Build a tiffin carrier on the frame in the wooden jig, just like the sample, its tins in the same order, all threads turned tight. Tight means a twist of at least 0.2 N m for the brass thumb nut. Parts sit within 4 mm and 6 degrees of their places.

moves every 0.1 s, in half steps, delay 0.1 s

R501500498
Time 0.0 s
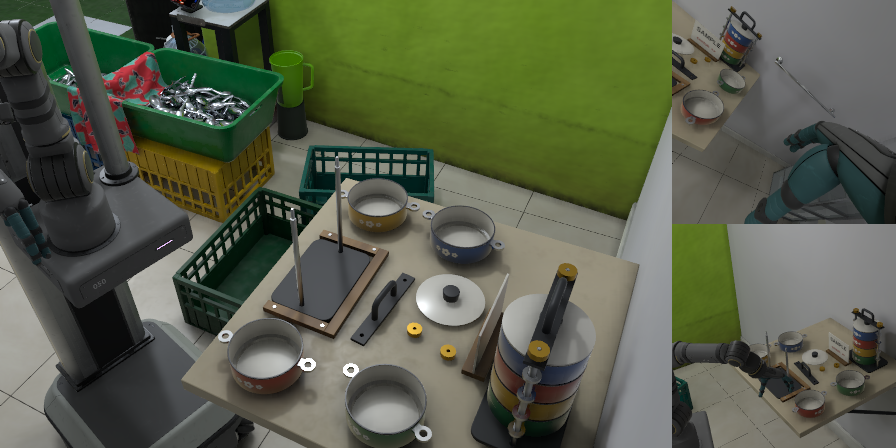C541 R389646414500600500571500430081t513490603i518589604m503590605e358622504

R501494498
R501482498e500482500
R498464499e500464500
R498446499e500450500
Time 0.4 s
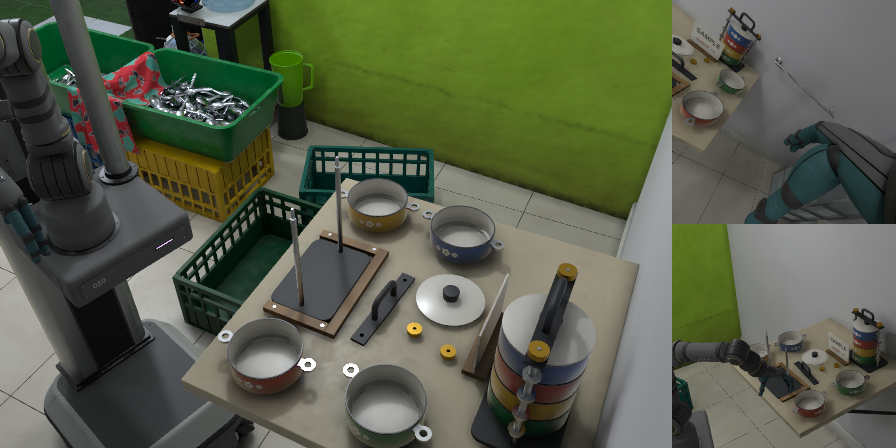C541 R389643414500600500571500430081t513490603i518589604m503590605e358619504

R498438499e499448497
R501442498e499448497
R501444498e501448498
R501450498e500448500
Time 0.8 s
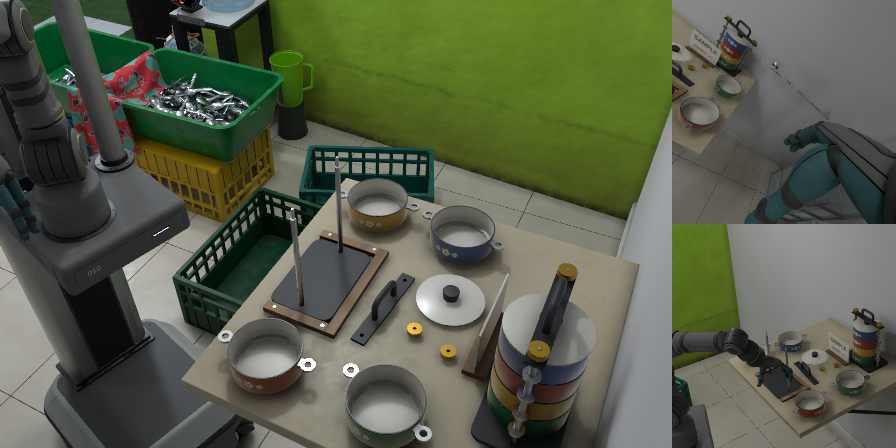C541 R389632414500600500571500430081t513490603i518589604m503590605e358610503

R501458498e501448503
R501474498e499460504
hold
hold
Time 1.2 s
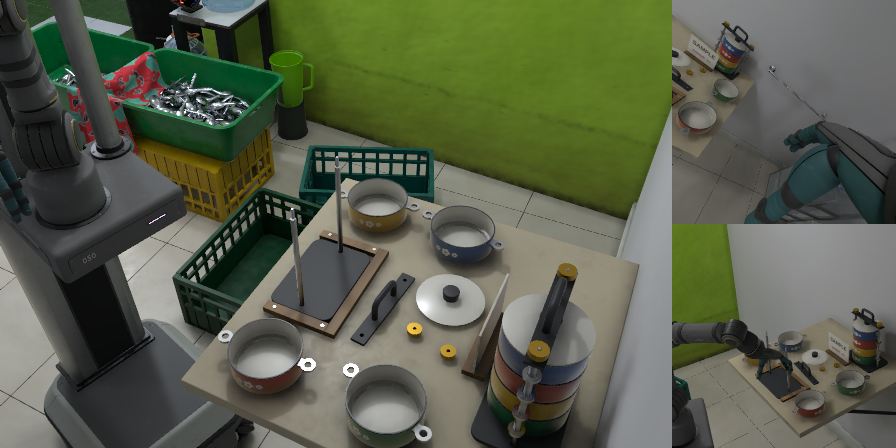C541 R389627414500600500571500430081t513490603i518589604m503590605e358603504

hold
hold
B505502501
B515507504
B527513507
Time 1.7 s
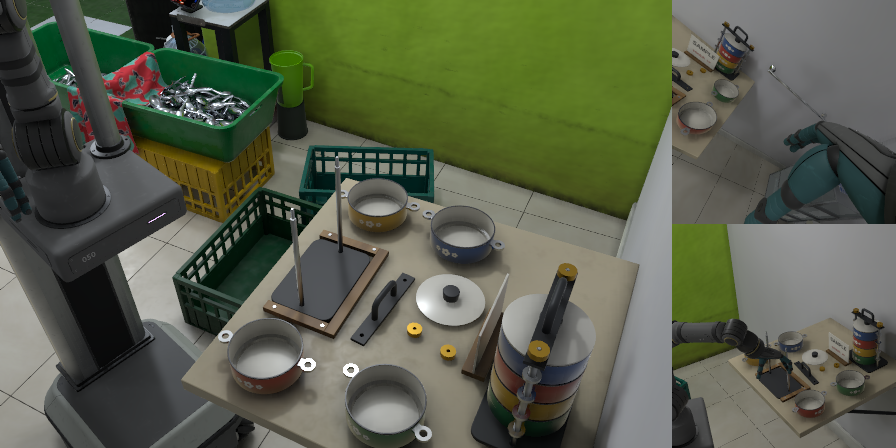C541 R390626414500600500571500430081t513490603i518589604m503590605e361603503

B538518509
B547522511
B553525513
B556527514
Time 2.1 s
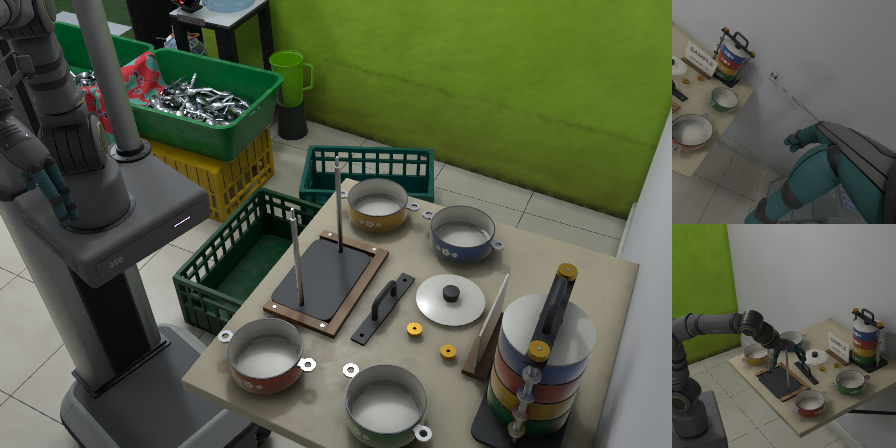C541 R412627408500600500574500432081t513490603i518589604m503590605e381603496

B555527513
B552525512
B546522511
B537518509
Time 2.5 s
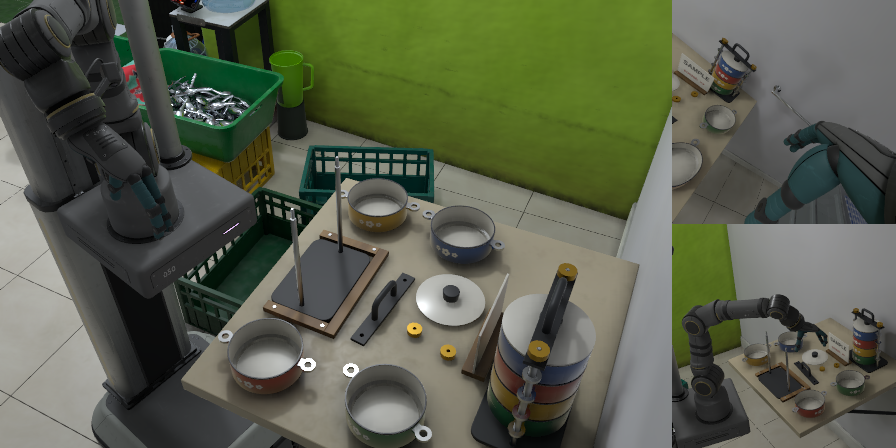C541 R441627403500600500576500435081t513490603i518589604m503590605e406603490

B526512507
B513506504
hold
hold
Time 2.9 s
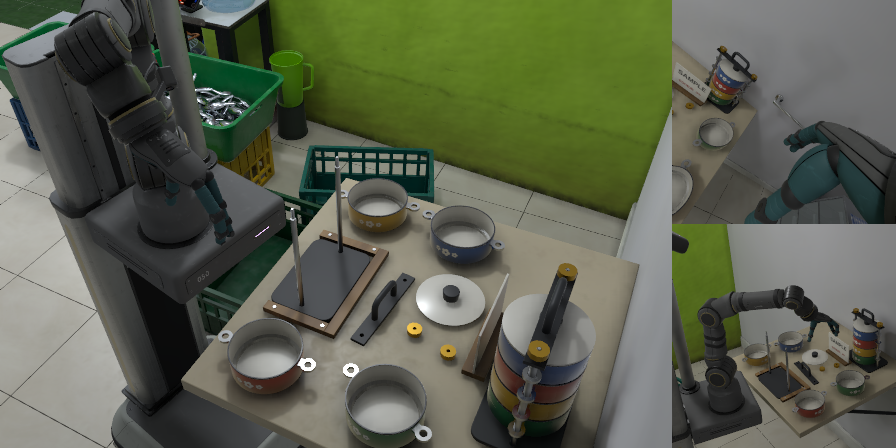C541 R453627401500600500577500436081t513490603i518589604m503590605e413603488

hold
hold
hold
hold
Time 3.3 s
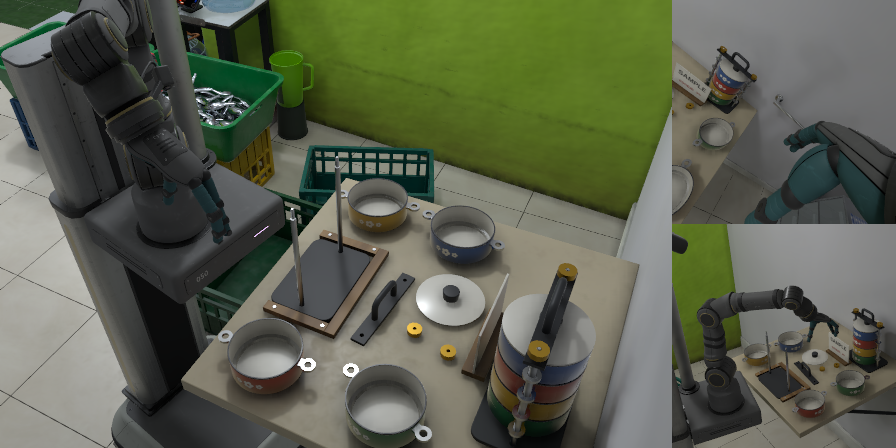C541 R452627401500600500577500436081t513490603i518589604m503590605e413603488

R517520500500494500500t500503501i500497501m500497500
R535542502499486502500t500509501i500491501m500491500
R548556504499474504500t500512501i500489501m500488500
R551558506497464508500t500512500i500488500m500488500
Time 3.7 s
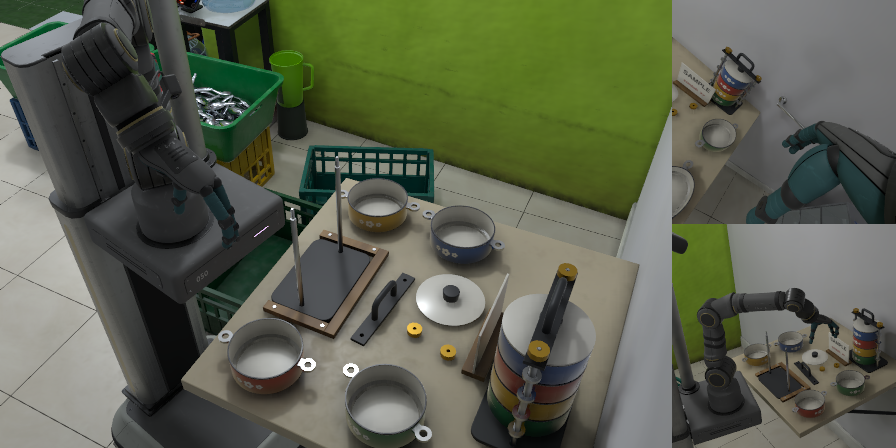C541 R456632402499600499582501442070t513498605i518580606m503582605e414603488

R549556507497456508500t500511500i500490500m500488500
R547554506497454508500t500511500i500489500m500488500
R545552505499454509500t500513500i500489500m500488500
R545552505499454509500t500512500i500489500m500488500
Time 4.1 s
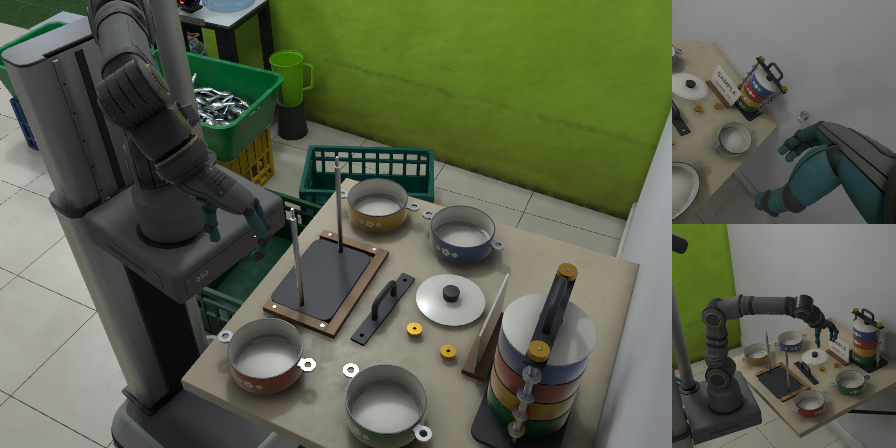C541 R465642403494600497594504466043t513511605i518567606m503567605e416603483

R545552505499454509500t500510500m500492500
R544552506497454508500t500503500i500494500m500495500
R544552506497454508500t500503500i500496500m500497500
R543552505497454508500t500503499i500496499
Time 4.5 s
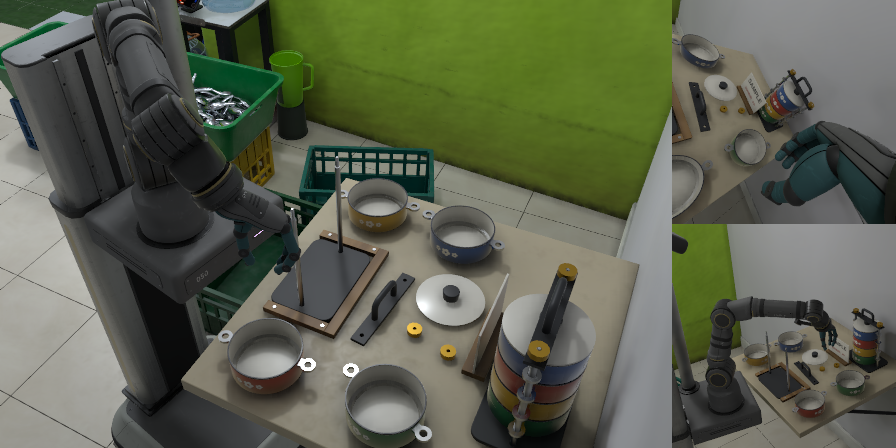C541 R472651404490599493599509494026t513519605i518558606m503558605e419604477

R545552505497452508500t501513497i500491498m500495499
R544552506499452509500t500503499i500498499m500499499
R544552506499454509500t500498501i500502501m500501500
R543552505497454508500m500502500
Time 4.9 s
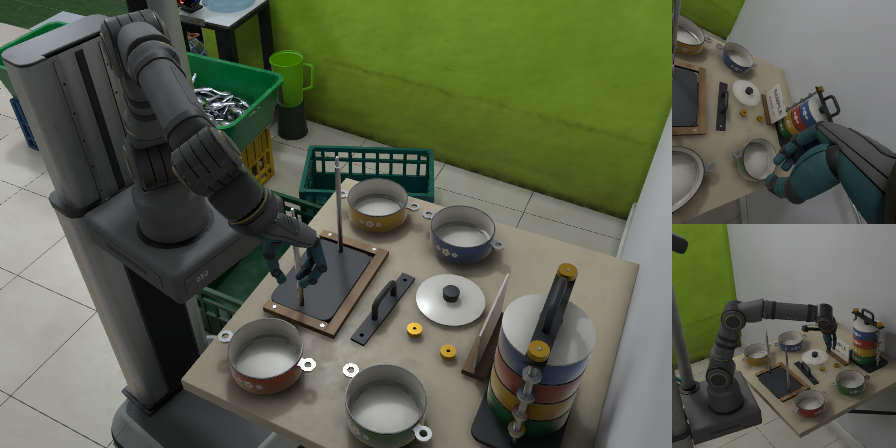C541 R480661405487599489596515523017t513525604i518554605m503556605e424607470

R543552505498454506500
R544552506498454506500t500499500i500501500
R543552505497454508500
R544552506497454508500
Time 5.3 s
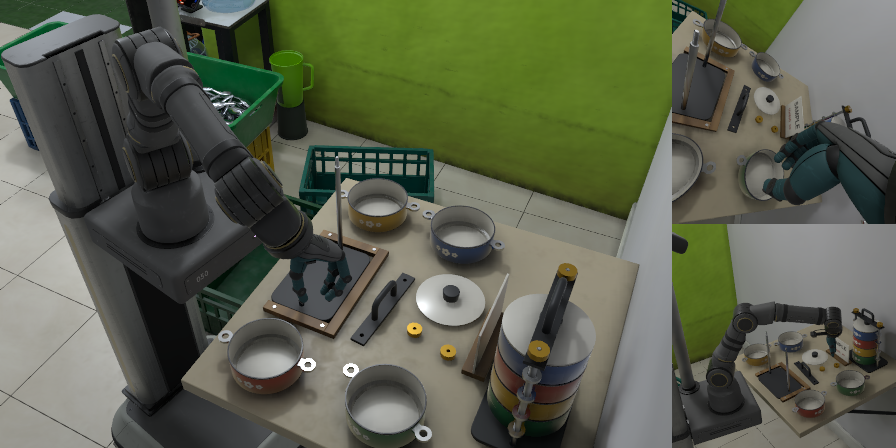C541 R488670406487598484585519549022t513522605i518557606m503557605e430611463

R544550506497454508500
R543550505497454508500
R541552507497454508500
R541552507497454508500
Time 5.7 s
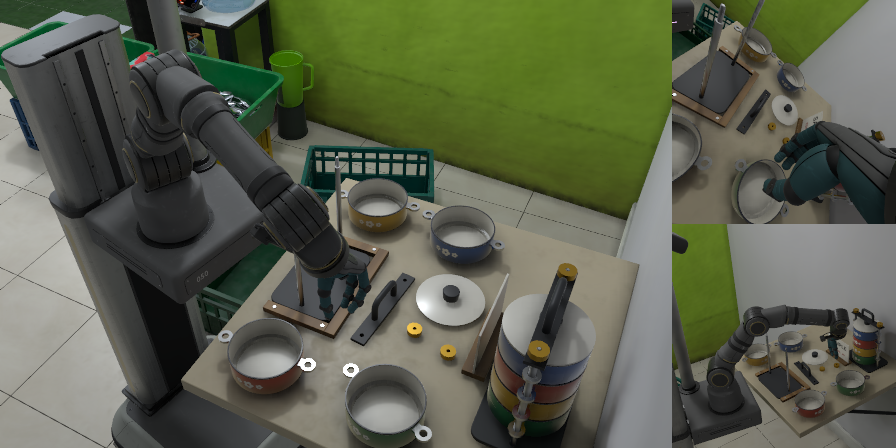C541 R496679407487597478567524570022t513522604i518557605m503557605e437617456

R543552508499454509500
R543554505497454508500
R545560505497454508500
R549568507497456508500
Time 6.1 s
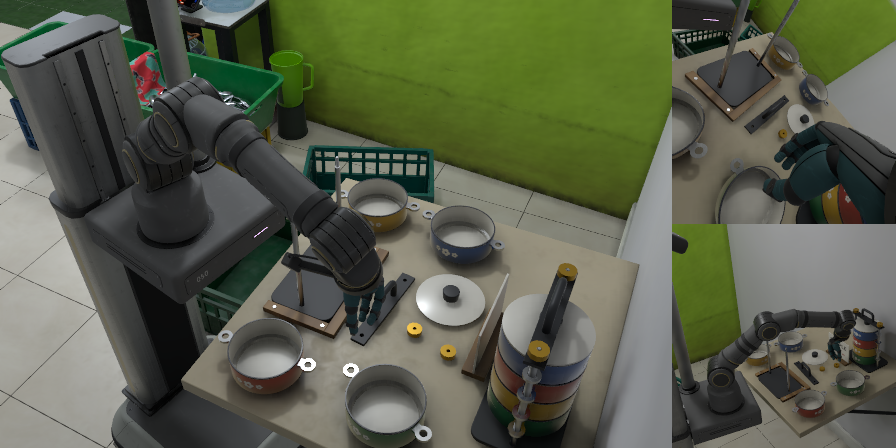C541 R503689408489596474543528586022t513522604i518557605m503557605e445626451

R552576509498468506500
R553580508498480503500
R544574506
R532562503
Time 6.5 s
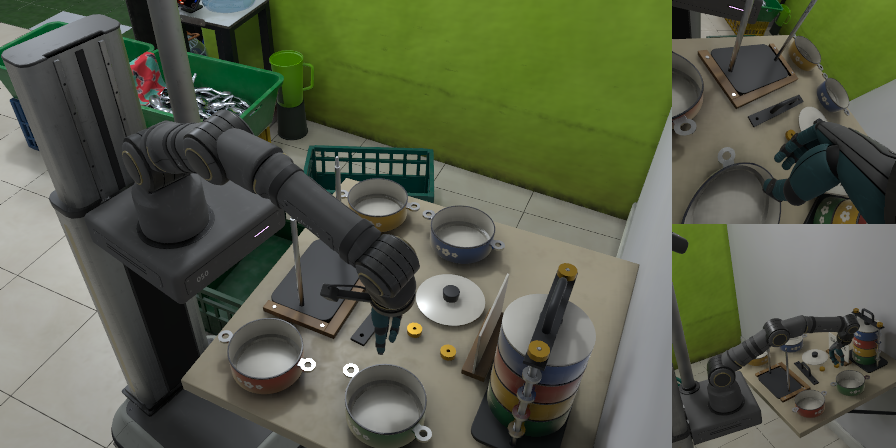C541 R512703409491595471528530591022t513522604i518557605m503557605e454638448

R519538501
hold
hold
hold
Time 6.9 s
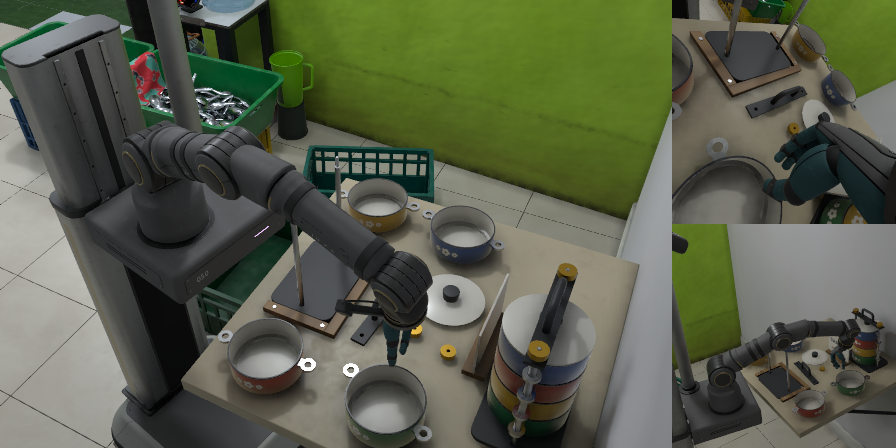C541 R515707410491595471528530591022t513522604i518557605m503557605e456642447

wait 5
R499518502
R498540503
R498558503
R499562502
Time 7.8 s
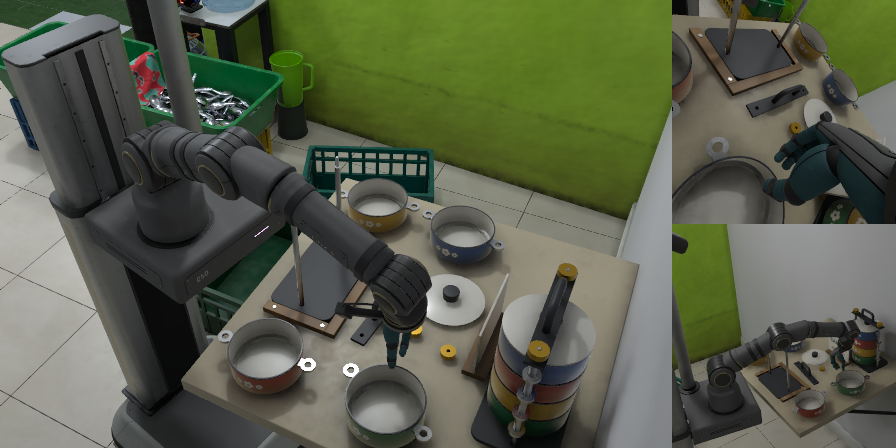C541 R515712410491595471528530591022t513522604i518557605m503557605e456643447

R500556500
R500546500
R500528500
hold
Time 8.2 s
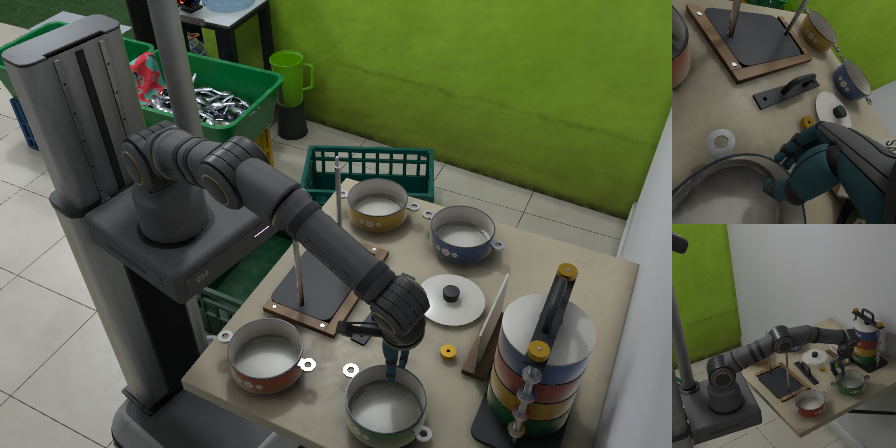C541 R515721410491595471529530591022t513522604i518557605m503557605e457647446

hold
hold
Rt501506500i500496500m500496501
Rt500508500i500492498m500494500
Rt500508500i500492498m500494499
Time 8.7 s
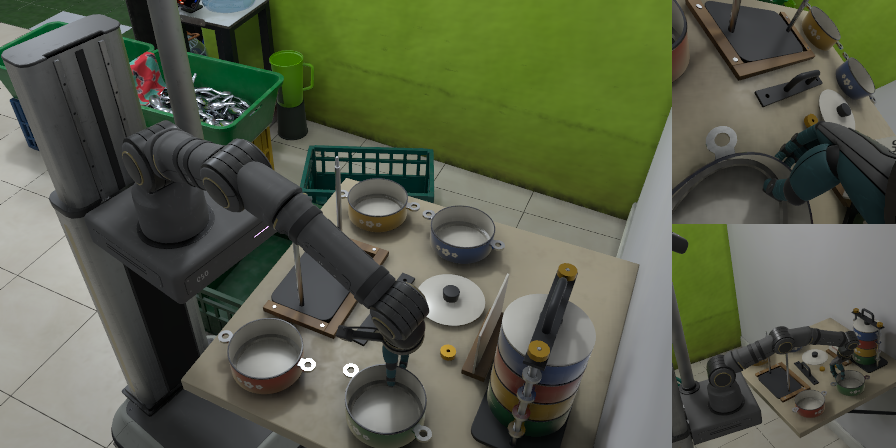C541 R515722410491595471529530591018t513525604i518555605m503555605e457647446

Rt501509499i500492498m500493498
Rt502511498i500492497m500493498
Ri500492497m500494498
Rt501510497i500492496m500493497
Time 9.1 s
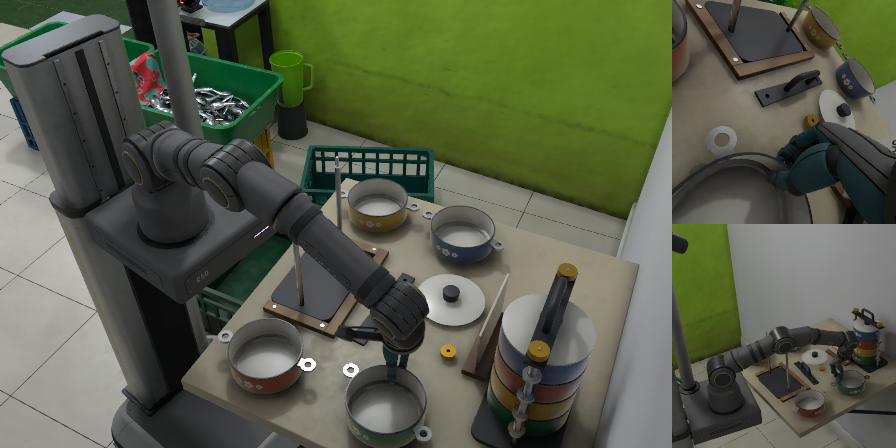C541 R515722410491595471529530591001t514534604i518546603m503548604e457647446

Rt502514494m500493496
Rt501515494i499493497m501492496
Rt501516494
Rt500516493m501492496
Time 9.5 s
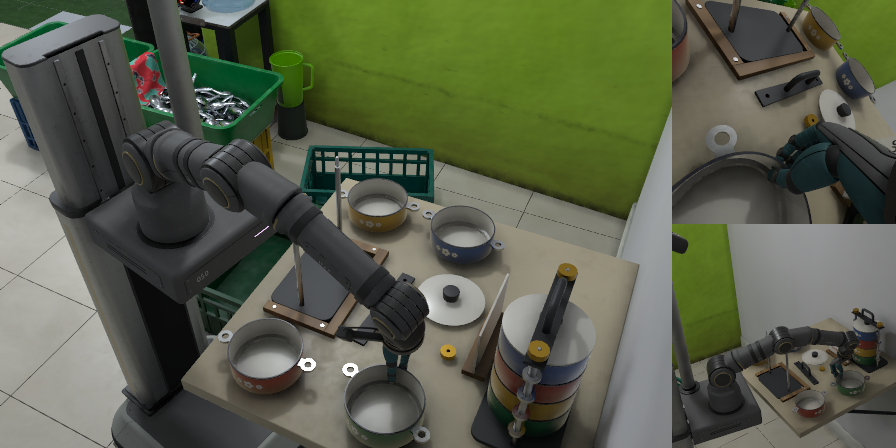C541 R515722410491595471528530591000t514534604i519545602m504546603e457647446

hold
hold
R498476499
R500452500
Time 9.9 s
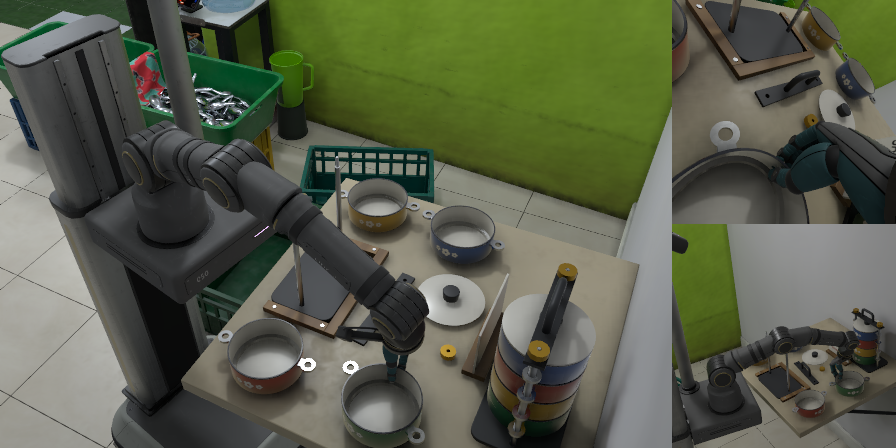C541 R515722410491595471528530591000t514534604i518545603m504546603e457646446

R498420503500502500500
R497402508500506500500
R495390518500516500500
R493388531500528500500
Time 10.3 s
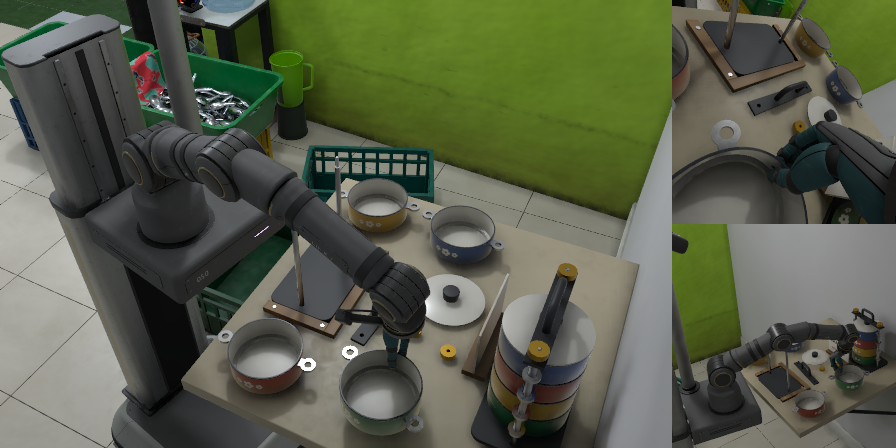C541 R515708411491595472531530590000t514534604i518545603m504546603e454639448

R490392542500538500500
R487398550500544500500
R486404551502546501500
R486406551502546501500
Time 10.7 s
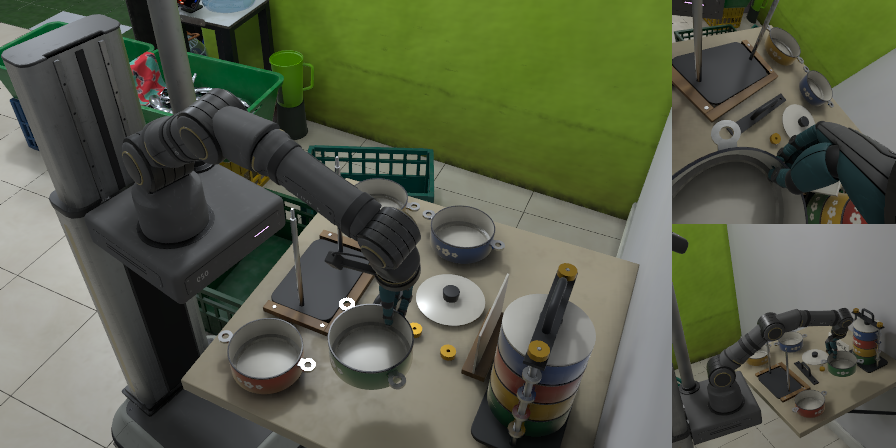C541 R513690418485595474550530581000t514534604i518545603m504546603e447624456

R485406553502544501500
R486406556499544502500
R485408560499544502500
R484414565500546500500
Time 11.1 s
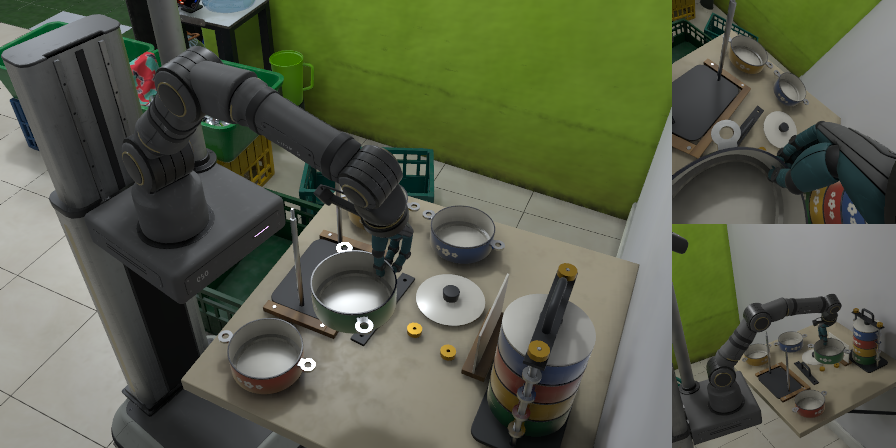C541 R510673428478595480571530564000t514534604i518545603m504546603e440614466

R482424572502544501500
R479434580502544501500
R476448588502544501500
R474462594502546501500
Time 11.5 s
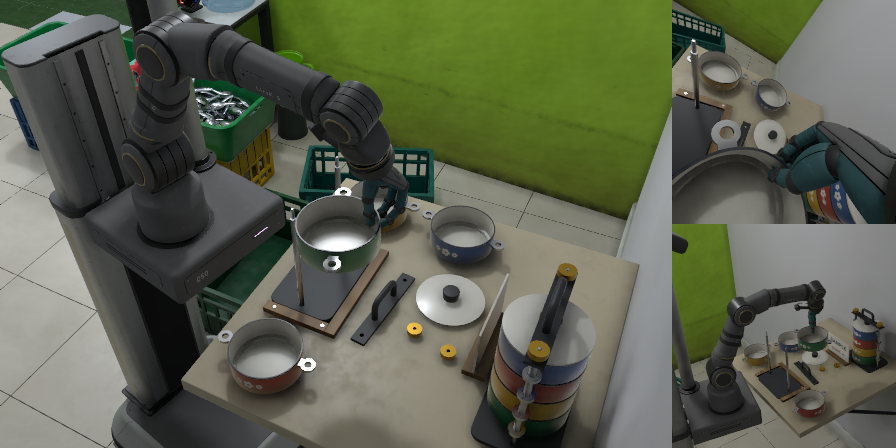C541 R507661442473595487585530543000t514534604i518545603m504546603e431606477

R472478600500544500500
R474490604500538500500
R475508599502526501500
R477522586501514503500
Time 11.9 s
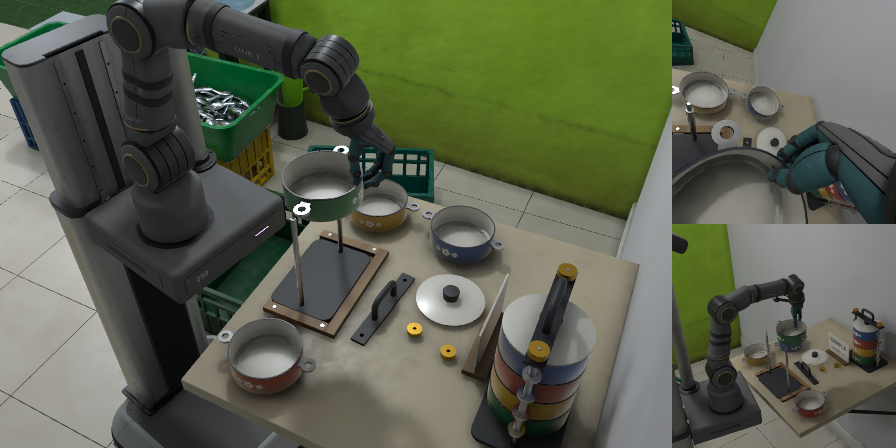C541 R502657460471596494594529520000t514534604i518545603m504546603e419603488

R482540561501506503500
R491550535
R497550515
R499540504
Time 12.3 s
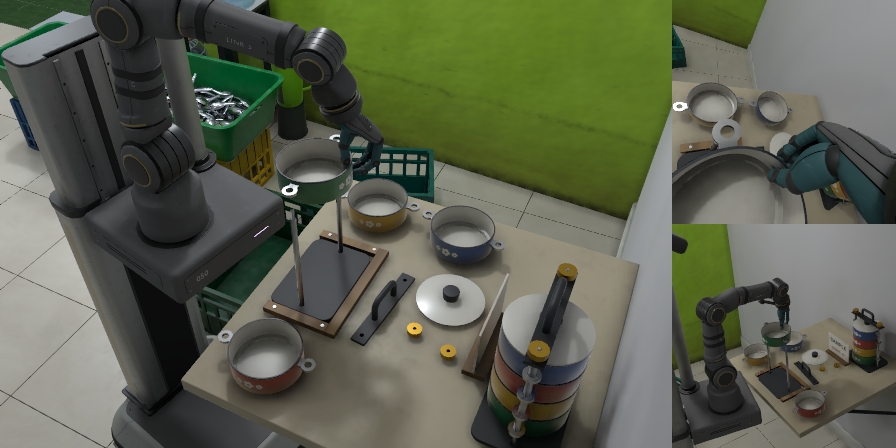C541 R499664471470595495594530515000t514534604i518545603m504546603e416603491

R500524500
hold
hold
hold
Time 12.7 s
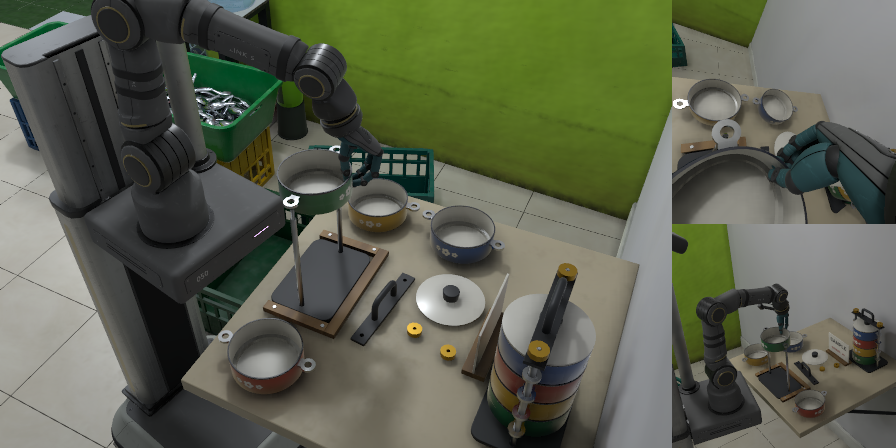C541 R499669471470595495594530516000t514534604i518545603m504546603e416603491

hold
R499502497
R501506498501500503500
R501510498
R501512498501500503500
R499512497
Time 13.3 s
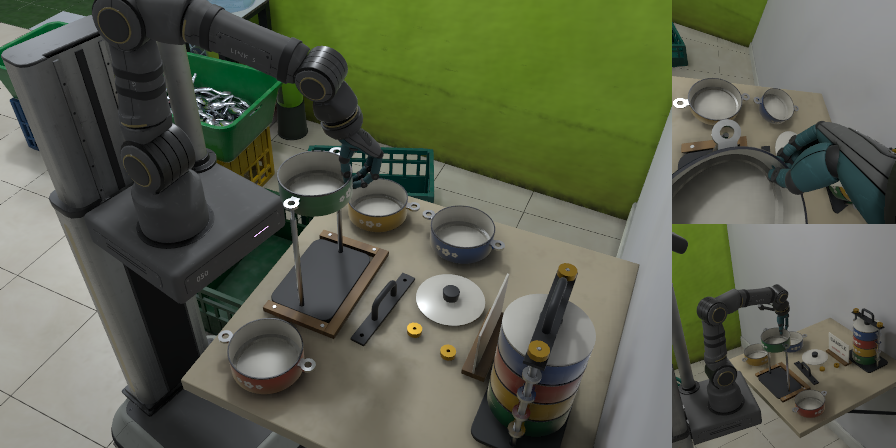C541 R500670471469595495594531516000t514534604i518545603m504546603e417603491

R499512497
R499512497
R498514499
R500514500
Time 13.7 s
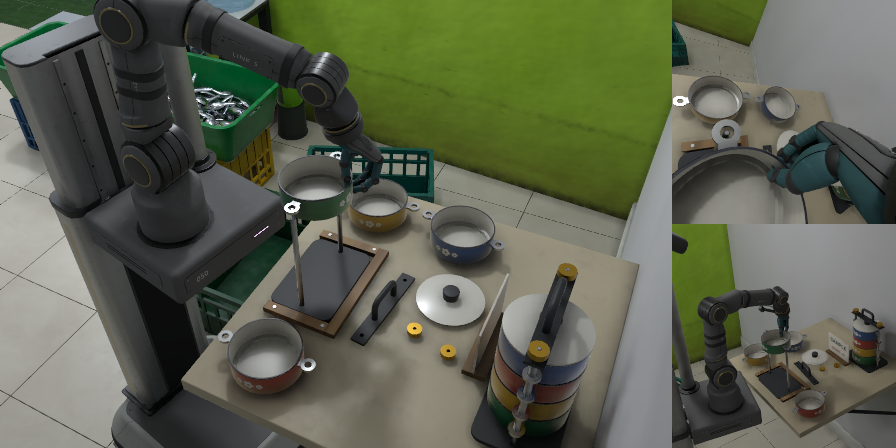C541 R499672471469595495594531516000t514534604i518545603m504546603e417603490

R500512500
R501512498
R499512497
R499512497
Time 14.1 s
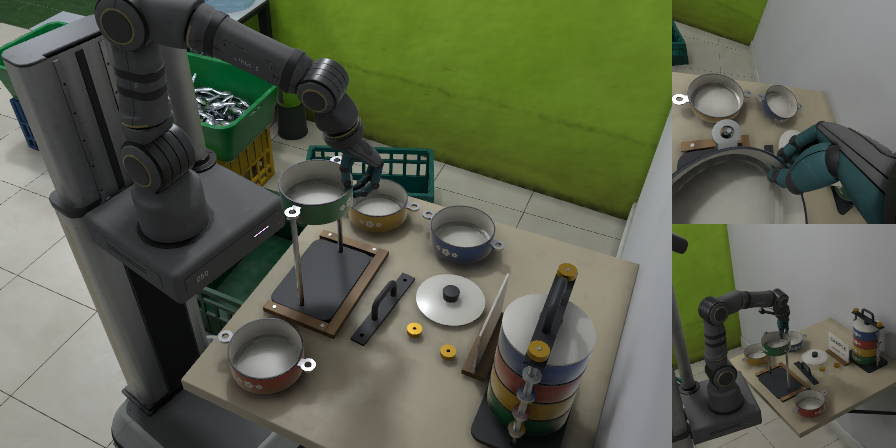C541 R500675471469595495594531516000t514534604i518545603m504546603e418603490

R499512497
R499512497
R498512499
hold
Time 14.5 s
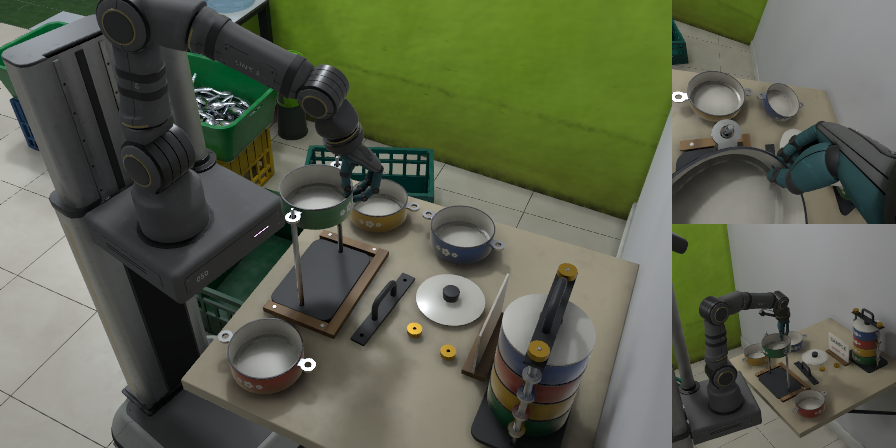C541 R499677471469595495594531516000t514534604i518545603m504546603e419603490

hold
hold
R501516498
R501534498
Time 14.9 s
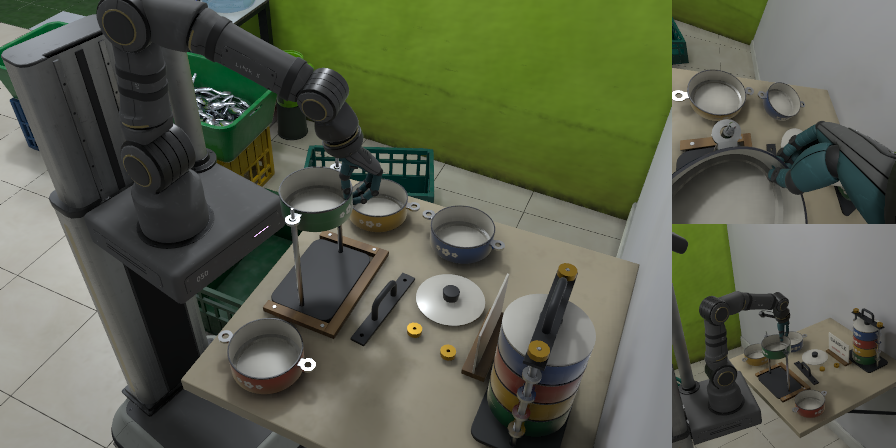C541 R499679471469595495594531516000t514534604i518545603m504546603e419603489

R501558498
R499572497
R499582497
R498584499
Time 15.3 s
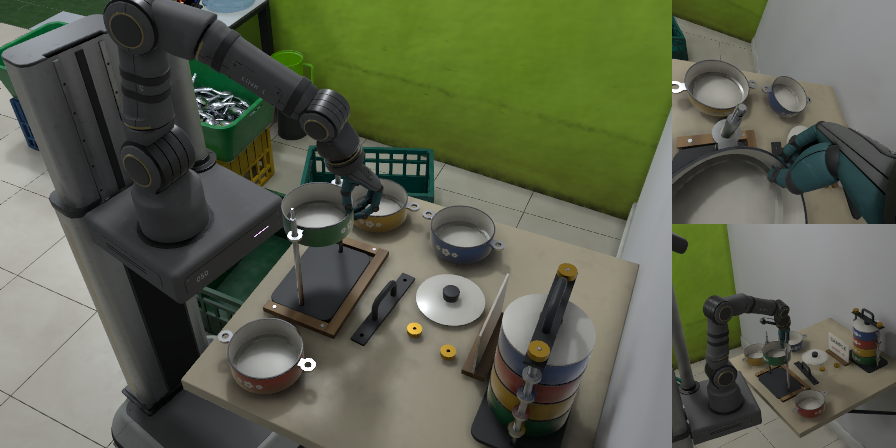C541 R500691471469595495594531516000t514534604i518545603m504546603e423603487

R498584499
R498580499
R498574499
R498566499
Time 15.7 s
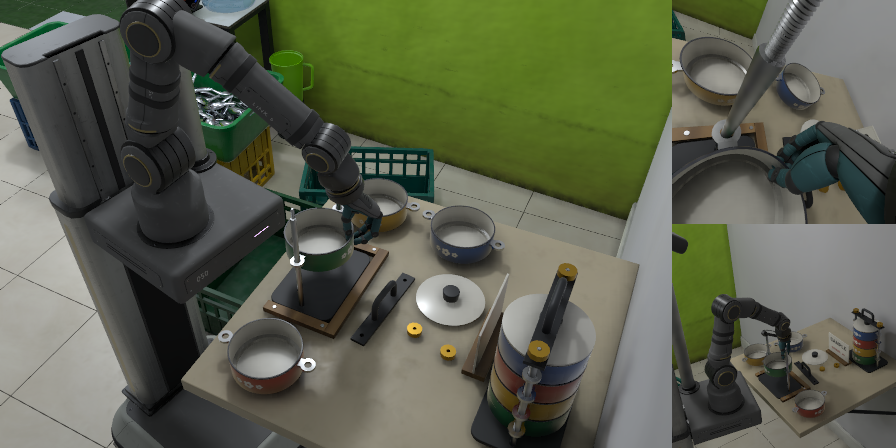C541 R499705471469595495594531516000t514534604i518545603m504546603e430605483

R500558500
R500552500
R498544499
R498538499
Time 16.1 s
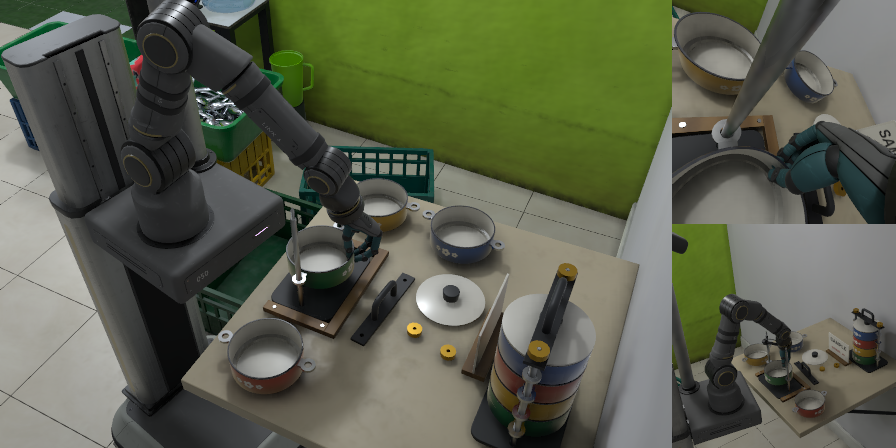C541 R500715471469595495594531516000t514534604i518545603m504546603e436608479

R498528499
R499522497
hold
hold
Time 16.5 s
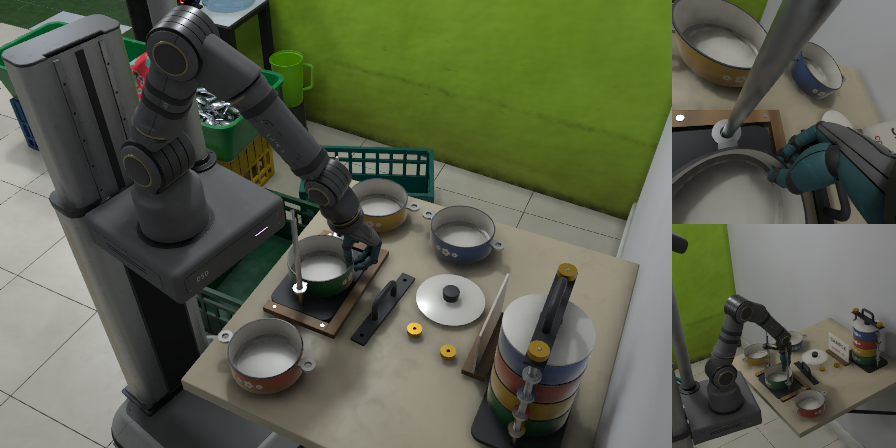C541 R499720471469595495594531516000t514534604i518545603m504546603e439609477

hold
R500498500
hold
R500500500t500512495i499495498m500494497
Rt500504498i500498499m500498499
Rt500499500i500501500m500501500
Rt500499500i500501500m500502500
Rt500499500i500502500m500503500
Rt500499500
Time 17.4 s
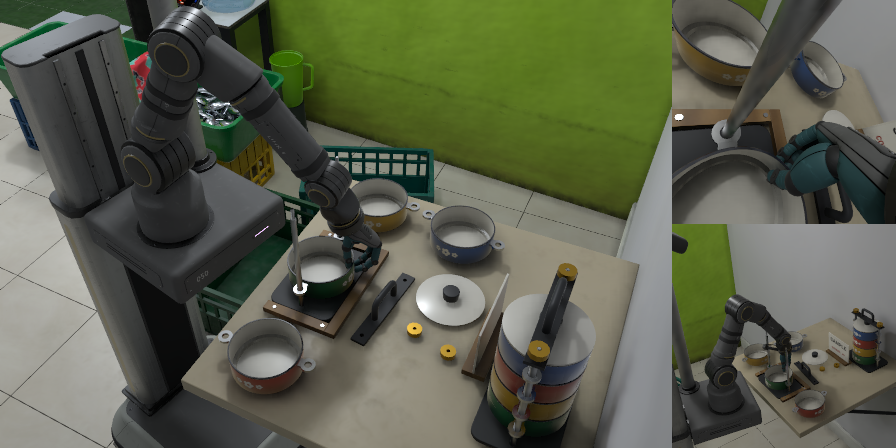C541 R500720471469595495594531516004t514532604i518548603m504548603e439609477

Rm500501500
Ri500501500m500499500
Rt500497500i500502501m500500501
Rt499496500i500502502m500502502
R499494497t499494500i500505502m500505502
R499474497t499493500i500506501m500507501
R499448497m500506500
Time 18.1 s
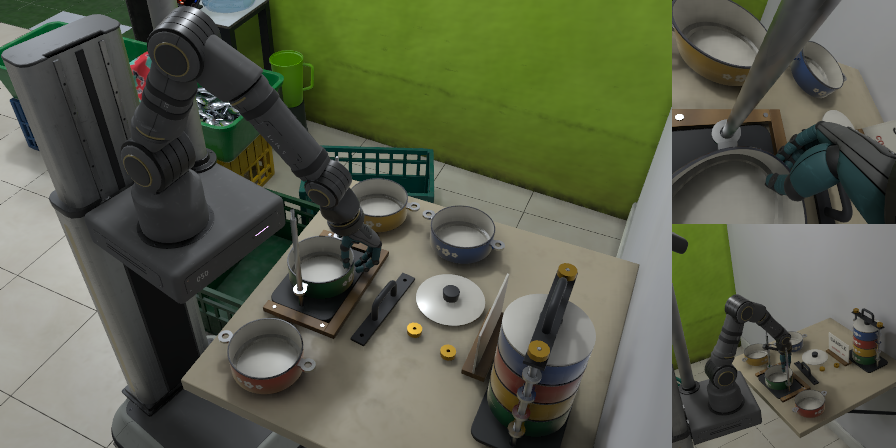C541 R499719471469595495594532516015t513526604i518553605m504553605e438609478

R501418498500502500500
R501400498500506500500i499502500
R506400495500520500500
R515414489500532500500
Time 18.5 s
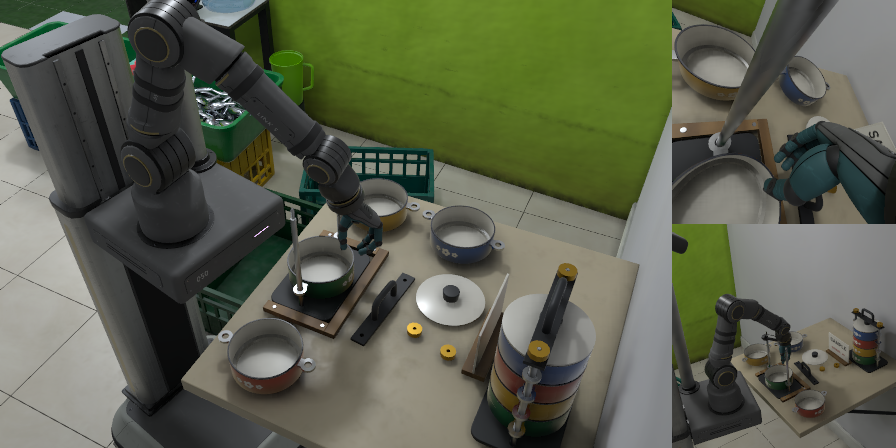C541 R500703471469595496594531512021t513523604i518556605m504556605e429605483

R528434481500540500500
R539452476500544500500
R547470471500546500500
R553482469500546500500
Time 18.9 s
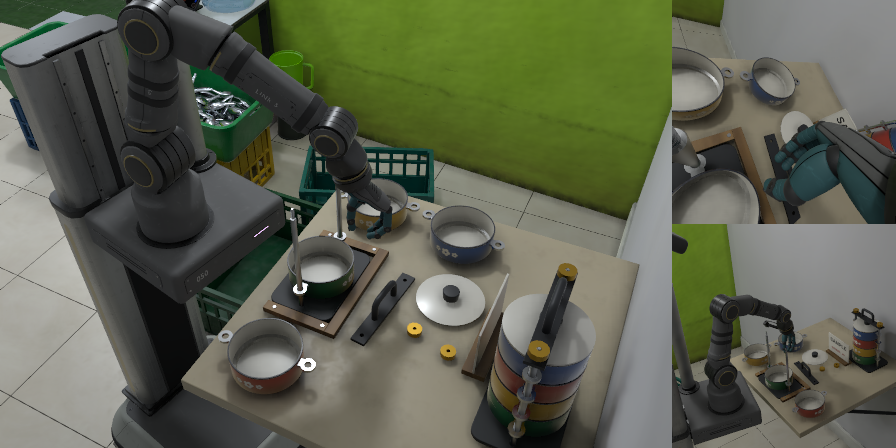C541 R506694468469595504594531487021t513522604i517557605m504556605e428605484

R557492471500544500500
R558498477500544500500
R553504493498544499500
R546508515498544499500
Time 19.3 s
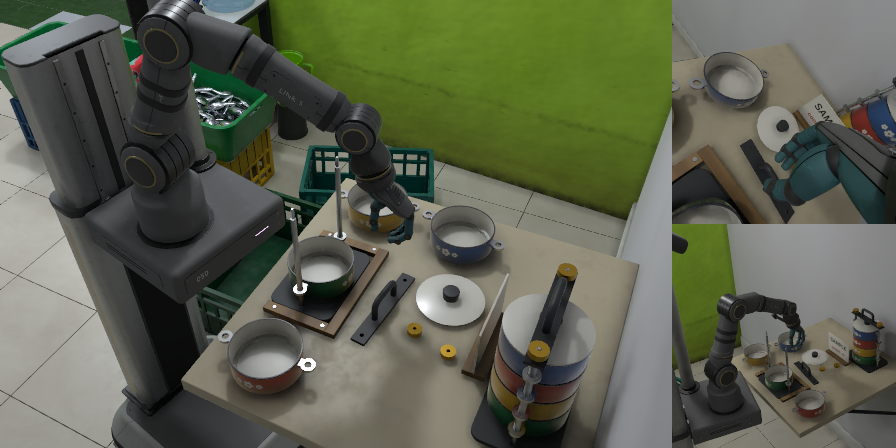C541 R516693464471595513587532462021t513522604i517557605m504556605e436607482

R528510537498544499500
R511512551499546497500
R497512557499546497500
R491510559500546500500
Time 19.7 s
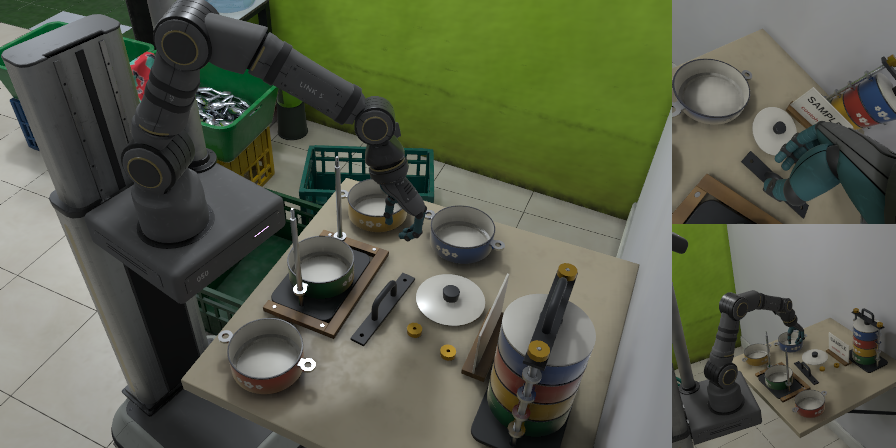C541 R519695472476595519574531440021t513522604i517557605m504556605e439608485

R488510560500544500500
R487510561500544500500
R485510560500544500500
R486510559500546500500
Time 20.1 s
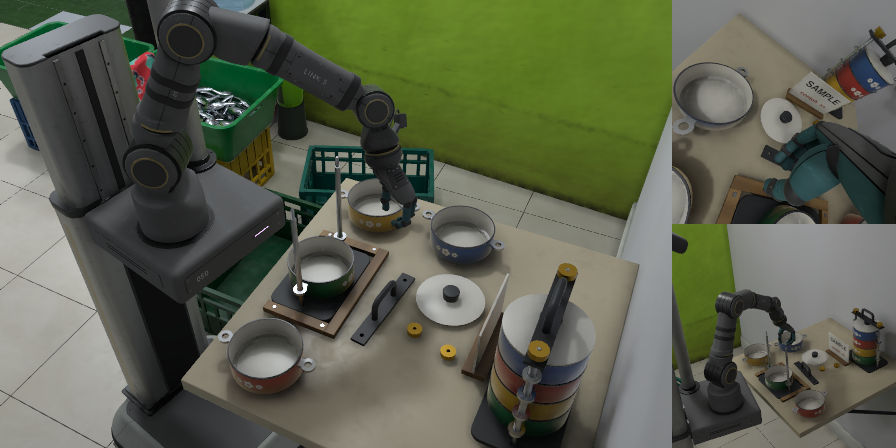C541 R518697483482595525555530422021t513522604i517557605m504556605e439608489

R489512558500546500500
R491516559500544500500
R491524562500542500500
R494532561500538500500
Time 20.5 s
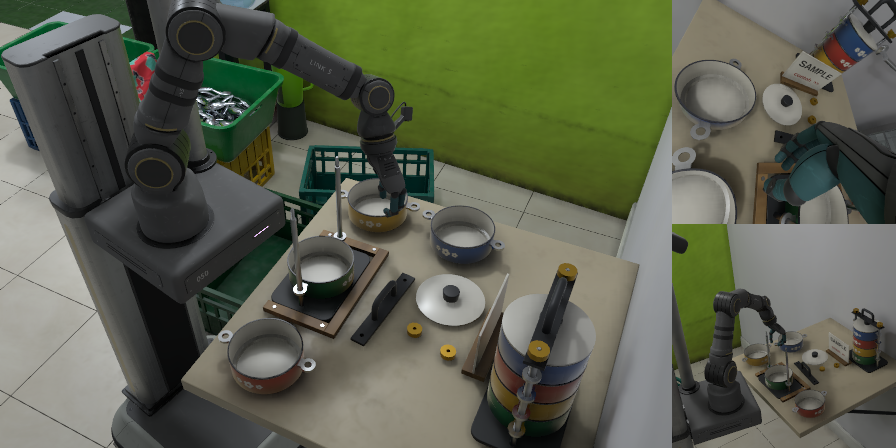C541 R516700494490595528532530410021t513522604i517557605m504556605e442609493

R499538550500526500500
R504542537500514500500
R504530519
hold
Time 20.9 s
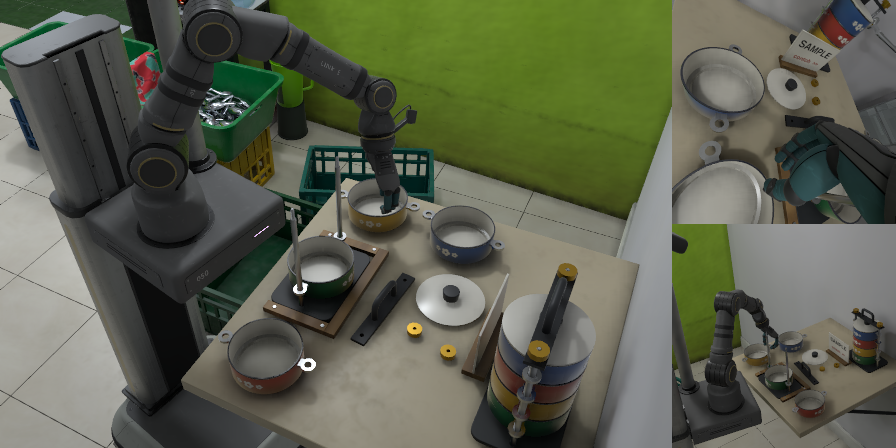C541 R516707502493595529520530407021t513522604i517557605m504556605e447612497

hold
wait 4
R501500496
hold
hold
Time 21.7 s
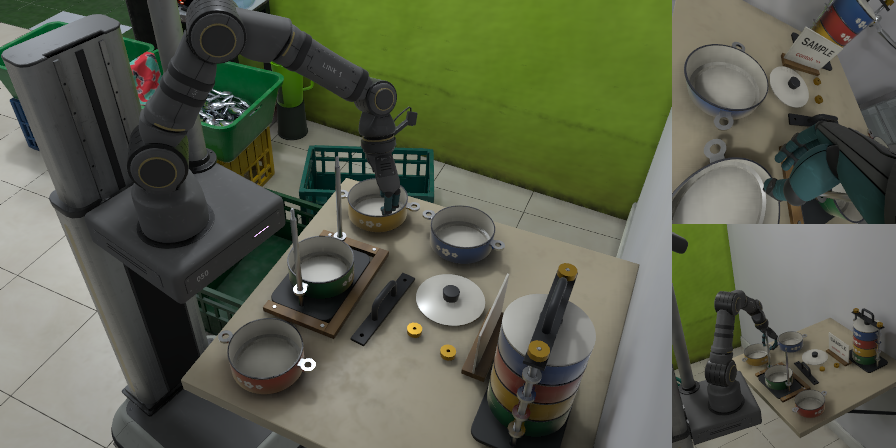C541 R516707502493595529521530407021t513522604i517557605m504556605e447612497

hold
hold
R498520499
R498540499
R498558499
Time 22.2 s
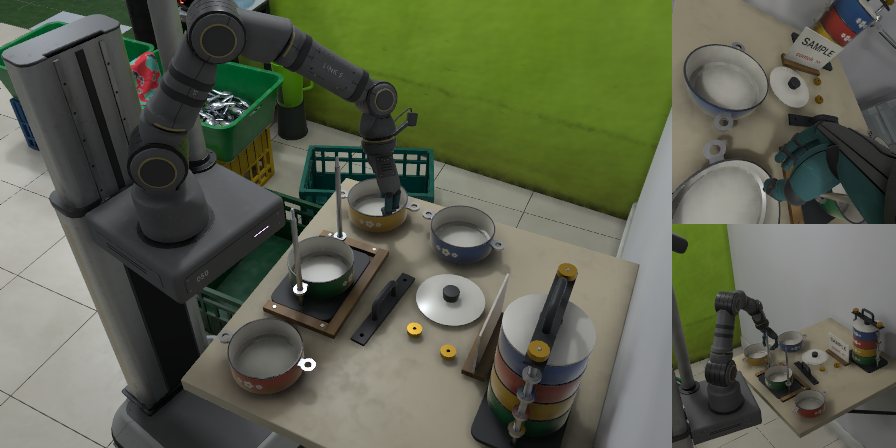C541 R516709502493595529520530407021t513522604i517557605m504556605e448613497

R501562498
R498558499
R498546499
R499528497
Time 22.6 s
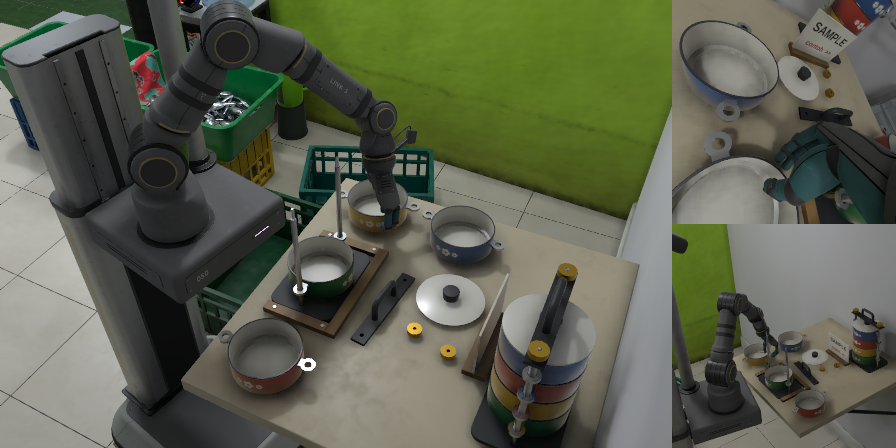C541 R517720502493595529520530407021t513522604i517557605m504556605e453617498

R499512497
hold
hold
hold
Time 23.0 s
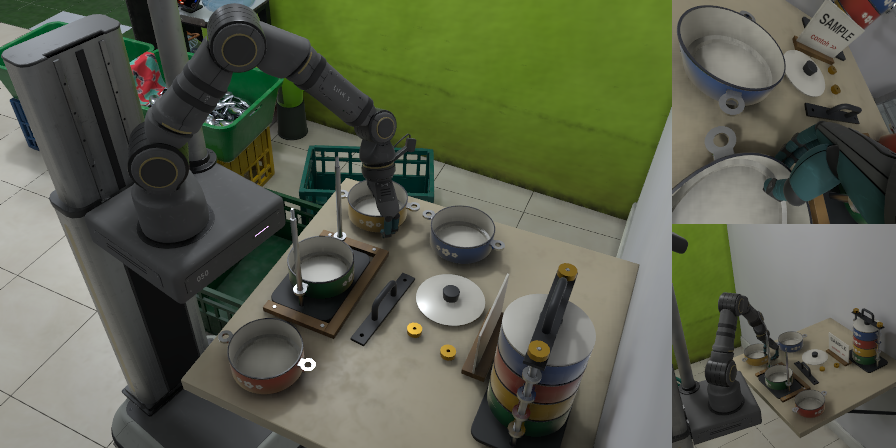C541 R516722502493595529521530407021t513522604i517557605m504556605e454617499

Rt500506500i501496500m499495500
Rt500507500i501492498m499494499
Rt501508500i501492498m500494499
Rt501509499i500492497m500494498
Rt502510498i499492497m501494498
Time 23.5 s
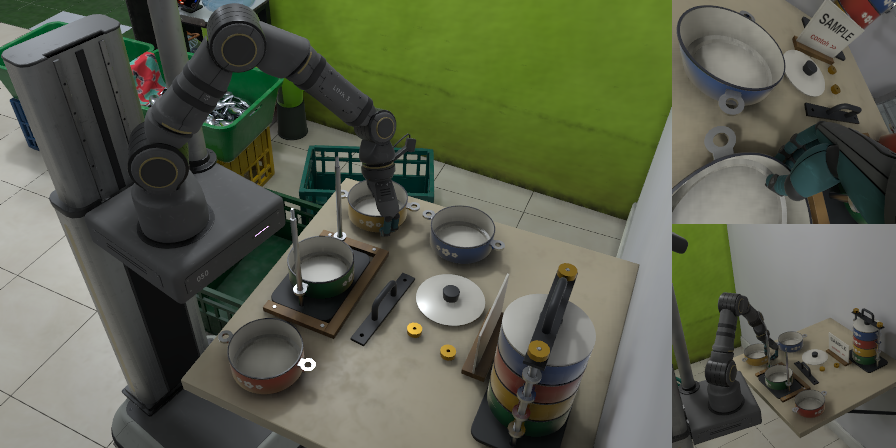C541 R516722502493595529521530407007t513530604i518549603m503550604e454617499

Rt501508498i499493497m500494498
Rt501511497i499493497m500494498
Rt501512496i499492496m500494498
Rt501514495m501494498
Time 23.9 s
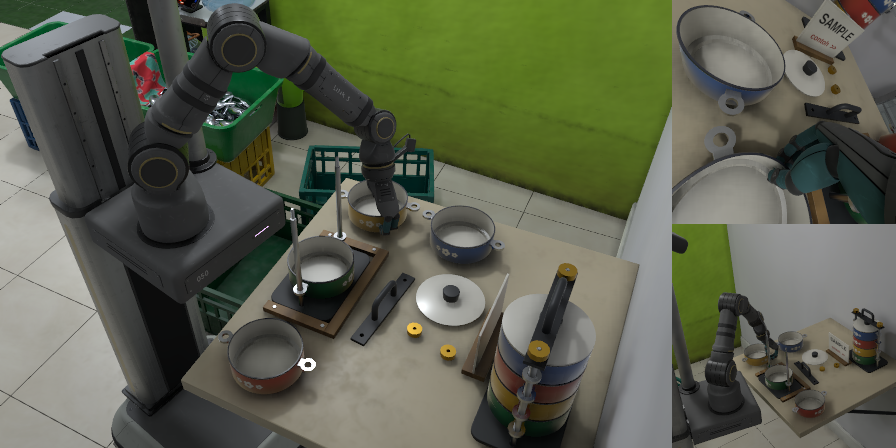C541 R516722502493595529521530407000t514533604i517544601m503546603e454617499

Rm501493497
Ri500494497m501493496
Rm501492496
hold
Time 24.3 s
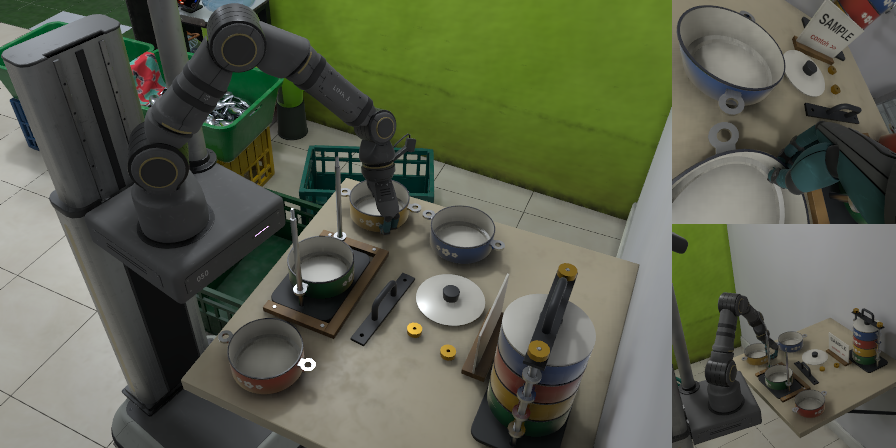C541 R516722502493595529521530407000t514533604i517544601m504545603e454617499

R499494497
R499476497
R499452497
R499422497
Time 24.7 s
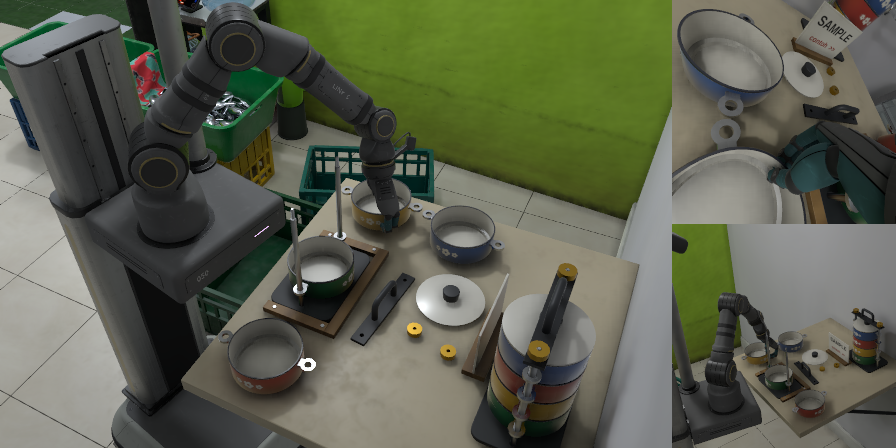C541 R516719502493595529520530407000t514533604i517545601m505545603e452616498

R499398497
R498382496
R496374492
R495374489502492501500
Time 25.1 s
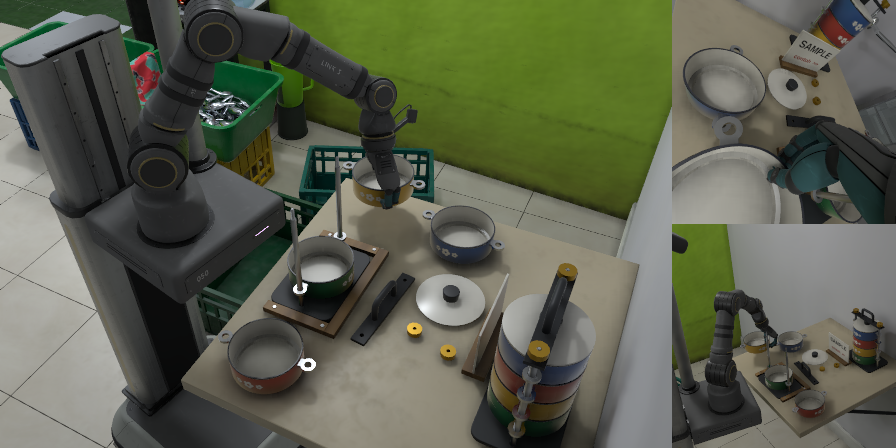C541 R516700502494595529521530407000t514533604i517544601m505545603e443610496

R495382487502484501500
R495402489502472501500
R496422492500462500500
R497436493500456500500
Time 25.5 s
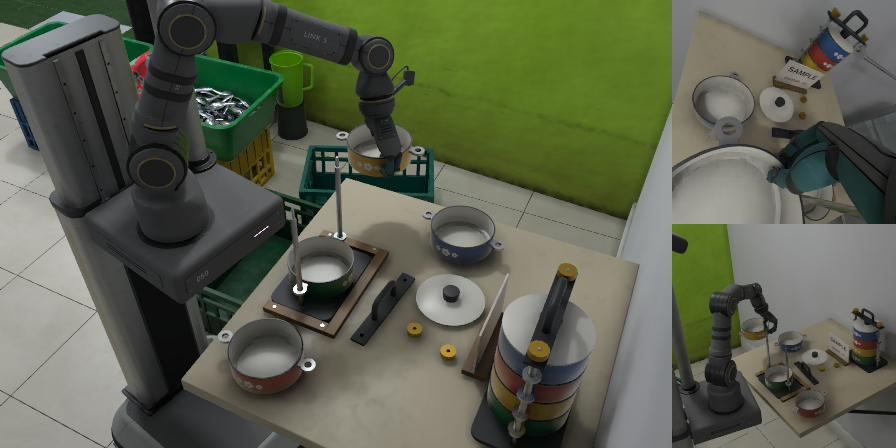C541 R515682500489595528534530411000t514533604i517544601m505545603e435606494

R498442492500454500500
R498444492502454501500
R497444491502456501500
R495444489502456501500
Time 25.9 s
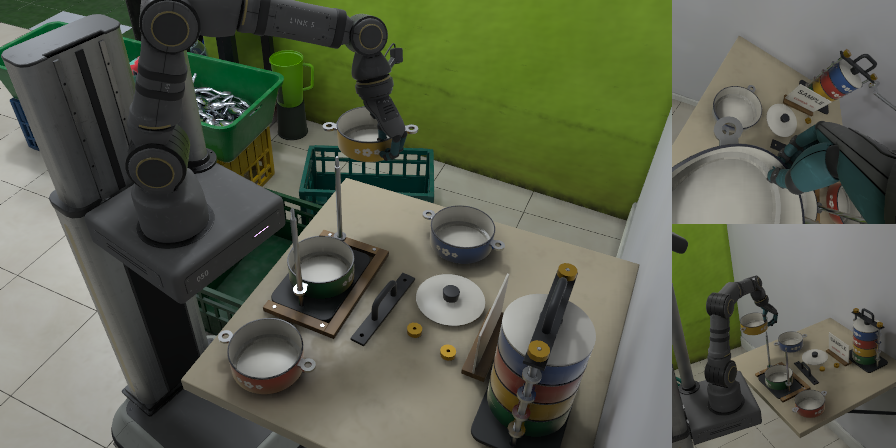C541 R515672499482595524557530424000t514533604i517544601m505545603e430605492

R495444487501454498500
R493446483500454500500
R490446479502454501500
R487450474502456501500
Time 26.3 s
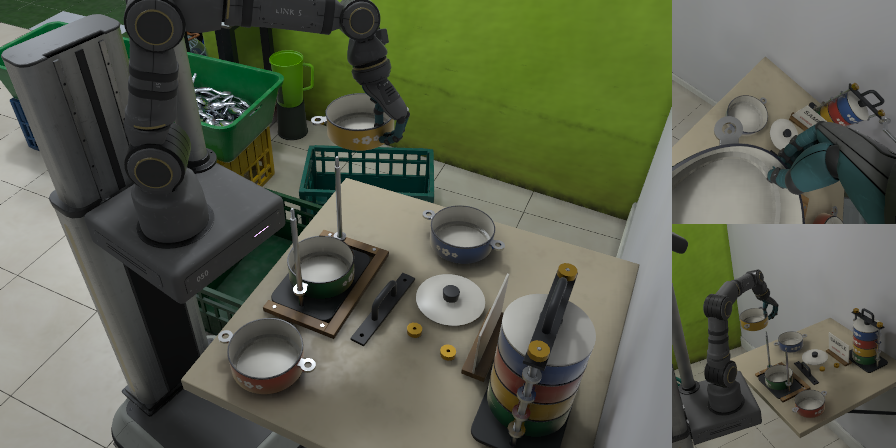C541 R513662496476595518576530443000t514533604i517544601m505545603e425604491

R484454470502454501500
R482460463500454500500
R480468459500454500500
R476476454500456500500
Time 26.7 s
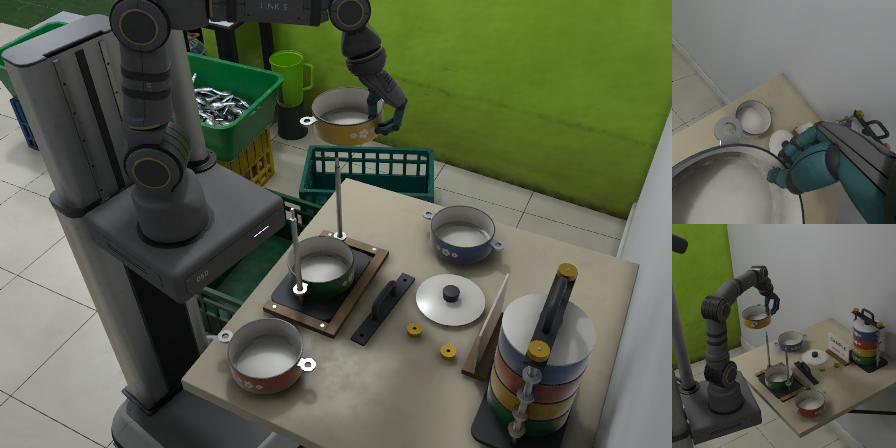C541 R510655491472595511589530466000t514533604i517544601m505545603e420603490

R474484453502454501500
R473490452502454501500
R474496450502454501500
R472500449500456500500
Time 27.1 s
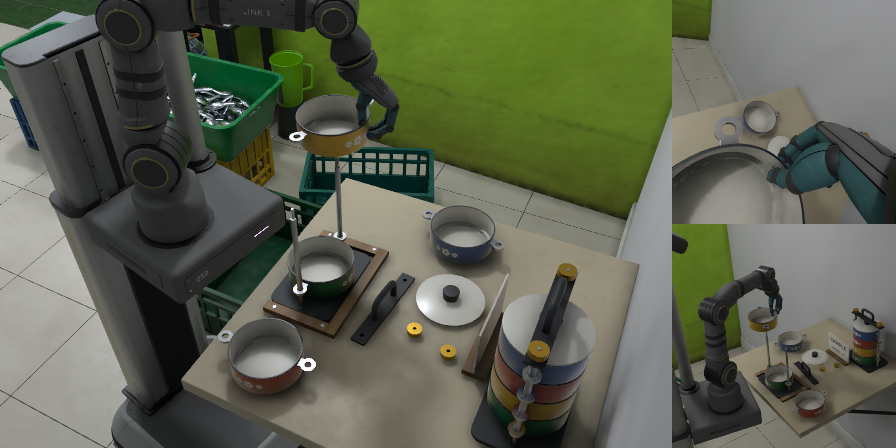C541 R506653482470595503595530492000t514533604i517544601m505545603e417603490

R470506448500456500500
R470524448500464500500
R472544449499476502500
R480560462501488503500
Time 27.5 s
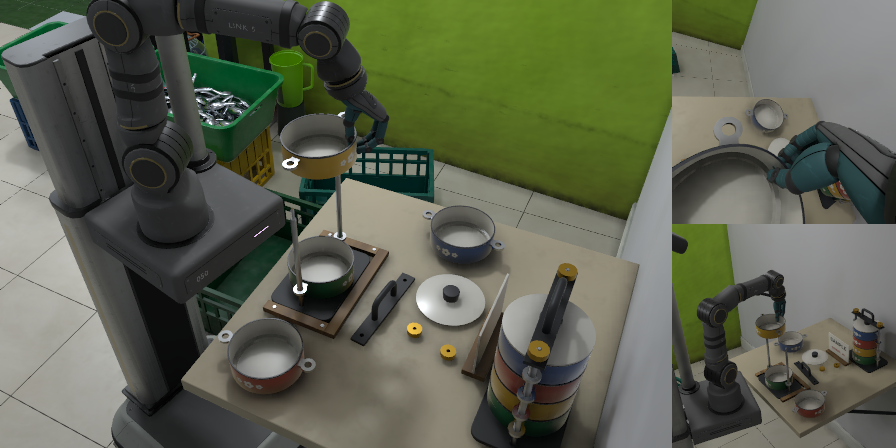C541 R501657473471596496595530513000t514533604i517544601m505545603e415603489

R490564479
R497556493
R499542497
R498524499
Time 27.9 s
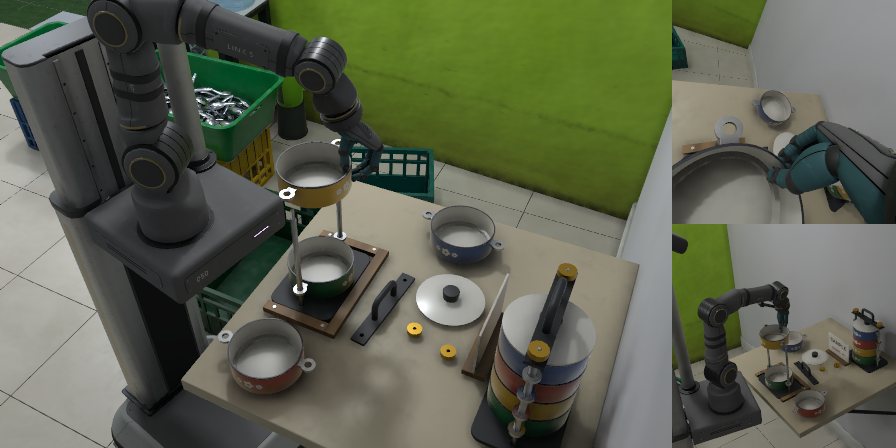C541 R499667471470595496594530515000t514533604i517544601m505545603e416603489

hold
hold
hold
R501500498500498500500
R501502498499492502500
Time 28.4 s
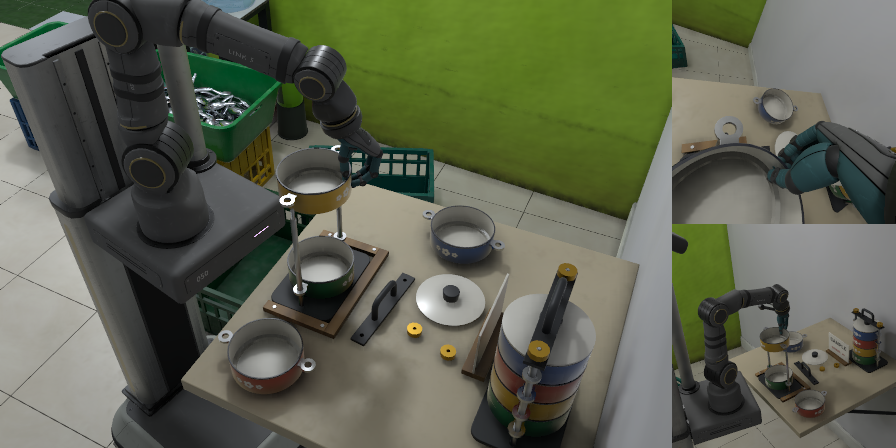C541 R499669471470595496594530516000t514533604i517544601m505545603e416603489

R504506498499486502500
R503510499
R501512498499494502500
R500512500
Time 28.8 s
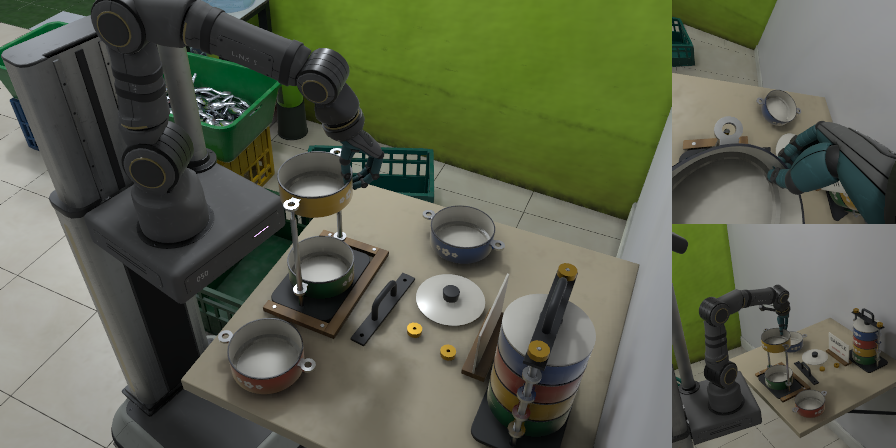C541 R500671471470595493593531521000t514533604i517544601m505545603e417603488

R499512497
R499512497
R499514497
R498512499
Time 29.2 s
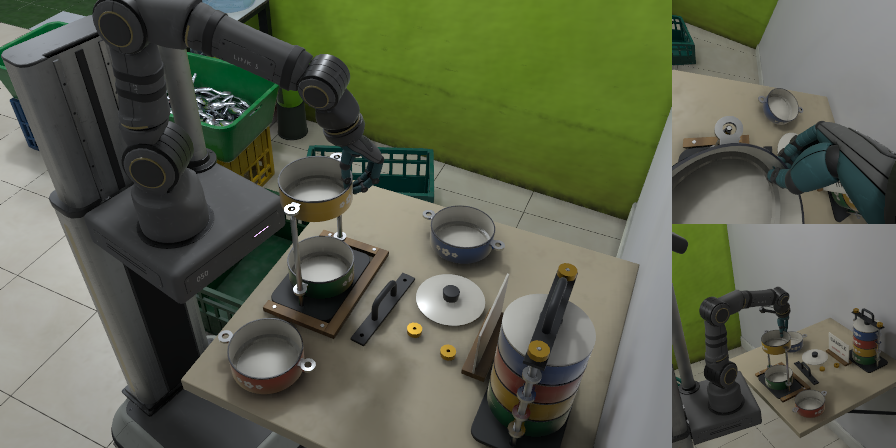C541 R500673471470595493593531521000t514533604i517544601m505545603e418603488

R500512500
R501512498
R501514498
R499514497
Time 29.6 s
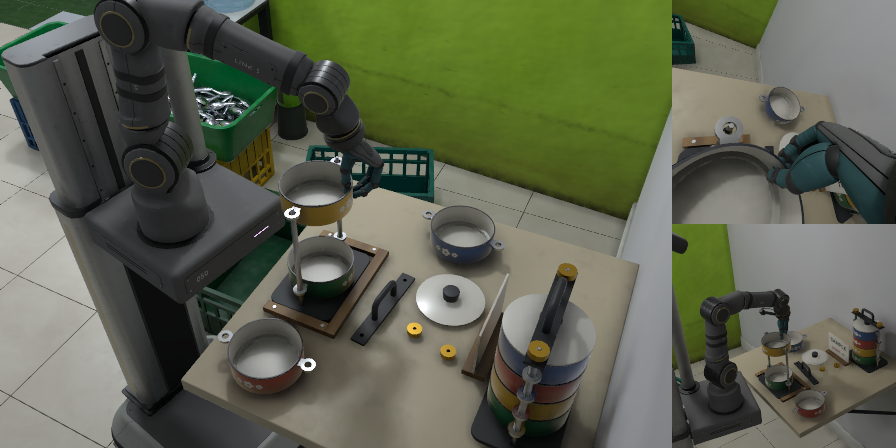C541 R500676471470595493593531521000t514533604i517544601m505545603e418603488

R498512499
R499512497
R499510497
hold
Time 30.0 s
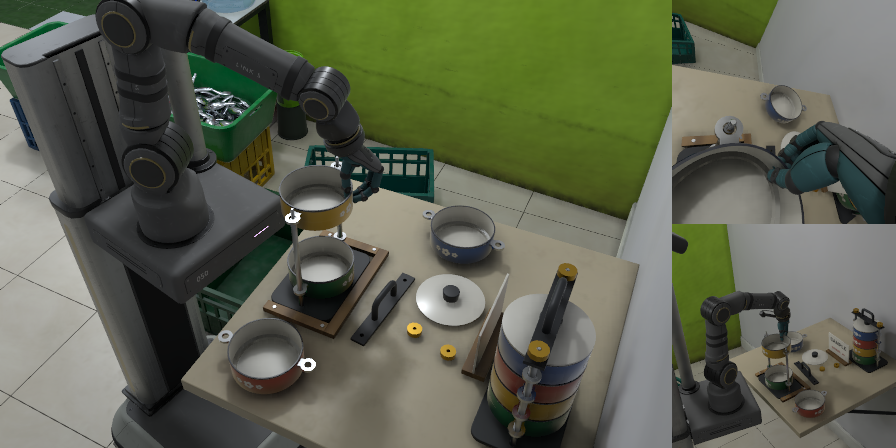C541 R500678471470595493593531521000t514533604i517544601m505545603e419603488

hold
hold
R500518500
R500540500
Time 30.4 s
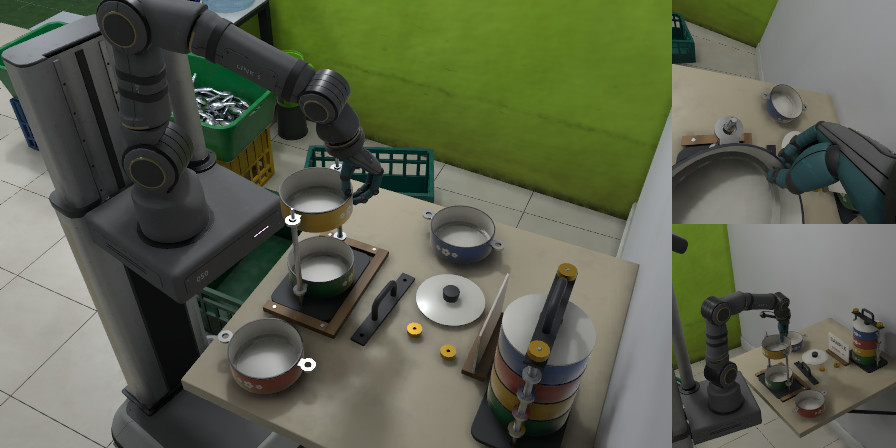C541 R500679471470595493593531521000t514533604i517544601m505545603e419603488

R500564500
R501576498
R499580497
R498578499
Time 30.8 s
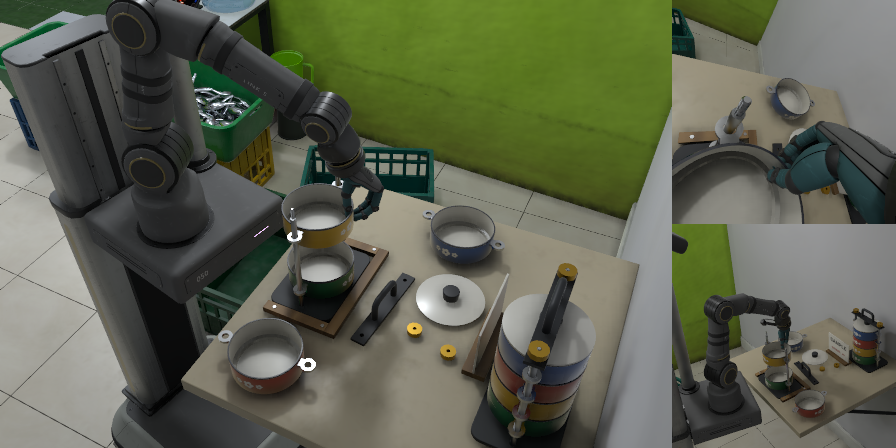C541 R500692471469595493593531521000t514533604i517544601m505545603e424604487

R498570499
R498562499
R499552497
R499542497
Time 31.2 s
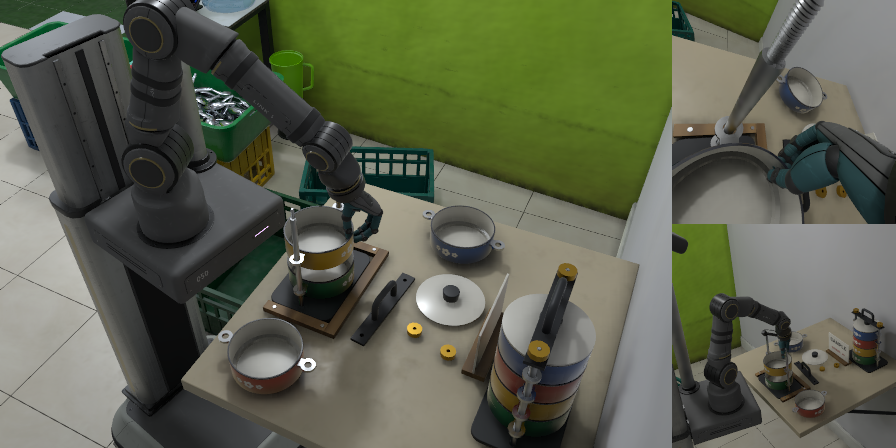C541 R500704471469595493593531521000t514533604i517544601m505545603e430605486

R499534497
R498526499
hold
hold
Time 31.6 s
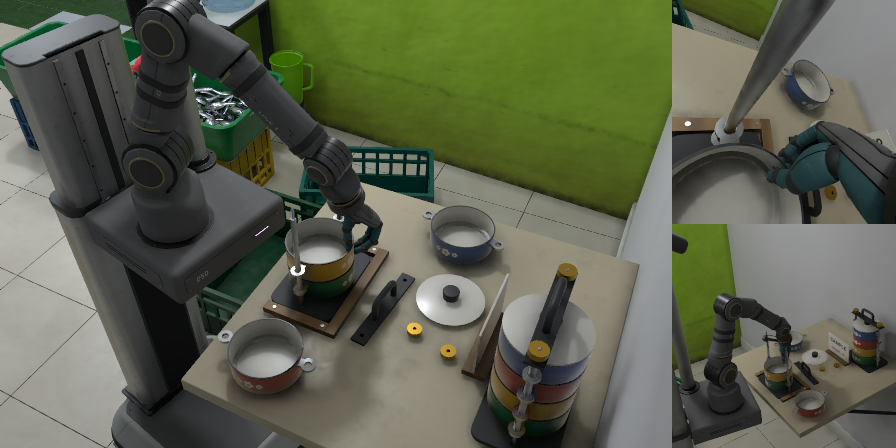C541 R500709471469595493593531521000t514533604i517544601m505545603e433606485

hold
hold
R499500497t500507498i500497499m500496499
Rt501500500i500499500m500499500
Rt500499500i500501500m500501500
Rt500499500i500502500m500502500
Rt499499500m500502500
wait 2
R500472500t500499500i500501500m500502500
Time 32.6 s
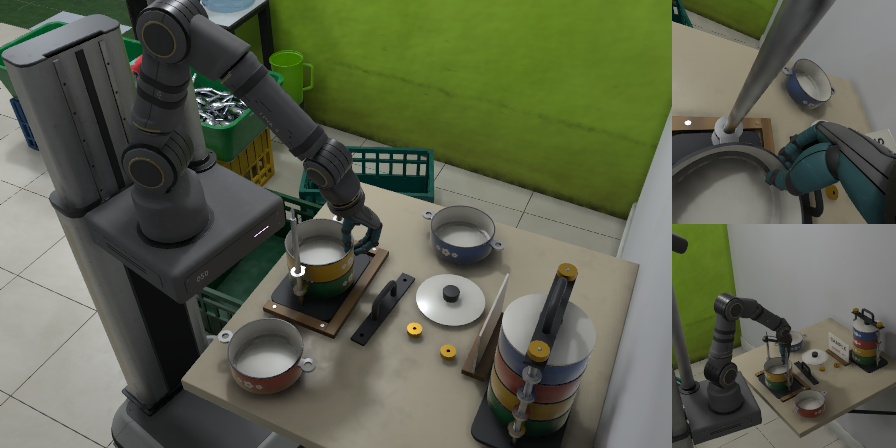C541 R500709471469595493593531521004t514531605i517547602m506547603e434606485

R500442500t500492500i500509502m500507501
R500408500t499492500i500511503m499508501
R498388499500498500500
R499374497m498504501
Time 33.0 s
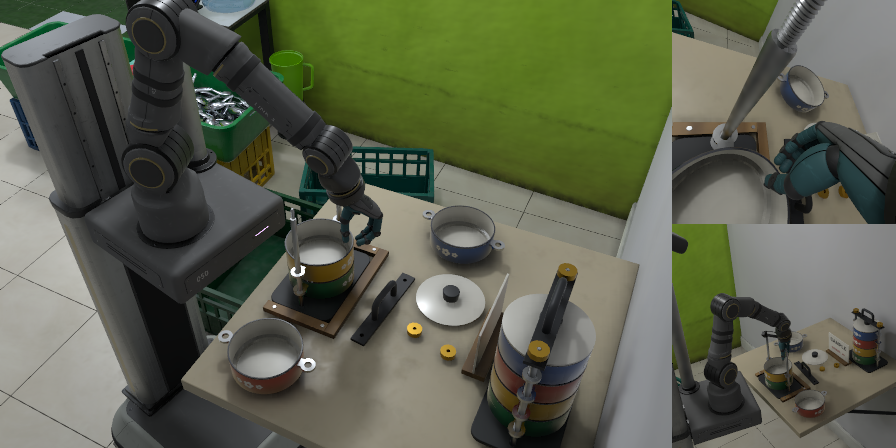C541 R500698471470595493593531521018t514524605i517556604m505554604e426604487

R498368496500494500500i500501501
R494366491500486500500i500499501
R485370480502476501500
R467390456502468501500
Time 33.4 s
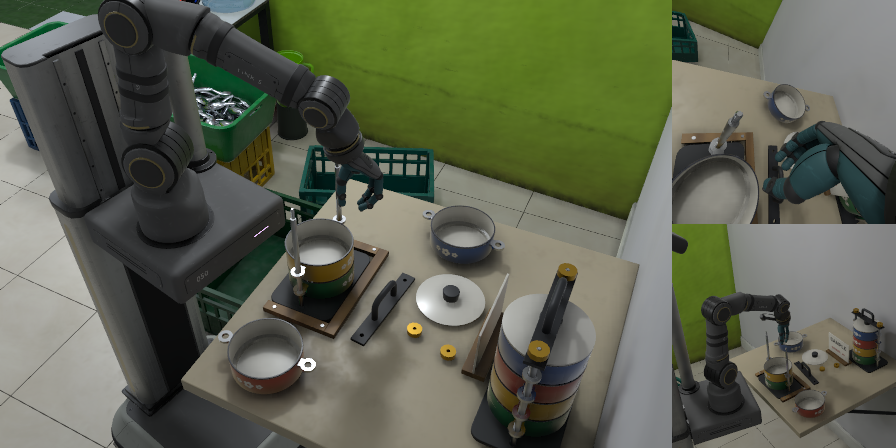C541 R499675470471595491592531526022t513523605i517557605m503556605e417603488

R450418431502464501500
R433464410500464500500
R427504401500464500500
R430544405502464501500
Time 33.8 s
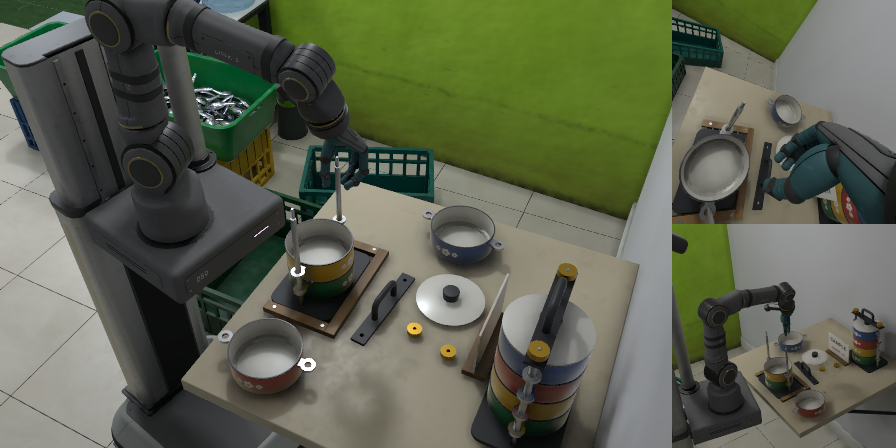C541 R490663458474595485584530545021t513522605i517557606m503556605e414603488

R437572412502464501500
R445594425502464501500
R451608434500466500500
R457614443500466500500
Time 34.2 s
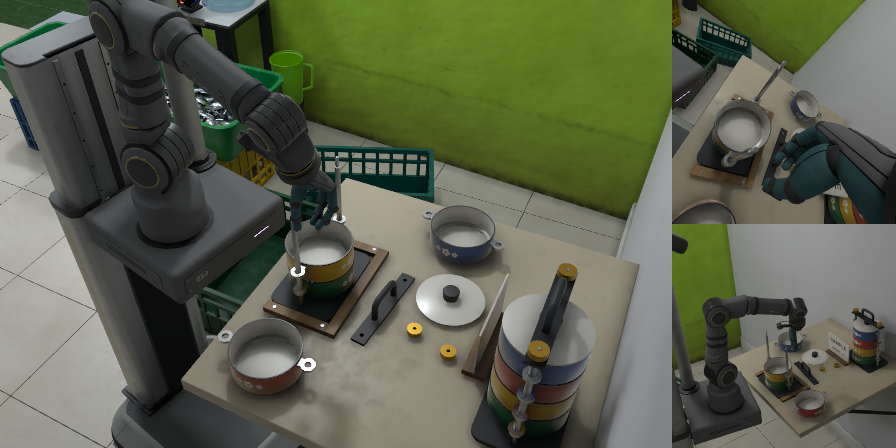C541 R479675443477595481572530563021t513522605i517557606m503556605e419603484

R460616448498468499500
R466612457498476499500e563516468
R474604467
R485586480
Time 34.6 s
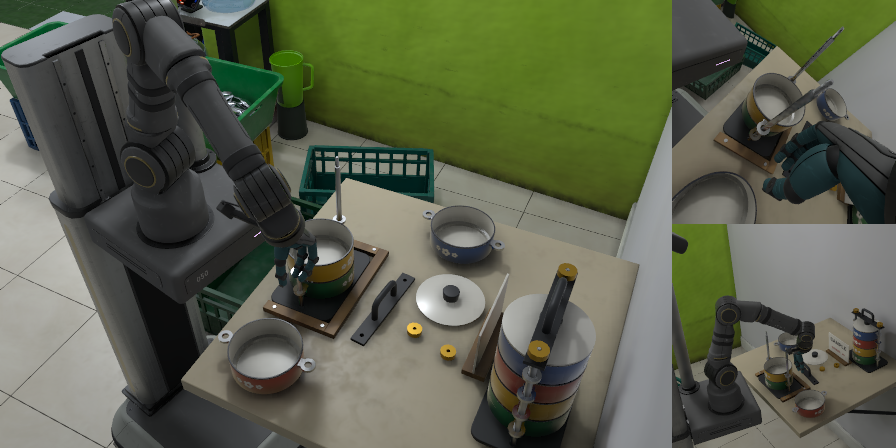C541 R473696434481596477560529574021t513522605i517557606m503556605e430606479

R491568489499498502500
R496542495
hold
hold
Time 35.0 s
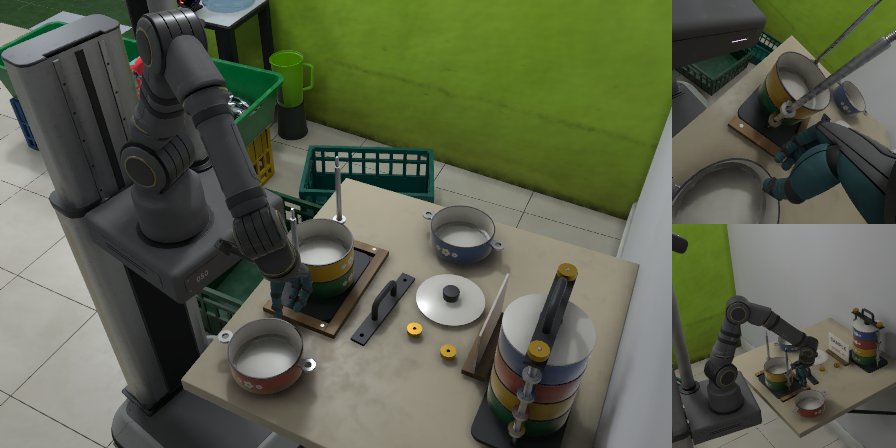C541 R471707433481595477559530575021t513522605i517557606m503556605e435608476

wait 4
R500500500
hold
hold
R501520498
R501542498
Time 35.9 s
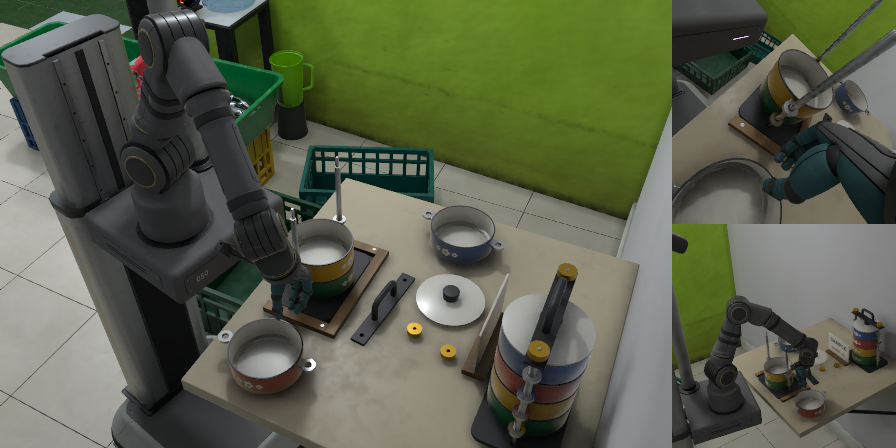C541 R471707433481595477559530575021t513522605i517557606m503556605e436608476

R501560498
R500564500
R500558500
R500546500
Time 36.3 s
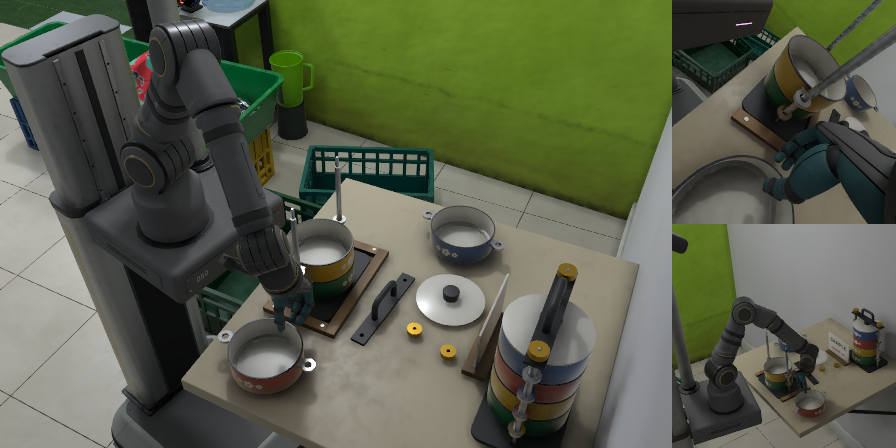C541 R471718433481595477559530575021t513522605i517557606m503556605e441612472

R500528500
hold
hold
hold
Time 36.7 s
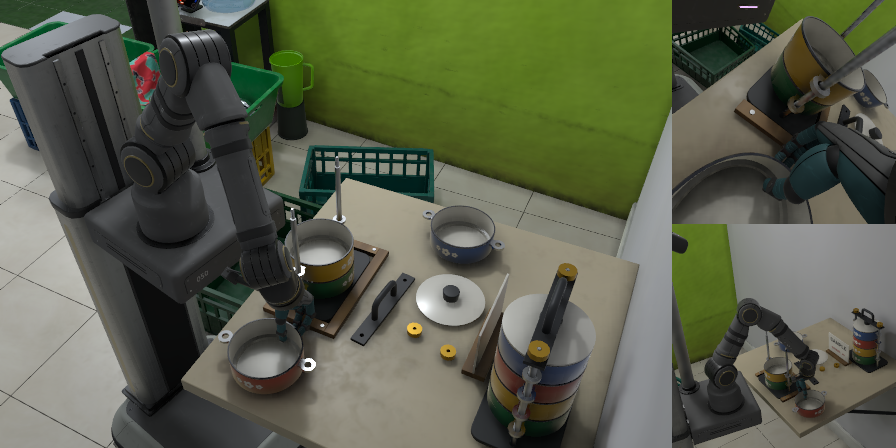C541 R471722433481595477559530575021t513522605i517557606m503556605e443613470

Rt500507500i500495500m500496501
Rt500510499i501492498m500494499
Rt501510499i501492498m500493498
Rt501511498i500492497m500492497
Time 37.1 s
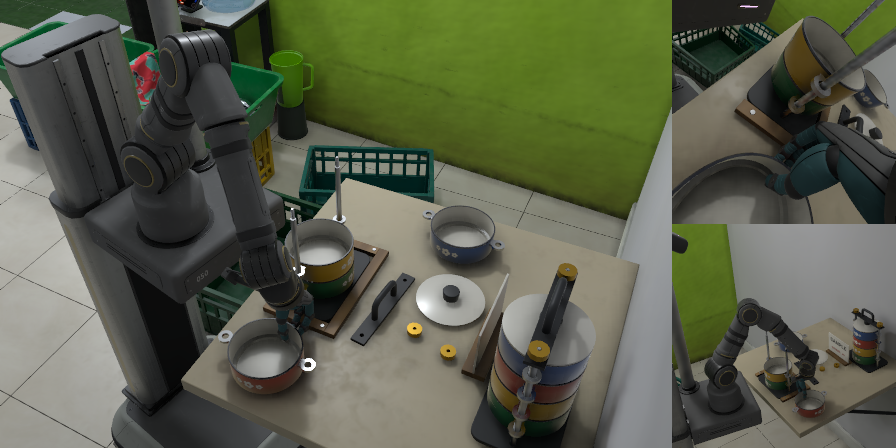C541 R471722433481595477559530575007t513531604i518550604m503551605e443613470

Rt501509498i499492497m500493498
Rt501511497i499492497m500494498
Rt502514495i499492496m500493497
Rt501514494m501493496
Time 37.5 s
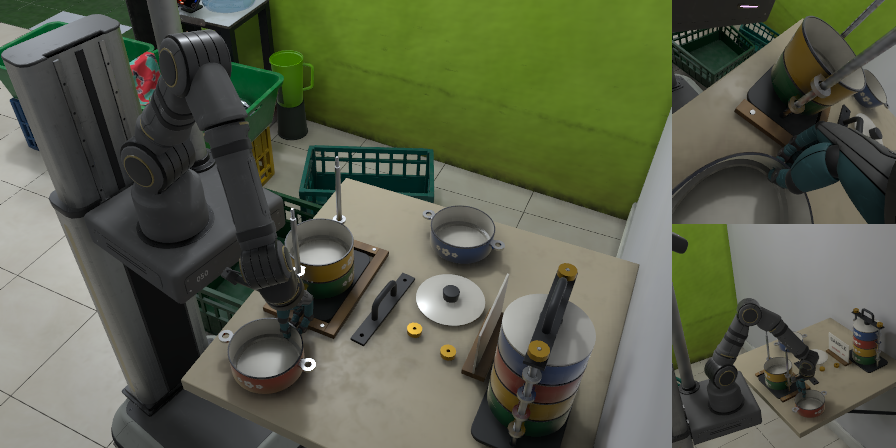C541 R472722433481595477559530575000t514534604i518546603m503547604e443613470

Rt501515494m501492496
Rt501516493
Rm500492496
hold
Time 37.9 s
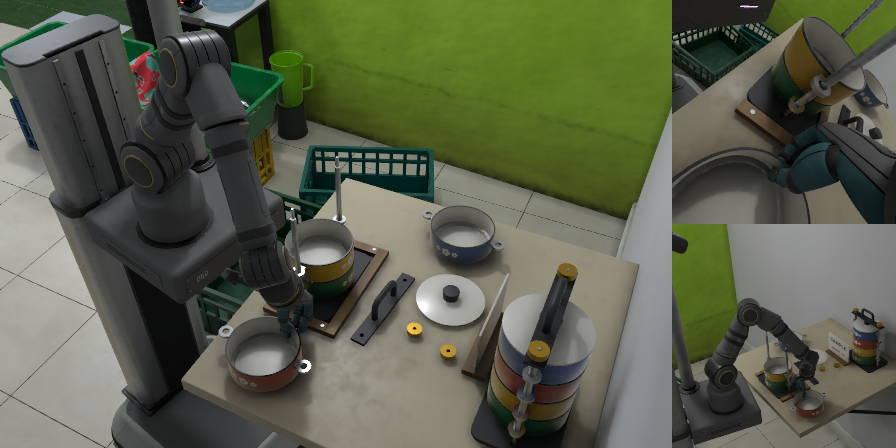C541 R471722433481595477559530575000t514535604i517546603m504546603e443613470

hold
R498476499
R499452497
R500420500
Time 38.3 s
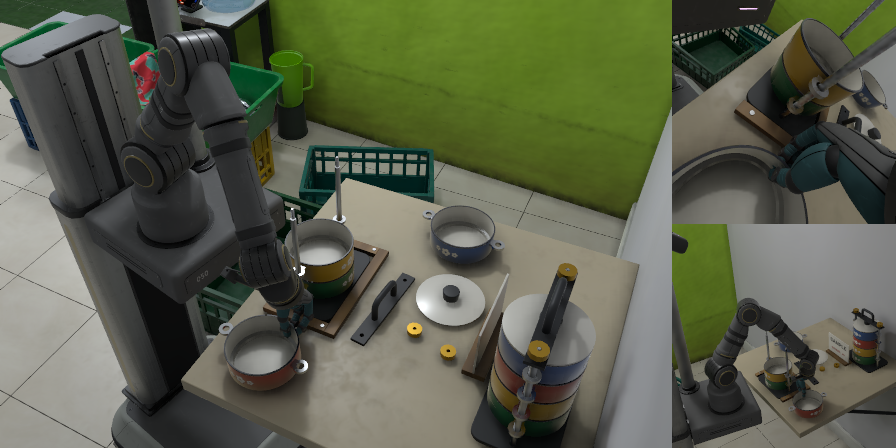C541 R471719433481595477559530575000t514535604i517546603m503546603e441612471

R502398501
R503382502
R505376503500502500500
R507376507500508500500
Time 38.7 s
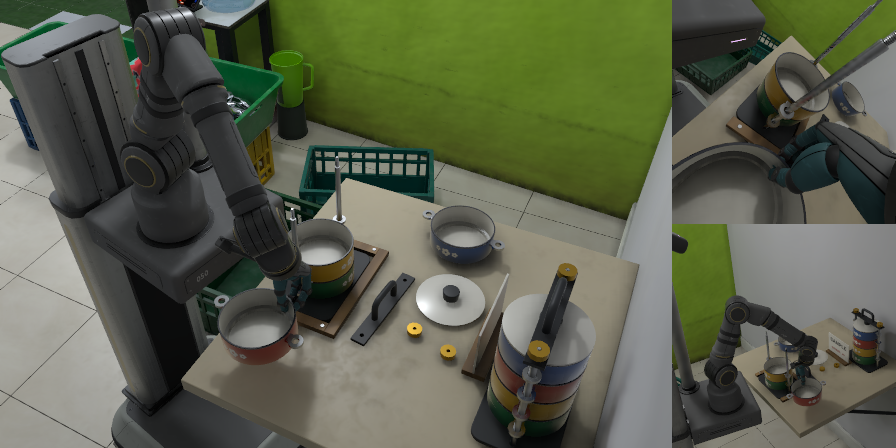C541 R472700433482595477559530575000t514535604i517546603m503546603e431606478

R507382507500516500500
R507402505502528501500
R508422503502538501500
R506436502501544503500
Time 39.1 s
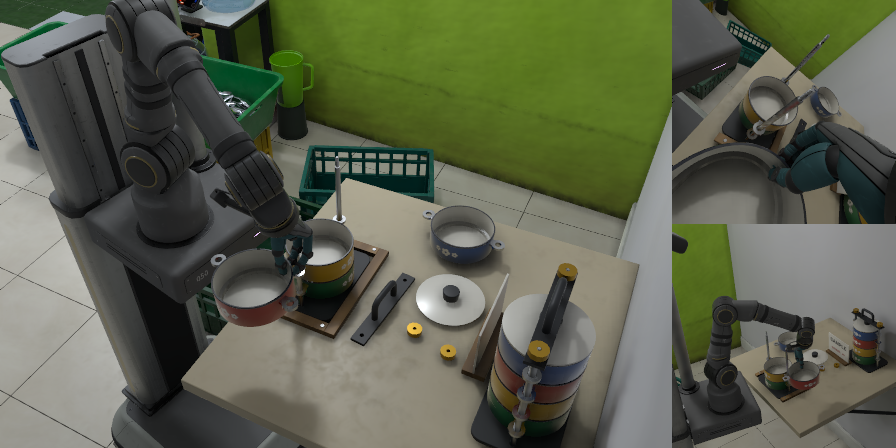C541 R473682435479596480570529565000t514535604i517546603m503546603e421604482

R506442502499546502500
R505444503500546500500
R507444505500546500500
R510444507500544500500
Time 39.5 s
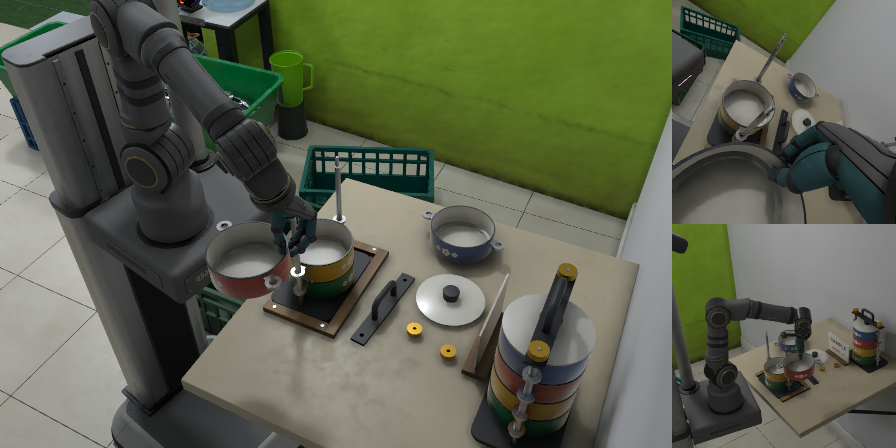C541 R474672436474595486585530543000t514535604i517546603m503546603e415603485

R512444508500544500500
R515446510500546500500
R517448514502546501500
R519452518502546501500
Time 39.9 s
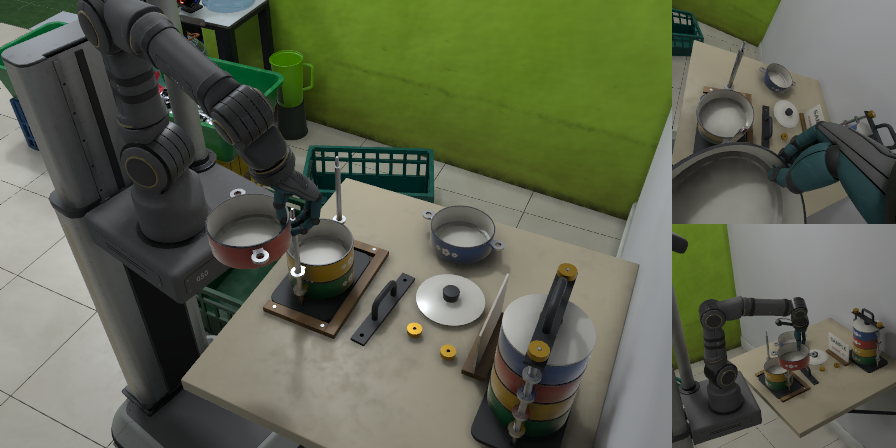C541 R476662438471595494594530518000t514535604i517546603m503546603e411603488

R523456523502546501500
R527462528500546500500
R532468532500546500500
R535478534500544500500
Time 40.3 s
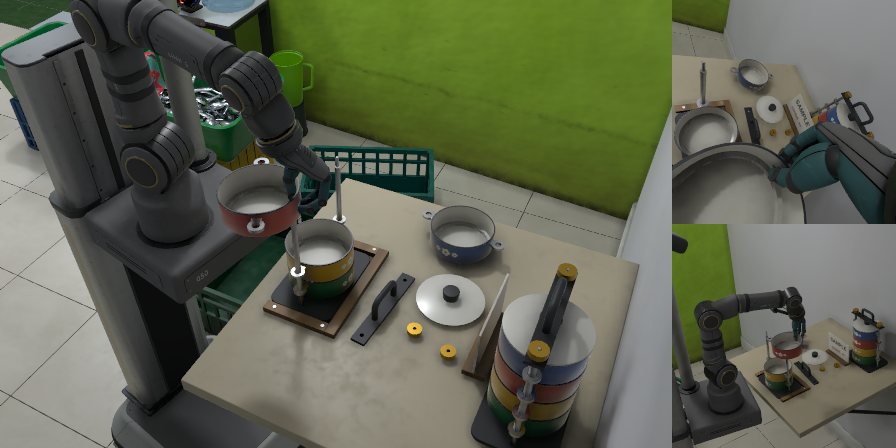C541 R481655443470595503595530491000t514535604i517546603m503546603e408603490

R535486537500544500500
R537492538502546501500
R536496539502546501500
R538500541502546501500
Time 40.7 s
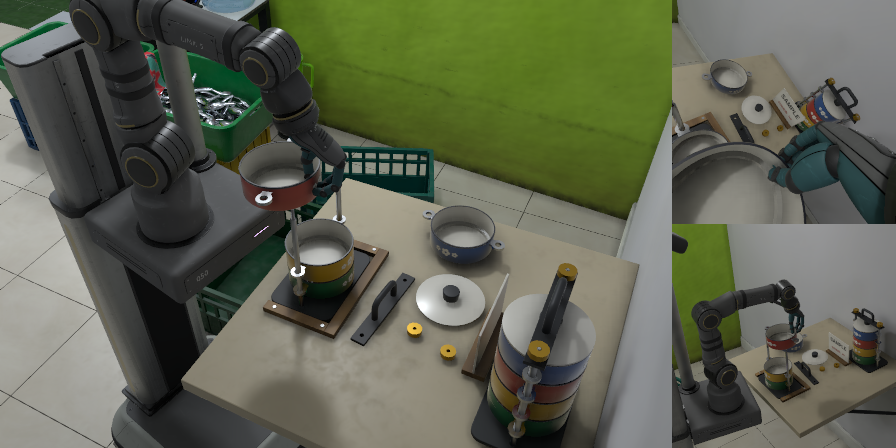C541 R487653450472595511589530466000t514535604i517546603m503546603e408603491

R539506542500544500500
R539524542500536500500
R538544541500524500500
R527560528
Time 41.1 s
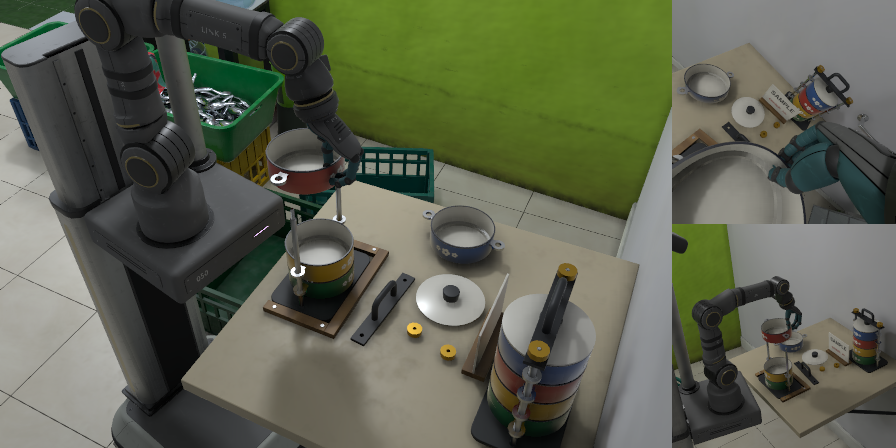C541 R494657458475595517579530446000t514535604i517546603m503546603e411603491

R514564515500506500500
R505556503
R498544499
R499526497
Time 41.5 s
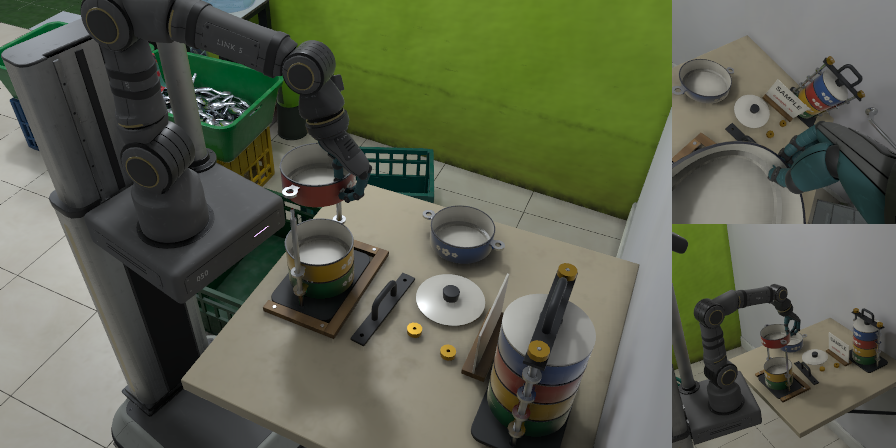C541 R496668460475595517577530444000t514535604i517546603m503546603e413603491

hold
hold
hold
R498498499503498499500
R498502499504492501500
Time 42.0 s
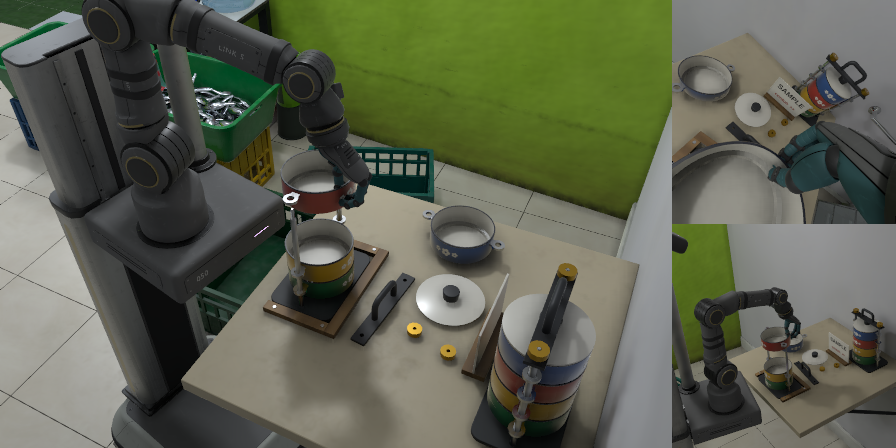C541 R496669460476595517578530444000t514535604i517546603m503546603e413603491

R501508498507484500500
R501512498507482500500
R501512498
R498512499
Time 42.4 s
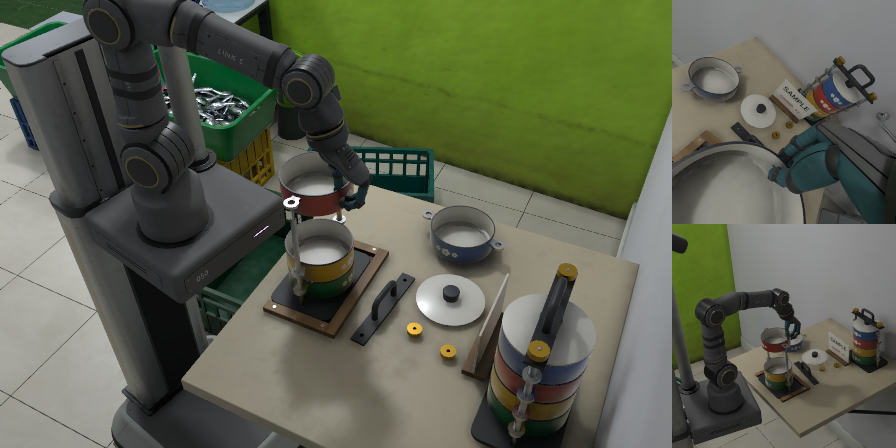C541 R496671460474595518582531452000t514535604i517546603m503546603e414603490

R498512499
R499512497
R501512498
R501512498
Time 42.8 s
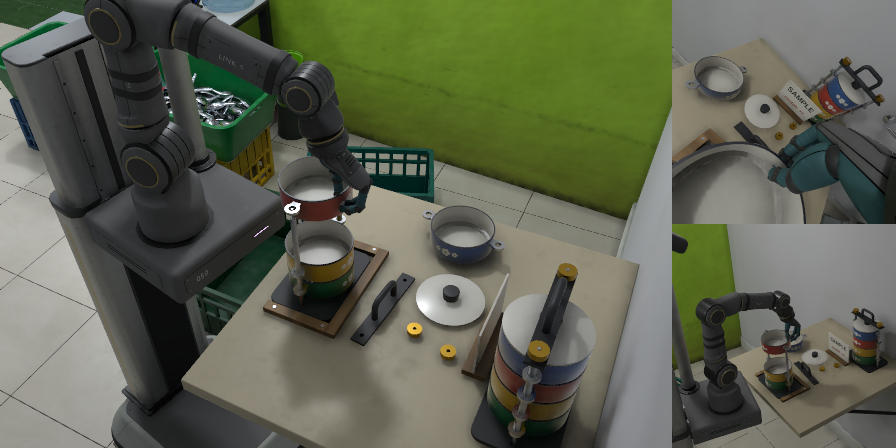C541 R496673460474595518582532453000t514535604i517546603m503546603e414603490

R500514500
R498514499
R499514497
R499512497
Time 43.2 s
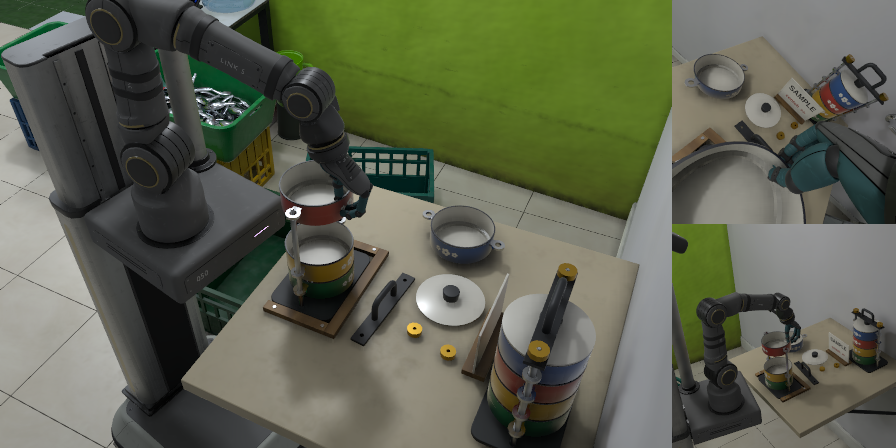C541 R496676460474595518582532453000t514535604i517546603m503546603e415603490

R499512497
R499512497
R500510500
R500506500
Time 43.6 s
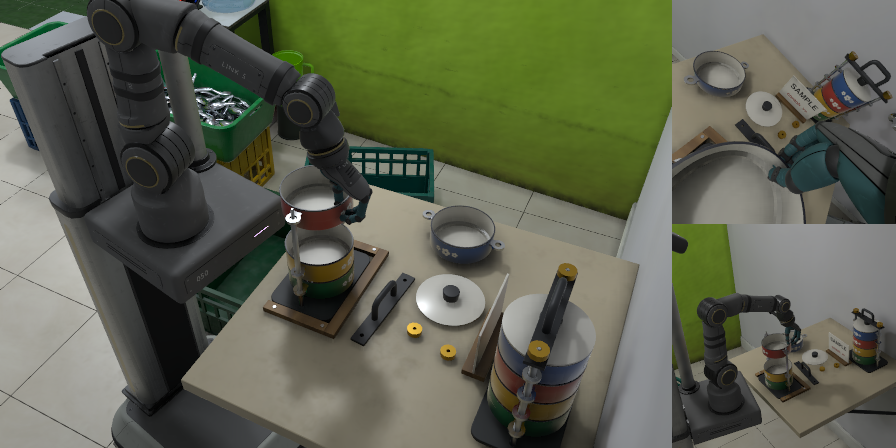C541 R496678460474595518582532453000t514535604i517546603m503546603e415603489

hold
hold
R499498497
hold
R499506497
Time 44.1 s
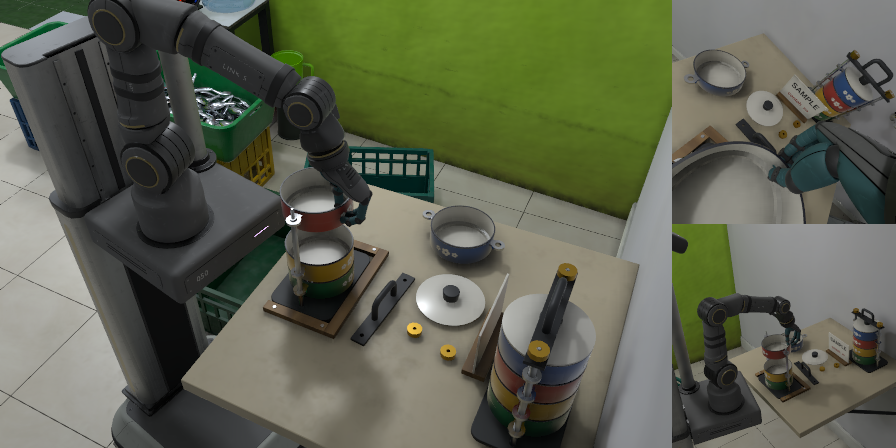C541 R496679460474595518582532453000t514535604i517546603m503546603e415603489

R499522497
R501540498
R501554498
R500558500
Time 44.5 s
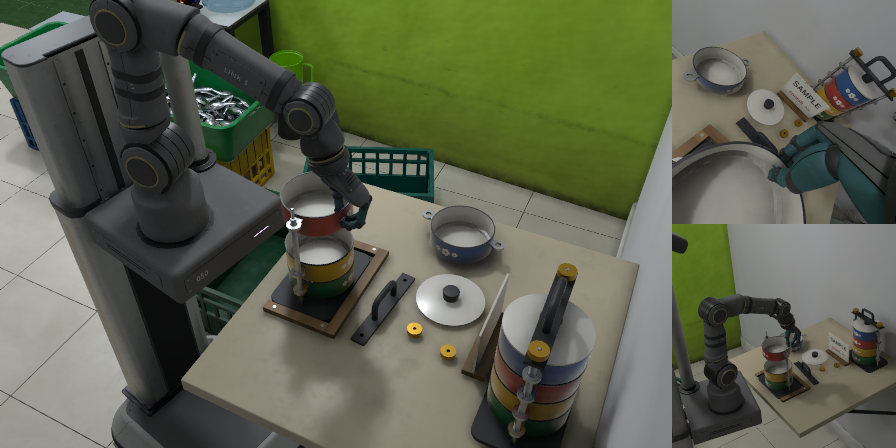C541 R496683460474595518582532453000t514535604i517546603m503546603e418603488

R498554499
R498548499
R499542497
R499534497
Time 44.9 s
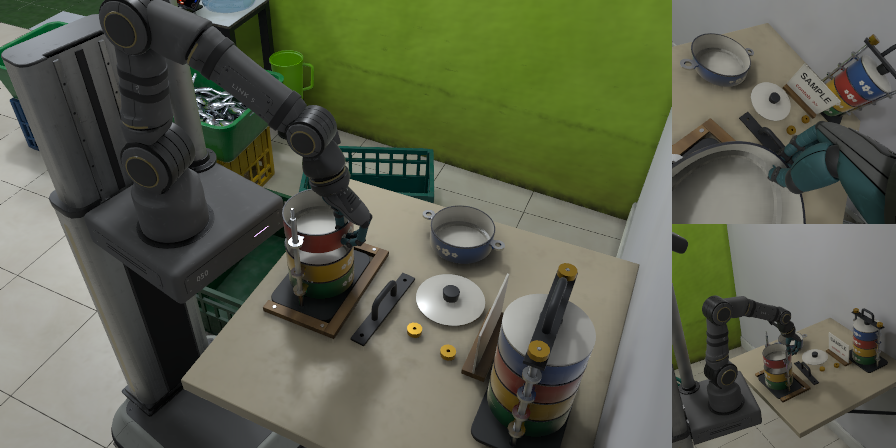C541 R496693460474595518582532453000t514535604i517546603m503546603e421603487

R499526497
R498518499
hold
R501502498
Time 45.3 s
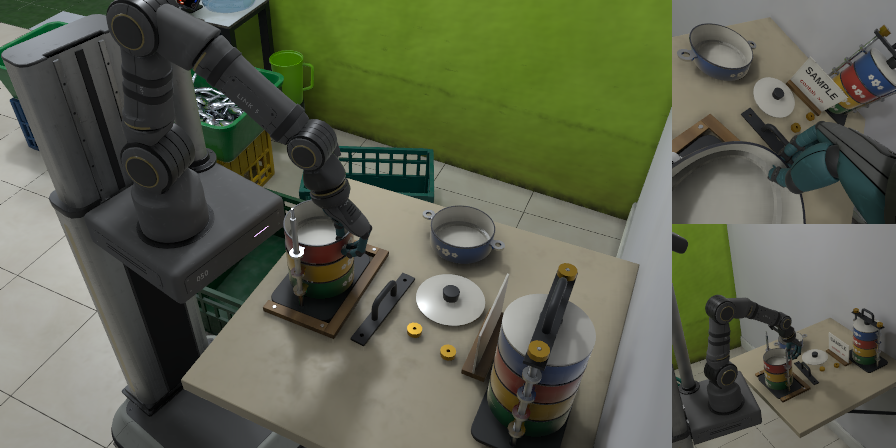C541 R496698460474595518582532453000t514535604i517546603m503545603e423603486

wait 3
R498500499t500509497i500496498m500497499
Rt500501500i500499500m500499500
Rt500499500i500501500m500501500
Rt500499500i500501500m500502500
Rt500499500i500502500m500502500
hold
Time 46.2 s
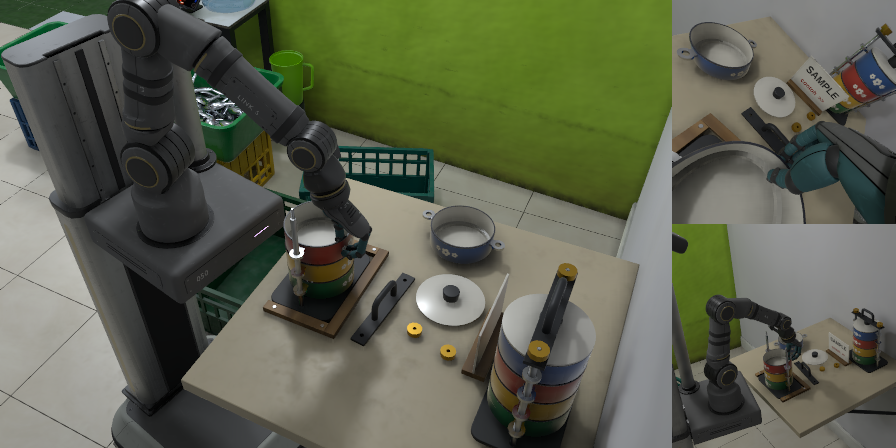C541 R496698460474595519582532453003t514533604i517549603m503547603e423603486

R501500498500498500500
hold
hold
R499472497t500498500i500501500m500501500
R503444499500502500500t499491500i500506501m500506501
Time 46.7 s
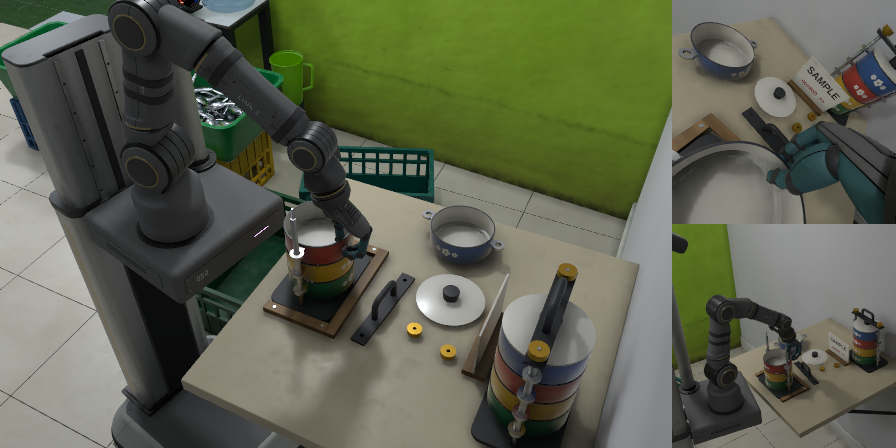C541 R496698460474595518583532454004t514532604i517549603m503548603e423603486

R517418504500508500500t499491500i500507502m500507502
R532414510500514500500m500506502
R546436515500526500500t499496500i500502501m500504501
R554468518499538502500
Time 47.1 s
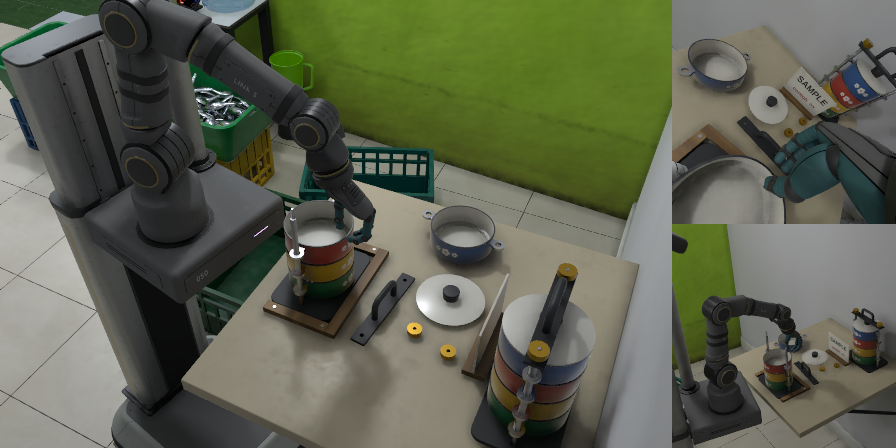C541 R499685461475595519580531449019t513524604i517556605m503555605e420603488

R555496519501546503500
R555508519499548502500
R554514518500548500500
R552516516498546499500m501500500
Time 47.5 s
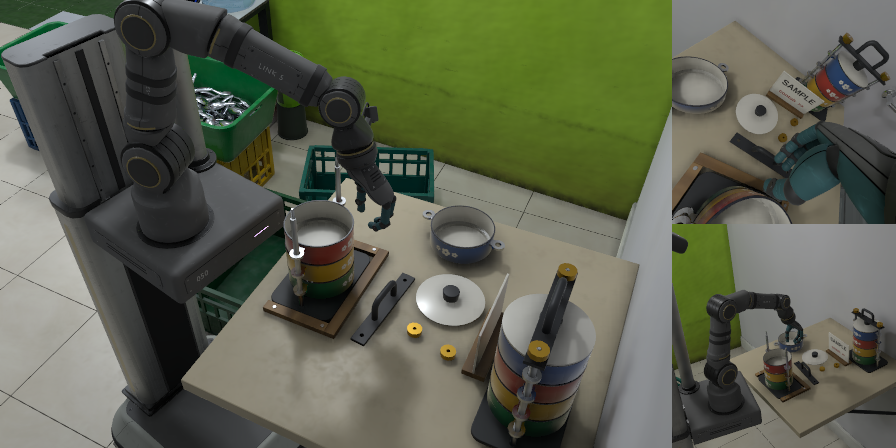C541 R509683465480595525563532429021t513522604i517556605m503556605e429605486

R552516516498546499500e557518505
R554516518498548499500
R552516519500548500500
R551516518499548502500
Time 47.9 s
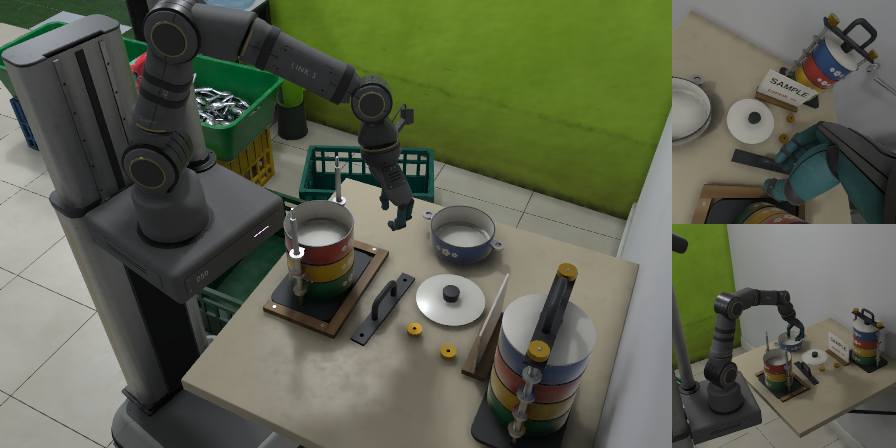C541 R519686469488595529540532414021t513522604i517556605m504556605e439608487

R551516518499548502500
R551516518498548499500
R552516519498546499500
R551518518500546500500
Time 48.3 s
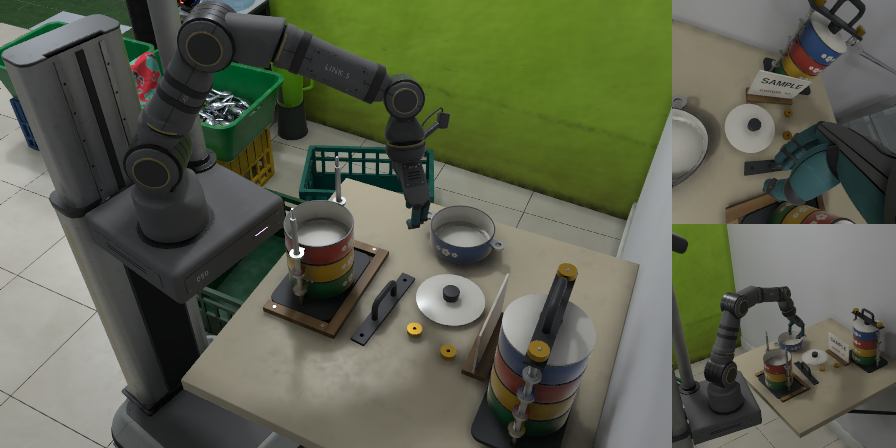C541 R528689472496595531513531406021t513522604i517556605m504556605e450614489

R549520517500546500500
R548524519500548500500
R545530516498548499500
R543536515500548500500
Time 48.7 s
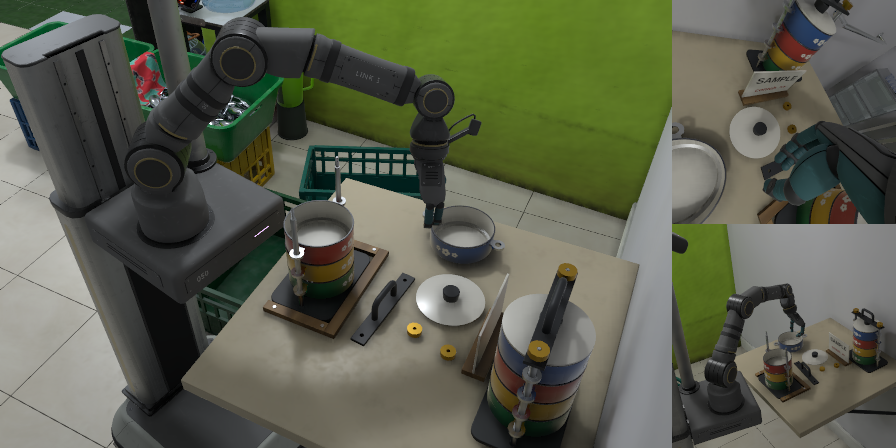C541 R538693476505595531485531406021t513522604i517556605m504556605e461623491

R539546515500546500500
R535552512500542500500
R529556510498530499500
R523554509500518500500
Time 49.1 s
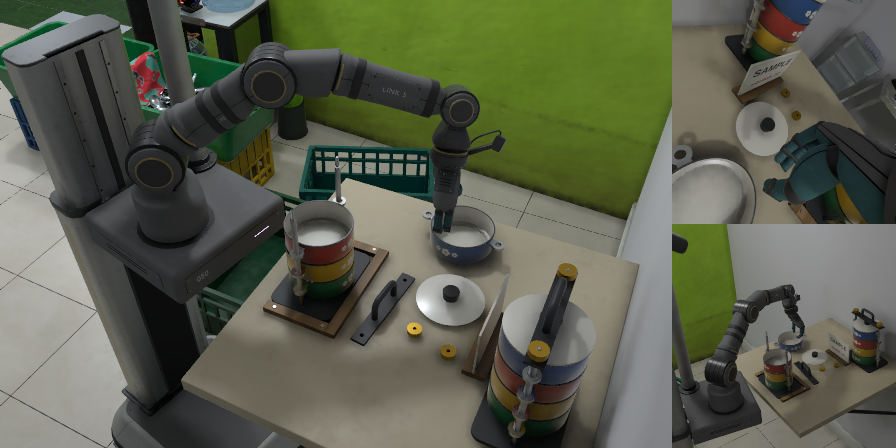C541 R545701479512595528460531413021t513522604i517556605m504556605e470636493

R514536505
R506518502500502500500
R501504498
hold
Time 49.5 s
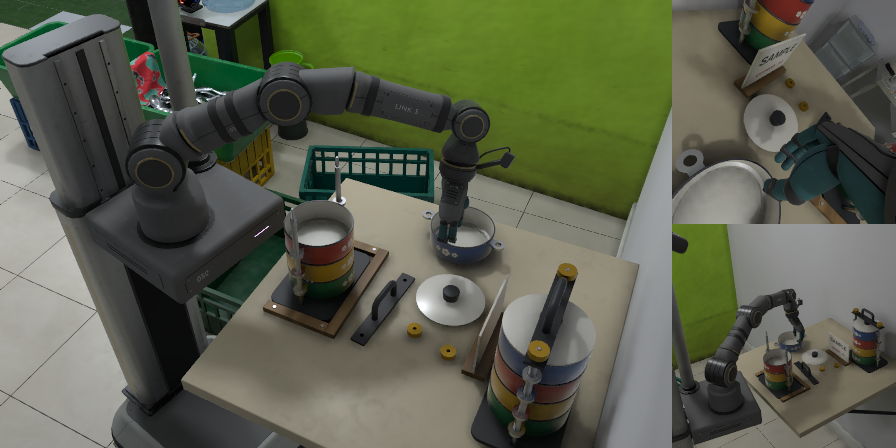C541 R547707480514595527456530416021t513522604i517556605m504556605e473641493

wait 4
R497496498
hold
hold
hold
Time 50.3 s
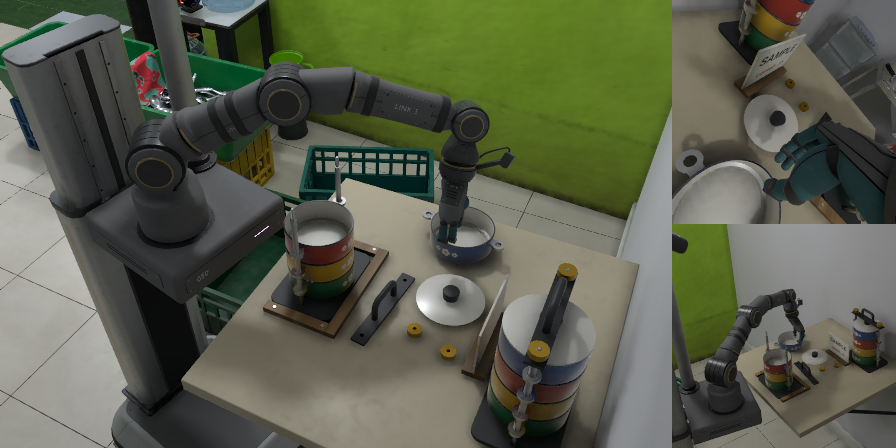C541 R547707479514595527456530415021t513522604i517556605m504556605e473640493

hold
R498520499
R498542499
R498560499
R499564497
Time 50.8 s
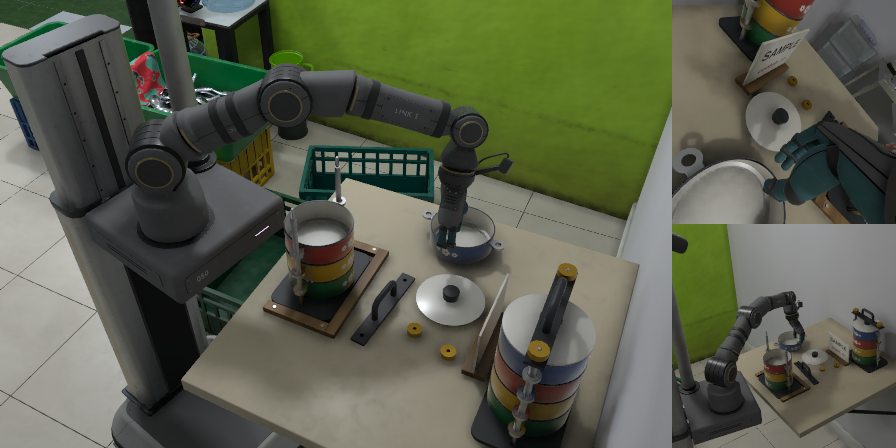C541 R547713479514595527456530415021t513522604i517556605m504556605e474642493

R499558497
R499546497
R498526499
hold
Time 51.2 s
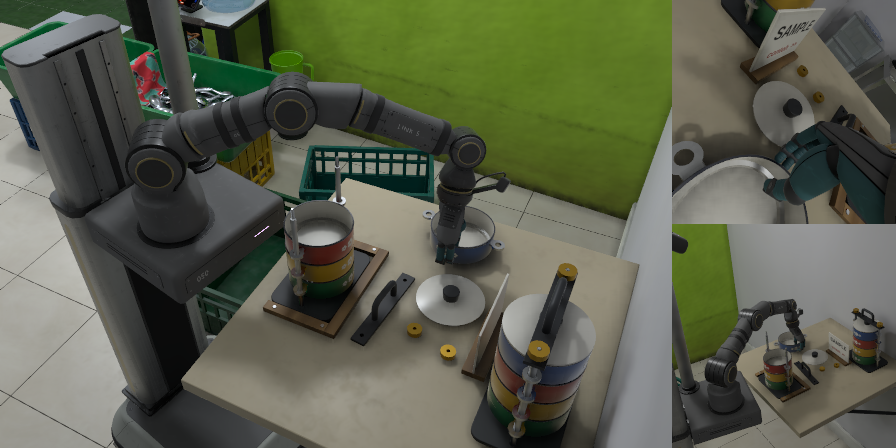C541 R547722479514595527456530415021t513522604i517556605m504556605e475646493

R498502499
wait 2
Rt500507500i501496500m499495500
Rt501508500i501492498m500494499
Rt501509499i501492497m500493498
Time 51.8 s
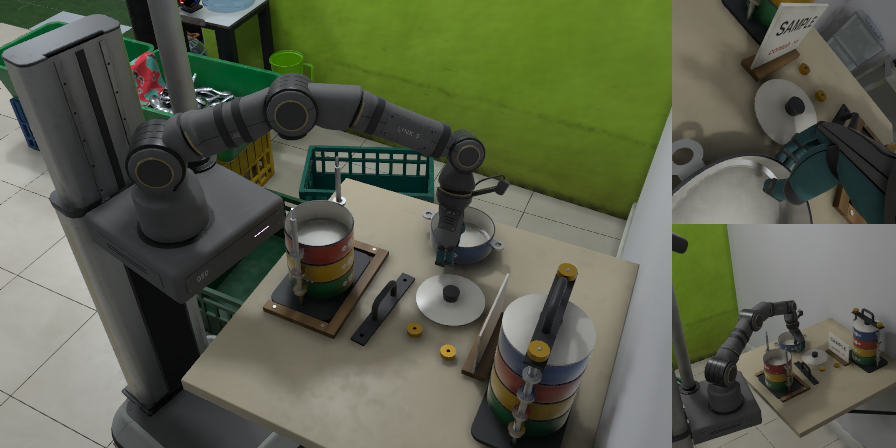C541 R547722479514595527456530415016t513525605i518554605m503554605e475646493

Rt502510498i500492497m500493497
Rt502510498i499492497m500494498
Rt501510498m500494499
Rt501510497i499493496m500494498
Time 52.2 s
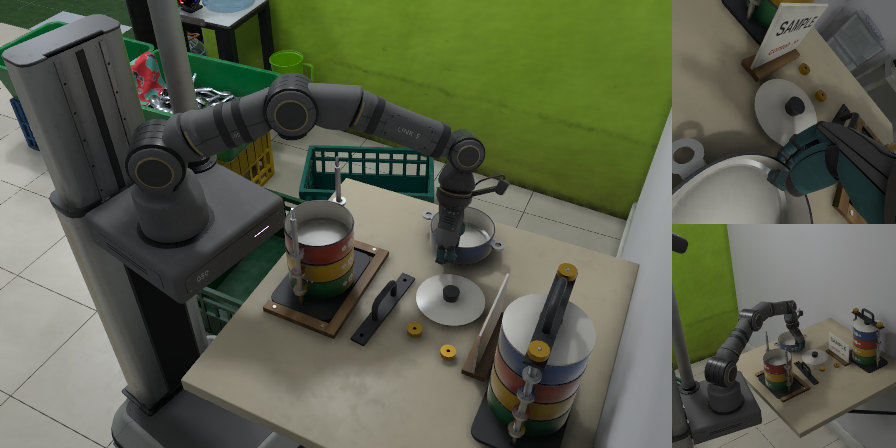C541 R547722479514595527456530415000t514533604i518546602m503547603e475646493

Rt501513496i499492497m501494498
Rt501514495m501493496
Ri500494497m501492496
hold
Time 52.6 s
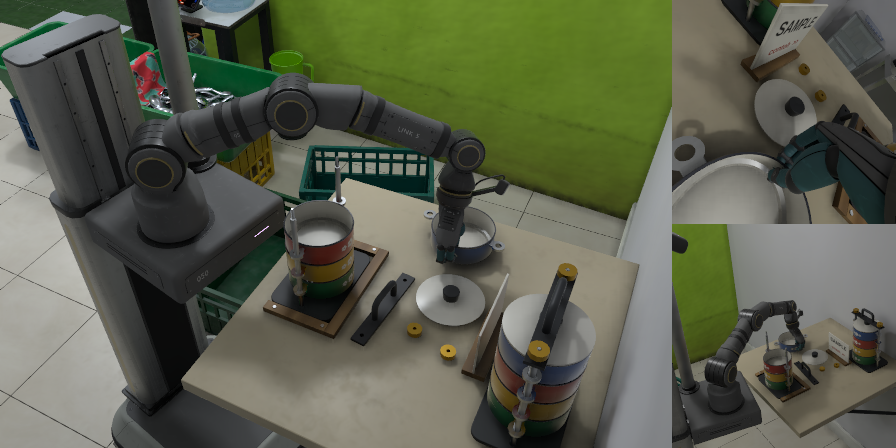C541 R547722479514595527456530415000t514534604i517545602m504546603e475646493

Rm500492496
hold
R500496500
R500478500
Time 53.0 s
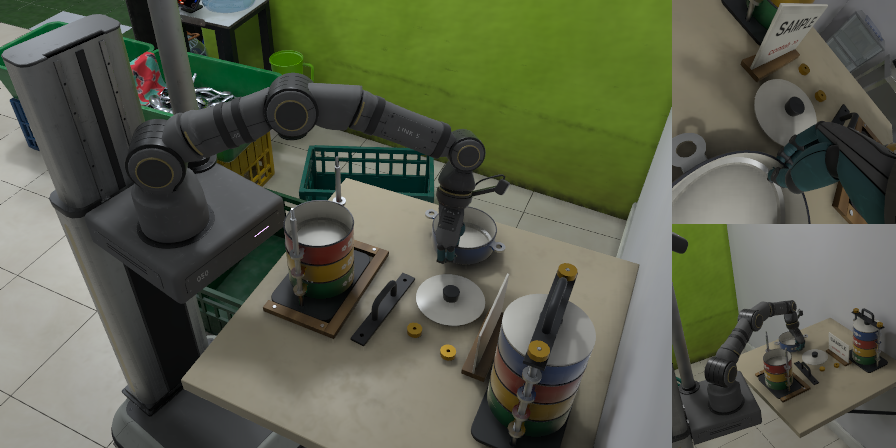C541 R547722479514595527456530415000t514534604i518545601m504545603e475646493

R498452499
R498422496501496498500
R495402497501490498500
R492402494500478500500
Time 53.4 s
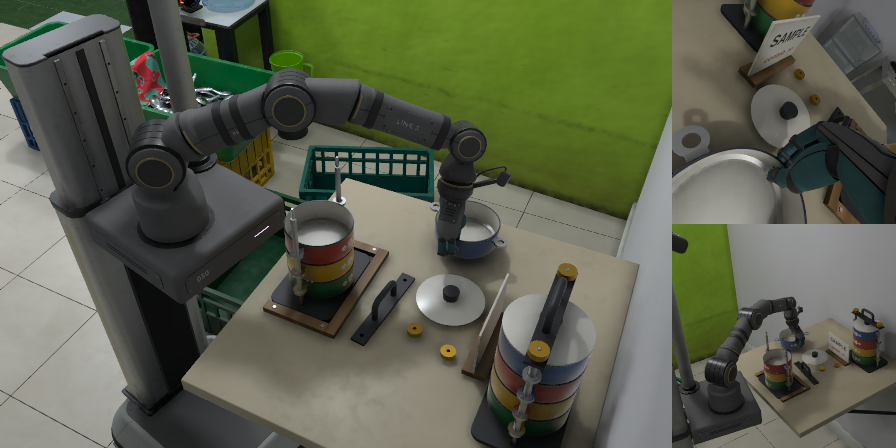C541 R547713479514595527457530415000t514534604i518545601m504545603e473640493

R489412495500466500500
R487426494500458500500
R485434494500456500500
R483438493502456501500
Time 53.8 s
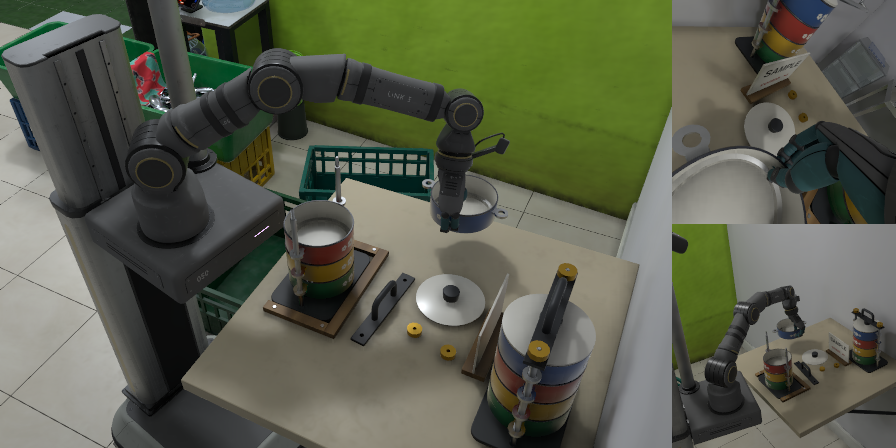C541 R545699479508595529475530408000t514534604i518545601m504545603e467631493

R485440494503456499500
R483440493502456501500
R483440493500456500500
R483440493500454500500
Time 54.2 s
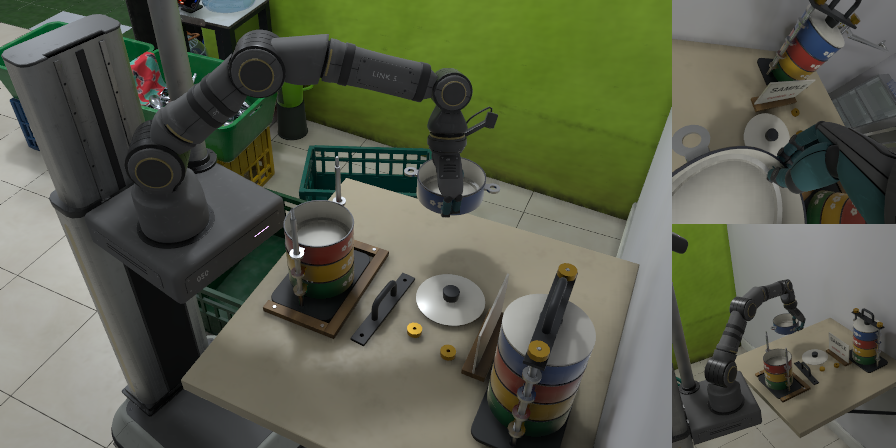C541 R542688478500595530501530405000t514534604i518545601m504545603e461623491

R483440493501454498500
R483440493503454499500
R481440492502456501500
R478440492502456501500
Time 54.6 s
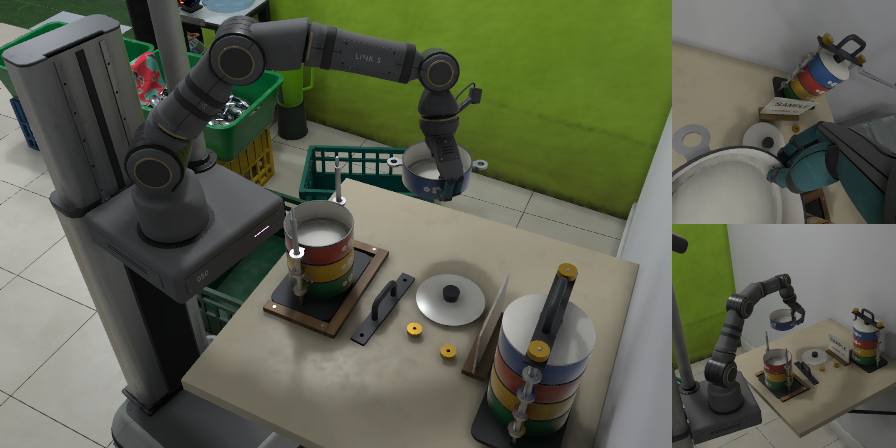C541 R539678477492595529527530409000t514534604i518545601m504545603e454617489

R474442492500456500500
R472444491500456500500
R468448490500456500500
R465452488502456501500
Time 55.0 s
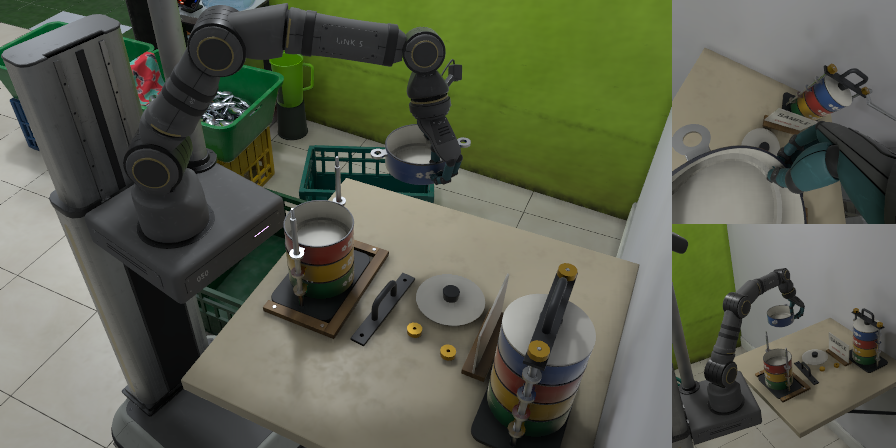C541 R535668476484595525551530419000t514534604i518545601m504545603e447612488

R460456487502454501500
R456460486502454501500
R451464486501454498500
R447472485500456500500
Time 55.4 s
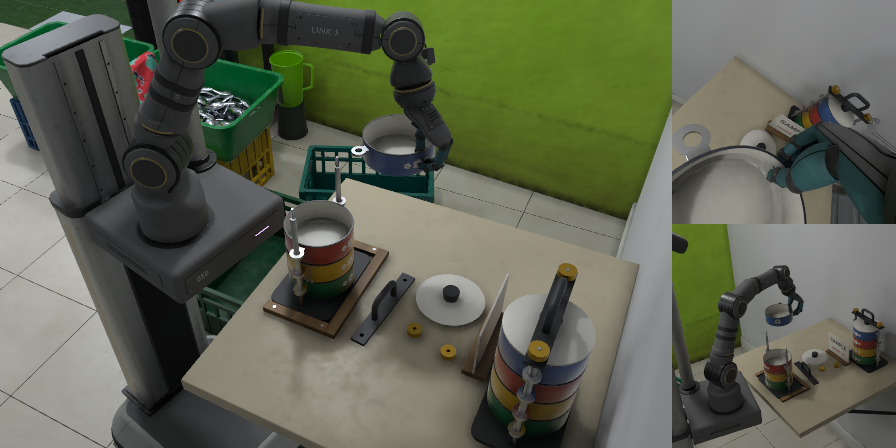C541 R527661474478595520571530437000t514534604i518545601m504545603e438607487

R445478484502456501500
R444486483502456501500
R442490482502456501500
R437496483502456501500
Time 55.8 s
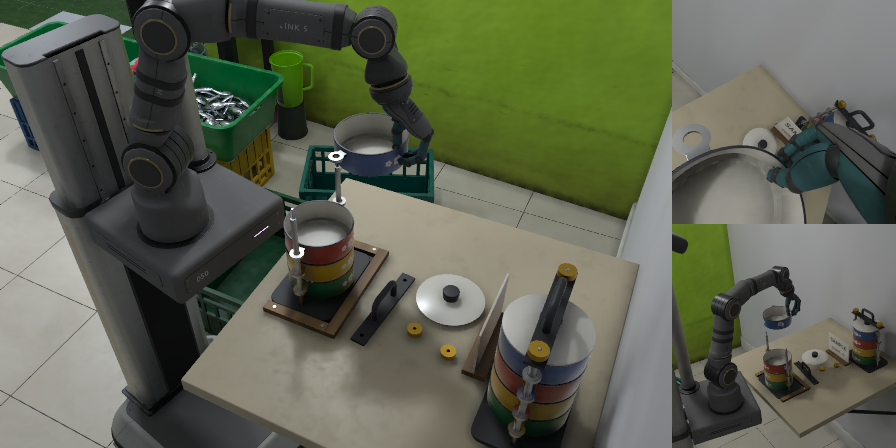C541 R518657471473595513586530458000t514534604i518545601m504545603e428604487

R430500481502456501500
R425510478500466500500
R424522476500478500500
R439538482
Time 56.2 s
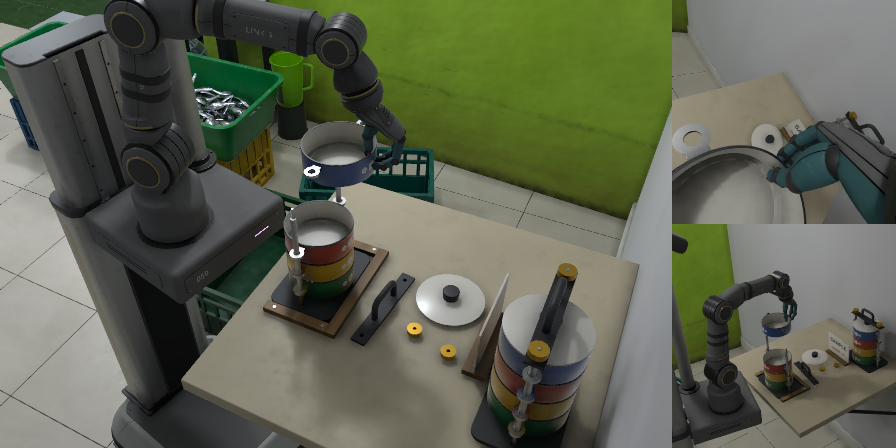C541 R505658467471596507594529480000t514534604i518545601m504545603e417603489

R462550488
R485550494501500503500
R495542497
R499524497
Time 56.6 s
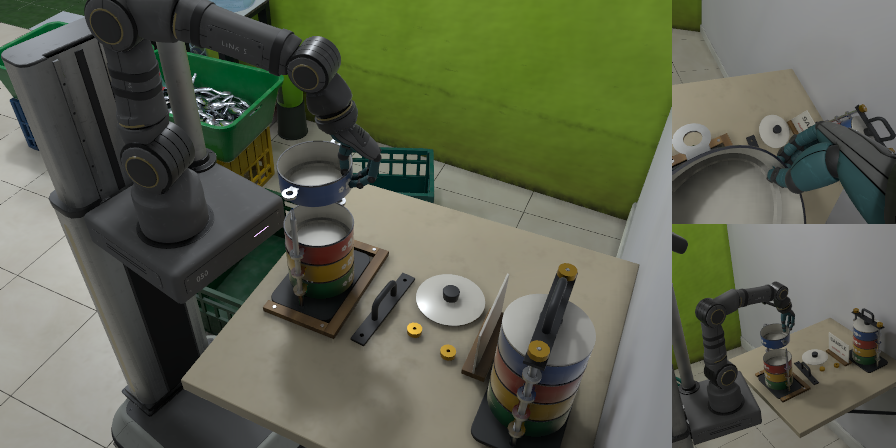C541 R499667466471595506594530483000t514534604i518545601m504545603e414603490

hold
hold
hold
hold
R501502498500496500500
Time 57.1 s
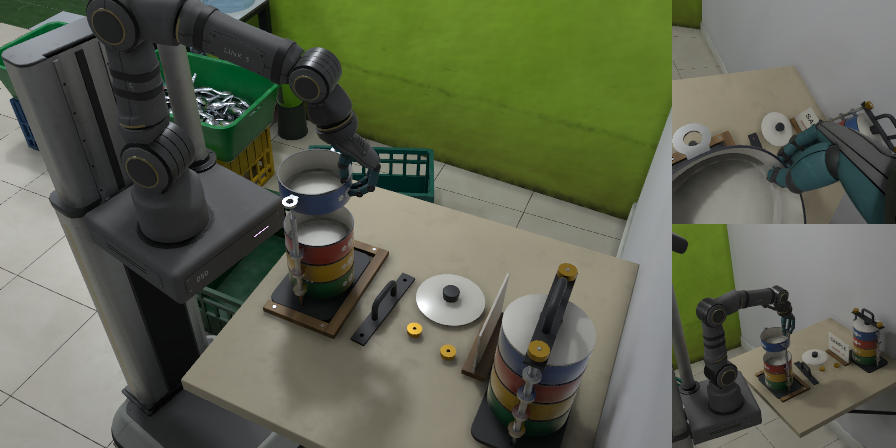C541 R499669466471595506594530483000t514534604i518545601m504545603e415603490

R501506498499492502500
R501510498
R501512498
R500512500
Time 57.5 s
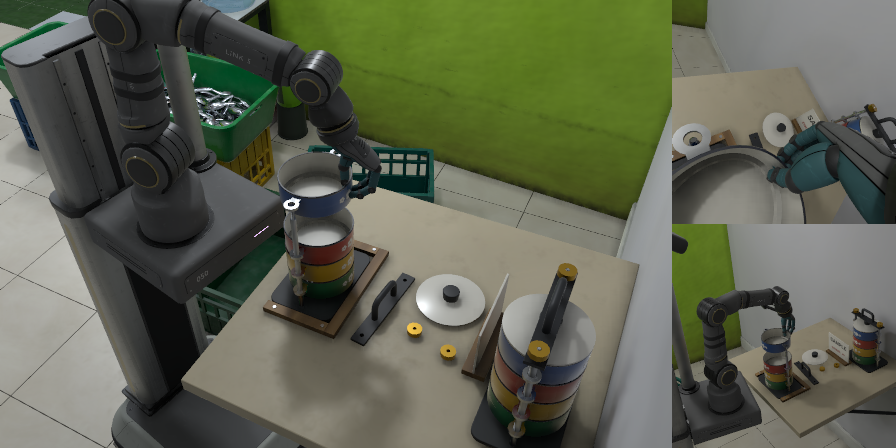C541 R499671466470595504594530486000t514534604i518545601m504545603e415603490

R500512500
R498512499
R499512497
R499512497
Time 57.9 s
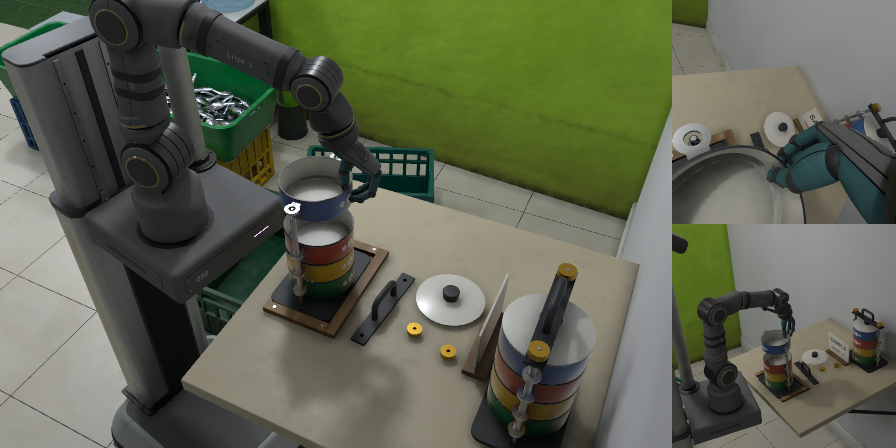C541 R499673466470595504594530486000t514534604i518545601m504545603e416603490

R501512498
R501512498
R501514498
R498514499
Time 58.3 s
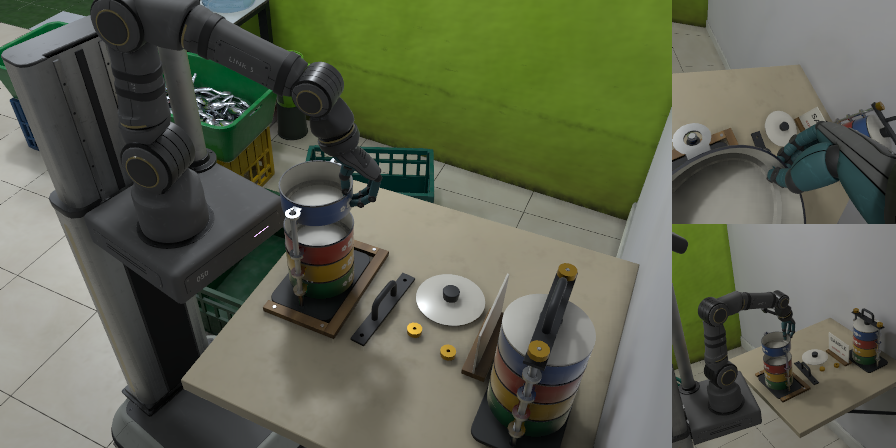C541 R499675466470595504594530486000t514534604i518545601m504545603e417603489

R498514499
R498512499
R499510497
hold
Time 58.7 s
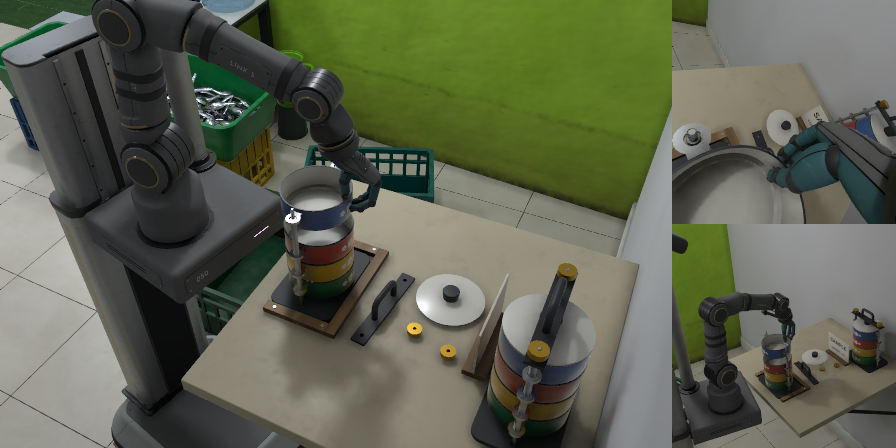C541 R499678466470595504594530486000t514534604i518545601m504545603e417603489

hold
hold
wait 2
R501512498
R501526498
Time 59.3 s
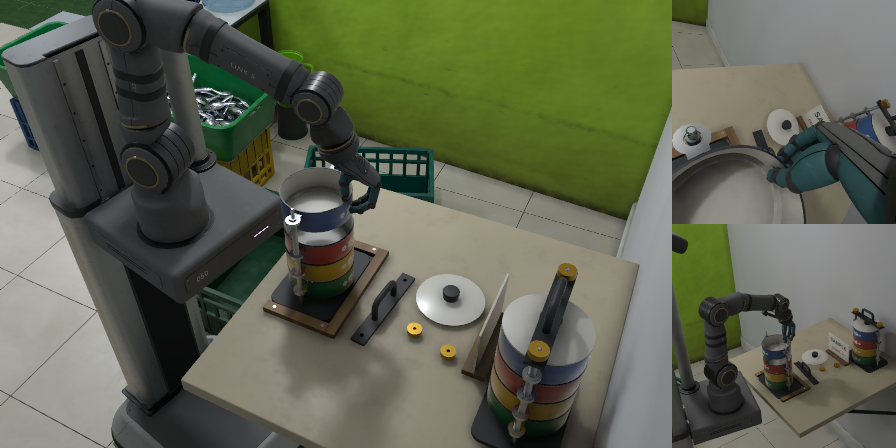C541 R499679466470595504594530486000t514534604i518545601m504545603e417603489

R501534498
R500532500
R498526499
R498520499
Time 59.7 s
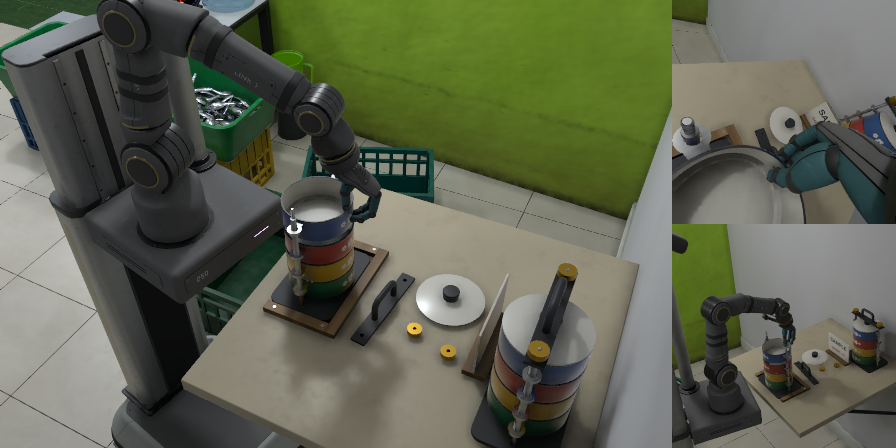C541 R499685466470595504594530486000t514534604i518545601m504545603e419603488

hold
R499504497
hold
hold
hold
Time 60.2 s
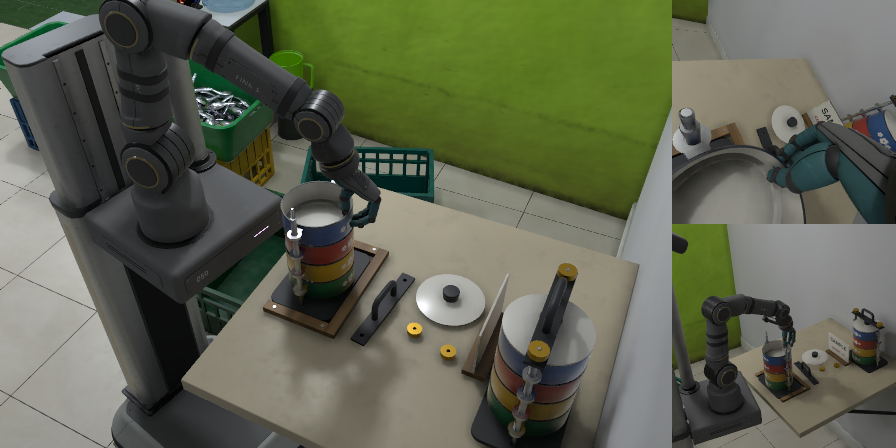C541 R499686466470595504594530486000t515533605i518545602m504545603e420603488

R500500500500500500500t500507498i500497499m500498499
Rt500499500i500499500m500499500
Ri500501500m500501500
Rt500499500i500502500m500502500
Rt500499500i500502500m500503500
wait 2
Rt499496500i500502501m500502501
Ri500504502m500503501
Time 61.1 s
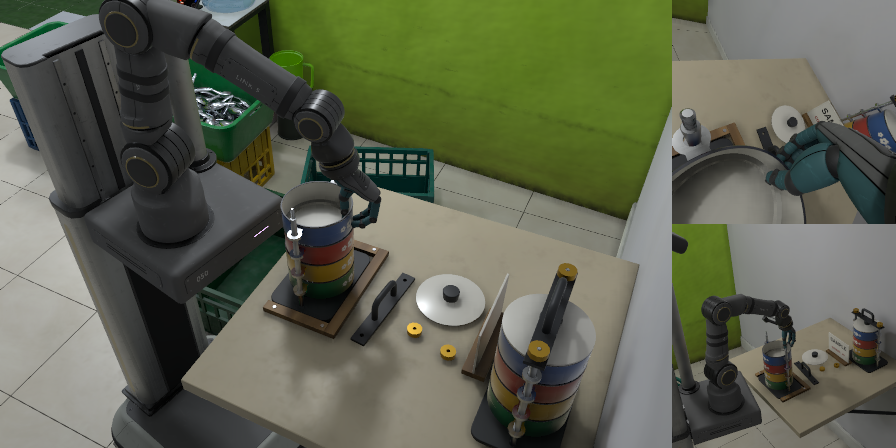C541 R499686466470595504594530486005t514530605i518548602m504548604e420603488

Ri500504502
Rt499498500i500502502m499502501
Rm499502501
R499500497
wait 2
R501474498t499495499i499505500m500505500
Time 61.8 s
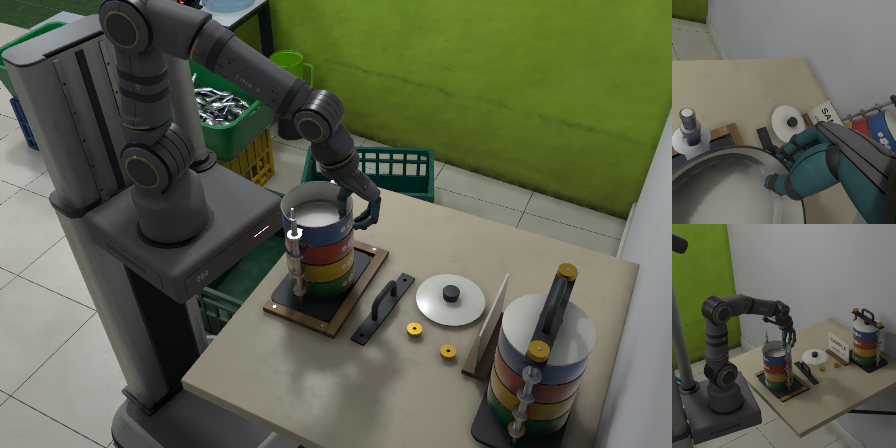C541 R499686466470595504594530486012t513527605i518552605m503552605e420603488

R504446498t499489499i499511500m500511500
R522422493t500485500i500515500m500515500
R544422486499504497500
R574460478499510494500
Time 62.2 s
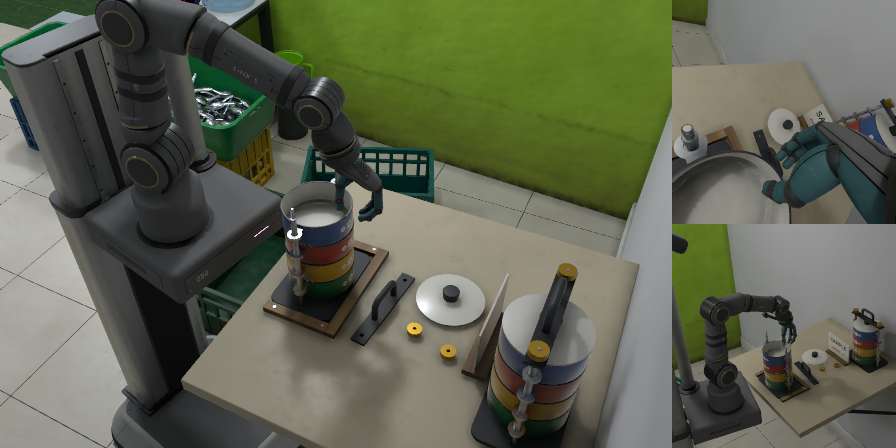C541 R501677465470595504594530486036t513515604i518564605m503564605e419603488

R596506474497516491500
R610542471496520488500t500499500
R613556471496522485500
R611564470496522485500
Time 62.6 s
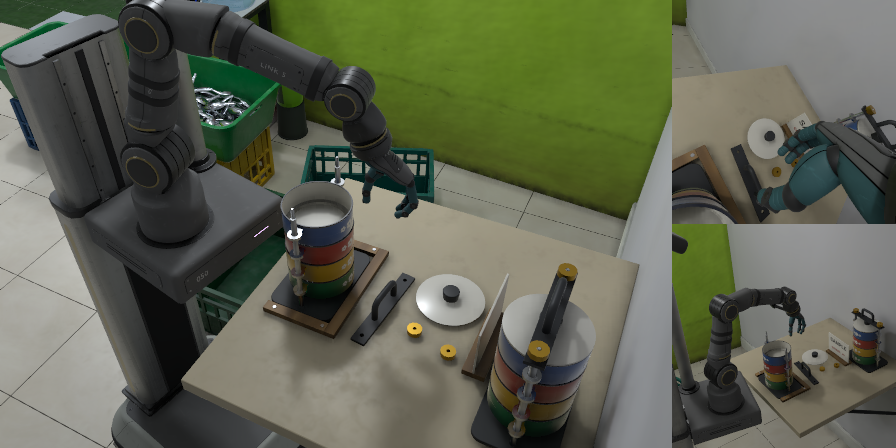C541 R518678461475597505594525476044t513511605i518568605m503568605e434606484

R605570471496522485500
R596584474496522485500
R580596480496522485500
R556602485495520487500
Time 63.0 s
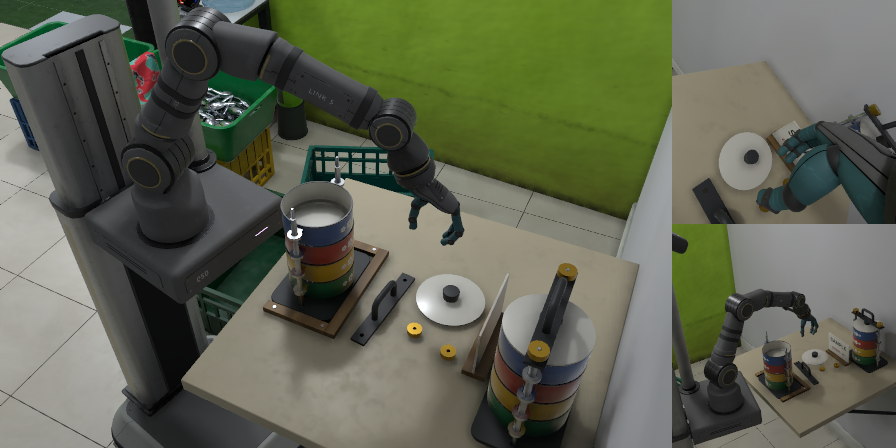C541 R536691457484598506591517463044t513511605i518568605m503568605e450614481

R537600489496516488500
R523586492497510491500
R513570495499506494500
R507542497
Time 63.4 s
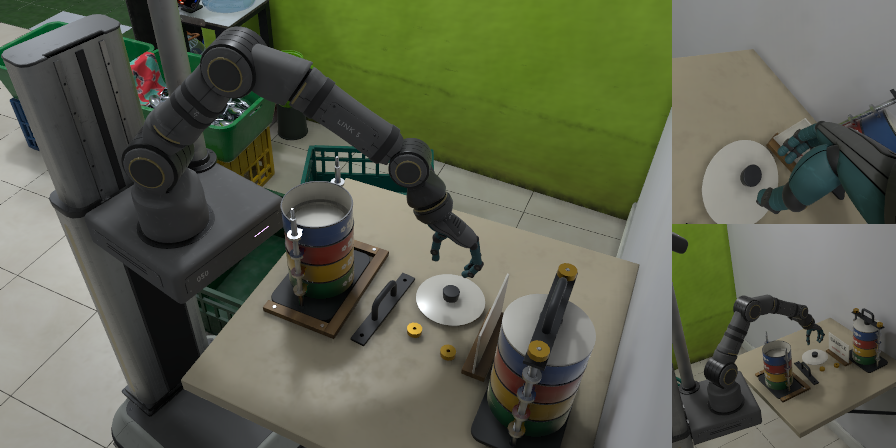C541 R543707455490599505588511455044t513511605i518568605m503568605e458621481

R501520498
hold
hold
hold
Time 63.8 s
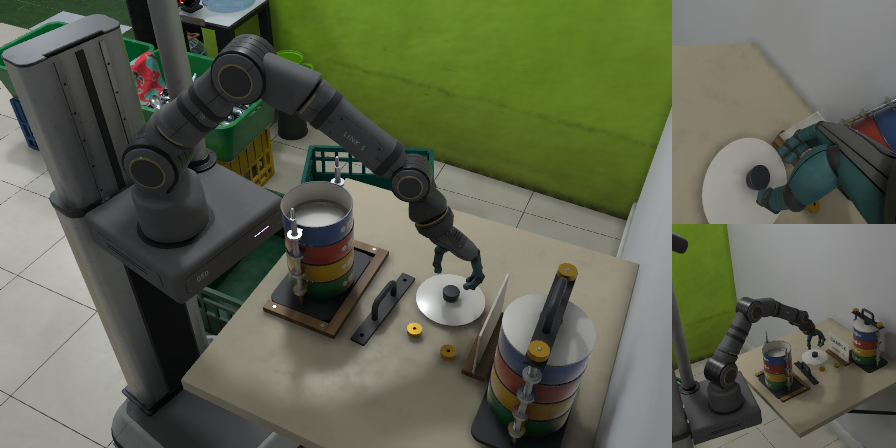C541 R544711455491599505588511454044t513511605i518568605m503568605e459622481

R499516497
R499534497
R501546498
R500546500
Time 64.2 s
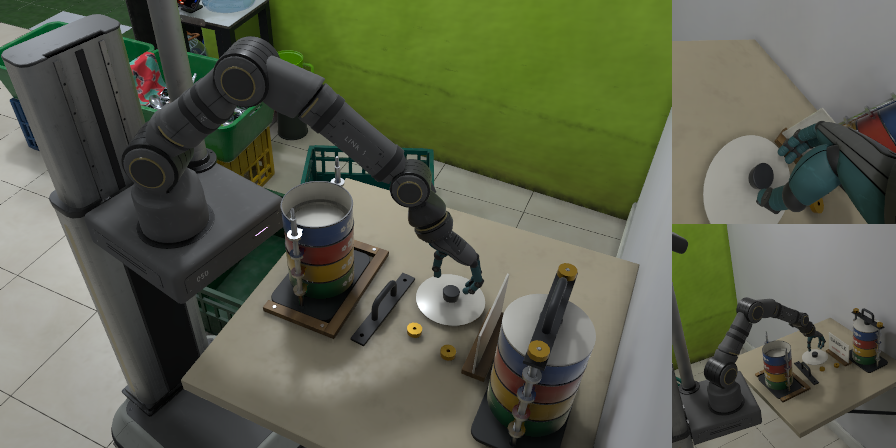C541 R544716455491599505588511454044t513511605i518568605m503568605e461624481

R498540499
R498532499
R498520499
hold
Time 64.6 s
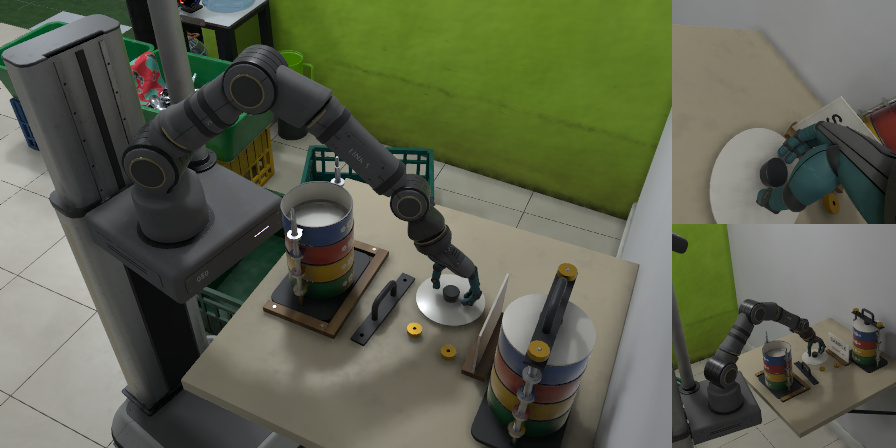C541 R544722455491599505588511454044t513511605i518568605m503568605e463627481

hold
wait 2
Rt501507500i500494500m500501500
Rt501512500i500496501m500496500
Rt501512500i500496501m500495501
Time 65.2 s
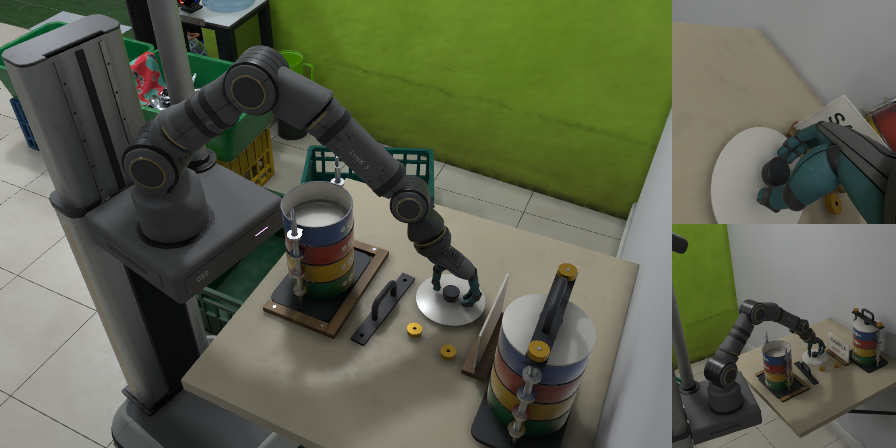C541 R544722455491599505588510454037t514516605i518564605m503568605e463627481

Rt501510500i500496501
Rt501513499
Rt501515498i501495501
Rt501515497i501495501
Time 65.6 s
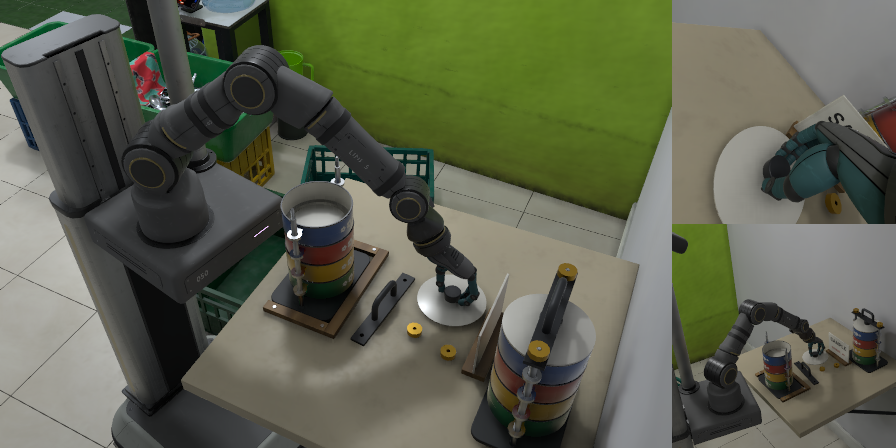C541 R544722455491599505588510454026t514524605i518563607m503563606e463627481

Ri501494500
Rt500509497
Rt499506498m500499500
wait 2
Rt499507499i498500499m500495499
Rt499513498i498490499m500494500
Rt499515497
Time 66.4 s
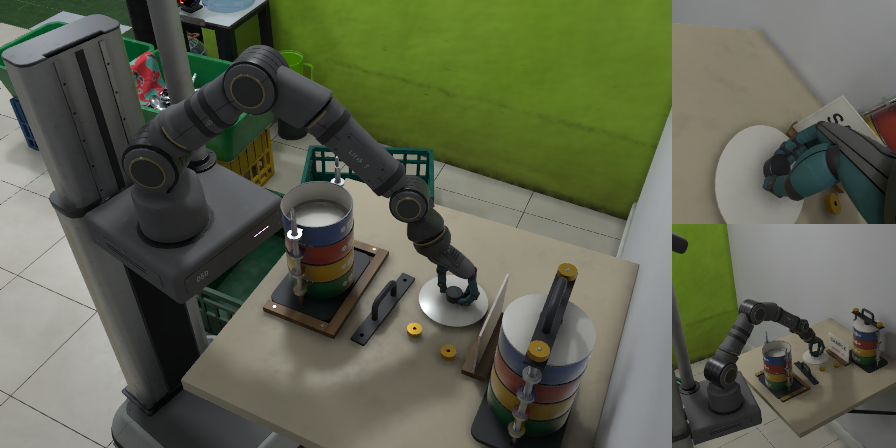C541 R544722455491600505588510454025t513525605i519563607m503562606e463627481

Rt499516496
Rt499516496i499490498m501494500
Rt498516496i499492499m501493500
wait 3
R498482499
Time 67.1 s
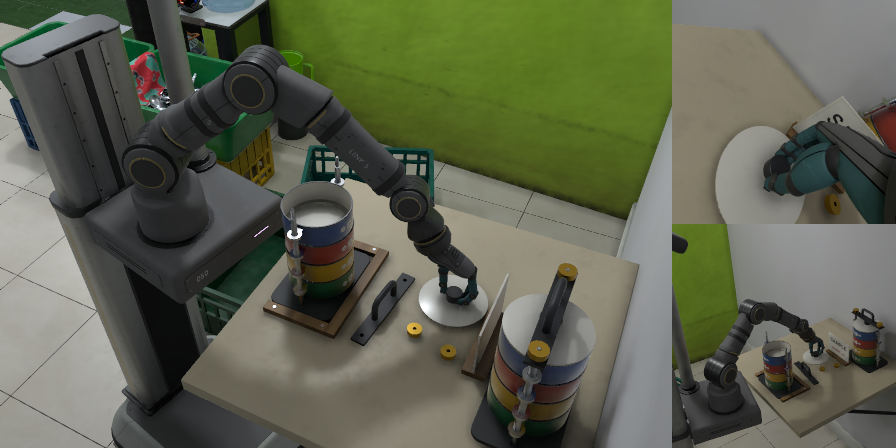C541 R544722455491600505588510454024t512525606i518562608m503561608e463627481

R498458499
R496424499
R491400499
R481386504
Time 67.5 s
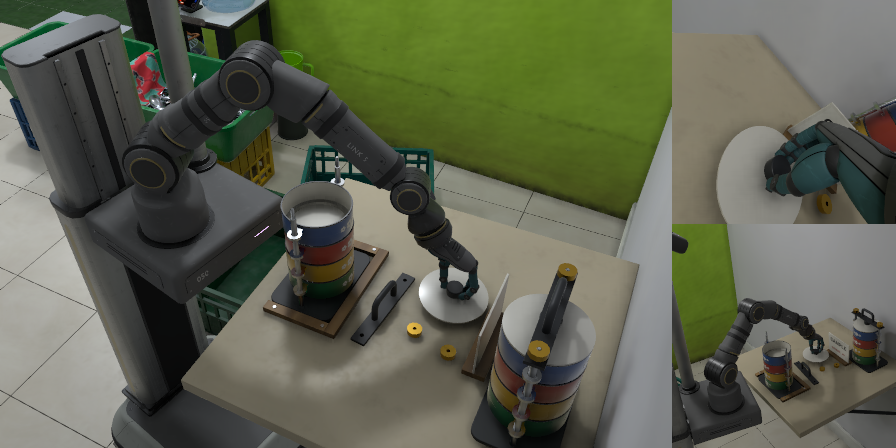C541 R544714455491599505588510454024t510526606i518563608m503562609e459622481

R469380506
R457380509
R448382512
R439386514500500500500
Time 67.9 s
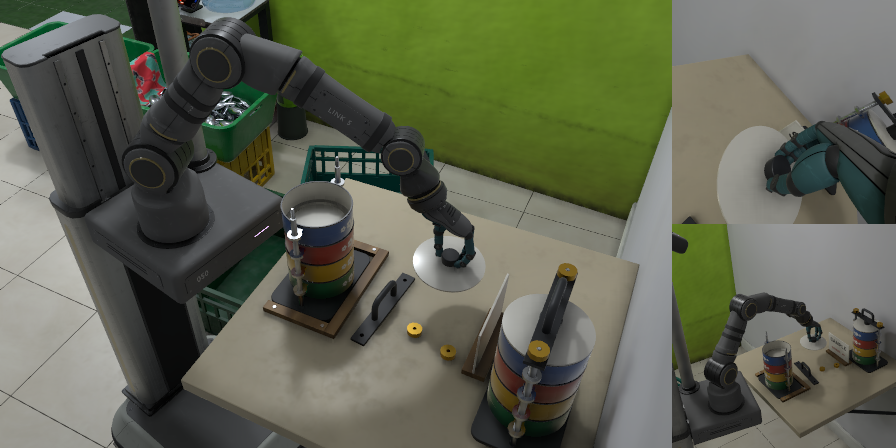C541 R538693456491599505588510454024t510526606i518562608m503562609e447612483

R430392517
R419404519
R406418523
R394438526
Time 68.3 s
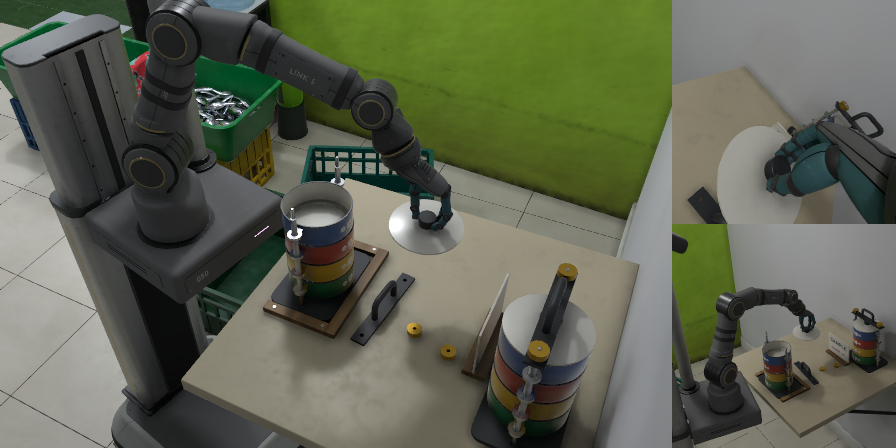C541 R526675459492600505588509454024t510526606i518562608m503562609e430605487

R387454529
R382474530
R382486530
R387496529
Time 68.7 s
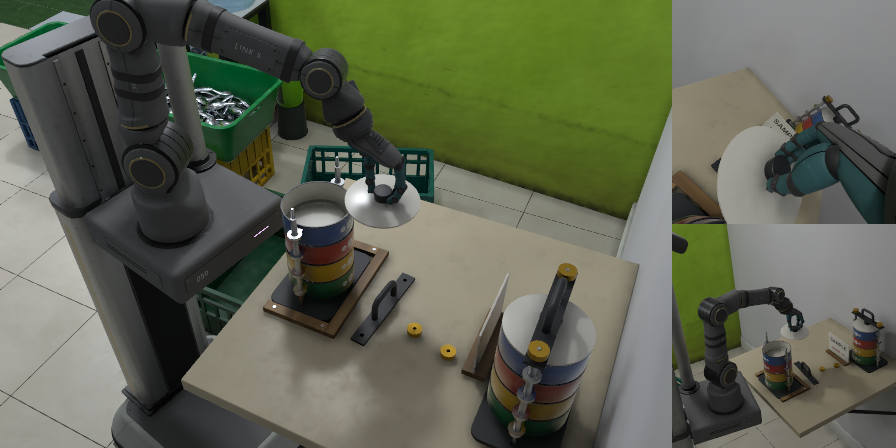C541 R506668465492600505588509454024t510526606i518562608m503563609e408603491

R398500524
R413506520
R430510517
R452518513
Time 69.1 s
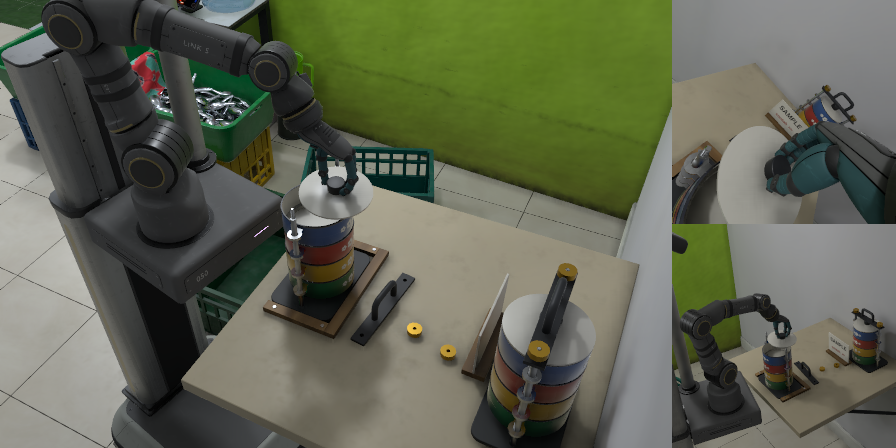C541 R489668469492600505588509454024t509526606i518562608m503563609e391607494

R471522507
R487516501
hold
hold
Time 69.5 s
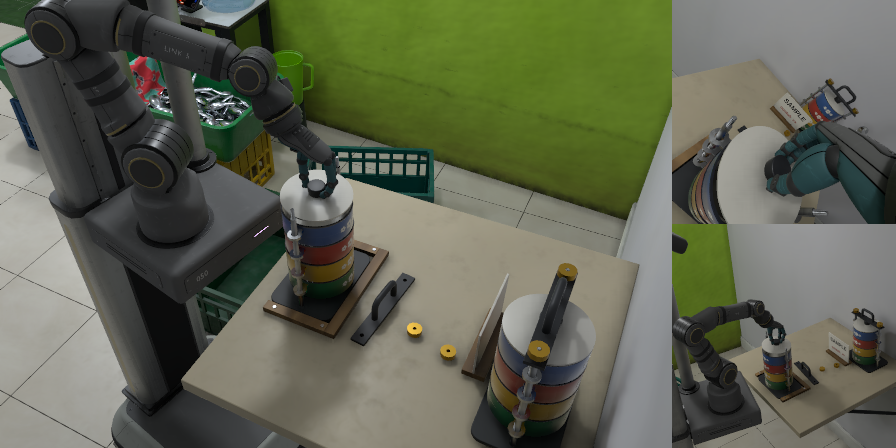C541 R483671471491600505588510454024t509526606i518562608m503563609e388608495

R501500498
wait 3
R500508500492500497500
R501516503485500497500
R501520503485500497500
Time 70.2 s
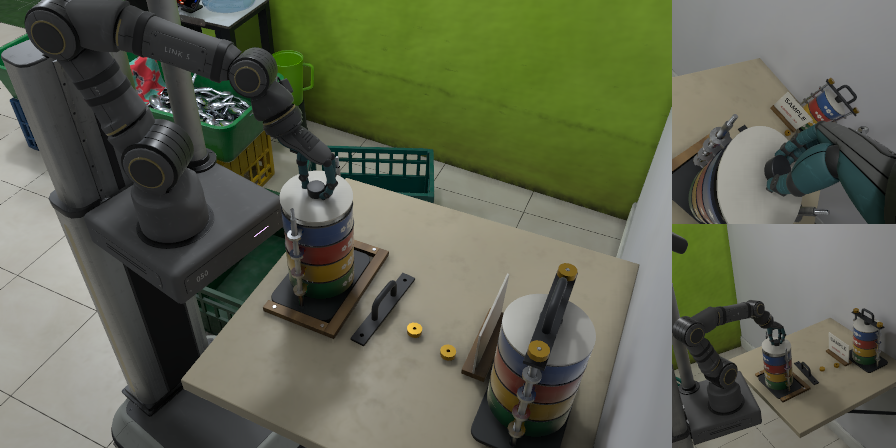C541 R483672471492600503588508454024t509526606i518562608m503563609e387608496

R499518502
hold
R499506497
hold
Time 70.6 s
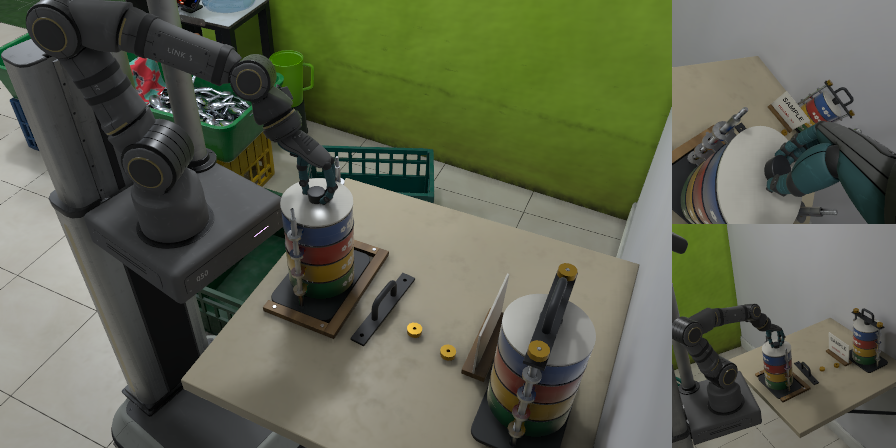C541 R483675471493600497588505453024t509526606i518562608m503563609e387608497

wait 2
Rt500502499i500496499m500496499
Rt500501500i500500501m500499500
Rt500499500i500501500m500501500
Ri500502500m500502500
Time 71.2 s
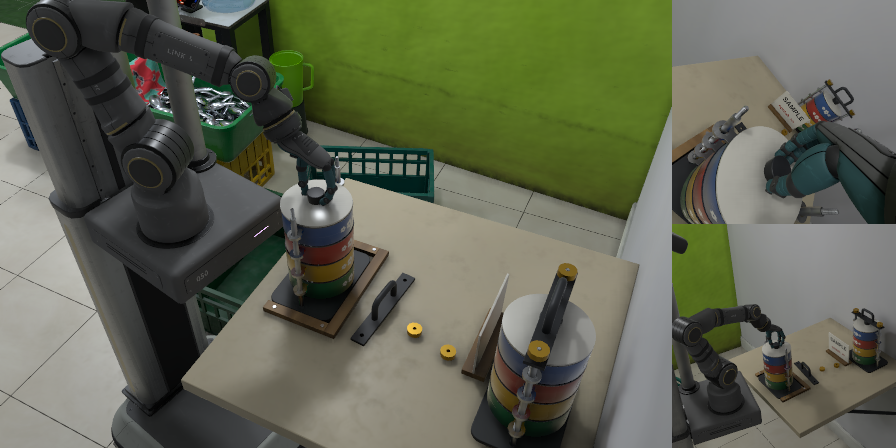C541 R483675471493600497588505453026t509524606i518563608m503563609e387608497

Rt500499500i500503499m500503500
Rt500498499i500503499m500503499
Rt502491498i499503498m500504498
Rt502489498i499504498m500506497
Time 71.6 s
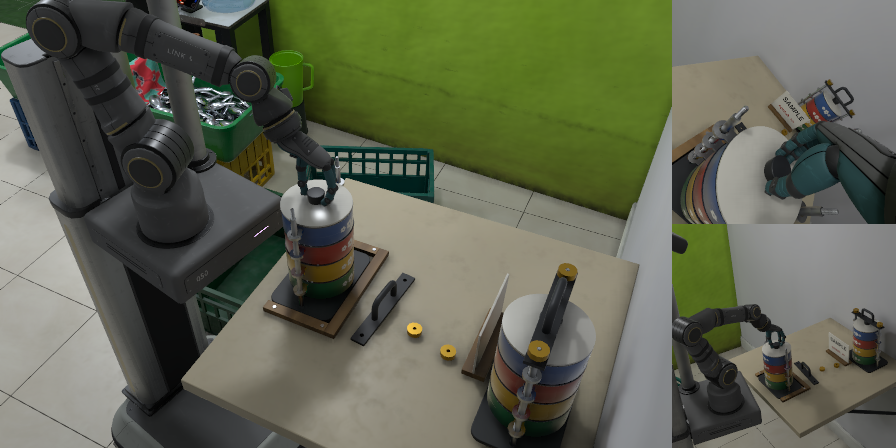C541 R483675471493600497588505453031t509523606i518566607m503566608e387608497

Rt502486499i500507499m500510498
Rt502490500i500505500m500507499
Rm500502499
R501486498t501507500i500493499m500491499
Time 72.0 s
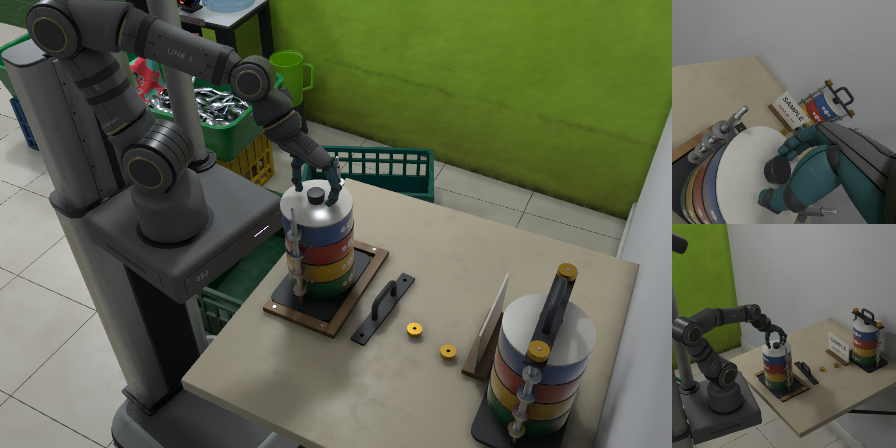C541 R483675471493600497588505453052t512509605i518572606m503575606e387608497

R501462498t500507500i500491500m500488500
R510440492i500490500m500488500
R524424483502500501500t500504500i500495500m500495500
R544448467505502506500t500503500i500496500m500496500
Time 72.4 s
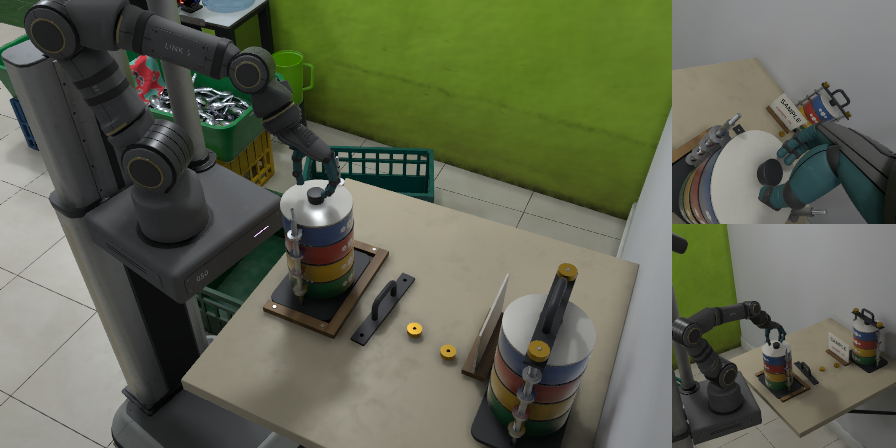C541 R484668471493600497588505453035t512515605i518562606m503562605e388608496

R567496452511504512500t500504500
R583544443513506516500t500504499i500496499
R588570439515506517500t500502500i500499500
R584582442515508517500
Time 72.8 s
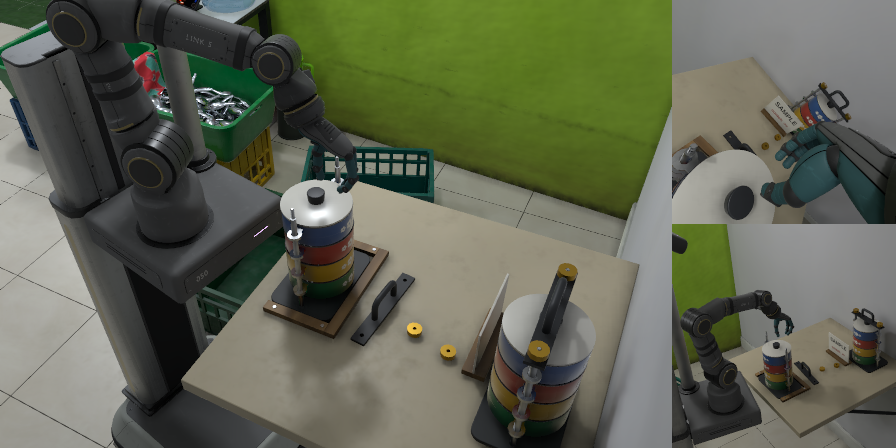C541 R496668463485599504586515452027t513519604i518558605m503560605e407603491

R578590444516508519500
R567600452515508517500i500501500
R553610462515508517500
R537612472513506516500
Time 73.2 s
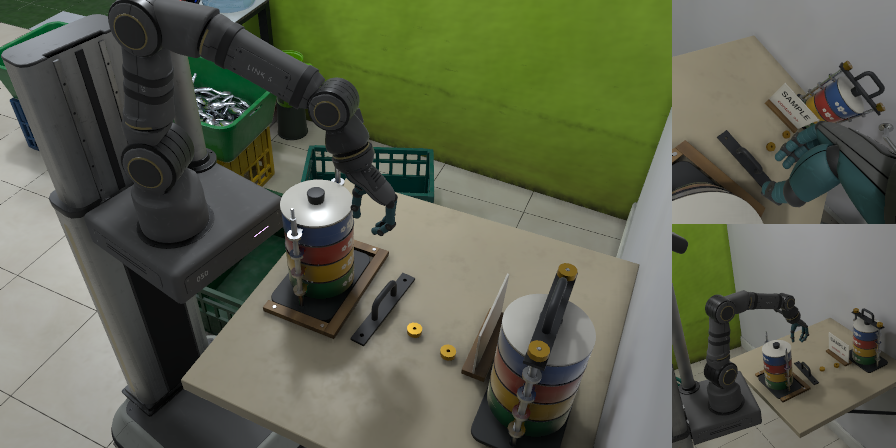C541 R509683455474595514581530450028t512519605i518559606m503560605e432606484

R524608480513506514500
R515594486510504510500
R510576492
R505552496502502501500
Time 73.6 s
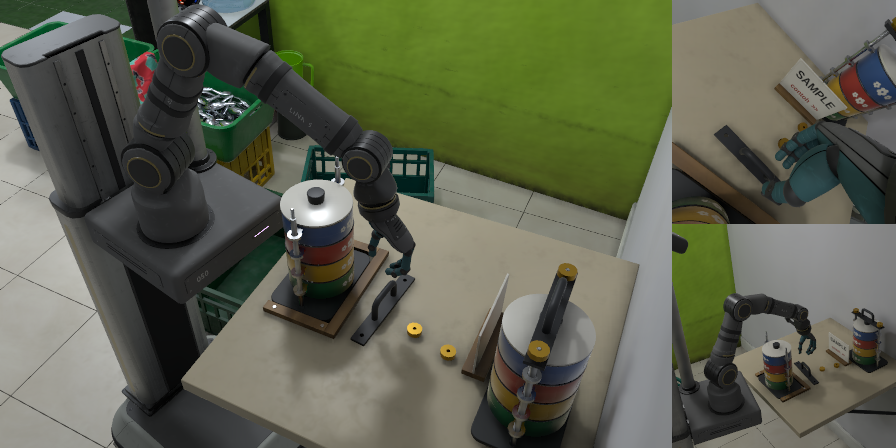C541 R513702452466591522577540450028t512519605i518560606m503560605e445612480

R502528497
hold
hold
hold
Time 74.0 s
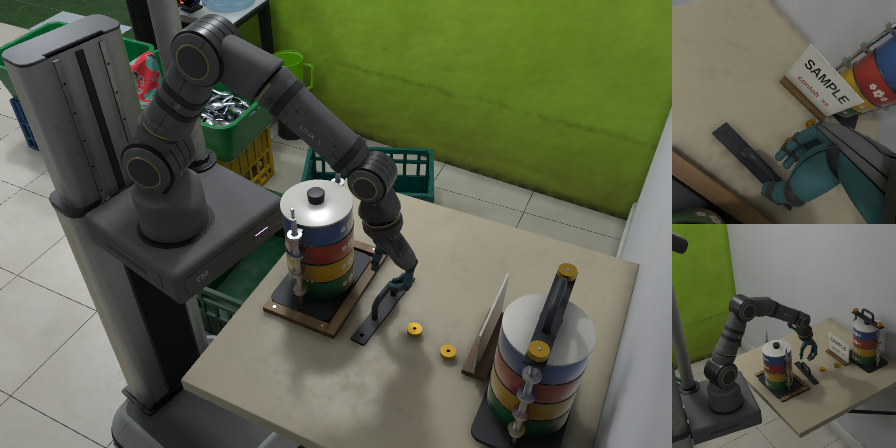C541 R514707451466591522576541450028t512519605i518560606m503560605e446613479

R498514499
R498530499
R498542499
R500542500
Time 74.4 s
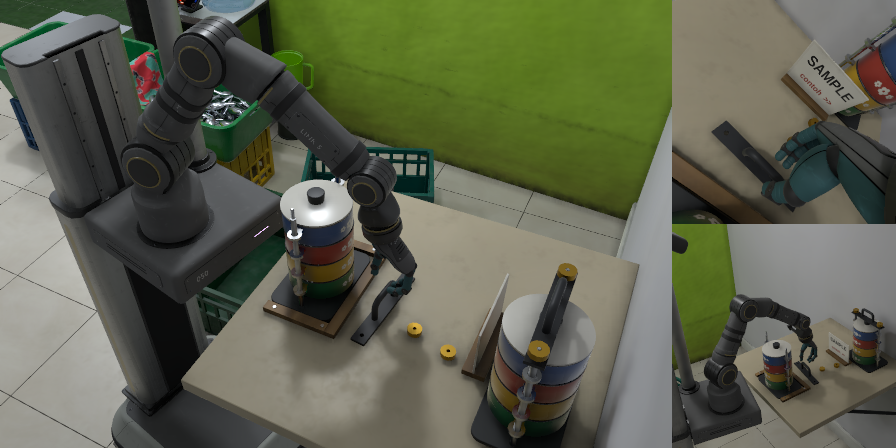C541 R513711451466591522576541450028t512519605i518560606m503560605e448614478

R498536499e519512501
R498528499
hold
hold
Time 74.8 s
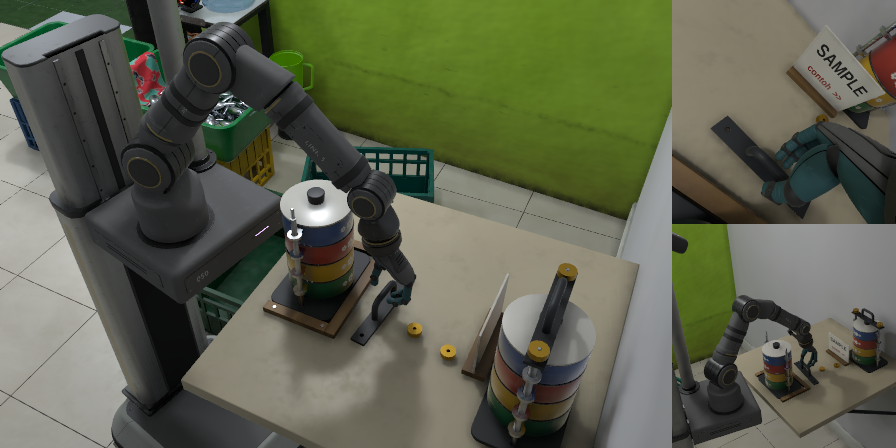C541 R513716451466591522576541450028t512519605i518560606m503560605e451616478

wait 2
Rt500506501i501496501m500496501
R501500498t500507500
Rt501508500i501496500m500496501
Rt501510499i500494499m500496501
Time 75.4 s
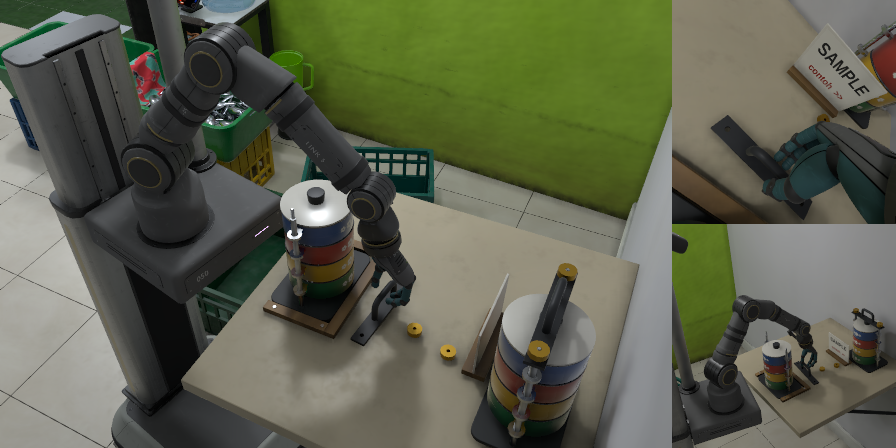C541 R513717451466591522576540450020t513524605i519557607m503556606e451616478

Rt501509499i500494499m500496500
Rt501509498i499495499m500495499
Rt501509498i499495499m500494499
Rt501512497i499494499
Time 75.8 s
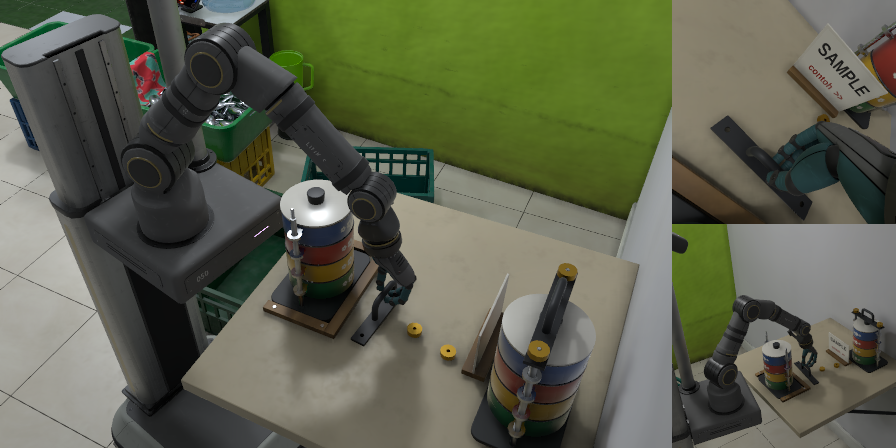C541 R514717451466591522576540450008t514531605i518552606m503552607e451616478

hold
R498500499t500512496
Rt500513496
Rt499513496
hold
R498496499
R498480499
R498456499
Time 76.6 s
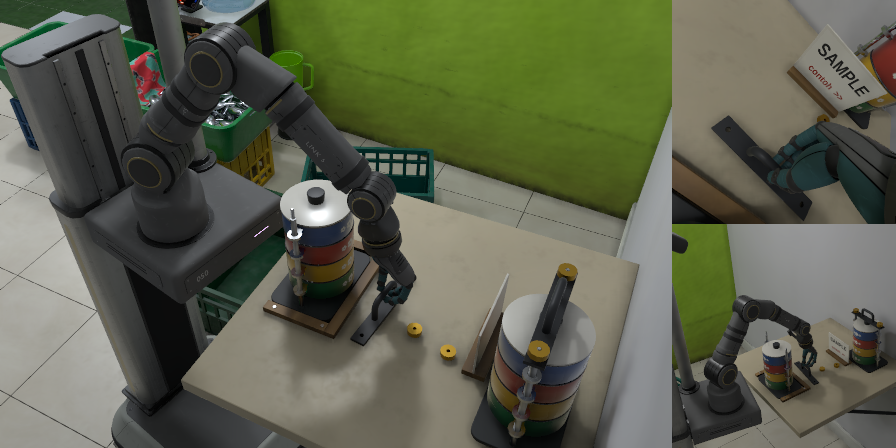C541 R513716451466591522576540450007t513533605i518553606m503553608e451615478

R498426499
R497406501500498500500
R492390504
R484382509502496501500
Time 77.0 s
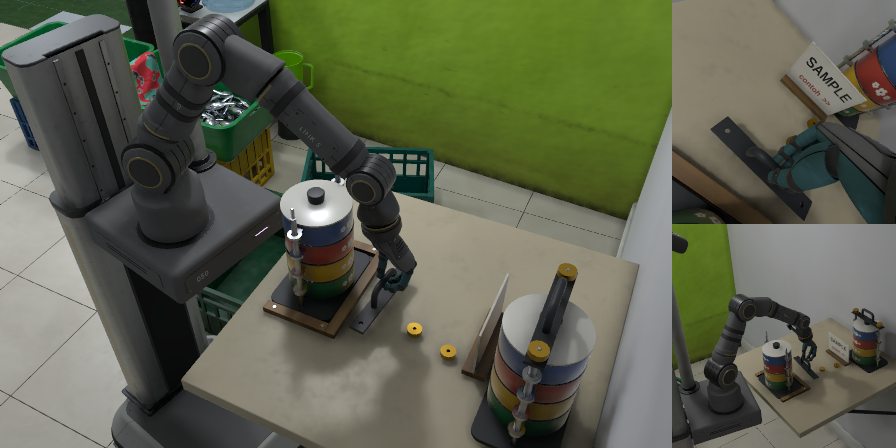C541 R513703452466592522577540450007t513533605i518553607m503553608e444611481

R475380515502494501500
R471380517502492501500
R469380520
R469380520500494500500
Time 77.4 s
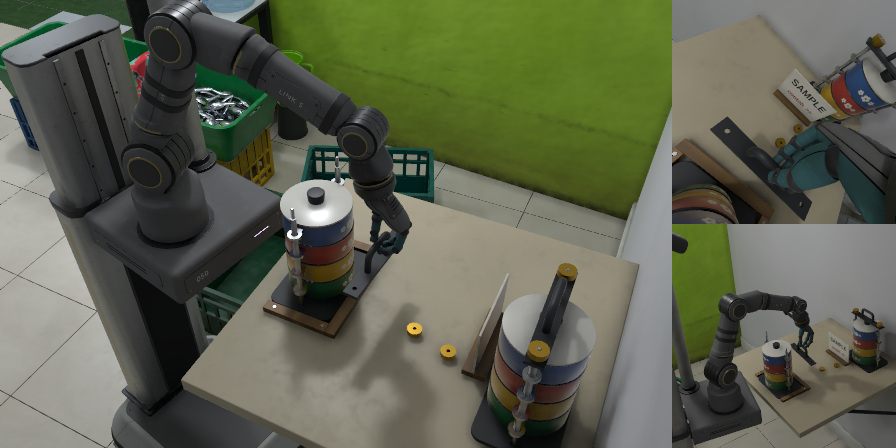C541 R509682454466592521578540453007t512533605i518553607m503553608e433606484

R465380522500494500500
R461384524499494502500
R452392530501494503500
R444404535501494503500
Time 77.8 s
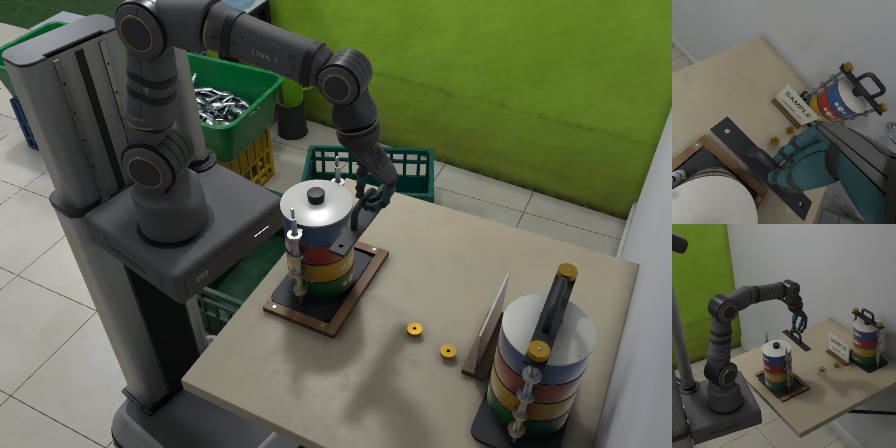C541 R503662458465592519580540455007t512533605i518553607m503553608e422603487

R435430540
R432458543502496501500
R434486542
R443502536
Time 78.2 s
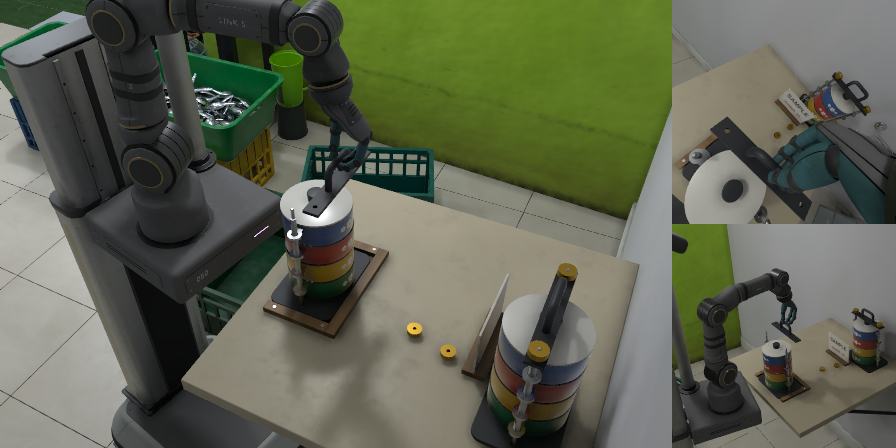C541 R491650466465592519581540458007t512533605i518553607m503553608e410603490

R460516526
R475522515
hold
R497508501
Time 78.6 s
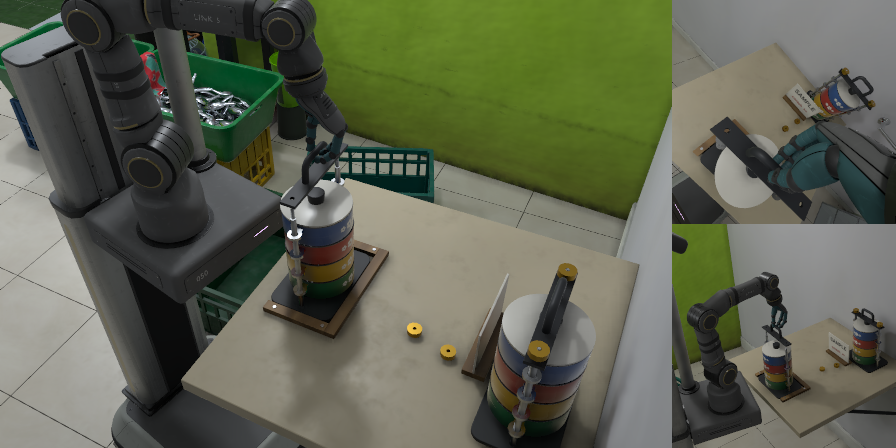C541 R484653470464591519581540458007t512533605i518553607m503553608e404603492

hold
hold
hold
R499502497
R499506497498502496500
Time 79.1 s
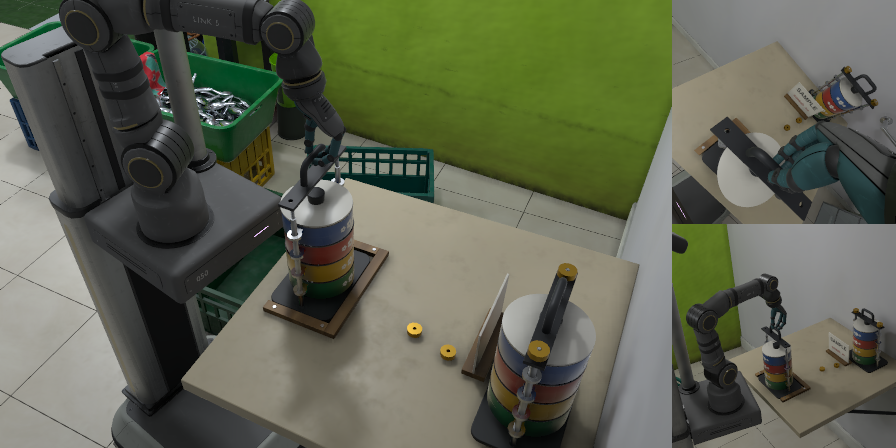C541 R484654470464591519581541458007t512533605i518553607m503553608e404603492

R498510499497502493500
R500512500497502493500
R500514500499500494500
R501514498499500497500
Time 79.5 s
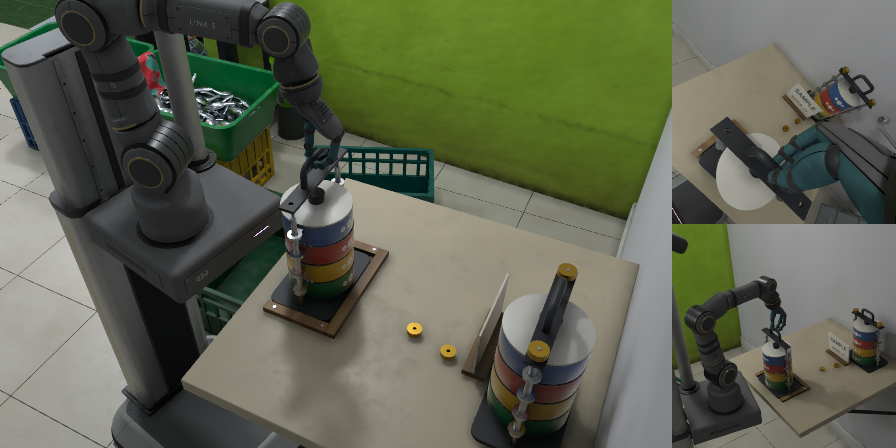C541 R484656471467593518582537457007t512533605i518553607m503553608e402604493

R499514497
R499512497
R501512498
R501512498
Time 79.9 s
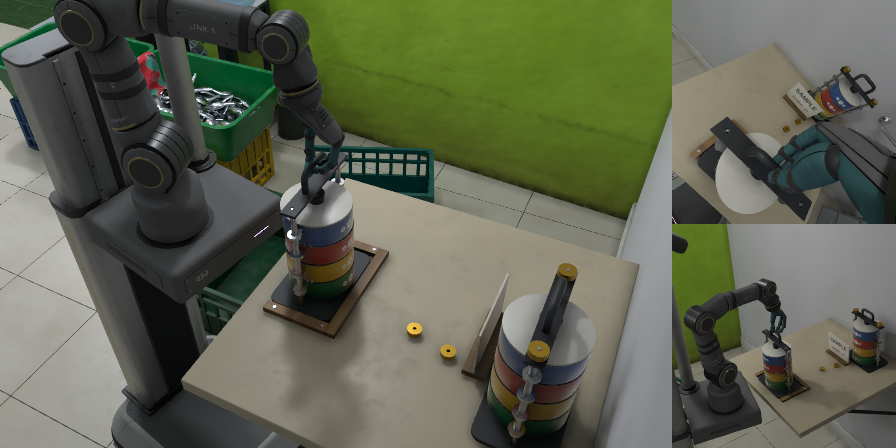C541 R484658471468593518582537457007t512533605i518553607m503553608e401604493

R501514498
R499514497
R499514497
R499512497
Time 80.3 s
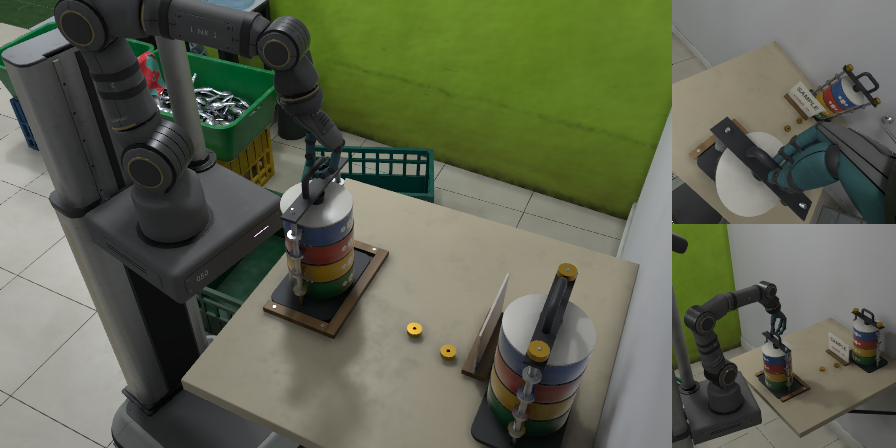C541 R484661471468593518582537457007t512533605i518553607m503553608e401604493

R501510498
hold
R499498497
R499498497
hold
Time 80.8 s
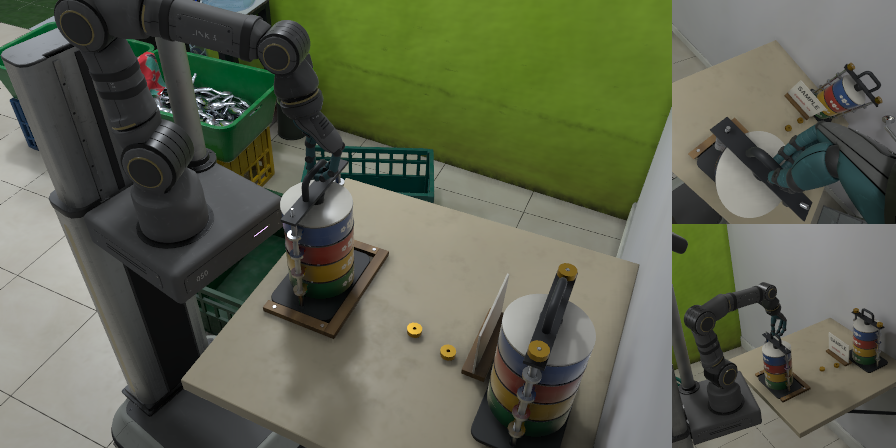C541 R484662471468593518582537457007t512533605i518553607m503553608e401604493

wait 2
R501500498
Rt499503499i500496499m500496499
Rt500501500i500499500m500499500
Rt500499500i500501500m500501500
Ri500502500m500502500
Rt500499500i500502500m500502500
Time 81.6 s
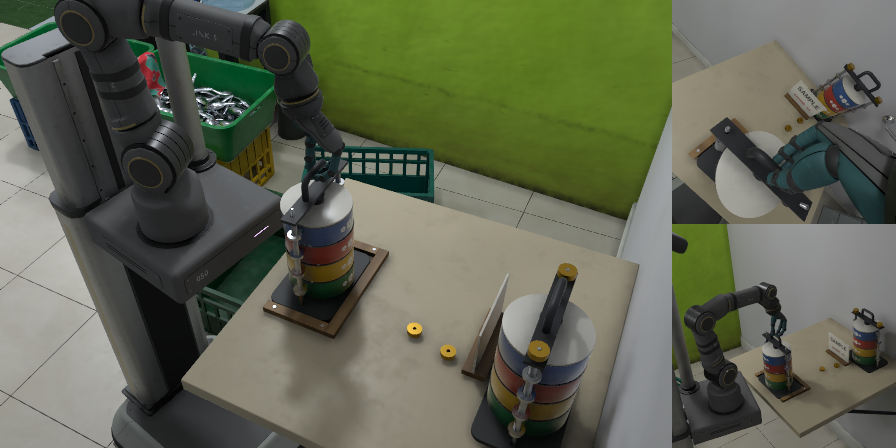C541 R484662471468593518582537457010t512531606i518554607m502554608e401604493

Rt500498500i500503500m500503500
Rt500493499i500505499m500505499
Rt500492499m501503498
Ri500500499m501500498
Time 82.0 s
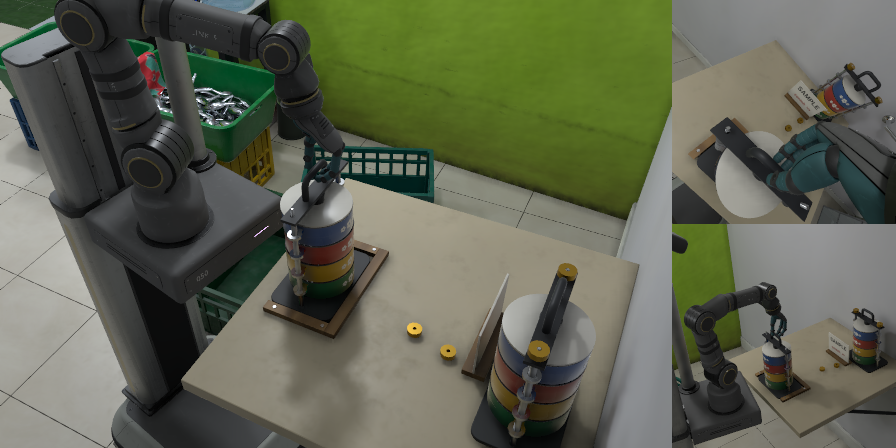C541 R484662471468593518582537457018t512527605i518557606m502558607e401604493

Rt500497500
R501494498t500497500i500499500m500500499
R503474495501496498500t501492500i500506500m500506499
R512452489499492497500
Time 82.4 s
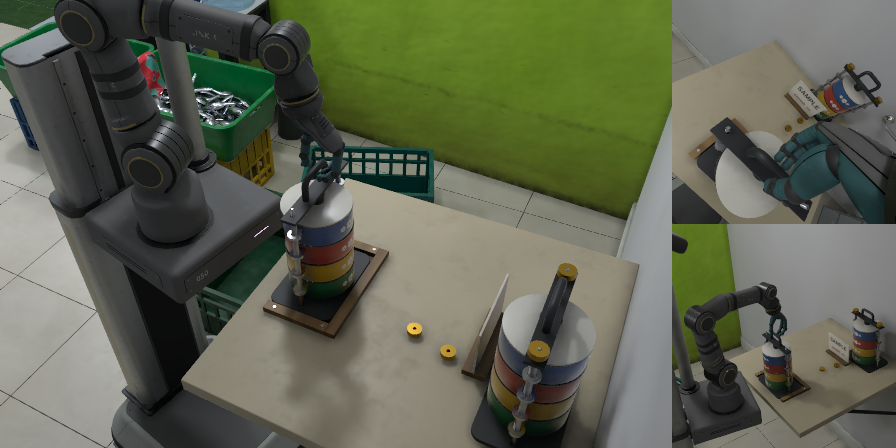C541 R484661471468593518582537457023t512522605i518557606m503557606e401604493

R535446471500482493500m500505500
R559452451500472490500t500498500
R576474436502464487500
R583494429501460484500
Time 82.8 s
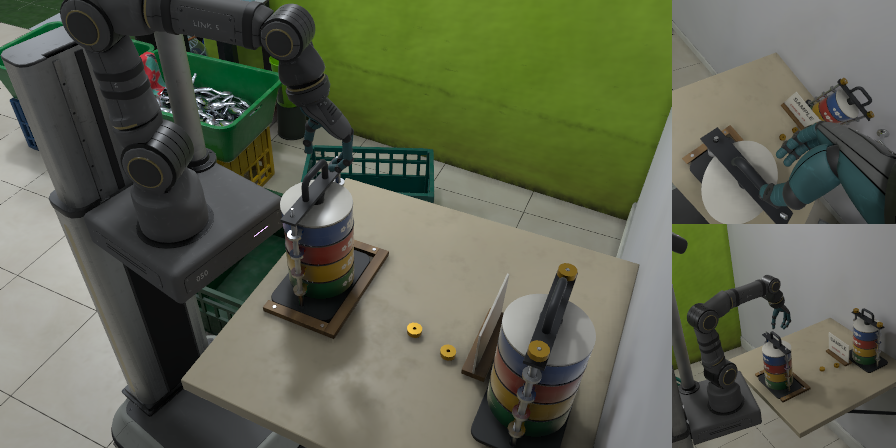C541 R491652465470594514589533467035t513515605i518563606m503563605e409603490

R582520430500458483500
R577540434500458483500
R567564442500458483500
R558580448500460483500
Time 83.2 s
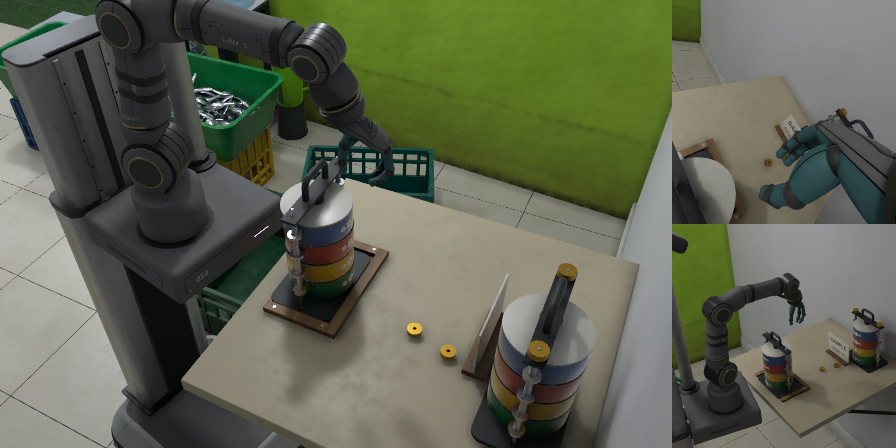C541 R506656453476597508597525492036t513515605i518563606m503563605e424604485

R547594457500460483500
R539602464500460483500
R534606468500458483500
R533606470501458481500
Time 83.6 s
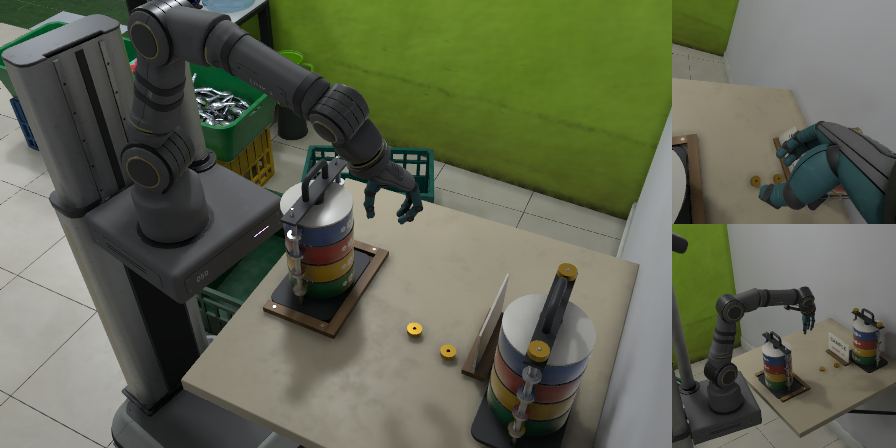C541 R515673446484599503597515516036t513515605i518563606m503563605e435607480

R533606470501458481500
R532606468500460483500
R530608470500460483500
R528608473500464486500
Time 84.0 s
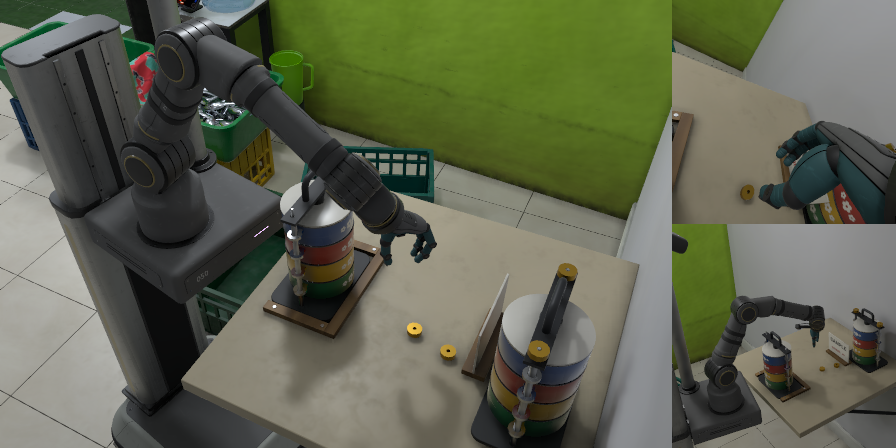C541 R521691441494600500591505541036t513515605i518563606m503563605e446615470

R525604478501476488500
R519594484500486493500
R511580488
R505562493
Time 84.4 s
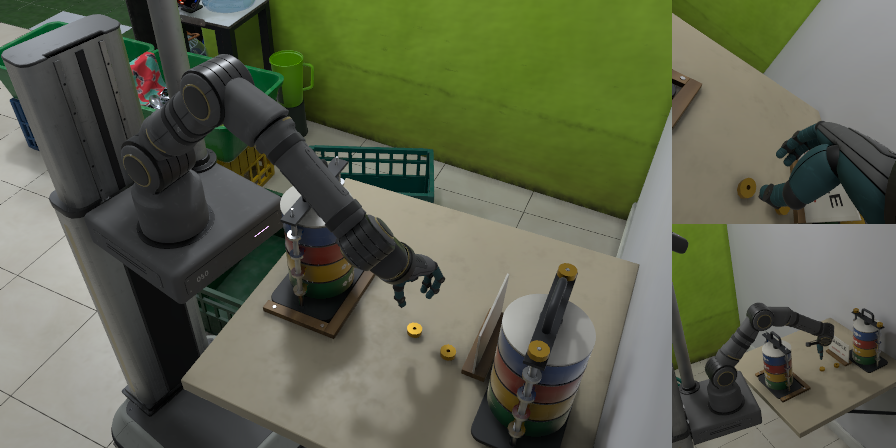C541 R526710437500600501584500554036t513515605i518563606m503563605e453624462

R501536498
hold
hold
R498500499
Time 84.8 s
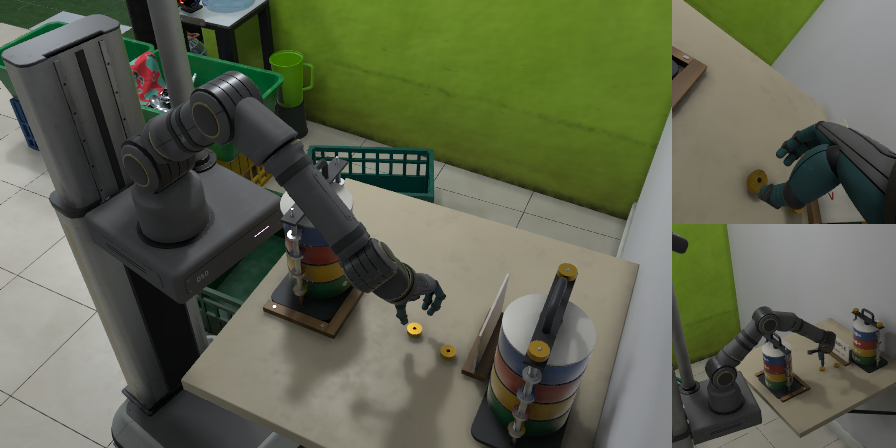C541 R526716437500600500584500554036t513515605i518563606m503563605e454626460

hold
R498502499
R498516499
R499532497
R499540497e516520494
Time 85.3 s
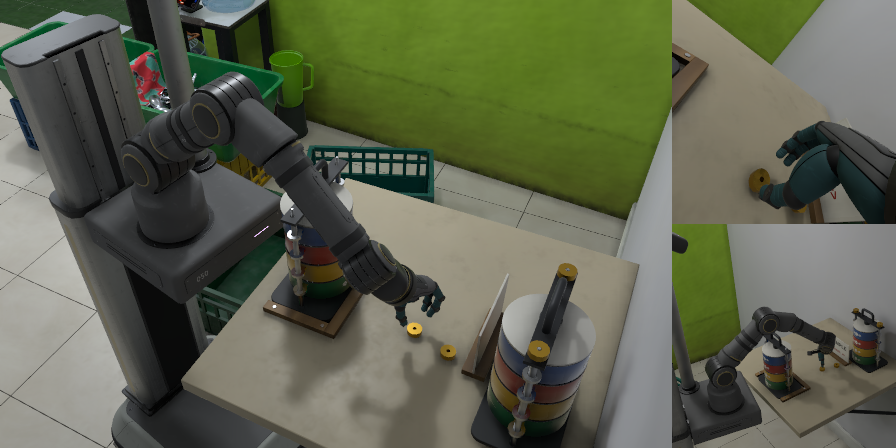C541 R526719437500600500584500554036t513515605i518563606m503563605e455627460

R499540497
R498534499
R498526499
R498514499
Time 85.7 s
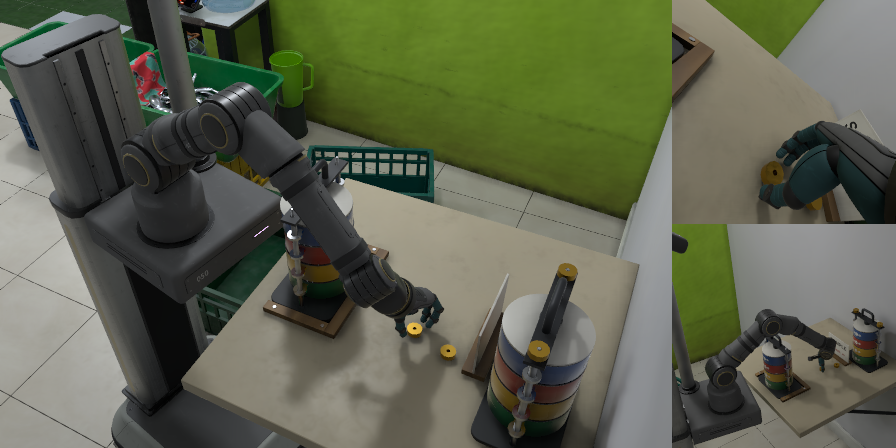C541 R526725437500600500584500554036t513515605i518563606m503563605e457631458

hold
R500500500499500502500
R500500500
hold
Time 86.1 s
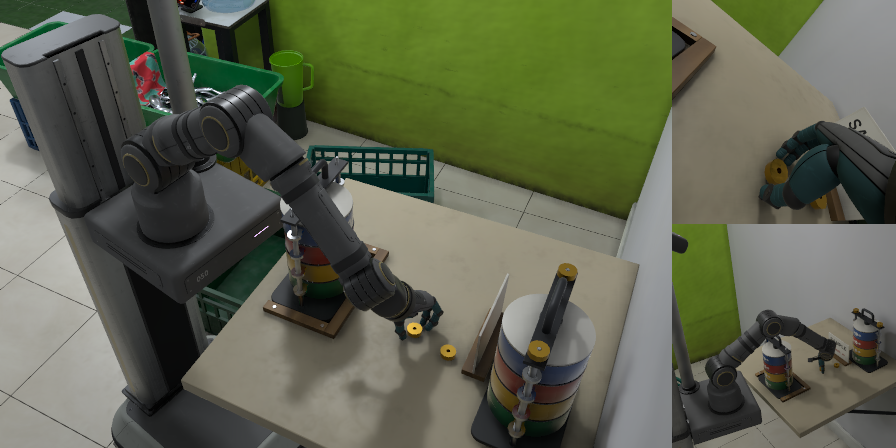C541 R526726437500600500584500554036t513515605i518563606m503563605e457631459

hold
Rt501508500i500494500m500494500
Rt501510500i500496501m500496501
Rt501510500i500496501m500496501
Rt500507500i500496501m500495501
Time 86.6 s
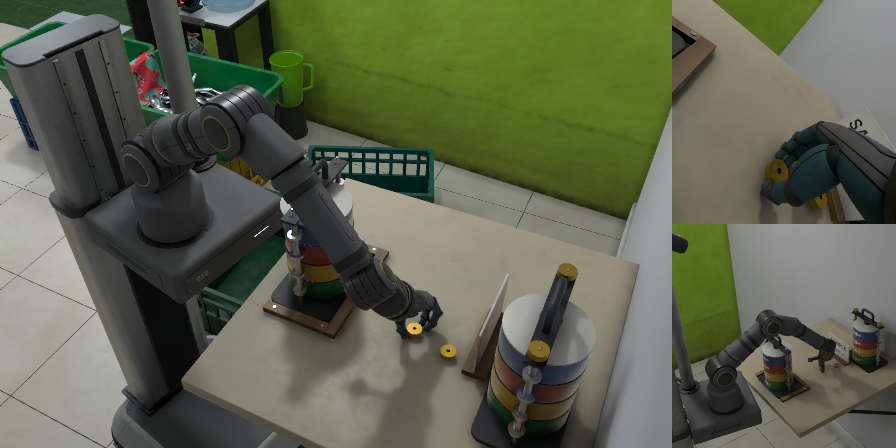C541 R526726437499600500584501554025t514522605i518560606m503560606e457631459

Rt500505500i500495500m500495500
Rt500508499i500494500m500494500
Ri500493499m500494499
Rm500493499
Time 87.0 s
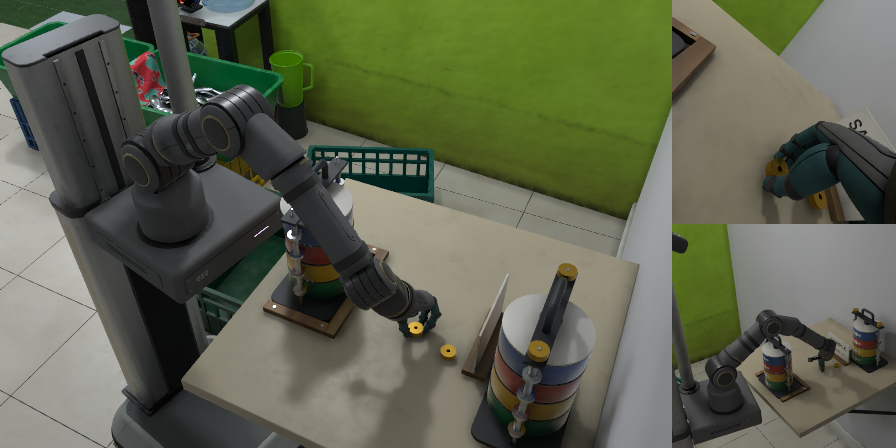C541 R526726437500600500584501554020t514524606i518558607m503556607e457631459

R498500499t499507498
Rt499506498
Rt498506498
hold
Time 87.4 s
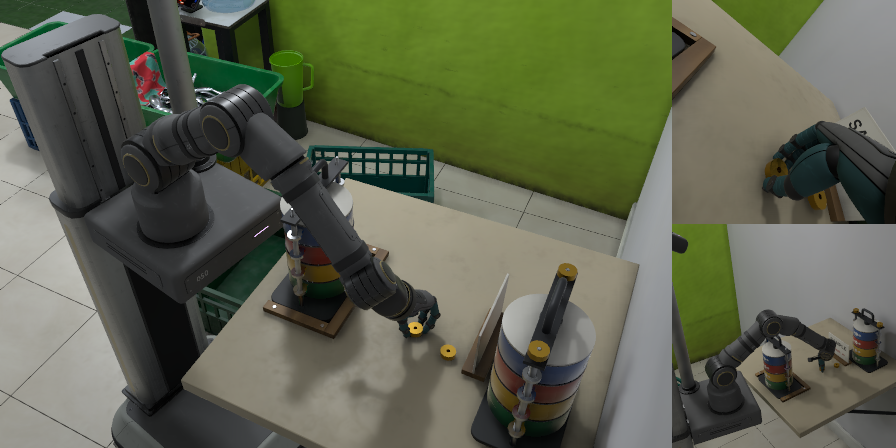C541 R526726437500600500584501554020t513523606i519556607m503554607e457631459

hold
R498478499
R498452499
R498418503501496498500
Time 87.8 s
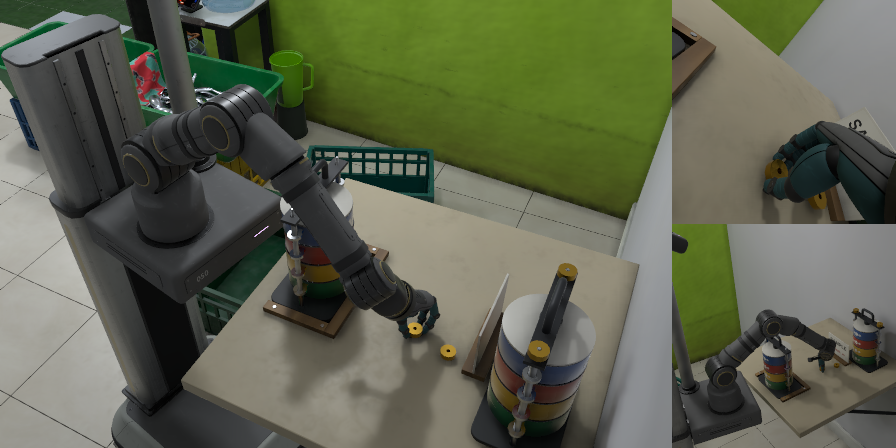C541 R526724437499600500584501554020t512522605i519556607m503554607e456629459

R495400507500490500500
R492400512500478500500
R490412515500466500500
R486426520500458500500
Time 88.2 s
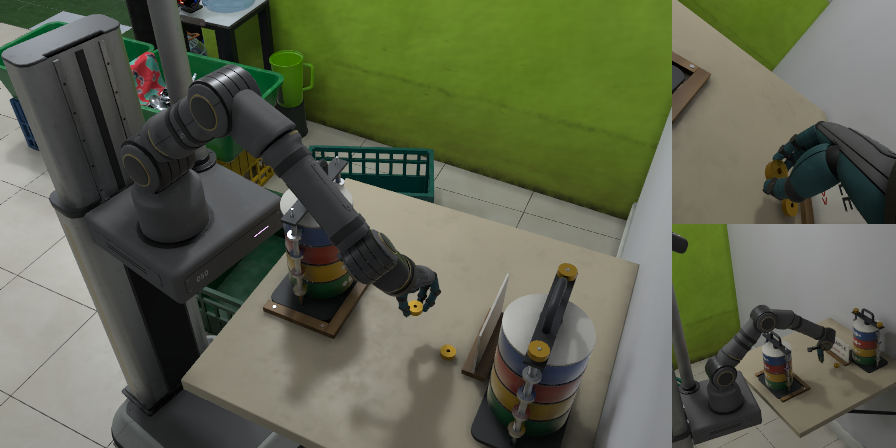C541 R525708438500600500580500561020t512522605i519556607m503554607e452623463

R485432521500454500500
R484436523502454501500
R483438525502452501500
R482440526502454501500
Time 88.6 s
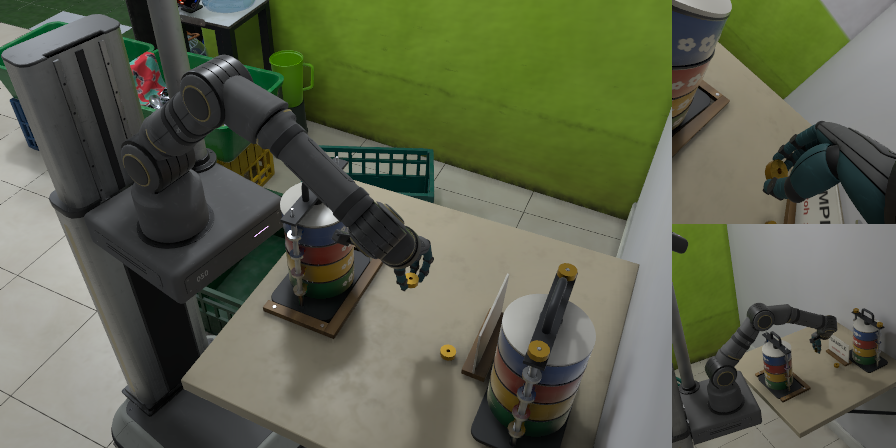C541 R522696442500600500560500580020t512522605i519556607m503554607e451621464

R482440526500454500500
R483440525500454500500
R483440525502452501500
R483440525502454501500
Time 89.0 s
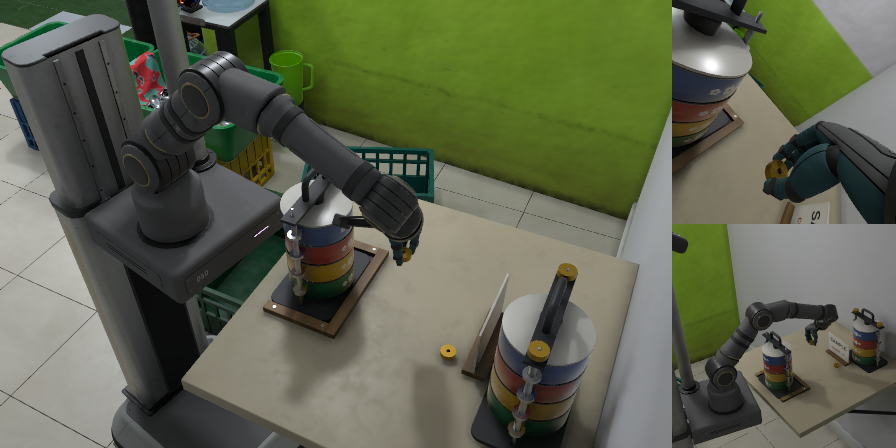C541 R519685447500600499535501594020t512522605i519556607m503554607e450620465

R483440525502454501500
R482440526500454500500
R481442528500454500500
R480444530500454500500
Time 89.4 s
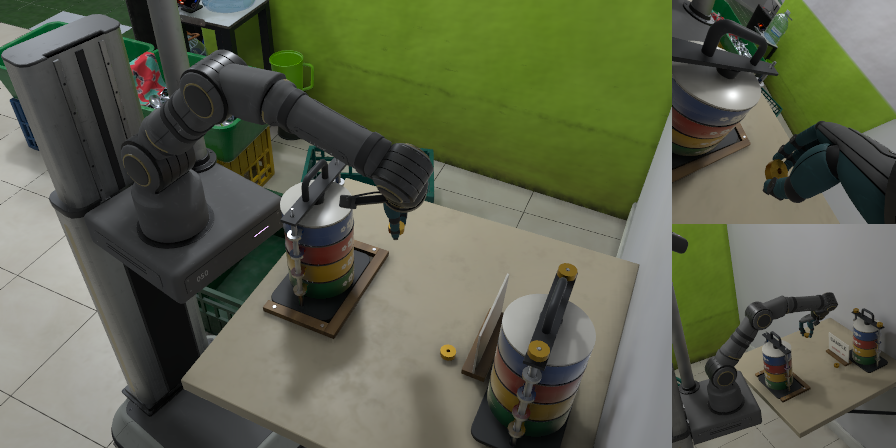C541 R516675451500600500507500600020t512522605i519556607m503554607e451620466

R477446533502454501500
R476448535502454501500
R475452539502454501500
R473456542500454500500
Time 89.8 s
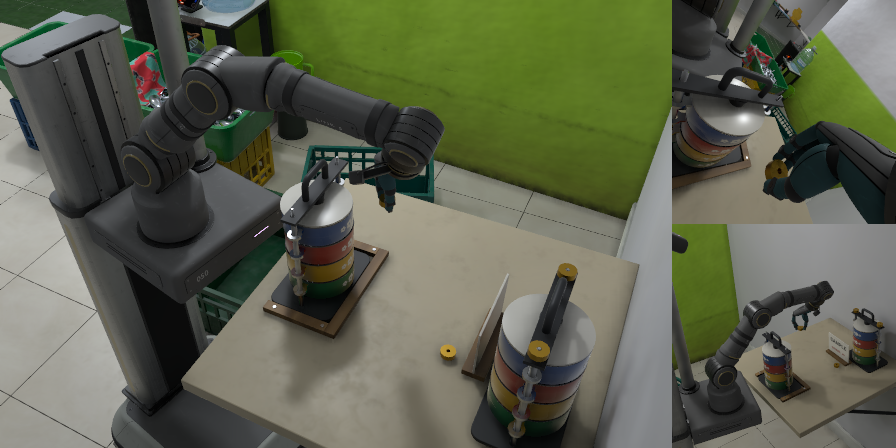C541 R512665458500600500479500598020t512522605i519556607m503554607e451619468

R469460544500454500500
R467468548500454500500
R465474551502454501500e478484504
R461482556501454503500e471482499
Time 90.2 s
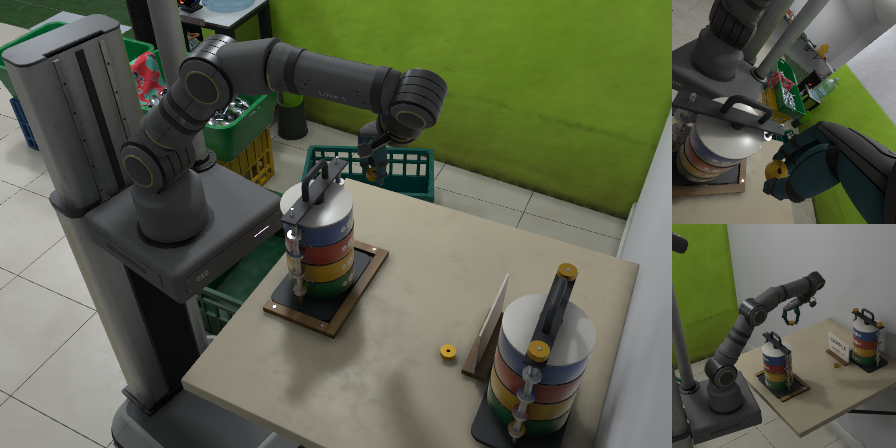C541 R507659466501600500452500588020t512522605i519556607m503554607e449616472

R457488562500456500500e465478505
R453494572500466500500e459470525
R449500577500478500500e453466536
R454512570
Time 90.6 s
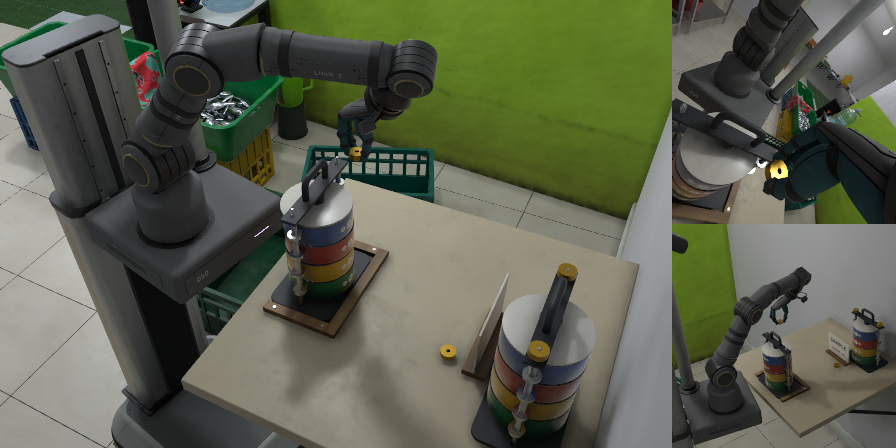C541 R500657477500600500432500574020t512522605i519556607m503554607e442611475

R462524554
R477532533
R490532515
R495524504
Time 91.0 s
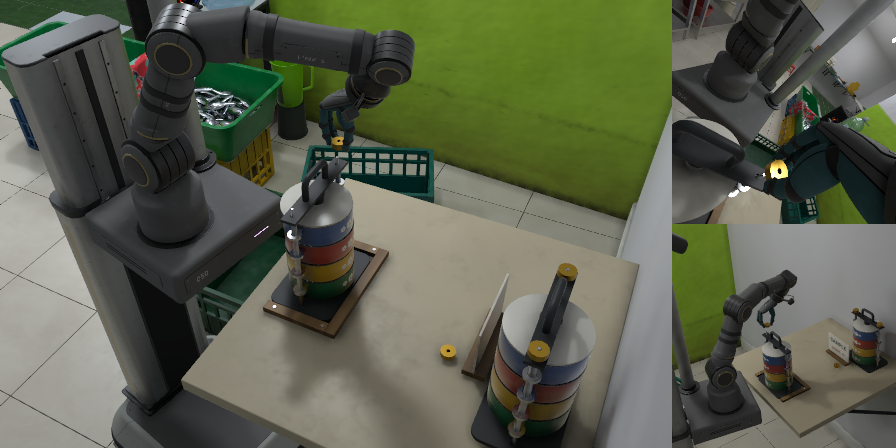C541 R494661487500600500430500572020t512522605i519556607m503554607e437608479

R498512499
hold
hold
R499498497500498500500
R498502499
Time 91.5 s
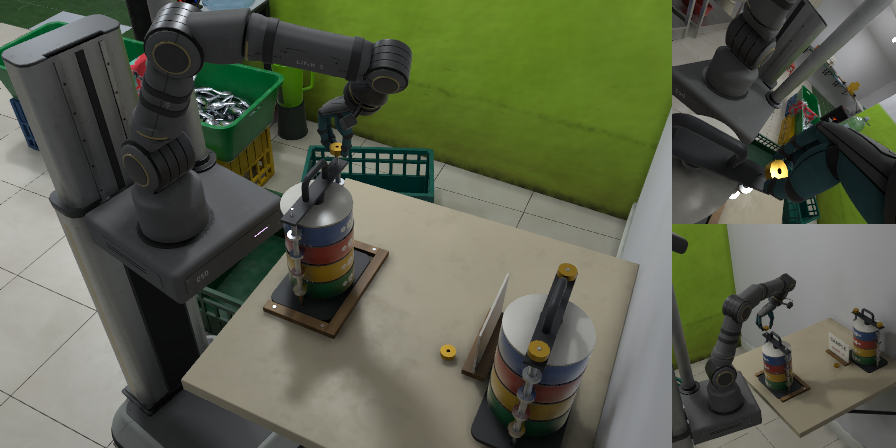C541 R493664487500600500430500572020t512522605i519556607m503554607e437608478

R498508499
R498512499
R498514499
R498514499
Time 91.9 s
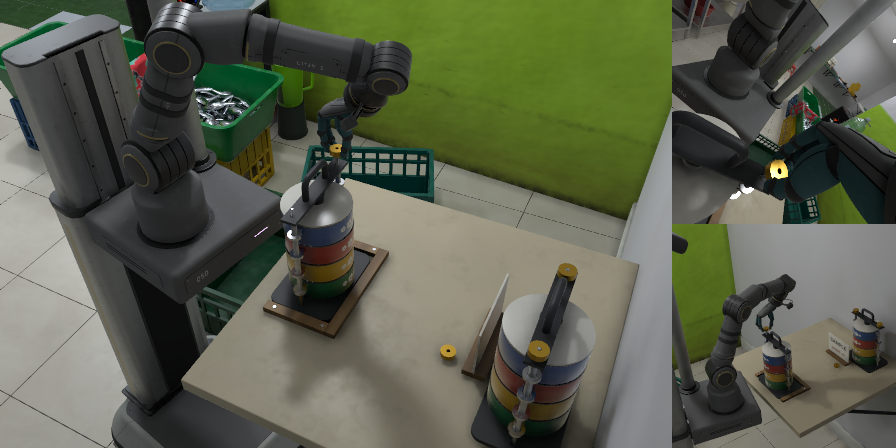C541 R493665487500600500430500571020t512522605i519556607m503554607e437608478

R501514498
R499512497
R499512497
R498512499
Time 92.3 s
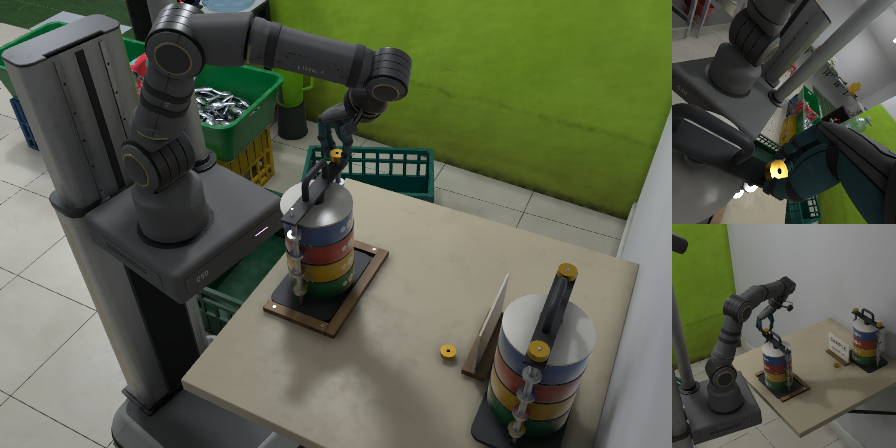C541 R493668487500600500430500571020t512522605i519556607m503554607e437608478

R498510499
hold
R499498497
hold
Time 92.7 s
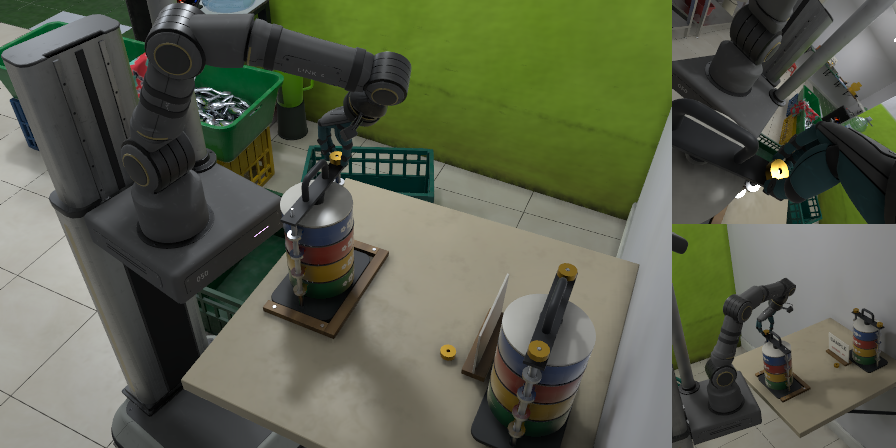C541 R493669487500600500430500571020t512522605i519555607m503554607e437608478

hold
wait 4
Re503498514
Re505498525
Re506498531
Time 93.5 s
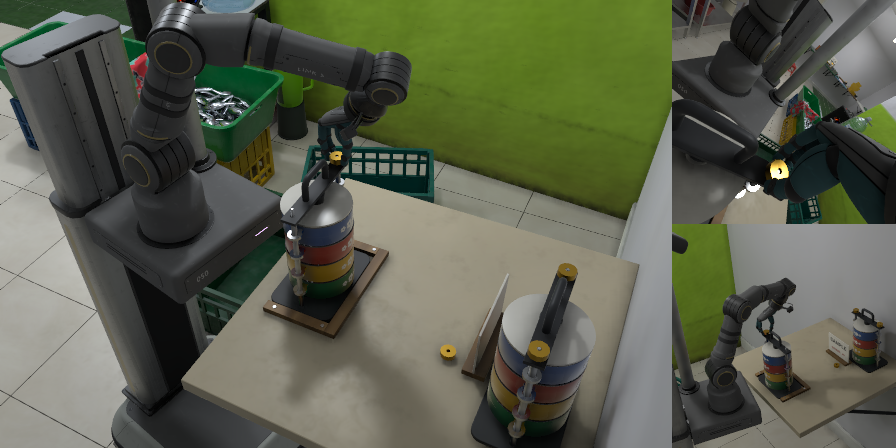C541 R493669487500600500430500571020t511522605i519555607m503554607e438608480

Re507498529
Re507498529
Re507500529
Re508500527
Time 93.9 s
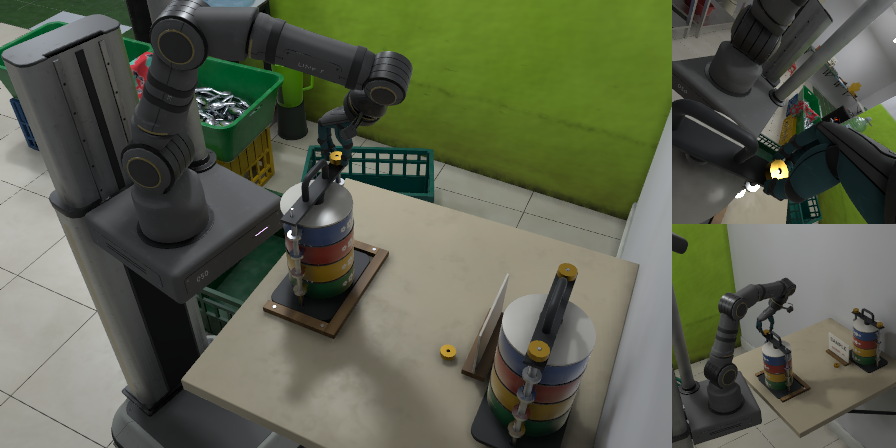C541 R493669487500600500430500571020t512522605i519555607m503554607e438608485

Re508502527
Re508502527
Re508504530
R501500498500502500500e508502527
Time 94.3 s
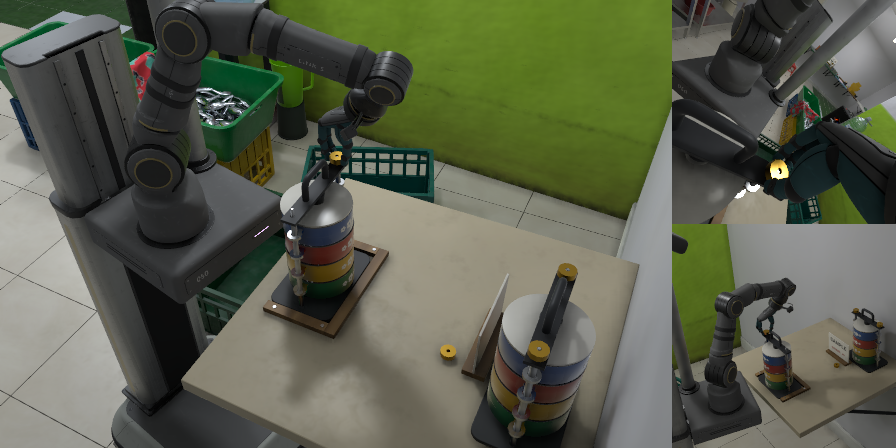C541 R493669487500600500430500571020t512522605i519555607m503554607e440608490

R501500498500508500500e503500517
R499500497500522500500
R499500497500558500500
R499500497500596500500
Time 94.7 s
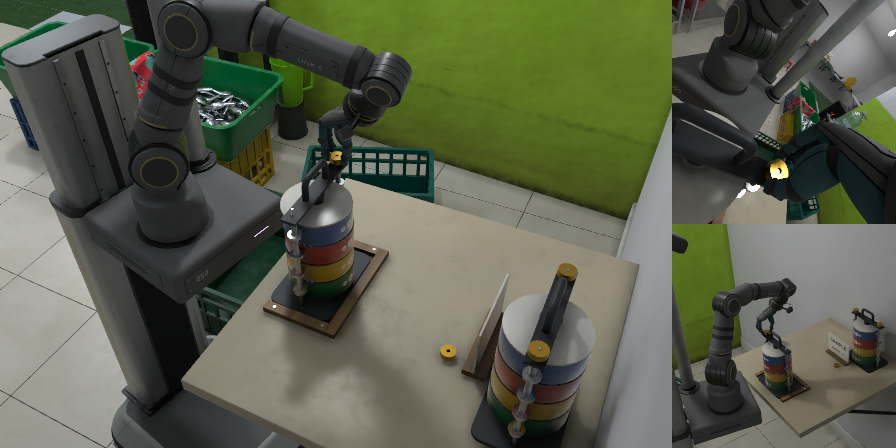C541 R493669487500600500440500580020t511522605i519555607m503554607e438608492

R499498497500622500500
R499498497500632500500
R499500497500634500500
R499500497500634500500
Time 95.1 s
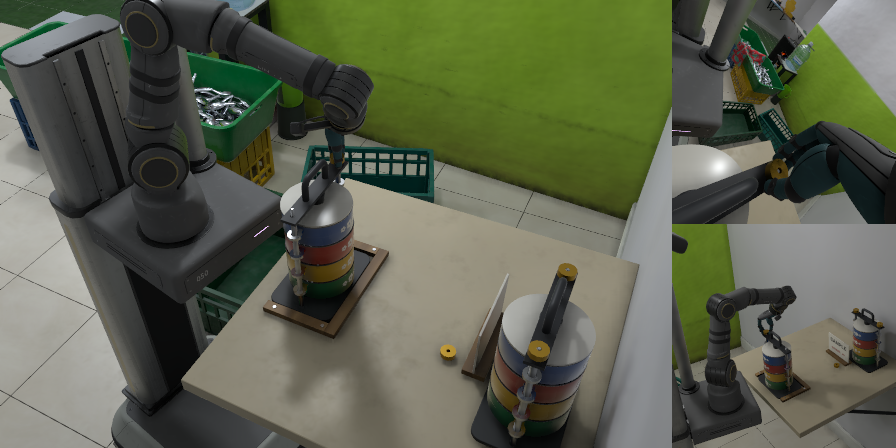C541 R493669487500600499513501599019t511523605i519555607m503554607e422603487

R499500497501634498500
R499500497501634498500
R499500497501634498500
R501500498500634500500e406520534
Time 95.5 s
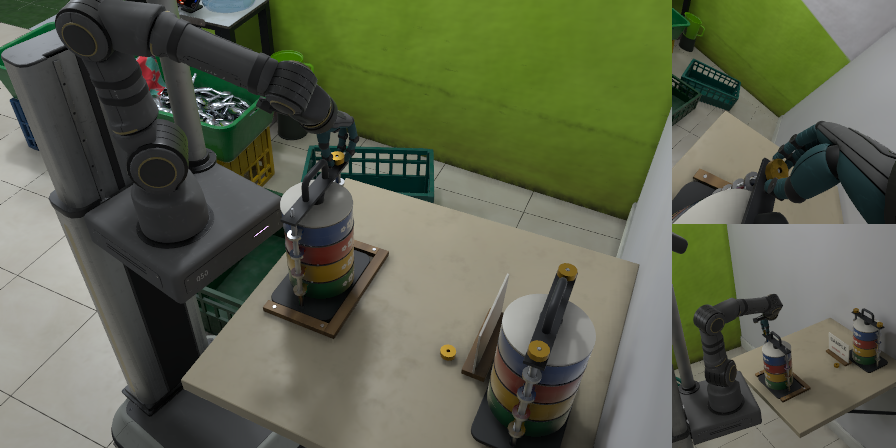C541 R493669488499600500581501558019t511523605i519556607m503554607e400604485

R501498498498634499500
R501498498498634499500
R501498498497634498500
R501500498498634499500
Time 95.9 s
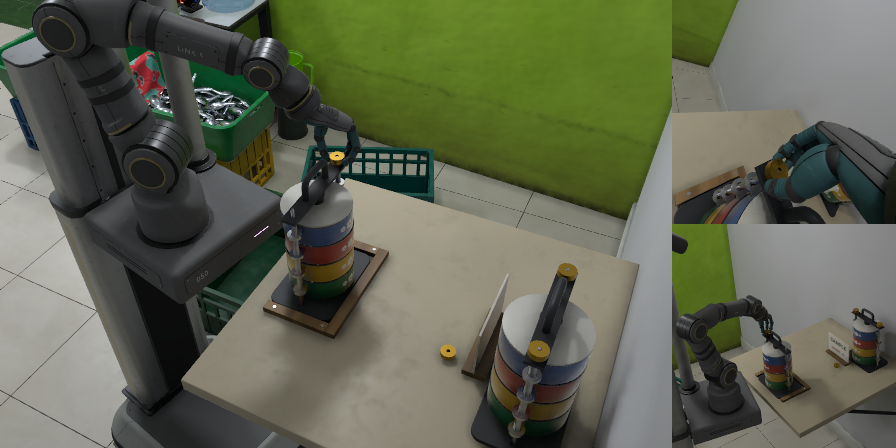C541 R493669488499600501598501481020t511523605i519556607m503554608e391607499

R501500496498634499500
R501500496497634501500
R501500496497634501500
R501502496497628501500e594496533
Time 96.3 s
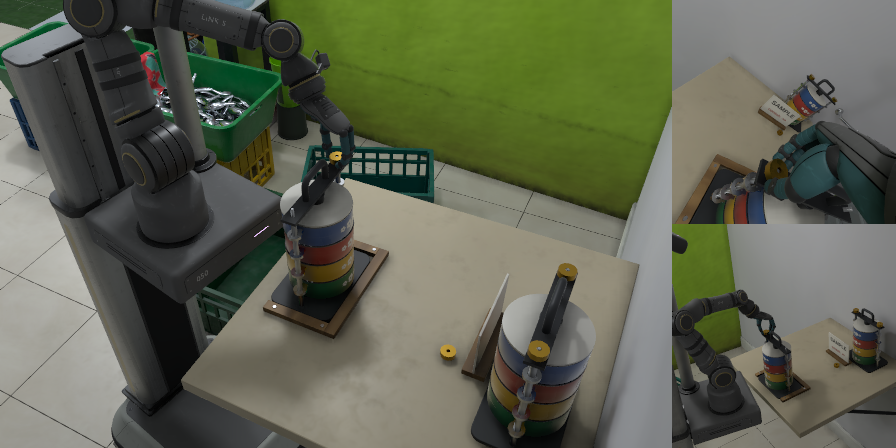C541 R493669488499600500553501415019t511523605i519556607m503554607e400609516

R499500497498590499500
hold
hold
hold
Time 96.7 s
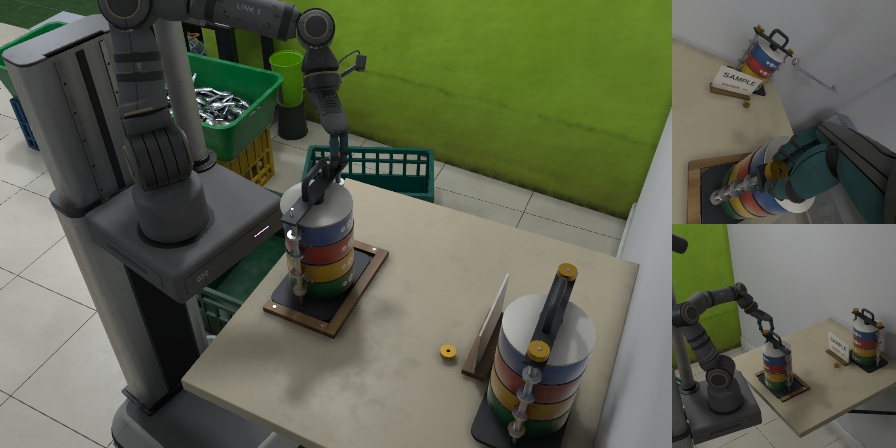C541 R493669488500600500517500401019t511523605i519555607m503554607e409609518

Rt501509498
Ri500497499m500497499
Rt500503500i500499500m500499500
Rt500499500i500501500m500501500
R501500496500492500500t500498500i500501500m500501500
R501500496500478500500t500498500i500502500m500502500
R499500497502442501500t500497500i500503500m500503500
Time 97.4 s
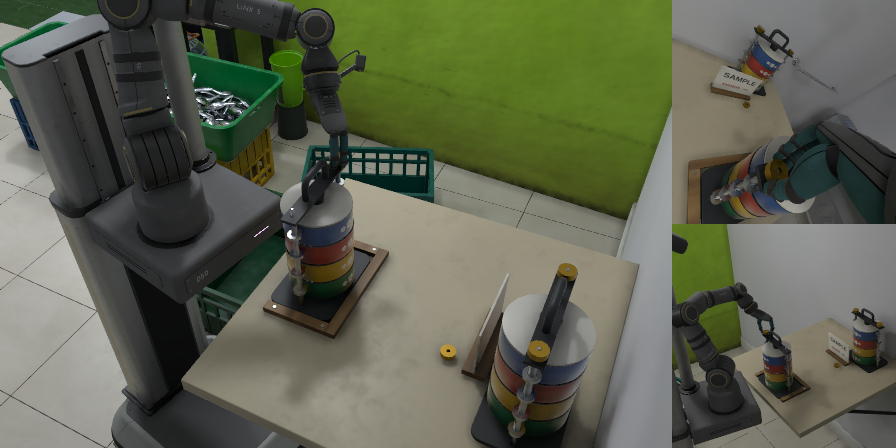C541 R493669487500600500522500402023t511520605i519557607m503555608e408609517

R499500497502404501500t500495499i500506499m500507499
R498500499501378498500t501495499i499506499m500507498
R499498497501368498500t501498499i499503499m501504498
R499498497501368498500t501500500i499500499m501501499
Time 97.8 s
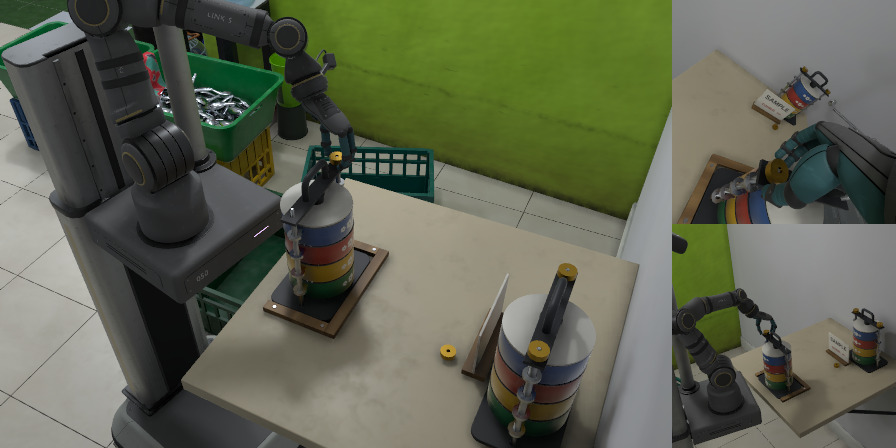C541 R493669488500600500577501436034t511516604i518563606m503562606e395609510

R501500496500368500500t501501500
R501500496500368500500t501501500m500499500
R501502496498366499500
R501502496501366498500
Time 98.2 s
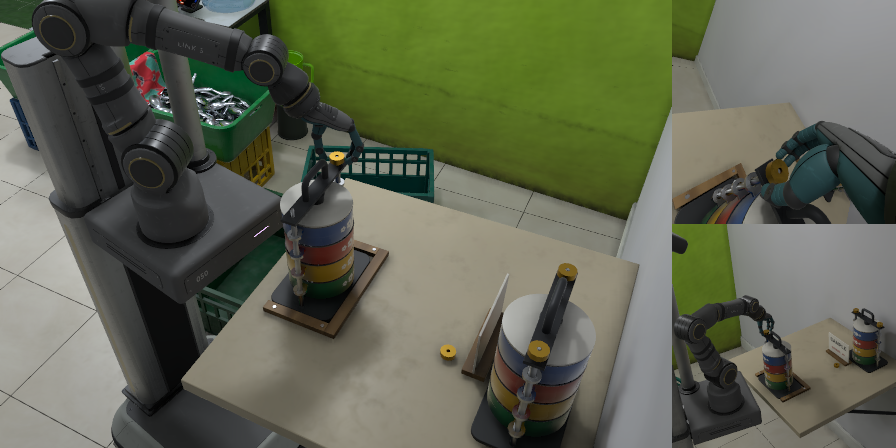C541 R493669488499600500599501511032t512517604i518562605m503562606e392607490

R501502496501366498500
R501500496501366498500
R501498496501366498500
R501498496501366498500
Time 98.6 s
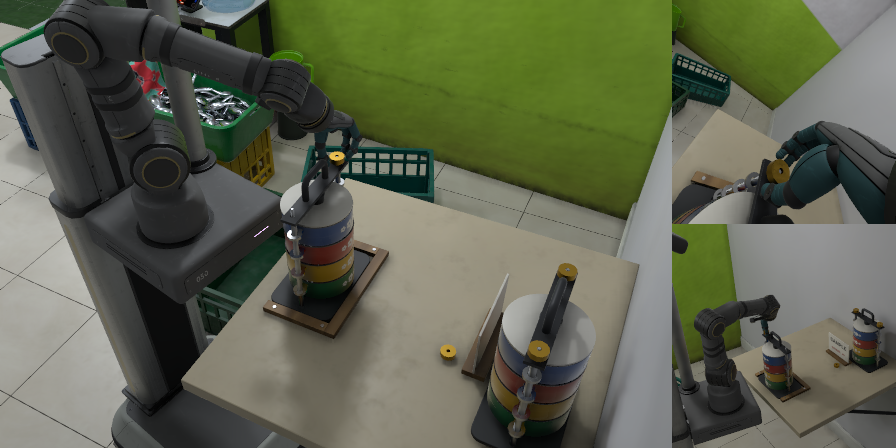C541 R493669488499600500560501580032t512517604i518562605m503561606e406604482

R502498497501366498500
R502498497501366498500
R499500497500366500500
R499502497499366502500
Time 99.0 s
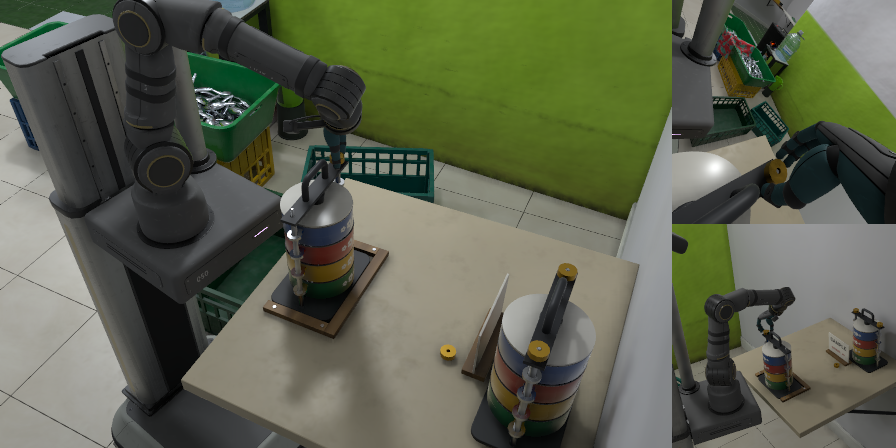C541 R493669488501600500483500598032t512517604i518562605m503561606e430605491

R498502496501372503500
R499500497501410503500
hold
hold
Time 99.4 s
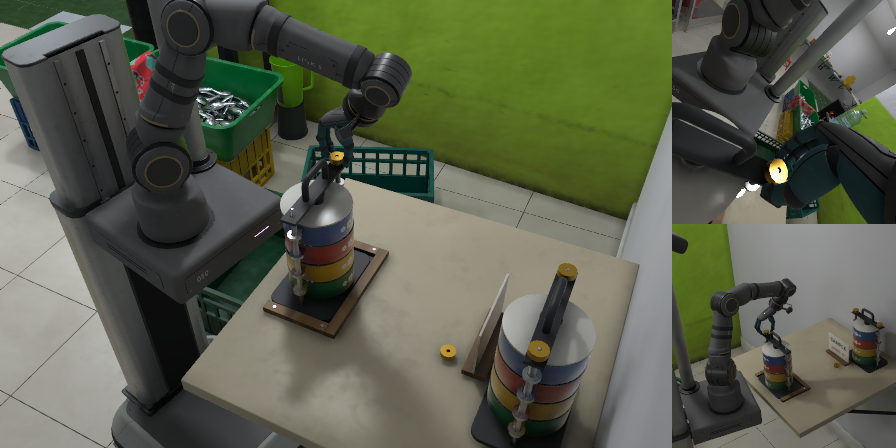C541 R493669488500600500431500572032t512517604i518562605m503561606e441609495

R498500496
hold
Rt500503500i500498500m500497500
Rt500505500i500495500m500494500
R499498497500502500500
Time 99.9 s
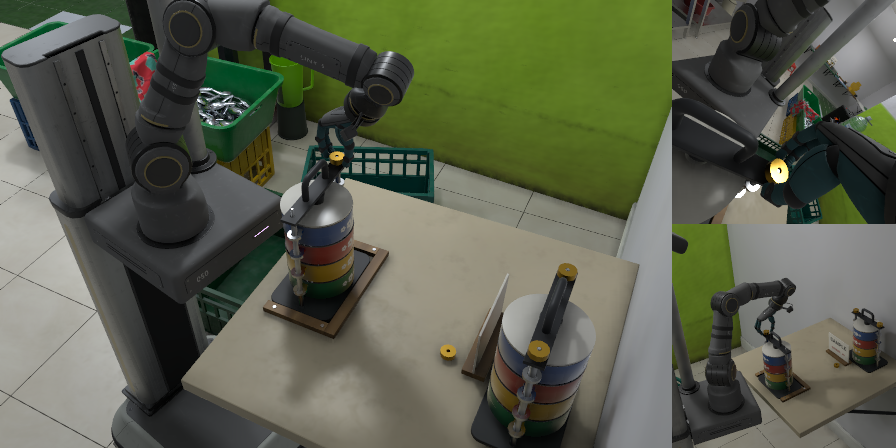C541 R493669487500600500430500572027t513519604i518560605m503559606e441609495

R499498497500504500500t500504500i500495500m500495500
R499498497500506500500t500502500i500495500
R499500497500518500500t501512497i499493498m500495498
R499500497500536500500t503524491i499486495m500492496
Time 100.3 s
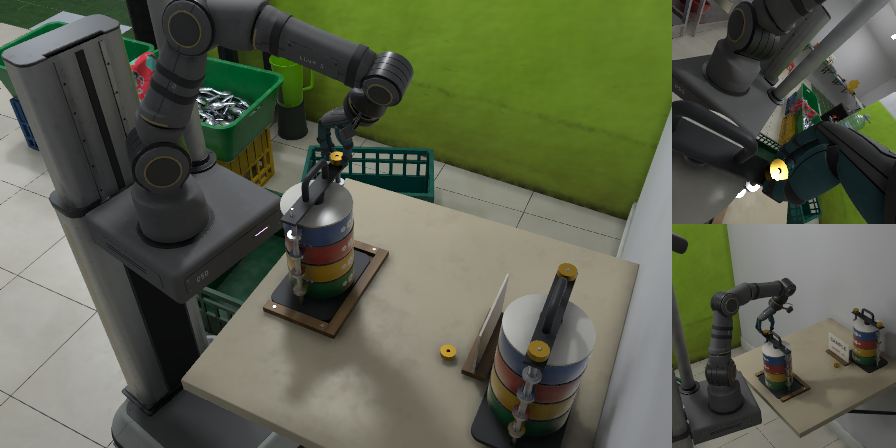C541 R493669487500600500433500575021t512522605i518555605m503555606e440609495

R499500497500570500500t504530487i499482493m500490495
R498498499501602498500t503527489i499484494
R498498499501622498500i499483494m501489496
R498498499501628498500t502525490
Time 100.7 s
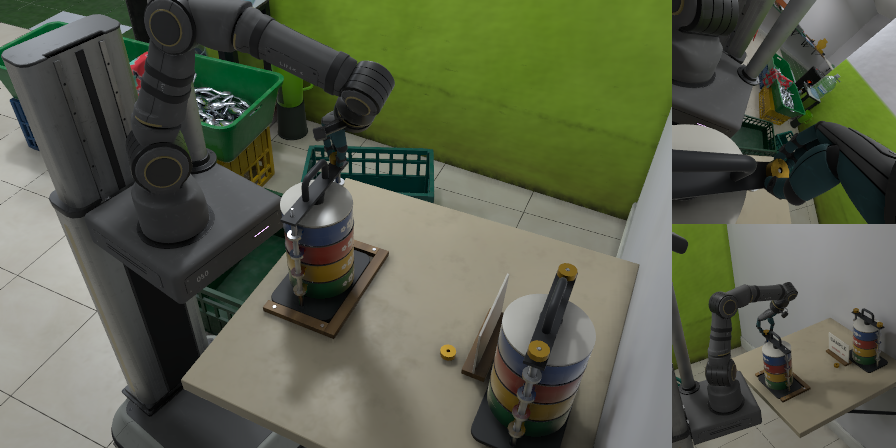C541 R493669487500600499481501598018t513524604i518555605m503555605e430605491

R501498498502630501500
R501498498502630501500t501523491i499485494m501490496e360498442
R501498498502630501500t501521492i499486495
R501498498501630498500t501519494i499488496m500491497
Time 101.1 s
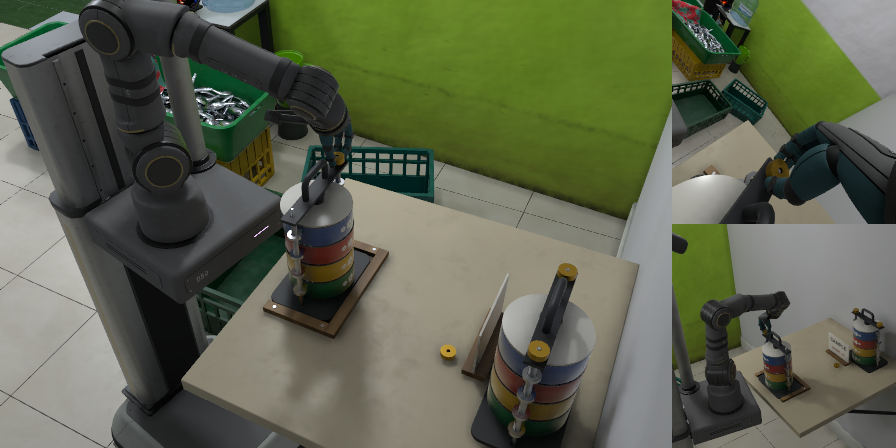C541 R493669488499600500556501583018t513524604i518555605m504555605e407604482

R501498498499630497500t501518494m500492497
R501498496498630499500
R501498496498630499500t502517494i500489497
R501498496498630499500
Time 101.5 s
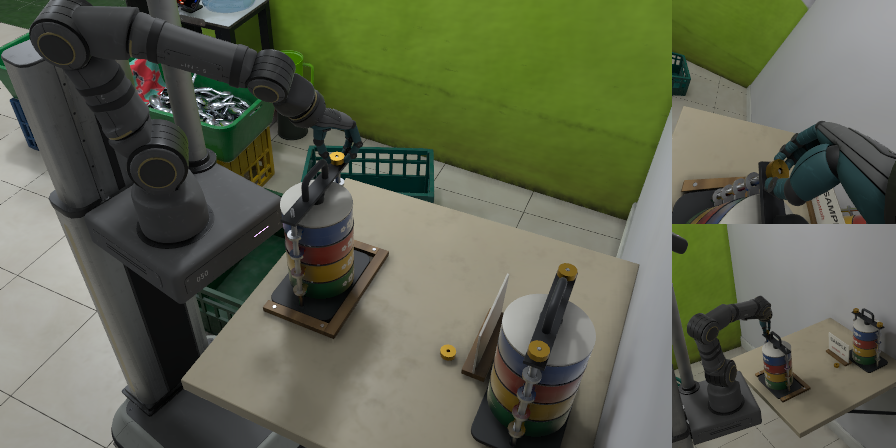C541 R493669488499600500598501518018t512524604i518555605m503555605e392607488

R502500497498630499500t502518494
R502500497500632500500t502519494i499488496m501491497
R502500497501632498500
R501500496501632498500t501519494
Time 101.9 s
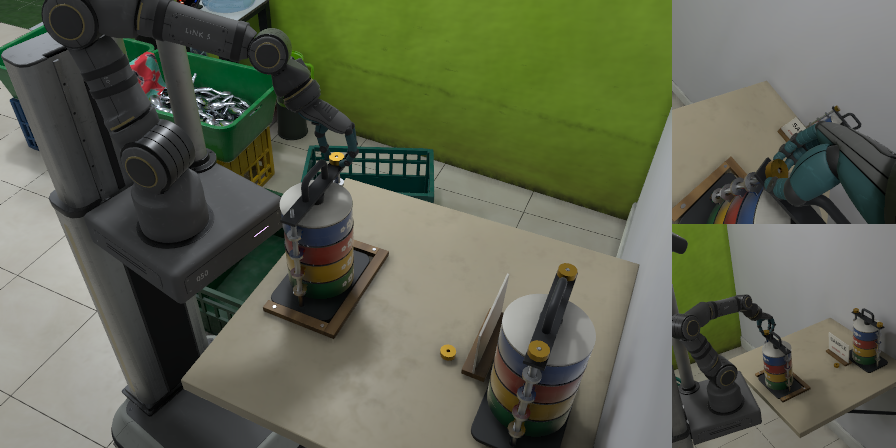C541 R493669488499600500581501442018t513524604i519555605m504555606e394608507

R501500496500632500500
R499500497500624500500
R499498497498586499500
R499498497498544499500t502518494i499490497m500492497
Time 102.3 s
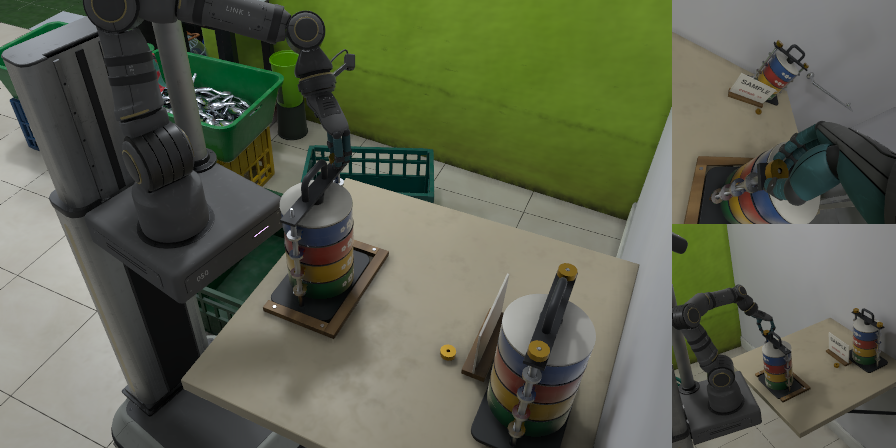C541 R493669487500600500523500403018t512523604i518554605m504555606e408607512

hold
hold
hold
Rt501513496i499493498m500494498
R498500496501498498500t500505499i500497499m500498499
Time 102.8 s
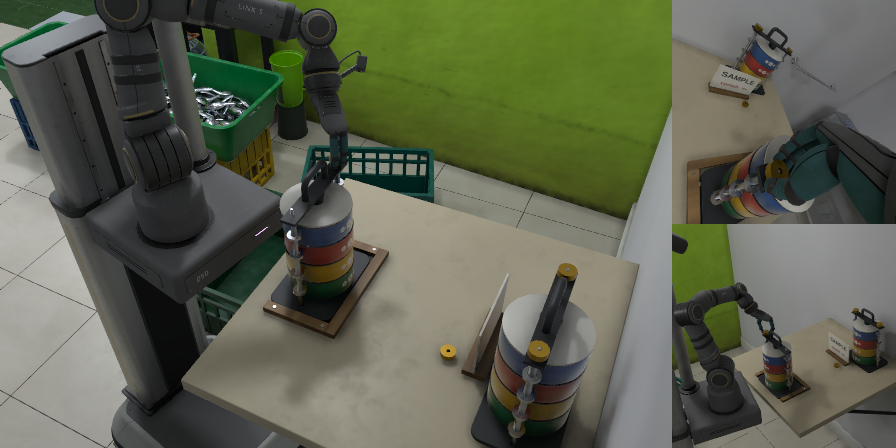C541 R493669487500600500516500401019t512523604i518554605m504555606e409606512

R498500496501490498500t500499500i500501500m500501500
R498500496500478500500t500499500i500501500
R499500497502442501500t500499500i500502500m500502500
R499500497502404501500t500498500i500502500m500503500
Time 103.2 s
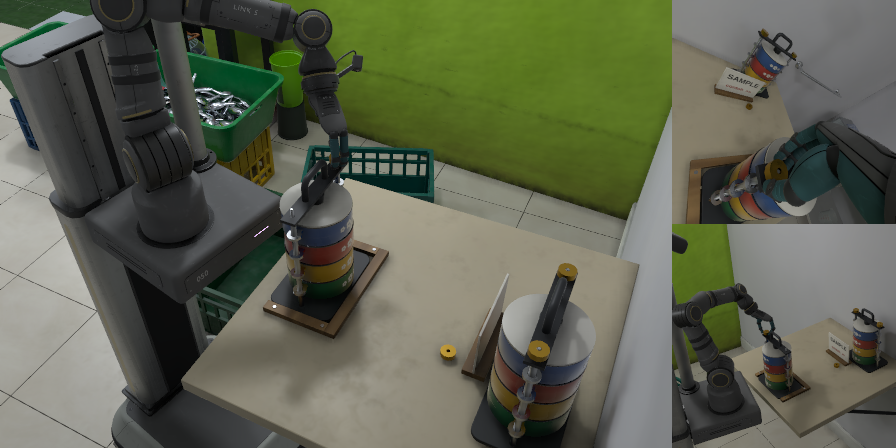C541 R493669487500600500530500405023t513521605i519556605m503556606e406607512

R498498496500378500500t499496500i500504500m500506500
R498498496501368498500
R499498497501368498500t500498500i499503500m500503500
R501498496499368497500
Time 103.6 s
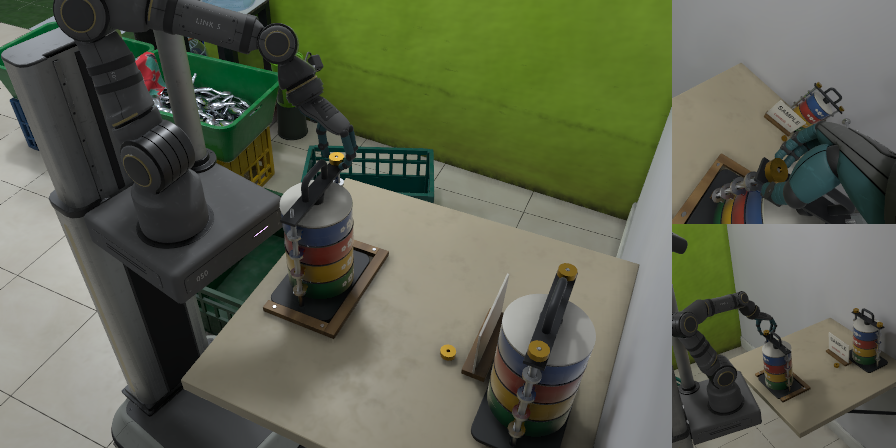C541 R493669488499600501588501453031t512517605i518560605m503561606e392608504

R501500496498368499500
R501502496498366499500
R501502496500366500500
R501502496500366500500
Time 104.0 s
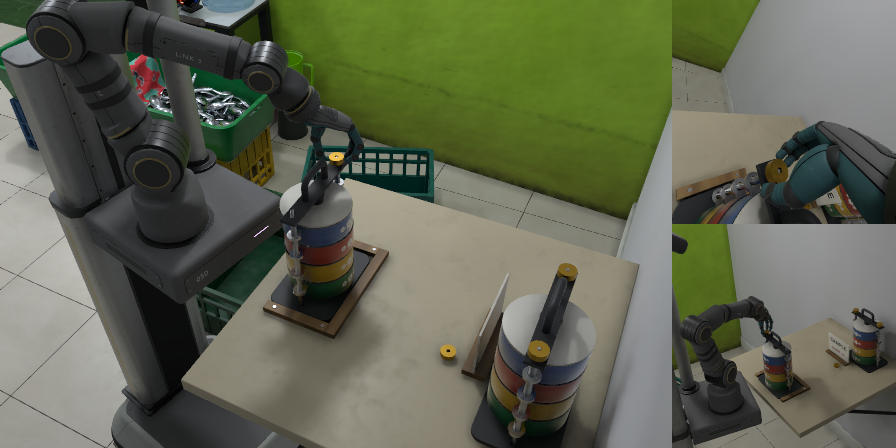C541 R493669487499600500595501531031t513517604i518561605m503562606e393606484

R501500496501366498500
R501500496501366498500
R501498496501366498500
R502498497501366498500
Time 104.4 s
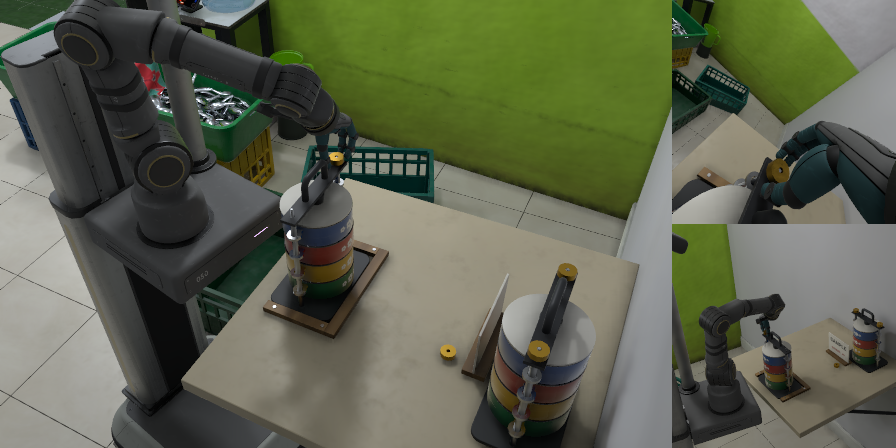C541 R493669487499600500542500591031t513517604i518561605m503562606e411603482

R502498497501366498500
R501500498500364500500
R499502497499364502500
R499502497501374503500
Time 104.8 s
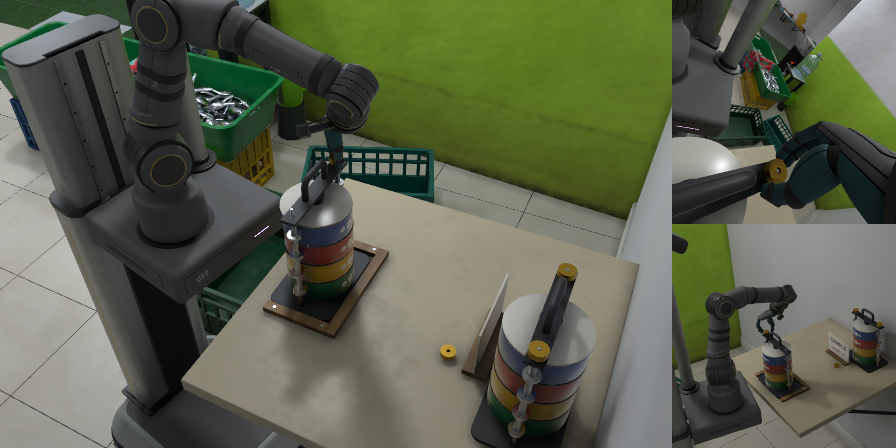C541 R493669487501600499462501593031t513517604i518561605m503562606e435607495

R498502496501412503500
R498500496501456503500
hold
hold
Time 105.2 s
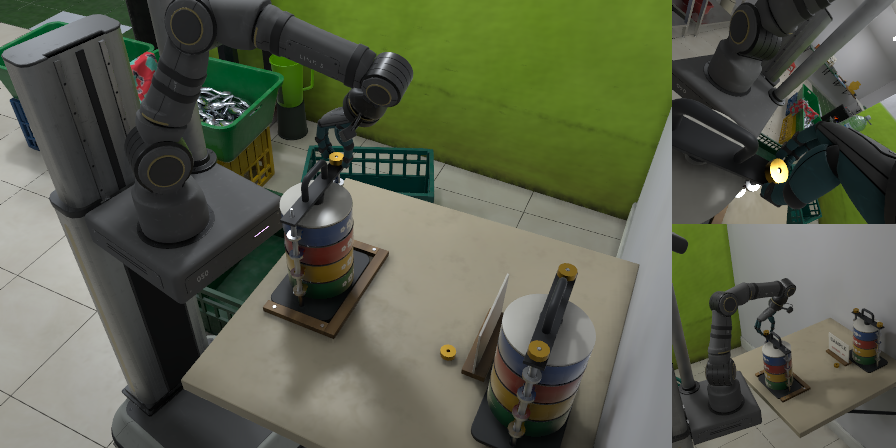C541 R493669487500600500430500571031t513517604i518561605m503562606e441609497

R499500497500500500500
Rt500504500i500498500m500496500
Rt500506500i500496500m500494500
R499500497500502500500i500496500m500494500
R499498497500504500500t500505500i500495500m500495499
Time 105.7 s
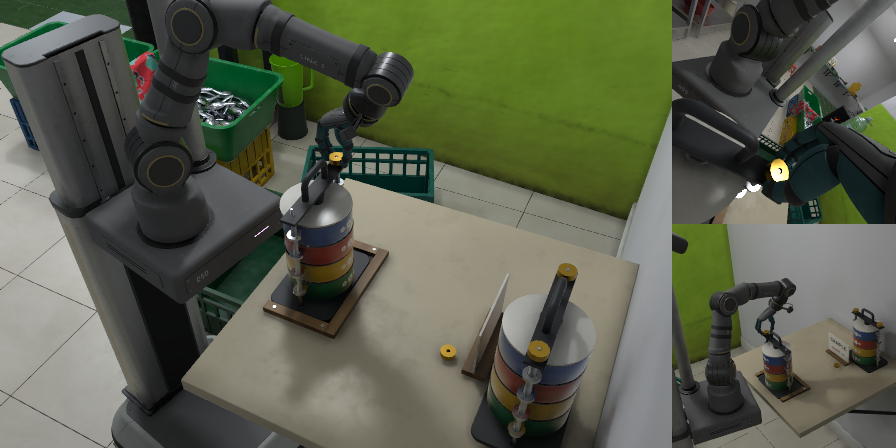C541 R493669487500600500430500571023t513522605i518558605m503557606e441609497

R499498497500508500500t500499500i500495500m500499499
R499498497500520500500t501513496i500492498m500495498
R499500497500538500500t503527489i499484494m500490496
R499500497500570500500t504533484i499480491m500488495
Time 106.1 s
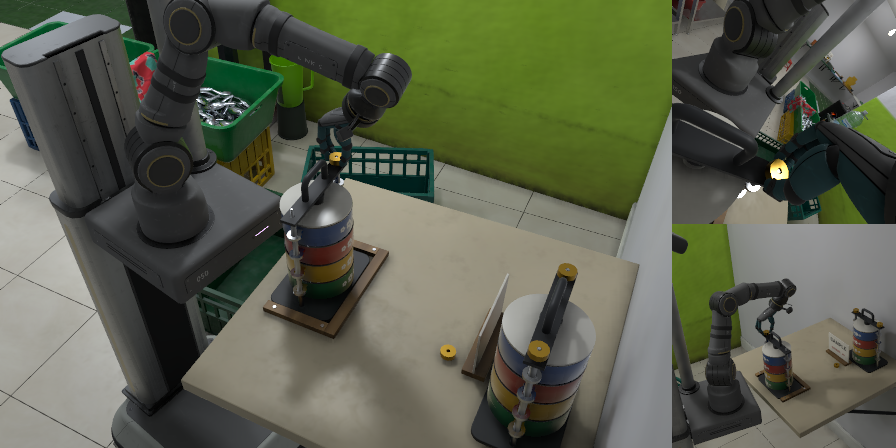C541 R493669487500600500439500579019t512524604i518556605m503555605e440609496

R499498497500600500500t505530486
R498498499501620498500t505529487i499480492m501489496
R498498499501628498500t505528488
R498498499500630500500t504526489i499481493m501491497
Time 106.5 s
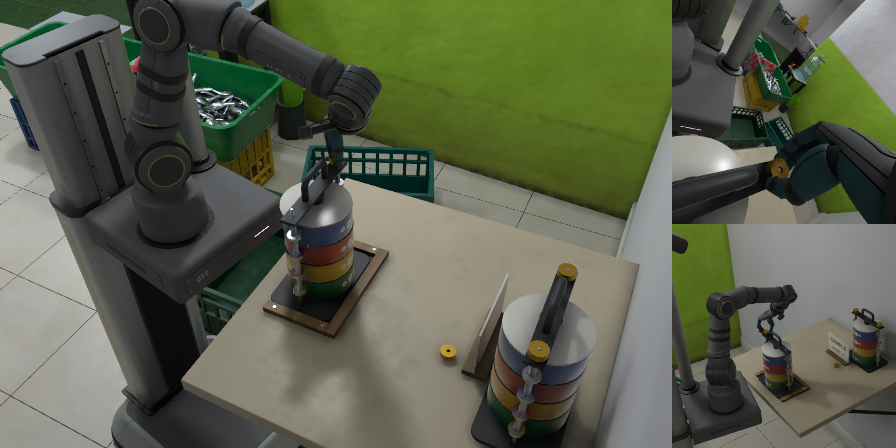C541 R493669487500600499500501600017t512525604i518556605m503554605e426604489

R500498500502630501500t504524491i499484495
R500498500503630499500t504521492i499486495m501493497
R500498500501630498500t504519493i498487496m501493498
R501498498498630499500t504518494i499488496m501494498
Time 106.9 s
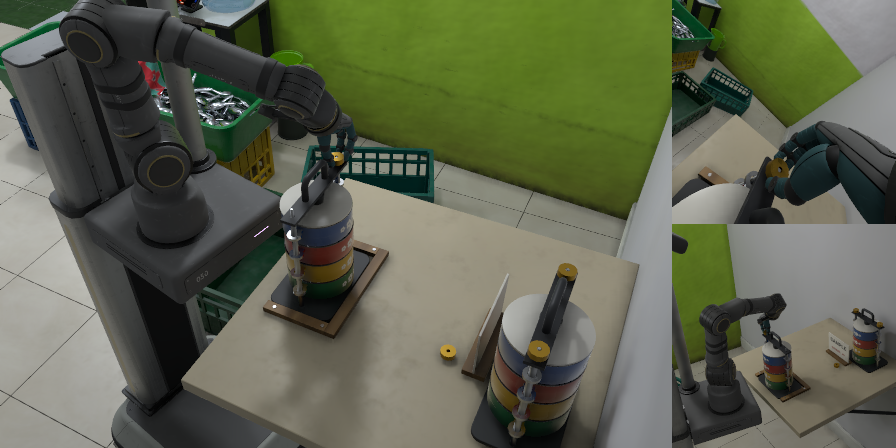C541 R493669487499600500572500570018t512525604i518556605m503554605e402605480

R501498498498630499500t503517494
R501498498498630499500t503516495m500494498
R501498498498630499500
R501500498498630499500t503518494
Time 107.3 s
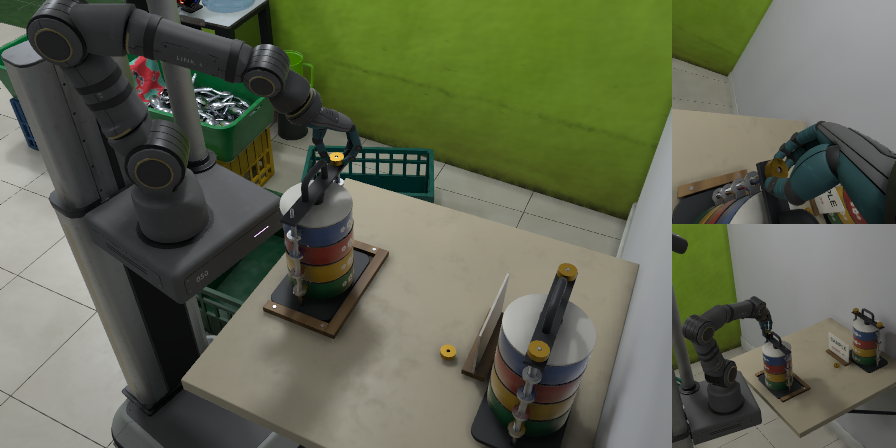C541 R493669487499600501600501498018t512524604i519556605m503554605e390607492

R501500498498630499500
R502500497498632499500t503520494i498487496
R502500497499632502500t504521493i498486496m501493498e568496564
R502500497500632500500
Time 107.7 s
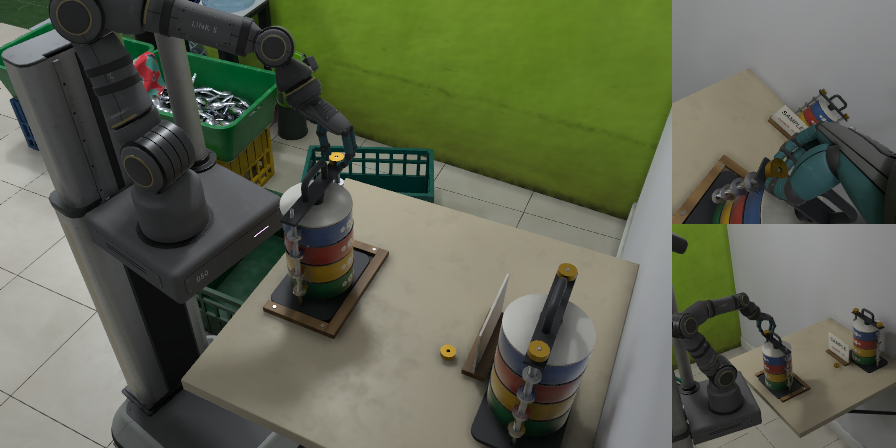C541 R493669488500600500568501427018t512524604i518556605m503554605e396608509

R501500496500624500500t504520493
R501498496498586499500t503519494i499487496m500494498
R501498496500544500500t502517494i499488496m500495498
Rt502517495i500489497
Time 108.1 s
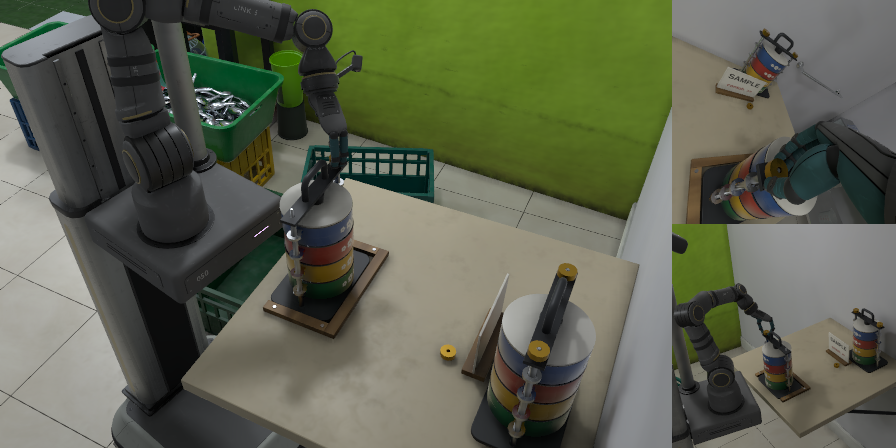C541 R493669487500600500518500402018t513524604i517556605m503554605e409606509

Rt502515495i500490497m501496498
R501500496500500500500
Rt502515496
Rt502516495
Rt502514496i499492497m500497499
Rt501505499i500497499m500499500
R499500497500498500500t500499500i500501500m500501500
R499498497500492500500t500499500i500501500m500501500
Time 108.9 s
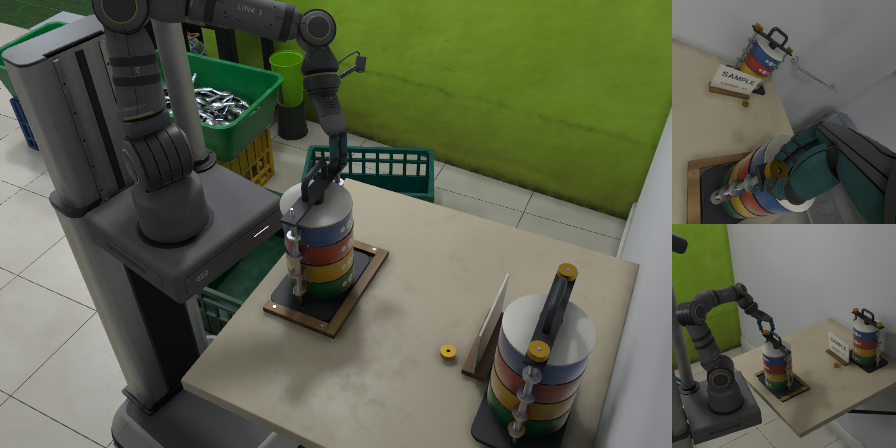C541 R493669487500600500517500401020t513522605i518556605m503554605e409606509

R501500498500478500500t500499500i500502500m500502500
R501500498500442500500t500498500i500502500m500503500
R499500497502404501500t500496500i500504500m500506500
R499498497500378500500t500496500m500506500
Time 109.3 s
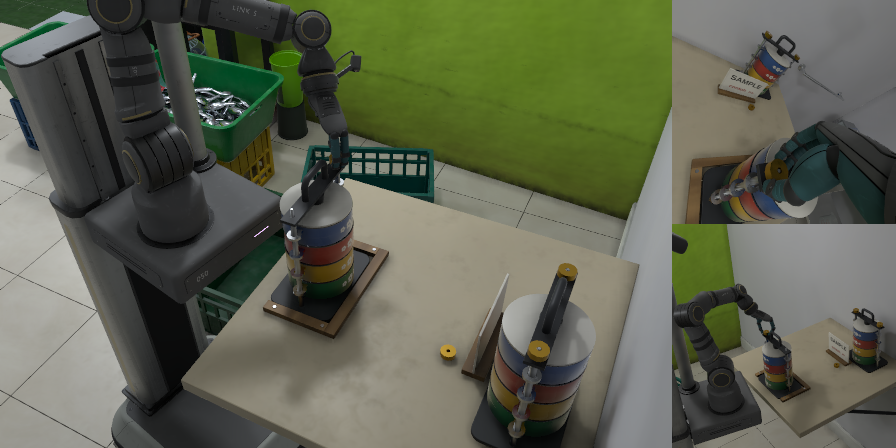C541 R493669487500600500537500407025t513520605i518558605m503557605e402607510

R498498496501368498500i500502500m500504500
R499498497501366498500t500499500m500501500
R501498496501368498500
R501500496499368497500
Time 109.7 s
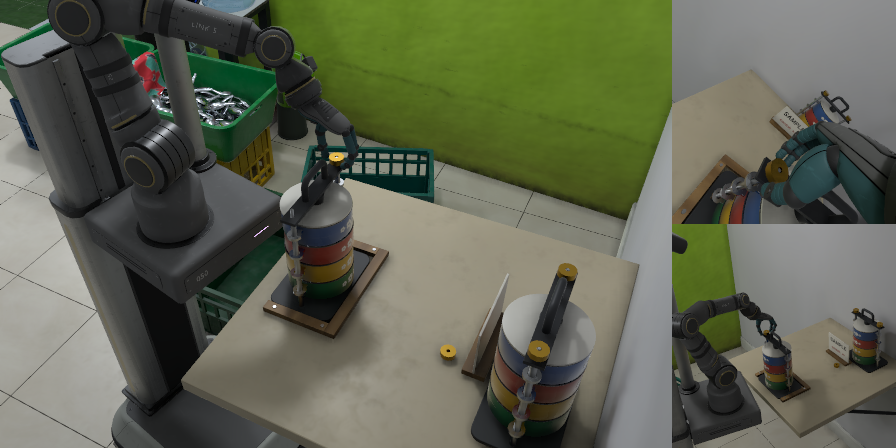C541 R493669488499600501593501462031t513517605i518561605m503562605e391607498

R501502496498368499500
R501502496498366499500
R501502496500366500500
R501500496500366500500
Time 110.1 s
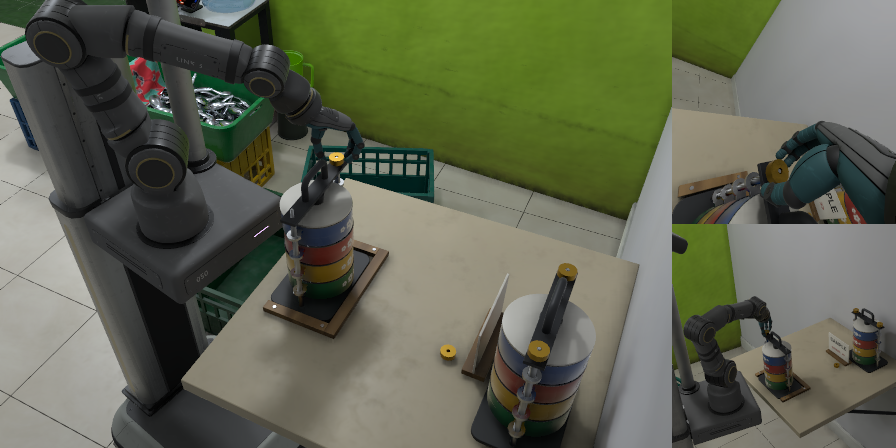C541 R493669488499600500591501540031t513517605i518561605m503561605e396606480

R501500496501366498500
R501500496501366498500
R501498496501366498500
R502498497501366498500
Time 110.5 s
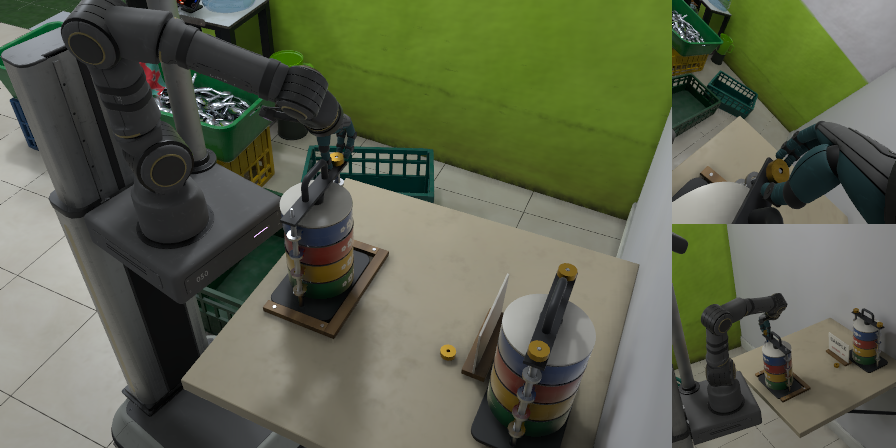C541 R493669487500600500533500594031t513517605i518561605m503561605e418603485

R501498498500364500500
R499502497500364500500
R499502497501374503500
R498502496501412503500
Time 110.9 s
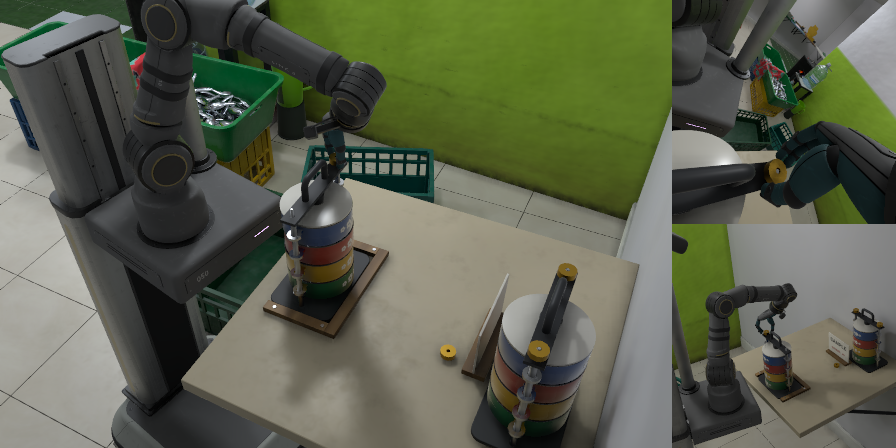C541 R493669487501600500453501588031t513517605i518561605m503561605e439608497

R499500497501456503500
hold
hold
hold
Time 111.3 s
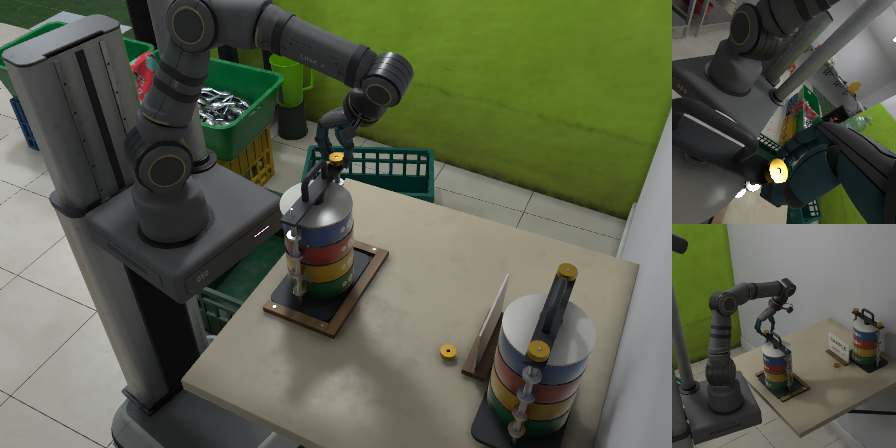C541 R493669487500600500430500571031t513517605i518561605m503561605e442610498

R499500497t500506500i500496500m500495500
R499500497500502500500
R499500497500504500500i500496500m500495500
R499500497500508500500i500496500m500495500
R498500499500520500500t500501500i499500500m500499500
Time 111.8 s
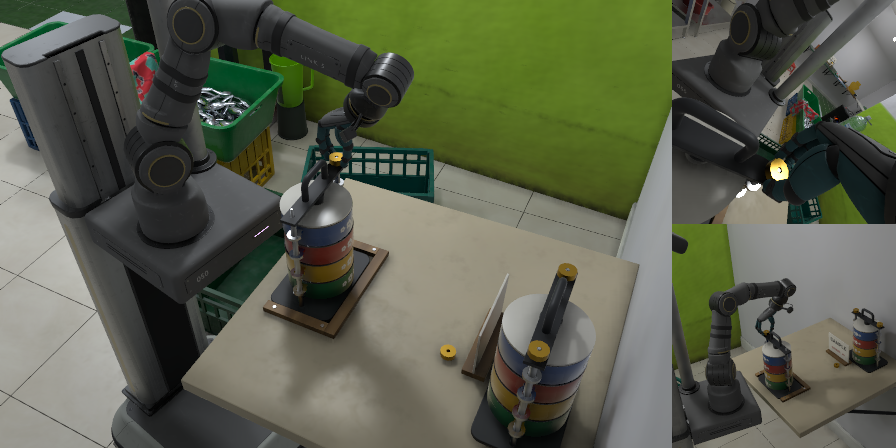C541 R493669487500600500431500572022t513522605i518557605m503556605e442610498

R498500499500536500500t501514496i499492498m500496498
R499500497500570500500t503526491i499485495m500493497
R499498497500600500500t504531487i500482493m500491496
R497498498500622500500t504529487
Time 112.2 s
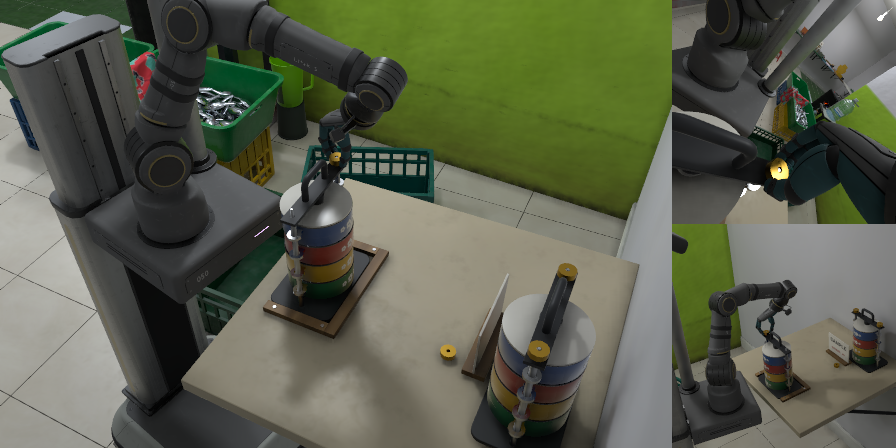C541 R493669487500600500454500589018t512524604i518556605m503554605e436607495

R497498498501628498500t505530487i499480492m501490496
R498498499503630499500t505528488i498481493
R498498499503630499500t506526489i498483494m501491497
R498498499500630500500t506523491i498485495m500492497
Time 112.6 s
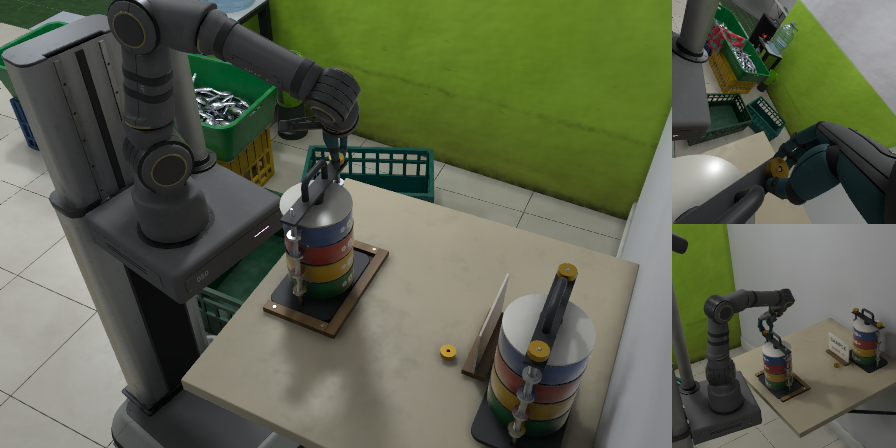C541 R493669487499600500530501595017t511525604i519555605m504554605e413603482

R500498500498630499500t505521493i498487496m500493498
R500498500499630497500t505518494i498488496
R500498500499630497500t504517494m500494498
R500498500499630497500t504516495i499489497m500495498
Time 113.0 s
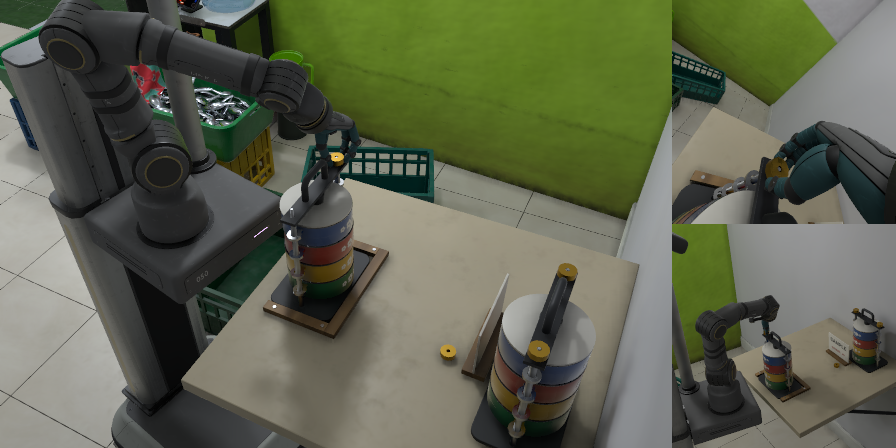C541 R493669487499600500589501545018t512524604i518556605m503554605e394606482

R502498501498630499500t503515495
R503498499498630499500t503516495
R503500499498630499500t502516495
R504500498497630501500t502517494i500487496
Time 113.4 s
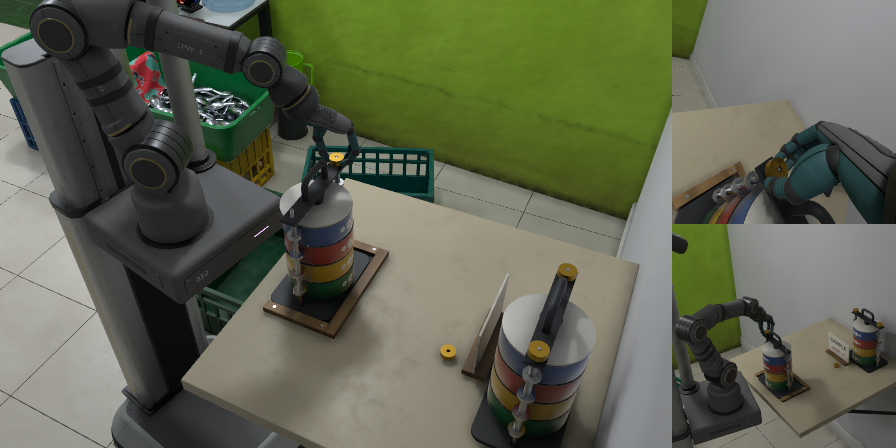C541 R493669487499600501595501468018t513524604i517556605m503554605e391608501

R502500497497632501500t502518494e566496563
R502500497497632501500
R502498497498624499500t503520493i499487496m501494498
R502498497498586499500
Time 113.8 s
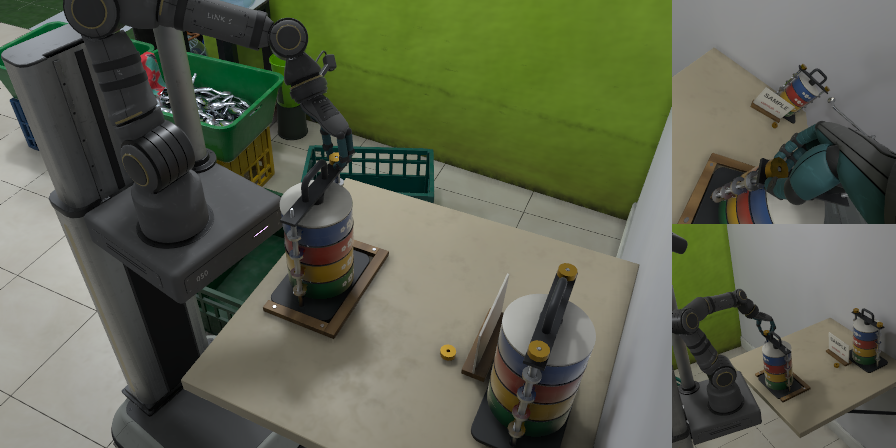C541 R493670487500600501544501410018t512524604i518556605m503554605e404606509

R502498497500544500500
R501498496t504520493
hold
hold
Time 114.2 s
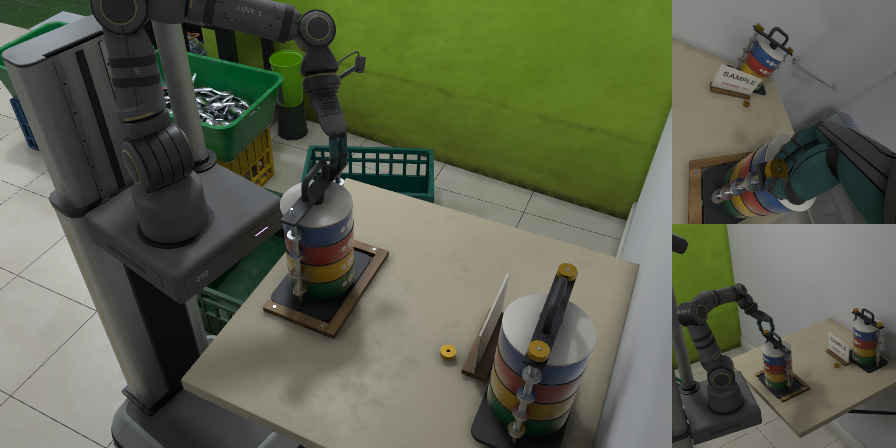C541 R493669487500600500516500401018t513524604i518556605m504554605e409605508

Rt502515495i499490497m500496498
R501498496500498500500t501505499i500497499m500499500
R501498496500492500500t500499500i500501500m500501500
R501498496500478500500t500499500m500502500
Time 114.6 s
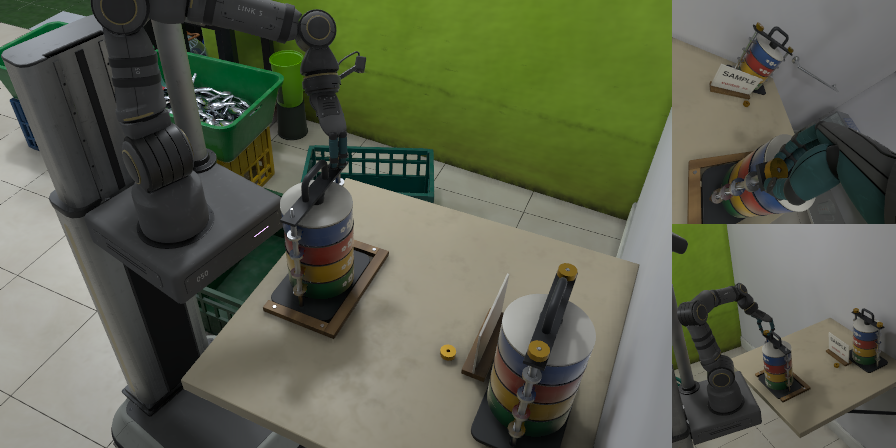C541 R493669487500600500518500402020t513522605i518556605m503554605e409605508

R499500497500442500500t500499500i500502500m500502500
R499500497500404500500t500499500i500503500m500503500
R498500499500378500500t500496500i500505500m500505500
R499498497501368498500
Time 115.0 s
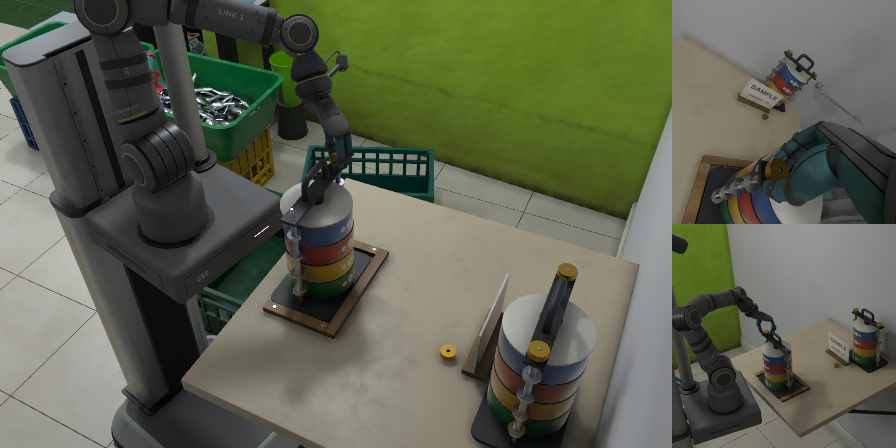C541 R493669487499600500562501421026t513520605i518560605m503558605e398607508

R499498497501366498500i500501500m500503500
R501498496501368498500t500499500
R501500496498368499500m500501500
R501502496498368499500
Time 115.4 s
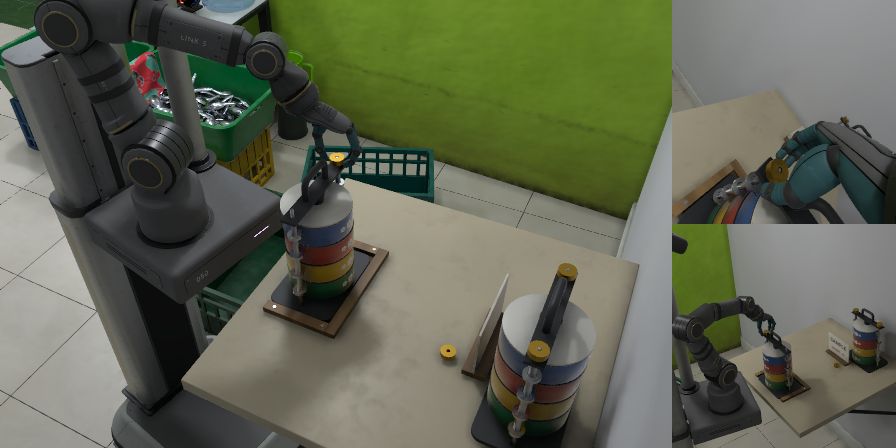C541 R493669488499600501600501491031t513517605i518561605m503561605e390607493

R501502496498366499500
R501502496500366500500
R501500496501366498500
R501500496501366498500
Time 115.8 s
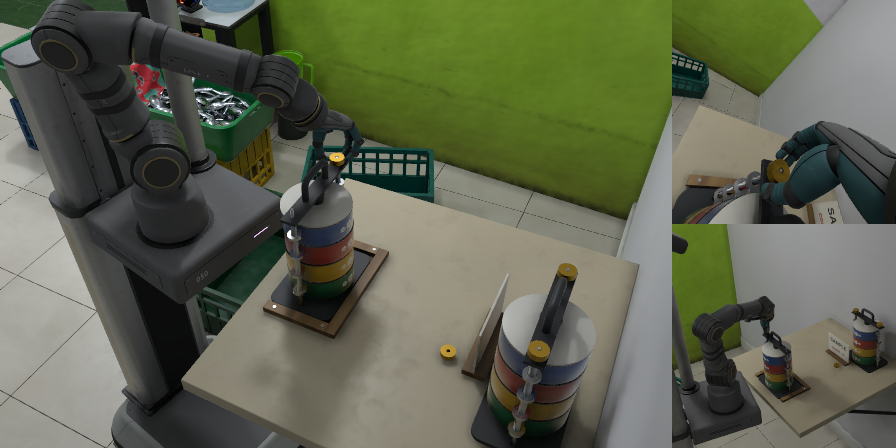C541 R493670487499600500575501566031t513517605i518561605m503561605e400605478

R501500496501366498500
R501498496501366498500
R502498497501366498500
R501498498500364500500
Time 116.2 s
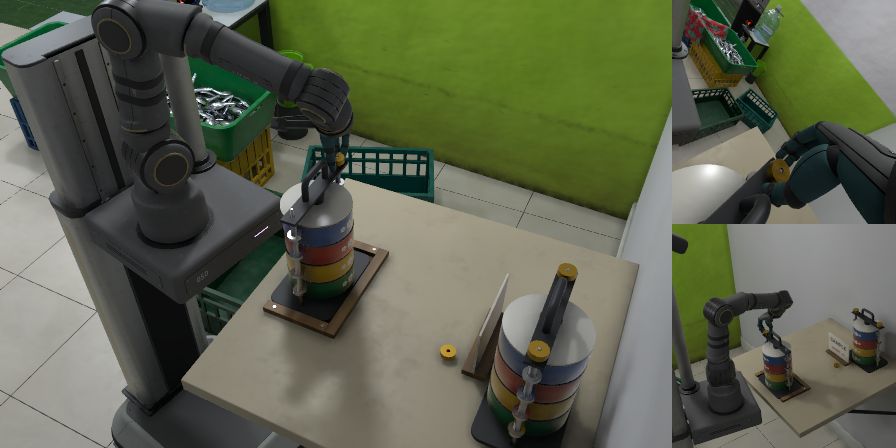C541 R493669487501600500503500600031t513517605i518561605m503561605e425604490

R501502498500364500500
R499502497501374503500
R498502496501412503500
R498500496501456503500
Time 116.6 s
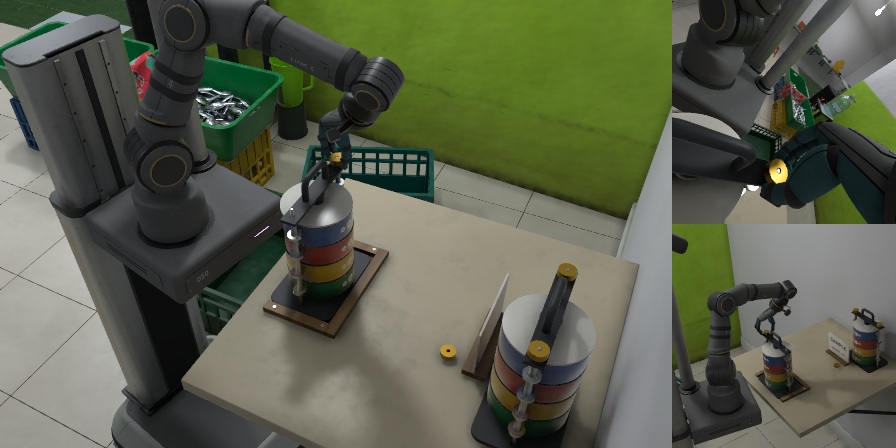C541 R493669487501600500434500575031t513517605i518561605m503561605e441609498

R498500496
hold
hold
Rt500503500i500498500m500498500
R499498497500502500500t500506500i500496500m500495500
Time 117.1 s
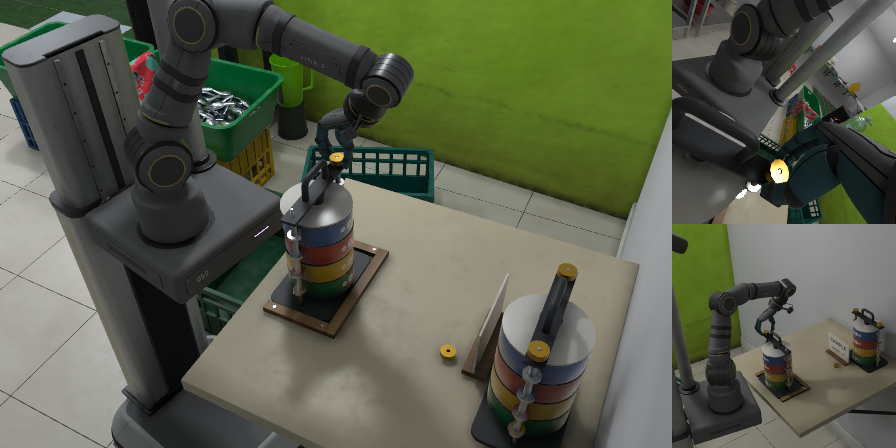C541 R493669487500600500430500571030t513518605i518560605m503561605e442610498

R499498497500504500500i500496500
R499498497500508500500t500505500i500496500m500495500
R498500499500520500500t500501500m500498500
R498500499500536500500t501510497i500495499m500498499
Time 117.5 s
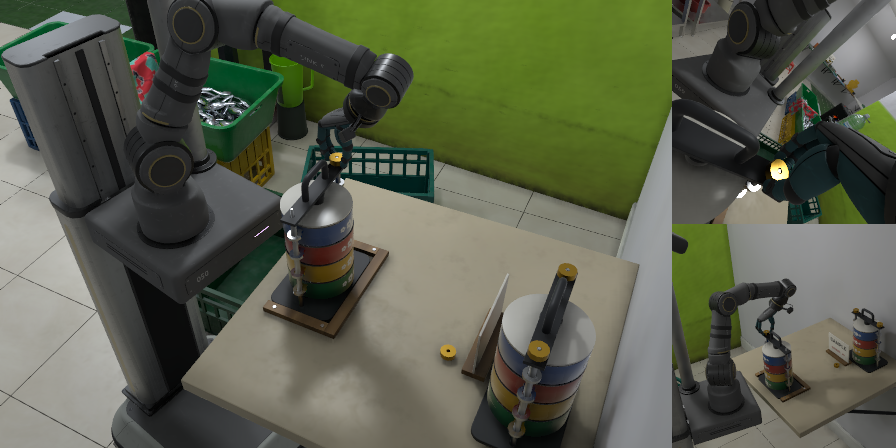C541 R493669487500600500434500575022t513521605i518556605m503556605e441610498

R498500499500570500500t502520493i499489496m500495497
R501498498500600500500t503526490i499486495m500493497
R500498500500622500500
R500498500501628498500t502525490i499484494m501491497
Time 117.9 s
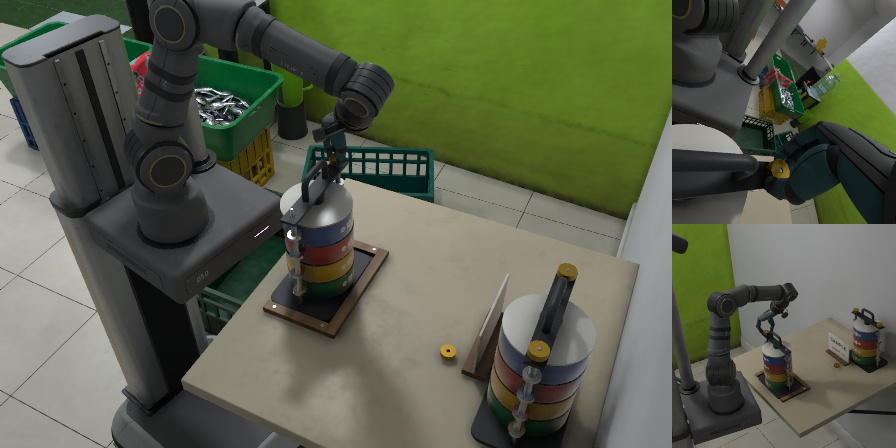C541 R493670487500600499481501598018t513525604i518555605m503555604e432606493

R500498500501630498500t502526489i499483494m501490497
R500498500503630499500t503529487i499481493m501490496
R501498498502630501500m500489496
R501498498500630500500t503527488i499483493m500490496
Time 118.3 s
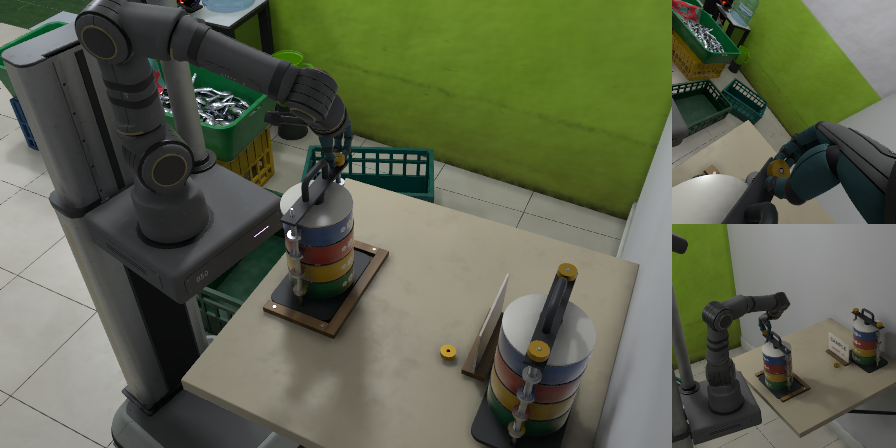C541 R493670487499600500556501583017t513525604i517554605m503555605e407604479

R502498497498630499500t503525490i499484494
R502498497499632497500t503523491i500485495m501491497
R501498496499632497500t502521492i500486495m501492497
R501498496498630499500
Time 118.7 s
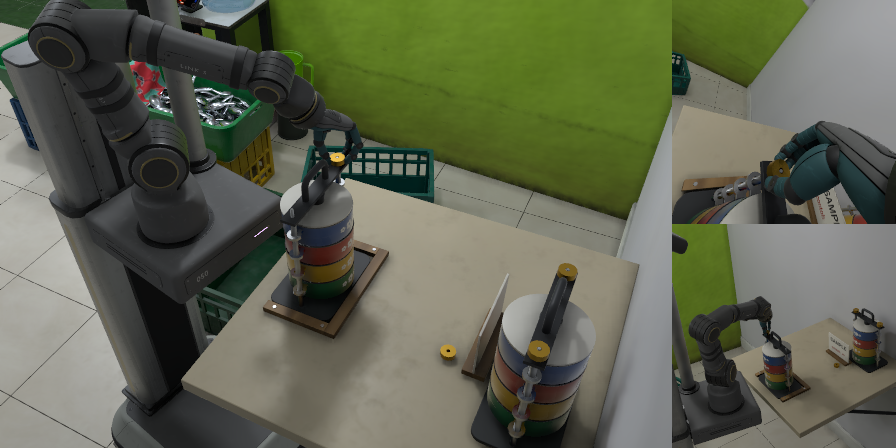C541 R493669488500600500599500517018t513525604i518555605m503556605e391607486

R501498496500630500500t502519493i499487496
R502500497500630500500
R502500497500632500500t501518494i499488496m500493497
R502500497500632500500
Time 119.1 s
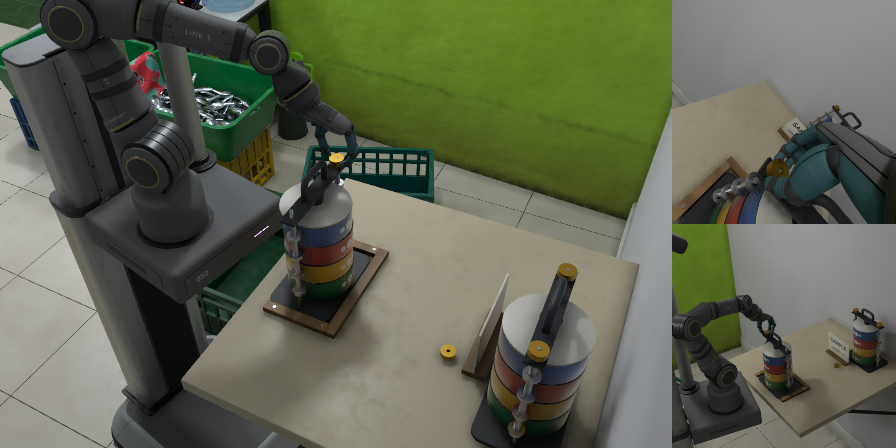C541 R493669487499600500582501442018t513525604i518555605m503555605e394608505

R501500496500632500500
R501500496499624497500i500488496m501493498
R499498497499586497500t501520493i500487496
R499498497499544497500t502522492
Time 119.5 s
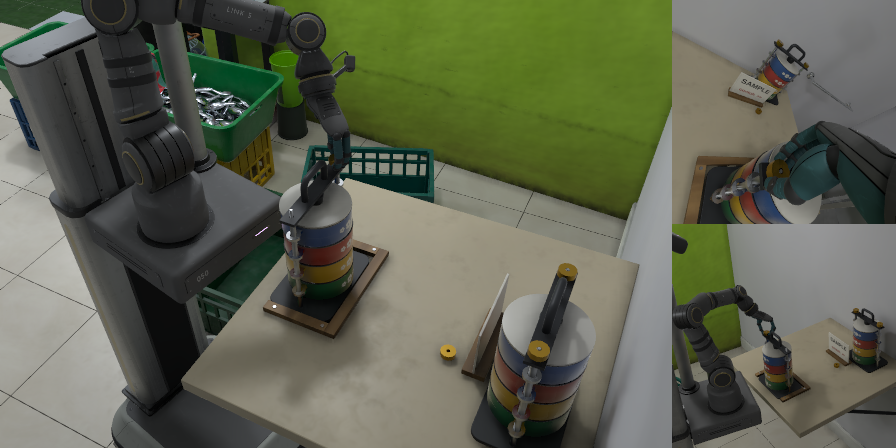C541 R493670487500600500522500403018t512524604i518554605m503555605e408606509

Rm500492497
hold
Rt503521493
Rt502516495i499491497m501494498
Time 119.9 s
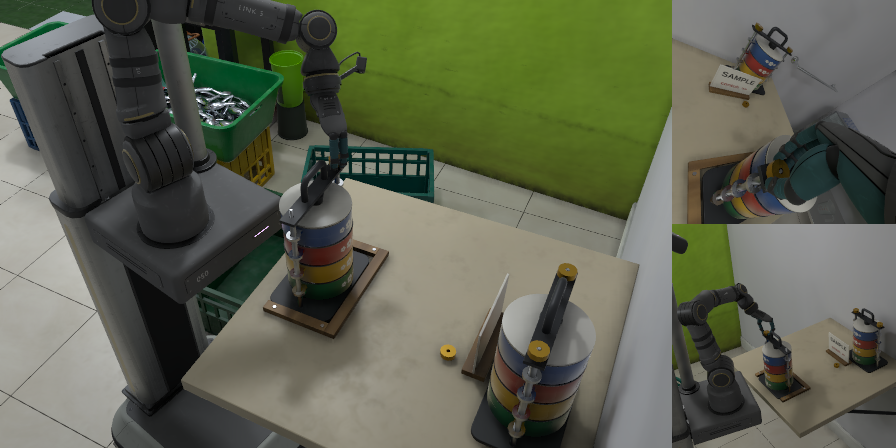C541 R493670487500600500516500401018t512524604i518554605m503555605e410605508

Rt500505499i500497499m500498499
R498500496502498501500t500499500i500501500m500501500
R498500496502492501500t500499500i500501500m500501500
R498500496500478500500t500499500i500502500m500502500
R498500496500442500500t500498500i500502500m500503500
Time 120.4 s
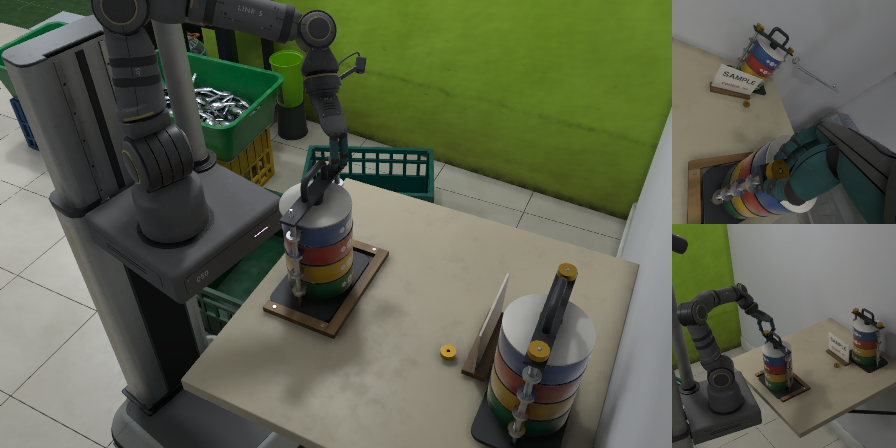C541 R493670487500600500519500402022t513522605i519556605m503557605e408606508

R498500496500404500500t500496500i500504500m500504500
R498498496500378500500t500496499
R499496497501368498500t500497500i499503500
R499498497501366498500t500499500
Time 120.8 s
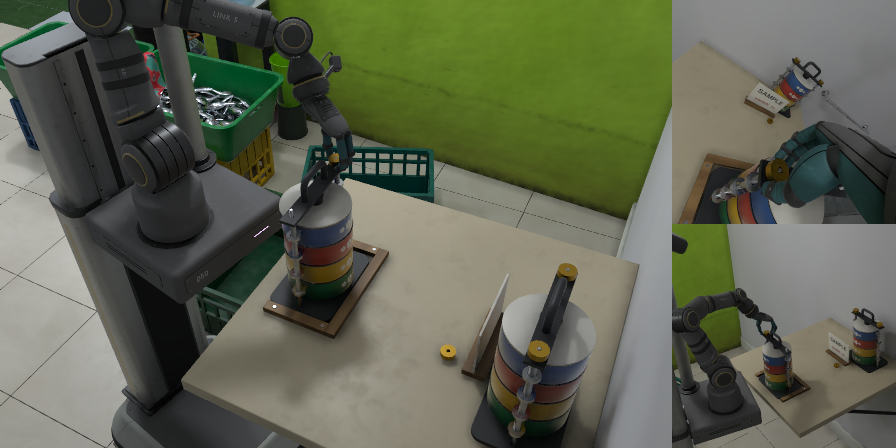C541 R493670487499600500569501428030t513518604i518560605m503561605e394608506

R501498496501366498500
R501500496498368499500
R501502496498368499500
R501502496500368500500
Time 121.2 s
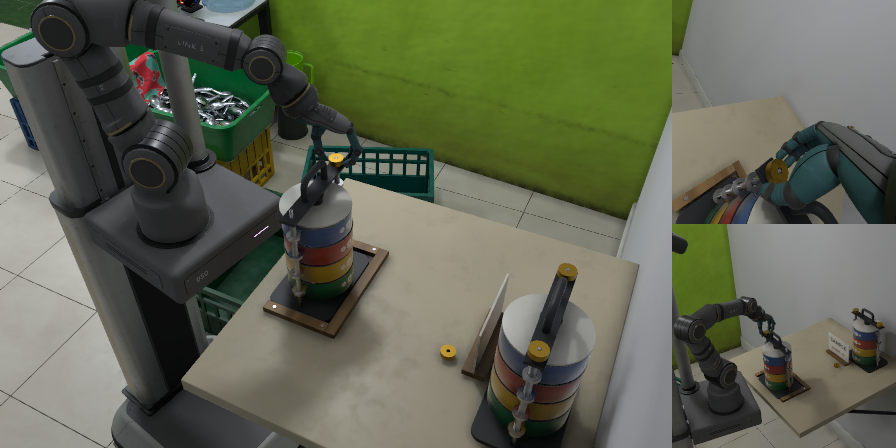C541 R493669487499600500600501501031t513517604i518561605m503561605e391607488

R501502496500366500500
R501500496501366498500
R502500494501366498500
R502500494501366498500
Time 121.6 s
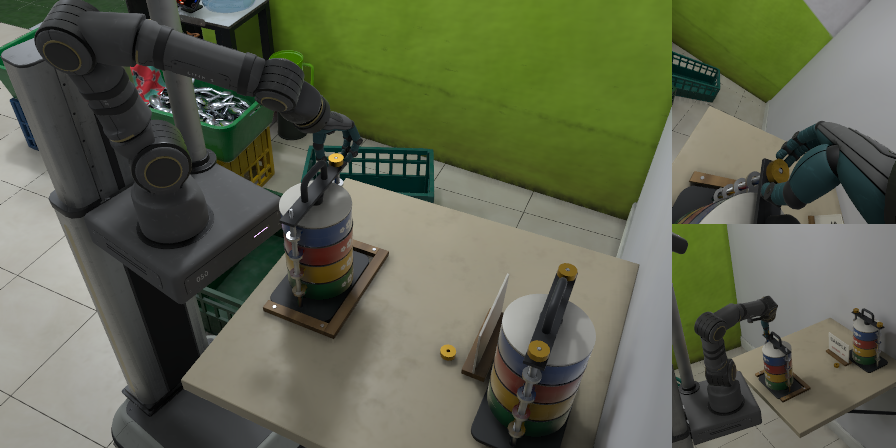C541 R492670487499600500568501573031t513517604i518561605m503561605e405604478

R502498497501366498500
R501496498501366498500
R501498498501366498500
R499502497500366500500e619538568
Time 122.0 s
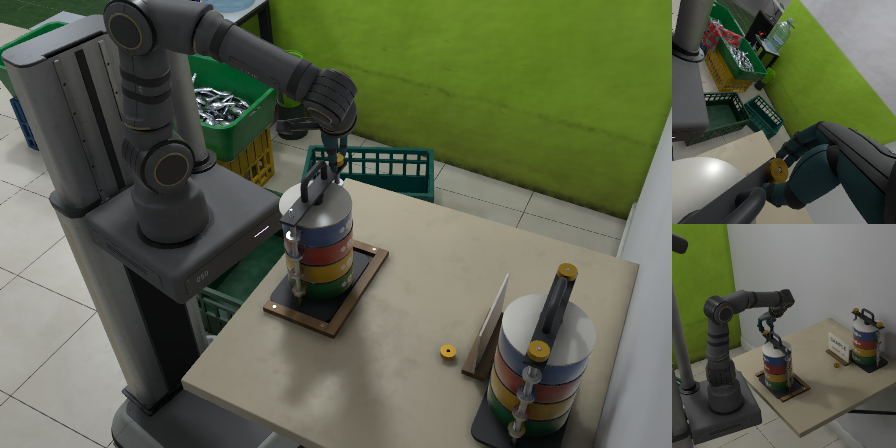C541 R493669487501600499493501600031t513517604i518561605m503561605e431605494

R499504497501372503500e586534538
R499502497501410503500
hold
hold
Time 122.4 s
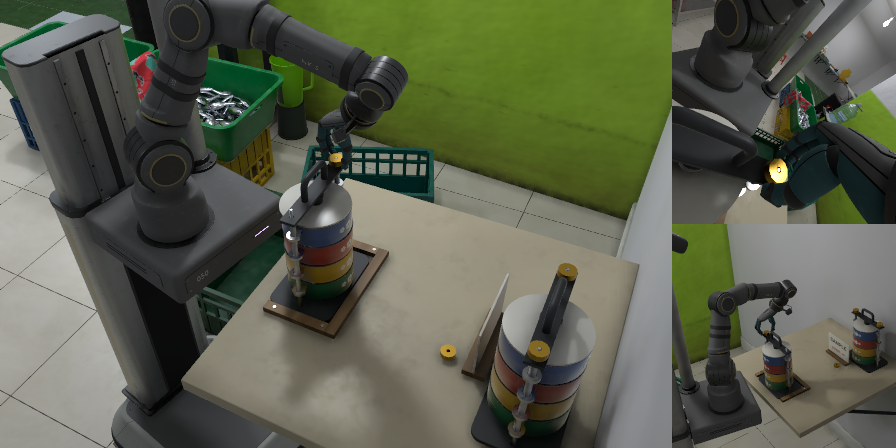C541 R493669487500600500432500573031t513517604i518561605m503561605e442610498

hold
hold
Rt500503500i500498500m500497500
R499500497500502500500t500505500i500496500m500495500e497498491
R498500499500504500500t500505500i500496500e495496487
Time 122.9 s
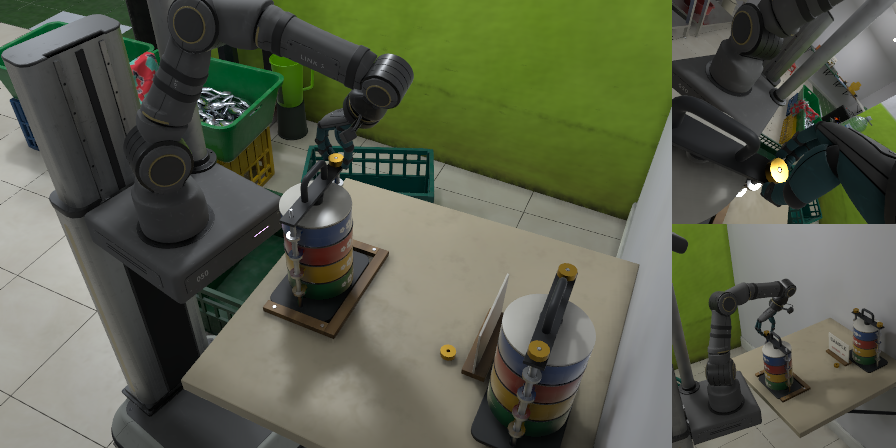C541 R493670487500600500430500572027t513520604i518559605m503558605e442610498

R498500496500508500500t500504500i500496500m500495500e492496487
R498498496500518500500t500504500i500496500
R498498496500536500500t501512497i500492498m500497499
R499500497500570500500t503526490i499484494m501492496
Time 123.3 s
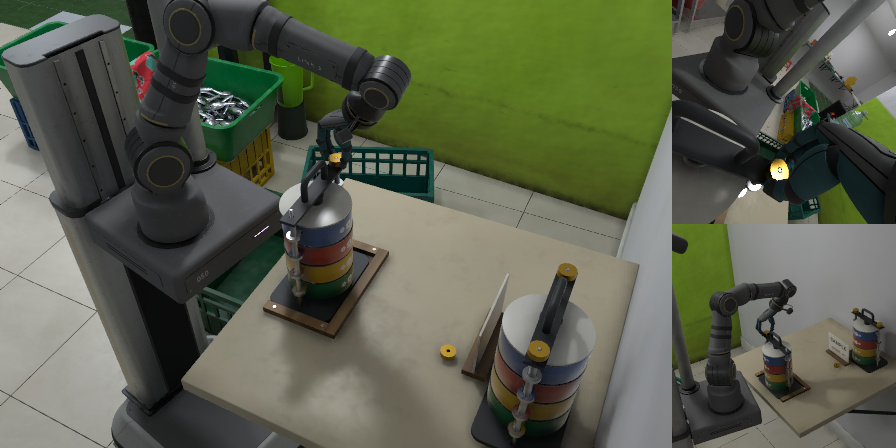C541 R493669487500600500438500579020t512523605i518556605m503555605e440609496

R499500497500602500500t505533484i499479491m501489495
R498498499500622500500t505530486i499481492m500490496
R498498499500628500500i500479492m500489496
R498498499503630499500t505529487i500480492m500490496
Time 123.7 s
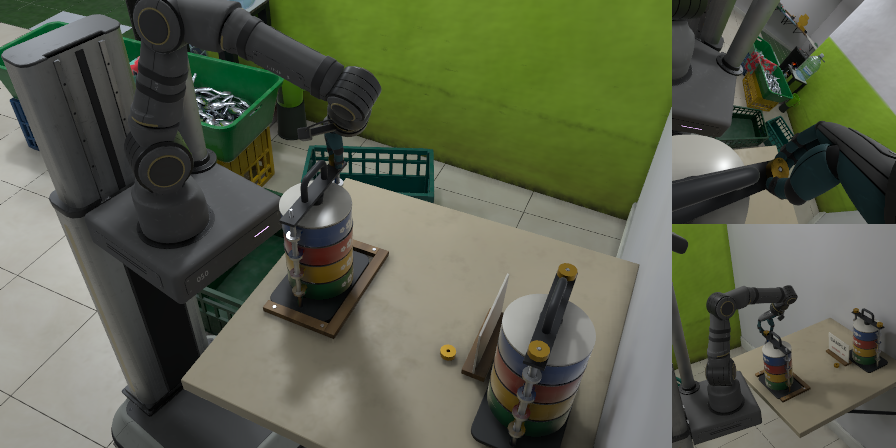C541 R493670487500600499501501600017t511525604i518556605m503554605e426604489

R498498499503630499500t505526489i499482494m501491497
R498498499501630498500t506523491i497485495m501492497
R500498500500630500500t507520493i497487496m501493498
R500498500498630499500t506517494i498488496m500494498
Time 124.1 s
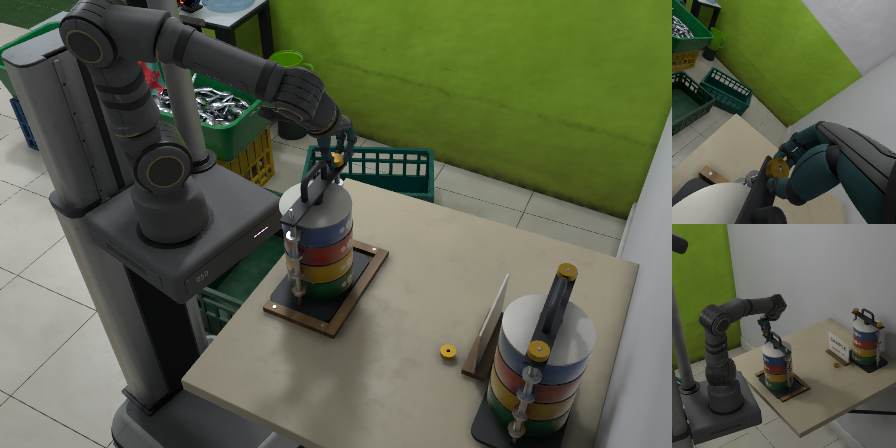C541 R493670487499600500572501569017t511525604i518556605m503554605e402605480

R500498500498630499500t505516495i499489497m500495498e418516545
R500498500498630499500t504515495i499489497
R501498498499630497500t504514496
R503500499498630499500
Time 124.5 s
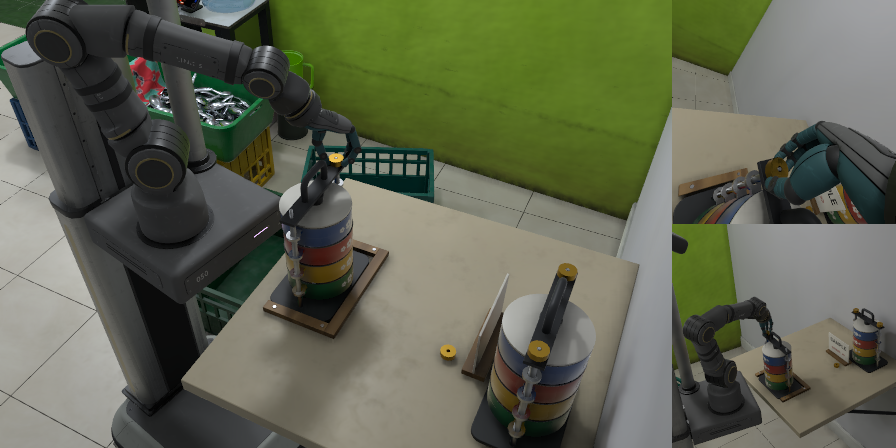C541 R493670487499600501600501497018t513524604i518556605m503554605e390607491

R503500499498630499500t503517494i499487496
R501500498497630501500t503518494
R502500497497632501500t503519493m501495498
R502500497497632501500t504520493i500485495m501494498
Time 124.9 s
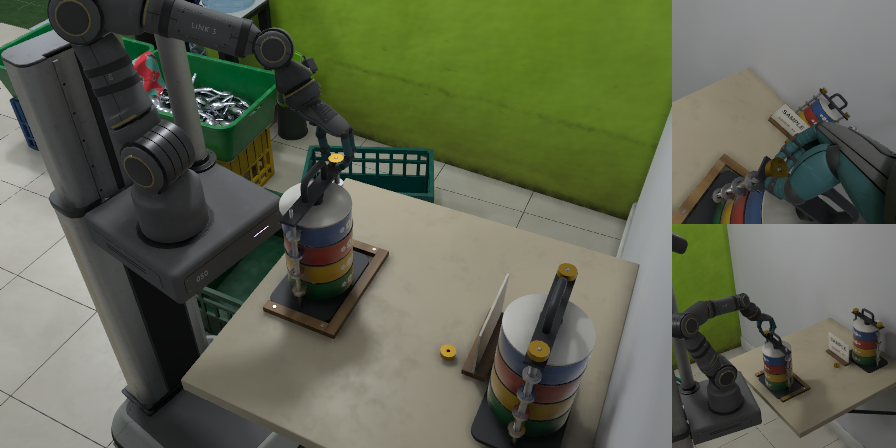C541 R493670487500600501568501427018t513524604i517556605m503553605e396608508

R502500497497624501500
R502498497498586499500t504521492
R502498497500544500500
R501498496t503520493i499486496
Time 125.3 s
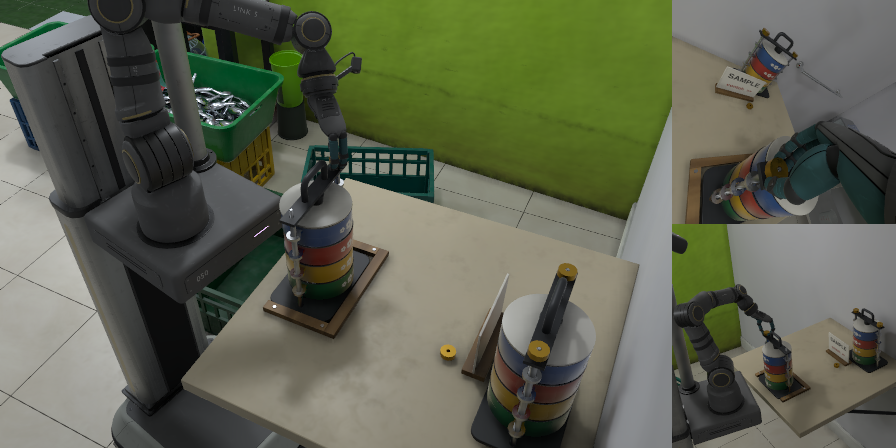C541 R493670487501600500518500402017t513525604i518556605m503553605e409606510

hold
hold
Rt502514496i499490497m500497499
R501500496500498500500t501505499i500497499m500499500
R501500496500492500500t500499500i500501500m500501500
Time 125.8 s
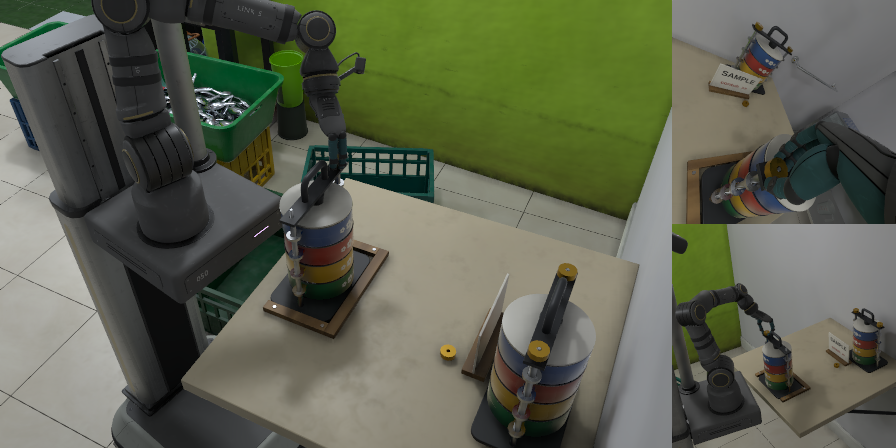C541 R493670487500600500517500401018t513523604i518556605m503553605e409606509

R499500497500478500500t500499500i500502500
R499500497500442500500t500499500i500502500m500502500
R499500497502404501500t500499500i500502500m500503500
R499498497500378500500t500495500i500504500m500506500
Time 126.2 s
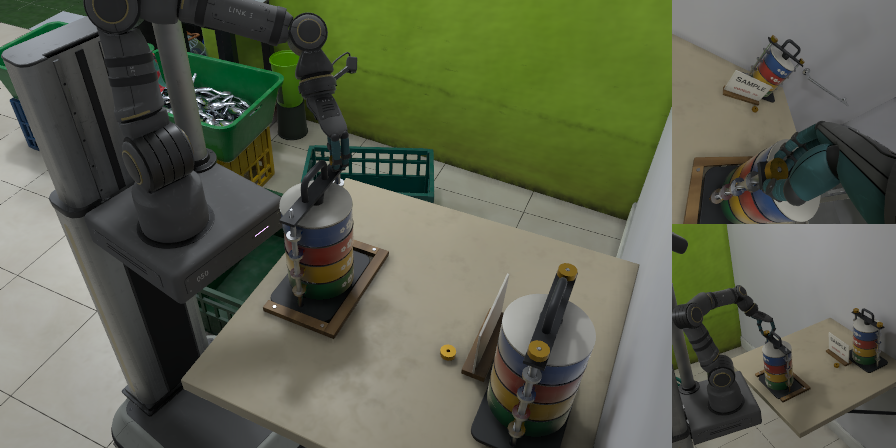C541 R493670487499600500545500411023t513521605i519559605m503556605e402607510

R499498497501368498500m500507500
R499498497501366498500i499502500m500504500
R499498497500368500500t500499500i499500500
R501500496498368499500
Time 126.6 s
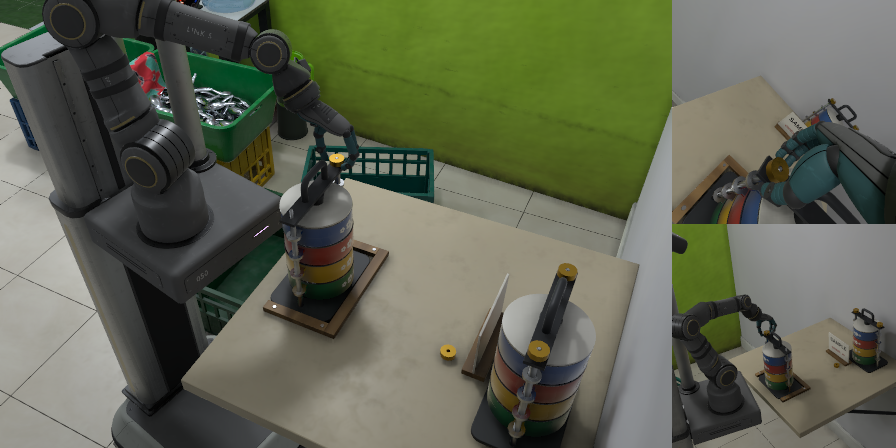C541 R493669487499600501596501471032t513517605i518561605m503561605e390607498

R501502496498368499500
R501502496501366498500
R501502496500366500500
R501500496501366498500
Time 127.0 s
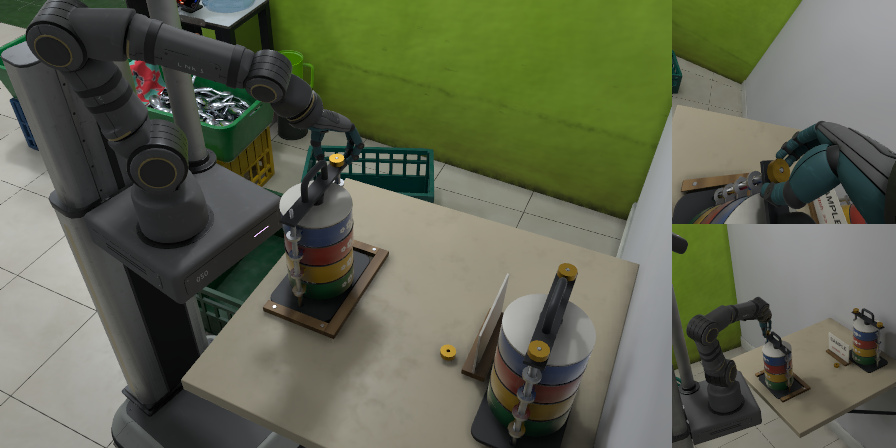C541 R492670487499600500587501550031t513517605i518561605m503561605e396606480

R501500496501366498500
R501498496501366498500
R502498497501366498500
R502498497501366498500
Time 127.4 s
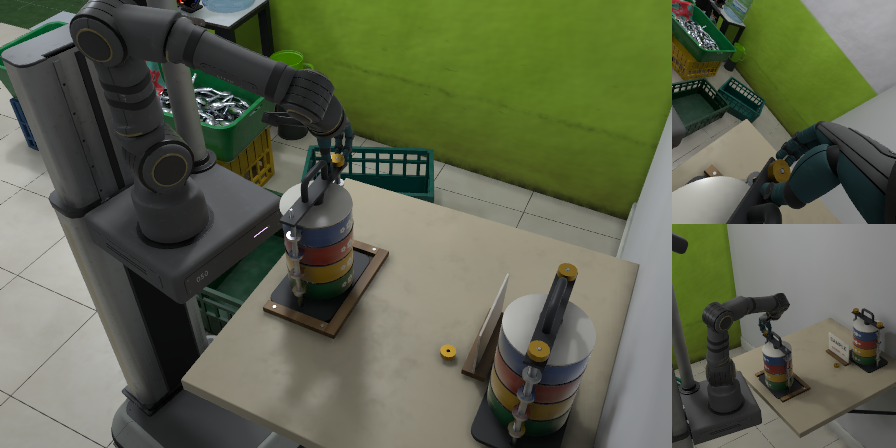C541 R492670487500600500523500597031t513517605i518561605m503561605e418603485

R501500498500364500500
R499502497500364500500
R498502496501372503500
R499502494501412503500
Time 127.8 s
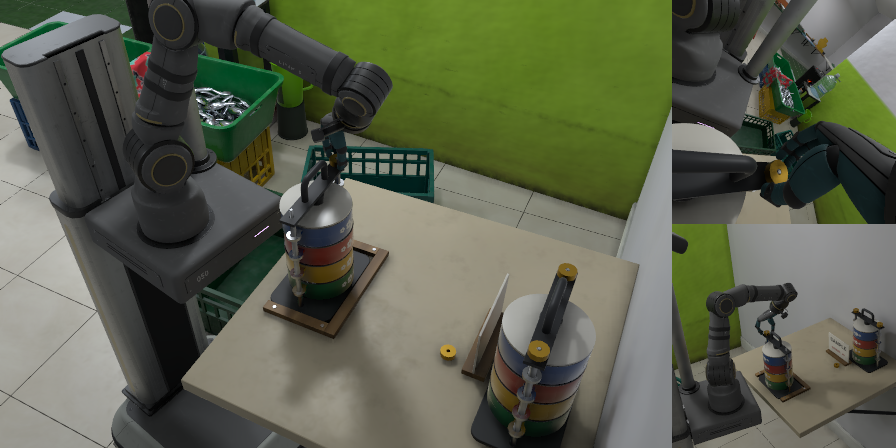C541 R493670487501600500445501583031t513517605i518561605m503561605e439608497

R499500497501456503500
hold
hold
hold
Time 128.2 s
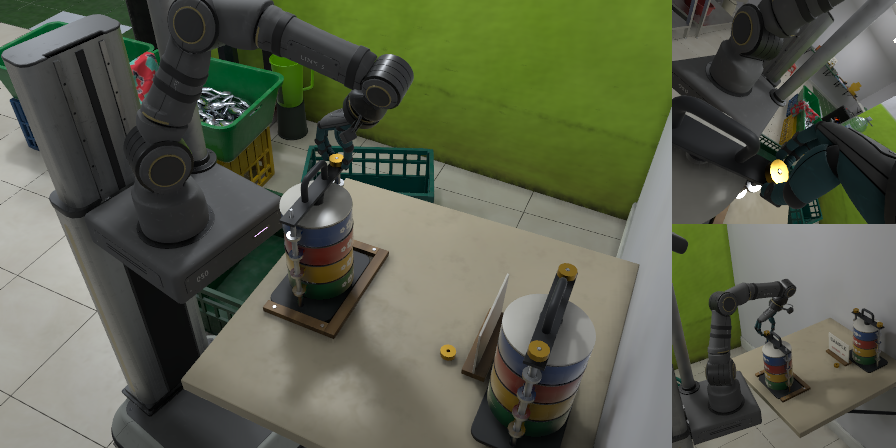C541 R493670487500600500430500571031t513517605i518561605m503561605e442610498

R499500497t500506500i500495500m500495500
R499500497500502500500
R499500497500504500500i500495500m500495500
R499500497500508500500t500501500
R498498499500520500500t501511497i500494498m500498499
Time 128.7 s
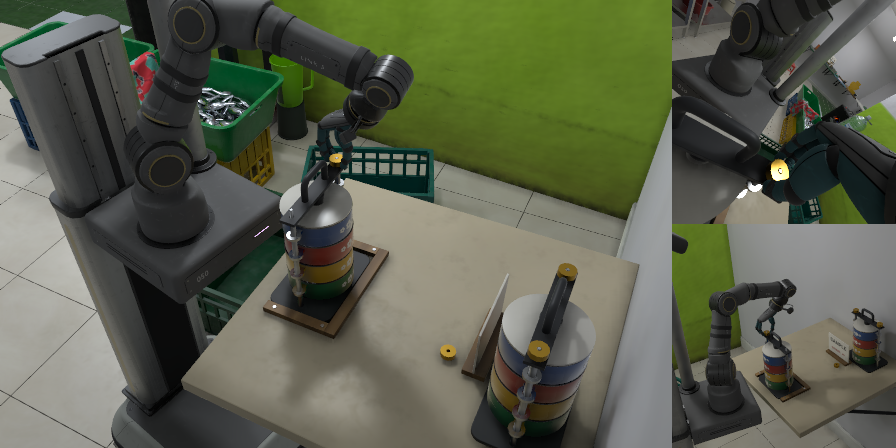C541 R493670487500600500431500573023t513521605i518556606m503556605e442610498

R498498499500536500500t502525491i500485494m501494497
R498498499500568500500t504536483i499478490m501490495
R498498499500598500500i499479491
R500498500501618498500t504531486i499480492
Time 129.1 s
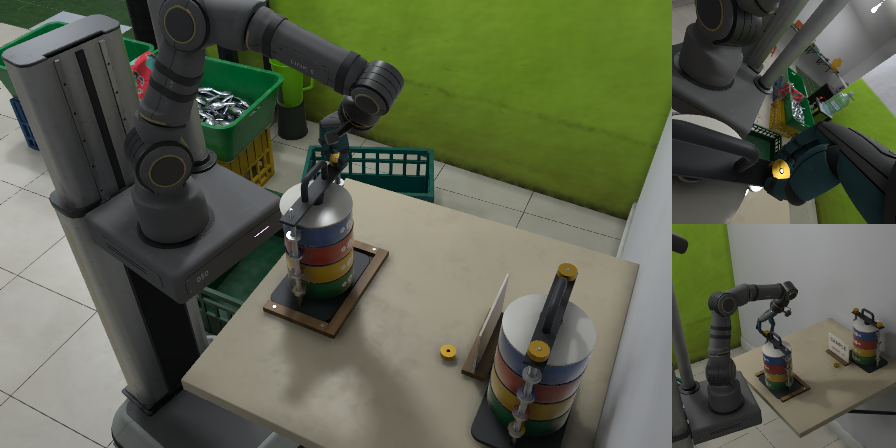C541 R493670487500600499462501592017t513525604i517554604m504555604e436607495

R500498500501624498500t503523491i500485495m500492498
R500498500500626500500t504524490m500491497
R501498498502626501500t504521493i500487496m500492498
R499498497502626501500t504521492i499486495
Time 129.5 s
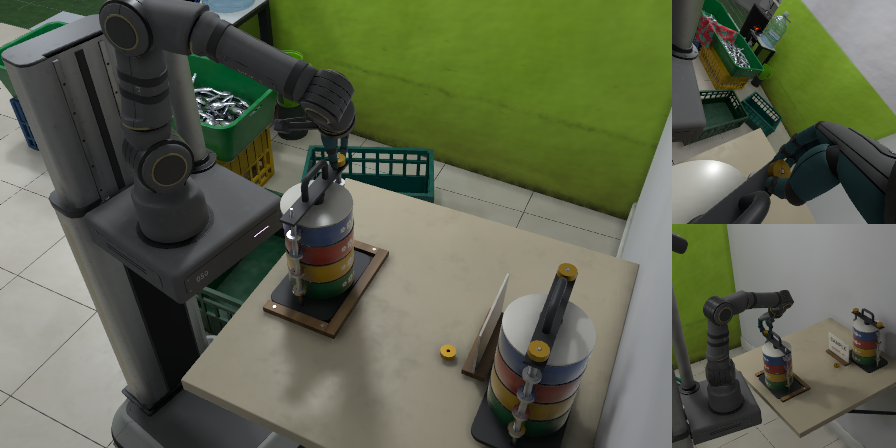C541 R493670487499600499536501593017t512525604i519554605m503556605e414603483

R499498497501626498500m500491497
R499498497498626499500t503520493
R501498496498626499500t503518494i499487496m501491497
R501498496498626499500
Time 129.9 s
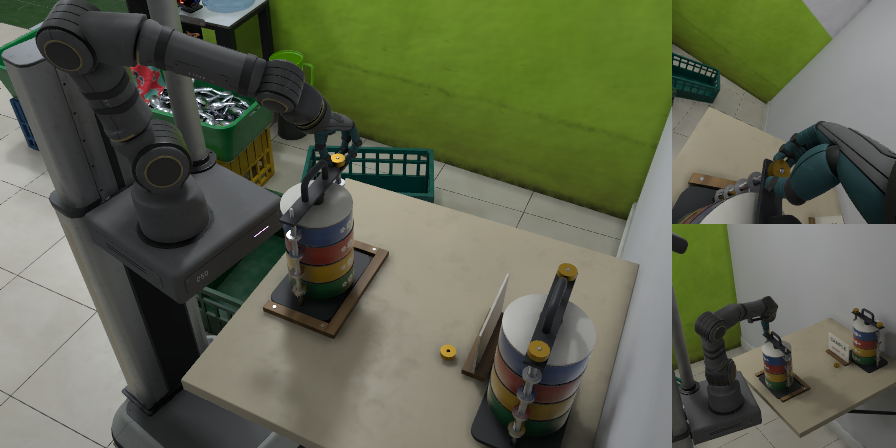C541 R493670487499600500591501542017t512525604i519554605m503556605e395606481

R501498496498626499500
R501500496498626499500t503517494i498488496m500493497
R501500496498626499500i498489496
R501500496500626500500t502516495
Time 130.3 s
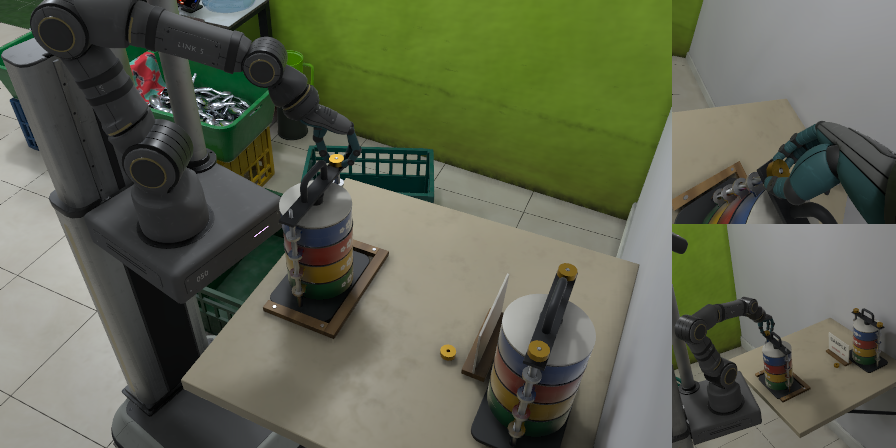C541 R493670487500600500594500467018t514524604i518554605m503555605e391607499

R501500496500626500500t501517494i499488496
R501500496500628500500t501519494i499487496
R501500496498620499500t501520493i499487495
R501498496498584499500t501521493i499486495m500493498
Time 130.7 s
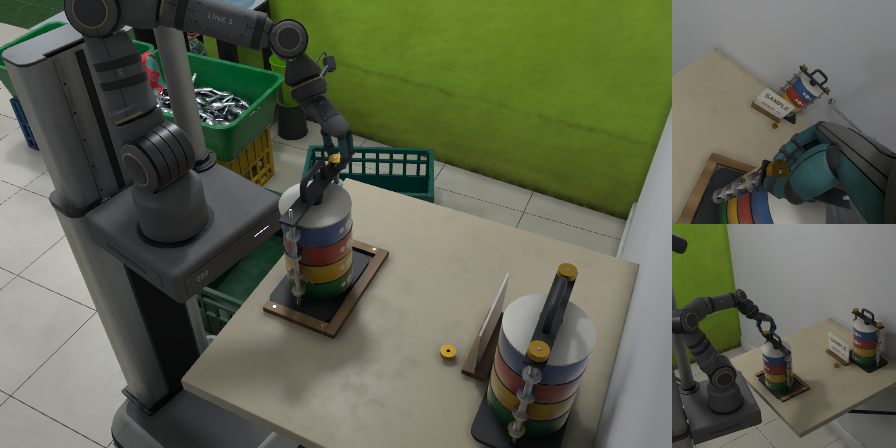C541 R493670487499600500546500411018t514524604i518554605m503555604e402607510

hold
R498498496501514498500t502521492
Ri499488496
Rt502520493
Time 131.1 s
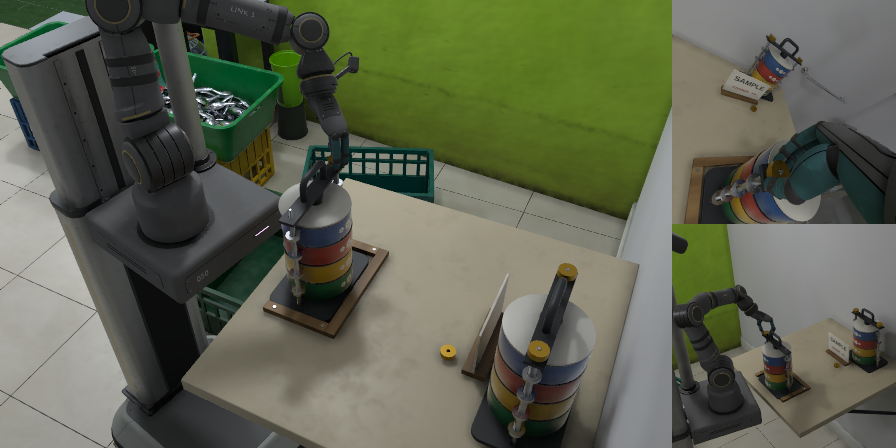C541 R493670487500600500528500404017t513524604i518553605m503555605e406606510

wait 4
Rt501517495i499490497m501495498
R498500496500496500500t500507498i500496499m500498499
R496500495500490500500t500499500i500501500m500501500
R496500495500476500500t500499500i500501500
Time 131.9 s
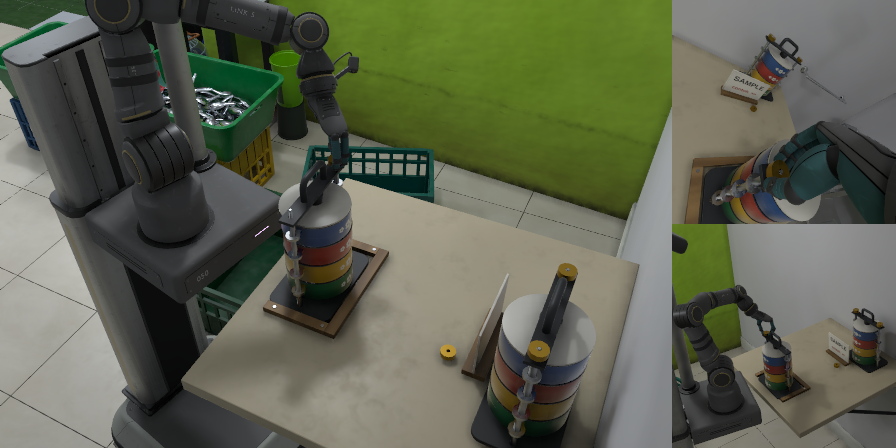C541 R493670487500600499529499404020t514522604i518554605m503555605e406606510

R496500495502442501500t500499500i500502500m500502500
R498500496502404501500t499499500i500502500m500503500
R498500499502380501500t499497500i500504500m500505500
R500498500501370498500t498497499i500504500
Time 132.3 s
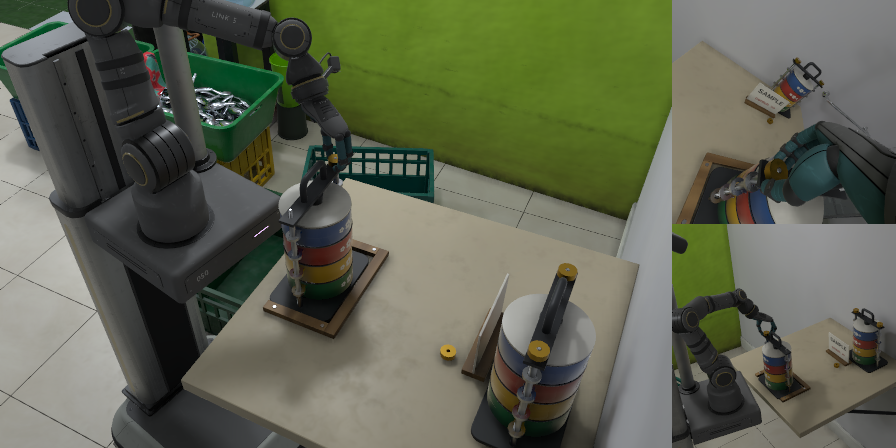C541 R492670487499600500570501428026t514520605i518558605m503558605e396608508

R501498498501368498500t499497500i500503500
R499498497501368498500t499499500i500502500
R501500496501368498500
R501502496501368498500
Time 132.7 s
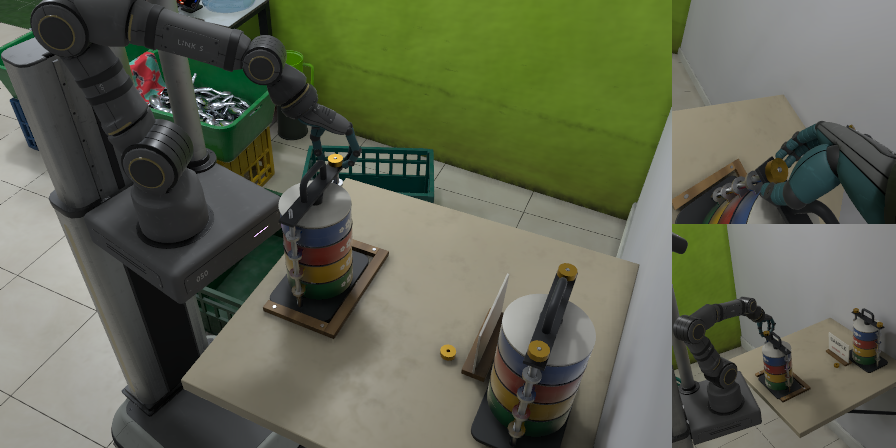C541 R492670487499600500600501501031t513517604i518561605m503561605e390607490

R502502494501370498500
R501502496500370500500
R501500496501368498500
R502500497501376498500
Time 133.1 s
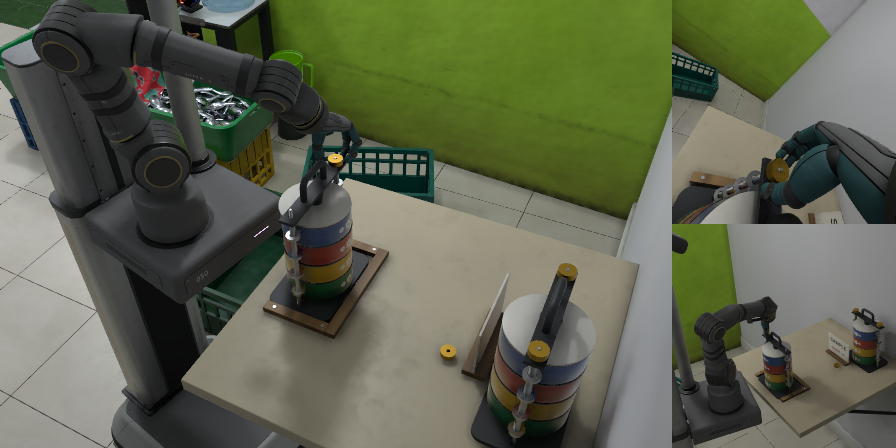C541 R492670487499600500569501572031t513517605i518561605m503561605e402605478

R502498497501412496500
R502498497499456497500
hold
hold
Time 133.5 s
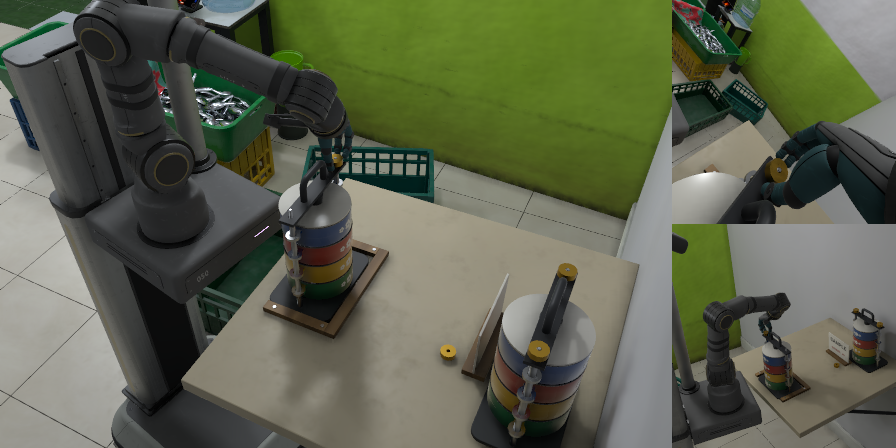C541 R492670487500600500537500593031t513517604i518561605m503561605e412603481

hold
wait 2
Rt500506500i500495500m500496501
R498500499500502500500
Ri500495500m500495500
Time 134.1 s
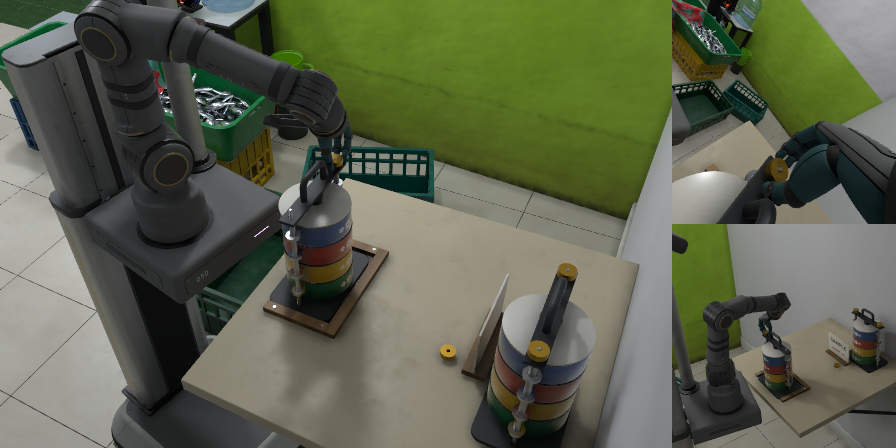C541 R492670487500600500537500593024t513521605i518558605m503558606e412603481

R499500497500506500500t500501500i500499500m500499500
R501500498500520500500t501513496i499492497m501496498
R501500498502532501500t502523492i499485495m501493497
R501498498500530500500t503526490i499483494m501492497
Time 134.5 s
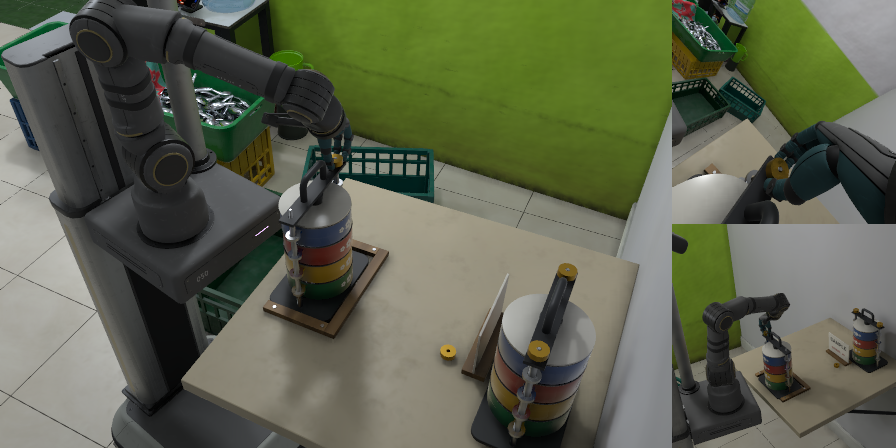C541 R492670487500600500546500589019t512524604i518556605m504556605e409604479

R501498498500520500500t503526490i499483494m500491497
Rt504525491
Rt504524491i499484495
hold
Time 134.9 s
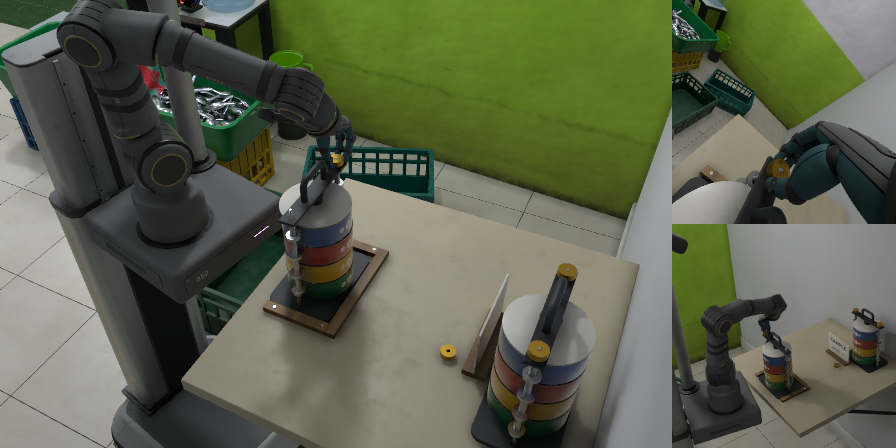C541 R492670487500600500554500584018t512525604i518555605m503556605e407604478

Rt505525490
hold
R499498497500502500500t504523491i499485495
R499498497500514500500t504521492i499486495m500492497
R501498498500526500500t504520493i499487496
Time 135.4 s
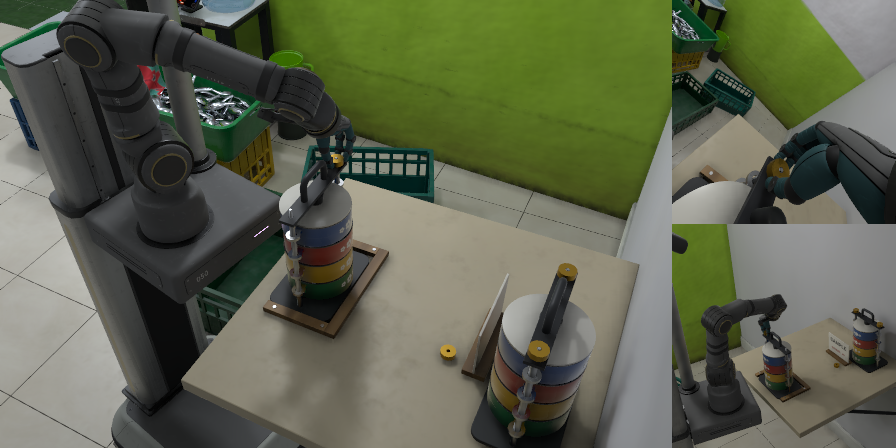C541 R492670487500600500555500584018t512525604i518555605m503556605e406604478

R501498498500536500500t503519494m501493498
R501498498500538500500t503512496i500491497m501495498
R499498497501540498500i500492497
R499500497501538498500i499492498
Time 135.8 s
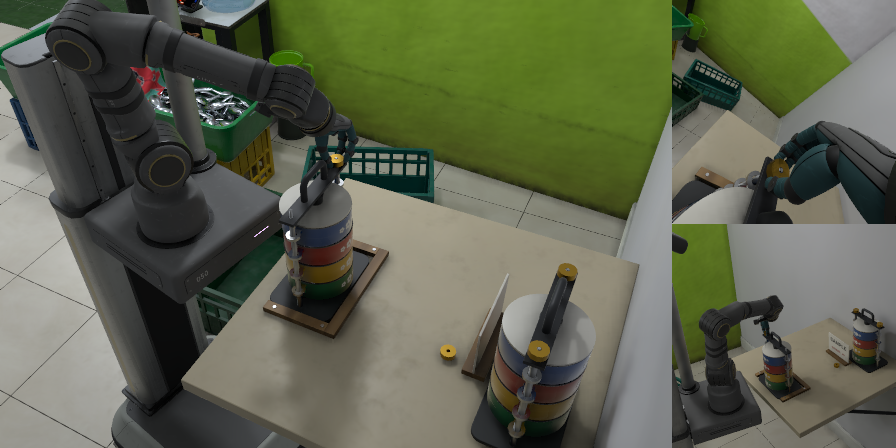C541 R492670487500600500571500571019t512524604i518555605m504556605e400605478

R499500497500530500500t503514496i499491498
R499498497500522500500t504519493i499487496m500493497
R499498497500516500500t504523491i499484494m500491497
R501498496500514500500t505526489i499483493m500490496
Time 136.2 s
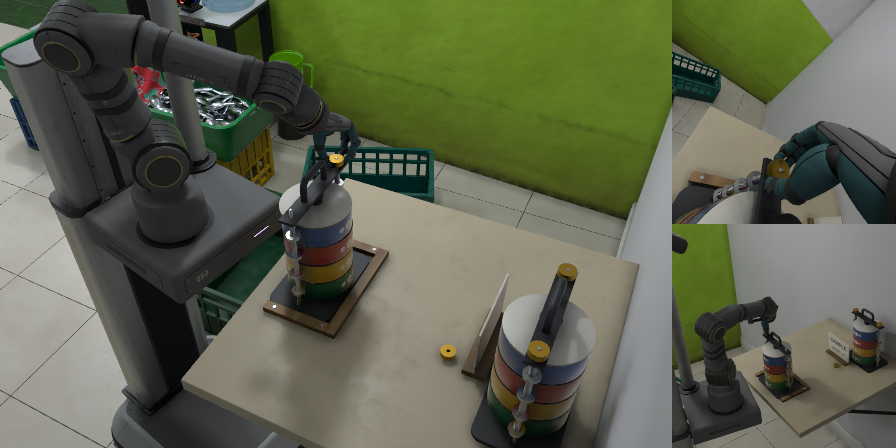C541 R492670487500600500582500557018t512525604i518555605m503556605e397606479

R501498496500514500500t505526489i498482493m500489496
R501498496500514500500
R499498497500514500500t505525490i498484494
R499500497500512500500t505524490m501490496
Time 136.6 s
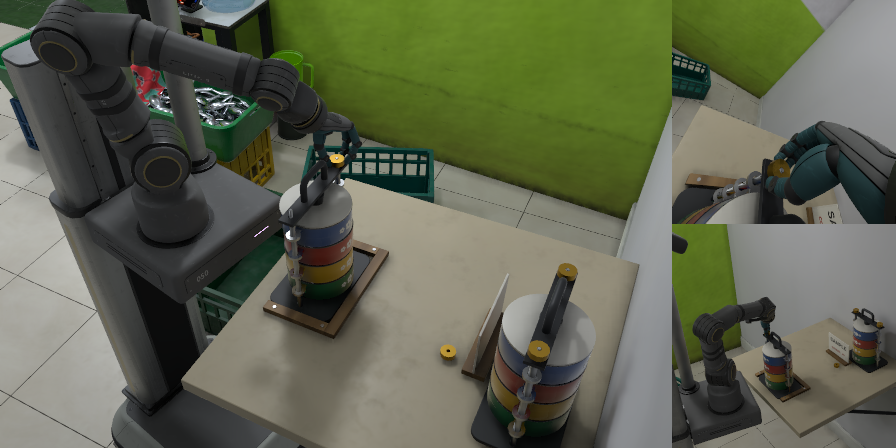C541 R493670487500600500586500550017t512525604i517555605m503556605e395606480

R501498496500512500500t505522492i500485495m501491497
R499500497500498500500t505521492i500486495
hold
hold
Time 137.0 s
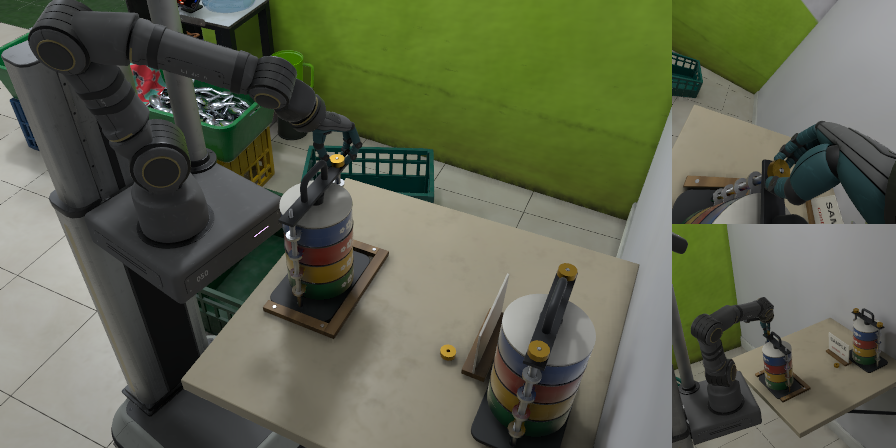C541 R493670487500600500588500547018t512525604i518555605m503556605e395606480

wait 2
R501500496t503515495i499490497m501494498
Rt501505499i500497499m500498499
R502500494500498500500t500499500i500501500m500501500
R503500495500494500500t500499500i500501500m500501500
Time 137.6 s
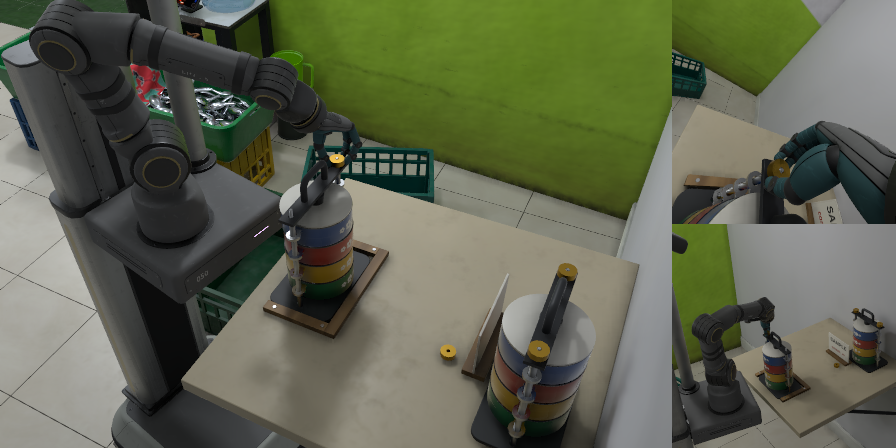C541 R493670487500600500587500549020t513524604i518556605m503557605e395606480

R502500497500474500500t500498500i500501500m500502500
R502500497500456500500t500498500i500502500m500502500
R502500497502460501500t500494500i500505500m500505500
Rt500494500m500504500
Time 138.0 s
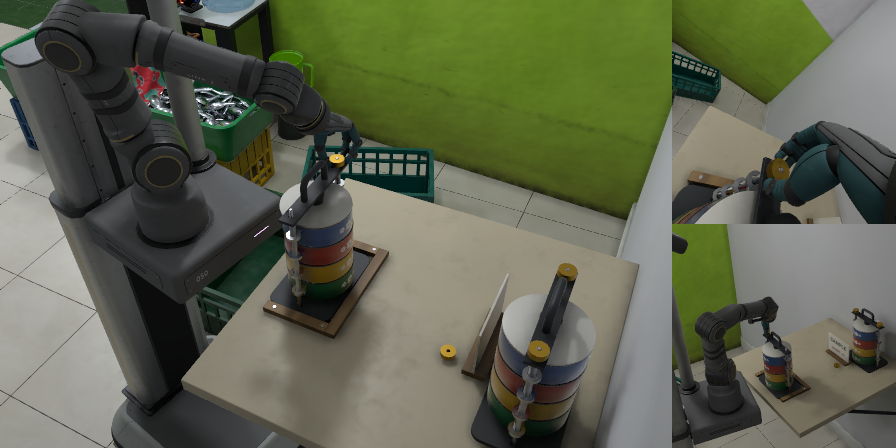C541 R493670487500600500576500565026t513521604i518559605m503560605e400605478

R501500498500492500500t500494500i499502500
Rt500498500
Rm500499500
Rt500503500i500498500m500497500
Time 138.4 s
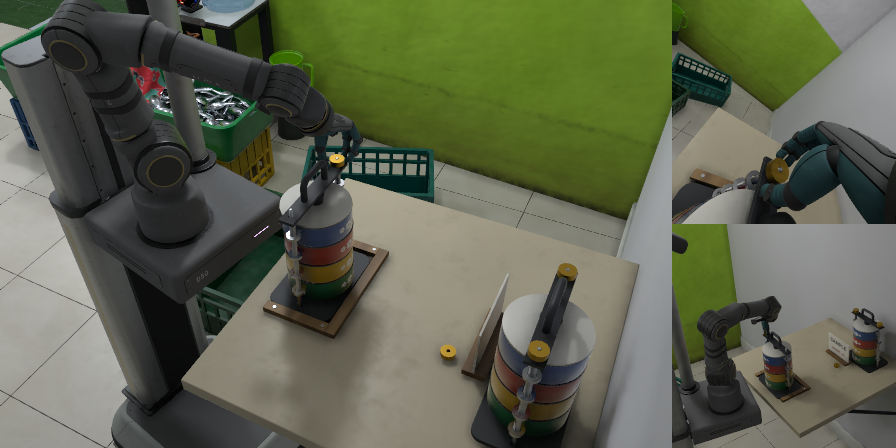C541 R493670487500600500574500568033t513516604i517561605m503562605e401605478

Rt500509500i500495500m500492500
Rt500510500m500495500
Rt500504500i500495500m501500500
R499500497t500498500i500495500
Rt500501500i500499500m500497499
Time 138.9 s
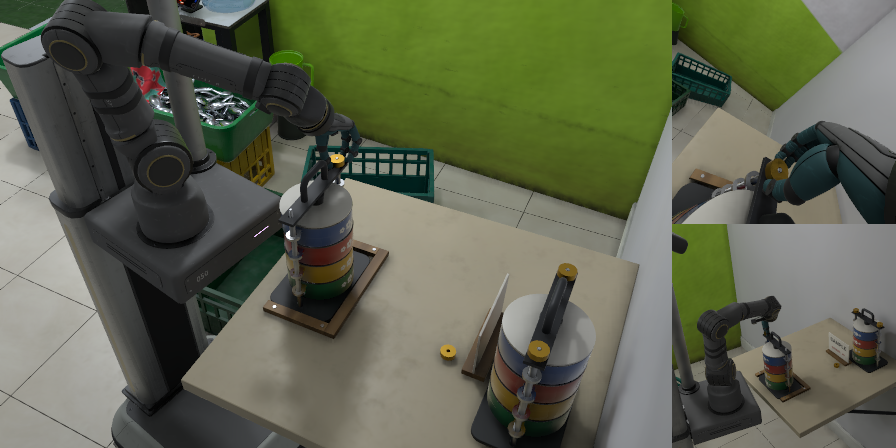C541 R493670487500600500574500568024t513521605i517557606m503560606e401605478

R501500498500504500500t501515496i500491497m500493498
R499498497500514500500t503527491i500484494m500489497
R499498497500528500500t502519494i500488496m500494498
R501498498500536500500i499488496
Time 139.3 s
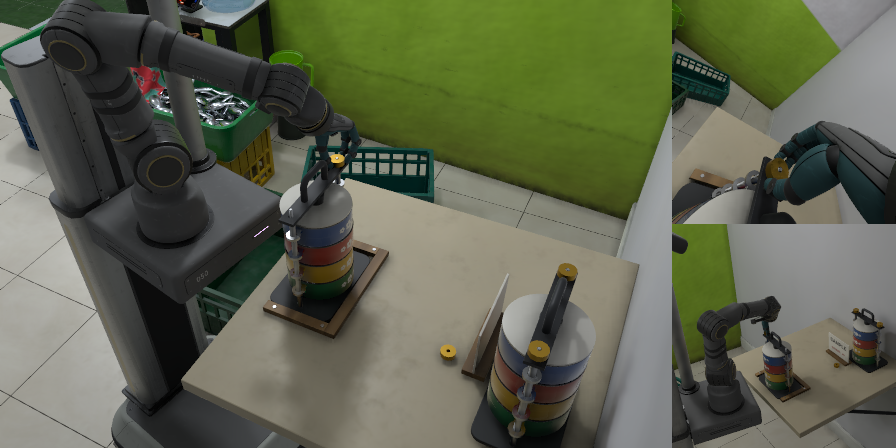C541 R493670487500600500577500564019t512524604i519555605m503555604e399606478

R501498498500538500500t504521492i498485495m500495498
R501498498500538500500t504525490i498483493m500493497
R502498497500538500500i499483494
R501498496500526500500t505526488i499481492m501490496
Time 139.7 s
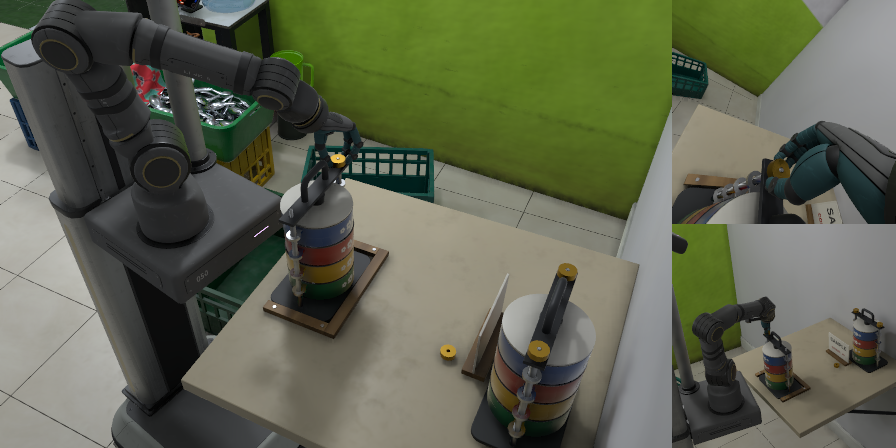C541 R493670487500600500589500545018t511525604i518555605m503557605e395606481

Rt507529486i499479491m501488495
Rt508532484i498477490m501487495
R501498496500502500500
hold
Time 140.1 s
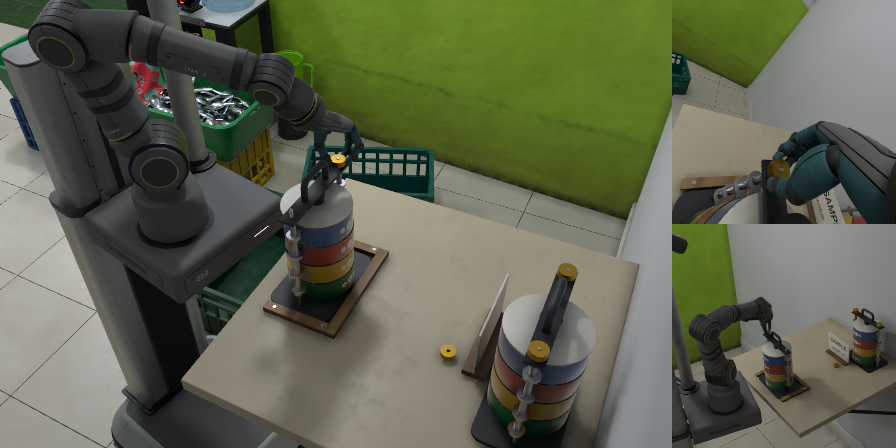C541 R493670487500600500593500537017t511526604i521554605m504557605e394606482

Ri496479491
Rt507531485i496480491
Rt507529486
R501498496500506500500
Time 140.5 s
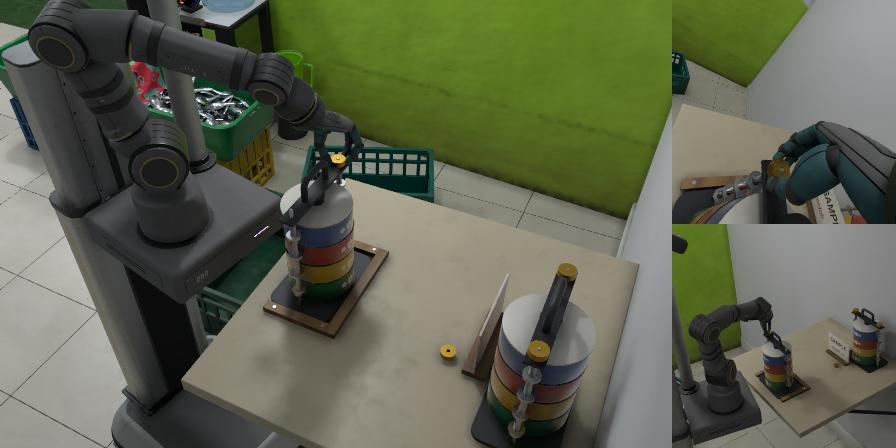C541 R493670487500600500593500537017t511526604i516554605m504557605e394606482

R500500493501512498500i502480492m500489495
R500500493501516498500
R500500493500518500500
R502498494502518501500
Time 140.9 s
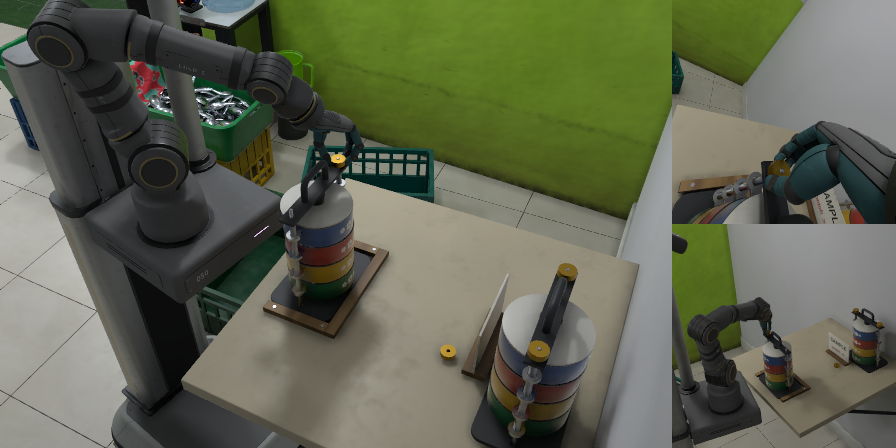C541 R493670487500600500595500531017t514526604i519554605m504556604e393607483

R501498496500518500500t504528487
R501498496500512500500
hold
hold
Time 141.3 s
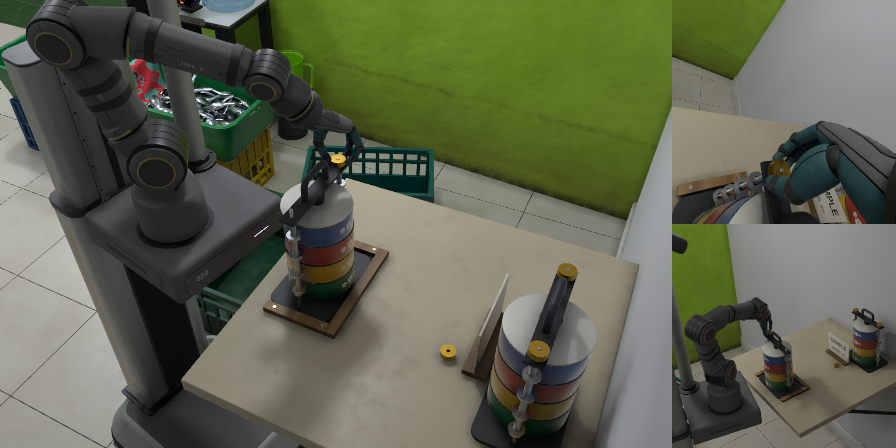C541 R493670487500600500597500522017t512526604i520553605m504557605e392607485

hold
R500498493500508500500
R500498493500516500500
R502498494500522500500
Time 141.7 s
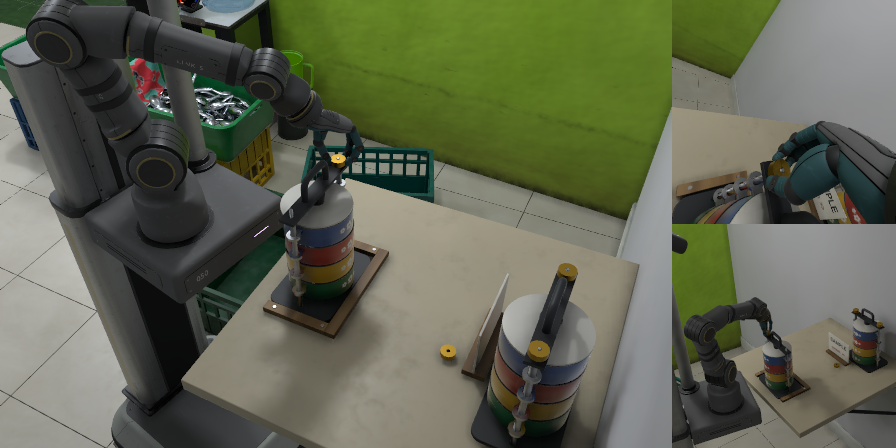C541 R493670487500600500598500518017t512526603i520553605m504557605e392607486

R502500494500522500500
Rt507528487m500487495
R499500494502508501500
hold
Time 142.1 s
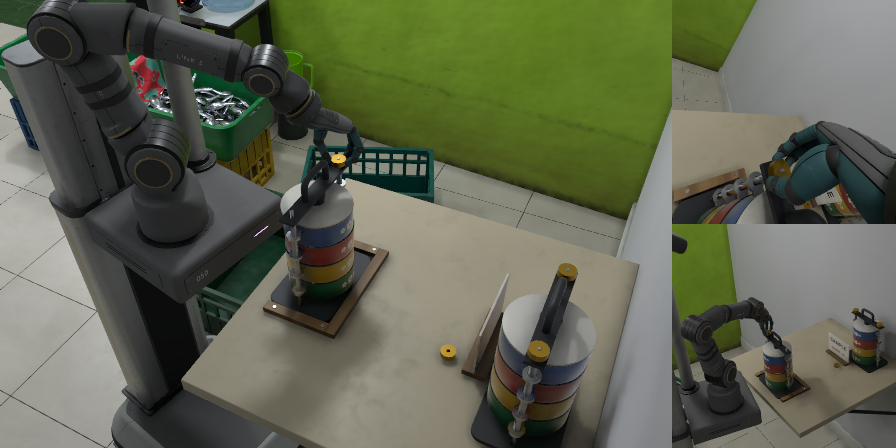C541 R493670487500600500600500509017t512526603i520553605m504557605e391607488

hold
hold
R500498493500510500500
R500498493500516500500
R499500494500516500500t508528487
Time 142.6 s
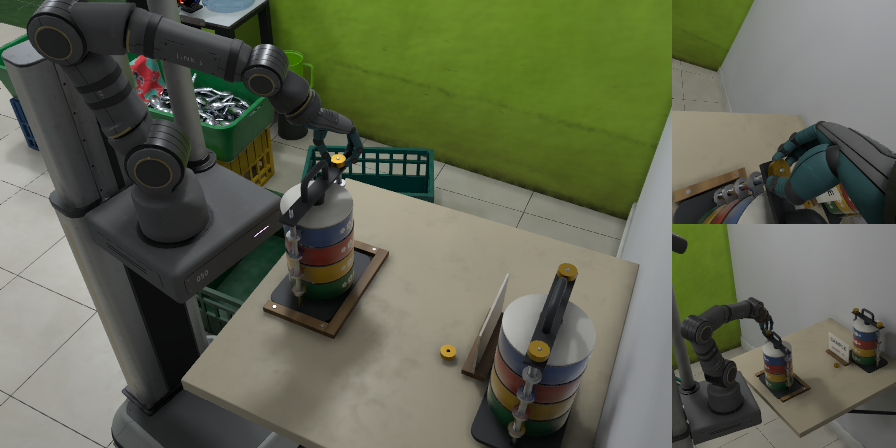C541 R493670487500600500600500506017t512526604i520553605m504557605e391607489

hold
hold
hold
hold
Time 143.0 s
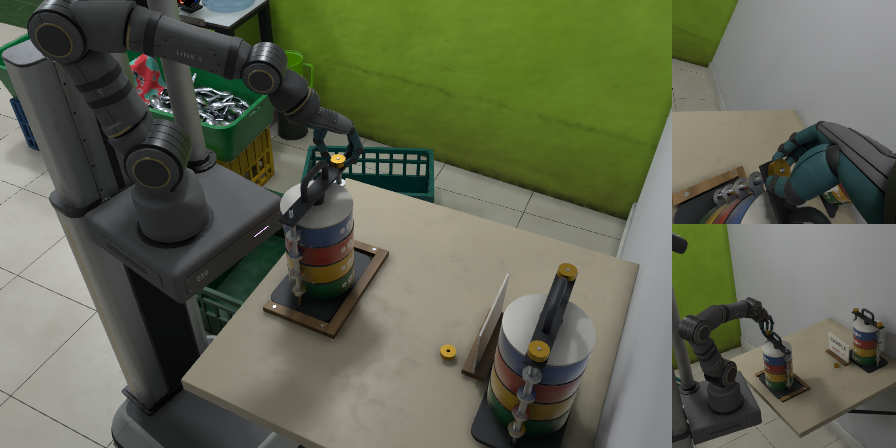C541 R493670487501600500600499502017t513526604i520553605m504557605e390607490

R501500496500500500500
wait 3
Rt506518494i498488496m500492497
R500498493t501503499i499498499m500498499
Rt500499500i500501500m500501500
Rt500499500i500501500m500502500
Rt500499500i500501500m500502500
Rt500498500i500502500m500502500
Rt500492500i499506500m500505500
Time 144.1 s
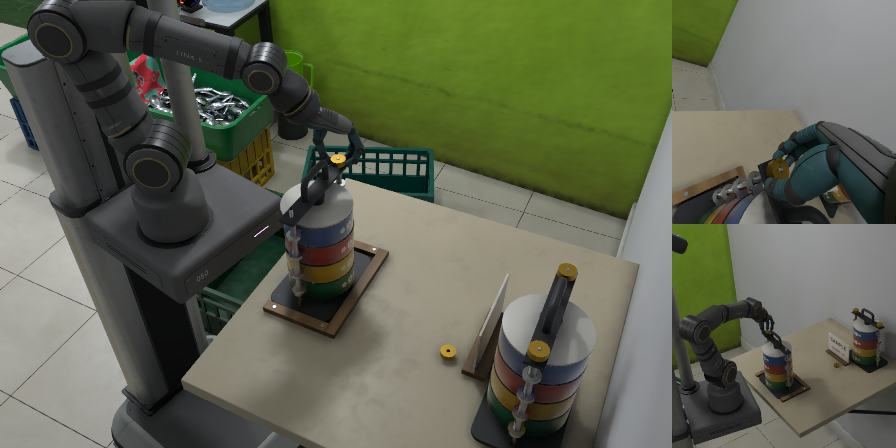C541 R493670487500600500600500501023t512523604i521557605m504560605e391607490

Ri499507500m500504500
Rt500495500i497506500m499501500
R499496497t500497500i498503500m499500500
R499474497i498500500
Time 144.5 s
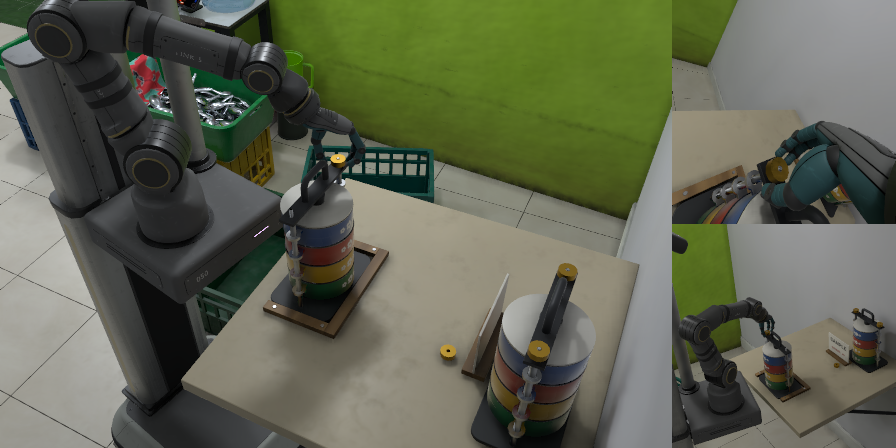C541 R493670487500600500600500501035t512516604i519564605m504563605e391607490

R503446495
R514422480500496500500
R527410461500492500500
R548426434500488500500
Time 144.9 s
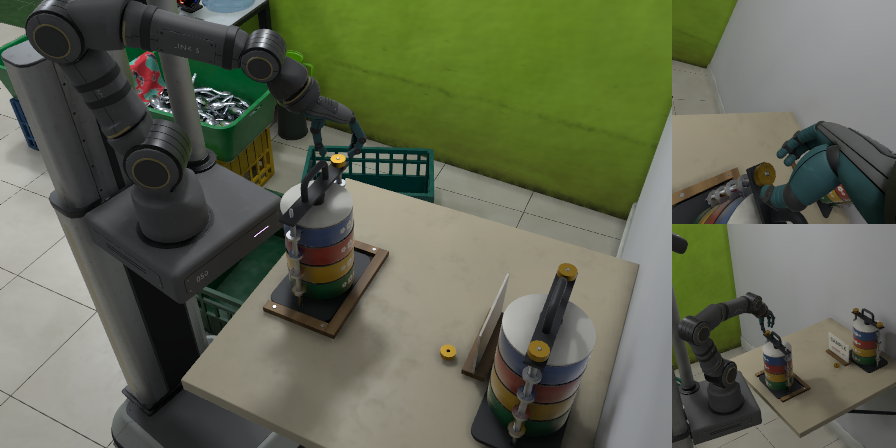C541 R494660485501600500600499502036t512515604i517563605m503563605e391607490

R564450411499486502500
R574476396500486500500
R578492391500486500500
R577512393500486500500
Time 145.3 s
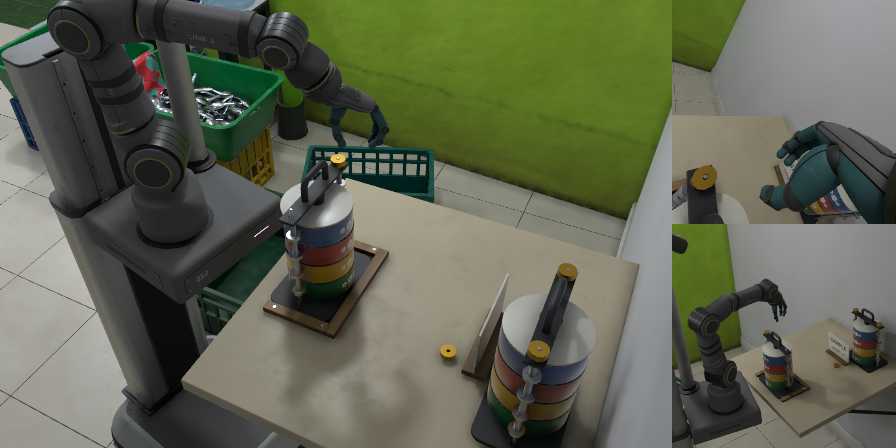C541 R505652470500600501599500511036t512515604i517563605m503563605e408603487

R576528394498486499500
R569550400498486499500
R563570410499486497500
R555590421499486497500
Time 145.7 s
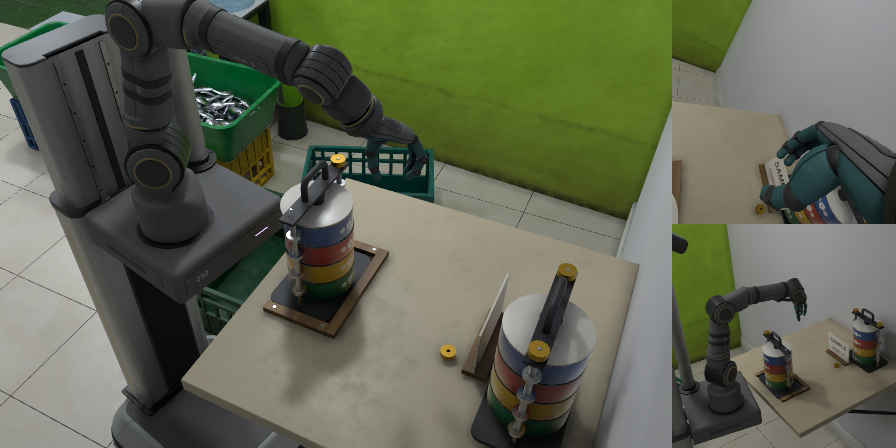C541 R519657452499600500598501520036t512515604i517563605m503563605e431605485

R548604431499486497500
R543610438498486499500
R541612441500486500500
R541614441501488498500
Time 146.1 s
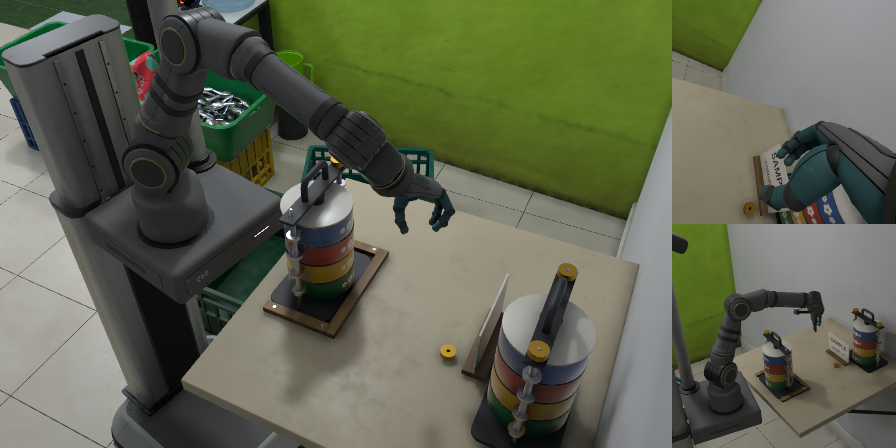C541 R527675440499600500596501529036t512515604i517563605m503563605e447613479

R541614441501488498500
R539614444501488498500
R536614447498490499500
R528610456498494499500e546578454
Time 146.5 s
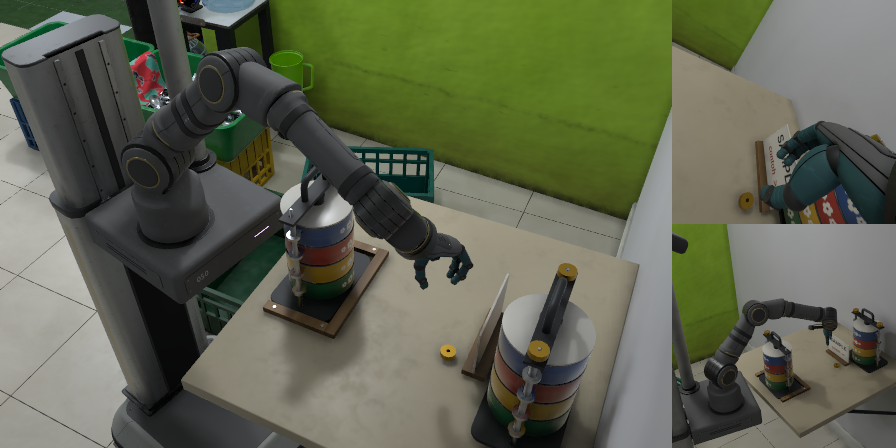C541 R535695430499600500593501536036t512515604i517563605m503563605e459627468

R523602467e537570465
R514586480501500498500e525556474
R507568490e517540483
R501540496
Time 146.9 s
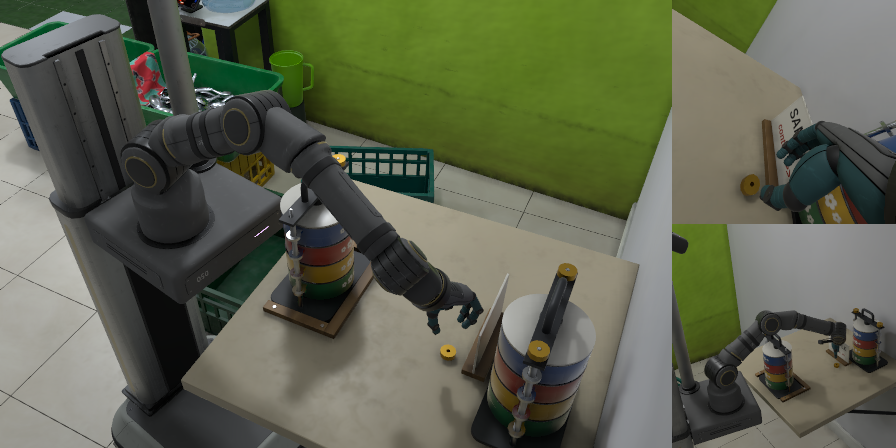C541 R539712425499600500592500538036t512515604i517563605m503563605e465638463

hold
R498504499
hold
hold
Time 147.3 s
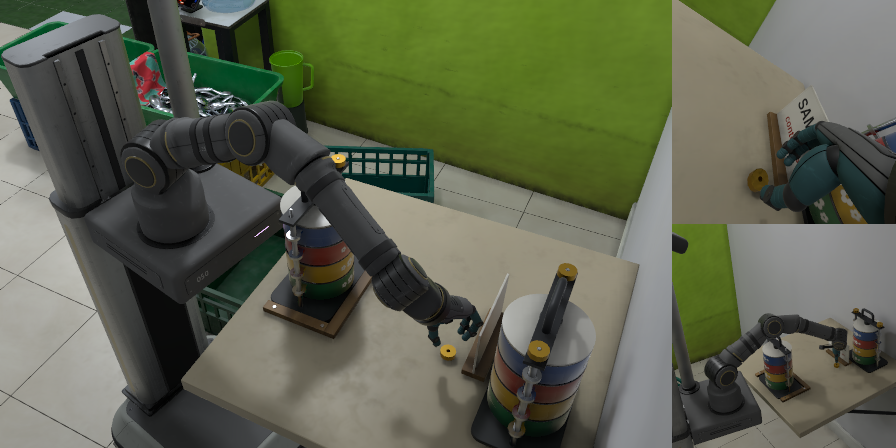C541 R539716424500600500593500538036t512515604i517563605m503563605e465639462

R500516500500502500500
R500530500
R500542500500504500500
R500540500
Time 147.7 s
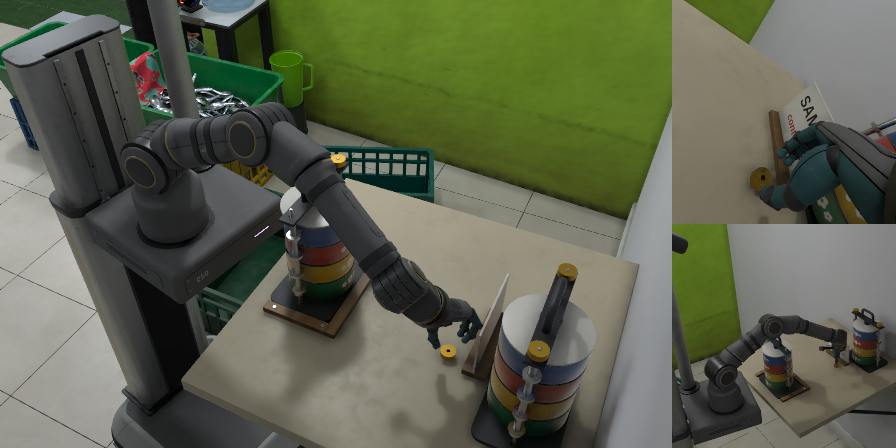C541 R539720424500600500593500537036t512515604i517563605m503563605e466641462

R500534500
R498526499
R499514497
R498506499
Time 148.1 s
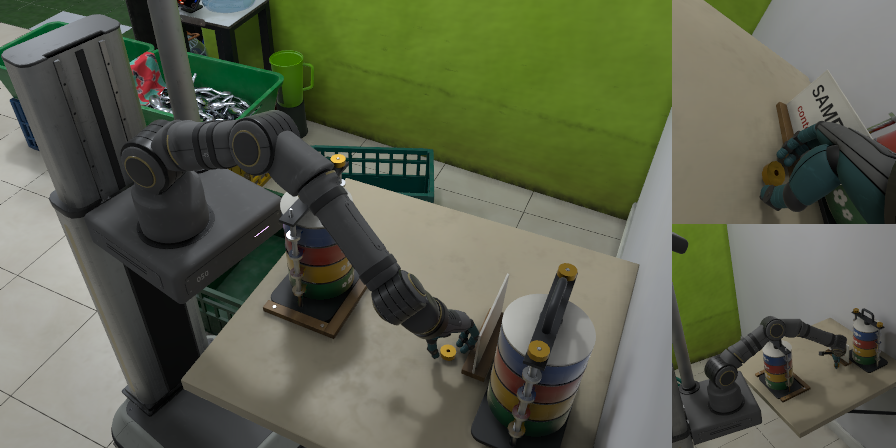C541 R539725424500600500593500536036t512515604i517563605m503563605e466643461

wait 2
Rm500501501
Rt501505500i500494500m500500501
Rt501508501i501496501m500495500
Rt501508501i501496501m500496501
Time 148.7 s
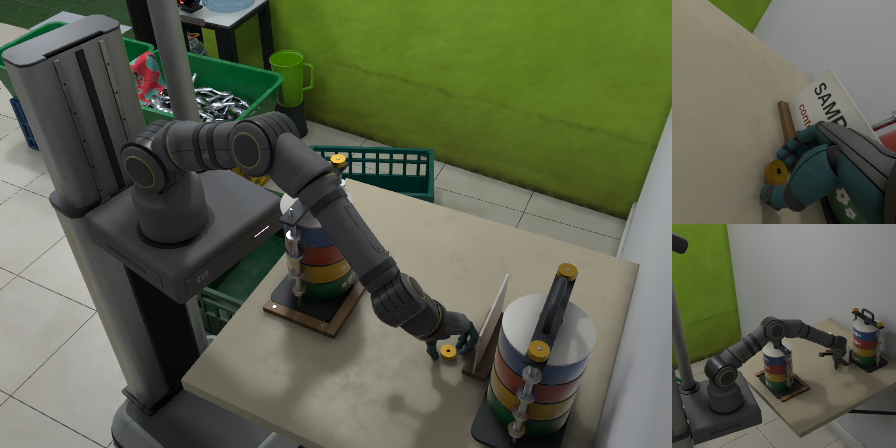C541 R539726424500600500593500536032t513517604i517561605m503563605e466643461

Rt501508500i501496500m500496501
Rt501506500i500496500m499496501
Rt501507499i500496500m499496501
Rt501510498m500495500
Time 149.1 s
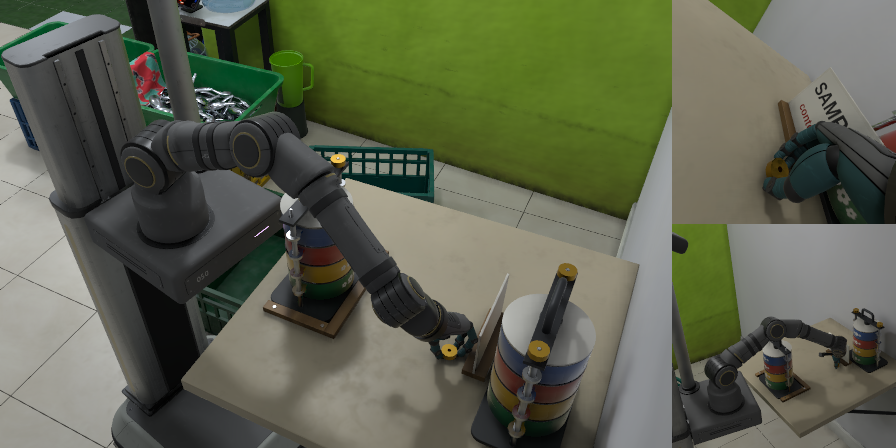C541 R539726424500600500593500536021t513524605i519558606m503558606e466643461

Rt501513497m501495500
Rt501514497i499496500m501494500
Ri499495500
Rt500512497
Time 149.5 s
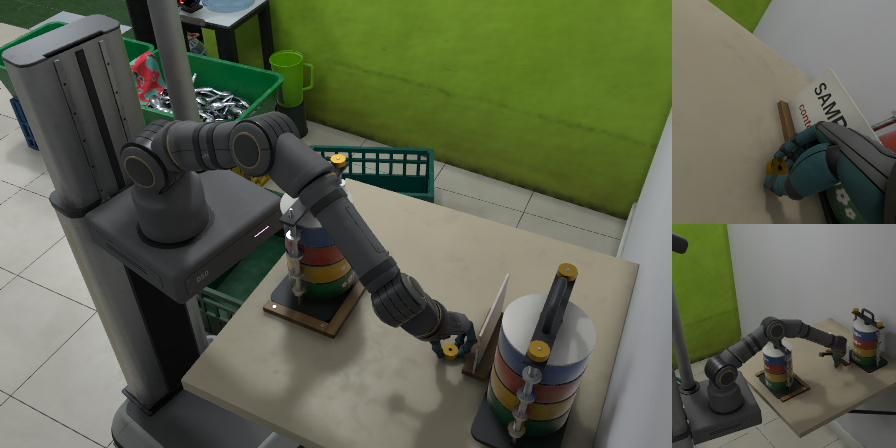C541 R539726424500600500593500536018t514527605i518560607m503556608e466643461

Rt499510497m501495499
hold
hold
R500480500
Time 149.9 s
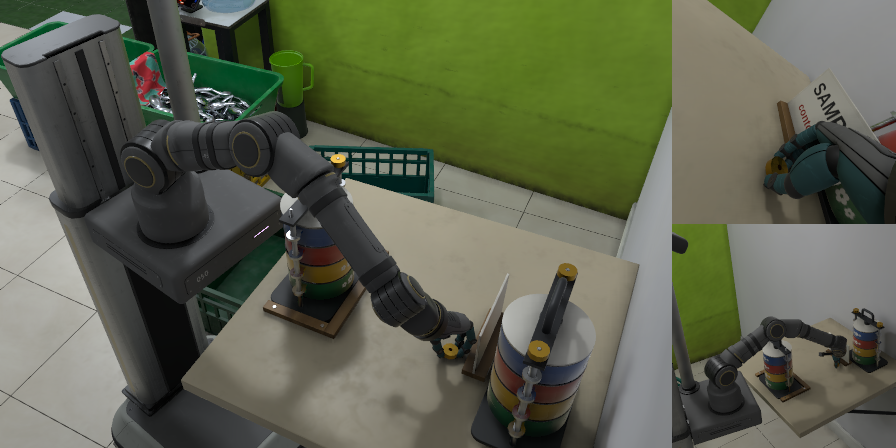C541 R539725424500600500593500536019t514527605i518559608m503556608e466643461

R498454499
R496418502t498501499
R488396504500498500500t498502498
R476384510500492500500t498502498
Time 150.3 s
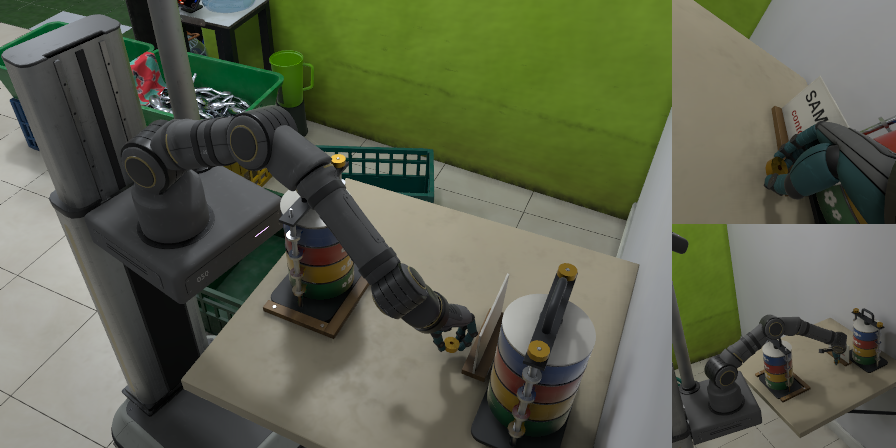C541 R539717424500600500593500536020t513525605i518558608m503556609e464637463

R463380515500486500500t498505498
R449380521500482500500t499509498e460432530
R440382524500480500500t500513497
R436384526502478501500
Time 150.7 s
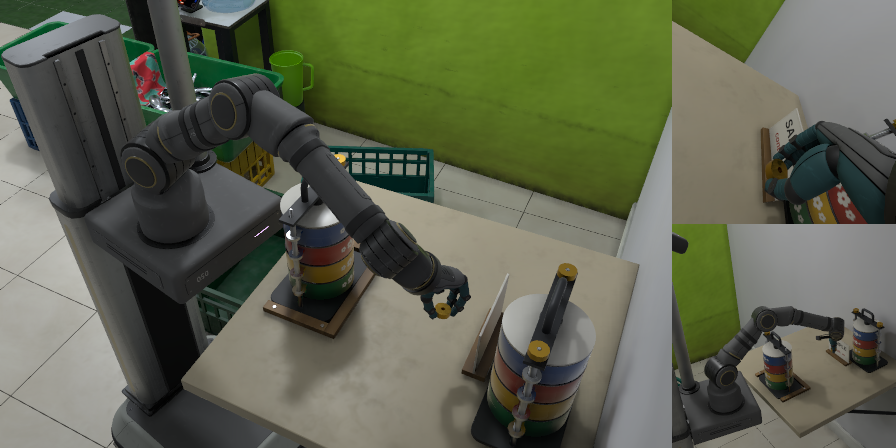C541 R532696427501600500590500543019t511524604i518557607m504555608e457624468

R435386528502478501500
R432388528501478503500t500503500
R429390529501478503500t500505500
R421398533502478501500t501507500
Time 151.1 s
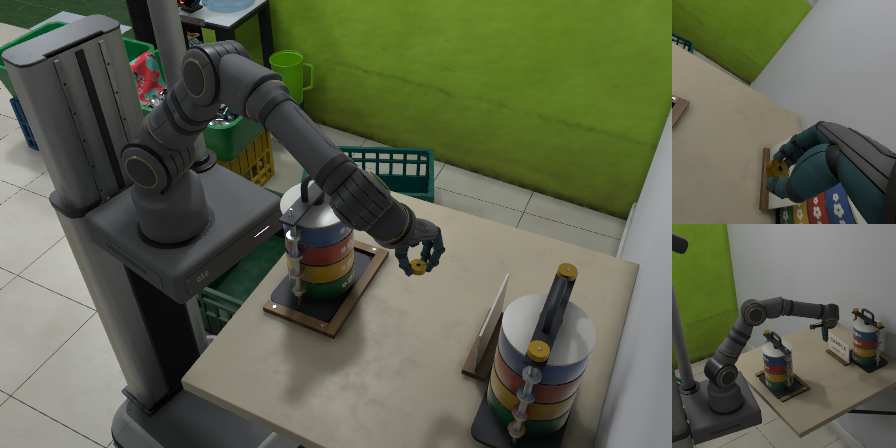C541 R521676432500600500584500555020t511525605i518558607m504556609e447615473

R413408537502478501500t502511499
R401424541502478501500t502512498
R393440545500478500500t501510498i499496500
R387462548502478501500
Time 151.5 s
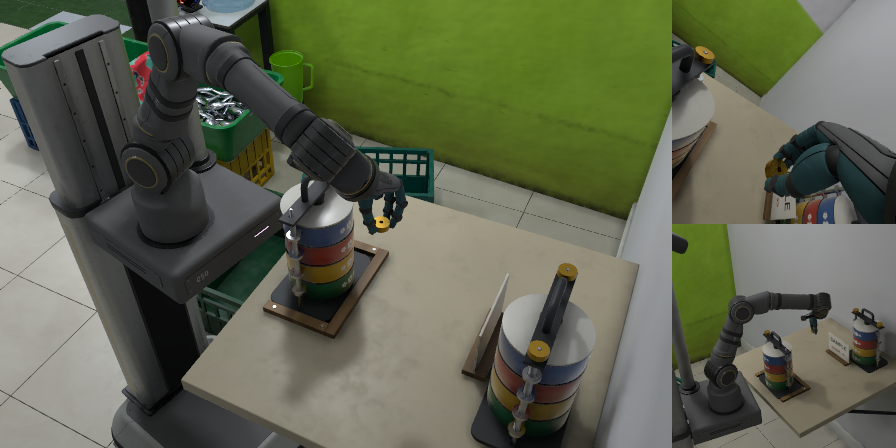C541 R505660439500600500576500565019t512525606i518558608m504556609e433607478

R384480548502480501500
R389492547501486503500
R400502543
R417514535
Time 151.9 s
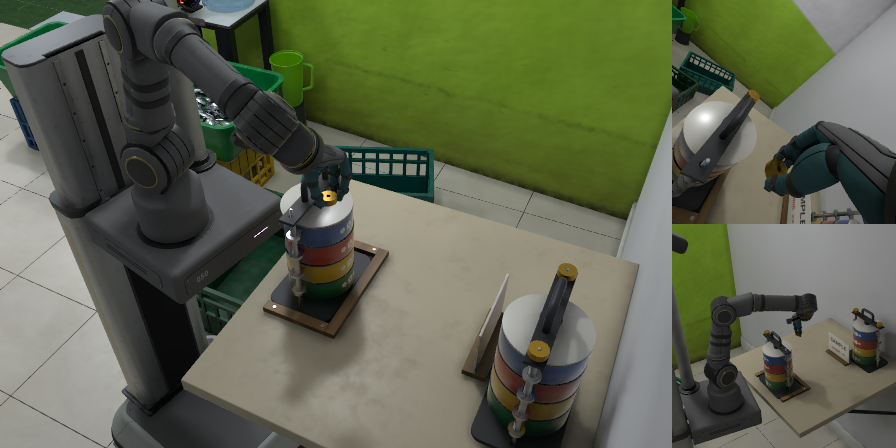C541 R485657448501600500569500572019t512525606i518558608m504556609e415603485

R437526527502498501500
R461532517
R481534506
R494524501
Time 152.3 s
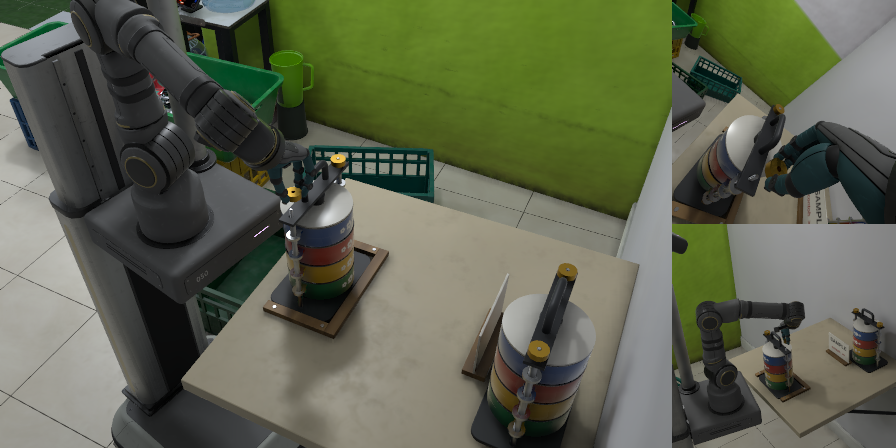C541 R475661452500600500568500573019t512525606i518558608m504556609e408603489

hold
hold
hold
R499500497
R499504494504500498500
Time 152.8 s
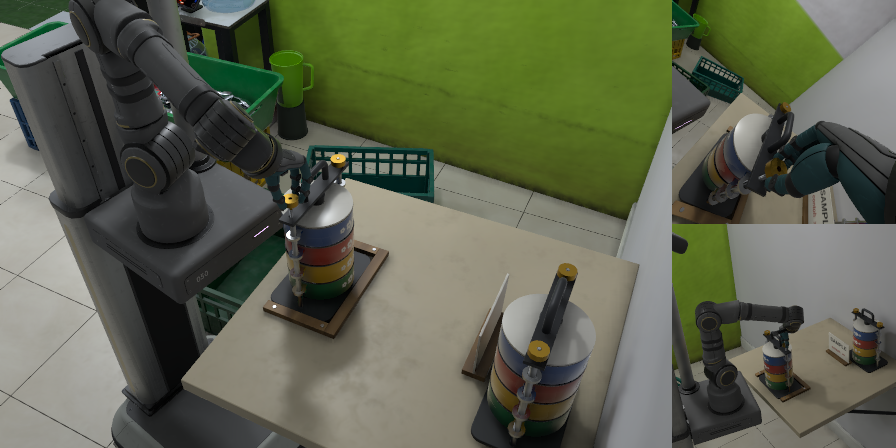C541 R474664453500600500568500573019t512525606i518558608m504556609e408603489

R497508493509500494500
R499510494
R499512497
R499514497
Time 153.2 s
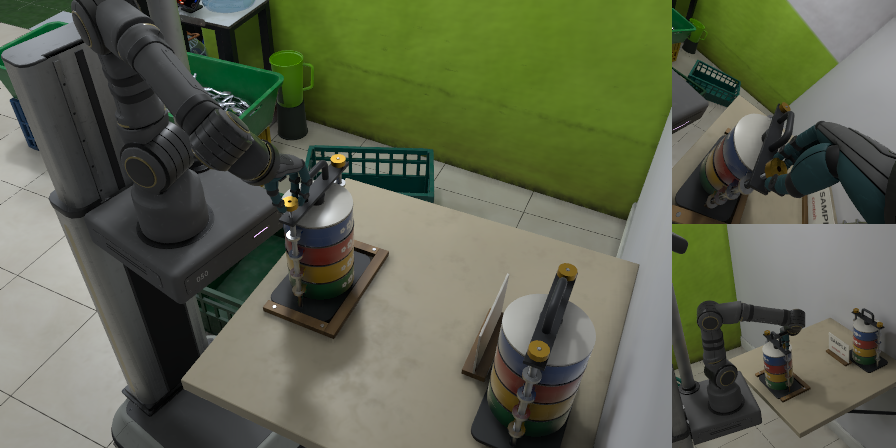C541 R474665452503600504568495573019t512525606i518558608m504556609e409603488

R498514499
R498514499
R501514498
R501514498
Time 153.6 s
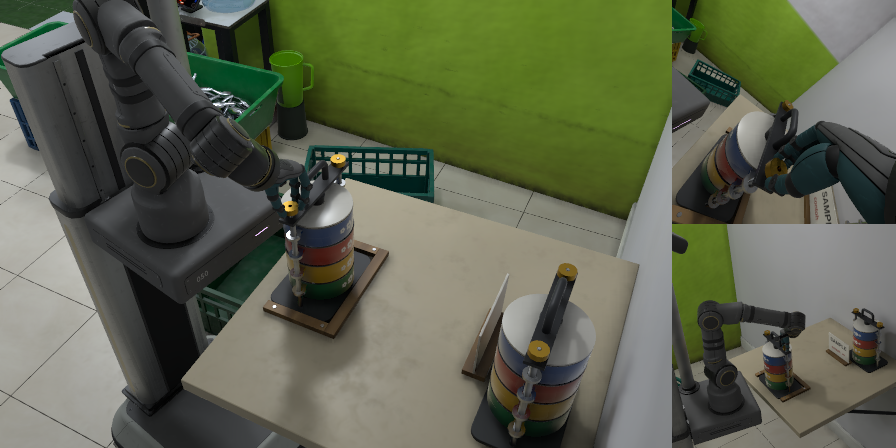C541 R474668452503600504568495573019t512526606i518558608m503556609e410603487

hold
R499498497
hold
hold
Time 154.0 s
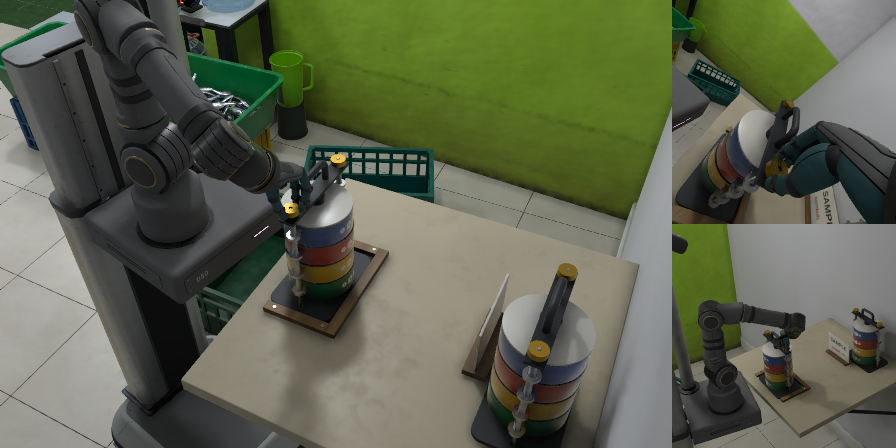C541 R474668452503600504568495573019t512526606i518558608m503557609e410603487

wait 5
Re491500492
hold
Re481502485
Re478504482
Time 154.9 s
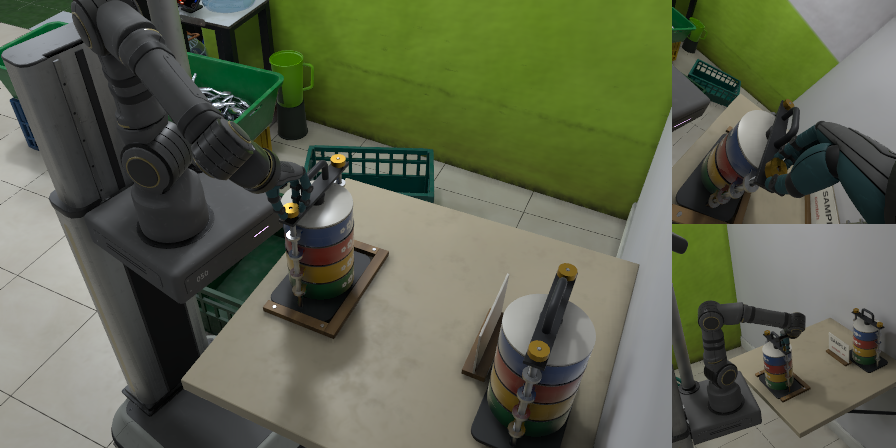C541 R474668452503600504568495573019t512526606i518559608m503557609e408603486

Re474506477
Re473506476
Re469508471
R500500500499506502500
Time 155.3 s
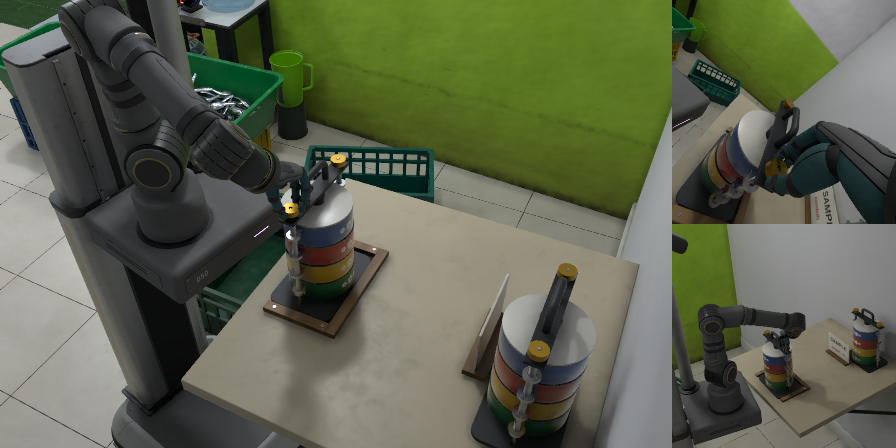C541 R474668452503600504568495573019t512526606i518559608m503557609e404604482

R500500500494512505500
R500500500493540507500
R500500500494576505500
R500500500496606502500
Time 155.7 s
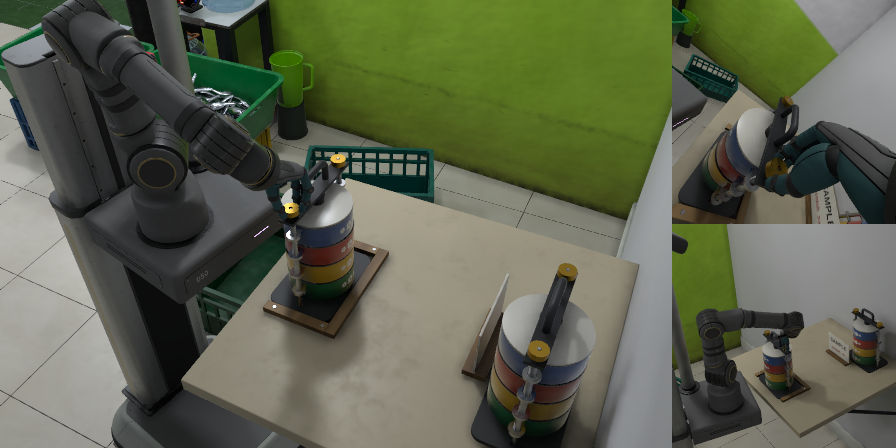C541 R474668452500600501578500563019t511526606i518558608m504557609e395606483

R500500500499618502500
R501500498500622500500
R501500498500624500500
R501500498498624499500e503516609
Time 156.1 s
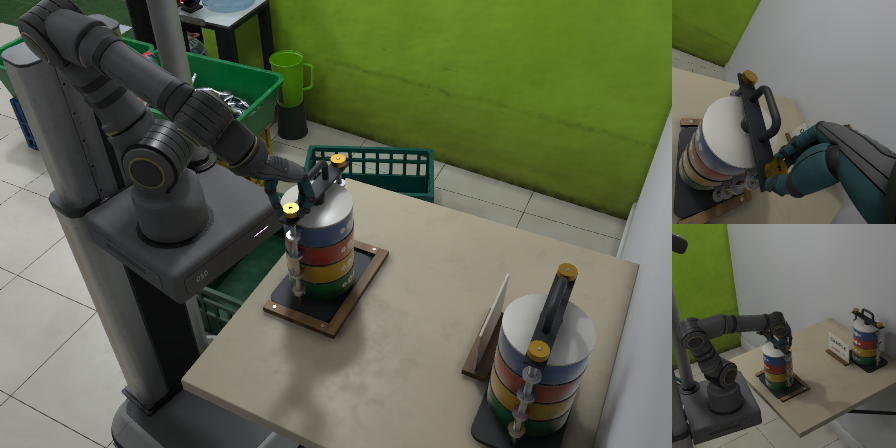C541 R474668453499600500600501497019t512526606i518558608m504557609e385610498

R502500497498624499500
R502500497498624499500
R502500497501624498500
R502502497501624498500t499500498
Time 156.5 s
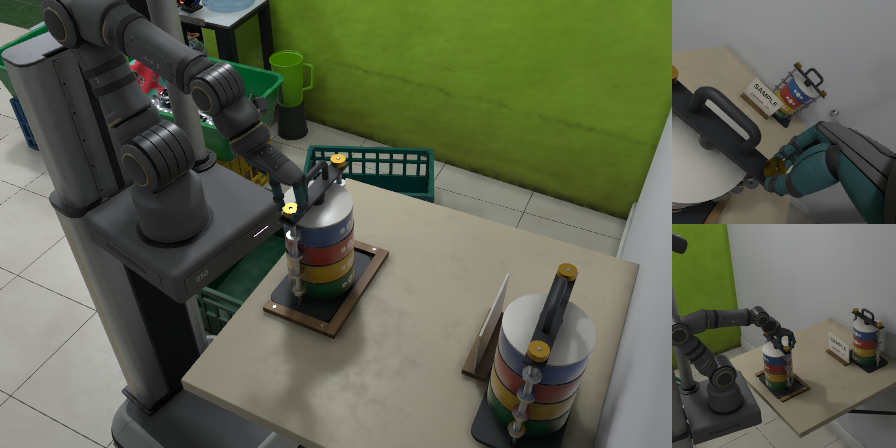C541 R474668453499600500570500429019t512525606i518558608m504556608e393612517

R503502495500624500500t498498498e585496535
R503502495500624500500t498498498e581480493
R501500496500622500500t499502497
R499500497498624499500t502509497
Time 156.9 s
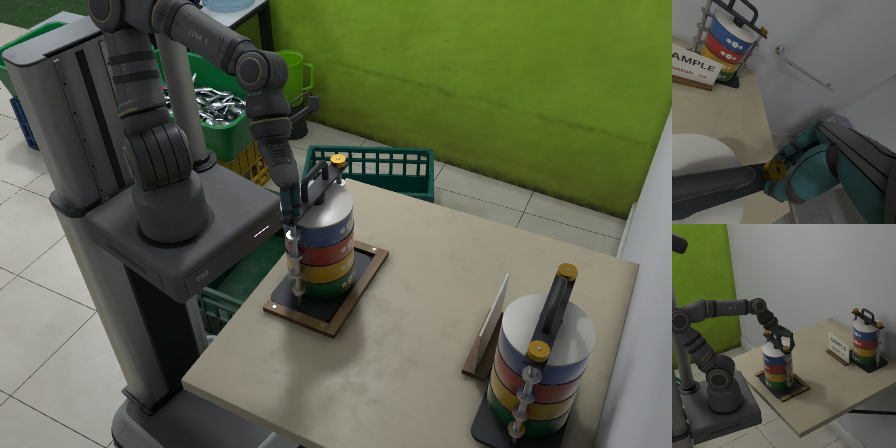C541 R475669452499600501503501400021t510521604i517556608m504554608e408610519

R501500498498624499500t503514497m501497499
R502498497500614500500
R502500494500598500500i500497500
R502500494500584500500i499495499m500495498
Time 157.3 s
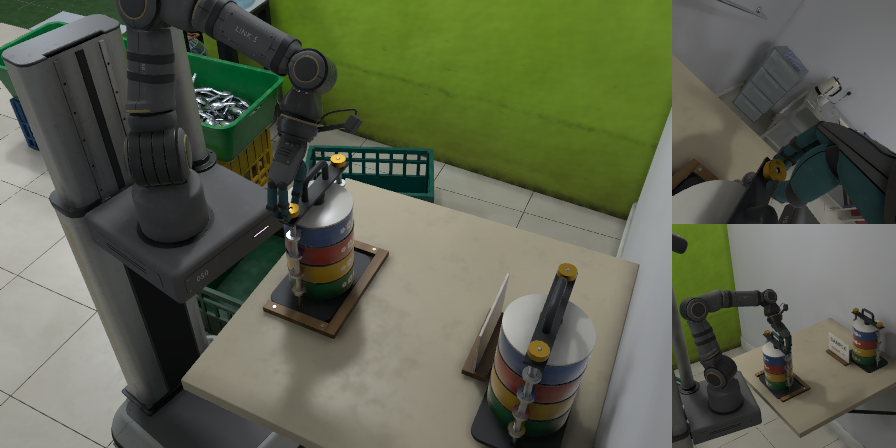C541 R475669453499600500436500423019t509523604i517556608m505554608e423606507

R499496494498584499500e559504461
R500498493499596497500
R500500493501594498500
R502502494503564499500i500496500
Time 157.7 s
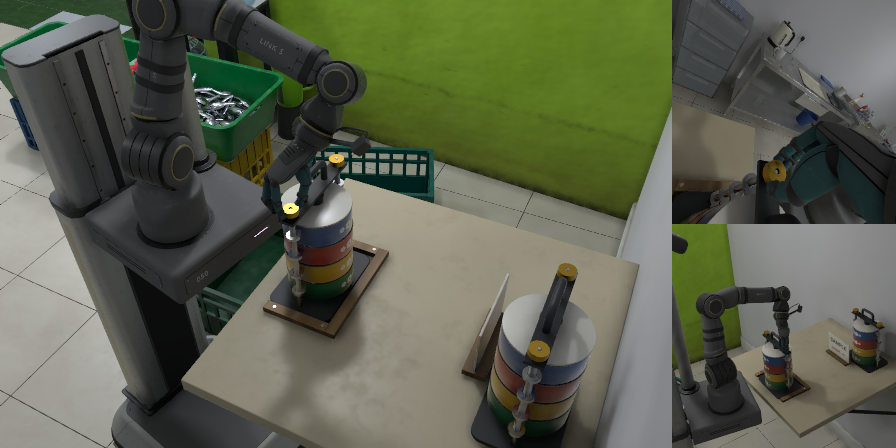C541 R474668452500600499405499468019t509523604i517556608m504554608e435608504

hold
hold
hold
Rt503510498m500496499
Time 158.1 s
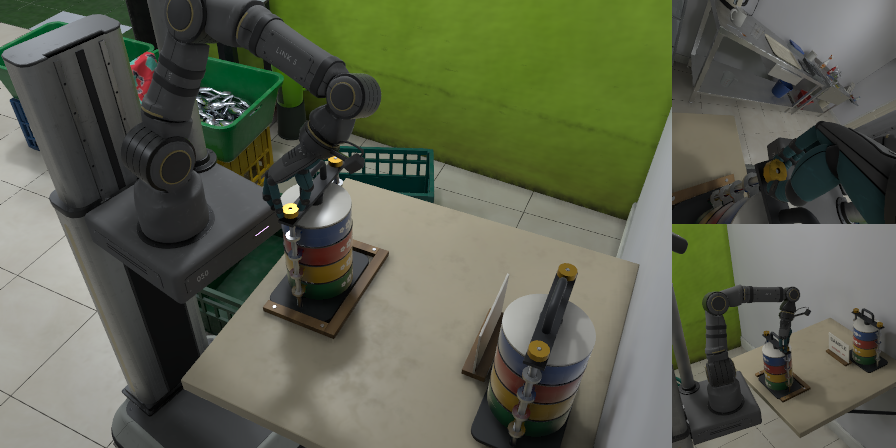C541 R475668452499600500401499488019t509523604i517556608m504554608e439610505

R501500496499498497500t501504499i500499500m500498499
R499500497499490497500t500499500i500501500m500501500
R499502497501480498500m500501500
R499500497501454498500t500499500i499502500m500502500
R499500497500432500500t500498500i499503500m500503500e428472477
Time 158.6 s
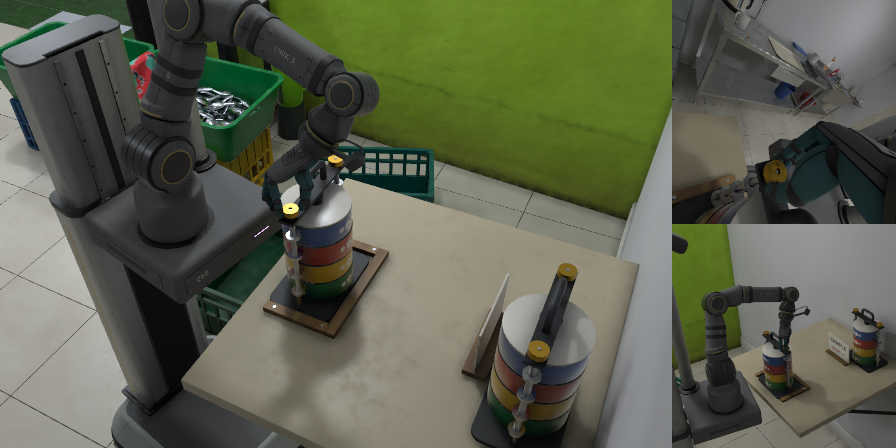C541 R475668452500600500402500481022t508521604i517556608m504555608e436608505

R499502497500412500500t501496500i499507499m500505499e420476493
R501502498500402500500t502491500i500512496m500508498e427492535
R501502498500392500500t503493500i501512497m500505498
R502498501500386500500t503496500i502503497m499502499
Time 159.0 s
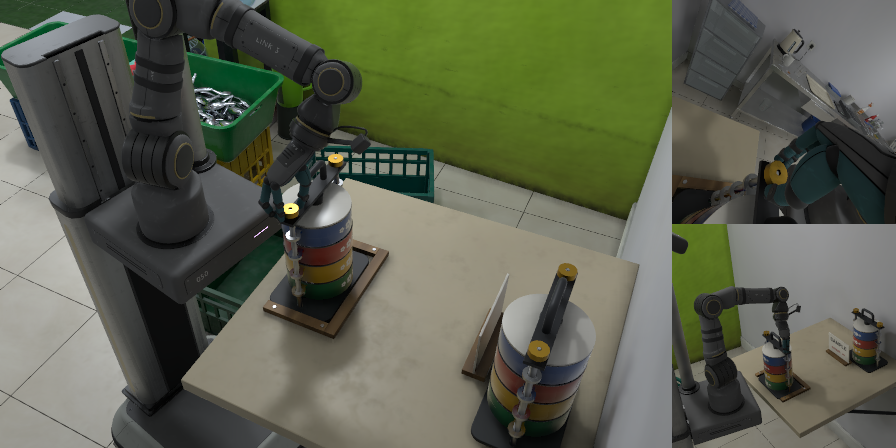C541 R475669452500600500425500434034t509515604i516562608m504562606e423606508

R500496500500380500500t502501500i501498499m499499499
R498496499500378500500t502503501i501496500
R500498500500378500500t501503500i500497500
R500498500500378500500t501503500
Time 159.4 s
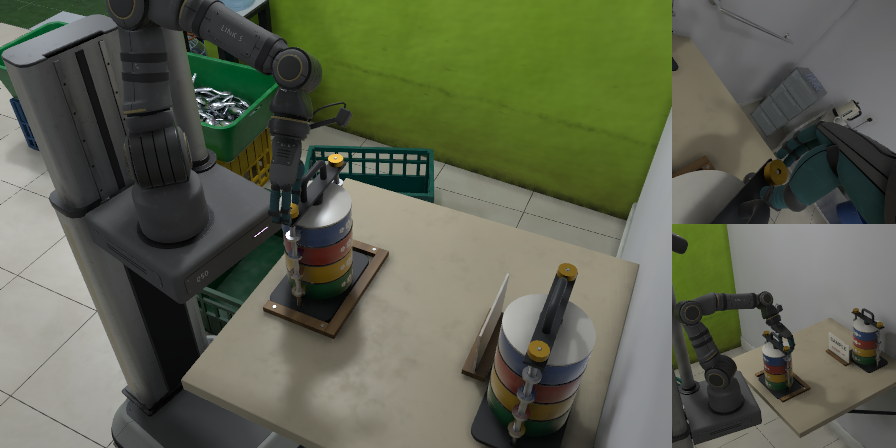C541 R475669452500600500489500401034t512515605i518563605m503562605e406610519

R499498497498378499500
R499498497499376497500t500501500
R499500497501376498500
R499500497500378500500
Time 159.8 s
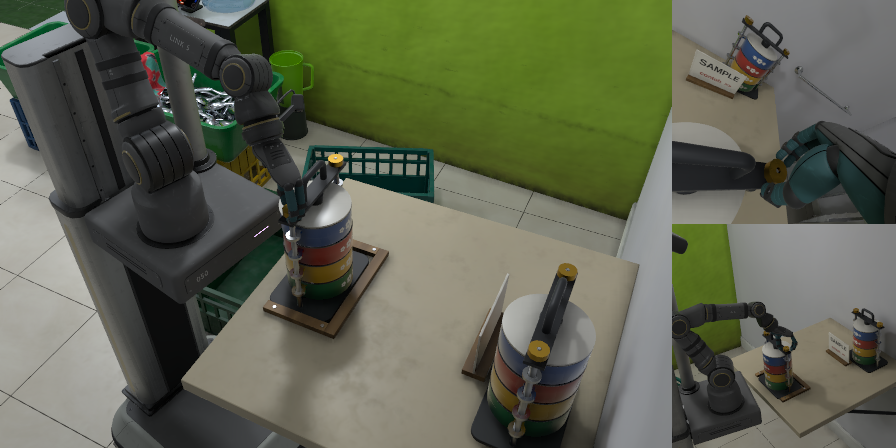C541 R475668453500600500560500420032t513517604i517561605m503562605e389611511

R501502496500378500500
R501502496500378500500
R501502496500376500500
R499502497498376499500
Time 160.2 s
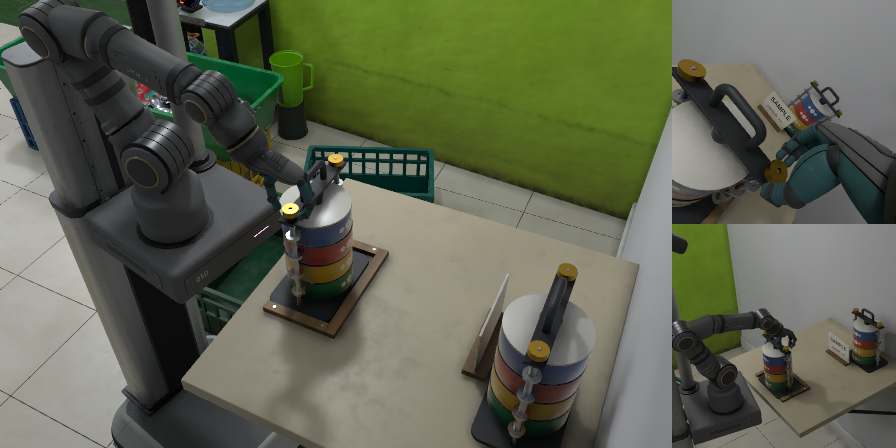C541 R474668453500600501598501482032t513517605i517561605m503562605e382611491

R499500497498376499500
R499500497500378500500e550494396
R501500496500386500500
R502500497500424500500
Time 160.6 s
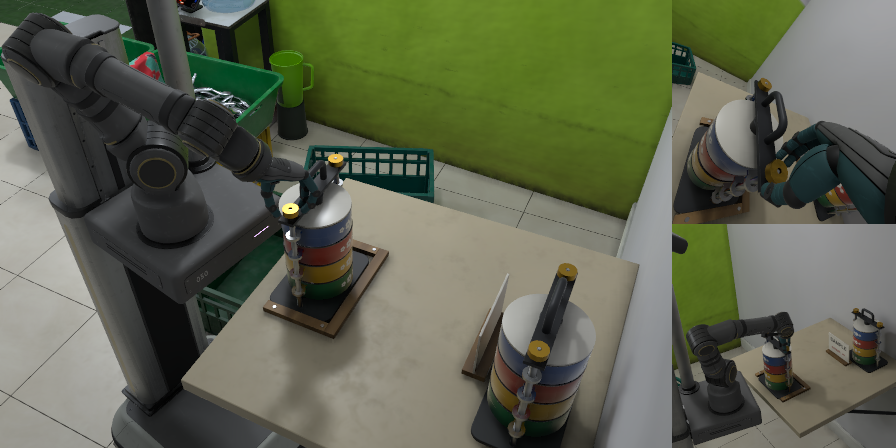C541 R474668453500600500584500554031t513517605i517561605m503562605e389610472

R501502498500462500500
R500500500
hold
hold
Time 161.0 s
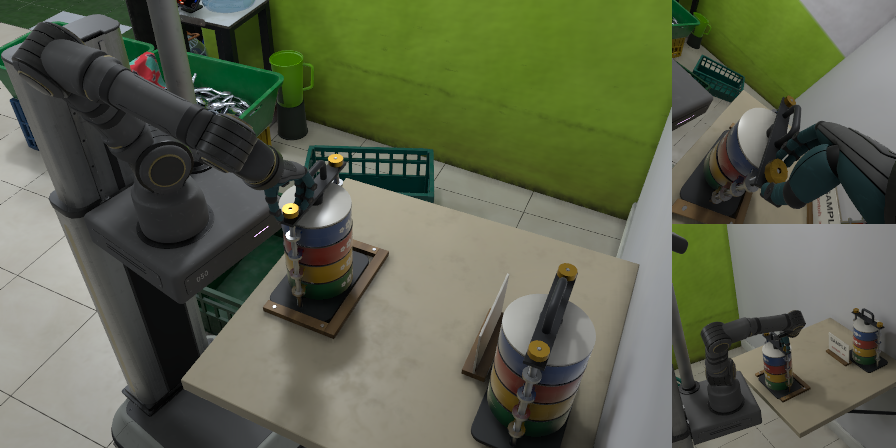C541 R474668452500600500568500573031t513517605i517561605m503562605e392610469

R501500498500502500500t500503500i500496500m500497500
Rt500505500i500494500m500495500
R501500498500504500500t500505500
R501500498500508500500t500505500i500495500m500495500
R501500498500520500500t500500499i500498500m501500500
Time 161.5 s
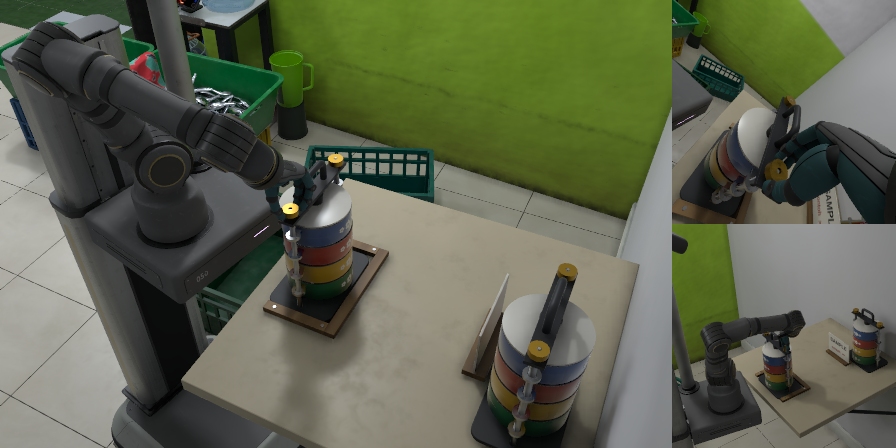C541 R474669452500600500569500572023t513521605i517557606m503557605e392610470

R501502498500538500500t501511497i500491497m500497499
R499502497500570500500t502521493i499486495m500495498
R499500497500602500500t503526491i499483494m500492497
R501500498500624500500t503526490i499482493
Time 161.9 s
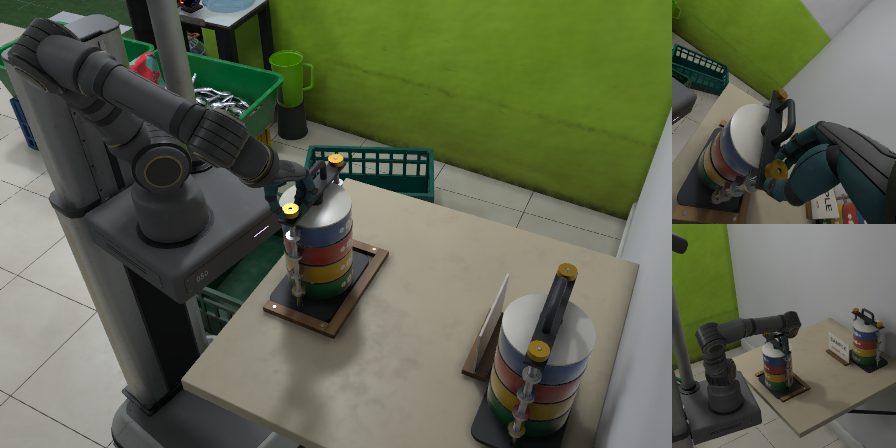C541 R474669453500600500587500549019t513524604i518555605m503556605e385610478

R502500497500632500500t503527488i499480492m501491496
R502500497498634499500t503528487i499479491
R501500496498634499500t503529487i499478491m500489496
R501500496500634500500t502528488i499479492
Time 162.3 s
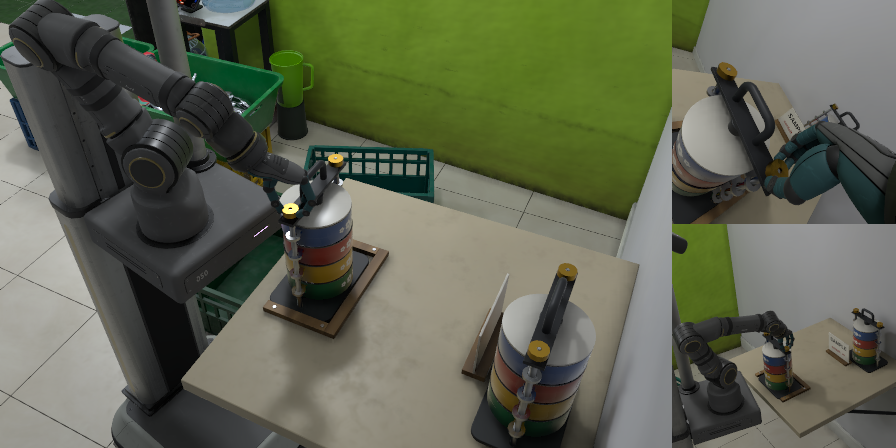C541 R475669453499600500596500472018t513525604i518555605m504556605e384611501

R501500496501634498500t502525490i499480493m500490497
R501500496501634498500t502523491i499483494m501492497
R499500494500634500500t501520493i499485495
R501502496500634500500t501517495i497487496m501494498e601490526
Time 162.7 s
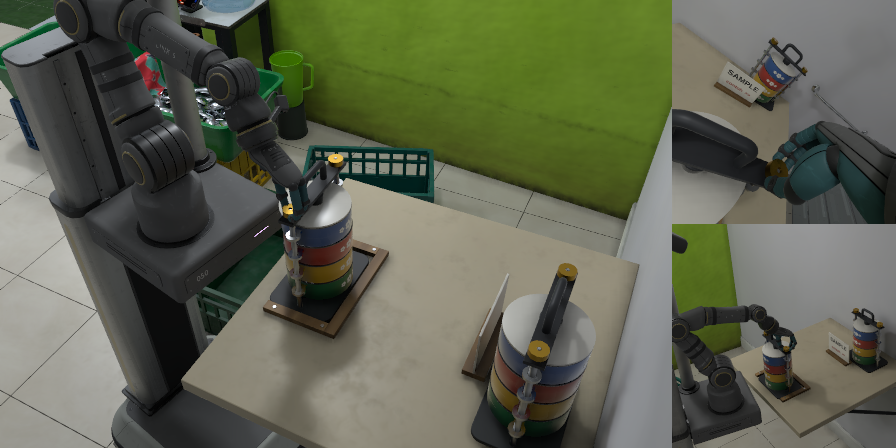C541 R475669453500600500546500411017t513525604i520554605m503555605e398611519

R501502496500634500500t502515495i497488496m500495498
R499502494498634499500t502514496i498490497m500496499
R498502496498630499500t502513496i498491497
R498500496500612500500t502515496i498490497
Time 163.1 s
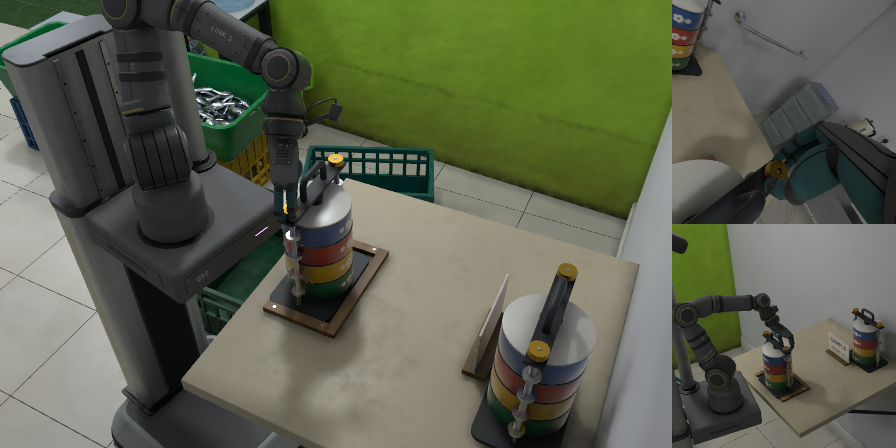C541 R475669452500600500466500406019t513523604i519554605m503555605e416608515

R499502497500594500500t502517495i498489496
R498502499502580501500t502519494i499487496m501495498
R497498498501578498500t502520494e549498451
R497498498501584498500t502521493m500494498e575520508
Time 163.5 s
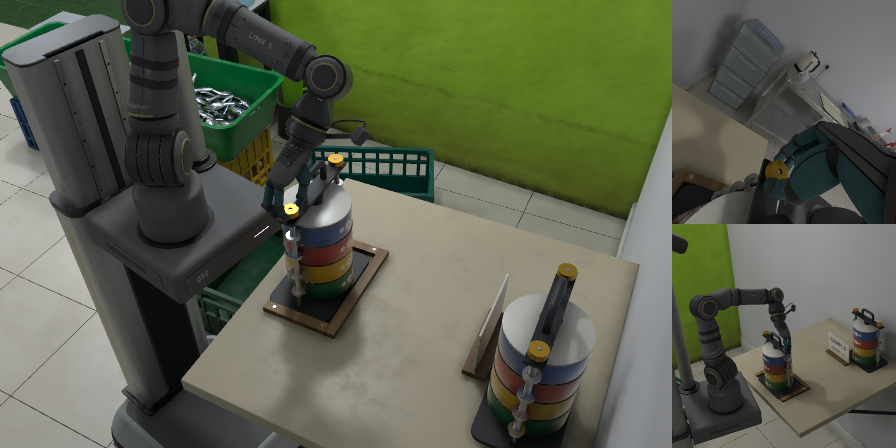C541 R475669452499600499420499440019t513523604i518554605m504555605e425605501

R498500499501592498500
R500502500503576499500t503520494m500495498
R501502498503544499500
Rt502515496i499491497m501496499
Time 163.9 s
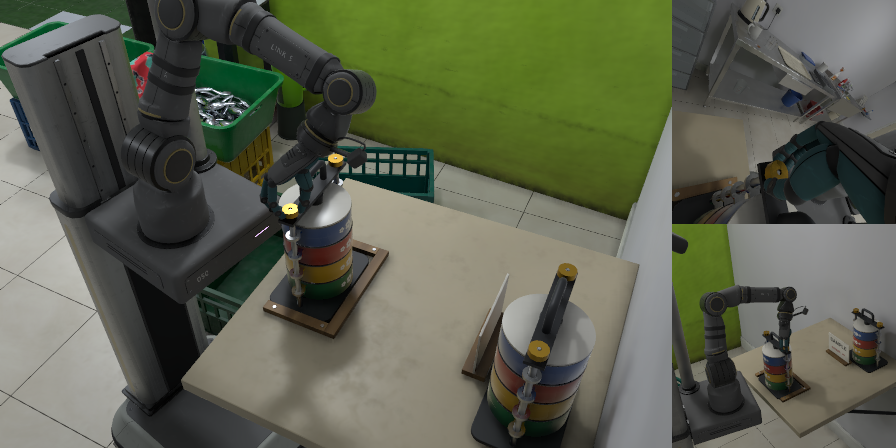C541 R475669452500600499401500485018t512523604i518554605m503555605e439610505

Rt502511497i499493498m500497499
hold
Rt502512497
Rt501506499i500496499m500498500
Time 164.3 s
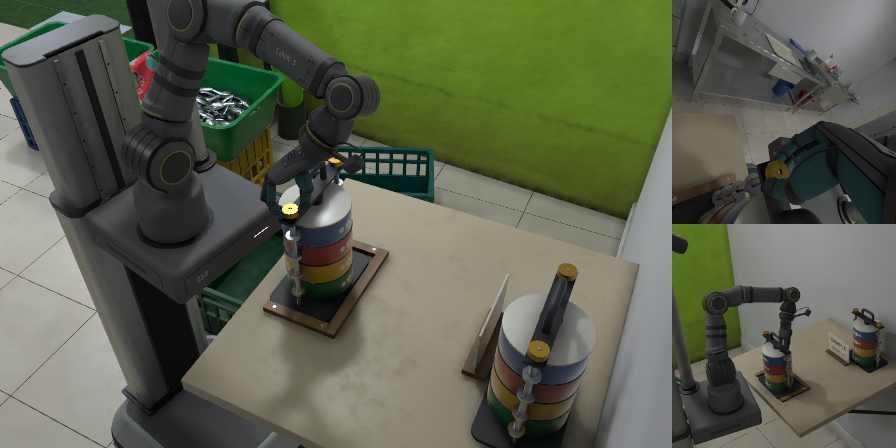C541 R475669452500600500401500488019t513523604i517555606m503555605e440610505

Rt499500500i500499500m501500500
R498500499500494500500t500499500i500501500m501501500
R499502497500486500500t500498500i500502500m500502500
R501500498500464500500t500498500i500502500m500502500
R498498499500438500500t500497500i500503500m500504500e435472482
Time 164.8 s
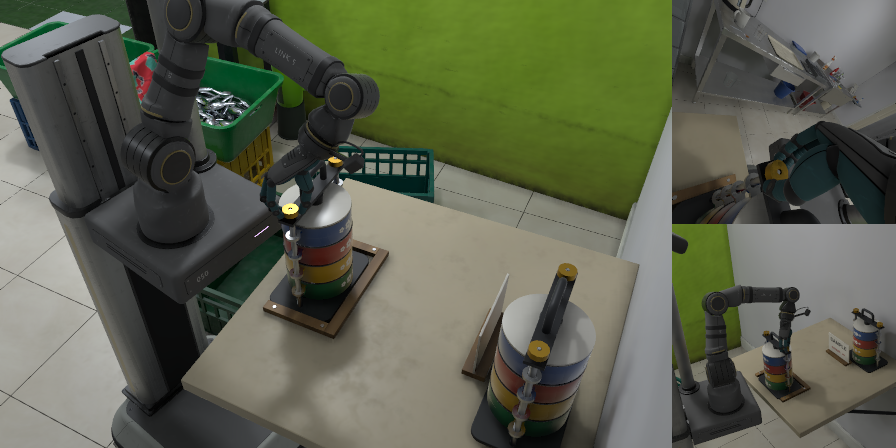C541 R475669452500600500402500483023t513521605i518557606m504557605e437609506

R498500499500414500500t500496500i500505500m500504500e418470489
R498502499500398500500t500497500e420486525
R501502498500390500500t500499500i500502500
R502500501500384500500
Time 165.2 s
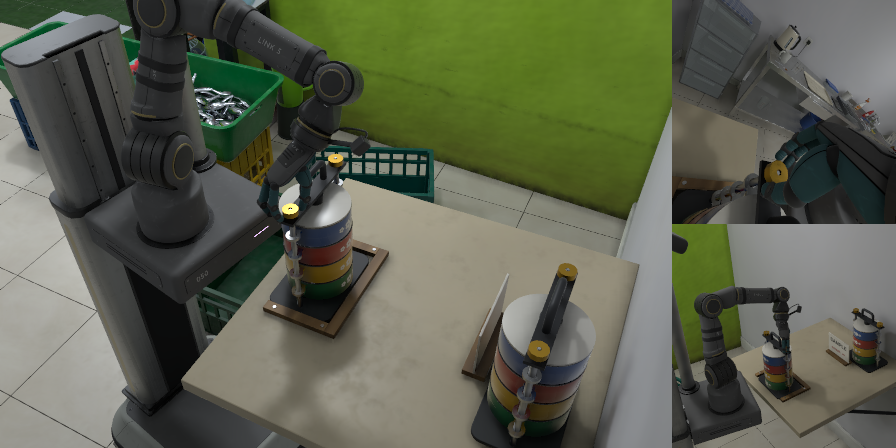C541 R474669452500600500423500436031t512517605i518561606m504561605e424606508

R500498500500380500500
R500496500500378500500
R501496498500376500500
R501498498498376499500
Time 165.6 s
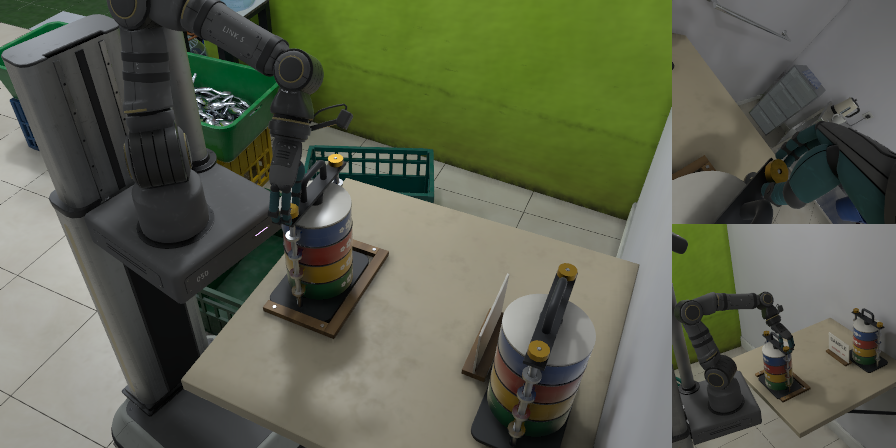C541 R475669452500600501486501401031t512517605i518561606m504561605e407610519

R499498497498376499500
R499500497498378499500
R499500497500378500500
R499500497500378500500
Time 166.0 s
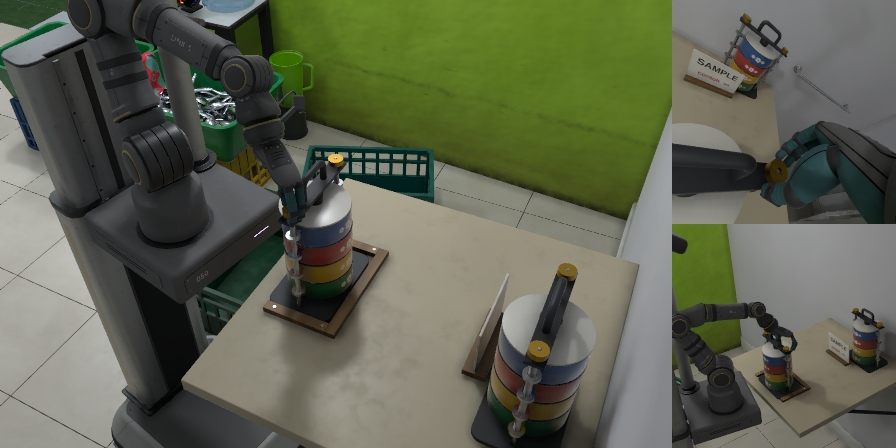C541 R475669452500600500558500419031t512517605i518561606m504561605e390611512

R499500497500378500500
R499502497500378500500
R501502496500376500500
R501502496500376500500e501502372
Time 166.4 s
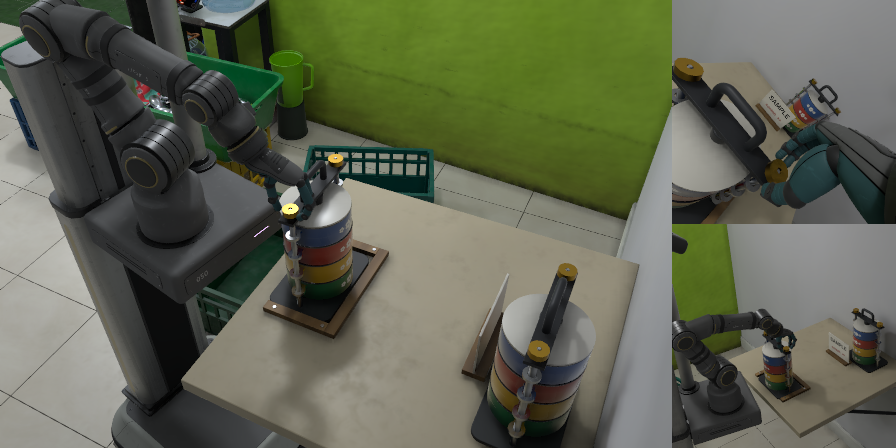C541 R474669453500600500598500480031t512517605i518561606m504561605e382611492

R501502496500376500500
R501502496500378500500
R501500496498384499500
R501500498498418499500
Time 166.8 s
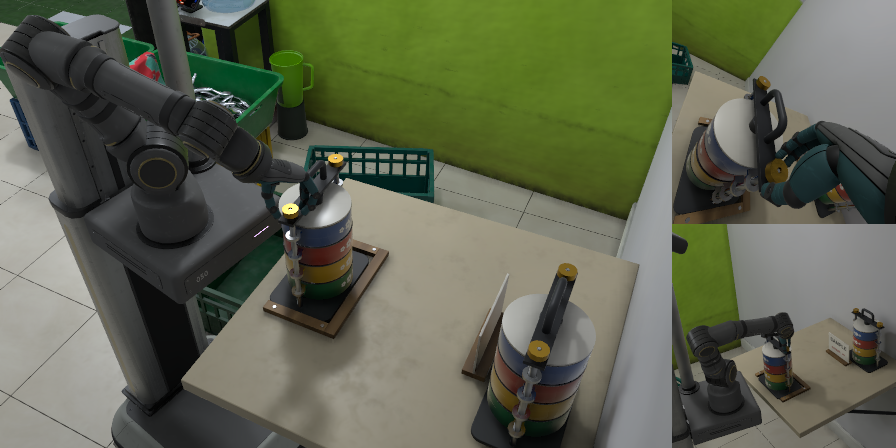C541 R474669452500600500585500552031t512517605i518561606m504561605e388611472

hold
hold
hold
R499500497
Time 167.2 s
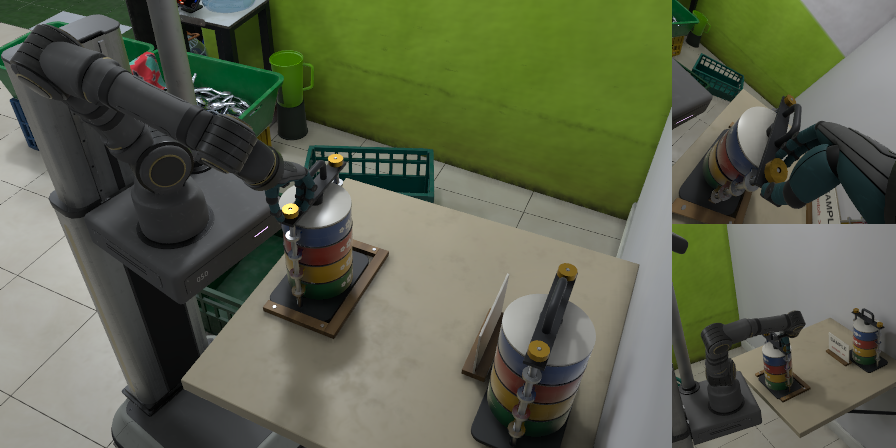C541 R474669452500600500568500573031t512517605i518561606m504561605e391611469

Rt500504500i500495500m500497500
Rt500506500i500493500m500495500
R501500498502502501500t500506500i500493500m500495500
R501500498502504501500t500505500i500498499m500495500
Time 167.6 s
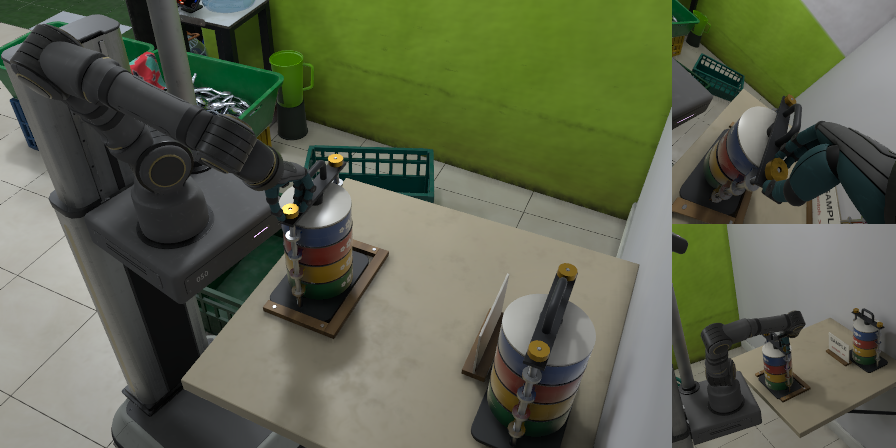C541 R474669452500600500569500573023t513522605i518557606m504557606e391611469

R501500498500508500500t501509498i500491498m500498499
R499500497500518500500t502520492i499484494m500495497
R500498500500536500500t502521492i499483494m500495497
R501498498500572500500t502516494i499486495m500496498
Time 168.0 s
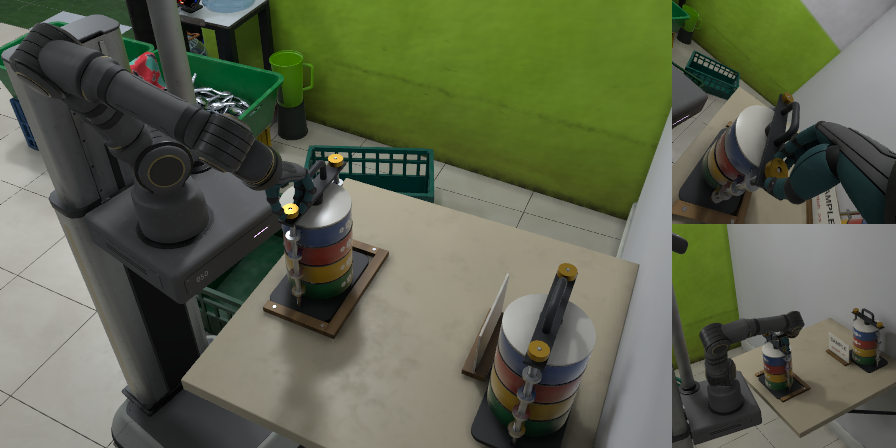C541 R474669452500600500576500565018t512524604i518556606m503555604e390610471

R500498500500604500500m500497499
R501498498500624500500t504517494i499486495
R501498498500630500500t504520493i499484495m500496499
R501498498500632500500t505523491i499482493m500495498
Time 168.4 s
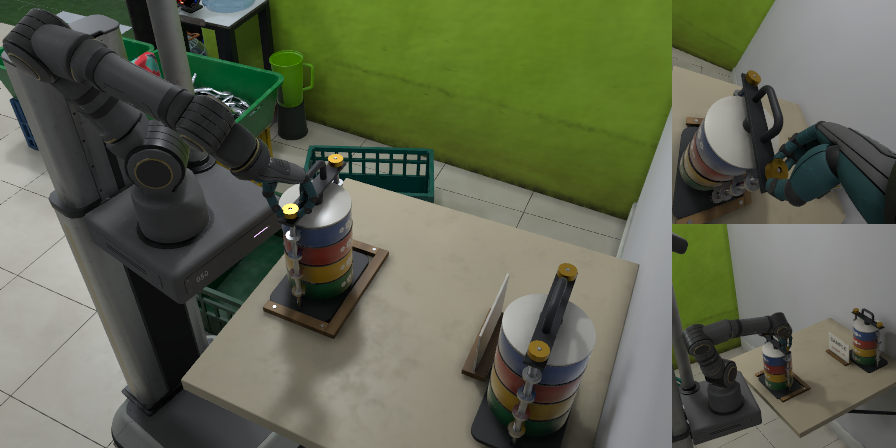C541 R474669452499600500600501502018t511524604i519555605m503554604e382611488

R501498498500634500500t505526490i498480493m500494498
R501498498498634499500t506525490
R502498497498634499500t506526490m501494498
R502500497500634500500t506524491i498481493m501495499
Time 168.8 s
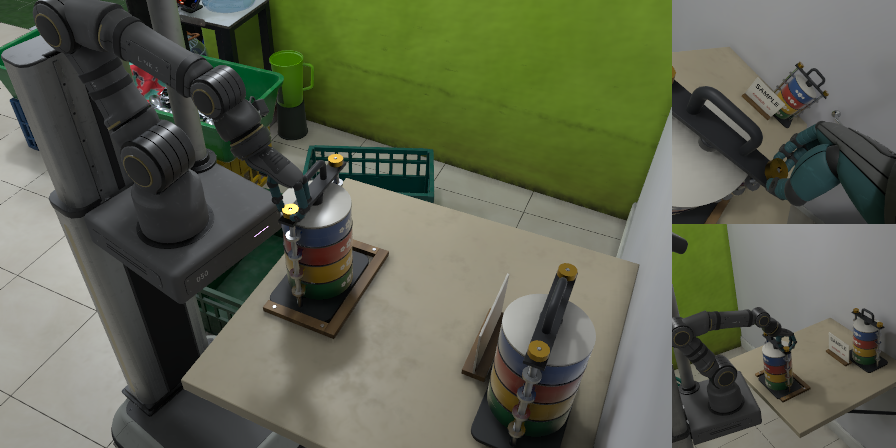C541 R474669452499600500570500429017t511524604i518555606m503553604e389611511

R502500497501634498500t505521492i499483494m501496499e596496559
R501500496500634500500t505518494i499485495m500497499
R501500496498634499500t504516495i500487496m500498499
R502500497500634500500t504514496i499488496m500499500
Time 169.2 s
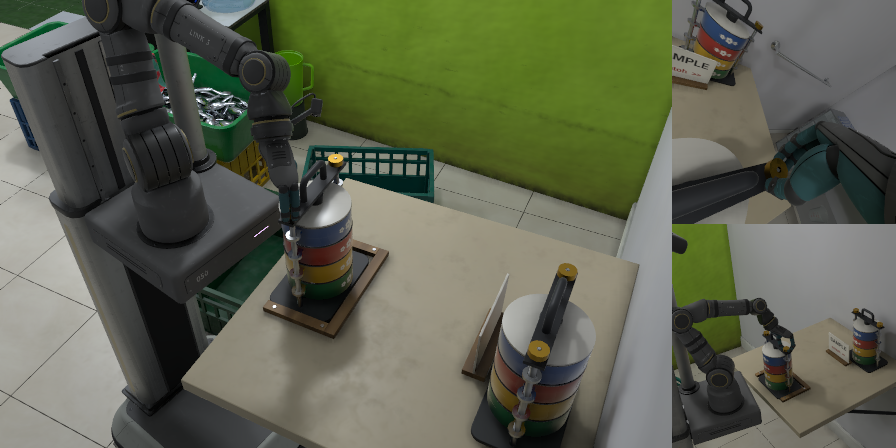C541 R474669452500600500496500400018t512524604i518555606m503553604e407610519

R501500496500630500500t504513496i499489497
R501500496500616500500m501500500e583476422
R501500496500598500500t504514496m500499500
R501500496500588500500t505518495i499487496e550486418
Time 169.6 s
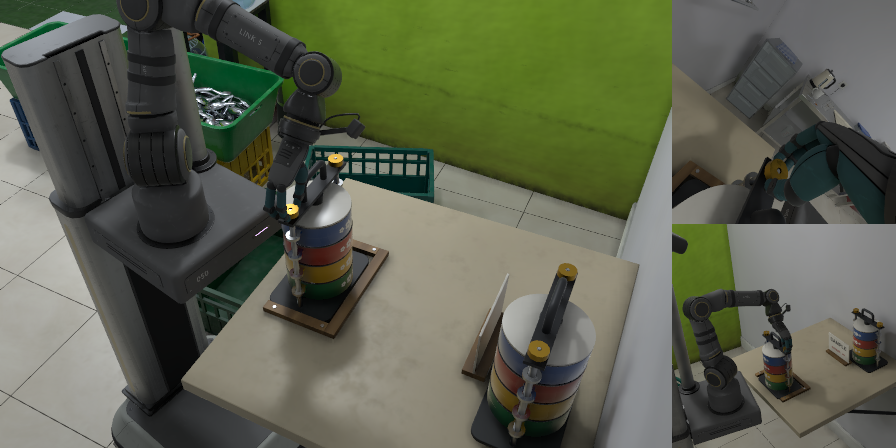C541 R475669452500600499431499428019t512523604i518555606m504554605e422606507

R499496497501588498500t505520494i499486495m500497499e564506467
R499498497501594498500
R499500497503592499500t505519494
R501500496503564499500t505518494i499487496m500498499
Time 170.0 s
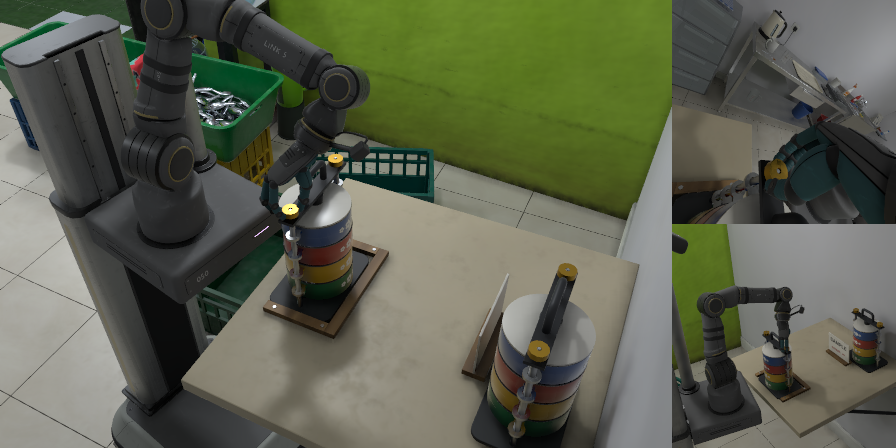C541 R475669452500600499403500475018t511523604i518555606m503554605e435608505

hold
Rt506516495i499488496
hold
hold
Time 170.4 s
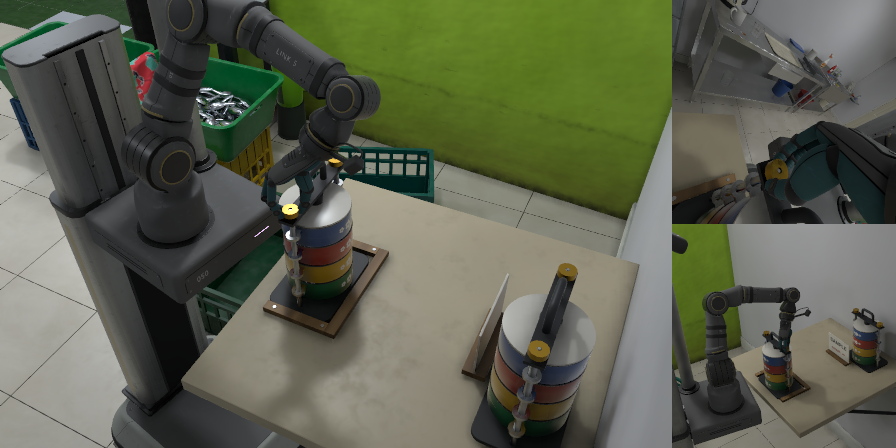C541 R475669452500600500401500488018t511523604i518555606m503554605e440610505

Rt504512497i499491498m500499500
R499500497500496500500t501503499i500497499
R499500497500490500500t500499500i500501500m500501500
R499500497501480498500t500499500i500501500m500502500
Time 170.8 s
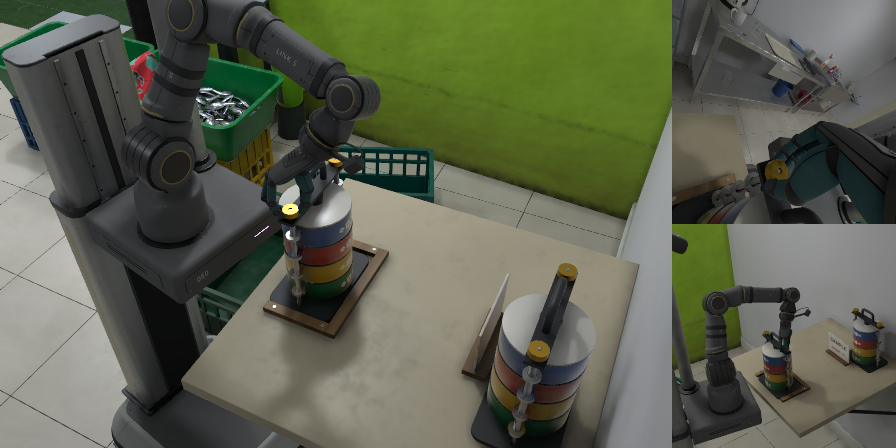C541 R475669452499600499401499486021t511522604i518556606m503554605e439610505

R499498497501454498500t500499500i500502500m500503500
R499498497501428498500t500498500i500502500m500503500
R501500498502406501500t501496500i500505500m500505500e420476503
R501502498502392501500t501495500e422492539
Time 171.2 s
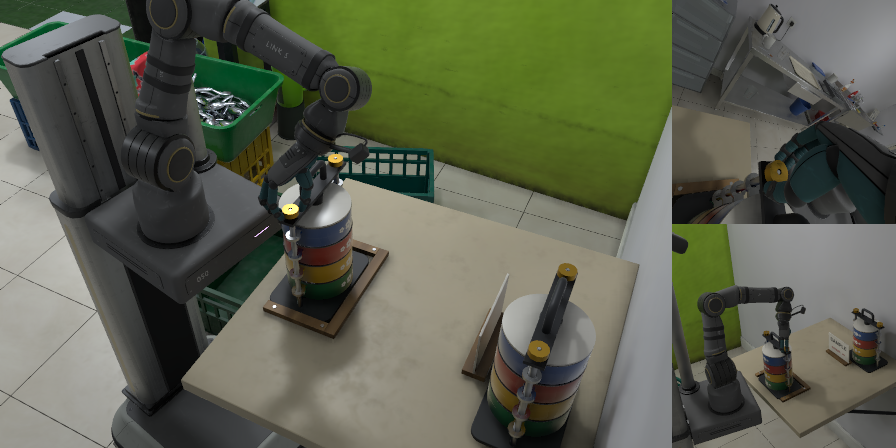C541 R475669452500600500413500451027t511519604i518559606m503558605e429606504

R500502500500386500500t501497500i500502499
R500498500498382499500t501500500m501501500
R500496500498378499500
R500496500500378500500
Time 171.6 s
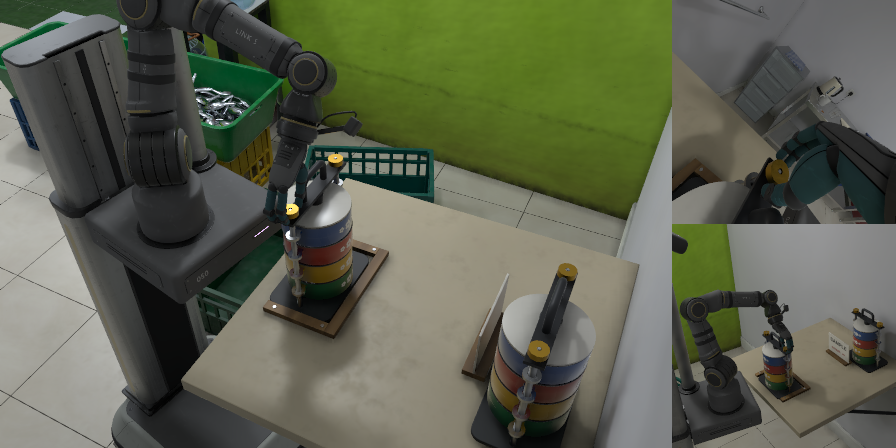C541 R475669452500600500466500406031t512517604i518561605m503561605e414608516

R500498500500376500500
R499498497500378500500
R499498497500378500500
R499498497500378500500
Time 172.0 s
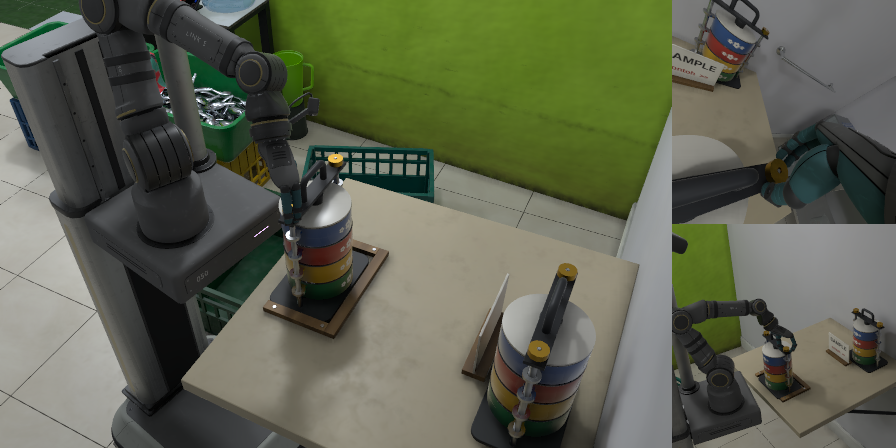C541 R475669452500600500540501408031t512518604i518561605m504561605e397611517

R499500497500376500500
R499502497498376499500
R501502496501378498500
R501502496500378500500
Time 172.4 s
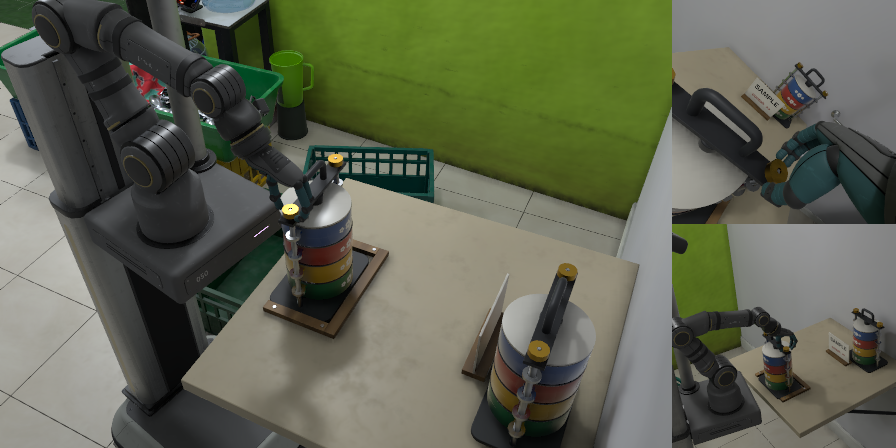C541 R475669453500600500592500460031t512518604i518561605m504561605e383611501

R501500496500378500500e487502372
R499502497500376500500
R499502497500376500500
R501502496500376500500
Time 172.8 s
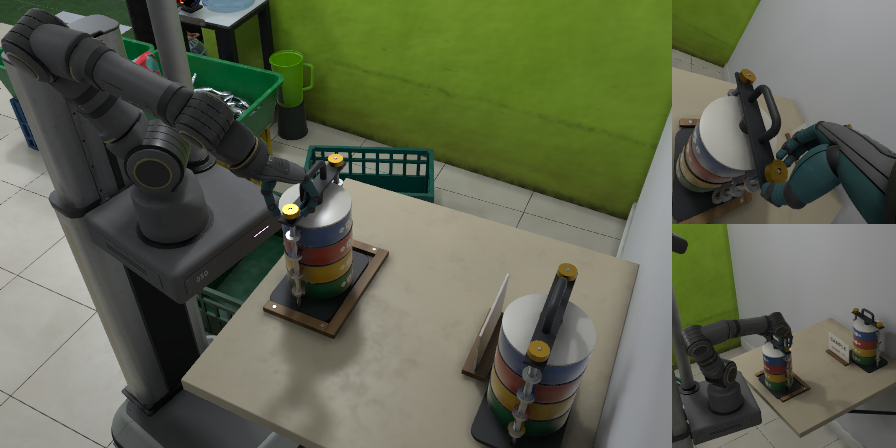C541 R474669453499600500594500534031t512518604i518561605m504561605e384611479

R501500496501396498500e556498419
R501500498501436498500
hold
hold
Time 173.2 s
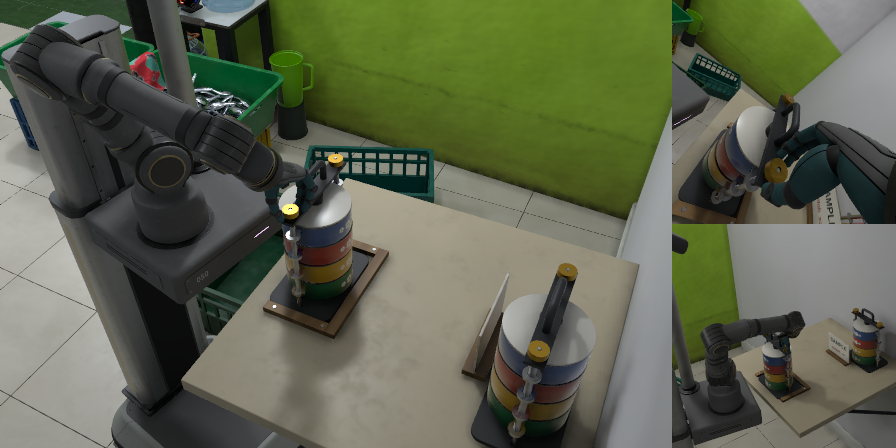C541 R475669452500600501569499573031t512518604i518561605m504561605e391611468

hold
hold
Rt500505500i500496500m500496500
hold
R501500498500504500500m500496500
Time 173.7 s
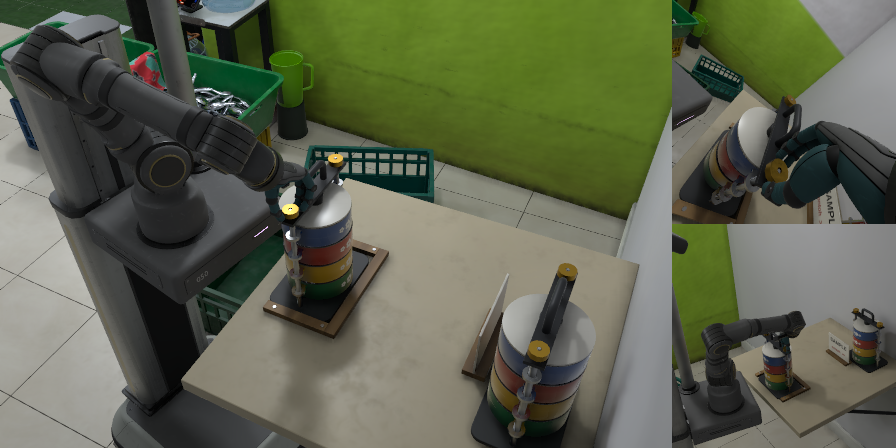C541 R474669452500600500569500573025t513521604i518558605m504558605e391611469

R501498498500508500500t500504500i500496500m500495500
R501498498500520500500t500499500
R501500498500536500500t500501500i500501500m500501500
R501500498499570502500t501514496i500493498m500497499
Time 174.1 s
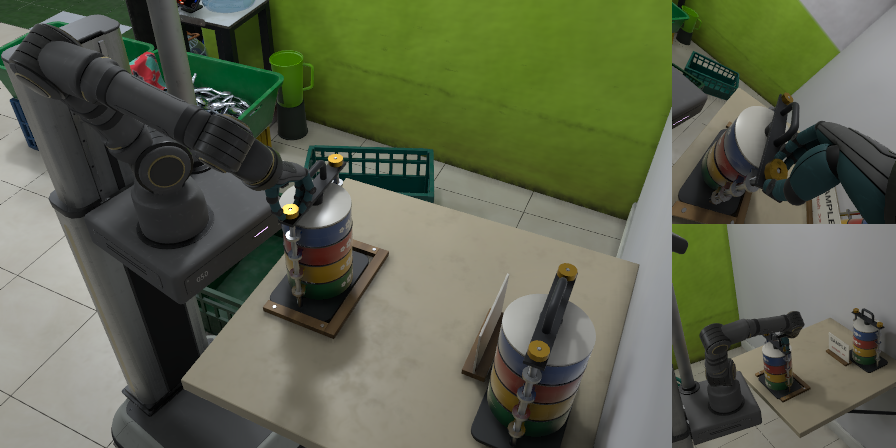C541 R475669452500600500576500565022t512521605i518557605m504555605e389611471

R499500497499602502500t503528489i499484494m500492496
R500500500500624500500t506536482i499477491m500488495
R502498501498632499500t506533484
R503498499498634499500t506533484i499477491
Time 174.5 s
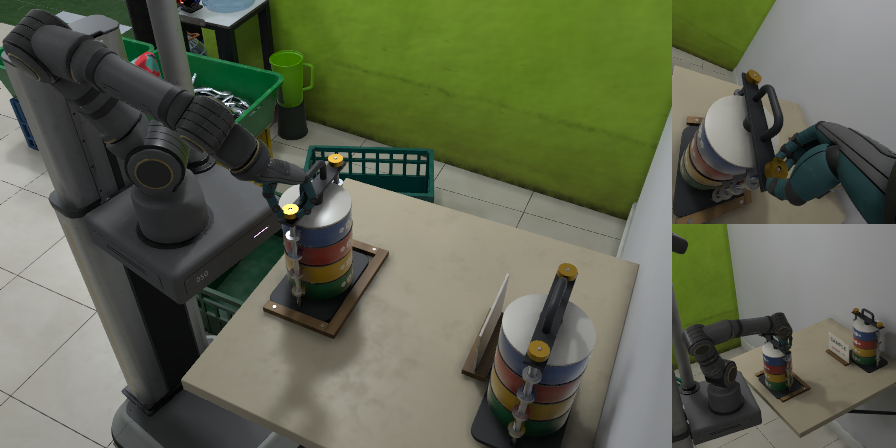C541 R474669452499600500600501502017t511525604i518556605m503554604e382611488

R503498499498634499500t506531485i498478491
R503498499501632498500t506528488i498481493m501491497
R502500497501632498500t506525490i501484494m501493497
R502500497500634500500t503522492i503485495m501495498
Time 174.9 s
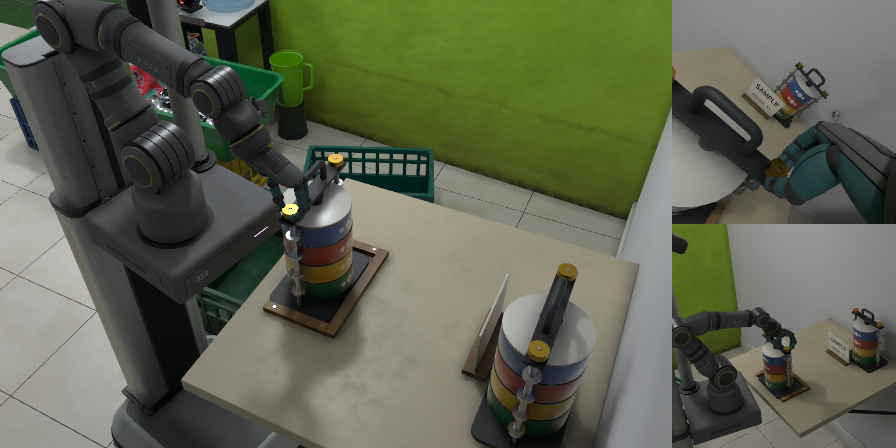C541 R474669452500600500571501429017t513524604i516556605m503553605e389611511

R504500498500634500500t502519493i501487496m500496498
R504500498498634499500t502517495i500489497m500497499
R503500495498634499500t502516495e606482498
R503500495500634500500i500490497
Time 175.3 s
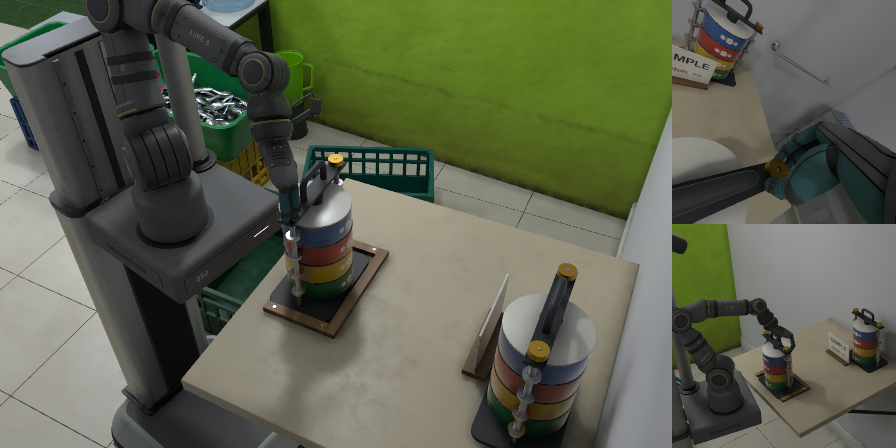C541 R474669452500600500497500400018t512523604i518555605m503554605e407610520

R503500495500630500500
R501500496500614500500t505519494i499490497
R501500496500596500500t506521493i499489496m500495498
R501500496502582501500t506522492i499488496
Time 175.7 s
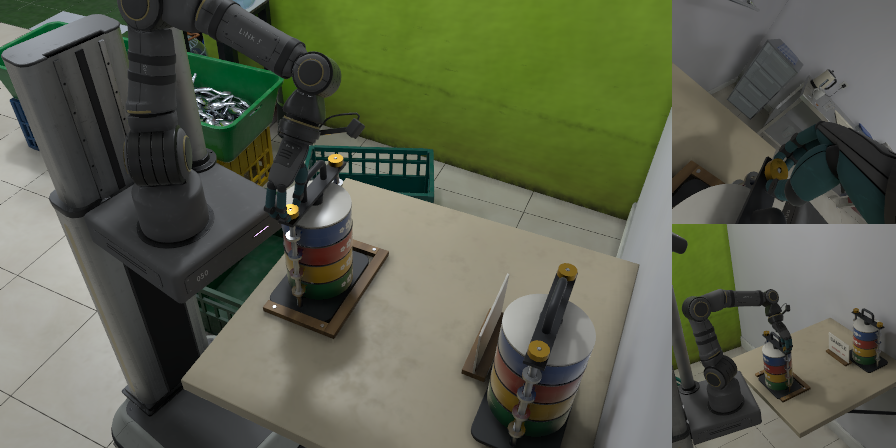C541 R475669452500600499432500427018t510523604i518555605m503554605e422606508

R499496494500580500500t506523492i499487496e549496444
R499496494501586498500m500494498
R499498494500592500500
R501500496502574501500
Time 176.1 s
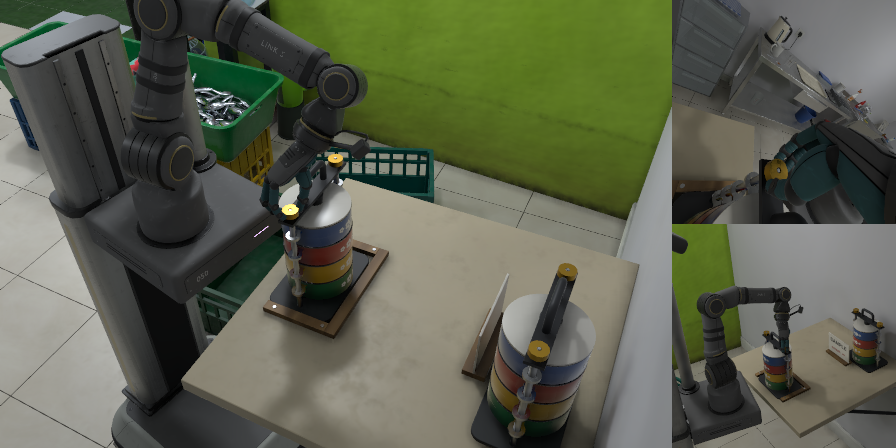C541 R475669452500600499405500470018t511523604i518555605m503553605e433607503

Rt507521493i499488496m501496498
Rt507520493i499489496
R498500496501504498500t507519494
hold
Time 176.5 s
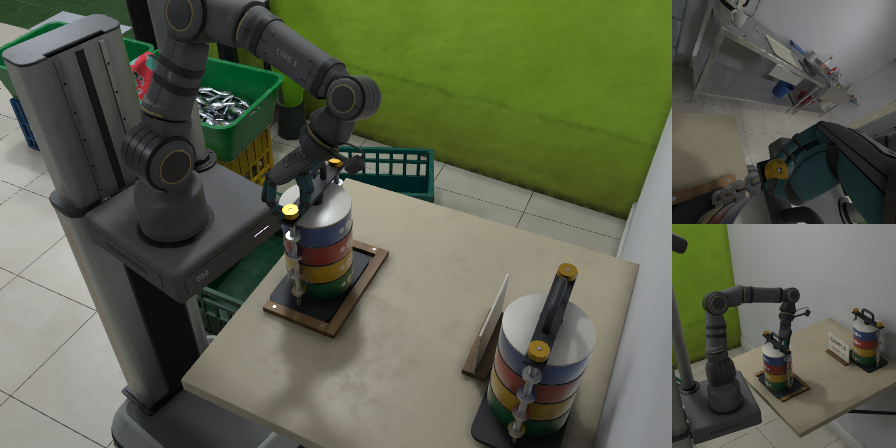C541 R475669452499600499401499488018t512523604i517555605m503553604e439610505

R501498496t506521493i500488496
Rt505522492i500487496
Rt505523492m500495499
R499500497500500500500t505523491i499486495m500495498
hold
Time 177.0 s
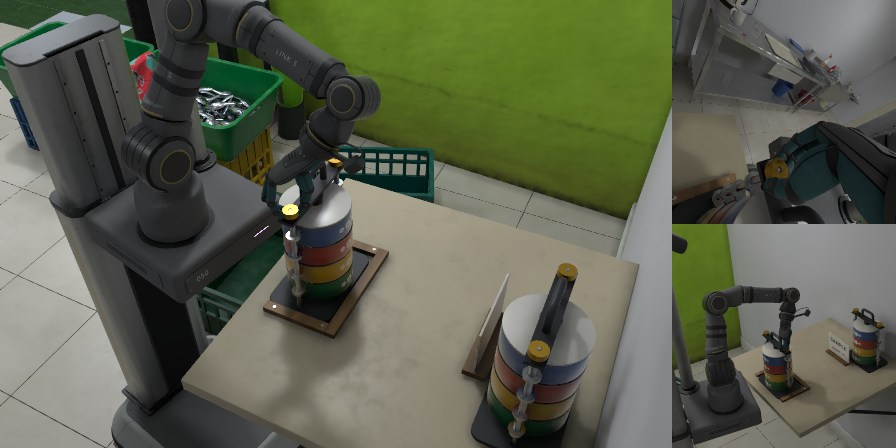C541 R475669452500600499401500488018t512524604i518555605m503554605e439610505

hold
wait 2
R499498494503498499500t503512497i500493498m500497499
R499498494503496499500t500500501i500500501m500500501
R499498494503490499500t500499500i500501500m500501500
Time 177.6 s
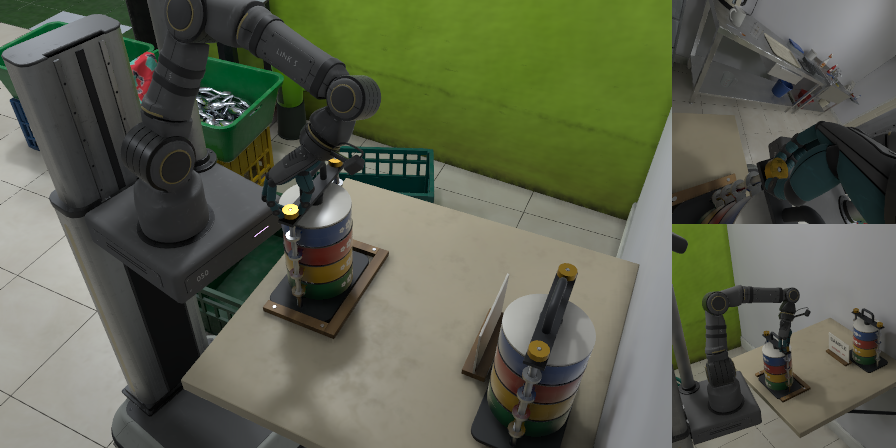C541 R475669452499600499401499488019t512523604i517556605m503553604e439610505

R499498494501480498500t500499500i500502500m500502500
R499498497501458498500t501499499i500502499m500502499
R498498499500436500500t501498500i500503500m500503500e431472474
R500498500500420500500t501497500m500504500e421472477
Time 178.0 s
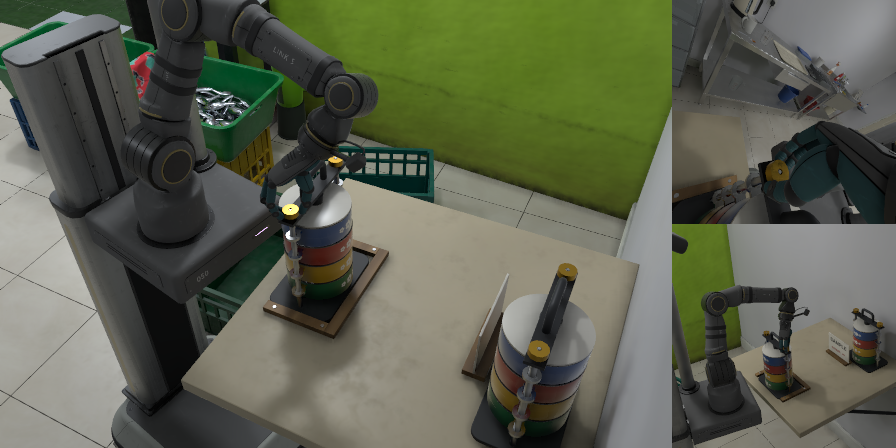C541 R475669452500600500404500472024t512520604i517558605m503556604e433607503

R501502498502412501500t500498500i500501500m500503500e429486514
R501502498502406501500t500498500
R500500500500398500500i500501500m501502500
R500496500500388500500
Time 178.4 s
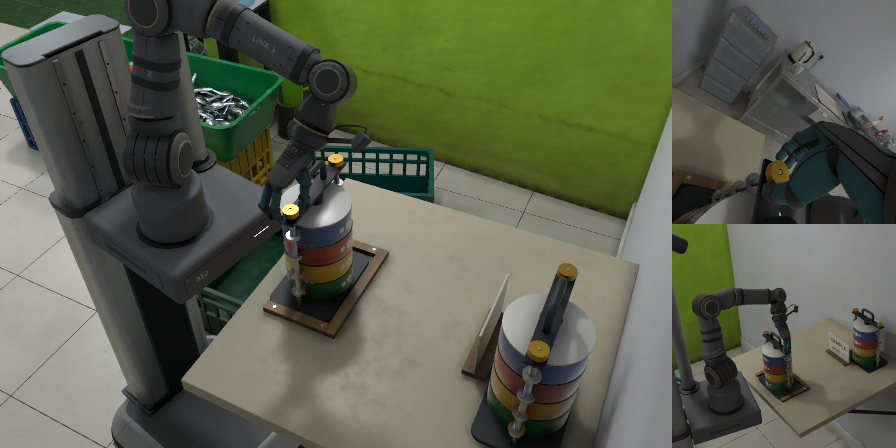C541 R475670452500600500432500426029t512518604i517559605m503559604e421606509

R500496500498382499500t501500500
R501496498500378500500
R499498497500378500500i500501500
R499498497500378500500
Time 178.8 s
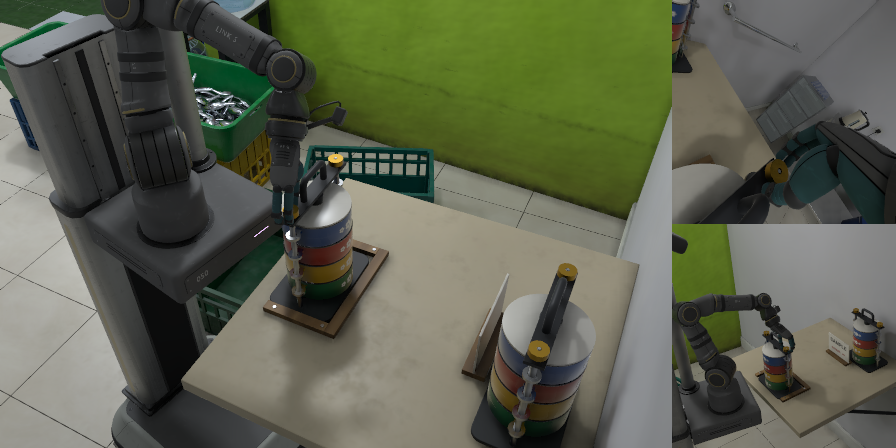C541 R475669452499600500498500400030t513518604i517560605m504561605e404610518

R499500497498378499500
R499500497501376498500
R499500497500376500500
R499500497500378500500
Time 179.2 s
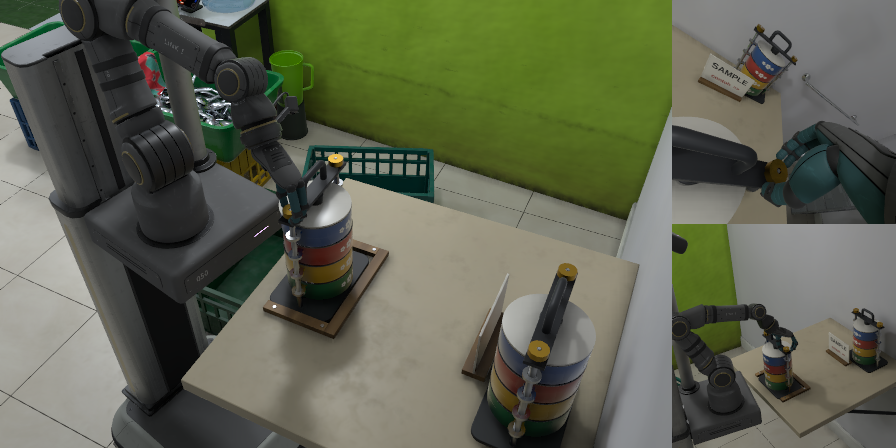C541 R475669452500600500567501426030t513518604i517561605m504561605e388611509

R499500497500378500500
R499502497500378500500
R501502496500376500500
R501502496500376500500
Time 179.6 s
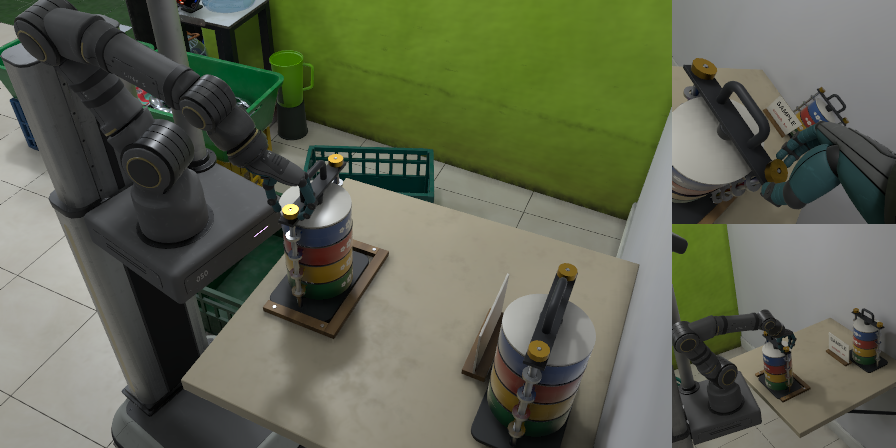C541 R475669453499600500600501491030t513518604i517561605m504561605e382611488

R501502496500376500500e539498388
R501500496501378498500
R499500497501404498500
R501500498500444500500
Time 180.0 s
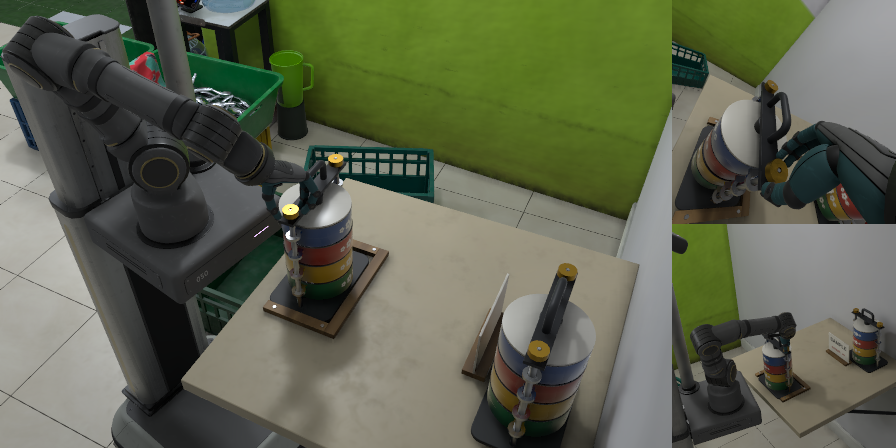C541 R474669452500600500579500561030t513518604i517561605m504561605e390610470

hold
hold
hold
hold
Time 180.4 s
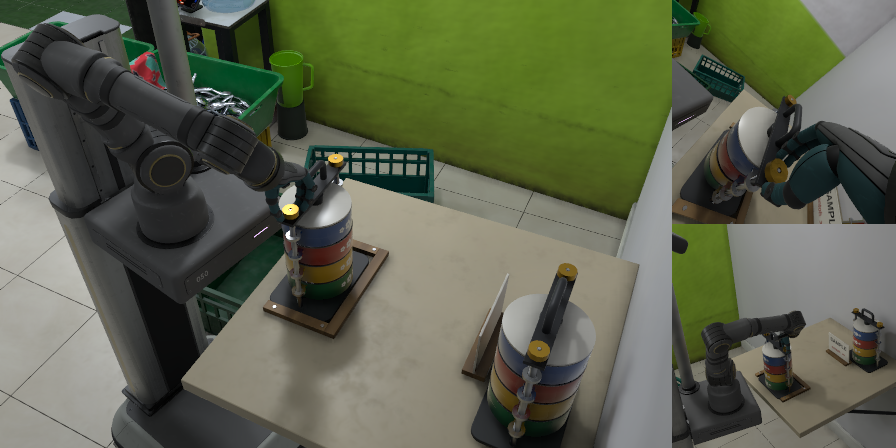C541 R474669452500600500568500573030t513518604i517561605m504561605e392610469

Rt500505500i500496500m500496500
R501500498500502500500
R501500498500504500500
R501500498500508500500t500499500i500496500m500496500
R501500498500520500500
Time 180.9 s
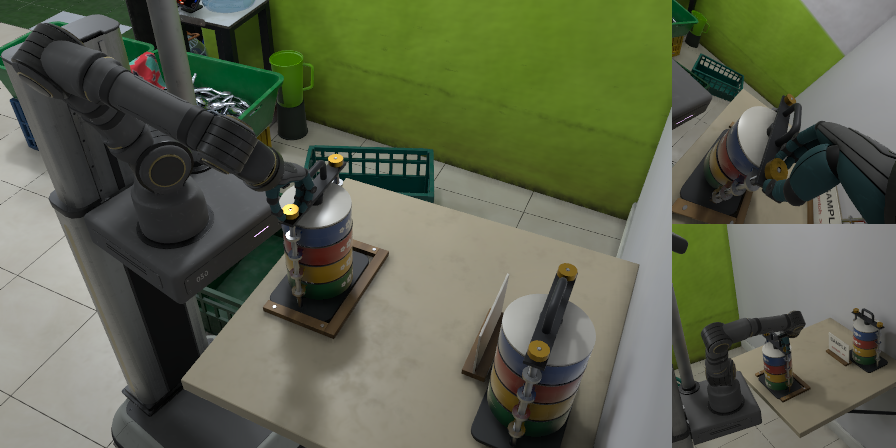C541 R475669452500600500570500571023t513521604i517557605m504556605e392610469

R501500498500536500500t500507498i500497499m500499500
R499500497500570500500t502520494i500489496m500496498
R499500497500602500500t503531488i499482493m500492497
R501500498498624499500t504531487i499481493m500491496
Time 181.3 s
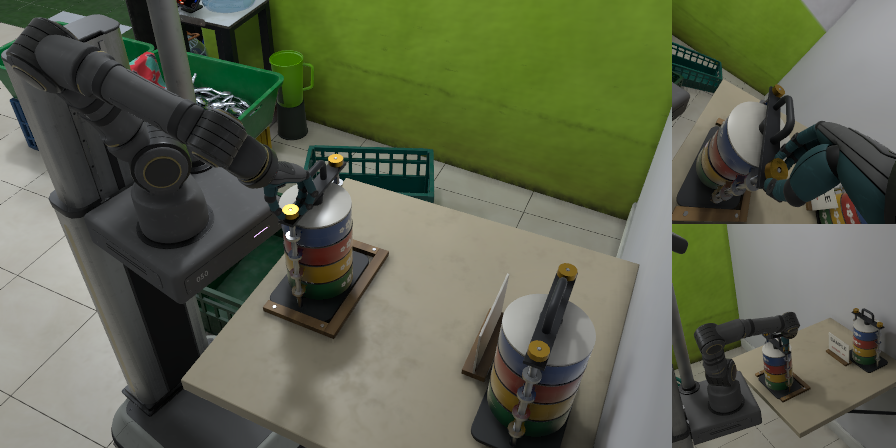C541 R474669452499600500591501541019t513524604i518556605m503555604e386610478

R501498498498632499500t504532485i499478491m500489495
R502498497499634497500t504532484
R503498495501634498500t504533484i500477490m501488495
R503500495501634498500t503531485i500477491
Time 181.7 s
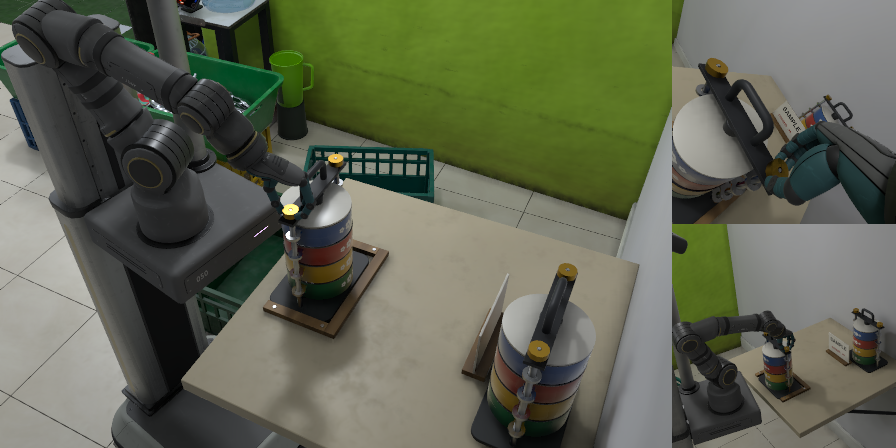C541 R475669453500600500593500462018t514525604i515556604m503554604e384611500

R502500494500634500500t502529487i501479492m501490496
R501500496500634500500t500528488i503481494m501492497
R501500496500634500500t499526489i502483494m501493497
R501500496500634500500t499524490e602490529
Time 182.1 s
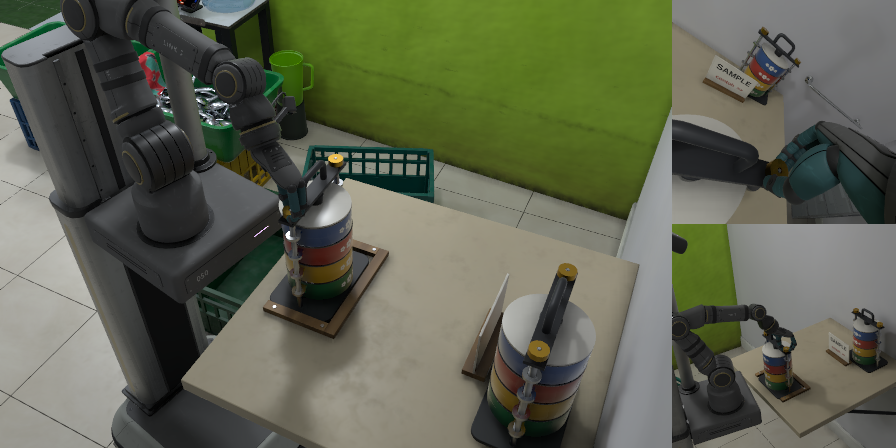C541 R475669453500600500536501407018t514524604i517555605m503554604e398611518

R499500494498634499500t499522492i500485495m501493498
R499500494498634499500t500521493i500486496e601472456
R499500494500630500500t501521493i500487496m500493498
R498500496500610500500t502520493i499489496
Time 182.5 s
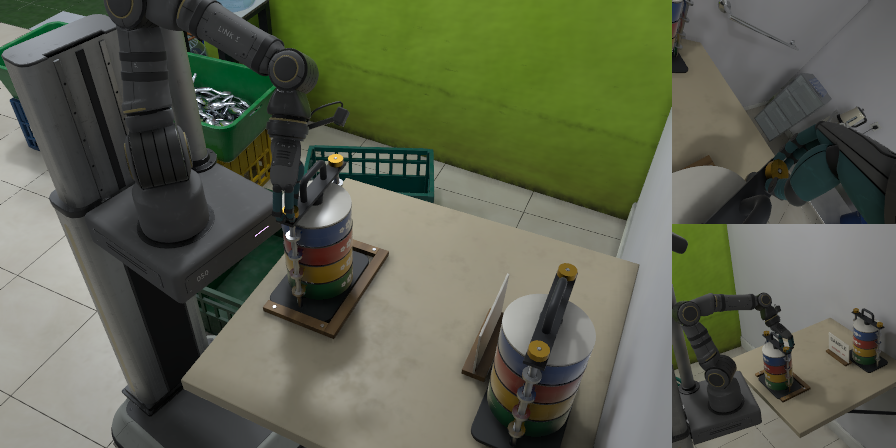C541 R475669452500600500457500409018t510523604i518554605m504555605e416607514

R498500496500586500500t503519494i499491497m500494498
R497502498500568500500t504518495e535488417
R497500498501562498500t504519494e530492428
R497498498501570498500e555510487
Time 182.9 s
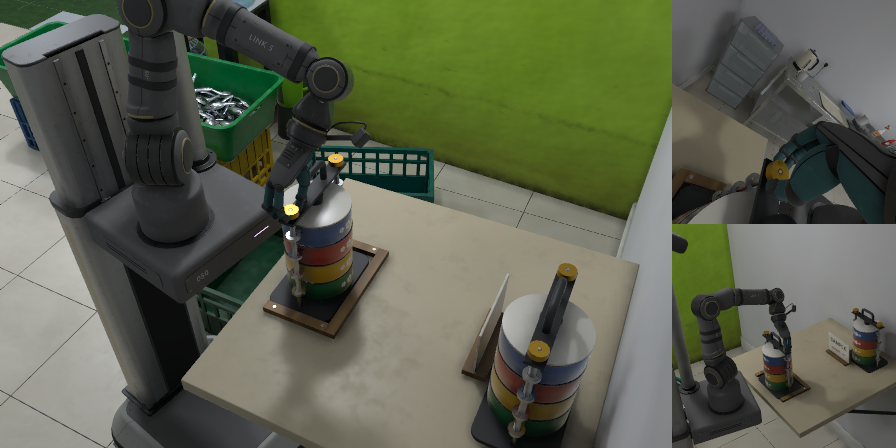C541 R475669452500600499421499439019t510523604i518554605m504555605e424604500

R498498499501584498500t504520494
R498502499502590501500t505522493i499489497m500493497
R499502497503566502500
Rt504521493i499489496
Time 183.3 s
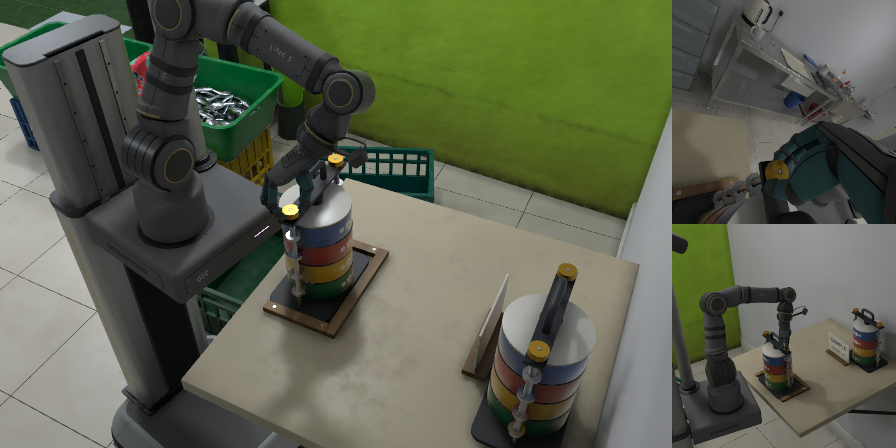C541 R475669452500600499401499484018t511523604i518554605m503555605e438609504

Rt504520493m500494497
R499500497501502498500
hold
Rt503516496i499492498m501495499
R498500499t501505499i500497499m500498499
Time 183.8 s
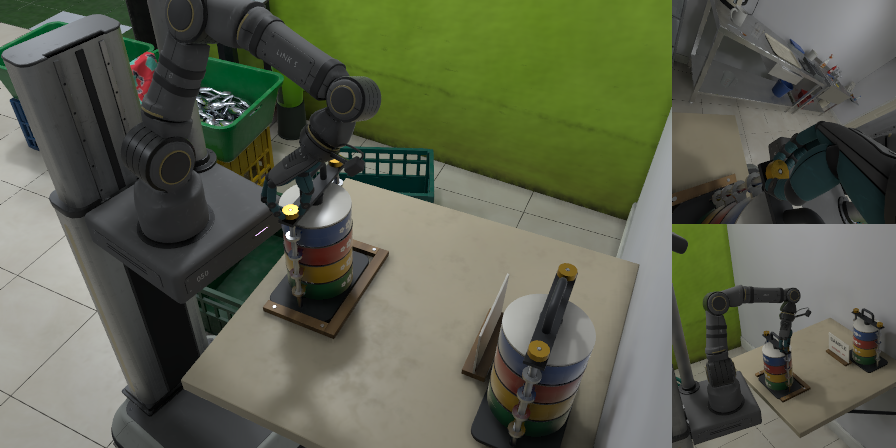C541 R475669452500600500401500488019t511523604i518554605m503555605e439610505

R498500499500498500500t500499500i501500500m500501500
R499500497500490500500t500499500i500501500
R499500497500480500500t500499500i500502500m500502500
R501500498500456500500t500498500i500502500m500502500
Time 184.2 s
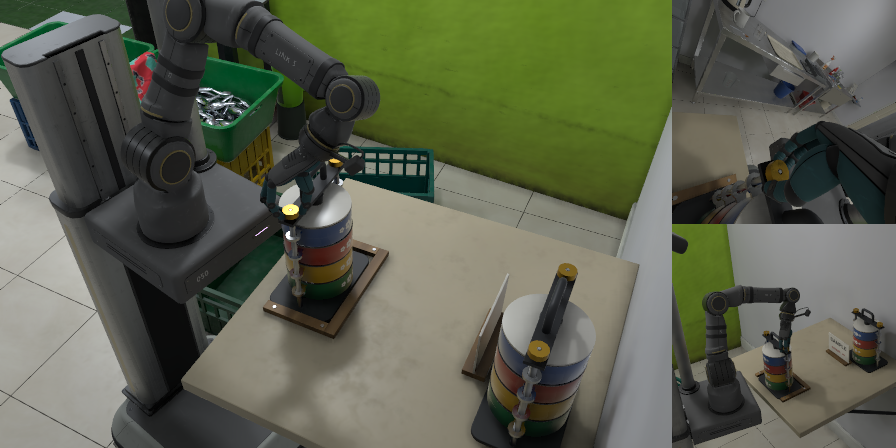C541 R475669452500600500401500483023t511521604i518556605m503557605e438609505

R498498499500434500500t500496500i500504500m500504500e429470475
R500500500500418500500i500503500m500503500e419472480
R499502497502408501500t501497500e430488524
R501504498502402501500t501499500i499501500
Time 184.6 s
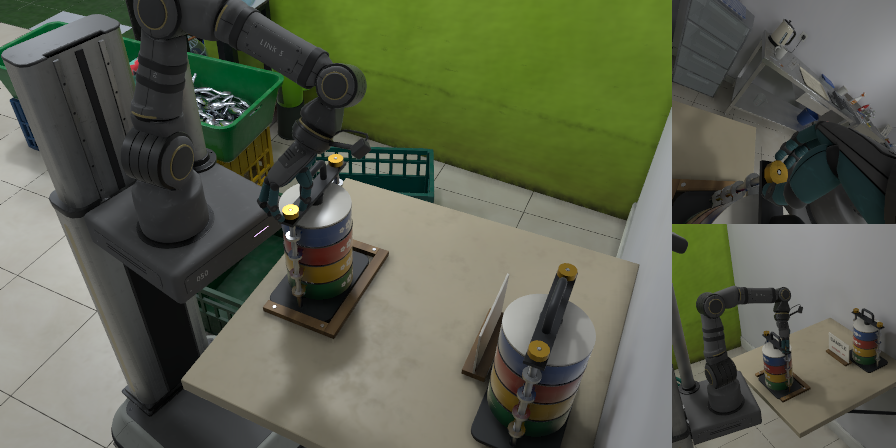C541 R475670452500600500419500442030t511517604i518559605m503560605e426605503

R502498501500394500500t501500500i499501500m500501500
R500496500498386499500
R498496499498380499500i500501500
R498498499500378500500
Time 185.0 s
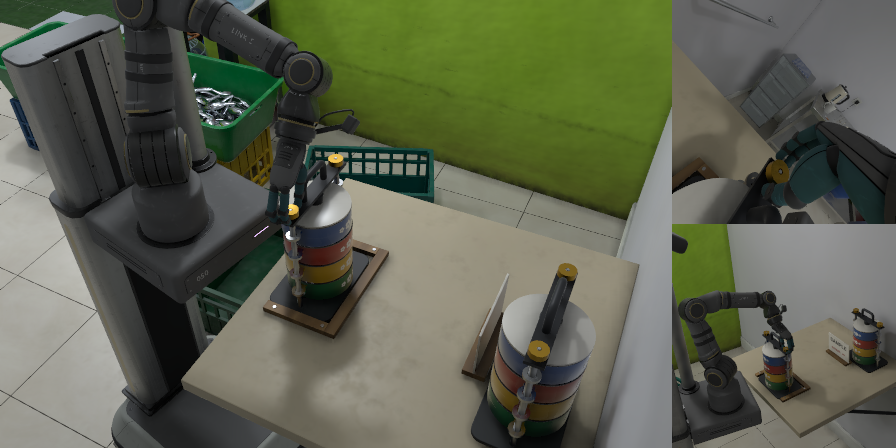C541 R475670452500600500474500404031t512517604i518560605m503561605e413608517

R501498498500378500500t501500500
R501498498500378500500
R501498498500376500500
R499500497500376500500
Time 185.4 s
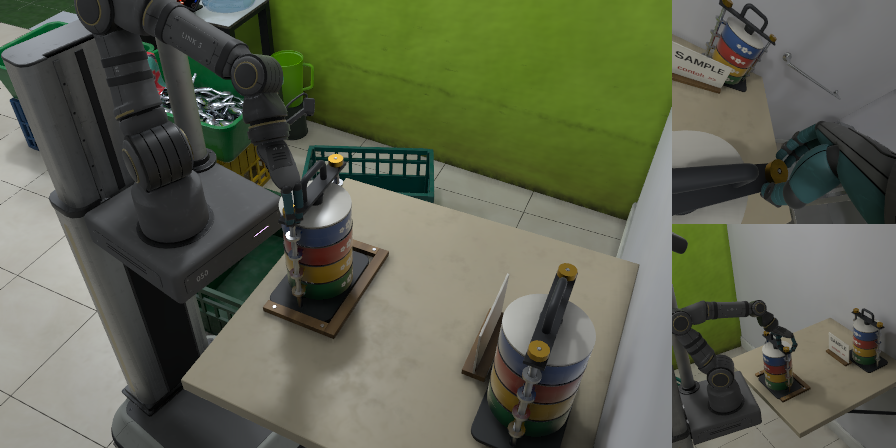C541 R475669452500600500547500412031t513517604i518561605m503561605e395611516

R499500497500376500500
R499500497500378500500
R498502496500378500500
R501502496500378500500
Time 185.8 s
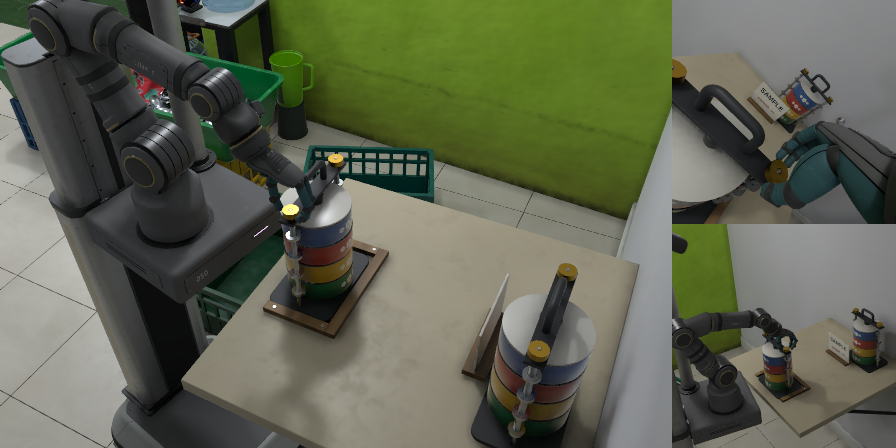C541 R475669453499600500594501467031t513517604i518561605m503561605e383611498

R501502496500376500500
R501502496500376500500
R501500496501376498500e542498393
R499500497501380498500
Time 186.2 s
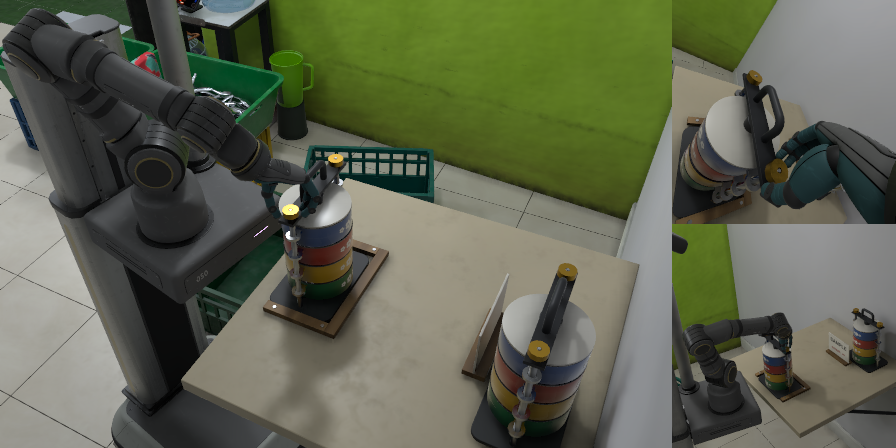C541 R475669452500600500591500541031t513517604i518561605m503561605e386610478

R499500497500412500500
R501500498500452500500
R501500498
hold
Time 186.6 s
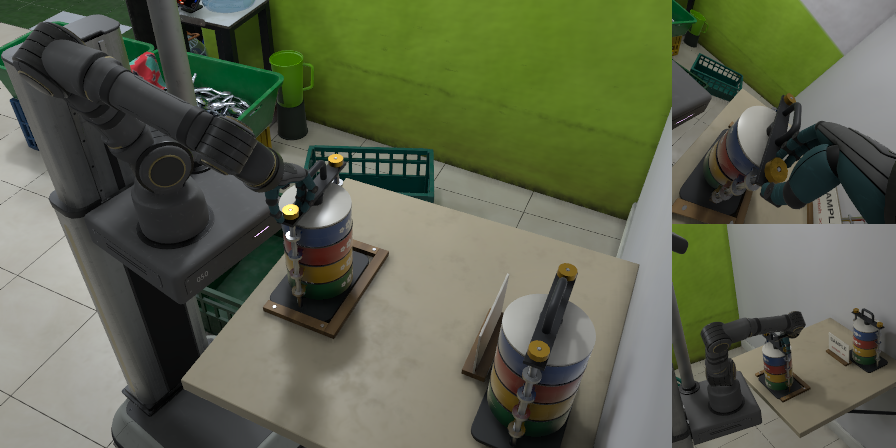C541 R475669452500600500568500573031t513517604i518561605m503561605e392610469

hold
Rt500502500i500499500m500499500
R500500500498502499500t500505500i500496500m500496500
R500500500498504499500
R500500500500508500500t500505500i500496500m500496500
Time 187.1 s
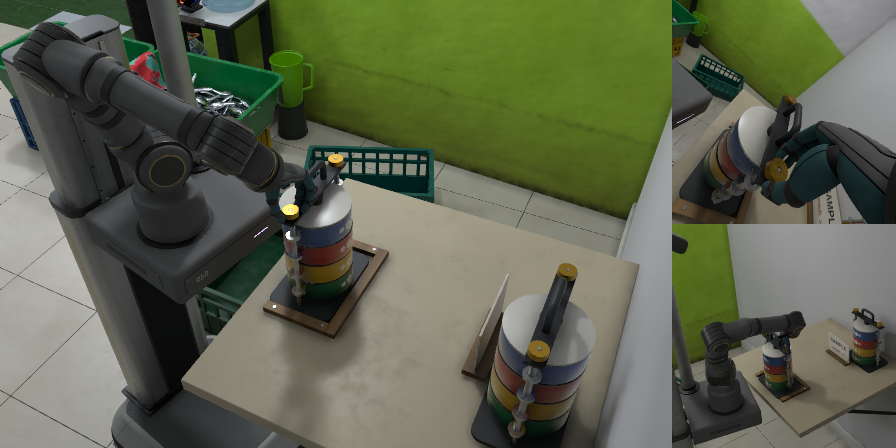C541 R475669452500600500569500572025t513521604i518558605m503558605e392610470

R501500498500520500500t500504500i500501500m500496500
R501500498500536500500t500505499i500496499m500499500
R501500498500570500500t502518494i499488496m501496498
R500500500500602500500t503528488i499481493m501493496
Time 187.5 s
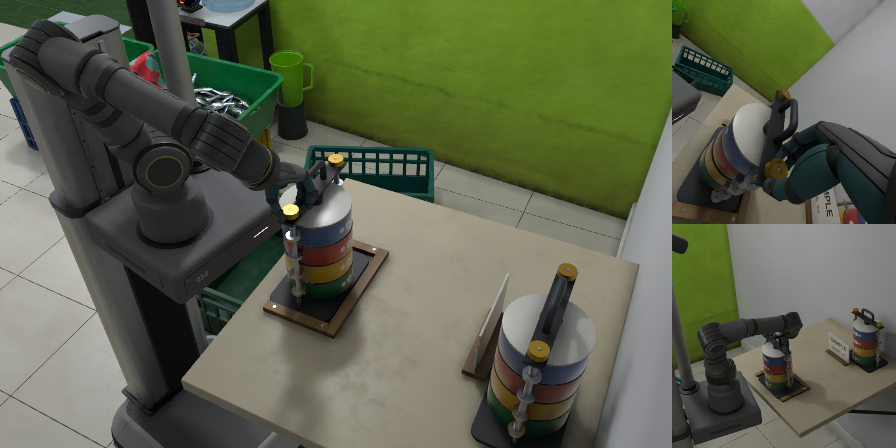C541 R475670452500600500583500556019t512524604i518557605m503555604e388610474

R500498500500624500500t504530487i499480493m501492497
R503498499500632500500t506532485i499478492m500491497
R503498499501634498500t507532484i499477491
R504498498501634498500t507531485i500479492m500492497
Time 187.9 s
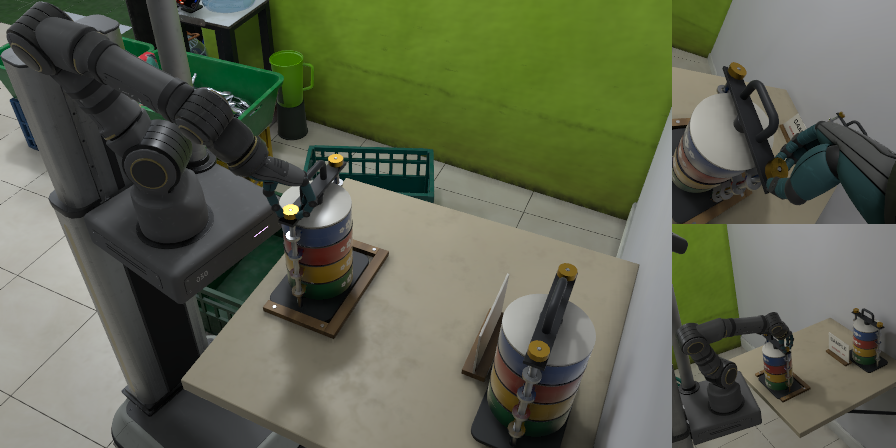C541 R474670452499600500598501482017t512525604i514556605m503554604e383611494

R502498497498634499500t505528487i502481493m501494497
R502498497500632500500t503525489i503483494m501496498
R504500498500634500500t502522491i501485495m500497499
R502500497500634500500t502520493i501487496m500497499
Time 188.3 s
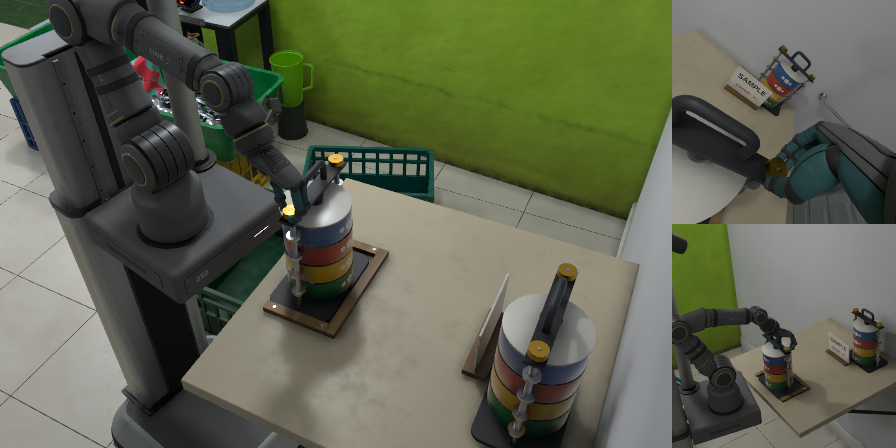C541 R474670452499600500555501416017t512525604i517556605m503554604e394611516

R503500495498634499500t503518493e601488526
R503500495498634499500t504518494i499488496m500498499
R502500494500634500500t505517494i499489497
R501500496500632500500t506519493
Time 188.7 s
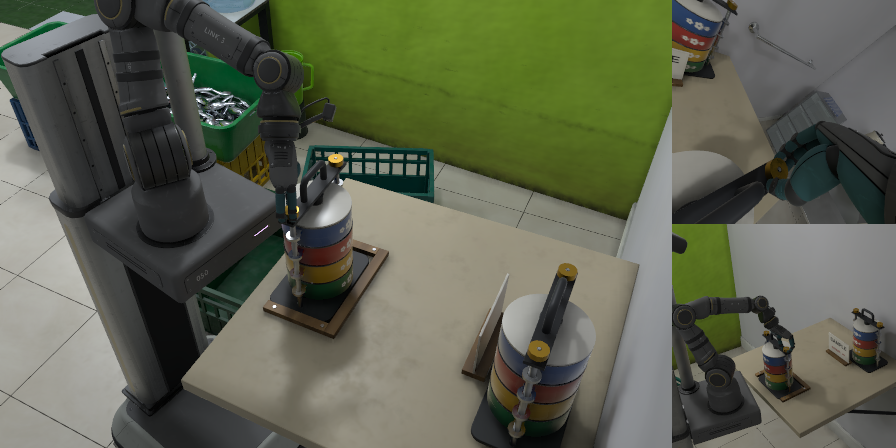C541 R475670452500600500476500403018t510524604i518555605m503554604e412609518

R501498496500616500500t506522492i499488496m500497499
R501498496500596500500t507523491i499486495
R499498494500582500500t507525490i499485495m501496499e545486417
R499496494501586498500t507526489i499484494m501495498e565506472
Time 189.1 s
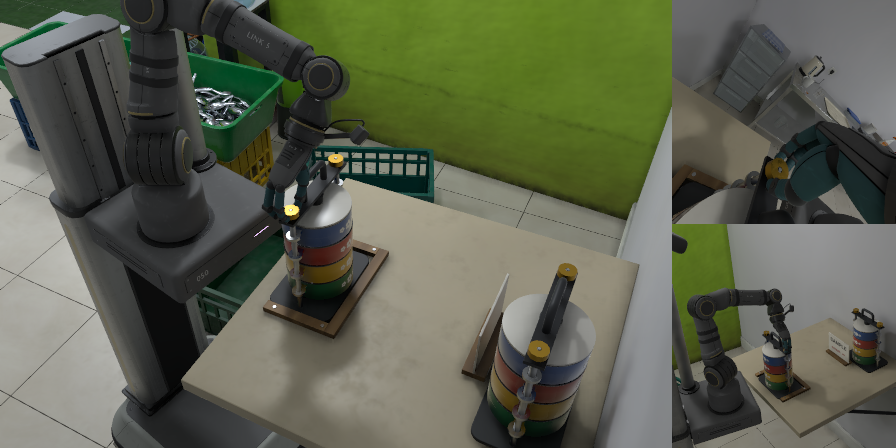C541 R475670452500600499423499436017t510524604i518555605m503554604e424605504

R499496494501598498500
R499498494503596499500t508525490i500485495
R501500496502566501500m500496499
R499498494503532499500t507523491i500486495
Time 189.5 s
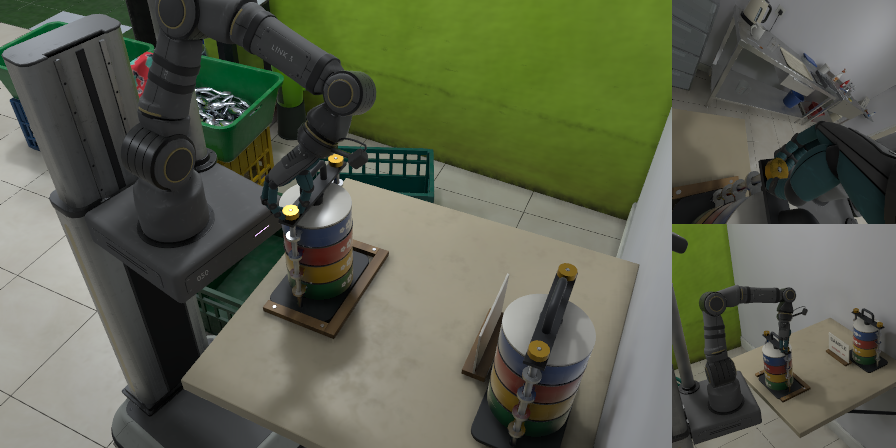C541 R475670452500600499401500484017t511525604i518555605m503554604e439610506

Rm500497499
Rt508521492i499487496
hold
R499500497500500500500
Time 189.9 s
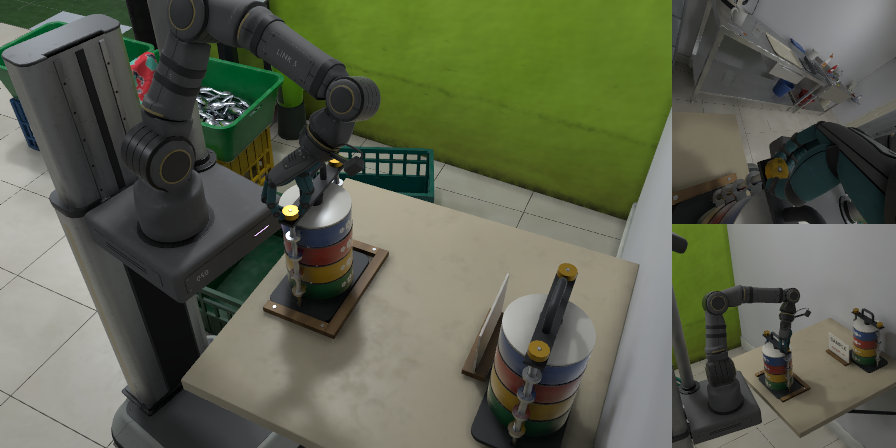C541 R475670452500600500401500488017t511524604i519555605m503554604e440610506

hold
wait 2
R499498494t506516495i499490497m500498499
R499498494503496499500t502505499i499497499m500499500
R499498494503490499500t500499500i500501500m500501500
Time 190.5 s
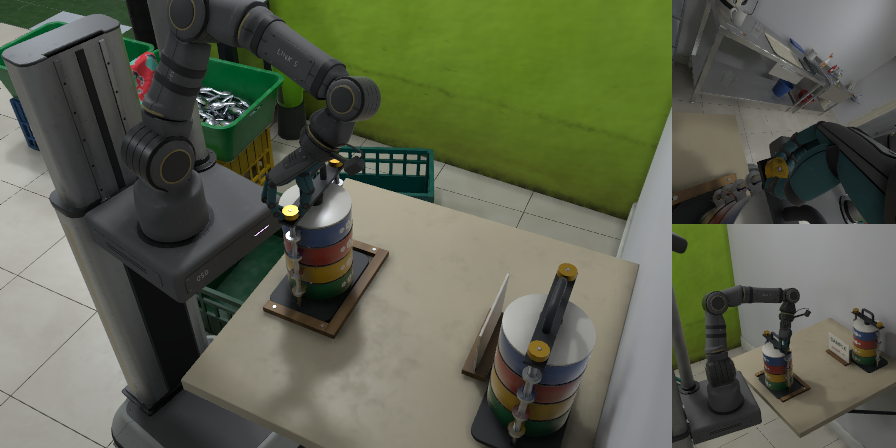C541 R475670452500600499401500488018t512524604i519556605m503554604e440610506

R499498494502478501500t500499500i500501500m500501500
R499498497500452500500t501499500i501502500m500502500
R498496499500424500500t501499500i500503500m500503500
R500498500500402500500t501498500i500504500m500504500e413476506
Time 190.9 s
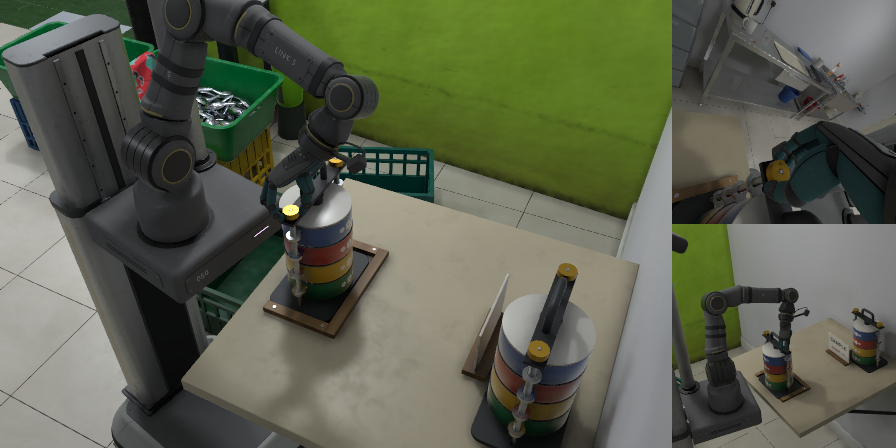C541 R475670452500600499405500470023t511521604i519557605m503556604e433607505

R499500497502392501500t501497499i500502500e418490538
R501500498502386501500m500501500
R500498500500382500500
R500498500500378500500
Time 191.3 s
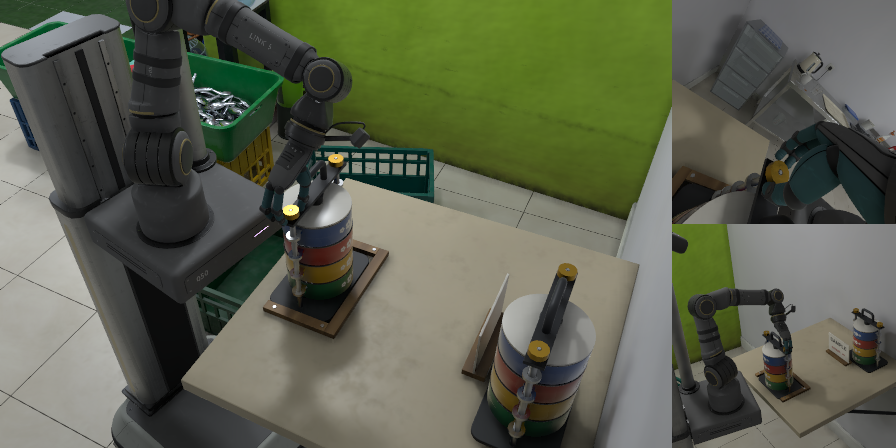C541 R475670452500600500443500418029t512518603i519560605m503559604e419607514

R500498500498376499500t500500501m500501500
R500498500500376500500i499501500m500502501
R500498500500378500500t500500501
R499498497500378500500
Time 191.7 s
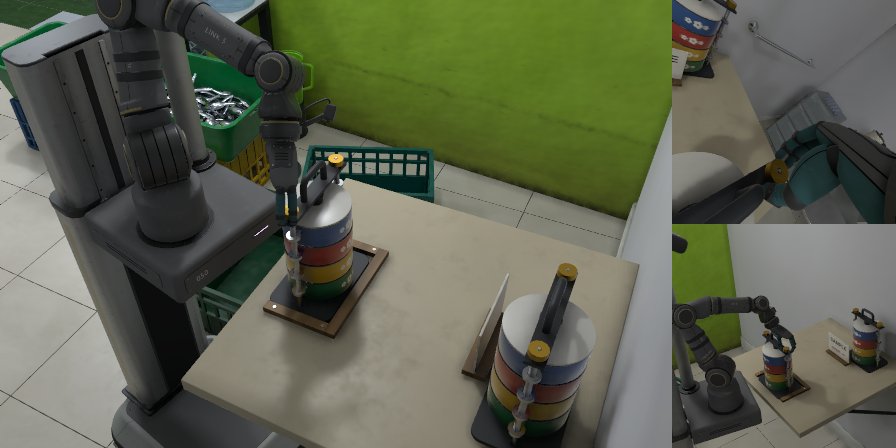C541 R475670452500600500515500401030t512518604i518560605m503560605e401610518

R499498497500378500500
R499500497500378500500
R501500496498378499500
R501502496500376500500
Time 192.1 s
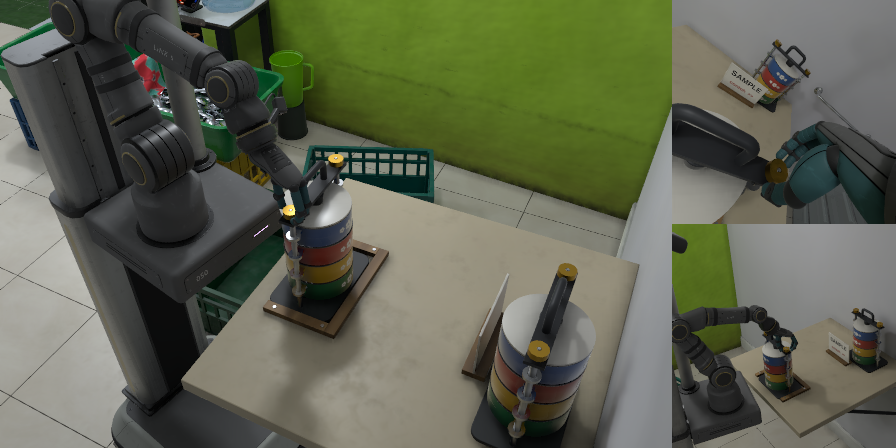C541 R475669453499600500578500438030t512518604i518561605m503561605e386610505

R501500496500376500500e465504368
R501502496500376500500
R499502497500378500500
R499502497500378500500
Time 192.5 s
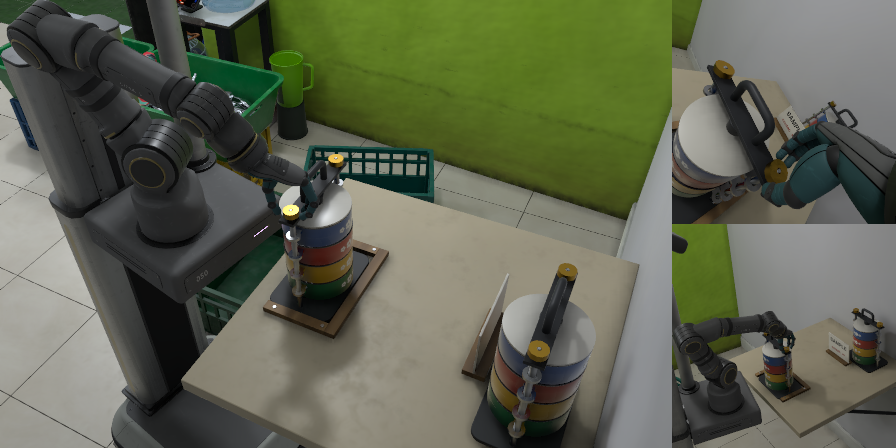C541 R475669452500600500600500508030t512518604i518561605m503561605e382611483

R499500497500376500500e555498397
R501500496500398500500
R502500497500440500500
R501502498500476500500
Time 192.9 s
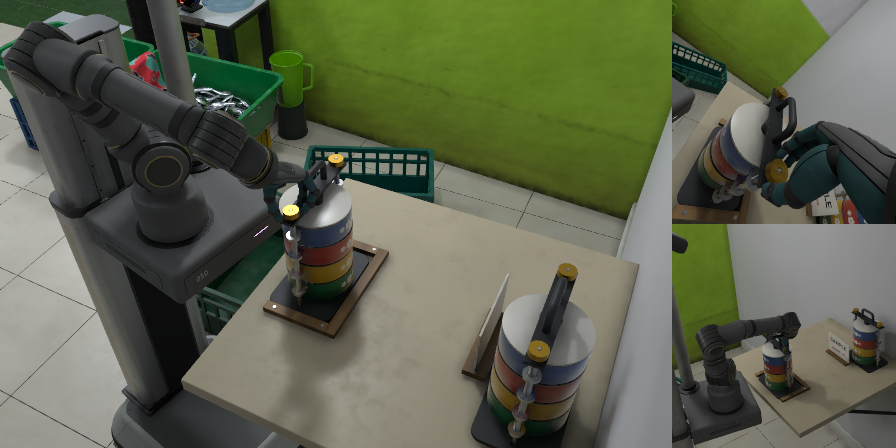C541 R475669452500600500572500569030t512518604i518561605m503561605e391611468

R500500500
hold
hold
R501500498500502500500t500505500i500496500m501495500
hold
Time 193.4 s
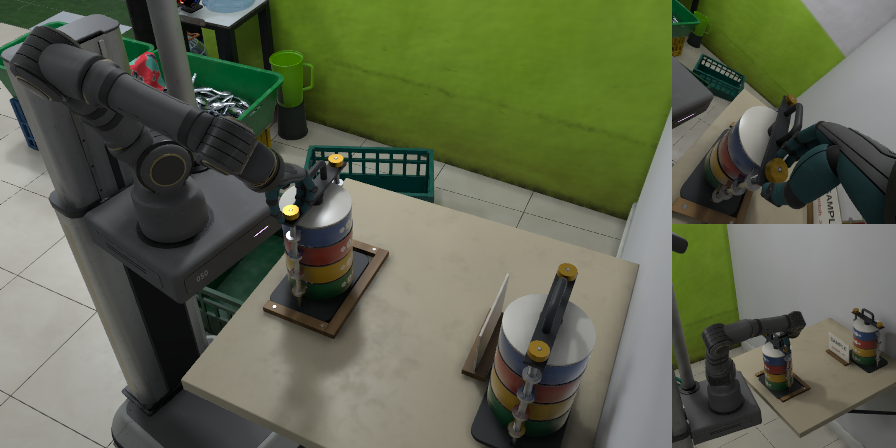C541 R475670452500600500568500573030t512518604i518561605m503561605e391611468

R501500498500504500500t500505500m500495500
R500500500500508500500t500504500i500496500m500496500
R500500500500520500500t500501500i500501500m499500500
R501500498500536500500t502514496i500492498m500496498
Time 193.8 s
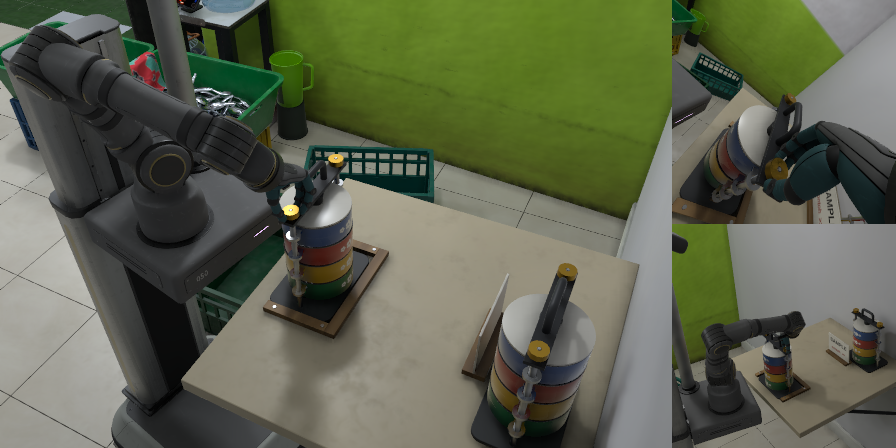C541 R475670452500600500571500571021t512522605i518557605m503555605e390611469

R501498498500568500500t504527489i499484494m500492496
R501498498500598500500t505534483i499478491m501488495
R500498500500618500500t505532485i499479492m501490496
R502498501501624498500t505532485i499478492m501489496
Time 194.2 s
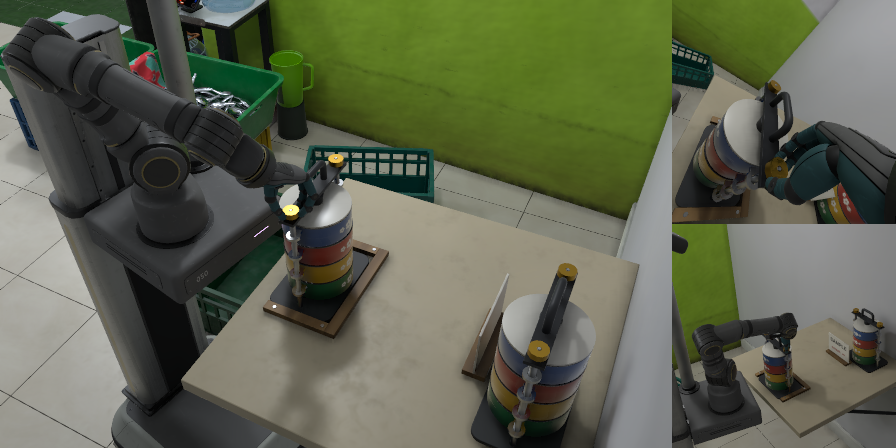C541 R474670452499600500594501533017t512525604i518556605m503554604e383611481

R503498499501624498500t505530486i498479492
R503498499500624500500t506528487i498482493m500490496
R503500499500626500500t506524490i499485495m500492497
R502500497498626499500t505521492i500487496m500494498
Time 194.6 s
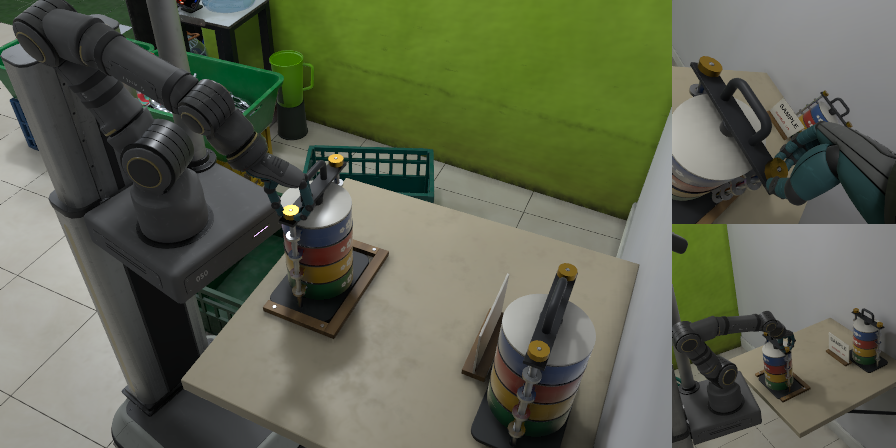C541 R474670452499600500591501459017t512525604i517556605m503554605e385610504

R502500497498626499500t504518494i499489497m500495499
R502500497500626500500t503517495i499490497
R503500495500626500500t502515495i499491497m501496498
R503500495500626500500t502514496m501497499
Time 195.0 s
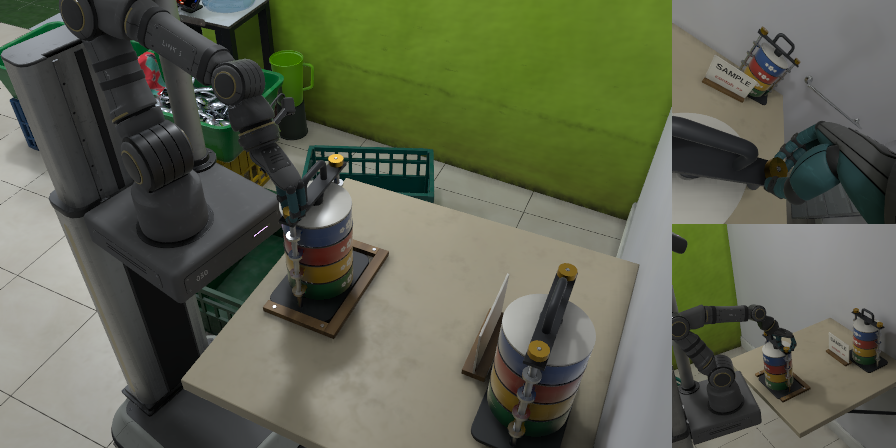C541 R474670452500600500537500407018t513524604i518556605m503553605e400611519

R502500497500626500500t502514496i499493498e601480485
R502500497500628500500t503519494i499491498m500497499
R501500496500628500500t504522493i500489497m500495498
R501500496500624500500t504523492i500488496
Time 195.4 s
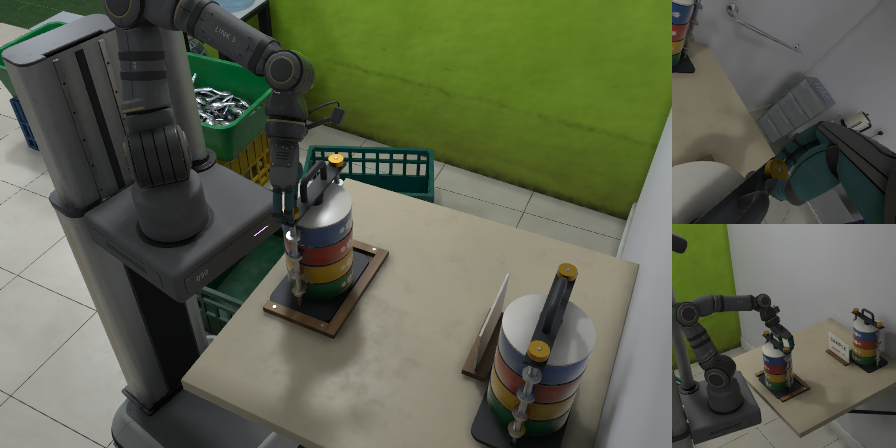C541 R475670452500600500462500408018t512523604i517555605m503553605e418607514

R501500496500610500500e562480392
R499496494500594500500t505521493e563500444
R499498494500582500500e574520502
R499500497502558501500
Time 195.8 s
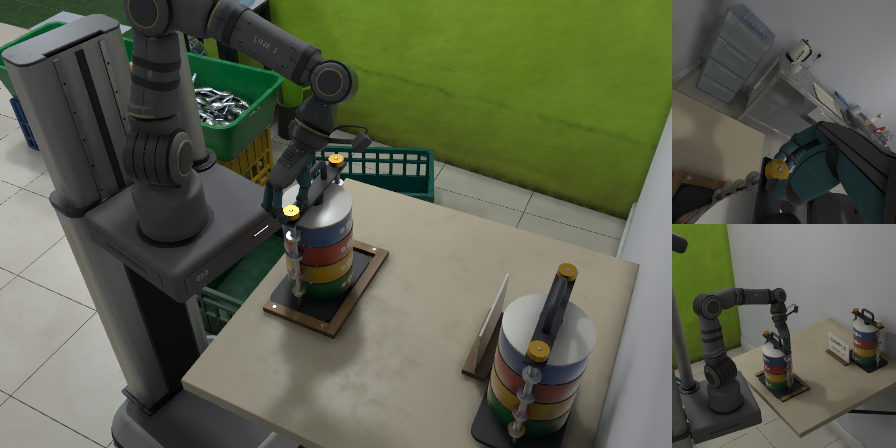C541 R475670452500600499414500449018t510523604i518555605m503553605e430606503

R501500496502532501500t506520493i499490497m500495498
hold
Rt506519494i499490497
Rm501496498
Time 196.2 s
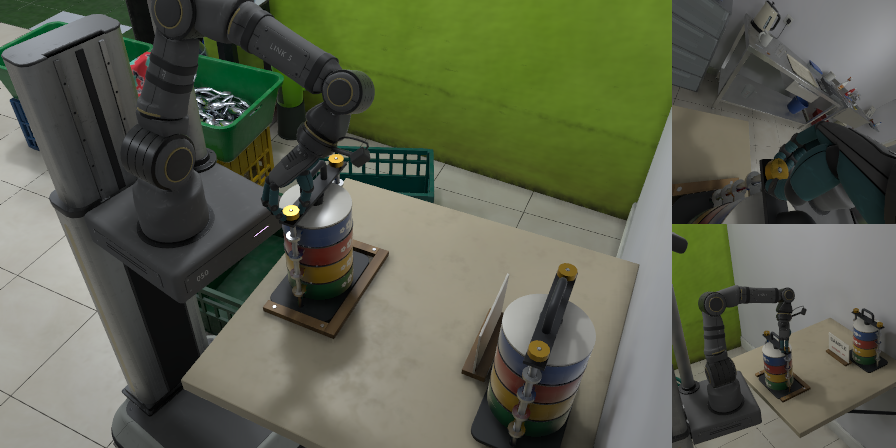C541 R475670452500600500405499468018t511523604i518555605m503553605e435608505

R499500497
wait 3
Rt506519494
R499498494t503509498i500495499m500498500
R499498494501498498500t500499500i500501500m500501500
R499498494501492498500
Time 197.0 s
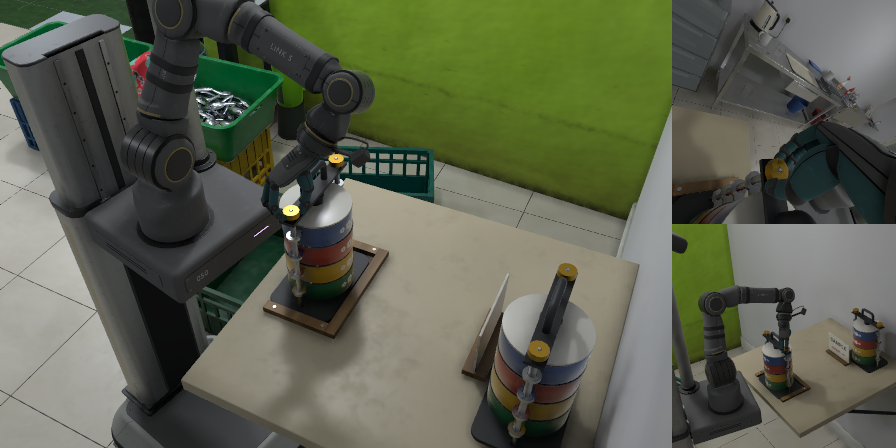C541 R475670452500600500405500468020t511522604i518555605m504554605e435608505

R498498496500480500500t500499500i500502500m500502500
R499498497500452500500t501499500i500502500m500502500
R498500499502424501500t501498500i500504500m500503500e438488516
R498500499502402501500t501497500i500502500m500503500e433500551
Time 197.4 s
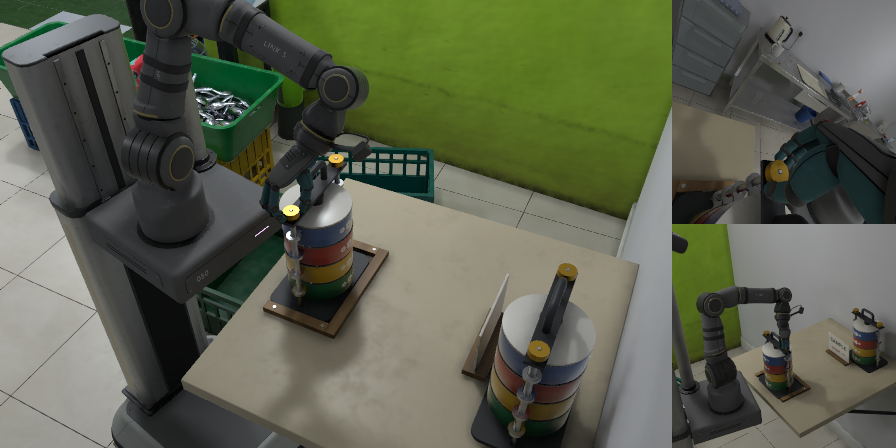C541 R475670452500600500416500445025t511520604i518558605m504557605e428606504

R500500500500388500500
R500498500500380500500
R500498500500376500500t499498500m500501500
R498498499500374500500
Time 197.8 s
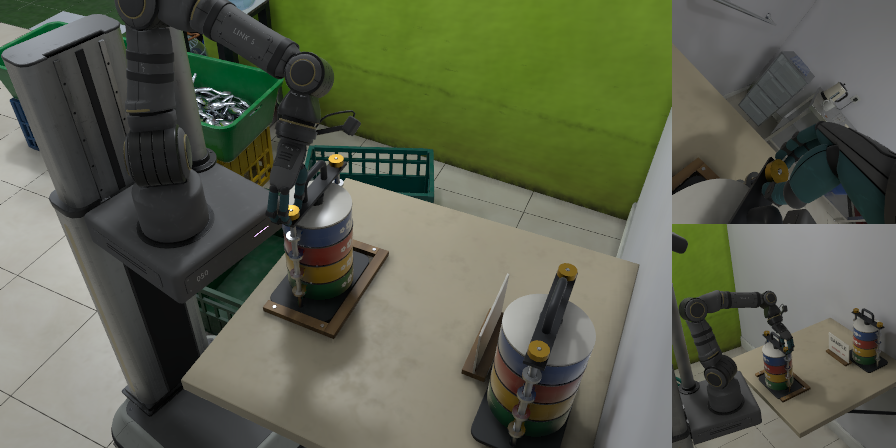C541 R475670452500600501472500404029t512518604i518559605m504559605e413608517

R500498500498374499500
R499498497498374499500i500501500m500501500
R501498498498374499500t501500500
R499498497500374500500m500501500
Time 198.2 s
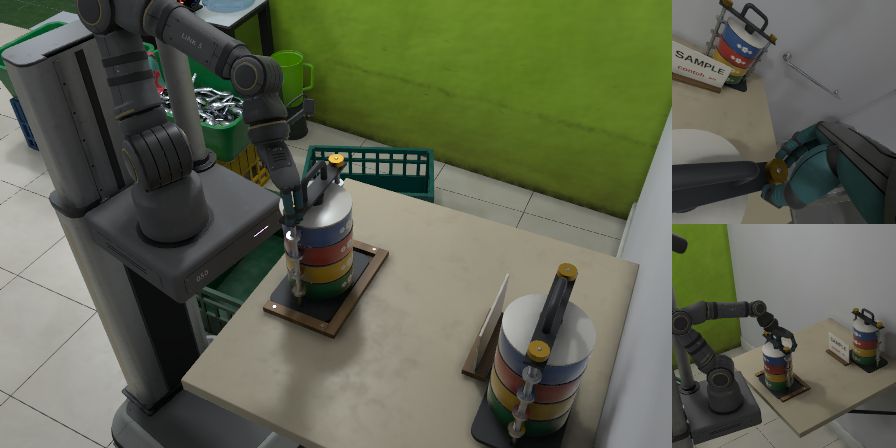C541 R475670452500600500547500412030t512517604i518560605m504560605e395611516

R499500497500374500500i500501500
R499502497500374500500t501501500
R501502496500374500500
R501502496500374500500e476504366
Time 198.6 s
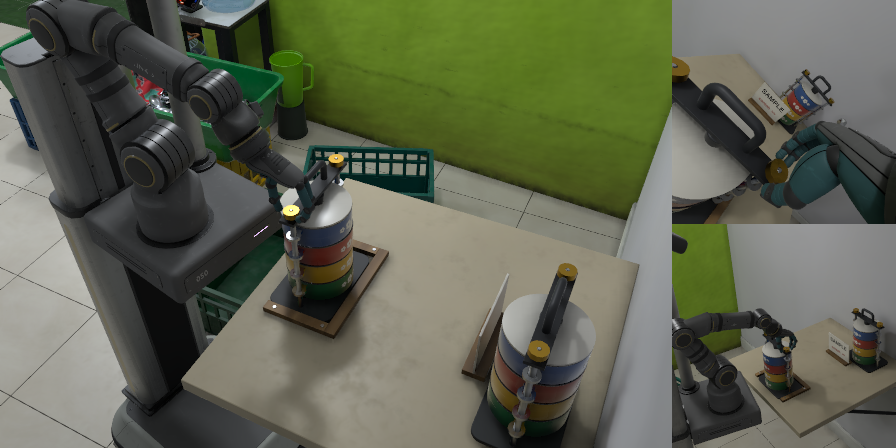C541 R475670453500600500595500469031t513517604i518561605m504561605e383611497

R501502496500374500500
R501502496500374500500
R501502496500374500500e547498389
R499500497500398500500
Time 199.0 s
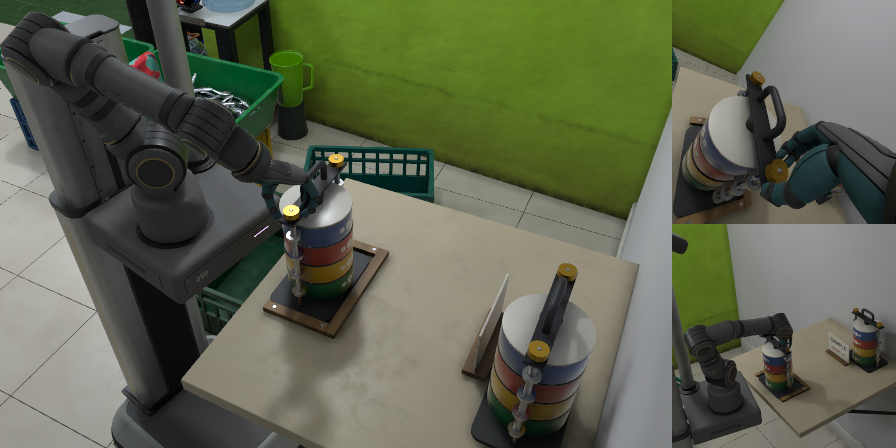C541 R475670452500600500590500544030t513518604i518561605m504561605e386611476

R499500497500438500500
hold
hold
hold
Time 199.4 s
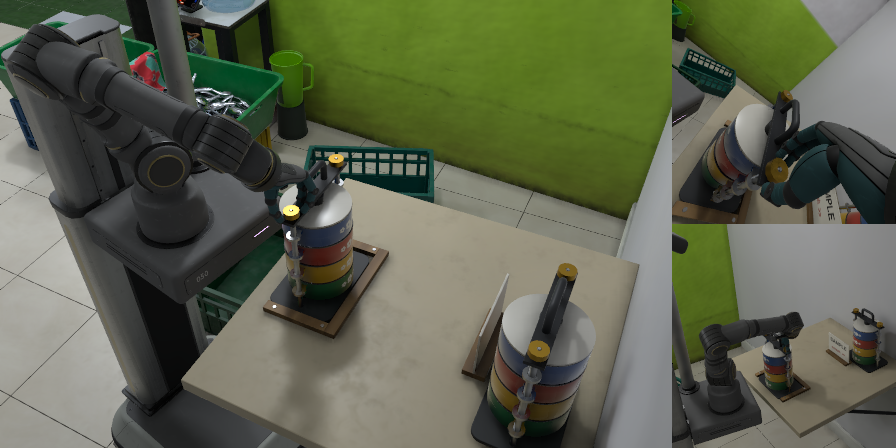C541 R475670452500600500574500567030t513518604i518561605m504561605e390611469

hold
Rt500505500i500496500m500496500
R501500498500502500500
R501500498500504500500t500505500i500496500m500496500
R501500498500508500500t500504500i500501500m500496500
R501500498500520500500t500506498i499496499m500498499
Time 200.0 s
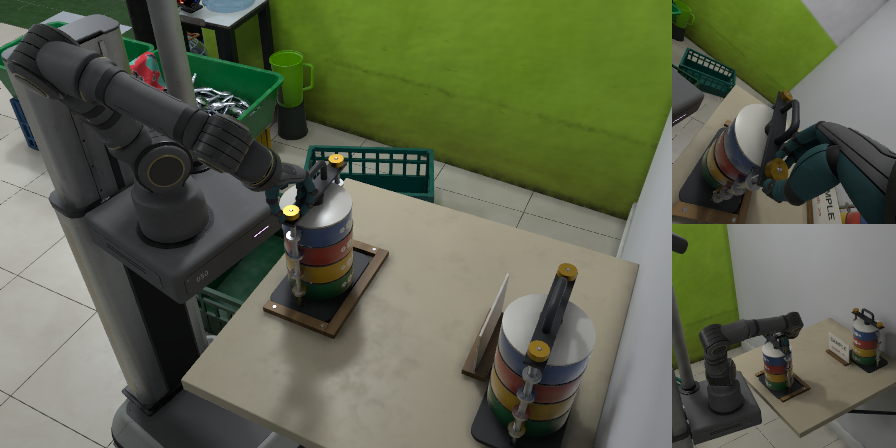C541 R475670452500600500575500566023t513522604i518558605m504557605e389611470

R501500498500530500500t502520493i499487496m500494498
R501500498500528500500t503530486i499479493m500491496
R501500498500520500500t504529487
Rt505530486i499479492m501490496
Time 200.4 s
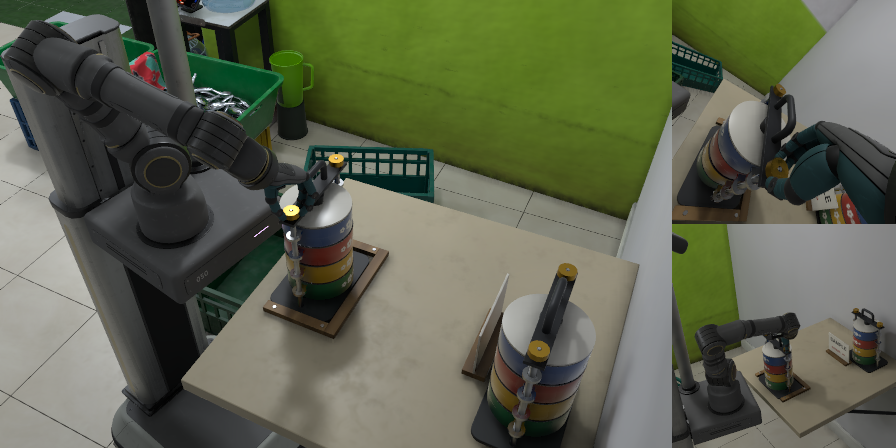C541 R475670452500600500584500554017t512526603i518556605m503555604e387611473

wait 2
Rt505528488i499481493m500491497
Rt505526489i499482494m500492498
R503498499500502500500t505525490i499483495
R501500498500514500500t505523491i499484495m500493498
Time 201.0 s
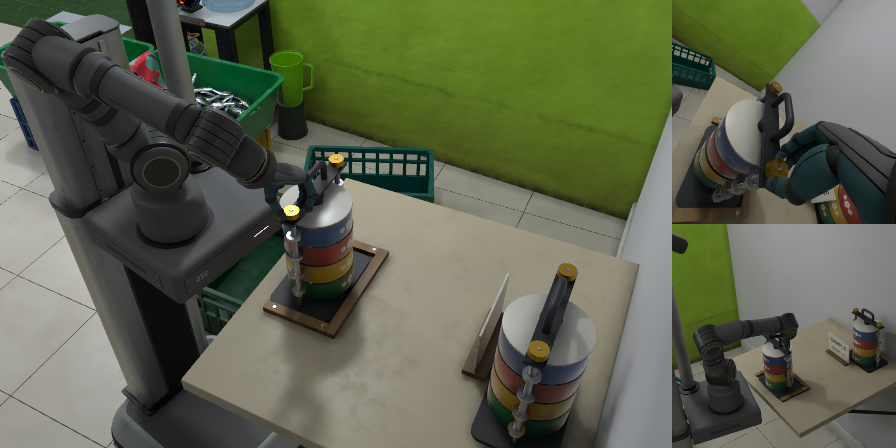C541 R475670452500600500586500551017t511525604i518556605m503554605e387611474

R501500498500526500500t505521492i499485495m500494497
R501500498500536500500t505519493i499487496m500495498
R501500498500538500500t504517494i499488496m500496498
R501500498500540500500t504517495i500489497
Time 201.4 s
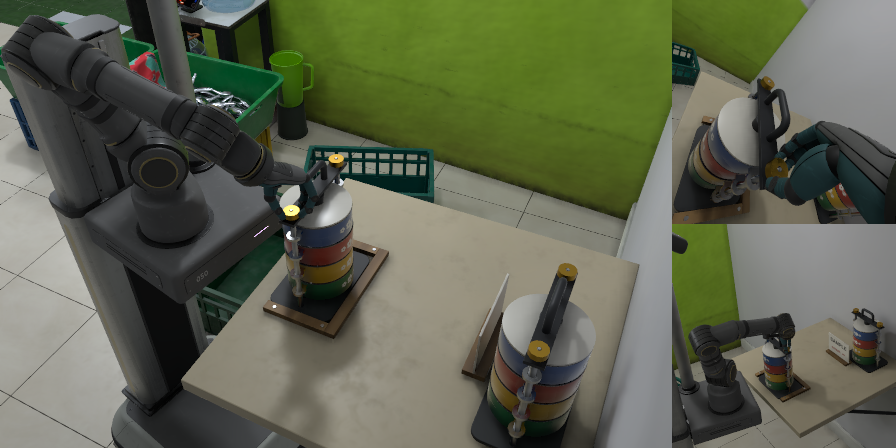C541 R475670452500600500594500535018t512525604i518556605m503554605e384611478

R501500498500540500500t504516495
R501500498500540500500t505518494
R501500498500538500500
R503500499500538500500t506519493i498488496
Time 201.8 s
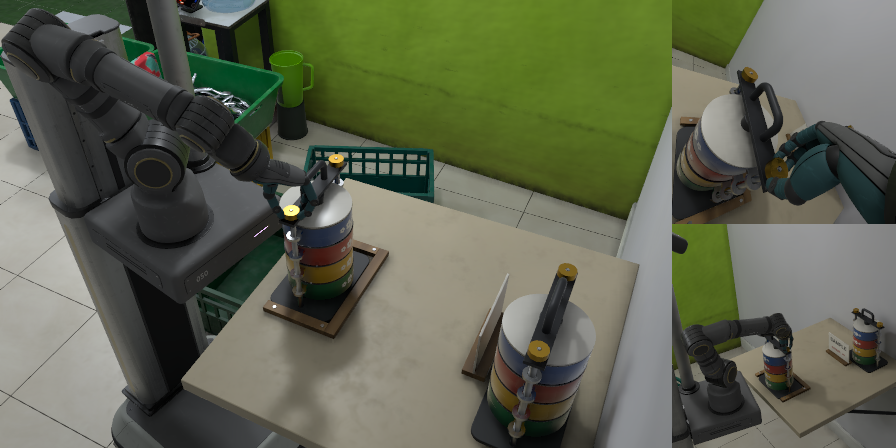C541 R475670452500600500599500511018t511525604i519556605m503554604e382611485

R503500499500540500500t506521492i498486495m501495498
R501500498500540500500
R501500498500538500500t507522492
R502500497500530500500m500494498
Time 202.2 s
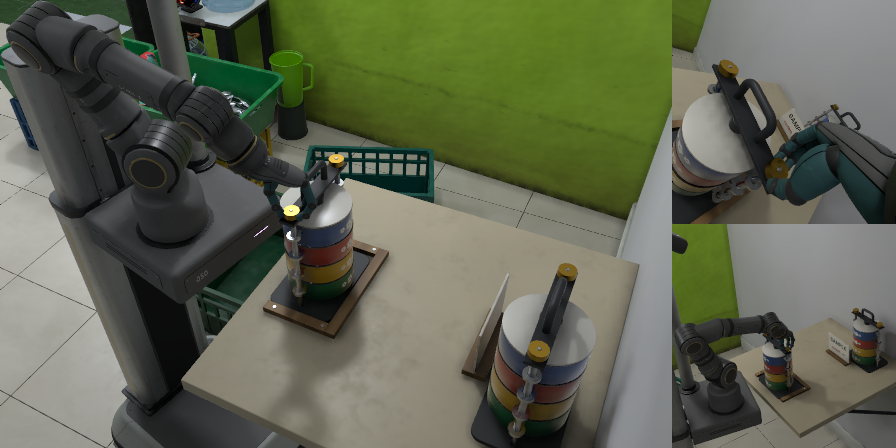C541 R475670452500600500599500488017t510525604i519556605m504555604e382611492

R502500497500522500500
R501500498500496500500
hold
Rt509522491
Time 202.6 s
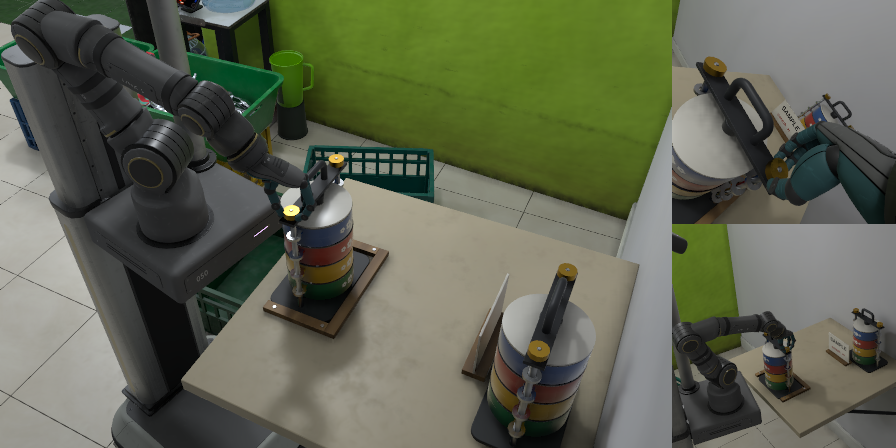C541 R475670452500600500599500484017t510525604i518555605m503554604e382611493

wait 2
Rt506516495i499490497m500496499
R501500498502498501500t502505499i500497499m500499499
Rt500499500i500501500m500501500
R502502497500496500500t500499500i500501500m500501500
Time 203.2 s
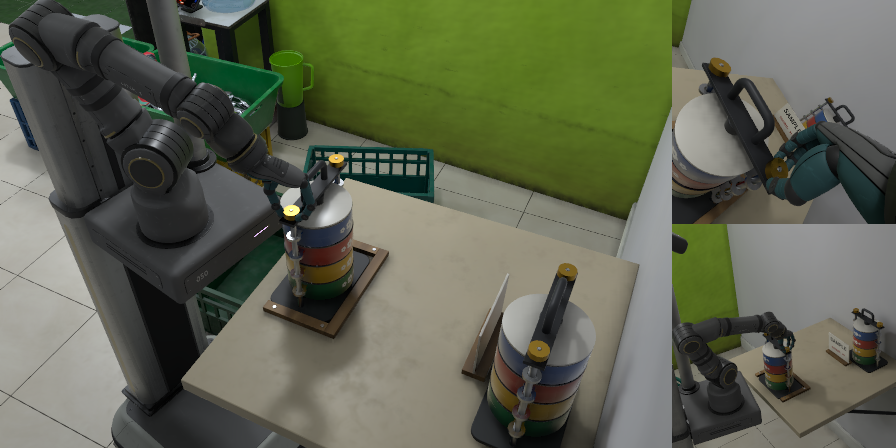C541 R475670452500600500599500486019t510524604i519556605m503555605e382611492

R502502497500480500500t500498500i500502500m500502500
R501502498500466500500t501498500i500502500m500503500
R501502498500468500500t501494500i500505500m500505500
R499500497t502495500i499504500
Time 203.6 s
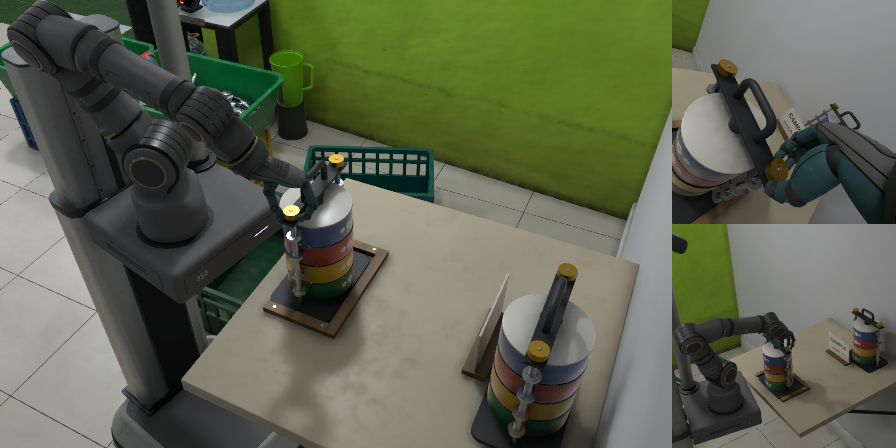C541 R475670452500600500600500499024t511521604i519559605m503557605e382611488

Ri499504500
Ri499500500m501502500
hold
Rt501503501m500498501
Rt500508500i500493500m500492500
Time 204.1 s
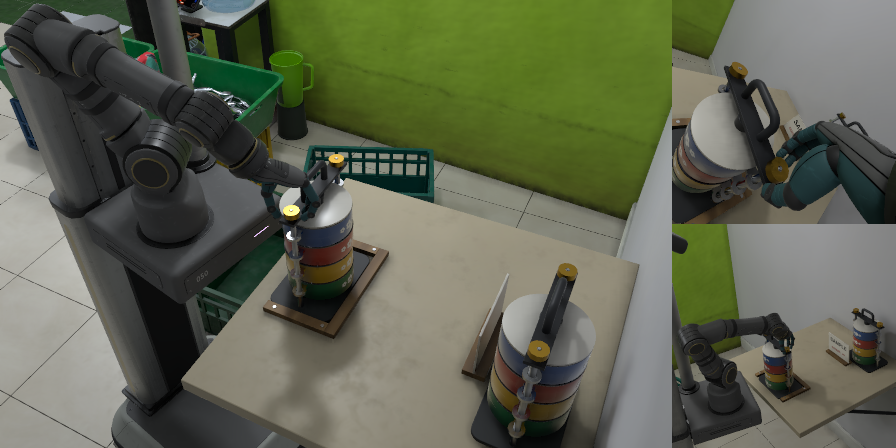C541 R475670452500600500600500503032t512517604i518562605m504562605e382611487

Rt500503500i500496500m500498500
R503498499t501510498i500493499m500498499
Rt501505499i500496499
R503498499t501506499i500496499m500499500
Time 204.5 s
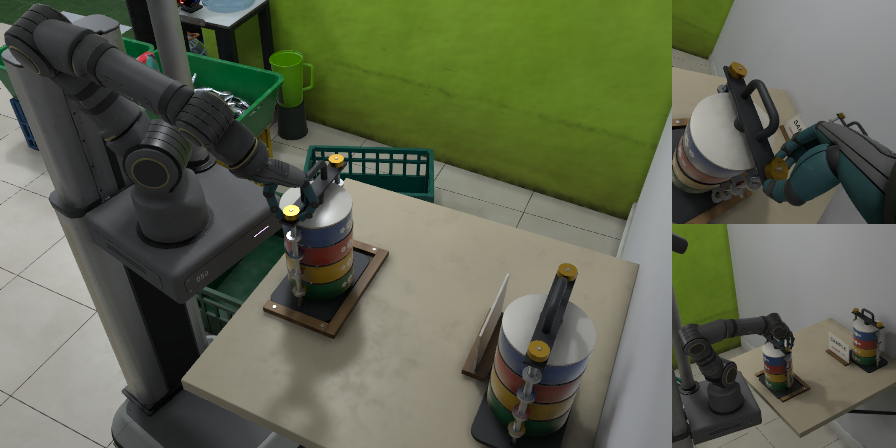C541 R475670452500600500600500503021t513523604i518557605m503557604e382611487

R504498498500502500500t501506499i500496499m500498500
R504498498500514500500t501508498i500495499
R501498498500526500500t501510498i500494499m500498500
R501498498500536500500t501511497m500498500
R501498498500538500500t502512497i499493499m500497500
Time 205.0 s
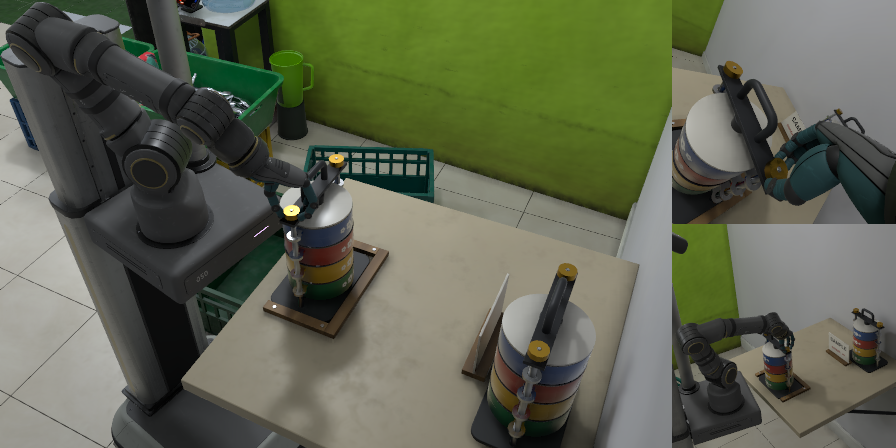C541 R475670452500600500600500494020t512524604i518556605m503555605e382611491

R501500498500540500500t503513496i499491498m500497499
R501500498500538500500t504515496m500496499
R502500497500526500500t505516495i499490497
Rt507517495i499489497m500495498
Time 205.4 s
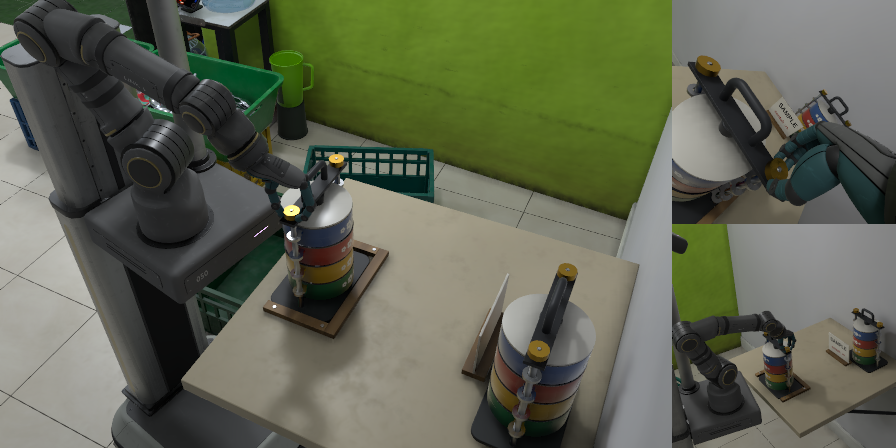C541 R475670452500600500596500471018t509524604i518555605m503555605e383611497

Rt508518495
Rt509519494i499489496
R501498498t509521493i499488496m501495498
hold
R501498498500502500500t510523492i498487496m500494498
hold
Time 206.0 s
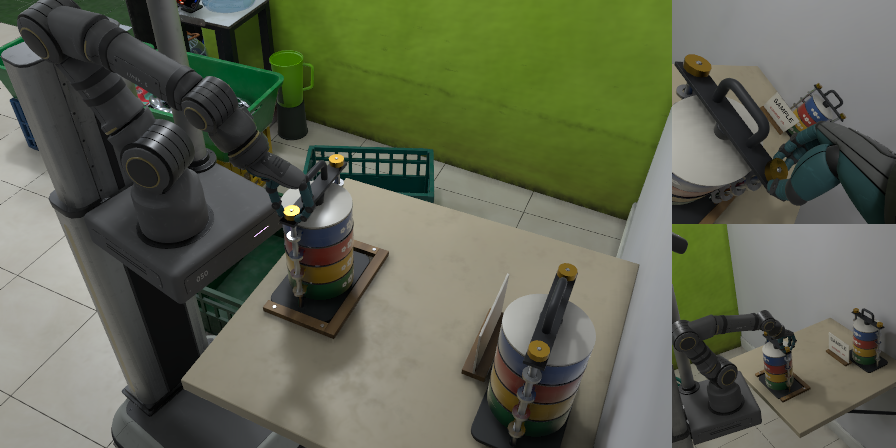C541 R475670452500600500595500468017t509524604i519555605m504554605e383611498

Rt511524491i498485495m500493498
Rt511525490m500493497
R502500497500508500500t511526489i499483494m501492497
R502500497500514500500t511527489
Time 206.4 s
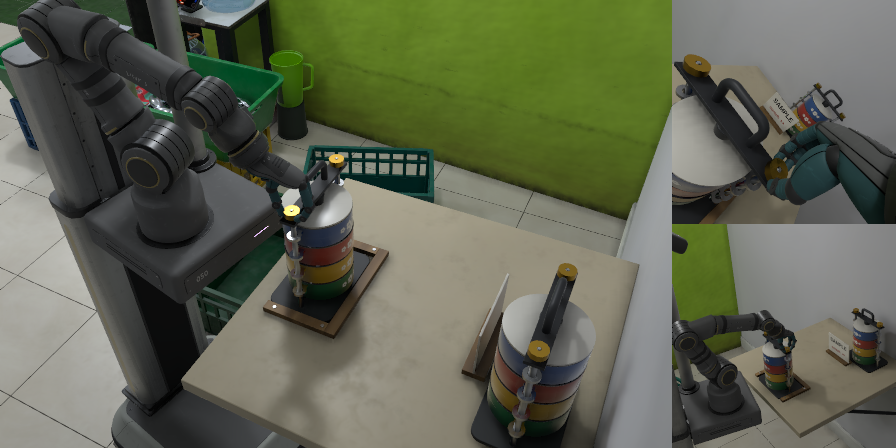C541 R475670452500600500594500467017t510525604i518555605m503554605e383611498

R501500498500520500500t511528488i498482493
R503500499500520500500
Rt512527489i498483494
R502500497500508500500t512526489i499484494m500493497
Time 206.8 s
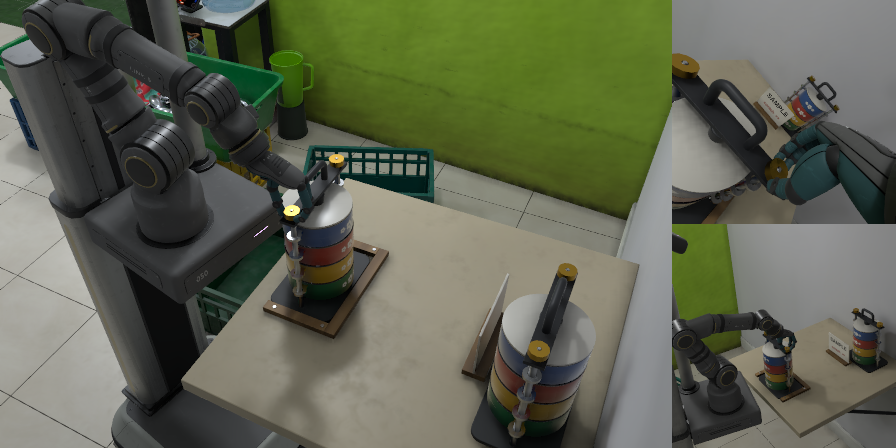C541 R475670452500600500590500457017t509525604i518555605m504554605e384611501

Rt512525489
Rt513524490i498485494
Ri498486495m500494498
hold
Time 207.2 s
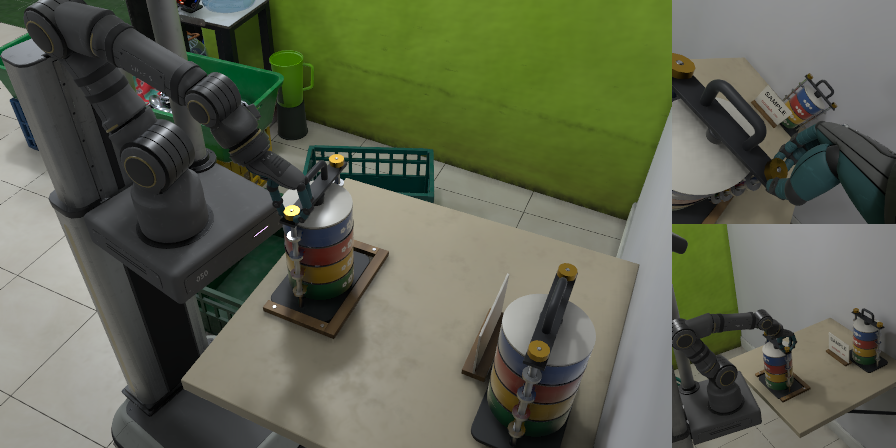C541 R475670452500600500590500456018t511524604i518555605m504554605e384610501

Rt512526489i499484494m500494497
R501498498502502501500
R501500498502508501500
R501500498500514500500
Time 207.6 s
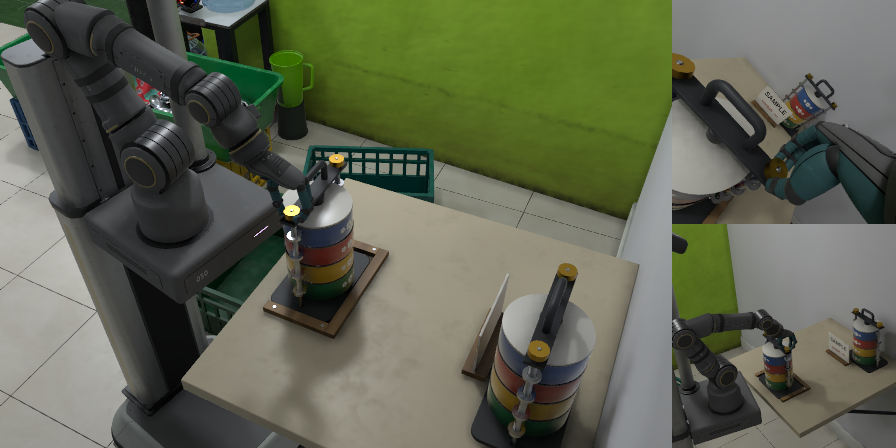C541 R475670452500600500590500456017t511524604i518555605m503554604e385610502

R501500498500518500500t512528488i499483494m500493498
R503498499500520500500
R501500498500520500500
R501500498500520500500
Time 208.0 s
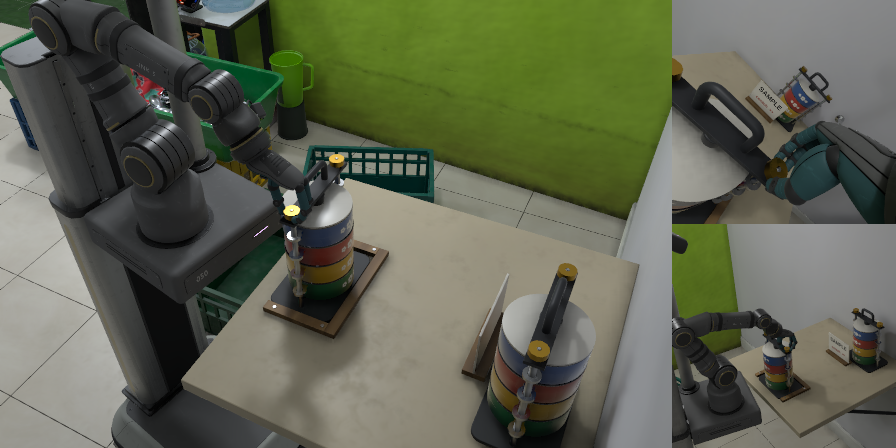C541 R475670452500600500584500446017t511524604i518555605m503554605e386610505

Rt513527489
hold
Rt513526489i498484494m501494497
hold
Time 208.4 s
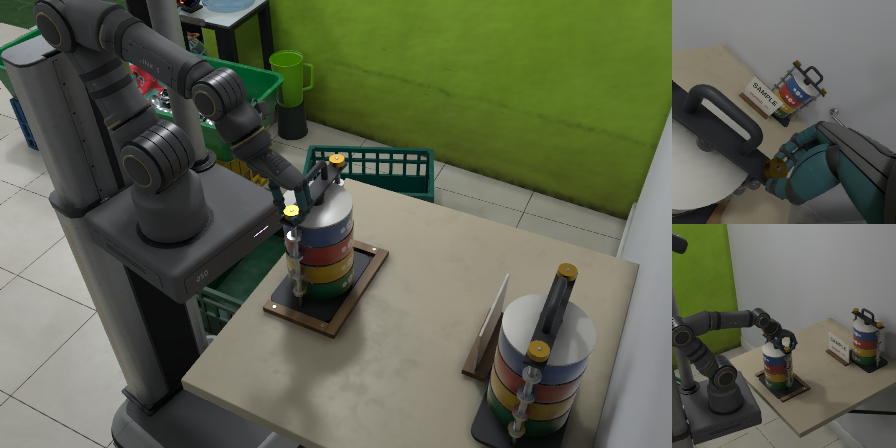C541 R475670452500600500582500442017t511524604i518555605m503554605e387611506

Rt514525490
hold
Rt514527488i499483494
Rt511521492i499487496m500495498
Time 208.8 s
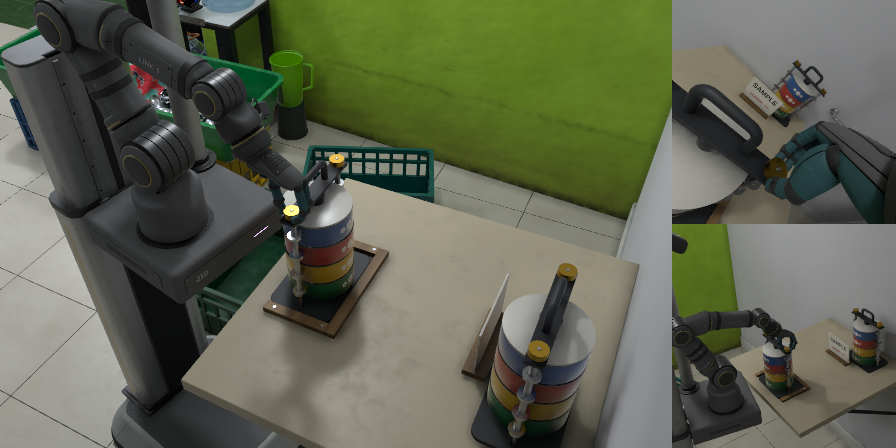C541 R475670452500600500582500442018t511524604i518556605m503554604e387611506

Rt504507498i500495499m500498499
Rt500499500i500501500m500501500
Rt500499500i500501500m500501500
Rt501498500i499502500m500502500
Rt501498500i499502500m500503500
Rt502494500i500506500m500506500
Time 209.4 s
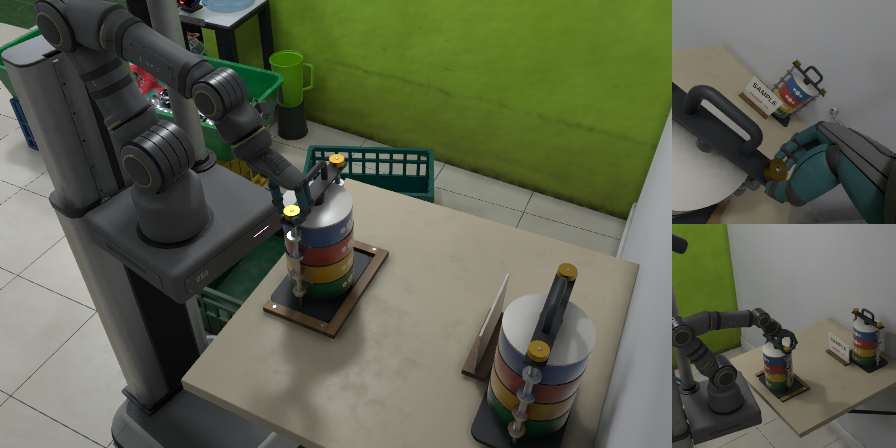C541 R475670452500600500581500442023t510521604i518558605m503556605e387611506

Rt502493500i500506500m500506500
Rt502495500i500504500
Rt501499500i500501500
R502496497t501499501m500502501
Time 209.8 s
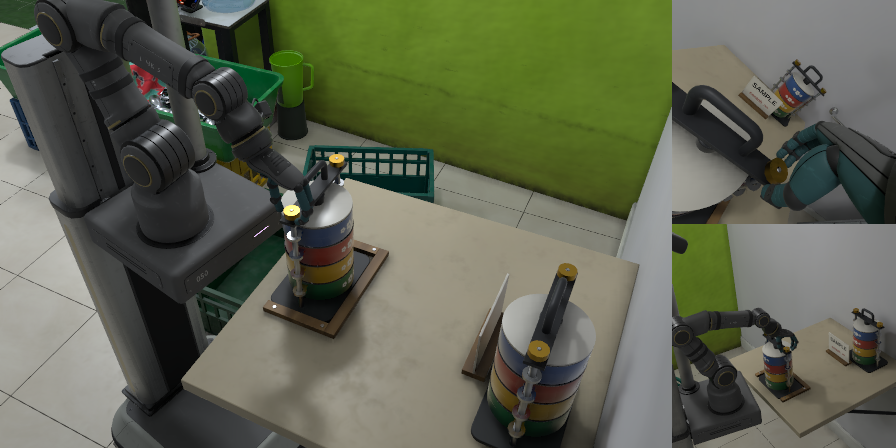C541 R475670452500600500581500442035t512515604i517564606m503562605e387611506

R501476498t500500501
R499452497
R496424492
R490408483
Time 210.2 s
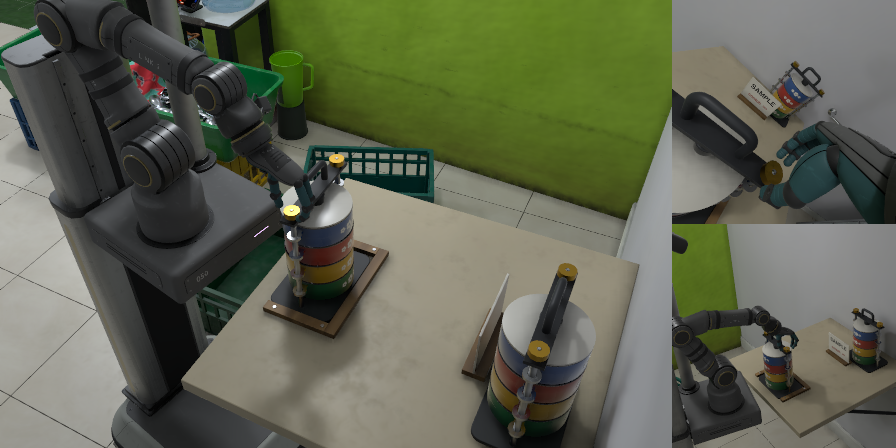C541 R475665452500600500581500442036t512515605i517563606m503563606e386611507

R474404467
R460412453
R451428441
R449446440
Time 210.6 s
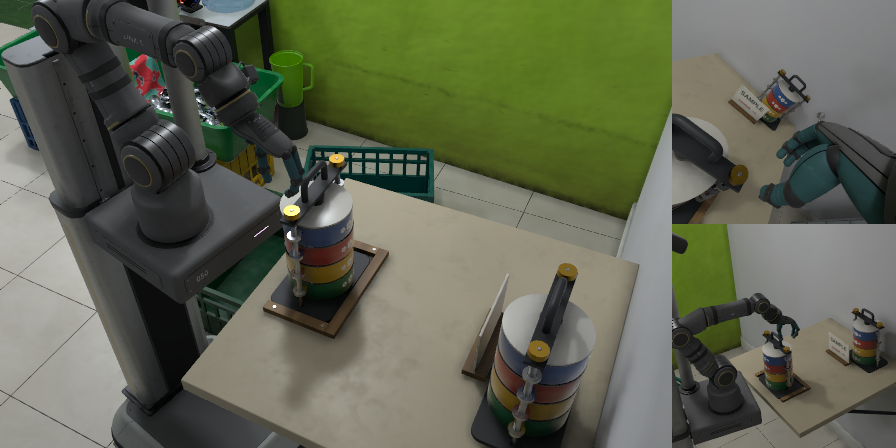C541 R470648446501600500581500442035t512515605i517563606m503563606e385611506

R455462445
R463474455
R478484472
R490492486
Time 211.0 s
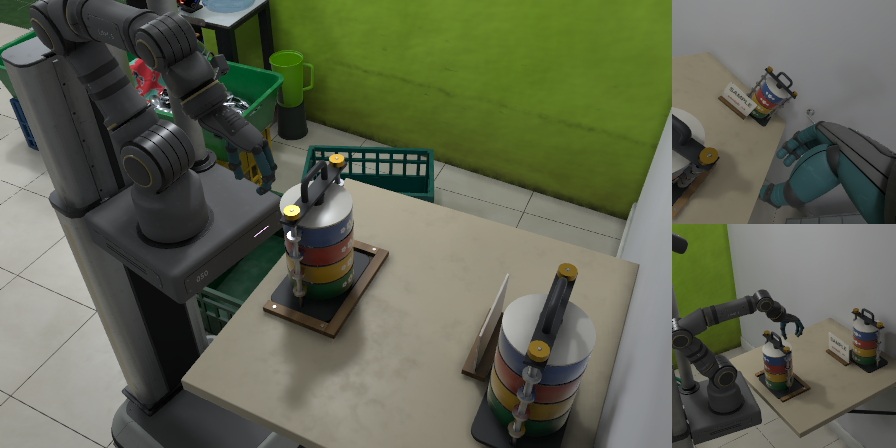C541 R462642437500600500581500442035t512515605i517563606m503563606e385611504

hold
hold
hold
hold
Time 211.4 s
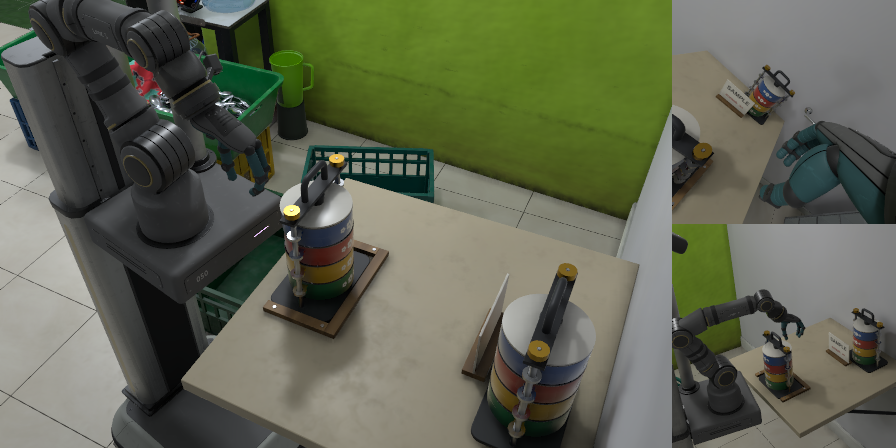C541 R461641437500600500581500442035t512515605i517563606m503563606e385611504

hold
hold
hold
hold
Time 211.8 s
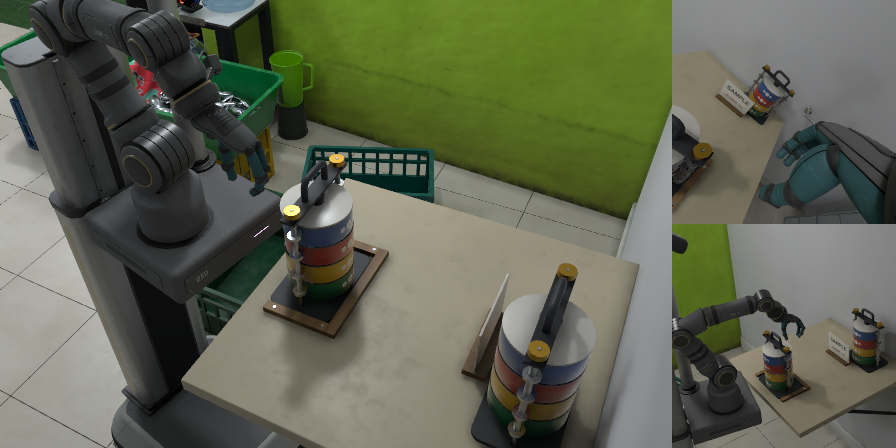C541 R461641437500600500581500441035t512515605i517563606m503563606e385611504

hold
hold
hold
hold
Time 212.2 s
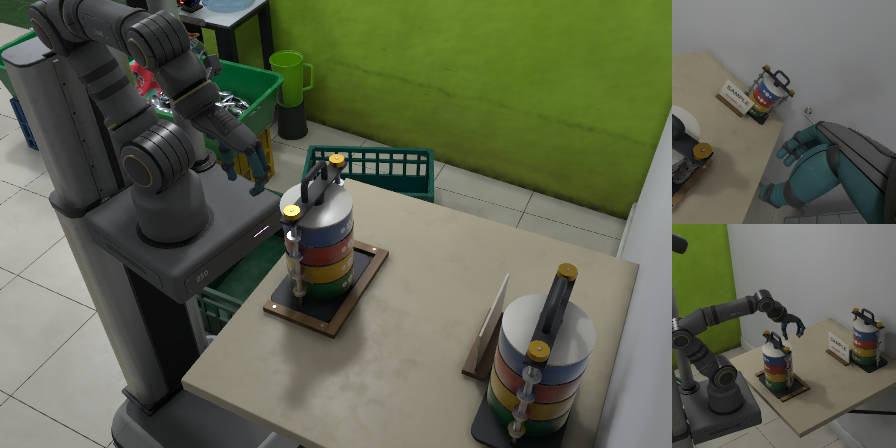C541 R461641437500600500581500441035t512515605i517563606m503563606e385611504

done
